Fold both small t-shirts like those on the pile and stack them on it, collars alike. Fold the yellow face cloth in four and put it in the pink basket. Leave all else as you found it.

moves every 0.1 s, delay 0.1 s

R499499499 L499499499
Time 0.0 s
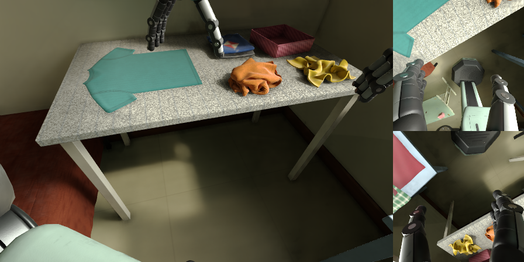C547 R585543311501600500406501535126t500425645i523574647m500574647r477574647e592476235 L491541354499600499594500465126t500576645i523426647m500426647r477426647e441476298 E520546

R499498499 L499498499
R500495499e500496502 L500495499e502497501
R500491499e501492502 L500491499e501492502
R500487499e501488502 L500487499e501488502
R499484499e500484502 L499484499e501485501
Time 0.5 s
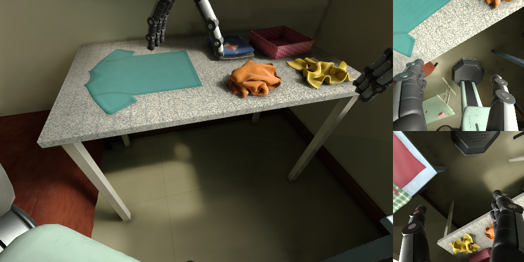C547 R585543311500600500406501535126t500425645i523574647m500574647r477574647e592477235 L491540354499600499594500465126t500576645i523426647m500426647r477426647e441476298 E520546

R499480499e499481502 L499480499e502481501
R499476499e498479502 L499476498e503479500
R500473499e496478502 L500473498e506478498
R500475499e496478502 L500475499e506479499
R500478499e499479502 L500478500e503480501
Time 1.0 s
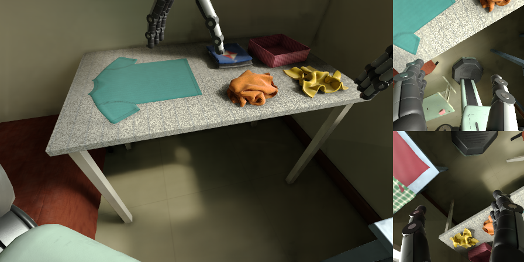C547 R585541311500600500406501535126t500425645i523574647m500574647r477574647e591476235 L492539354499600499594500465126t500576645i523426647m500426647r477426647e442475297 E520546

R499478499e499480502 L499479500e502480501
R499479499e500480502 L499480499e501480502
R499480499e500480502 L499479498e501480502
R499479499e500480502 L499478499e502480501
R500477499e499479502 L500477499e503480501
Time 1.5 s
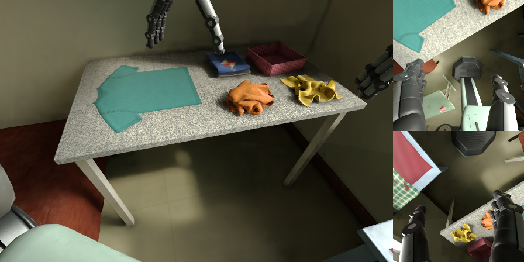C547 R585541311500600499406501535126t500425645i523574647m500574647r477574647e591476235 L491539354499600499594500465126t500576645i523426647m500426647r477426647e442475297 E520546

R500479499e500480502 L500479499e501480502
R499479499e500480502 L499479499e501480501
R499479499e500480502 L499479499e501480501
R499478499e499480502 L500479499e502480501
R499479499e500480502 L500479499e502480502
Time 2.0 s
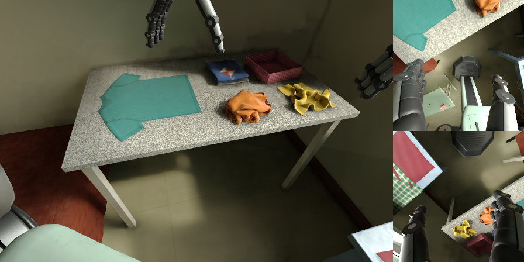C547 R585541311500600499406501535126t500425645i523574647m500574647r477574647e591477235 L491539354499600499594500465126t500576645i523426647m500426647r477426647e442476297 E520546

R500479499e499479502 L499478499e502480501
R500478499e499479502 L499478499e502480501
R499478499e500480502 L499479498e501480502
R499479498e500480502 L500479498e501480502
R499479498e500480502 L499479499e502480501
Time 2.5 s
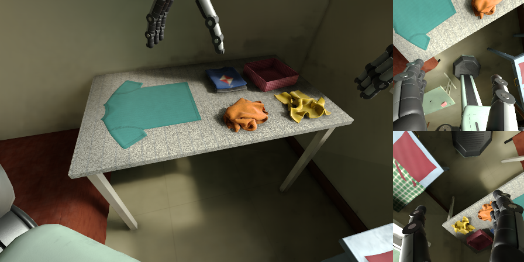C547 R585541311500600499406501535126t500425645i523574647m500574647r477574647e591476235 L491539354499600499594500465126t500576645i523426647m500426647r477426647e442475297 E520546

R499479499e499480502 L499479499e502480501
R500478499e499479503 L500478499e503480501
R500477499e499479503 L500478499e503480501
R499478499e499480503 L499479499e502480501
R499480499e500480502 L499479498e501480502
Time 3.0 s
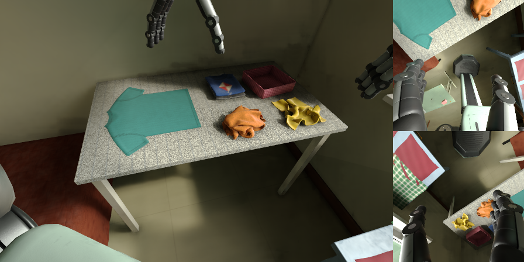C547 R585541311500600500406501535126t500425645i523574647m500574647r477574647e591476235 L491539354499600499594500465126t500576645i523426647m500426647r477426647e442475297 E520546

R499480499e500480502 L499479498e501480502
R499478499e499480502 L499479499e502480502
R499479499e500480502 L499480499e501481502
R500483499e503482502 L500483499e499482504
R500488498e504485502 L500488499e498485504
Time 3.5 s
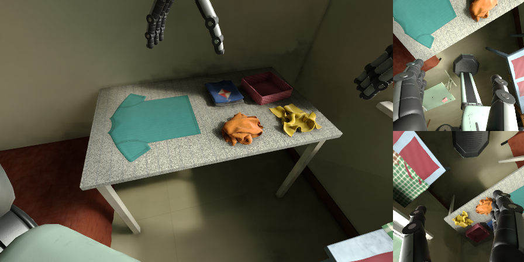C547 R585542311500600500406501535126t500425645i523574647m500574647r477574647e591477235 L491539354499600499594500465126t500576645i523426647m500426647r477426647e442476297 E520546

R499492498e502491502 L499492499e500491503
R499496499 L499496498
hold
hold
hold
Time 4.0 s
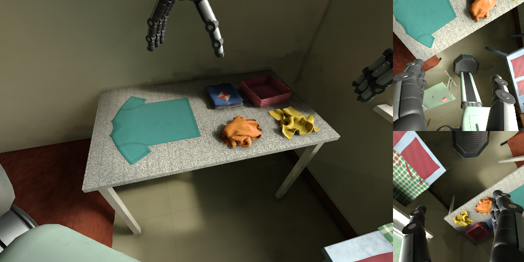C547 R585543311500600499406501535126t500425645i523574647m500574647r477574647e592476235 L491541354499600499594500465126t500576645i523426647m500426647r477426647e441476298 E520546

B501500501
B505500505
B512501510
B519502517
B526502523
B532502528
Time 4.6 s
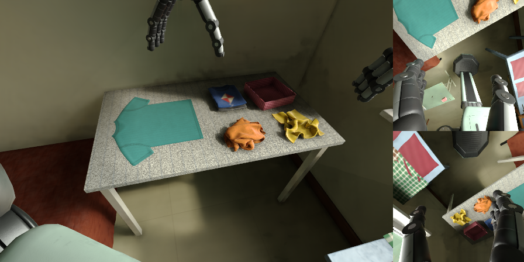C546 R585543311500600500406500535126t500425645i523574647m500574647r477574647e592476239 L492540355499600499594500465126t500576645i523426647m500426647r477426647e441476300 E520546

B538503534
B542504538
B547505542
B550505545
B553505548
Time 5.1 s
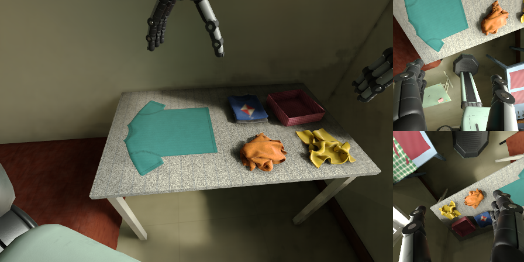C547 R585543311500600500406500535126t500425645i523574647m500574647r477574647e592476236 L491541354499600499594500465126t500576645i523426647m500426647r477426647e441476298 E520546

B554506549
B555506549
B555506550
B554506550
B552505547
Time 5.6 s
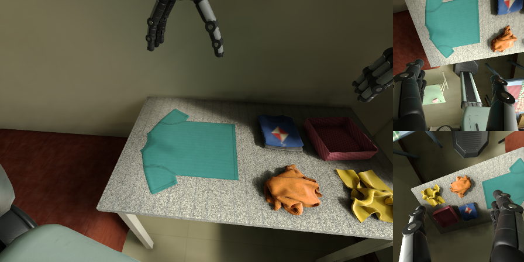C547 R585543311500600499406501535126t500425645i523574647m500574647r477574647e591476235 L491541354499600499594500465126t500576645i523426647m500426647r477426647e440476298 E520546

B550505545
B547504542
B542504538
B537503533
B532503528
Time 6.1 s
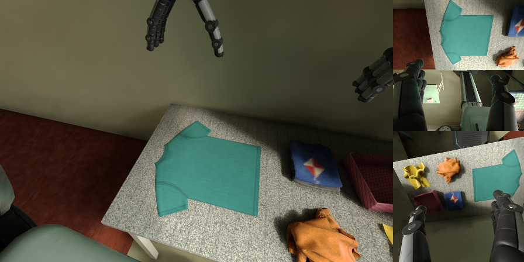C547 R585543310500600499406501535126t500425645i523574647m500574647r477574647e592476237 L491541353499600499594500465126t500576645i523426647m500426647r477426647e439475298 E520546

B525502523
B518501517
B512501511
hold
R500499497
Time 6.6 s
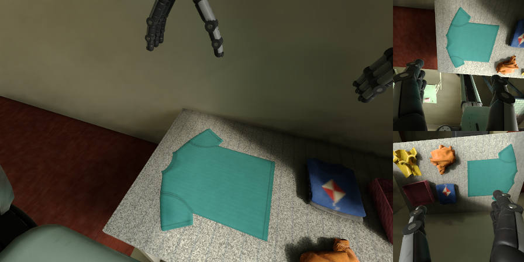C547 R585543310501600499406501535126t500425645i523574647m500574647r477574647e592476234 L491541353499600499594500465126t500576645i523426647m500426647r477426647e440475297 E520546

hold
hold
hold
hold
hold
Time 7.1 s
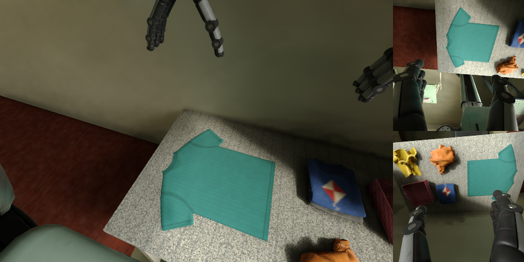C547 R585543311500600500406501535126t500425645i523574647m500574647r477574647e592476235 L491540354499600499594500465126t500576645i523426647m500426647r477426647e441476298 E520546

hold
hold
E499501
E484507
E457518
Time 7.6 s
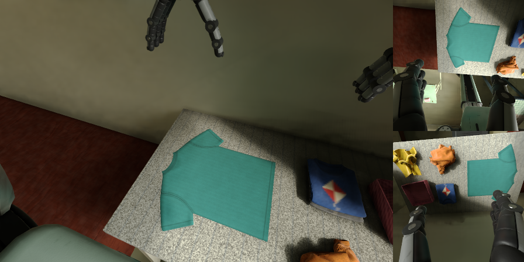C547 R585543311500600500406501535126t500425645i523574647m500574647r477574647e592476235 L491540354499600499594500465126t500576645i523426647m500426647r477426647e440476298 E520546

E432529
E424533
E440526
hold
hold
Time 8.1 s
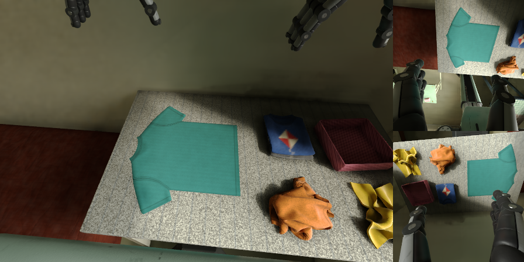C555 R555540336501600500400501504126t500425645i523574647m500574647r477574647e585473267 L452538348500600499600500496126t500576645i523426647m500426647r477426647e422473279 E502554

hold
hold
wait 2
R500500499 L500500498
R498503498500498500500t500503500i500496500m500496500r500496500 L500503497500498500500t500496500i500504500m500504500r500504500
R497507496500496500500t500507500i500493500m500493500r500493500e501500500 L500508495500495500500t500493500i500508500m500508500r500508500e493502499
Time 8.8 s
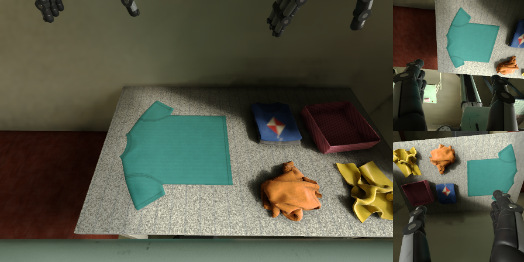C555 R552540339501600500400501500126t500425645i523574647m500574647r477574647e584473270 L449538347500600499600500500126t500576645i523426647m500426647r477426647e420473277 E500555

R494515493500492500500t500510500i500490500m500490500r500490500e506502500 L500516490500491500500t500490500i500510500m500510500r500510500e485502496
R492521491500488500500t500511500i500490500m500490500r500490500 L500524486500488500500t500489500i500510500m500510500r500510500e479504495
R490528490500484500500t500509499i500490499m500490499r500490499 L501531483500485500500t500491500i500510500m500510500r500510500e473509500
R489533490500482500500t500507499i500490499m500490499r500490499 L502535481500483500500t500492500i500511500m500511500r500511500e469515505
R489535490500482500500t500506500i500489500m500489500r500489500 L502538481500482499500t500494500i500511500m500511500r500511500e469518508
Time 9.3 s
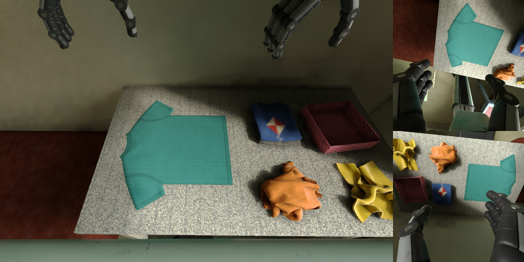C555 R548552335501600499402501479102t500438645i523558647m500558647r477558647e590477272 L449551341499600499598501521103t500562646i523441647m500441647r477441647e407477276 E500555

R489535490500482501500t500506500i500489500m500489500r500489500 L502538482500481499500t500494500i500511500m500511500r500511500
R489535490500482501500t500507500i500489500m500489500r500489500e512515515 L502537481500481500500t500493500i500511500m500511500r500511500
R489536489501482500500t500509500i500489500m500489500r500489500e510516517 L502538480500482500500t500492499i500511500m500511500r500511500
R490537489501482500500t500509500i500488500m500488500r500488500e509519521 L502539481500482500500t500491499i500512500m500512500r500512500e480523514
R490537490500482501500t500510500i500488500m500488500r500488500e507520522 L501539482500481500500t500491500i500512500m500512500r500512500e483523514
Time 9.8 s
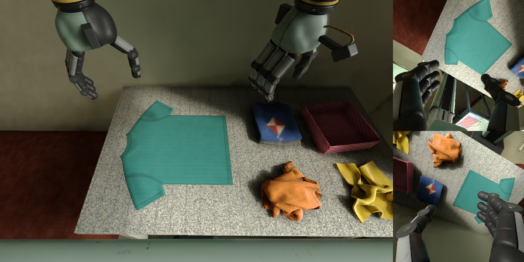C555 R542572330501600500415501447077t500447645i523542646m500542646r477542646e596485280 L451572330500600499585500553077t500553645i523458647m500458647r477458647e394487281 E500555

R491538492500482501500t500510500i500488500m500488500r500488500 L501540482500481500500t500490500i500512500m500512500r500512500e487520512
R491539491500482500500t500510500i500495500m500495500r500495500 L501540482500482500500t500490500i500505500m500505500r500505500e490518512
R491539490500482500500t500510500i500495500m500495500r500495500 L501540481500482500500t500490500i500505500m500505500r500505500e492518513
R490539491500482500500t500510500i500496500m500496500r500496500 L501540481501482500500t500490500i500504500m500504500r500504500e494518514
R490540491500482500500t500511500 L500540481500482500500t500489500e496519515
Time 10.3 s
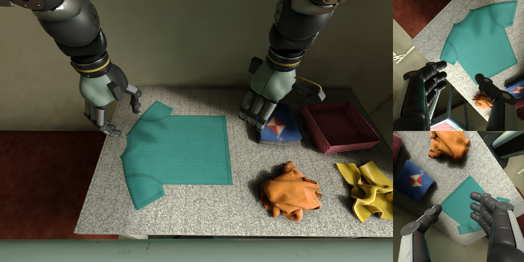C555 R536594325501600500439500421052t500460645i523530647m500530647r477530647e595492290 L451594321500600499561501579052t500540645i523470647m500470647r477470647e389498288 E500555

R491540492500483500500t500503499 L500541482500482500500t500497499i500503499m500503499r500503499e498520516
R491541492500482501500t500513497i500492499m500492499r500492499 L500542483500481500500t500487497i500508498m500508498r500508498e500521517
R491541492501482501500t500503500i500499500m500499500r500499500e495530526 L501541483500482500500t500498500i500501500m500501500r500501500e499528520
R492542491501482500500t500503500i500499500m500499500r500499500e494534527 L501542482501483500500t500498500e497535522
R492543492500483500500t500500501i500503500m500503500r500503500e488529525 L500543482501483500500t500500501i500497501m500497501r500497501
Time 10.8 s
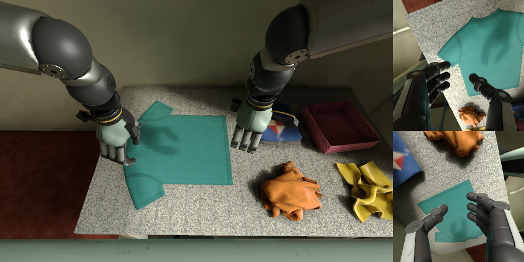C555 R531616321500600500469500405035t500471644i523524646m500524646r477524646e590505303 L451617312500600499530501595036t500529644i523476646m500476646r477476646e388512298 E500555

R491543492500487500500e484526522 L500543482500487500500i500498500m500498500r500498500e502535520
R491543492500491500500i500502500m500502500r500502500e488534522 L500543482500491500500e499544518
R492544493500492500500e493545521 L500544482501493500500e497548516
R493545493501492501500e497551519 L500544483501493500500e501544512
R494543493501493501500e494544514 L500541484500493500500e501544509
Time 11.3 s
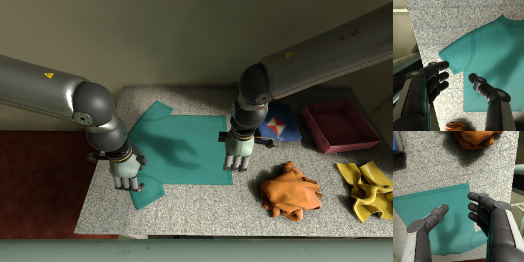C555 R526641317501600499490499400038t500471645i523527646m500527646r477527646e584526315 L451642302500600500510500600038t500529645i523473646m500473646r477473646e389534307 E500555

R495536494500495500500e490533510 L500535486500495500500e498540505
R496525496500496500500e494524506 L500524490500496500500
R497514497e499517503 L500514494
R500506498501499500500e502511501 L501506497501499500500
R501502499e499504501 L501501498
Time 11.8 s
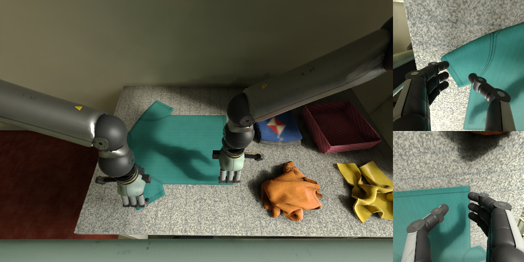C555 R524656315500600500498500400038t500471645i523527646m500527646r477527646e582539318 L451656297500600500502500600038t500529645i523473646m500473646r477473646e390547309 E500555

hold
hold
hold
hold
R501498499
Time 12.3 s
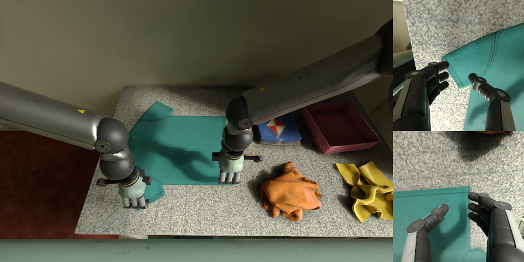C555 R524657315500600500498500400038t500471645i523527646m500527646r477527646e582539318 L451657297500600500501500600038t500529645i523473646m500473646r477473646e390547309 E500555

L501498499
hold
R500499499
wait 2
R500501499 L500502498
R500504499 L500505498
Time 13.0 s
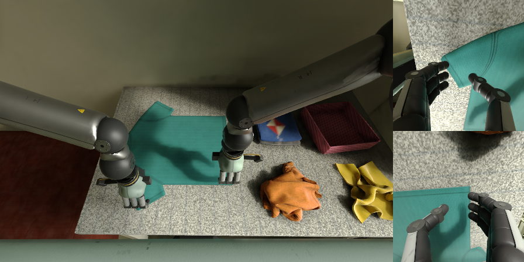C555 R524657315500600500498500400038t500471645i523527646m500527646r477527646e582539318 L451657297500600500501500600038t500529645i523473646m500473646r477473646e390547309 E500555

R501510499 L501509499
R501514499e504518500 L501513499
R500515499e505523500 L502515498
R500513500e504518501 L502513498e497516499
R500510500 L501510499e495517496
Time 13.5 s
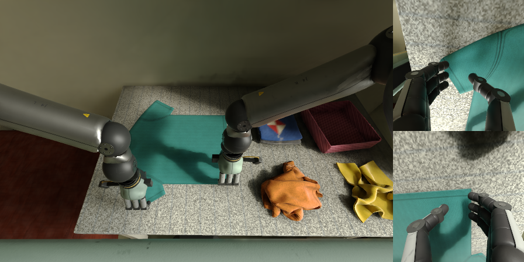C555 R524662315500600500498500400038t500471645i523527646m500527646r477527646e583545318 L452662296500600500501500600038t500529645i523473646m500473646r477473646e391551309 E500555

R501507498 L499507498e496514496
R500501499 L501502499
R500500499
hold
L500499499
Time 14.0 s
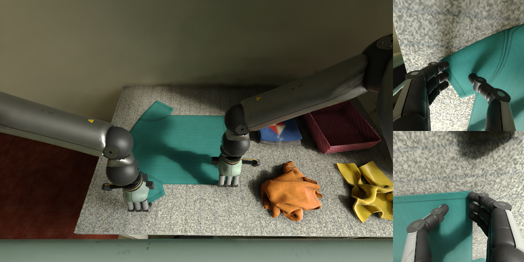C555 R524665315500600500498500400038t500471645i523527646m500527646r477527646e582548318 L452665296500600500501500600038t500529645i523473646m500473646r477473646e389556308 E500555

R500500499
R500501499 L500501499
R501502499 L500502499
hold
hold
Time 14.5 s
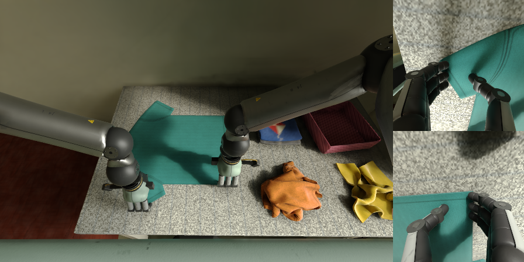C555 R524666315500600500498500400038t500471645i523527646m500527646r477527646e582549318 L452666296500600500501500600038t500529645i523473646m500473646r477473646e389557308 E500555

hold
R500501499 L500501499
R500502499 L500503499
hold
R500501499 Lm500499501
Lt500499500
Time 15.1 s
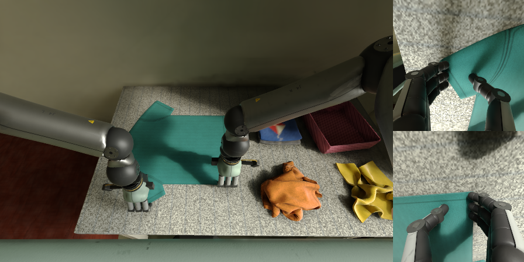C555 R524666316500600500498500400038t500471645i523527646m500527646r477527646e582549319 L452666296500600500501500600038t500529645i523473646m500473646r477473646e389557308 E500555

hold
Li500499501
Rt500502500i500499500m500499500r500499500 L500502500t500498500i500501501m500500501r500501500
R500501501t500505500i500496500m500496500r500496500 L500502501t500495500i500504500m500504500r500505500
R500501502 L500502502i500505500
R500501502t500505500i500496500m500496500r500496500 L500502503t500495500m500505500r500505500
R500501502t500505500i500496500m500496500r500496500 L500502503t500495500i500505500r500505500
R500501503t500505500i500496500m500496500r500496500 L500502503t500495500i500505500m500505500r500505500
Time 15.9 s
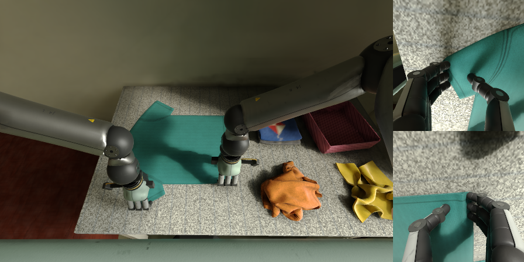C555 R524666317500600500498500400030t500475645i523523646m500523646r477523646e582549319 L452666297500600500502500600033t500525645i523476647m500475646r477478646e389557308 E500555

R500500503t500505500i500496500m500496500r500496500 L500502503t500495500i500505500r500505500
R500500502t500505500i500496500m500496500r500495500 L500502503t500495500i500505500m500505500r500505500
R500501502t500505500i500496500m500496500 L500501503t500495500i500505500m500505500r500505500
R500500502t500505500i500496500m500496500r500495500 L500501503t500495500i500506500r500505500
R500500502t500505500i500496500m500495500r500495500 L500501503t500495500i500506500m500505500r500505500
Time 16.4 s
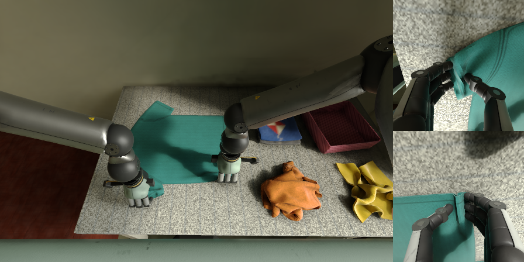C555 R524666318500600500498500400018t500482645i523518646m500518646r477518646e582549319 L452666299500600500502500600022t500519645i523482647m500480646r477485647e389556308 E500555

R500501502t500505500i500496500r500495500 L500501503t500495500i500506500m500505500r500505500
R500500502t500505500i500495500m500495500r500495500 L501501503t500495500i500506500m500505500r500505500
Rt500505500m500495500r500495500 Lt500495500i500506500m500505500r500505500
Rt500505500i500495500m500495500r500495500 Lt500495500i500506499m500505500r500505500
Rt500505500i500495500m500495500r500495500 Lt500495500i500507499m500505500r500505500
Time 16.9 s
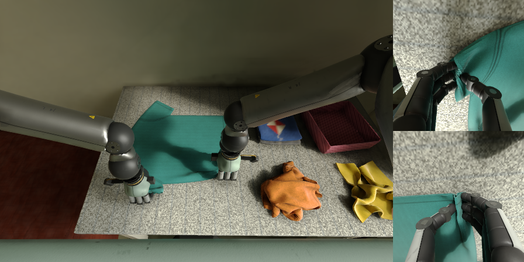C555 R524666320500600500498500400007t500487645i523512646m500512647r477512647e582549319 L452666300500600500501500600011t500513645i523489647m500485647r477492647e389556308 E500555

Rt500505500i500495500m500495500r500494500 Lt500495500i500506500m500505500r500505500
Rt500506500i500495500m500494500r500494500 Lt500494500i500505500m500505500r500506500
Rt500501499i500495500m500493499r500494499 Lt500499500i500505500m500505500
Ri500495500m500497499r500493499 L500502498i500505500m500506500
Ri500494500 Lt500500499m500506499
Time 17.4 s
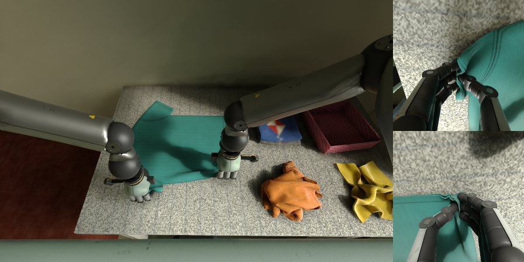C555 R524666320500600500498500400003t500489646i523506647m500509648r477505647e582548319 L452666301500600501501499600003t500511646i523497647m500490647r477499647e389556308 E500555

Rt500504498i500499499m500496498r500499499 Lm500507499
Rt500516493i500494497m500490496r500494497 Lm500507499
Rt500527485i500489493m500484493r500488493 Lt500491496i500505498m500505498r500504498
Rt500532480i500486492m500480490r500484491 L500502500t500479489i500511494m500511494r500510494
Rr500487493 Lt500469481i500516491m500516491r500515491
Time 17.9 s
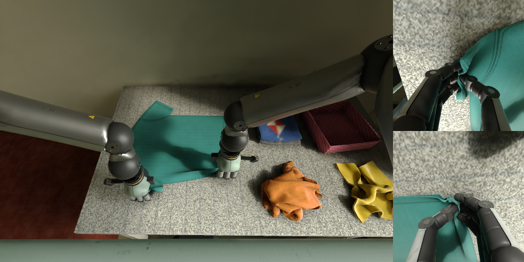C555 R523666320500600500498500400000t500491645i523499644m500509647r477500645e582549319 L452666300500600500502500600001t500512646i523500647m500493647r477500647e389556308 E500555

Ri500495497r500492495 Lt500469481m500518491r500513492
R501501499 Lt500471481r500509495
Rt500527482r500494497 Li500503498
Lt500473482r500503498
R501500499 L500499498
L500497498499500500500
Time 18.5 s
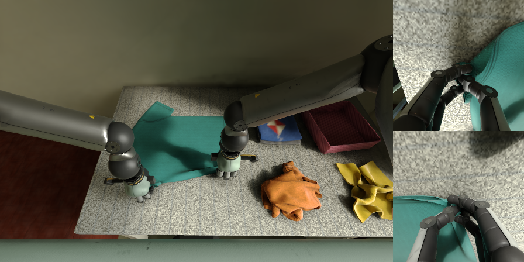C555 R523666320500600500499500400000t500494644i523490639m500511647r477494642e582548319 L452666301500600500502500600000t500507644i523515639m500490647r477512640e389556308 E500555

R501498499499500500500 L500492500
R501495499498500500500 L500485503499500500500
R501493501498501500500m500476490 L500480506498500500500
R502492501498501500500 L501477508497500500500m500523490
R502492501497500500500 L501478510497500500500
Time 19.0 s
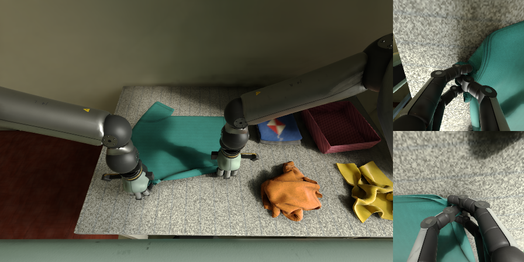C555 R524664320500600498498498400000t500495643i523490639m500512648r477494642e583547318 L452660302500600498502502600000t500505643i523515638m500488648r477512640e388552307 E500555

R501493502497500500500 L501480511497500500500
R501494503497500500500m500474489 L500482513497500500500
R501494504497500500500 L500483516497500500500
R501494505497500500500 L501483518497500500500e503485502
R501494506497500500500 L501483521497500500500
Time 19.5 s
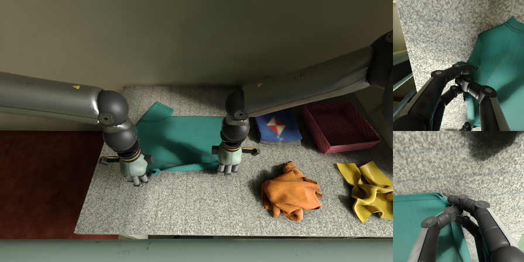C555 R524660322500600492498492400000t500497643i523490639m500513649r477494642e583545318 L452649310500600492502508600000t500504643i523515638m500488648r477512640e388543307 E500555

R501495507496500500500 L500485522497500501500
R501495507496500500500 L500487523496500501500
R501496507497500500500 L501489524497500500500
R501497507497501500500 L501491524497500500500
R501498507497500500500 L500494523497500500500t500477484
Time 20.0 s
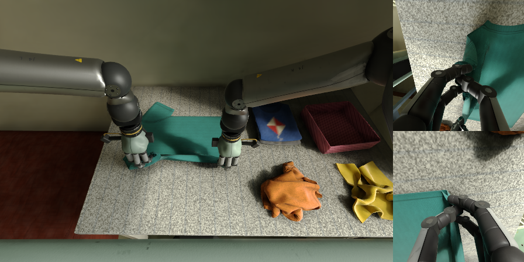C555 R524658326500599485498485401000t500497643i523490639m500514649r477493642e582544318 L452642323500599485502515599000t500503642i523515638m500487648r477512640e392539309 E500555

R500500506497500500500 L500498522497499500500
R500501506496500500500i500499500 L500501522497500500500
R501501507496500500500 L500503522497500500500
R501501507497500500500 L500506522497500500500
R501501506497500500500r500495497 L500508522497500500500
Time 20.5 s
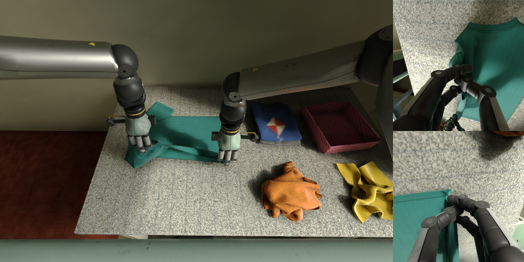C555 R524659330500598478499479402000t500497643i523489639m500514649r477493642e580545319 L452642335500598479502521598000t500502642i523515638m500487648r477511640e397539313 E500555

R501502506497500500500 L501509521497500500500
R501503506497501500500 L501510519497500500500e522505510
R501502504r500495497e492500502 L500509514t500479485
R500501502499500500500t500521485e493500502 L500506509499500501500
R500499501e495500501 L500503504
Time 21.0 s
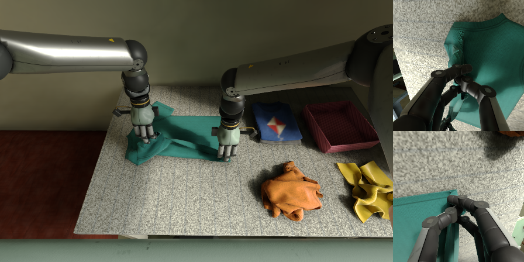C556 R524660333500596473498473404000t500501641i523489639m500515650r477493641e576545320 L452648346500596473502527596000t500502642i523515638m500486648r477511640e409542318 E500555

R501501499
R501499499500500500500
hold
hold
R500500498 L500499497
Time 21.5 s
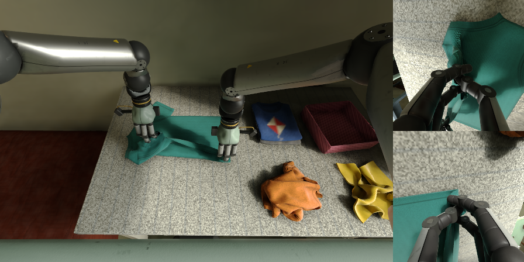C555 R524660333500596473498473404000t500501641i523489639m500515650r477493641e575545320 L453648347499596472502528596000t500502642i523515638m500486648r477511640e409542318 E500555

R500500497 L500500493
R500500495 L499500487501500500500
R500501493501500500500 L499500482502499500500
R499501491 L500501477502499500500
R499501491501500500500 L500502474502500500500
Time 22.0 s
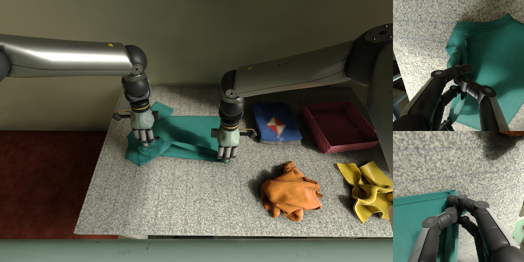C555 R524660331500596473498473404000t500501641i523489639m500515650r477493641e577546320 L452649339499597475501525597000t500502642i523515638m500486648r477511640e403542316 E500555

R499502491502500500500 L500501474502500500500
R499502491 L500501475502500500500
R499502491 L500501476502500500500
R500501492501500500500t500520486 L500501480502500500500
R500501494 L500501486
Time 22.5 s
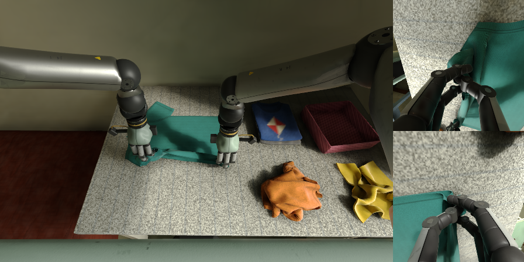C555 R523661327500597475499475403000t500501641i523489639m500515650r477492641e578546319 L452649327499598479502521598000t500501641i523515638m500486649r477512640e396543312 E500555

L500500491t500480486
hold
L500500498t500483488
R501499498
hold
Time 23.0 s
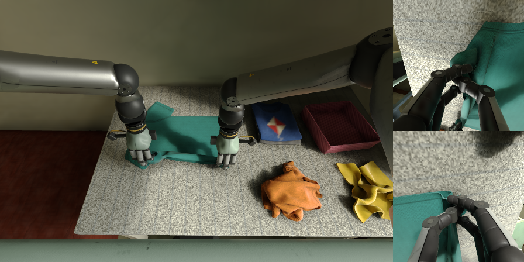C555 R523662326500597476499476403000t500501641i523489639m500515650r477492641e578547319 L452650325499598479502521598000t500498639i523515638m500485649r477512640e395544312 E500555

Lt500484489m500526488
hold
Lm500527488
Lt500483489
hold
L501499500
R500500500 L500501502t500483488m500528488
R500500502 L500504505
R501500504499500500500 L500507509499500500500t500483488
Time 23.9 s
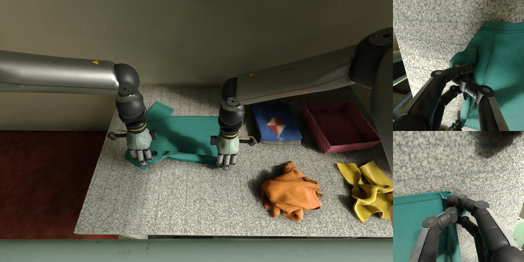C555 R523662326500597476499476403000t500501641i523489639m500515650r477492641e578547320 L452650326499598479502521598000t500497640i523515638m500484650r477512640e396544312 E500555

R501500505498500500500 L500509514498500500500
R500500506498500500500 L500510518497500500500m500529487
R500500506498500500500 L500510519497500500500t500482487m500530487
R501500506m500471487 L500510519498500500500t500481487m500531487
R501500506498500500500 L500508519498500500500
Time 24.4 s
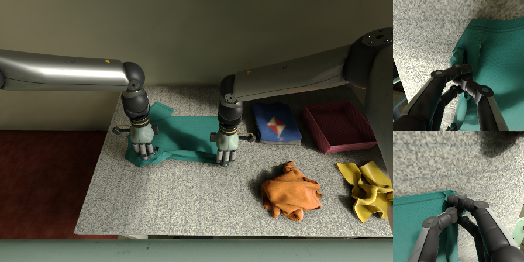C555 R523662330500596472499472404000t500501641i523489639m500515650r477492641e576547320 L452656335500597474502526596000t500497640i523515638m500484650r477512640e403548316 E500555

R500500506 L500507519498500500500
R501501507498501500500 L500507520498500500500m500532486
R501500506497501500500 L500507521497500500500
R501500506498500500500 L500506520497500500500
R501500506498500500500 L500504517498500500500
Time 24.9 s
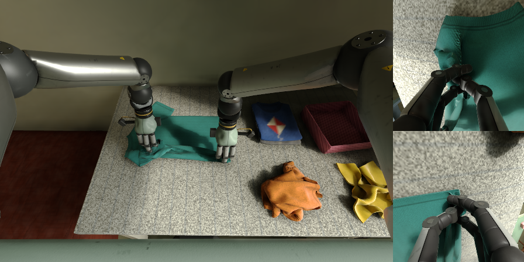C555 R523663333500595468498468405000t500501641i523489639m500515650r477492641e572549321 L452661346500595468502532595000t500497641i523515638m500484651r477512640e415552320 E500555

R501500504 L500502513499500500500t500481486
R501500502499500500500 L500501509499500500500
L499500504
hold
hold
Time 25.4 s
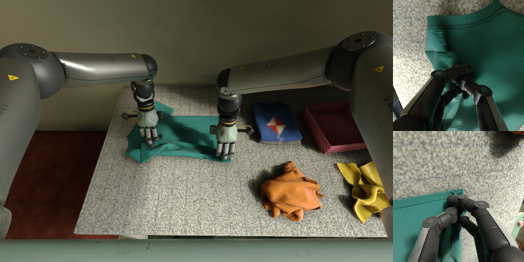C555 R524663335500594466498466406000t500501641i523489639m500515650r477492641e570549321 L452662352500594466502534594000t500496641i523515638m500483651r477512640e421554321 E500555

hold
L500499499
L500499498
R500499498501500500500 L500498495501499501500
R500498496502500500500 L499495492502499501500
R501497494504500500500 L499491486504500500500e481490497
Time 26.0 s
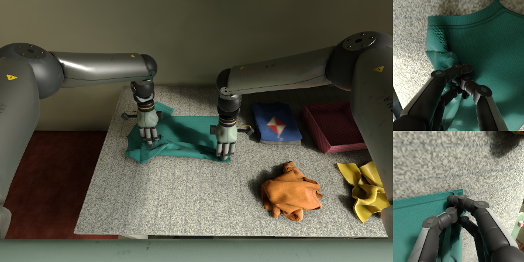C555 R523663335500594467498467406000t500501641i523489639m500515650r477492641e571549321 L452662351499594467501533594000t500496641i523515638m500483651r477512640e418553320 E500555

R501496492506500500500 L499488480506500500500e473485494
R501496491507500500500 L500487474507500500500e468489491
R501497490508500500500 L500489471508500500500e468492488
R500498489508500500500 L499493471508500500500e472494488
R500499489508500500500 L500495471507500500500
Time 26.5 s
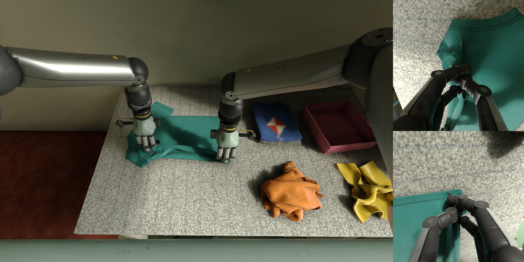C555 R524662331500598478499478402000t500501641i523489639m500515650r477492641e578546319 L452657339499598479502521598000t500496641i523515638m500483651r477512640e401547315 E500555

R501500489508500499500 L500499470507500500500
R501499489508500500500 L499501470507500500500
R501500489508500500500 L499503469507500500500
R501501489508500500500 L499504468507500500500
R501501489508500500500 L499504469507500500500
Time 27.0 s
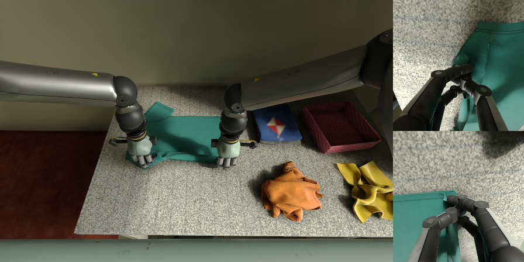C555 R524662326500600493498493400000t500502640i523489639m500515650r477492641e582546318 L452657324500600493502507600000t500496641i523515638m500483651r477512640e391548309 E500555

R501501489508500500500 L499505470507500500500
R501502489508500500500 L499507470508500500500e493506496
R501502490508500500500 L499508471508500500500
R501502491507500500500 L499508474507500500500
R501502492506500500500 L499507478506500500500
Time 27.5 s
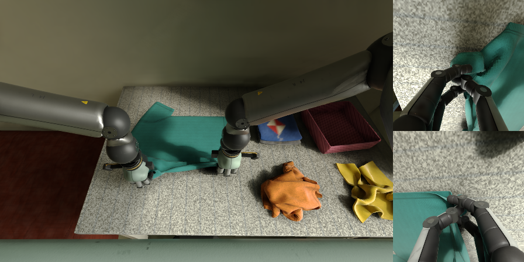C555 R524663321500600508499508400000t500502640i523489639m500516650r477492641e583547318 L451661308500600508502492600000t500496641i523515638m500483651r477513639e387552307 E500555

R501501495504500500500r500495497 L499505484505500500500
R501500497503501500500 L500503491
R501500498
R501500499500500499500 L500500498
hold
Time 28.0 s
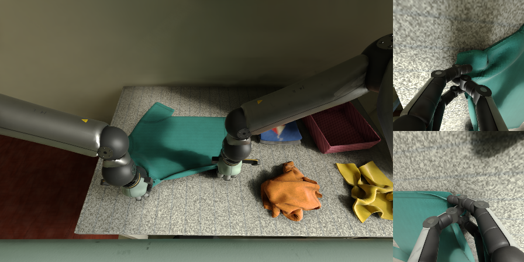C555 R524664320500599514498514401000t500502640i523489639m500516650r477492641e582548319 L451663303501599514502486599000t500496641i523515638m500483651r477513639e387555307 E500555

hold
hold
hold
R501500498499500500500 L499500498t500482488m500531486
R501500497498500500500t500512492i500505503m500477490r500501500 L499501497498500500500t500488492i500494503m500526488r500496502
R501500496497501500500t500491501i500520506m500494495r500518504 L499501496497500500500t500506499i500482506m500508494r500478506
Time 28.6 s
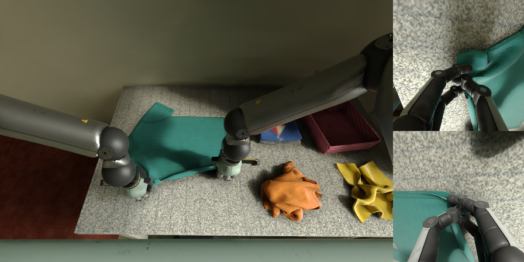C555 R523664319500599513499513401000t500502640i523490639m500516650r477493642e582548319 L451663302501599513502487599000t500496641i523514639m500483651r477512640e387555307 E500555

R501500496497501500500t500471504i500533507m500510496r500533505e499498501 L500501496497500501500t500529504i500461508m500491496r500465507
R501500496497500500500t500469505i500535505m500515497 L500501496497500501500t500531505i500466506m500486496r500462505
R500500497t500468503i500525502m500518498r500523501 L500500497497500500500t500531503m500483498r500471502
R500501496497500500500t500483502i500514501m500510500 L500500496497500500500t500517500i500485500m500491499r500486500
R500500496497500500500t500492500m500503500r500506500 L501501496498500500500t500508499i500491500
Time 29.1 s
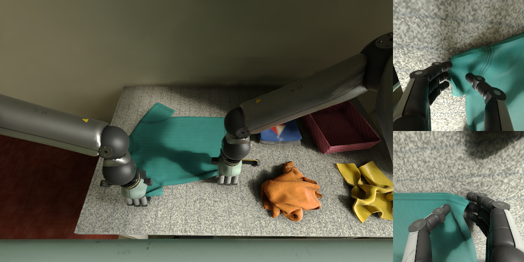C555 R524665317501600508499508400040t500472644i523527646m500529646r477526646e582547319 L450664300500600508502492600038t500526646i523477647m500471647r477472647e387555307 E500555

R500500496497500501500t500499500i500502500 L501501496498500500500
R500500496 L501500496497500500500t500501500
R500500496498500500500 L500500496497500500500
R500500495497500500500 L500501496498500500500
R500500496497500500500 L500501496498500500500
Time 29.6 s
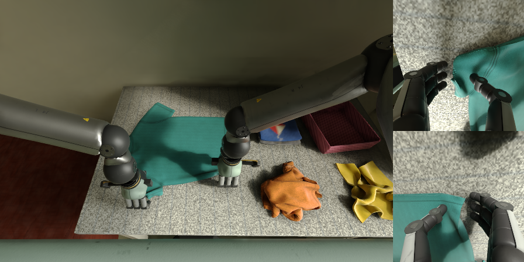C555 R523665315500600502499502400045t500468645i523530646m500530646r477530646e582548318 L450665298500600503502497600044t500532645i523470647m500470646r477470646e387556307 E500555

R501500497498500500500 L501501496497500500500
hold
R500500498499500500500
L500499499
hold
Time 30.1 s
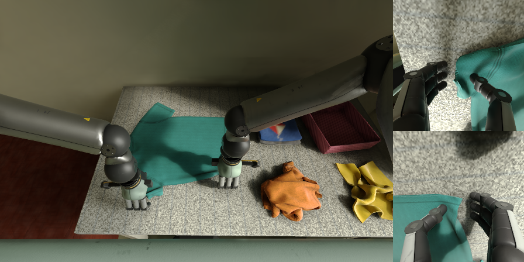C555 R524665314500600500499500400045t500468645i523530646m500530646r477530646e582548318 L451665297500600500502500600044t500532645i523470647m500470646r477470646e387556307 E500555

hold
hold
R501490497 L500491497
R501481495 L500482494
R500478493 L501479493
R501480493 L501481493e500485502
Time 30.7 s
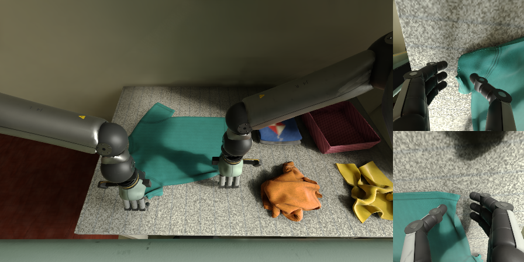C555 R524659313500600500499500400045t500468645i523530646m500530646r477530646e584544318 L451659296501600500502500600044t500532645i523470647m500470646r477470646e386553306 E500555

R501488496 L500488496e501490501
R500496498
hold
hold
R501500500t500501500i500499500m500498500r500499500 L499500499t500498500i500502500m500501500r500501500
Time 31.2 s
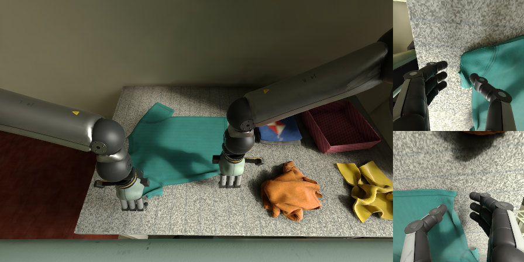C555 R523656312500600500499500400045t500468645i523530646m500530646r477530646e584542317 L450656295500600500502500600044t500532645i523470647m500470646r477470646e387550307 E500555

R501502502t500505500i500495500m500495500r500495500 L498502500t500494500i500505500m500505500r500505500
R502504504t500508500i500492500m500492500r500492500 L496504503t500491500m500508500r500508500
R502506506t500504500i500500501m500500501r500498500 L495506504t500495500i500505500m500510500r500510500
R502509506t500508498i500496499m500496499r500496499 L495508505t500495500i500505500m500504500r500504500
R502510506t500501500i500499500m500499500r500499500 L495510504t500496500i500505500m500504500r500504500
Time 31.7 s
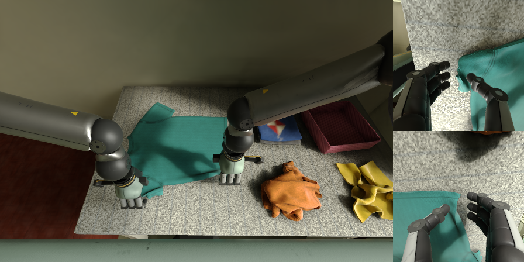C555 R524658314500600500499500400035t500474645i523526647m500526647r477525646e585543318 L449658297500600500502500600030t500525645i523476647m500478646r477478646e385551305 E500555

R502511504t500503501i500495500m500494500r500496501 L496511503t500496499i500501500m500501500r500501500
R501511501t500503501i500496500 L498511501t500487495i500505498m500507498r500506498
R500511500t500502500i500498500m500498500r500499500e495505502 L499510500t500499500i500501500m500500501r500499500
R501510500t500516495i500492498m500492498r500492498 L500509499t500493498i500505499m500503499r500503499
R501507499t500501500i500499500m500499500r500498500 L500507500t500504502i500500501m500498501r500499501
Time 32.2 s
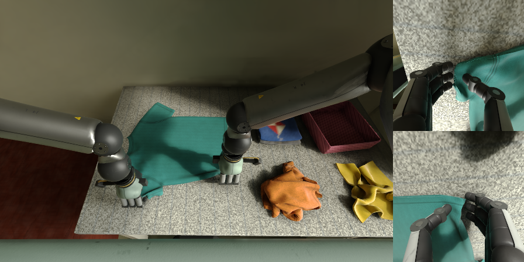C555 R525665316500600500499500400022t500480644i523520646m500520646r477520646e583548318 L447665298500600500502500600018t500517643i523481646m500481646r477481646e384556304 E500555

R501504499t500504499i500498499m500497499r500497499 L500504500
Rt500506498i500496499m500495499r500495499 Lt500505502
Rt500505499i500496499m500496499r500496499 Lt500506502
R500500499t500502500i500498500m500498500r500498500 L500501499t500507502
Rt500499501i500500501 Lt500507502
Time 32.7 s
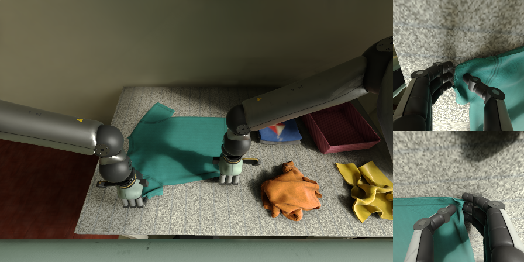C555 R525667316500600500499500400010t500487642i523515645m500514645r477515645e583549318 L447666298500600500502500600019t500518643i523481647m500481647r477480646e384556304 E500555

Rt500498502 Lt500508503
Rt500497502 Lt500508503
Lt500509503
R500500500t500501500i500499500m500499500r500499500 Lt500500501i500503500m500503500r500503500
R500500502t500504499i500497500m500497500r500497500 L500502502t500497501i500505500m500505500r500504500
R500500503t500505498i500496499 L500502503r500504500
R500500503m500496499r500497499 L500501502t500497501i500505500m500505500r500504500
R500499502t500503499i500497499r500497499 L500501502t500497501i500505500m500505500r500504500
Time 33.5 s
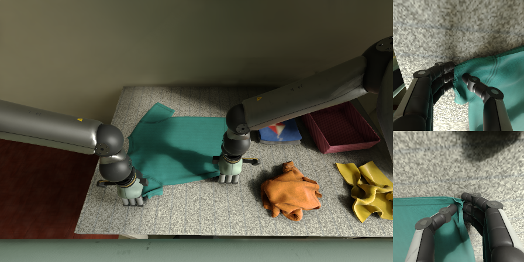C555 R525667317500600500499500400006t500489643i523514646m500513646r477513646e583549318 L447666299500600500502500600013t500515644i523485647m500484647r477484646e383556304 E500555

R500499501 L500501502t500497501i500505500m500505500r500504500
R501499502m500498500 L500501501t500498501i500505500m500505500r500505500
R501499502i500499500 L500501501t500497501i500505500m500505500r500505500
Rt500502500r500499500 L500501501t500497501i500505500m500506500r500505500
R500499500i500499500m500498500 Lt500497501i500505500m500507499r500505500
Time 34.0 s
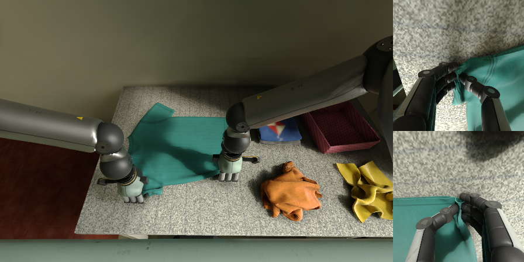C555 R525666319500600500499500400003t500491642i523511645m500511646r477511645e583549318 L447666301500600500502500600003t500510644i523491647m500489647r477490647e384556304 E500555

Rm500497499r500499500 Lt500497501i500505500m500508499r500505500
R500500500i500499500r500498500 Lt500501501i500506500m500504499r500505500
Rt500502499i500499500 Lt500501500m500503498r500505500
Lt500499500i500501500m500506498r500503500
Rt500503499i500499500 Lt500495499i500501499m500508498r500502499
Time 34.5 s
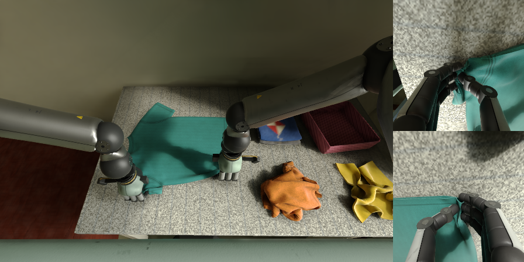C555 R525666319500600500499500400002t500491642i523510645m500511646r477509645e583549318 L447666301500600500502500600001t500508645i523498647m500490649r477496647e384556304 E500555

Rm500496499 Lt500492497i500502498m500509497r500502498
Rr500499500 L500502499t500490496i500504498m500511496r500503498
Ri500499500 Lr500503498
hold
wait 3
R500498499 L499499499
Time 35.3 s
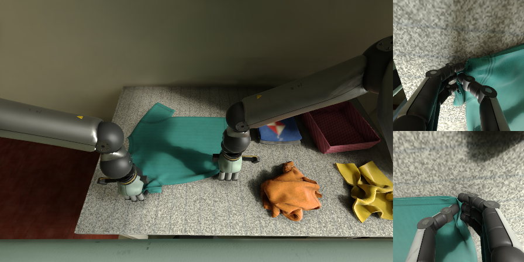C555 R525666319500600500499500400002t500492642i523508645m500511646r477508645e583549318 L447666301500600500502500600000t500507645i523502645m500490649r477499645e384556304 E500555

R500497500 L497497500
R501496500 L495492503
R501494500 L494487506
R501493501 L495486511498499500500
R501494502498500500500 L496487515496500500500
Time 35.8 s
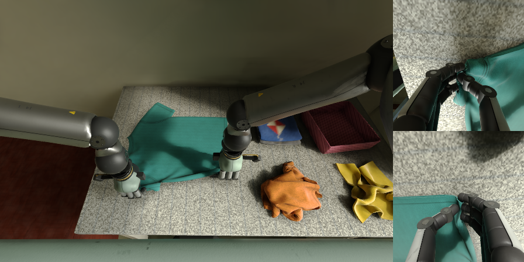C555 R525664319500600500499500400002t500492642i523508645m500511646r477508645e584547318 L445662303500600499502501600000t500507645i523502645m500490649r477499645e381553302 E500555

R501495504496500500500 L497489520495500500500
R501495505495500500500 L498491522495500500500e506489506
R501496506495500500500 L499494523495500500500
R501497506495500500500 L500497523496500500500
R501498507495500500500 L501499522496500500500
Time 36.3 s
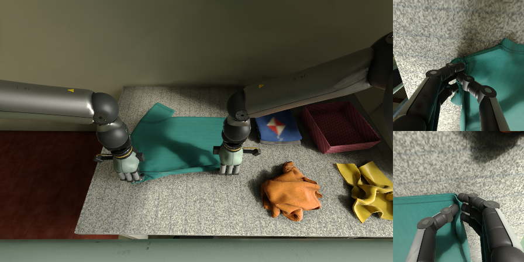C555 R525662322500600491499491400002t500492642i523508645m500511646r477508645e583546318 L443658316500599490502510599000t500506645i523503645m500490649r477499645e383548304 E500555

R500499507495501501500r500499500 L501499521496500500500
R500499506495500501500 L500499520496500501500
R501499505496500500500t500503499 L500499517497500501500
R501500504 L501499512
R500500502499500500500 L501500507499500500500
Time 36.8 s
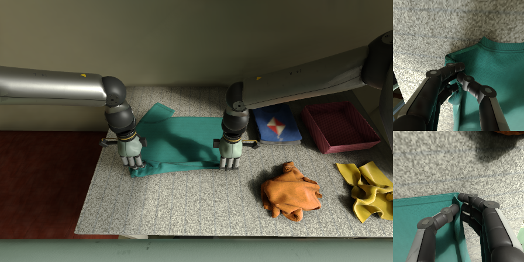C555 R525662326500599483498483401001t500492642i523508645m500511646r477507645e582546318 L443658326500599483501517599000t500506645i523503645m500490649r477499645e389547308 E500555

Ri500499500
L500499500
Rm500495499
Rt500503499
hold
Rt500504499r500499500
R500499500 L500499500
R500499501499500500500 L500499503
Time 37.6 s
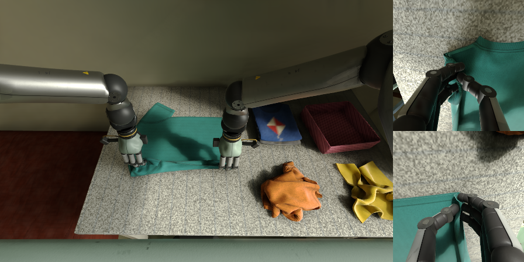C555 R525662326500598483498483402001t500492643i523507645m500511647r477507645e582546318 L443658327500598482502518598000t500506645i523503645m500490649r477499645e390547309 E500555

R501500502498500500500i500499500r500499500 L501500508499500500500
R501501503497500500500m500494498 L501501514497500500500
R501501504496500500500t500504498 L501502518496500500500
R501501505495500500500r500499500 L501503522496500500500
R501502505494500500500 L501504523495500500500
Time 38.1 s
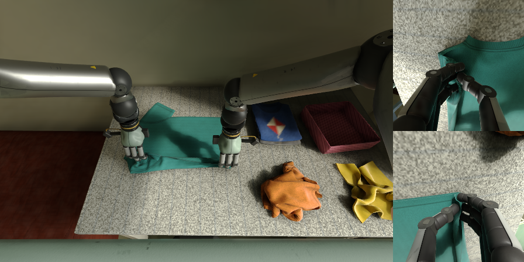C555 R525663328500597476498476403001t500492643i523507645m500511647r477506645e579547319 L443659336500597477502523597000t500506645i523503645m500490649r477499645e396549312 E500555

R500502505494500500500 L500505524494500500500
R500501505495500500500 L500505522495500500500
R500501504496500500500 L501505519495500500500
R500501502497500500500 L500504514496500500500
R501501501498500500500 L501502509
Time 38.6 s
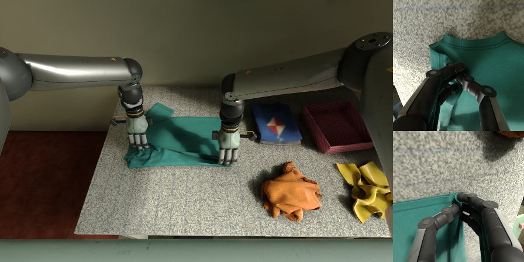C555 R525664331500594467498467406001t500492643i523507645m500511647r477506645e575549320 L444662346500594467502533594000t500506645i523503645m500490649r477499645e410553318 E500555

L501501505499500500500
hold
R500500499500500500500
hold
hold
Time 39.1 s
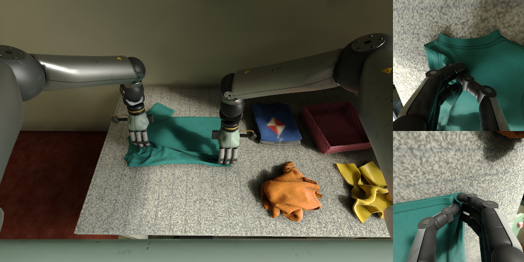C555 R525664331500594466499466406001t500492643i523507645m500511647r477506645e574550320 L444663348500594465502535594000t500506645i523503645m500490649r477499645e412553319 E500555

hold
R501499500503500500500 L500499500503500501500
R501499501506500500500t500500499i500503501m500497499r500503501 L499499501506500501500t500498498i500495501m500506497r500496501
R501499501507500500500t500492501i500508501m500504499r500509501 L499499501507500500500t500508500i500485502m500498498r500488502
R500499501507500500500t500487502i500512502m500508500r500513501 L500499501507500500500t500514500i500483501m500492497r500483501e489494496
R500499501507500500500t500487502i500510501m500509500e503495499 L500499501507500500500t500515501i500483501m500490498r500485501
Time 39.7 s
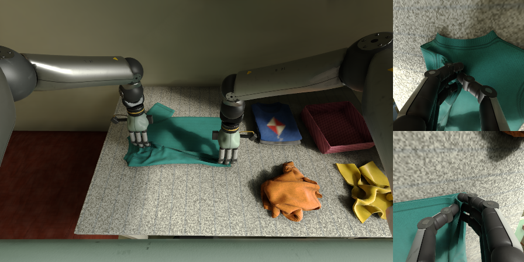C555 R526664332500597474498474403006t500489643i523511646m500512646r477511646e577549320 L444663349499596473502527596002t500509644i523495646m500489648r477493646e407551318 E500555

R501499502507500500500t500492501 L500498501507500500500
R500498503507500500500i500503500m500503500 L501498502507500499500t500505500m500496500
R500501500506500500500 L500501500507500500500i500497500
R500498504507500500500 L501499503507500500500
R501499506507500500500 L500498505506500500500
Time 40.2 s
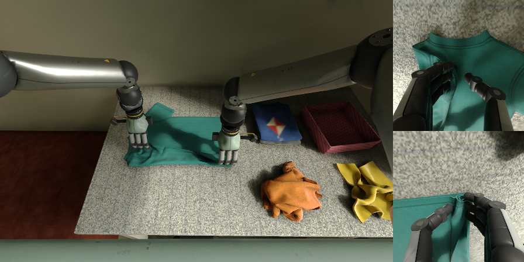C555 R525664334500599486498486401023t500479645i523519647m500520647r477519646e579546319 L444663351500599486502514599023t500521645i523481647m500480646r477480647e402549315 E500555

R500499507506500500500 L501498506506500500500
R500499507506500500500 L500498507507500500500
R500499507506500500500 L500499507507500500500
R501498507506500500500 L500498506506500500500
R501491507 L501491506
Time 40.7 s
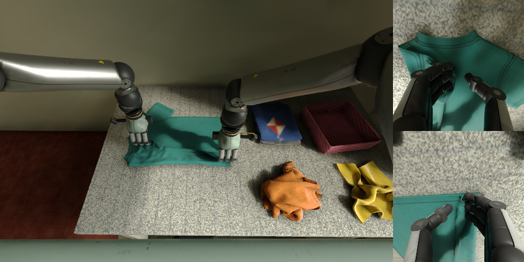C555 R525664338500600498498498400023t500479645i523519647m500520647r477519646e580545319 L444662355500600498502502600023t500521645i523481647m500480646r477480647e399548314 E500555

R501484507 L501484506
R500482507 L502482506
R500483507 L501483505
R500489504 L501489503
R501496500 L501496500
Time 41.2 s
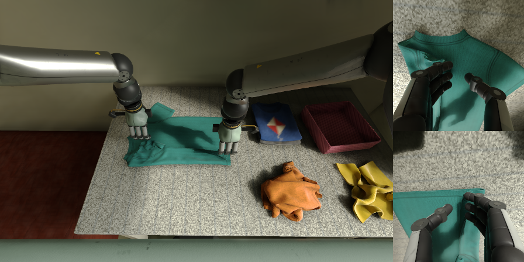C555 R525657343500600500498500400023t500479645i523519647m500520647r477519646e581541318 L444655359500600500502500600023t500521645i523481647m500480646r477480647e399544314 E500555

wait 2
L500499499
R500499499
hold
B502500500
B510500500
B521500500
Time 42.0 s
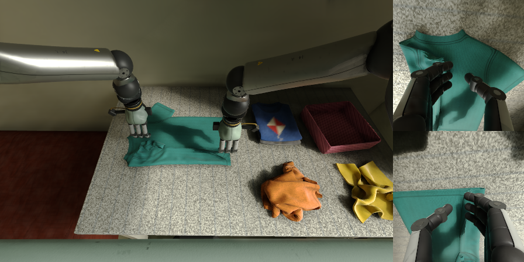C555 R526656343500600500498500400023t500479645i523519647m500520647r477519646e581541320 L444654359500600500502500600023t500521645i523481647m500480646r477480647e399544316 E500555

B530500500
B533500500
B529500500
B518500500
hold
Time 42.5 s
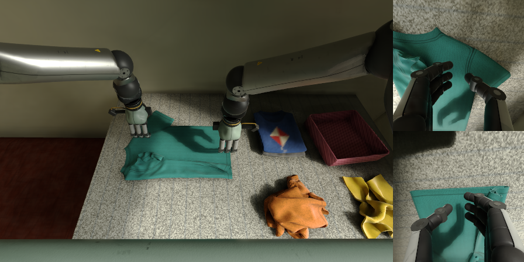C556 R526656342500600499498499400023t500479645i523519647m500520647r477519646e581540317 L444655358500600499502501600023t500521645i523481647m500480646r477480647e399544312 E500555

hold
hold
hold
hold
hold
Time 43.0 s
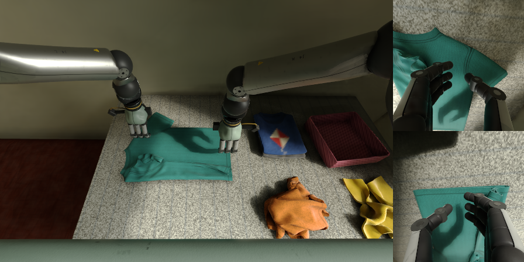C555 R526656343500600500498500400023t500479645i523519647m500520647r477519646e581541319 L444654360500600500502500600023t500521645i523481647m500480646r477480647e400544315 E500555

hold
hold
hold
hold
R500500503t500499500r500501500 L502500504
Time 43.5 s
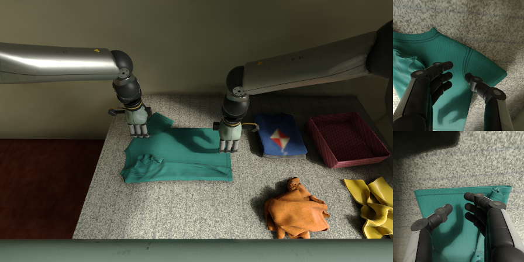C555 R526656343500600500498500400023t500479645i523519647m500520647r477519646e581540318 L444654359500600500502500600023t500521645i523481647m500480646r477480647e399544314 E500555

R501500507 L503500509
R501499514 L506499517
R501499520 L507499524
R501500525 L509499530
R502500528 L510500534
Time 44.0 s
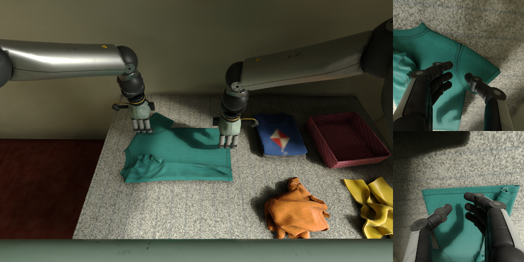C555 R526656350500600500498500400024t500478645i523519647m500520647r477520647e578541319 L447655368500600499502501600023t500521645i523481647m500480646r477480647e409546318 E500555

R502500529 L509501535
R502501528 L508502534
R502504525 L507504530
R501506520 L505507524
R500505513 L503506517
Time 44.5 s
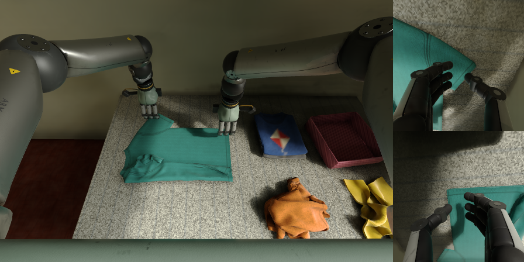C555 R527658366500600499498499400024t500478645i523519647m500520647r477520647e570545321 L451657386500600499502501600023t500521645i523481647m500480646r477480647e431553322 E500555

R500503508 L502503509
L501501503
L500499499501500500500
R500499499
L499499497
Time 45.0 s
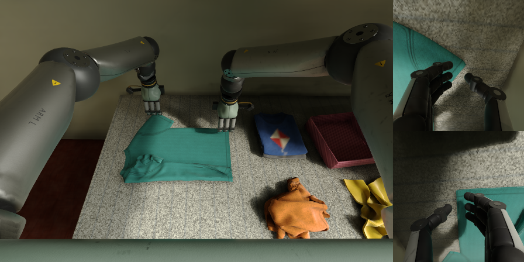C555 R527659369500600500499500400024t500478645i523519647m500520647r477520647e568546321 L452659391500600499502501600023t500521645i523481647m500480646r477480647e436557322 E500555

hold
hold
L499499497
L499499496
hold
hold
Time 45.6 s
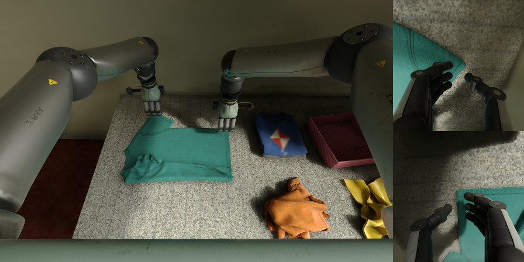C555 R527659369500600500498500400024t500478645i523519647m500520647r477520647e568546321 L452659390500600500502500600023t500521645i523481647m500480646r477480647e435556322 E500555

hold
R500500498 L499500497
R500502496 L498501496
R500504493 L497504495
R501506492 L496506496
R501508493 L496508496
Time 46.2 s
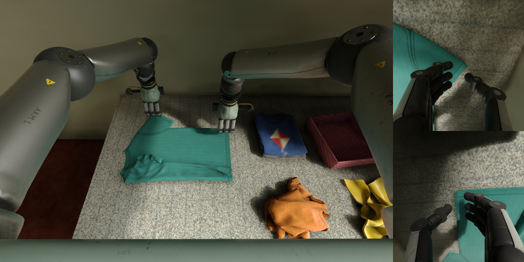C555 R527661367500600500498500400024t500478645i523519647m500520647r477520647e570547321 L451661390500600500502500600023t500521645i523481647m500480646r477480647e434557322 E500555

R501510495 L498509497
R500510497 L499510497
R500508499 L500508498
R500506499 L500505498
R500504498 L500502497
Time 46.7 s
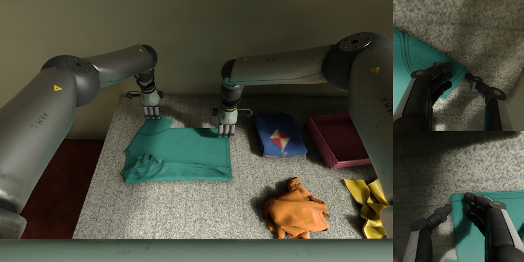C555 R527666366500600500498500400024t500478645i523519647m500520647r477520647e569550321 L450666390500600500502500600023t500521645i523481647m500480646r477480647e436561322 E500555

Ri500501500 L500500497
hold
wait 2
L500500497
R500501499
hold
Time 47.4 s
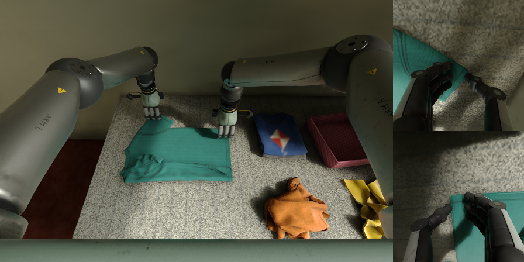C555 R527667366500600500498500400024t500478645i523519646m500520646r477520646e569551321 L450667390500600500502500600023t500521645i523481647m500481646r477480647e437562322 E500555

Ri500502501 Li500499500m500499500
Rm500501501 L499500498r500499500
hold
Rr500501501
hold
Ri500502501 L500500497m500500501
hold
Ri500503501m500501500 Lm500499501r500499500
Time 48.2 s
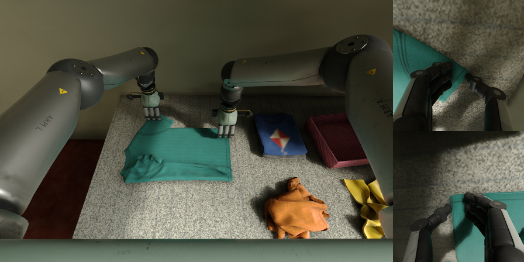C555 R527667366500600500499500400024t500478645i523520647m500520647r477520647e569551321 L450667390500600500502500600023t500521645i523480646m500481647r477480646e437562322 E500555

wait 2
R500501497t500503500i500497500m500496500r500496500 L500500496t500497500i500503500m500503500r500503500
R500501496t500504500i500495500m500495500r500495500 L500500495t500495500i500504500m500505500r500504500
R500501496t500504500m500495500r500495500 L500500495i500504500m500505500
R500501496t500504500i500496500m500495500r500495500 L500500495t500495500i500504500m500505500r500504500
R500501496t500504500i500496500m500495500r500495500 L500500495t500495500i500504500m500505500r500504500
R500501497t500504500i500496500m500495500r500495500 L499500495t500495500i500504500m500505500
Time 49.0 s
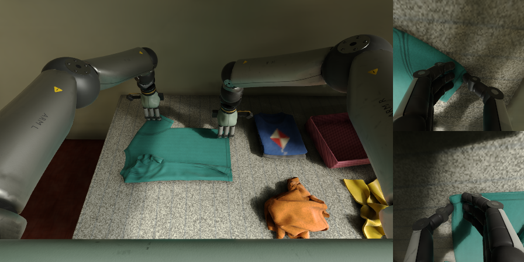C555 R527667365500600499498500400014t500482645i523514646m500514646r477514646e570550321 L450667389500600500502500600012t500516645i523486646m500486646r477485646e434561322 E500555

R500501497t500505500i500496500m500495500r500495500 L499501495t500495500i500504500m500505500r500504500
R500501497t500505500i500496500m500495500r500495500 L500501495t500495500i500504500m500505500
Rt500505500i500496500m500495500r500495500 Lt500495500i500504501m500504500r500503501
R500501499t500505500i500496501m500495500r500495500 Lt500495500i500504501m500505500r500503501
Rt500505500i500496501m500495500r500495500 Lt500495500i500504500m500505500r500504501
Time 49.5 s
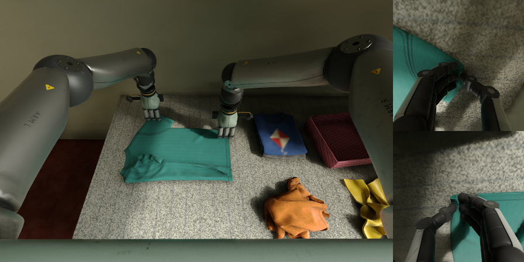C555 R527667364500600500499500400002t500488645i523508646m500508647r477508647e570550321 L450667387500600500502500600001t500510645i523491647m500492647r477491646e432560322 E500555

Rt500505500i500496500m500494500r500495500 Lt500494500i500506500m500505500r500505500
Rt500506500i500494500m500498500r500494500 Lt500498499i500506499m500501499r500506499
Rt500503499i500499500m500497499r500499500 Li500505500r500506500
Rt500507497i500497499m500494498r500497499 Lt500496498i500501500m500503499r500501500
Rt500510495i500496498m500491497r500496498 Lt500493497i500501499m500505499r500501499
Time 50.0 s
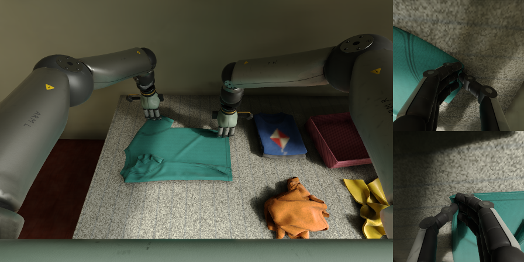C555 R527666364500600500498500400001t500490646i523504647m500508648r477503647e570550321 L450667388500600500502500600000t500509646i523498647m500492647r477496647e432560322 E500555

Rt500512495i500495498m500490497r500494498 Lt500490496i500502498m500507498r500502498
Lt500488495i500503498m500508497r500503498
hold
Rr500499499
hold
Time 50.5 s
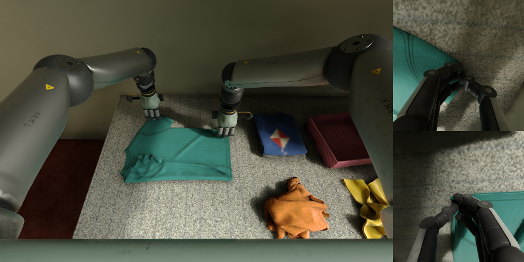C555 R527666364500600500499500400000t500491646i523499645m500508648r477499645e570550321 L450667388500600500502500600000t500507645i523501645m500491647r477499645e432560322 E500555

hold
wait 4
R501500499 L499498497
R501498499 L499494495
R500495498 L499487492501500500500
R500492496501500500500 L498482488502500500500
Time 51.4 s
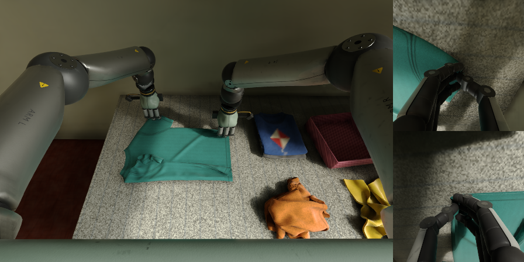C556 R527665363500600500499500400000t500491646i523499645m500509649r477499645e571549320 L450664386500600500502500600000t500504644i523501645m500491648r477499645e428557322 E500555

R501491494504500500500 L497482479505500500500
R501492494507500500500 L498484472508500500500e451489490
R500493493508500500500 L499487469509500500500e454493486
R499495492508500500500 L500492469509500499500e463494487
R501498492509500500500 L501496468508500499500t500495498i500499500m500508497r500499500
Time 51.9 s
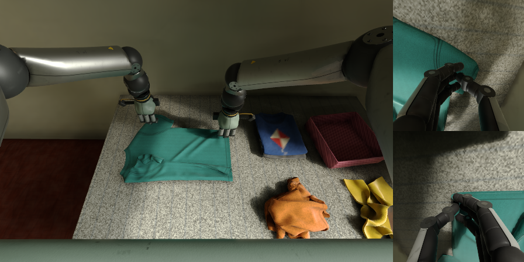C555 R527662361500600510498510400000t500492645i523499645m500510649r477499645e576547320 L449657374500599513502487599000t500504644i523501645m500491648r477499645e408550318 E500555

R501499491509500500500 L501498468507500500500
R501499490508500500500m500488495 L500498468506500500500
R500498489508500500500 L500498468506500500500
R500499489507500500500 L500499470506500500500
R500499490506500500500 L500500474505500500500
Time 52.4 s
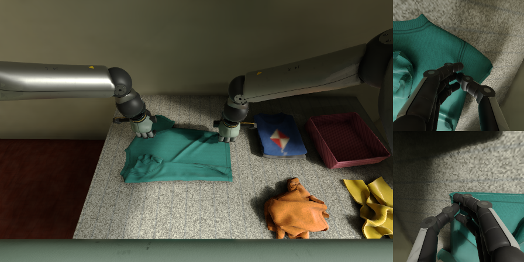C555 R527662356501596526498526404000t500493645i523499645m500510649r477499645e582546318 L449656357500596528502472596000t500504644i523500645m500491648r477498645e391549309 E500555

R500500492505500500500 L500500481503500500500
R500500495503500500500 L500500489
L501500495501500500500
R501499499 L501500498
R501499499
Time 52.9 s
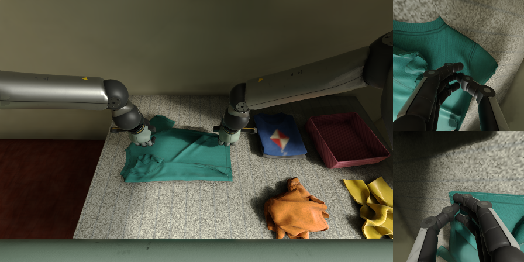C555 R527662354501595531498531405000t500493645i523499645m500510649r477499645e583546318 L449656351500595531501469595000t500504644i523500645m500491648r477498645e388550307 E500555

hold
hold
L500499499
L500499500
hold
L501499500
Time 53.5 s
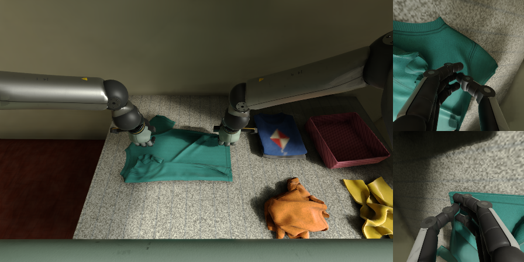C555 R527662354501595531498531405000t500493645i523499645m500510649r477499645e583546318 L449656351500595531501469595000t500504644i523500645m500491648r477498645e388550307 E500555

hold
hold
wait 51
L500499503499500500500
L501499507498500500500t500499499i500496501m500505498r500497501
L502499514496500500500t500510500i500487502m500495499r500488502
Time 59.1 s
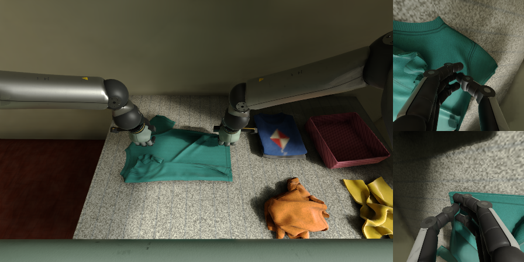C555 R527662354501595531498531405000t500493645i523499645m500510649r477499645e583546318 L449656353500595530501470595000t500504644i523500645m500491648r477498645e389550308 E500555

L502499521494500500500t500520501i500479502m500489499r500481502
L502498527493500500500t500521501i500481501m500485499r500481501e520497513
L502498529492500500500i500486500e526497515
L502498530491500500500t500508500r500493500
L503499529491500500500
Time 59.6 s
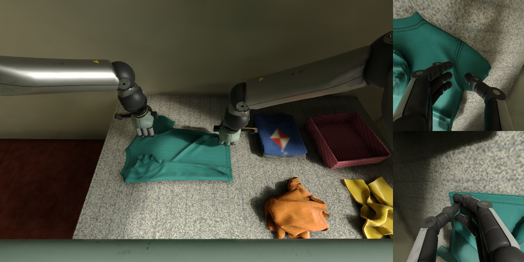C555 R527661354501595531498531405000t500493645i523499645m500510649r477499645e583545318 L450656366500599517501483598029t500524645i523478646m500477647r477477647e400548314 E500555

L503500528492500500500
L503502528493500500500
L502506525494500501500
L502508521495500501500
L501506514497500500500
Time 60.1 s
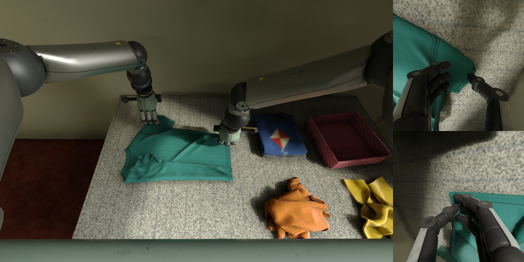C555 R527661354501595531498531405000t500493645i523499645m500510649r477499645e583545318 L451658381500600502502498600033t500526645i523475646m500476647r477476647e421553321 E500555

L501503508499500500500
hold
L500499500
hold
L500499499
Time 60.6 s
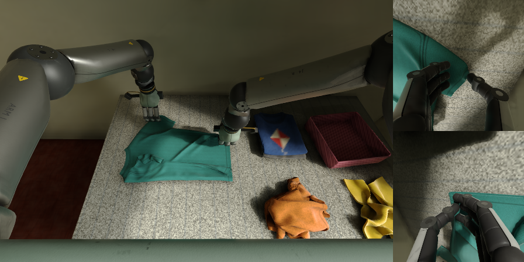C555 R527661354501595531498531405000t500493645i523499645m500510649r477499645e583545318 L452660384500600500502500600033t500526645i523475646m500475647r477476647e426555322 E500555

L500500498
L499504498
L499508498
L500510497
L500510497
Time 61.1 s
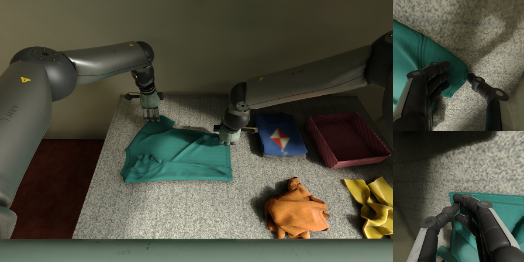C555 R527661354501595531498531405000t500493645i523499645m500510649r477499645e583545318 L451663384500600500502500600033t500526645i523475646m500475647r477476647e426557322 E500555

L500510497
L500508498
L500504498
hold
hold
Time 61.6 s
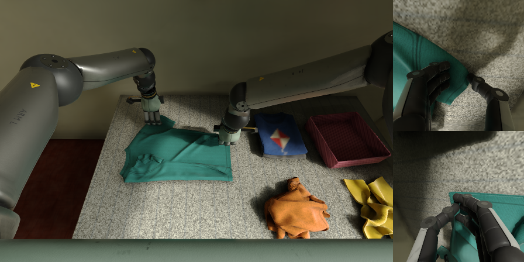C555 R527661354501595531498531405000t500493645i523499645m500510649r477499645e583545318 L451667384500600500502500600033t500526645i523475646m500475647r477475647e427559322 E500555

hold
L500501497t500496500i500503500m500503500r500504500
L500501496t500495500i500504500m500505500r500505500
L500501495t500495500i500504500r500505500
L499501495t500495500i500504500m500504500r500505500
L499501495t500495500i500504500m500504500r500505500
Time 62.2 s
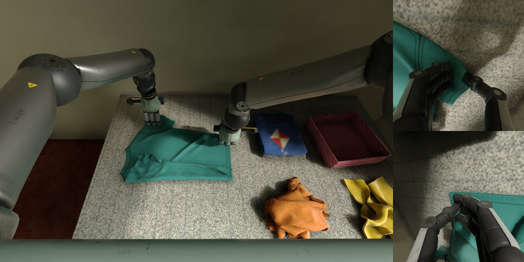C555 R527661354501595531498531405000t500493645i523499645m500510649r477499645e583545318 L451667383500600500502500600023t500521645i523480646m500480646r477480646e426559322 E500555

L500501495t500495500i500504500m500504500r500505500
L500501495t500495500i500504501m500504501
L500501495t500495500i500503501m500504501r500504501
L500501495t500495500i500504501m500504501r500504501
L500501495t500495500i500504500m500505500r500504500
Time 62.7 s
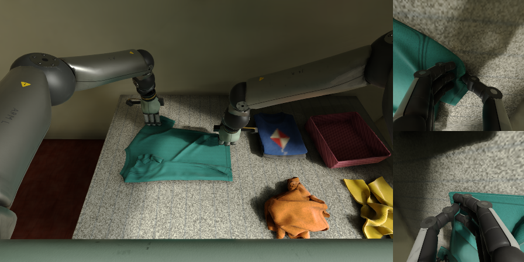C555 R527661354501595531498531405000t500493645i523499645m500510649r477499645e583545318 L451667381500600500502500600010t500514645i523486646m500487647r477487647e423558321 E500555

Lt500495500i500505500m500505500r500505500
Lt500495500i500505500m500505500r500505500
Lt500495500m500505500
Lt500494500i500505500m500505500r500505500
Lt500494499i500505500m500501500r500505500
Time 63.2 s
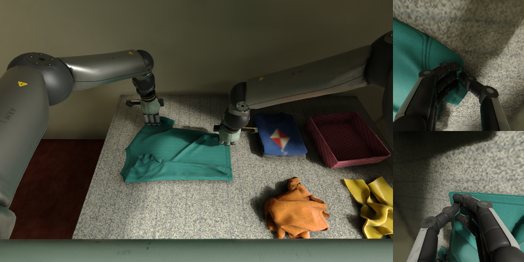C555 R527661354501595531498531405000t500493645i523499645m500510649r477499645e583545318 L451667380500600500502500600002t500510646i523492647m500491647r477492647e423558322 E500555

Lt500495499i500505500r500505500
Lt500498499i500505500r500506500
Lt500495498i500501499m500503499r500501499
Lt500492496i500502498m500506498r500502498
Lt500489495i500503498m500507498r500503498
Lt500488495m500508498r500504499
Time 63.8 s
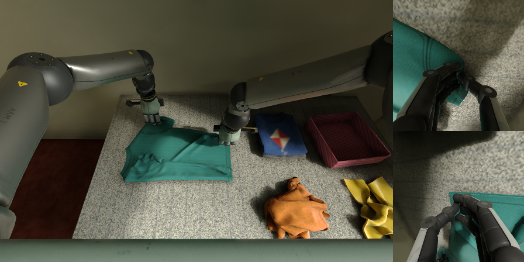C555 R527661354501595531498531405000t500493645i523499645m500510649r477499645e583545318 L451667381500600500502500600001t500508646i523498646m500490647r477497646e423558321 E500555

Lr500503499
L499500498
L499498497
L498493496
L498487495
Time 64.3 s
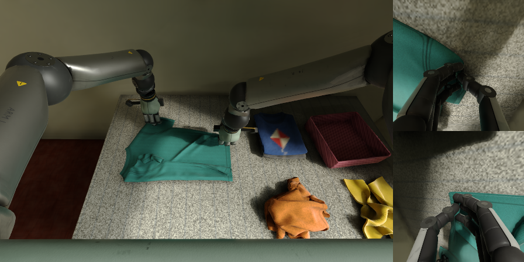C555 R527661354501595531498531405000t500493645i523499645m500510649r477499645e583545318 L451666380500600500502500600001t500507646i523500645m500488648r477500645e422558321 E500555

L497483492502500500500
L497484486505500500500m500510496
L497487483507500500500
L498490481507500500500
L499492484506500499500
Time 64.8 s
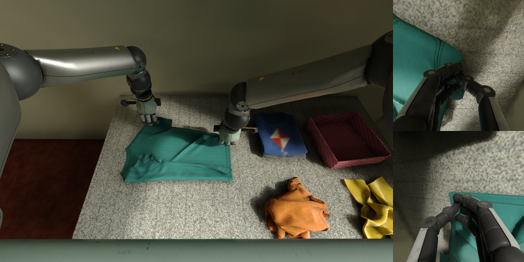C555 R527661354501595531498531405000t500493645i523499645m500510649r477499645e583545318 L450659375500600507502493600000t500505645i523500645m500487648r477500645e410552318 E500555

L499496487504500499500
Rr500499500 L500498492502500500500
hold
hold
hold
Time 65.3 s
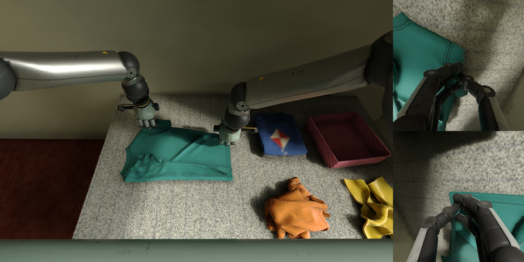C555 R527661354501595531498531405000t500493645i523499645m500510649r477498645e583545318 L450657370500599514502486599000t500505645i523500645m500487648r477500645e402550315 E500555

hold
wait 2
R501499499501500500500 L500499495501500500500
R501499498 L499499491503500500500
R500499497502500500500 L498498484504500500500e489497495
R500499496503500500500 L498497477505500500500
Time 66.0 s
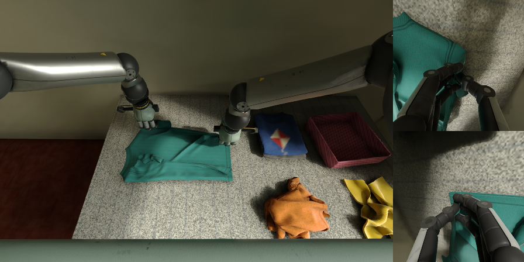C555 R527661354501595532498532405000t500493645i523499645m500510649r477498645e583545318 L449657368500599516502484599000t500505645i523500645m500487648r477500645e398549314 E500555

R501499495504500500500 L498496471507500500500
R501499494504500500500 L498497467508500500500
R500499494504500500500 L498499466508500500500
R500500494504500500500e504508500 L499500466508500500500
R500501493503500500500e507513498 L499501467508500500500
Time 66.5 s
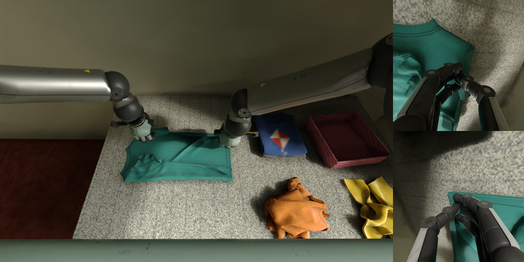C555 R527661352501592538498538408000t500493645i523499645m500510649r477498645e585547317 L448656352500596530502470596000t500505645i523500645m500487648r477500645e387550307 E500555

R501501492503500500500e507511499 L499501467508500500500
R501500493503500500500 L499502470507500500500
R500501493503500500500 L500502474506500500500
R500501495 L500502481504500500500
R500501497501500500500 L500501489503500500500
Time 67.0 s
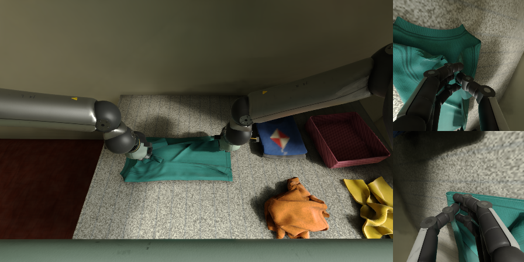C555 R527662349501590543498543410000t500493645i523499645m500510649r477498645e587550317 L448657337501591542502458591000t500505645i523500645m500487648r477500645e381553302 E500555

R501500499
hold
L500499499
hold
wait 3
R500499497 L501499497
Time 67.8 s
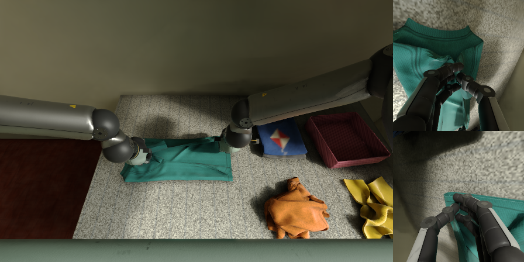C555 R527662348501590544498544410000t500493645i523499645m500510649r477498645e587551317 L447657335501590544501456590000t500505645i523500645m500487648r477500645e381554302 E500555

R500500494501500500500 L501500495
R500501490 L500501491501500500500e500499501
R501501486501500500500 L500502488
R500501483502500500500 L501503485502500500500
R500502481 L500504483
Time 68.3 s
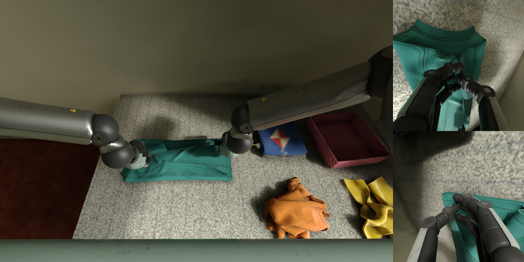C555 R527662344501589545498545411000t500493645i523499645m500510649r477498645e587551317 L447658331501589545501455589000t500505645i523500645m500487648r477500645e381554302 E500555

R500502482501500500500 L500503484501500500500
R500502485501500500500 L500502486501500500500
R500501489 L500502490501500500500
R501500492 L501501494
R501500496 L501500497
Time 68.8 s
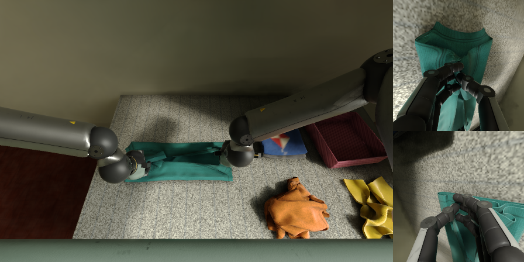C555 R527664336501588547499547412000t500493645i523499645m500510649r477498645e586554317 L447660325501588547501453588000t500505645i523500645m500487648r477500645e380557301 E500555

hold
L500499499
hold
R500499499501500500500
hold
R500499498498500500500t500507496i500502500m500490496r500502500 L501499499498500500500t500494497i500498501m500508497r500498501
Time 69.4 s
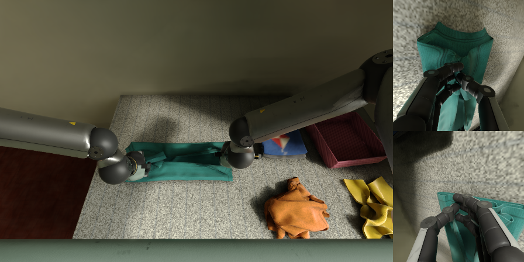C555 R527664336501588547499547412000t500493645i523499645m500510649r477498645e586554317 L447660324501589547501453588000t500505645i523500645m500487648r477500645e380557301 E500555

R500499498494500500500t500498498i500510501m500499497r500510501 L501499498495500500500t500504499i500490502m500502498r500490502
R501499498493500500500t500488499i500518501m500507497r500517501 L501499497493500500500t500514500i500483502m500495498r500482502
R501499497492500500500t500486500i500518502m500510498r500518501 L500499497492500500500t500516500i500482501m500493498r500482501
R500499497492500500500t500487501i500513501m500510499r500514501 L500499497492500500500t500515500m500492499r500488500
R500498497492500500500m500506500 L500499497492500501500t500508500i500494500m500495500
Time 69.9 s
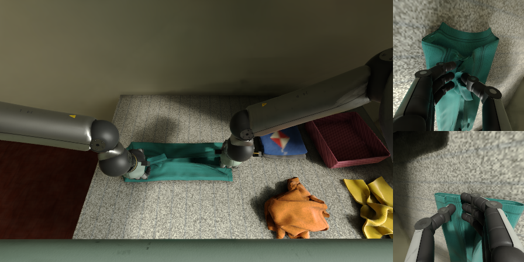C555 R527664335501594535499535406019t500482645i523517647m500518646r477516646e587552317 L447660323501594535501465594019t500518645i523482647m500482646r477482647e381555302 E500555

R500498497492500500500t500497500i500503500 L501498497492500501500
R500499497492500501500e500495499 L501498497492500500500
R501499496493500501500 L501499496493500500500
R501499494494500500500 L500499494494500500500
R500499492495500500500 L500498493495500500500
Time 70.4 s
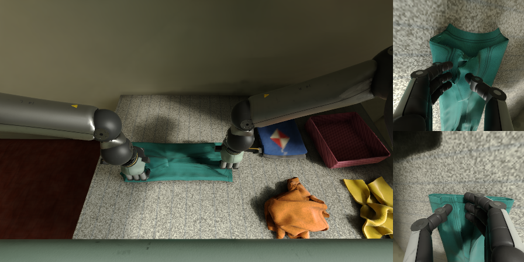C555 R527664333500597523498523403024t500479645i523520647m500520646r477520647e588551316 L447660321500597523502477597024t500522645i523480647m500480646r477480646e382553303 E500555

R500498492496500500500 L500498493496500500500
R500498492496500500500 L500498493496500500500
R500499493495500500500 L501498492495500500500
R501493492495502500500 L501492493495501500500
R503483490496504500500 L502483495496504501500
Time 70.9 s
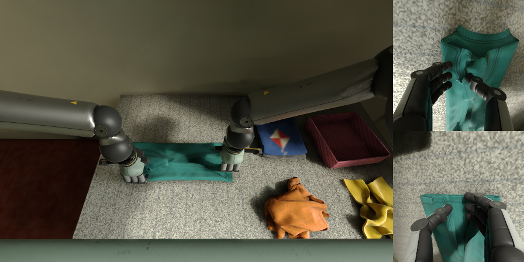C555 R527663329500599514498514401024t500479645i523520647m500520646r477520647e588550316 L447659318500599514502486599024t500522645i523480647m500480646r477480646e382552303 E500555

R504475489497505501500 L502477495497505501500e502483502
R504474489497506501500 L502475494497505501500
R503481492497505500500 L502481495497504501500
R502492496
R500498499500500500500
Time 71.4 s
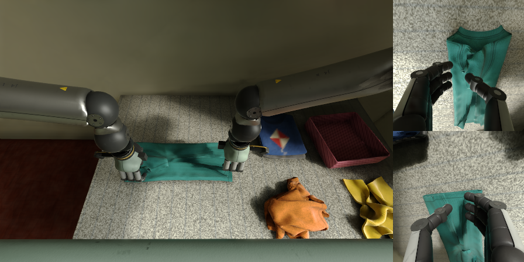C555 R528653325500600509489509401024t500479645i523520647m500520646r477520647e591544315 L448649316500600509510491599024t500522645i523480647m500480646r477480646e383545304 E500555

R499500499
Rt500499500 L500499499i500499500r500499500
R500500498500501500500t500496500i500504500m500504500r500504500 L502499501500502500500t500504500i500495500m500496500r500496500
R500499498500503501500t500495500i500505500m500505500r500505500 L504499505500503500500t500505500m500495500r500495500
R500499497500506501500 L508499512499506500500i500496500
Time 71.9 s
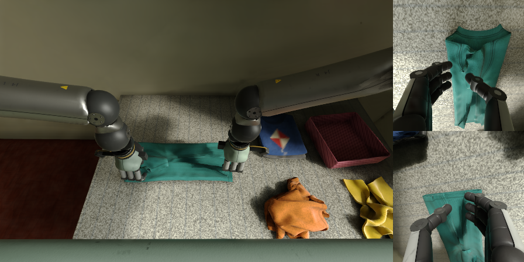C555 R528653324500600509487509401029t500476645i523522647m500523646r477522647e592544315 L449649317500600508513492599029t500524645i523477647m500477646r477477647e384545304 E500555

R500500496500510501500 L513499520499510500500
R500500495500514501500 L518499526498514500500
R500500495500517501500 L522499530498517500500
R500500494500517501500 L525499531498517501500
R499500494500517501500e498501501 L526499529498517501500e534494519
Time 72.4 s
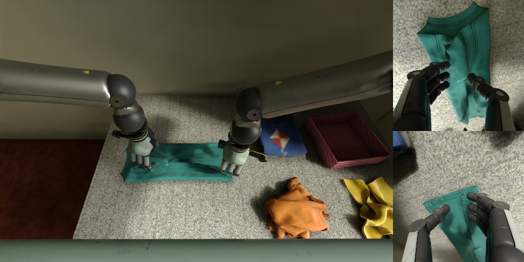C555 R528653322500600509465508407033t500474645i523525647m500525646r477525647e592546315 L457649330501600505535495594034t500527645i523475647m500475646r477475647e391544310 E500555

R499500494499517502500 L527498526498518500500e532495516
R499500494499518502500 L527498524498518500500
R499500494500518501500 L528498520498517501500
R499500495500517501500 L529498517498517501500
R499501496500517501500 L530499513498517500500
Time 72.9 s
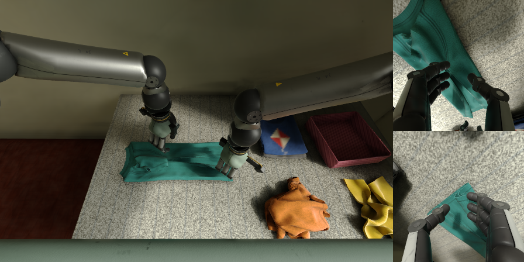C555 R527652319500600507433506426033t500474645i523525647m500525646r477525647e592547315 L474648344500600499566501575034t500527645i523475647m500475646r477475647e413541319 E500555

R499501496500518501500 L530500509498517500500
R499501496500517502500 L531500506499517500500
R499501496500517502500e502501500 L532501504499518499500
R499502496500517501500 L534503502499518499500
R499502497500517501500 L535506502500517499500
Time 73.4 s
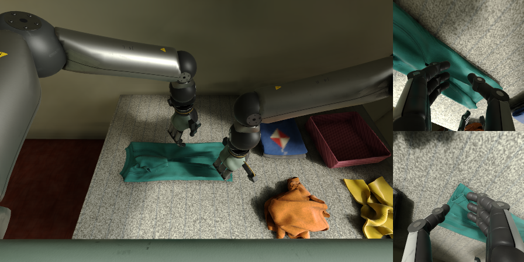C555 R526654318500600507414503449033t500474645i523525647m500525646r477525647e592549314 L489649347500600495586502551034t500527645i523475647m500475646r477475647e428542322 E500555

R499504497500518501500 L537508501500517499500
R499504498500518501500 L538509501500518499500
R498506497500517501500 L540510501500518499500
R498506497500517501500 L540511501499517499500
R498506497501516501500 L538511500499516499500
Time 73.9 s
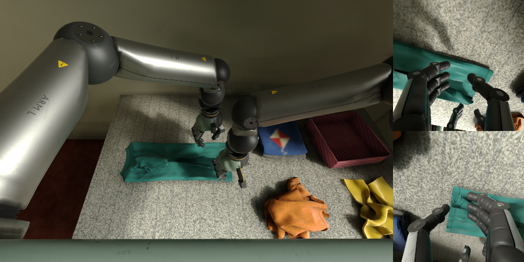C555 R526657317500600507402502480033t500474645i523525647m500525646r477525647e591553314 L511654348500600494598502520034t500527645i523475647m500475646r477475647e450545322 E500555

R499505498501514501500 L535509499500515499500
R499504498500511501500 L527507499501511499500
R498502499500507501500 L517504499500507499500e520512492
R498501499500504500500 L508502499500504499500e510509495
Le503505498
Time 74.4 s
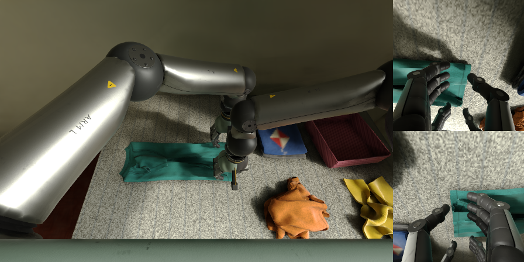C555 R525659316500600507400500501033t500474645i523525647m500525646r477525647e591556314 L526659348499600493600500499034t500527645i523475647m500475646r477475647e469551317 E500555

L499499499
hold
hold
hold
hold
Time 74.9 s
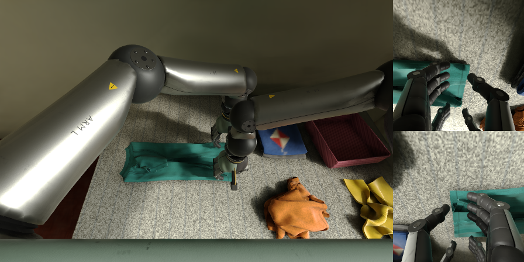C555 R526659316500600507400500502033t500474645i523525647m500525646r477525647e591556314 L526659348500600493600500498034t500527645i523475647m500475646r477475647e470552317 E500555

R498499499 L497499499
hold
hold
hold
R498501498 L499501498
R497503497 L499503497
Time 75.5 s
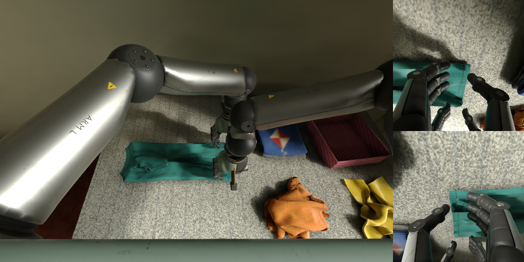C555 R525659316500600507400500502033t500474645i523525647m500525646r477525647e590556314 L526659348500600493600500498034t500527645i523475647m500475646r477475647e470552317 E500555

R496506495 L498507496
R495508495 L498509496
R497510496 L498510497
R499511498 L499510498
R499509499e498503500 L499508498e502513498
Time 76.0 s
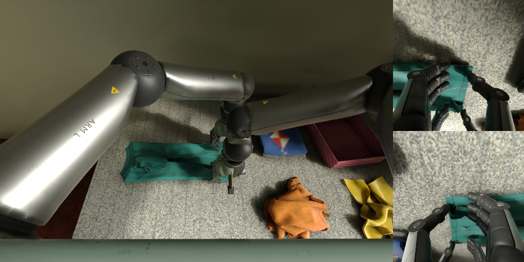C555 R524664315500600507400500502033t500474645i523525647m500525646r477525647e589560315 L525665347500600493600500498034t500527645i523475647m500475646r477475647e470555316 E500555

R499505499 L499504499e501512498
R499502499 L498502499
Rr500501500
Rm500501501
hold
Rt500499500 Li500499500
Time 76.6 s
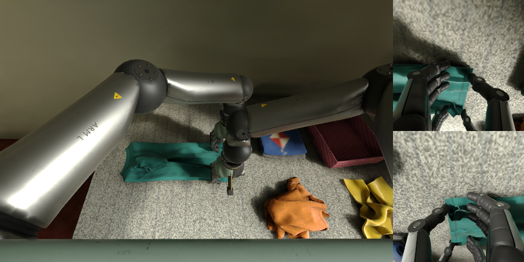C555 R524666315500600507400500502033t500474645i523525647m500524646r477524646e588560315 L525666347500600493600500498034t500527645i523475647m500475646r477475646e470559316 E500555

Rm500502501r500502501 Lm500499501
L499501499
hold
L499501499
Rr500502501
Rt500500501m500503501
hold
Rt500501500i500498500m500500501r500500501 Lt500498500i500501500m500501500r500501500
R498502499t500505500i500495500m500496501r500496501 L498501498t500495500i500505500m500505500r500505500
R497502499t500506500m500495500 L496501498
R497502499i500495500m500495500r500495500 L496501499t500495500i500505500r500505500
R497502499t500506500i500495500m500495500r500495500 L496501499t500495500i500505500m500504500r500505500
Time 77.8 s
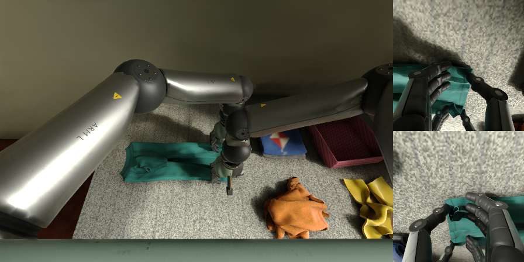C555 R523666315500600507400499502028t500476645i523521647m500521647r477521647e588561315 L525666347499600493600500498028t500524645i523478646m500478646r477478647e470559317 E500555

R497502499t500506500i500495500m500496500r500495500 L496501499t500495500i500505500m500504500r500505500
R497502499t500506500i500495500m500496501 L496501499t500495500i500505500m500504500r500505500
R497501499t500506500i500495500m500496501r500496501 L496501499t500495500i500505500m500503501r500505500
R497501499t500506500i500495500m500496501r500496501 L496501499t500495500i500505500m500503501r500505500
R497502499t500506499i500495500m500495500r500496500 L496501499t500495500i500505500m500503501r500505500
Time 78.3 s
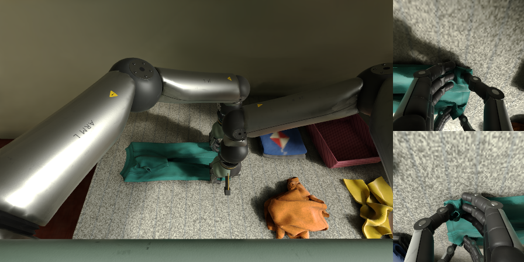C555 R521666315500600507400500502013t500484645i523514647m500514647r477514646e586561316 L523666347500600493600500498015t500517645i523486646m500485646r477486647e468558318 E500555

R497502499t500506499i500495500m500495500r500495500 L496501499t500495500i500505500m500504501r500505500
Rt500506499i500494500m500495500r500495500 Lt500495500i500505500m500504501r500505500
Rt500506500i500494500m500495500 Lt500494500i500505500m500504501r500505500
Rt500501500i500494500m500494500r500495500 Lt500494500i500505500m500505500r500505500
Rt500501499i500494500r500495500 Lt500493499i500505500m500506500r500506500
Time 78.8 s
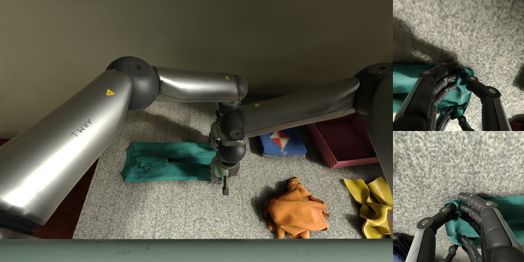C555 R520666315500600507400500501005t500487646i523507647m500510647r477509647e585561317 L522666347500600493600500498007t500513646i523492647m500489647r477491647e467558318 E500555

Ri500495500m500499499r500495500 Lt500498499i500505500m500501500r500506500
Rr500494500 Li500506500m500501499r500506499
Rr500494499 Lt500494497i500502499m500504498r500503498
Rt500504498i500498499m500498499r500498499 Lt500490496i500502498m500506498r500503498
Rt500507497i500497498m500496499r500498498 Lt500487495i500502497m500508497r500504497
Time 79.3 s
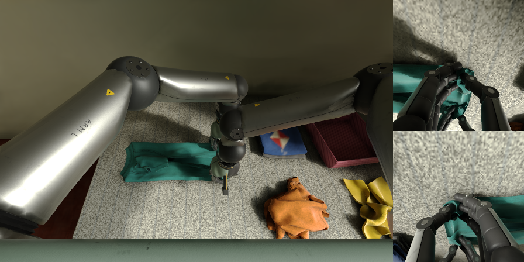C555 R520666315500600507400500501005t500486646i523501647m500509647r477505647e585561317 L522666347500600493600500498005t500512646i523498647m500490647r477496647e467558318 E500555

Rt500510496i500496498m500494498r500496498 Lm500508498r500504498
Rt500510496i500496498 Li500502499
hold
hold
Rr500498499
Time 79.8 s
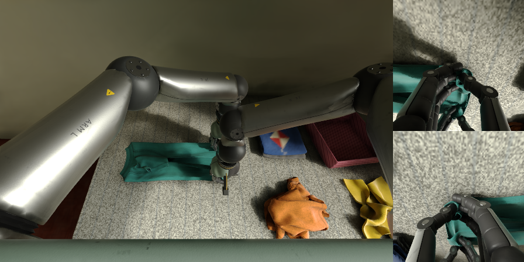C555 R520666315500600507400500501002t500489644i523496645m500509647r477502645e585561317 L522666347500600493600500498002t500509645i523499645m500489647r477497646e467558318 E500555

hold
R500501499
R501499499 L499499498500500499500
R502496499500500499500 L500496498
R504491499500500497500 L503491499500500498500m500508497
R506485498500500496500 L505485499500500496500
R508483498500500494500e491478506 L507482498500500494500
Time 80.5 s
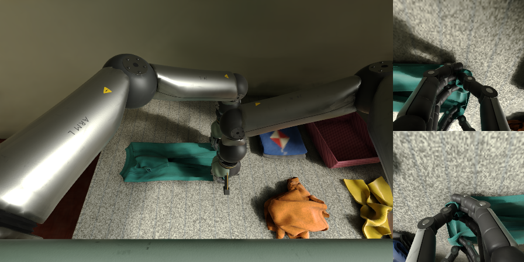C555 R522663315503600507400502501001t500490644i523496645m500509647r477502645e584558317 L523663347502600493600498498001t500508645i523500645m500489648r477498646e464555319 E500555

R511483499500501493500e486470507 L509482498500500493500
R512484499500501492500 L512483499500500492500
R514485499500500492500e485473504 L515485499500500492500
R517486499500500491500e483469504 L517487498500500492500
R518487499500500491500e484473502 L518487499500500491500
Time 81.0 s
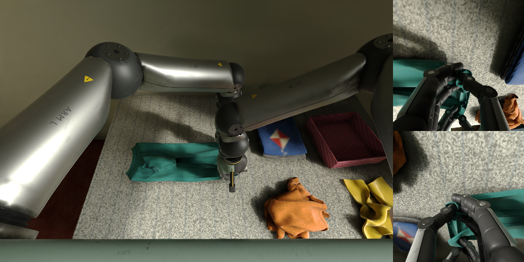C555 R529655314516598507401516502001t500490644i523496645m500509647r477502645e577543319 L531655347515599493599484498001t500507645i523500645m500489648r477498646e458552320 E500555

R517490499500500493500e492483500 L517490499500500492500
R515492499500500494500 L515492499500500493500
R511495499499500495500 L511495498500500496500
R507497499 L507497499500500497500
R502498499500500498500 L503498499
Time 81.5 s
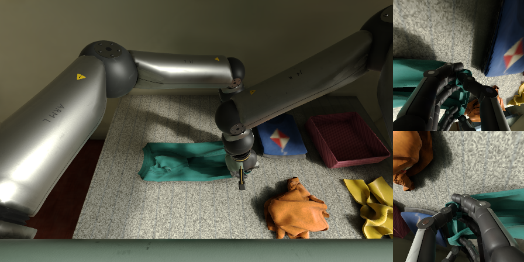C555 R538651314527596506404527501001t500490644i523496645m500509647r477502645e575537319 L539650346527596493596473498001t500507645i523500645m500489648r477498646e457553321 E500555

hold
hold
hold
hold
hold
R497498499500500501500 L496498499500500501500
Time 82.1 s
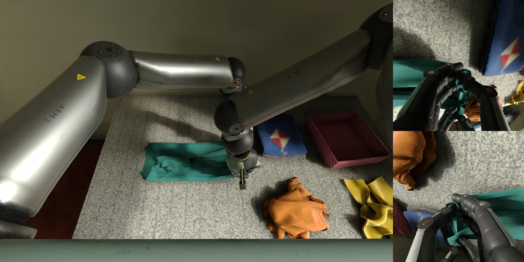C555 R538650314528596506404528501001t500490644i523496645m500509647r477502645e574537320 L539650346528596493596472498001t500507645i523500645m500489648r477498646e457553321 E500555

R492496499500500503500 L492496499500500502500
R485493499500500504500 L485493499500500504500
R479490499500500506500 L478490499500500506500
R473489499500500508500 L473488499500500508500
R470490499501500508500 L470490499500500508500
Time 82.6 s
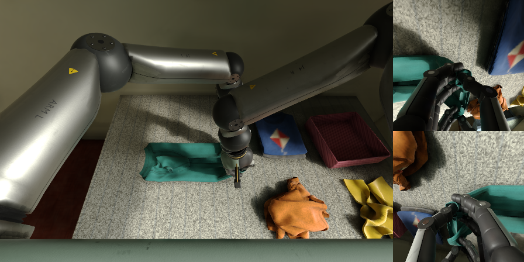C555 R531647314520598506402520501001t500490644i523496645m500509647r477502645e575536319 L532647347520598493598480498001t500507644i523500645m500489648r477499645e455550321 E500555

R469493499501500508500 L469493499500500508500
R468496500500500507500e492501502 L468496499500500507500
R467498500500500506500e486502503 L467498499500500506500
R467499499500500505500e482503503 L466499499500500505500
R467500499500500505500 L467499499500500505500
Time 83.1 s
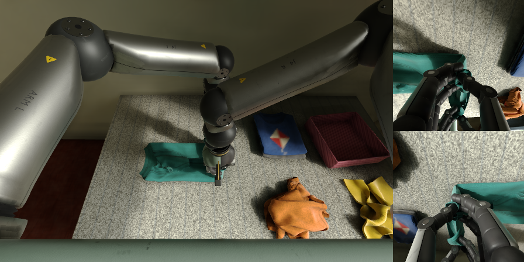C555 R511645315507600507400506502001t500490644i523496645m500509647r477502645e568536321 L513645347507600493600493498001t500507644i523500645m500489648r477499645e446543323 E500555

R467499499500500505500 L467499499500500505500
R468499499500500504500 L468499499500500504500
R468500499500500503500 L468500500500500504500
R468503499500500502500 L468503500
R468506499 L468506499
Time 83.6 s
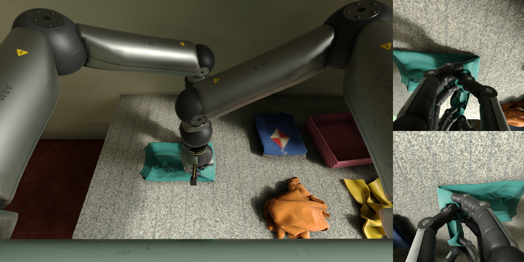C555 R495645315501600507400500502001t500490644i523496645m500509647r477502645e560538322 L497645347500600493600500498001t500507644i523500645m500489648r477499645e438541323 E500555

R469509500e468507499 L468508499
R469511499 L468510499
R469511499 L469511499
R470511499 L469512500
R470510499 L470511499
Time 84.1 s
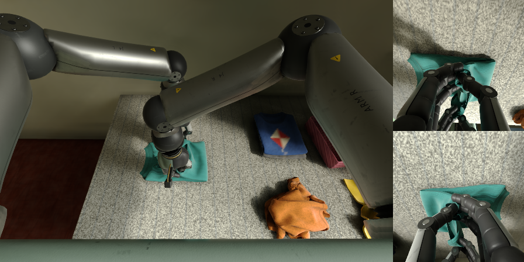C555 R477651315500600506400500502001t500490644i523496645m500509647r477502645e540544321 L478651348500600493600500498001t500507644i523500645m500489648r477499645e421543321 E500555

R471510500 L470510499
R473509499 L473509499
R477507499 L477508499
R485505499 L484505499
R492503499 L491503499
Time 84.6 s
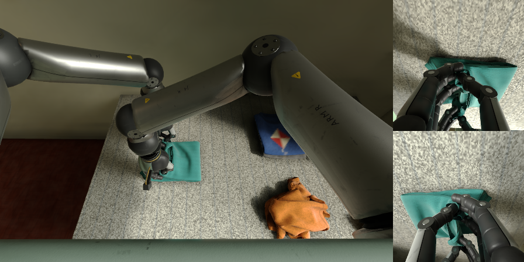C555 R464656315500600506400500502001t500490644i523496645m500509647r477502645e529549318 L465656348500600493600500498001t500507644i523500645m500489648r477499645e413544319 E500555

R497501500501500501500
hold
hold
hold
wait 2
R502499499
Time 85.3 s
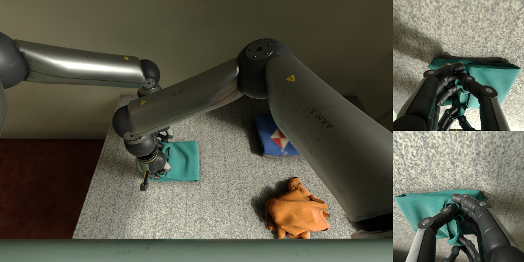C555 R462657316500600507400500502001t500490644i523496645m500509647r477502645e527550317 L463657348500600493600500498001t500507644i523500645m500489648r477499645e411545319 E500555

R503499499 L502498500
hold
L502499499
hold
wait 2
R496502499 L496502499
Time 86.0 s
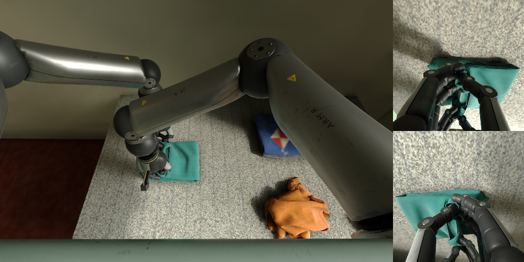C555 R463657316500600507400500502001t500490644i523496645m500509647r477502645e527550318 L464657348500600493600500498001t500507644i523500645m500489648r477499645e411545319 E500555

R492505499 L492505500
R490507499 L490507500
R490507499 L490506500
R490506499500500500500 L490506500
R491505499 L491506500
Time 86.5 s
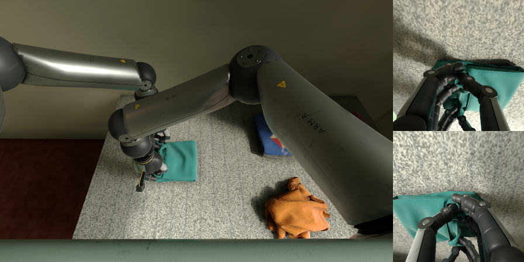C555 R458660316500600507400500502001t500490644i523496645m500509647r477502645e522553315 L459660348500600493600500498001t500507644i523500645m500489648r477499645e408547318 E500555

R495503498
R499501498 L499500499
hold
hold
hold
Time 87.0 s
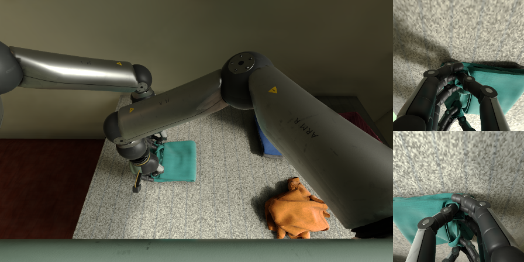C555 R456661316500600507400500502001t500490644i523496645m500509647r477502645e520554315 L457661348500600493600500498001t500507644i523500645m500488648r477499645e407547318 E500555

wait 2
R499499499 L500499499t500493497
R498499499t500500499i500508502m500500499r500506501 L498499499t500500499i500493501m500503498r500495501
R498500499t500489501i500521503m500510500r500517502 L497500499t500513501i500481503m500492499r500482502
R498500499t500481501i500525502m500517500r500522501 L497500499t500521501i500475502m500485499r500479501
R498500500t500480501i500519500m500517500r500519500 L498500499t500522500i500478501m500484499r500482500
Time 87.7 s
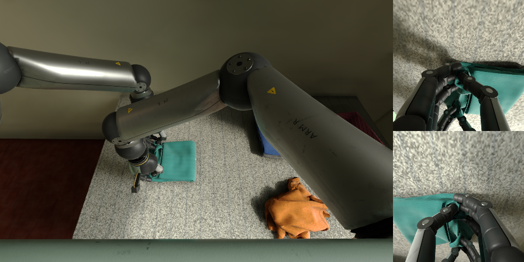C555 R455661316500600507400500502010t500486644i523508647m500514647r477511647e519554314 L456661348500600493600500498009t500512645i523489647m500486647r477490647e406547317 E500555

R498499500t500487500i500516500r500513500 L498499499t500515500r500486500
R498499499i500510500 L498499499t500507500m500495500
R498499499 L498499499
R498499499r500502500 L497499499t500501500
R497499499 L497499499
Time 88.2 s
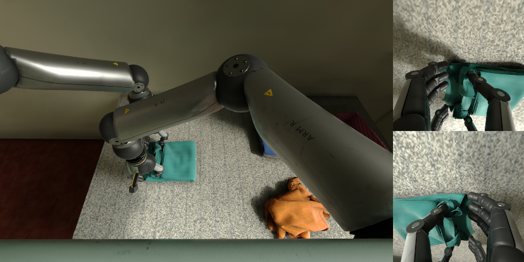C555 R453661316500600507400500502040t500471645i523527647m500528647r477527647e517554313 L454661348500600493600500498040t500529645i523472647m500472647r477472647e405547317 E500555

R496500499 L496499499
R496500499 L495499499
R496499499e496507498 L494499499
R495499499e496510497 L494499499
R495499499e497512497 L494499499
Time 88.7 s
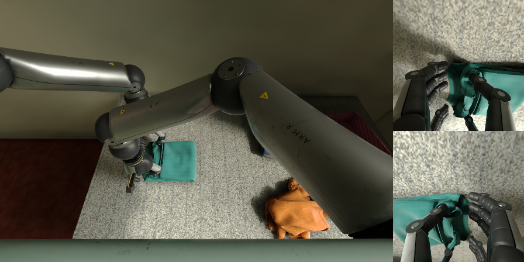C555 R450661316500600507400500502041t500470645i523528647m500528647r477528647e516557312 L451661348500600493600500498040t500530645i523472647m500472647r477472647e403546316 E500555

R496498499e499512498 L495499500
R499494499e501507500 L497494499
R502488500 L500487499
R503486499 L502485499
R503486498 L503486499
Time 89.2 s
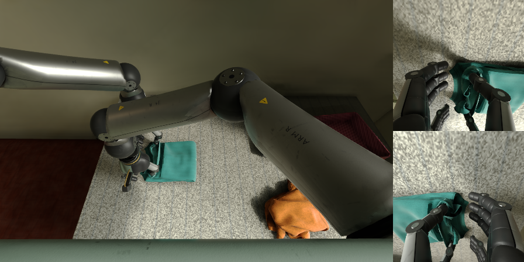C555 R449660316500600507400500502041t500470645i523528647m500528647r477528647e516559312 L449660349500600493600500498040t500530645i523472647m500472647r477472647e402545315 E500555

R502491499 L502491499
R501497499
hold
hold
R501499499
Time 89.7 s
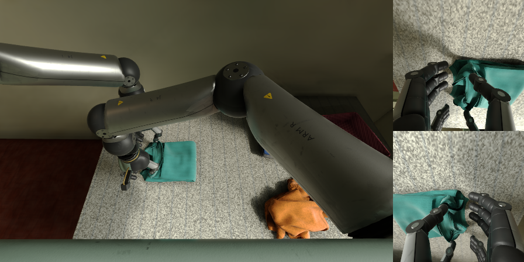C555 R449656316500600507400500502041t500470645i523528647m500528647r477528647e517557313 L450656349500600493600500498040t500530645i523472647m500472647r477472647e401543315 E500555

hold
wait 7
R504497499t500503500i500496500m500496500r500497500 L504497499t500496500i500504500m500503500r500503500
R508494499t500501500i500499500m500499500r500499500 L508494498t500497500i500502500m500501500r500501500
R516491499t500504499i500497499m500497499r500498499 L515490498t500494498i500503499m500503499r500503499
R523489499t500502500i500498500m500498500r500498500e519487510 L523488497t500498500i500502500m500503500r500502500
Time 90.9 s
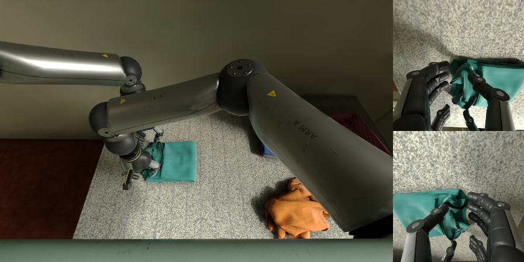C555 R453654316500600507400500502037t500472645i523526647m500526647r477526646e521556315 L453654348500600493600500498035t500527645i523474647m500474647r477474647e403542315 E500555

R529492499t500501500r500499500e520482511 L529492497t500497500i500502500m500502500
R533496499t500504500i500497500m500497500r500498500e525488511 L533496498t500500501i500501500e526499510
R535498499t500501500i500499500m500499500e531494510 L535498499r500501500
R536499499t500502500i500498500m500498500 L536499499t500501500
R536501498t500500501i500501500m500501500r500499500 L536501498
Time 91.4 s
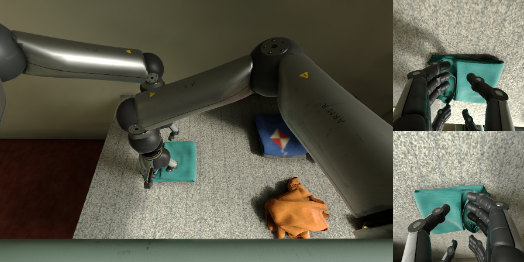C555 R468652316500600507400499502032t500474644i523523647m500524647r477525646e532551319 L468652348500600493600500498032t500525645i523476646m500476646r477476647e413542319 E500555

R534501498e528492506 L535500499
R534503499m500501500e525486504 L534502499
R534505499e525491503 L533506498
R530508499 L530508498
R525509499 L525508499
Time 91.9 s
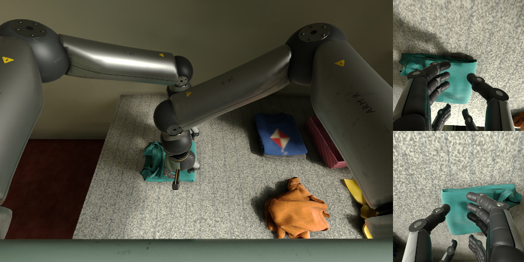C555 R487654315500600507400500502032t500474645i523524647m500524647r477524646e550547322 L488654347500600493600500498033t500526645i523476646m500476646r477476647e431546323 E500555

R518507499 L518507499
R510504499 L510504499
R505502499 L504501499
hold
hold
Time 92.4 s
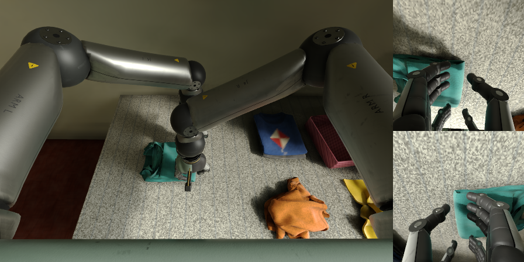C555 R493657315500600507400500502032t500474645i523524647m500524647r477524646e555548322 L493657347500600493600500498033t500526645i523476646m500476646r477476647e436548323 E500555

hold
hold
L500500499
R499499499
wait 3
R500501499 L500500499
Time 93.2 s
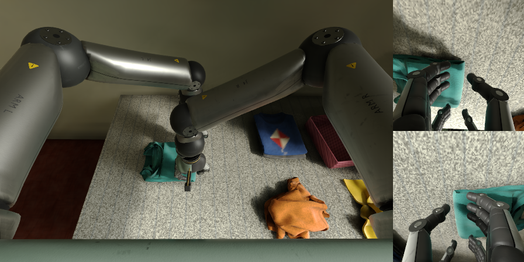C555 R493657315500600507400500502032t500474645i523524647m500524647r477524646e555548322 L493657347500600493600500498033t500526645i523476646m500476646r477476647e436548323 E500555

R499502499500500501500 L499501499500500501500
R499504498500500503500 L499504498500500503500
R499506498500500504500 L500506498500500504500
R500507498500500505500 L501508498500500505500
R500508498501500505500 L500509498500500506500
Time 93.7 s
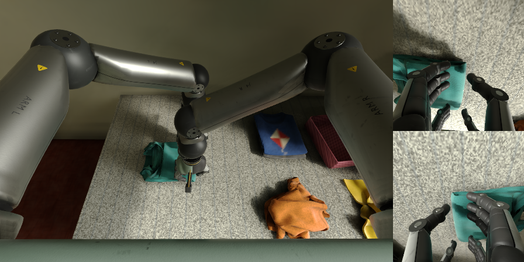C555 R492660315494600507400494502032t500474645i523524647m500524647r477524646e558551322 L493660347494600493600506498033t500526645i523476646m500476646r477476647e441550323 E500555

R500509497500500505500 L500509499500500505500
R500509498 L500508499
R500508499500500501500 L499508499501500501500
R499507499 L499507499
R499505499 L500505499
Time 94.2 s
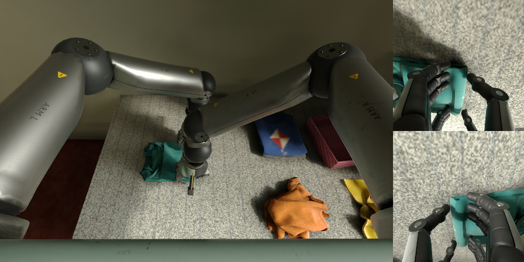C555 R492664314490599507401490502032t500474645i523524647m500524647r477524646e561554322 L493665347489599493599511498033t500526645i523476646m500476646r477476647e445552323 E500555

R500503499 L500502499
L500501499
hold
Rr500501501 Lm500501500
hold
hold
R500501499
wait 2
R499501499t500503500i500498500m500499501r500498500 L498500499t500498500i500501500r500502500
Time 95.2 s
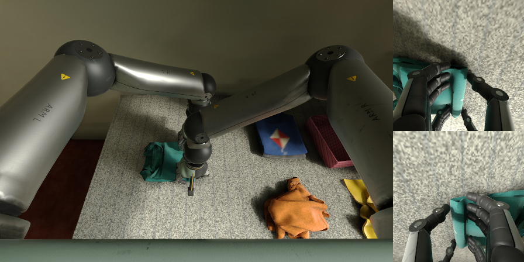C555 R492665314489599507401489502032t500474645i523524647m500524646r477524647e561556322 L493666347489599494599511498032t500526645i523476646m500476646r477476646e446553323 E500555

R498501499t500506500i500495500m500496501r500495500 L497500499t500495500i500505500m500504500r500505500
R497501499m500496500r500495500 L497500499
R497501499t500506500i500495500m500495500r500495500 L497500499t500495500i500505500m500504500r500505500
R497501499t500506500i500495500m500495500r500495500 L497500499t500495500i500505500m500504501r500505500
R497501499t500506499i500495500r500495500 L497500499t500495500i500505500r500505500
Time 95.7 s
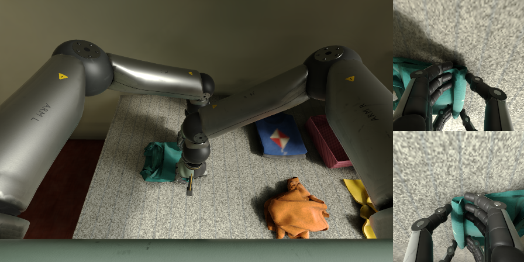C555 R490665315489599507401489502021t500480645i523518646m500519646r477518647e560556322 L491666347489599494599511498024t500521645i523481646m500480646r477481646e444553323 E500555

R498501499t500506499i500495500m500496500r500495500 L497500499t500495500i500505500m500504500r500505500
R498501499t500506499i500495500m500496500r500495500 L497500499t500495500i500505500m500505500r500505500
R498501499i500495500r500495500 L497500499t500495500i500505500m500505500r500505500
R498501499t500505500i500495500m500496501r500495500 L497500499t500495500i500505500r500505500
Rt500505500i500495500r500494500 Lt500494500i500505500m500505500r500505500
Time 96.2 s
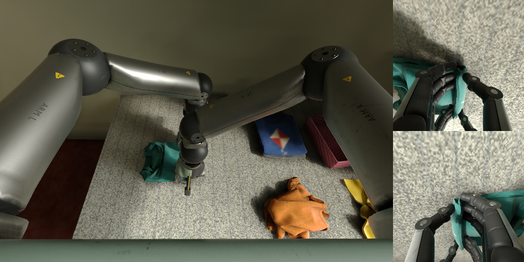C555 R489665315489599507401489502011t500485645i523511647m500514646r477512647e559556322 L490665347489599494599511498013t500516645i523488647m500486646r477487647e443553323 E500555

R499501499t500501500i500495500m500496501r500494500 Lt500493499i500505500m500505500r500506500
Ri500495500m500495500r500494499 L499501499t500498499i500505500m500505500r500506500
Ri500495500m500494500r500493499 Li500505500m500503500r500507499
Ri500494500m500494500r500493499 Li500506500m500501500r500508499
R501502499i500494499m500499499r500493499 Li500506500r500508499
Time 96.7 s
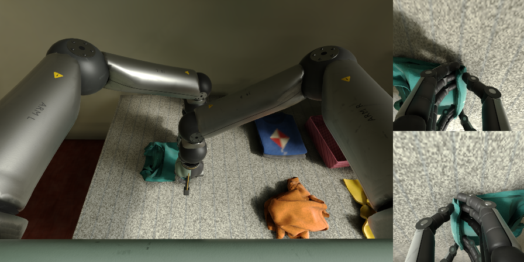C555 R488665315489599507401489502010t500483646i523505647m500511647r477507648e558556322 L490665347489599494599511498011t500516646i523494647m500488647r477492648e443553323 E500555

Rt500505498i500499499m500497499r500497499 Lt500496498i500501499m500502499r500503498
Rt500509497i500498499m500495499r500496498 Lt500492497i500502498m500504498r500504497
Rt500512495i500497498m500493498r500495497 Lt500489496i500502498m500506498r500506497
Rt500513495r500494497 Lt500488495i500503498m500507498r500507497
Lt500489496
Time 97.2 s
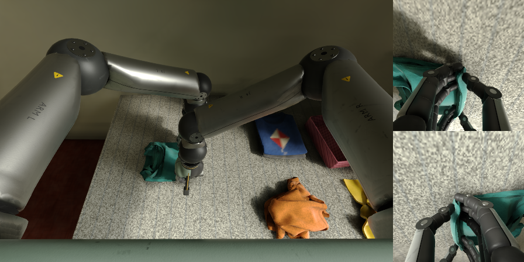C555 R488665315489599507401489502007t500486645i523501646m500510647r477505647e559556322 L490665347489599494599511498009t500515645i523499646m500488647r477494647e443553323 E500555

hold
Li500501500
R502501499 L500500500
R502498499 L499497500
R501493499500500499500 L498491499500499499500
R499484498500500498500e494487501 L497483499500499498500
R497476498500500498500e494482501 L497476499500500498500
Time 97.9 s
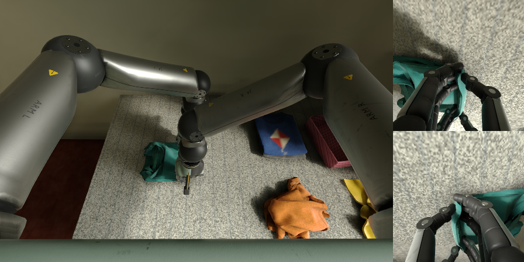C555 R488661314491599507400490502006t500487645i523499645m500511647r477505647e558553322 L489661347491599493600509499006t500512645i523500645m500488647r477495647e440550323 E500555

R495470498500500498500e493479501 L495470499500500498500
R494468498500500497500 L494467499500500497500
R491467498500500497500 L491468499500500497500
R489466499500500497500 L489467500500500497500
R487468499500500496500 L487468500499500497500
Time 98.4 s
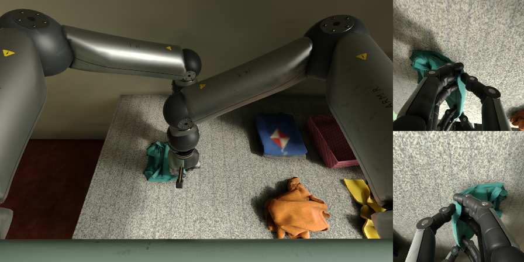C555 R485644314495600507400495501006t500487645i523499645m500511647r477505647e553541322 L485644347496600494600504498006t500512645i523500645m500488647r477496646e429539322 E500555

R487468500500501496500e481475496 L487467500499500497500
R488468499500501497500e481466493 L488467500
R491467499500500498500e486463491 L491468500500500498500
R496467500500499499500e494463490 L495468500500499499500e494474493
R501467501500496500500e503467491 L498467501500496500500e500471492
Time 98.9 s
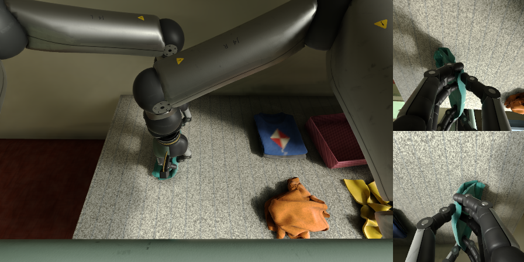C555 R480627315500600507400500501006t500487645i523499645m500511647r477505647e546523318 L480627348500600493600500499006t500512645i523500645m500488647r477496646e420527319 E500555

R507466503500493500500e512473492 L499465503500493500500e501473492
R509469504499491500500e515480494 L498469504500491500500e501476492
R506482502 L499482502500494500500e503484495
L500495500e503496499
hold
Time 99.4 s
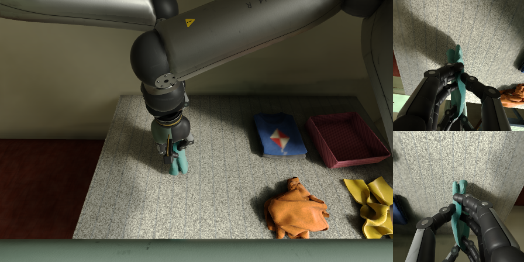C555 R482615317499600507400500491006t500487645i523499645m500511647r477505647e550514316 L479615349501600493600500509006t500512645i523500645m500488647r477496646e420517316 E500555

hold
L500499499
hold
hold
hold
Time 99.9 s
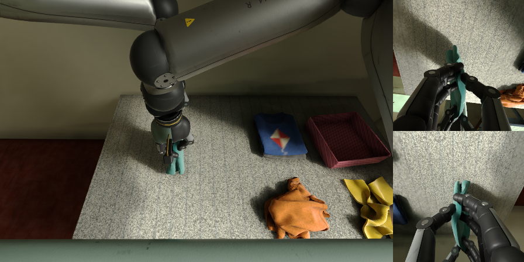C555 R482615317499600507400500491006t500487645i523499645m500511647r477505647e550514315 L479615349501600493600500509006t500512645i523500645m500488647r477496646e420517315 E500555

hold
hold
hold
hold
hold
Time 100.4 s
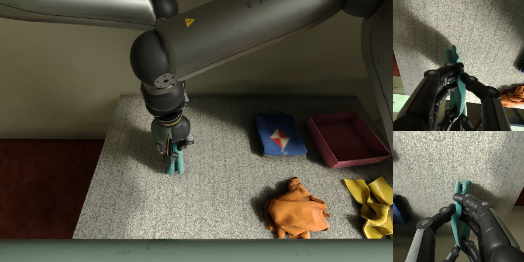C555 R482615317499600507400500491006t500487645i523499645m500511647r477505647e550514315 L479615349501600493600500509006t500512645i523500645m500488647r477496646e420517315 E500555

hold
hold
hold
hold
hold
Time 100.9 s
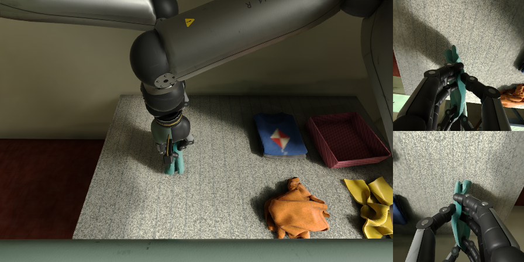C555 R482615317499600507400500491006t500487645i523499645m500511647r477505647e550514315 L479615349501600493600500509006t500512645i523500645m500488647r477496646e420517315 E500555

hold
hold
hold
hold
hold
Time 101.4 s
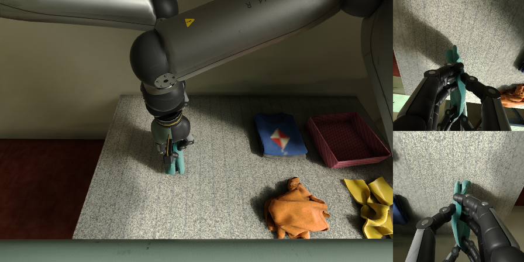C555 R482615317499600507400500491006t500487645i523499645m500511647r477505647e550514315 L479615349501600493600500509006t500512645i523500645m500488647r477496646e420517315 E500555

hold
hold
R506486503500493500500 L498486502500493500500
R512474507500486500500 L496474504500486500500e499486494
R514474507500484500500 L497473504500484500500e500483493
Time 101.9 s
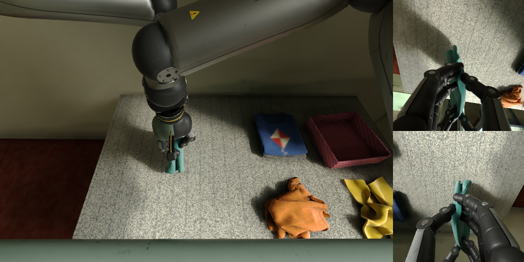C555 R484611318499600507401500484006t500488645i523499645m500511647r477505647e552513314 L478611350501600493599500516006t500512645i523500645m500488647r477496646e419516315 E500555

R514480507500484500500 L497480503500484500500e500488495
R514487508500485500500 L497487503500485500500
R513491509500486500500 L498491503500486500500
R513493509500486500500 L499492503500486500500
R514493509501487499500 L499492502500486500500e500496498
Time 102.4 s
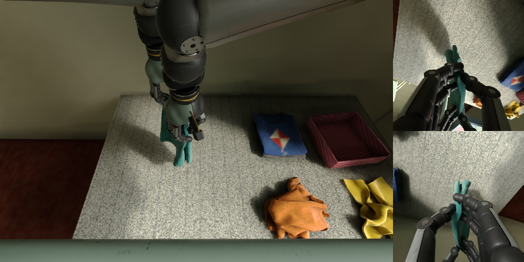C555 R491603324497600506411500454006t500488645i523499645m500511648r477504647e563506311 L476603353503600494589500546006t500512644i523500645m500488647r477496646e417511312 E500555

R515493508501487499500 L500493500500486499500e501492496
R515493508500486499500 L502493499501486499500
R516494509500486499500 L502494500501486499500
R516494511501486499500 L502495500501486499500
R516495511501486499500 L504495500501486499500
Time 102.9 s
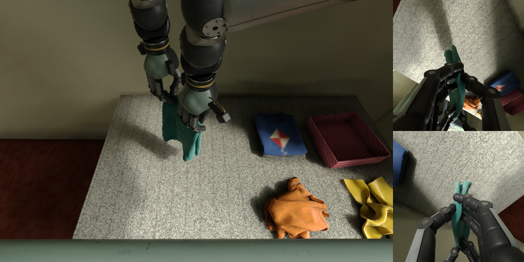C555 R499600330497600506426502432005t500488645i523499645m500511648r477504647e571503309 L477600354507600496574498568006t500512644i523500645m500488647r477496646e415509311 E500555

R516495510501486499500e510494494 L505495499501486499500
R517495510502486499500 L506495498501486499500
R516495511502486499500 L506495497501486499500
R517496512502486499500 L507496498502486499500
R517496512502486499500 L508497498502486499500
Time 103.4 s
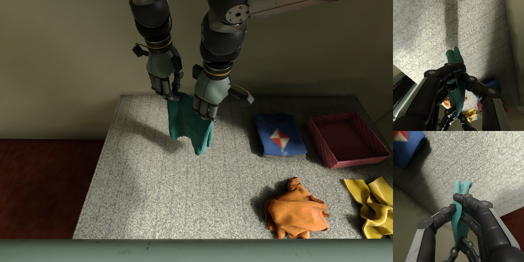C555 R507598335496600508445504416005t500488645i523499645m500511648r477504647e576501306 L480598354509600500555495583005t500512644i523500645m500489647r477496646e414509311 E500555

R518496512502486499500 L509497497502485499500
R518497512502485499500 L510497497502485499500
R518497512503485499500 L511497496502485499500
R517497513503485499500 L512497496502485499500e509494500
R518498513503485499500 L513498496503485500500e513489498
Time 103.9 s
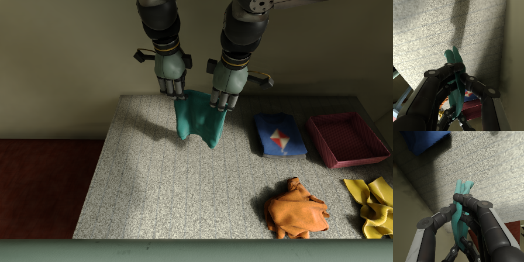C555 R517597343496599511471509405005t500488645i523499645m500511648r477504647e583500303 L485597352510599506529491595005t500512644i523500645m500489647r477496646e415511311 E500555

R517498512503486499500 L514498495503485500500e513493500
R516499511502487500500 L513499495502486499500e511499502
R513499510502488500500 L511499497502489499500
R509499507502492500500 L508499498502492500500
R505498504501495500500 L505499497501495500500
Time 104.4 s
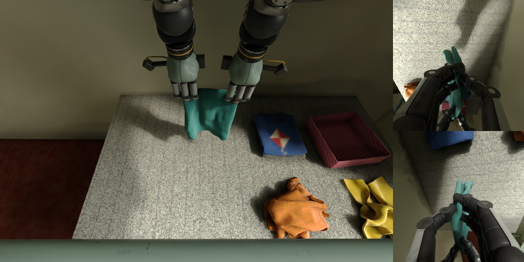C555 R525596350493599514496513401005t500488645i523499645m500511648r477504647e589501300 L492596351507599513504486599005t500511644i523501645m500489647r477496646e421507311 E500555

hold
R501499499 L500499498500499500500
L499499499
hold
hold
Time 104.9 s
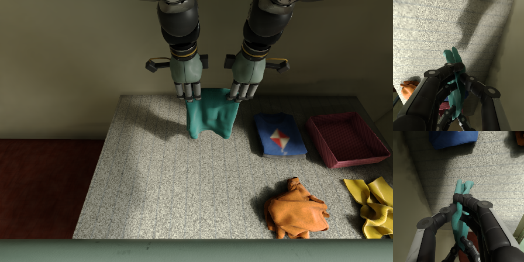C555 R526596351493599514498514401005t500488645i523499645m500511648r477504647e590501300 L493596351507599514502486599005t500511644i523501645m500489647r477496646e422507311 E500555

hold
hold
hold
hold
hold
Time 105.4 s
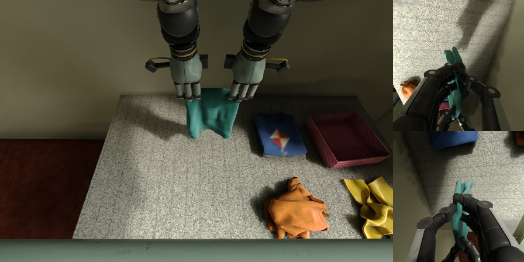C555 R526596351493599514498514401005t500488645i523499645m500511648r477504647e590501300 L493596351507599514502486599005t500511644i523501645m500489647r477496646e422507311 E500555

hold
hold
hold
hold
hold
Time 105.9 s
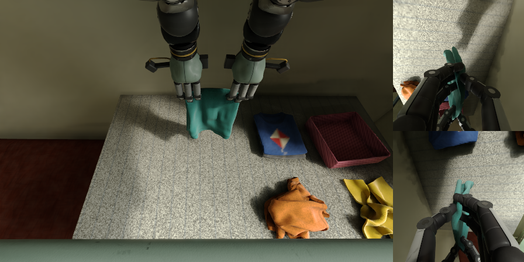C555 R526596351493599514498513401005t500488645i523499645m500511648r477504647e590501300 L493596351507599514502486599005t500511644i523501645m500489647r477496646e422507311 E500555

hold
B500494500
B500481500
R502499498501500500500 B500467500
Lm500506498 B500456500
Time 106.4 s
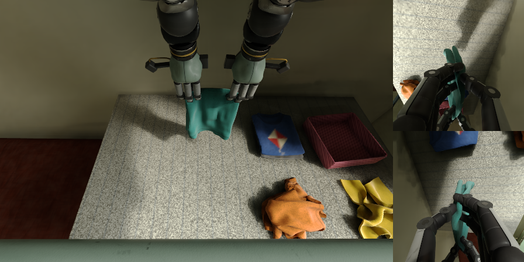C555 R527596350494599514498514401005t500488645i523499645m500511648r477504647e591501300 L494596351508599514502486599005t500511644i523501645m500489647r477496646e423507312 E500555

B500448500
B500443500
B500442500
B500445500
R497499499 B500451500
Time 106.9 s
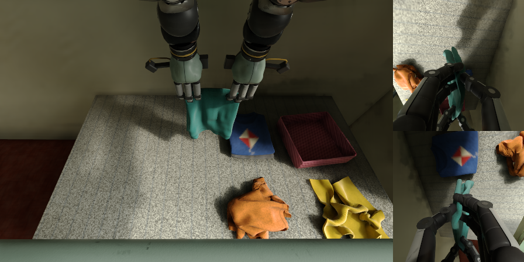C555 R526596350493599514498514401005t500488645i523499645m500511648r477504647e586500300 L493596351507599514502486599005t500511644i523501645m500488647r477496646e418507311 E500555

B500461500
B500473500
B500486500
hold
hold
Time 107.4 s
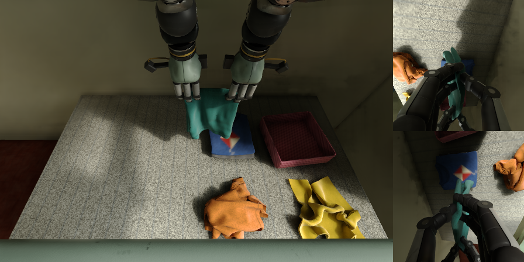C555 R525596350493599514498514401005t500488645i523499645m500511648r477504647e588500300 L492596351507599514502486599005t500511644i523501645m500488647r477496646e420507311 E500555

hold
hold
hold
hold
hold
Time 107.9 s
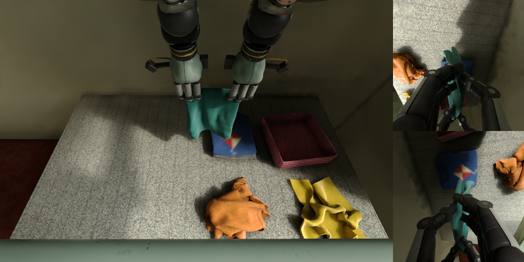C555 R526596350493599514498514401005t500488645i523499645m500511648r477504647e590501300 L493596351507599514502486599005t500511644i523501645m500488647r477496646e422507311 E500555

hold
hold
hold
hold
hold
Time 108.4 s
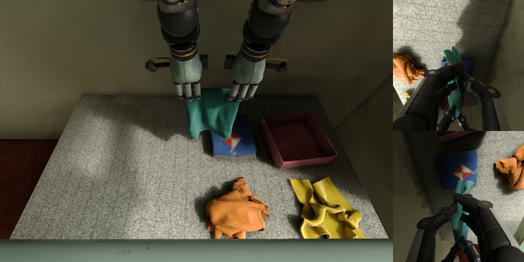C555 R526596350493599514498514401005t500488645i523499645m500511648r477504647e590501300 L493596351507599514502486599005t500511644i523501645m500488647r477496646e422507311 E500555

hold
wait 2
R500499499 L500499499
R502499501 L502499500
R505499503501499500500 L505500502501499500500
R509499506 L509500506502499500500
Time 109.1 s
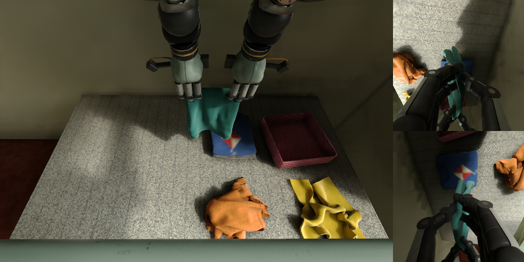C555 R527596351493599514498514401005t500488645i523499645m500511648r477504647e590501300 L494596351507599514501486599005t500511644i523501645m500488647r477496646e423507312 E500555

R513499510502500500500 L513500510502500500500
R516499513503500500500 L516499513503500500500
R518499515503500500500 L517499515503500500500
R517500515503500500500 L517500515503500500500
R516500515503501499500 L516500516503500499500
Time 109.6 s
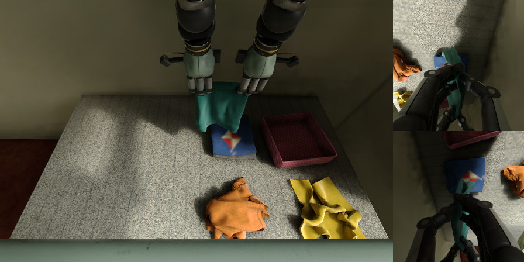C555 R536596359493598519499519402005t500488645i523499645m500511648r477504647e595502298 L503596359507598518501481598005t500511644i523501645m500488647r477496646e433508314 E500555

R515499516503501499500 L514499516504501499500
R513499517504500500500 L512499517504500500500
R511500517504500500500 L511500517504500500500
R511500517503500500500e504512505 L511500517504500500500
R510501517503500500500 L509500517503500500500
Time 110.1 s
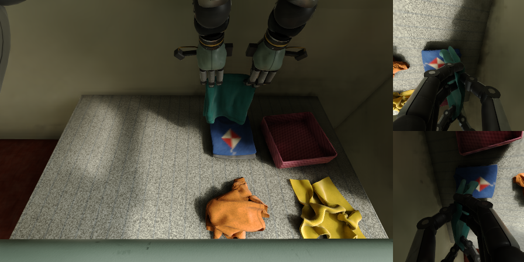C555 R543597369493597525499524403005t500488645i523499645m500511648r477504647e597506299 L511597370507597524502475597005t500511644i523501645m500488647r477496646e443510314 E500555

R509501517504500500500 L508501518503500500500
R507501519504500500500 L507501519504500499500
R506502520504500500500 L506502520505500499500
R506503522504500499500 L505503522505500500500
R506504524505500500500 L505505524505500500500
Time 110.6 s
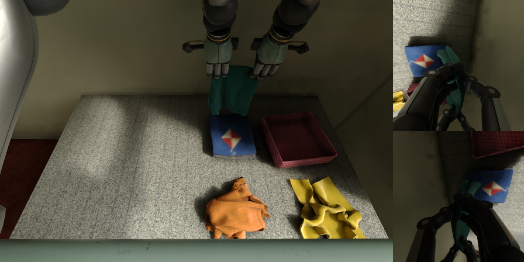C555 R548598379493595530499530405005t500488645i523499645m500511648r477504647e598508300 L515598380508595530502470595005t500511644i523501645m500489647r477496646e449513315 E500555

R505507524505500500500 L505507524505500500500
R505508522504500500500 L504508522504500500500
R503509518503500500500 L503509518503500499500
R502510514503500500500 L501510514503500499500
R500512509 L499512509
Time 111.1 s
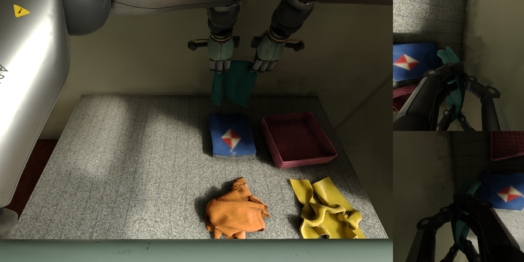C555 R551603392493593536499536407005t500488645i523499645m500511648r477504647e595513304 L518603392508593536502464593005t500511644i523501645m500489647r477496646e457520316 E500555

R499514505 L500514505
R499517502e499517508 L499517502
R499517501e500518508 L498517501
R500513500 L499513500
R499507500 L499508499
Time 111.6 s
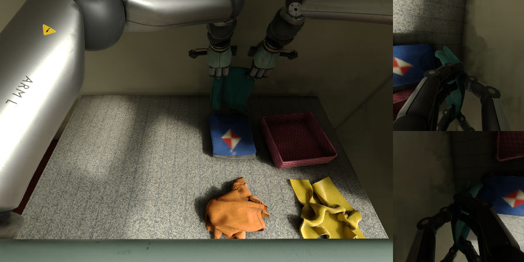C555 R551613395493593537499537407005t500488645i523499645m500511648r477504647e594521308 L518613395508593537502463593005t500511644i523501645m500489647r477496646e460527317 E500555

R499503498 L498503498
hold
hold
hold
hold
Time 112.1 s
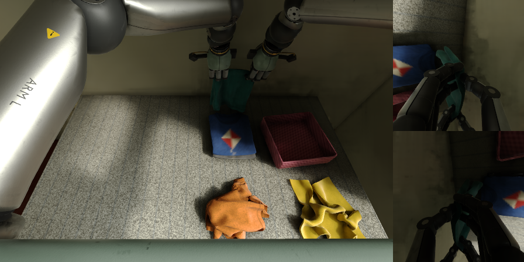C555 R551614395493593537499537407005t500488645i523499645m500511648r477504647e595522308 L518614395508593537502463593005t500511644i523501645m500489647r477496646e460528318 E500555

hold
L498499498
L497499497
R499498498
hold
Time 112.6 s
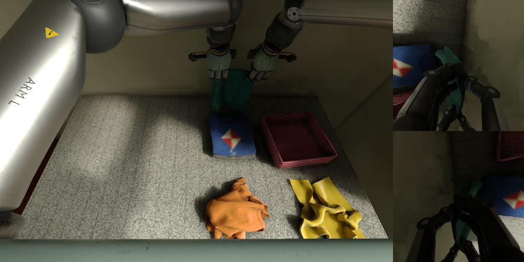C555 R551614395493593537499537407005t500488645i523499645m500511648r477504647e595521308 L518614395508593537502463593005t500511644i523501645m500489647r477496646e459527318 E500555

hold
hold
hold
hold
hold
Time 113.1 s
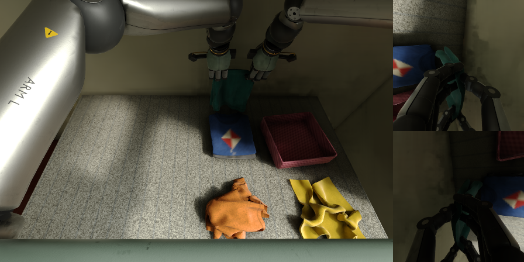C555 R551614395493593537499537407005t500488645i523499645m500511648r477504647e595521308 L518614395508593537502463593005t500511644i523501645m500489647r477496646e459527318 E500555

hold
hold
hold
hold
R499501498 L499501498
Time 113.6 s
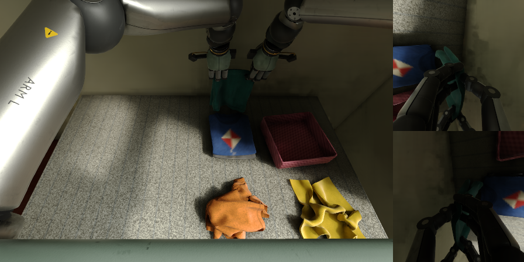C555 R551614395493593537499537407005t500488645i523499645m500511648r477504647e595521308 L518614395508593537502463593005t500511644i523501645m500489647r477496646e459527318 E500555

R499504498 L499504498
R499508497 L498508497
R499511495 L498511495
R499511491501500500500 L498511491501500500500
R499509487 L499508487
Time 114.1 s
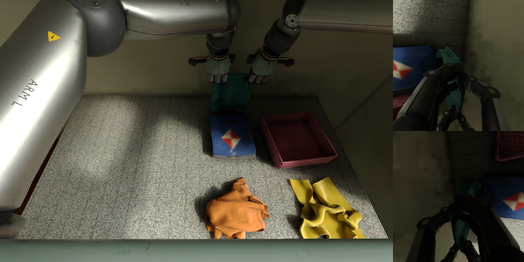C555 R551618393493593537499537407005t500488645i523499645m500511648r477504647e595523308 L518618394508593537501463593005t500511644i523501645m500489647r477496646e459529318 E500555

R500506483502501500500 L499506482501500500500e495498501
R499504479 L499505479502500500500e492495500
R499504478502500500500e514509494 L498504479502500500500
R499505479502500499500e515512494 L498506479502500500500
R499507481502500499500e512510495 L498507481502500500500
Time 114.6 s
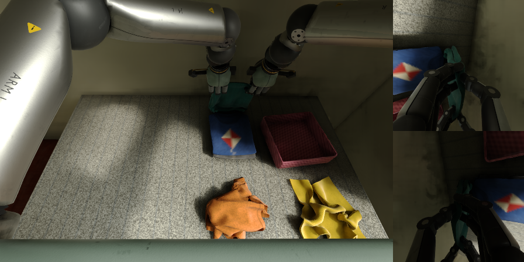C555 R551622383494591541498541409005t500488645i523499645m500511648r477504647e604527304 L517622383508591540502459591005t500511644i523501645m500489647r477496646e453526319 E500555

R499508482502500500500e509505495 L499508482502500500500
R499509482503500500500 L498509482502500500500
R499509482 L498509482503500500500
R499509483502500500500 L498509482
R499510483503500500500 L499510482502499500500
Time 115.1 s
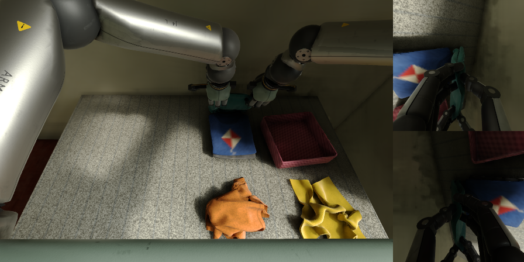C555 R550627374494589545498545411005t500488645i523499645m500511648r477504647e609529301 L517627374508589544502455589005t500511644i523501645m500489647r477496646e450527320 E500555

R500510483503500500500 L499510483503499500500
R500510483503500500500 L499511483503500500500
R499510483503500500500 L498510483503500500500
R499510483502500500500 L498510483503500500500
R499510483502500500500 L499510483
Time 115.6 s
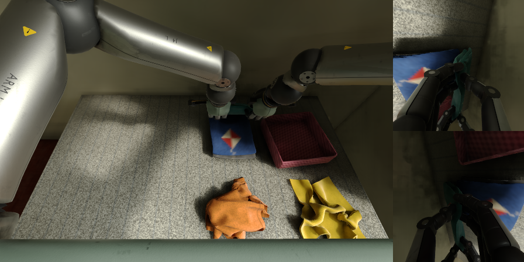C555 R550633366494587549498549413005t500488645i523499645m500511648r477504646e612533299 L517633366508587549501451587005t500511644i523501645m500489647r477496646e450529320 E500555

R499510483503500500500 L499510483502500500500
R499510483503500500500e508517496 L499511483503500500500
R499510483502500500500 L499511483503500500500
R500511483502500500500 L498510484503500500500
R499510484503499499500 L498510484
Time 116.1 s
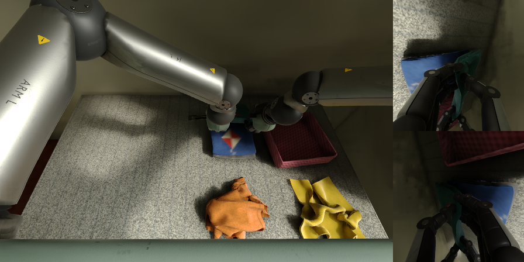C555 R550639356494585553498553415005t500488645i523499645m500511648r477504646e617540296 L517639357508584553502446584005t500511644i523501645m500489647r477496646e452533321 E500555

R498510483504499499500 L498510483503500500500
R499510483503500500500e508516493 L499510482503500499500e510506499
R500510483503500500500e510520491 L499510483504500499500
R500510483504500500500 L499510483504500500500
R499508484504500500500 L499509484503500500500e506516501
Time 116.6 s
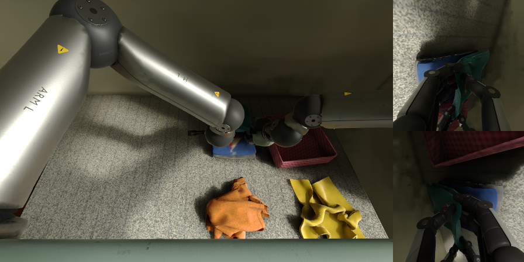C555 R550645348494581558499558419005t500488645i523499645m500511648r477504646e621548293 L517645348509581558501441581005t500511644i523501645m500489647r477496646e457537320 E500555

R499507486504500500500 L498507486503500500500e501522503
R499505490 L498505491503499500500e501517501
R499502494502500500500 L499502494
L499500496
R499499498 L499500498
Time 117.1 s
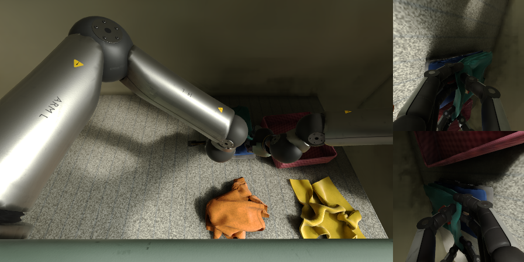C555 R550648343494578562499562421005t500488645i523499645m500511648r477504646e622551291 L517648344508579561501439579005t500511644i523501645m500489647r477496646e458543321 E500555

R499499499
hold
hold
hold
R499499498 L499499498501500500500
R499500497e502507496 L499500497
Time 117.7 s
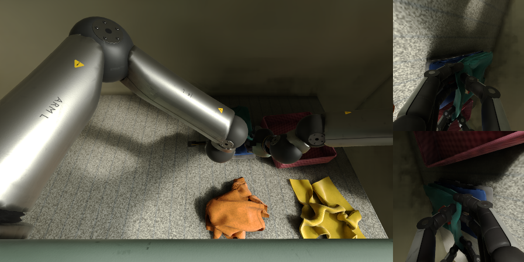C555 R550648343494578562499562421005t500488645i523499645m500511648r477504646e622551291 L517648344508579561501439579005t500511644i523501645m500489647r477496646e458543321 E500555

R500502495501500500500e505512491 L499502494501500500500
R501504493502500500500e507511490 L500503493502500500500
R500504492503500500500 L500504491503500500500
R500504490503500500500 L500505490503500500500
R499505490503499500500 L499505490503500500500
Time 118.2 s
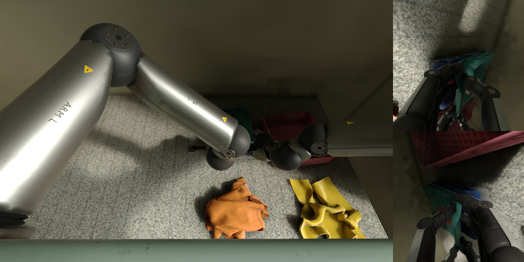C555 R550650340494576564499564423005t500488645i523499645m500511648r477504646e625556286 L517650340508576564501435576005t500511644i523501645m500489647r477496646e462546320 E500555

R499504491504499500500e506512487 L498505491503500500500
R499504491503500500500e507514487 L498504491503500500500
R500502492503500500500e505511489 L499503492
R500501494e505507491 L499501494502500500500
Re503506493 L498501497
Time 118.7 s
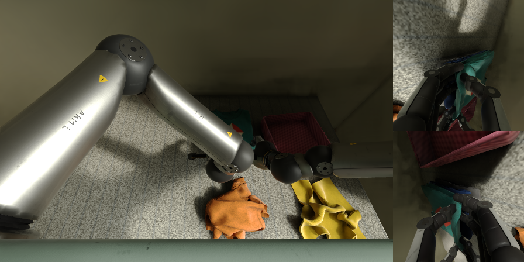C555 R550652336494573568499568426005t500488645i523499645m500511648r477504646e628562281 L517652337508573568502432573005t500511644i523501645m500489647r477496646e466549318 E500555

R499500498 L498500498
hold
hold
hold
Rt500506497i500502500m500494497r500498498 Lt500494497i500498500m500504498r500502499
R499498498t500499499i500510502m500501499r500506500 L499499498t500502499i500489501m500498499r500494500
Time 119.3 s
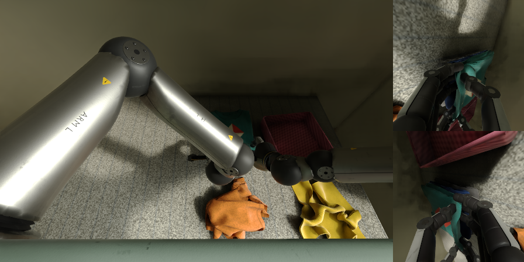C555 R550653336494573568499568427005t500488645i523499645m500511647r477504646e629563280 L517653336508573568502432573005t500511644i523500645m500489647r477496646e467549318 E500555

Rt500490500i500518501m500509499r500516500 L499498498t500510501i500482502m500491500r500484501
R500498498t500488500i500521501m500511499r500517500 L499498498t500513501i500479502m500489500r500483500
Rt500487500m500511499r500515500 L499498498t500513501m500490500r500485500
R499498498t500493500m500506500r500507500 Lt500507500m500495500r500493500
L500498498
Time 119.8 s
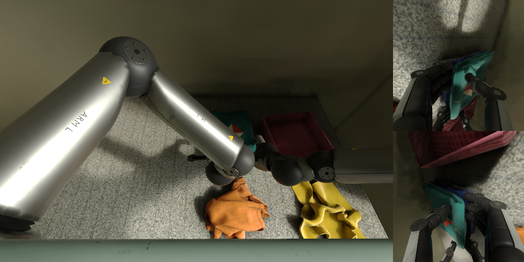C555 R551652336494573568499568427028t500477645i523520646m500522646r477522646e629563279 L517652336508573568501432573028t500523645i523479647m500478647r477478647e467549318 E500555

R499498498 L499498498
R499498495 L499498495
R499498492499500500500 L499497492499500500500
R499496488498500500500 L500495487497500500500
R498493485496500500500 L499493485496500500500
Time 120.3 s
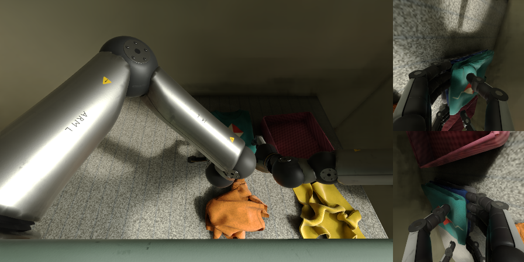C555 R550651332494574567499567426031t500475645i523522646m500523646r477523646e630562278 L517651333508575566502433575030t500525645i523477647m500477647r477477647e467549318 E500555

R498490485494500500500e498489507 L498490486494500500500
R500488487492501500500e494486515 L497487488493500500500
R502484491491501500500e492483517 L495485491491499500500e485481504
R504481492489501499500 L494482492490499500500e482473503
R505480493489501499500 L493479493490500500500e479472503
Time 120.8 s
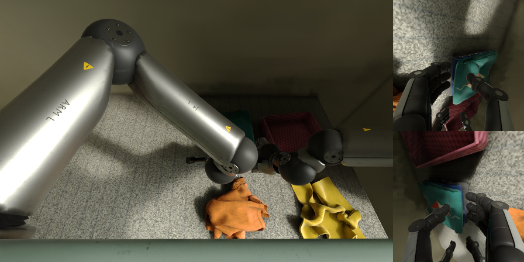C555 R551644326493583555499555417031t500475645i523523646m500523646r477523646e627554284 L515644327508583555501445584030t500525645i523477647m500477647r477477647e461540320 E500555

R505480494490501499500 L492480493490500500500e476477503
R505481495490500499500 L492482494490500500500e475484503
R505482495490500499500 L492483495491500500500e476487502
R505482496491501500500 L491483496492500500500
R505483496492501500500 L490484496492500500500
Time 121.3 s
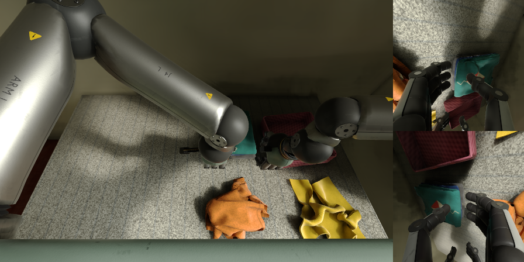C555 R554634323493591540498540408031t500475645i523523646m500523646r477523646e627544284 L511634324508591540502460592030t500525645i523477647m500477647r477477647e449530321 E500555

R505483496492500500500e502485495 L489484496492500500500
R506484496492500500500 L488484496492500500500
R506484497493500499500 L487484497493500500500
R506484498494500500500 L486485498493500500500
R507486498494500500500 L486486498494500500500
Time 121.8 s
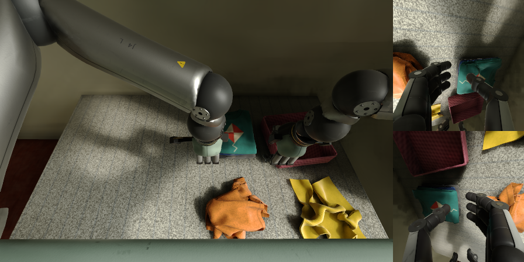C555 R558626322493596527498527404031t500475645i523523646m500523646r477523646e629538280 L504626323507596526502474596030t500525645i523477647m500477647r477477647e436525320 E500555

R507488498495500500500 L488488498495500500500
R505491499496500500500 L491491499497500500500
R503493500 L493494500498500500500
L496497499
hold
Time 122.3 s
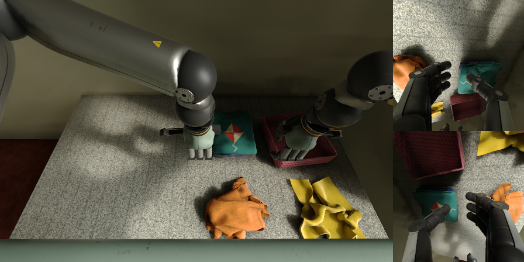C555 R561622322493597521498521402031t500475645i523523646m500523646r477523646e630536278 L500622323508598521502479598030t500525645i523477647m500477647r477477647e429523319 E500555

hold
hold
R499499498
B500501500
B497508500
B492520500
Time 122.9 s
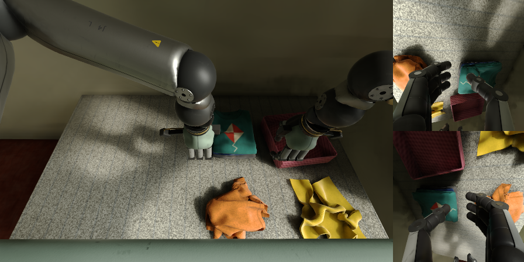C555 R560622321493597521498521402031t500475645i523523646m500523646r477523646e629536278 L500622322507598521502479598030t500525645i523477647m500477647r477477647e428523319 E500555

B488533500
R494496497500500499500 B484544501
B481552501
B479556501
B480556501
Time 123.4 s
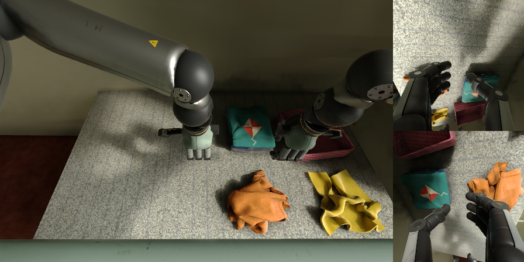C555 R560621321494598521498521402031t500475645i523523646m500523646r477523646e633536280 L500622322508597521502479598030t500525645i523477647m500477647r477477647e432523320 E500555

B481552501
B483546501
B487536500
B491524500
B496511500
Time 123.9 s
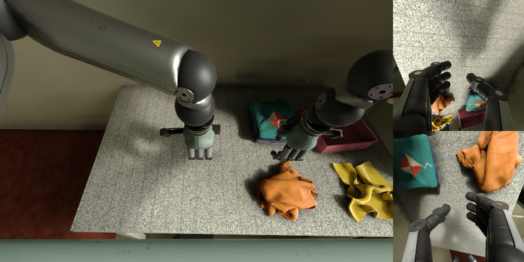C555 R561621322494598521498521402031t500475645i523523646m500523646r477523646e632536279 L501622323508597521502479598030t500525645i523477647m500477647r477477647e431523320 E500555

hold
hold
hold
hold
hold
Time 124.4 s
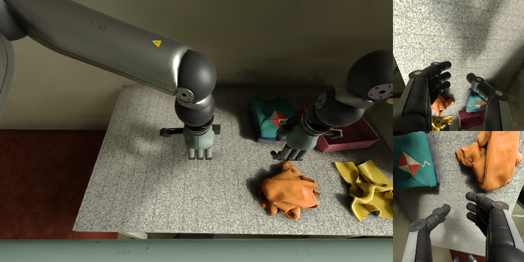C555 R560622322493598521498521402031t500475645i523523646m500523646r477523646e629536278 L500622322507598521502479598030t500525645i523477647m500477647r477477647e428523319 E500555

hold
hold
hold
hold
R501500497t500499500i500502500m500502500r500502500
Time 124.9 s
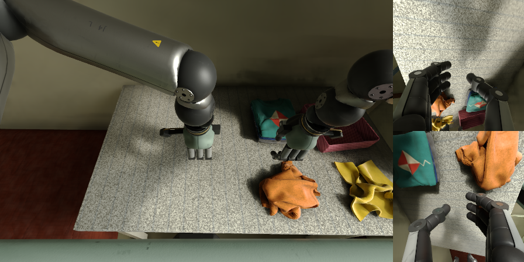C555 R561622322493598521498521402031t500475645i523523646m500523646r477523646e630536278 L500622323507598521502479598030t500525645i523477647m500477647r477477647e429523319 E500555

R504500494499500499500t500495500i500506500m500505500r500505500
R510501489498500499500t500493500i500508500m500507500r500507500e505499490
R516503486497500498500e506497487
R521504483496500498500e509501482
R523505481495501498500
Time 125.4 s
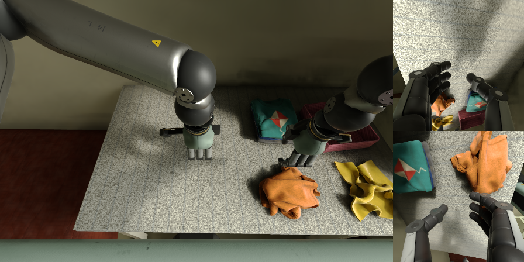C555 R567623317496598518499518402043t500469645i523530646m500530647r477529646e632536274 L500622322507598521502479598030t500525645i523477647m500477647r477477647e429523319 E500555

R524505480495501498500
R523505481496500498500
R520504482496500497500
R517504484496501498500
R512503489497501498500
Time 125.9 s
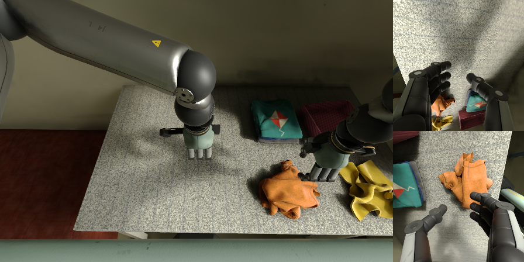C555 R580627306499600509498509400045t500468645i523531646m500530647r477530646e638542260 L500622323507598521502479598030t500525645i523477647m500477647r477477647e429523320 E500555

R507501493498500499500
R503500496
hold
hold
hold
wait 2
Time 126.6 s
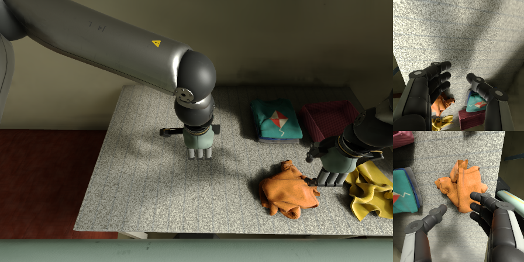C555 R582627305500600507498507400045t500468645i523531646m500530647r477530646e639542258 L500622323507598521502479598030t500525645i523477647m500477647r477477647e429523320 E500555

R498499499
hold
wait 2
R498501502
R496504505
R493509509498500499500
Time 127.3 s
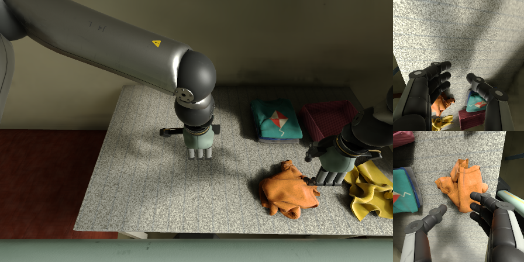C555 R581628306500600507498507400045t500468645i523531646m500530647r477530646e638542260 L500622323507598521502479598030t500525645i523477647m500477647r477477647e429523320 E500555

R490513513
R488516518498500500500
R487518519497500500500e486496532
R488517517
R489514515498500500500
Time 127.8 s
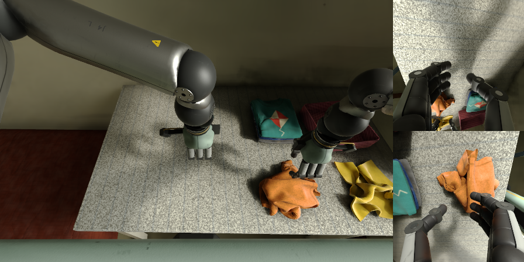C555 R576637315501600502498502400045t500468645i523531646m500530647r477530646e632540276 L500622322507598521502479598030t500525645i523477647m500477647r477477647e429523319 E500555

R492510510
R495506506
hold
R499499500
hold
R499499499500500500500
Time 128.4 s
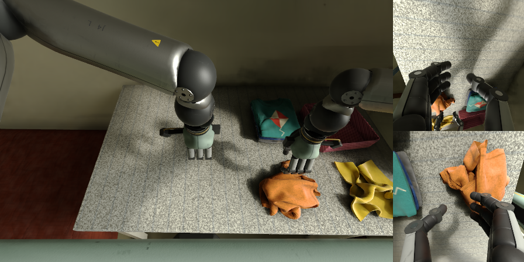C555 R574641319500600500498500400045t500468645i523531646m500530647r477530646e629541281 L500622322507598521502479598030t500525645i523477647m500477647r477477647e429523319 E500555

Rt500501500i500499500m500498500r500499500
R501499499500502500500t500505500i500496500m500495500r500495500
R503499499500505500500
R506499499499509501500i500495500m500495500r500495500
R508499499499512501500t500501500i500500501m500499500r500500501
R510499499499516502500t500504500i500499500m500498500r500499500
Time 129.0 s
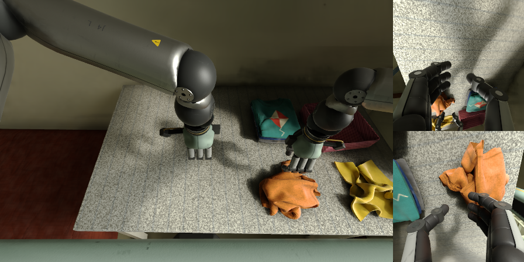C555 R576641319499600499488499401036t500472645i523526646m500525646r477525646e630541279 L500622322507598521502479598030t500525645i523477647m500477647r477477647e429523319 E500555

R511499500499518502500t500501500i500499500r500499500
R511500500499518501500t500501500m500499500
R511500499499518501500t500504499i500497499m500498499r500496499
R510500499499519502500t500499500i500499500m500501500r500499500
R509501499499519502500t500503500i500499500m500499500r500499500e503501492
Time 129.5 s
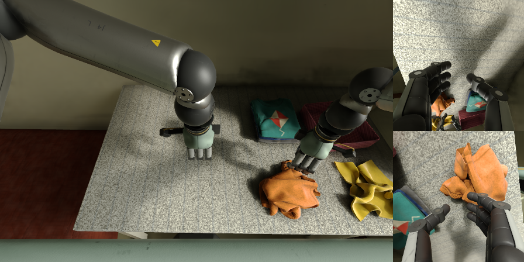C555 R582641319496600498456496410031t500475644i523525646m500523646r477523646e634543273 L500622322507598521502479598030t500525645i523477647m500477647r477477647e429523319 E500555

R509501499499518501500t500499501m500501501r500501501e502500494
R508501500499518501500i500499500r500501500e504502493
R508502500499519502500e502503493
R507502499499519502500
R506502499499518502500
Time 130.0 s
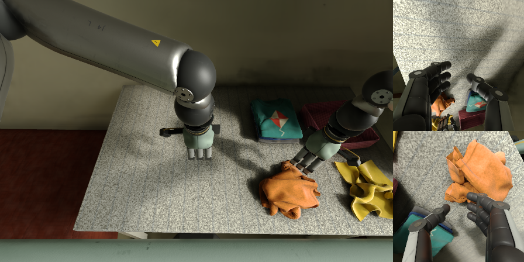C555 R587642319491600498427492432033t500474645i523524646m500525647r477524647e636544268 L500622323507598521502479598030t500525645i523477647m500477647r477477647e429523319 E500555

R506502499499518501500
R505503499499519501500
R504503499499519502500
R504503499499519502500
R503504499499518502500
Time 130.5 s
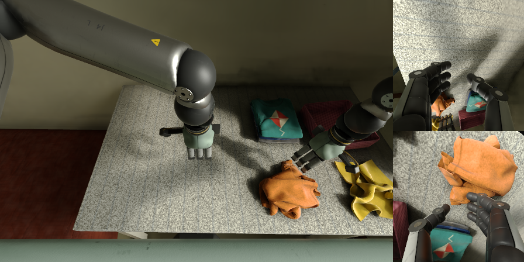C555 R591644319487599500407488465033t500474645i523524646m500525647r477524646e638546262 L500621323507598521502479598030t500525645i523477647m500477647r477477647e429523319 E500555

R502509499498518502500
R502514499497518502500
R502518499498516502500
R501519499498514502500
R500514499499510501500
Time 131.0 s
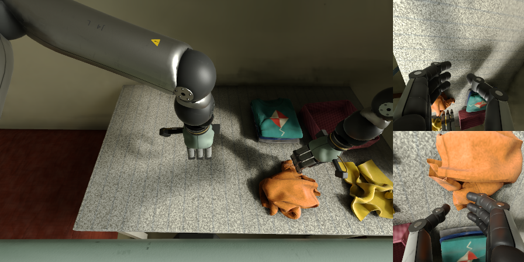C555 R592653319483599500401483497033t500474645i523524646m500525647r477524646e638549262 L500622323507598521502479598030t500525645i523477647m500477647r477477647e429523319 E500555

R499508499500506500500
R499503499
R499500499
hold
hold
R499504499
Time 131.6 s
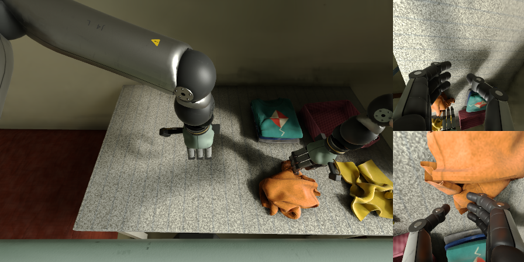C555 R592655319483599501401483502033t500474645i523524646m500525647r477524646e638550262 L500621323507598521502479598030t500525645i523477647m500477647r477477647e429523319 E500555

R499510499e498499508
R499512499
R499511500
R499511499
R499511499
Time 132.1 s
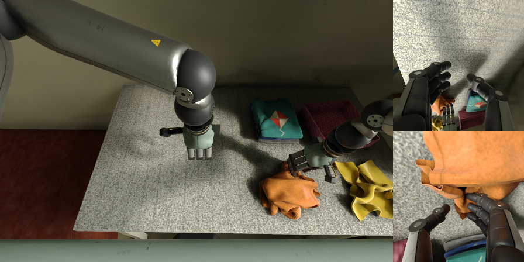C555 R592661319483599501401483502033t500474645i523524646m500525647r477524646e637550265 L500622323507598521502479598030t500525645i523477647m500477647r477477647e429523319 E500555

R499506498500500500500
R499501499
Rm500499499
hold
Ri500500501
hold
hold
Rm500500501
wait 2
Rt500502500i500497500m500499500r500499500
R499500499t500506500i500494500m500495500r500495500
Ri500494500m500494500
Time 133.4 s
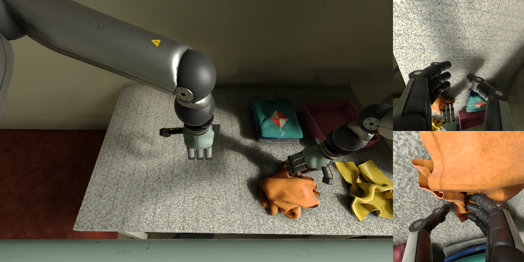C555 R592664319483599500402483502031t500475645i523523647m500524647r477524646e637551266 L500622323507598521502479598030t500525645i523477647m500477647r477477647e429523319 E500555

Rt500506500i500494499r500495500
Rt500506500i500493499m500494500r500495500
R499499499t500506500m500494500r500495501
Rt500506500i500495500m500494500r500495500
R499499499t500506500i500495500m500494500r500495500
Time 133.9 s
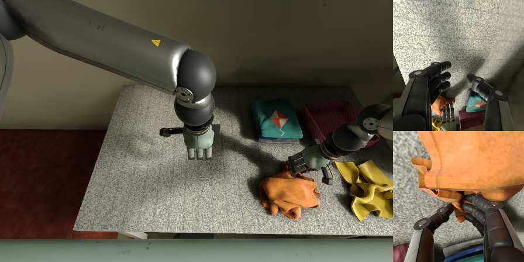C555 R592664319483599500402483502013t500484645i523514647m500515647r477516647e637551266 L500622323507598521502479598030t500525645i523477647m500477647r477477647e429523319 E500555

Rt500506500i500495500m500494500r500494500
Rt500506500i500495500m500494500r500495500
Rt500506500i500494500m500494500r500494500
R499500499t500506500i500494500m500494500r500494500
Rt500506499i500494499m500493499r500494499
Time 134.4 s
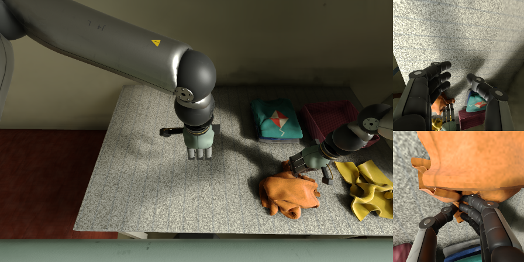C555 R592664319483599500402483502000t500491646i523509647m500508648r477509647e637551266 L500622323507598521502479598030t500525645i523477647m500477647r477477647e429523319 E500555

R498500499t500507499i500494499m500492498r500494499
Rt500502499i500494500m500496498r500494500
R498499498t500505498i500499500m500494498r500499500
R498500498t500509496i500497498m500491497r500498499
Rt500513494i500495497m500489496r500497498
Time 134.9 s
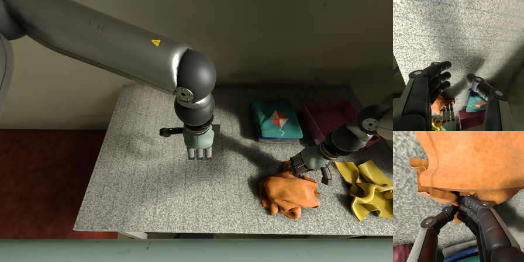C555 R591664319483599500401483502000t500492646i523504647m500508649r477502646e637551266 L500622323507598521502479598030t500525645i523477647m500477647r477477647e429523319 E500555

Rt500515493i500494497m500488495r500496498
R498499499
hold
hold
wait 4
R499496499
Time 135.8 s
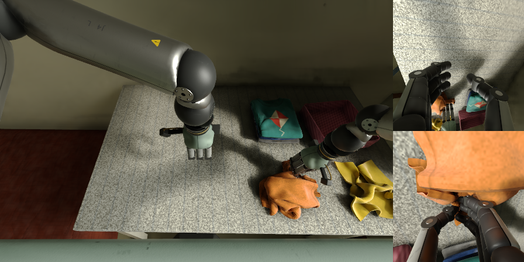C555 R591664319483599500401483502000t500493646i523501645m500509649r477499645e636551266 L500622323507598521502479598030t500525645i523477647m500477647r477477647e429523319 E500555

R498491499500500499500
R497483499500500497500
R496476500500500496500
R495473501500500495500
R495475500500500495500
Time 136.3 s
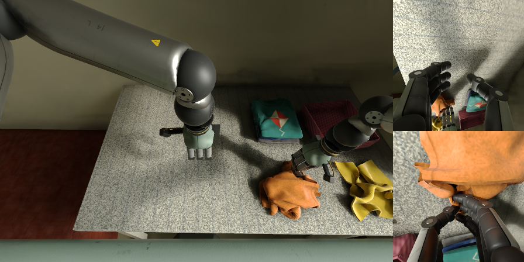C555 R590655319488599500401488502000t500493646i523499645m500509649r477499645e637549266 L500622323507598521502479598030t500525645i523477647m500477647r477477647e429523319 E500555

R496481500500500497500
R497488499
R499494499499500499500
hold
hold
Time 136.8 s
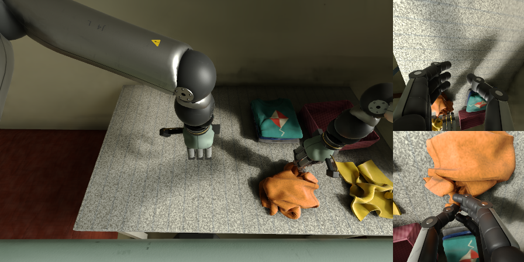C555 R589649319491600500400491502000t500494646i523498644m500509649r477499645e637547266 L500622323507598521502479598030t500525645i523477647m500477647r477477647e429523319 E500555

hold
R497496500 L497499499
R496492500501498499500 L494498499
R494485502501496498500 L490497500
R492480503500496498500 L486497501499500501500
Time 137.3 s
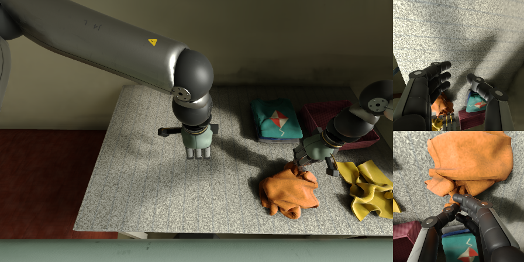C555 R588646320493600500400493499000t500494646i523498644m500509649r477499645e636546267 L498621323507598521502479598030t500525645i523477647m500477647r477477647e426523319 E500555

R489476504500495497500 L483496502
R488473505500493496500e492486516 L482495502499500501500
R487472504500493496500e491484517 L481495502499500501500
R486472504500493497500e490482517 L482494502e487487493
R484473505501492497500e489477516 L482494502499500501500e489482491
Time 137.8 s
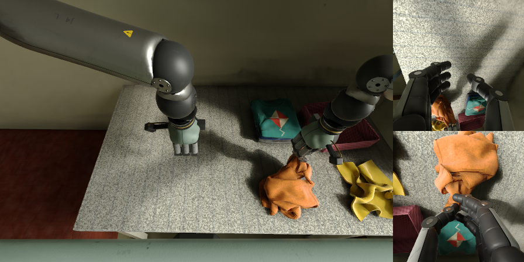C555 R582634322498600500401498489000t500494646i523498644m500509649r477499645e634541272 L490620324506598519502481598030t500525645i523477647m500477647r477477647e420522317 E500555

R484475505502490498500e488474515 L482494501e488487491
R483475505502488498500e489477512 L483493502499499501500e486494494
R482475506502487499500e490483511 L483492502499499501500
R481477506502487499500e489479510 L483492503499500501500
R480477506503487499500e487477510 L483492503499500501500
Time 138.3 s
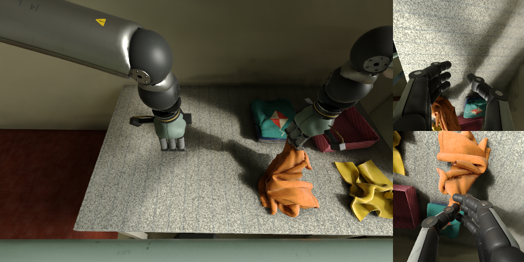C555 R573619326501600504406502466000t500494646i523498644m500510649r477499645e627527280 L480616326504598517502483598030t500525645i523477647m500477647r477477647e411515312 E500555

R479477506503487499500e487480510 L483493503499500501500
R479477505503487499500e486483510 L484492502499500501500
R479477506503487499500e485477508 L484491502499500501500
R479477506503487499500e485476506 L485491503499500501500
R479477505503487499500e485480506 L486492503499499501500
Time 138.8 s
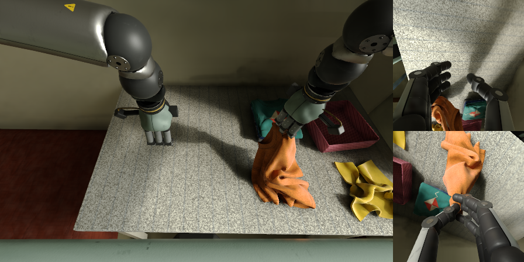C555 R562607330501599510418507444000t500495645i523498644m500510649r477499645e620515284 L472612328502599515502485599030t500525645i523477647m500477647r477477647e403513308 E500555

R480477505503487499500 L486491503499499501500e494492492
R481476505503487499500 L486490503499500501500e494485489
R482476505503487498500 L486490503e492488489
R483475504503488498500e482476500 L486490503
R482475504503489498500e481474498 L487490503
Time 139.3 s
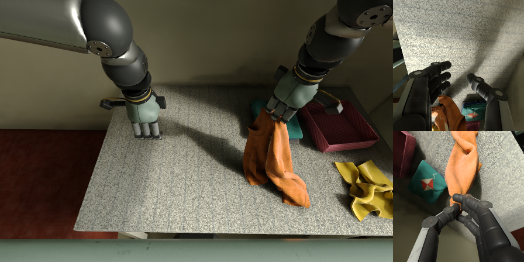C555 R553596333501599516432512427000t500495645i523498644m500510649r477499645e614508286 L465607330500599514502486599030t500525645i523477647m500477647r477477647e399508304 E500555

R482475505503489497500e482479500 L487489503
R483475505503488497500 L487488504
R484475504503488497500 L487488504
R484474504503489497500 L488488504
R484475504503489497500e483482497 L488487504
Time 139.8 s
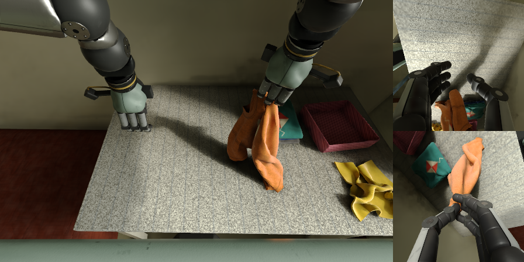C555 R543581337503597522453521414000t500495645i523498644m500510649r477499645e604495285 L458601333500599514502486599030t500525645i523477647m500477647r477477647e392506298 E500555

R484474504503488497500e480476491 L488486504
R484474504503488497500e482479491 L489486504
R484474503503488497500e484484494 L489486504e497490490
R484474503503489498500 L489485504e499486488
R485474504503489498500 L491484505e498489489
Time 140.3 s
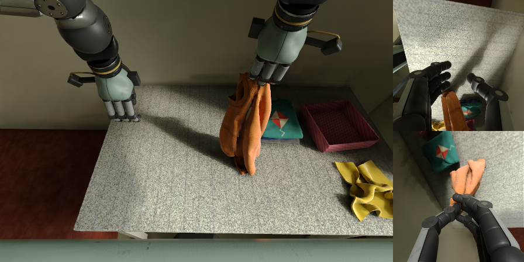C555 R534567340503596528474528408000t500495645i523498644m500510649r477499645e595485280 L452593336500599514502486599030t500525645i523477647m500477647r477477647e389502292 E500555

R486474504503488497500 L491485505e497494492
R486474503503488497500 L490485504
R487476503503490498500 L491485504
R489479502503492498500 L494488503
R493485501502494498500 L496491502
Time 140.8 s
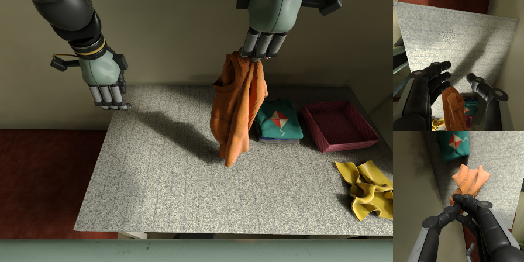C555 R527554343501594533494533406000t500495645i523498644m500510649r477499645e589479277 L447586339500599514502486599030t500525645i523477647m500477647r477477647e387499288 E500555

R497491500501496499500 L498494501
R499496499
hold
R501499499 L500499499
hold
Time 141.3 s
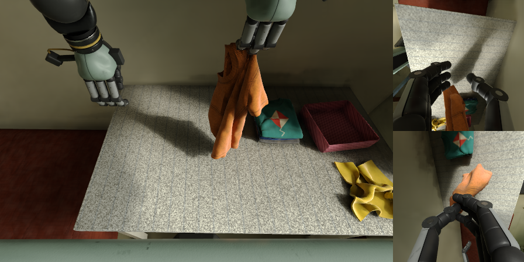C555 R526552343501594534498534406000t500495645i523498644m500510649r477499645e588478277 L446585340500599514502486599030t500525645i523477647m500477647r477477647e387499287 E500555

hold
hold
R501500498 L502499499
R502500498
hold
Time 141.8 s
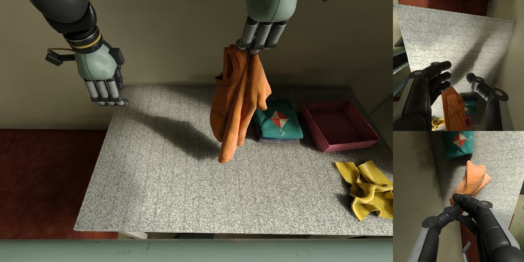C555 R526552343501594534498534406000t500495645i523498644m500510649r477499645e588478277 L446584340500599514502486599030t500525645i523477647m500477647r477477647e387499287 E500555

hold
hold
hold
hold
hold
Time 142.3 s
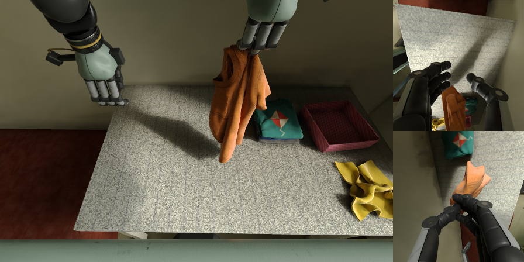C555 R526552343501594534498534406000t500495645i523498644m500510649r477499645e588478277 L446584340500599514502486599030t500525645i523477647m500477647r477477647e387499288 E500555

hold
hold
hold
hold
hold
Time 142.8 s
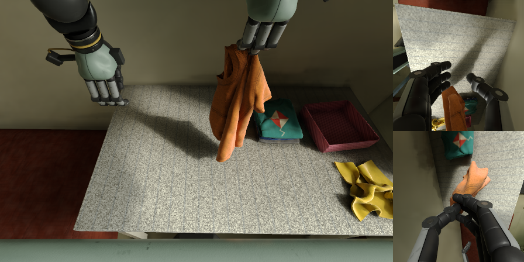C555 R526552343501594534498534406000t500495645i523498644m500510649r477499645e588478277 L446584340500599514502486599030t500525645i523477647m500477647r477477647e387499288 E500555

hold
hold
hold
hold
hold
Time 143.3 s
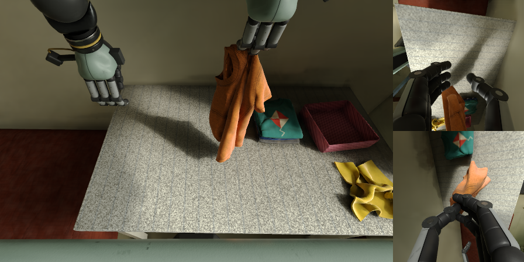C555 R526552343501594534498534406000t500495645i523498644m500510649r477499645e588478277 L446584340500599514502486599030t500525645i523477647m500477647r477477647e387499288 E500555

hold
hold
hold
hold
hold
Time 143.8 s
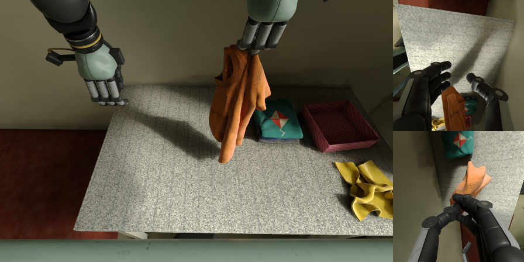C555 R526552343501594534498534406000t500495645i523498644m500510649r477499645e588478277 L446584340500599514502486599030t500525645i523477647m500477647r477477647e387499288 E500555

L503500499500500498500t500501500i500499500m500499500r500499500
L506500499500500495500t500504500i500495500m500495500r500496500
L509500500499501491500t500508500i500492500m500492500r500492500
L512501501499501488500t500509500i500491500m500491500r500491500
L516502501498501484500
L519502501498502482500
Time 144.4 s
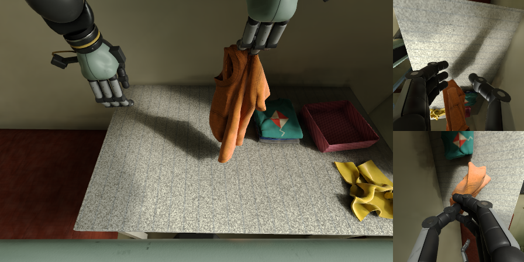C555 R526552343501594534498534406000t500495645i523498644m500510649r477499645e588478277 L451585341515598512501488599045t500532645i523469647m500469647r477469647e381505286 E500555

L520502502498502481500
L520503502498501481500e484521496
L520503502498501481500
L520503502498502481500
L520503502498502481500
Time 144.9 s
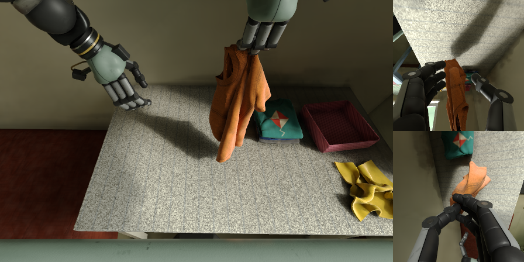C555 R526552343501594534498534406000t500495645i523498644m500510649r477499645e588478277 L463587342549587507500492600050t500534645i523467647m500467647r477467647e372518285 E500555

L520504501498501481500
L520504501498501481500
L520503501498501481500
L520503502498501481500
L520504502498501482500
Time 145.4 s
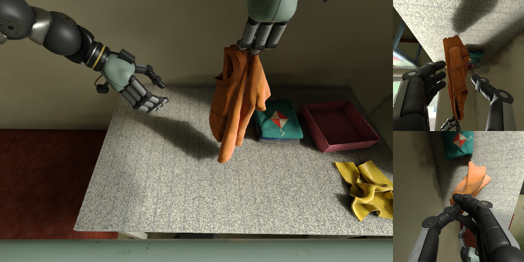C555 R526552343501594534498534406000t500495645i523498644m500510649r477499645e588478277 L474588343576565502500497600050t500535645i523467647m500467647r477467647e367532285 E500555

L518504501499502483500
L516503501499501485500
L512502500499500489500
L508501499499500494500
L504500499500500497500
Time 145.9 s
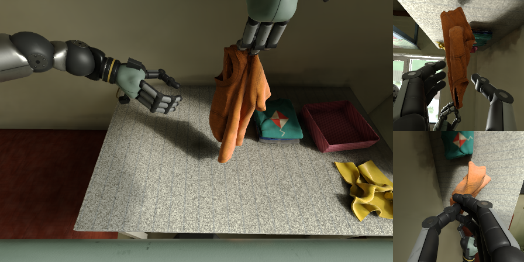C555 R526552343501594534498534406000t500495645i523498644m500510649r477499645e588478277 L483590344590544498502500600050t500535645i523467647m500467647r477467647e367541286 E500555

hold
hold
hold
hold
L503500500500501500500
L506501501500502500500e507496509
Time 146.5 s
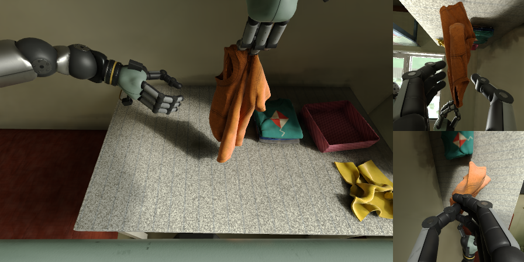C555 R526552343501594534498534406000t500495645i523498644m500510649r477499645e588478277 L483590345591542498502500600050t500535645i523467647m500467647r477467647e367541287 E500555

L510504503500504500500
L514506504500506499500
L517508505500507499500
L519508505500507499500
L520508504500507498500
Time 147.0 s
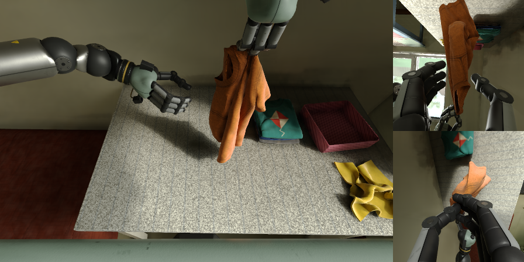C555 R526552343501594534498534406000t500495645i523498644m500510649r477499645e588478277 L491594347591541488513500599050t500535645i523467647m500467647r477467647e375542296 E500555

L520508502500508498500
L519508501500508499500
L520509500500507499500
L520508499500505499500
L520508498500503499500
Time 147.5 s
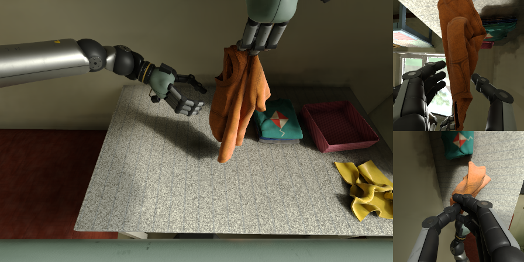C555 R526552343501594534498534406000t500495645i523498644m500510649r477499645e588478277 L500599348589538476526500597050t500535645i523467647m500467647r477467647e384544305 E500555

L519507497
L519507494
L517506493500500500500
L514505493
L510504495
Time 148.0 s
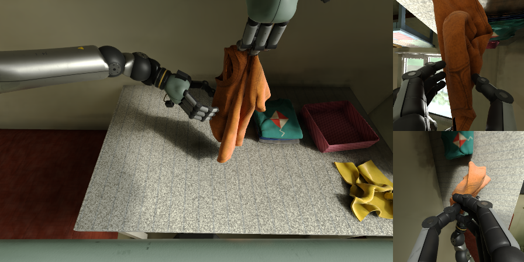C555 R526552343501594534498534406000t500495645i523498644m500510649r477499645e588478277 L510603346589537474528500596050t500535645i523467647m500467647r477467647e391548310 E500555

L507502496
hold
hold
hold
hold
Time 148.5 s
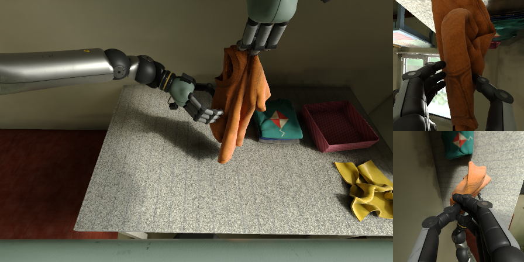C555 R526552343501594534498534406000t500495645i523498644m500510649r477499645e588478277 L513604345589537474528500596050t500535645i523467647m500467647r477467647e393549311 E500555

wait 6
Lt500499500i500501500m500501500r500501500
Lt500496500i500505500m500504500r500505500
Lt500495500i500506500m500505500
Lt500495500i500506500m500505500r500506500
Lt500495500i500506500m500505500r500506500
Lt500495500i500506500m500505500r500506500
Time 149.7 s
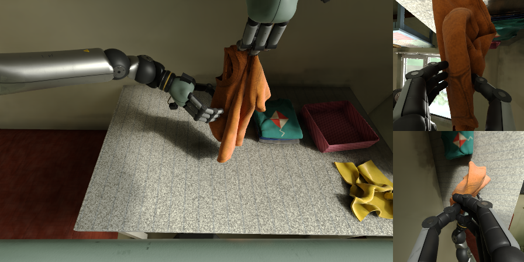C555 R526552343501594534498534406000t500495645i523498644m500510649r477499645e588478277 L513604345589537474528500596040t500530645i523474647m500473647r477473647e393549311 E500555

Lt500495500i500506500m500505500r500506500
Lt500495500i500506500m500505500r500506500
Lt500495500i500506500m500505500r500506500
L501500499t500495500i500506500m500505500r500506500
Lt500495500i500506500m500505500r500506500
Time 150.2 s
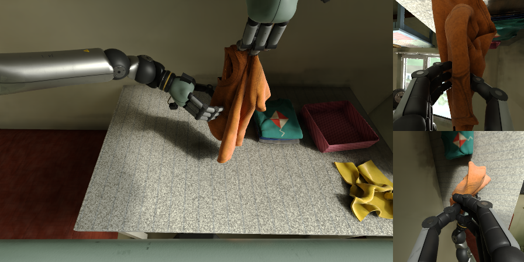C555 R526552343501594534498534406000t500495645i523498644m500510649r477499645e588478277 L513604345589537474528500596027t500524645i523482647m500479647r477481647e393549311 E500555

Lt500495500i500506500m500505500r500506500
Lt500495500i500506500m500505500r500506500
Lt500495500i500506500m500505500r500506500
Lt500495500i500506500m500506500r500506500
Lt500495500i500506500m500506500r500506500
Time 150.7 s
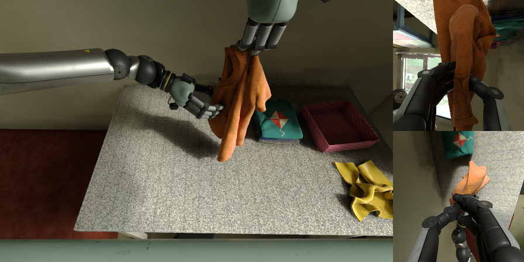C555 R526552343501594534498534406000t500495645i523498644m500510649r477499645e588478277 L513604345589537474528500596013t500517645i523490647m500486647r477490647e393549311 E500555

L501499498t500495500i500507499m500506500r500506499
Lt500495500i500507499m500506500r500506499
Lt500495500m500506500r500506500
Lt500495500m500506500
Lt500494500i500502500m500507499r500503500
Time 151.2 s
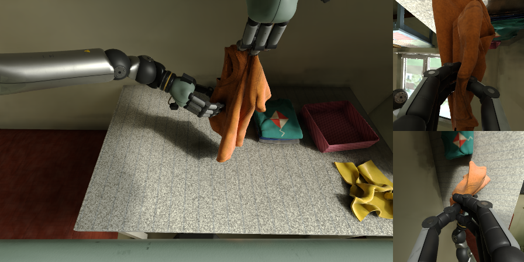C555 R526552343501594534498534406000t500495645i523498644m500510649r477499645e588478277 L513604345589537474528500596001t500512645i523499647m500493648r477498647e393549311 E500555

Lt500493499
Lt500494498i500502500r500502499
Lt500490495i500504498m500509496r500504498
Lt500486493i500506497m500512495r500506497
hold
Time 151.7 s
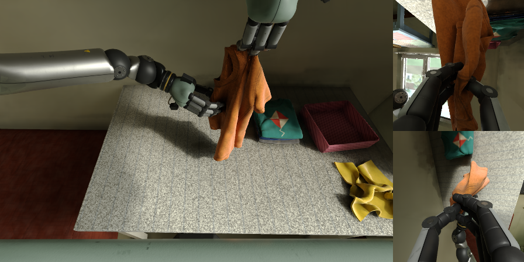C555 R526552343501594534498534406000t500495645i523498644m500510649r477499645e588478277 L513604345589537474528500596000t500510646i523502645m500492649r477502645e393549311 E500555

hold
hold
hold
hold
hold
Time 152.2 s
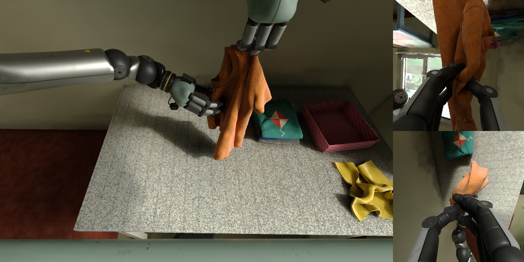C555 R526552343501594534498534406000t500495645i523498644m500510649r477499645e588478277 L513604345589537474528500596000t500509645i523505644m500492649r477505644e393549311 E500555

hold
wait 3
L497498499501499501500
L492496498502498503500
L485493497502496505500e488485492
L479490497503494507500e484479488
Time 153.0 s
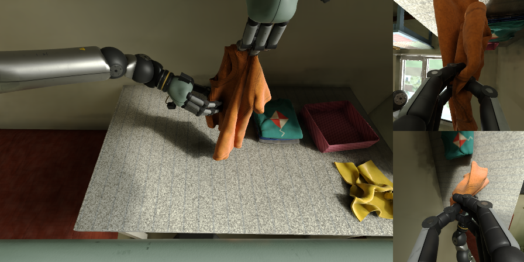C555 R526552343501594534498534406000t500495645i523498644m500510649r477499645e588478276 L511603344588540477526499597000t500509645i523505644m500492649r477505644e391547310 E500555

L475486497504493508500
L473483497505492509500
L473482497505491511500
L475480498505492511500
L476478498504493511500
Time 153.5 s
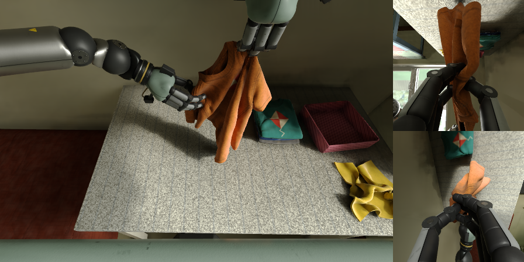C555 R526553343501594534498534406000t500495645i523498644m500510649r477499645e588479277 L495594344581558496510493599000t500509645i523505644m500492649r477505644e378533298 E500555

L477478498504494512500
L479475498504494513500
L480473498504494513500e500472487
L483472498504495512500e502472488
L485471499503495512500e505472490
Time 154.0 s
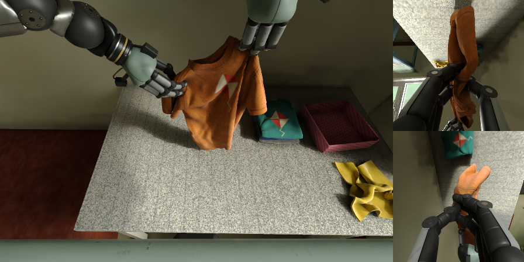C555 R526552343501594534498534406000t500496645i523498644m500510649r477499645e588478277 L483581344566574509501487599000t500509645i523505644m500492649r477505644e375519289 E500555

L487471498503494512500e508472492
L489471498504494512500
L491469498504495512500
L493468498503495511500
L495470499503495510500
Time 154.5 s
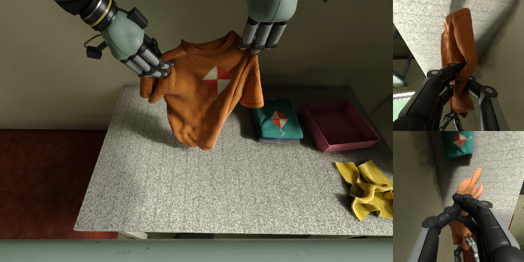C555 R526552343501594534498534406000t500496645i523498644m500510649r477498644e588478277 L477567344549585520495480598000t500508645i523505644m500492649r477505644e379507285 E500555

L496474498502496509500
L498481498502497507500
L499488499501498505500
L500494499
hold
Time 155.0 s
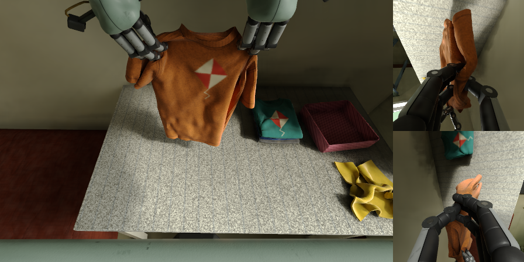C555 R526552343501594534498534406000t500496645i523498644m500510649r477498644e588478277 L474557344536590525492476597000t500508645i523505644m500491649r477505644e386496283 E500555

hold
hold
hold
hold
hold
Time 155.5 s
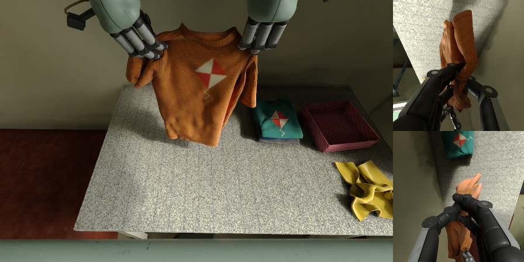C555 R526552343501594534498534406000t500496645i523498644m500510649r477498644e588478277 L475557344536590525492476597000t500508645i523505644m500491649r477505644e386496283 E500555

hold
hold
hold
hold
hold
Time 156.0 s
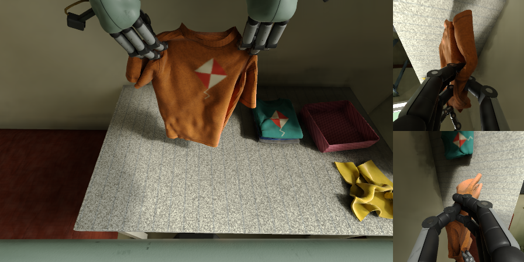C555 R526552343501594534498534406000t500496645i523498644m500510649r477498644e588478277 L475557344537590525492476597000t500508645i523505644m500491649r477505644e386496283 E500555

hold
hold
hold
hold
hold
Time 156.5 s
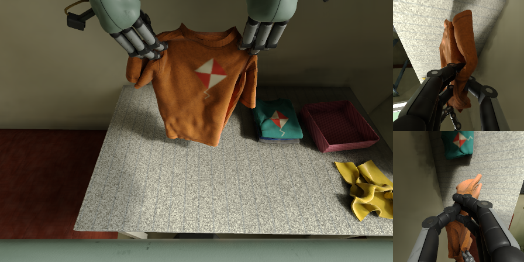C555 R526552343501594534498534406000t500496645i523498644m500510649r477498644e588478277 L475557344537590525492476597000t500508645i523505644m500491649r477505644e386496283 E500555

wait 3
R502503499500500502500 L501498499
R503507499499500504500 L502497499501500501500
R505514499498499508500 L505495499501500503500e510490500
R507519499497499512500 L508493498501500504500
R508524499497499515500 L511491498501500505500
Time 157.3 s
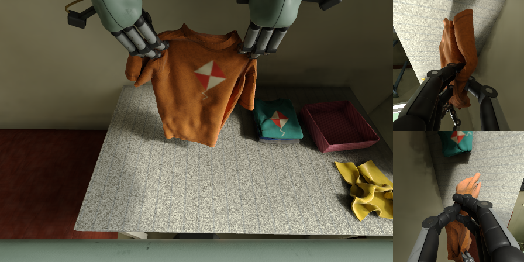C555 R527557343492594532495532405000t500496645i523498644m500511649r477498644e598485278 L476555344534590526493475597000t500508645i523505644m500491649r477505644e390493283 E500555

R507527499497499517500e539533503 L511490498501499505500
R504526499496499517500 L510491498502499506500
R501525499496499518500 L509490498502500506500
R498524499496498518500 L509490498501500505500
R495524499496497517500 L509490498501499505500
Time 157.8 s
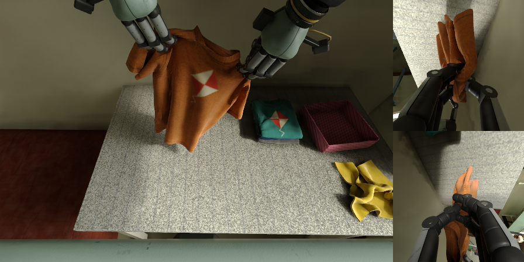C555 R528570343465590526489524403000t500496645i523498644m500511649r477498644e614500279 L480551344525593528495472596000t500508645i523505644m500491649r477504645e397487284 E500555

R491523500496497517500 L508490499502499506500
R489522500496497518500 L508490499502500506500
R487519500497497518500 L509490498501500505500
R486516499497497518500 L509490498501499505500
R485514499497496517500e507525503 L508490498502500505500
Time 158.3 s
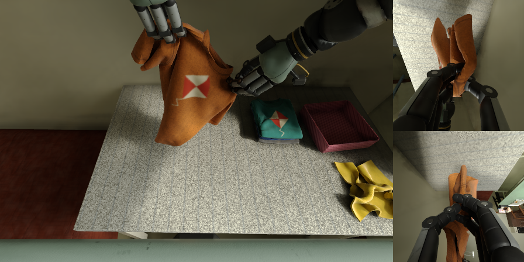C555 R522582343434573517488511401000t500496645i523498644m500511649r477497644e626523279 L486546344514594530498470595000t500508645i523505644m500491649r477502646e412479283 E500555

R485512500497495517500e504522505 L508490498502500505500
R483511500497494517500 L508490498502500505500
R481510500497495517500 L507490499501500505500
R482508500497496516500 L507491499501500505500
R484506500498496513500 L506492498502500504500
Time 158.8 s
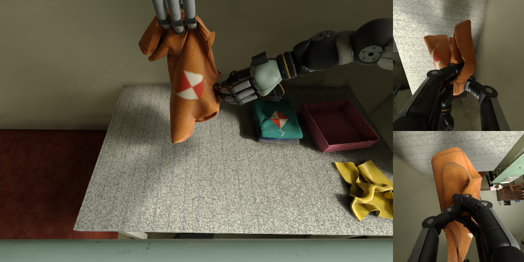C555 R512588344413549506494502400000t500496645i523498644m500511649r477497644e627534283 L490542344504594533501467594000t500508645i523505644m500491649r477501646e424475281 E500555

R487504499499497509500 L504493497e514494493
R490502498499498506500 L501495498501500501500e511494492
L499497498
hold
R498500499 L499498499
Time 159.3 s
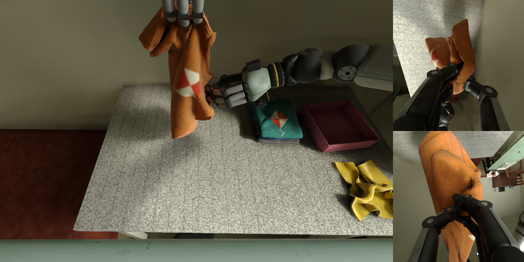C555 R508588344407538502497500400000t500496645i523498644m500511649r477497644e626538285 L492540344501594534502466594000t500508645i523505644m500491649r477500647e428472278 E500555

hold
hold
hold
Rt500508495i500502500m500487495r500503501
Rt500495499i500513502m500499497r500514503
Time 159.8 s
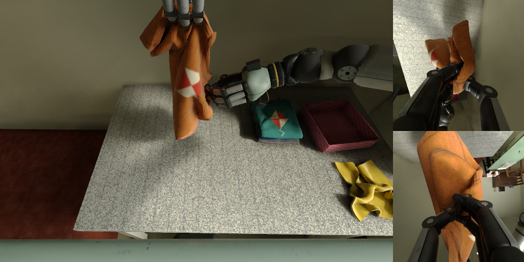C555 R508588344407537502497500400000t500496645i523498644m500511649r477497644e626538285 L492540344501594534502466594000t500508645i523505644m500491649r477500647e428472278 E500555

Rt500477501i500522503m500515498r500526504
Rt500473501i500526503m500521498r500530503
Rt500473500i500526501m500522499r500523501
Rm500513499r500517500
Rt500491499
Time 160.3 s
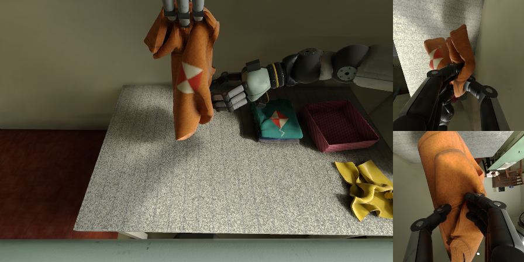C555 R508589344407538502497500400037t500473646i523524647m500528647r477525647e626538285 L492539344501594534502466594000t500508645i523505644m500491649r477504645e428472278 E500555

Rr500505500
hold
hold
hold
hold
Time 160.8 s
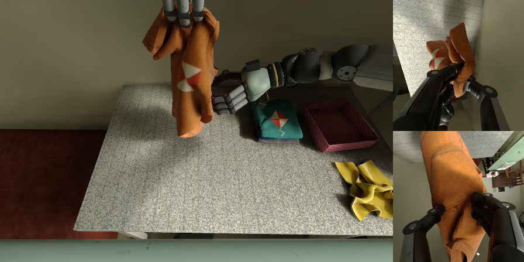C555 R508589344408538502498500400052t500465645i523534647m500534647r477534647e626538285 L492539344501594534502466594000t500508645i523505644m500491649r477504645e428472278 E500555

hold
hold
R500499499
R502497499
R505495499
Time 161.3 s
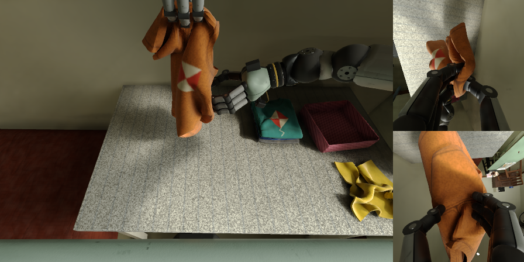C555 R508589344408538502498500400052t500465645i523534647m500534647r477534647e626538285 L492539344501594534502466594000t500508645i523505644m500491649r477504645e428472278 E500555

R510493498
R514493498
R517495498
R517500499
R517506499
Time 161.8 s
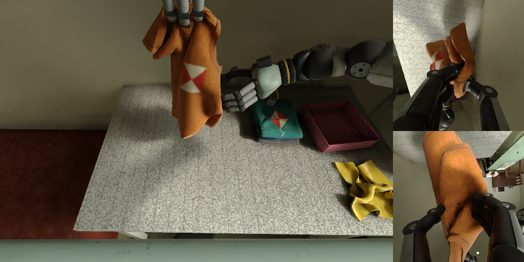C555 R516586343408538502497500400052t500464645i523534647m500534647r477534647e630538279 L492539344501594534502466594000t500508645i523505644m500491649r477504645e428472278 E500555

R515510499e503501495
R514513499
R510513499
R506511498
R503506498
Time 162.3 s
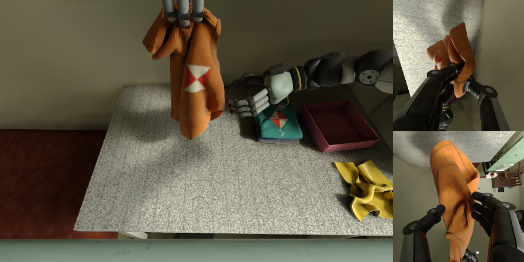C555 R523592343408538502498500400052t500464645i523534647m500534647r477534647e631540277 L492540344501594534502466594000t500508645i523505644m500491649r477504645e427472278 E500555

R501502499
hold
hold
hold
hold
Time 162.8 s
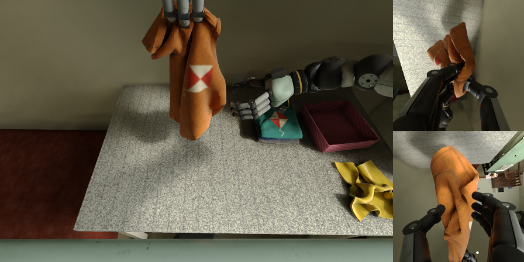C555 R524594343408538502498500400052t500464645i523534647m500534647r477534647e632541277 L492540344501594534502466594000t500508645i523505644m500491649r477504645e427472278 E500555

R498499499
R497498499
hold
hold
hold
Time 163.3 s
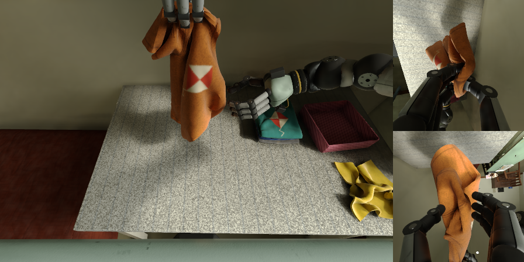C555 R524594343408538502498500400052t500464645i523534647m500534647r477534647e631540277 L492540344501594534502466594000t500508645i523505644m500491649r477504645e427472278 E500555

hold
hold
hold
hold
hold
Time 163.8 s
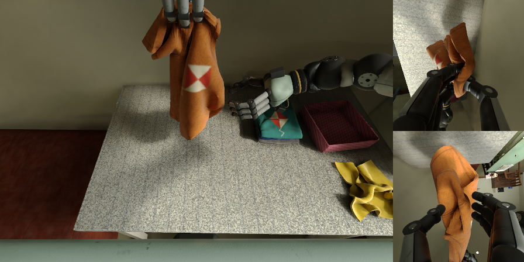C555 R524594343408538502498500400052t500464645i523534647m500534647r477534647e631540277 L492540344501594534502466594000t500508645i523505644m500491649r477504645e427472278 E500555

hold
hold
hold
hold
hold
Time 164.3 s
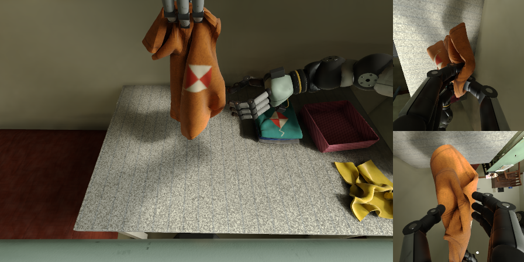C555 R524594343408538502498500400052t500464645i523534647m500534647r477534647e631540277 L492540344501594534502466594000t500508645i523505644m500491649r477504645e427472278 E500555

hold
hold
hold
hold
hold
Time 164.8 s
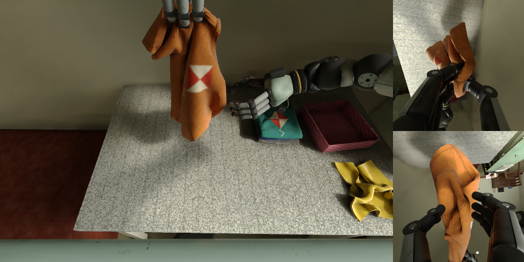C555 R524594343408538502498500400052t500464645i523534647m500534647r477534647e631540277 L492540344501594534502466594000t500508645i523505644m500491649r477504645e427472278 E500555

hold
hold
hold
hold
hold
hold
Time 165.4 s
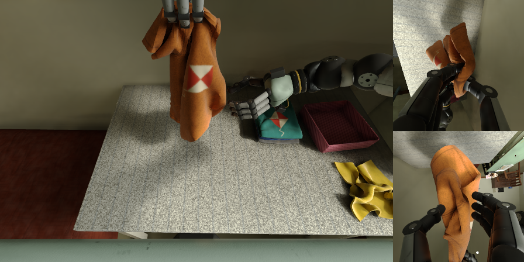C555 R524594343408538502498500400052t500464645i523534647m500534647r477534647e631540277 L492540344501594534502466594000t500508645i523505644m500491649r477504645e427472278 E500555

hold
hold
hold
hold
hold
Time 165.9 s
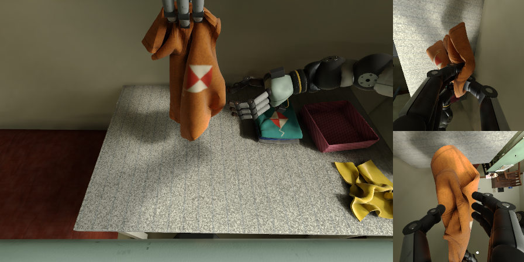C555 R524594343408538502498500400052t500464645i523534647m500534647r477534647e631540277 L492540344501594534502466594000t500508645i523505644m500491649r477504645e427472278 E500555

hold
hold
hold
hold
hold
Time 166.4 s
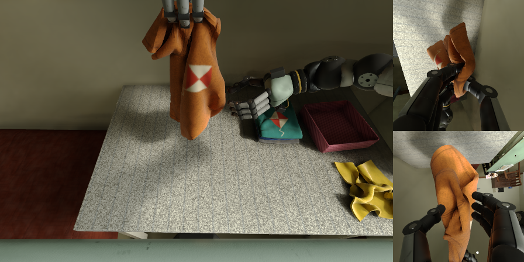C555 R524594343408538502498500400052t500464645i523534647m500534647r477534647e631540277 L492540344501594534502466594000t500508645i523505644m500491649r477504645e427472278 E500555

hold
hold
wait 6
R498505499
R496510499
R496512499
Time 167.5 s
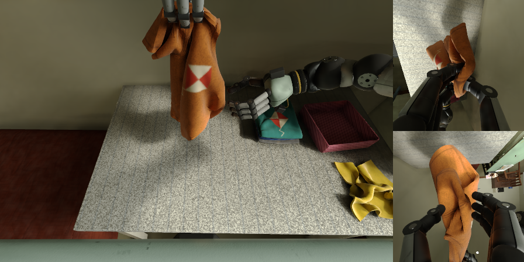C555 R523595344408538502498500400052t500464645i523534647m500534647r477534647e631541278 L492540344501594534502466594000t500508645i523505644m500491649r477504645e427472278 E500555

R496512499
R496513498
R496512498
R498506499
R499501499
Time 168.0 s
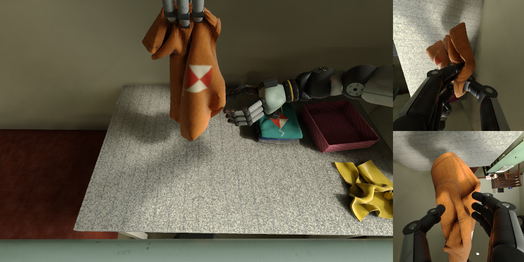C555 R522602343408538502498500400052t500464645i523534647m500534647r477534647e630543280 L492540344501594534502466594000t500508645i523505644m500491649r477504645e427472278 E500555

hold
hold
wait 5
L499499498500501500500
R500498499 L498499499500503500500
R500496498 L498499499500507500500
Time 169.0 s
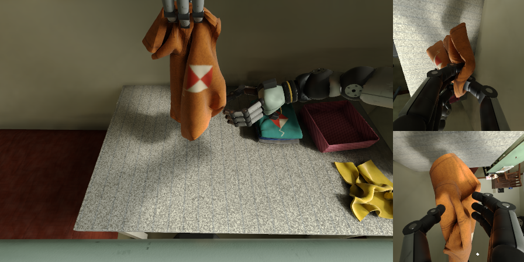C555 R522602343408538502498500400052t500464645i523534647m500534647r477534647e630543280 L492540344501594534503466594000t500508645i523505644m500491649r477504645e427472278 E500555

R500494498 L498500499500510500500
R501494497 L498499498500513500500
R501493497 L498499498500514500500
R501493497 L498499498500515500500
R502493497 L498499499500515500500
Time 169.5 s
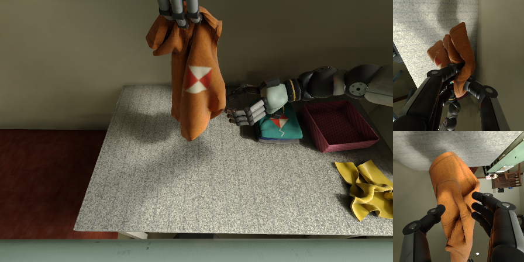C555 R523600343408538502498500400052t500464645i523534647m500534647r477534647e631543278 L492540344508594533524466591000t500508645i523505644m500491649r477504645e421473278 E500555

R502493497 L498499499500515500500
R501493497 L498499499500515500500
R501493497 L498499499501514499500
R502493497 L498499499501514499500
R501493497 L498499499500515500500
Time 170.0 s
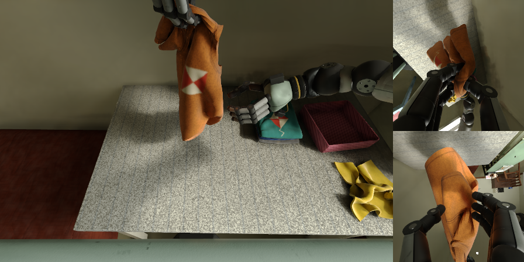C555 R524597342408538502498500400052t500464645i523534647m500534647r477534647e632542276 L492540344517594530546466582000t500508645i523505644m500491650r477504645e416475279 E500555

R501493497 L499499499500515500500
R502493497 L499500499500515500500
R502493497e500496498 L498500499500515500500e496502500
R501493497e501496498 L498499499500515500500
R501493497e501498498 L498498499500515500500
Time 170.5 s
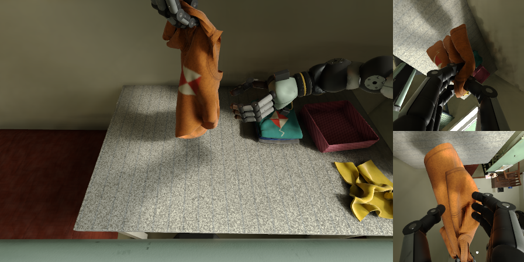C555 R526593341408538502498500400052t500464645i523534647m500534647r477534647e633541273 L492540344524594524567466566000t500508645i523505644m500491650r477504645e413476279 E500555

R502493497e502498497 L498498499500514500500
R502493498 L498499499500514500500
R501494498 L499500499500513499500
R500495497 L499499499500511499500
R500496497 L498499499500508500500
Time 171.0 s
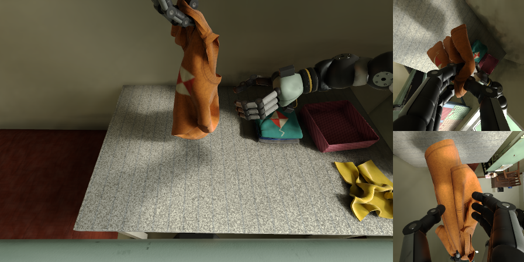C555 R527590340408538502498500400052t500464645i523534647m500534647r477534647e634540272 L492540344530594516582466545000t500508645i523505644m500491650r477504645e411477280 E500555

R500497498 L498499499500505500500
hold
hold
hold
hold
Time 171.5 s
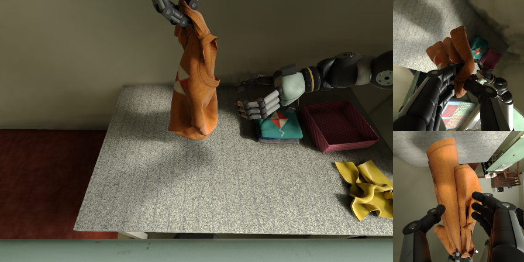C555 R527589340408538502498500400052t500464645i523534647m500534647r477534647e634540271 L492540344531594514586466538000t500508645i523505644m500491650r477504645e411477280 E500555

L499499498
hold
hold
hold
hold
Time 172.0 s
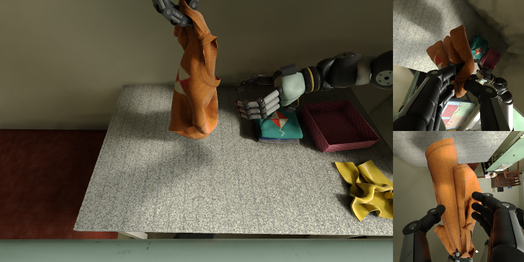C555 R527589340408538502498500400052t500464645i523534647m500534647r477534647e634540271 L492540344531594514586466538000t500508645i523505644m500491650r477504645e411477280 E500555

hold
L497499499
hold
hold
L498499498
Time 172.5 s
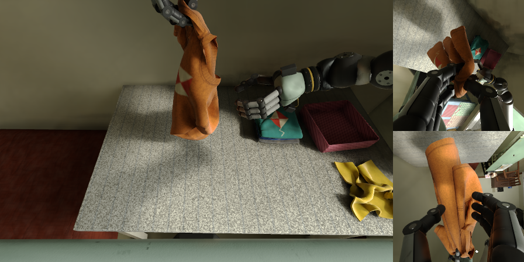C555 R527589340408538502498500400052t500464645i523534647m500534647r477534647e634540271 L492540344531594514586466538000t500508645i523505644m500491650r477504645e411477280 E500555

hold
hold
hold
hold
hold
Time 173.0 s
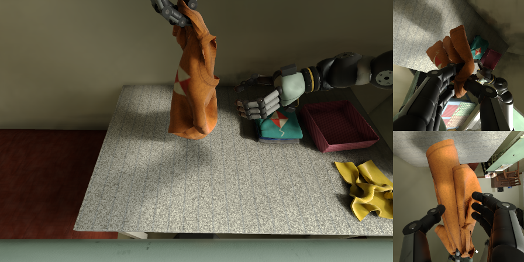C555 R527589340408538502498500400052t500464645i523534647m500534647r477534647e634540271 L492540344531594514586466538000t500508645i523505644m500491650r477504645e411477280 E500555

hold
hold
hold
hold
hold
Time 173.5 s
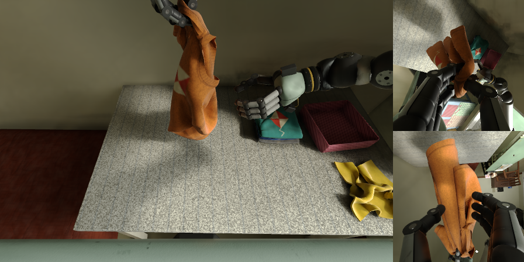C555 R527589340408538502498500400052t500464645i523534647m500534647r477534647e634540271 L492540344531594514586466538000t500508645i523505644m500491650r477504645e411477280 E500555

hold
hold
hold
hold
hold
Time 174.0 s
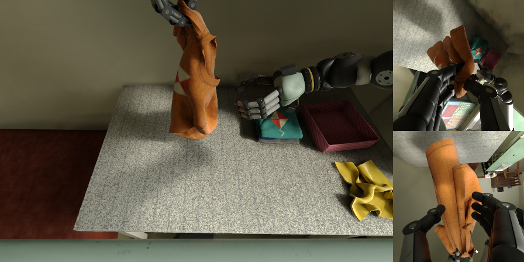C555 R527589340408538502498500400052t500464645i523534647m500534647r477534647e634540271 L492540344531594514586466538000t500508645i523505644m500491650r477504645e411477280 E500555

hold
R498498499500500501500t500501500i500499500m500499500r500498500
R496498499t500504500i500495500m500496500r500495500
R494498498t500508500i500492500m500492500r500492500
R491497498500500501500t500511500i500489500m500489500r500489500
R489496499501500502500t500510500i500494500m500495500r500494500
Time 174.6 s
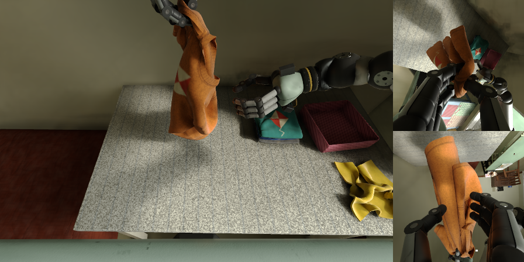C555 R525588339407537502498499400039t500470645i523527647m500527647r477526647e634540272 L492540344531594514586466538000t500508645i523505644m500491650r477504645e411477280 E500555

R488495499501500502500t500505500i500494500m500495500r500495500
R488496498t500501500i500499500m500499500r500498500
R488496498500500502500t500503499i500497499m500497499r500496499
R487495498500500502500t500501500i500498500m500499500r500499500
R488495498500500502500t500501500r500498500
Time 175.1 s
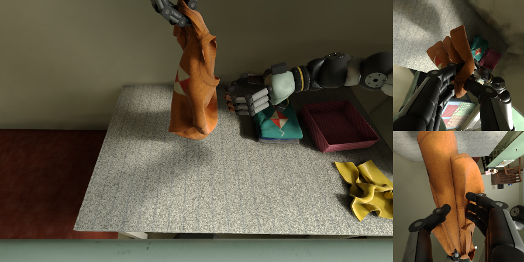C555 R519586339406533502498500400029t500476644i523522646m500523646r477521647e633540275 L492540344531594514586466538000t500508645i523505644m500491650r477504645e411477280 E500555

R489496498t500505499i500497499m500498500r500497499
R490497498500500501500t500500501i500499500m500499500r500500499
R492497499t500502500i500499500m500499500r500499500
Rt500499500i500501500r500502500
R498499499i500501500
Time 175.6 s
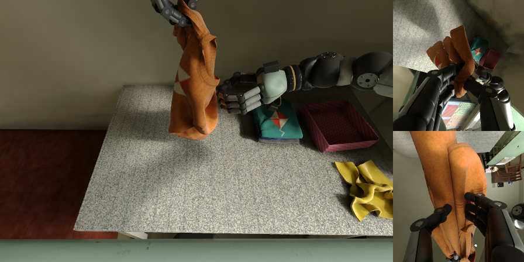C555 R515585339405532502498500400026t500478645i523520646m500522646r477520646e632540277 L492540344531594514586466538000t500508645i523505644m500491650r477504645e411477280 E500555

Rt500499500r500501500
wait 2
R501500499t500495500i500504500m500504500r500505500
R504501498t500492500i500508500m500507500r500508500
R508504497t500489500i500511500m500510500r500511500
R511506497t500489500i500511500m500511500r500511500
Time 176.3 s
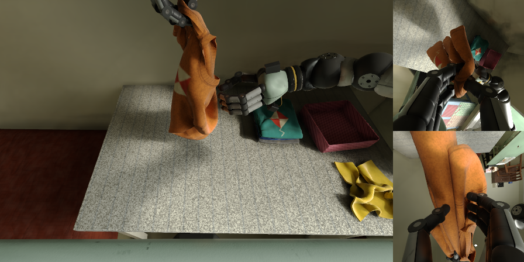C555 R517586339405532502498500400039t500471645i523528646m500527646r477528646e632541275 L492540344531594514586466538000t500508645i523505644m500491650r477504645e411477280 E500555

R512509497
R511511496500500501500
R507514496e502502498
R502515497
R500516497
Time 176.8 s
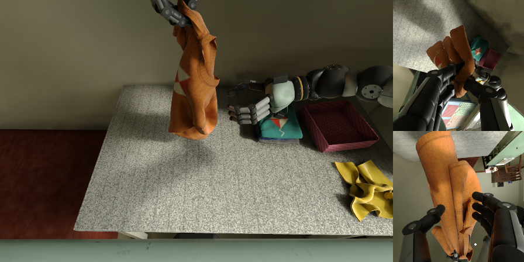C555 R522593338405531502498500400054t500464645i523535646m500535646r477535646e634543273 L492540344531594514586466538000t500508645i523505644m500491650r477504645e411477280 E500555

R500519496
R500520496
R500519497
R499518498
R498517498
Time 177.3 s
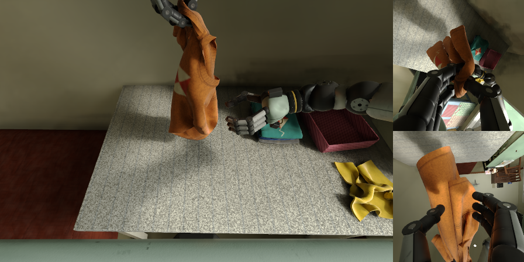C555 R522604336405531502498500400054t500464645i523535646m500535646r477535646e633547275 L492540344531594514586466538000t500508645i523505644m500491650r477504645e411477280 E500555

R496514498
R492512498
R486511498
R481510498e491501517
R480507499e489501517
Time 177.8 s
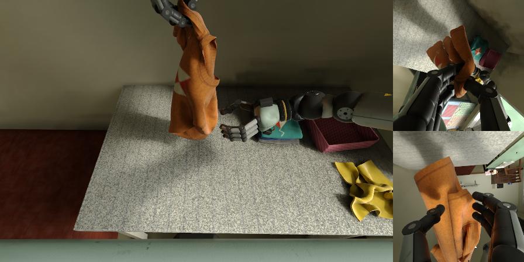C555 R517611336405531502498500400054t500464645i523535646m500535646r477535646e630549281 L492540344531594514586466538000t500508645i523505644m500491650r477504645e411477280 E500555

R482506499
R484505499
R486503499
R490501499
R493501499
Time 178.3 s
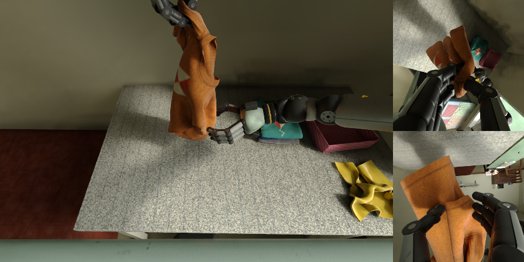C555 R510613336405531502498500400054t500464645i523535646m500535646r477535646e627550286 L492540344531594514586466538000t500508645i523505644m500491650r477504645e411477280 E500555

hold
hold
hold
hold
hold
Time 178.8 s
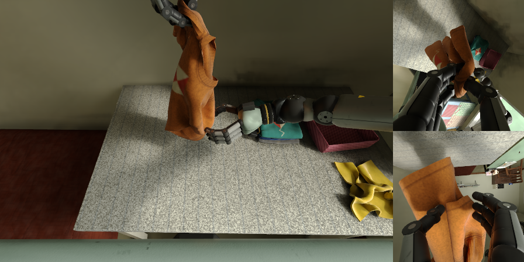C555 R509614336405531502498500400054t500464645i523535646m500535646r477535646e626551287 L492540344531594514586466538000t500508645i523505644m500491650r477504645e411477280 E500555

hold
hold
hold
hold
hold
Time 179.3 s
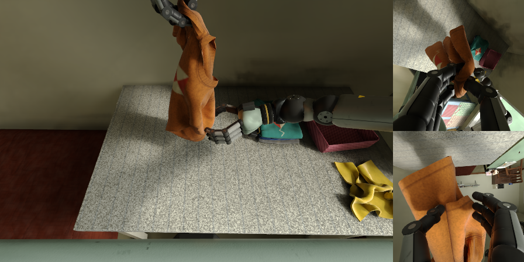C555 R509614336405531502498500400054t500464645i523535646m500535646r477535646e626551287 L492540344531594514586466538000t500508645i523505644m500491650r477504645e411477280 E500555

hold
hold
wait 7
Rt500502500i500497500m500497500r500498500
R499498498t500505500i500495500m500495500r500495500
hold
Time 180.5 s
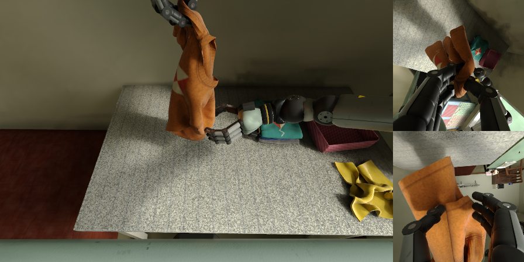C555 R509614336405531502498500400052t500464645i523534646m500534646r477534646e626551287 L492540344531594514586466538000t500508645i523505644m500491650r477504645e411477280 E500555

R500498499t500504500i500495500m500495500r500496500
R500497499t500504500i500495500m500495500r500495500
Rt500504500i500495500m500495500
R499498499t500504500i500495500m500495500r500496500
R499498499t500504500i500495500m500495500r500496500
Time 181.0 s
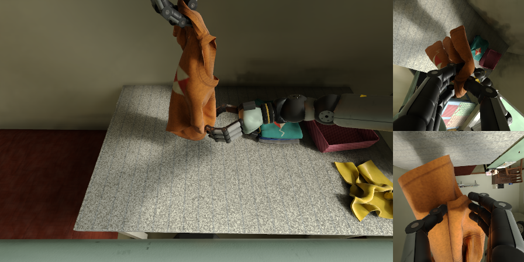C555 R509613336405531502498500400038t500471645i523526646m500526646r477527646e626550286 L492540344531594514586466538000t500508645i523505644m500491650r477504645e411477280 E500555

R499497499t500504500i500495500m500495500r500496500
R499497499t500504500i500495500m500495500r500496500
Rt500504500i500495500m500495500r500496500
R499498499t500504500i500495500m500495500r500496500
R499498499t500504500i500495500m500495500r500496500
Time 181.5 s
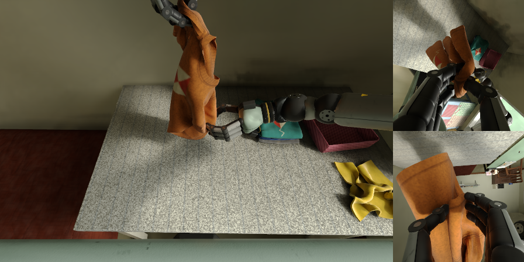C555 R509612336405531502498500400025t500476645i523519646m500519646r477521646e626550286 L492540344531594514586466538000t500508645i523505644m500491650r477504645e411477280 E500555

Rt500504500i500495500m500495500r500496500
Rt500504500i500495500m500495500r500496500
Rt500504500i500495500m500495500r500496500
Rt500504500i500495500m500495500r500496500
Rt500504500i500495500m500495500r500496500
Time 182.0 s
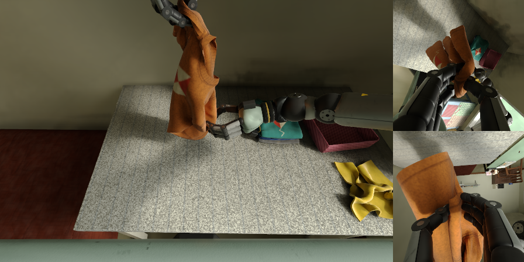C555 R509612336405531502498500400013t500481645i523512647m500512647r477516646e626550286 L492540344531594514586466538000t500508645i523505644m500491650r477504645e411477280 E500555

Rt500504500i500495500m500495500r500496500
Rt500504500i500495500m500495500r500496500
Rt500504500i500495500m500495500r500496500
Rt500504500i500495500m500495500r500496500
Rt500504500i500495500m500495500r500496500
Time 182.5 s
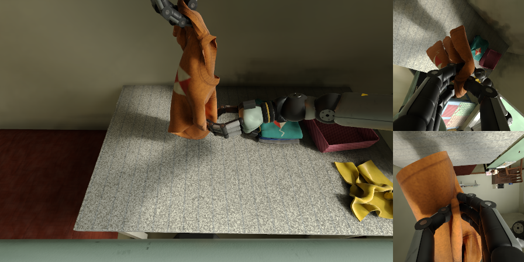C555 R509612336405531502498500400001t500486645i523505647m500505647r477510646e626550286 L492540344531594514586466538000t500508645i523505644m500491650r477504645e411477280 E500555

Rt500504500i500495500m500495500r500496500
Rt500505500r500496500
Rt500506500r500495501
Rt500502499m500496498r500495500
Rr500495500
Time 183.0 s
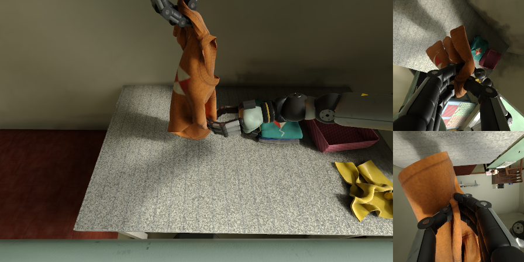C555 R509612336405531502498500400000t500487646i523500647m500505649r477504647e626550286 L492540344531594514586466538000t500508645i523505644m500491650r477504645e411477280 E500555

Rt500506498i500499499m500493497r500499499
Rt500511496i500497498m500491496r500498498
Rt500514494i500495497m500490495r500497497
Rt500514494m500489495
Rr500498499
hold
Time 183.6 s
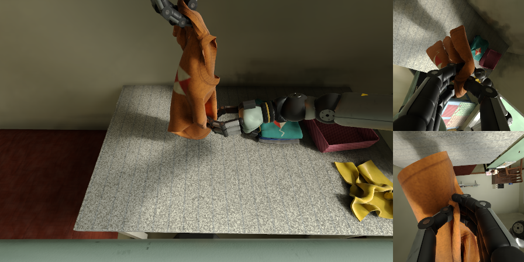C555 R509612336405531502498500400000t500489645i523496644m500507649r477500644e626550286 L492540344531594514586466538000t500508645i523505644m500491650r477504645e411477280 E500555

hold
R501498499
R503498499
R506497499
R510495499
R514494499
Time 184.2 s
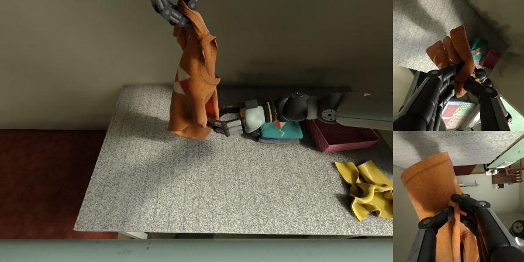C555 R511611336405531502498500400000t500490645i523495644m500507649r477499644e628549284 L492540344531594514586466538000t500508645i523505644m500491650r477504645e411477280 E500555

R516494499
R515494499
R513494500
R509495500
R505497499
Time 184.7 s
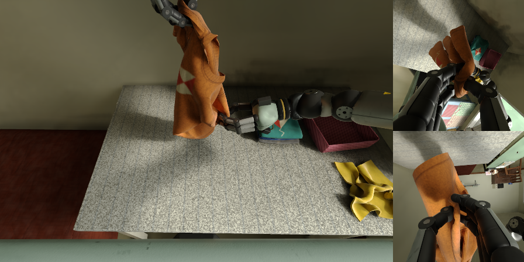C555 R519608337405531502497500400000t500490645i523495644m500507649r477499644e631548278 L492540344531594514586466538000t500508645i523505644m500491650r477504645e411477280 E500555

hold
hold
R499499499
hold
hold
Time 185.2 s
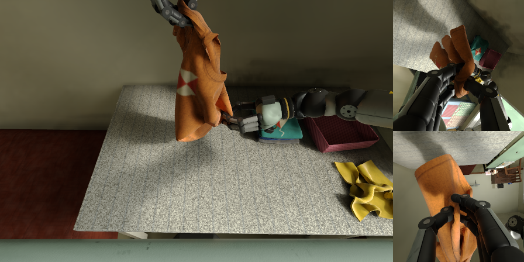C555 R520608336405531502498500400000t500490645i523495644m500507649r477499644e632548278 L492540344531594514586466538000t500508645i523505644m500491650r477504645e411477280 E500555

hold
hold
hold
hold
hold
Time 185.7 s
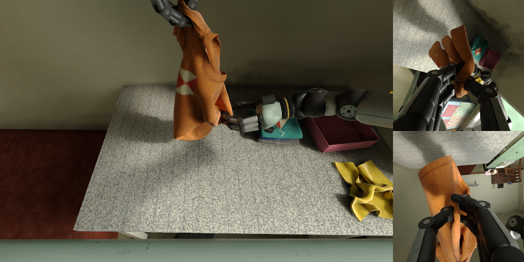C555 R520608336405531502498500400000t500490645i523495644m500507649r477499644e631548278 L492540344531594514586466538000t500508645i523505644m500491650r477504645e411477280 E500555

hold
hold
hold
hold
R499499499500500499500
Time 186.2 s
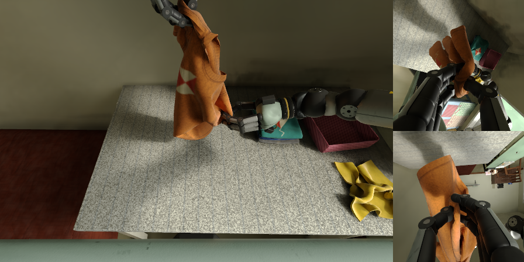C555 R520608336405531502498500400000t500490645i523495644m500507649r477499644e631548278 L492540344531594514586466538000t500508645i523505644m500491650r477504645e411477280 E500555

R501498499 L497500499500499500500
R504497500501501497500 L495501499499497500500
R508495501501502495500 L492502498498493499500
R511492501501502493500 L490503498498490499500
R513489501501502491500 L487503498497488499500
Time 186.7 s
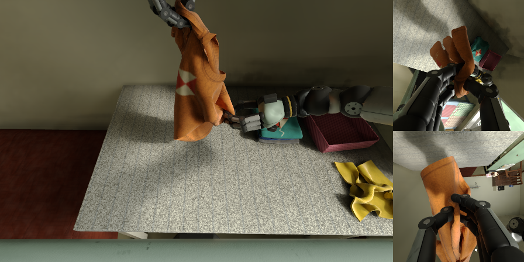C555 R522607337406535504496501400000t500490645i523495644m500507649r477499644e632546276 L490540344531594514583466544000t500508645i523505644m500491650r477504645e409478280 E500555

R515487502501503490500 L485504498496486498500
R515486503501503490500 L485505499496485498500
R513484503502503490500 L485505499496485499500
R512482502502503489500 L485505499496486498500
R512481501502503489500 L485505499497486498500
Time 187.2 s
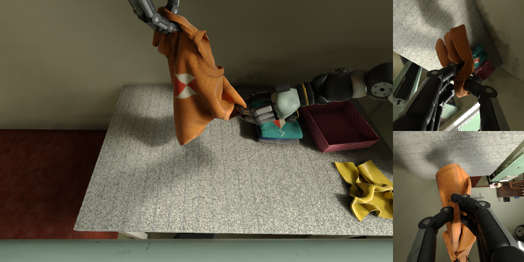C555 R531601339414551510491504400000t500490645i523495644m500507649r477499644e635541269 L483543344529594515568468566000t500508645i523505644m500491650r477504645e404480280 E500555

R510479501502503490500 L484505499497486497500
R509477502502503490500 L484505498497485497500
R507477502502503490500 L484505498497485497500e489505497
R504477502502503490500 L485505499497485497500
R501477501502503490500 L485505499497486497500
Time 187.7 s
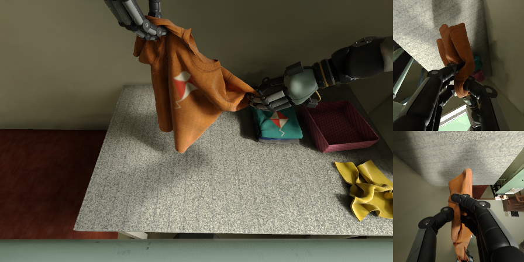C555 R538589341428567517486511402000t500490645i523495644m500507649r477499644e636533266 L474547344530594518543470585000t500508645i523505644m500491650r477505644e395485279 E500555

R499478501502502490500 L485505499497486497500
R498477501503501491500 L485505499497485497500
R498477501502502491500 L485505498498486496500
R498476501502502491500 L485505498498486496500
R498476500502502491500 L485504498498486496500
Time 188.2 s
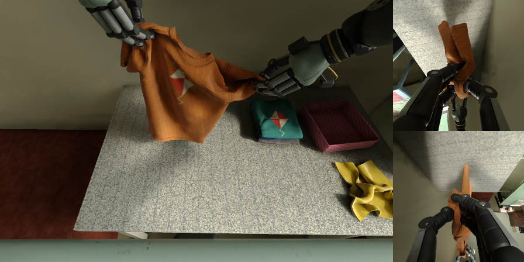C555 R538578342440576522485517403000t500490645i523495644m500507649r477499644e633525269 L468550345530593521519473594000t500508645i523505644m500491650r477505644e389488277 E500555

R498479500502501492500 L486504498499487497500
R498481500502501493500 L488504499499488497500
R499486500501501495500 L492503499499492498500
R499492500501501497500 L495501499499496499500
R500496499 L498500499
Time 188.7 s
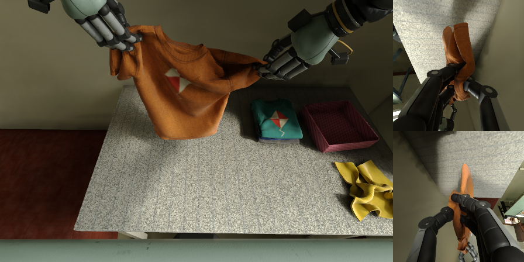C555 R538568343451583526485522404000t500490645i523495644m500507649r477499644e628516272 L461552345531592525496475597000t500508645i523505644m500491650r477505644e383493276 E500555

L500499499500499500500
hold
L500499498
hold
hold
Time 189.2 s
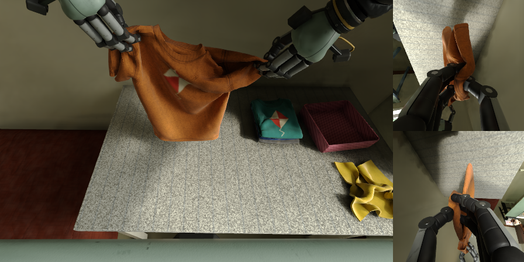C555 R538567343452584527485523404000t500490645i523495644m500507649r477499644e627515272 L461552345530592525494476597000t500508645i523505644m500491650r477505644e382493276 E500555

hold
hold
hold
hold
hold
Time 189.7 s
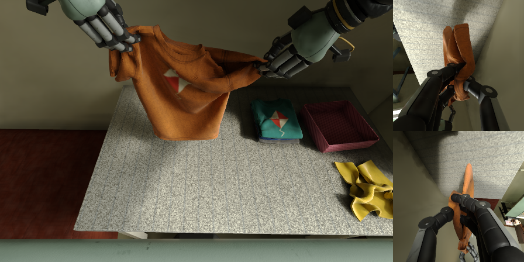C555 R538567343452584527485522404000t500490645i523495644m500507649r477499644e627515272 L461552345530592525494476597000t500508645i523505644m500491650r477505644e382493276 E500555

hold
hold
hold
hold
hold
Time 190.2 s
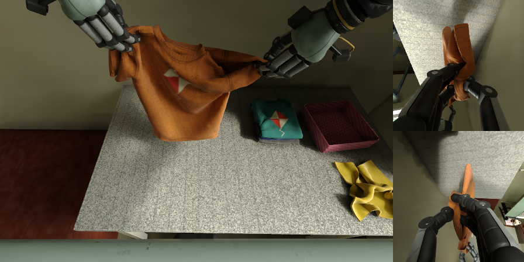C555 R538567343452584527485522404000t500490645i523495644m500507649r477499644e627515272 L461552345530592525494476597000t500508645i523505644m500491650r477505644e382493276 E500555

hold
hold
hold
R502499498502494498500 L501499501501506501500
R504499496504490496500 L503499504502511502500e506496503
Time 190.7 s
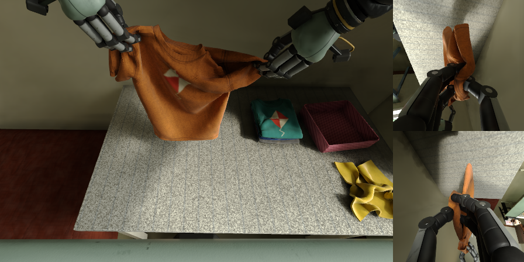C555 R538567343452584527486523404000t500490645i523495644m500507649r477499644e627515272 L461552345530592525495475597000t500508645i523505644m500491650r477505644e383493276 E500555

R506499493503496496500 L506499508502511502500e510495506
R508500489501505496500 L509499511501509502500e514495510
R508500487500511495500e500493493 L512499514501510502500e517495514
R508499486500514494500e498490494 L514499516502511502500e519495516
R507499485500514494500e497490496 L514500517502511502500e520495516
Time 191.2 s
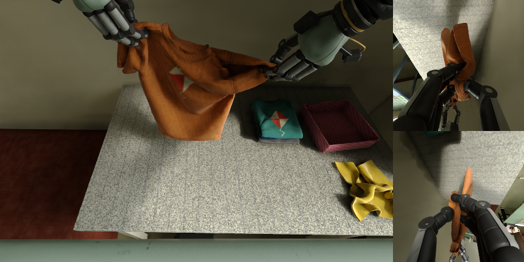C555 R542567339461587531484527405000t500490645i523495644m500507649r477499644e628513269 L466552351532593521516473595000t500508645i523505644m500491650r477505644e390490281 E500555

R507500484500513494500e496490497 L514500517502511501500e521496515
R506500484500513494500 L515500515502511501500
R505500484499514495500 L516501514502511502500
R504500485499514495500 L517500514502511502500
R503501485499513494500 L517500514503511501500
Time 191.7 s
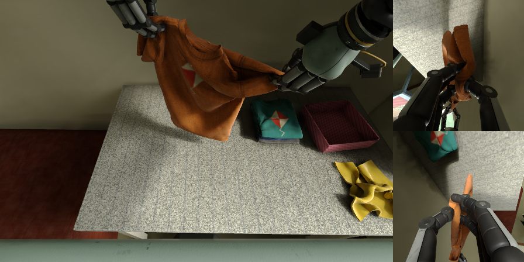C555 R546568331479590539463529412000t500491645i523495644m500508649r477499644e625507267 L474553360532593516537472588000t500508645i523505644m500491650r477505644e403488289 E500555

R502501484499513494500 L517501513503511500500
R501500483499514495500e483476500 L517501512503511501500
R500500483499514495500e480471497 L517501511503511501500
R499501483498513495500e478474500 L518500509503511500500
R498502483498513495500e477477504 L519500509503511500500
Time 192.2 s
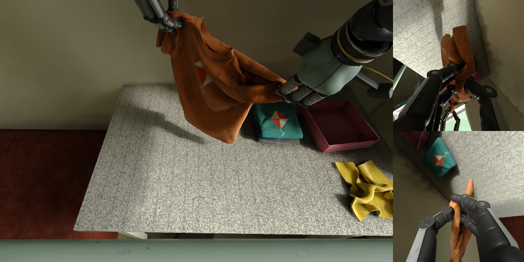C555 R547569323496591540446532422000t500491645i523495644m500508649r477499644e618497267 L484554367534593514554469578000t500508645i523505644m500491650r477505644e411488293 E500555

R498501484498514495500e475476502 L519501509502511500500
R497501484498514496500e473474499 L520502508502512500500
R496502484498514496500e473478501 L520502506503512500500
R496502484498513496500 L520501505503511499500
R496502485498513496500 L521502505503511499500
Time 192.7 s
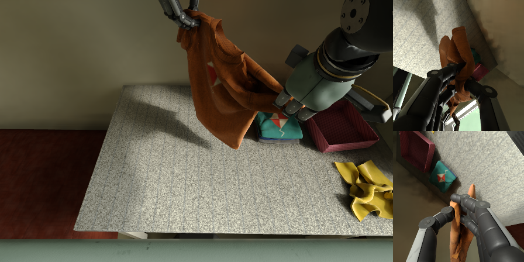C555 R547570314516592535429535439000t500492645i523495644m500508649r477499644e602482268 L496555372537593510571466562000t500507645i523505644m500491650r477505644e425489299 E500555

R495503487497513496500 L522503506503511499500
R495504488497514496500e470486506 L523504506502511499500
R495505489498514496500e469484501 L523505506502511499500
R495505489498514496500e471488504 L524505504503512499500
R495505490497514497500e475495510 L524505503503512499500
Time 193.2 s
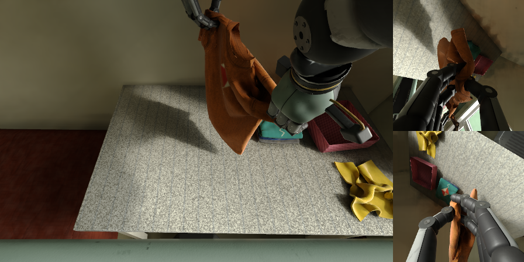C555 R545573307531592525418539457000t500492644i523495644m500508649r477499644e586474270 L509558376540592505582462544000t500507645i523505644m500491650r477505644e437492303 E500555

R495506492497514497500 L525505504503511498500
R495507493497514497500 L526507505502511498500
R495507494497513497500 L526507504502512498500
R496507495497513497500e477499509 L527507503502512498500
R496508495497514497500e475496504 L527507502502511498500
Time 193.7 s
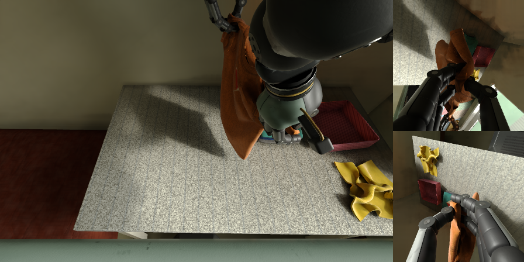C555 R543576304540591512413542475000t500492644i523495644m500508649r477499644e577474276 L522561378543590500588459525000t500507645i523505644m500491650r477505644e447497306 E500555

R495508495497514497500e478500508 L528507500502511497500
R495508497498513497500 L528507500502511497500
R497508499498512498500 L525508500502511498500
R498506499498511498500 L522507500501509498500
R498504498498508499500 L516504499501506498500
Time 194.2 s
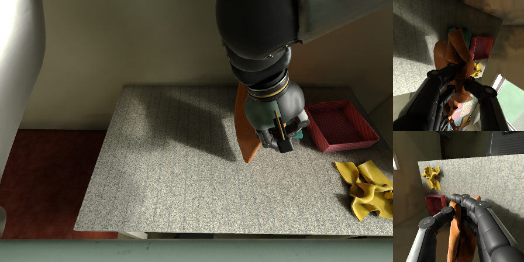C555 R541581302546588494411546497000t500492644i523495644m500508649r477499644e566475282 L539566379545589492589455503000t500507645i523505644m500491650r477505644e464509309 E500555

R498502498499504499500 L509501498501504499500
L503499497
R499499498500501500500
R499499499 L498499498
hold
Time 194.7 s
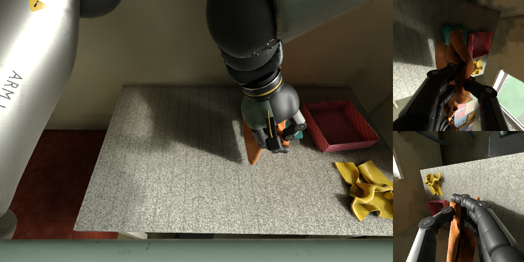C555 R541582302547588490412547502000t500492644i523495644m500508649r477499644e566476284 L543567379546588490589454498000t500507645i523505644m500491650r477505644e467511310 E500555

hold
hold
hold
hold
hold
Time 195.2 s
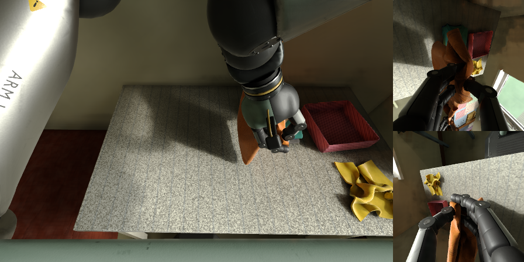C555 R541582302547588490412547502000t500492644i523495644m500508649r477499644e565476284 L543567379546588490589454498000t500507645i523505644m500491650r477505644e467511310 E500555

hold
hold
hold
hold
hold
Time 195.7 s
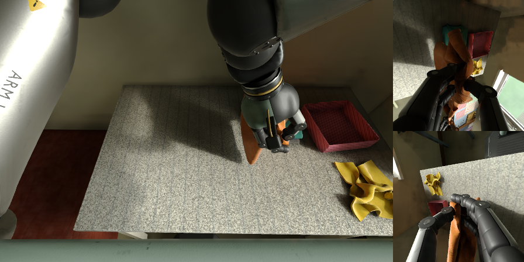C555 R541582302547588490412547502000t500492644i523495644m500508649r477499644e565476284 L543567379546588490589454498000t500507645i523505644m500491650r477505644e467511310 E500555

hold
hold
hold
hold
hold
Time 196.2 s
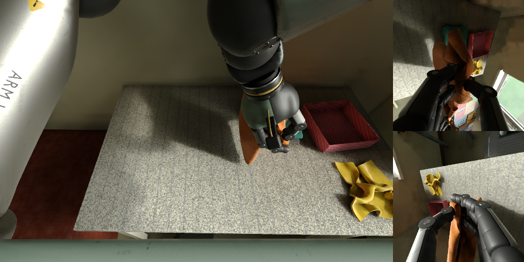C555 R541582302547588490412547502000t500492644i523495644m500508649r477499644e565476284 L543567379546588490589454498000t500507645i523505644m500491650r477505644e467511310 E500555

hold
hold
hold
hold
hold
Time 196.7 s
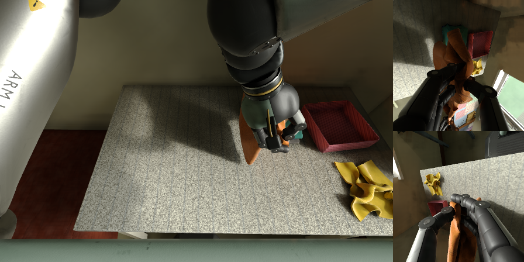C555 R541582302547588490412547502000t500492644i523495644m500508649r477499644e565476284 L543567379546588490589454498000t500507645i523505644m500491650r477505644e467511310 E500555

hold
hold
hold
hold
hold
hold
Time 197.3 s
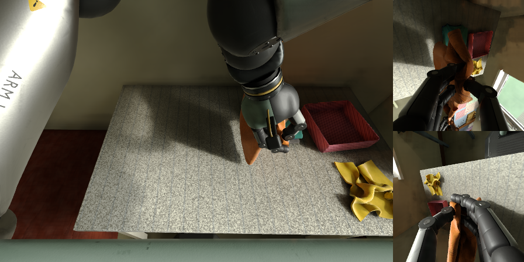C555 R541582302547588490412547502000t500492644i523495644m500508649r477499644e565476284 L543567379546588490589454498000t500507645i523505644m500491650r477505644e467511310 E500555

hold
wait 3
R499500499
R497502499 L497502498
R495506499499500500500 L494506499
R492512499498501501500 L490512499500500501500
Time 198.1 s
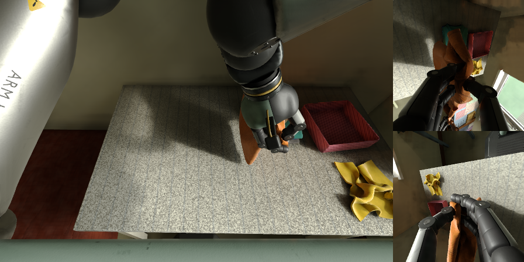C555 R540583302547588490412547502000t500492644i523495644m500508649r477499644e564477285 L542568379546588490589454498000t500507645i523505644m500491650r477505644e465511310 E500555

R489518499497502502500 L485517499
R485521499497501502500 L482521499500500502500
R482522500498501503500e488514518 L478522500500500503500
R480521499499501503500e487513516 L476521499500500503500
R479520499499501503500 L475519498500500503500
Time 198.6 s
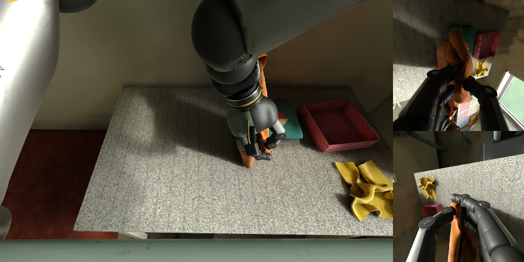C555 R533594302543589484410544502000t500492644i523495644m500508649r477499644e559484294 L533579379543590490590457498000t500507645i523505644m500491650r477505644e458510312 E500555

R477518499499501503500 L474518498500500503500
R476517499499500504500 L473518499500500503500
R476518499499500504500 L472517499500500503500
R476518499499500503500 L472517499500500503500
R476517500500500503500 L473517499500500504500
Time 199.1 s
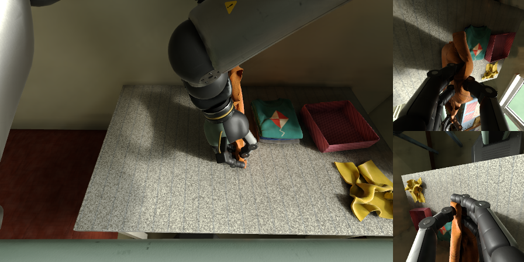C555 R520604302537591482408538502000t500492644i523495644m500508649r477499644e551493302 L519590380538592490592462498000t500507645i523505644m500491650r477505644e449509313 E500555

R476518500500500504500e485513509 L473518500501500504500e490509506
R477519499500500504500 L475519499501500504500e489512507
R478519499501500504500 L475520499500499504500e491512506
R478519499501500504500 L475520499500500504500e492513506
R479519499500500504500 L476520499500500504500e492513506
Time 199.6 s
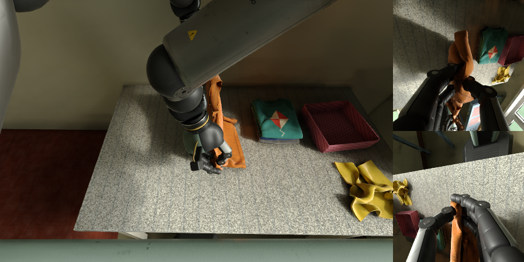C555 R509614303532593482406533502000t500492644i523495644m500508649r477499644e545499306 L506599380532594491595468498000t500507645i523505644m500491650r477505644e444512315 E500555

R479520500500500504500 L476521498500500504500e493513506
R479520500501500504500 L476521499500500504500e493514505
R479520499501500504500 L477520499500500504500e494514505
R480520499500500504500 L477520499500500504500e494515505
R480520499500500505500 L477521499500500504500e494516505
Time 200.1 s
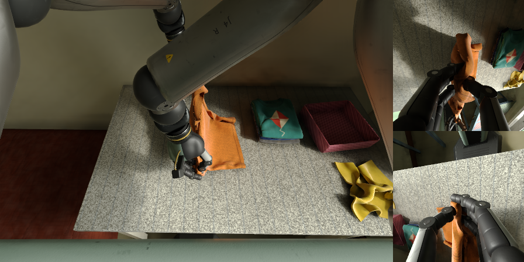C555 R497625303526595482404527502000t500492644i523495644m500508649r477499644e537508310 L492611380525596491597474498000t500507645i523505644m500491650r477505644e438518318 E500555

R480520499500500505500 L476521499500500504500e494517505
R480519500501500504500 L477521499500500504500e495517505
R480519499501500504500 L477521499500500505500e496516504
R480519499500500505500e495527508 L476520499500500505500e497518505
R481519499500500505500e498530510 L477520498500500505500e497519504
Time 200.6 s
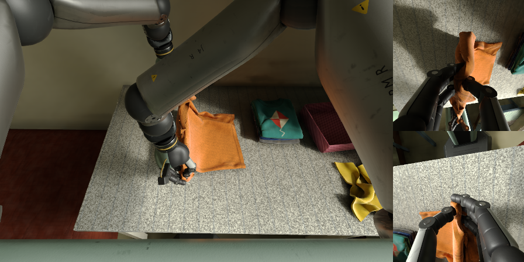C555 R484638303518597482402518502000t500492644i523495644m500508649r477499644e530521314 L478624380517598491598482498000t500507645i523505644m500491650r477505644e433528321 E500555

R481519500501500506500e497526507 L478521499500500505500e498516503
R481519499501500506500e497528506 L477521499501500505500e499516503
R480518499501500506500e497527505 L476520499501500506500e499518503
R480518499502500506500e497525504 L477520499500500506500e500521503
R482518499502500505500e497527503 L477521499500500505500e503521502
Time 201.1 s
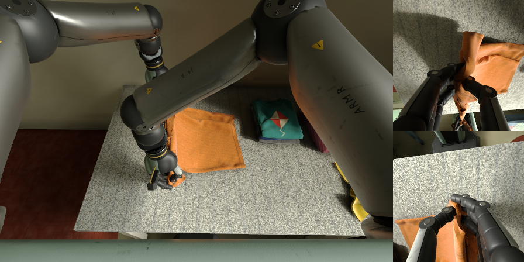C555 R472648304508598483400508502000t500492644i523495644m500508649r477499644e528535317 L465636381508599491600492498000t500507645i523505644m500490650r477505644e430537322 E500555

R482517499502500505500e496525501 L477521499500500505500e503518502
R482516499502500505500e494523499 L478520499500500505500
R483516499502500505500e497525501 L477521499501500505500
R484514499503500504500e495520499 L478521499501500504500e499520502
R485512499503500503500 L478521499500500504500e501523501
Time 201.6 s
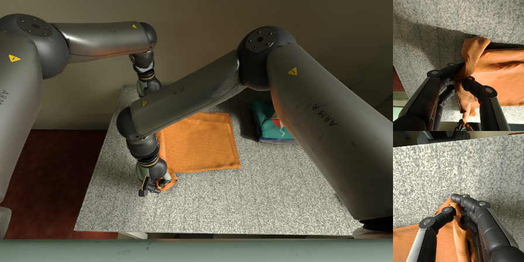C555 R462659304499599486400500502000t500492644i523495644m500509650r477499644e525549317 L451649381499600491600501497000t500507644i523505644m500490650r477505644e428546322 E500555

R486509499503500503500 L481519498500500503500e502519500
R488506499503500503500e494511498 L484515499501500502500
R493504499502500502500e500513499 L489510498501500502500
R496503498501500501500e500510499 L494508497
Re500503499 L498502499
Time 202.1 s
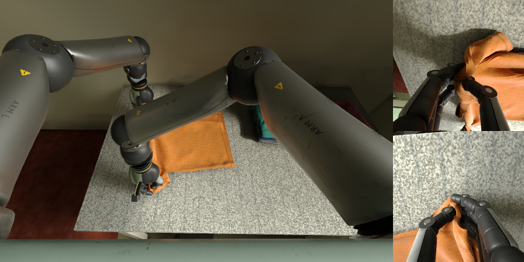C555 R455662304495599491400496502000t500492644i523495644m500509650r477499644e523553316 L443658381495600491600505498000t500507644i523505644m500490650r477505644e427551322 E500555

hold
hold
hold
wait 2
R502499499 L501498498
L502498498
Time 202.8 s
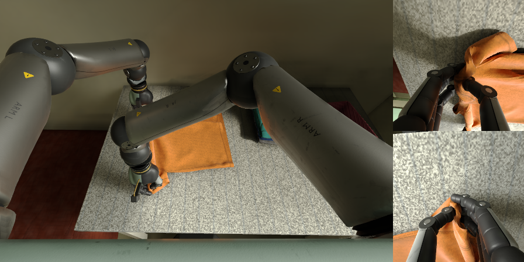C555 R455663304495599491400495502000t500492644i523495644m500509650r477499644e523554315 L442659381495600492600505498000t500507644i523505644m500490650r477505644e427552322 E500555

hold
hold
hold
hold
L500503498
L499507498
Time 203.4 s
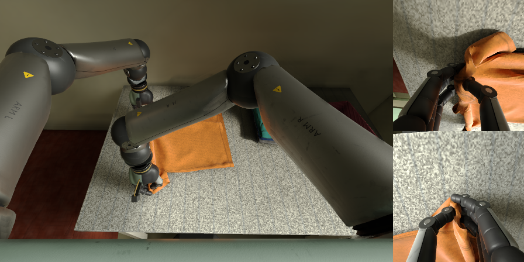C555 R455663304495599491400495502000t500492644i523495644m500509650r477499644e523554316 L442659381495600492600505498000t500507644i523505644m500490650r477505644e427552322 E500555

L498509499
L498508499
L499504498
hold
R501499499 L501499498
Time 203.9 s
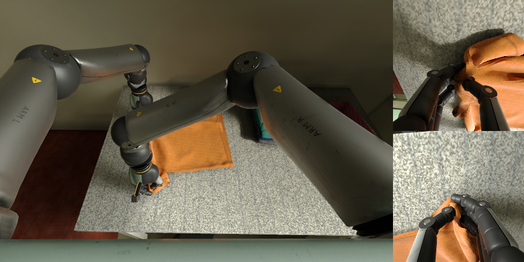C555 R455663304495599491400495502000t500492644i523495644m500509650r477499644e523554315 L441664381495600492600505498000t500507644i523505644m500490650r477505644e428555322 E500555

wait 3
L499499498t500491496i500499500m500513494r500499500
L498499498t500500498i500490502m500504496r500490502
L498499498t500513500i500479503m500492497r500479503
L498499498t500519501i500477502m500486497r500477502
L498499498t500519501i500482501m500485498r500482501
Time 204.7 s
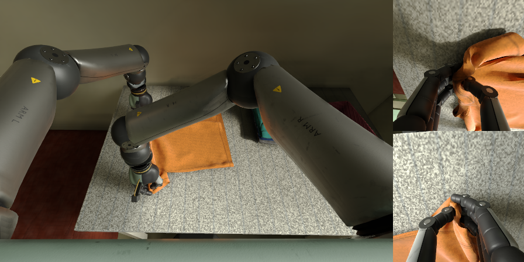C555 R455663304495599491400495502000t500492644i523495644m500509650r477499644e523554316 L440664381495600492600505498006t500512644i523493646m500488647r477493646e428555322 E500555

L498499498t500511500i500487500m500490499r500487500
L497499498t500505500m500496500
L495499499
L490499499
L485498498
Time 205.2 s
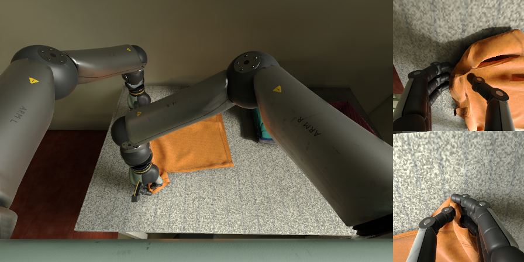C555 R455663304495599491400495502000t500492644i523495644m500509650r477499644e523554316 L438664381495600492600505497033t500526645i523477646m500476646r477476647e426555322 E500555

L482495498
L483491497
L488485494
L493480491
L496479489
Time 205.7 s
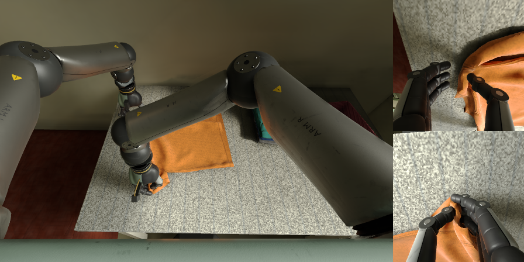C555 R455663304495599491400495502000t500492644i523495644m500509650r477499644e523554315 L430660380495600492600505498033t500526645i523476646m500476646r477476647e418550321 E500555

L499480487499500500500
L501482484498500499500
L502485482498499498500
L503487480498499498500
L504488478497500498500
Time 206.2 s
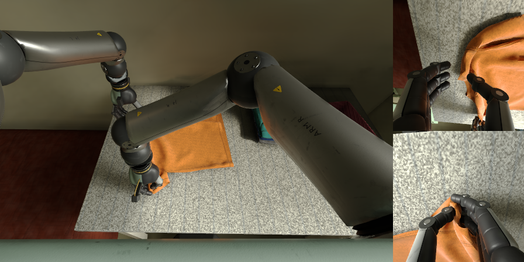C555 R455663304495599491400495502000t500492644i523495644m500509650r477499644e523554316 L429651374496599490600504498033t500526645i523476646m500476646r477476647e410543318 E500555

L504491476497500498500
L505493477498500498500
L505496477
L504498477499500500500
L504499477
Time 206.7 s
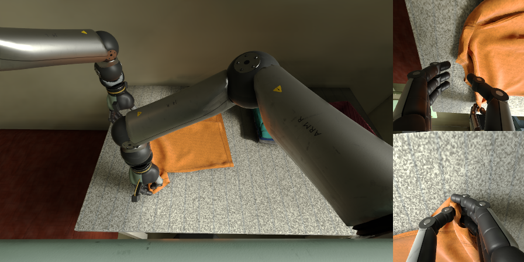C555 R455663304495599491400495502000t500492644i523495644m500509650r477499644e523554316 L431647361499599487600500498033t500526645i523476646m500476646r477476647e399538313 E500555

L504499477
L504499479
L504499482
L503500487
L502500491
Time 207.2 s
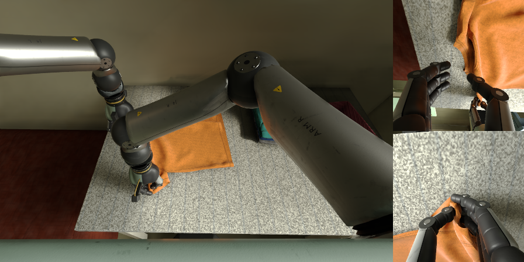C555 R455663304495599491400495502000t500492644i523495644m500509650r477499644e523554316 L433647351499599487600501498033t500526645i523476646m500476646r477476647e393538310 E500555

L502499496
hold
hold
hold
L501499498
hold
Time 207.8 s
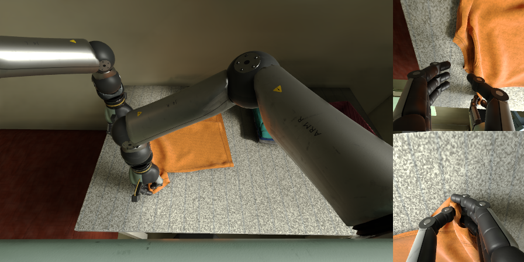C555 R455663304495599491400495502000t500492644i523495644m500509650r477499644e523554316 L433647349499599486600500498033t500526645i523476646m500476646r477476647e392538309 E500555

L501501496500499500500
L502503494
L503508489502497500500
L503512485503495500500
L503516484503495500500
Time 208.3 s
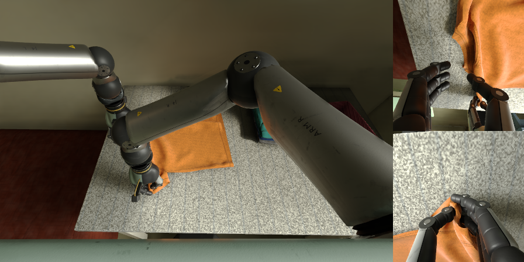C555 R455663304495599491400495502000t500492644i523495644m500509650r477499644e523554316 L433650345500599488600500501033t500526645i523476646m500476646r477476647e391539308 E500555

L504519485503494500500
L505522488503495500500
L505522492503497500500
L505521495
L504518497500499500500
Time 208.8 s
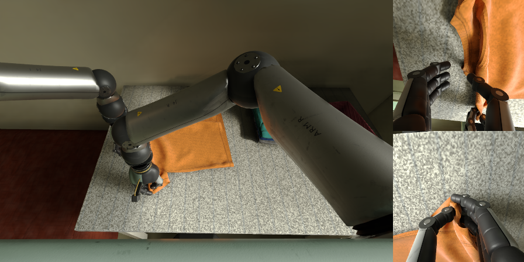C555 R455663304495599491400495502000t500492644i523495644m500509650r477499644e523554316 L436661340501600493600500509033t500526645i523476646m500476646r477476647e388546307 E500555

L504512498
L503507498
R501499499
L501500499
hold
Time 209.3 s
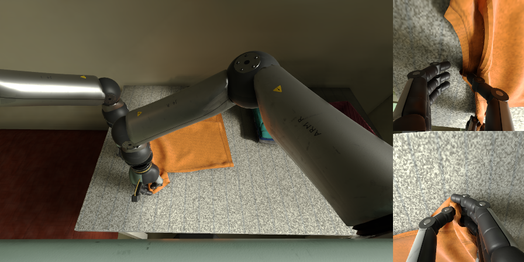C555 R455663304495599491400495502000t500492644i523495644m500509650r477499644e523554316 L437666339501600493599500510033t500526645i523476646m500476646r477476647e389550308 E500555

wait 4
L501499500
hold
hold
hold
L501500499
L501501499
hold
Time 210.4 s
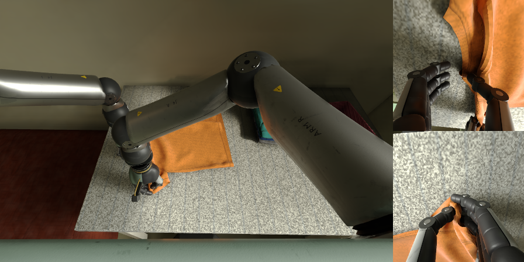C555 R455663304495599491400495502000t500492644i523495644m500509650r477499644e523554316 L437667340501600493599500510033t500526645i523476646m500476646r477476647e390550308 E500555

hold
hold
L500500499
hold
L501500499
L501500499
hold
hold
Li500500501
L501501499
Lt500499500
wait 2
L502501499500500500500t500497500i500503500m500503500r500503500
L503501499t500495500i500505500m500505500r500505500
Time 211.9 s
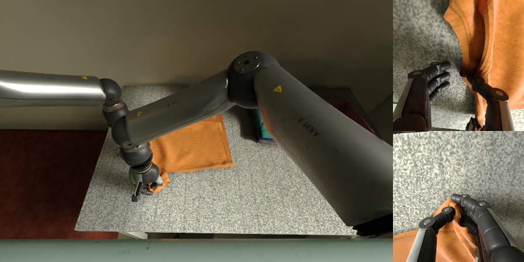C555 R455663304495599491400495502000t500492644i523495644m500509650r477499644e523555316 L437667340501600493599500510032t500525645i523476647m500476646r477476647e390550309 E500555

L505501499
L505501499t500495500i500505500m500505500r500505500
L504501499t500495500i500505500m500505500r500505500
L504501499t500496500i500505500m500505500r500505500
L505501499t500495500i500505500m500505500r500505500
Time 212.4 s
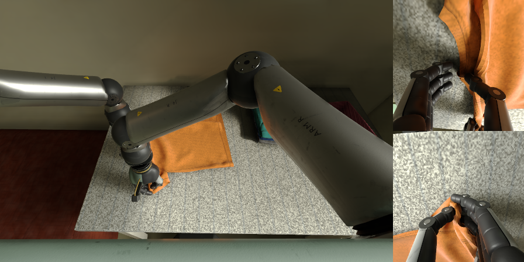C555 R455663304495599491400495502000t500492644i523495644m500509650r477499644e523554316 L438667340501600493599500510019t500519645i523482646m500483647r477483647e391551309 E500555

L505501499t500496500i500505500m500505500r500505500
L504501499t500496500i500505500m500505500r500505500
L504501499t500496500m500505500r500505500
Lt500496500i500504500m500505500r500505500
Lt500496500i500504500m500505500r500505500
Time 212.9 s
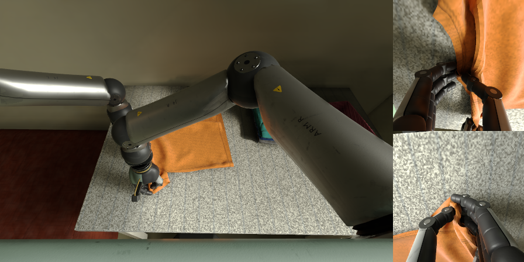C555 R455663304495599491400495502000t500492644i523495644m500509650r477499644e523554316 L440667340501600493599500510008t500514644i523487646m500489647r477489647e392551310 E500555

Lt500496501i500504501m500506500r500505500
Lt500496500i500504500m500506499r500505500
Lt500495500i500505500m500507499r500505500
Lt500499500i500506500m500508499r500505500
Li500505500m500504499
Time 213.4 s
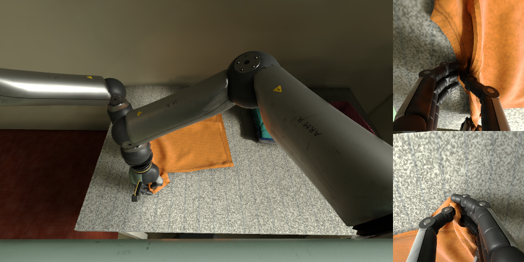C555 R455663304495599491400495502000t500492644i523495644m500509650r477499644e523554316 L440667340501600493599500510002t500511645i523492647m500491648r477496647e392551310 E500555

Lt500500499i500505500m500503498
Lt500495498i500501499m500506497r500502499
Lt500491496i500502498m500509496r500503498
Lt500487495i500503498m500511496r500505497
R501499499501500500500 L500500499
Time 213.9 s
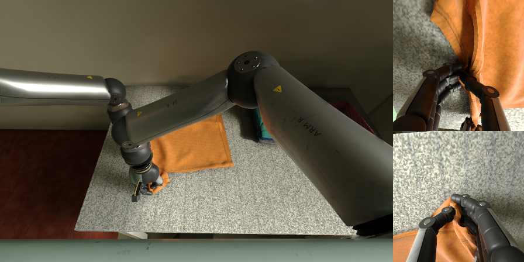C555 R455663304495599491400495502000t500492644i523495644m500509650r477499644e523554316 L440667340501600493599500510000t500510645i523498645m500492648r477502645e391551310 E500555

R500499499501499500500 L499499499
R499500498502498500500 L498497499
R499500498502498500500 L496494499
R499500497503498499500 L495494499
R498500497504498499500e493505497 L494495499
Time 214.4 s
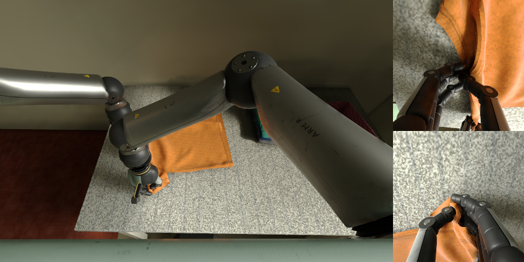C555 R455663304496600494400496499000t500492644i523495644m500509650r477499644e522554315 L439666340501600493599500510000t500508645i523500645m500491649r477504644e391550309 E500555

R497501497504497499500 L492497499
R498501497504497499500e494507497 L491498500
R498500498504497499500 L491498500e497496499
R498501497503497499500e492508496 L491499500
R498500497504497499500e493510496 L491499500
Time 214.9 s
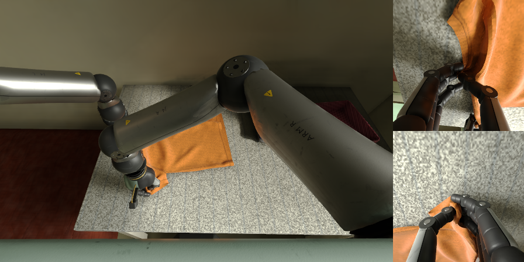C555 R453664303498600501400498493000t500492644i523495644m500509650r477499644e518556313 L433664341501600493599500510000t500508645i523500645m500491649r477504644e387548307 E500555

R498501496503497499500 L491500498
R498499498502498499500e496505497 L494498499
R500500499502499499500 L496499499
hold
hold
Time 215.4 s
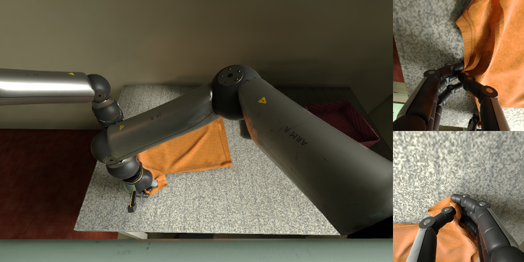C555 R452664302500600505400501490000t500492644i523495644m500509650r477499644e516559312 L430664341501600493599500510000t500508645i523500645m500491649r477504644e386548305 E500555

hold
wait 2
R500500499t500508496i500501500m500487494r500501500 L499500499t500492496i500499500m500511496r500499501
R499500499t500499499i500511503m500497497r500509502 L498500499t500500498i500491501m500502497r500490502
R498500498t500488500i500521503m500510497r500519502 L498500499t500512500i500481502m500491498r500483502
R498500498t500482501i500523502m500514498r500518502e501507499 L498501499t500518501i500482502m500485498r500478502
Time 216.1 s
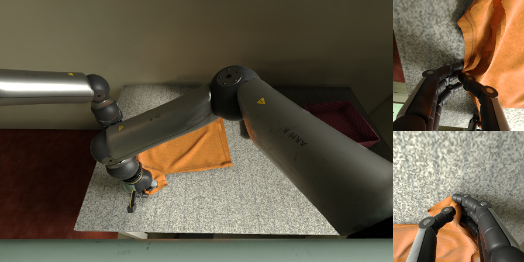C555 R451664302500600505400501490000t500491644i523500645m500509649r477504645e515559312 L429664341501600493599500510000t500508644i523496645m500490648r477500645e385548305 E500555

R499501499t500482501i500518500m500517498r500518501e501509499 L498501498t500518501i500483501m500485499r500482501
R499501500t500489500i500513500m500510499e501507499 L497500498t500511501r500485501
R495500499t500495500m500505500e500513497 L495499499t500505500m500496500
R493499498e498519495 L493499498i500497500r500495500
R494499498e499518495 L492499498
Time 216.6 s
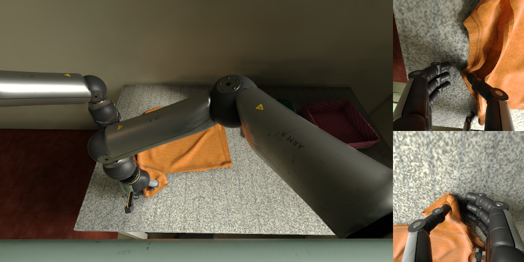C555 R449664302500600505400500490033t500474645i523523646m500525646r477524647e515563311 L427665340501600493599500510033t500526645i523477647m500476646r477477647e384548304 E500555

R496499498e500514496 L492499498
Re501508498 L492497499
Rm500499500 L492496498
R501500499
L499498499
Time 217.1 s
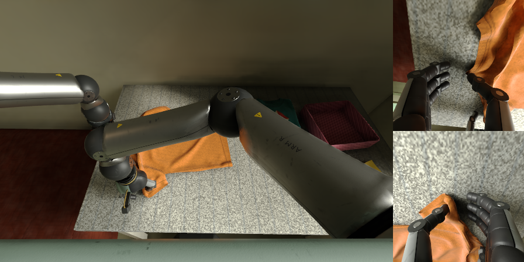C555 R448664302500600505400501490033t500474645i523524646m500525647r477525647e515569309 L422664340501600493599500510033t500526645i523476647m500475647r477476647e381547302 E500555

hold
hold
R502496500498500500500 L499497499
R502492501497500500500e501491503 L496494499
R503490501497500500500e502487504 L496492499
R504488500497499500500e504485505 L497491498
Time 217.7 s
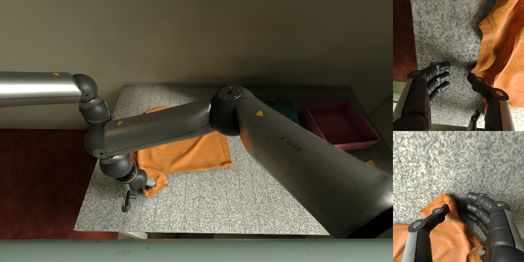C555 R448663302500600503400500490033t500474645i523524646m500524647r477525647e516568310 L421663340501600493599500510033t500526645i523476647m500475647r477476647e380546301 E500555

R506485499498496500500e505480506 L498487497501497500500
R509481499499493500500e506476507 L499484495503493501500
R512478499500492500500e508478507 L499481494503491501500
R515476499500492500500e512479508 L500480492503491501500
R517479499500492500500e512481508 L500481492503492501500
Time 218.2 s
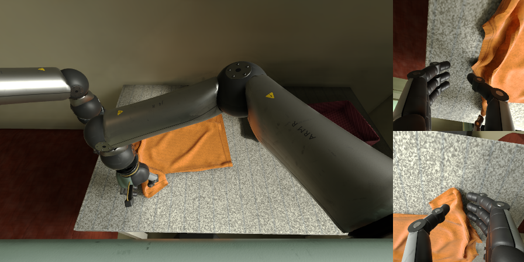C555 R452654302500600500402500480033t500474645i523524646m500524647r477525647e521555315 L419655338501600497598500520033t500526645i523476647m500475647r477476647e375542296 E500555

R518483499500491500500e515483507 L501484491503491500500
R518487499500489500500e514488507 L502487492502489500500
R519492500500487500500 L503491491500487500500
R522495500499485499500 L504492491499486500500
R524494502500485499500 L506491491500485500500
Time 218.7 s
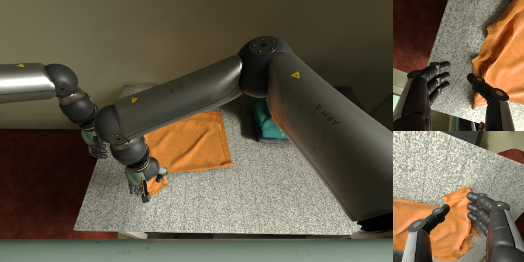C555 R461646302499600500407500462033t500474645i523524646m500524647r477525647e528548318 L420648335500600500593500538033t500526645i523476647m500475647r477476647e371540292 E500555

R526495502500485500500 L508493489500485500500
R527495502500485500500 L509494488500485500500
R528496503500485500500 L510494489500485500500e501497501
R528497503500486500500 L511495489500485500500
R529498504499486500500 L511495488500486500500
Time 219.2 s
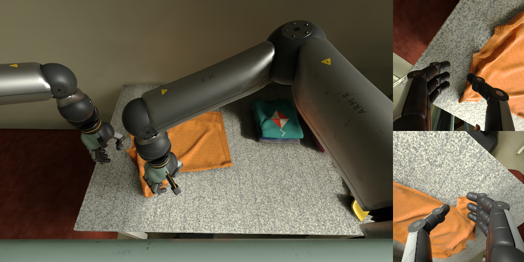C555 R476644304500600500424500435033t500474645i523524646m500524647r477525647e543544322 L424644329500600501576499565033t500526645i523476647m500475647r477476647e370540290 E500555

R529498504499485500500 L511496488499486500500
R529498504500485500500 L510497488499485500500
R529498504500486499500 L510498488500485500500
R529499504500486499500e524491500 L510499488500485500500
R528499504500485500500 L509499488500485500500
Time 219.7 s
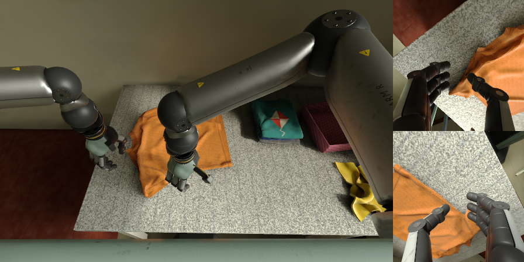C555 R490643306500600500442500418033t500474645i523524646m500524647r477525647e555541322 L428643323500600500557500582033t500526645i523476647m500475647r477476647e371540291 E500555

R529500505500485500500 L509499488500485500500
R529501506500485500500 L510499488500485500500
R530500507500485500500 L510499488500485501500
R530500507500485500500 L510500488500485501500
R530501507500485500500 L510500488500485500500
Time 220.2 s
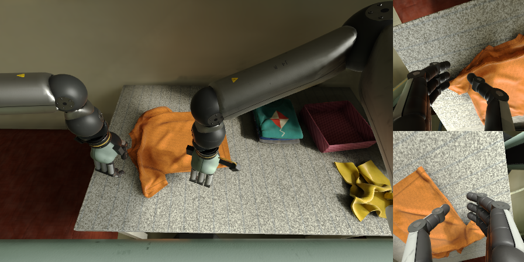C555 R507644310500600500471500404033t500474645i523524646m500524647r477525647e573538320 L433643317500600500529500596033t500526645i523476647m500475647r477476647e372542293 E500555

R530502507500485500500 L510499487500485500500e504498505
R530502508500485500500e527495492 L510499487500485500500
R531502509500485500500e527494491 L511499487500485500500
R532502509500485500500 L511499487500485500500
R529503508500486500500 L510499488500487500500
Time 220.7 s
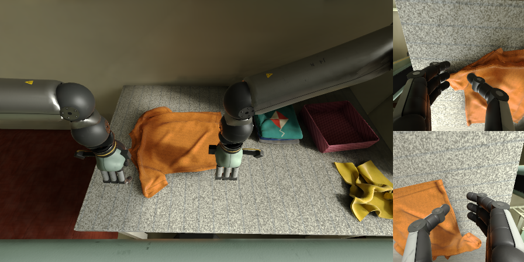C555 R522645315500600500497500400033t500474645i523524646m500524647r477525647e585536317 L438644311500600500503500600033t500526645i523476647m500475647r477476647e374542295 E500555

R518502505500491500500 L506499493500492500500
R506500501 L502500497
hold
hold
L500499499
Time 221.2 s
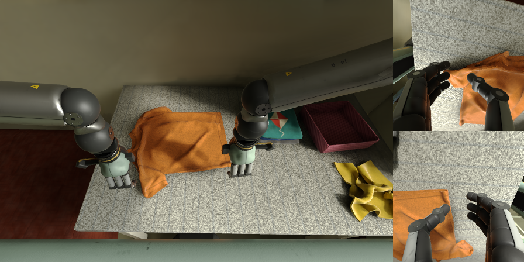C555 R530647317500600500510500401033t500474645i523524646m500524647r477525647e593536313 L441644308500600500490500599033t500526645i523476647m500475647r477476647e375542297 E500555

hold
R500500500 L502500498
R499502502 L504501498
R498504506 L508504496
R496507510500501500500 L513508495
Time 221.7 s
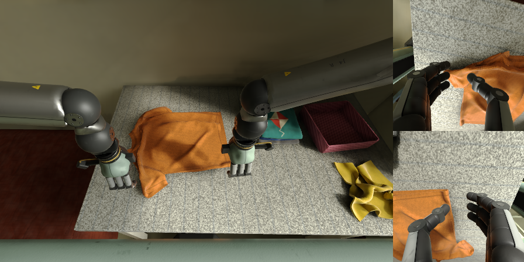C555 R529647318500600500510500401033t500474645i523524646m500524647r477525647e592537314 L442645307500600500490500600033t500526645i523476647m500475647r477476647e377543298 E500555

R495511512 L516512493500501500500
R494513513 L518515493
R495514513501501500500 L517517493500501500500
R496516511 L515518494
R497517508500501500500 L512519495500501500500
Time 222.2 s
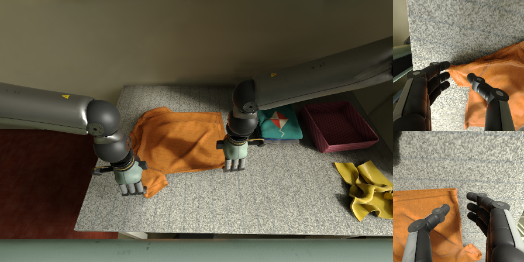C555 R526654325500600500509500400033t500474645i523524646m500524647r477525647e587542316 L450653304500600500492500600033t500526645i523476647m500475647r477476647e386549306 E500555

R497518506 L510521497
R498518504 L507520498
R499517502 L505519498
R500513501e495506502 L503515498
R500509500 L502510499e504506502
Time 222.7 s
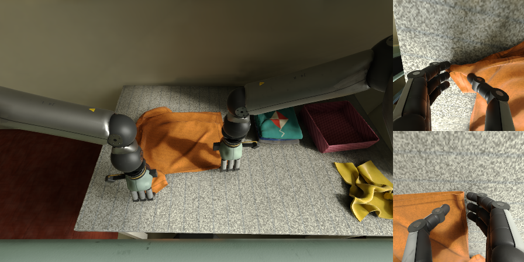C555 R525664328500600499508499400033t500474645i523524646m500524647r477525647e584548318 L454664303500600499492501600033t500526645i523476647m500475647r477476647e390557309 E500555

R500504500 L501505500e504501502
hold
hold
hold
R500500499 L500500499
R500501499 L500501499
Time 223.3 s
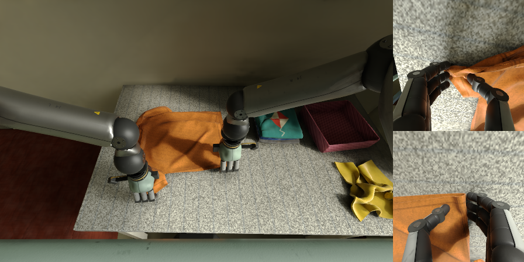C555 R525665328500600500508500400033t500474645i523524646m500524647r477525647e583548318 L455665303500600500492500600033t500526645i523476647m500475647r477476647e391557309 E500555

hold
hold
hold
R501500499 L501500499
R501501499
hold
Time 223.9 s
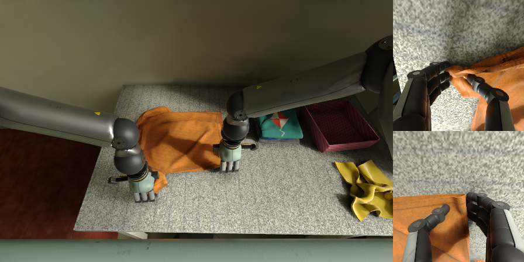C555 R525666328500600500508500400033t500474645i523524646m500524647r477525647e583548318 L455666303500600500492500600033t500526645i523476647m500475647r477476647e391557309 E500555

L500500499
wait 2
R500500501t500501500i500499500m500498500r500498500 L500500500t500498500i500502500m500502500r500502500
R500500502t500505500i500496500m500495500r500495500 L500500502t500495500i500505500m500505500r500505500
R500500503m500495500 L500500503
R500500503t500504500i500496500m500495500r500495500 L500500502t500495500i500505500m500505500r500505500
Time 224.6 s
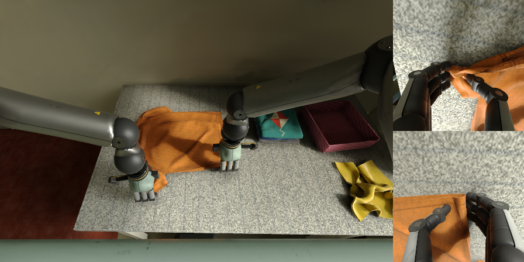C555 R525666329500600500508500400028t500476645i523522646m500522647r477522647e583548318 L455666304500600500492500600028t500524645i523478647m500478647r477478647e391557309 E500555

R500500502t500504500i500495500m500495500r500495500 L500500502t500495500i500505500m500505500r500505500
R500500502t500504500m500495500r500495500 L500500503i500505500m500505500r500505500
R500500502i500496500m500495500r500495500 L500500503t500495500i500505500m500505500r500505500
R500500502t500503501i500495500m500495500r500495500 L500500502t500496500i500505500m500505500r500505500
R500500502t500503501m500495500r500495500 L500500502t500496500i500505500m500505500r500505500
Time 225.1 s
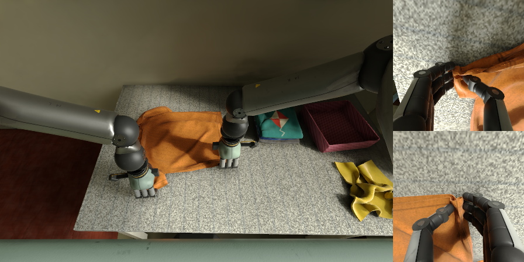C555 R525666331500600500508500400013t500483644i523516646m500514647r477515647e582548318 L454666306500600500492500600014t500517645i523486647m500485647r477486647e391557309 E500555

R500500502t500503501i500495500m500495500r500495500 L500500502t500496500i500505500m500505500r500505500
Rt500504501i500495500m500494500r500494500 Lt500496501i500505500m500506500r500505500
R500500500t500504501i500495500m500494500r500494500 Lt500496501i500505500m500506500r500505500
Rt500504500i500495500m500494499r500494499 Lt500495500i500505500m500506500r500505500
Rt500505500i500495500m500494500r500494500 Lt500494500i500506500m500507500r500506500
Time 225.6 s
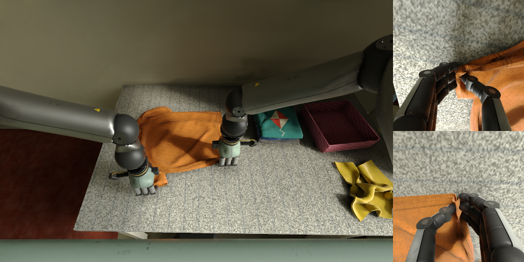C555 R525666332500600500508500400003t500487645i523509647m500508647r477508647e582548319 L454665306500600500492500600005t500513645i523492647m500490647r477492647e391557309 E500555

Rt500501500i500495500m500493499r500494500 Lt500498500i500506500m500508499r500506500
Ri500495500m500493499r500495500 Lt500499499i500506499m500503498r500506499
Rt500501499i500495500m500496498 Lt500493497i500502498m500507497r500503498
Rt500504498i500499499m500495498r500498499 Lt500489496i500503498m500508497r500503498
Rt500508497i500499499m500494497r500497498 Lt500486495i500503498m500510497r500503498
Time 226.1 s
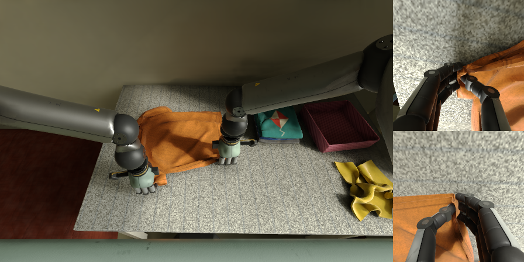C555 R525666332500600500508500400002t500487646i523503646m500506648r477501647e582548319 L454665307500600500492500600002t500511646i523499645m500491648r477499646e391557309 E500555

Rt500512496i500497498m500492497r500495498
Rt500513495m500491496r500495498
hold
hold
hold
Lm500511496
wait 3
R501499499499500500500 L500497499
R501497499498500500500 L500493500498500500500
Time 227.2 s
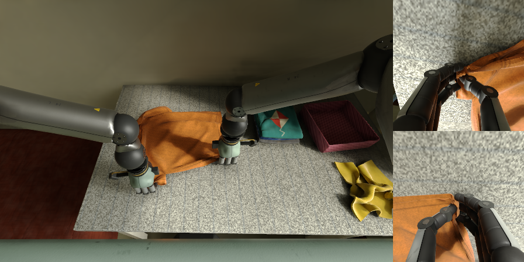C555 R525666332500600500508500400001t500488645i523502646m500507648r477498645e582548318 L454665307500600500492500600002t500510646i523501645m500491648r477501645e391556309 E500555

R500496499498500500500 L501490501
R500495499498500500500 L501488503498500500500
R500495500497500500500 L500487506496500499500
R500496500496500500500 L499487509495500499500
R500497500495500500500 L499488512496500500500
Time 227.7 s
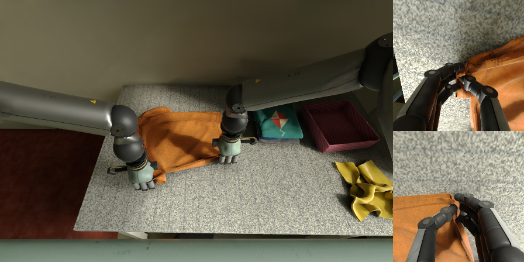C555 R525664332500600495508495400001t500489645i523502646m500507648r477498645e582547319 L454660309501600494492506600002t500510646i523501645m500490649r477501645e390552309 E500555

R500497501495501499500 L499489515496500500500
R500497501496500499500 L499492516495500500500
R500498502496500500500 L499494517495500500500
R500498502495500500500 L499495519496500499500
R500498502495500500500 L499495520496500499500e507495505
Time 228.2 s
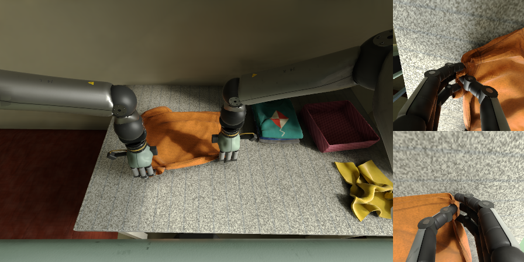C555 R525663333501599486508486401001t500489645i523502646m500507648r477497645e579547319 L454655318501599485492515599002t500509646i523501645m500490649r477501645e391549310 E500555

R500498502496500500500 L499496520496500500500e511494508
R500498502496500499500 L499497520496500500500
R500499502496500499500 L499498520496500500500
R500499502496500500500 L498498520496500500500
R500499502496500500500 L498499519497500500500
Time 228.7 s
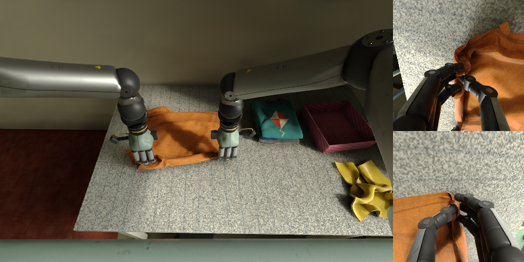C555 R525663334502597478508478403001t500489645i523502646m500508648r477497645e576548320 L453654329502597477492523597002t500509645i523501645m500490649r477501645e397548313 E500555

R500499502497500500500 L499499517498500499500
R500499502497500500500 L499500516498500500500
R500499502 L499501516497500500500
R500500502498500499500 L499501516
R501500502497500499500 L499501516498500500500
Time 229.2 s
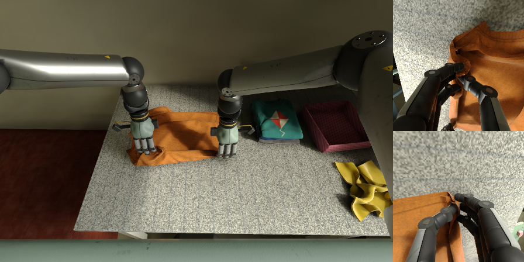C555 R525662336502596472508472404001t500489645i523502646m500508648r477497645e572549321 L452655339502596471492529596002t500509645i523501645m500490649r477501645e404548316 E500555

R500499501497500500500 L499502515498500500500
R500500501497500500500 L499503515498500500500
R500500502498500500500 L499504515498500500500
R500500501498500500500 L499503514498500500500
L500501508
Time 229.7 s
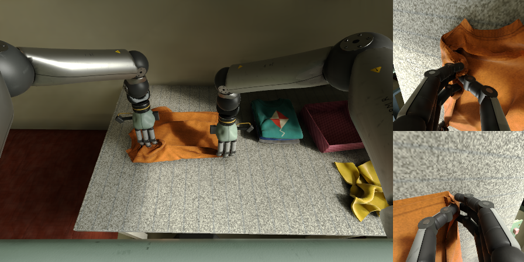C555 R524663337502594467507467406001t500489645i523502646m500508648r477497645e569550321 L451656347503595468493533594002t500509645i523501645m500490649r477501645e411550319 E500555

R501499499
L500500498500500500500
R500499499
hold
hold
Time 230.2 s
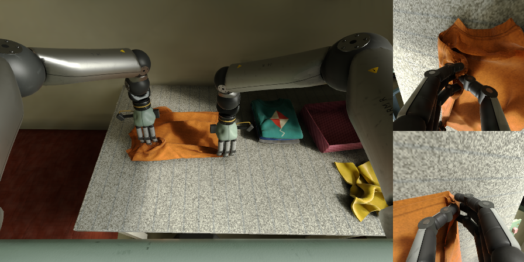C555 R524663338502594466507466406001t500489645i523502646m500508648r477497645e568550321 L451657349503594466493534594002t500509645i523501645m500490649r477501645e414551320 E500555

hold
hold
L499499498
hold
hold
hold
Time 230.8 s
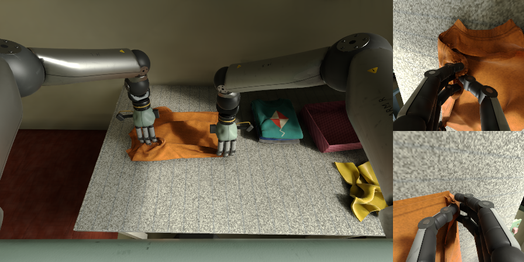C555 R524663337502594466507466406001t500489645i523502646m500508648r477497645e568550321 L451657349503594466493534594002t500509645i523501645m500490649r477501645e413551319 E500555

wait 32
R501500500 L500501501
L500502504
R500500501 L500502504
R500501502 L500502504
R500501501 L500502504
R500500500 L500502504
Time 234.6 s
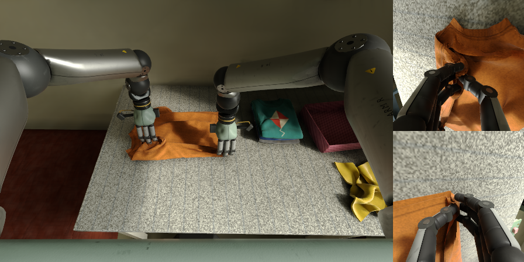C555 R524663338503594466507466406001t500489645i523502646m500508648r477497645e568550321 L451659351503594466493534594002t500509645i523501645m500490649r477501645e416552320 E500555

hold
hold
hold
hold
R500499500 L500499499
R500499501t500505497i500503500m500495497r500506501 L500500500t500495497i500495501m500507496r500496501
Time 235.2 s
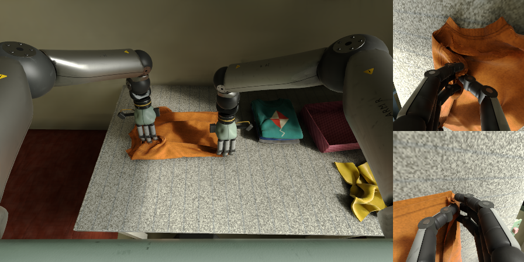C555 R524663339502594466507466406001t500489645i523502646m500508648r477497645e567551321 L451659352503594466493534594002t500509645i523501645m500490649r477501645e417553320 E500555

R500499501t500495499i500512501m500505498r500516502 L500500501t500506499i500485502m500497497r500486502
R501499501t500489500i500518501m500512498r500520501 L500500501t500513500i500482502m500491498r500482502
R500499502t500487501i500516501m500513499r500518501 L500500502t500514500i500482501m500489498r500482501
R500499503r500512501 L500500503t500511500
R500499503t500495500m500505500 L500499503t500505500i500494500m500496500r500494500
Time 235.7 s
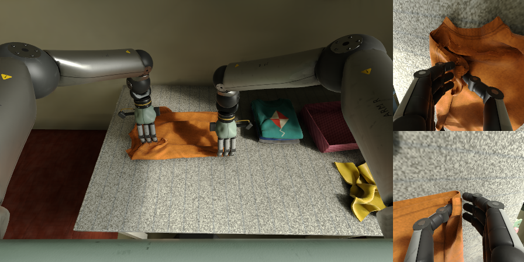C555 R524663341503594466508466406023t500479645i523519647m500520647r477518647e566551322 L451660354503594466493534594023t500521645i523481646m500480646r477481647e420553321 E500555

R500499504m500501500r500503500 L499499504
R499499506 L499500506
R499499508501500500500 L499500508501500500500
R500499510 L500499510
R499498511502500500500 L500499512502500500500
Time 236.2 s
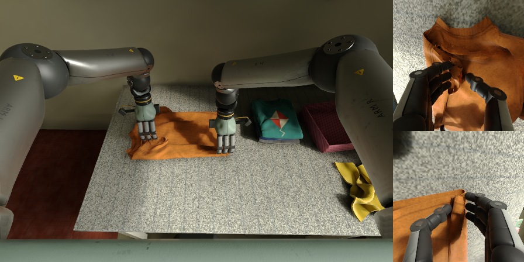C555 R524663345503594467507467406026t500477645i523521647m500521647r477521647e563551322 L450660359503594467493533594027t500523645i523479646m500479647r477479647e425554322 E500555

R499498511503500500500 L499498512504501500500
R500496512505500501500 L498496512505500501500
R499494513506500501500 L498493512506500501500
R499493513506500500500 L500491512506500501500
R499492513507500500500 L500489512507500501500
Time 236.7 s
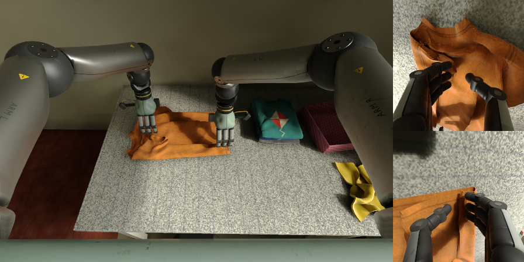C555 R523662352502597474508474404026t500477645i523521647m500521647r477521647e562550322 L450659366502597474493526596026t500523645i523479646m500479647r477479647e425553322 E500555

R499489513508500501500 L501489511508500500500
R500486513508500501500 L502487510508500500500
R499483513508500501500 L503485510508500501500
R499480513508500501500 L503482510508500501500
R499478513508500501500 L504481509508500501500
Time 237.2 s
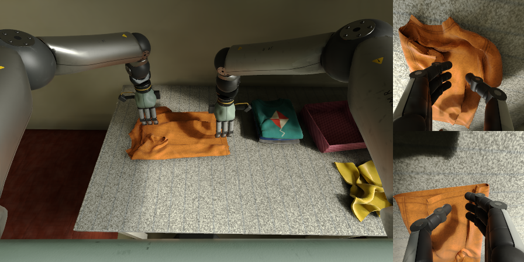C555 R523654361500599490508490401026t500477645i523521647m500521647r477521647e567543321 L451651374501599490493510599026t500523645i523479646m500479647r477479647e419547321 E500555

R499476514508500500500 L505479509508500501500
R499475513508500500500 L506480508507500500500
R500484507 L504487505505500500500
R501495502
hold
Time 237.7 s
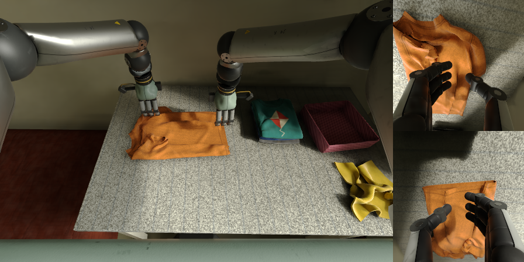C555 R522645367500600500508500400026t500477645i523521647m500521647r477521647e570537321 L453644378500600500493500600026t500523645i523479646m500479647r477479647e416542320 E500555

L500499499
hold
hold
R500499498
R500499498e497498500 L500498498
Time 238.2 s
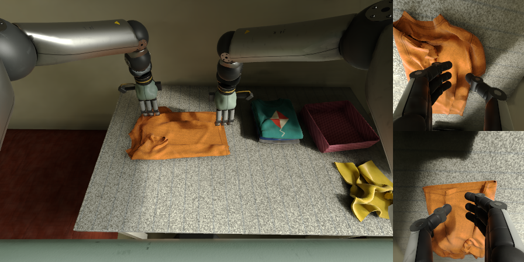C555 R522645367500600500508499400026t500477645i523521647m500521647r477521647e569537320 L453643378500600500493500600026t500523645i523479646m500479647r477479647e416542320 E500555

R500499498
R500499498
hold
hold
B503500500
B512501500
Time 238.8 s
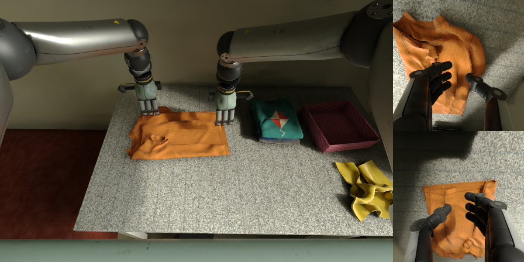C555 R522644367500600499508499400026t500477645i523521647m500521647r477521647e569536320 L453643378500600500493500600026t500523645i523479646m500479647r477479647e416541320 E500555

B524502500
R500502502500500500500 B532503500
B533503500
B528503500
R500496496 B518502500
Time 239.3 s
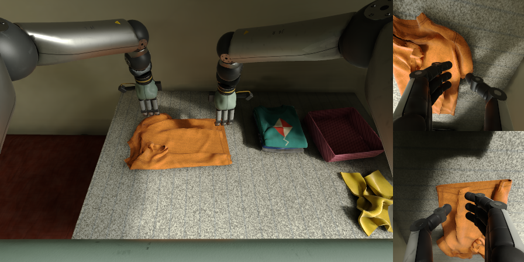C556 R522645366500600499508499400026t500477645i523521647m500521647r477521647e569536320 L453644378500600500493500600026t500523645i523479646m500479647r477479647e416541320 E500555

hold
hold
hold
hold
hold
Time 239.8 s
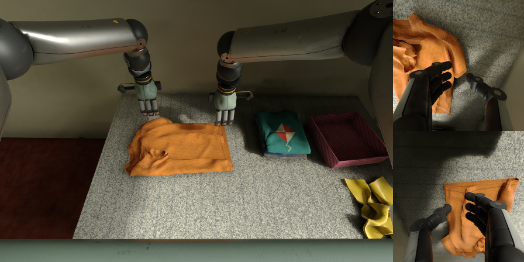C555 R522644367500600500508500400026t500477645i523521647m500521647r477521647e569536321 L453642378500600501493499600026t500523645i523479646m500479647r477479647e415541321 E500555

hold
hold
hold
hold
hold
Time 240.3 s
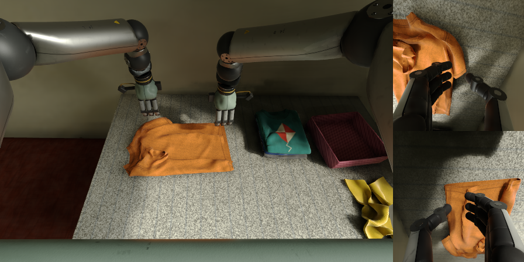C555 R522644367500600500508500400026t500477645i523521647m500521647r477521647e569536320 L453643378500600500493500600026t500523645i523479646m500479647r477479647e416541320 E500555

R500502502t500497500i500503500m500503500r500503500 L501502501500499500500t500503500i500497500m500498500r500497500
R500505504i500504500r500504500 L502505502500497500500i500496500m500497500
R499509507t500497500m500503500 L504510504500494500500t500503500i500497500r500497500
R499513511 L505514506500492500500
R500518512 L505519506500490500500
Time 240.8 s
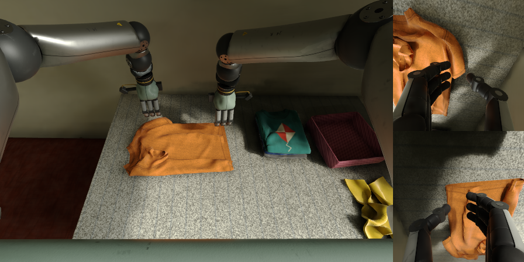C555 R522647369500600500508500400031t500475645i523524647m500524647r477524647e567538321 L454645379500600500488500599031t500525645i523476646m500477647r477476647e418543320 E500555

R500521510 L505522506500489500500
R500522506 L504523503501491500500
R500522503501501500500 L503522501501494500500
R500520500 L503521499500496500500
R500518499 L502518498
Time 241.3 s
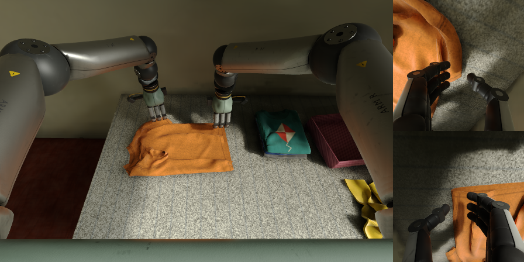C555 R522660374500600500507500400033t500474645i523525647m500524647r477525647e560549322 L456659382500600500471500596033t500526645i523476646m500476647r477476647e426555322 E500555

R500513498e496516499 L501513498501500500500
R501508498e499514498 L500507499
hold
hold
R500499499 L500499498
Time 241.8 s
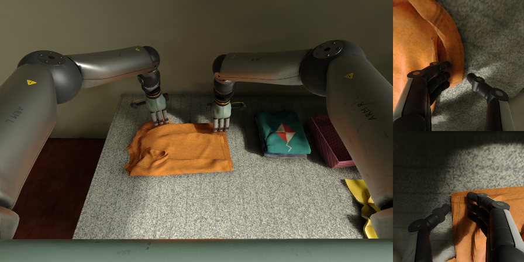C555 R522665374500600500507500400033t500474645i523525647m500524647r477525647e560553322 L457664382500600500470500595033t500526645i523476646m500476647r477476647e427558322 E500555

hold
hold
L500500499
R500500498
L500500498
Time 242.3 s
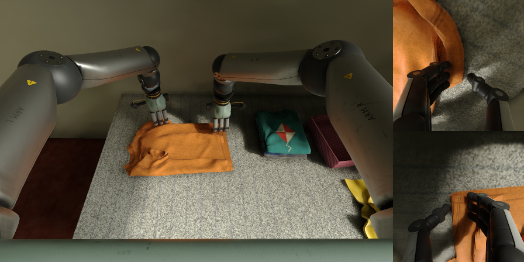C555 R521665374500600500507500400033t500474645i523525647m500524647r477525647e560553322 L457665382500600500470500595033t500526645i523476646m500476647r477476647e428558322 E500555

R501500499
hold
hold
R500500498 L500500498
R500501498
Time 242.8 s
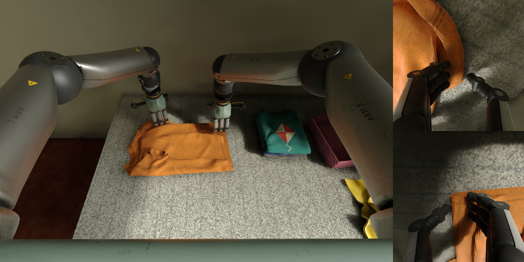C555 R522666374500600500507500400033t500474645i523525647m500524647r477525647e560554322 L457665382500600500470500595033t500526645i523476646m500476647r477476647e428558322 E500555

L500500498
hold
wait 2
R500500499 L500500499
R500501499
hold
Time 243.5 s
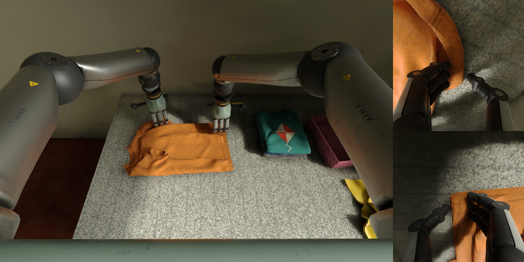C555 R521666374500600500507500400033t500474645i523525647m500524646r477525646e559554322 L457666382500600500470500595032t500526645i523476646m500476647r477476647e428559322 E500555

hold
L500500498
hold
Rm500501500
Lm500499500
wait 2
R500501497t500504500i500496500m500497500r500497500 L501500497t500496500i500503500m500503500r500504500
R500501496t500505500i500495500m500496500r500495500 L501500496t500494500i500505500m500504500r500506500
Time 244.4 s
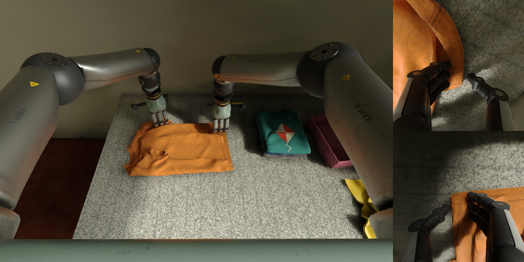C555 R521666374500600500507500400033t500474645i523525647m500524646r477525646e559554322 L457666382500600500470500595033t500526645i523476646m500476646r477476647e428559322 E500555

R501500495t500505500i500495500m500496500 L501499495m500504500
R501500495t500505500i500494500m500496501r500496501 L501499496t500494500i500505500m500504500r500506500
R500500496t500505500i500495500m500496501r500496501 L501499496t500494500i500505500m500504500r500506500
R500500496t500505500i500495500m500496500r500496500 L501499495t500495500i500505500m500504500r500506500
R501501495t500505500i500494500m500495500r500495500 L501499495t500495500i500505500m500504501r500506500
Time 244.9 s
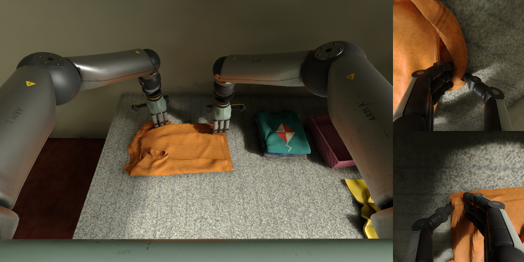C555 R522666372500600500507500400018t500482645i523517647m500517647r477517647e561554322 L457666380500600500470500595017t500517645i523484647m500483646r477485647e426558322 E500555

R501501495t500505500i500494500m500495500r500495500 L501499496t500495500i500505500m500504501r500506500
R500500496t500505500i500494500m500496500r500496500 L501499496t500495500i500505500m500504501r500506500
R500500496t500505500i500494500m500496500r500496500 L501500496t500494500i500505500m500505500r500506500
Rt500505500i500494500m500496501r500496501 Lt500494500i500505500m500506500r500506500
Rt500505500i500494500m500496501r500496501 L500499498t500494500i500505500m500505500r500506500
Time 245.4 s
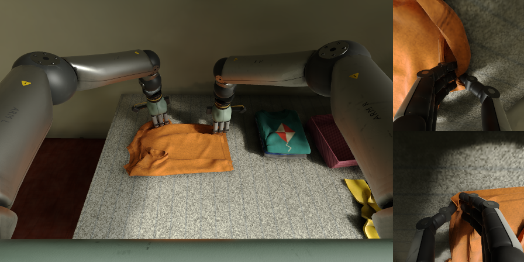C555 R522666370500600500507500400005t500488645i523509647m500510646r477510646e563553322 L458666379500600500470500595004t500511645i523490647m500489647r477493647e425558322 E500555

Rt500505499i500494499m500496500r500495500 Lt500494500i500505500m500506500r500506500
Rt500506500i500494500m500494500r500494500 Lt500493499i500505500m500507499r500505499
Rt500506500i500495500m500494500r500494500 Lt500497499i500506500m500505499
Rm500498500r500494500 Li500506499m500503498
R501502500t500504498i500498499m500496498r500497499 Lt500492497i500502499m500506498r500503499
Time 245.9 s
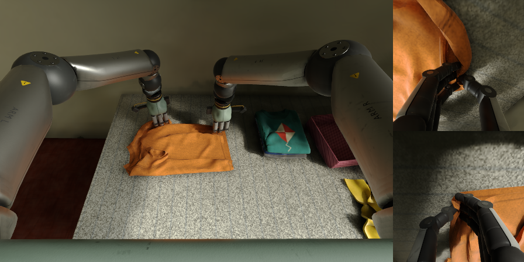C555 R522666371500600500507500400001t500490647i523502647m500509648r477506648e563553322 L458666379500600500470500595002t500509647i523496647m500490648r477499647e425558322 E500555

Rt500509496i500496498m500493497r500495497 Lt500488495i500502498m500508497r500505498
Rt500512495i500495498m500490497r500493497 Lt500486494i500502498m500510497r500506498
Rt500513494i500495498m500489497r500493497 Lr500504498
hold
hold
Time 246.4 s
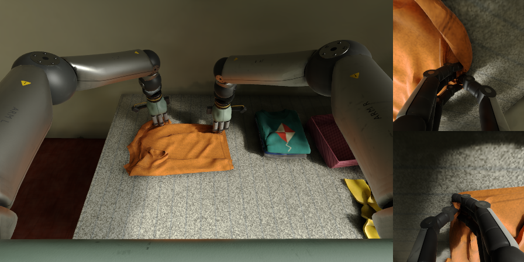C555 R522666371500600500507500400000t500492646i523496645m500510648r477502646e563553322 L458666379500600500470500595001t500508646i523499645m500489648r477504645e425558322 E500555

Rm500489496
hold
R501501499501500500500 L500499498
R501498499502500500500 L499495498502502500500
R500496499503500500500 L499491497503503501500
R500495498504500500500 L499488496503502501500m500511496
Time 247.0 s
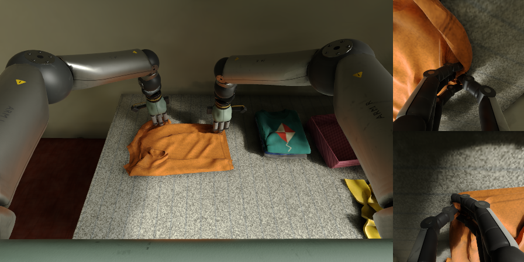C555 R522665370500600502507502400000t500492646i523495645m500510648r477500645e564552321 L457664378500600503472497596000t500507646i523499645m500489649r477505644e422556321 E500555

R501495498505500500500 L499487494504502500500
R501495498505500501500 L499486492505503500500
R500496498505500501500 L498487490506504501500
R501497498506500500500 L498489488506505501500
R501497497506500500500 L498491487505505501500
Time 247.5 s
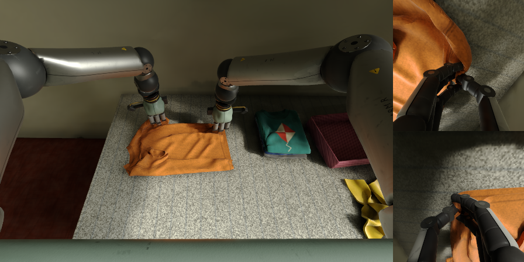C555 R522664370499599512507512401000t500493646i523495645m500510648r477500645e570550321 L456657375499599512479488597000t500506646i523500645m500488649r477505644e411551319 E500555

R501497497506500501500 L498493486505505501500
R501498496506500501500 L499494485505504501500
R501498496506500500500 L500495484505504502500
R501498496506500500500e501501501 L499496483505504502500e491494496
R501498496506500501500 L499497482506505502500
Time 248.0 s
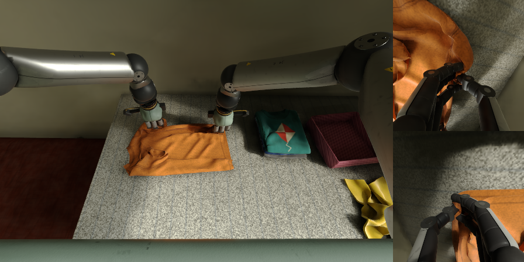C555 R522663369499597523507523403000t500493646i523495645m500510648r477500645e575549320 L456655367498597522487478597000t500506646i523500645m500488649r477505644e403547316 E500555

R501498495506500501500 L499497482506505501500
R501498495505500500500 L500498481505504501500
R500499496505500500500 L500499481505504502500
R500499496505500501500 L500500482505504502500
R501500496505500501500 L500501483504504502500
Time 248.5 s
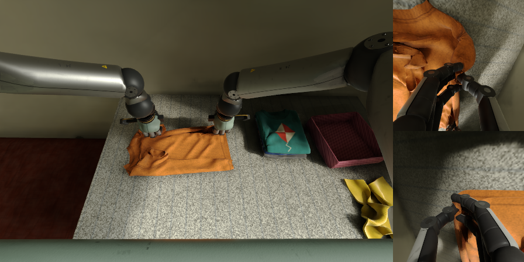C555 R522662367498595532507532406000t500493646i523495645m500510648r477500645e579549319 L455654358498594533496467594000t500506646i523500645m500488649r477505644e398546313 E500555

R501500496505500500500 L500501482504504502500
R500500495505500500500 L501501481505504502500
R500499495505500501500 L501502481505503502500
R501500495505500501500 L501502481504503502500
R502501496504500500500 L501503481504504502500e501502500
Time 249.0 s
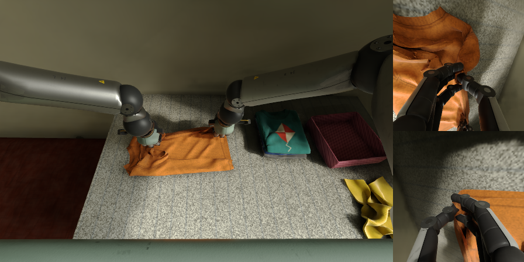C555 R522662366497592540506540409000t500493646i523495645m500510648r477499645e581549319 L456655350497592540503460592000t500506646i523500645m500488649r477505644e396547312 E500555

R501500497503500500500 L501503485504503502500
R500499498502500500500 L501501492
hold
hold
hold
hold
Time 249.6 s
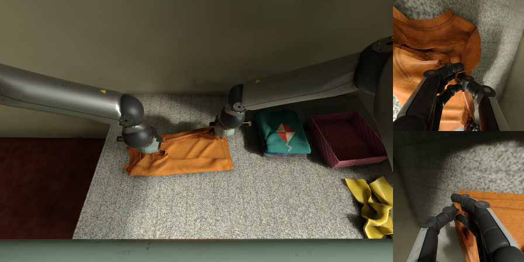C555 R522662365497590544506544410000t500493646i523495645m500510648r477499645e582549318 L456655345497590544507456590000t500506646i523500645m500488649r477505644e396548313 E500555

hold
R500500500 L500499500
hold
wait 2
R501499496 L501501497
R501500494 L502502494
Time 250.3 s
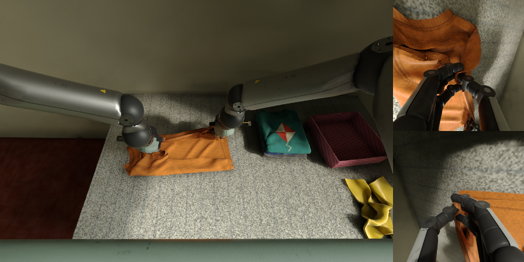C555 R522662365497590544507544410000t500493646i523495645m500510648r477499645e582550318 L456655345497590544507456590000t500506646i523500645m500488649r477505644e396548313 E500555

R501500493 L502503492
R501500493 L501503493
R501500493 L501503493
R501500494 L501502494
R500500496 L501501495
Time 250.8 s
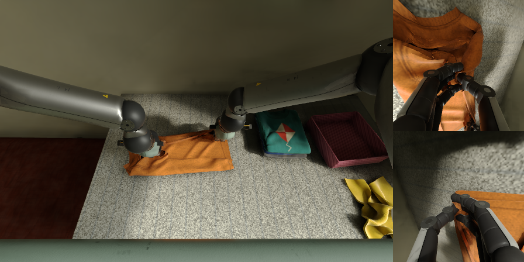C555 R522662362497590544507544410000t500493646i523495645m500510648r477499645e583550318 L456657342497590544507456590000t500506646i523500645m500488649r477505644e397549313 E500555

hold
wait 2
Rt500509495i500502500m500491496r500501500 Lt500491495i500499500m500510496r500498501
R501499498t500499498i500512502m500499498r500509501 L500500499t500501498i500491501m500503497r500488502
Rt500488499i500520502m500508498r500518502 Lt500513499i500482502m500494498r500479502
Rt500485500i500517501m500510499r500518501 Lt500516500i500481502m500491498r500483501
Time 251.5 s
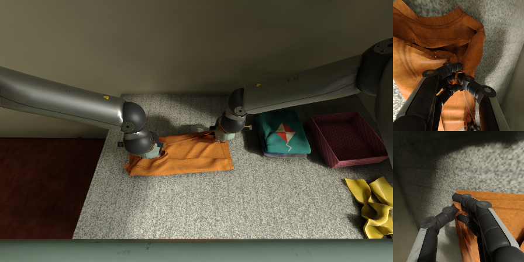C555 R523663361497590544506544410003t500491644i523504646m500511647r477507646e583550318 L456658341497590544507457590003t500508645i523493646m500488647r477496646e397550313 E500555

R500499499t500485501i500517501m500511500r500514501 Lt500516500m500490499r500483501
Rt500491500m500506500 Lt500509500m500494500
Rt500496500 Lm500498500
Rm500502500
R500499498 L500499498
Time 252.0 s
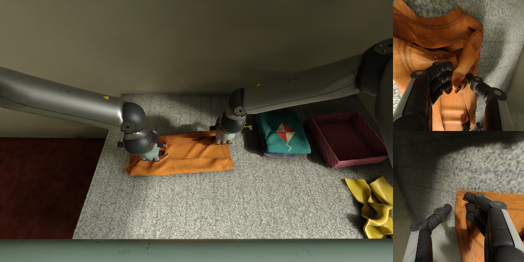C555 R523663361497590544506544410025t500477645i523521647m500520646r477520647e583550318 L456658341497590544507457590026t500522645i523479647m500479647r477479647e397550313 E500555

R500499497
R501499496r500502500 L500500497
R501500496r500501500 L501500496
R501500495 L501500495
R501500494 L500500495
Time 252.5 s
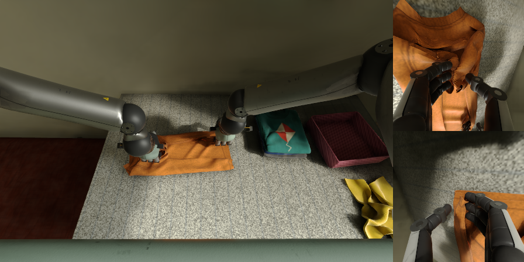C555 R523663360497590544506544410026t500477645i523521647m500521646r477521647e583550318 L456658340497590544507456590026t500523645i523479647m500479647r477479647e397550313 E500555

R501499494 L500501494
R501499492499500500500 L499501492499500500500
R501499490498500500500 L499500490498500500500
R501499488497500500500e499496501 L499500488497500500500
R501498487496500500500 L499499486496500500500
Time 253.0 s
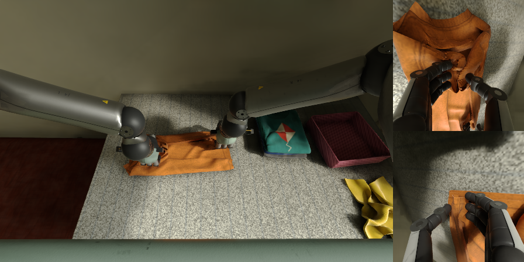C555 R523663355497591541506541409026t500477645i523521647m500521646r477521647e584549318 L456659335497591541507459591026t500523645i523479647m500479647r477479647e396551313 E500555

R500497486494500499500 L498497485494500499500
R501495485493500499500 L498494486493500499500
R501493485492500499500m500500501 L498492487492500499500
R502492485492503500500m500499500 L498492489492500500500
R502491486492507501500m500499500 L497491493492500500500
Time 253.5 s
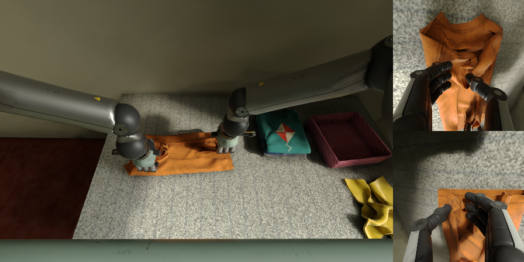C555 R524660347498596529505529404027t500477645i523521647m500521647r477521647e585546318 L455656328498596529507471596026t500523645i523479647m500479647r477479647e393548311 E500555

R503490486492510501500 L497490496492500499500e495488497
R504489486492511501500 L497489496492500499500
R505488487492512501500 L497488497492500500500
R506487487492512501500 L496488497492500500500
R507485486492511501500 L496486498492500499500
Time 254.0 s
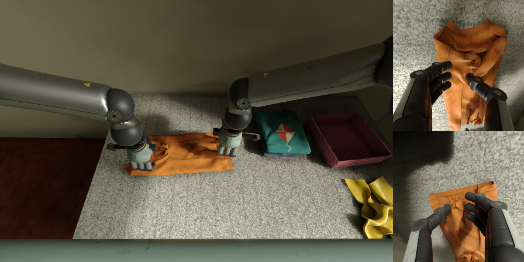C555 R526654340500599514484514402026t500477645i523521647m500521647r477521647e587544317 L453651327499599514507486599026t500523645i523479647m500479647r477479647e391542309 E500555

R507484486492511501500 L496485498492500499500
R508483487492511501500 L495483498492500499500
R509482488492511501500 L495483499493500499500
R507486490494509500500 L496487499494500500500
R503493495 L498493499
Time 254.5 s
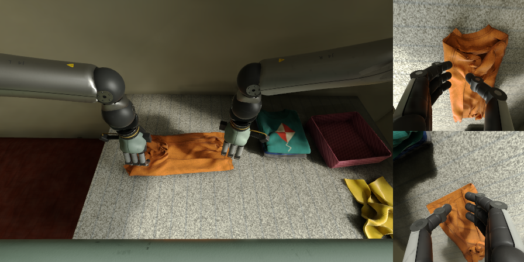C555 R530646334500600501466501406026t500477645i523521647m500521647r477521647e592541314 L450643326500600502507498600026t500523645i523479647m500479647r477479647e387538307 E500555

hold
hold
hold
R500500498500502500500t500497500i500503500m500503500r500504500 L504499501500502500500t500503500i500496500m500497500r500497500
R500500497500503500500t500496500i500504500m500504500 L509498504500504500500t500504500m500496500r500496500
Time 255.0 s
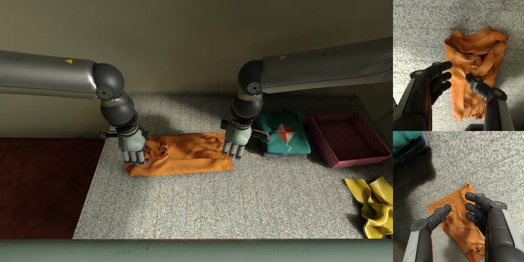C555 R530646333500600500464500407026t500477645i523521647m500521647r477521647e592540314 L450642326500600500507500600027t500523645i523479647m500479647r477479647e388537306 E500555

R500500496500506500500 L516496508500508500500
R500501495500509501500 L522495512500512500500
R500502494500510501500 L526495515500515500500
R499502493500512500500e498500501 L530495517501516500500
R499502493500512500500e498500501 L531496517501517500500
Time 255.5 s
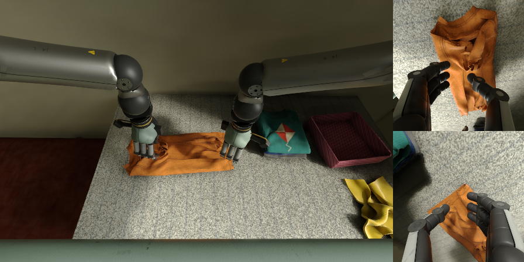C555 R530647331500600500448500414034t500473645i523525647m500525647r477525647e593541314 L462640334500600500530500595034t500527645i523475647m500475647r477475647e400536314 E500555

R499502493500512500500e501504500 L530496517500518500500
R499502493500513500500 L529497516500517500500e533495512
R499502494500513500500 L529498515500517500500
R499502495501512500500 L528498515500518500500
R499503495500512500500 L528500514500517500500
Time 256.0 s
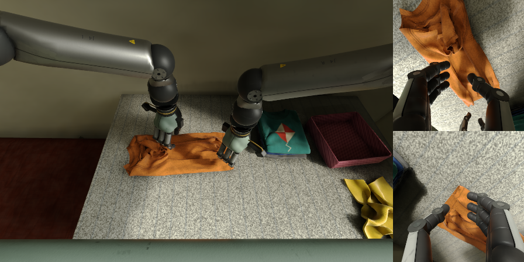C555 R529649328500600500430500429034t500473645i523525647m500525647r477525647e593543314 L479640343499600499560501580034t500527645i523475647m500475647r477475647e418534320 E500555

R498503496500512500500 L527500515500517500500
R498504497500513500500 L527501516500517500500
R498504497500513500500 L527502516500517499500
R499503498500512500500 L526504516500518499500
R499503498501512500500 L525505515500518500500
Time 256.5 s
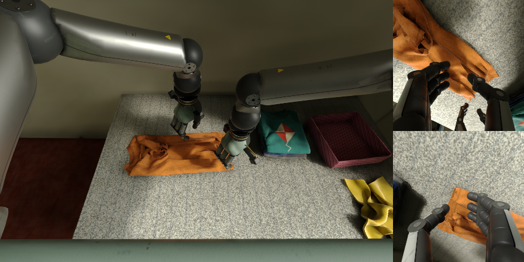C555 R528651326500600500415500448034t500473645i523525647m500525647r477525647e593546314 L494641352500600498583501556034t500527645i523475647m500475647r477475647e435535322 E500555

R499503498502512501500 L525505514501517500500
R498503498502512502500 L525506513501517500500
R498503499502512502500 L525506511500517500500
R498504499503512502500 L524507509500517500500
R498504499503512502500 L524509507500517500500
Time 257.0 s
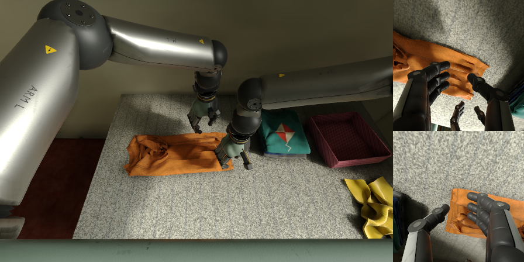C555 R527653326497600504405498469034t500473645i523525647m500525647r477525647e595550313 L508645359499600498597502526034t500527645i523475647m500475647r477475647e454538321 E500555

R498505500503512502500 L524510504500515500500
R498506499502512502500 L525512501501513500500e530523493
R498508499502512502500 L525519498501507500500e529534492
R497510500503511502500 L523527495e529537488
R497515500502506502500 L515529495e524533489
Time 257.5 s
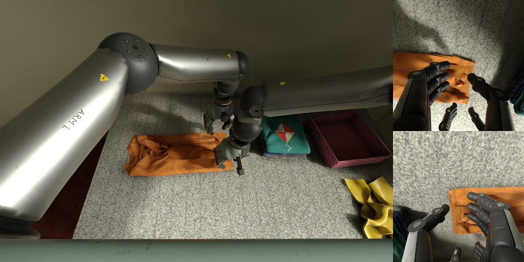C555 R526657327495599510401495491034t500473645i523525647m500525647r477525647e596554312 L521655359498600498600502508034t500527645i523475647m500475647r477475647e471551316 E500555

R498519500 L508526497e518527489
R498517500500500500500 L503518498e512520492
R498511500 L500511498e506514494
L499505498
R499501499
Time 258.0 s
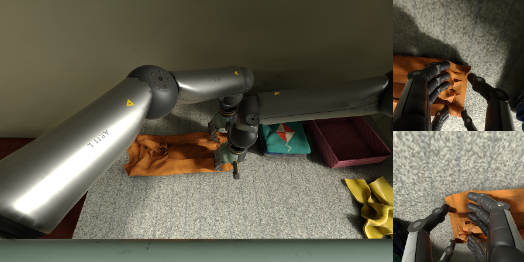C555 R526665327494599510400495492034t500473645i523525647m500525647r477525647e595559312 L524665358498600498600502508034t500527645i523475647m500475647r477475647e476560313 E500555

hold
hold
hold
hold
L497498498
R498498500 L496498498
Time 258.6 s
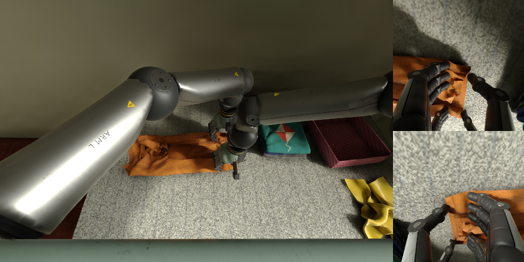C555 R526665327494599510400495493034t500473645i523525647m500525647r477525647e595559312 L524665358498600498600502508034t500527645i523475647m500475647r477475647e475560313 E500555

Rm500501500 L497499498
R499499499
hold
hold
hold
R497501499 L496500498
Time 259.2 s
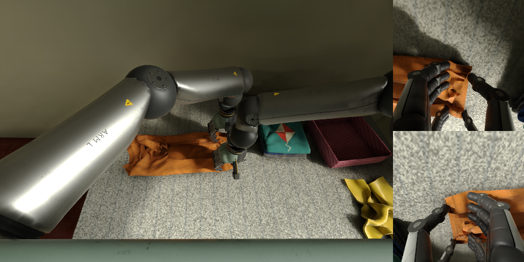C555 R526665327494599510400495493035t500473645i523525647m500525647r477525647e595559312 L524665358498600498600502508034t500527645i523475647m500475647r477475647e475560314 E500555

R496502499 L495502498
hold
hold
L498499499
Rm500499500
R499500499m500499500
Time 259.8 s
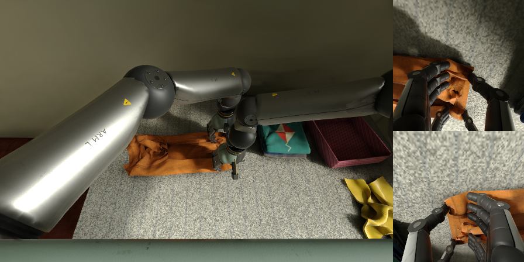C555 R525665327494599510400494493034t500473645i523525647m500525647r477525647e594559312 L522666358498600498600502508034t500527645i523475647m500475647r477475647e474560314 E500555

R499501499m500499500
R499501499m500501500 L499500498
R499501499m500501500
Ri500502500
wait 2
L498500499
hold
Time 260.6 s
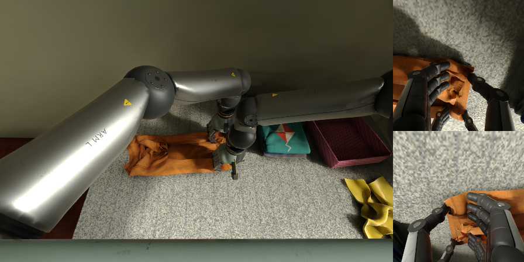C555 R525666327494599510400494493033t500473645i523524646m500524646r477525647e594560312 L522666358498600498600502508034t500527645i523475647m500475647r477475647e474560314 E500555

Ri500503501m500502501 L499500498
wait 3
Ri500503502
L498500499
L498501499
hold
Ri500504501
hold
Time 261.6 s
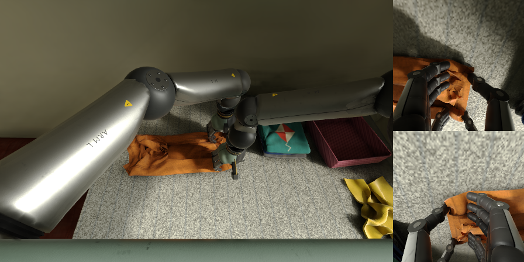C555 R525665328493599510400494492034t500473645i523524647m500525647r477525647e594560313 L522666359498600498600502508034t500527645i523475647m500475647r477475646e474561314 E500555

hold
R498501499t500503500i500497500m500497500r500497500 L497501498t500497500i500504500m500503500r500503500
R497501499t500505500i500495500m500495500r500495500 L496501498t500495500i500506500m500505500r500505500
R496501499t500505500i500495500m500495500r500495500 L495500498
R496501499t500505500i500495500m500495500r500495500 L496500498t500495500i500506499m500505500r500504500
R496501499t500505500i500495500m500495500r500495500 L496501499t500495500i500506499m500504500r500504500
R496501499t500505500i500496500m500496500r500495500 L496500498t500495500i500505500m500504500r500504501
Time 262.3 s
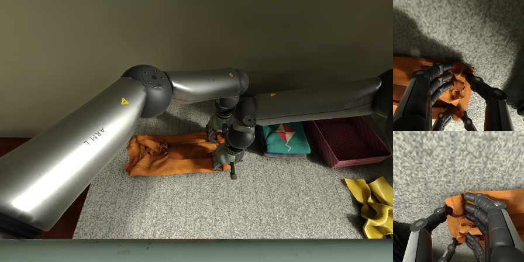C555 R523665327493599510400494492023t500478645i523518646m500519646r477519647e593560313 L521666358498600498600502508023t500522645i523482647m500481646r477481646e472560315 E500555

R497501499t500505500i500496500m500496500r500495500 L496500498t500495500i500504500m500504500
R497501499t500505500i500496501m500496501r500495500 L496500499t500495500i500504500m500504500r500504500
R496501499t500505500m500496501r500495500e494498503 L496500498t500495500i500505500m500504500r500504500
R496501499t500505500i500496501m500496501r500495500 L496501498t500495500m500504500r500504500
Rt500506500i500496500m500495500r500495500 Lt500495500i500504500m500504500
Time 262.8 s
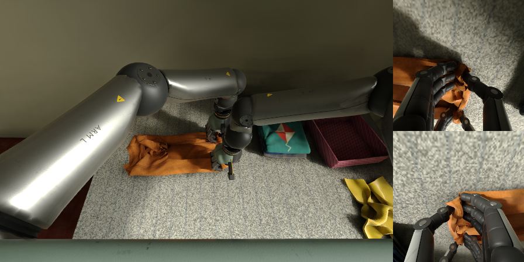C555 R522665327494599510400494492010t500484645i523511646m500512647r477512647e591559314 L519666358498600498600502508011t500515645i523489646m500487646r477487646e470560316 E500555

Rt500506499i500496500m500495500r500495500 Lt500495500i500505500m500504501r500503501
Rt500507499i500495500m500495500r500494500 Lt500495500i500505500m500504500r500503501
Rt500502499m500494500r500494500 Lt500494500i500505500m500505500r500504501
Ri500495500m500499499r500494499 L499501499t500494500i500505500m500506500r500505500
Ri500495500r500494499 Lt500494500i500505500m500506500r500506500
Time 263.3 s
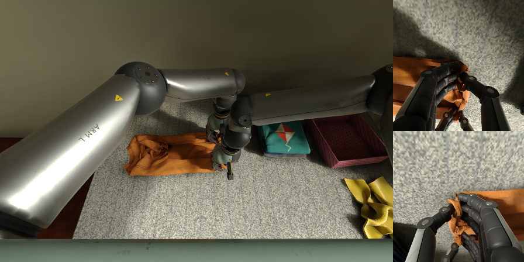C555 R521665327493599510400494492006t500486646i523507647m500509648r477505647e591559314 L519666358498600498600502508002t500510646i523495647m500490647r477490647e470560316 E500555

Ri500495500 Lt500493499i500505500m500507499r500506499
Rt500505498i500499499m500497499r500499499 Lt500497498m500503498r500507499
Rt500509497i500497498m500495499r500498498 Lm500503498r500507499
Rt500513495i500495497m500493498r500496498 Lt500493497i500502499m500506498r500502499
Rt500513495m500492498r500495498 Lt500488496i500504498m500508498r500504498
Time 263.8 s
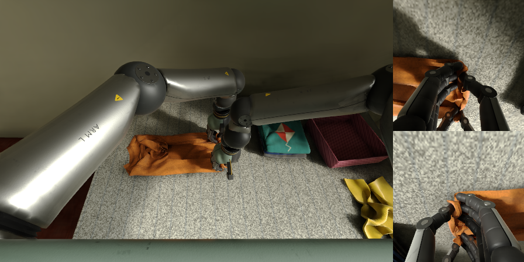C555 R521665327493599510400494493006t500487646i523505646m500510647r477502646e591559314 L519666358498600498600502508001t500510646i523499647m500491648r477495648e470560316 E500555

Ri500495498 Lt500485494i500506497m500510497r500506497
Rm500492497 Lt500485493
Rt500511495 Lm500511496
hold
hold
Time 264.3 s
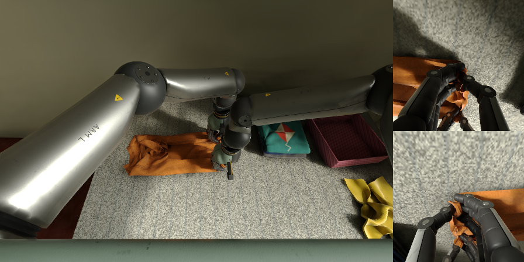C555 R521665327493599510400494492004t500489645i523500645m500510647r477500646e591559314 L519666358498600498600502508000t500507646i523503645m500490648r477499645e470560316 E500555

hold
R499499499 L498497498
R497494499 L496492498499500499500
R493487498499500498500 L493485499499500498500
R489479497499500497500 L490478499499500498500
R484474497499500496500 L484473498498500497500
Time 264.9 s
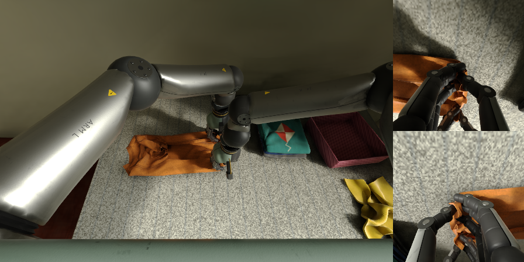C555 R519662327495599509400496493003t500490644i523500644m500511647r477498645e587556316 L517662358500600497600501508000t500506645i523504645m500489649r477500645e463555319 E500555

R480472497499500495500 L479472497498500495500
R476474497499500494500e460474513 L475475497498500494500
R473477497499501493500 L472478497498500494500
R471481497500501494500e452468508 L470482497498500494500
R470486496e457473504 L470486496499500495500
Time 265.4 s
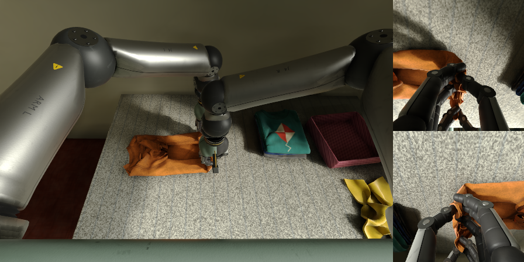C555 R508649326505600507400505493003t500490644i523500644m500511647r477498645e567543321 L506649357509599495599492508000t500506645i523505644m500489649r477500645e440546323 E500555

R469488496500500498500e461478501 L469488496500500496500
R468490496e462485499 L468490496500500497500
R467492497500499499500 L467492496500500497500
R467494496e468505498 L466495497500500497500
R467496496e472508498 L466497497500501498500
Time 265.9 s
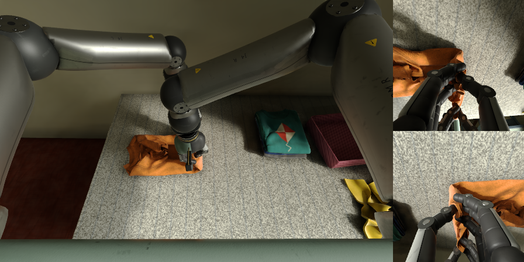C555 R490643324508599507401509492003t500490644i523500644m500511647r477498645e547537321 L488643356516599495598484508000t500506645i523505644m500489649r477500645e418542321 E500555

R468499496 L467499496499501498500
R468503496500500501500 L468502496499500498500
R468506497501500502500 L467506496500500498500
R469508497501500503500 L468509496500500498500
R470510496500500504500 L469511496
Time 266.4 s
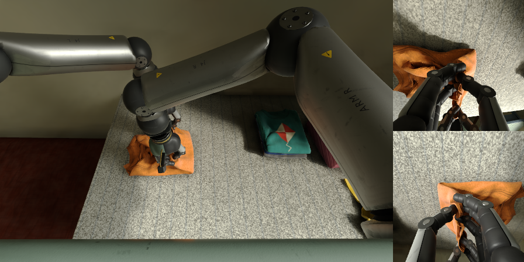C555 R474644323507599507401508493003t500491644i523500644m500511647r477498645e535540319 L472644355520598494598481507000t500506645i523505644m500489649r477500645e404543316 E500555

R471512497500500504500 L471512496
R473514497500500504500 L473513497
R477515497500500503500 L476514497
R481515497500500502500 L480515497501500500500
R487510498 L487511498
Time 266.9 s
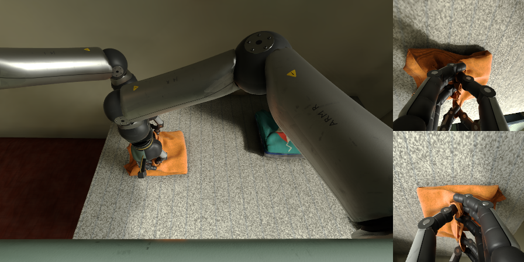C555 R457652322501600507400501493003t500491644i523500644m500511647r477498645e522549315 L455652353521598494598480507000t500506645i523505644m500489649r477500645e393547310 E500555

R493506498500500501500 L493506499
R498502499 L497502499
hold
hold
hold
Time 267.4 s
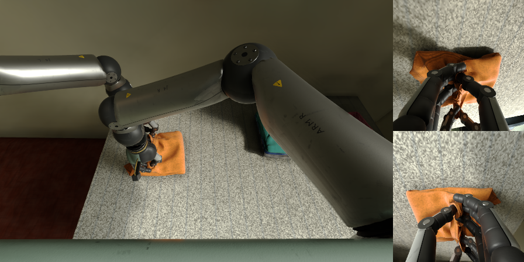C555 R454655322500600507400501493003t500491644i523500644m500511647r477498645e520550315 L452655353521598495598479507000t500506645i523505644m500489649r477500645e392548310 E500555

hold
L501499499
R502500498 L503499499
hold
hold
hold
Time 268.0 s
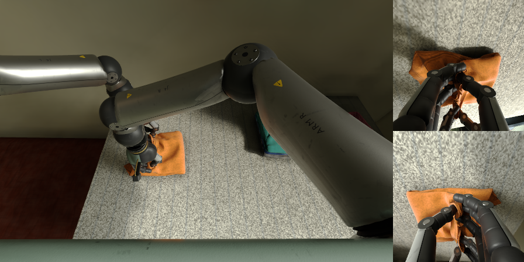C555 R455655321500600507400500493003t500491644i523500644m500511647r477498645e521550315 L452655353521598495598479507000t500506645i523505644m500489649r477500645e392548310 E500555

R500499499500500501500 L499499499
R498500499 L498500499
R496501499500500502500 L496501499
R493502498500500503500 L493502498500500501500
R491503498500500504500 L491503498500500502500
R490504498500500504500 L490503498500500502500
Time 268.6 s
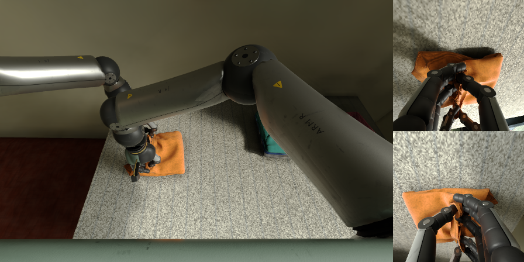C555 R452656321496600506400497493003t500491644i523500644m500511647r477498645e521552315 L450656353520598495598480507000t500506645i523505644m500489649r477500645e391548309 E500555

R491503499500500503500 L490503498
R493502498500500503500 L492502498500500501500
R495502498e500508499 L495501499
R498501499500500502500e500510500 L497500499500500501500
R500500499e501507501
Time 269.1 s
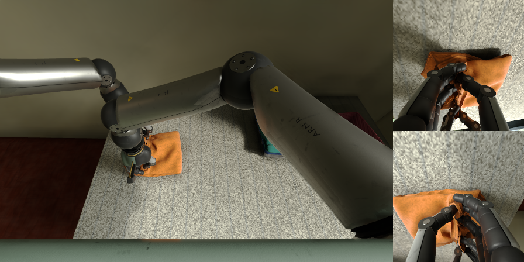C555 R447658321492599506401492493003t500491644i523500644m500511648r477498645e520555314 L445658353518598494598482507000t500506645i523505644m500489649r477500645e390549308 E500555

hold
hold
L501498500
hold
Lt500489495
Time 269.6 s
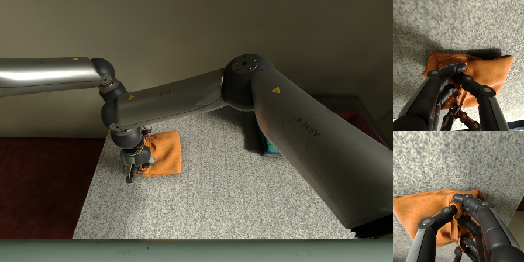C555 R447657321491599506401491493003t500491644i523500644m500511648r477498645e521555315 L445657353518598494598483507000t500506645i523505644m500489649r477500645e389548308 E500555

R500500499500500501500t500502498i500506501m500496498r500506501 L500500499t500496497i500493501m500506496r500495500
R499500499500500502500t500492500i500516502m500505499r500518502 L499500498t500510499i500483502m500496497r500484501
R498500499500500502500t500484501i500519502m500512499r500524502 L498499498t500519500i500479502m500488498r500482502
R498499499500500502500t500483501i500519501m500512499r500522501 L497499499t500521501i500477502m500487499r500481502
R497499499500500502500 L497499499t500515501i500484501m500490500
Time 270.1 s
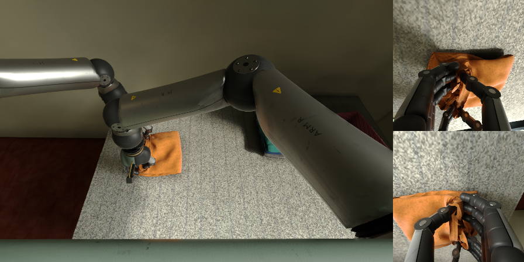C555 R446657321488599506401488493023t500480645i523517646m500520647r477518646e522556315 L443657353518598494598483507021t500519645i523485646m500480647r477483647e389548308 E500555

R497499499500500503500t500494500r500506500 L497499499t500507500r500493500
R496499499500500503500m500501500 L496499498m500499500
R495499498500500503500 L494499498
R494497498500500503500 L493497498e498496499
R494495499500500504500 L493494498
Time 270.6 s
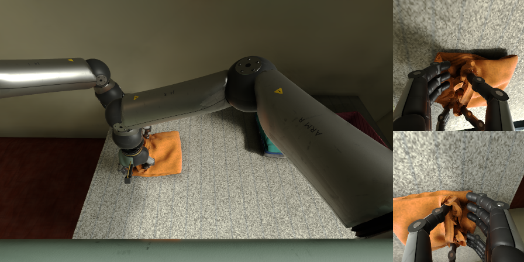C555 R443657321483598506402483493032t500474645i523524646m500524646r477524646e523557315 L440658352518598494598483507032t500526645i523476647m500476647r477476647e387548306 E500555

R495491499500500504500 L495490499500500501500
R498486498 L498486499500500502500
R503481499 L504481499500500504500
R508481500500500499500 L508480499500500504500
R510486499 L510486500499500503500
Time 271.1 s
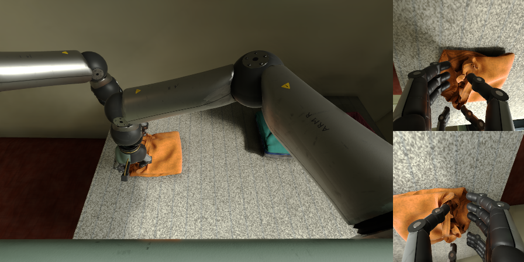C555 R443650321480598506402481493032t500474645i523524646m500524646r477524646e526554317 L440650352514599495599487507032t500526645i523476647m500476647r477476647e388543307 E500555

R510491500500500499500 L511491501499500503500
R516491501500500498500 L516491501500500504500
R523489501500500498500 L523489502500500505500
R528491501500500498500 L530491503499500506500
R533494502500500497500 L535494504499500507500
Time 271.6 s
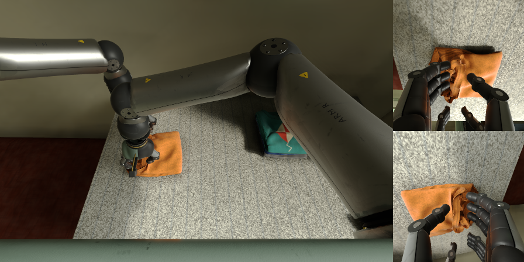C555 R451646321483598506402483493032t500474645i523524646m500524646r477524646e532551319 L448646354507600494600493507032t500526645i523476647m500476647r477476647e395541311 E500555

R535497503500500497500e523493506 L536497504500500507500
R534500503500500498500e525494505 L535499504500500506500
R534501502500500498500 L535500504500500505500
R534502502500500498500 L535502503500500505500
R532503502500500498500 L532503503500500505500
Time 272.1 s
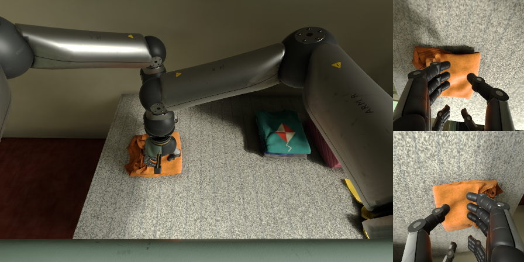C555 R471646323487599506401488493032t500474645i523524646m500524646r477524646e548548322 L468646356495600493600506507032t500526645i523476647m500476647r477476647e420541321 E500555

R528504501500500498500 L529504503500500504500
R520504501 L520503502500500503500
R512502500 L512502500
R505500499
hold
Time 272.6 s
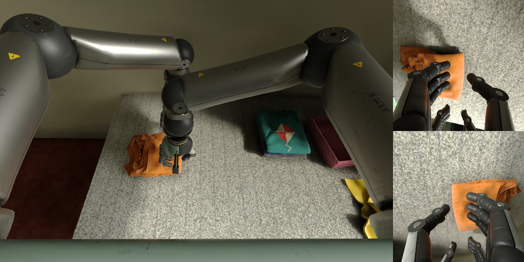C555 R480647324489599506401489493032t500474645i523524646m500524646r477524646e555548322 L478647357490599492599511507032t500526645i523476647m500476647r477476647e432543323 E500555

L499499499
hold
R500500500
R500502500 L500501499
R500504499 L500504499
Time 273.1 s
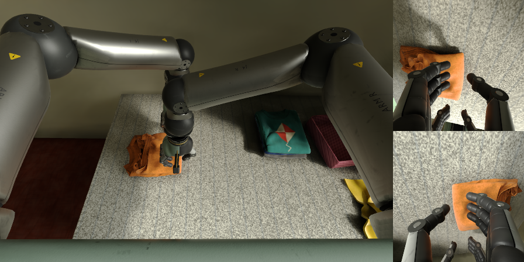C555 R480648324489599506401489493032t500474645i523524646m500524646r477524646e555548322 L478648358490599492599510507032t500526645i523476647m500476647r477476647e432543323 E500555

R499508498 L499509498
R499513498 L499513498
R499516498e494507500 L499516499
R499518499e494510499 L499518499e505511500
R499518499e496513499 L499518498
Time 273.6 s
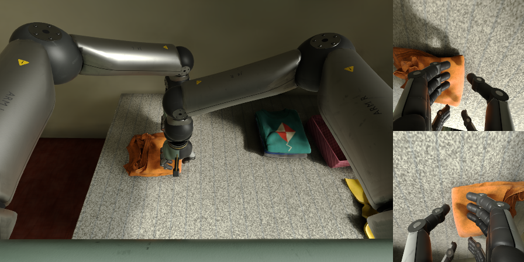C555 R479653324489599506401489493032t500474645i523524646m500524646r477524646e554550322 L477654357490599492599510507032t500526645i523476647m500476647r477476647e433546323 E500555

R500519499 L499517499
R500518498 L499518498
R500514499 L500514499
R500509499 L500510499
R500506499 L500506499
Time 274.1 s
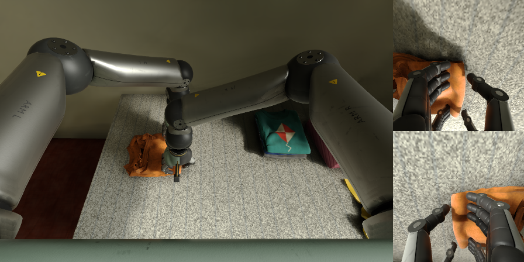C555 R479664324489599506401489493032t500474645i523524646m500524646r477524646e552558322 L477664357490599492599510507032t500526645i523476647m500476647r477476647e435552323 E500555

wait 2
Ri500501500
Ri500501501
R500500499 L499500499
R499502499m500501501 L499502499
R499504499 L499504499
L499503498
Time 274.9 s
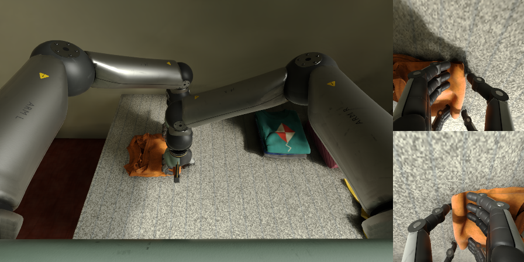C555 R479665324489599506401489493032t500474645i523524647m500523646r477524646e552559322 L477665357490599492599511507032t500526645i523476647m500476647r477477646e436554323 E500555

R500503499 Lr500499501
L499502499r500498501
hold
Rm500503501r500501501 Lm500499501
hold
R499503499t500502500i500498500m500498500r500498500 Lt500497500i500504500m500502501r500502501
R498503499t500504500i500495500m500496500r500495500 L498502499t500495500i500506499m500505500r500504500
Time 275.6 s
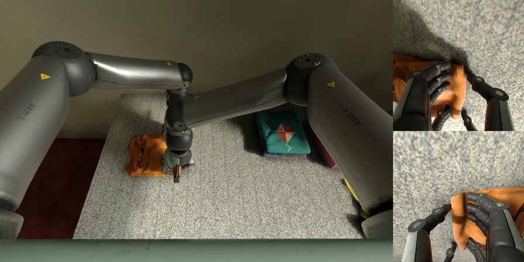C555 R478666324488599506401488493030t500474645i523523646m500522646r477523647e552560322 L476666358490599492599511507031t500525645i523476647m500477647r477477646e436554323 E500555

R498502499r500495500 L497502498i500506500r500504500
R498502499t500504500i500496500m500497501r500496500 L497502498t500495500i500505500m500505500r500504500
R498503499t500504500i500496500m500497501r500496500 L497502499t500495500i500505500m500504500r500504500
R498503499t500504500m500497501r500496500 L497502499t500495500i500505500m500504501
R498502499t500504500i500497501m500497501r500496500 L497502498t500495500i500505500m500504501r500503501
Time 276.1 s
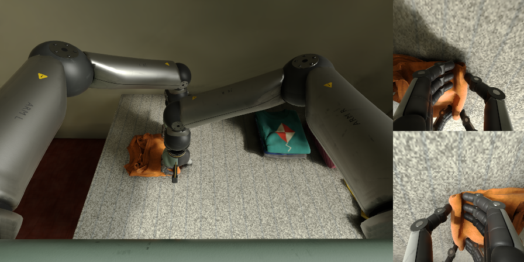C555 R477665324488599506401489493020t500479645i523516646m500516645r477516646e551560322 L475666358490599492599511507019t500520645i523484647m500483646r477483646e435554323 E500555

R498503499t500504500i500497501m500497501r500496500 L497502498t500495500i500505500m500504500r500503501
R498503499t500504500i500497501m500497501r500496500 L497503499t500495500i500505500m500505500r500503501
R498503499t500505500i500496501m500497501r500496501 L497503499t500494500i500505500m500505500r500504501
Ri500496501m500497501r500496501 L497503498t500499499i500505500m500505500r500504500
R499503499t500501499i500496500m500497500r500495500 Li500506500m500505500r500505500
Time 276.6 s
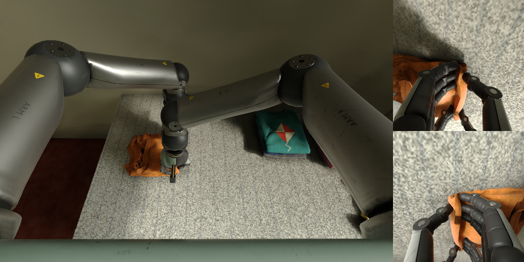C555 R475665324488599506401489493012t500481646i523511647m500511646r477511647e549560322 L473665358490599492599511507010t500516646i523492647m500488647r477488647e433553323 E500555

Rt500501499i500495500m500496500r500494499 Lt500500499i500506500m500506500r500505500
Ri500495500r500494499 Li500506499
Ri500495500m500496501r500494500 Lt500499500i500505500m500501500r500505500
Ri500495500r500495500 Lm500500499r500506500
Rt500502499i500499499m500496500r500494499
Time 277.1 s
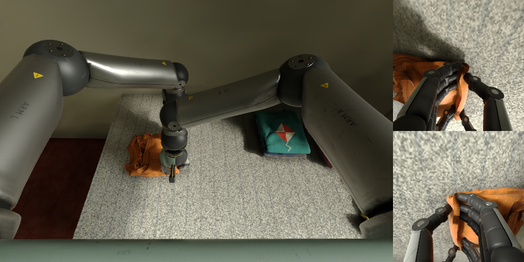C555 R475665324488599506401489493011t500479646i523507647m500507647r477506648e549560322 L473665358490599492599511507011t500519646i523498647m500490647r477492648e433553323 E500555

Ri500499499m500499500r500496499 Lt500495498i500502499m500504499r500503499
Rt500507498i500497499m500498499r500496498 Lt500490497i500504498m500506499r500504498
Rt500511496i500494498m500496498r500495497 Lt500487495i500506497m500508498r500506497
Rt500514496i500493498m500494498r500493497
Rt500512496 Lt500490496
Rr500495498
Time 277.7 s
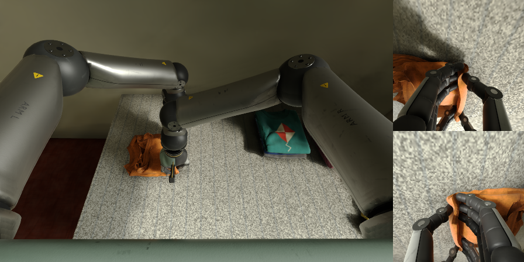C555 R475665324488599506401489493007t500483644i523504646m500507646r477503647e549560322 L473665358490599492599511507005t500515644i523501646m500492646r477493646e433553323 E500555

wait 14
R502501500500500499500 L500500498
R502496499 L500495498
R499487499500500498500 L498487499500500499500r500505498
R496478499r500494498 L496477499501500498500
R493471497501500498500t500509497i500496499e491481501 L493470497501500498500m500507498
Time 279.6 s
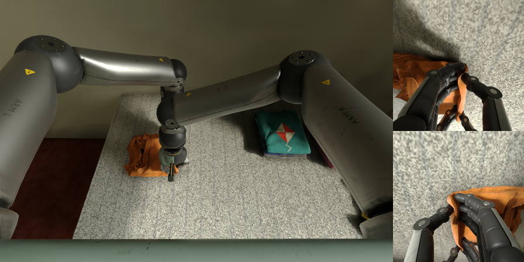C555 R474661323490599506401490493006t500484644i523503646m500507647r477502646e548558321 L472661357491599492599510507004t500513644i523502645m500492647r477496646e431551322 E500555

R491468497501500498500e489477500 L491468497500500498500t500492497
R489467498500500498500m500493498 L489467497500500498500
R487467498500500498500 L488467498500500498500t500492497r500503499
R487469497500500497500t500510496e483478497 L487469498499500498500i500502499
R487470498i500496498m500493497e482471495 L487470498500500498500
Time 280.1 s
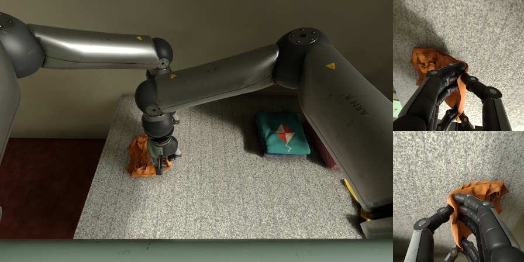C555 R468643323494600506400494492006t500484644i523502646m500507647r477501646e540544321 L466643356495600493600505507003t500513644i523503645m500492647r477496646e417538320 E500555

R493481499r500495498e489479496 L492481498t500492497m500508497r500503499
R498493499500501499500
hold
R502500500500500500500
Li500502499
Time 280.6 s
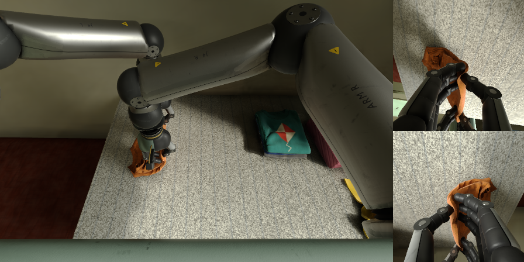C555 R466638323496600506400496493005t500484644i523501646m500507647r477501646e537538320 L464638356496600493600504507003t500513644i523503645m500492647r477496646e414535319 E500555

L500499498
hold
hold
hold
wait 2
R494486498500500499500e491487496 L494486498500500499500
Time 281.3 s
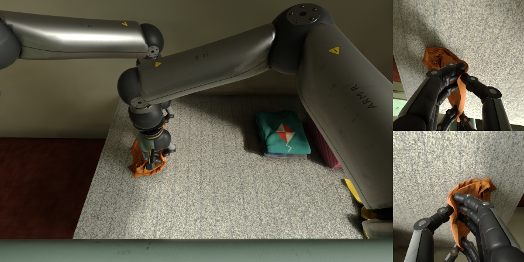C555 R466638323496600506400496493005t500484644i523501646m500507647r477501646e537538320 L464638356496600493600504507003t500513644i523503645m500492647r477496646e414535319 E500555

R487472497500500498500e482473491 L487472498500500498500e487479492
R485467497501500498500e482472490 L485466497500500497500e487472489
R488467497501500498500e486476490 L488467497500499497500e488477490
R495466498500499498500e490471489 L494467498500499498500
R501465499500498497500e495469488 L499466499500498498500e496479492
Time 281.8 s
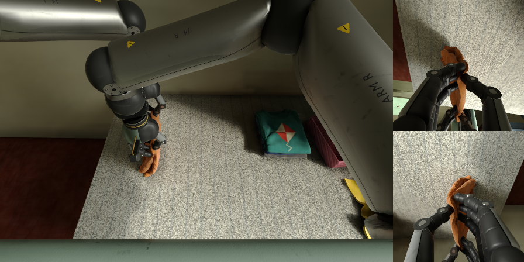C555 R460623323499600507400499492005t500484644i523501646m500507647r477501646e531527316 L458623356501600493600500508003t500513644i523503645m500492647r477496646e408525315 E500555

R505465499500496497500e498470488 L500464499500496498500e498476490
R506464499500495498500e501466486 L499463498500494498500r500503499e496479489
R507466499500493498500e503470487 L499467497500493498500e494485491
R508471500500491497500e504478490 L499472498500492497500e496485491
R511478501500491497500e507484493 L500477499500490498500e499485492
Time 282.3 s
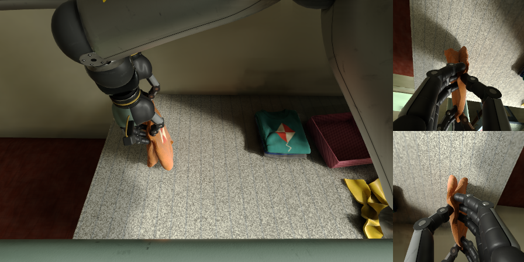C555 R463605323503600508402504482005t500484644i523501645m500507647r477501646e530509309 L457605355506600494598496518003t500513644i523503645m500492647r477497646e403514309 E500555

R515482503501490498500 L503481500500489498500e500490494
R522484505501488498500 L509485501500489498500
R527486507501487498500 L513485502500487498500
R532487509501486498500 L516486503500486498500t500492497
R536488510502485498500 L519488503501485498500
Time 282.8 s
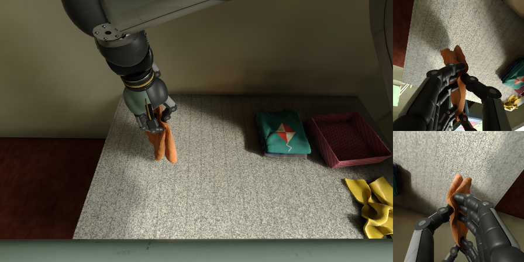C555 R473595326505599510408508461005t500484644i523501645m500507647r477501646e538500306 L461595357511599496592492539003t500512644i523504645m500492647r477497646e403509305 E500555

R539489512502484499500 L521489503501484498500
R540490513502484499500e537489496 L523490503500484497500e511496504
R539491514502484499500e536490494 L524491502500484497500e513493502
R539493514502484499500e536493494 L524493502501484498500e513496503
R538495513502484499500 L524495501501484498500t500492497
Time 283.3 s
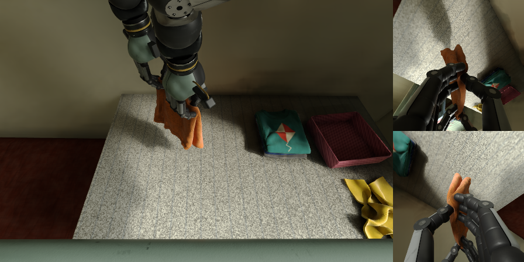C555 R496590334502599516426512433005t500484644i523501645m500507647r477500646e562494303 L473590359516599501573487567003t500512644i523504645m500492648r477497646e408506307 E500555

R536496512502484499500 L523496499501484498500
R534497512502485499500 L522497498501485498500r500503499
R533497512502486499500 L522498498501486498500
R533498512502485499500 L523498498501486498500
R533498512502485500500 L524498497501485499500m500509496
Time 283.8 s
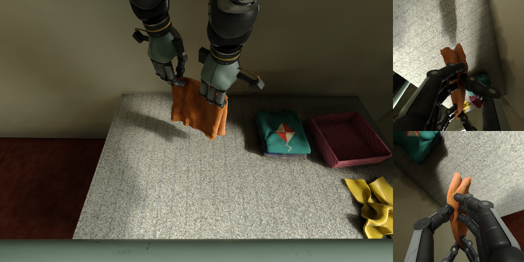C555 R515589342499598519449516415005t500484644i523501645m500507647r477500646e580494299 L486589359518598508551484585002t500512644i523504645m500492648r477497646e413508309 E500555

R533498512502486500500 L525498497501485499500
R533498512502486500500 L526498497501486498500r500503498
R532498512502485500500 L526499496501486498500
R532498513502485500500 L526499496502486499500
R532499513501486500500 L527498496502486499500r500503499
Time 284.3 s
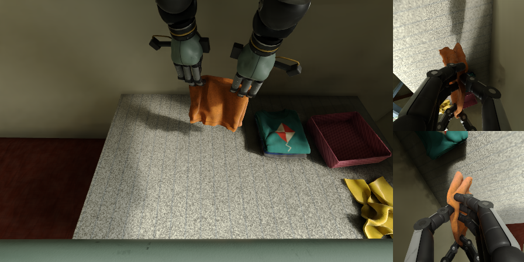C555 R532588349492597521474519405005t500484644i523501645m500507647r477500646e597498293 L500588358517598514526482595002t500512644i523504645m500492647r477498645e423509313 E500555

R531499512501486500500 L528498496501486499500
R528498511502487500500 L526499496501487499500e526498502
R524498509502489500500 L522499496501489499500e524494499
R517498506501492500500 L515499496501492499500e518493497
R509499503501495500500 L508499497501495499500e512495498
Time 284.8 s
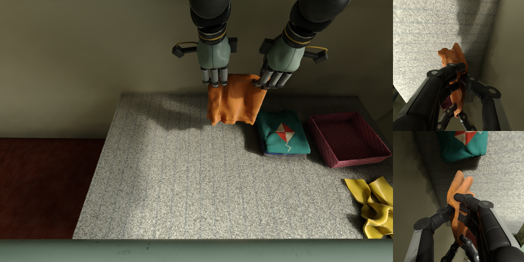C555 R546588355487597521494521402005t500484644i523500645m500507647r477500646e606501288 L512588357515597519505480598002t500512644i523504645m500492647r477498645e433508313 E500555

Re504506502 L502499498
R499499499
R499499499500500500500 L498499499500500500500
L499499499
hold
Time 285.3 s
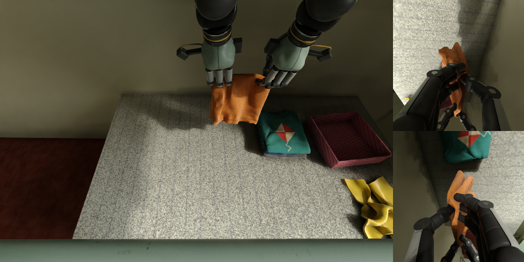C555 R548588356486597521497521402005t500484644i523500645m500507647r477500646e609503287 L514588356514597520502479598002t500512644i523504645m500492647r477498645e436506312 E500555

hold
hold
B500494500
B500483500
B500470500
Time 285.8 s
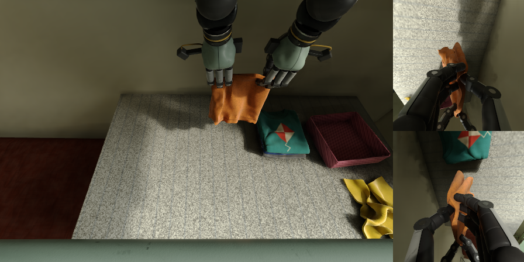C555 R548588356487597521497521402005t500484644i523500645m500507647r477500646e609503287 L514588356515597520502479598002t500512644i523504645m500492647r477498645e437506312 E500555

B500459500
B500450500
B500446500
B500444500
B500445501
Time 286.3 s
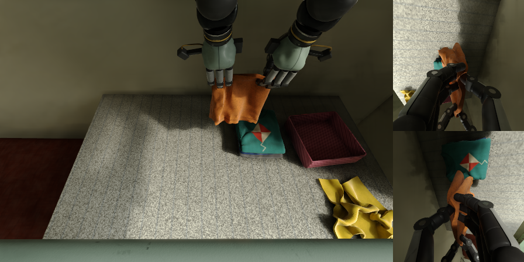C555 R547588356486597521497521402005t500484644i523500645m500507647r477500646e608503287 L514588356514597520502479598002t500512644i523504645m500492647r477498645e436506312 E500555

B500451501
B500459500
B500470499
B500482500
hold
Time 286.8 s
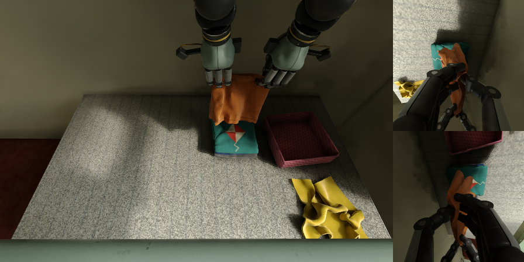C555 R546588356486597521497521402005t500484644i523500645m500507647r477500646e606503288 L513588356514597520502479598002t500512644i523504645m500492647r477498645e434506312 E500555

hold
hold
hold
hold
hold
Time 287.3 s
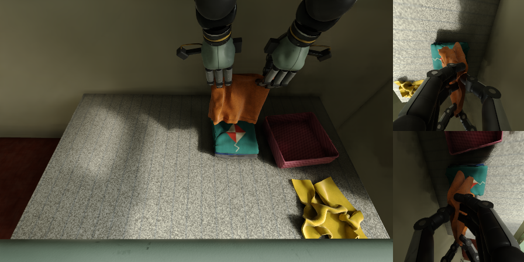C555 R548588356487597521497521402005t500484644i523500645m500507647r477500646e609503287 L514588356514597520502479598002t500512644i523504645m500492647r477498645e437506312 E500555

hold
hold
hold
hold
hold
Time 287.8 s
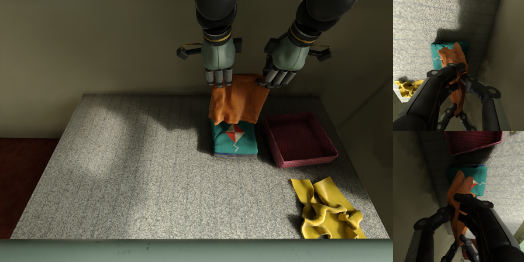C555 R547588356486597521497521402005t500484644i523500645m500507647r477500646e609503287 L514588356514597520502479598002t500512644i523504645m500492647r477498645e436506312 E500555

hold
hold
hold
hold
hold
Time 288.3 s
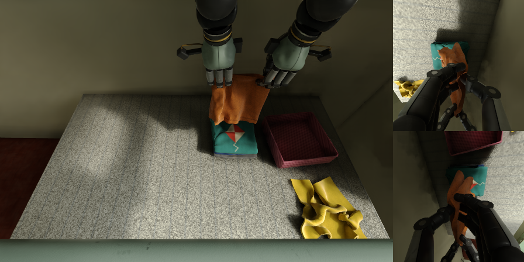C555 R548588356486597521497521402005t500484644i523500645m500507647r477500646e608503287 L514588356514597520502479598002t500512644i523504645m500492647r477498645e436506312 E500555

hold
hold
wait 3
R500499502500499500500 L499499501501499500500
R500499506501498500500 L500499505
R501499512502499500500 L501500511502499500500
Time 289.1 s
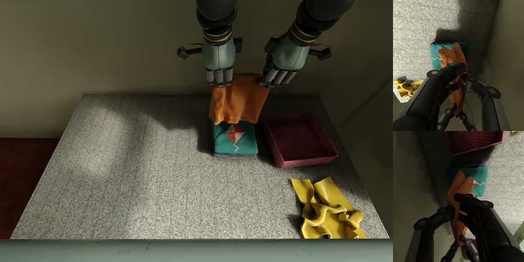C555 R548588357486597522499522402005t500484644i523500645m500507647r477500646e608503288 L514588358514597521501479598002t500512644i523504645m500492647r477498645e437506313 E500555

R502499517503500499500 L501500517504500500500
R503500522504501499500 L502499522505500500500
R503500524505501500500 L502499525505500500500
R503500524505500500500 L502501525504501500500m500509497
R503500524505500500500 L503501524504501499500
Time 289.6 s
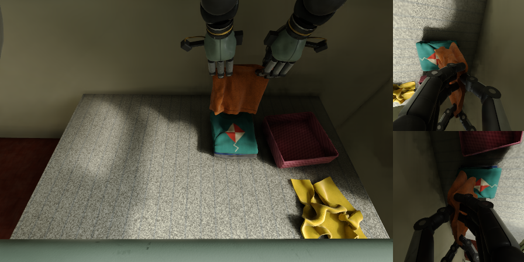C555 R550589370487595528498528404005t500484644i523500645m500507647r477500646e606505291 L516589370514595528502472596002t500512644i523504645m500492647r477498645e442508313 E500555

R502501523505500500500e496511511 L503501524505500499500
R502501523505500500500e497512511 L502501524505500500500
R503503524505501500500 L501502524505500500500
R503504525505500500500 L502504525506500500500
R502507525506500500500 L502507526506500499500
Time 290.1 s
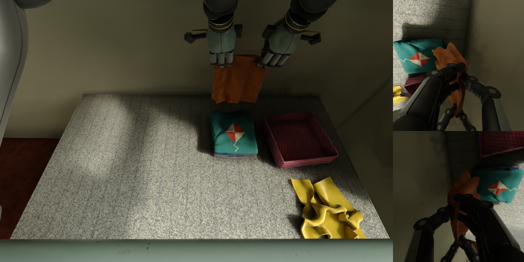C555 R552591384487592536498536407005t500484644i523500645m500507647r477500646e603509297 L518591385514592536502464593002t500512644i523504645m500492648r477498645e448512314 E500555

R502510525506500500500 L502510526506500499500
R502513524505500500500 L501513524505500500500
R501515521504500500500 L501515520504500500500
R501517516503500500500 L501516515503500500500
R500517510 L499517510
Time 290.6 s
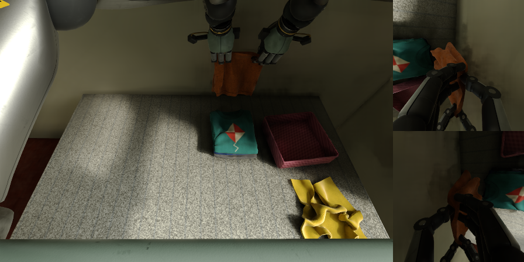C555 R553599396487589543498543410005t500484644i523500645m500507647r477500646e600515302 L520599397514589542502457590002t500512644i523504645m500492648r477498645e454520316 E500555

R500519507 L499520507
R499522505 L499522505501500499500
R499523503 L498523503
R499521502e494509507 L498521502
R499515500e495507506 L499515500
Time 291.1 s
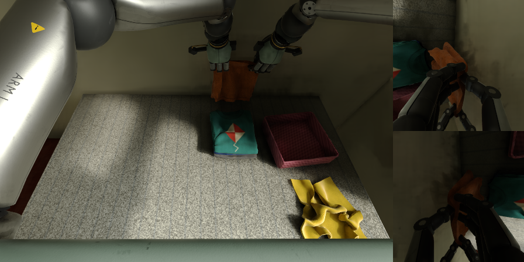C555 R553610400487589543498543410005t500484644i523500645m500507647r477500646e599521305 L520610400515589543502456590002t500512644i523504645m500492648r477498645e456526318 E500555

R499508499 L499509499
R499503498 L498503498
R499500498
hold
hold
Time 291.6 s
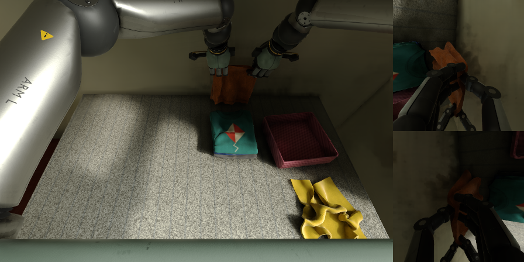C555 R553614400487589543498543410005t500484644i523500645m500507647r477500646e598523306 L520614401515589543502456590002t500512644i523504645m500492648r477498645e456530319 E500555

hold
hold
L498499498
R498498499 L497499498
hold
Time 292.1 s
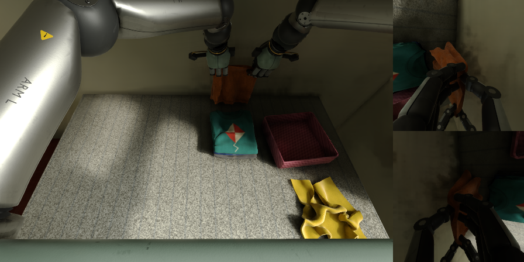C555 R553614400487589543498543410005t500484644i523500645m500507647r477500646e598523306 L519614401515589543502456590002t500512644i523504645m500492648r477498645e456529319 E500555

hold
hold
hold
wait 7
R499499496501500499500 L499499496
R499500492 L499500492
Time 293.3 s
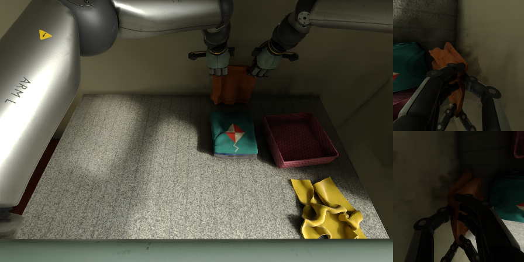C555 R553614400487589543498544410005t500484644i523500645m500507647r477500646e598523306 L519614400515589543502456590002t500512644i523504645m500492648r477498645e455529319 E500555

R499501487 L498501487501500500500
R499502483501500500500 L498502483
R499503479e514506493 L498503479501500500500e491495500
R499505476502500500500e517511492 L499505476502500500500e491495500
R500507475e516510491 L498507476502500500500e490496500
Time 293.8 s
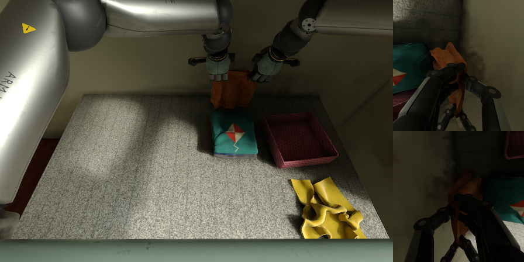C555 R553615392487588545498545411005t500484644i523500645m500507647r477500646e606525302 L519616392515588545502455589002t500512644i523504645m500492648r477498645e450526319 E500555

R499506477502500500500 L499507476502500500500e492500501
R498507477502500500500 L498507477502500500500e493501501
R498508477502500500500 L498509477502500500500
R499509478503500500500 L498510478503499500500
R500510478503500500500 L498510478503499500500
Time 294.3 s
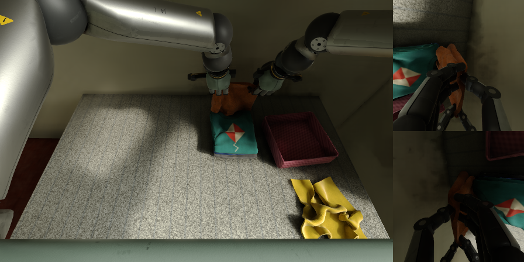C555 R553620380487586549498549413005t500484644i523500645m500507647r477500646e613527297 L519620380515586549502451587002t500512644i523504645m500492648r477498645e445525320 E500555

R499512477503500500500e513514492 L499511478503500500500
R499512477504500500500e513518492 L499512478503500500500
R499512478504500500500e512516492 L499512478503500500500
R499511479503500500500 L499512478504500500500
R499512479503500500500 L498512478504500500500
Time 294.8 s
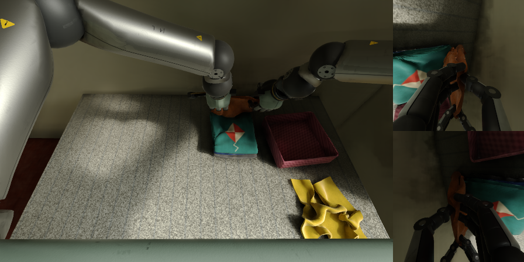C555 R553626369487583554498554416005t500484644i523500645m500507647r477500646e619533293 L519626370515583553502446584002t500512644i523504645m500492648r477498645e445527320 E500555

R499513478504500500500 L498513478503500500500
R499512479504500500500 L498513479504500500500
R498513479504500500500 L499513479504500500500
R499513479504500500500e510519489 L499513479504500500500
R499513479504500500500e510521487 L499513479504500500500
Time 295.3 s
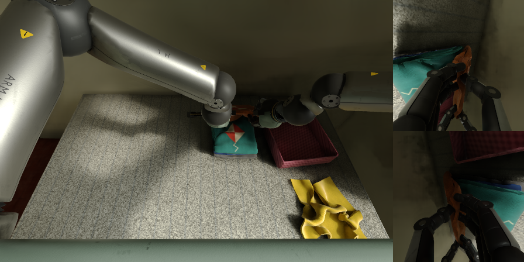C555 R552634357487579560498560420005t500484644i523500645m500507647r477500646e625542287 L518634358515579560502439579002t500512644i523504645m500492648r477498645e449532321 E500555

R499512479504500500500 L499512479504500500500
R498512479504499500500e509519487 L498512478504500500500e514510500
R498512479504499500500e510522484 L498512479504500500500e515508499
R499512479504500500500 L499512479503500500500e515513499
R499510480503500500500 L499511480503500500500e508519500
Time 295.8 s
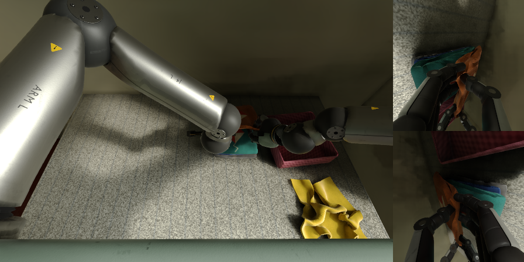C555 R552641346487575565498566425005t500484644i523500645m500507647r477500646e630552279 L518641347515574565502434575002t500512644i523504645m500493648r477498645e456537321 E500555

R499509484503500500500e506514487 L499509483e503523502
R498506489e505513488 L498507489e501517500
R499504492e503509492 L498504493501499500500
Re502505495 L499501496
hold
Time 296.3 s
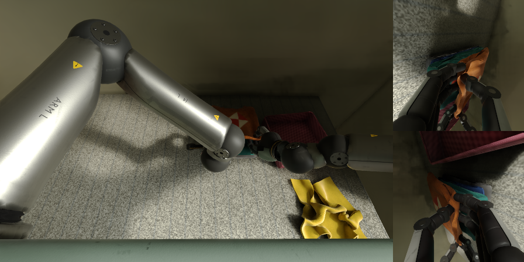C555 R552645340488573568498568427005t500484644i523500645m500507647r477500646e632557275 L518645341515572567502432573002t500512644i523504645m500493648r477498645e458544321 E500555

hold
hold
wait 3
R499499498 L499500497
R498500497 L499500496
R498501495500499500500 L498500493500499500500
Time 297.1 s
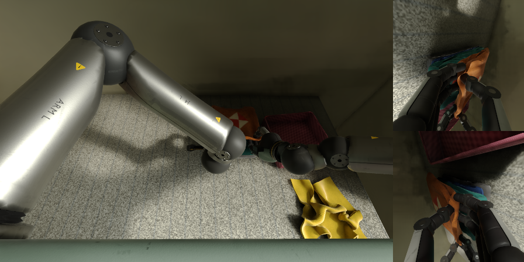C555 R552645340488573568498568427005t500484644i523500645m500507647r477500646e632558274 L518645340515572567502432573002t500512644i523504645m500493648r477498645e458545321 E500555

R498502494501498500500 L497501491
R498503494501498500500 L497501490500498500500
R498502494500498500500 L498501490
R499501496 L498501492
R499501497 L498500495500499500500
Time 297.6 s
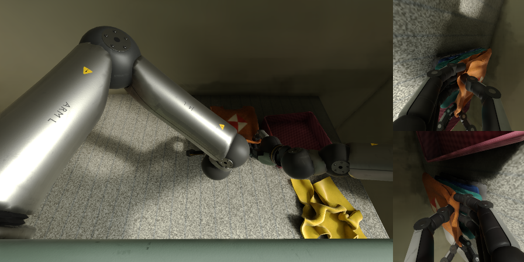C555 R551646337485572567501568427005t500484644i523500645m500507647r477500646e633559273 L517646336514573567500432573002t500512644i523504645m500493648r477498645e461547320 E500555

L499500497
hold
hold
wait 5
R498499496 L498499497
R497500494 L497500496
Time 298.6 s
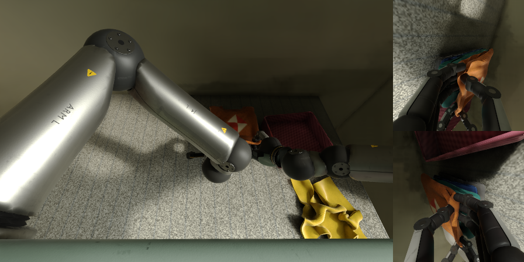C555 R551647337485572567500568427005t500484644i523500645m500507647r477500646e633559273 L517646336513573568499432573002t500512644i523504645m500493648r477498645e462547320 E500555

R497501493 L497500495
R498500494 L497500496
R499499496 L498500497
R499499498
hold
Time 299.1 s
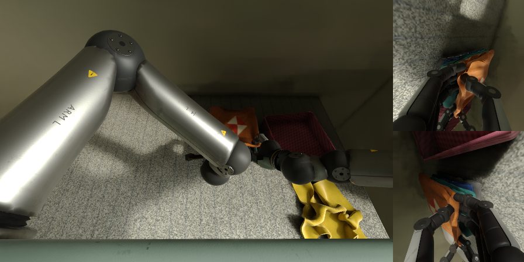C555 R550647335485572567500568427005t500484644i523500645m500507647r477500646e633560272 L516647334513573568499432573002t500512644i523504645m500493648r477498645e462548320 E500555

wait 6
Rt500509497i500499499r500497498 Lr500502499
Rt500504498i500506500m500500498r500504499 Lt500498498i500493501m500501498r500495500
Rt500496500i500517502m500510500r500516501 Lt500507500i500483502m500491499r500485501
Rt500490501i500522502m500516500r500520501 L499498498t500513501i500478502m500484499r500482501
Rt500489501i500519501m500516500r500520500 Lt500514501m500484499r500482501
Ri500511500m500510500r500512500 L499499499t500510501i500485501m500490500r500489501
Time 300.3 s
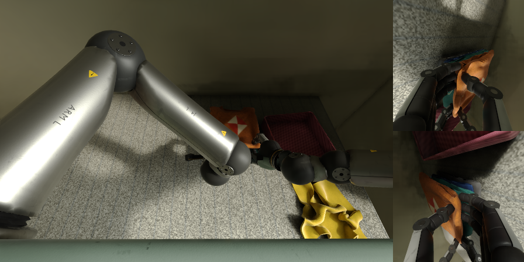C555 R550647335485572567500568427015t500482644i523513646m500515647r477512647e633560272 L516647334513573568499432573013t500516644i523491646m500486647r477487646e462547320 E500555

Rt500496500m500504500 Lt500505500
Li500494500r500498500
hold
R499498498 L499499498
hold
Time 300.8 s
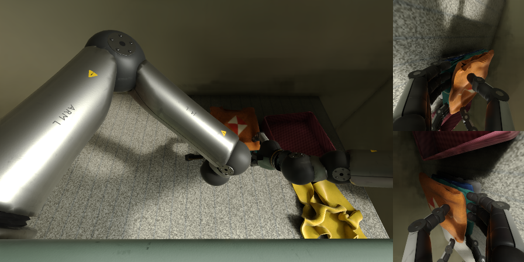C555 R550647335485572567500568427032t500474645i523524646m500524647r477524647e633560272 L516647334513573568499432573032t500526645i523477647m500476646r477476647e462547320 E500555

R499498497 L499498497
L499498497
R499499496 L499498496
R499498495 L499498495
R499498493 L500498494e507497499
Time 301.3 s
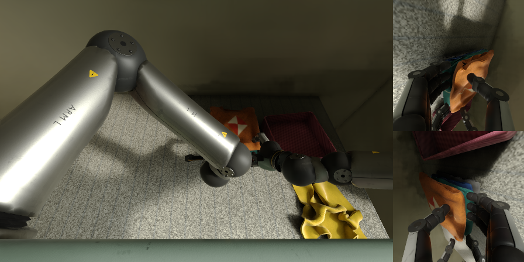C555 R550647333485573567500568427032t500474645i523524646m500524647r477524647e634560271 L516646333513573567499432573032t500526645i523476647m500476646r477476647e463547320 E500555

R498498492499500499500 L500498493e511492497
R497499491497501498500 L499497491498498502500e512490495
R497498490495503496500 L499496490495496504500e511490495
R497498488493504495500 L500496490494496504500
R499496489493504495500 L499496490494496504500
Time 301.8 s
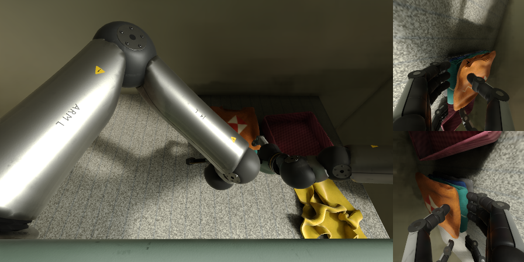C555 R549646328490577563501563422032t500474645i523524646m500524647r477524647e630558278 L516645328507577564499436577032t500526645i523476647m500476646r477476647e468543318 E500555

R500496490493504494500 L499496490494496505500e511487494
R502494492494504494500e470494542 L500495491493496504500e511481495
R504491496493501494500e479491527 L500493492491496501500e499480498
R502489496490497495500 L499490493489496499500e487480502
R501487495488495495500 L498488495489496498500e480484505
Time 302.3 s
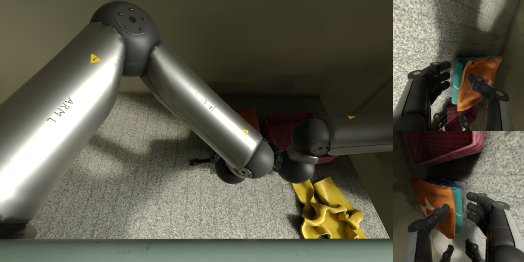C555 R550642324498586552505552415032t500474645i523524646m500524647r477524647e620553293 L516642324499586551496449586032t500526645i523476647m500476646r477476647e469534316 E500555

R500485495488494496500 L497486496488496498500e477489506
R500484496488494496500 L497485496488496498500
R500484497488494497500e497478503 L498485497488495497500
R500485498488494497500e495474503 L497487497489495497500
R499485499489494497500e493475504 L497487499489496498500
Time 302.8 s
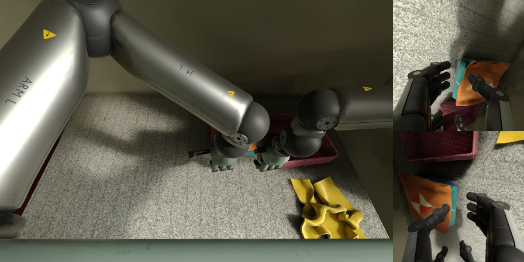C555 R551635323499595531519531407032t500474645i523524646m500524647r477524647e619541294 L515635322499595532487469594032t500526645i523476647m500476646r477476647e457529319 E500555

R499487501490492498500e495482501 L497488501490495498500
R499489504491490498500 L498489502491494498500e487491500
R500490507491490498500 L498490504491493499500e492487498
R500489510491490499500e493488504 L497490507492493499500e493491498
R499490513492490499500e491484505 L497491509492493499500
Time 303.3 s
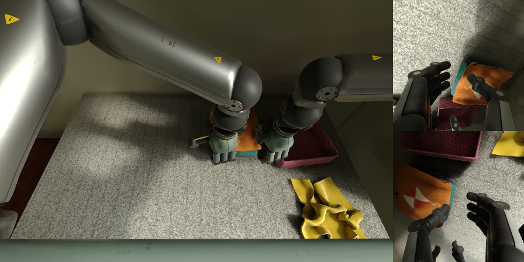C555 R551630325499599515534515407032t500474645i523524646m500524647r477524647e617535295 L514630323499599516476485596032t500526645i523476647m500476646r477476647e451525319 E500555

R499491516492490498500e487487509 L497491511491493499500
R498491518492490498500e485490511 L496492512491493499500
R499492517492491499500e483489511 L497493512493494498500
R500495510495495499500 L498495506496497499500
L499497501
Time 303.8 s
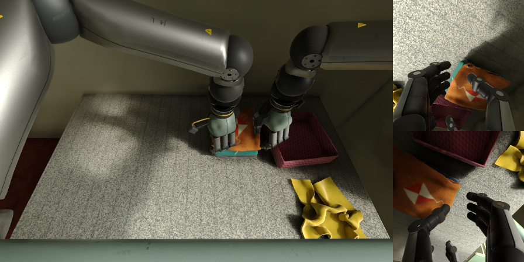C555 R551625333500600500551500414032t500474645i523524646m500524647r477524647e611527299 L513626329500600501465499594032t500526645i523476647m500476646r477476647e446525319 E500555

L500499498500500500500
hold
hold
hold
R498500500 L498500500
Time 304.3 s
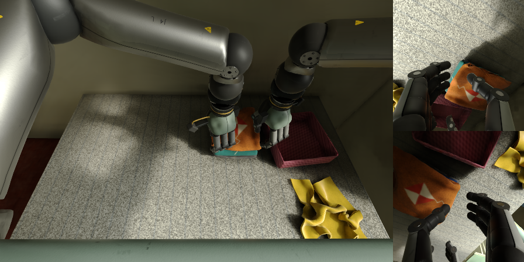C555 R551625334500600500551500414032t500474645i523524646m500524647r477524647e610526300 L513626329500600500465500594032t500526645i523476647m500476646r477476647e446525320 E500555

R498500499
hold
hold
L499499499
B500500496
B500500487
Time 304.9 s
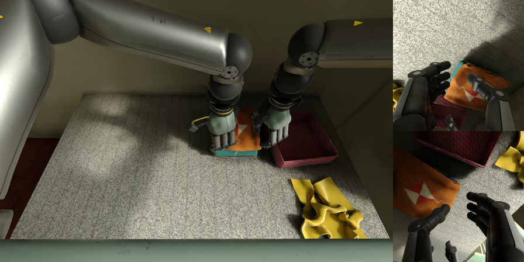C555 R551626334500600500551500414032t500474645i523524646m500524647r477524647e610527300 L513626330500600500465500594032t500526645i523476647m500476646r477476647e446525320 E500555

B500500474
R500499499 B500500462
B500500451
B500500441
B500500434
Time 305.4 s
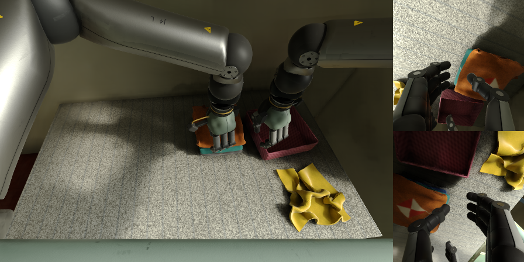C555 R551626334500600500551500414032t500474645i523524646m500524647r477524647e610526300 L513626330500600500465500594032t500526645i523476647m500476646r477476647e446525320 E500555

B500500429
B500500426
B500500424
B500500427
B500500431
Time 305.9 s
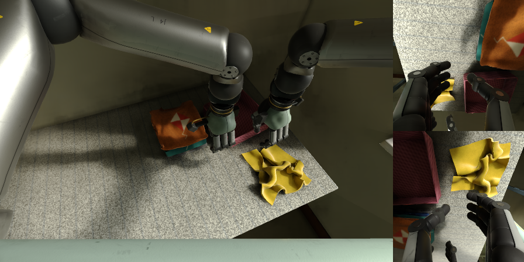C555 R551626334500600500551500414032t500474645i523524646m500524647r477524647e607526303 L513626330500600500465500594032t500526645i523476647m500476646r477476647e443525318 E500555

B500500437
B500500445
B500500456
B500500468
B500500480
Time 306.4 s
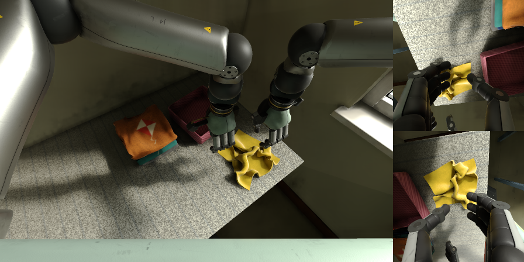C555 R551626334500600500551500414032t500474645i523524646m500524647r477524647e608526301 L513626330500600500465500594032t500526645i523476647m500476646r477476647e444525319 E500555

hold
hold
B500500500
R499500502500499500500 L500501500500499500500
R499502507500497501500 L501504502500498500500
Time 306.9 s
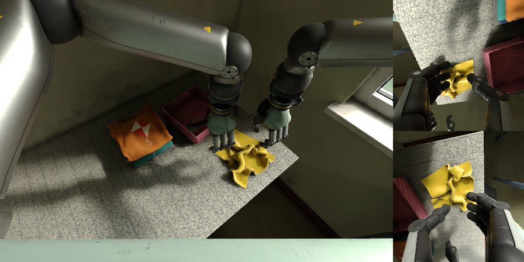C555 R551626334500600500551500414032t500474645i523524646m500524647r477524647e610527300 L513626330500600500464500593032t500526645i523476647m500476646r477476647e446525320 E500555

R498505514499495501500 L502509506501497499500
R497507521499493501500 L502513509501495498500
R495511526499490501500 L502516511501493498500
R494514527499489502500 L502518512501493498500
R494515525499489502500 L503520511501493498500
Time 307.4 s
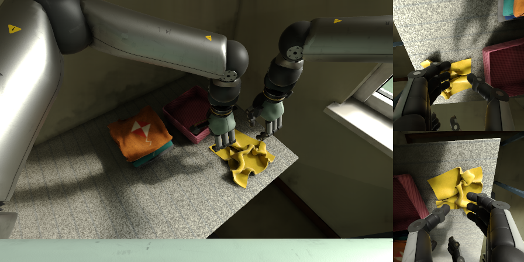C555 R549631346498600497564499423032t500474645i523524646m500524647r477524647e604530305 L515634335502600501455500589032t500526645i523476647m500476646r477476647e447531321 E500555

R495516523499489502500 L504520510502492498500
R495517521499489502500 L503520508502492498500
R494519518499489502500 L502520507501493498500
R492520516499490502500 L502521507501494498500
R492521514500493501500 L502521507501496498500
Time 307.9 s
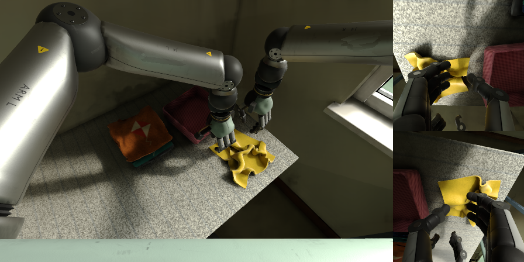C555 R547641357495600493577500436032t500474645i523524646m500524647r477524647e596534311 L517644340505600503444500583032t500526645i523476647m500476646r477476647e449539322 E500555

R492524512500496500500 L502522505
R492526509 L503522504
R493527507 L502522503
R495528506 L501522502e510513500
R496525503 L500520502
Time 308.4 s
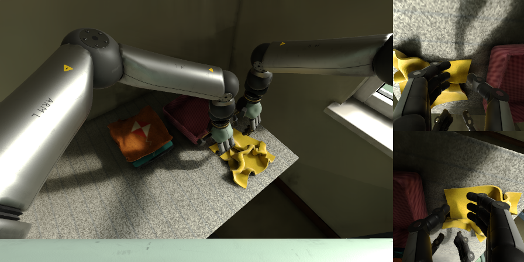C555 R543655363495600492581499441032t500474645i523524646m500524647r477524647e586543316 L519657343506600504442501581032t500526645i523476647m500476646r477476647e452548322 E500555

R497522501 L499517500
R498515500e491509503 L499511500
R498508499 L499507500
R499503499
hold
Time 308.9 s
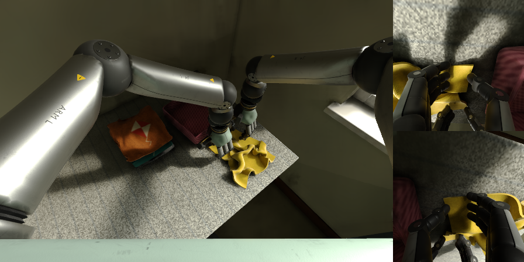C555 R542664364495600493580500441032t500474645i523524646m500524647r477524647e582550318 L519664343506600504442500581032t500526645i523476647m500476646r477476647e454552321 E500555

hold
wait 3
R499498498 L500498498
hold
hold
hold
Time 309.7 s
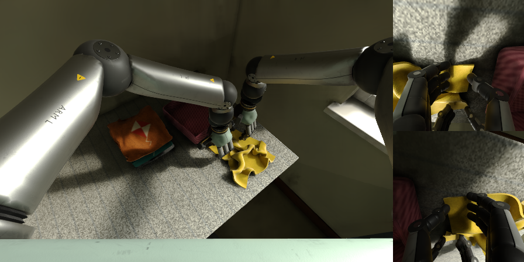C555 R542664364495600493580500441032t500474645i523524646m500524647r477524647e582549318 L519664343506600504442500581032t500526645i523476647m500476646r477476647e454552321 E500555

R500500499 L499500499
hold
R499500498 L499500499
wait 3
R500500499 L499500499
R500501499
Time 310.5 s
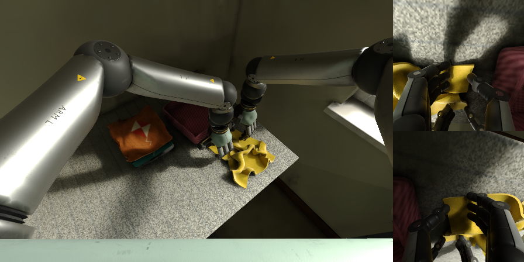C555 R542665364495600493580500441032t500474645i523524646m500524647r477524647e582550318 L519664343506600504442500581032t500526645i523476647m500476646r477476647e454553321 E500555

L499500499
hold
R499499499
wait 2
R499500499 L499500499
R499501499 L499501499
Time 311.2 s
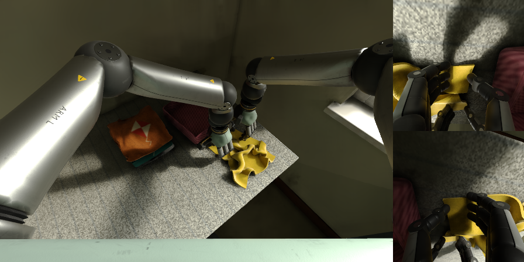C555 R542665364495600493580500441032t500474645i523524646m500524647r477524647e582550318 L519665343506600504442500581032t500526645i523476647m500476646r477476647e455553321 E500555

hold
hold
L499500499
R499501499
Rt500500501 L499500499
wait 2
R500500498t500503500i500497500m500497500r500496500 L500500498t500497500i500504500m500503500r500503500
R501500498t500506500i500496500m500495500r500495500 L500500497t500496500i500505500m500505500r500505500
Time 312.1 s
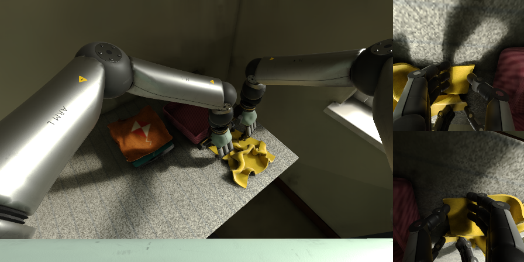C555 R543666364495600493580500441032t500475645i523524646m500524647r477524647e582550318 L519665343506600504442500581031t500526645i523477647m500477646r477477647e455553321 E500555

R502501497i500496500r500495500 L501500497i500505500
R502501497t500506500i500496500m500495500r500495500 L501500497t500496500i500505500m500504500r500505500
R502500497t500506500i500496500m500495500r500495500 L501500497t500496500i500505500m500505500r500505500
R502501497t500506499i500496500m500495500r500495500 L501500497t500496500i500505500r500505500
R502501497t500506499i500496500m500495500r500495500 L501500497t500496500i500505500m500504500r500505500
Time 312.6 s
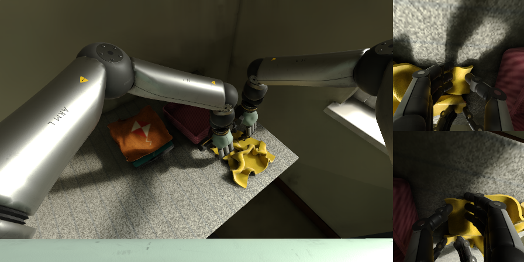C555 R543666363495600493580500441021t500481645i523518646m500519647r477517647e583550318 L520665342506600504442500581022t500521645i523484647m500482646r477483647e455553321 E500555

R503501497t500506500i500496501m500495500r500495500 L501500497t500496500i500505500m500505500r500505500
R503501497i500496500m500495500r500495500 L501500496t500495500i500505500r500505500
R502501497t500505500i500495500m500495500r500495500 Li500505500m500505500r500505500
Rt500507499i500494500m500495500r500495500 Lt500495500i500505500m500505500r500506500
Rt500502499m500495500r500494500 L500501498t500495500i500505500m500505500r500506500
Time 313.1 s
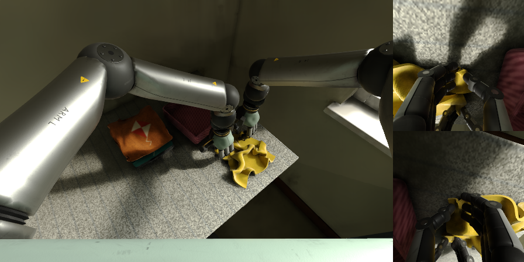C555 R545666362495600493580500441011t500485646i523512647m500514647r477510647e584550318 L521665341506600504442500581013t500518645i523491647m500487647r477489647e456553321 E500555

R500501498500500500500i500495500m500495500r500494500 Lt500499500i500506500m500505500r500506500
Ri500494500m500494500r500494500 Li500506500m500506500r500507500
Ri500494499r500494499 Li500506499m500506499r500507499
Ri500494499m500494499r500495499 Lm500506500
Ri500499499m500498499r500498499 Li500502500m500506500r500505499
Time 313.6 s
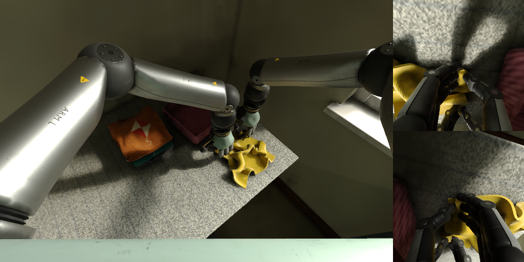C555 R545665362495600493580500441007t500485646i523505647m500509647r477503647e585550318 L521665341506600504442500581006t500518646i523499647m500494647r477496648e456553321 E500555

Rt500507497i500498499m500497498r500497498 Lm500505500
Rt500511496i500497499m500495498r500495498 Lt500494498i500501499m500502498r500504498
R499500499t500513495i500495498m500494498r500494498 L499500499t500490496i500504498m500504497r500506497
R500492499500501500500 L499493499t500486495i500505497m500506496r500508496
R500483498500503500500 L499484498m500506497r500506497
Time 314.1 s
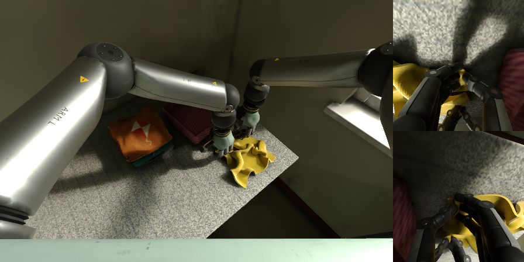C555 R545665362495600493580500440004t500488645i523501645m500509647r477499645e585550317 L521665341506600504442500582002t500515644i523502645m500495647r477499646e456553321 E500555

R500478497500504499500m500493498 L498479497i500503499
R501476496500504499500 L497477495
R501476495501506500500 L496476493501500500500
R502475494501508501500m500492497 L495476491502501501500r500501500
R504475492501509502500 L494475488
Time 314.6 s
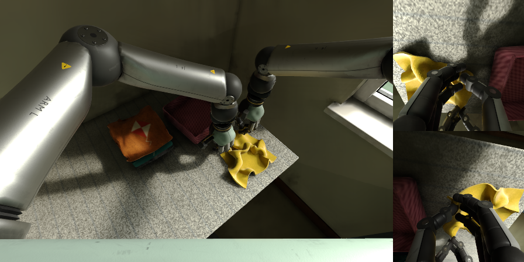C555 R546653361494600494574500433003t500489644i523499644m500510647r477498646e590543315 L520653339506600505442499582001t500512644i523505644m500493647r477504644e452547322 E500555

R504474490501510502500 L491475486501501501500e491481500
R504474489501510501500 L490474485502501501500e488481500
R504473488501510501500 L488473484e489481499
R504473488501510501500 L488473485501501500500
R504475489501509501500 L489475488501501500500
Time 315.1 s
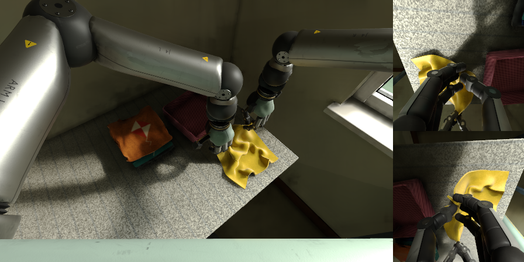C555 R548639356491600498561504421003t500489644i523499644m500510647r477498646e601537309 L515639332505600508444496583001t500512644i523505644m500493647r477504644e446536322 E500555

R502484494 L493485492501501501500
R500494497500502500500 L497495497
hold
hold
hold
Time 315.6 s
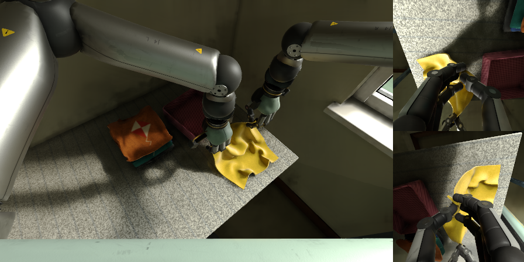C555 R549634354490599500555505417003t500489644i523499644m500510647r477498646e605534305 L512634329504599509445495583001t500512644i523505644m500493647r477504644e443531321 E500555

hold
L499499498
L499499498
hold
hold
R500487494500503500500 L495487496501503500500
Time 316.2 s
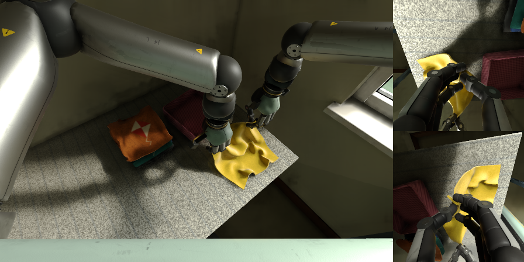C555 R549634354490599500555505417003t500489644i523499644m500510647r477498646e605534305 L512634329504599509445495583001t500512644i523505644m500493647r477504644e443531321 E500555

R500474489501505501500 L490475492501506500500
R499468486501506501500e512486488 L488469491501507500500
R498468484501507501500e509486489 L488468492501506500500m500509497
R496469485501507501500e508486489 L488468493501506500500r500501500
R496469484501507501500 L487469494501507500500
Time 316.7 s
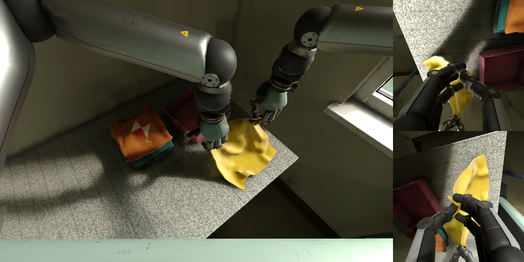C555 R549620348488599503546508411003t500489644i523499644m500510647r477498646e611527299 L507620326506599511454493588000t500511644i523505644m500493648r477505644e434521319 E500555

R495469484500507501500 L488469495502507500500e486473489
R494470484500507500500e501479490 L488470494502507501500e489467486
R493471484501507501500e500478490 L488471494501507501500m500510496e488472486
R492472485501506501500e501484491 L488472494501506500500e485480488
R492473486501506501500e500484491 L488473495501506500500
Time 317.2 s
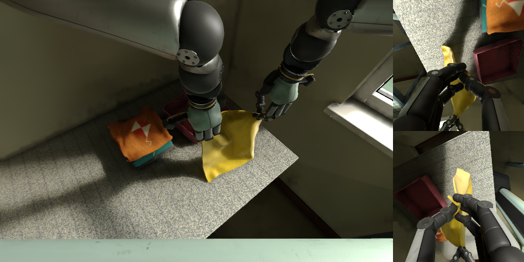C555 R546604340487599506533511406003t500489644i523499644m500510647r477498646e614518292 L501604324507599513466490594000t500511643i523505644m500493648r477505644e426506312 E500555

R492475487501506500500e498481491 L488476496501507501500
R492476486501507500500e497482491 L488476496501507501500
R492476486501507500500e497481491 L488476495501506500500
R491477486501506500500e496480490 L488477495501506500500
R490477486501506500500e496483491 L488478496502507500500
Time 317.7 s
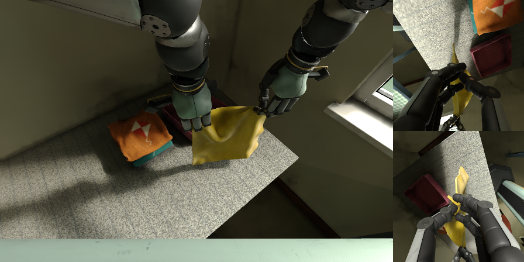C555 R542591333487599510521513403003t500489644i523499644m500510647r477498646e613507286 L495591322508599515478487597000t500510643i523505644m500493648r477505644e418499306 E500555

R490478486501507500500e496487493 L488479497502507500500
R490479486501506500500e497489495 L489479497501506501500
R490480486502506500500e496488495 L489480497501506501500e489486485
R489481487502506501500e494484492 L489480498502506500500e488483480
R488481487501506501500e491481490 L488481498501506500500e487487482
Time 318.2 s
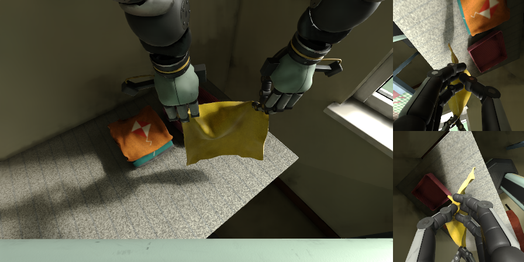C555 R538581327488598514511516402003t500489644i523499644m500510647r477498645e612501283 L490581321509598516489485598000t500510643i523505644m500493648r477505644e412494300 E500555

R488483487501506500500e491483492 L488483498501506501500
R492490492501504500500 L493490499501504500500
R497496497
L500500500
hold
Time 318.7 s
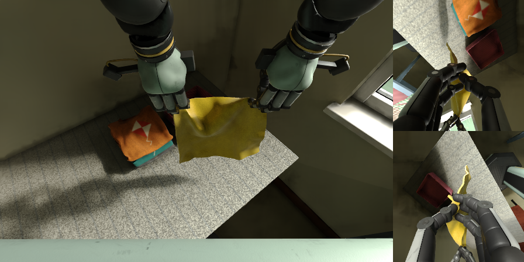C555 R534574323489598517503518402003t500489644i523499644m500510647r477498645e609495279 L486574321510598518497483598000t500510643i523505644m500493648r477505644e407490294 E500555

hold
hold
hold
R499500498
hold
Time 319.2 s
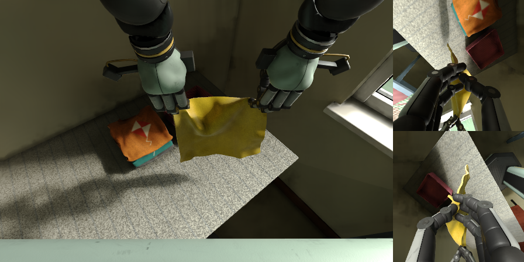C555 R534574323489598517503518402003t500489644i523499644m500510647r477498645e609495279 L486574321510598518497483598000t500510643i523505644m500493648r477505644e406490294 E500555

hold
hold
hold
hold
hold
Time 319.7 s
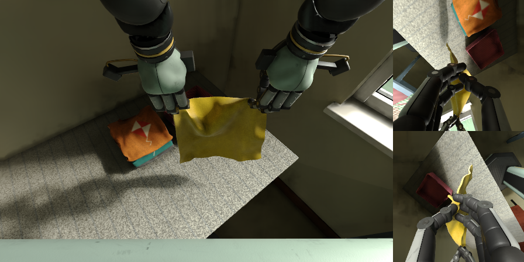C555 R534574322489598517503517402003t500489644i523499644m500510647r477498645e609495279 L486574321510598517497483598000t500510643i523505644m500493648r477505644e406490294 E500555

hold
hold
hold
hold
hold
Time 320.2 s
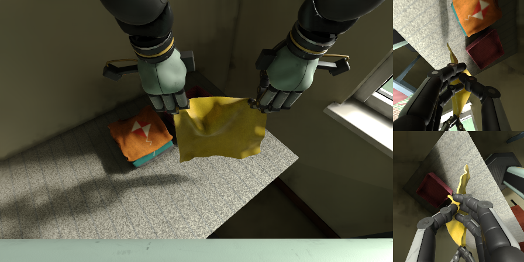C555 R534574322489598517503517402003t500489644i523499644m500510647r477498645e609495279 L486574321510598517497483598000t500510643i523505644m500493648r477505644e406490294 E500555

hold
hold
hold
hold
hold
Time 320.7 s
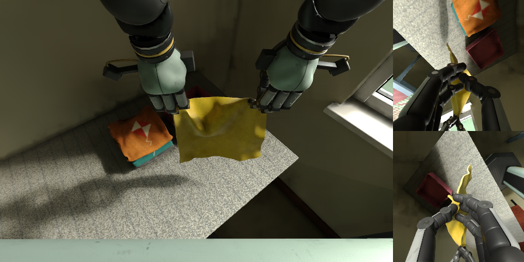C555 R534574322489598517503517402003t500489644i523499644m500510647r477498645e609495279 L486574321510598517497483598000t500510643i523505644m500493648r477505644e406490294 E500555

hold
hold
hold
hold
hold
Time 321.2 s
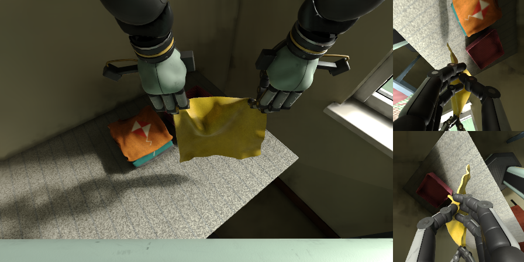C555 R534574322489598517503517402003t500489644i523499644m500510647r477498645e609495279 L486574321510598517497483598000t500510643i523505644m500493648r477505644e406490294 E500555

hold
B500500505
B500500516
B500500529
B500500541
B500500552
B500500561
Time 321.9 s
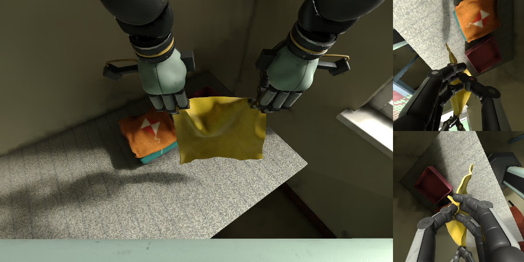C555 R533574322489598517503518402003t500490644i523499644m500510647r477498645e607495282 L486574321510598517497483598000t500510643i523505644m500493648r477505644e405490292 E500555

B500500568
Rr500498499 Lt500495498 B500500573
B500500574
B500500575
B500500572
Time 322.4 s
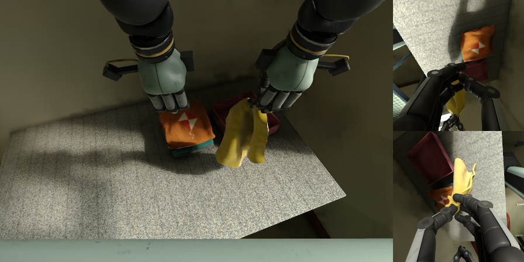C555 R534574322489598517503517402002t500490644i523499644m500510647r477497645e609495279 L486574321510598517497483598000t500508642i523505644m500496647r477505644e406490293 E500555

Li500496500m500506497r500496500 B500500568
B500500561
Rm500491497 B500500551
B500500539
B500500528
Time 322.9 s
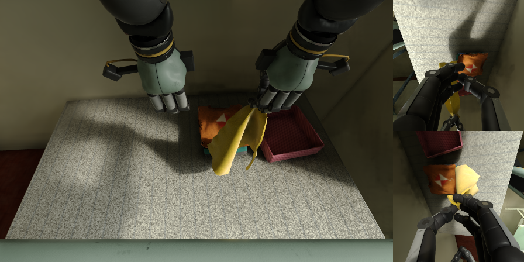C555 R534574322489598517503517402002t500490644i523499644m500510647r477496645e609495279 L486574321510598517497483598000t500508642i523502644m500495647r477502644e407490293 E500555

B500500515
hold
hold
hold
hold
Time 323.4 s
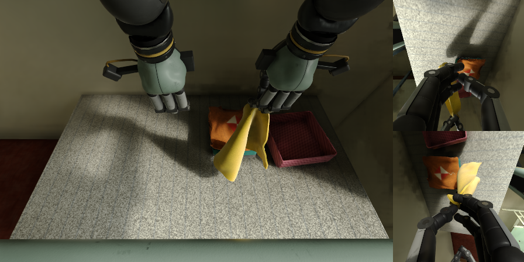C555 R534574322489598517503517402002t500490644i523499644m500510648r477496645e609495279 L486574321510598518497483598000t500508642i523501644m500495647r477502644e406490294 E500555

hold
hold
hold
hold
hold
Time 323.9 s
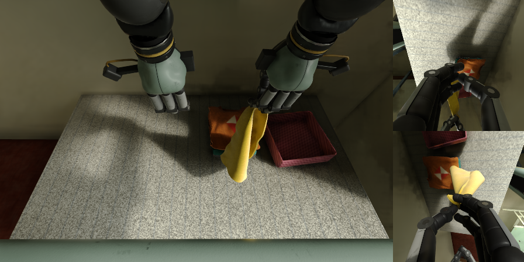C555 R534574322489598517503517402002t500490644i523499644m500510647r477496645e609495279 L486574321510598517497483598000t500508642i523501644m500495647r477502644e406490294 E500555

hold
hold
hold
hold
hold
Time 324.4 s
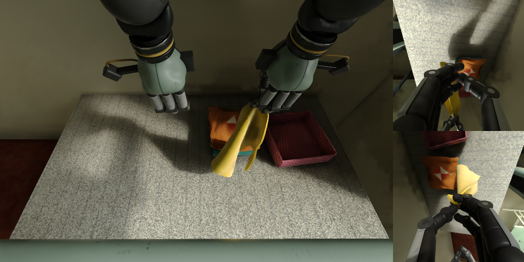C555 R534574322489598517503517402002t500490644i523499644m500510647r477496645e609495279 L486574321510598518497483598000t500508642i523501644m500495647r477502644e406490294 E500555

hold
hold
hold
hold
hold
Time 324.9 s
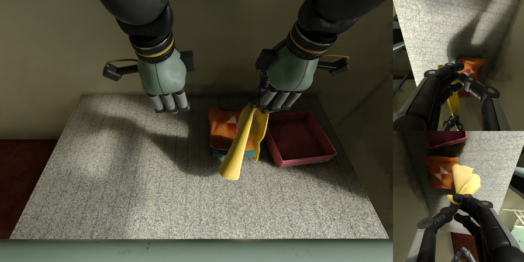C555 R534574322489598517503517402002t500490644i523499644m500510647r477496645e609495279 L486574321510598518497483598000t500508642i523501644m500495647r477502644e406490294 E500555

hold
hold
hold
hold
hold
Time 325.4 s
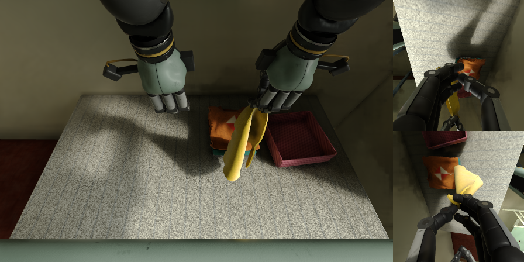C555 R534574322489598517503517402002t500490644i523499644m500510647r477496645e609495279 L486574321510598518497483598000t500508642i523501644m500495647r477502644e406490294 E500555

hold
hold
hold
hold
hold
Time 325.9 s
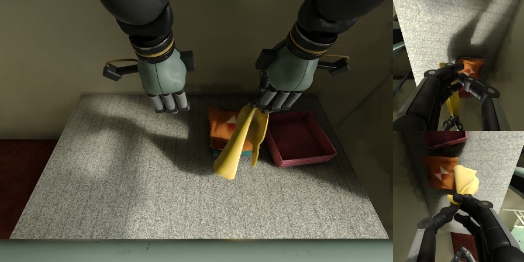C555 R534574322489598517503517402002t500490644i523499644m500510647r477496645e609495279 L486574321510598518497483598000t500508642i523501644m500495647r477502644e406490294 E500555

hold
hold
hold
hold
hold
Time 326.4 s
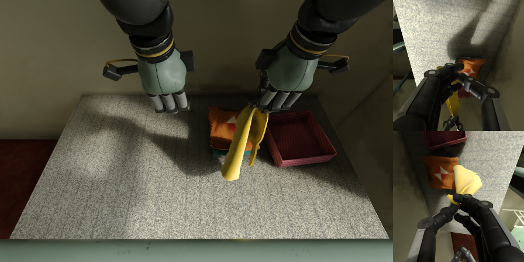C555 R534574322489598517503517402002t500490644i523499644m500510647r477496645e609495279 L486574321510598517497483598000t500508642i523501644m500495647r477502644e406490294 E500555

hold
hold
hold
hold
hold
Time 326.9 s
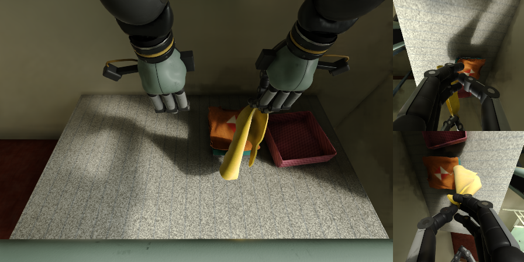C555 R534574322489598517503517402002t500490644i523499644m500510647r477496645e609495279 L486574321510598518497483598000t500508642i523501644m500495647r477502644e406490294 E500555

hold
hold
hold
hold
hold
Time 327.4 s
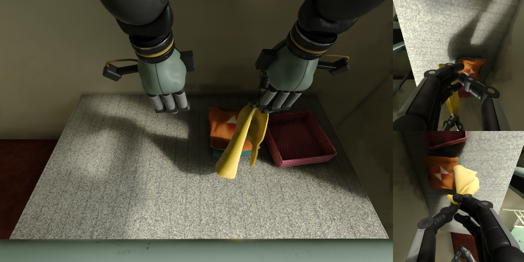C555 R534574322489598517503517402002t500490644i523499644m500510647r477496645e609495279 L486574321510598518497483598000t500508642i523501644m500495647r477502644e406490294 E500555

hold
hold
hold
hold
hold
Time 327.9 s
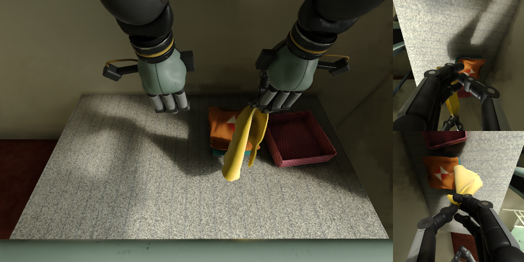C555 R534574322489598517503517402002t500490644i523499644m500510647r477496645e609495279 L486574321510598517497483598000t500508642i523501644m500495647r477502644e406490294 E500555

hold
hold
hold
hold
hold
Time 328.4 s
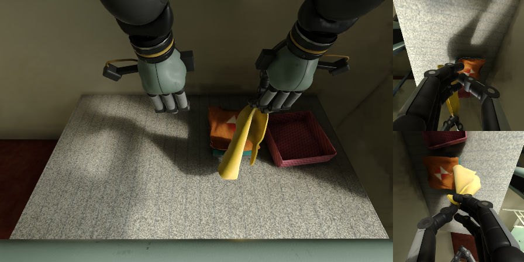C555 R534574322489598517503517402002t500490644i523499644m500510647r477496645e609495279 L486574321510598518497483598000t500508642i523501644m500495647r477502644e406490294 E500555

hold
hold
hold
hold
hold
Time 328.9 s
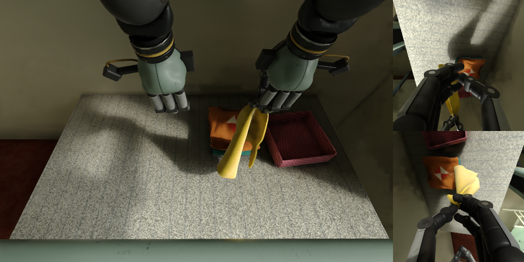C555 R534574322489598517503517402002t500490644i523499644m500510647r477496645e609495279 L486574321510598518497483598000t500508642i523501644m500495647r477502644e406490294 E500555

hold
hold
hold
hold
hold
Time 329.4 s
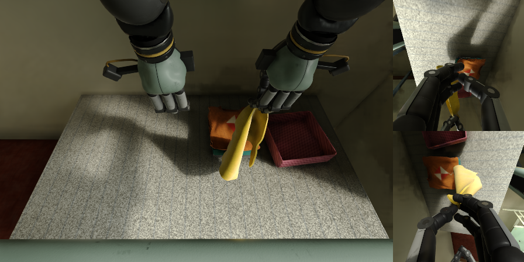C555 R534574322489598517503517402002t500490644i523499644m500510647r477496645e609495279 L486574321510598517497483598000t500508642i523501644m500495647r477502644e406490294 E500555

hold
hold
hold
R498499499 L497500499t500498499i500498501m500505497r500498501
R497499499 L494501499499500499500t500507501i500487502m500494499r500487502
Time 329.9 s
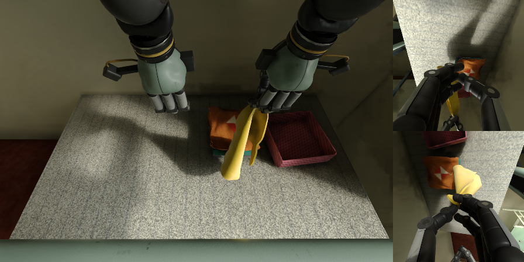C555 R534574322489598517503517402002t500490644i523499644m500510647r477496645e609495279 L486574321510598518497483598000t500508642i523501644m500495647r477502644e406490294 E500555

R494499499 L488502499498501497500t500519503i500474503m500485500r500474503
R490499499 L483504499498501496500t500523503i500472502m500481500r500472502
R488499499 L479505499498501495500m500481500
R487499499500501500500 L478506499497501495500m500487500r500489500
R487498499 L478507499497501495500t500505500m500492500
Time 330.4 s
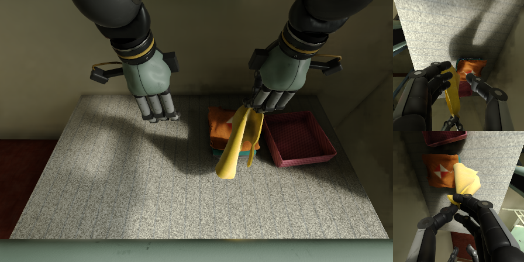C555 R530574323489598517503517402002t500490644i523499644m500510647r477496645e606494281 L479576321516598514498486599031t500526645i523474647m500478647r477475647e396495292 E500555

R488498499 L479508500497501495500
R488499499 L480509499497501495500
R488499499 L482510499497501495500
R488499499 L483510500497501495500
R489499499500501500500 L484510500497500495500e481516490
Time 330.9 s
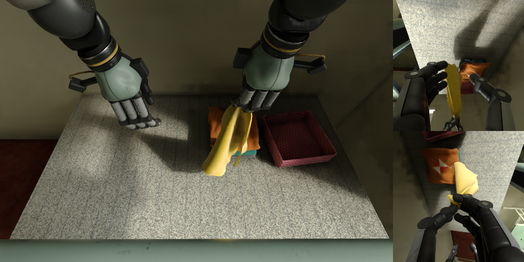C555 R523574323489598517502517402002t500490644i523499644m500510647r477496645e601492285 L468581321526596508498492600043t500531645i523471647m500470647r477470647e381506287 E500555

R489499499 L485510500497500495500e483515490
R489499499 L486511499497501495500e484516491
R489499499 L488512500497501495500
R488499499 L489512500497501495500
R488499499 L490512500498501493500
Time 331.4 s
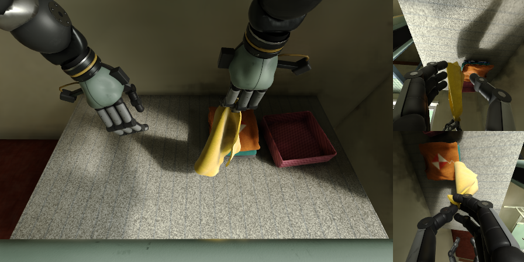C555 R516574323489598517501517401002t500490644i523499644m500510647r477496645e594490288 L460589322536593501499499600044t500531645i523471647m500470647r477470647e370517281 E500555

R489499499e488496503 L491513499499501491500
R489499499500501500500 L491514499500500489500
R489498499 L491515500501500489500
R489498499 L491517500501500489500
R489499499 L492518500500500489500
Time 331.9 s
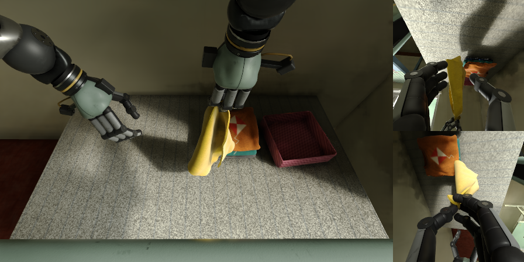C555 R510574323490598517500517401002t500490644i523499644m500510647r477496645e588488290 L455596322552585500500500600044t500531645i523471647m500470647r477470647e360531271 E500555

R489500499 L493518501500500489500
R489499500 L493518501500500489500
R490498500501501500500 L494519501501501489500
R490499499 L495521501501500489500
R489499498 L496521501500500489500
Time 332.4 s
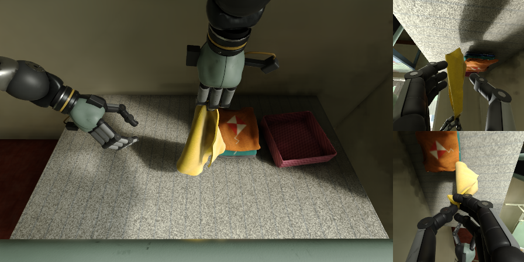C555 R504574324490598517499517402002t500490644i523499644m500510647r477496645e583487292 L452606323568574499501500600044t500531645i523471647m500470647r477470647e356540264 E500555

R489499499 L497521501500500490500
R491499500 L498520501501500491500
R493499499 L499517501501500492500
R495499498500501501500 L499512500500500494500
R498499499 L500507500500500496500
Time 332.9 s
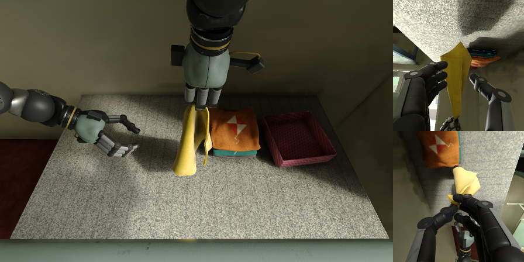C555 R498573324490598518499518402002t500490644i523499644m500510647r477496645e577487294 L450617324580560499501500600044t500531645i523471647m500470647r477470647e355546262 E500555

R500499499
hold
hold
hold
hold
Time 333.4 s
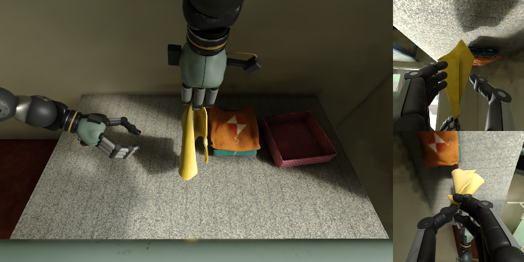C555 R497573324490598518498517402002t500490644i523499644m500510647r477496645e577487294 L450619325582557499502500600044t500531645i523471647m500470647r477470647e355547262 E500555

R502499499 L502499499
R503500499 L503499499
R503500499
hold
L501499499
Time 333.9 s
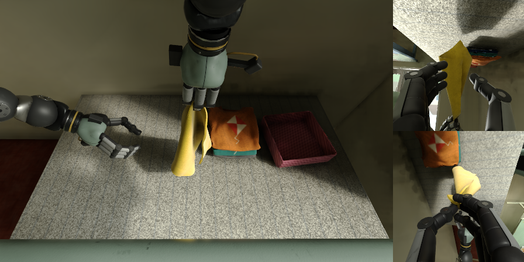C555 R497574324490598518498517402002t500490644i523499644m500510647r477496645e577487294 L450619325582557499501500600044t500531645i523471647m500470647r477470647e355547262 E500555

R501499499
hold
hold
hold
hold
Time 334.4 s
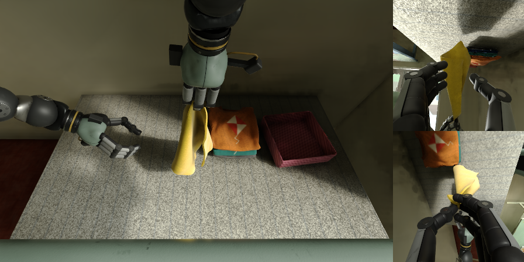C555 R497574324490598518498517402002t500490644i523499644m500510647r477496645e577487294 L450619325582557499501500600044t500531645i523471647m500470647r477470647e355547262 E500555

hold
hold
hold
hold
hold
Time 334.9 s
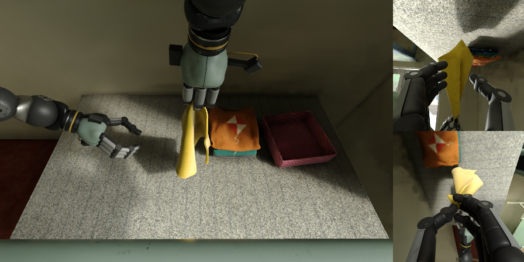C555 R497574324490598518498517402002t500490644i523499644m500510647r477496645e577487294 L450619325582557499501500600044t500531645i523471647m500470647r477470647e355547262 E500555

hold
hold
hold
hold
hold
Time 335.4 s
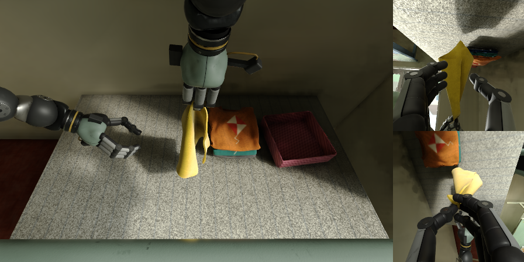C555 R497574324490598518498517402002t500490644i523499644m500510647r477496645e577487294 L450619325582557499501500600044t500531645i523471647m500470647r477470647e355547262 E500555

hold
hold
hold
hold
hold
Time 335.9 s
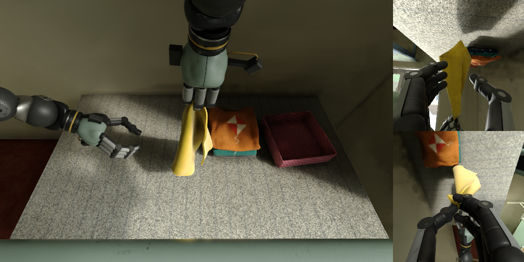C555 R497574324490598518498517402002t500490644i523499644m500510647r477496645e577487294 L450619325582557499501500600044t500531645i523471647m500470647r477470647e355547262 E500555

hold
hold
hold
hold
hold
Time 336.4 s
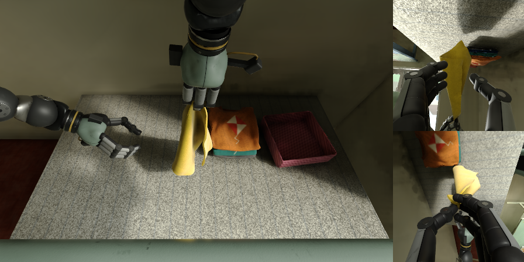C555 R497574324490598518498517402002t500490644i523499644m500510647r477496645e577487294 L450619325582557499501500600044t500531645i523471647m500470647r477470647e355547262 E500555

hold
hold
hold
hold
hold
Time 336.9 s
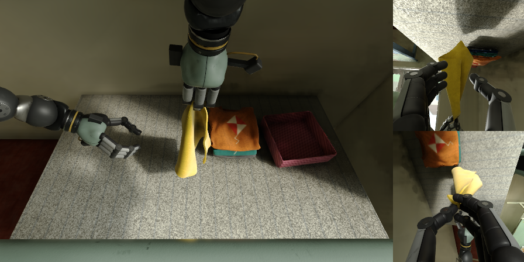C555 R497574324490598518498517402002t500490644i523499644m500510647r477496645e577487294 L450619325582557499501500600044t500531645i523471647m500470647r477470647e355547262 E500555

hold
hold
hold
hold
hold
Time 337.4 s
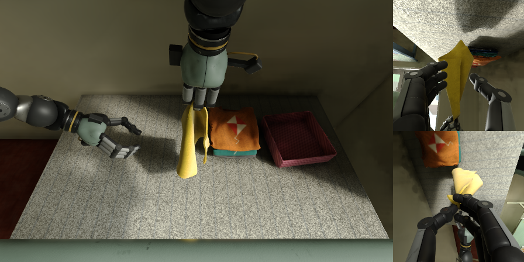C555 R497574324490598518498517402002t500490644i523499644m500510647r477496645e577487294 L450619325582557499501500600044t500531645i523471647m500470647r477470647e355547262 E500555

hold
hold
hold
hold
hold
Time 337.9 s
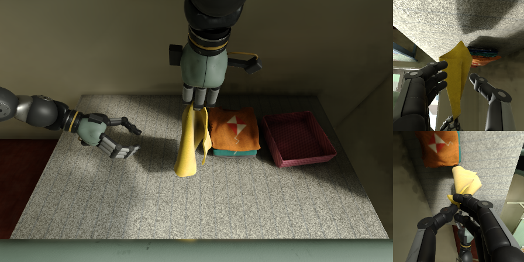C555 R497574324490598518498517402002t500490644i523499644m500510647r477496645e577487294 L450619325582557499501500600044t500531645i523471647m500470647r477470647e355547262 E500555

hold
hold
hold
hold
hold
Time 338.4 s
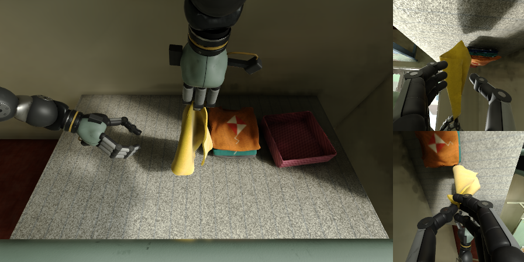C555 R497574324490598518498517402002t500490644i523499644m500510647r477496645e577487294 L450619325582557499501500600044t500531645i523471647m500470647r477470647e355547262 E500555

hold
hold
hold
hold
hold
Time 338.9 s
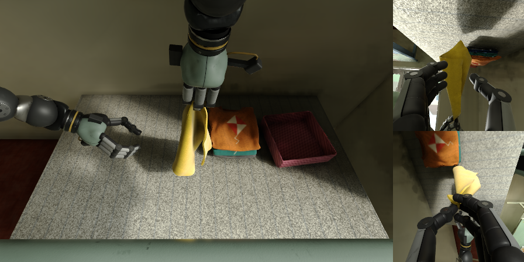C555 R497574324490598518498517402002t500490644i523499644m500510647r477496645e577487294 L450619325582557499501500600044t500531645i523471647m500470647r477470647e355547262 E500555

hold
hold
hold
hold
hold
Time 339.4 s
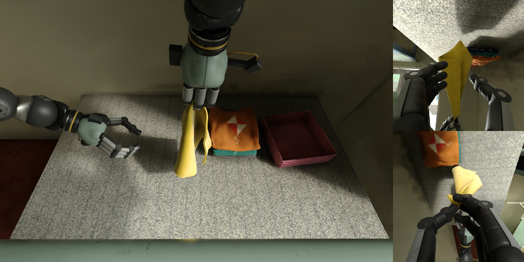C555 R497574324490598518498517402002t500490644i523499644m500510647r477496645e577487294 L450619325582557499501500600044t500531645i523471647m500470647r477470647e355547262 E500555

hold
hold
hold
hold
hold
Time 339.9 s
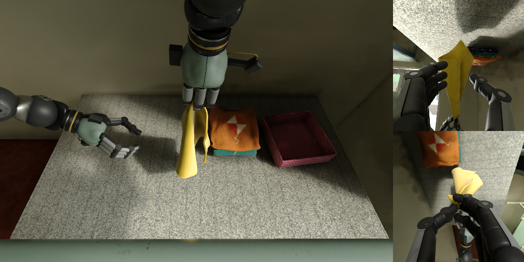C555 R497574324490598518498517402002t500490644i523499644m500510647r477496645e577487294 L450619325582557499501500600044t500531645i523471647m500470647r477470647e355547262 E500555

hold
hold
R501499499500498499500 Lt500498500i500503500m500502500r500503500
R501499499500496499500 Lt500494500i500506500m500506500r500506500
R500499499501494499500e497497497 L502500498500501500500
R500499499501492499500 L503500497t500496499i500502499m500502499r500502499e500497504
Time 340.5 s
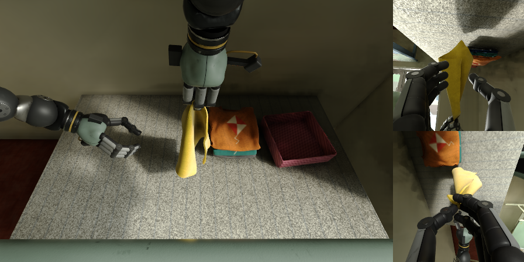C555 R497573324490598517502517402002t500490644i523499644m500510647r477496645e577487294 L450619325582557499502500600038t500529645i523474647m500473647r477474647e355547262 E500555

R500499499501489498500 L503500497500501499500t500493498i500504499m500504499r500504499
R500499499501487498500 L503499497t500499500i500501500m500501500r500501500
R499499499501487497500 L503500496500501499500
R499499499501487497500 L504500497i500499500
R499499499501487498500 L503500497500502500500
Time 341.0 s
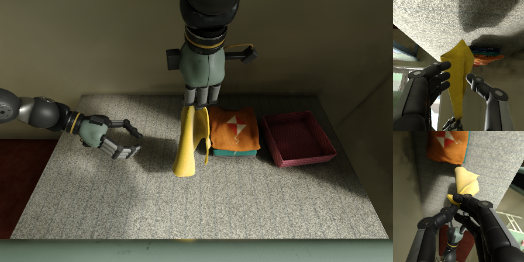C555 R496573324491598517525519405002t500490644i523499644m500510648r477496645e575485293 L452619323583556497504500600031t500525645i523477647m500476647r477476647e355547263 E500555

R500499499502487498500 L503500497500502499500
R500499499502487498500 L504500497
R500499499501487497500 L504500496500501499500
R499498499501487497500 L503500497
R499499499501487498500 L503500497500502500500
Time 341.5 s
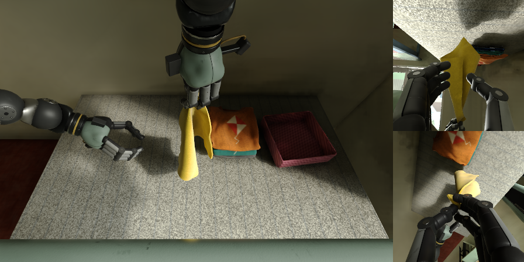C555 R495573324491598517551519416002t500491644i523499644m500510648r477496645e573484292 L453620322584554495506500600032t500525645i523476646m500476647r477476647e356547264 E500555

R499499499501487498500 L503500497500502499500
R500499500501487498500 L504500497
R500499499502487497500e495496496 L503500497500501500500
R500499499502487497500 L503500497500502500500
R499499499501487498500 L503500497500501499500
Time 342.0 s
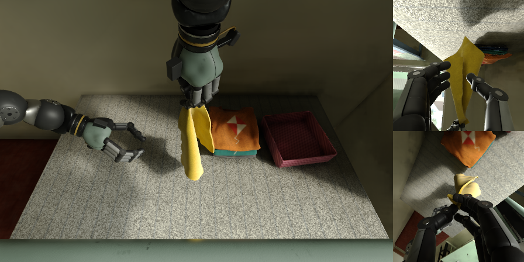C555 R495573325492598517571518432002t500491644i523499644m500510648r477496645e571482291 L454620321584553492509500600032t500525645i523476646m500476647r477476647e356547266 E500555

R499499499501487498500 L504500497500501499500
R500499499501487498500 L504500497500501499500
R500499499501487497500 L503500496500501499500
R500499499501487497500 L503500496500502499500
R499498499502487498500 L503500497
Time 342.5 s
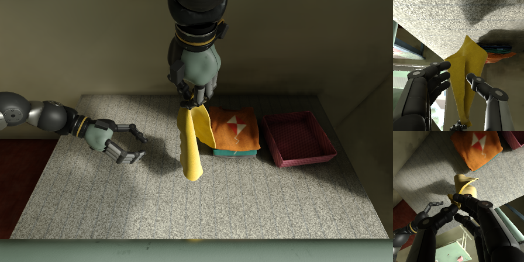C555 R494573325493598517586514452002t500491644i523499644m500510648r477496645e569481290 L456620319585551490512500599032t500525645i523476646m500476647r477476647e356547267 E500555

R499499499502488498500 L503500497501501500500
R500499499501487498500e494496497 L504500496500501499500
R500499499501487498500 L503500496500501499500
R500499500501487497500 L503500497500501499500
R499499499501488498500 L503500498
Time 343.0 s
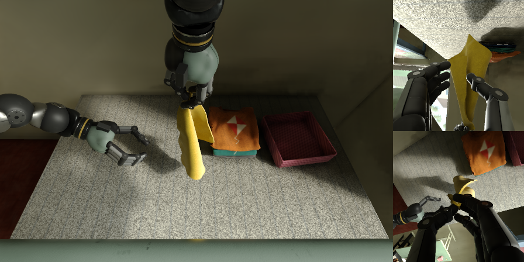C555 R493573325493598517595512472002t500491644i523499644m500510648r477496645e568480289 L457621318586550488514500599032t500525645i523476646m500476647r477476647e357548267 E500555

R499499499501490498500 L503500498500501500500
R501499499501493499500 Le501505501
R501499499501496499500 L502499498500501500500
hold
R501499498500500500500
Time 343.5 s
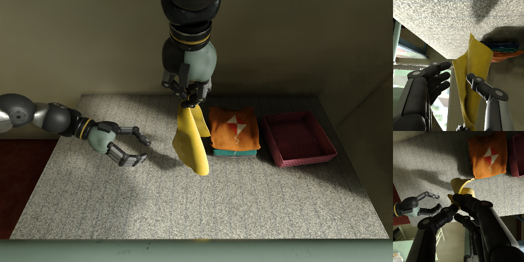C555 R492573325494598518599509486002t500491644i523499644m500510648r477496645e567479288 L458621318586550487515500599032t500525645i523476646m500476647r477476647e357549268 E500555

hold
hold
hold
hold
hold
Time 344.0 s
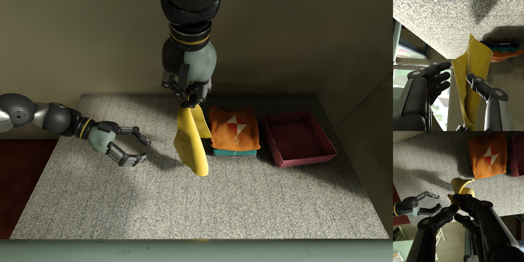C555 R492573325493598518599509486002t500491644i523499644m500510648r477496645e567479288 L458621318586550487515500599032t500525645i523476646m500476647r477476647e357549268 E500555

hold
hold
hold
hold
hold
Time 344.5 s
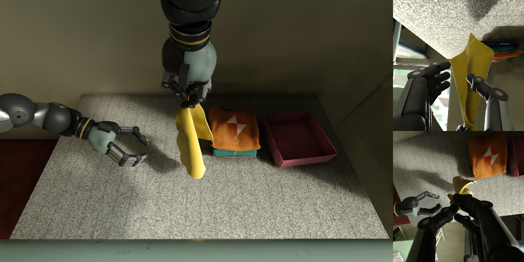C555 R492573325493598518599509486002t500491644i523499644m500510648r477496645e567479288 L458621318586550487515500599032t500525645i523476646m500476647r477476647e357549268 E500555

hold
hold
hold
hold
hold
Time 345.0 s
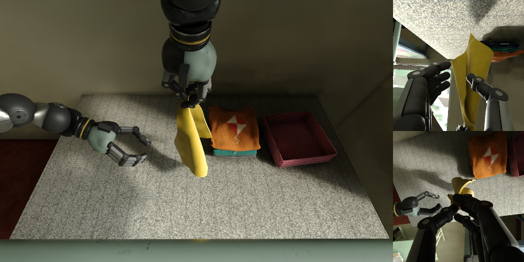C555 R492573325493598518599509486002t500491644i523499644m500510648r477496645e567479288 L458621318586550487515500599032t500525645i523476646m500476647r477476647e357549268 E500555

hold
hold
hold
hold
hold
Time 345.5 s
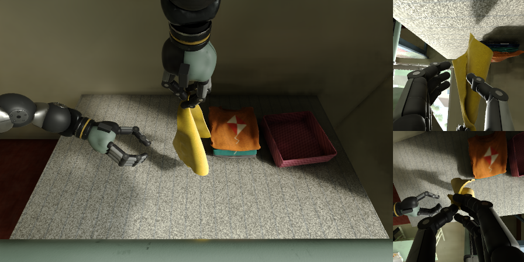C555 R492573325493598518599509486002t500491644i523499644m500510648r477496645e567479288 L458621318586550487515500599032t500525645i523476646m500476647r477476647e357549268 E500555

hold
hold
hold
hold
hold
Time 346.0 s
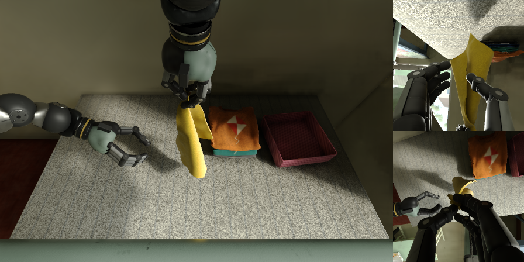C555 R492573325493598518599509486002t500491644i523499644m500510648r477496645e567479288 L458621318586550487515500599032t500525645i523476646m500476647r477476647e357549268 E500555

hold
hold
R502499499
R503499499 B500501500
R504499499 B500502500
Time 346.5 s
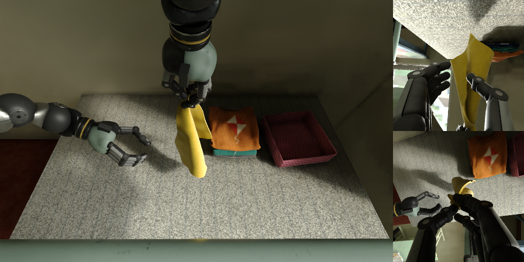C555 R493572325493598517599509486002t500491644i523499644m500510648r477496645e567479288 L458621318586550487515500599032t500525645i523476646m500476647r477476647e357549268 E500555

R505499499 B500504500
R506500499 B500505500
R506500499 B500506500
R508499499 B500507500
R510499499 B500509500
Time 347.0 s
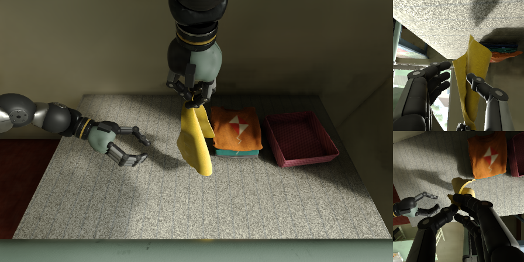C555 R495573325493598517599509486002t500491644i523499644m500510648r477496645e569479288 L458621318586550487515500599032t500525645i523476646m500476647r477476647e357549268 E500555

R510499498 B500510500
R511499498 B500510500
R512499499 B500511500
R513499499 B500512500
R514499499 B500513500
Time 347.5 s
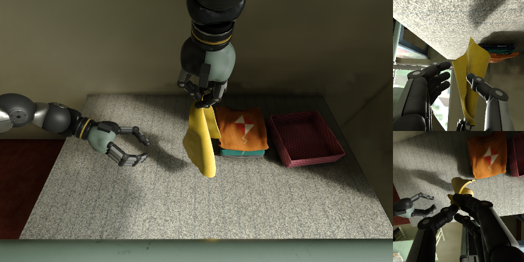C555 R501573325493598518599509486002t500491644i523499644m500510648r477496645e575480286 L458621318586550487515500599032t500525645i523476646m500476647r477476647e357549268 E500555

R515499499 B500514500
R515499499 B500515500
R516499498e512500495 B500516500
R516500498e512500494 B500516500
R517499499e513501495 B500516499
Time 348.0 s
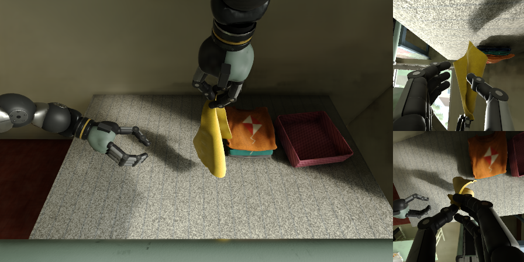C555 R508573325493598518599509486002t500491644i523499644m500510648r477496645e582480284 L457621318586550487515500599032t500525645i523476646m500476647r477476647e358549268 E500555

R518499499 B500516499
R518499499 B500516500
R518500499 B500517500
R517500498 B500517500
R517499498 B500517500
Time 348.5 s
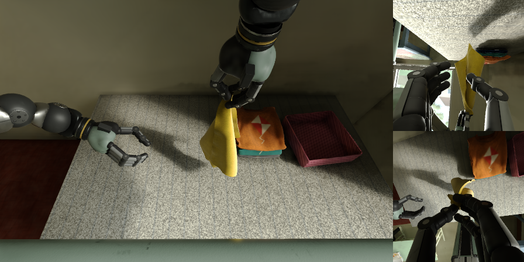C555 R517573325493598518599509486002t500491644i523499644m500510648r477496645e589481281 L457621318586550487515500599032t500525645i523476646m500476647r477476647e357549268 E500555

R517499499 B500516500
R518499499 B500517500
R517499499 B500516500
R516499499 B500516500
R516500498e510502493 B500515500
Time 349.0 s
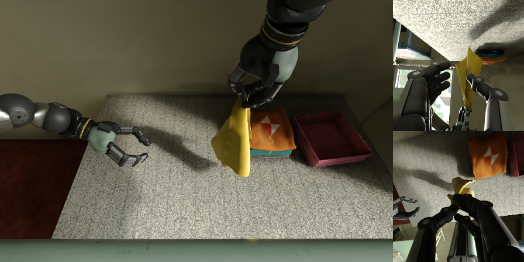C555 R527573325493598518599509486002t500491644i523499644m500510648r477496645e598484277 L457621318586550487515500599032t500525645i523476646m500476647r477476647e357549268 E500555

R515500498e509502493 B500514499
R514499499e509503495 B500514500
R514499499e509503496 B500513500
R513499499e509503496 B500512500
R512500499e508503496 L501500499 B500511500
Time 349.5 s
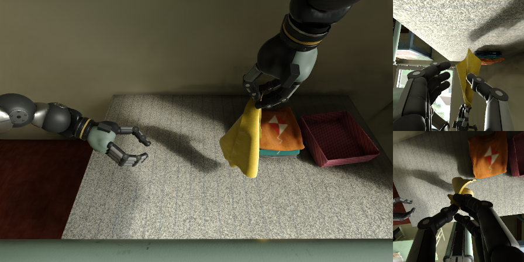C555 R534573325493598518599509486002t500491644i523499644m500510648r477496645e603485274 L458621318586550487515500599032t500525645i523476646m500476647r477476647e357549268 E500555

R512500499 B500511500
R510499498 B500510500
R509499498 B500509500
R508499499 B500507500
R507499499 B500506500
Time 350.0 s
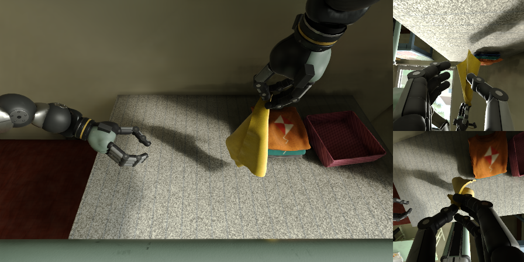C555 R539573325494598518599509486002t500491644i523499644m500510648r477496645e607487271 L458621318586550487515500599032t500525645i523476646m500476647r477476647e357549268 E500555

R507500499 B500505500
R505500499 B500504499
R503499499
B500501500
hold
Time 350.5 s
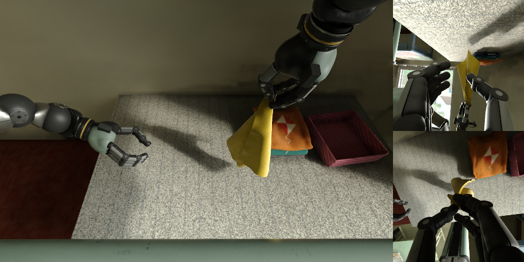C555 R541573325494598518599509486002t500491644i523499644m500510648r477496645e608487271 L458621318586550487515500599032t500525645i523476646m500476647r477476647e357549268 E500555

hold
hold
hold
hold
hold
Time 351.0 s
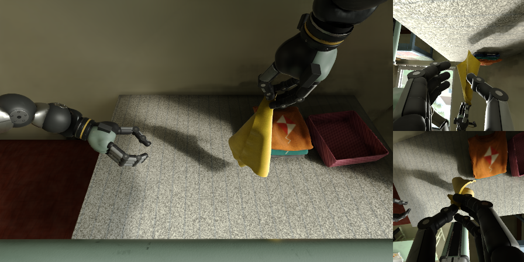C555 R541573325494598518599509486002t500491644i523499644m500510648r477496645e608487271 L457621318586550487515500599032t500525645i523476646m500476647r477476647e357549268 E500555

hold
hold
hold
hold
hold
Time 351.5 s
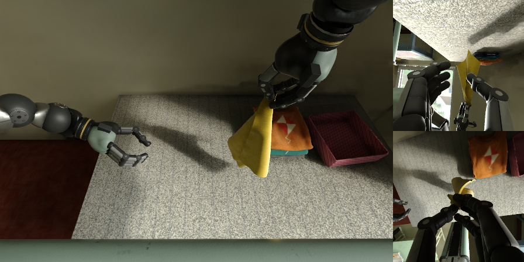C555 R541573325494598518599509486002t500491644i523499644m500510648r477496645e608487271 L457621318586550487515500599032t500525645i523476646m500476647r477476647e357549268 E500555

hold
hold
hold
hold
hold
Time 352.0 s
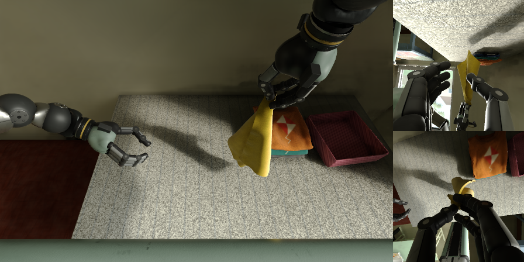C555 R541573325494598518599509486002t500491644i523499644m500510648r477496645e608487271 L457621318586550487515500599032t500525645i523476646m500476647r477476647e357549268 E500555

hold
hold
hold
hold
hold
hold
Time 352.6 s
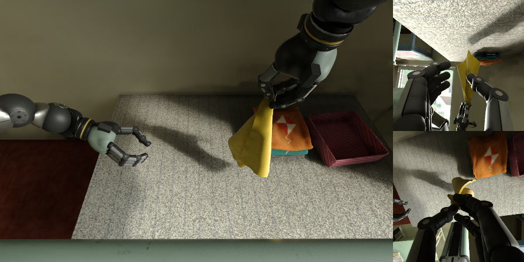C555 R541573325494598518599509486002t500491644i523499644m500510648r477496645e608487271 L457621318586550487515500599032t500525645i523476646m500476647r477476647e357549268 E500555

R496506500e498505511 L498497501501500503500t500501500
R490513501e497510520 L495496504501500506500t500504500i500496500m500496500r500496500
R487517501 L493496507501500507500t500508500i500492500m500493500r500493500
R485517501 L493496510501500507500m500493500r500492500
R483518500499499500500 L492495513501499509500m500495500r500495500
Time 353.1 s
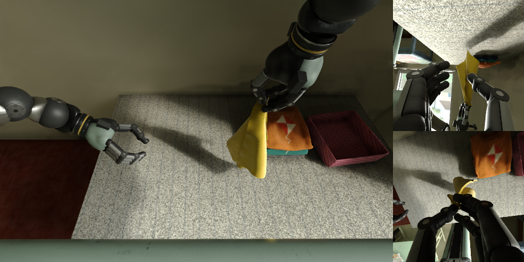C555 R536578326494598517599509486002t500491644i523499644m500510648r477496645e604490279 L455620320581557487515500599040t500530645i523471646m500472647r477472647e357546269 E500555

R481519498499499499500 L490495516500498512500t500503500
R478520498499500498500 L489496522500498513500
R476521499499500498500 L489496527500499513500
R475521499498500498500 L488497529500499513500
R475522498498499498500 L488496530501498513500
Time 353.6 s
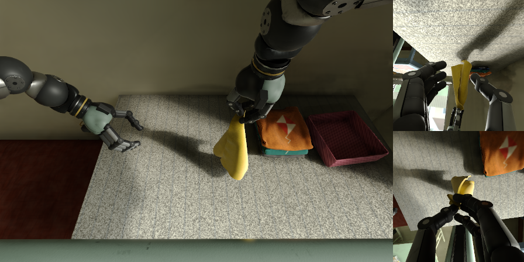C555 R526588326496599515599506486002t500491644i523499644m500510648r477496645e594490289 L449619331569572490513502599047t500533645i523468646m500468647r477468647e361542276 E500555

R475522498499499498500e464504522 L489496529501498513500e518482526
R475522497499500498500 L491497527501498513500
R475522497499500499500 L492498525501498512500
R476522498499499500500 L493499523501498511500
R477521498 L493500524502498511500
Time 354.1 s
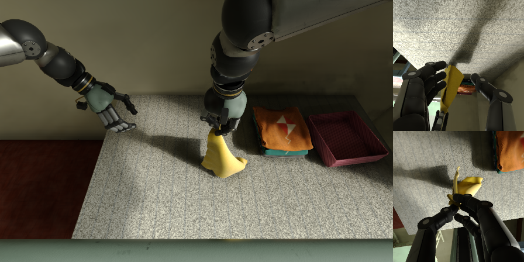C555 R510603325500599511599501487002t500491644i523499644m500510648r477496645e573495303 L442619348549587493508504600048t500533645i523468646m500468647r477468647e372532290 E500555

R477521497499500500500 L493500524502498511500
R476521496 L494500523501498510500
R476522497499499501500 L494501522502498510500
R476522497499499501500 L495501520502498511500
R476522497e472515509 L497501517502498511500
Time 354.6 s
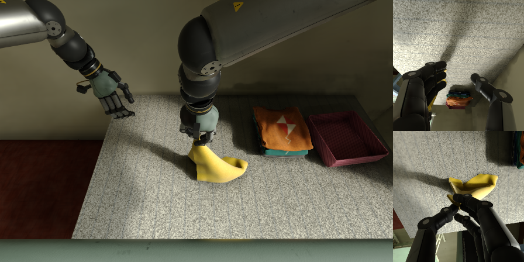C555 R498614324500600509599501488002t500491644i523499644m500510648r477496645e561502309 L438620360534594496505502600048t500533645i523468646m500468647r477468647e380529298 E500555

R476522497499500500500 L499501514502498511500
R477522496498499500500 L499501509502498510500e521491513
R476523496498499501500 L501501506501499507500
R475523497 L501502504
R475524497498500500500 L501503503500500502500
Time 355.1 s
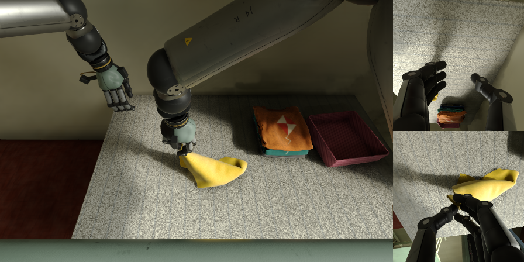C555 R484626323500600506599501489002t500491644i523499644m500510648r477496645e545511313 L437621368517599500501500600048t500533645i523468646m500468647r477468647e390524305 E500555

R475524497498499500500 L501503502500500503500
R475525497498499500500 L501503502500500503500
R476524497498499501500e478529503 L502502501501500503500
R477524497498499501500e483537505 L502501500
R479523497e485538504 L502500500500500502500
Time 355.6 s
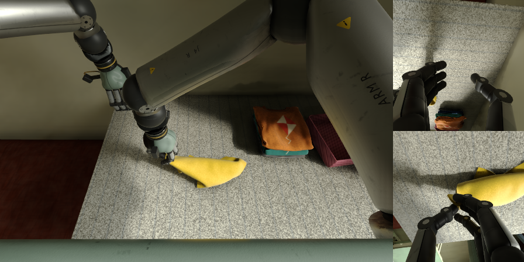C555 R470640322500600502599500490002t500491644i523499644m500510648r477496645e531524315 L437623369512599500501500600048t500533645i523468646m500468647r477468647e394524307 E500555

R480522497499500500500e482536500
R480522497e483533498
R481521497e483529496
R483520497501500501500e485527495
R484520497e485527494
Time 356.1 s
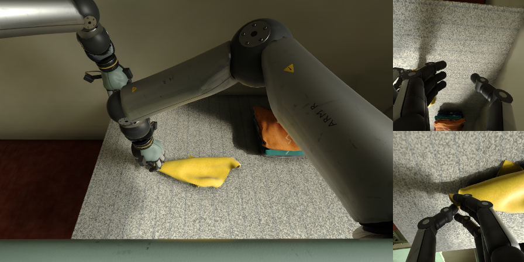C555 R458653321500600499600499490002t500491644i523499644m500510648r477496645e522543315 L437623370511599500501500600048t500533645i523468646m500468647r477468647e395524308 E500555

R486519497e486526493
R492511498e492516495 L501499499
Re497508499
hold
hold
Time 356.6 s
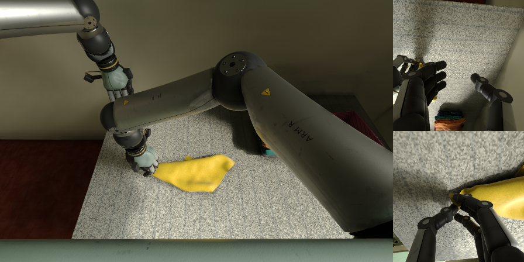C555 R452661320500600500600500490002t500491644i523499644m500510648r477496645e517553313 L437623370511599500501500600048t500533645i523468646m500468647r477468647e395524308 E500555

R501505499
R500510499t500500499i500508502m500498498r500508502e498512498
R500508499t500486501i500522503m500512499r500517502e500512498
Rt500477501i500528502m500517499r500529502e500508499
R500500499t500476501i500523501m500521499
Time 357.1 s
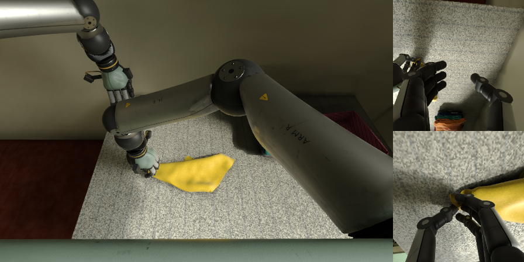C555 R452664320500600500600500490006t500489644i523505646m500512647r477502646e517557312 L437624370511599500501500600048t500533645i523468646m500468647r477468647e395525308 E500555

R499499499t500484501i500517500m500514500r500520500
Rt500492500r500512500
R500499499t500497500
R501496499500502500500r500504500
R501492499500505500500
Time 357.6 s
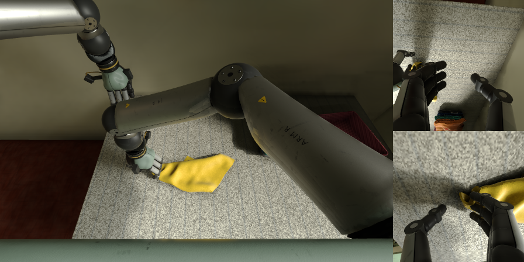C555 R451665320500600500600500490047t500467645i523531647m500532647r477530647e516558312 L437624370511599500501500600048t500533645i523468646m500468647r477468647e395525308 E500555

R502486500500506500500
R503483500500505500500
R503482500500505500500
R503483499500506500500
R505483500500510500500e506491503
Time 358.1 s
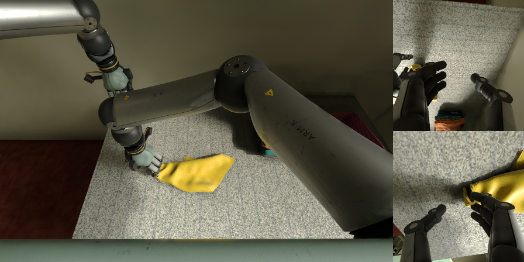C555 R452657320500600500598500480048t500466645i523532647m500532647r477532647e519553314 L437624370511599500501500600048t500533645i523468646m500468647r477468647e395525308 E500555

R508485500500514500500e509493504
R511486501500516500500e511494505
R515486501500517500500
R518486501500516500500e517491507 Le502501502
R521486501500516500500e518486507
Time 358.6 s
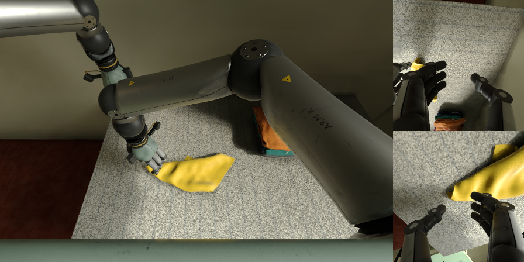C555 R457648321500600500588500453048t500466645i523532647m500532647r477532647e527548317 L437623370511599500501500600048t500533645i523468646m500468647r477468647e395524308 E500555

R522487501500516500500e519484506
R523489501500517500500e519484505
R525490501500516500500e519484504 L502499498499499501500
R525490502500516500500e520487504 L504497499498498502500
R524494501499516500500 L506501498498498502500
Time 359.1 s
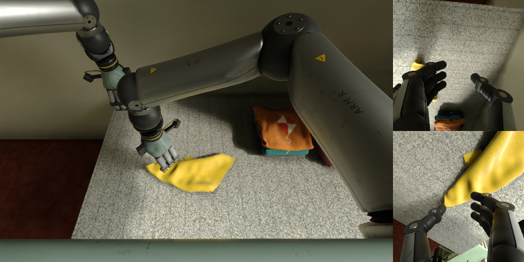C555 R469642322500600501570501429048t500466645i523532647m500532647r477532647e538540320 L437623370510600499500501600048t500533645i523468646m500468647r477468647e397524309 E500555

R524495501499516500500e520494503 L507501498498498502500
R524496501500517500500e519491502 L509500497498498502500
R524497502500518499500e519494502 L510500496498498502500
R525498502500518500500 L511501495498499502500
R526498502500517500500 L513502495498499502500
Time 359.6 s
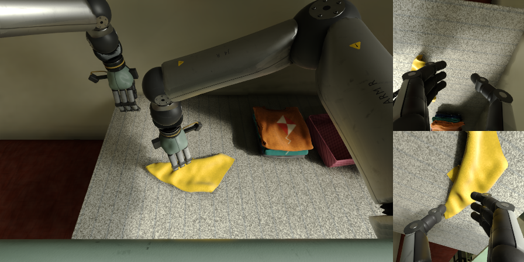C555 R481641323500600500546500411048t500466645i523532647m500532647r477532647e547537321 L441624369507600495497505600048t500533645i523468646m500468647r477468647e401525311 E500555

R527498502500517500500 L514502496498498502500
R528499502500518500500 L514502495497498501500
R528499502500518500500 L514502494497498501500
R527498502500518500500 L514502494498498502500
R527498502500518500500 L515502493497498501500
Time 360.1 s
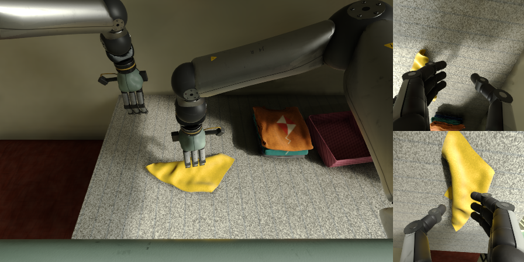C555 R496640325500600500511500401048t500466645i523532647m500532647r477532647e565538321 L448626366504599490493510599048t500533645i523468646m500468647r477468647e408526315 E500555

R526499502500518500500e520493496 L517503492496498500500
R525499502500517499500e518489496 L519506489496497499500
R523498503500517500500e518492495 L521507486496497499500
R521499502500518500500e519500496 L523508484496497500500
R520499502500518500500e518503496 L525510483496497500500
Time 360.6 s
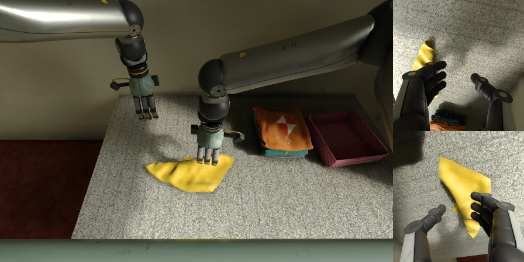C555 R510639327500600500477500403048t500466645i523532647m500532647r477532647e577535319 L458628361504599483488517598048t500533645i523468646m500468647r477468647e414529317 E500555

R519500502500518500500 L526510482496497499500
R517501502500519500500 L525511481496497499500
R516501502500519500500 L525511480496497499500
R516501502500519500500 L523511480496497499500
R516502502500519500500 L522511480496498499500
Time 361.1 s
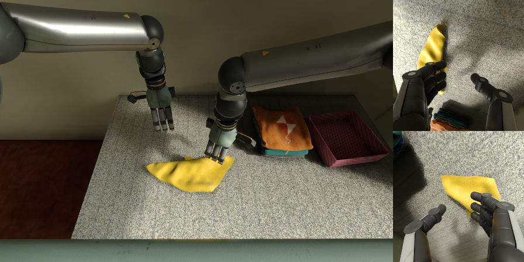C555 R519640329500600500444500417048t500466645i523532647m500532647r477532647e586537316 L472635351507597476483525595048t500533645i523468646m500468647r477468647e418535320 E500555

R514503502500519500500 L521511481496498499500
R512504501500519499500 L518511483495497499500
R510504501500519499500 L514510485496497499500
R508504501500519500500e505503498 L511509487497498499500
R506504500500518500500 L509508488497498500500
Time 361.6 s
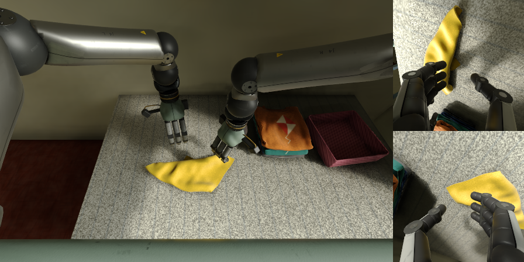C555 R526642330500600500420500440048t500466645i523532647m500532647r477532647e590540315 L481640342509595469479532592048t500533645i523468646m500468647r477468647e421540321 E500555

R504504499501516500500 L509508488497498500500
R502504499501515500500 L509508488497498499500
R501504499500514500500 L507508489497499499500
R501505499500513500500 L506508490497499500500
R501505499500513500500 L504508490497498500500
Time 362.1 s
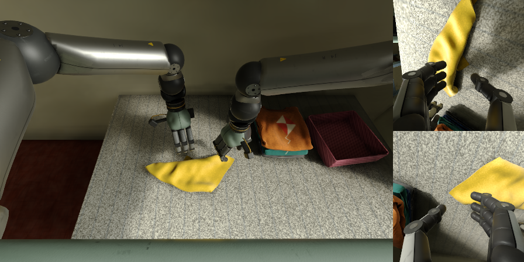C555 R528645330500600500405500470048t500466645i523532647m500532647r477532647e593543314 L486646336511593464476538589048t500533645i523468646m500468647r477468647e424546322 E500555

R500505499500513500500 L503507491497498500500
R500503499500508500500
L500501497
hold
hold
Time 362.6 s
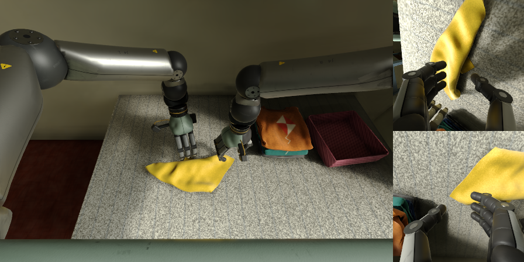C555 R528647330500600500401500484048t500466645i523532647m500532647r477532647e593545314 L487649333511591461474541588048t500533645i523468646m500468647r477468647e425548322 E500555

R499499499
hold
R498499499 L499499500
R498499499 L498499500
hold
hold
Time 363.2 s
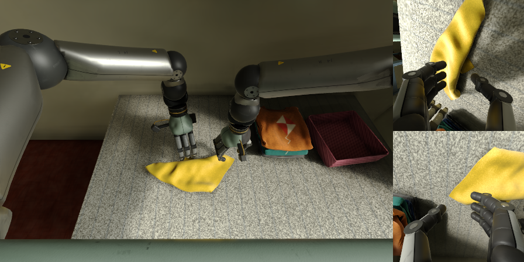C555 R528647330500600500401500484048t500466645i523532647m500532647r477532647e592545314 L487649333511591461474541588048t500533645i523468646m500468647r477468647e425548322 E500555

hold
L501501497499500499500
L503503495498500499500
L505507493497499499500
L507510491495499498500
L507514491493499498500
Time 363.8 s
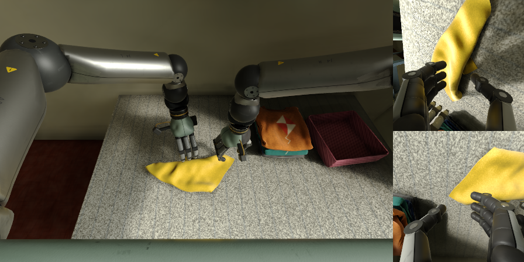C555 R528647330500600500401500484048t500466645i523532647m500532647r477532647e592545314 L489651331513589457474545586048t500533645i523468646m500468647r477468647e426550322 E500555

L505517493493499498500
L503518495
L501516497498500499500
R499499499 L500511497
L500506499
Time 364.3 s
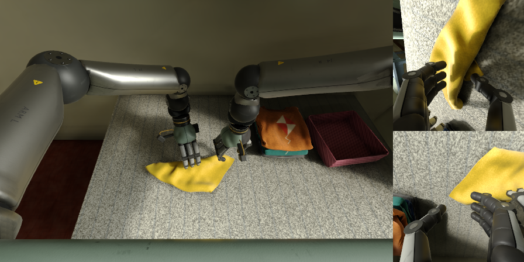C555 R528647330500600500401500484048t500466645i523532647m500532647r477532647e592545314 L491660328515585449475553581048t500533645i523468646m500468647r477468647e431559322 E500555

hold
hold
hold
L500500498
L499501498
L499501499
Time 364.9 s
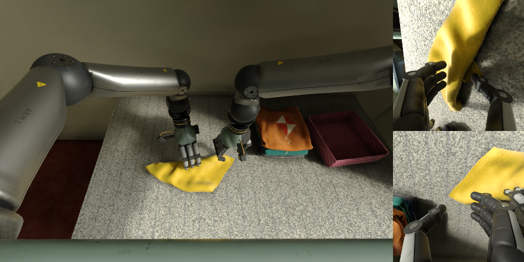C555 R527647330500600500401500484048t500466645i523532647m500532647r477532647e592545314 L491661328515585450475553581048t500533645i523468646m500468647r477468647e431559322 E500555

hold
hold
L500500499
L500501499
Lt500501500
hold
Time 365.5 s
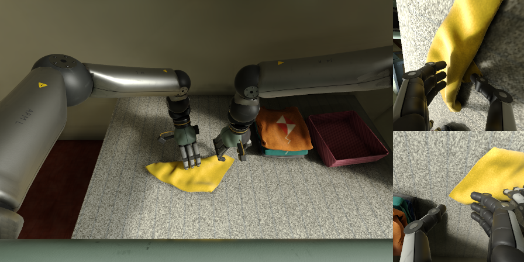C555 R528647330500600500401500484048t500466645i523532647m500532647r477532647e592545314 L491662329515585450475553581047t500533645i523468646m500468647r477468647e432560322 E500555

Lt500502500
hold
hold
L499501498
L499502498t500503500
hold
Lt500503501
Lt500504501
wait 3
L500502499t500505502
hold
hold
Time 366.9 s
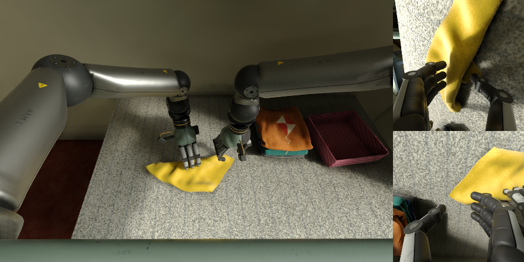C555 R528647330500600500401500484048t500466645i523532647m500532647r477532647e592545314 L491662329515585450475552581046t500532644i523468646m500468647r477468647e432560322 E500555

hold
L499502500t500507501
L498502503
L496501507t500508501
L494501512t500509501
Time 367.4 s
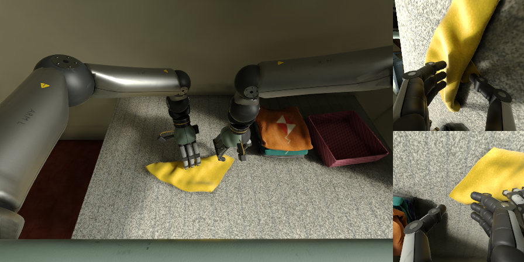C555 R528647330500600500401500484048t500466645i523532647m500532647r477532647e592545315 L491662330515585450475553581045t500531645i523468646m500468647r477468647e432560323 E500555

L493501516501500500500t500510501
L492501518502500500500
L492501518503500501500t500511501
L492502518505500502500
L492502518506500502500t500511501
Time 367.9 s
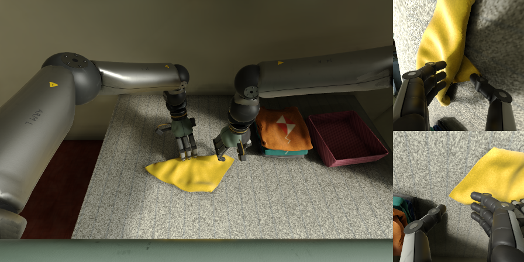C555 R527647330500600500401500484048t500466645i523532647m500532647r477532647e592545314 L487663340514587453474549583046t500532645i523468646m500468647r477468647e437559323 E500555

L492502518507500502500
L492503517508500502500t500511501
L492503515508500503500t500511501
L493503513508500503500
L494503511507500502500
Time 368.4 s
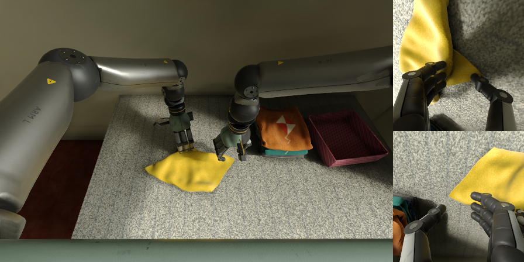C555 R527647330500600500401500484048t500466645i523532647m500532647r477532647e592545314 L484663349511593465473536589048t500533645i523468646m500468647r477468647e436557323 E500555

L495503508505500502500t500511501
L496502505503500501500
hold
L498502501501499500500
L498502500
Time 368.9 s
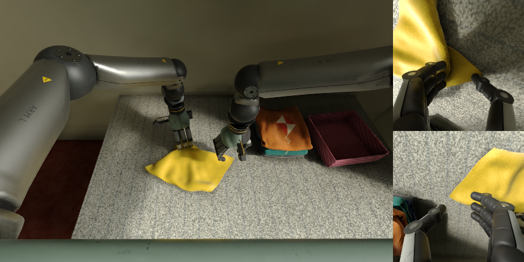C555 R527647330500600500401500484048t500466645i523532647m500532647r477532647e592545314 L483664351509595470472531591049t500535645i523468646m500468647r477468647e435556323 E500555

L498502500500500500500
Lt500509501
hold
hold
L498502502499501500500t500508502
L498501505498502500500
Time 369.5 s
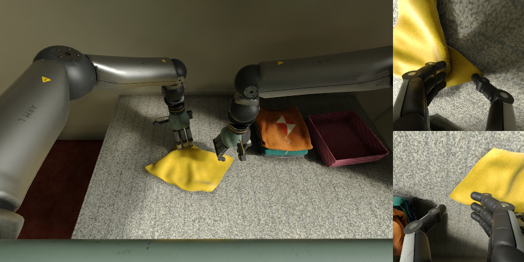C555 R527647331500600500401500484048t500466645i523532647m500532647r477532647e592545315 L483664352509595470472531591049t500535645i523468646m500468647r477468647e436556323 E500555

L499501509498503499500
L501501513498504499500t500508501
L502501515500505500500
L503502515504505501500
L502502514506505501500
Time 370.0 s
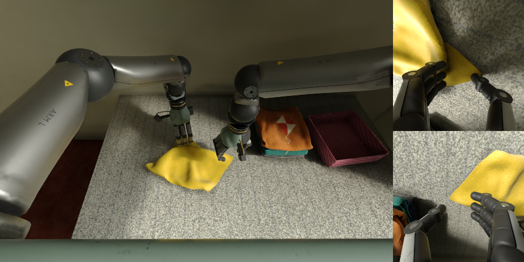C555 R527647330500600500401500484048t500466645i523532647m500532647r477532647e592545314 L484664358507595468478532592048t500534645i523468646m500468647r477468647e446557322 E500555

L502502514506505501500
L501503513507505501500t500507501
L501503510507505501500
L500502507505504501500t500506500
L500502504503503500500t500505500
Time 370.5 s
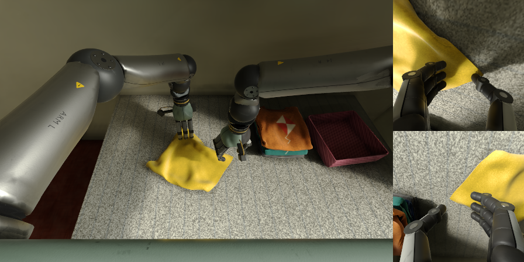C555 R527647330500600500401500484048t500466645i523532647m500532647r477532647e592545314 L485665365503598479485521597049t500535645i523468646m500468647r477468647e449557322 E500555

L500501502
hold
Lt500505501
Lt500504501
Rt500502500i500498500m500498500r500498500
R498501500t500503500i500499500 L499501499501500500500t500503501
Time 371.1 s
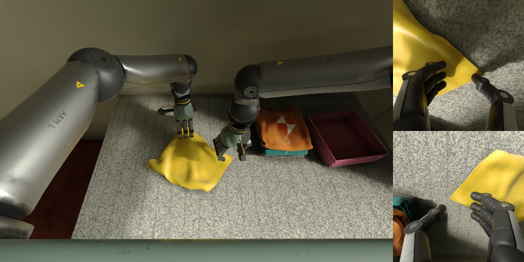C555 R527647330500600500401500484048t500466645i523532647m500532647r477532647e592545314 L485665366502598481487519597049t500535645i523468646m500468647r477468647e449556322 E500555

R496504502t500506499i500497500m500497500r500497500
R494508503t500501500i500499500m500499500r500499500 L499501499502501500500
R492512504 L499501498503501500500t500503500
R491515505 L499502498504500501500
R492517505 L499502498504500501500
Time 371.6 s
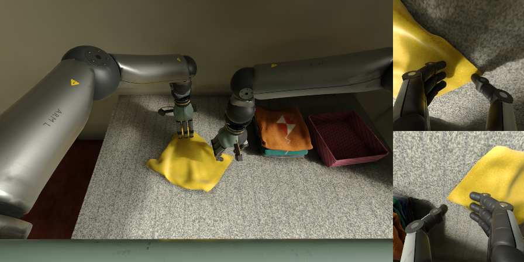C555 R525651332500600500401500484043t500469645i523530647m500530647r477530647e589548316 L485665366502599484488516598049t500534645i523468646m500468647r477468647e447555323 E500555

R495519502 L499501498504500500500t500503501
R498520500e493511502 L499501498504500500500
R499518499e494509502 L499501498504500500500t500502501e493502500
R499515500 L499501498503500500500e495503500
R500512499 L499501498502500501500e499504499
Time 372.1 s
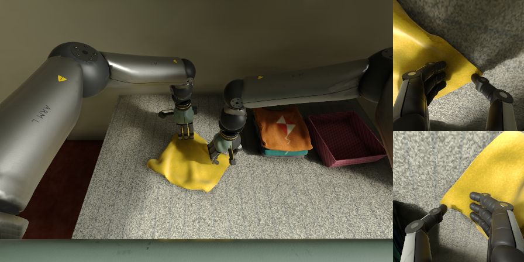C555 R523661333500600500401500484043t500469645i523530647m500530647r477530647e585554317 L485666365501600492488508599049t500535645i523468646m500468647r477468647e442554323 E500555

R500506499 Le502503499
R500502499 L499501499501500500500t500501500
hold
hold
hold
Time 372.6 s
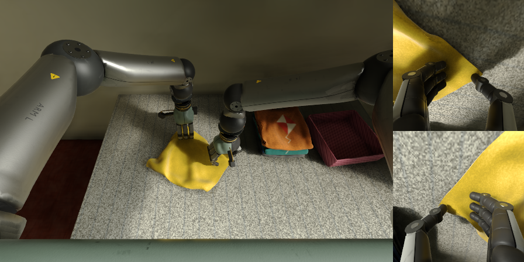C555 R523664333500600500401500484043t500469645i523530647m500530647r477530647e585555317 L485665365501600495488505599049t500534645i523468646m500468647r477468647e440553323 E500555

R500500499 L499501499
R500501499 L499502499t500501500
hold
R499500500
hold
hold
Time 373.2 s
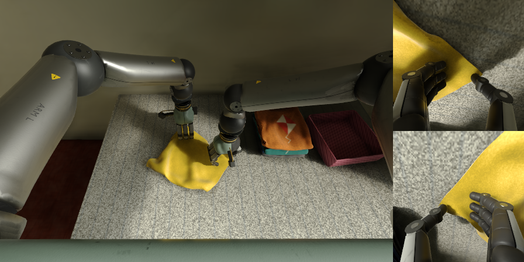C555 R523664333500600500401500484043t500469645i523530647m500530647r477530647e585555317 L485665366501600495488505599049t500534645i523468646m500468647r477468647e440554323 E500555

R499501499
Lt500501500
R500501499 Lr500500499
Rr500501500
Rm500501500 Li500500501
hold
Lt500500501
Lr500500501
hold
R500501499
Ri500501500 L499502498i500500499
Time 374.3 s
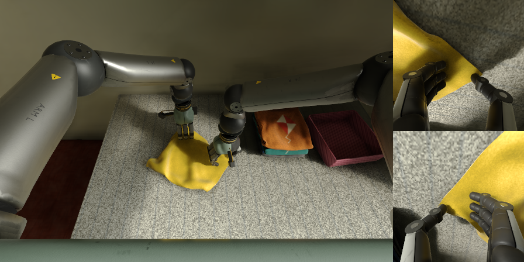C555 R523665333500600500401500484044t500469645i523530646m500530646r477530646e585556317 L485665366501600496488504599048t500534645i523468647m500468647r477468647e440554323 E500555

Rm500501500
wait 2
L499502498502500501500
L499502498504500501500m500501499
Ri500501501r500501501 L499502498503500500500i500501500
Lm500501500r500501500
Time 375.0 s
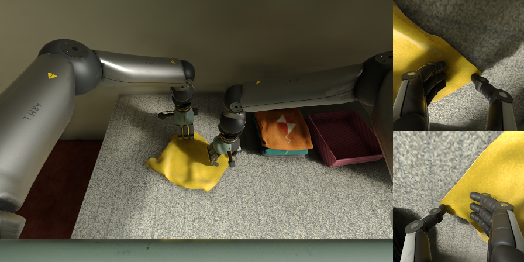C555 R523665334499600500401499484044t500469645i523530646m500530646r477530646e585556317 L485665366500600500488500599048t500534645i523468646m500468646r477468647e438553323 E500555

Rt500499500m500501501
Li500500501
R499501499t500501500i500498500m500499500r500498500 Lt500498500i500501501r500502500
R498501499t500505500i500495500m500495500r500494500 L499502498t500494499i500504500m500505500r500505500
R497501499i500494500m500495500 L499502496i500505500
R497501499t500505500i500494500m500495500r500494500 L499502496i500505500r500505500
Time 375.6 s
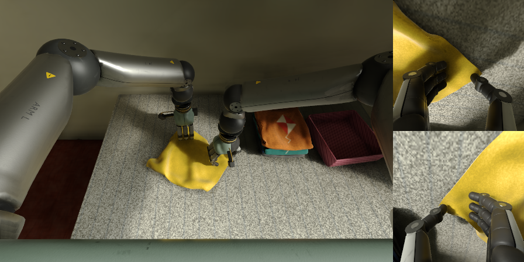C555 R522665333499600500401499484038t500471645i523527647m500527647r477526647e584556317 L486665365500600499488501599043t500531645i523471646m500471646r477471646e438553323 E500555

R497501499t500505500i500494500m500495500r500494500 L499502496t500495500i500504500m500504500r500505500
R497501499t500505500i500494500m500495500r500494500 L499502496t500495500i500504500m500504500r500505500
R498501499t500505500i500494500m500495500r500494500 L499502496i500504500m500504500r500505500
R498501499t500505500i500494500m500495500r500494500 L499502496t500495500i500504500m500504500r500504500
R497501498t500505500i500494500m500495500r500494500 L499502496t500495500i500504500m500504500r500504500
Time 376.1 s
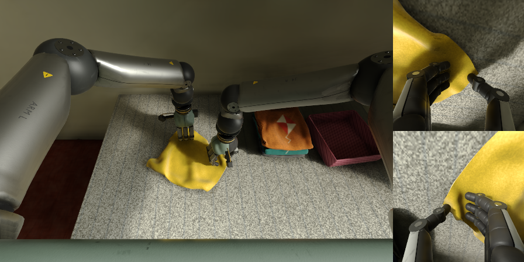C555 R521665333499600500401499484026t500477645i523520647m500520647r477519647e583556318 L486665363500600500488500599032t500526645i523477646m500477646r477477646e437553323 E500555

R497501498t500505500i500494500m500495500r500494500 L499502495t500495500i500504500r500504500
R498501499t500505500i500494500m500495500r500494500 L499502495t500495500m500503501r500504501
R498501499t500505500i500494500m500495500r500494500 L499502495t500495500i500503501m500503501r500504501
R498501498t500505500i500493499m500495500r500494499 L499502495t500495500i500503501m500503501r500504501
R498501498t500505500i500493499m500495500r500493499 L499503495t500495500i500503501m500504500r500505500
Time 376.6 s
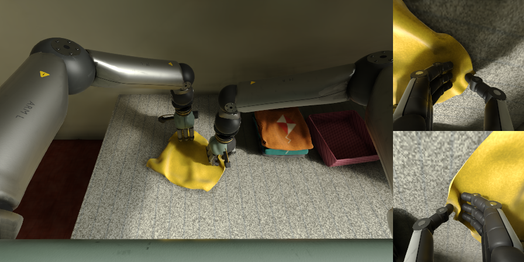C555 R519665333499600500401499484014t500482645i523513647m500514647r477512647e582556318 L486665362500600500488500599021t500521645i523482646m500482646r477482647e436552323 E500555

R498501498t500505500i500493500m500495500r500494500 L499503495t500495500i500504501m500504501r500505500
Rt500505500i500494500m500495500r500495500 Lt500494500i500504501m500504501r500505500
Rt500506500i500494500m500494500r500494500 Li500504500m500504500r500505500
R500502499t500506499i500493499m500494499r500493499 Lt500494499i500505500m500505500r500505500
Rt500502499i500493499m500493499r500493499 Lt500494500i500505500m500505500r500505500
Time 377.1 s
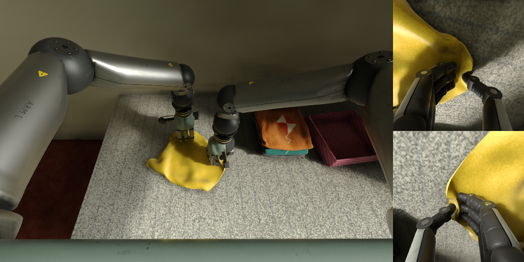C555 R518665333499600500401499484005t500486646i523507648m500509648r477506648e581556319 L486665361500600500488500599011t500516645i523488647m500488647r477488647e436552323 E500555

Rt500504499i500497499m500497499r500497499 Lt500494500i500505500m500505500r500506500
Rt500509497i500496498m500495498r500496498 Lt500494500i500506500m500506500r500506500
R502502499t500513495i500494497m500494497r500494497 Lt500493499i500506499m500507499r500507499
Rt500515493i500492496m500492496r500493496 Lt500495499i500506499m500502499r500502499
Lt500498499i500507500
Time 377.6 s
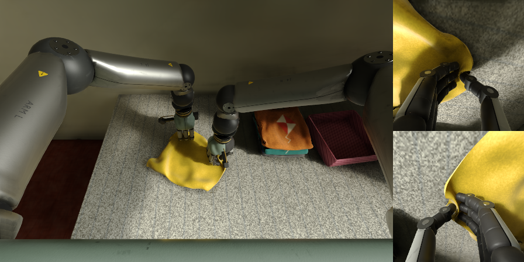C555 R518665333499600500401499484004t500487646i523504647m500508647r477504647e581556319 L486665360500600499488501599004t500511646i523493647m500490648r477490648e436552324 E500555

Rt500514494 Li500506500
Lt500496499i500501500m500504499r500504499
Lt500492497i500502498m500506498r500506498
Lt500488495i500504497m500508497r500508497
R502499499 L498501500t500487494i500506497m500509497r500508497
R502497499m500491497 L498496500
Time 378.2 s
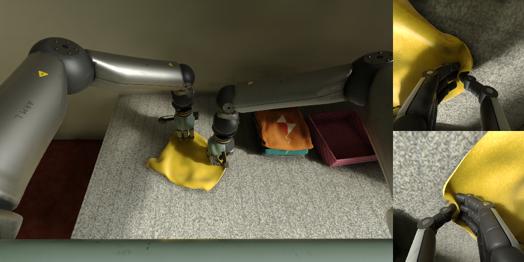C555 R518665333499600500401499484003t500488645i523503647m500509647r477503646e581556319 L486665360500600499488501599002t500508645i523496646m500489648r477494646e436552323 E500555

R502491500500499499500 L498490501
R502483500500497500500 L497483501
R501477501500497500500i500495498r500496499 L496477500
R502475503500496500500e501483501 L495474500
R502474505500495500500 L494474500500498500500r500501500
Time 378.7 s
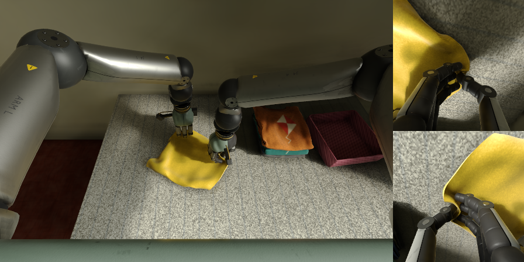C555 R519658333500600500402500481003t500488645i523502646m500509647r477500645e583552318 L485659361500600500488500599000t500503643i523499645m500491647r477498645e433548323 E500555

R501474507500494500500 L493474500500495500500
R500481505500495500500 L495482500
L497492499m500508497
hold
hold
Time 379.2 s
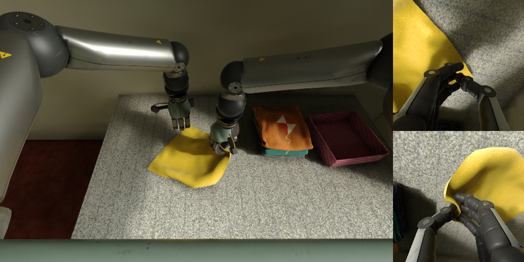C555 R520649336500600500404500473003t500489645i523502646m500510648r477499645e584545318 L482649361500600500483500599000t500503642i523501645m500490648r477499645e429542323 E500555

Li500501500
hold
hold
Lr500501500
Lt500494498
Lm500509497
hold
hold
Lt500496498i500499500
hold
hold
hold
Lt500495498
hold
hold
Lt500496498
Lr500499500
hold
hold
Lr500501500
Lr500501500
hold
hold
L500499499r500499500
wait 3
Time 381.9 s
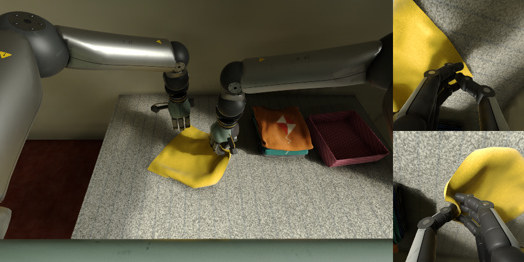C555 R520649336500600500404500473003t500489645i523502646m500510648r477499645e584546317 L482649361500600500483500599000t500502643i523501645m500490648r477499645e429542322 E500555

Lr500501500
hold
hold
hold
Lr500499500
hold
hold
hold
Lr500501500
hold
hold
hold
Lr500499500
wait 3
Lr500501500
hold
L501500499t500500499i500496501m500505497r500496501
L502500499t500516502i500481503m500491499r500482503
L504501500500501500500t500526502i500467502m500477499r500474502
L506502500500502500500t500529502i500472501m500479499r500471501
L508504500500503500500t500526501i500480500m500480500
L509505501500503500500i500488499m500489499r500486499
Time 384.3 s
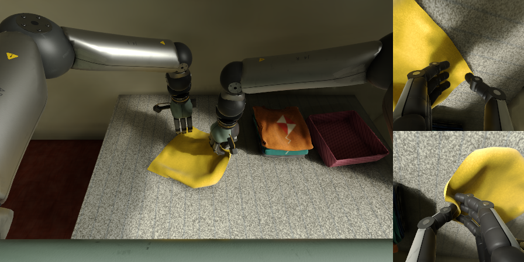C555 R520649336500600500404500473003t500489645i523502646m500510648r477499645e584546317 L485650362500600500486500599042t500529646i523470647m500469647r477470647e432543323 E500555

L509506501500503500500
L508506500501503500500
L506507500501503500500t500502499
L505508501500503500500
L505508501500503500500
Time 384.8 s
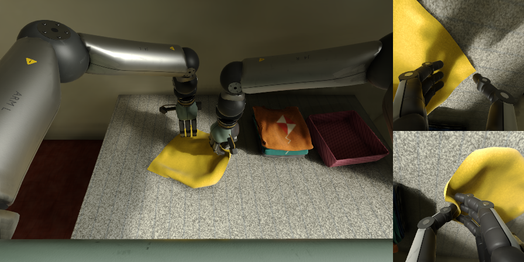C555 R520649336500600500404500473003t500489645i523502646m500510648r477499645e584546318 L489654363500600500491500600058t500538645i523463646m500463646r477463646e436545323 E500555

L505509500500504500500
L504510500500503500500
L502511499501503500500
L500510499501502500500
L500510499
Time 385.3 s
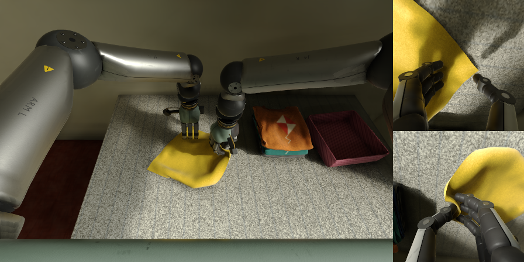C555 R520649336500600500404500473003t500489645i523502646m500510648r477499645e584546317 L491660363500600500497500600058t500539645i523463646m500463646r477463646e441549323 E500555

L500509499
L500509499
L500507499
L499504499
L499501499
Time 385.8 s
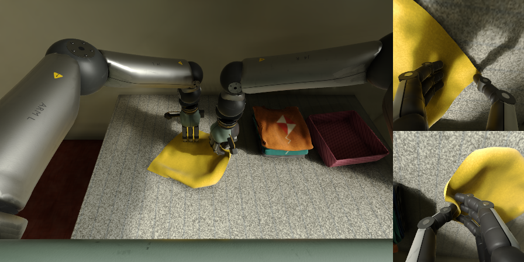C555 R520649336500600500404500473003t500489645i523502646m500510648r477499645e584546317 L491665363500600500498500600058t500539645i523463646m500463646r477463646e442553323 E500555

hold
hold
L499500499
L499501499
hold
hold
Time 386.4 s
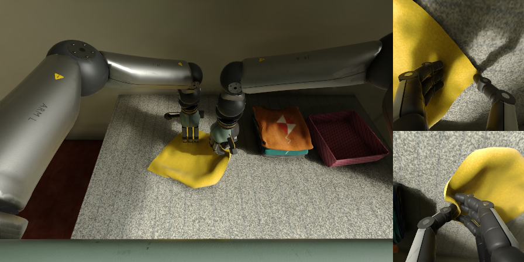C555 R520649336500600500404500473003t500489645i523502646m500510648r477499645e584546318 L491665363500600500497500600058t500539645i523463646m500463646r477463646e442553323 E500555

L500501499
Li500500501r500500501
L499501499
Lm500501501
Li500501500
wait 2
L499502499
R500499499 Lm500501500
Lr500501500
hold
Lm500501499
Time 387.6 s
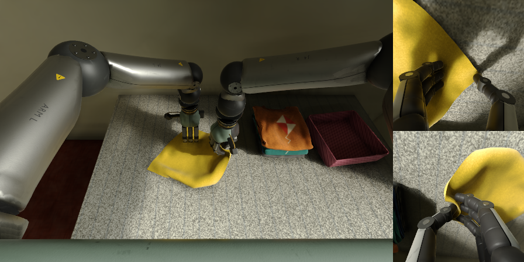C555 R520649336500600500404500473003t500489645i523502646m500510648r477499645e584546318 L491666364500600500497500600058t500538645i523463647m500463646r477463647e443554323 E500555

hold
L500502499t500498500i500502500m500502500r500502500
L500502498t500495500i500505500m500505500r500505500
L499502497
L499502497t500495500i500505500m500505500r500505500
L499502497t500495500i500505500m500505500r500505500
L499502497t500495500i500505500m500505500r500505500
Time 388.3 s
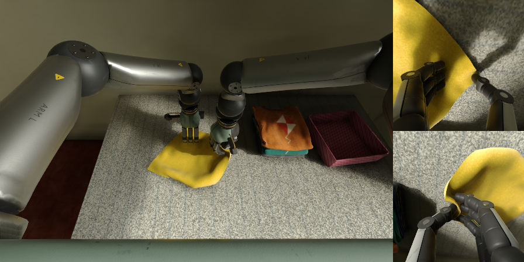C555 R520649336500600500404500473003t500489645i523502646m500510648r477499645e584546318 L491666363500600499497501600050t500535645i523466646m500467646r477467647e442554323 E500555

L499502497t500495500i500505500m500505500r500505500
L499502497t500495500i500505500m500505500r500505500
L500502497t500495500i500505500m500505500r500505500
L500502497t500495500i500505500m500505500r500505500
L499502496t500495500i500505500m500505500r500505500
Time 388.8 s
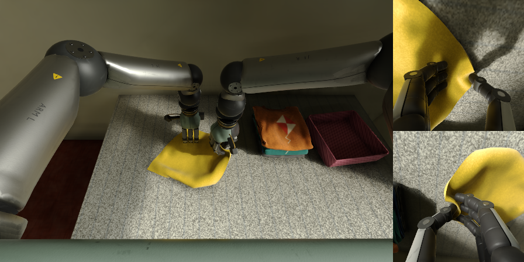C555 R520649336500600500404500473003t500489645i523502646m500510648r477499645e584546318 L491666361500600500497500600039t500528645i523472647m500472647r477472647e441553323 E500555

Lt500495500i500505500m500505500r500505500
L499502497t500495500i500505500m500505500r500505500
L499502497t500495500i500505500m500505500r500505500
L499502497t500495500i500505500m500505500r500505500
L499502497t500495500i500505500m500505500r500505500
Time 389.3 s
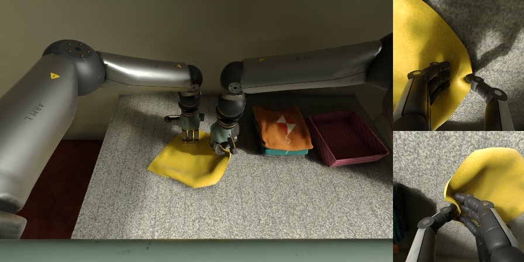C555 R520649336500600500404500473003t500489645i523502646m500510648r477499645e584546318 L491666360500600500498500600029t500523645i523477647m500477647r477477647e441553323 E500555

L499503497t500494500i500505500m500505500r500505500
L499503497t500494500i500505500m500505500r500505500
L499502497t500494500i500505500m500506500r500505500
Lt500494500i500505500m500506500r500505500
L499503499t500494500i500505500m500506500r500505500
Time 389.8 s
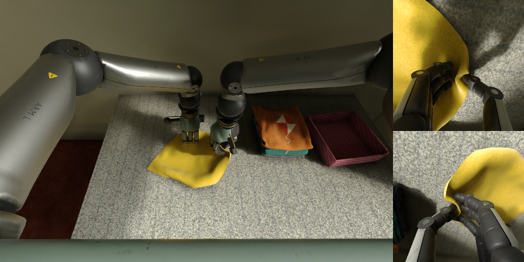C555 R520649336500600500404500473003t500489645i523502646m500510648r477499645e584546318 L491666359500600500497500600016t500517646i523482647m500483647r477482647e440553323 E500555

Lt500494500i500505500m500506500r500506500
Lt500493500i500506500m500507500r500506500
Lt500493499i500506499m500507499r500506499
Lt500493499i500506499m500503499r500507499
Lt500493499i500506500
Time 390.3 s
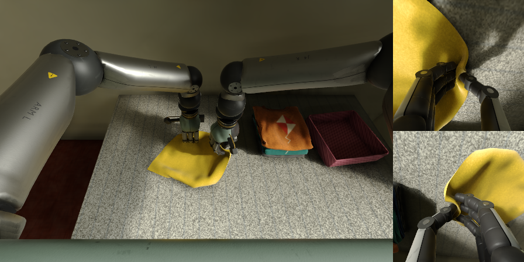C555 R520649336500600500404500473003t500489645i523502646m500510648r477499645e584546318 L492666359500600500497500600005t500510646i523488647m500487648r477488647e440553323 E500555

Lt500493499i500505500r500506500
Lt500499500i500506500r500506500
Li500502499r500506499
Lt500500499r500507499
Lr500507499
Lt500497499i500502499r500502499
L499503500t500493497i500504499m500504499r500504498
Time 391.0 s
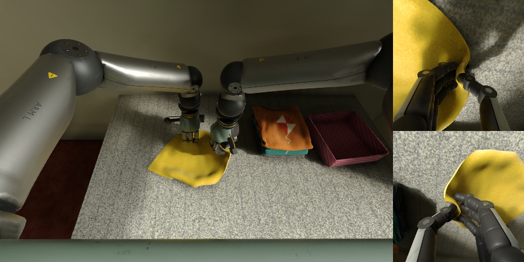C555 R520649336500600500404500473003t500489645i523502646m500510648r477499645e584546318 L492666359500600500498500600004t500509645i523490647m500487647r477493648e440553323 E500555

L499500500t500489495i500506498m500506498r500505497
R500499500 L499497500t500487494i500507497m500507497r500507497
R500497500 L499491499i500506498e502491501
R500496500500501500500 L500483498500499500500t500489495e500489501
R499496499500502500500 L500478498500498500500i500501500e498488501
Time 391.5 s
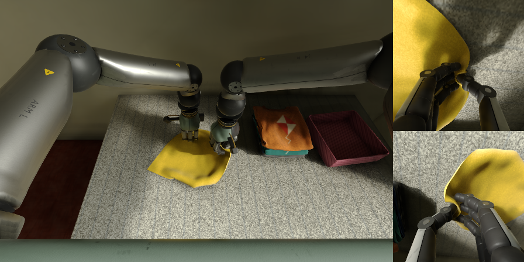C555 R520648336500600500404499473003t500489645i523502646m500510648r477499645e584545317 L491662358500600500497500600002t500506645i523496645m500486647r477497646e439550323 E500555

R499496500 L499476499500498500500m500508498
R500496501501501499500 L497476499500498500500
R500495501501502500500 L495476500500497500500
R499496500 L495479500500497500500
R500496500500501500500 L495482500500498500500
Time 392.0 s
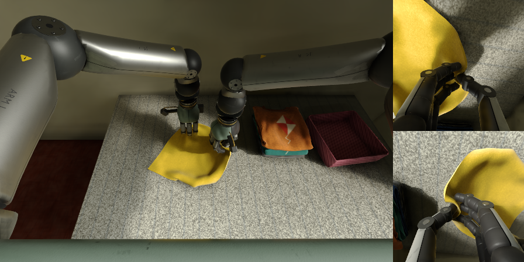C555 R520647337499600500403500476003t500489645i523502646m500510648r477499645e584545317 L490651359500600500493500600002t500505645i523496645m500486647r477497646e436544323 E500555

R500497500 L496487499
R500498500 L498491500500499500500
L499496499
hold
hold
R499497500500499500500 L498497499500499500500
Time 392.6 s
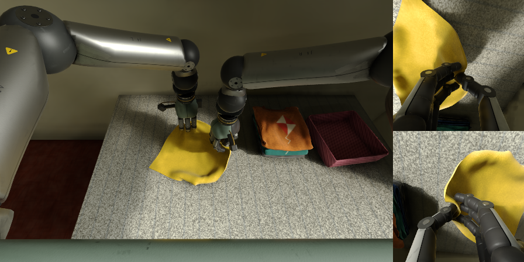C555 R520646338500600500403500477003t500489645i523502646m500510648r477499645e584544317 L489646359500600500491500600002t500505645i523496645m500486647r477497646e433540323 E500555

R499494501500498500500 L496494499500497500500
R498490503500495500500 L494490498500495500500
R497486505500492500500e492484501 L491486498500493500500
R496483508500490500500e488475501 L489483499500491500500
R496481511500488500500 L488481499500490500500
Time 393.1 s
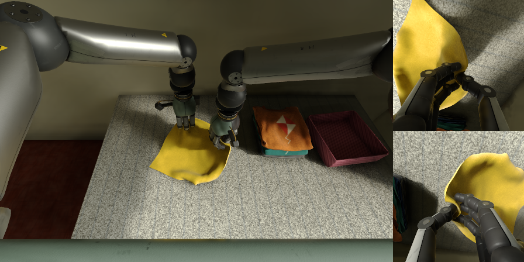C555 R519642339500600500405500470003t500489645i523502646m500510648r477499645e583540317 L486642359500600500484500599002t500505645i523496645m500485647r477497646e430538322 E500555

R496482512500488500500 L488482499500490500500
R496484512500488500500 L489484499500489500500
R496485513500488500500 L489485499500489500500
R495485514500487500500 L489486500500489500500
R494486516500487500500 L489486500500489500500
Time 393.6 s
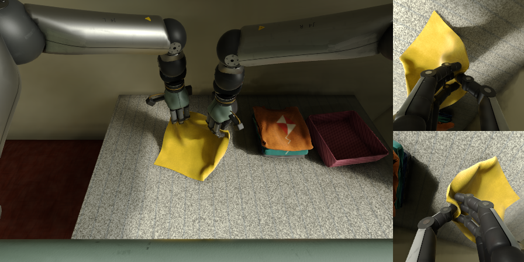C555 R517633346499600500414499449003t500489645i523502646m500510648r477499645e579532317 L480633359500600500465500594002t500505644i523496645m500485647r477497646e423534321 E500555

R494486517501487500500 L489486501500489500500e495489497
R494488518501487500500 L490488502500490500500e499486497
R494490518500488500500 L492490504500491500500e500491498
R496493518500490500500 L493494506500493500500e500497499
R496496519501493500500 L494497510500495500500e504500501
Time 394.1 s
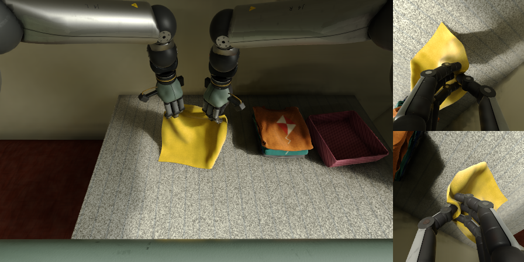C555 R514626358500600500431499428003t500489645i523502646m500510648r477499645e571527318 L475626361500600500446500584002t500505644i523496645m500485647r477497646e420528319 E500555

R497501520501495500500 L496501514500497500500
R498506520500495500500 L498505516500498500500
R498510522500496500500 L499510519
R499513524501497500500 L499513522
R499515524501497500500 L499514522
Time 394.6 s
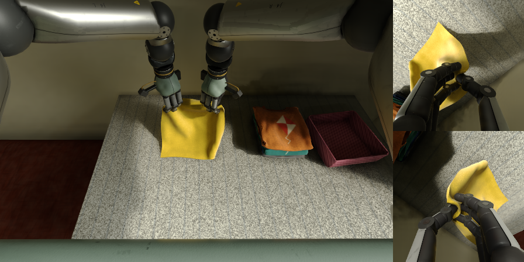C555 R513629368500600500437499422003t500490645i523501646m500510648r477499645e563529320 L473629369500600500442500582002t500505644i523496645m500485647r477497646e424530320 E500555

R500514521 L499513520
R500510515501499500500 L500510513
R500506508 L500506507
R500502502 L500502502
L500500500501500500500
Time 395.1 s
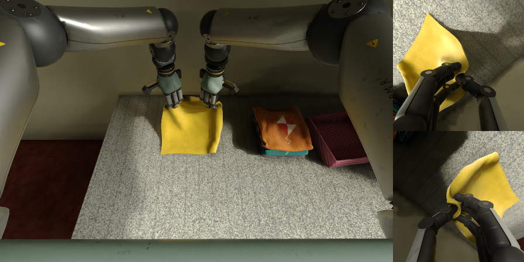C556 R512636379500600500440500420003t500490645i523501646m500510648r477498645e554536321 L473636379500600499442500582002t500505644i523496645m500485647r477497646e432536322 E500555

hold
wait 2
L500499498
R501499498
R502499498
hold
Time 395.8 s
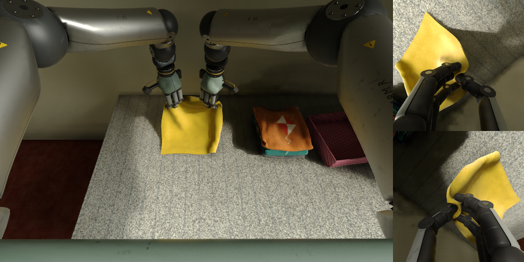C555 R513636379500600500440500420003t500490645i523501646m500510648r477498645e554536321 L473636379500600500442500582002t500505644i523496645m500485647r477497646e432537322 E500555

hold
hold
R499498498 L499498498
R498497498 L498497498
R496495497 L496495498
R494493497 L494493497
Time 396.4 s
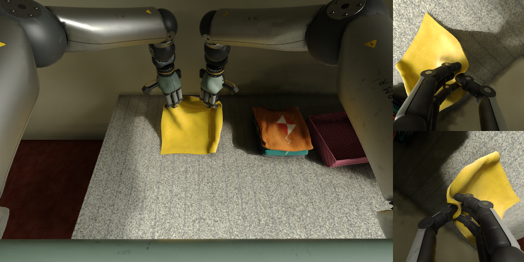C555 R512635379500600500440500420003t500490645i523501646m500510648r477498645e554535321 L472635379500600500442500582002t500505644i523496645m500485647r477497646e431536322 E500555

R492492497 L492492497
R491493497 L490493497
R491494497 L490494496
R490495496 L490495497
R490496496 L490496497
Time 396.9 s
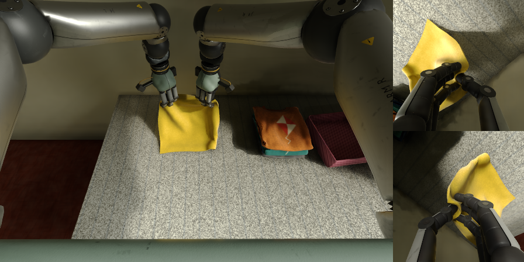C555 R508632378500600501440500420003t500490645i523501646m500510648r477498645e551534321 L468632378500600500442500582002t500505644i523496645m500485647r477497646e426533321 E500555

R490497497 L489497497
R490497497 L489497497
R490498496 L489498496
R491498497 L490499496
R492499497 L491499497
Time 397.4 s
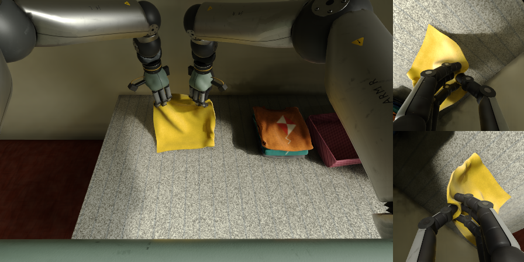C555 R502631377500600500440500420003t500490645i523501646m500510648r477498645e546534321 L462631377500600500442500582002t500505644i523496645m500485647r477497646e420532320 E500555

R494499497 L494499498
R497499498 L497499498
L499499498
hold
hold
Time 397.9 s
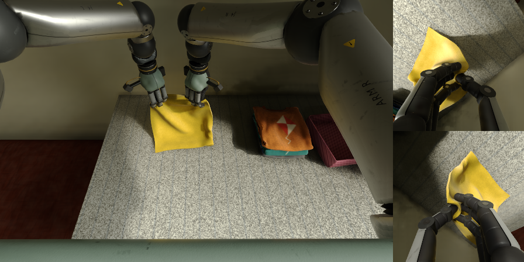C555 R499631376500600500440500420003t500490645i523501646m500510648r477498645e545535320 L459631377500600500442500582002t500505644i523496645m500485647r477497646e419532319 E500555

hold
hold
L501498498
L502498498
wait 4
R499499498500499500500 L499499498
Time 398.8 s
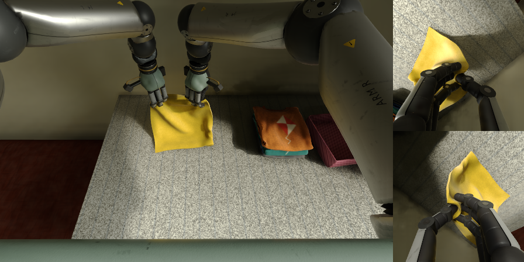C555 R499631376500600500440500420003t500490645i523501646m500510648r477498645e545535320 L459631377500600500442500582002t500505644i523496645m500485647r477497646e419532319 E500555

R498498498 L498498498500499500500
R496498499500498500500 L495497497500498500500
R494497499500498500500 L494497496500498500500
R492497499500497500500 L492497495500497500500
R491496499500497500500 L491496495500496500500
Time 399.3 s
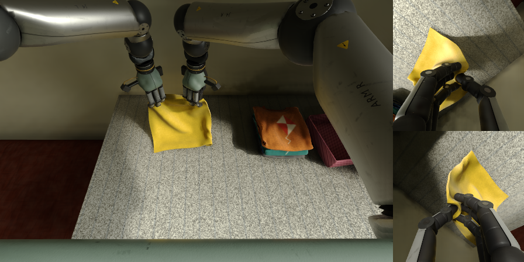C555 R497630377500600500442500418003t500490645i523501646m500510648r477498645e542535320 L457630376500600500440500580002t500505644i523496645m500485647r477497646e417532319 E500555

R491496499500497500500 L490496495500496500500
R491496499500496500500 L491496495500497500500
R492496499500496500500 L492497495500497500500
R494497499 L494497496
R496498499500499500500 L496497496500498500500
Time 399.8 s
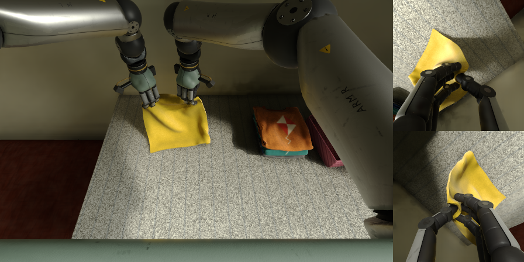C555 R492629377500600500448500415003t500490645i523501646m500510648r477498645e536535319 L452629374500600500435500576002t500505644i523496645m500485647r477497646e411531317 E500555

R498498499500499500500 L498498497
hold
hold
hold
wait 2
R502499497
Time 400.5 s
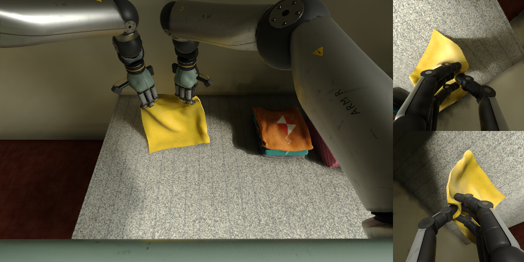C555 R490628377500600500449500414003t500490645i523501646m500510648r477498645e533535318 L451629373500600500434500575002t500505644i523496645m500485647r477497646e410531316 E500555

hold
hold
R502499498
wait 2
R500499498 L499498498
R499499498500499500500 L498498498500499501500
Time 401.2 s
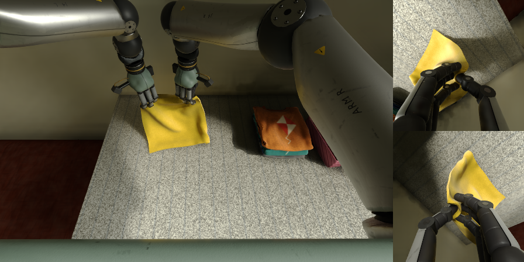C555 R491628377500600500449500414003t500490645i523501646m500510648r477498645e534535318 L451629373500600500434500575002t500505644i523496645m500485647r477497646e410531316 E500555

R497498497 L497497497
R496497497501498500500 L496497496500498500500
R495496498501498500500 L494497495
R493496498500498500500 L492496495500498500500
R492496497500498500500 L492496495500497500500
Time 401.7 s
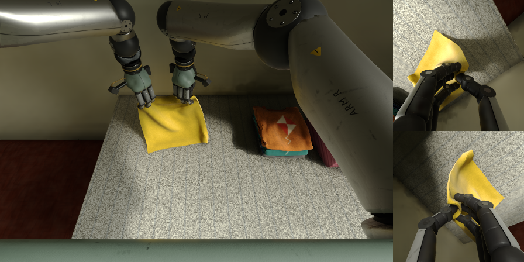C555 R488628377500600500451500413003t500490645i523501646m500510648r477498645e531535318 L448628372500600500432500574002t500505644i523496645m500485647r477497646e407530315 E500555

R493497497500498500500 L493496495
R494497497500498500500 L494496495500498500500
R495497497500498501500 L495496496
R498497498 L497497497500499500500i500501500
R499498498500499500500 L499498498500499500500
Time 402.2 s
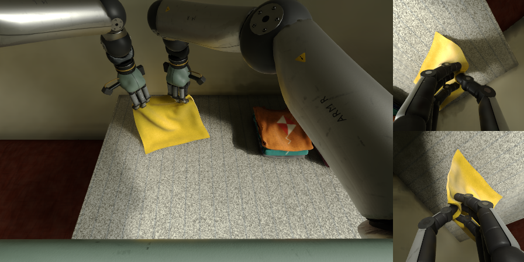C555 R483626377500600500454500411003t500490645i523501646m500510648r477498645e527535316 L444626370500600500430500571002t500505644i523496645m500485647r477497646e403530313 E500555

L500499498
hold
hold
hold
R503500500501499500500 L502500500501499501500
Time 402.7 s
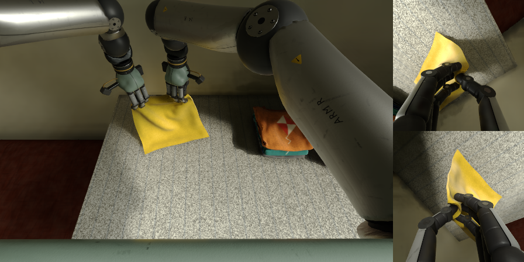C555 R483626377500600500455500411003t500490645i523501646m500510648r477498645e525536316 L443626370500600500429500570002t500505644i523497645m500485647r477497646e402530313 E500555

R503502503501498500500 L503502502
R505505507502497501500 L505505505502498500500
R506508511503495501500 L506508507503498500500
R507510513504493501500 L507510507504498501500
R507512511505492501500 L507511506504499502500
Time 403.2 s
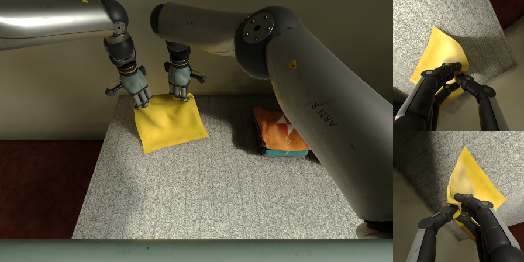C555 R484629382499600503461502408003t500490645i523501646m500510648r477498645e525538316 L445629373500600503427497568002t500505644i523497645m500485647r477497646e404531314 E500555

R509512508505492501500 L507511504505500502500
R509512505505491501500 L508512501505502502500
R509513501506491501500e520506506 L507512496505504502500
R508513497506490500500e524505508 L507513493506505502500
R509513493507489500500 L506512491506507503500
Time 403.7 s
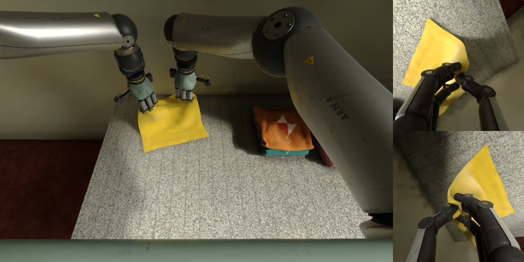C555 R488636386497599512477511403003t500490645i523501646m500510648r477498645e533539319 L449636374496599512430489570002t500505644i523497645m500485647r477497645e406534315 E500555

R509512492507488500500 L506512489506509504500
R508513490507488500500 L505514488506510504500
R507512490507488500500 L504513488505511504500
R507512489506488499500 L503512488505511505500
R507512488506488499500 L504512487505511505500
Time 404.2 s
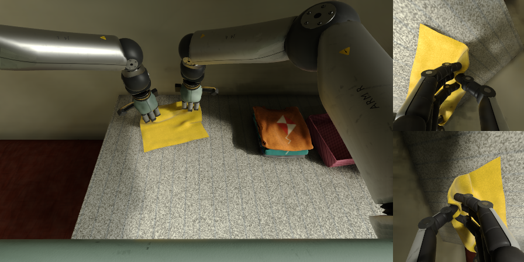C555 R492644381493597525501525403003t500490645i523501646m500510648r477498645e549538321 L451644369492597525446475581002t500505644i523497645m500485647r477498645e403537315 E500555

R507512487506488499500 L503512486504512505500
R506512487506488498500 L503511487504512505500e504502502
R506512488506488498500e513511502 L503511488503512506500
R505511489506488498500e515515502 L503511489503512506500
R506511491505488497500e513514501 L503511489503512505500e501512502
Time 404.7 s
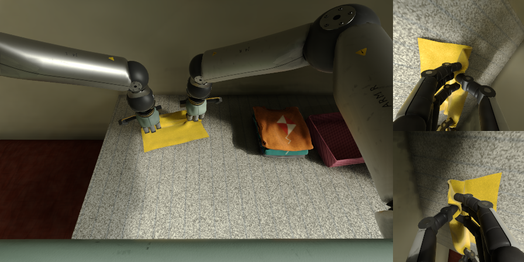C555 R494651375489594533524535409003t500490645i523501646m500510648r477498645e557541322 L452651363489594534469465588002t500505644i523497645m500485647r477498645e405538316 E500555

R505510492505488497500e508509500 L502510490502512505500e498516502
R504508492505490497500e504504500 L501508492502510505500e501511502
R504507493504491497500 L501507493502509505500e505507503
R503504495503493498500 L501505494501507504500
R503502498502496498500 L501502496500504502500
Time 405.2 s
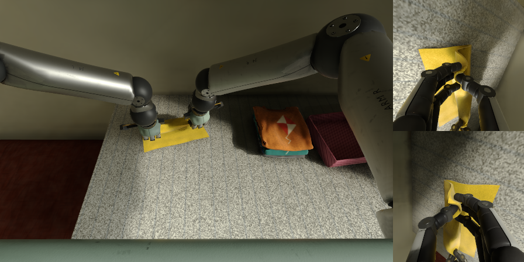C555 R496656372488591539542540418003t500490645i523501646m500510648r477497644e560543322 L453656359488591539489460591002t500504644i523497645m500485647r477499645e405543317 E500555

hold
L500500499
hold
hold
hold
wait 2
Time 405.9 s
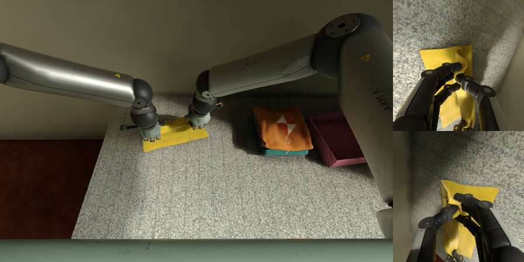C555 R496656372488591539543540419003t500490645i523501646m500510648r477497644e560543322 L453656359488591539490460591002t500504644i523497645m500485648r477499645e405543317 E500555

R501498499 L500496500
R501496500 L499492501
R501494501 L498487503
R501492502 L498483505500499500500
R500491503 L497481507
R500490504e502501500 L496480510501499500500
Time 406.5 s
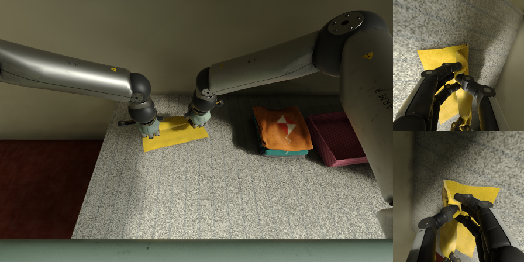C555 R496654373488591539543540419003t500490645i523501646m500510648r477497644e560541322 L452651360488591539489460591002t500504644i523497645m500485648r477499645e404540316 E500555

R500490505500500500500e504504500 L495482512501498500500
R501491506e504505500 L495485513500498499500
R501491506 L495490514
R501491507 L494492516499498499500
R500492507 L493494517499498499500
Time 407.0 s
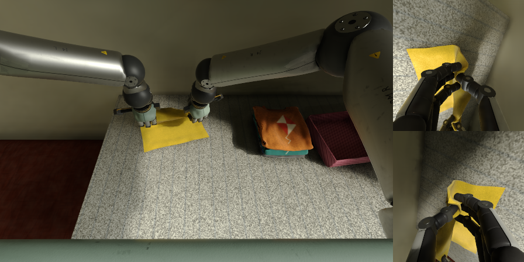C555 R495648376488591539543540419003t500490645i523501646m500510648r477497644e562541322 L450643368489592538486460591002t500504644i523497645m500485648r477499645e402536314 E500555

R500493508 L492495519499498499500m500510497
R501494508 L492496518499498499500
R501495506 L493497516499498500500
R501496504 L495498512500498500500
R502497503 L496499507
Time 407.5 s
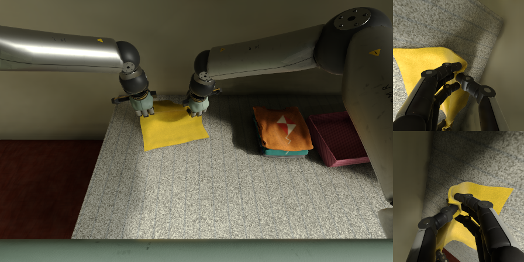C555 R494645380487591539543540419003t500490645i523501646m500510648r477497644e560540322 L447641378489593536482463591002t500504644i523497645m500485648r477498645e403536315 E500555

L497499503
hold
R504500499
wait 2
R500502500 L500503500
R497503501 L501506501501500501500
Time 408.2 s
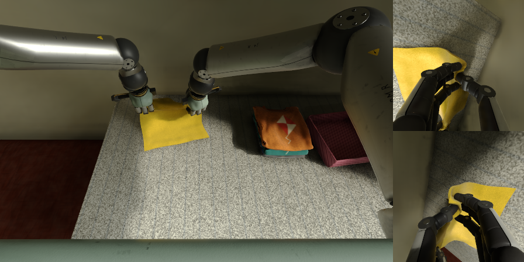C555 R494645381487591539543540419003t500490645i523501646m500510648r477497644e559541322 L446641380490593536481462591002t500504644i523497645m500485648r477497645e403537315 E500555

R495504502 L502508501
R495504501 L503508501502500501500
R496504501 L503508500502500501500
R498503501 L504508498502500501500
R500503500 L504509496
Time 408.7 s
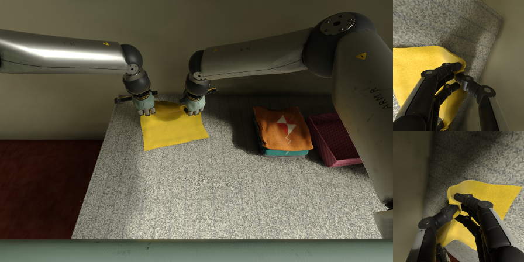C555 R491648383488591539543540419003t500490645i523501646m500510648r477497644e556543322 L447646381488592538482460590002t500504644i523497645m500485648r477498645e405540316 E500555

R501504500 L503510495e506505503
R501505500 L502510493500501501500
R501505500 L502508491
R502504498 L503505488500502500500
R503502496 L503503486
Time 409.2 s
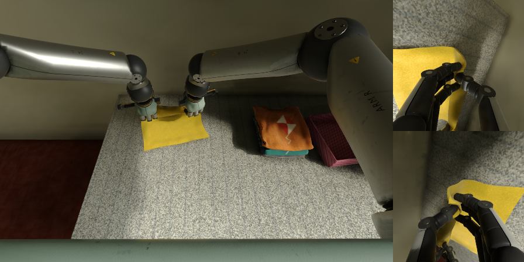C555 R491650383488591539543540419003t500490645i523500646m500510648r477497644e555545322 L448651378488591539483459590002t500504644i523497645m500485648r477498645e406541317 E500555

R503502494 L504501485500501501500
R503502492 L505501484500501501500
R504502491 L506501483499502501500
R505502492 L504501484
R504502491 L504501485500502501500
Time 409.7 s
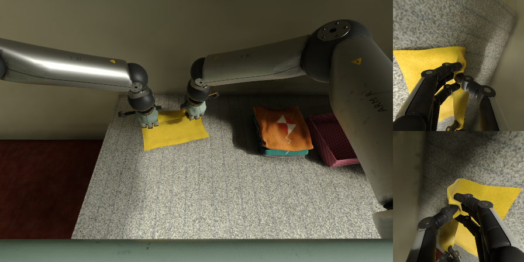C555 R493652380488591539543540419003t500490645i523500646m500510648r477497644e558545322 L450652370488591539487460591002t500504644i523497645m500485648r477498645e404542316 E500555

R504503491501499500500 L504502486500502501500
R504503491501498500500 L504504487500503502500
R504504491501498499500 L504504488501503502500
R504504490 L504504489501503502500
R503504490501499500500 L503504490500502501500
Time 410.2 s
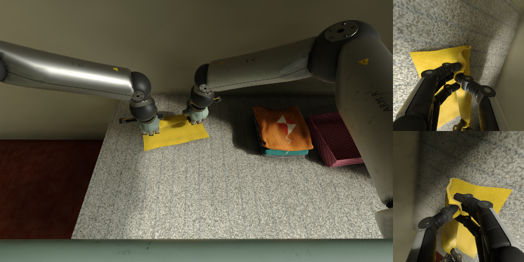C555 R494654376488591540545541421003t500490645i523500646m500510648r477497644e560545322 L452654363488591540492459591002t500504644i523497645m500485648r477498645e405543316 E500555

R502502494 L501502493500501501500
R501500497 L500500497
hold
hold
hold
hold
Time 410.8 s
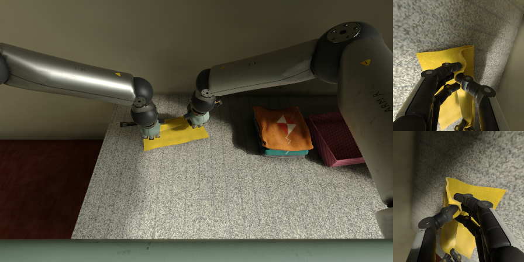C555 R495655374487591540546541421003t500490645i523500646m500510648r477497644e562546322 L453655361487591540494459591002t500504644i523497645m500485648r477499645e405543317 E500555

hold
R500499500
hold
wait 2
R502502495501497498500 L501503496500504501500
R503506491501494497500 L502506494499507503500
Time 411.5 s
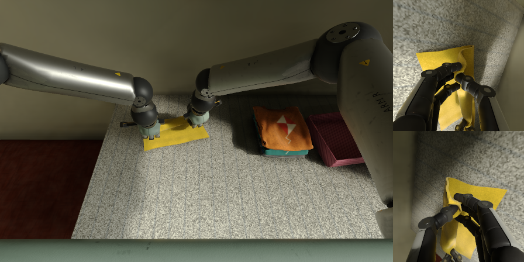C555 R495656373488591541547541422003t500490645i523500646m500510648r477497644e561546322 L453656361488591540496459591002t500504644i523497645m500485648r477499645e405543317 E500555

R503507491501492497500 L502507493499507504500e502510502
R504506492501493497500 L503506494499507503500e499511500
R503506493501494497500 L502507495499506502500e499509501
R502505494501495498500 L501505496500505502500
R502504495501496498500e503508500 L501504496500504502500
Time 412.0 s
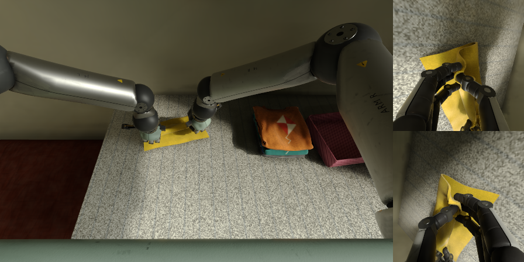C555 R496660369487591541558540429003t500490645i523500646m500510648r477497644e561546322 L453660358488591541509460591002t500504644i523497645m500485648r477499645e405547317 E500555

R502504495500496498500e505510501 L502504496499504502500
R502504496500496498500 L502503497499504502500
R502503497501496498500 L501503497500504502500
hold
hold
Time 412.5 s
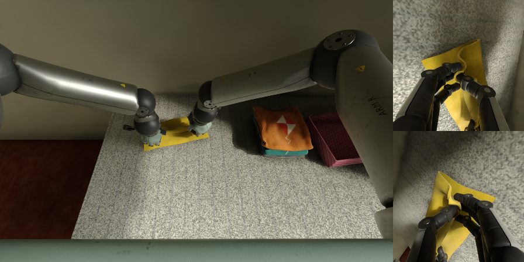C555 R497662368488591540564538434003t500490645i523500646m500510648r477497644e562549322 L454662357488591541516461591002t500504644i523497645m500485648r477499645e406548317 E500555

R500499499
hold
Rt500511495
Rt500505497i500503500m500495497r500506501 Lt500497498i500496501m500506498r500496501
Rt500495499i500513501m500504498r500516502 Lt500509500i500488502m500499499r500487502
Rt500488500i500517501m500510499r500521502 Lt500517501i500483502m500495499r500481502
Rt500487500i500518500m500510499r500519501 Lt500518501m500494499r500482501
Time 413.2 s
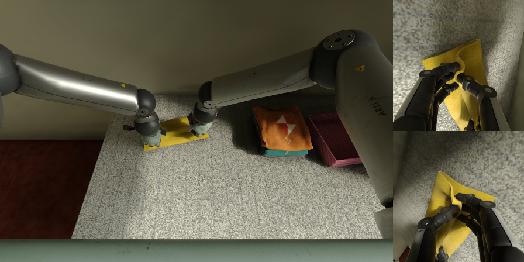C555 R497662368488591540564538434007t500488644i523507646m500512647r477506645e562549322 L454662357488591541516461591006t500508644i523490646m500484647r477492646e407548317 E500555

Rt500489500i500512500m500508500r500512501 Lr500489500
Rt500495500i500506500m500504500 Lt500507500r500496500
Rm500501500 Lt500502500m500499500
hold
R501499498499500500500 L500498498499500500500
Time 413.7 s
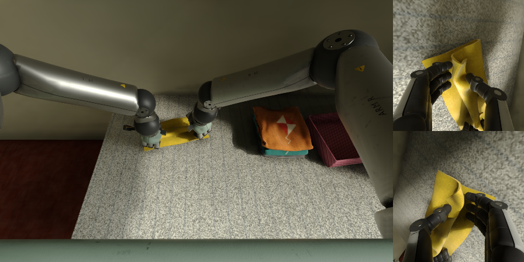C555 R497662368488591540564538434027t500477645i523521646m500521647r477521647e562549322 L454662357488591541516461591026t500523645i523480647m500479647r477479646e407548317 E500555

R502499498498500500500 L500498498498500500500
R503498497498500499500 L500498497498500499500
R503497496498500499500 L500498495498500499500
R503497496498500499500 L500498494498500499500
R504498496498500499500 L500498494498500500500
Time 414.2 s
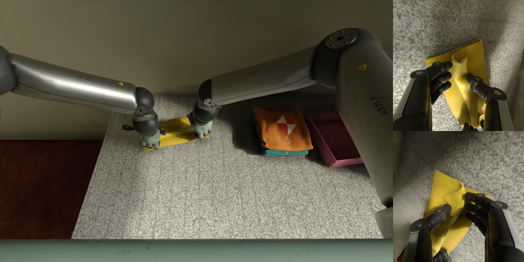C555 R498662367489592537565535432027t500477645i523521646m500521647r477521647e563548322 L454662355489592537516464592026t500523645i523479647m500479647r477479646e406548317 E500555

R503498495497500500500 L500498494497500500500
R503498495497500500500 L500498494497500499500
R504498496497500499500 L500498494497500499500
R504499495497500499500 L500499494497500499500
R504499495498500499500 L500499494497500499500
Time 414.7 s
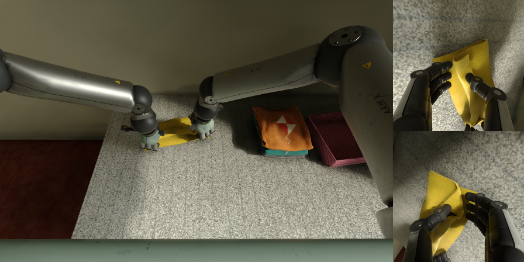C555 R500661365490594532565531431027t500477645i523521646m500521647r477521647e563547322 L453661353490594533516469594026t500523645i523479647m500479647r477479646e404547316 E500555

R505499494498500499500 L500499493497500499500
R503499496498500499500
L500499498
hold
hold
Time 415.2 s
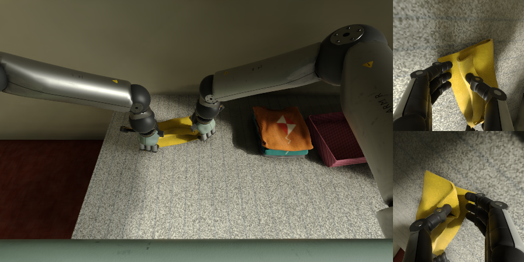C555 R501661363491595530565528430027t500477645i523521646m500521647r477521647e564547322 L453661351491595529515472595026t500523645i523479647m500479647r477479646e403547316 E500555

R496499505495500499500 L496499504495499498500
R491498510490500497500 L492499508490497496500
R489498511488500496500 L492498508488496495500
R491499508488500496500 L494499505489497496500
R496500504490500497500 L496501503490497496500
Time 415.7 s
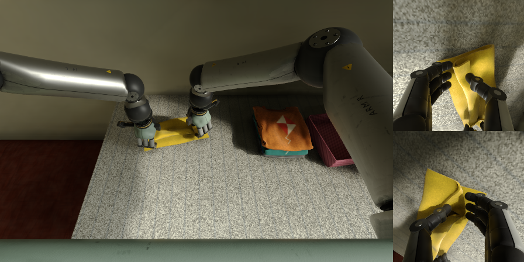C555 R498661367496599515567514427027t500477645i523521646m500521647r477521647e556548322 L450661354495599515510485598026t500523645i523479647m500479647r477479646e401546315 E500555

R500502501491500498500 L498503500491497497500
R502504500491500497500 L500504499491498497500
R501504500492500497500 L501504499492498497500
R501502498495500499500 L500502498495499498500
R504501495 L501500495
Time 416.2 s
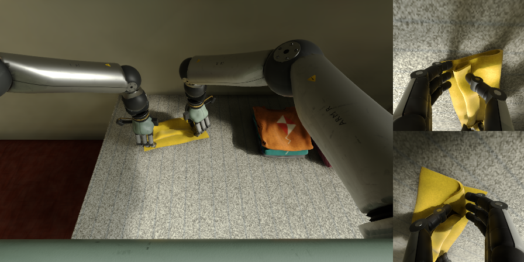C555 R497663368501600498567498426027t500477645i523521646m500521647r477521647e542553321 L449664354501600499505501600026t500523645i523479647m500479647r477479646e402549315 E500555

R507499493 L502499491
R509499491500500500500 L502499489499500500500
R510499490 L502500489
R509499490499500500500 L502500489
R509499492 L501500490
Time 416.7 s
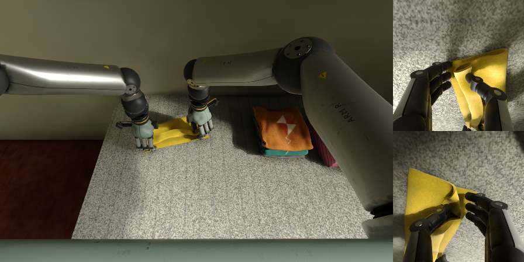C555 R501663364501600497567497426027t500477645i523521646m500521647r477521647e548551322 L450664349501600497505503600026t500523645i523479647m500479647r477479646e400549314 E500555

R508499492 L501499490
R508499492 L502499490
R508499492 L502499491t500499499
R508499492 L501500491
R507499492t500501500 L501500491
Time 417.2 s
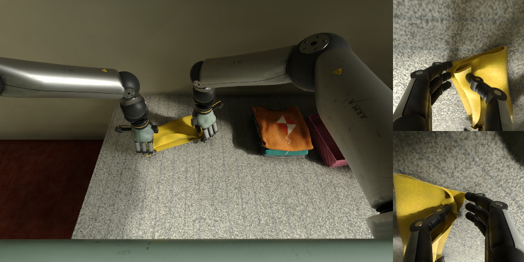C555 R505663360500600497567497426027t500477645i523521646m500521647r477521647e554550322 L450664344501600497506503600027t500523645i523479647m500479647r477479646e398549313 E500555

R508500492 L501499491
R507500493 L502499492e502498502
R505499495 L502499495
L501499498t500499500
hold
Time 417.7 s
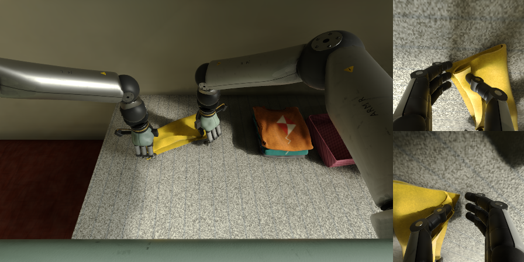C555 R507663358500600497567497426026t500477645i523521646m500521647r477521647e557549322 L451664342501600497505503600026t500523645i523479647m500479647r477479646e398549313 E500555

hold
hold
R502499497 L501497499
R504499495 L501496499
R505499495 L501497497
R505499496 L502498496
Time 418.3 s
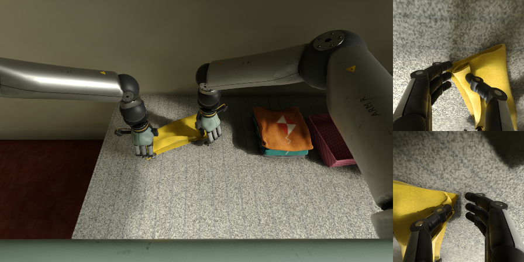C555 R508663356500600497567497426026t500477645i523521646m500521647r477521647e559549322 L451663342501600497505503600026t500523645i523479647m500479647r477479646e397548313 E500555

R505499496500500499500 L502499494
R505500495t500500501 L503499492
R505500495 L503500491
R505499496 L504500491
R505499496 L504499491t500500501
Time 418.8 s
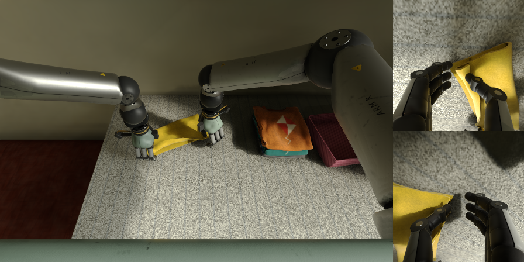C555 R511663355501600497567497426027t500477646i523521646m500521647r477521647e561549322 L452663338501600497506503600026t500522645i523479647m500479647r477479646e397548313 E500555

R505499496 L504499492
R505499496t500500499 L503500492
R505499495 L503500492
R505499495 L504500492
R504499496 L504500492
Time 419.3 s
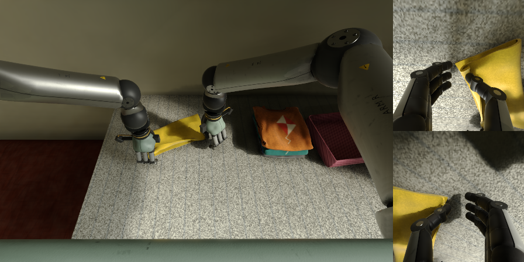C555 R513663353501600497567497426026t500477645i523521646m500521647r477521647e564548322 L453663334501600497505503600026t500522645i523479647m500479647r477479646e397549313 E500555

L503500495t500501500
hold
R501499499
L500499499
L500499498t500500499
R502499498 L501499496
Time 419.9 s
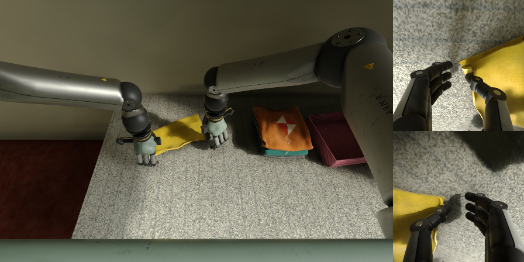C555 R514663352501600497567497426026t500477645i523521646m500521647r477521647e565548322 L454663333501600497506503600026t500523645i523479647m500479647r477479646e396549313 E500555

R503499497 L503499494
R503499496 L504499493
R503499496 L504499492
R504499496 L503500492
R504498495 L503500491
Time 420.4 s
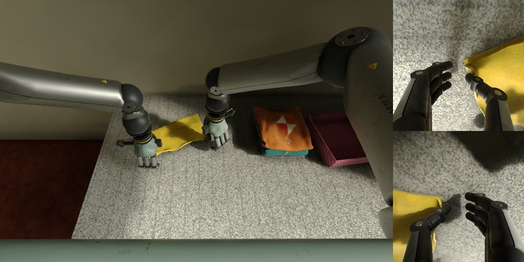C555 R515663351501600497567497426026t500477645i523521646m500521647r477521647e566548322 L455663330501600497506503600026t500522644i523479647m500479647r477479646e397549313 E500555

R505497495 L504498490
R505495494 L504496489
R505493494 L504494489t500500501
R504491495500501500500 L503493490
R502489497501505500500 L501490492500498501500
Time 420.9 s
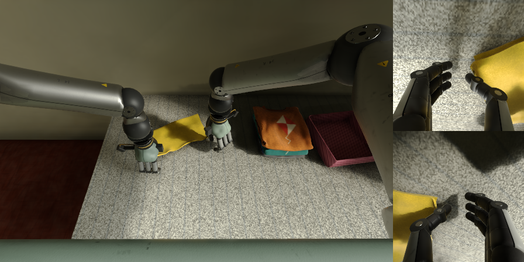C555 R517661349501600497567497426026t500477645i523521646m500521647r477521647e570546321 L457662325501600497506503600026t500523645i523479647m500479647r477479646e396549312 E500555

R500486498501509501500 L500488493501496501500
R499483499501511501500 L500485494501496500500
R498481500502511500500 L499482495501496501500e496488498
R497478500502511500500e500488499 L497479495501496501500e498484498
R496477501501511500500 L497478496501497501500e496486497
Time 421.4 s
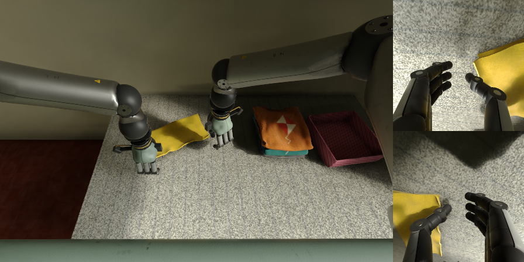C555 R517652348500600499553499415026t500477645i523521646m500521647r477521647e574540320 L457653322500600499499501600026t500523645i523479647m500479647r477479646e394543311 E500555

R497485501500507500500 L498485498501498500500e496491497
R499496499500502500500 Le499498499
hold
hold
hold
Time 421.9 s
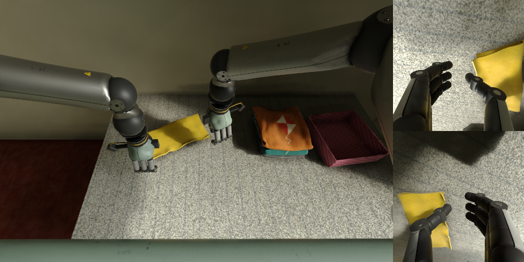C555 R516647349500600500545500411026t500477645i523521646m500521647r477521647e574539320 L456649321500600500496500600026t500523645i523479647m500479647r477479646e393541310 E500555

R500499499
R499499499500501500500t500496500i500504500m500504500r500504500 L499498498
R498498499500503500500t500493500i500507500m500507500r500507500 L496495496
R495497500500506500500t500490500i500510500m500510500r500510500 L490489494
R492495501500510500500t500488500i500511500m500511500r500511500 L484482491
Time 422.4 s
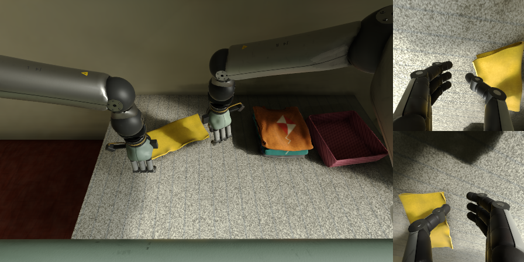C555 R515647349500600500543500409035t500473645i523525646m500526647r477525647e573539320 L454647320500600500496500600026t500523645i523479647m500479647r477479646e392540310 E500555

R489494502500514500500t500488500i500512500m500512500r500512500 L478477488
R486493502500517500500t500489500i500511500m500511500r500511500 L473474486
R485494503501518500500t500492500m500507500 L471472485
R485495503501518500500 L469472485
R485496503500518500500 L469473486
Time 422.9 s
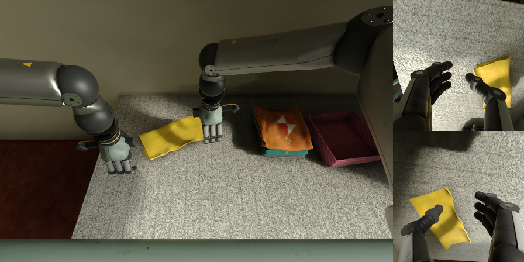C555 R508644351500600500515500401063t500459645i523540646m500540647r477540647e568540321 L441634314500600500497500600026t500523645i523479647m500479647r477479646e378534298 E500555

R485497503500518500500 L469474486
R485497504500517500500 L470476487e479491465
R485498504500517500500 L473479489e482489467
R483500505500518500500e480503501 L479483492e487494474
R483501506501518500500e476498500 L487490494
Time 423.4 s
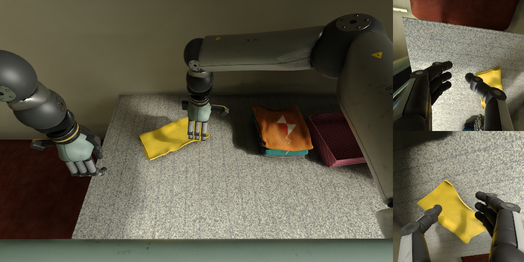C555 R499643354500600500481500402065t500458645i523541646m500540647r477541647e560543322 L424622308500600501496499600026t500523645i523479647m500479647r477479646e363530277 E500555

R482500507501518500500e477499500 L493494496
R481500507500518501500e477506499
R481502506500518501500e476509498
R482502506500518500500
R482502506501518500500 L501499499500499500500
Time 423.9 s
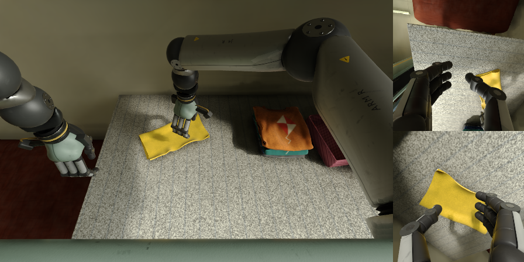C555 R488644358500600500448500414065t500458645i523541646m500540647r477541647e548544322 L421620307500600500497500600026t500523645i523479647m500479647r477479646e361530272 E500555

R483503505501518500500
R484503504501518500500
R486504503500518500500
R489506503500517500500
R491507502501517500500
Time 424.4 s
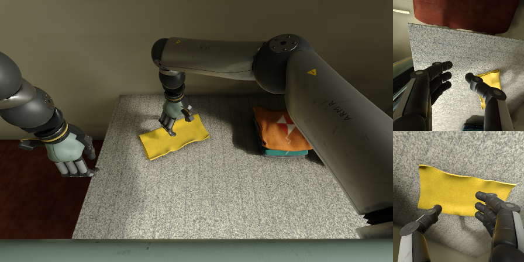C555 R479647362500600500420500439065t500458645i523541646m500540647r477541647e534551320 L421620307500600500496500600026t500523645i523479647m500479647r477479646e361530272 E500555

R493513500501515500500
R496521499500512501500
R498524499500508501500
R499518499501505500500
R501509498501503500500
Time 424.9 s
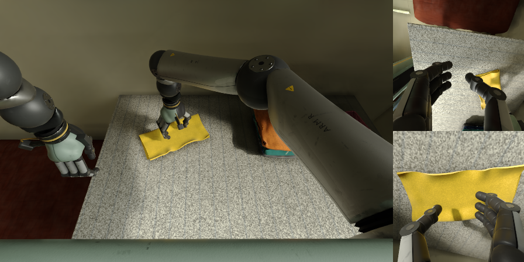C555 R476657362500600500410500456065t500458645i523541646m500540647r477541647e529558318 L421620307500600500496500600026t500523645i523479647m500479647r477479646e361530272 E500555

R501503498 L501499499
hold
hold
hold
R502503499
R502506499
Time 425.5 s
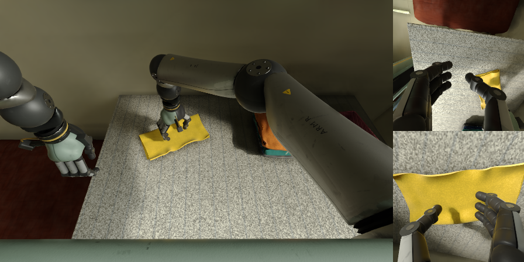C555 R476659362500600500409500458065t500458645i523541646m500540647r477541647e529560317 L421620307500600500496500600026t500523645i523479647m500479647r477479646e361530272 E500555

R501508498499500501500
R501508498
R501508498
R501507498
hold
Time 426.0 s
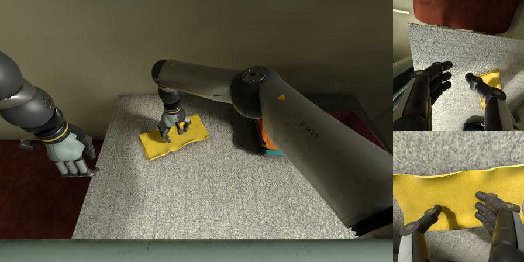C555 R476664362499600499409499458065t500458645i523541646m500540647r477541647e527563316 L421620307500600500496500600026t500523645i523479647m500479647r477479646e361530272 E500555

hold
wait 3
R502499498
hold
R502499498500500501500
R501499498
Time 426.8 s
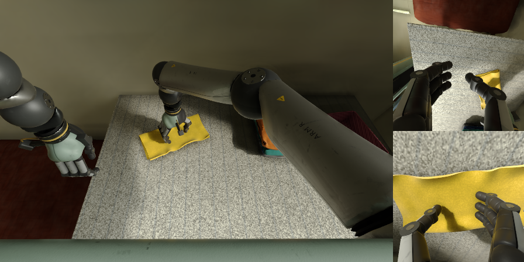C555 R476664362499600499409499458065t500458645i523541646m500540647r477541647e528563317 L421620307500600500496500600026t500523645i523479647m500479647r477479646e361530272 E500555

hold
hold
R501500498
hold
hold
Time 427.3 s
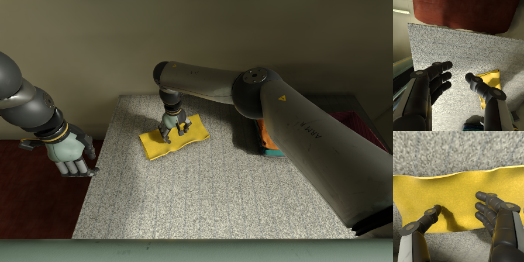C555 R476665362498600499409498458065t500458645i523541646m500540647r477541647e528563317 L421620307500600500496500600026t500523645i523479647m500479647r477479646e361530272 E500555

hold
hold
R501500498
hold
hold
hold
hold
R502500499
hold
R501500498
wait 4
Rm500501500
hold
Rr500500499
hold
Rt500502500i500498500m500499500r500498499
Rt500505500i500495500m500495500r500495500
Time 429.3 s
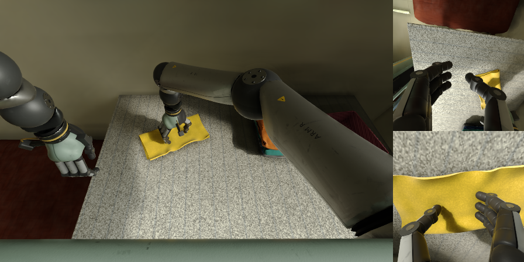C555 R476665361498600499409498458065t500458645i523541646m500540647r477540646e528564316 L421620307500600500496500600026t500523645i523479647m500479647r477479646e361530272 E500555

hold
Rt500505500i500495500m500495500r500495501
R502500499t500505500i500495500m500495500r500495500
Rt500505500i500495500m500495500r500495500
Rt500505500i500495500m500495500r500495500
Rt500505500i500495500m500495500r500495500
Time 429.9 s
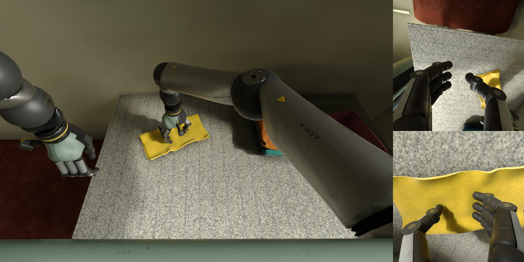C555 R476665362498600499409498458054t500463645i523534647m500534647r477534646e528564316 L421620307500600500496500600026t500523645i523479647m500479647r477479646e361530272 E500555

Rt500505500i500495500m500495500r500495500
Rt500505500i500495500m500495500r500495500
Rt500505500i500495500m500495500r500495500
Rt500506500i500495500m500495500r500495500
Ri500495500m500494500r500495500
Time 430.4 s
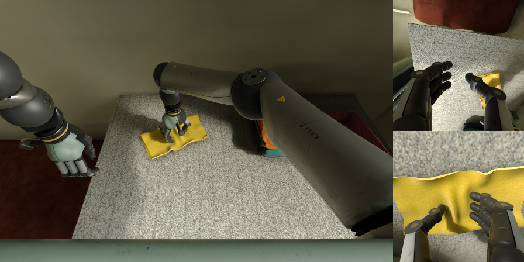C555 R476665362498600499409498458044t500467645i523529647m500529647r477528647e528564316 L421620307500600500496500600026t500523645i523479647m500479647r477479646e361530272 E500555

Rt500506500i500495500m500494500r500495500
Rt500506500i500495500m500494500r500495500
Rt500506500i500495500m500494500r500495500
Rt500506500i500495500m500494500r500495500
Rt500507500i500494500m500494500r500495500
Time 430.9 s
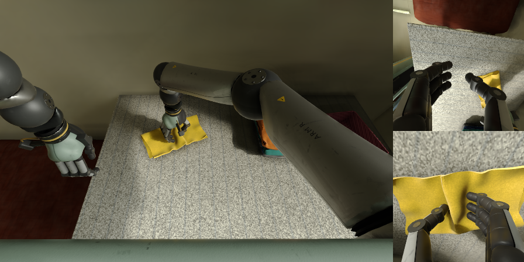C555 R476665362498600499409498458032t500473646i523523647m500522647r477522647e528564317 L421620307500600500496500600026t500523645i523479647m500479647r477479646e361530272 E500555

Rt500507499i500494500m500493499r500495500
Rt500507499i500494500m500493499r500494500
Rt500507499i500494499m500493499r500494499
Rt500507500i500494500m500494500r500494500
Ri500494500m500495500r500494500
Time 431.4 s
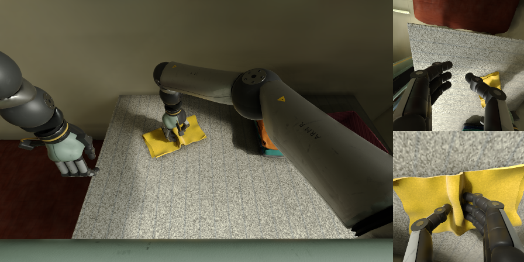C555 R476665362498600499409498458020t500478646i523516647m500515647r477516647e528564317 L421620308500600500496500600026t500523645i523479647m500479647r477479646e361530272 E500555

Rt500507499i500495500m500494500r500495500
Rt500502499i500494500m500493500r500493500
Ri500494499m500493499r500493499
Ri500493499m500492499r500493499
Ri500493500m500491499r500492499
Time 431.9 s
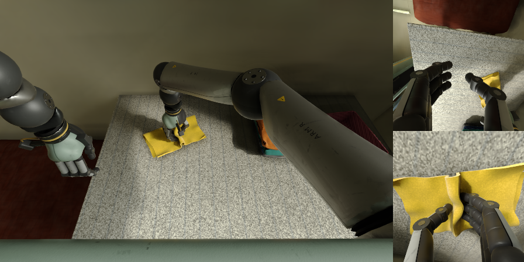C555 R476665362498600499409498458014t500479646i523510647m500511648r477511648e528564317 L421620308500600500496500600026t500523645i523479647m500479647r477479646e361530272 E500555

Ri500494500r500493499
Ri500493499m500497498r500492499
Rt500506498i500496498m500494497r500496498
Rt500512496i500495497m500491496r500494497
Rt500516494i500493496m500489496r500492496
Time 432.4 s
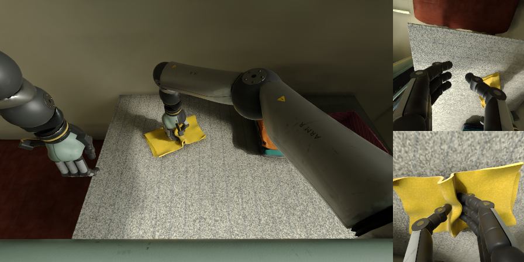C555 R476665362498600499409498458012t500478646i523505647m500508648r477505648e528564317 L421620308500600500496500600026t500523645i523479647m500479647r477479646e361530273 E500555

Rt500517494m500489496
Ri500493497
hold
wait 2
R502499498
R502495498
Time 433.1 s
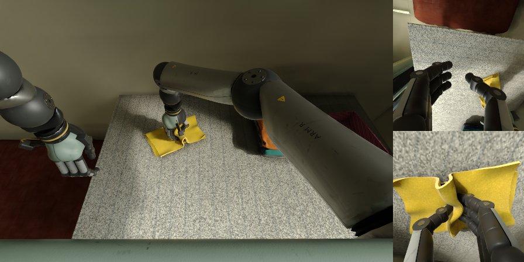C555 R476665362498600499409498458009t500481645i523503646m500507648r477503646e528563317 L421620308500600500496500600026t500523645i523479647m500479647r477479646e361530272 E500555

R502490498
R501485498
R501480499
R502477499
R501476498
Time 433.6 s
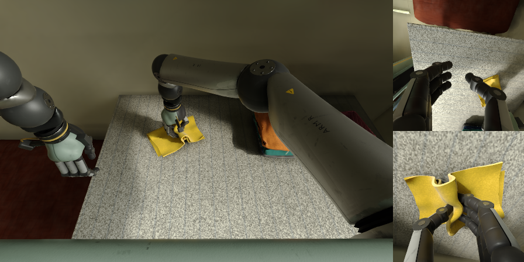C555 R476658361498600499409498458008t500482645i523502646m500507648r477502646e530560318 L421620307500600500496500600026t500523645i523479647m500479647r477479646e361530272 E500555

R501476498e501481503
R502477498500500499500e499478500
R502476499e498481499
R502476498e500483499
R502477498e500483500
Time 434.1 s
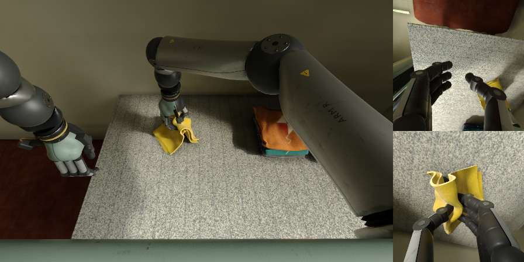C555 R476644361499600500409499458008t500482645i523502646m500507648r477502646e533549319 L421619307500600500496500600026t500523645i523479647m500479647r477479646e361529272 E500555

R502477498e499481499
R503477498e498481498
R503477499e499480498
R503478498500500499500
R502479498
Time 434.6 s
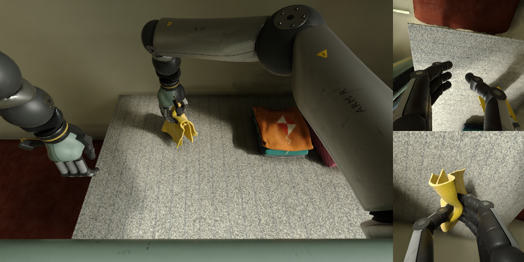C555 R477632361500600500409500458008t500482645i523502646m500507648r477502646e534537319 L421620307500600500496500600026t500523645i523479647m500479647r477479646e361530272 E500555

R502482498e499486497
R502487498e499487497
R502492498e499493498
R501496499e498499499
Re497500499
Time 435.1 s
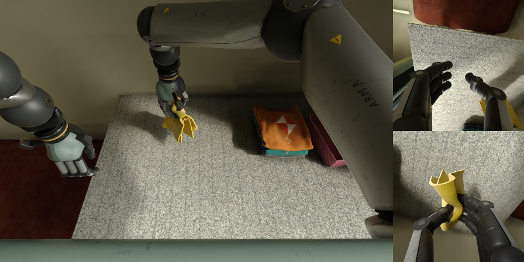C555 R477626361500600500409500458008t500482645i523502646m500507648r477502646e535532318 L421620307500600500496500600026t500523645i523479647m500479647r477479646e361530272 E500555

hold
hold
R501499498501500500500
hold
hold
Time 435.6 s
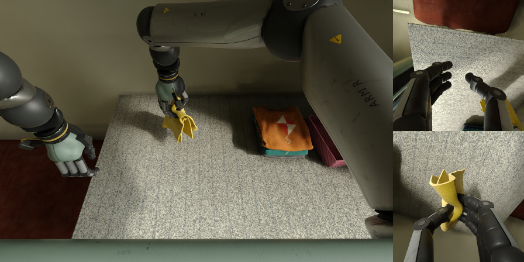C555 R477626361500600500409500458008t500482645i523502646m500507648r477502646e535531318 L421620307500600500496500600026t500523645i523479647m500479647r477479646e361530272 E500555

R502499499
hold
hold
hold
hold
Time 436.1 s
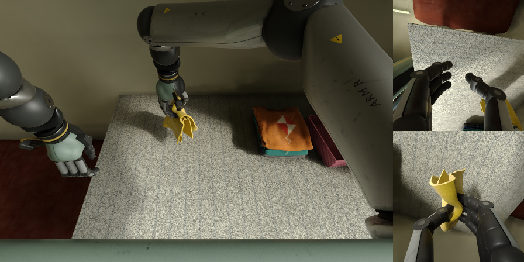C555 R477626361500600500409500458008t500482645i523502646m500507648r477502646e535531318 L421620307500600500496500600026t500523645i523479647m500479647r477479646e361530272 E500555

hold
hold
hold
hold
hold
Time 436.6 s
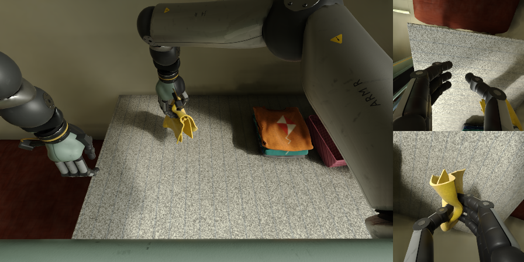C555 R477626361500600500409500458008t500482645i523502646m500507648r477502646e535531318 L421620307500600500496500600026t500523645i523479647m500479647r477479646e361530272 E500555

hold
hold
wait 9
R505496499500499500500
R510492498500498500500
R518486498500497499500
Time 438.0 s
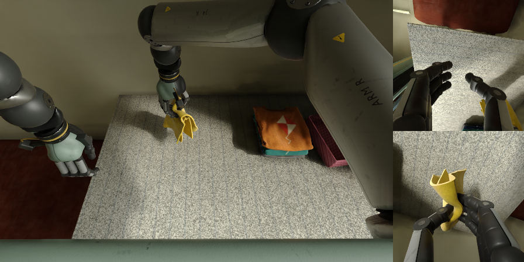C555 R479625361500600500410500456008t500482645i523502646m500507648r477502646e537530318 L421620307500600500496500600026t500523645i523479647m500479647r477479646e361530272 E500555

R525482499501496499500
R532478500501494499500e524475497
R537476499501493499500e525471495
R538477499501493498500e527476494
R538480500500493498500
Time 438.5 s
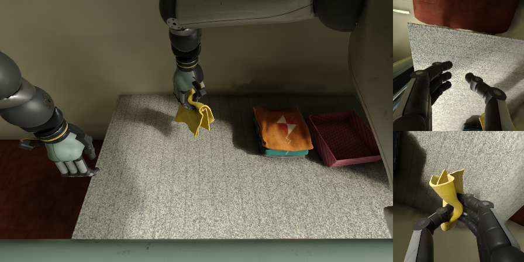C555 R496613361502600502415503447008t500482645i523502646m500507648r477501646e552517317 L421620307500600500496500600026t500523645i523479647m500479647r477479646e361530272 E500555

R539484500500493498500r500496498
R539488500501492498500
R540491501502491498500
R540492502502491498500
R541494501502491498500
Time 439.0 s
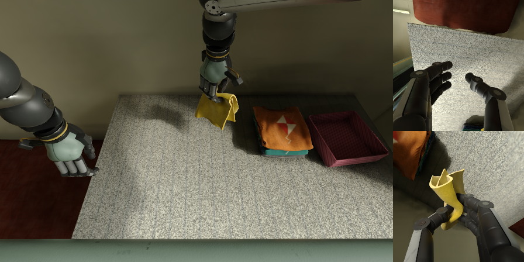C555 R517607362505600505425508434008t500482645i523501646m500507648r477501646e568510313 L421619307500600500496500600026t500523645i523479647m500479647r477479646e361530272 E500555

R542494502503490498500
R542495503503490497500m500488495
R542495504503491497500
R543495504503491497500
R543496505503490497500
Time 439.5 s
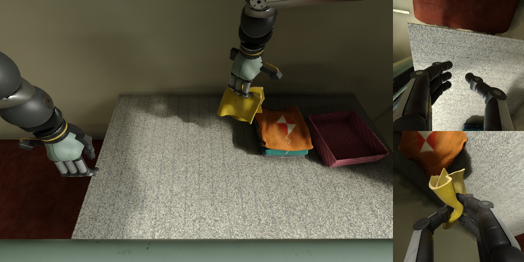C555 R540605365508599512438515423008t500482645i523501646m500507648r477501646e585507307 L421620307500600500496500600026t500523645i523479647m500479647r477479646e361530272 E500555

R543497505503490498500
R543497505503490498500
R543497505503490498500
R542497505503491498500
R543498506504491497500e529512487
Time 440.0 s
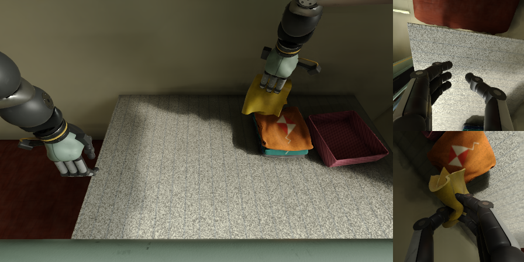C555 R563603368509598519455521413007t500482645i523501645m500507648r477501646e600508299 L421619307500600500496500600026t500523645i523479647m500479647r477479646e360530272 E500555

R542499505504490497500e529515487
R542500505504491498500e527513485
R542500507505491499500e528515483
R542500507505491499500e527517483
R542500508505490499500e525519483
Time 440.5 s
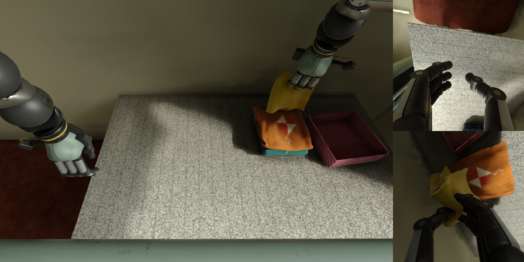C555 R586604372508596529471530409007t500483645i523501645m500507648r477501645e616516289 L421620308500600500496500600026t500523645i523479647m500479647r477479646e360530272 E500555

R542501508505490499500e523520483
R542502508505491499500
R542501509505491499500e517518486
R541501508505490499500e515518487
R541503508505490499500e513514486
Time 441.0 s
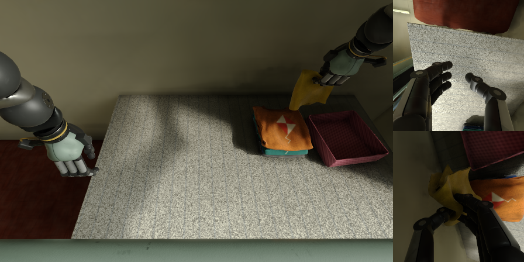C555 R609605378503593537489538408007t500483645i523500645m500507648r477501645e627526280 L421619308500600500496500600026t500523645i523479647m500479647r477479646e360530272 E500555

R540502508506491499500
R539503508505492499500
R538505508505492499500e506514495
R537510508505492499500
R537515506504493500500
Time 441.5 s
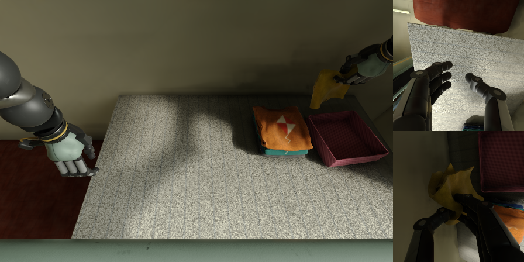C555 R631608383498589546504546411006t500483645i523500645m500507648r477501645e631533275 L421619308500600500496500600026t500523645i523479647m500479647r477479646e360530272 E500555

R533516506504494500500
R527515505504495500500
R518511503503497500500
R510506502502498500500
R504501500
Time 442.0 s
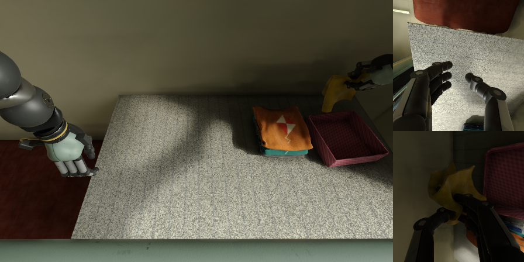C555 R644616386493587549511550414006t500483645i523500645m500506648r477500645e631537277 L421619308500600500496500600026t500523645i523479647m500479647r477479646e360530272 E500555

hold
hold
R499499499
hold
hold
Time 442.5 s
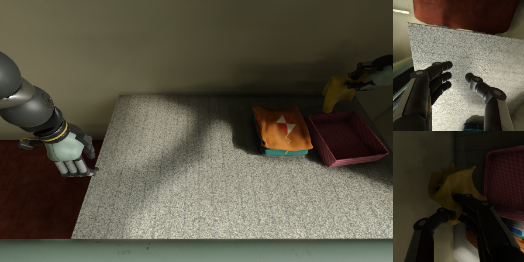C555 R644616386493586550511550414006t500483645i523500645m500506648r477500645e631537277 L421619308500600500496500600026t500523645i523479647m500479647r477479646e360530272 E500555

hold
hold
hold
hold
hold
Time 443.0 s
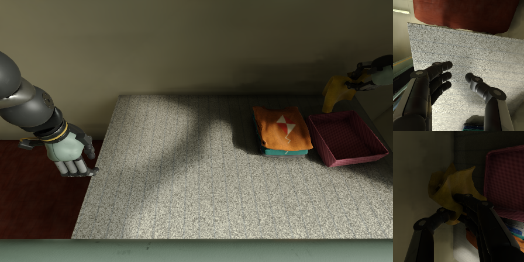C555 R644616386494587550511550414006t500483645i523500645m500506648r477500645e631537277 L421619308500600500496500600026t500523645i523479647m500479647r477479646e360530272 E500555

hold
hold
hold
R499500501
R498503503
R497507506
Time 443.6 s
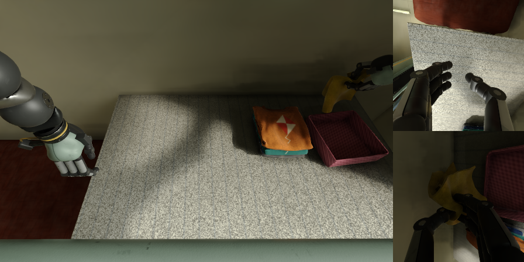C555 R644617386494587550511550414006t500483645i523500645m500506648r477500645e631538278 L421619308500600500496500600026t500523645i523479647m500479647r477479646e360530272 E500555

R496510507
R496512505
R498513502
R500514496
R501514490501500500500
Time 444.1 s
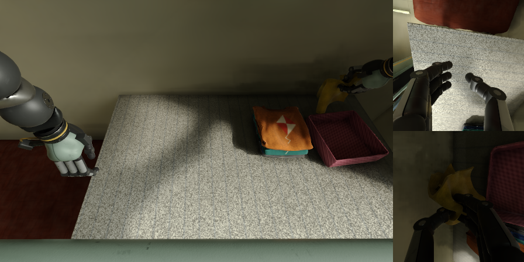C555 R643624389493587550511550414006t500483645i523500645m500506648r477500645e629540281 L421619307500600500496500600026t500523645i523479647m500479647r477479646e360530272 E500555

R501514485
R501513483502500500500
R502513483
R502513483
R501512484
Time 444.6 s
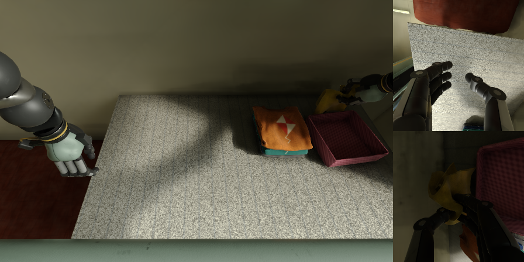C555 R644632382493586551511552415006t500483645i523500645m500506648r477500645e633544275 L421619308500600500496500600026t500523645i523479647m500479647r477479646e360530272 E500555

R501512485501500500500
R501512484
R501512483
R502511483501499500500
R502511484
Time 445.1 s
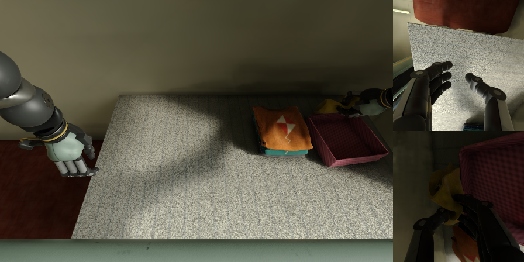C555 R645639372493585552511553416006t500483645i523500645m500506648r477500645e637547266 L421619308500600500496500600026t500523645i523479647m500479647r477479646e360530272 E500555

R501511484
R501510484
R501509485
R501508486
R500505490
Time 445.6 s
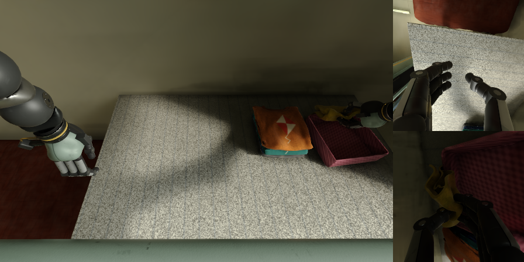C555 R646645365493585553511553416006t500483645i523500645m500506648r477500645e639549261 L421619308500600500496500600026t500523645i523479647m500479647r477479646e360530272 E500555

R500502494
R500500497
hold
R499499499
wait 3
R498498499
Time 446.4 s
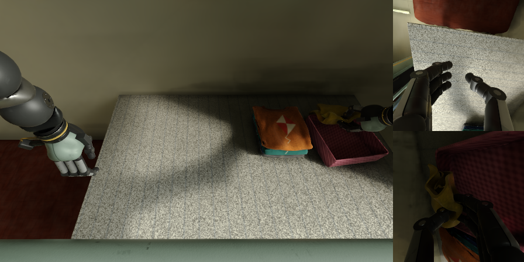C555 R646647363493585553511553416006t500483645i523500645m500506648r477500645e639550259 L421619308500600500496500600026t500523645i523479647m500479647r477479646e360530272 E500555

R497498500
hold
hold
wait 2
R500499497
R500499495
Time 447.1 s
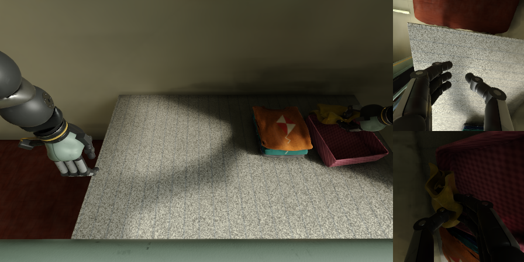C555 R646646363493585553511553416006t500483645i523500645m500506648r477500645e639550259 L421619308500600500496500600026t500523645i523479647m500479647r477479646e360530272 E500555

R500498492
R501498489
R503499486
R502499485
R502499485
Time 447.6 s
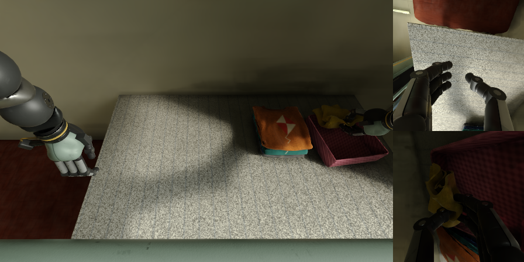C555 R647647358493585553511553416006t500483645i523500645m500506648r477500645e640550254 L421619308500600500496500600026t500523645i523479647m500479647r477479646e360530272 E500555

R502500485
R502501485
R501503485
R501503486
R501503489
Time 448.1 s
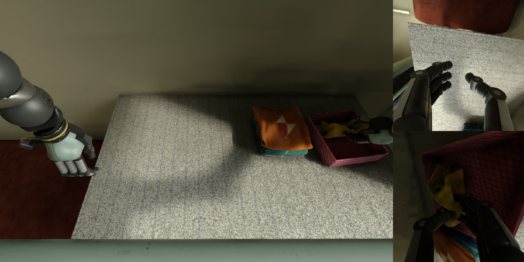C555 R648648350493585552511553416006t500483645i523500645m500506648r477500645e642551245 L421619308500600500496500600026t500523645i523479647m500479647r477479646e360530272 E500555

R501502492
R500501495
R500500497
hold
hold
hold
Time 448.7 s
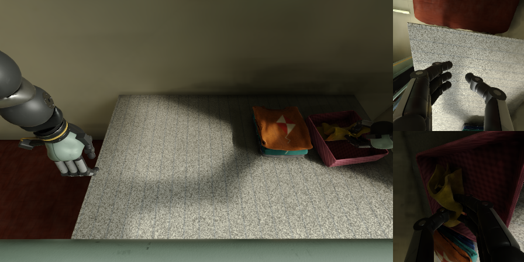C555 R649649348493585553511553416006t500483645i523500645m500506648r477500645e642551244 L421619308500600500496500600026t500523645i523479647m500479647r477479646e360530272 E500555

hold
R499499500
R498499501501498500500
R497499503502496500500
R497500505503494501500
R496501506503492501500
R496502507503491500500
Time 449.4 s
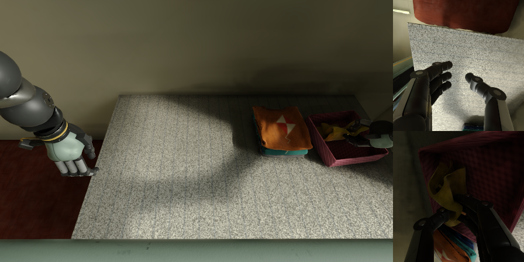C555 R648650350488583554516556418006t500483645i523500645m500506648r477500645e642551245 L421619308500600500496500600026t500523645i523479647m500479647r477479646e360530273 E500555

R496505507503492500500
R497508505502493501500
R497507504502495501500
R497505502501497500500
hold
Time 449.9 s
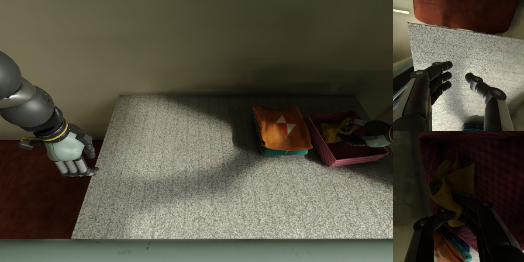C555 R646654353481581555526559423006t500483645i523500645m500506648r477500645e641552251 L421619308500600500496500600026t500523645i523479647m500479647r477479646e360530272 E500555

R499499499
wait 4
R499499498
R500499496499501499500
R501499494497503499500
R501499492496504499500
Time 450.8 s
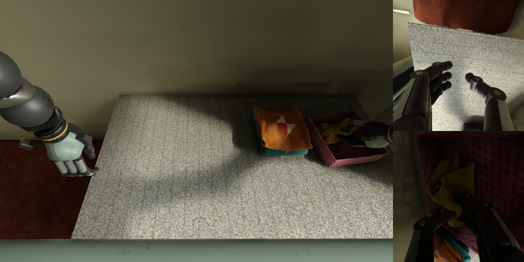C555 R646654352482582555526557422006t500483645i523500645m500506648r477500645e641552251 L421619308500600500496500600026t500523645i523479647m500479647r477479646e360530272 E500555

R501500491495505498500
R501501491494506498500
R501502492494506498500
R502503492493505498500
R501504493493504499500
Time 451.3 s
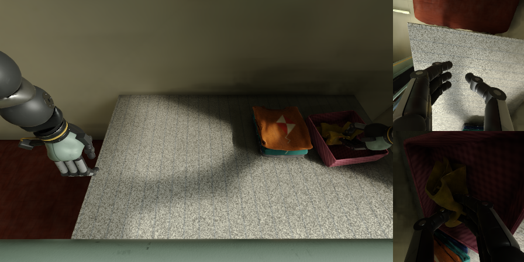C555 R648656348490588547519548414005t500483645i523500645m500506648r477500645e641552251 L421619308500600500496500600026t500523645i523479647m500479647r477479646e360530273 E500555

R500504495494504499500
R500504496496503499500t500512495
R500502498498502499500
hold
hold
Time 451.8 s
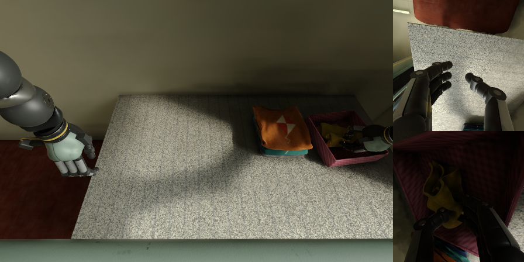C555 R648658346493591541515541410005t500484644i523499645m500506648r477500645e641552253 L421619308500600500496500600026t500523645i523479647m500479647r477479646e360530272 E500555

R499499499499500500500
R499499500t500508497i500503500m500495497r500503500
R499498501t500500499i500514501m500506498r500513501
Rt500494500i500518501m500513498r500518501
R499497499499500500500t500493501i500519502m500514499r500518501
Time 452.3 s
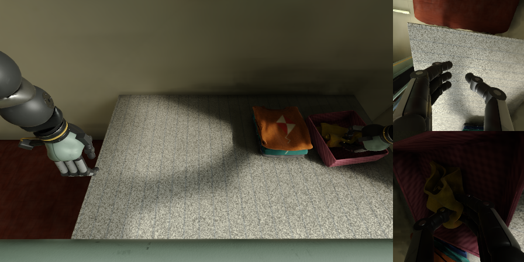C555 R648658346493592540515540410008t500484644i523506645m500510647r477507646e640551254 L421619308500600500496500600026t500523645i523479647m500479647r477479646e360530272 E500555

R499497499t500493501m500511500
R499497500499500500500t500497501i500506501m500505501r500505501
R499496499498500499500m500501500r500501500
R499494499498500499500
R499493499498500500500
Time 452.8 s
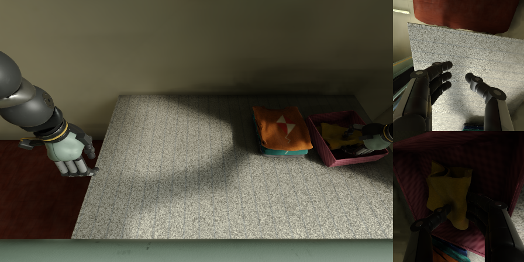C555 R648657346494593537515537408027t500477645i523521647m500522647r477521647e640551255 L421619308500600500496500600026t500523645i523479647m500479647r477479646e360530272 E500555

R500493499498500500500
R500493498497500499500
R500491497497500499500
R500490495497501500500
R500490492497501500500
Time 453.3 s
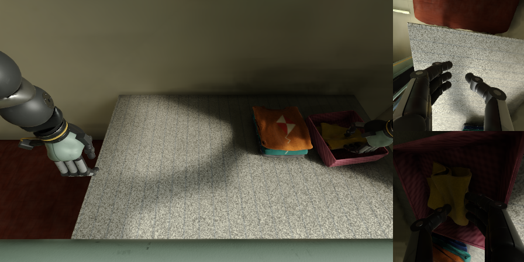C555 R648653345495594533515533407026t500477645i523521647m500521646r477521647e640550256 L421619308500600500496500600026t500523645i523479647m500479647r477479646e360530272 E500555

R501490491497501499500
R501489493497501499500
R501487495497500500500
R501485497496500500500
R501485498495501499500
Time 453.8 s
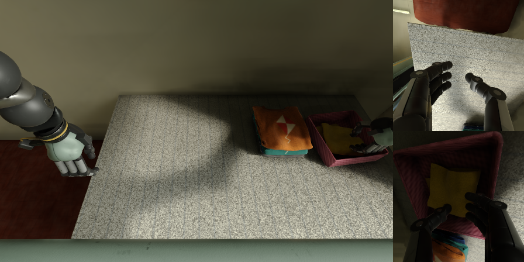C555 R649648343496596528514528405026t500477645i523521647m500521646r477521646e640549254 L421619308500600500496500600026t500523645i523479647m500479647r477479646e360530272 E500555

R501483500495501499500
R501481501496501499500
R501479500496501499500
R501480499496501500500
R501487499497500500500
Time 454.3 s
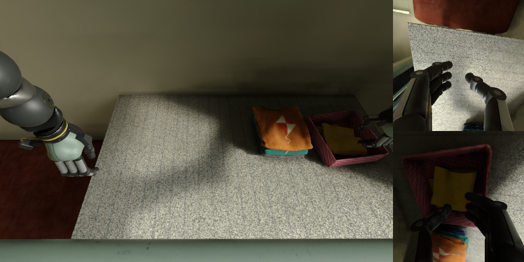C555 R650638342497598519512519403026t500477645i523521647m500521646r477521646e639546259 L421619308500600500496500600026t500523645i523479647m500479647r477479646e360530272 E500555

hold
hold
hold
R499499499
hold
R499499500500501500500t500501500i500499500m500499500r500499500
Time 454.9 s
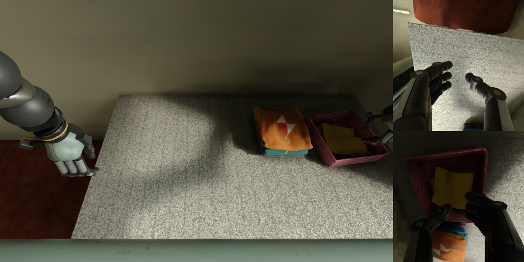C555 R651636342497598517513517402026t500477645i523521647m500521646r477521646e639545260 L421619308500600500496500600026t500523645i523479647m500479647r477479646e360530272 E500555

R499499501500503500500
R499499502499507500500
R498499504498511501500
R497498506498514502500
R496498507498517502500
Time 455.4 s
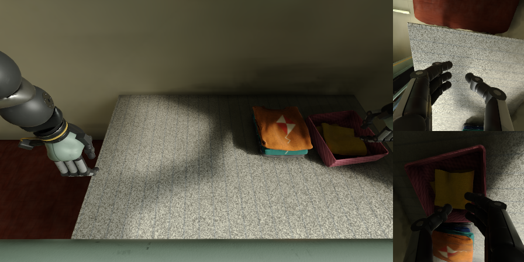C555 R650636344498599516500516401025t500478645i523520647m500520646r477520646e638545262 L421619308500600500496500600026t500523645i523479647m500479647r477479646e360530272 E500555

R496499506497519502500
R495499507497519502500
R496498508498519502500
R496499508498519502500
R495499508497519502500
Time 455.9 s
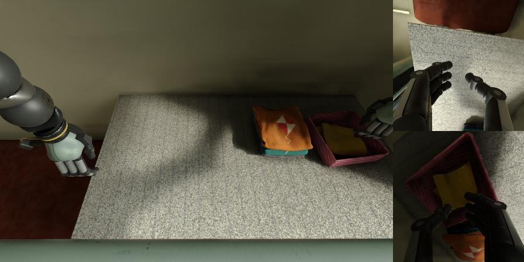C555 R648636349499599511461510408025t500478645i523520647m500520646r477520646e635545271 L421619308500600500496500600026t500523645i523479647m500479647r477479646e360530272 E500555

R495498508497519501500
R495498508497518501500
R495499508498518502500
R494499508498519502500
R494500508497519502500
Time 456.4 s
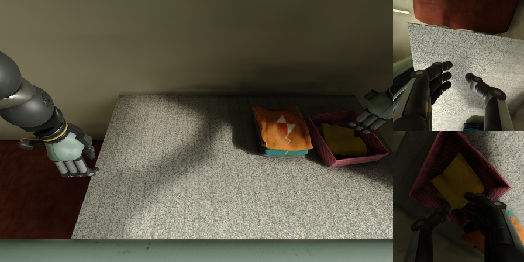C555 R646636353499600507434504425025t500478645i523520647m500520646r477520646e631545278 L421619308500600500496500600026t500523645i523479647m500479647r477479646e360530272 E500555

R494500509498519502500
R493502509498519501500
R493503509497519501500e487500521
R493504509498519501500e484498521
R493504509498519501500e484503519
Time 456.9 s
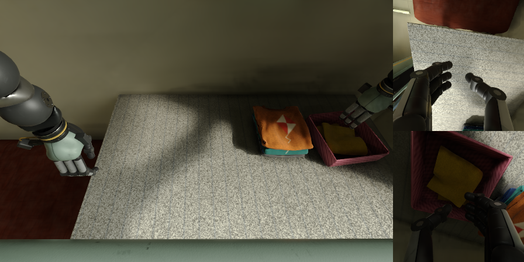C555 R643638359498600503410499457025t500478645i523520647m500520646r477520646e624546289 L421619307500600500496500600026t500523645i523479647m500479647r477479646e360530272 E500555

R493507509498519502500e482506521
R493509508498519502500
R492508509498519502500
R493511507498516501500e481509519
R493514506499513500500e484510513
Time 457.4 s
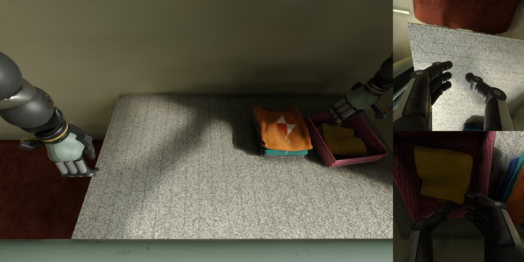C555 R639643364495600500401495489025t500478645i523520647m500520646r477520646e617550297 L421620308500600500496500600026t500523645i523479647m500479647r477479646e360530272 E500555

R495514504500509500500
R496512502500506500500
R498507500
hold
R499500498
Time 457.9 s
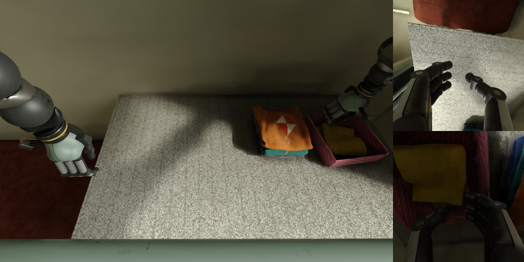C555 R638649366495600500400495501025t500478645i523520647m500520646r477520646e611554302 L421620307500600500496500600026t500523645i523479647m500479647r477479646e360530272 E500555

hold
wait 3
R500499497
hold
R499498498
hold
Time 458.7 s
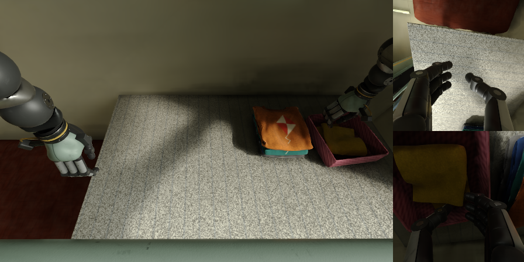C555 R638649366495600500400495501025t500478645i523520647m500520646r477520646e612554302 L421620307500600500496500600026t500523645i523479647m500479647r477479646e360530272 E500555

hold
R498501498500501500500
R498503497
R498507497500502499500
R498511497501503499500
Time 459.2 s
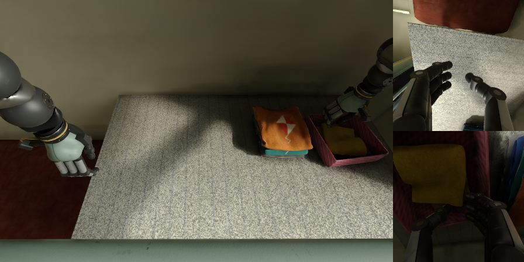C555 R637650366495600500400495502025t500478645i523520647m500520646r477520646e612555301 L421620307500600500496500600026t500523645i523479647m500479647r477479646e360530272 E500555

R498514498501503499500
R498515498500503499500
R498514499
R499512499500501500500
R499508498500501500500
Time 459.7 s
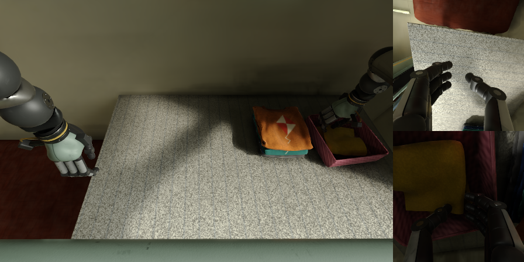C555 R637658366496600500400496507025t500478645i523520647m500520646r477520646e610560302 L421620307500600500496500600026t500523645i523479647m500479647r477479646e360530272 E500555

R499505498
hold
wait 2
Rt500504500i500496500m500497500r500497500
R499499498t500506500i500494500m500496500r500495500
R498499498m500496500
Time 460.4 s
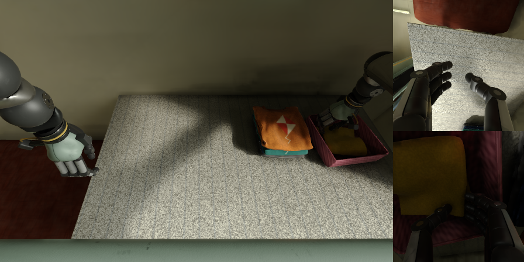C555 R637661366496600500400496508022t500480645i523519647m500519646r477519646e610561302 L421620307500600500496500600026t500523645i523479647m500479647r477479646e360530272 E500555

Rt500506500i500494500m500495500r500495500
R498499498t500506500i500494500m500495500r500495500
Rt500506500i500494500m500495500r500495500
R498500498t500506500i500494500m500495500r500495500
Rt500506499i500494499m500495500r500495500
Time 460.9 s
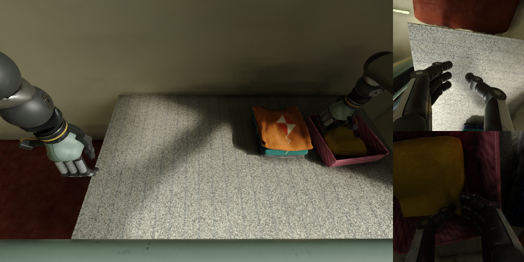C555 R636661366496600500400496508009t500487645i523511647m500513647r477512647e610561302 L421620307500600500496500600026t500523645i523479647m500479647r477479646e360530272 E500555

R498499498t500506499i500494499m500495500r500495500
Rt500506500i500494500m500494500r500495500
Rt500506500i500494500m500493500r500495500
Rt500506500i500494500m500492499r500495500
Rt500502499m500490498r500495500
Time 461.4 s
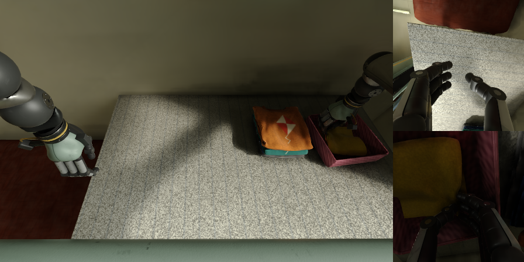C555 R636661366496600500400496508002t500491646i523505648m500510648r477505647e610561302 L421620307500600500496500600026t500523645i523479647m500479647r477479646e360530272 E500555

Rt500508497i500496498m500492497r500498499
Rt500513494i500494497m500490496r500496498
Rt500517492i500492496m500489495r500495497
hold
Ri500494497
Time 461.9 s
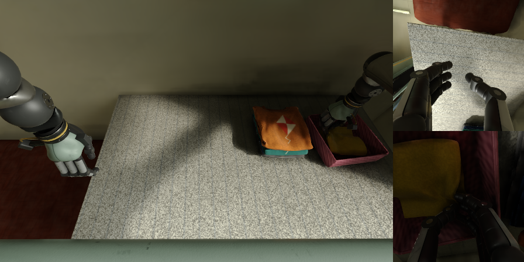C555 R636661366496600500400496508000t500494646i523500647m500510649r477499645e610561302 L421620307500600500496500600026t500523645i523479647m500479647r477479646e360530272 E500555

hold
Rt500513494
hold
R499498498
R499495498
R499492498500499500500
R498490498500498500500
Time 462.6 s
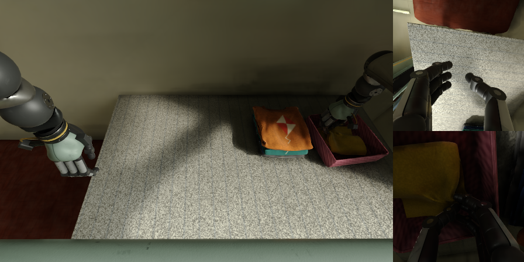C555 R636660366496600500400496508000t500495645i523499646m500511649r477498644e611560302 L421620307500600500496500600026t500523645i523479647m500479647r477479646e360530272 E500555

R498490498500498500500
R498492498
R499494499500499500500
R499496499
hold
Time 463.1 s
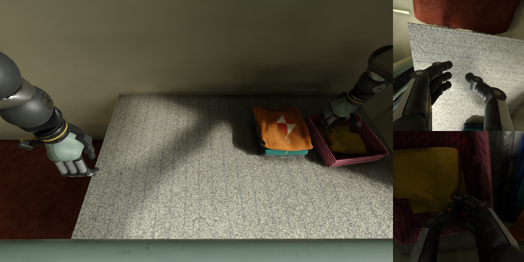C555 R635656366496600500400496505000t500496645i523498645m500512650r477497644e612558301 L421620307500600500496500600026t500523645i523479647m500479647r477479646e360530272 E500555

hold
hold
R499498498501498500500
R498497498501496500500
R497495498500493500500
R496494497500490500500
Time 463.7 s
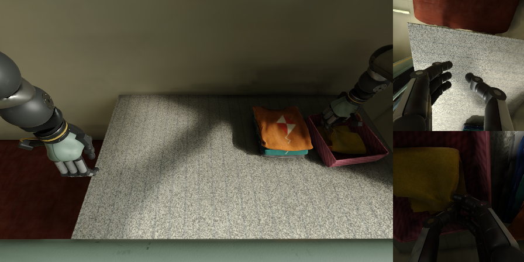C555 R635655366496600500400496499000t500496645i523498645m500512650r477497644e613557300 L421619307500600500496500600026t500523645i523479647m500479647r477479646e360530272 E500555

R495494497500488500500
R495494497500487500500
R495495497500485500500
R495497497500485500500
R496497497500487500500
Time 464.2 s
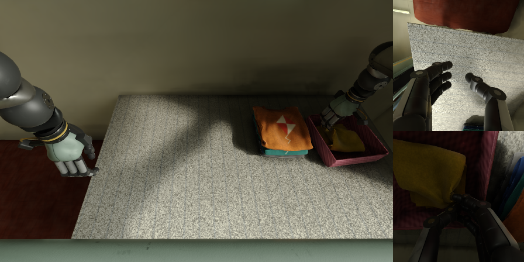C555 R632653365496600499404496473000t500499644i523496644m500510649r477497644e615554299 L421620307500600500496500600026t500523645i523479647m500479647r477479646e360530272 E500555

R497498498500489500500
R497498498500492500500
R498499498500495500500
hold
hold
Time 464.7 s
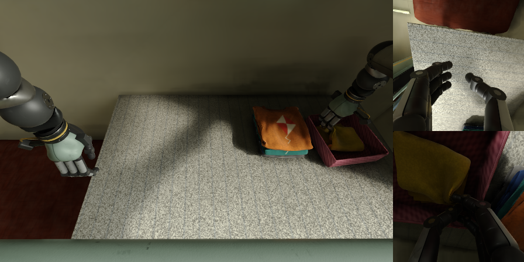C555 R631653364497600498408496461000t500499644i523496644m500511649r477497644e615553299 L421620307500600500496500600026t500523645i523479647m500479647r477479646e360530272 E500555

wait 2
R499500498500501500500
R499501498500503501500
R500503497499506503500
R501505496499508504500
R502507496499509504500
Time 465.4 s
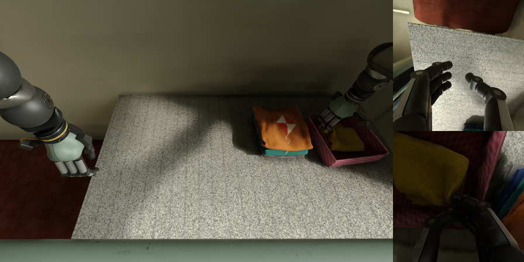C555 R632654364494600497406493467000t500499644i523496644m500511649r477497644e615554299 L421620308500600500496500600026t500523645i523479647m500479647r477479646e360530272 E500555

R502508496499509504500
R501506496499507503500
R500503496500504501500
hold
R500499498
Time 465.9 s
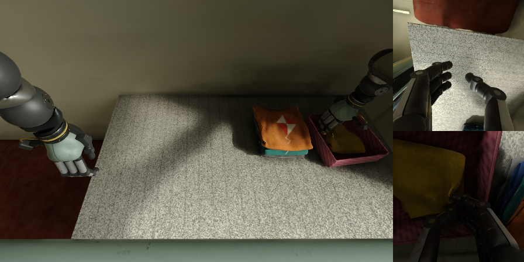C555 R632658362488599497403488479000t500499644i523495644m500511649r477497644e613558300 L421620307500600500496500600026t500523645i523479647m500479647r477479646e360530272 E500555

hold
hold
R500499499500501500500t500507496
R501498499t500502498i500504501m500491496r500504501
R501498498t500492500i500513502m500499497r500512502
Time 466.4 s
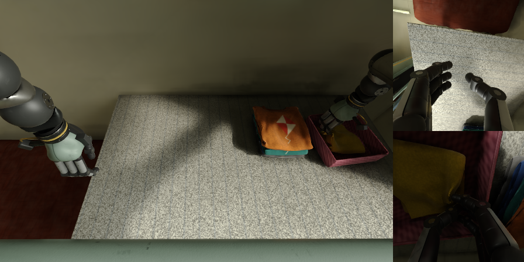C555 R633658363488599497403488480000t500499644i523496644m500511649r477498644e612558301 L421620307500600500496500600026t500523645i523479647m500479647r477479646e360530272 E500555

R500498498t500485501i500518502m500504497r500517502
R500498499500501500500t500486501i500516502r500514502
R500497499
R500497498500501500500
R500496498
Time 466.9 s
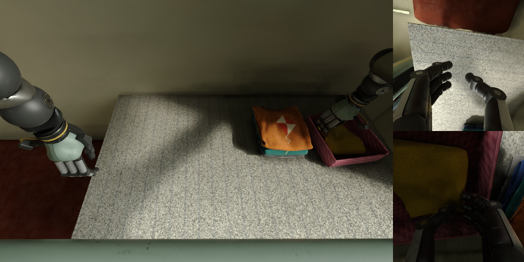C555 R633657363488599497403488481012t500485645i523514647m500514646r477514647e612558301 L421620307500600500496500600026t500523645i523479647m500479647r477479646e360530272 E500555

R499494498500501500500
R499493498500502500500
R499491498
R499489497500501498500
R499485497
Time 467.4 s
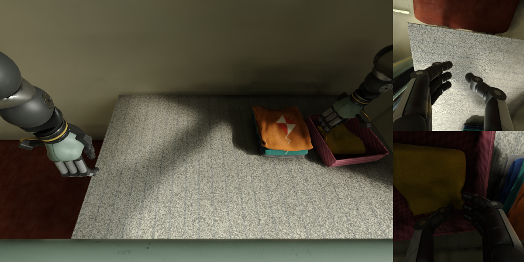C555 R633653362489599498402489483014t500484645i523515647m500515646r477514647e614556299 L421620307500600500496500600026t500523645i523479647m500479647r477479646e360530272 E500555

R499481497501500498500
R500478496501501497500
R500478497
R500485498500500499500
hold
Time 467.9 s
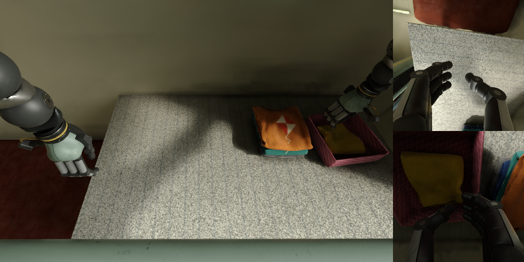C555 R634643362493600499402493484014t500484645i523515647m500515646r477514647e619550295 L421619308500600500496500600026t500523645i523479647m500479647r477479646e360530272 E500555

hold
hold
R500499497t500498500i500502500m500502500r500502500
R502499495500501500500t500494500i500506500m500506500r500506500
R505499492t500491500i500509500m500509500r500509500
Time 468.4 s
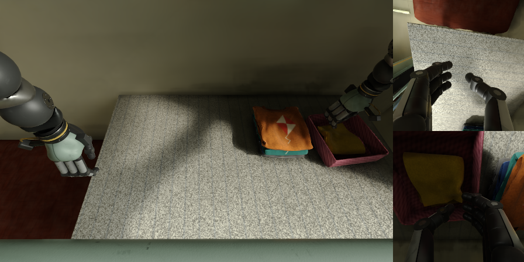C555 R634643361493600499402493484015t500483645i523516647m500516646r477515647e619550295 L421620307500600500496500600026t500523645i523479647m500479647r477479646e360530272 E500555

R508500489500501499500t500489500i500511500m500511500r500511500
R510500487500502498500t500488500i500511500m500511500r500512500e508496491
R511500486t500488500i500512500m500512500r500512500
R511501486501502499500t500488500i500512500m500512500r500512500
R511502486501502499500t500489500i500511500m500511500r500510500
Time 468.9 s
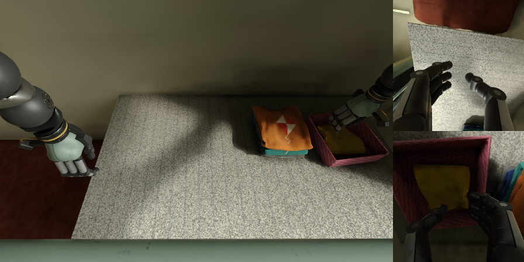C555 R640644355495600499401495487049t500466645i523533647m500533646r477533647e625548288 L421620308500600500496500600026t500523645i523479647m500479647r477479646e360530272 E500555

R511503486500502499500i500507500m500507500r500507500
R511503486500502499500
R511504485500503499500
R512506484500503499500
R511508485500503499500
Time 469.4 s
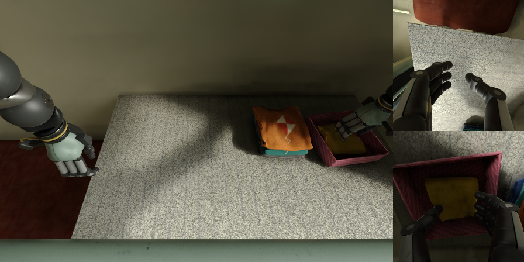C555 R646647348497600500400497492063t500459645i523540647m500540646r477540647e630549281 L421620308500600500496500600026t500523645i523479647m500479647r477479646e360530272 E500555

R509509487500503499500
R506510491500502499500
R503512495500502500500
R501514496
R500514498
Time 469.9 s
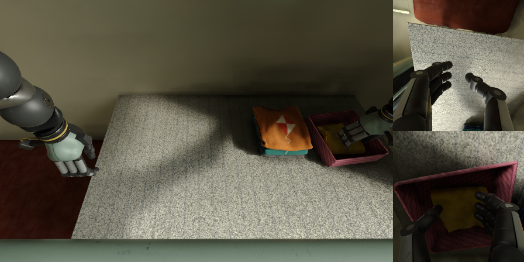C555 R650653344498600499400498496063t500459645i523540647m500540646r477540647e631552279 L421619308500600500496500600026t500523645i523479647m500479647r477479646e360530272 E500555

R499514499
R499514499
R500510498
R500505499501500499500
R499502499
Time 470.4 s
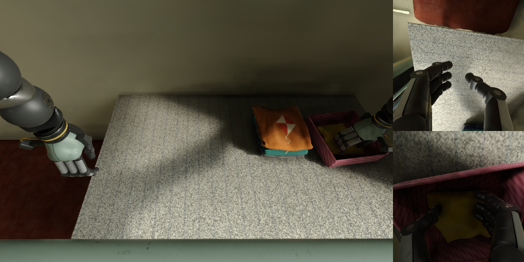C555 R650660343498600500400498496063t500459645i523540647m500540646r477540647e630555280 L421620308500600500496500600026t500523645i523479647m500479647r477479646e360530272 E500555

hold
hold
R500499499
R500500499
R499500499
hold
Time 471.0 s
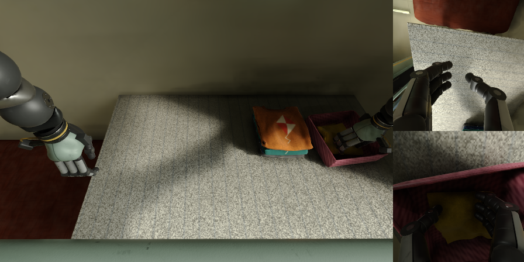C555 R650661343498600500400498496063t500459645i523540647m500540646r477540647e630556280 L421620308500600500496500600026t500523645i523479647m500479647r477479646e360530272 E500555

R499499499
hold
hold
R499500499
hold
R499500499
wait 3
R500500499
R500501499
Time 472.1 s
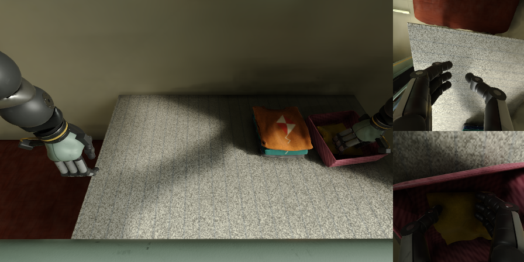C555 R650661343498600500400498496063t500459645i523540647m500540646r477540647e630556280 L421620308500600500496500600026t500523645i523479647m500479647r477479646e360530272 E500555

Rr500501500
hold
Rt500499500
hold
R499499499
R499495499
R499490499i500501499
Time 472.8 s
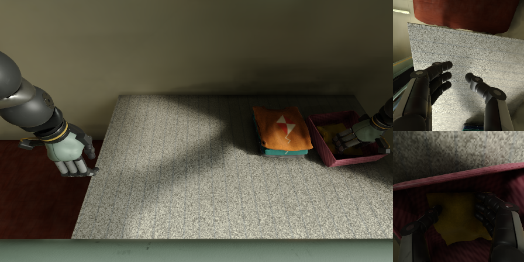C555 R650662343498600500400498496064t500459645i523540647m500540646r477540647e630556280 L421620308500600500496500600026t500523645i523479647m500479647r477479646e360530272 E500555

R499481499
R500473499i500501500
R500466498500499500500i500500501
R499463497500497500500
R499461495500496499500i500499500e505482492
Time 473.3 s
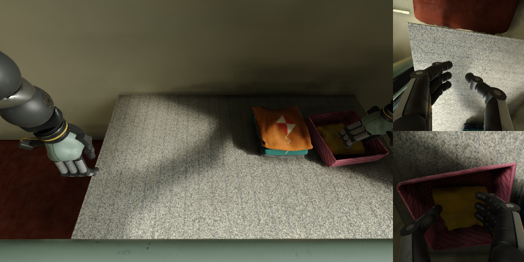C555 R650649343498600500400498495064t500458645i523541647m500540646r477540647e632551277 L421619308500600500496500600026t500523645i523479647m500479647r477479646e360530272 E500555

R500461493499496499500e504480493
R500465492499497499500e503483493
R500471493500497500500e502487494
R500479494500498500500e501489496
R500487496e499493501
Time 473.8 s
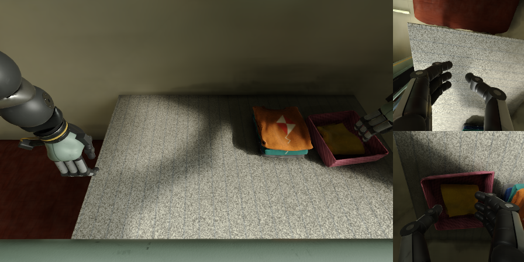C555 R650630340500600501401500488064t500458645i523540647m500540646r477540647e635541270 L421620308500600500496500600026t500523645i523479647m500479647r477479646e360530272 E500555

R499494497499499500500e499496501
hold
hold
R499498500
hold
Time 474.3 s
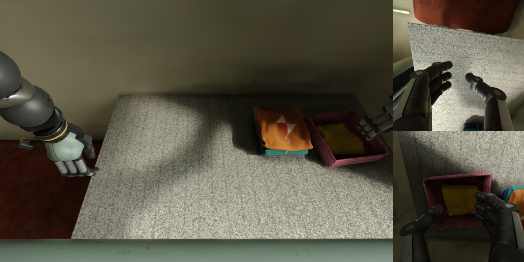C555 R650628340499600500401499487064t500458645i523540647m500540646r477540647e635540270 L421619308500600500496500600026t500523645i523479647m500479647r477479646e360530272 E500555

Rt500498500i500502500m500502500r500501500 Lt500501500i500499500m500499500r500499501
R499499495501500500500t500495500i500505500m500505500r500505500 Lt500505500i500495500m500496500r500496501
R498498491502499499500t500492500i500509500m500509500r500508500 Lt500508500i500492500m500492500r500492500
R497497484504497499500t500489500i500511500m500511500r500511500 Lt500511500i500489500m500490500r500490500
R496496477505495500500t500488500i500512500m500512500r500512500 Lt500512500i500488500m500488500r500488500
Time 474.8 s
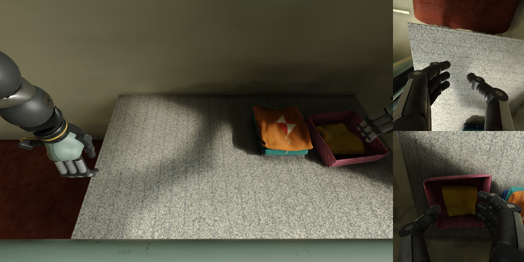C555 R650628337500600502401501486075t500453645i523546647m500546647r477546647e636540267 L421619308500600500496500600036t500527645i523474647m500474647r477474647e360530272 E500555

R495496472506495500500t500487500i500512500m500512500r500512500 Lt500512500i500488500m500488500r500488500
R494497470507494500500t500487500i500512500m500511500r500512500 Lt500512500i500488500m500488500r500488500
R493497468507494499500t500490500m500508500 Lt500513500i500488500m500488500r500488500
R493498468507494499500 Lt500511500i500490500m500490500r500490500
R492498468507493499500t500497500 Lt500508499i500494499
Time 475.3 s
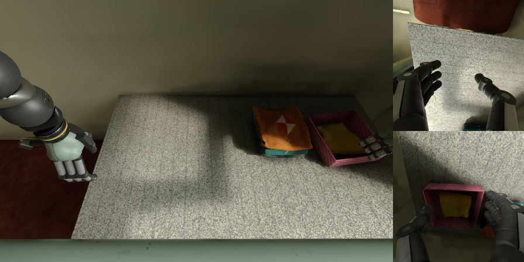C555 R646626321501599516403505475108t500437645i523562647m500562647r477562647e642550238 L421619308500600500496500600073t500546646i523455647m500455647r477455647e360530272 E500555

R491498468508493499500e497518451
R491498469508494499500e494512451
R491499469508494499500e492503453
R491499472507494499500e490500456
R492499476506495499500e489500462
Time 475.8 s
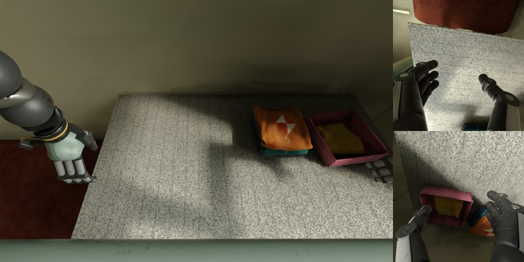C555 R642626305501595530407512464110t500435645i523563647m500563647r477563647e638556211 L421619308500600500496500600080t500550645i523452646m500452647r477452647e360530273 E500555

R495499483504497499500e492496475
R497499489503498500500e494496483
hold
hold
hold
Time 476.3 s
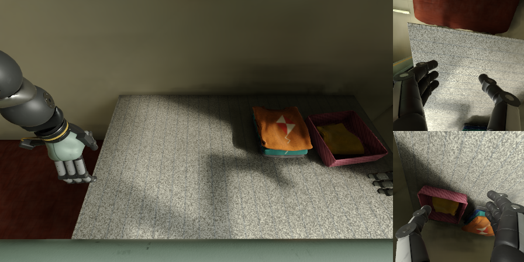C555 R640626300500594534409514462110t500435645i523563647m500563647r477563647e636555203 L421620308500600500496500600080t500550645i523452646m500452647r477452647e360530273 E500555

hold
hold
hold
L498500499
hold
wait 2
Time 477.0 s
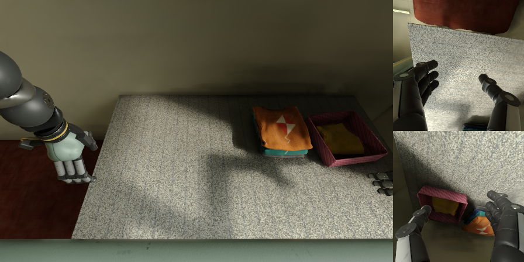C555 R640626300500594534409514462110t500435645i523563647m500563647r477563647e636555203 L421620308500600500496500600080t500550645i523452646m500452647r477452647e360530273 E500555

hold
hold
hold
hold
hold
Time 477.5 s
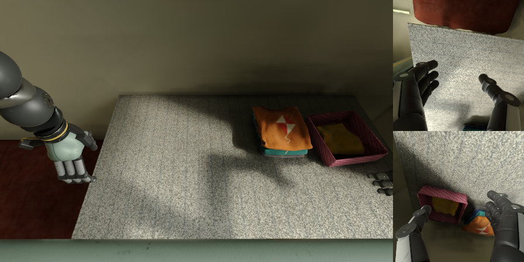C555 R640626300500594534409514462110t500435645i523563647m500563647r477563647e636555203 L421620308500600500496500600080t500550645i523452646m500452647r477452647e360530273 E500555

hold
hold
hold
hold
hold
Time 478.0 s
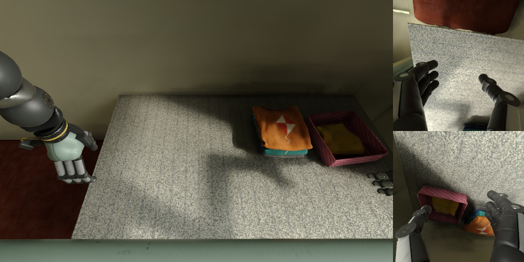C555 R640626300500594534409514462110t500435645i523563647m500563647r477563647e636555203 L421620308500600500496500600080t500550645i523452646m500452647r477452647e360530273 E500555

done
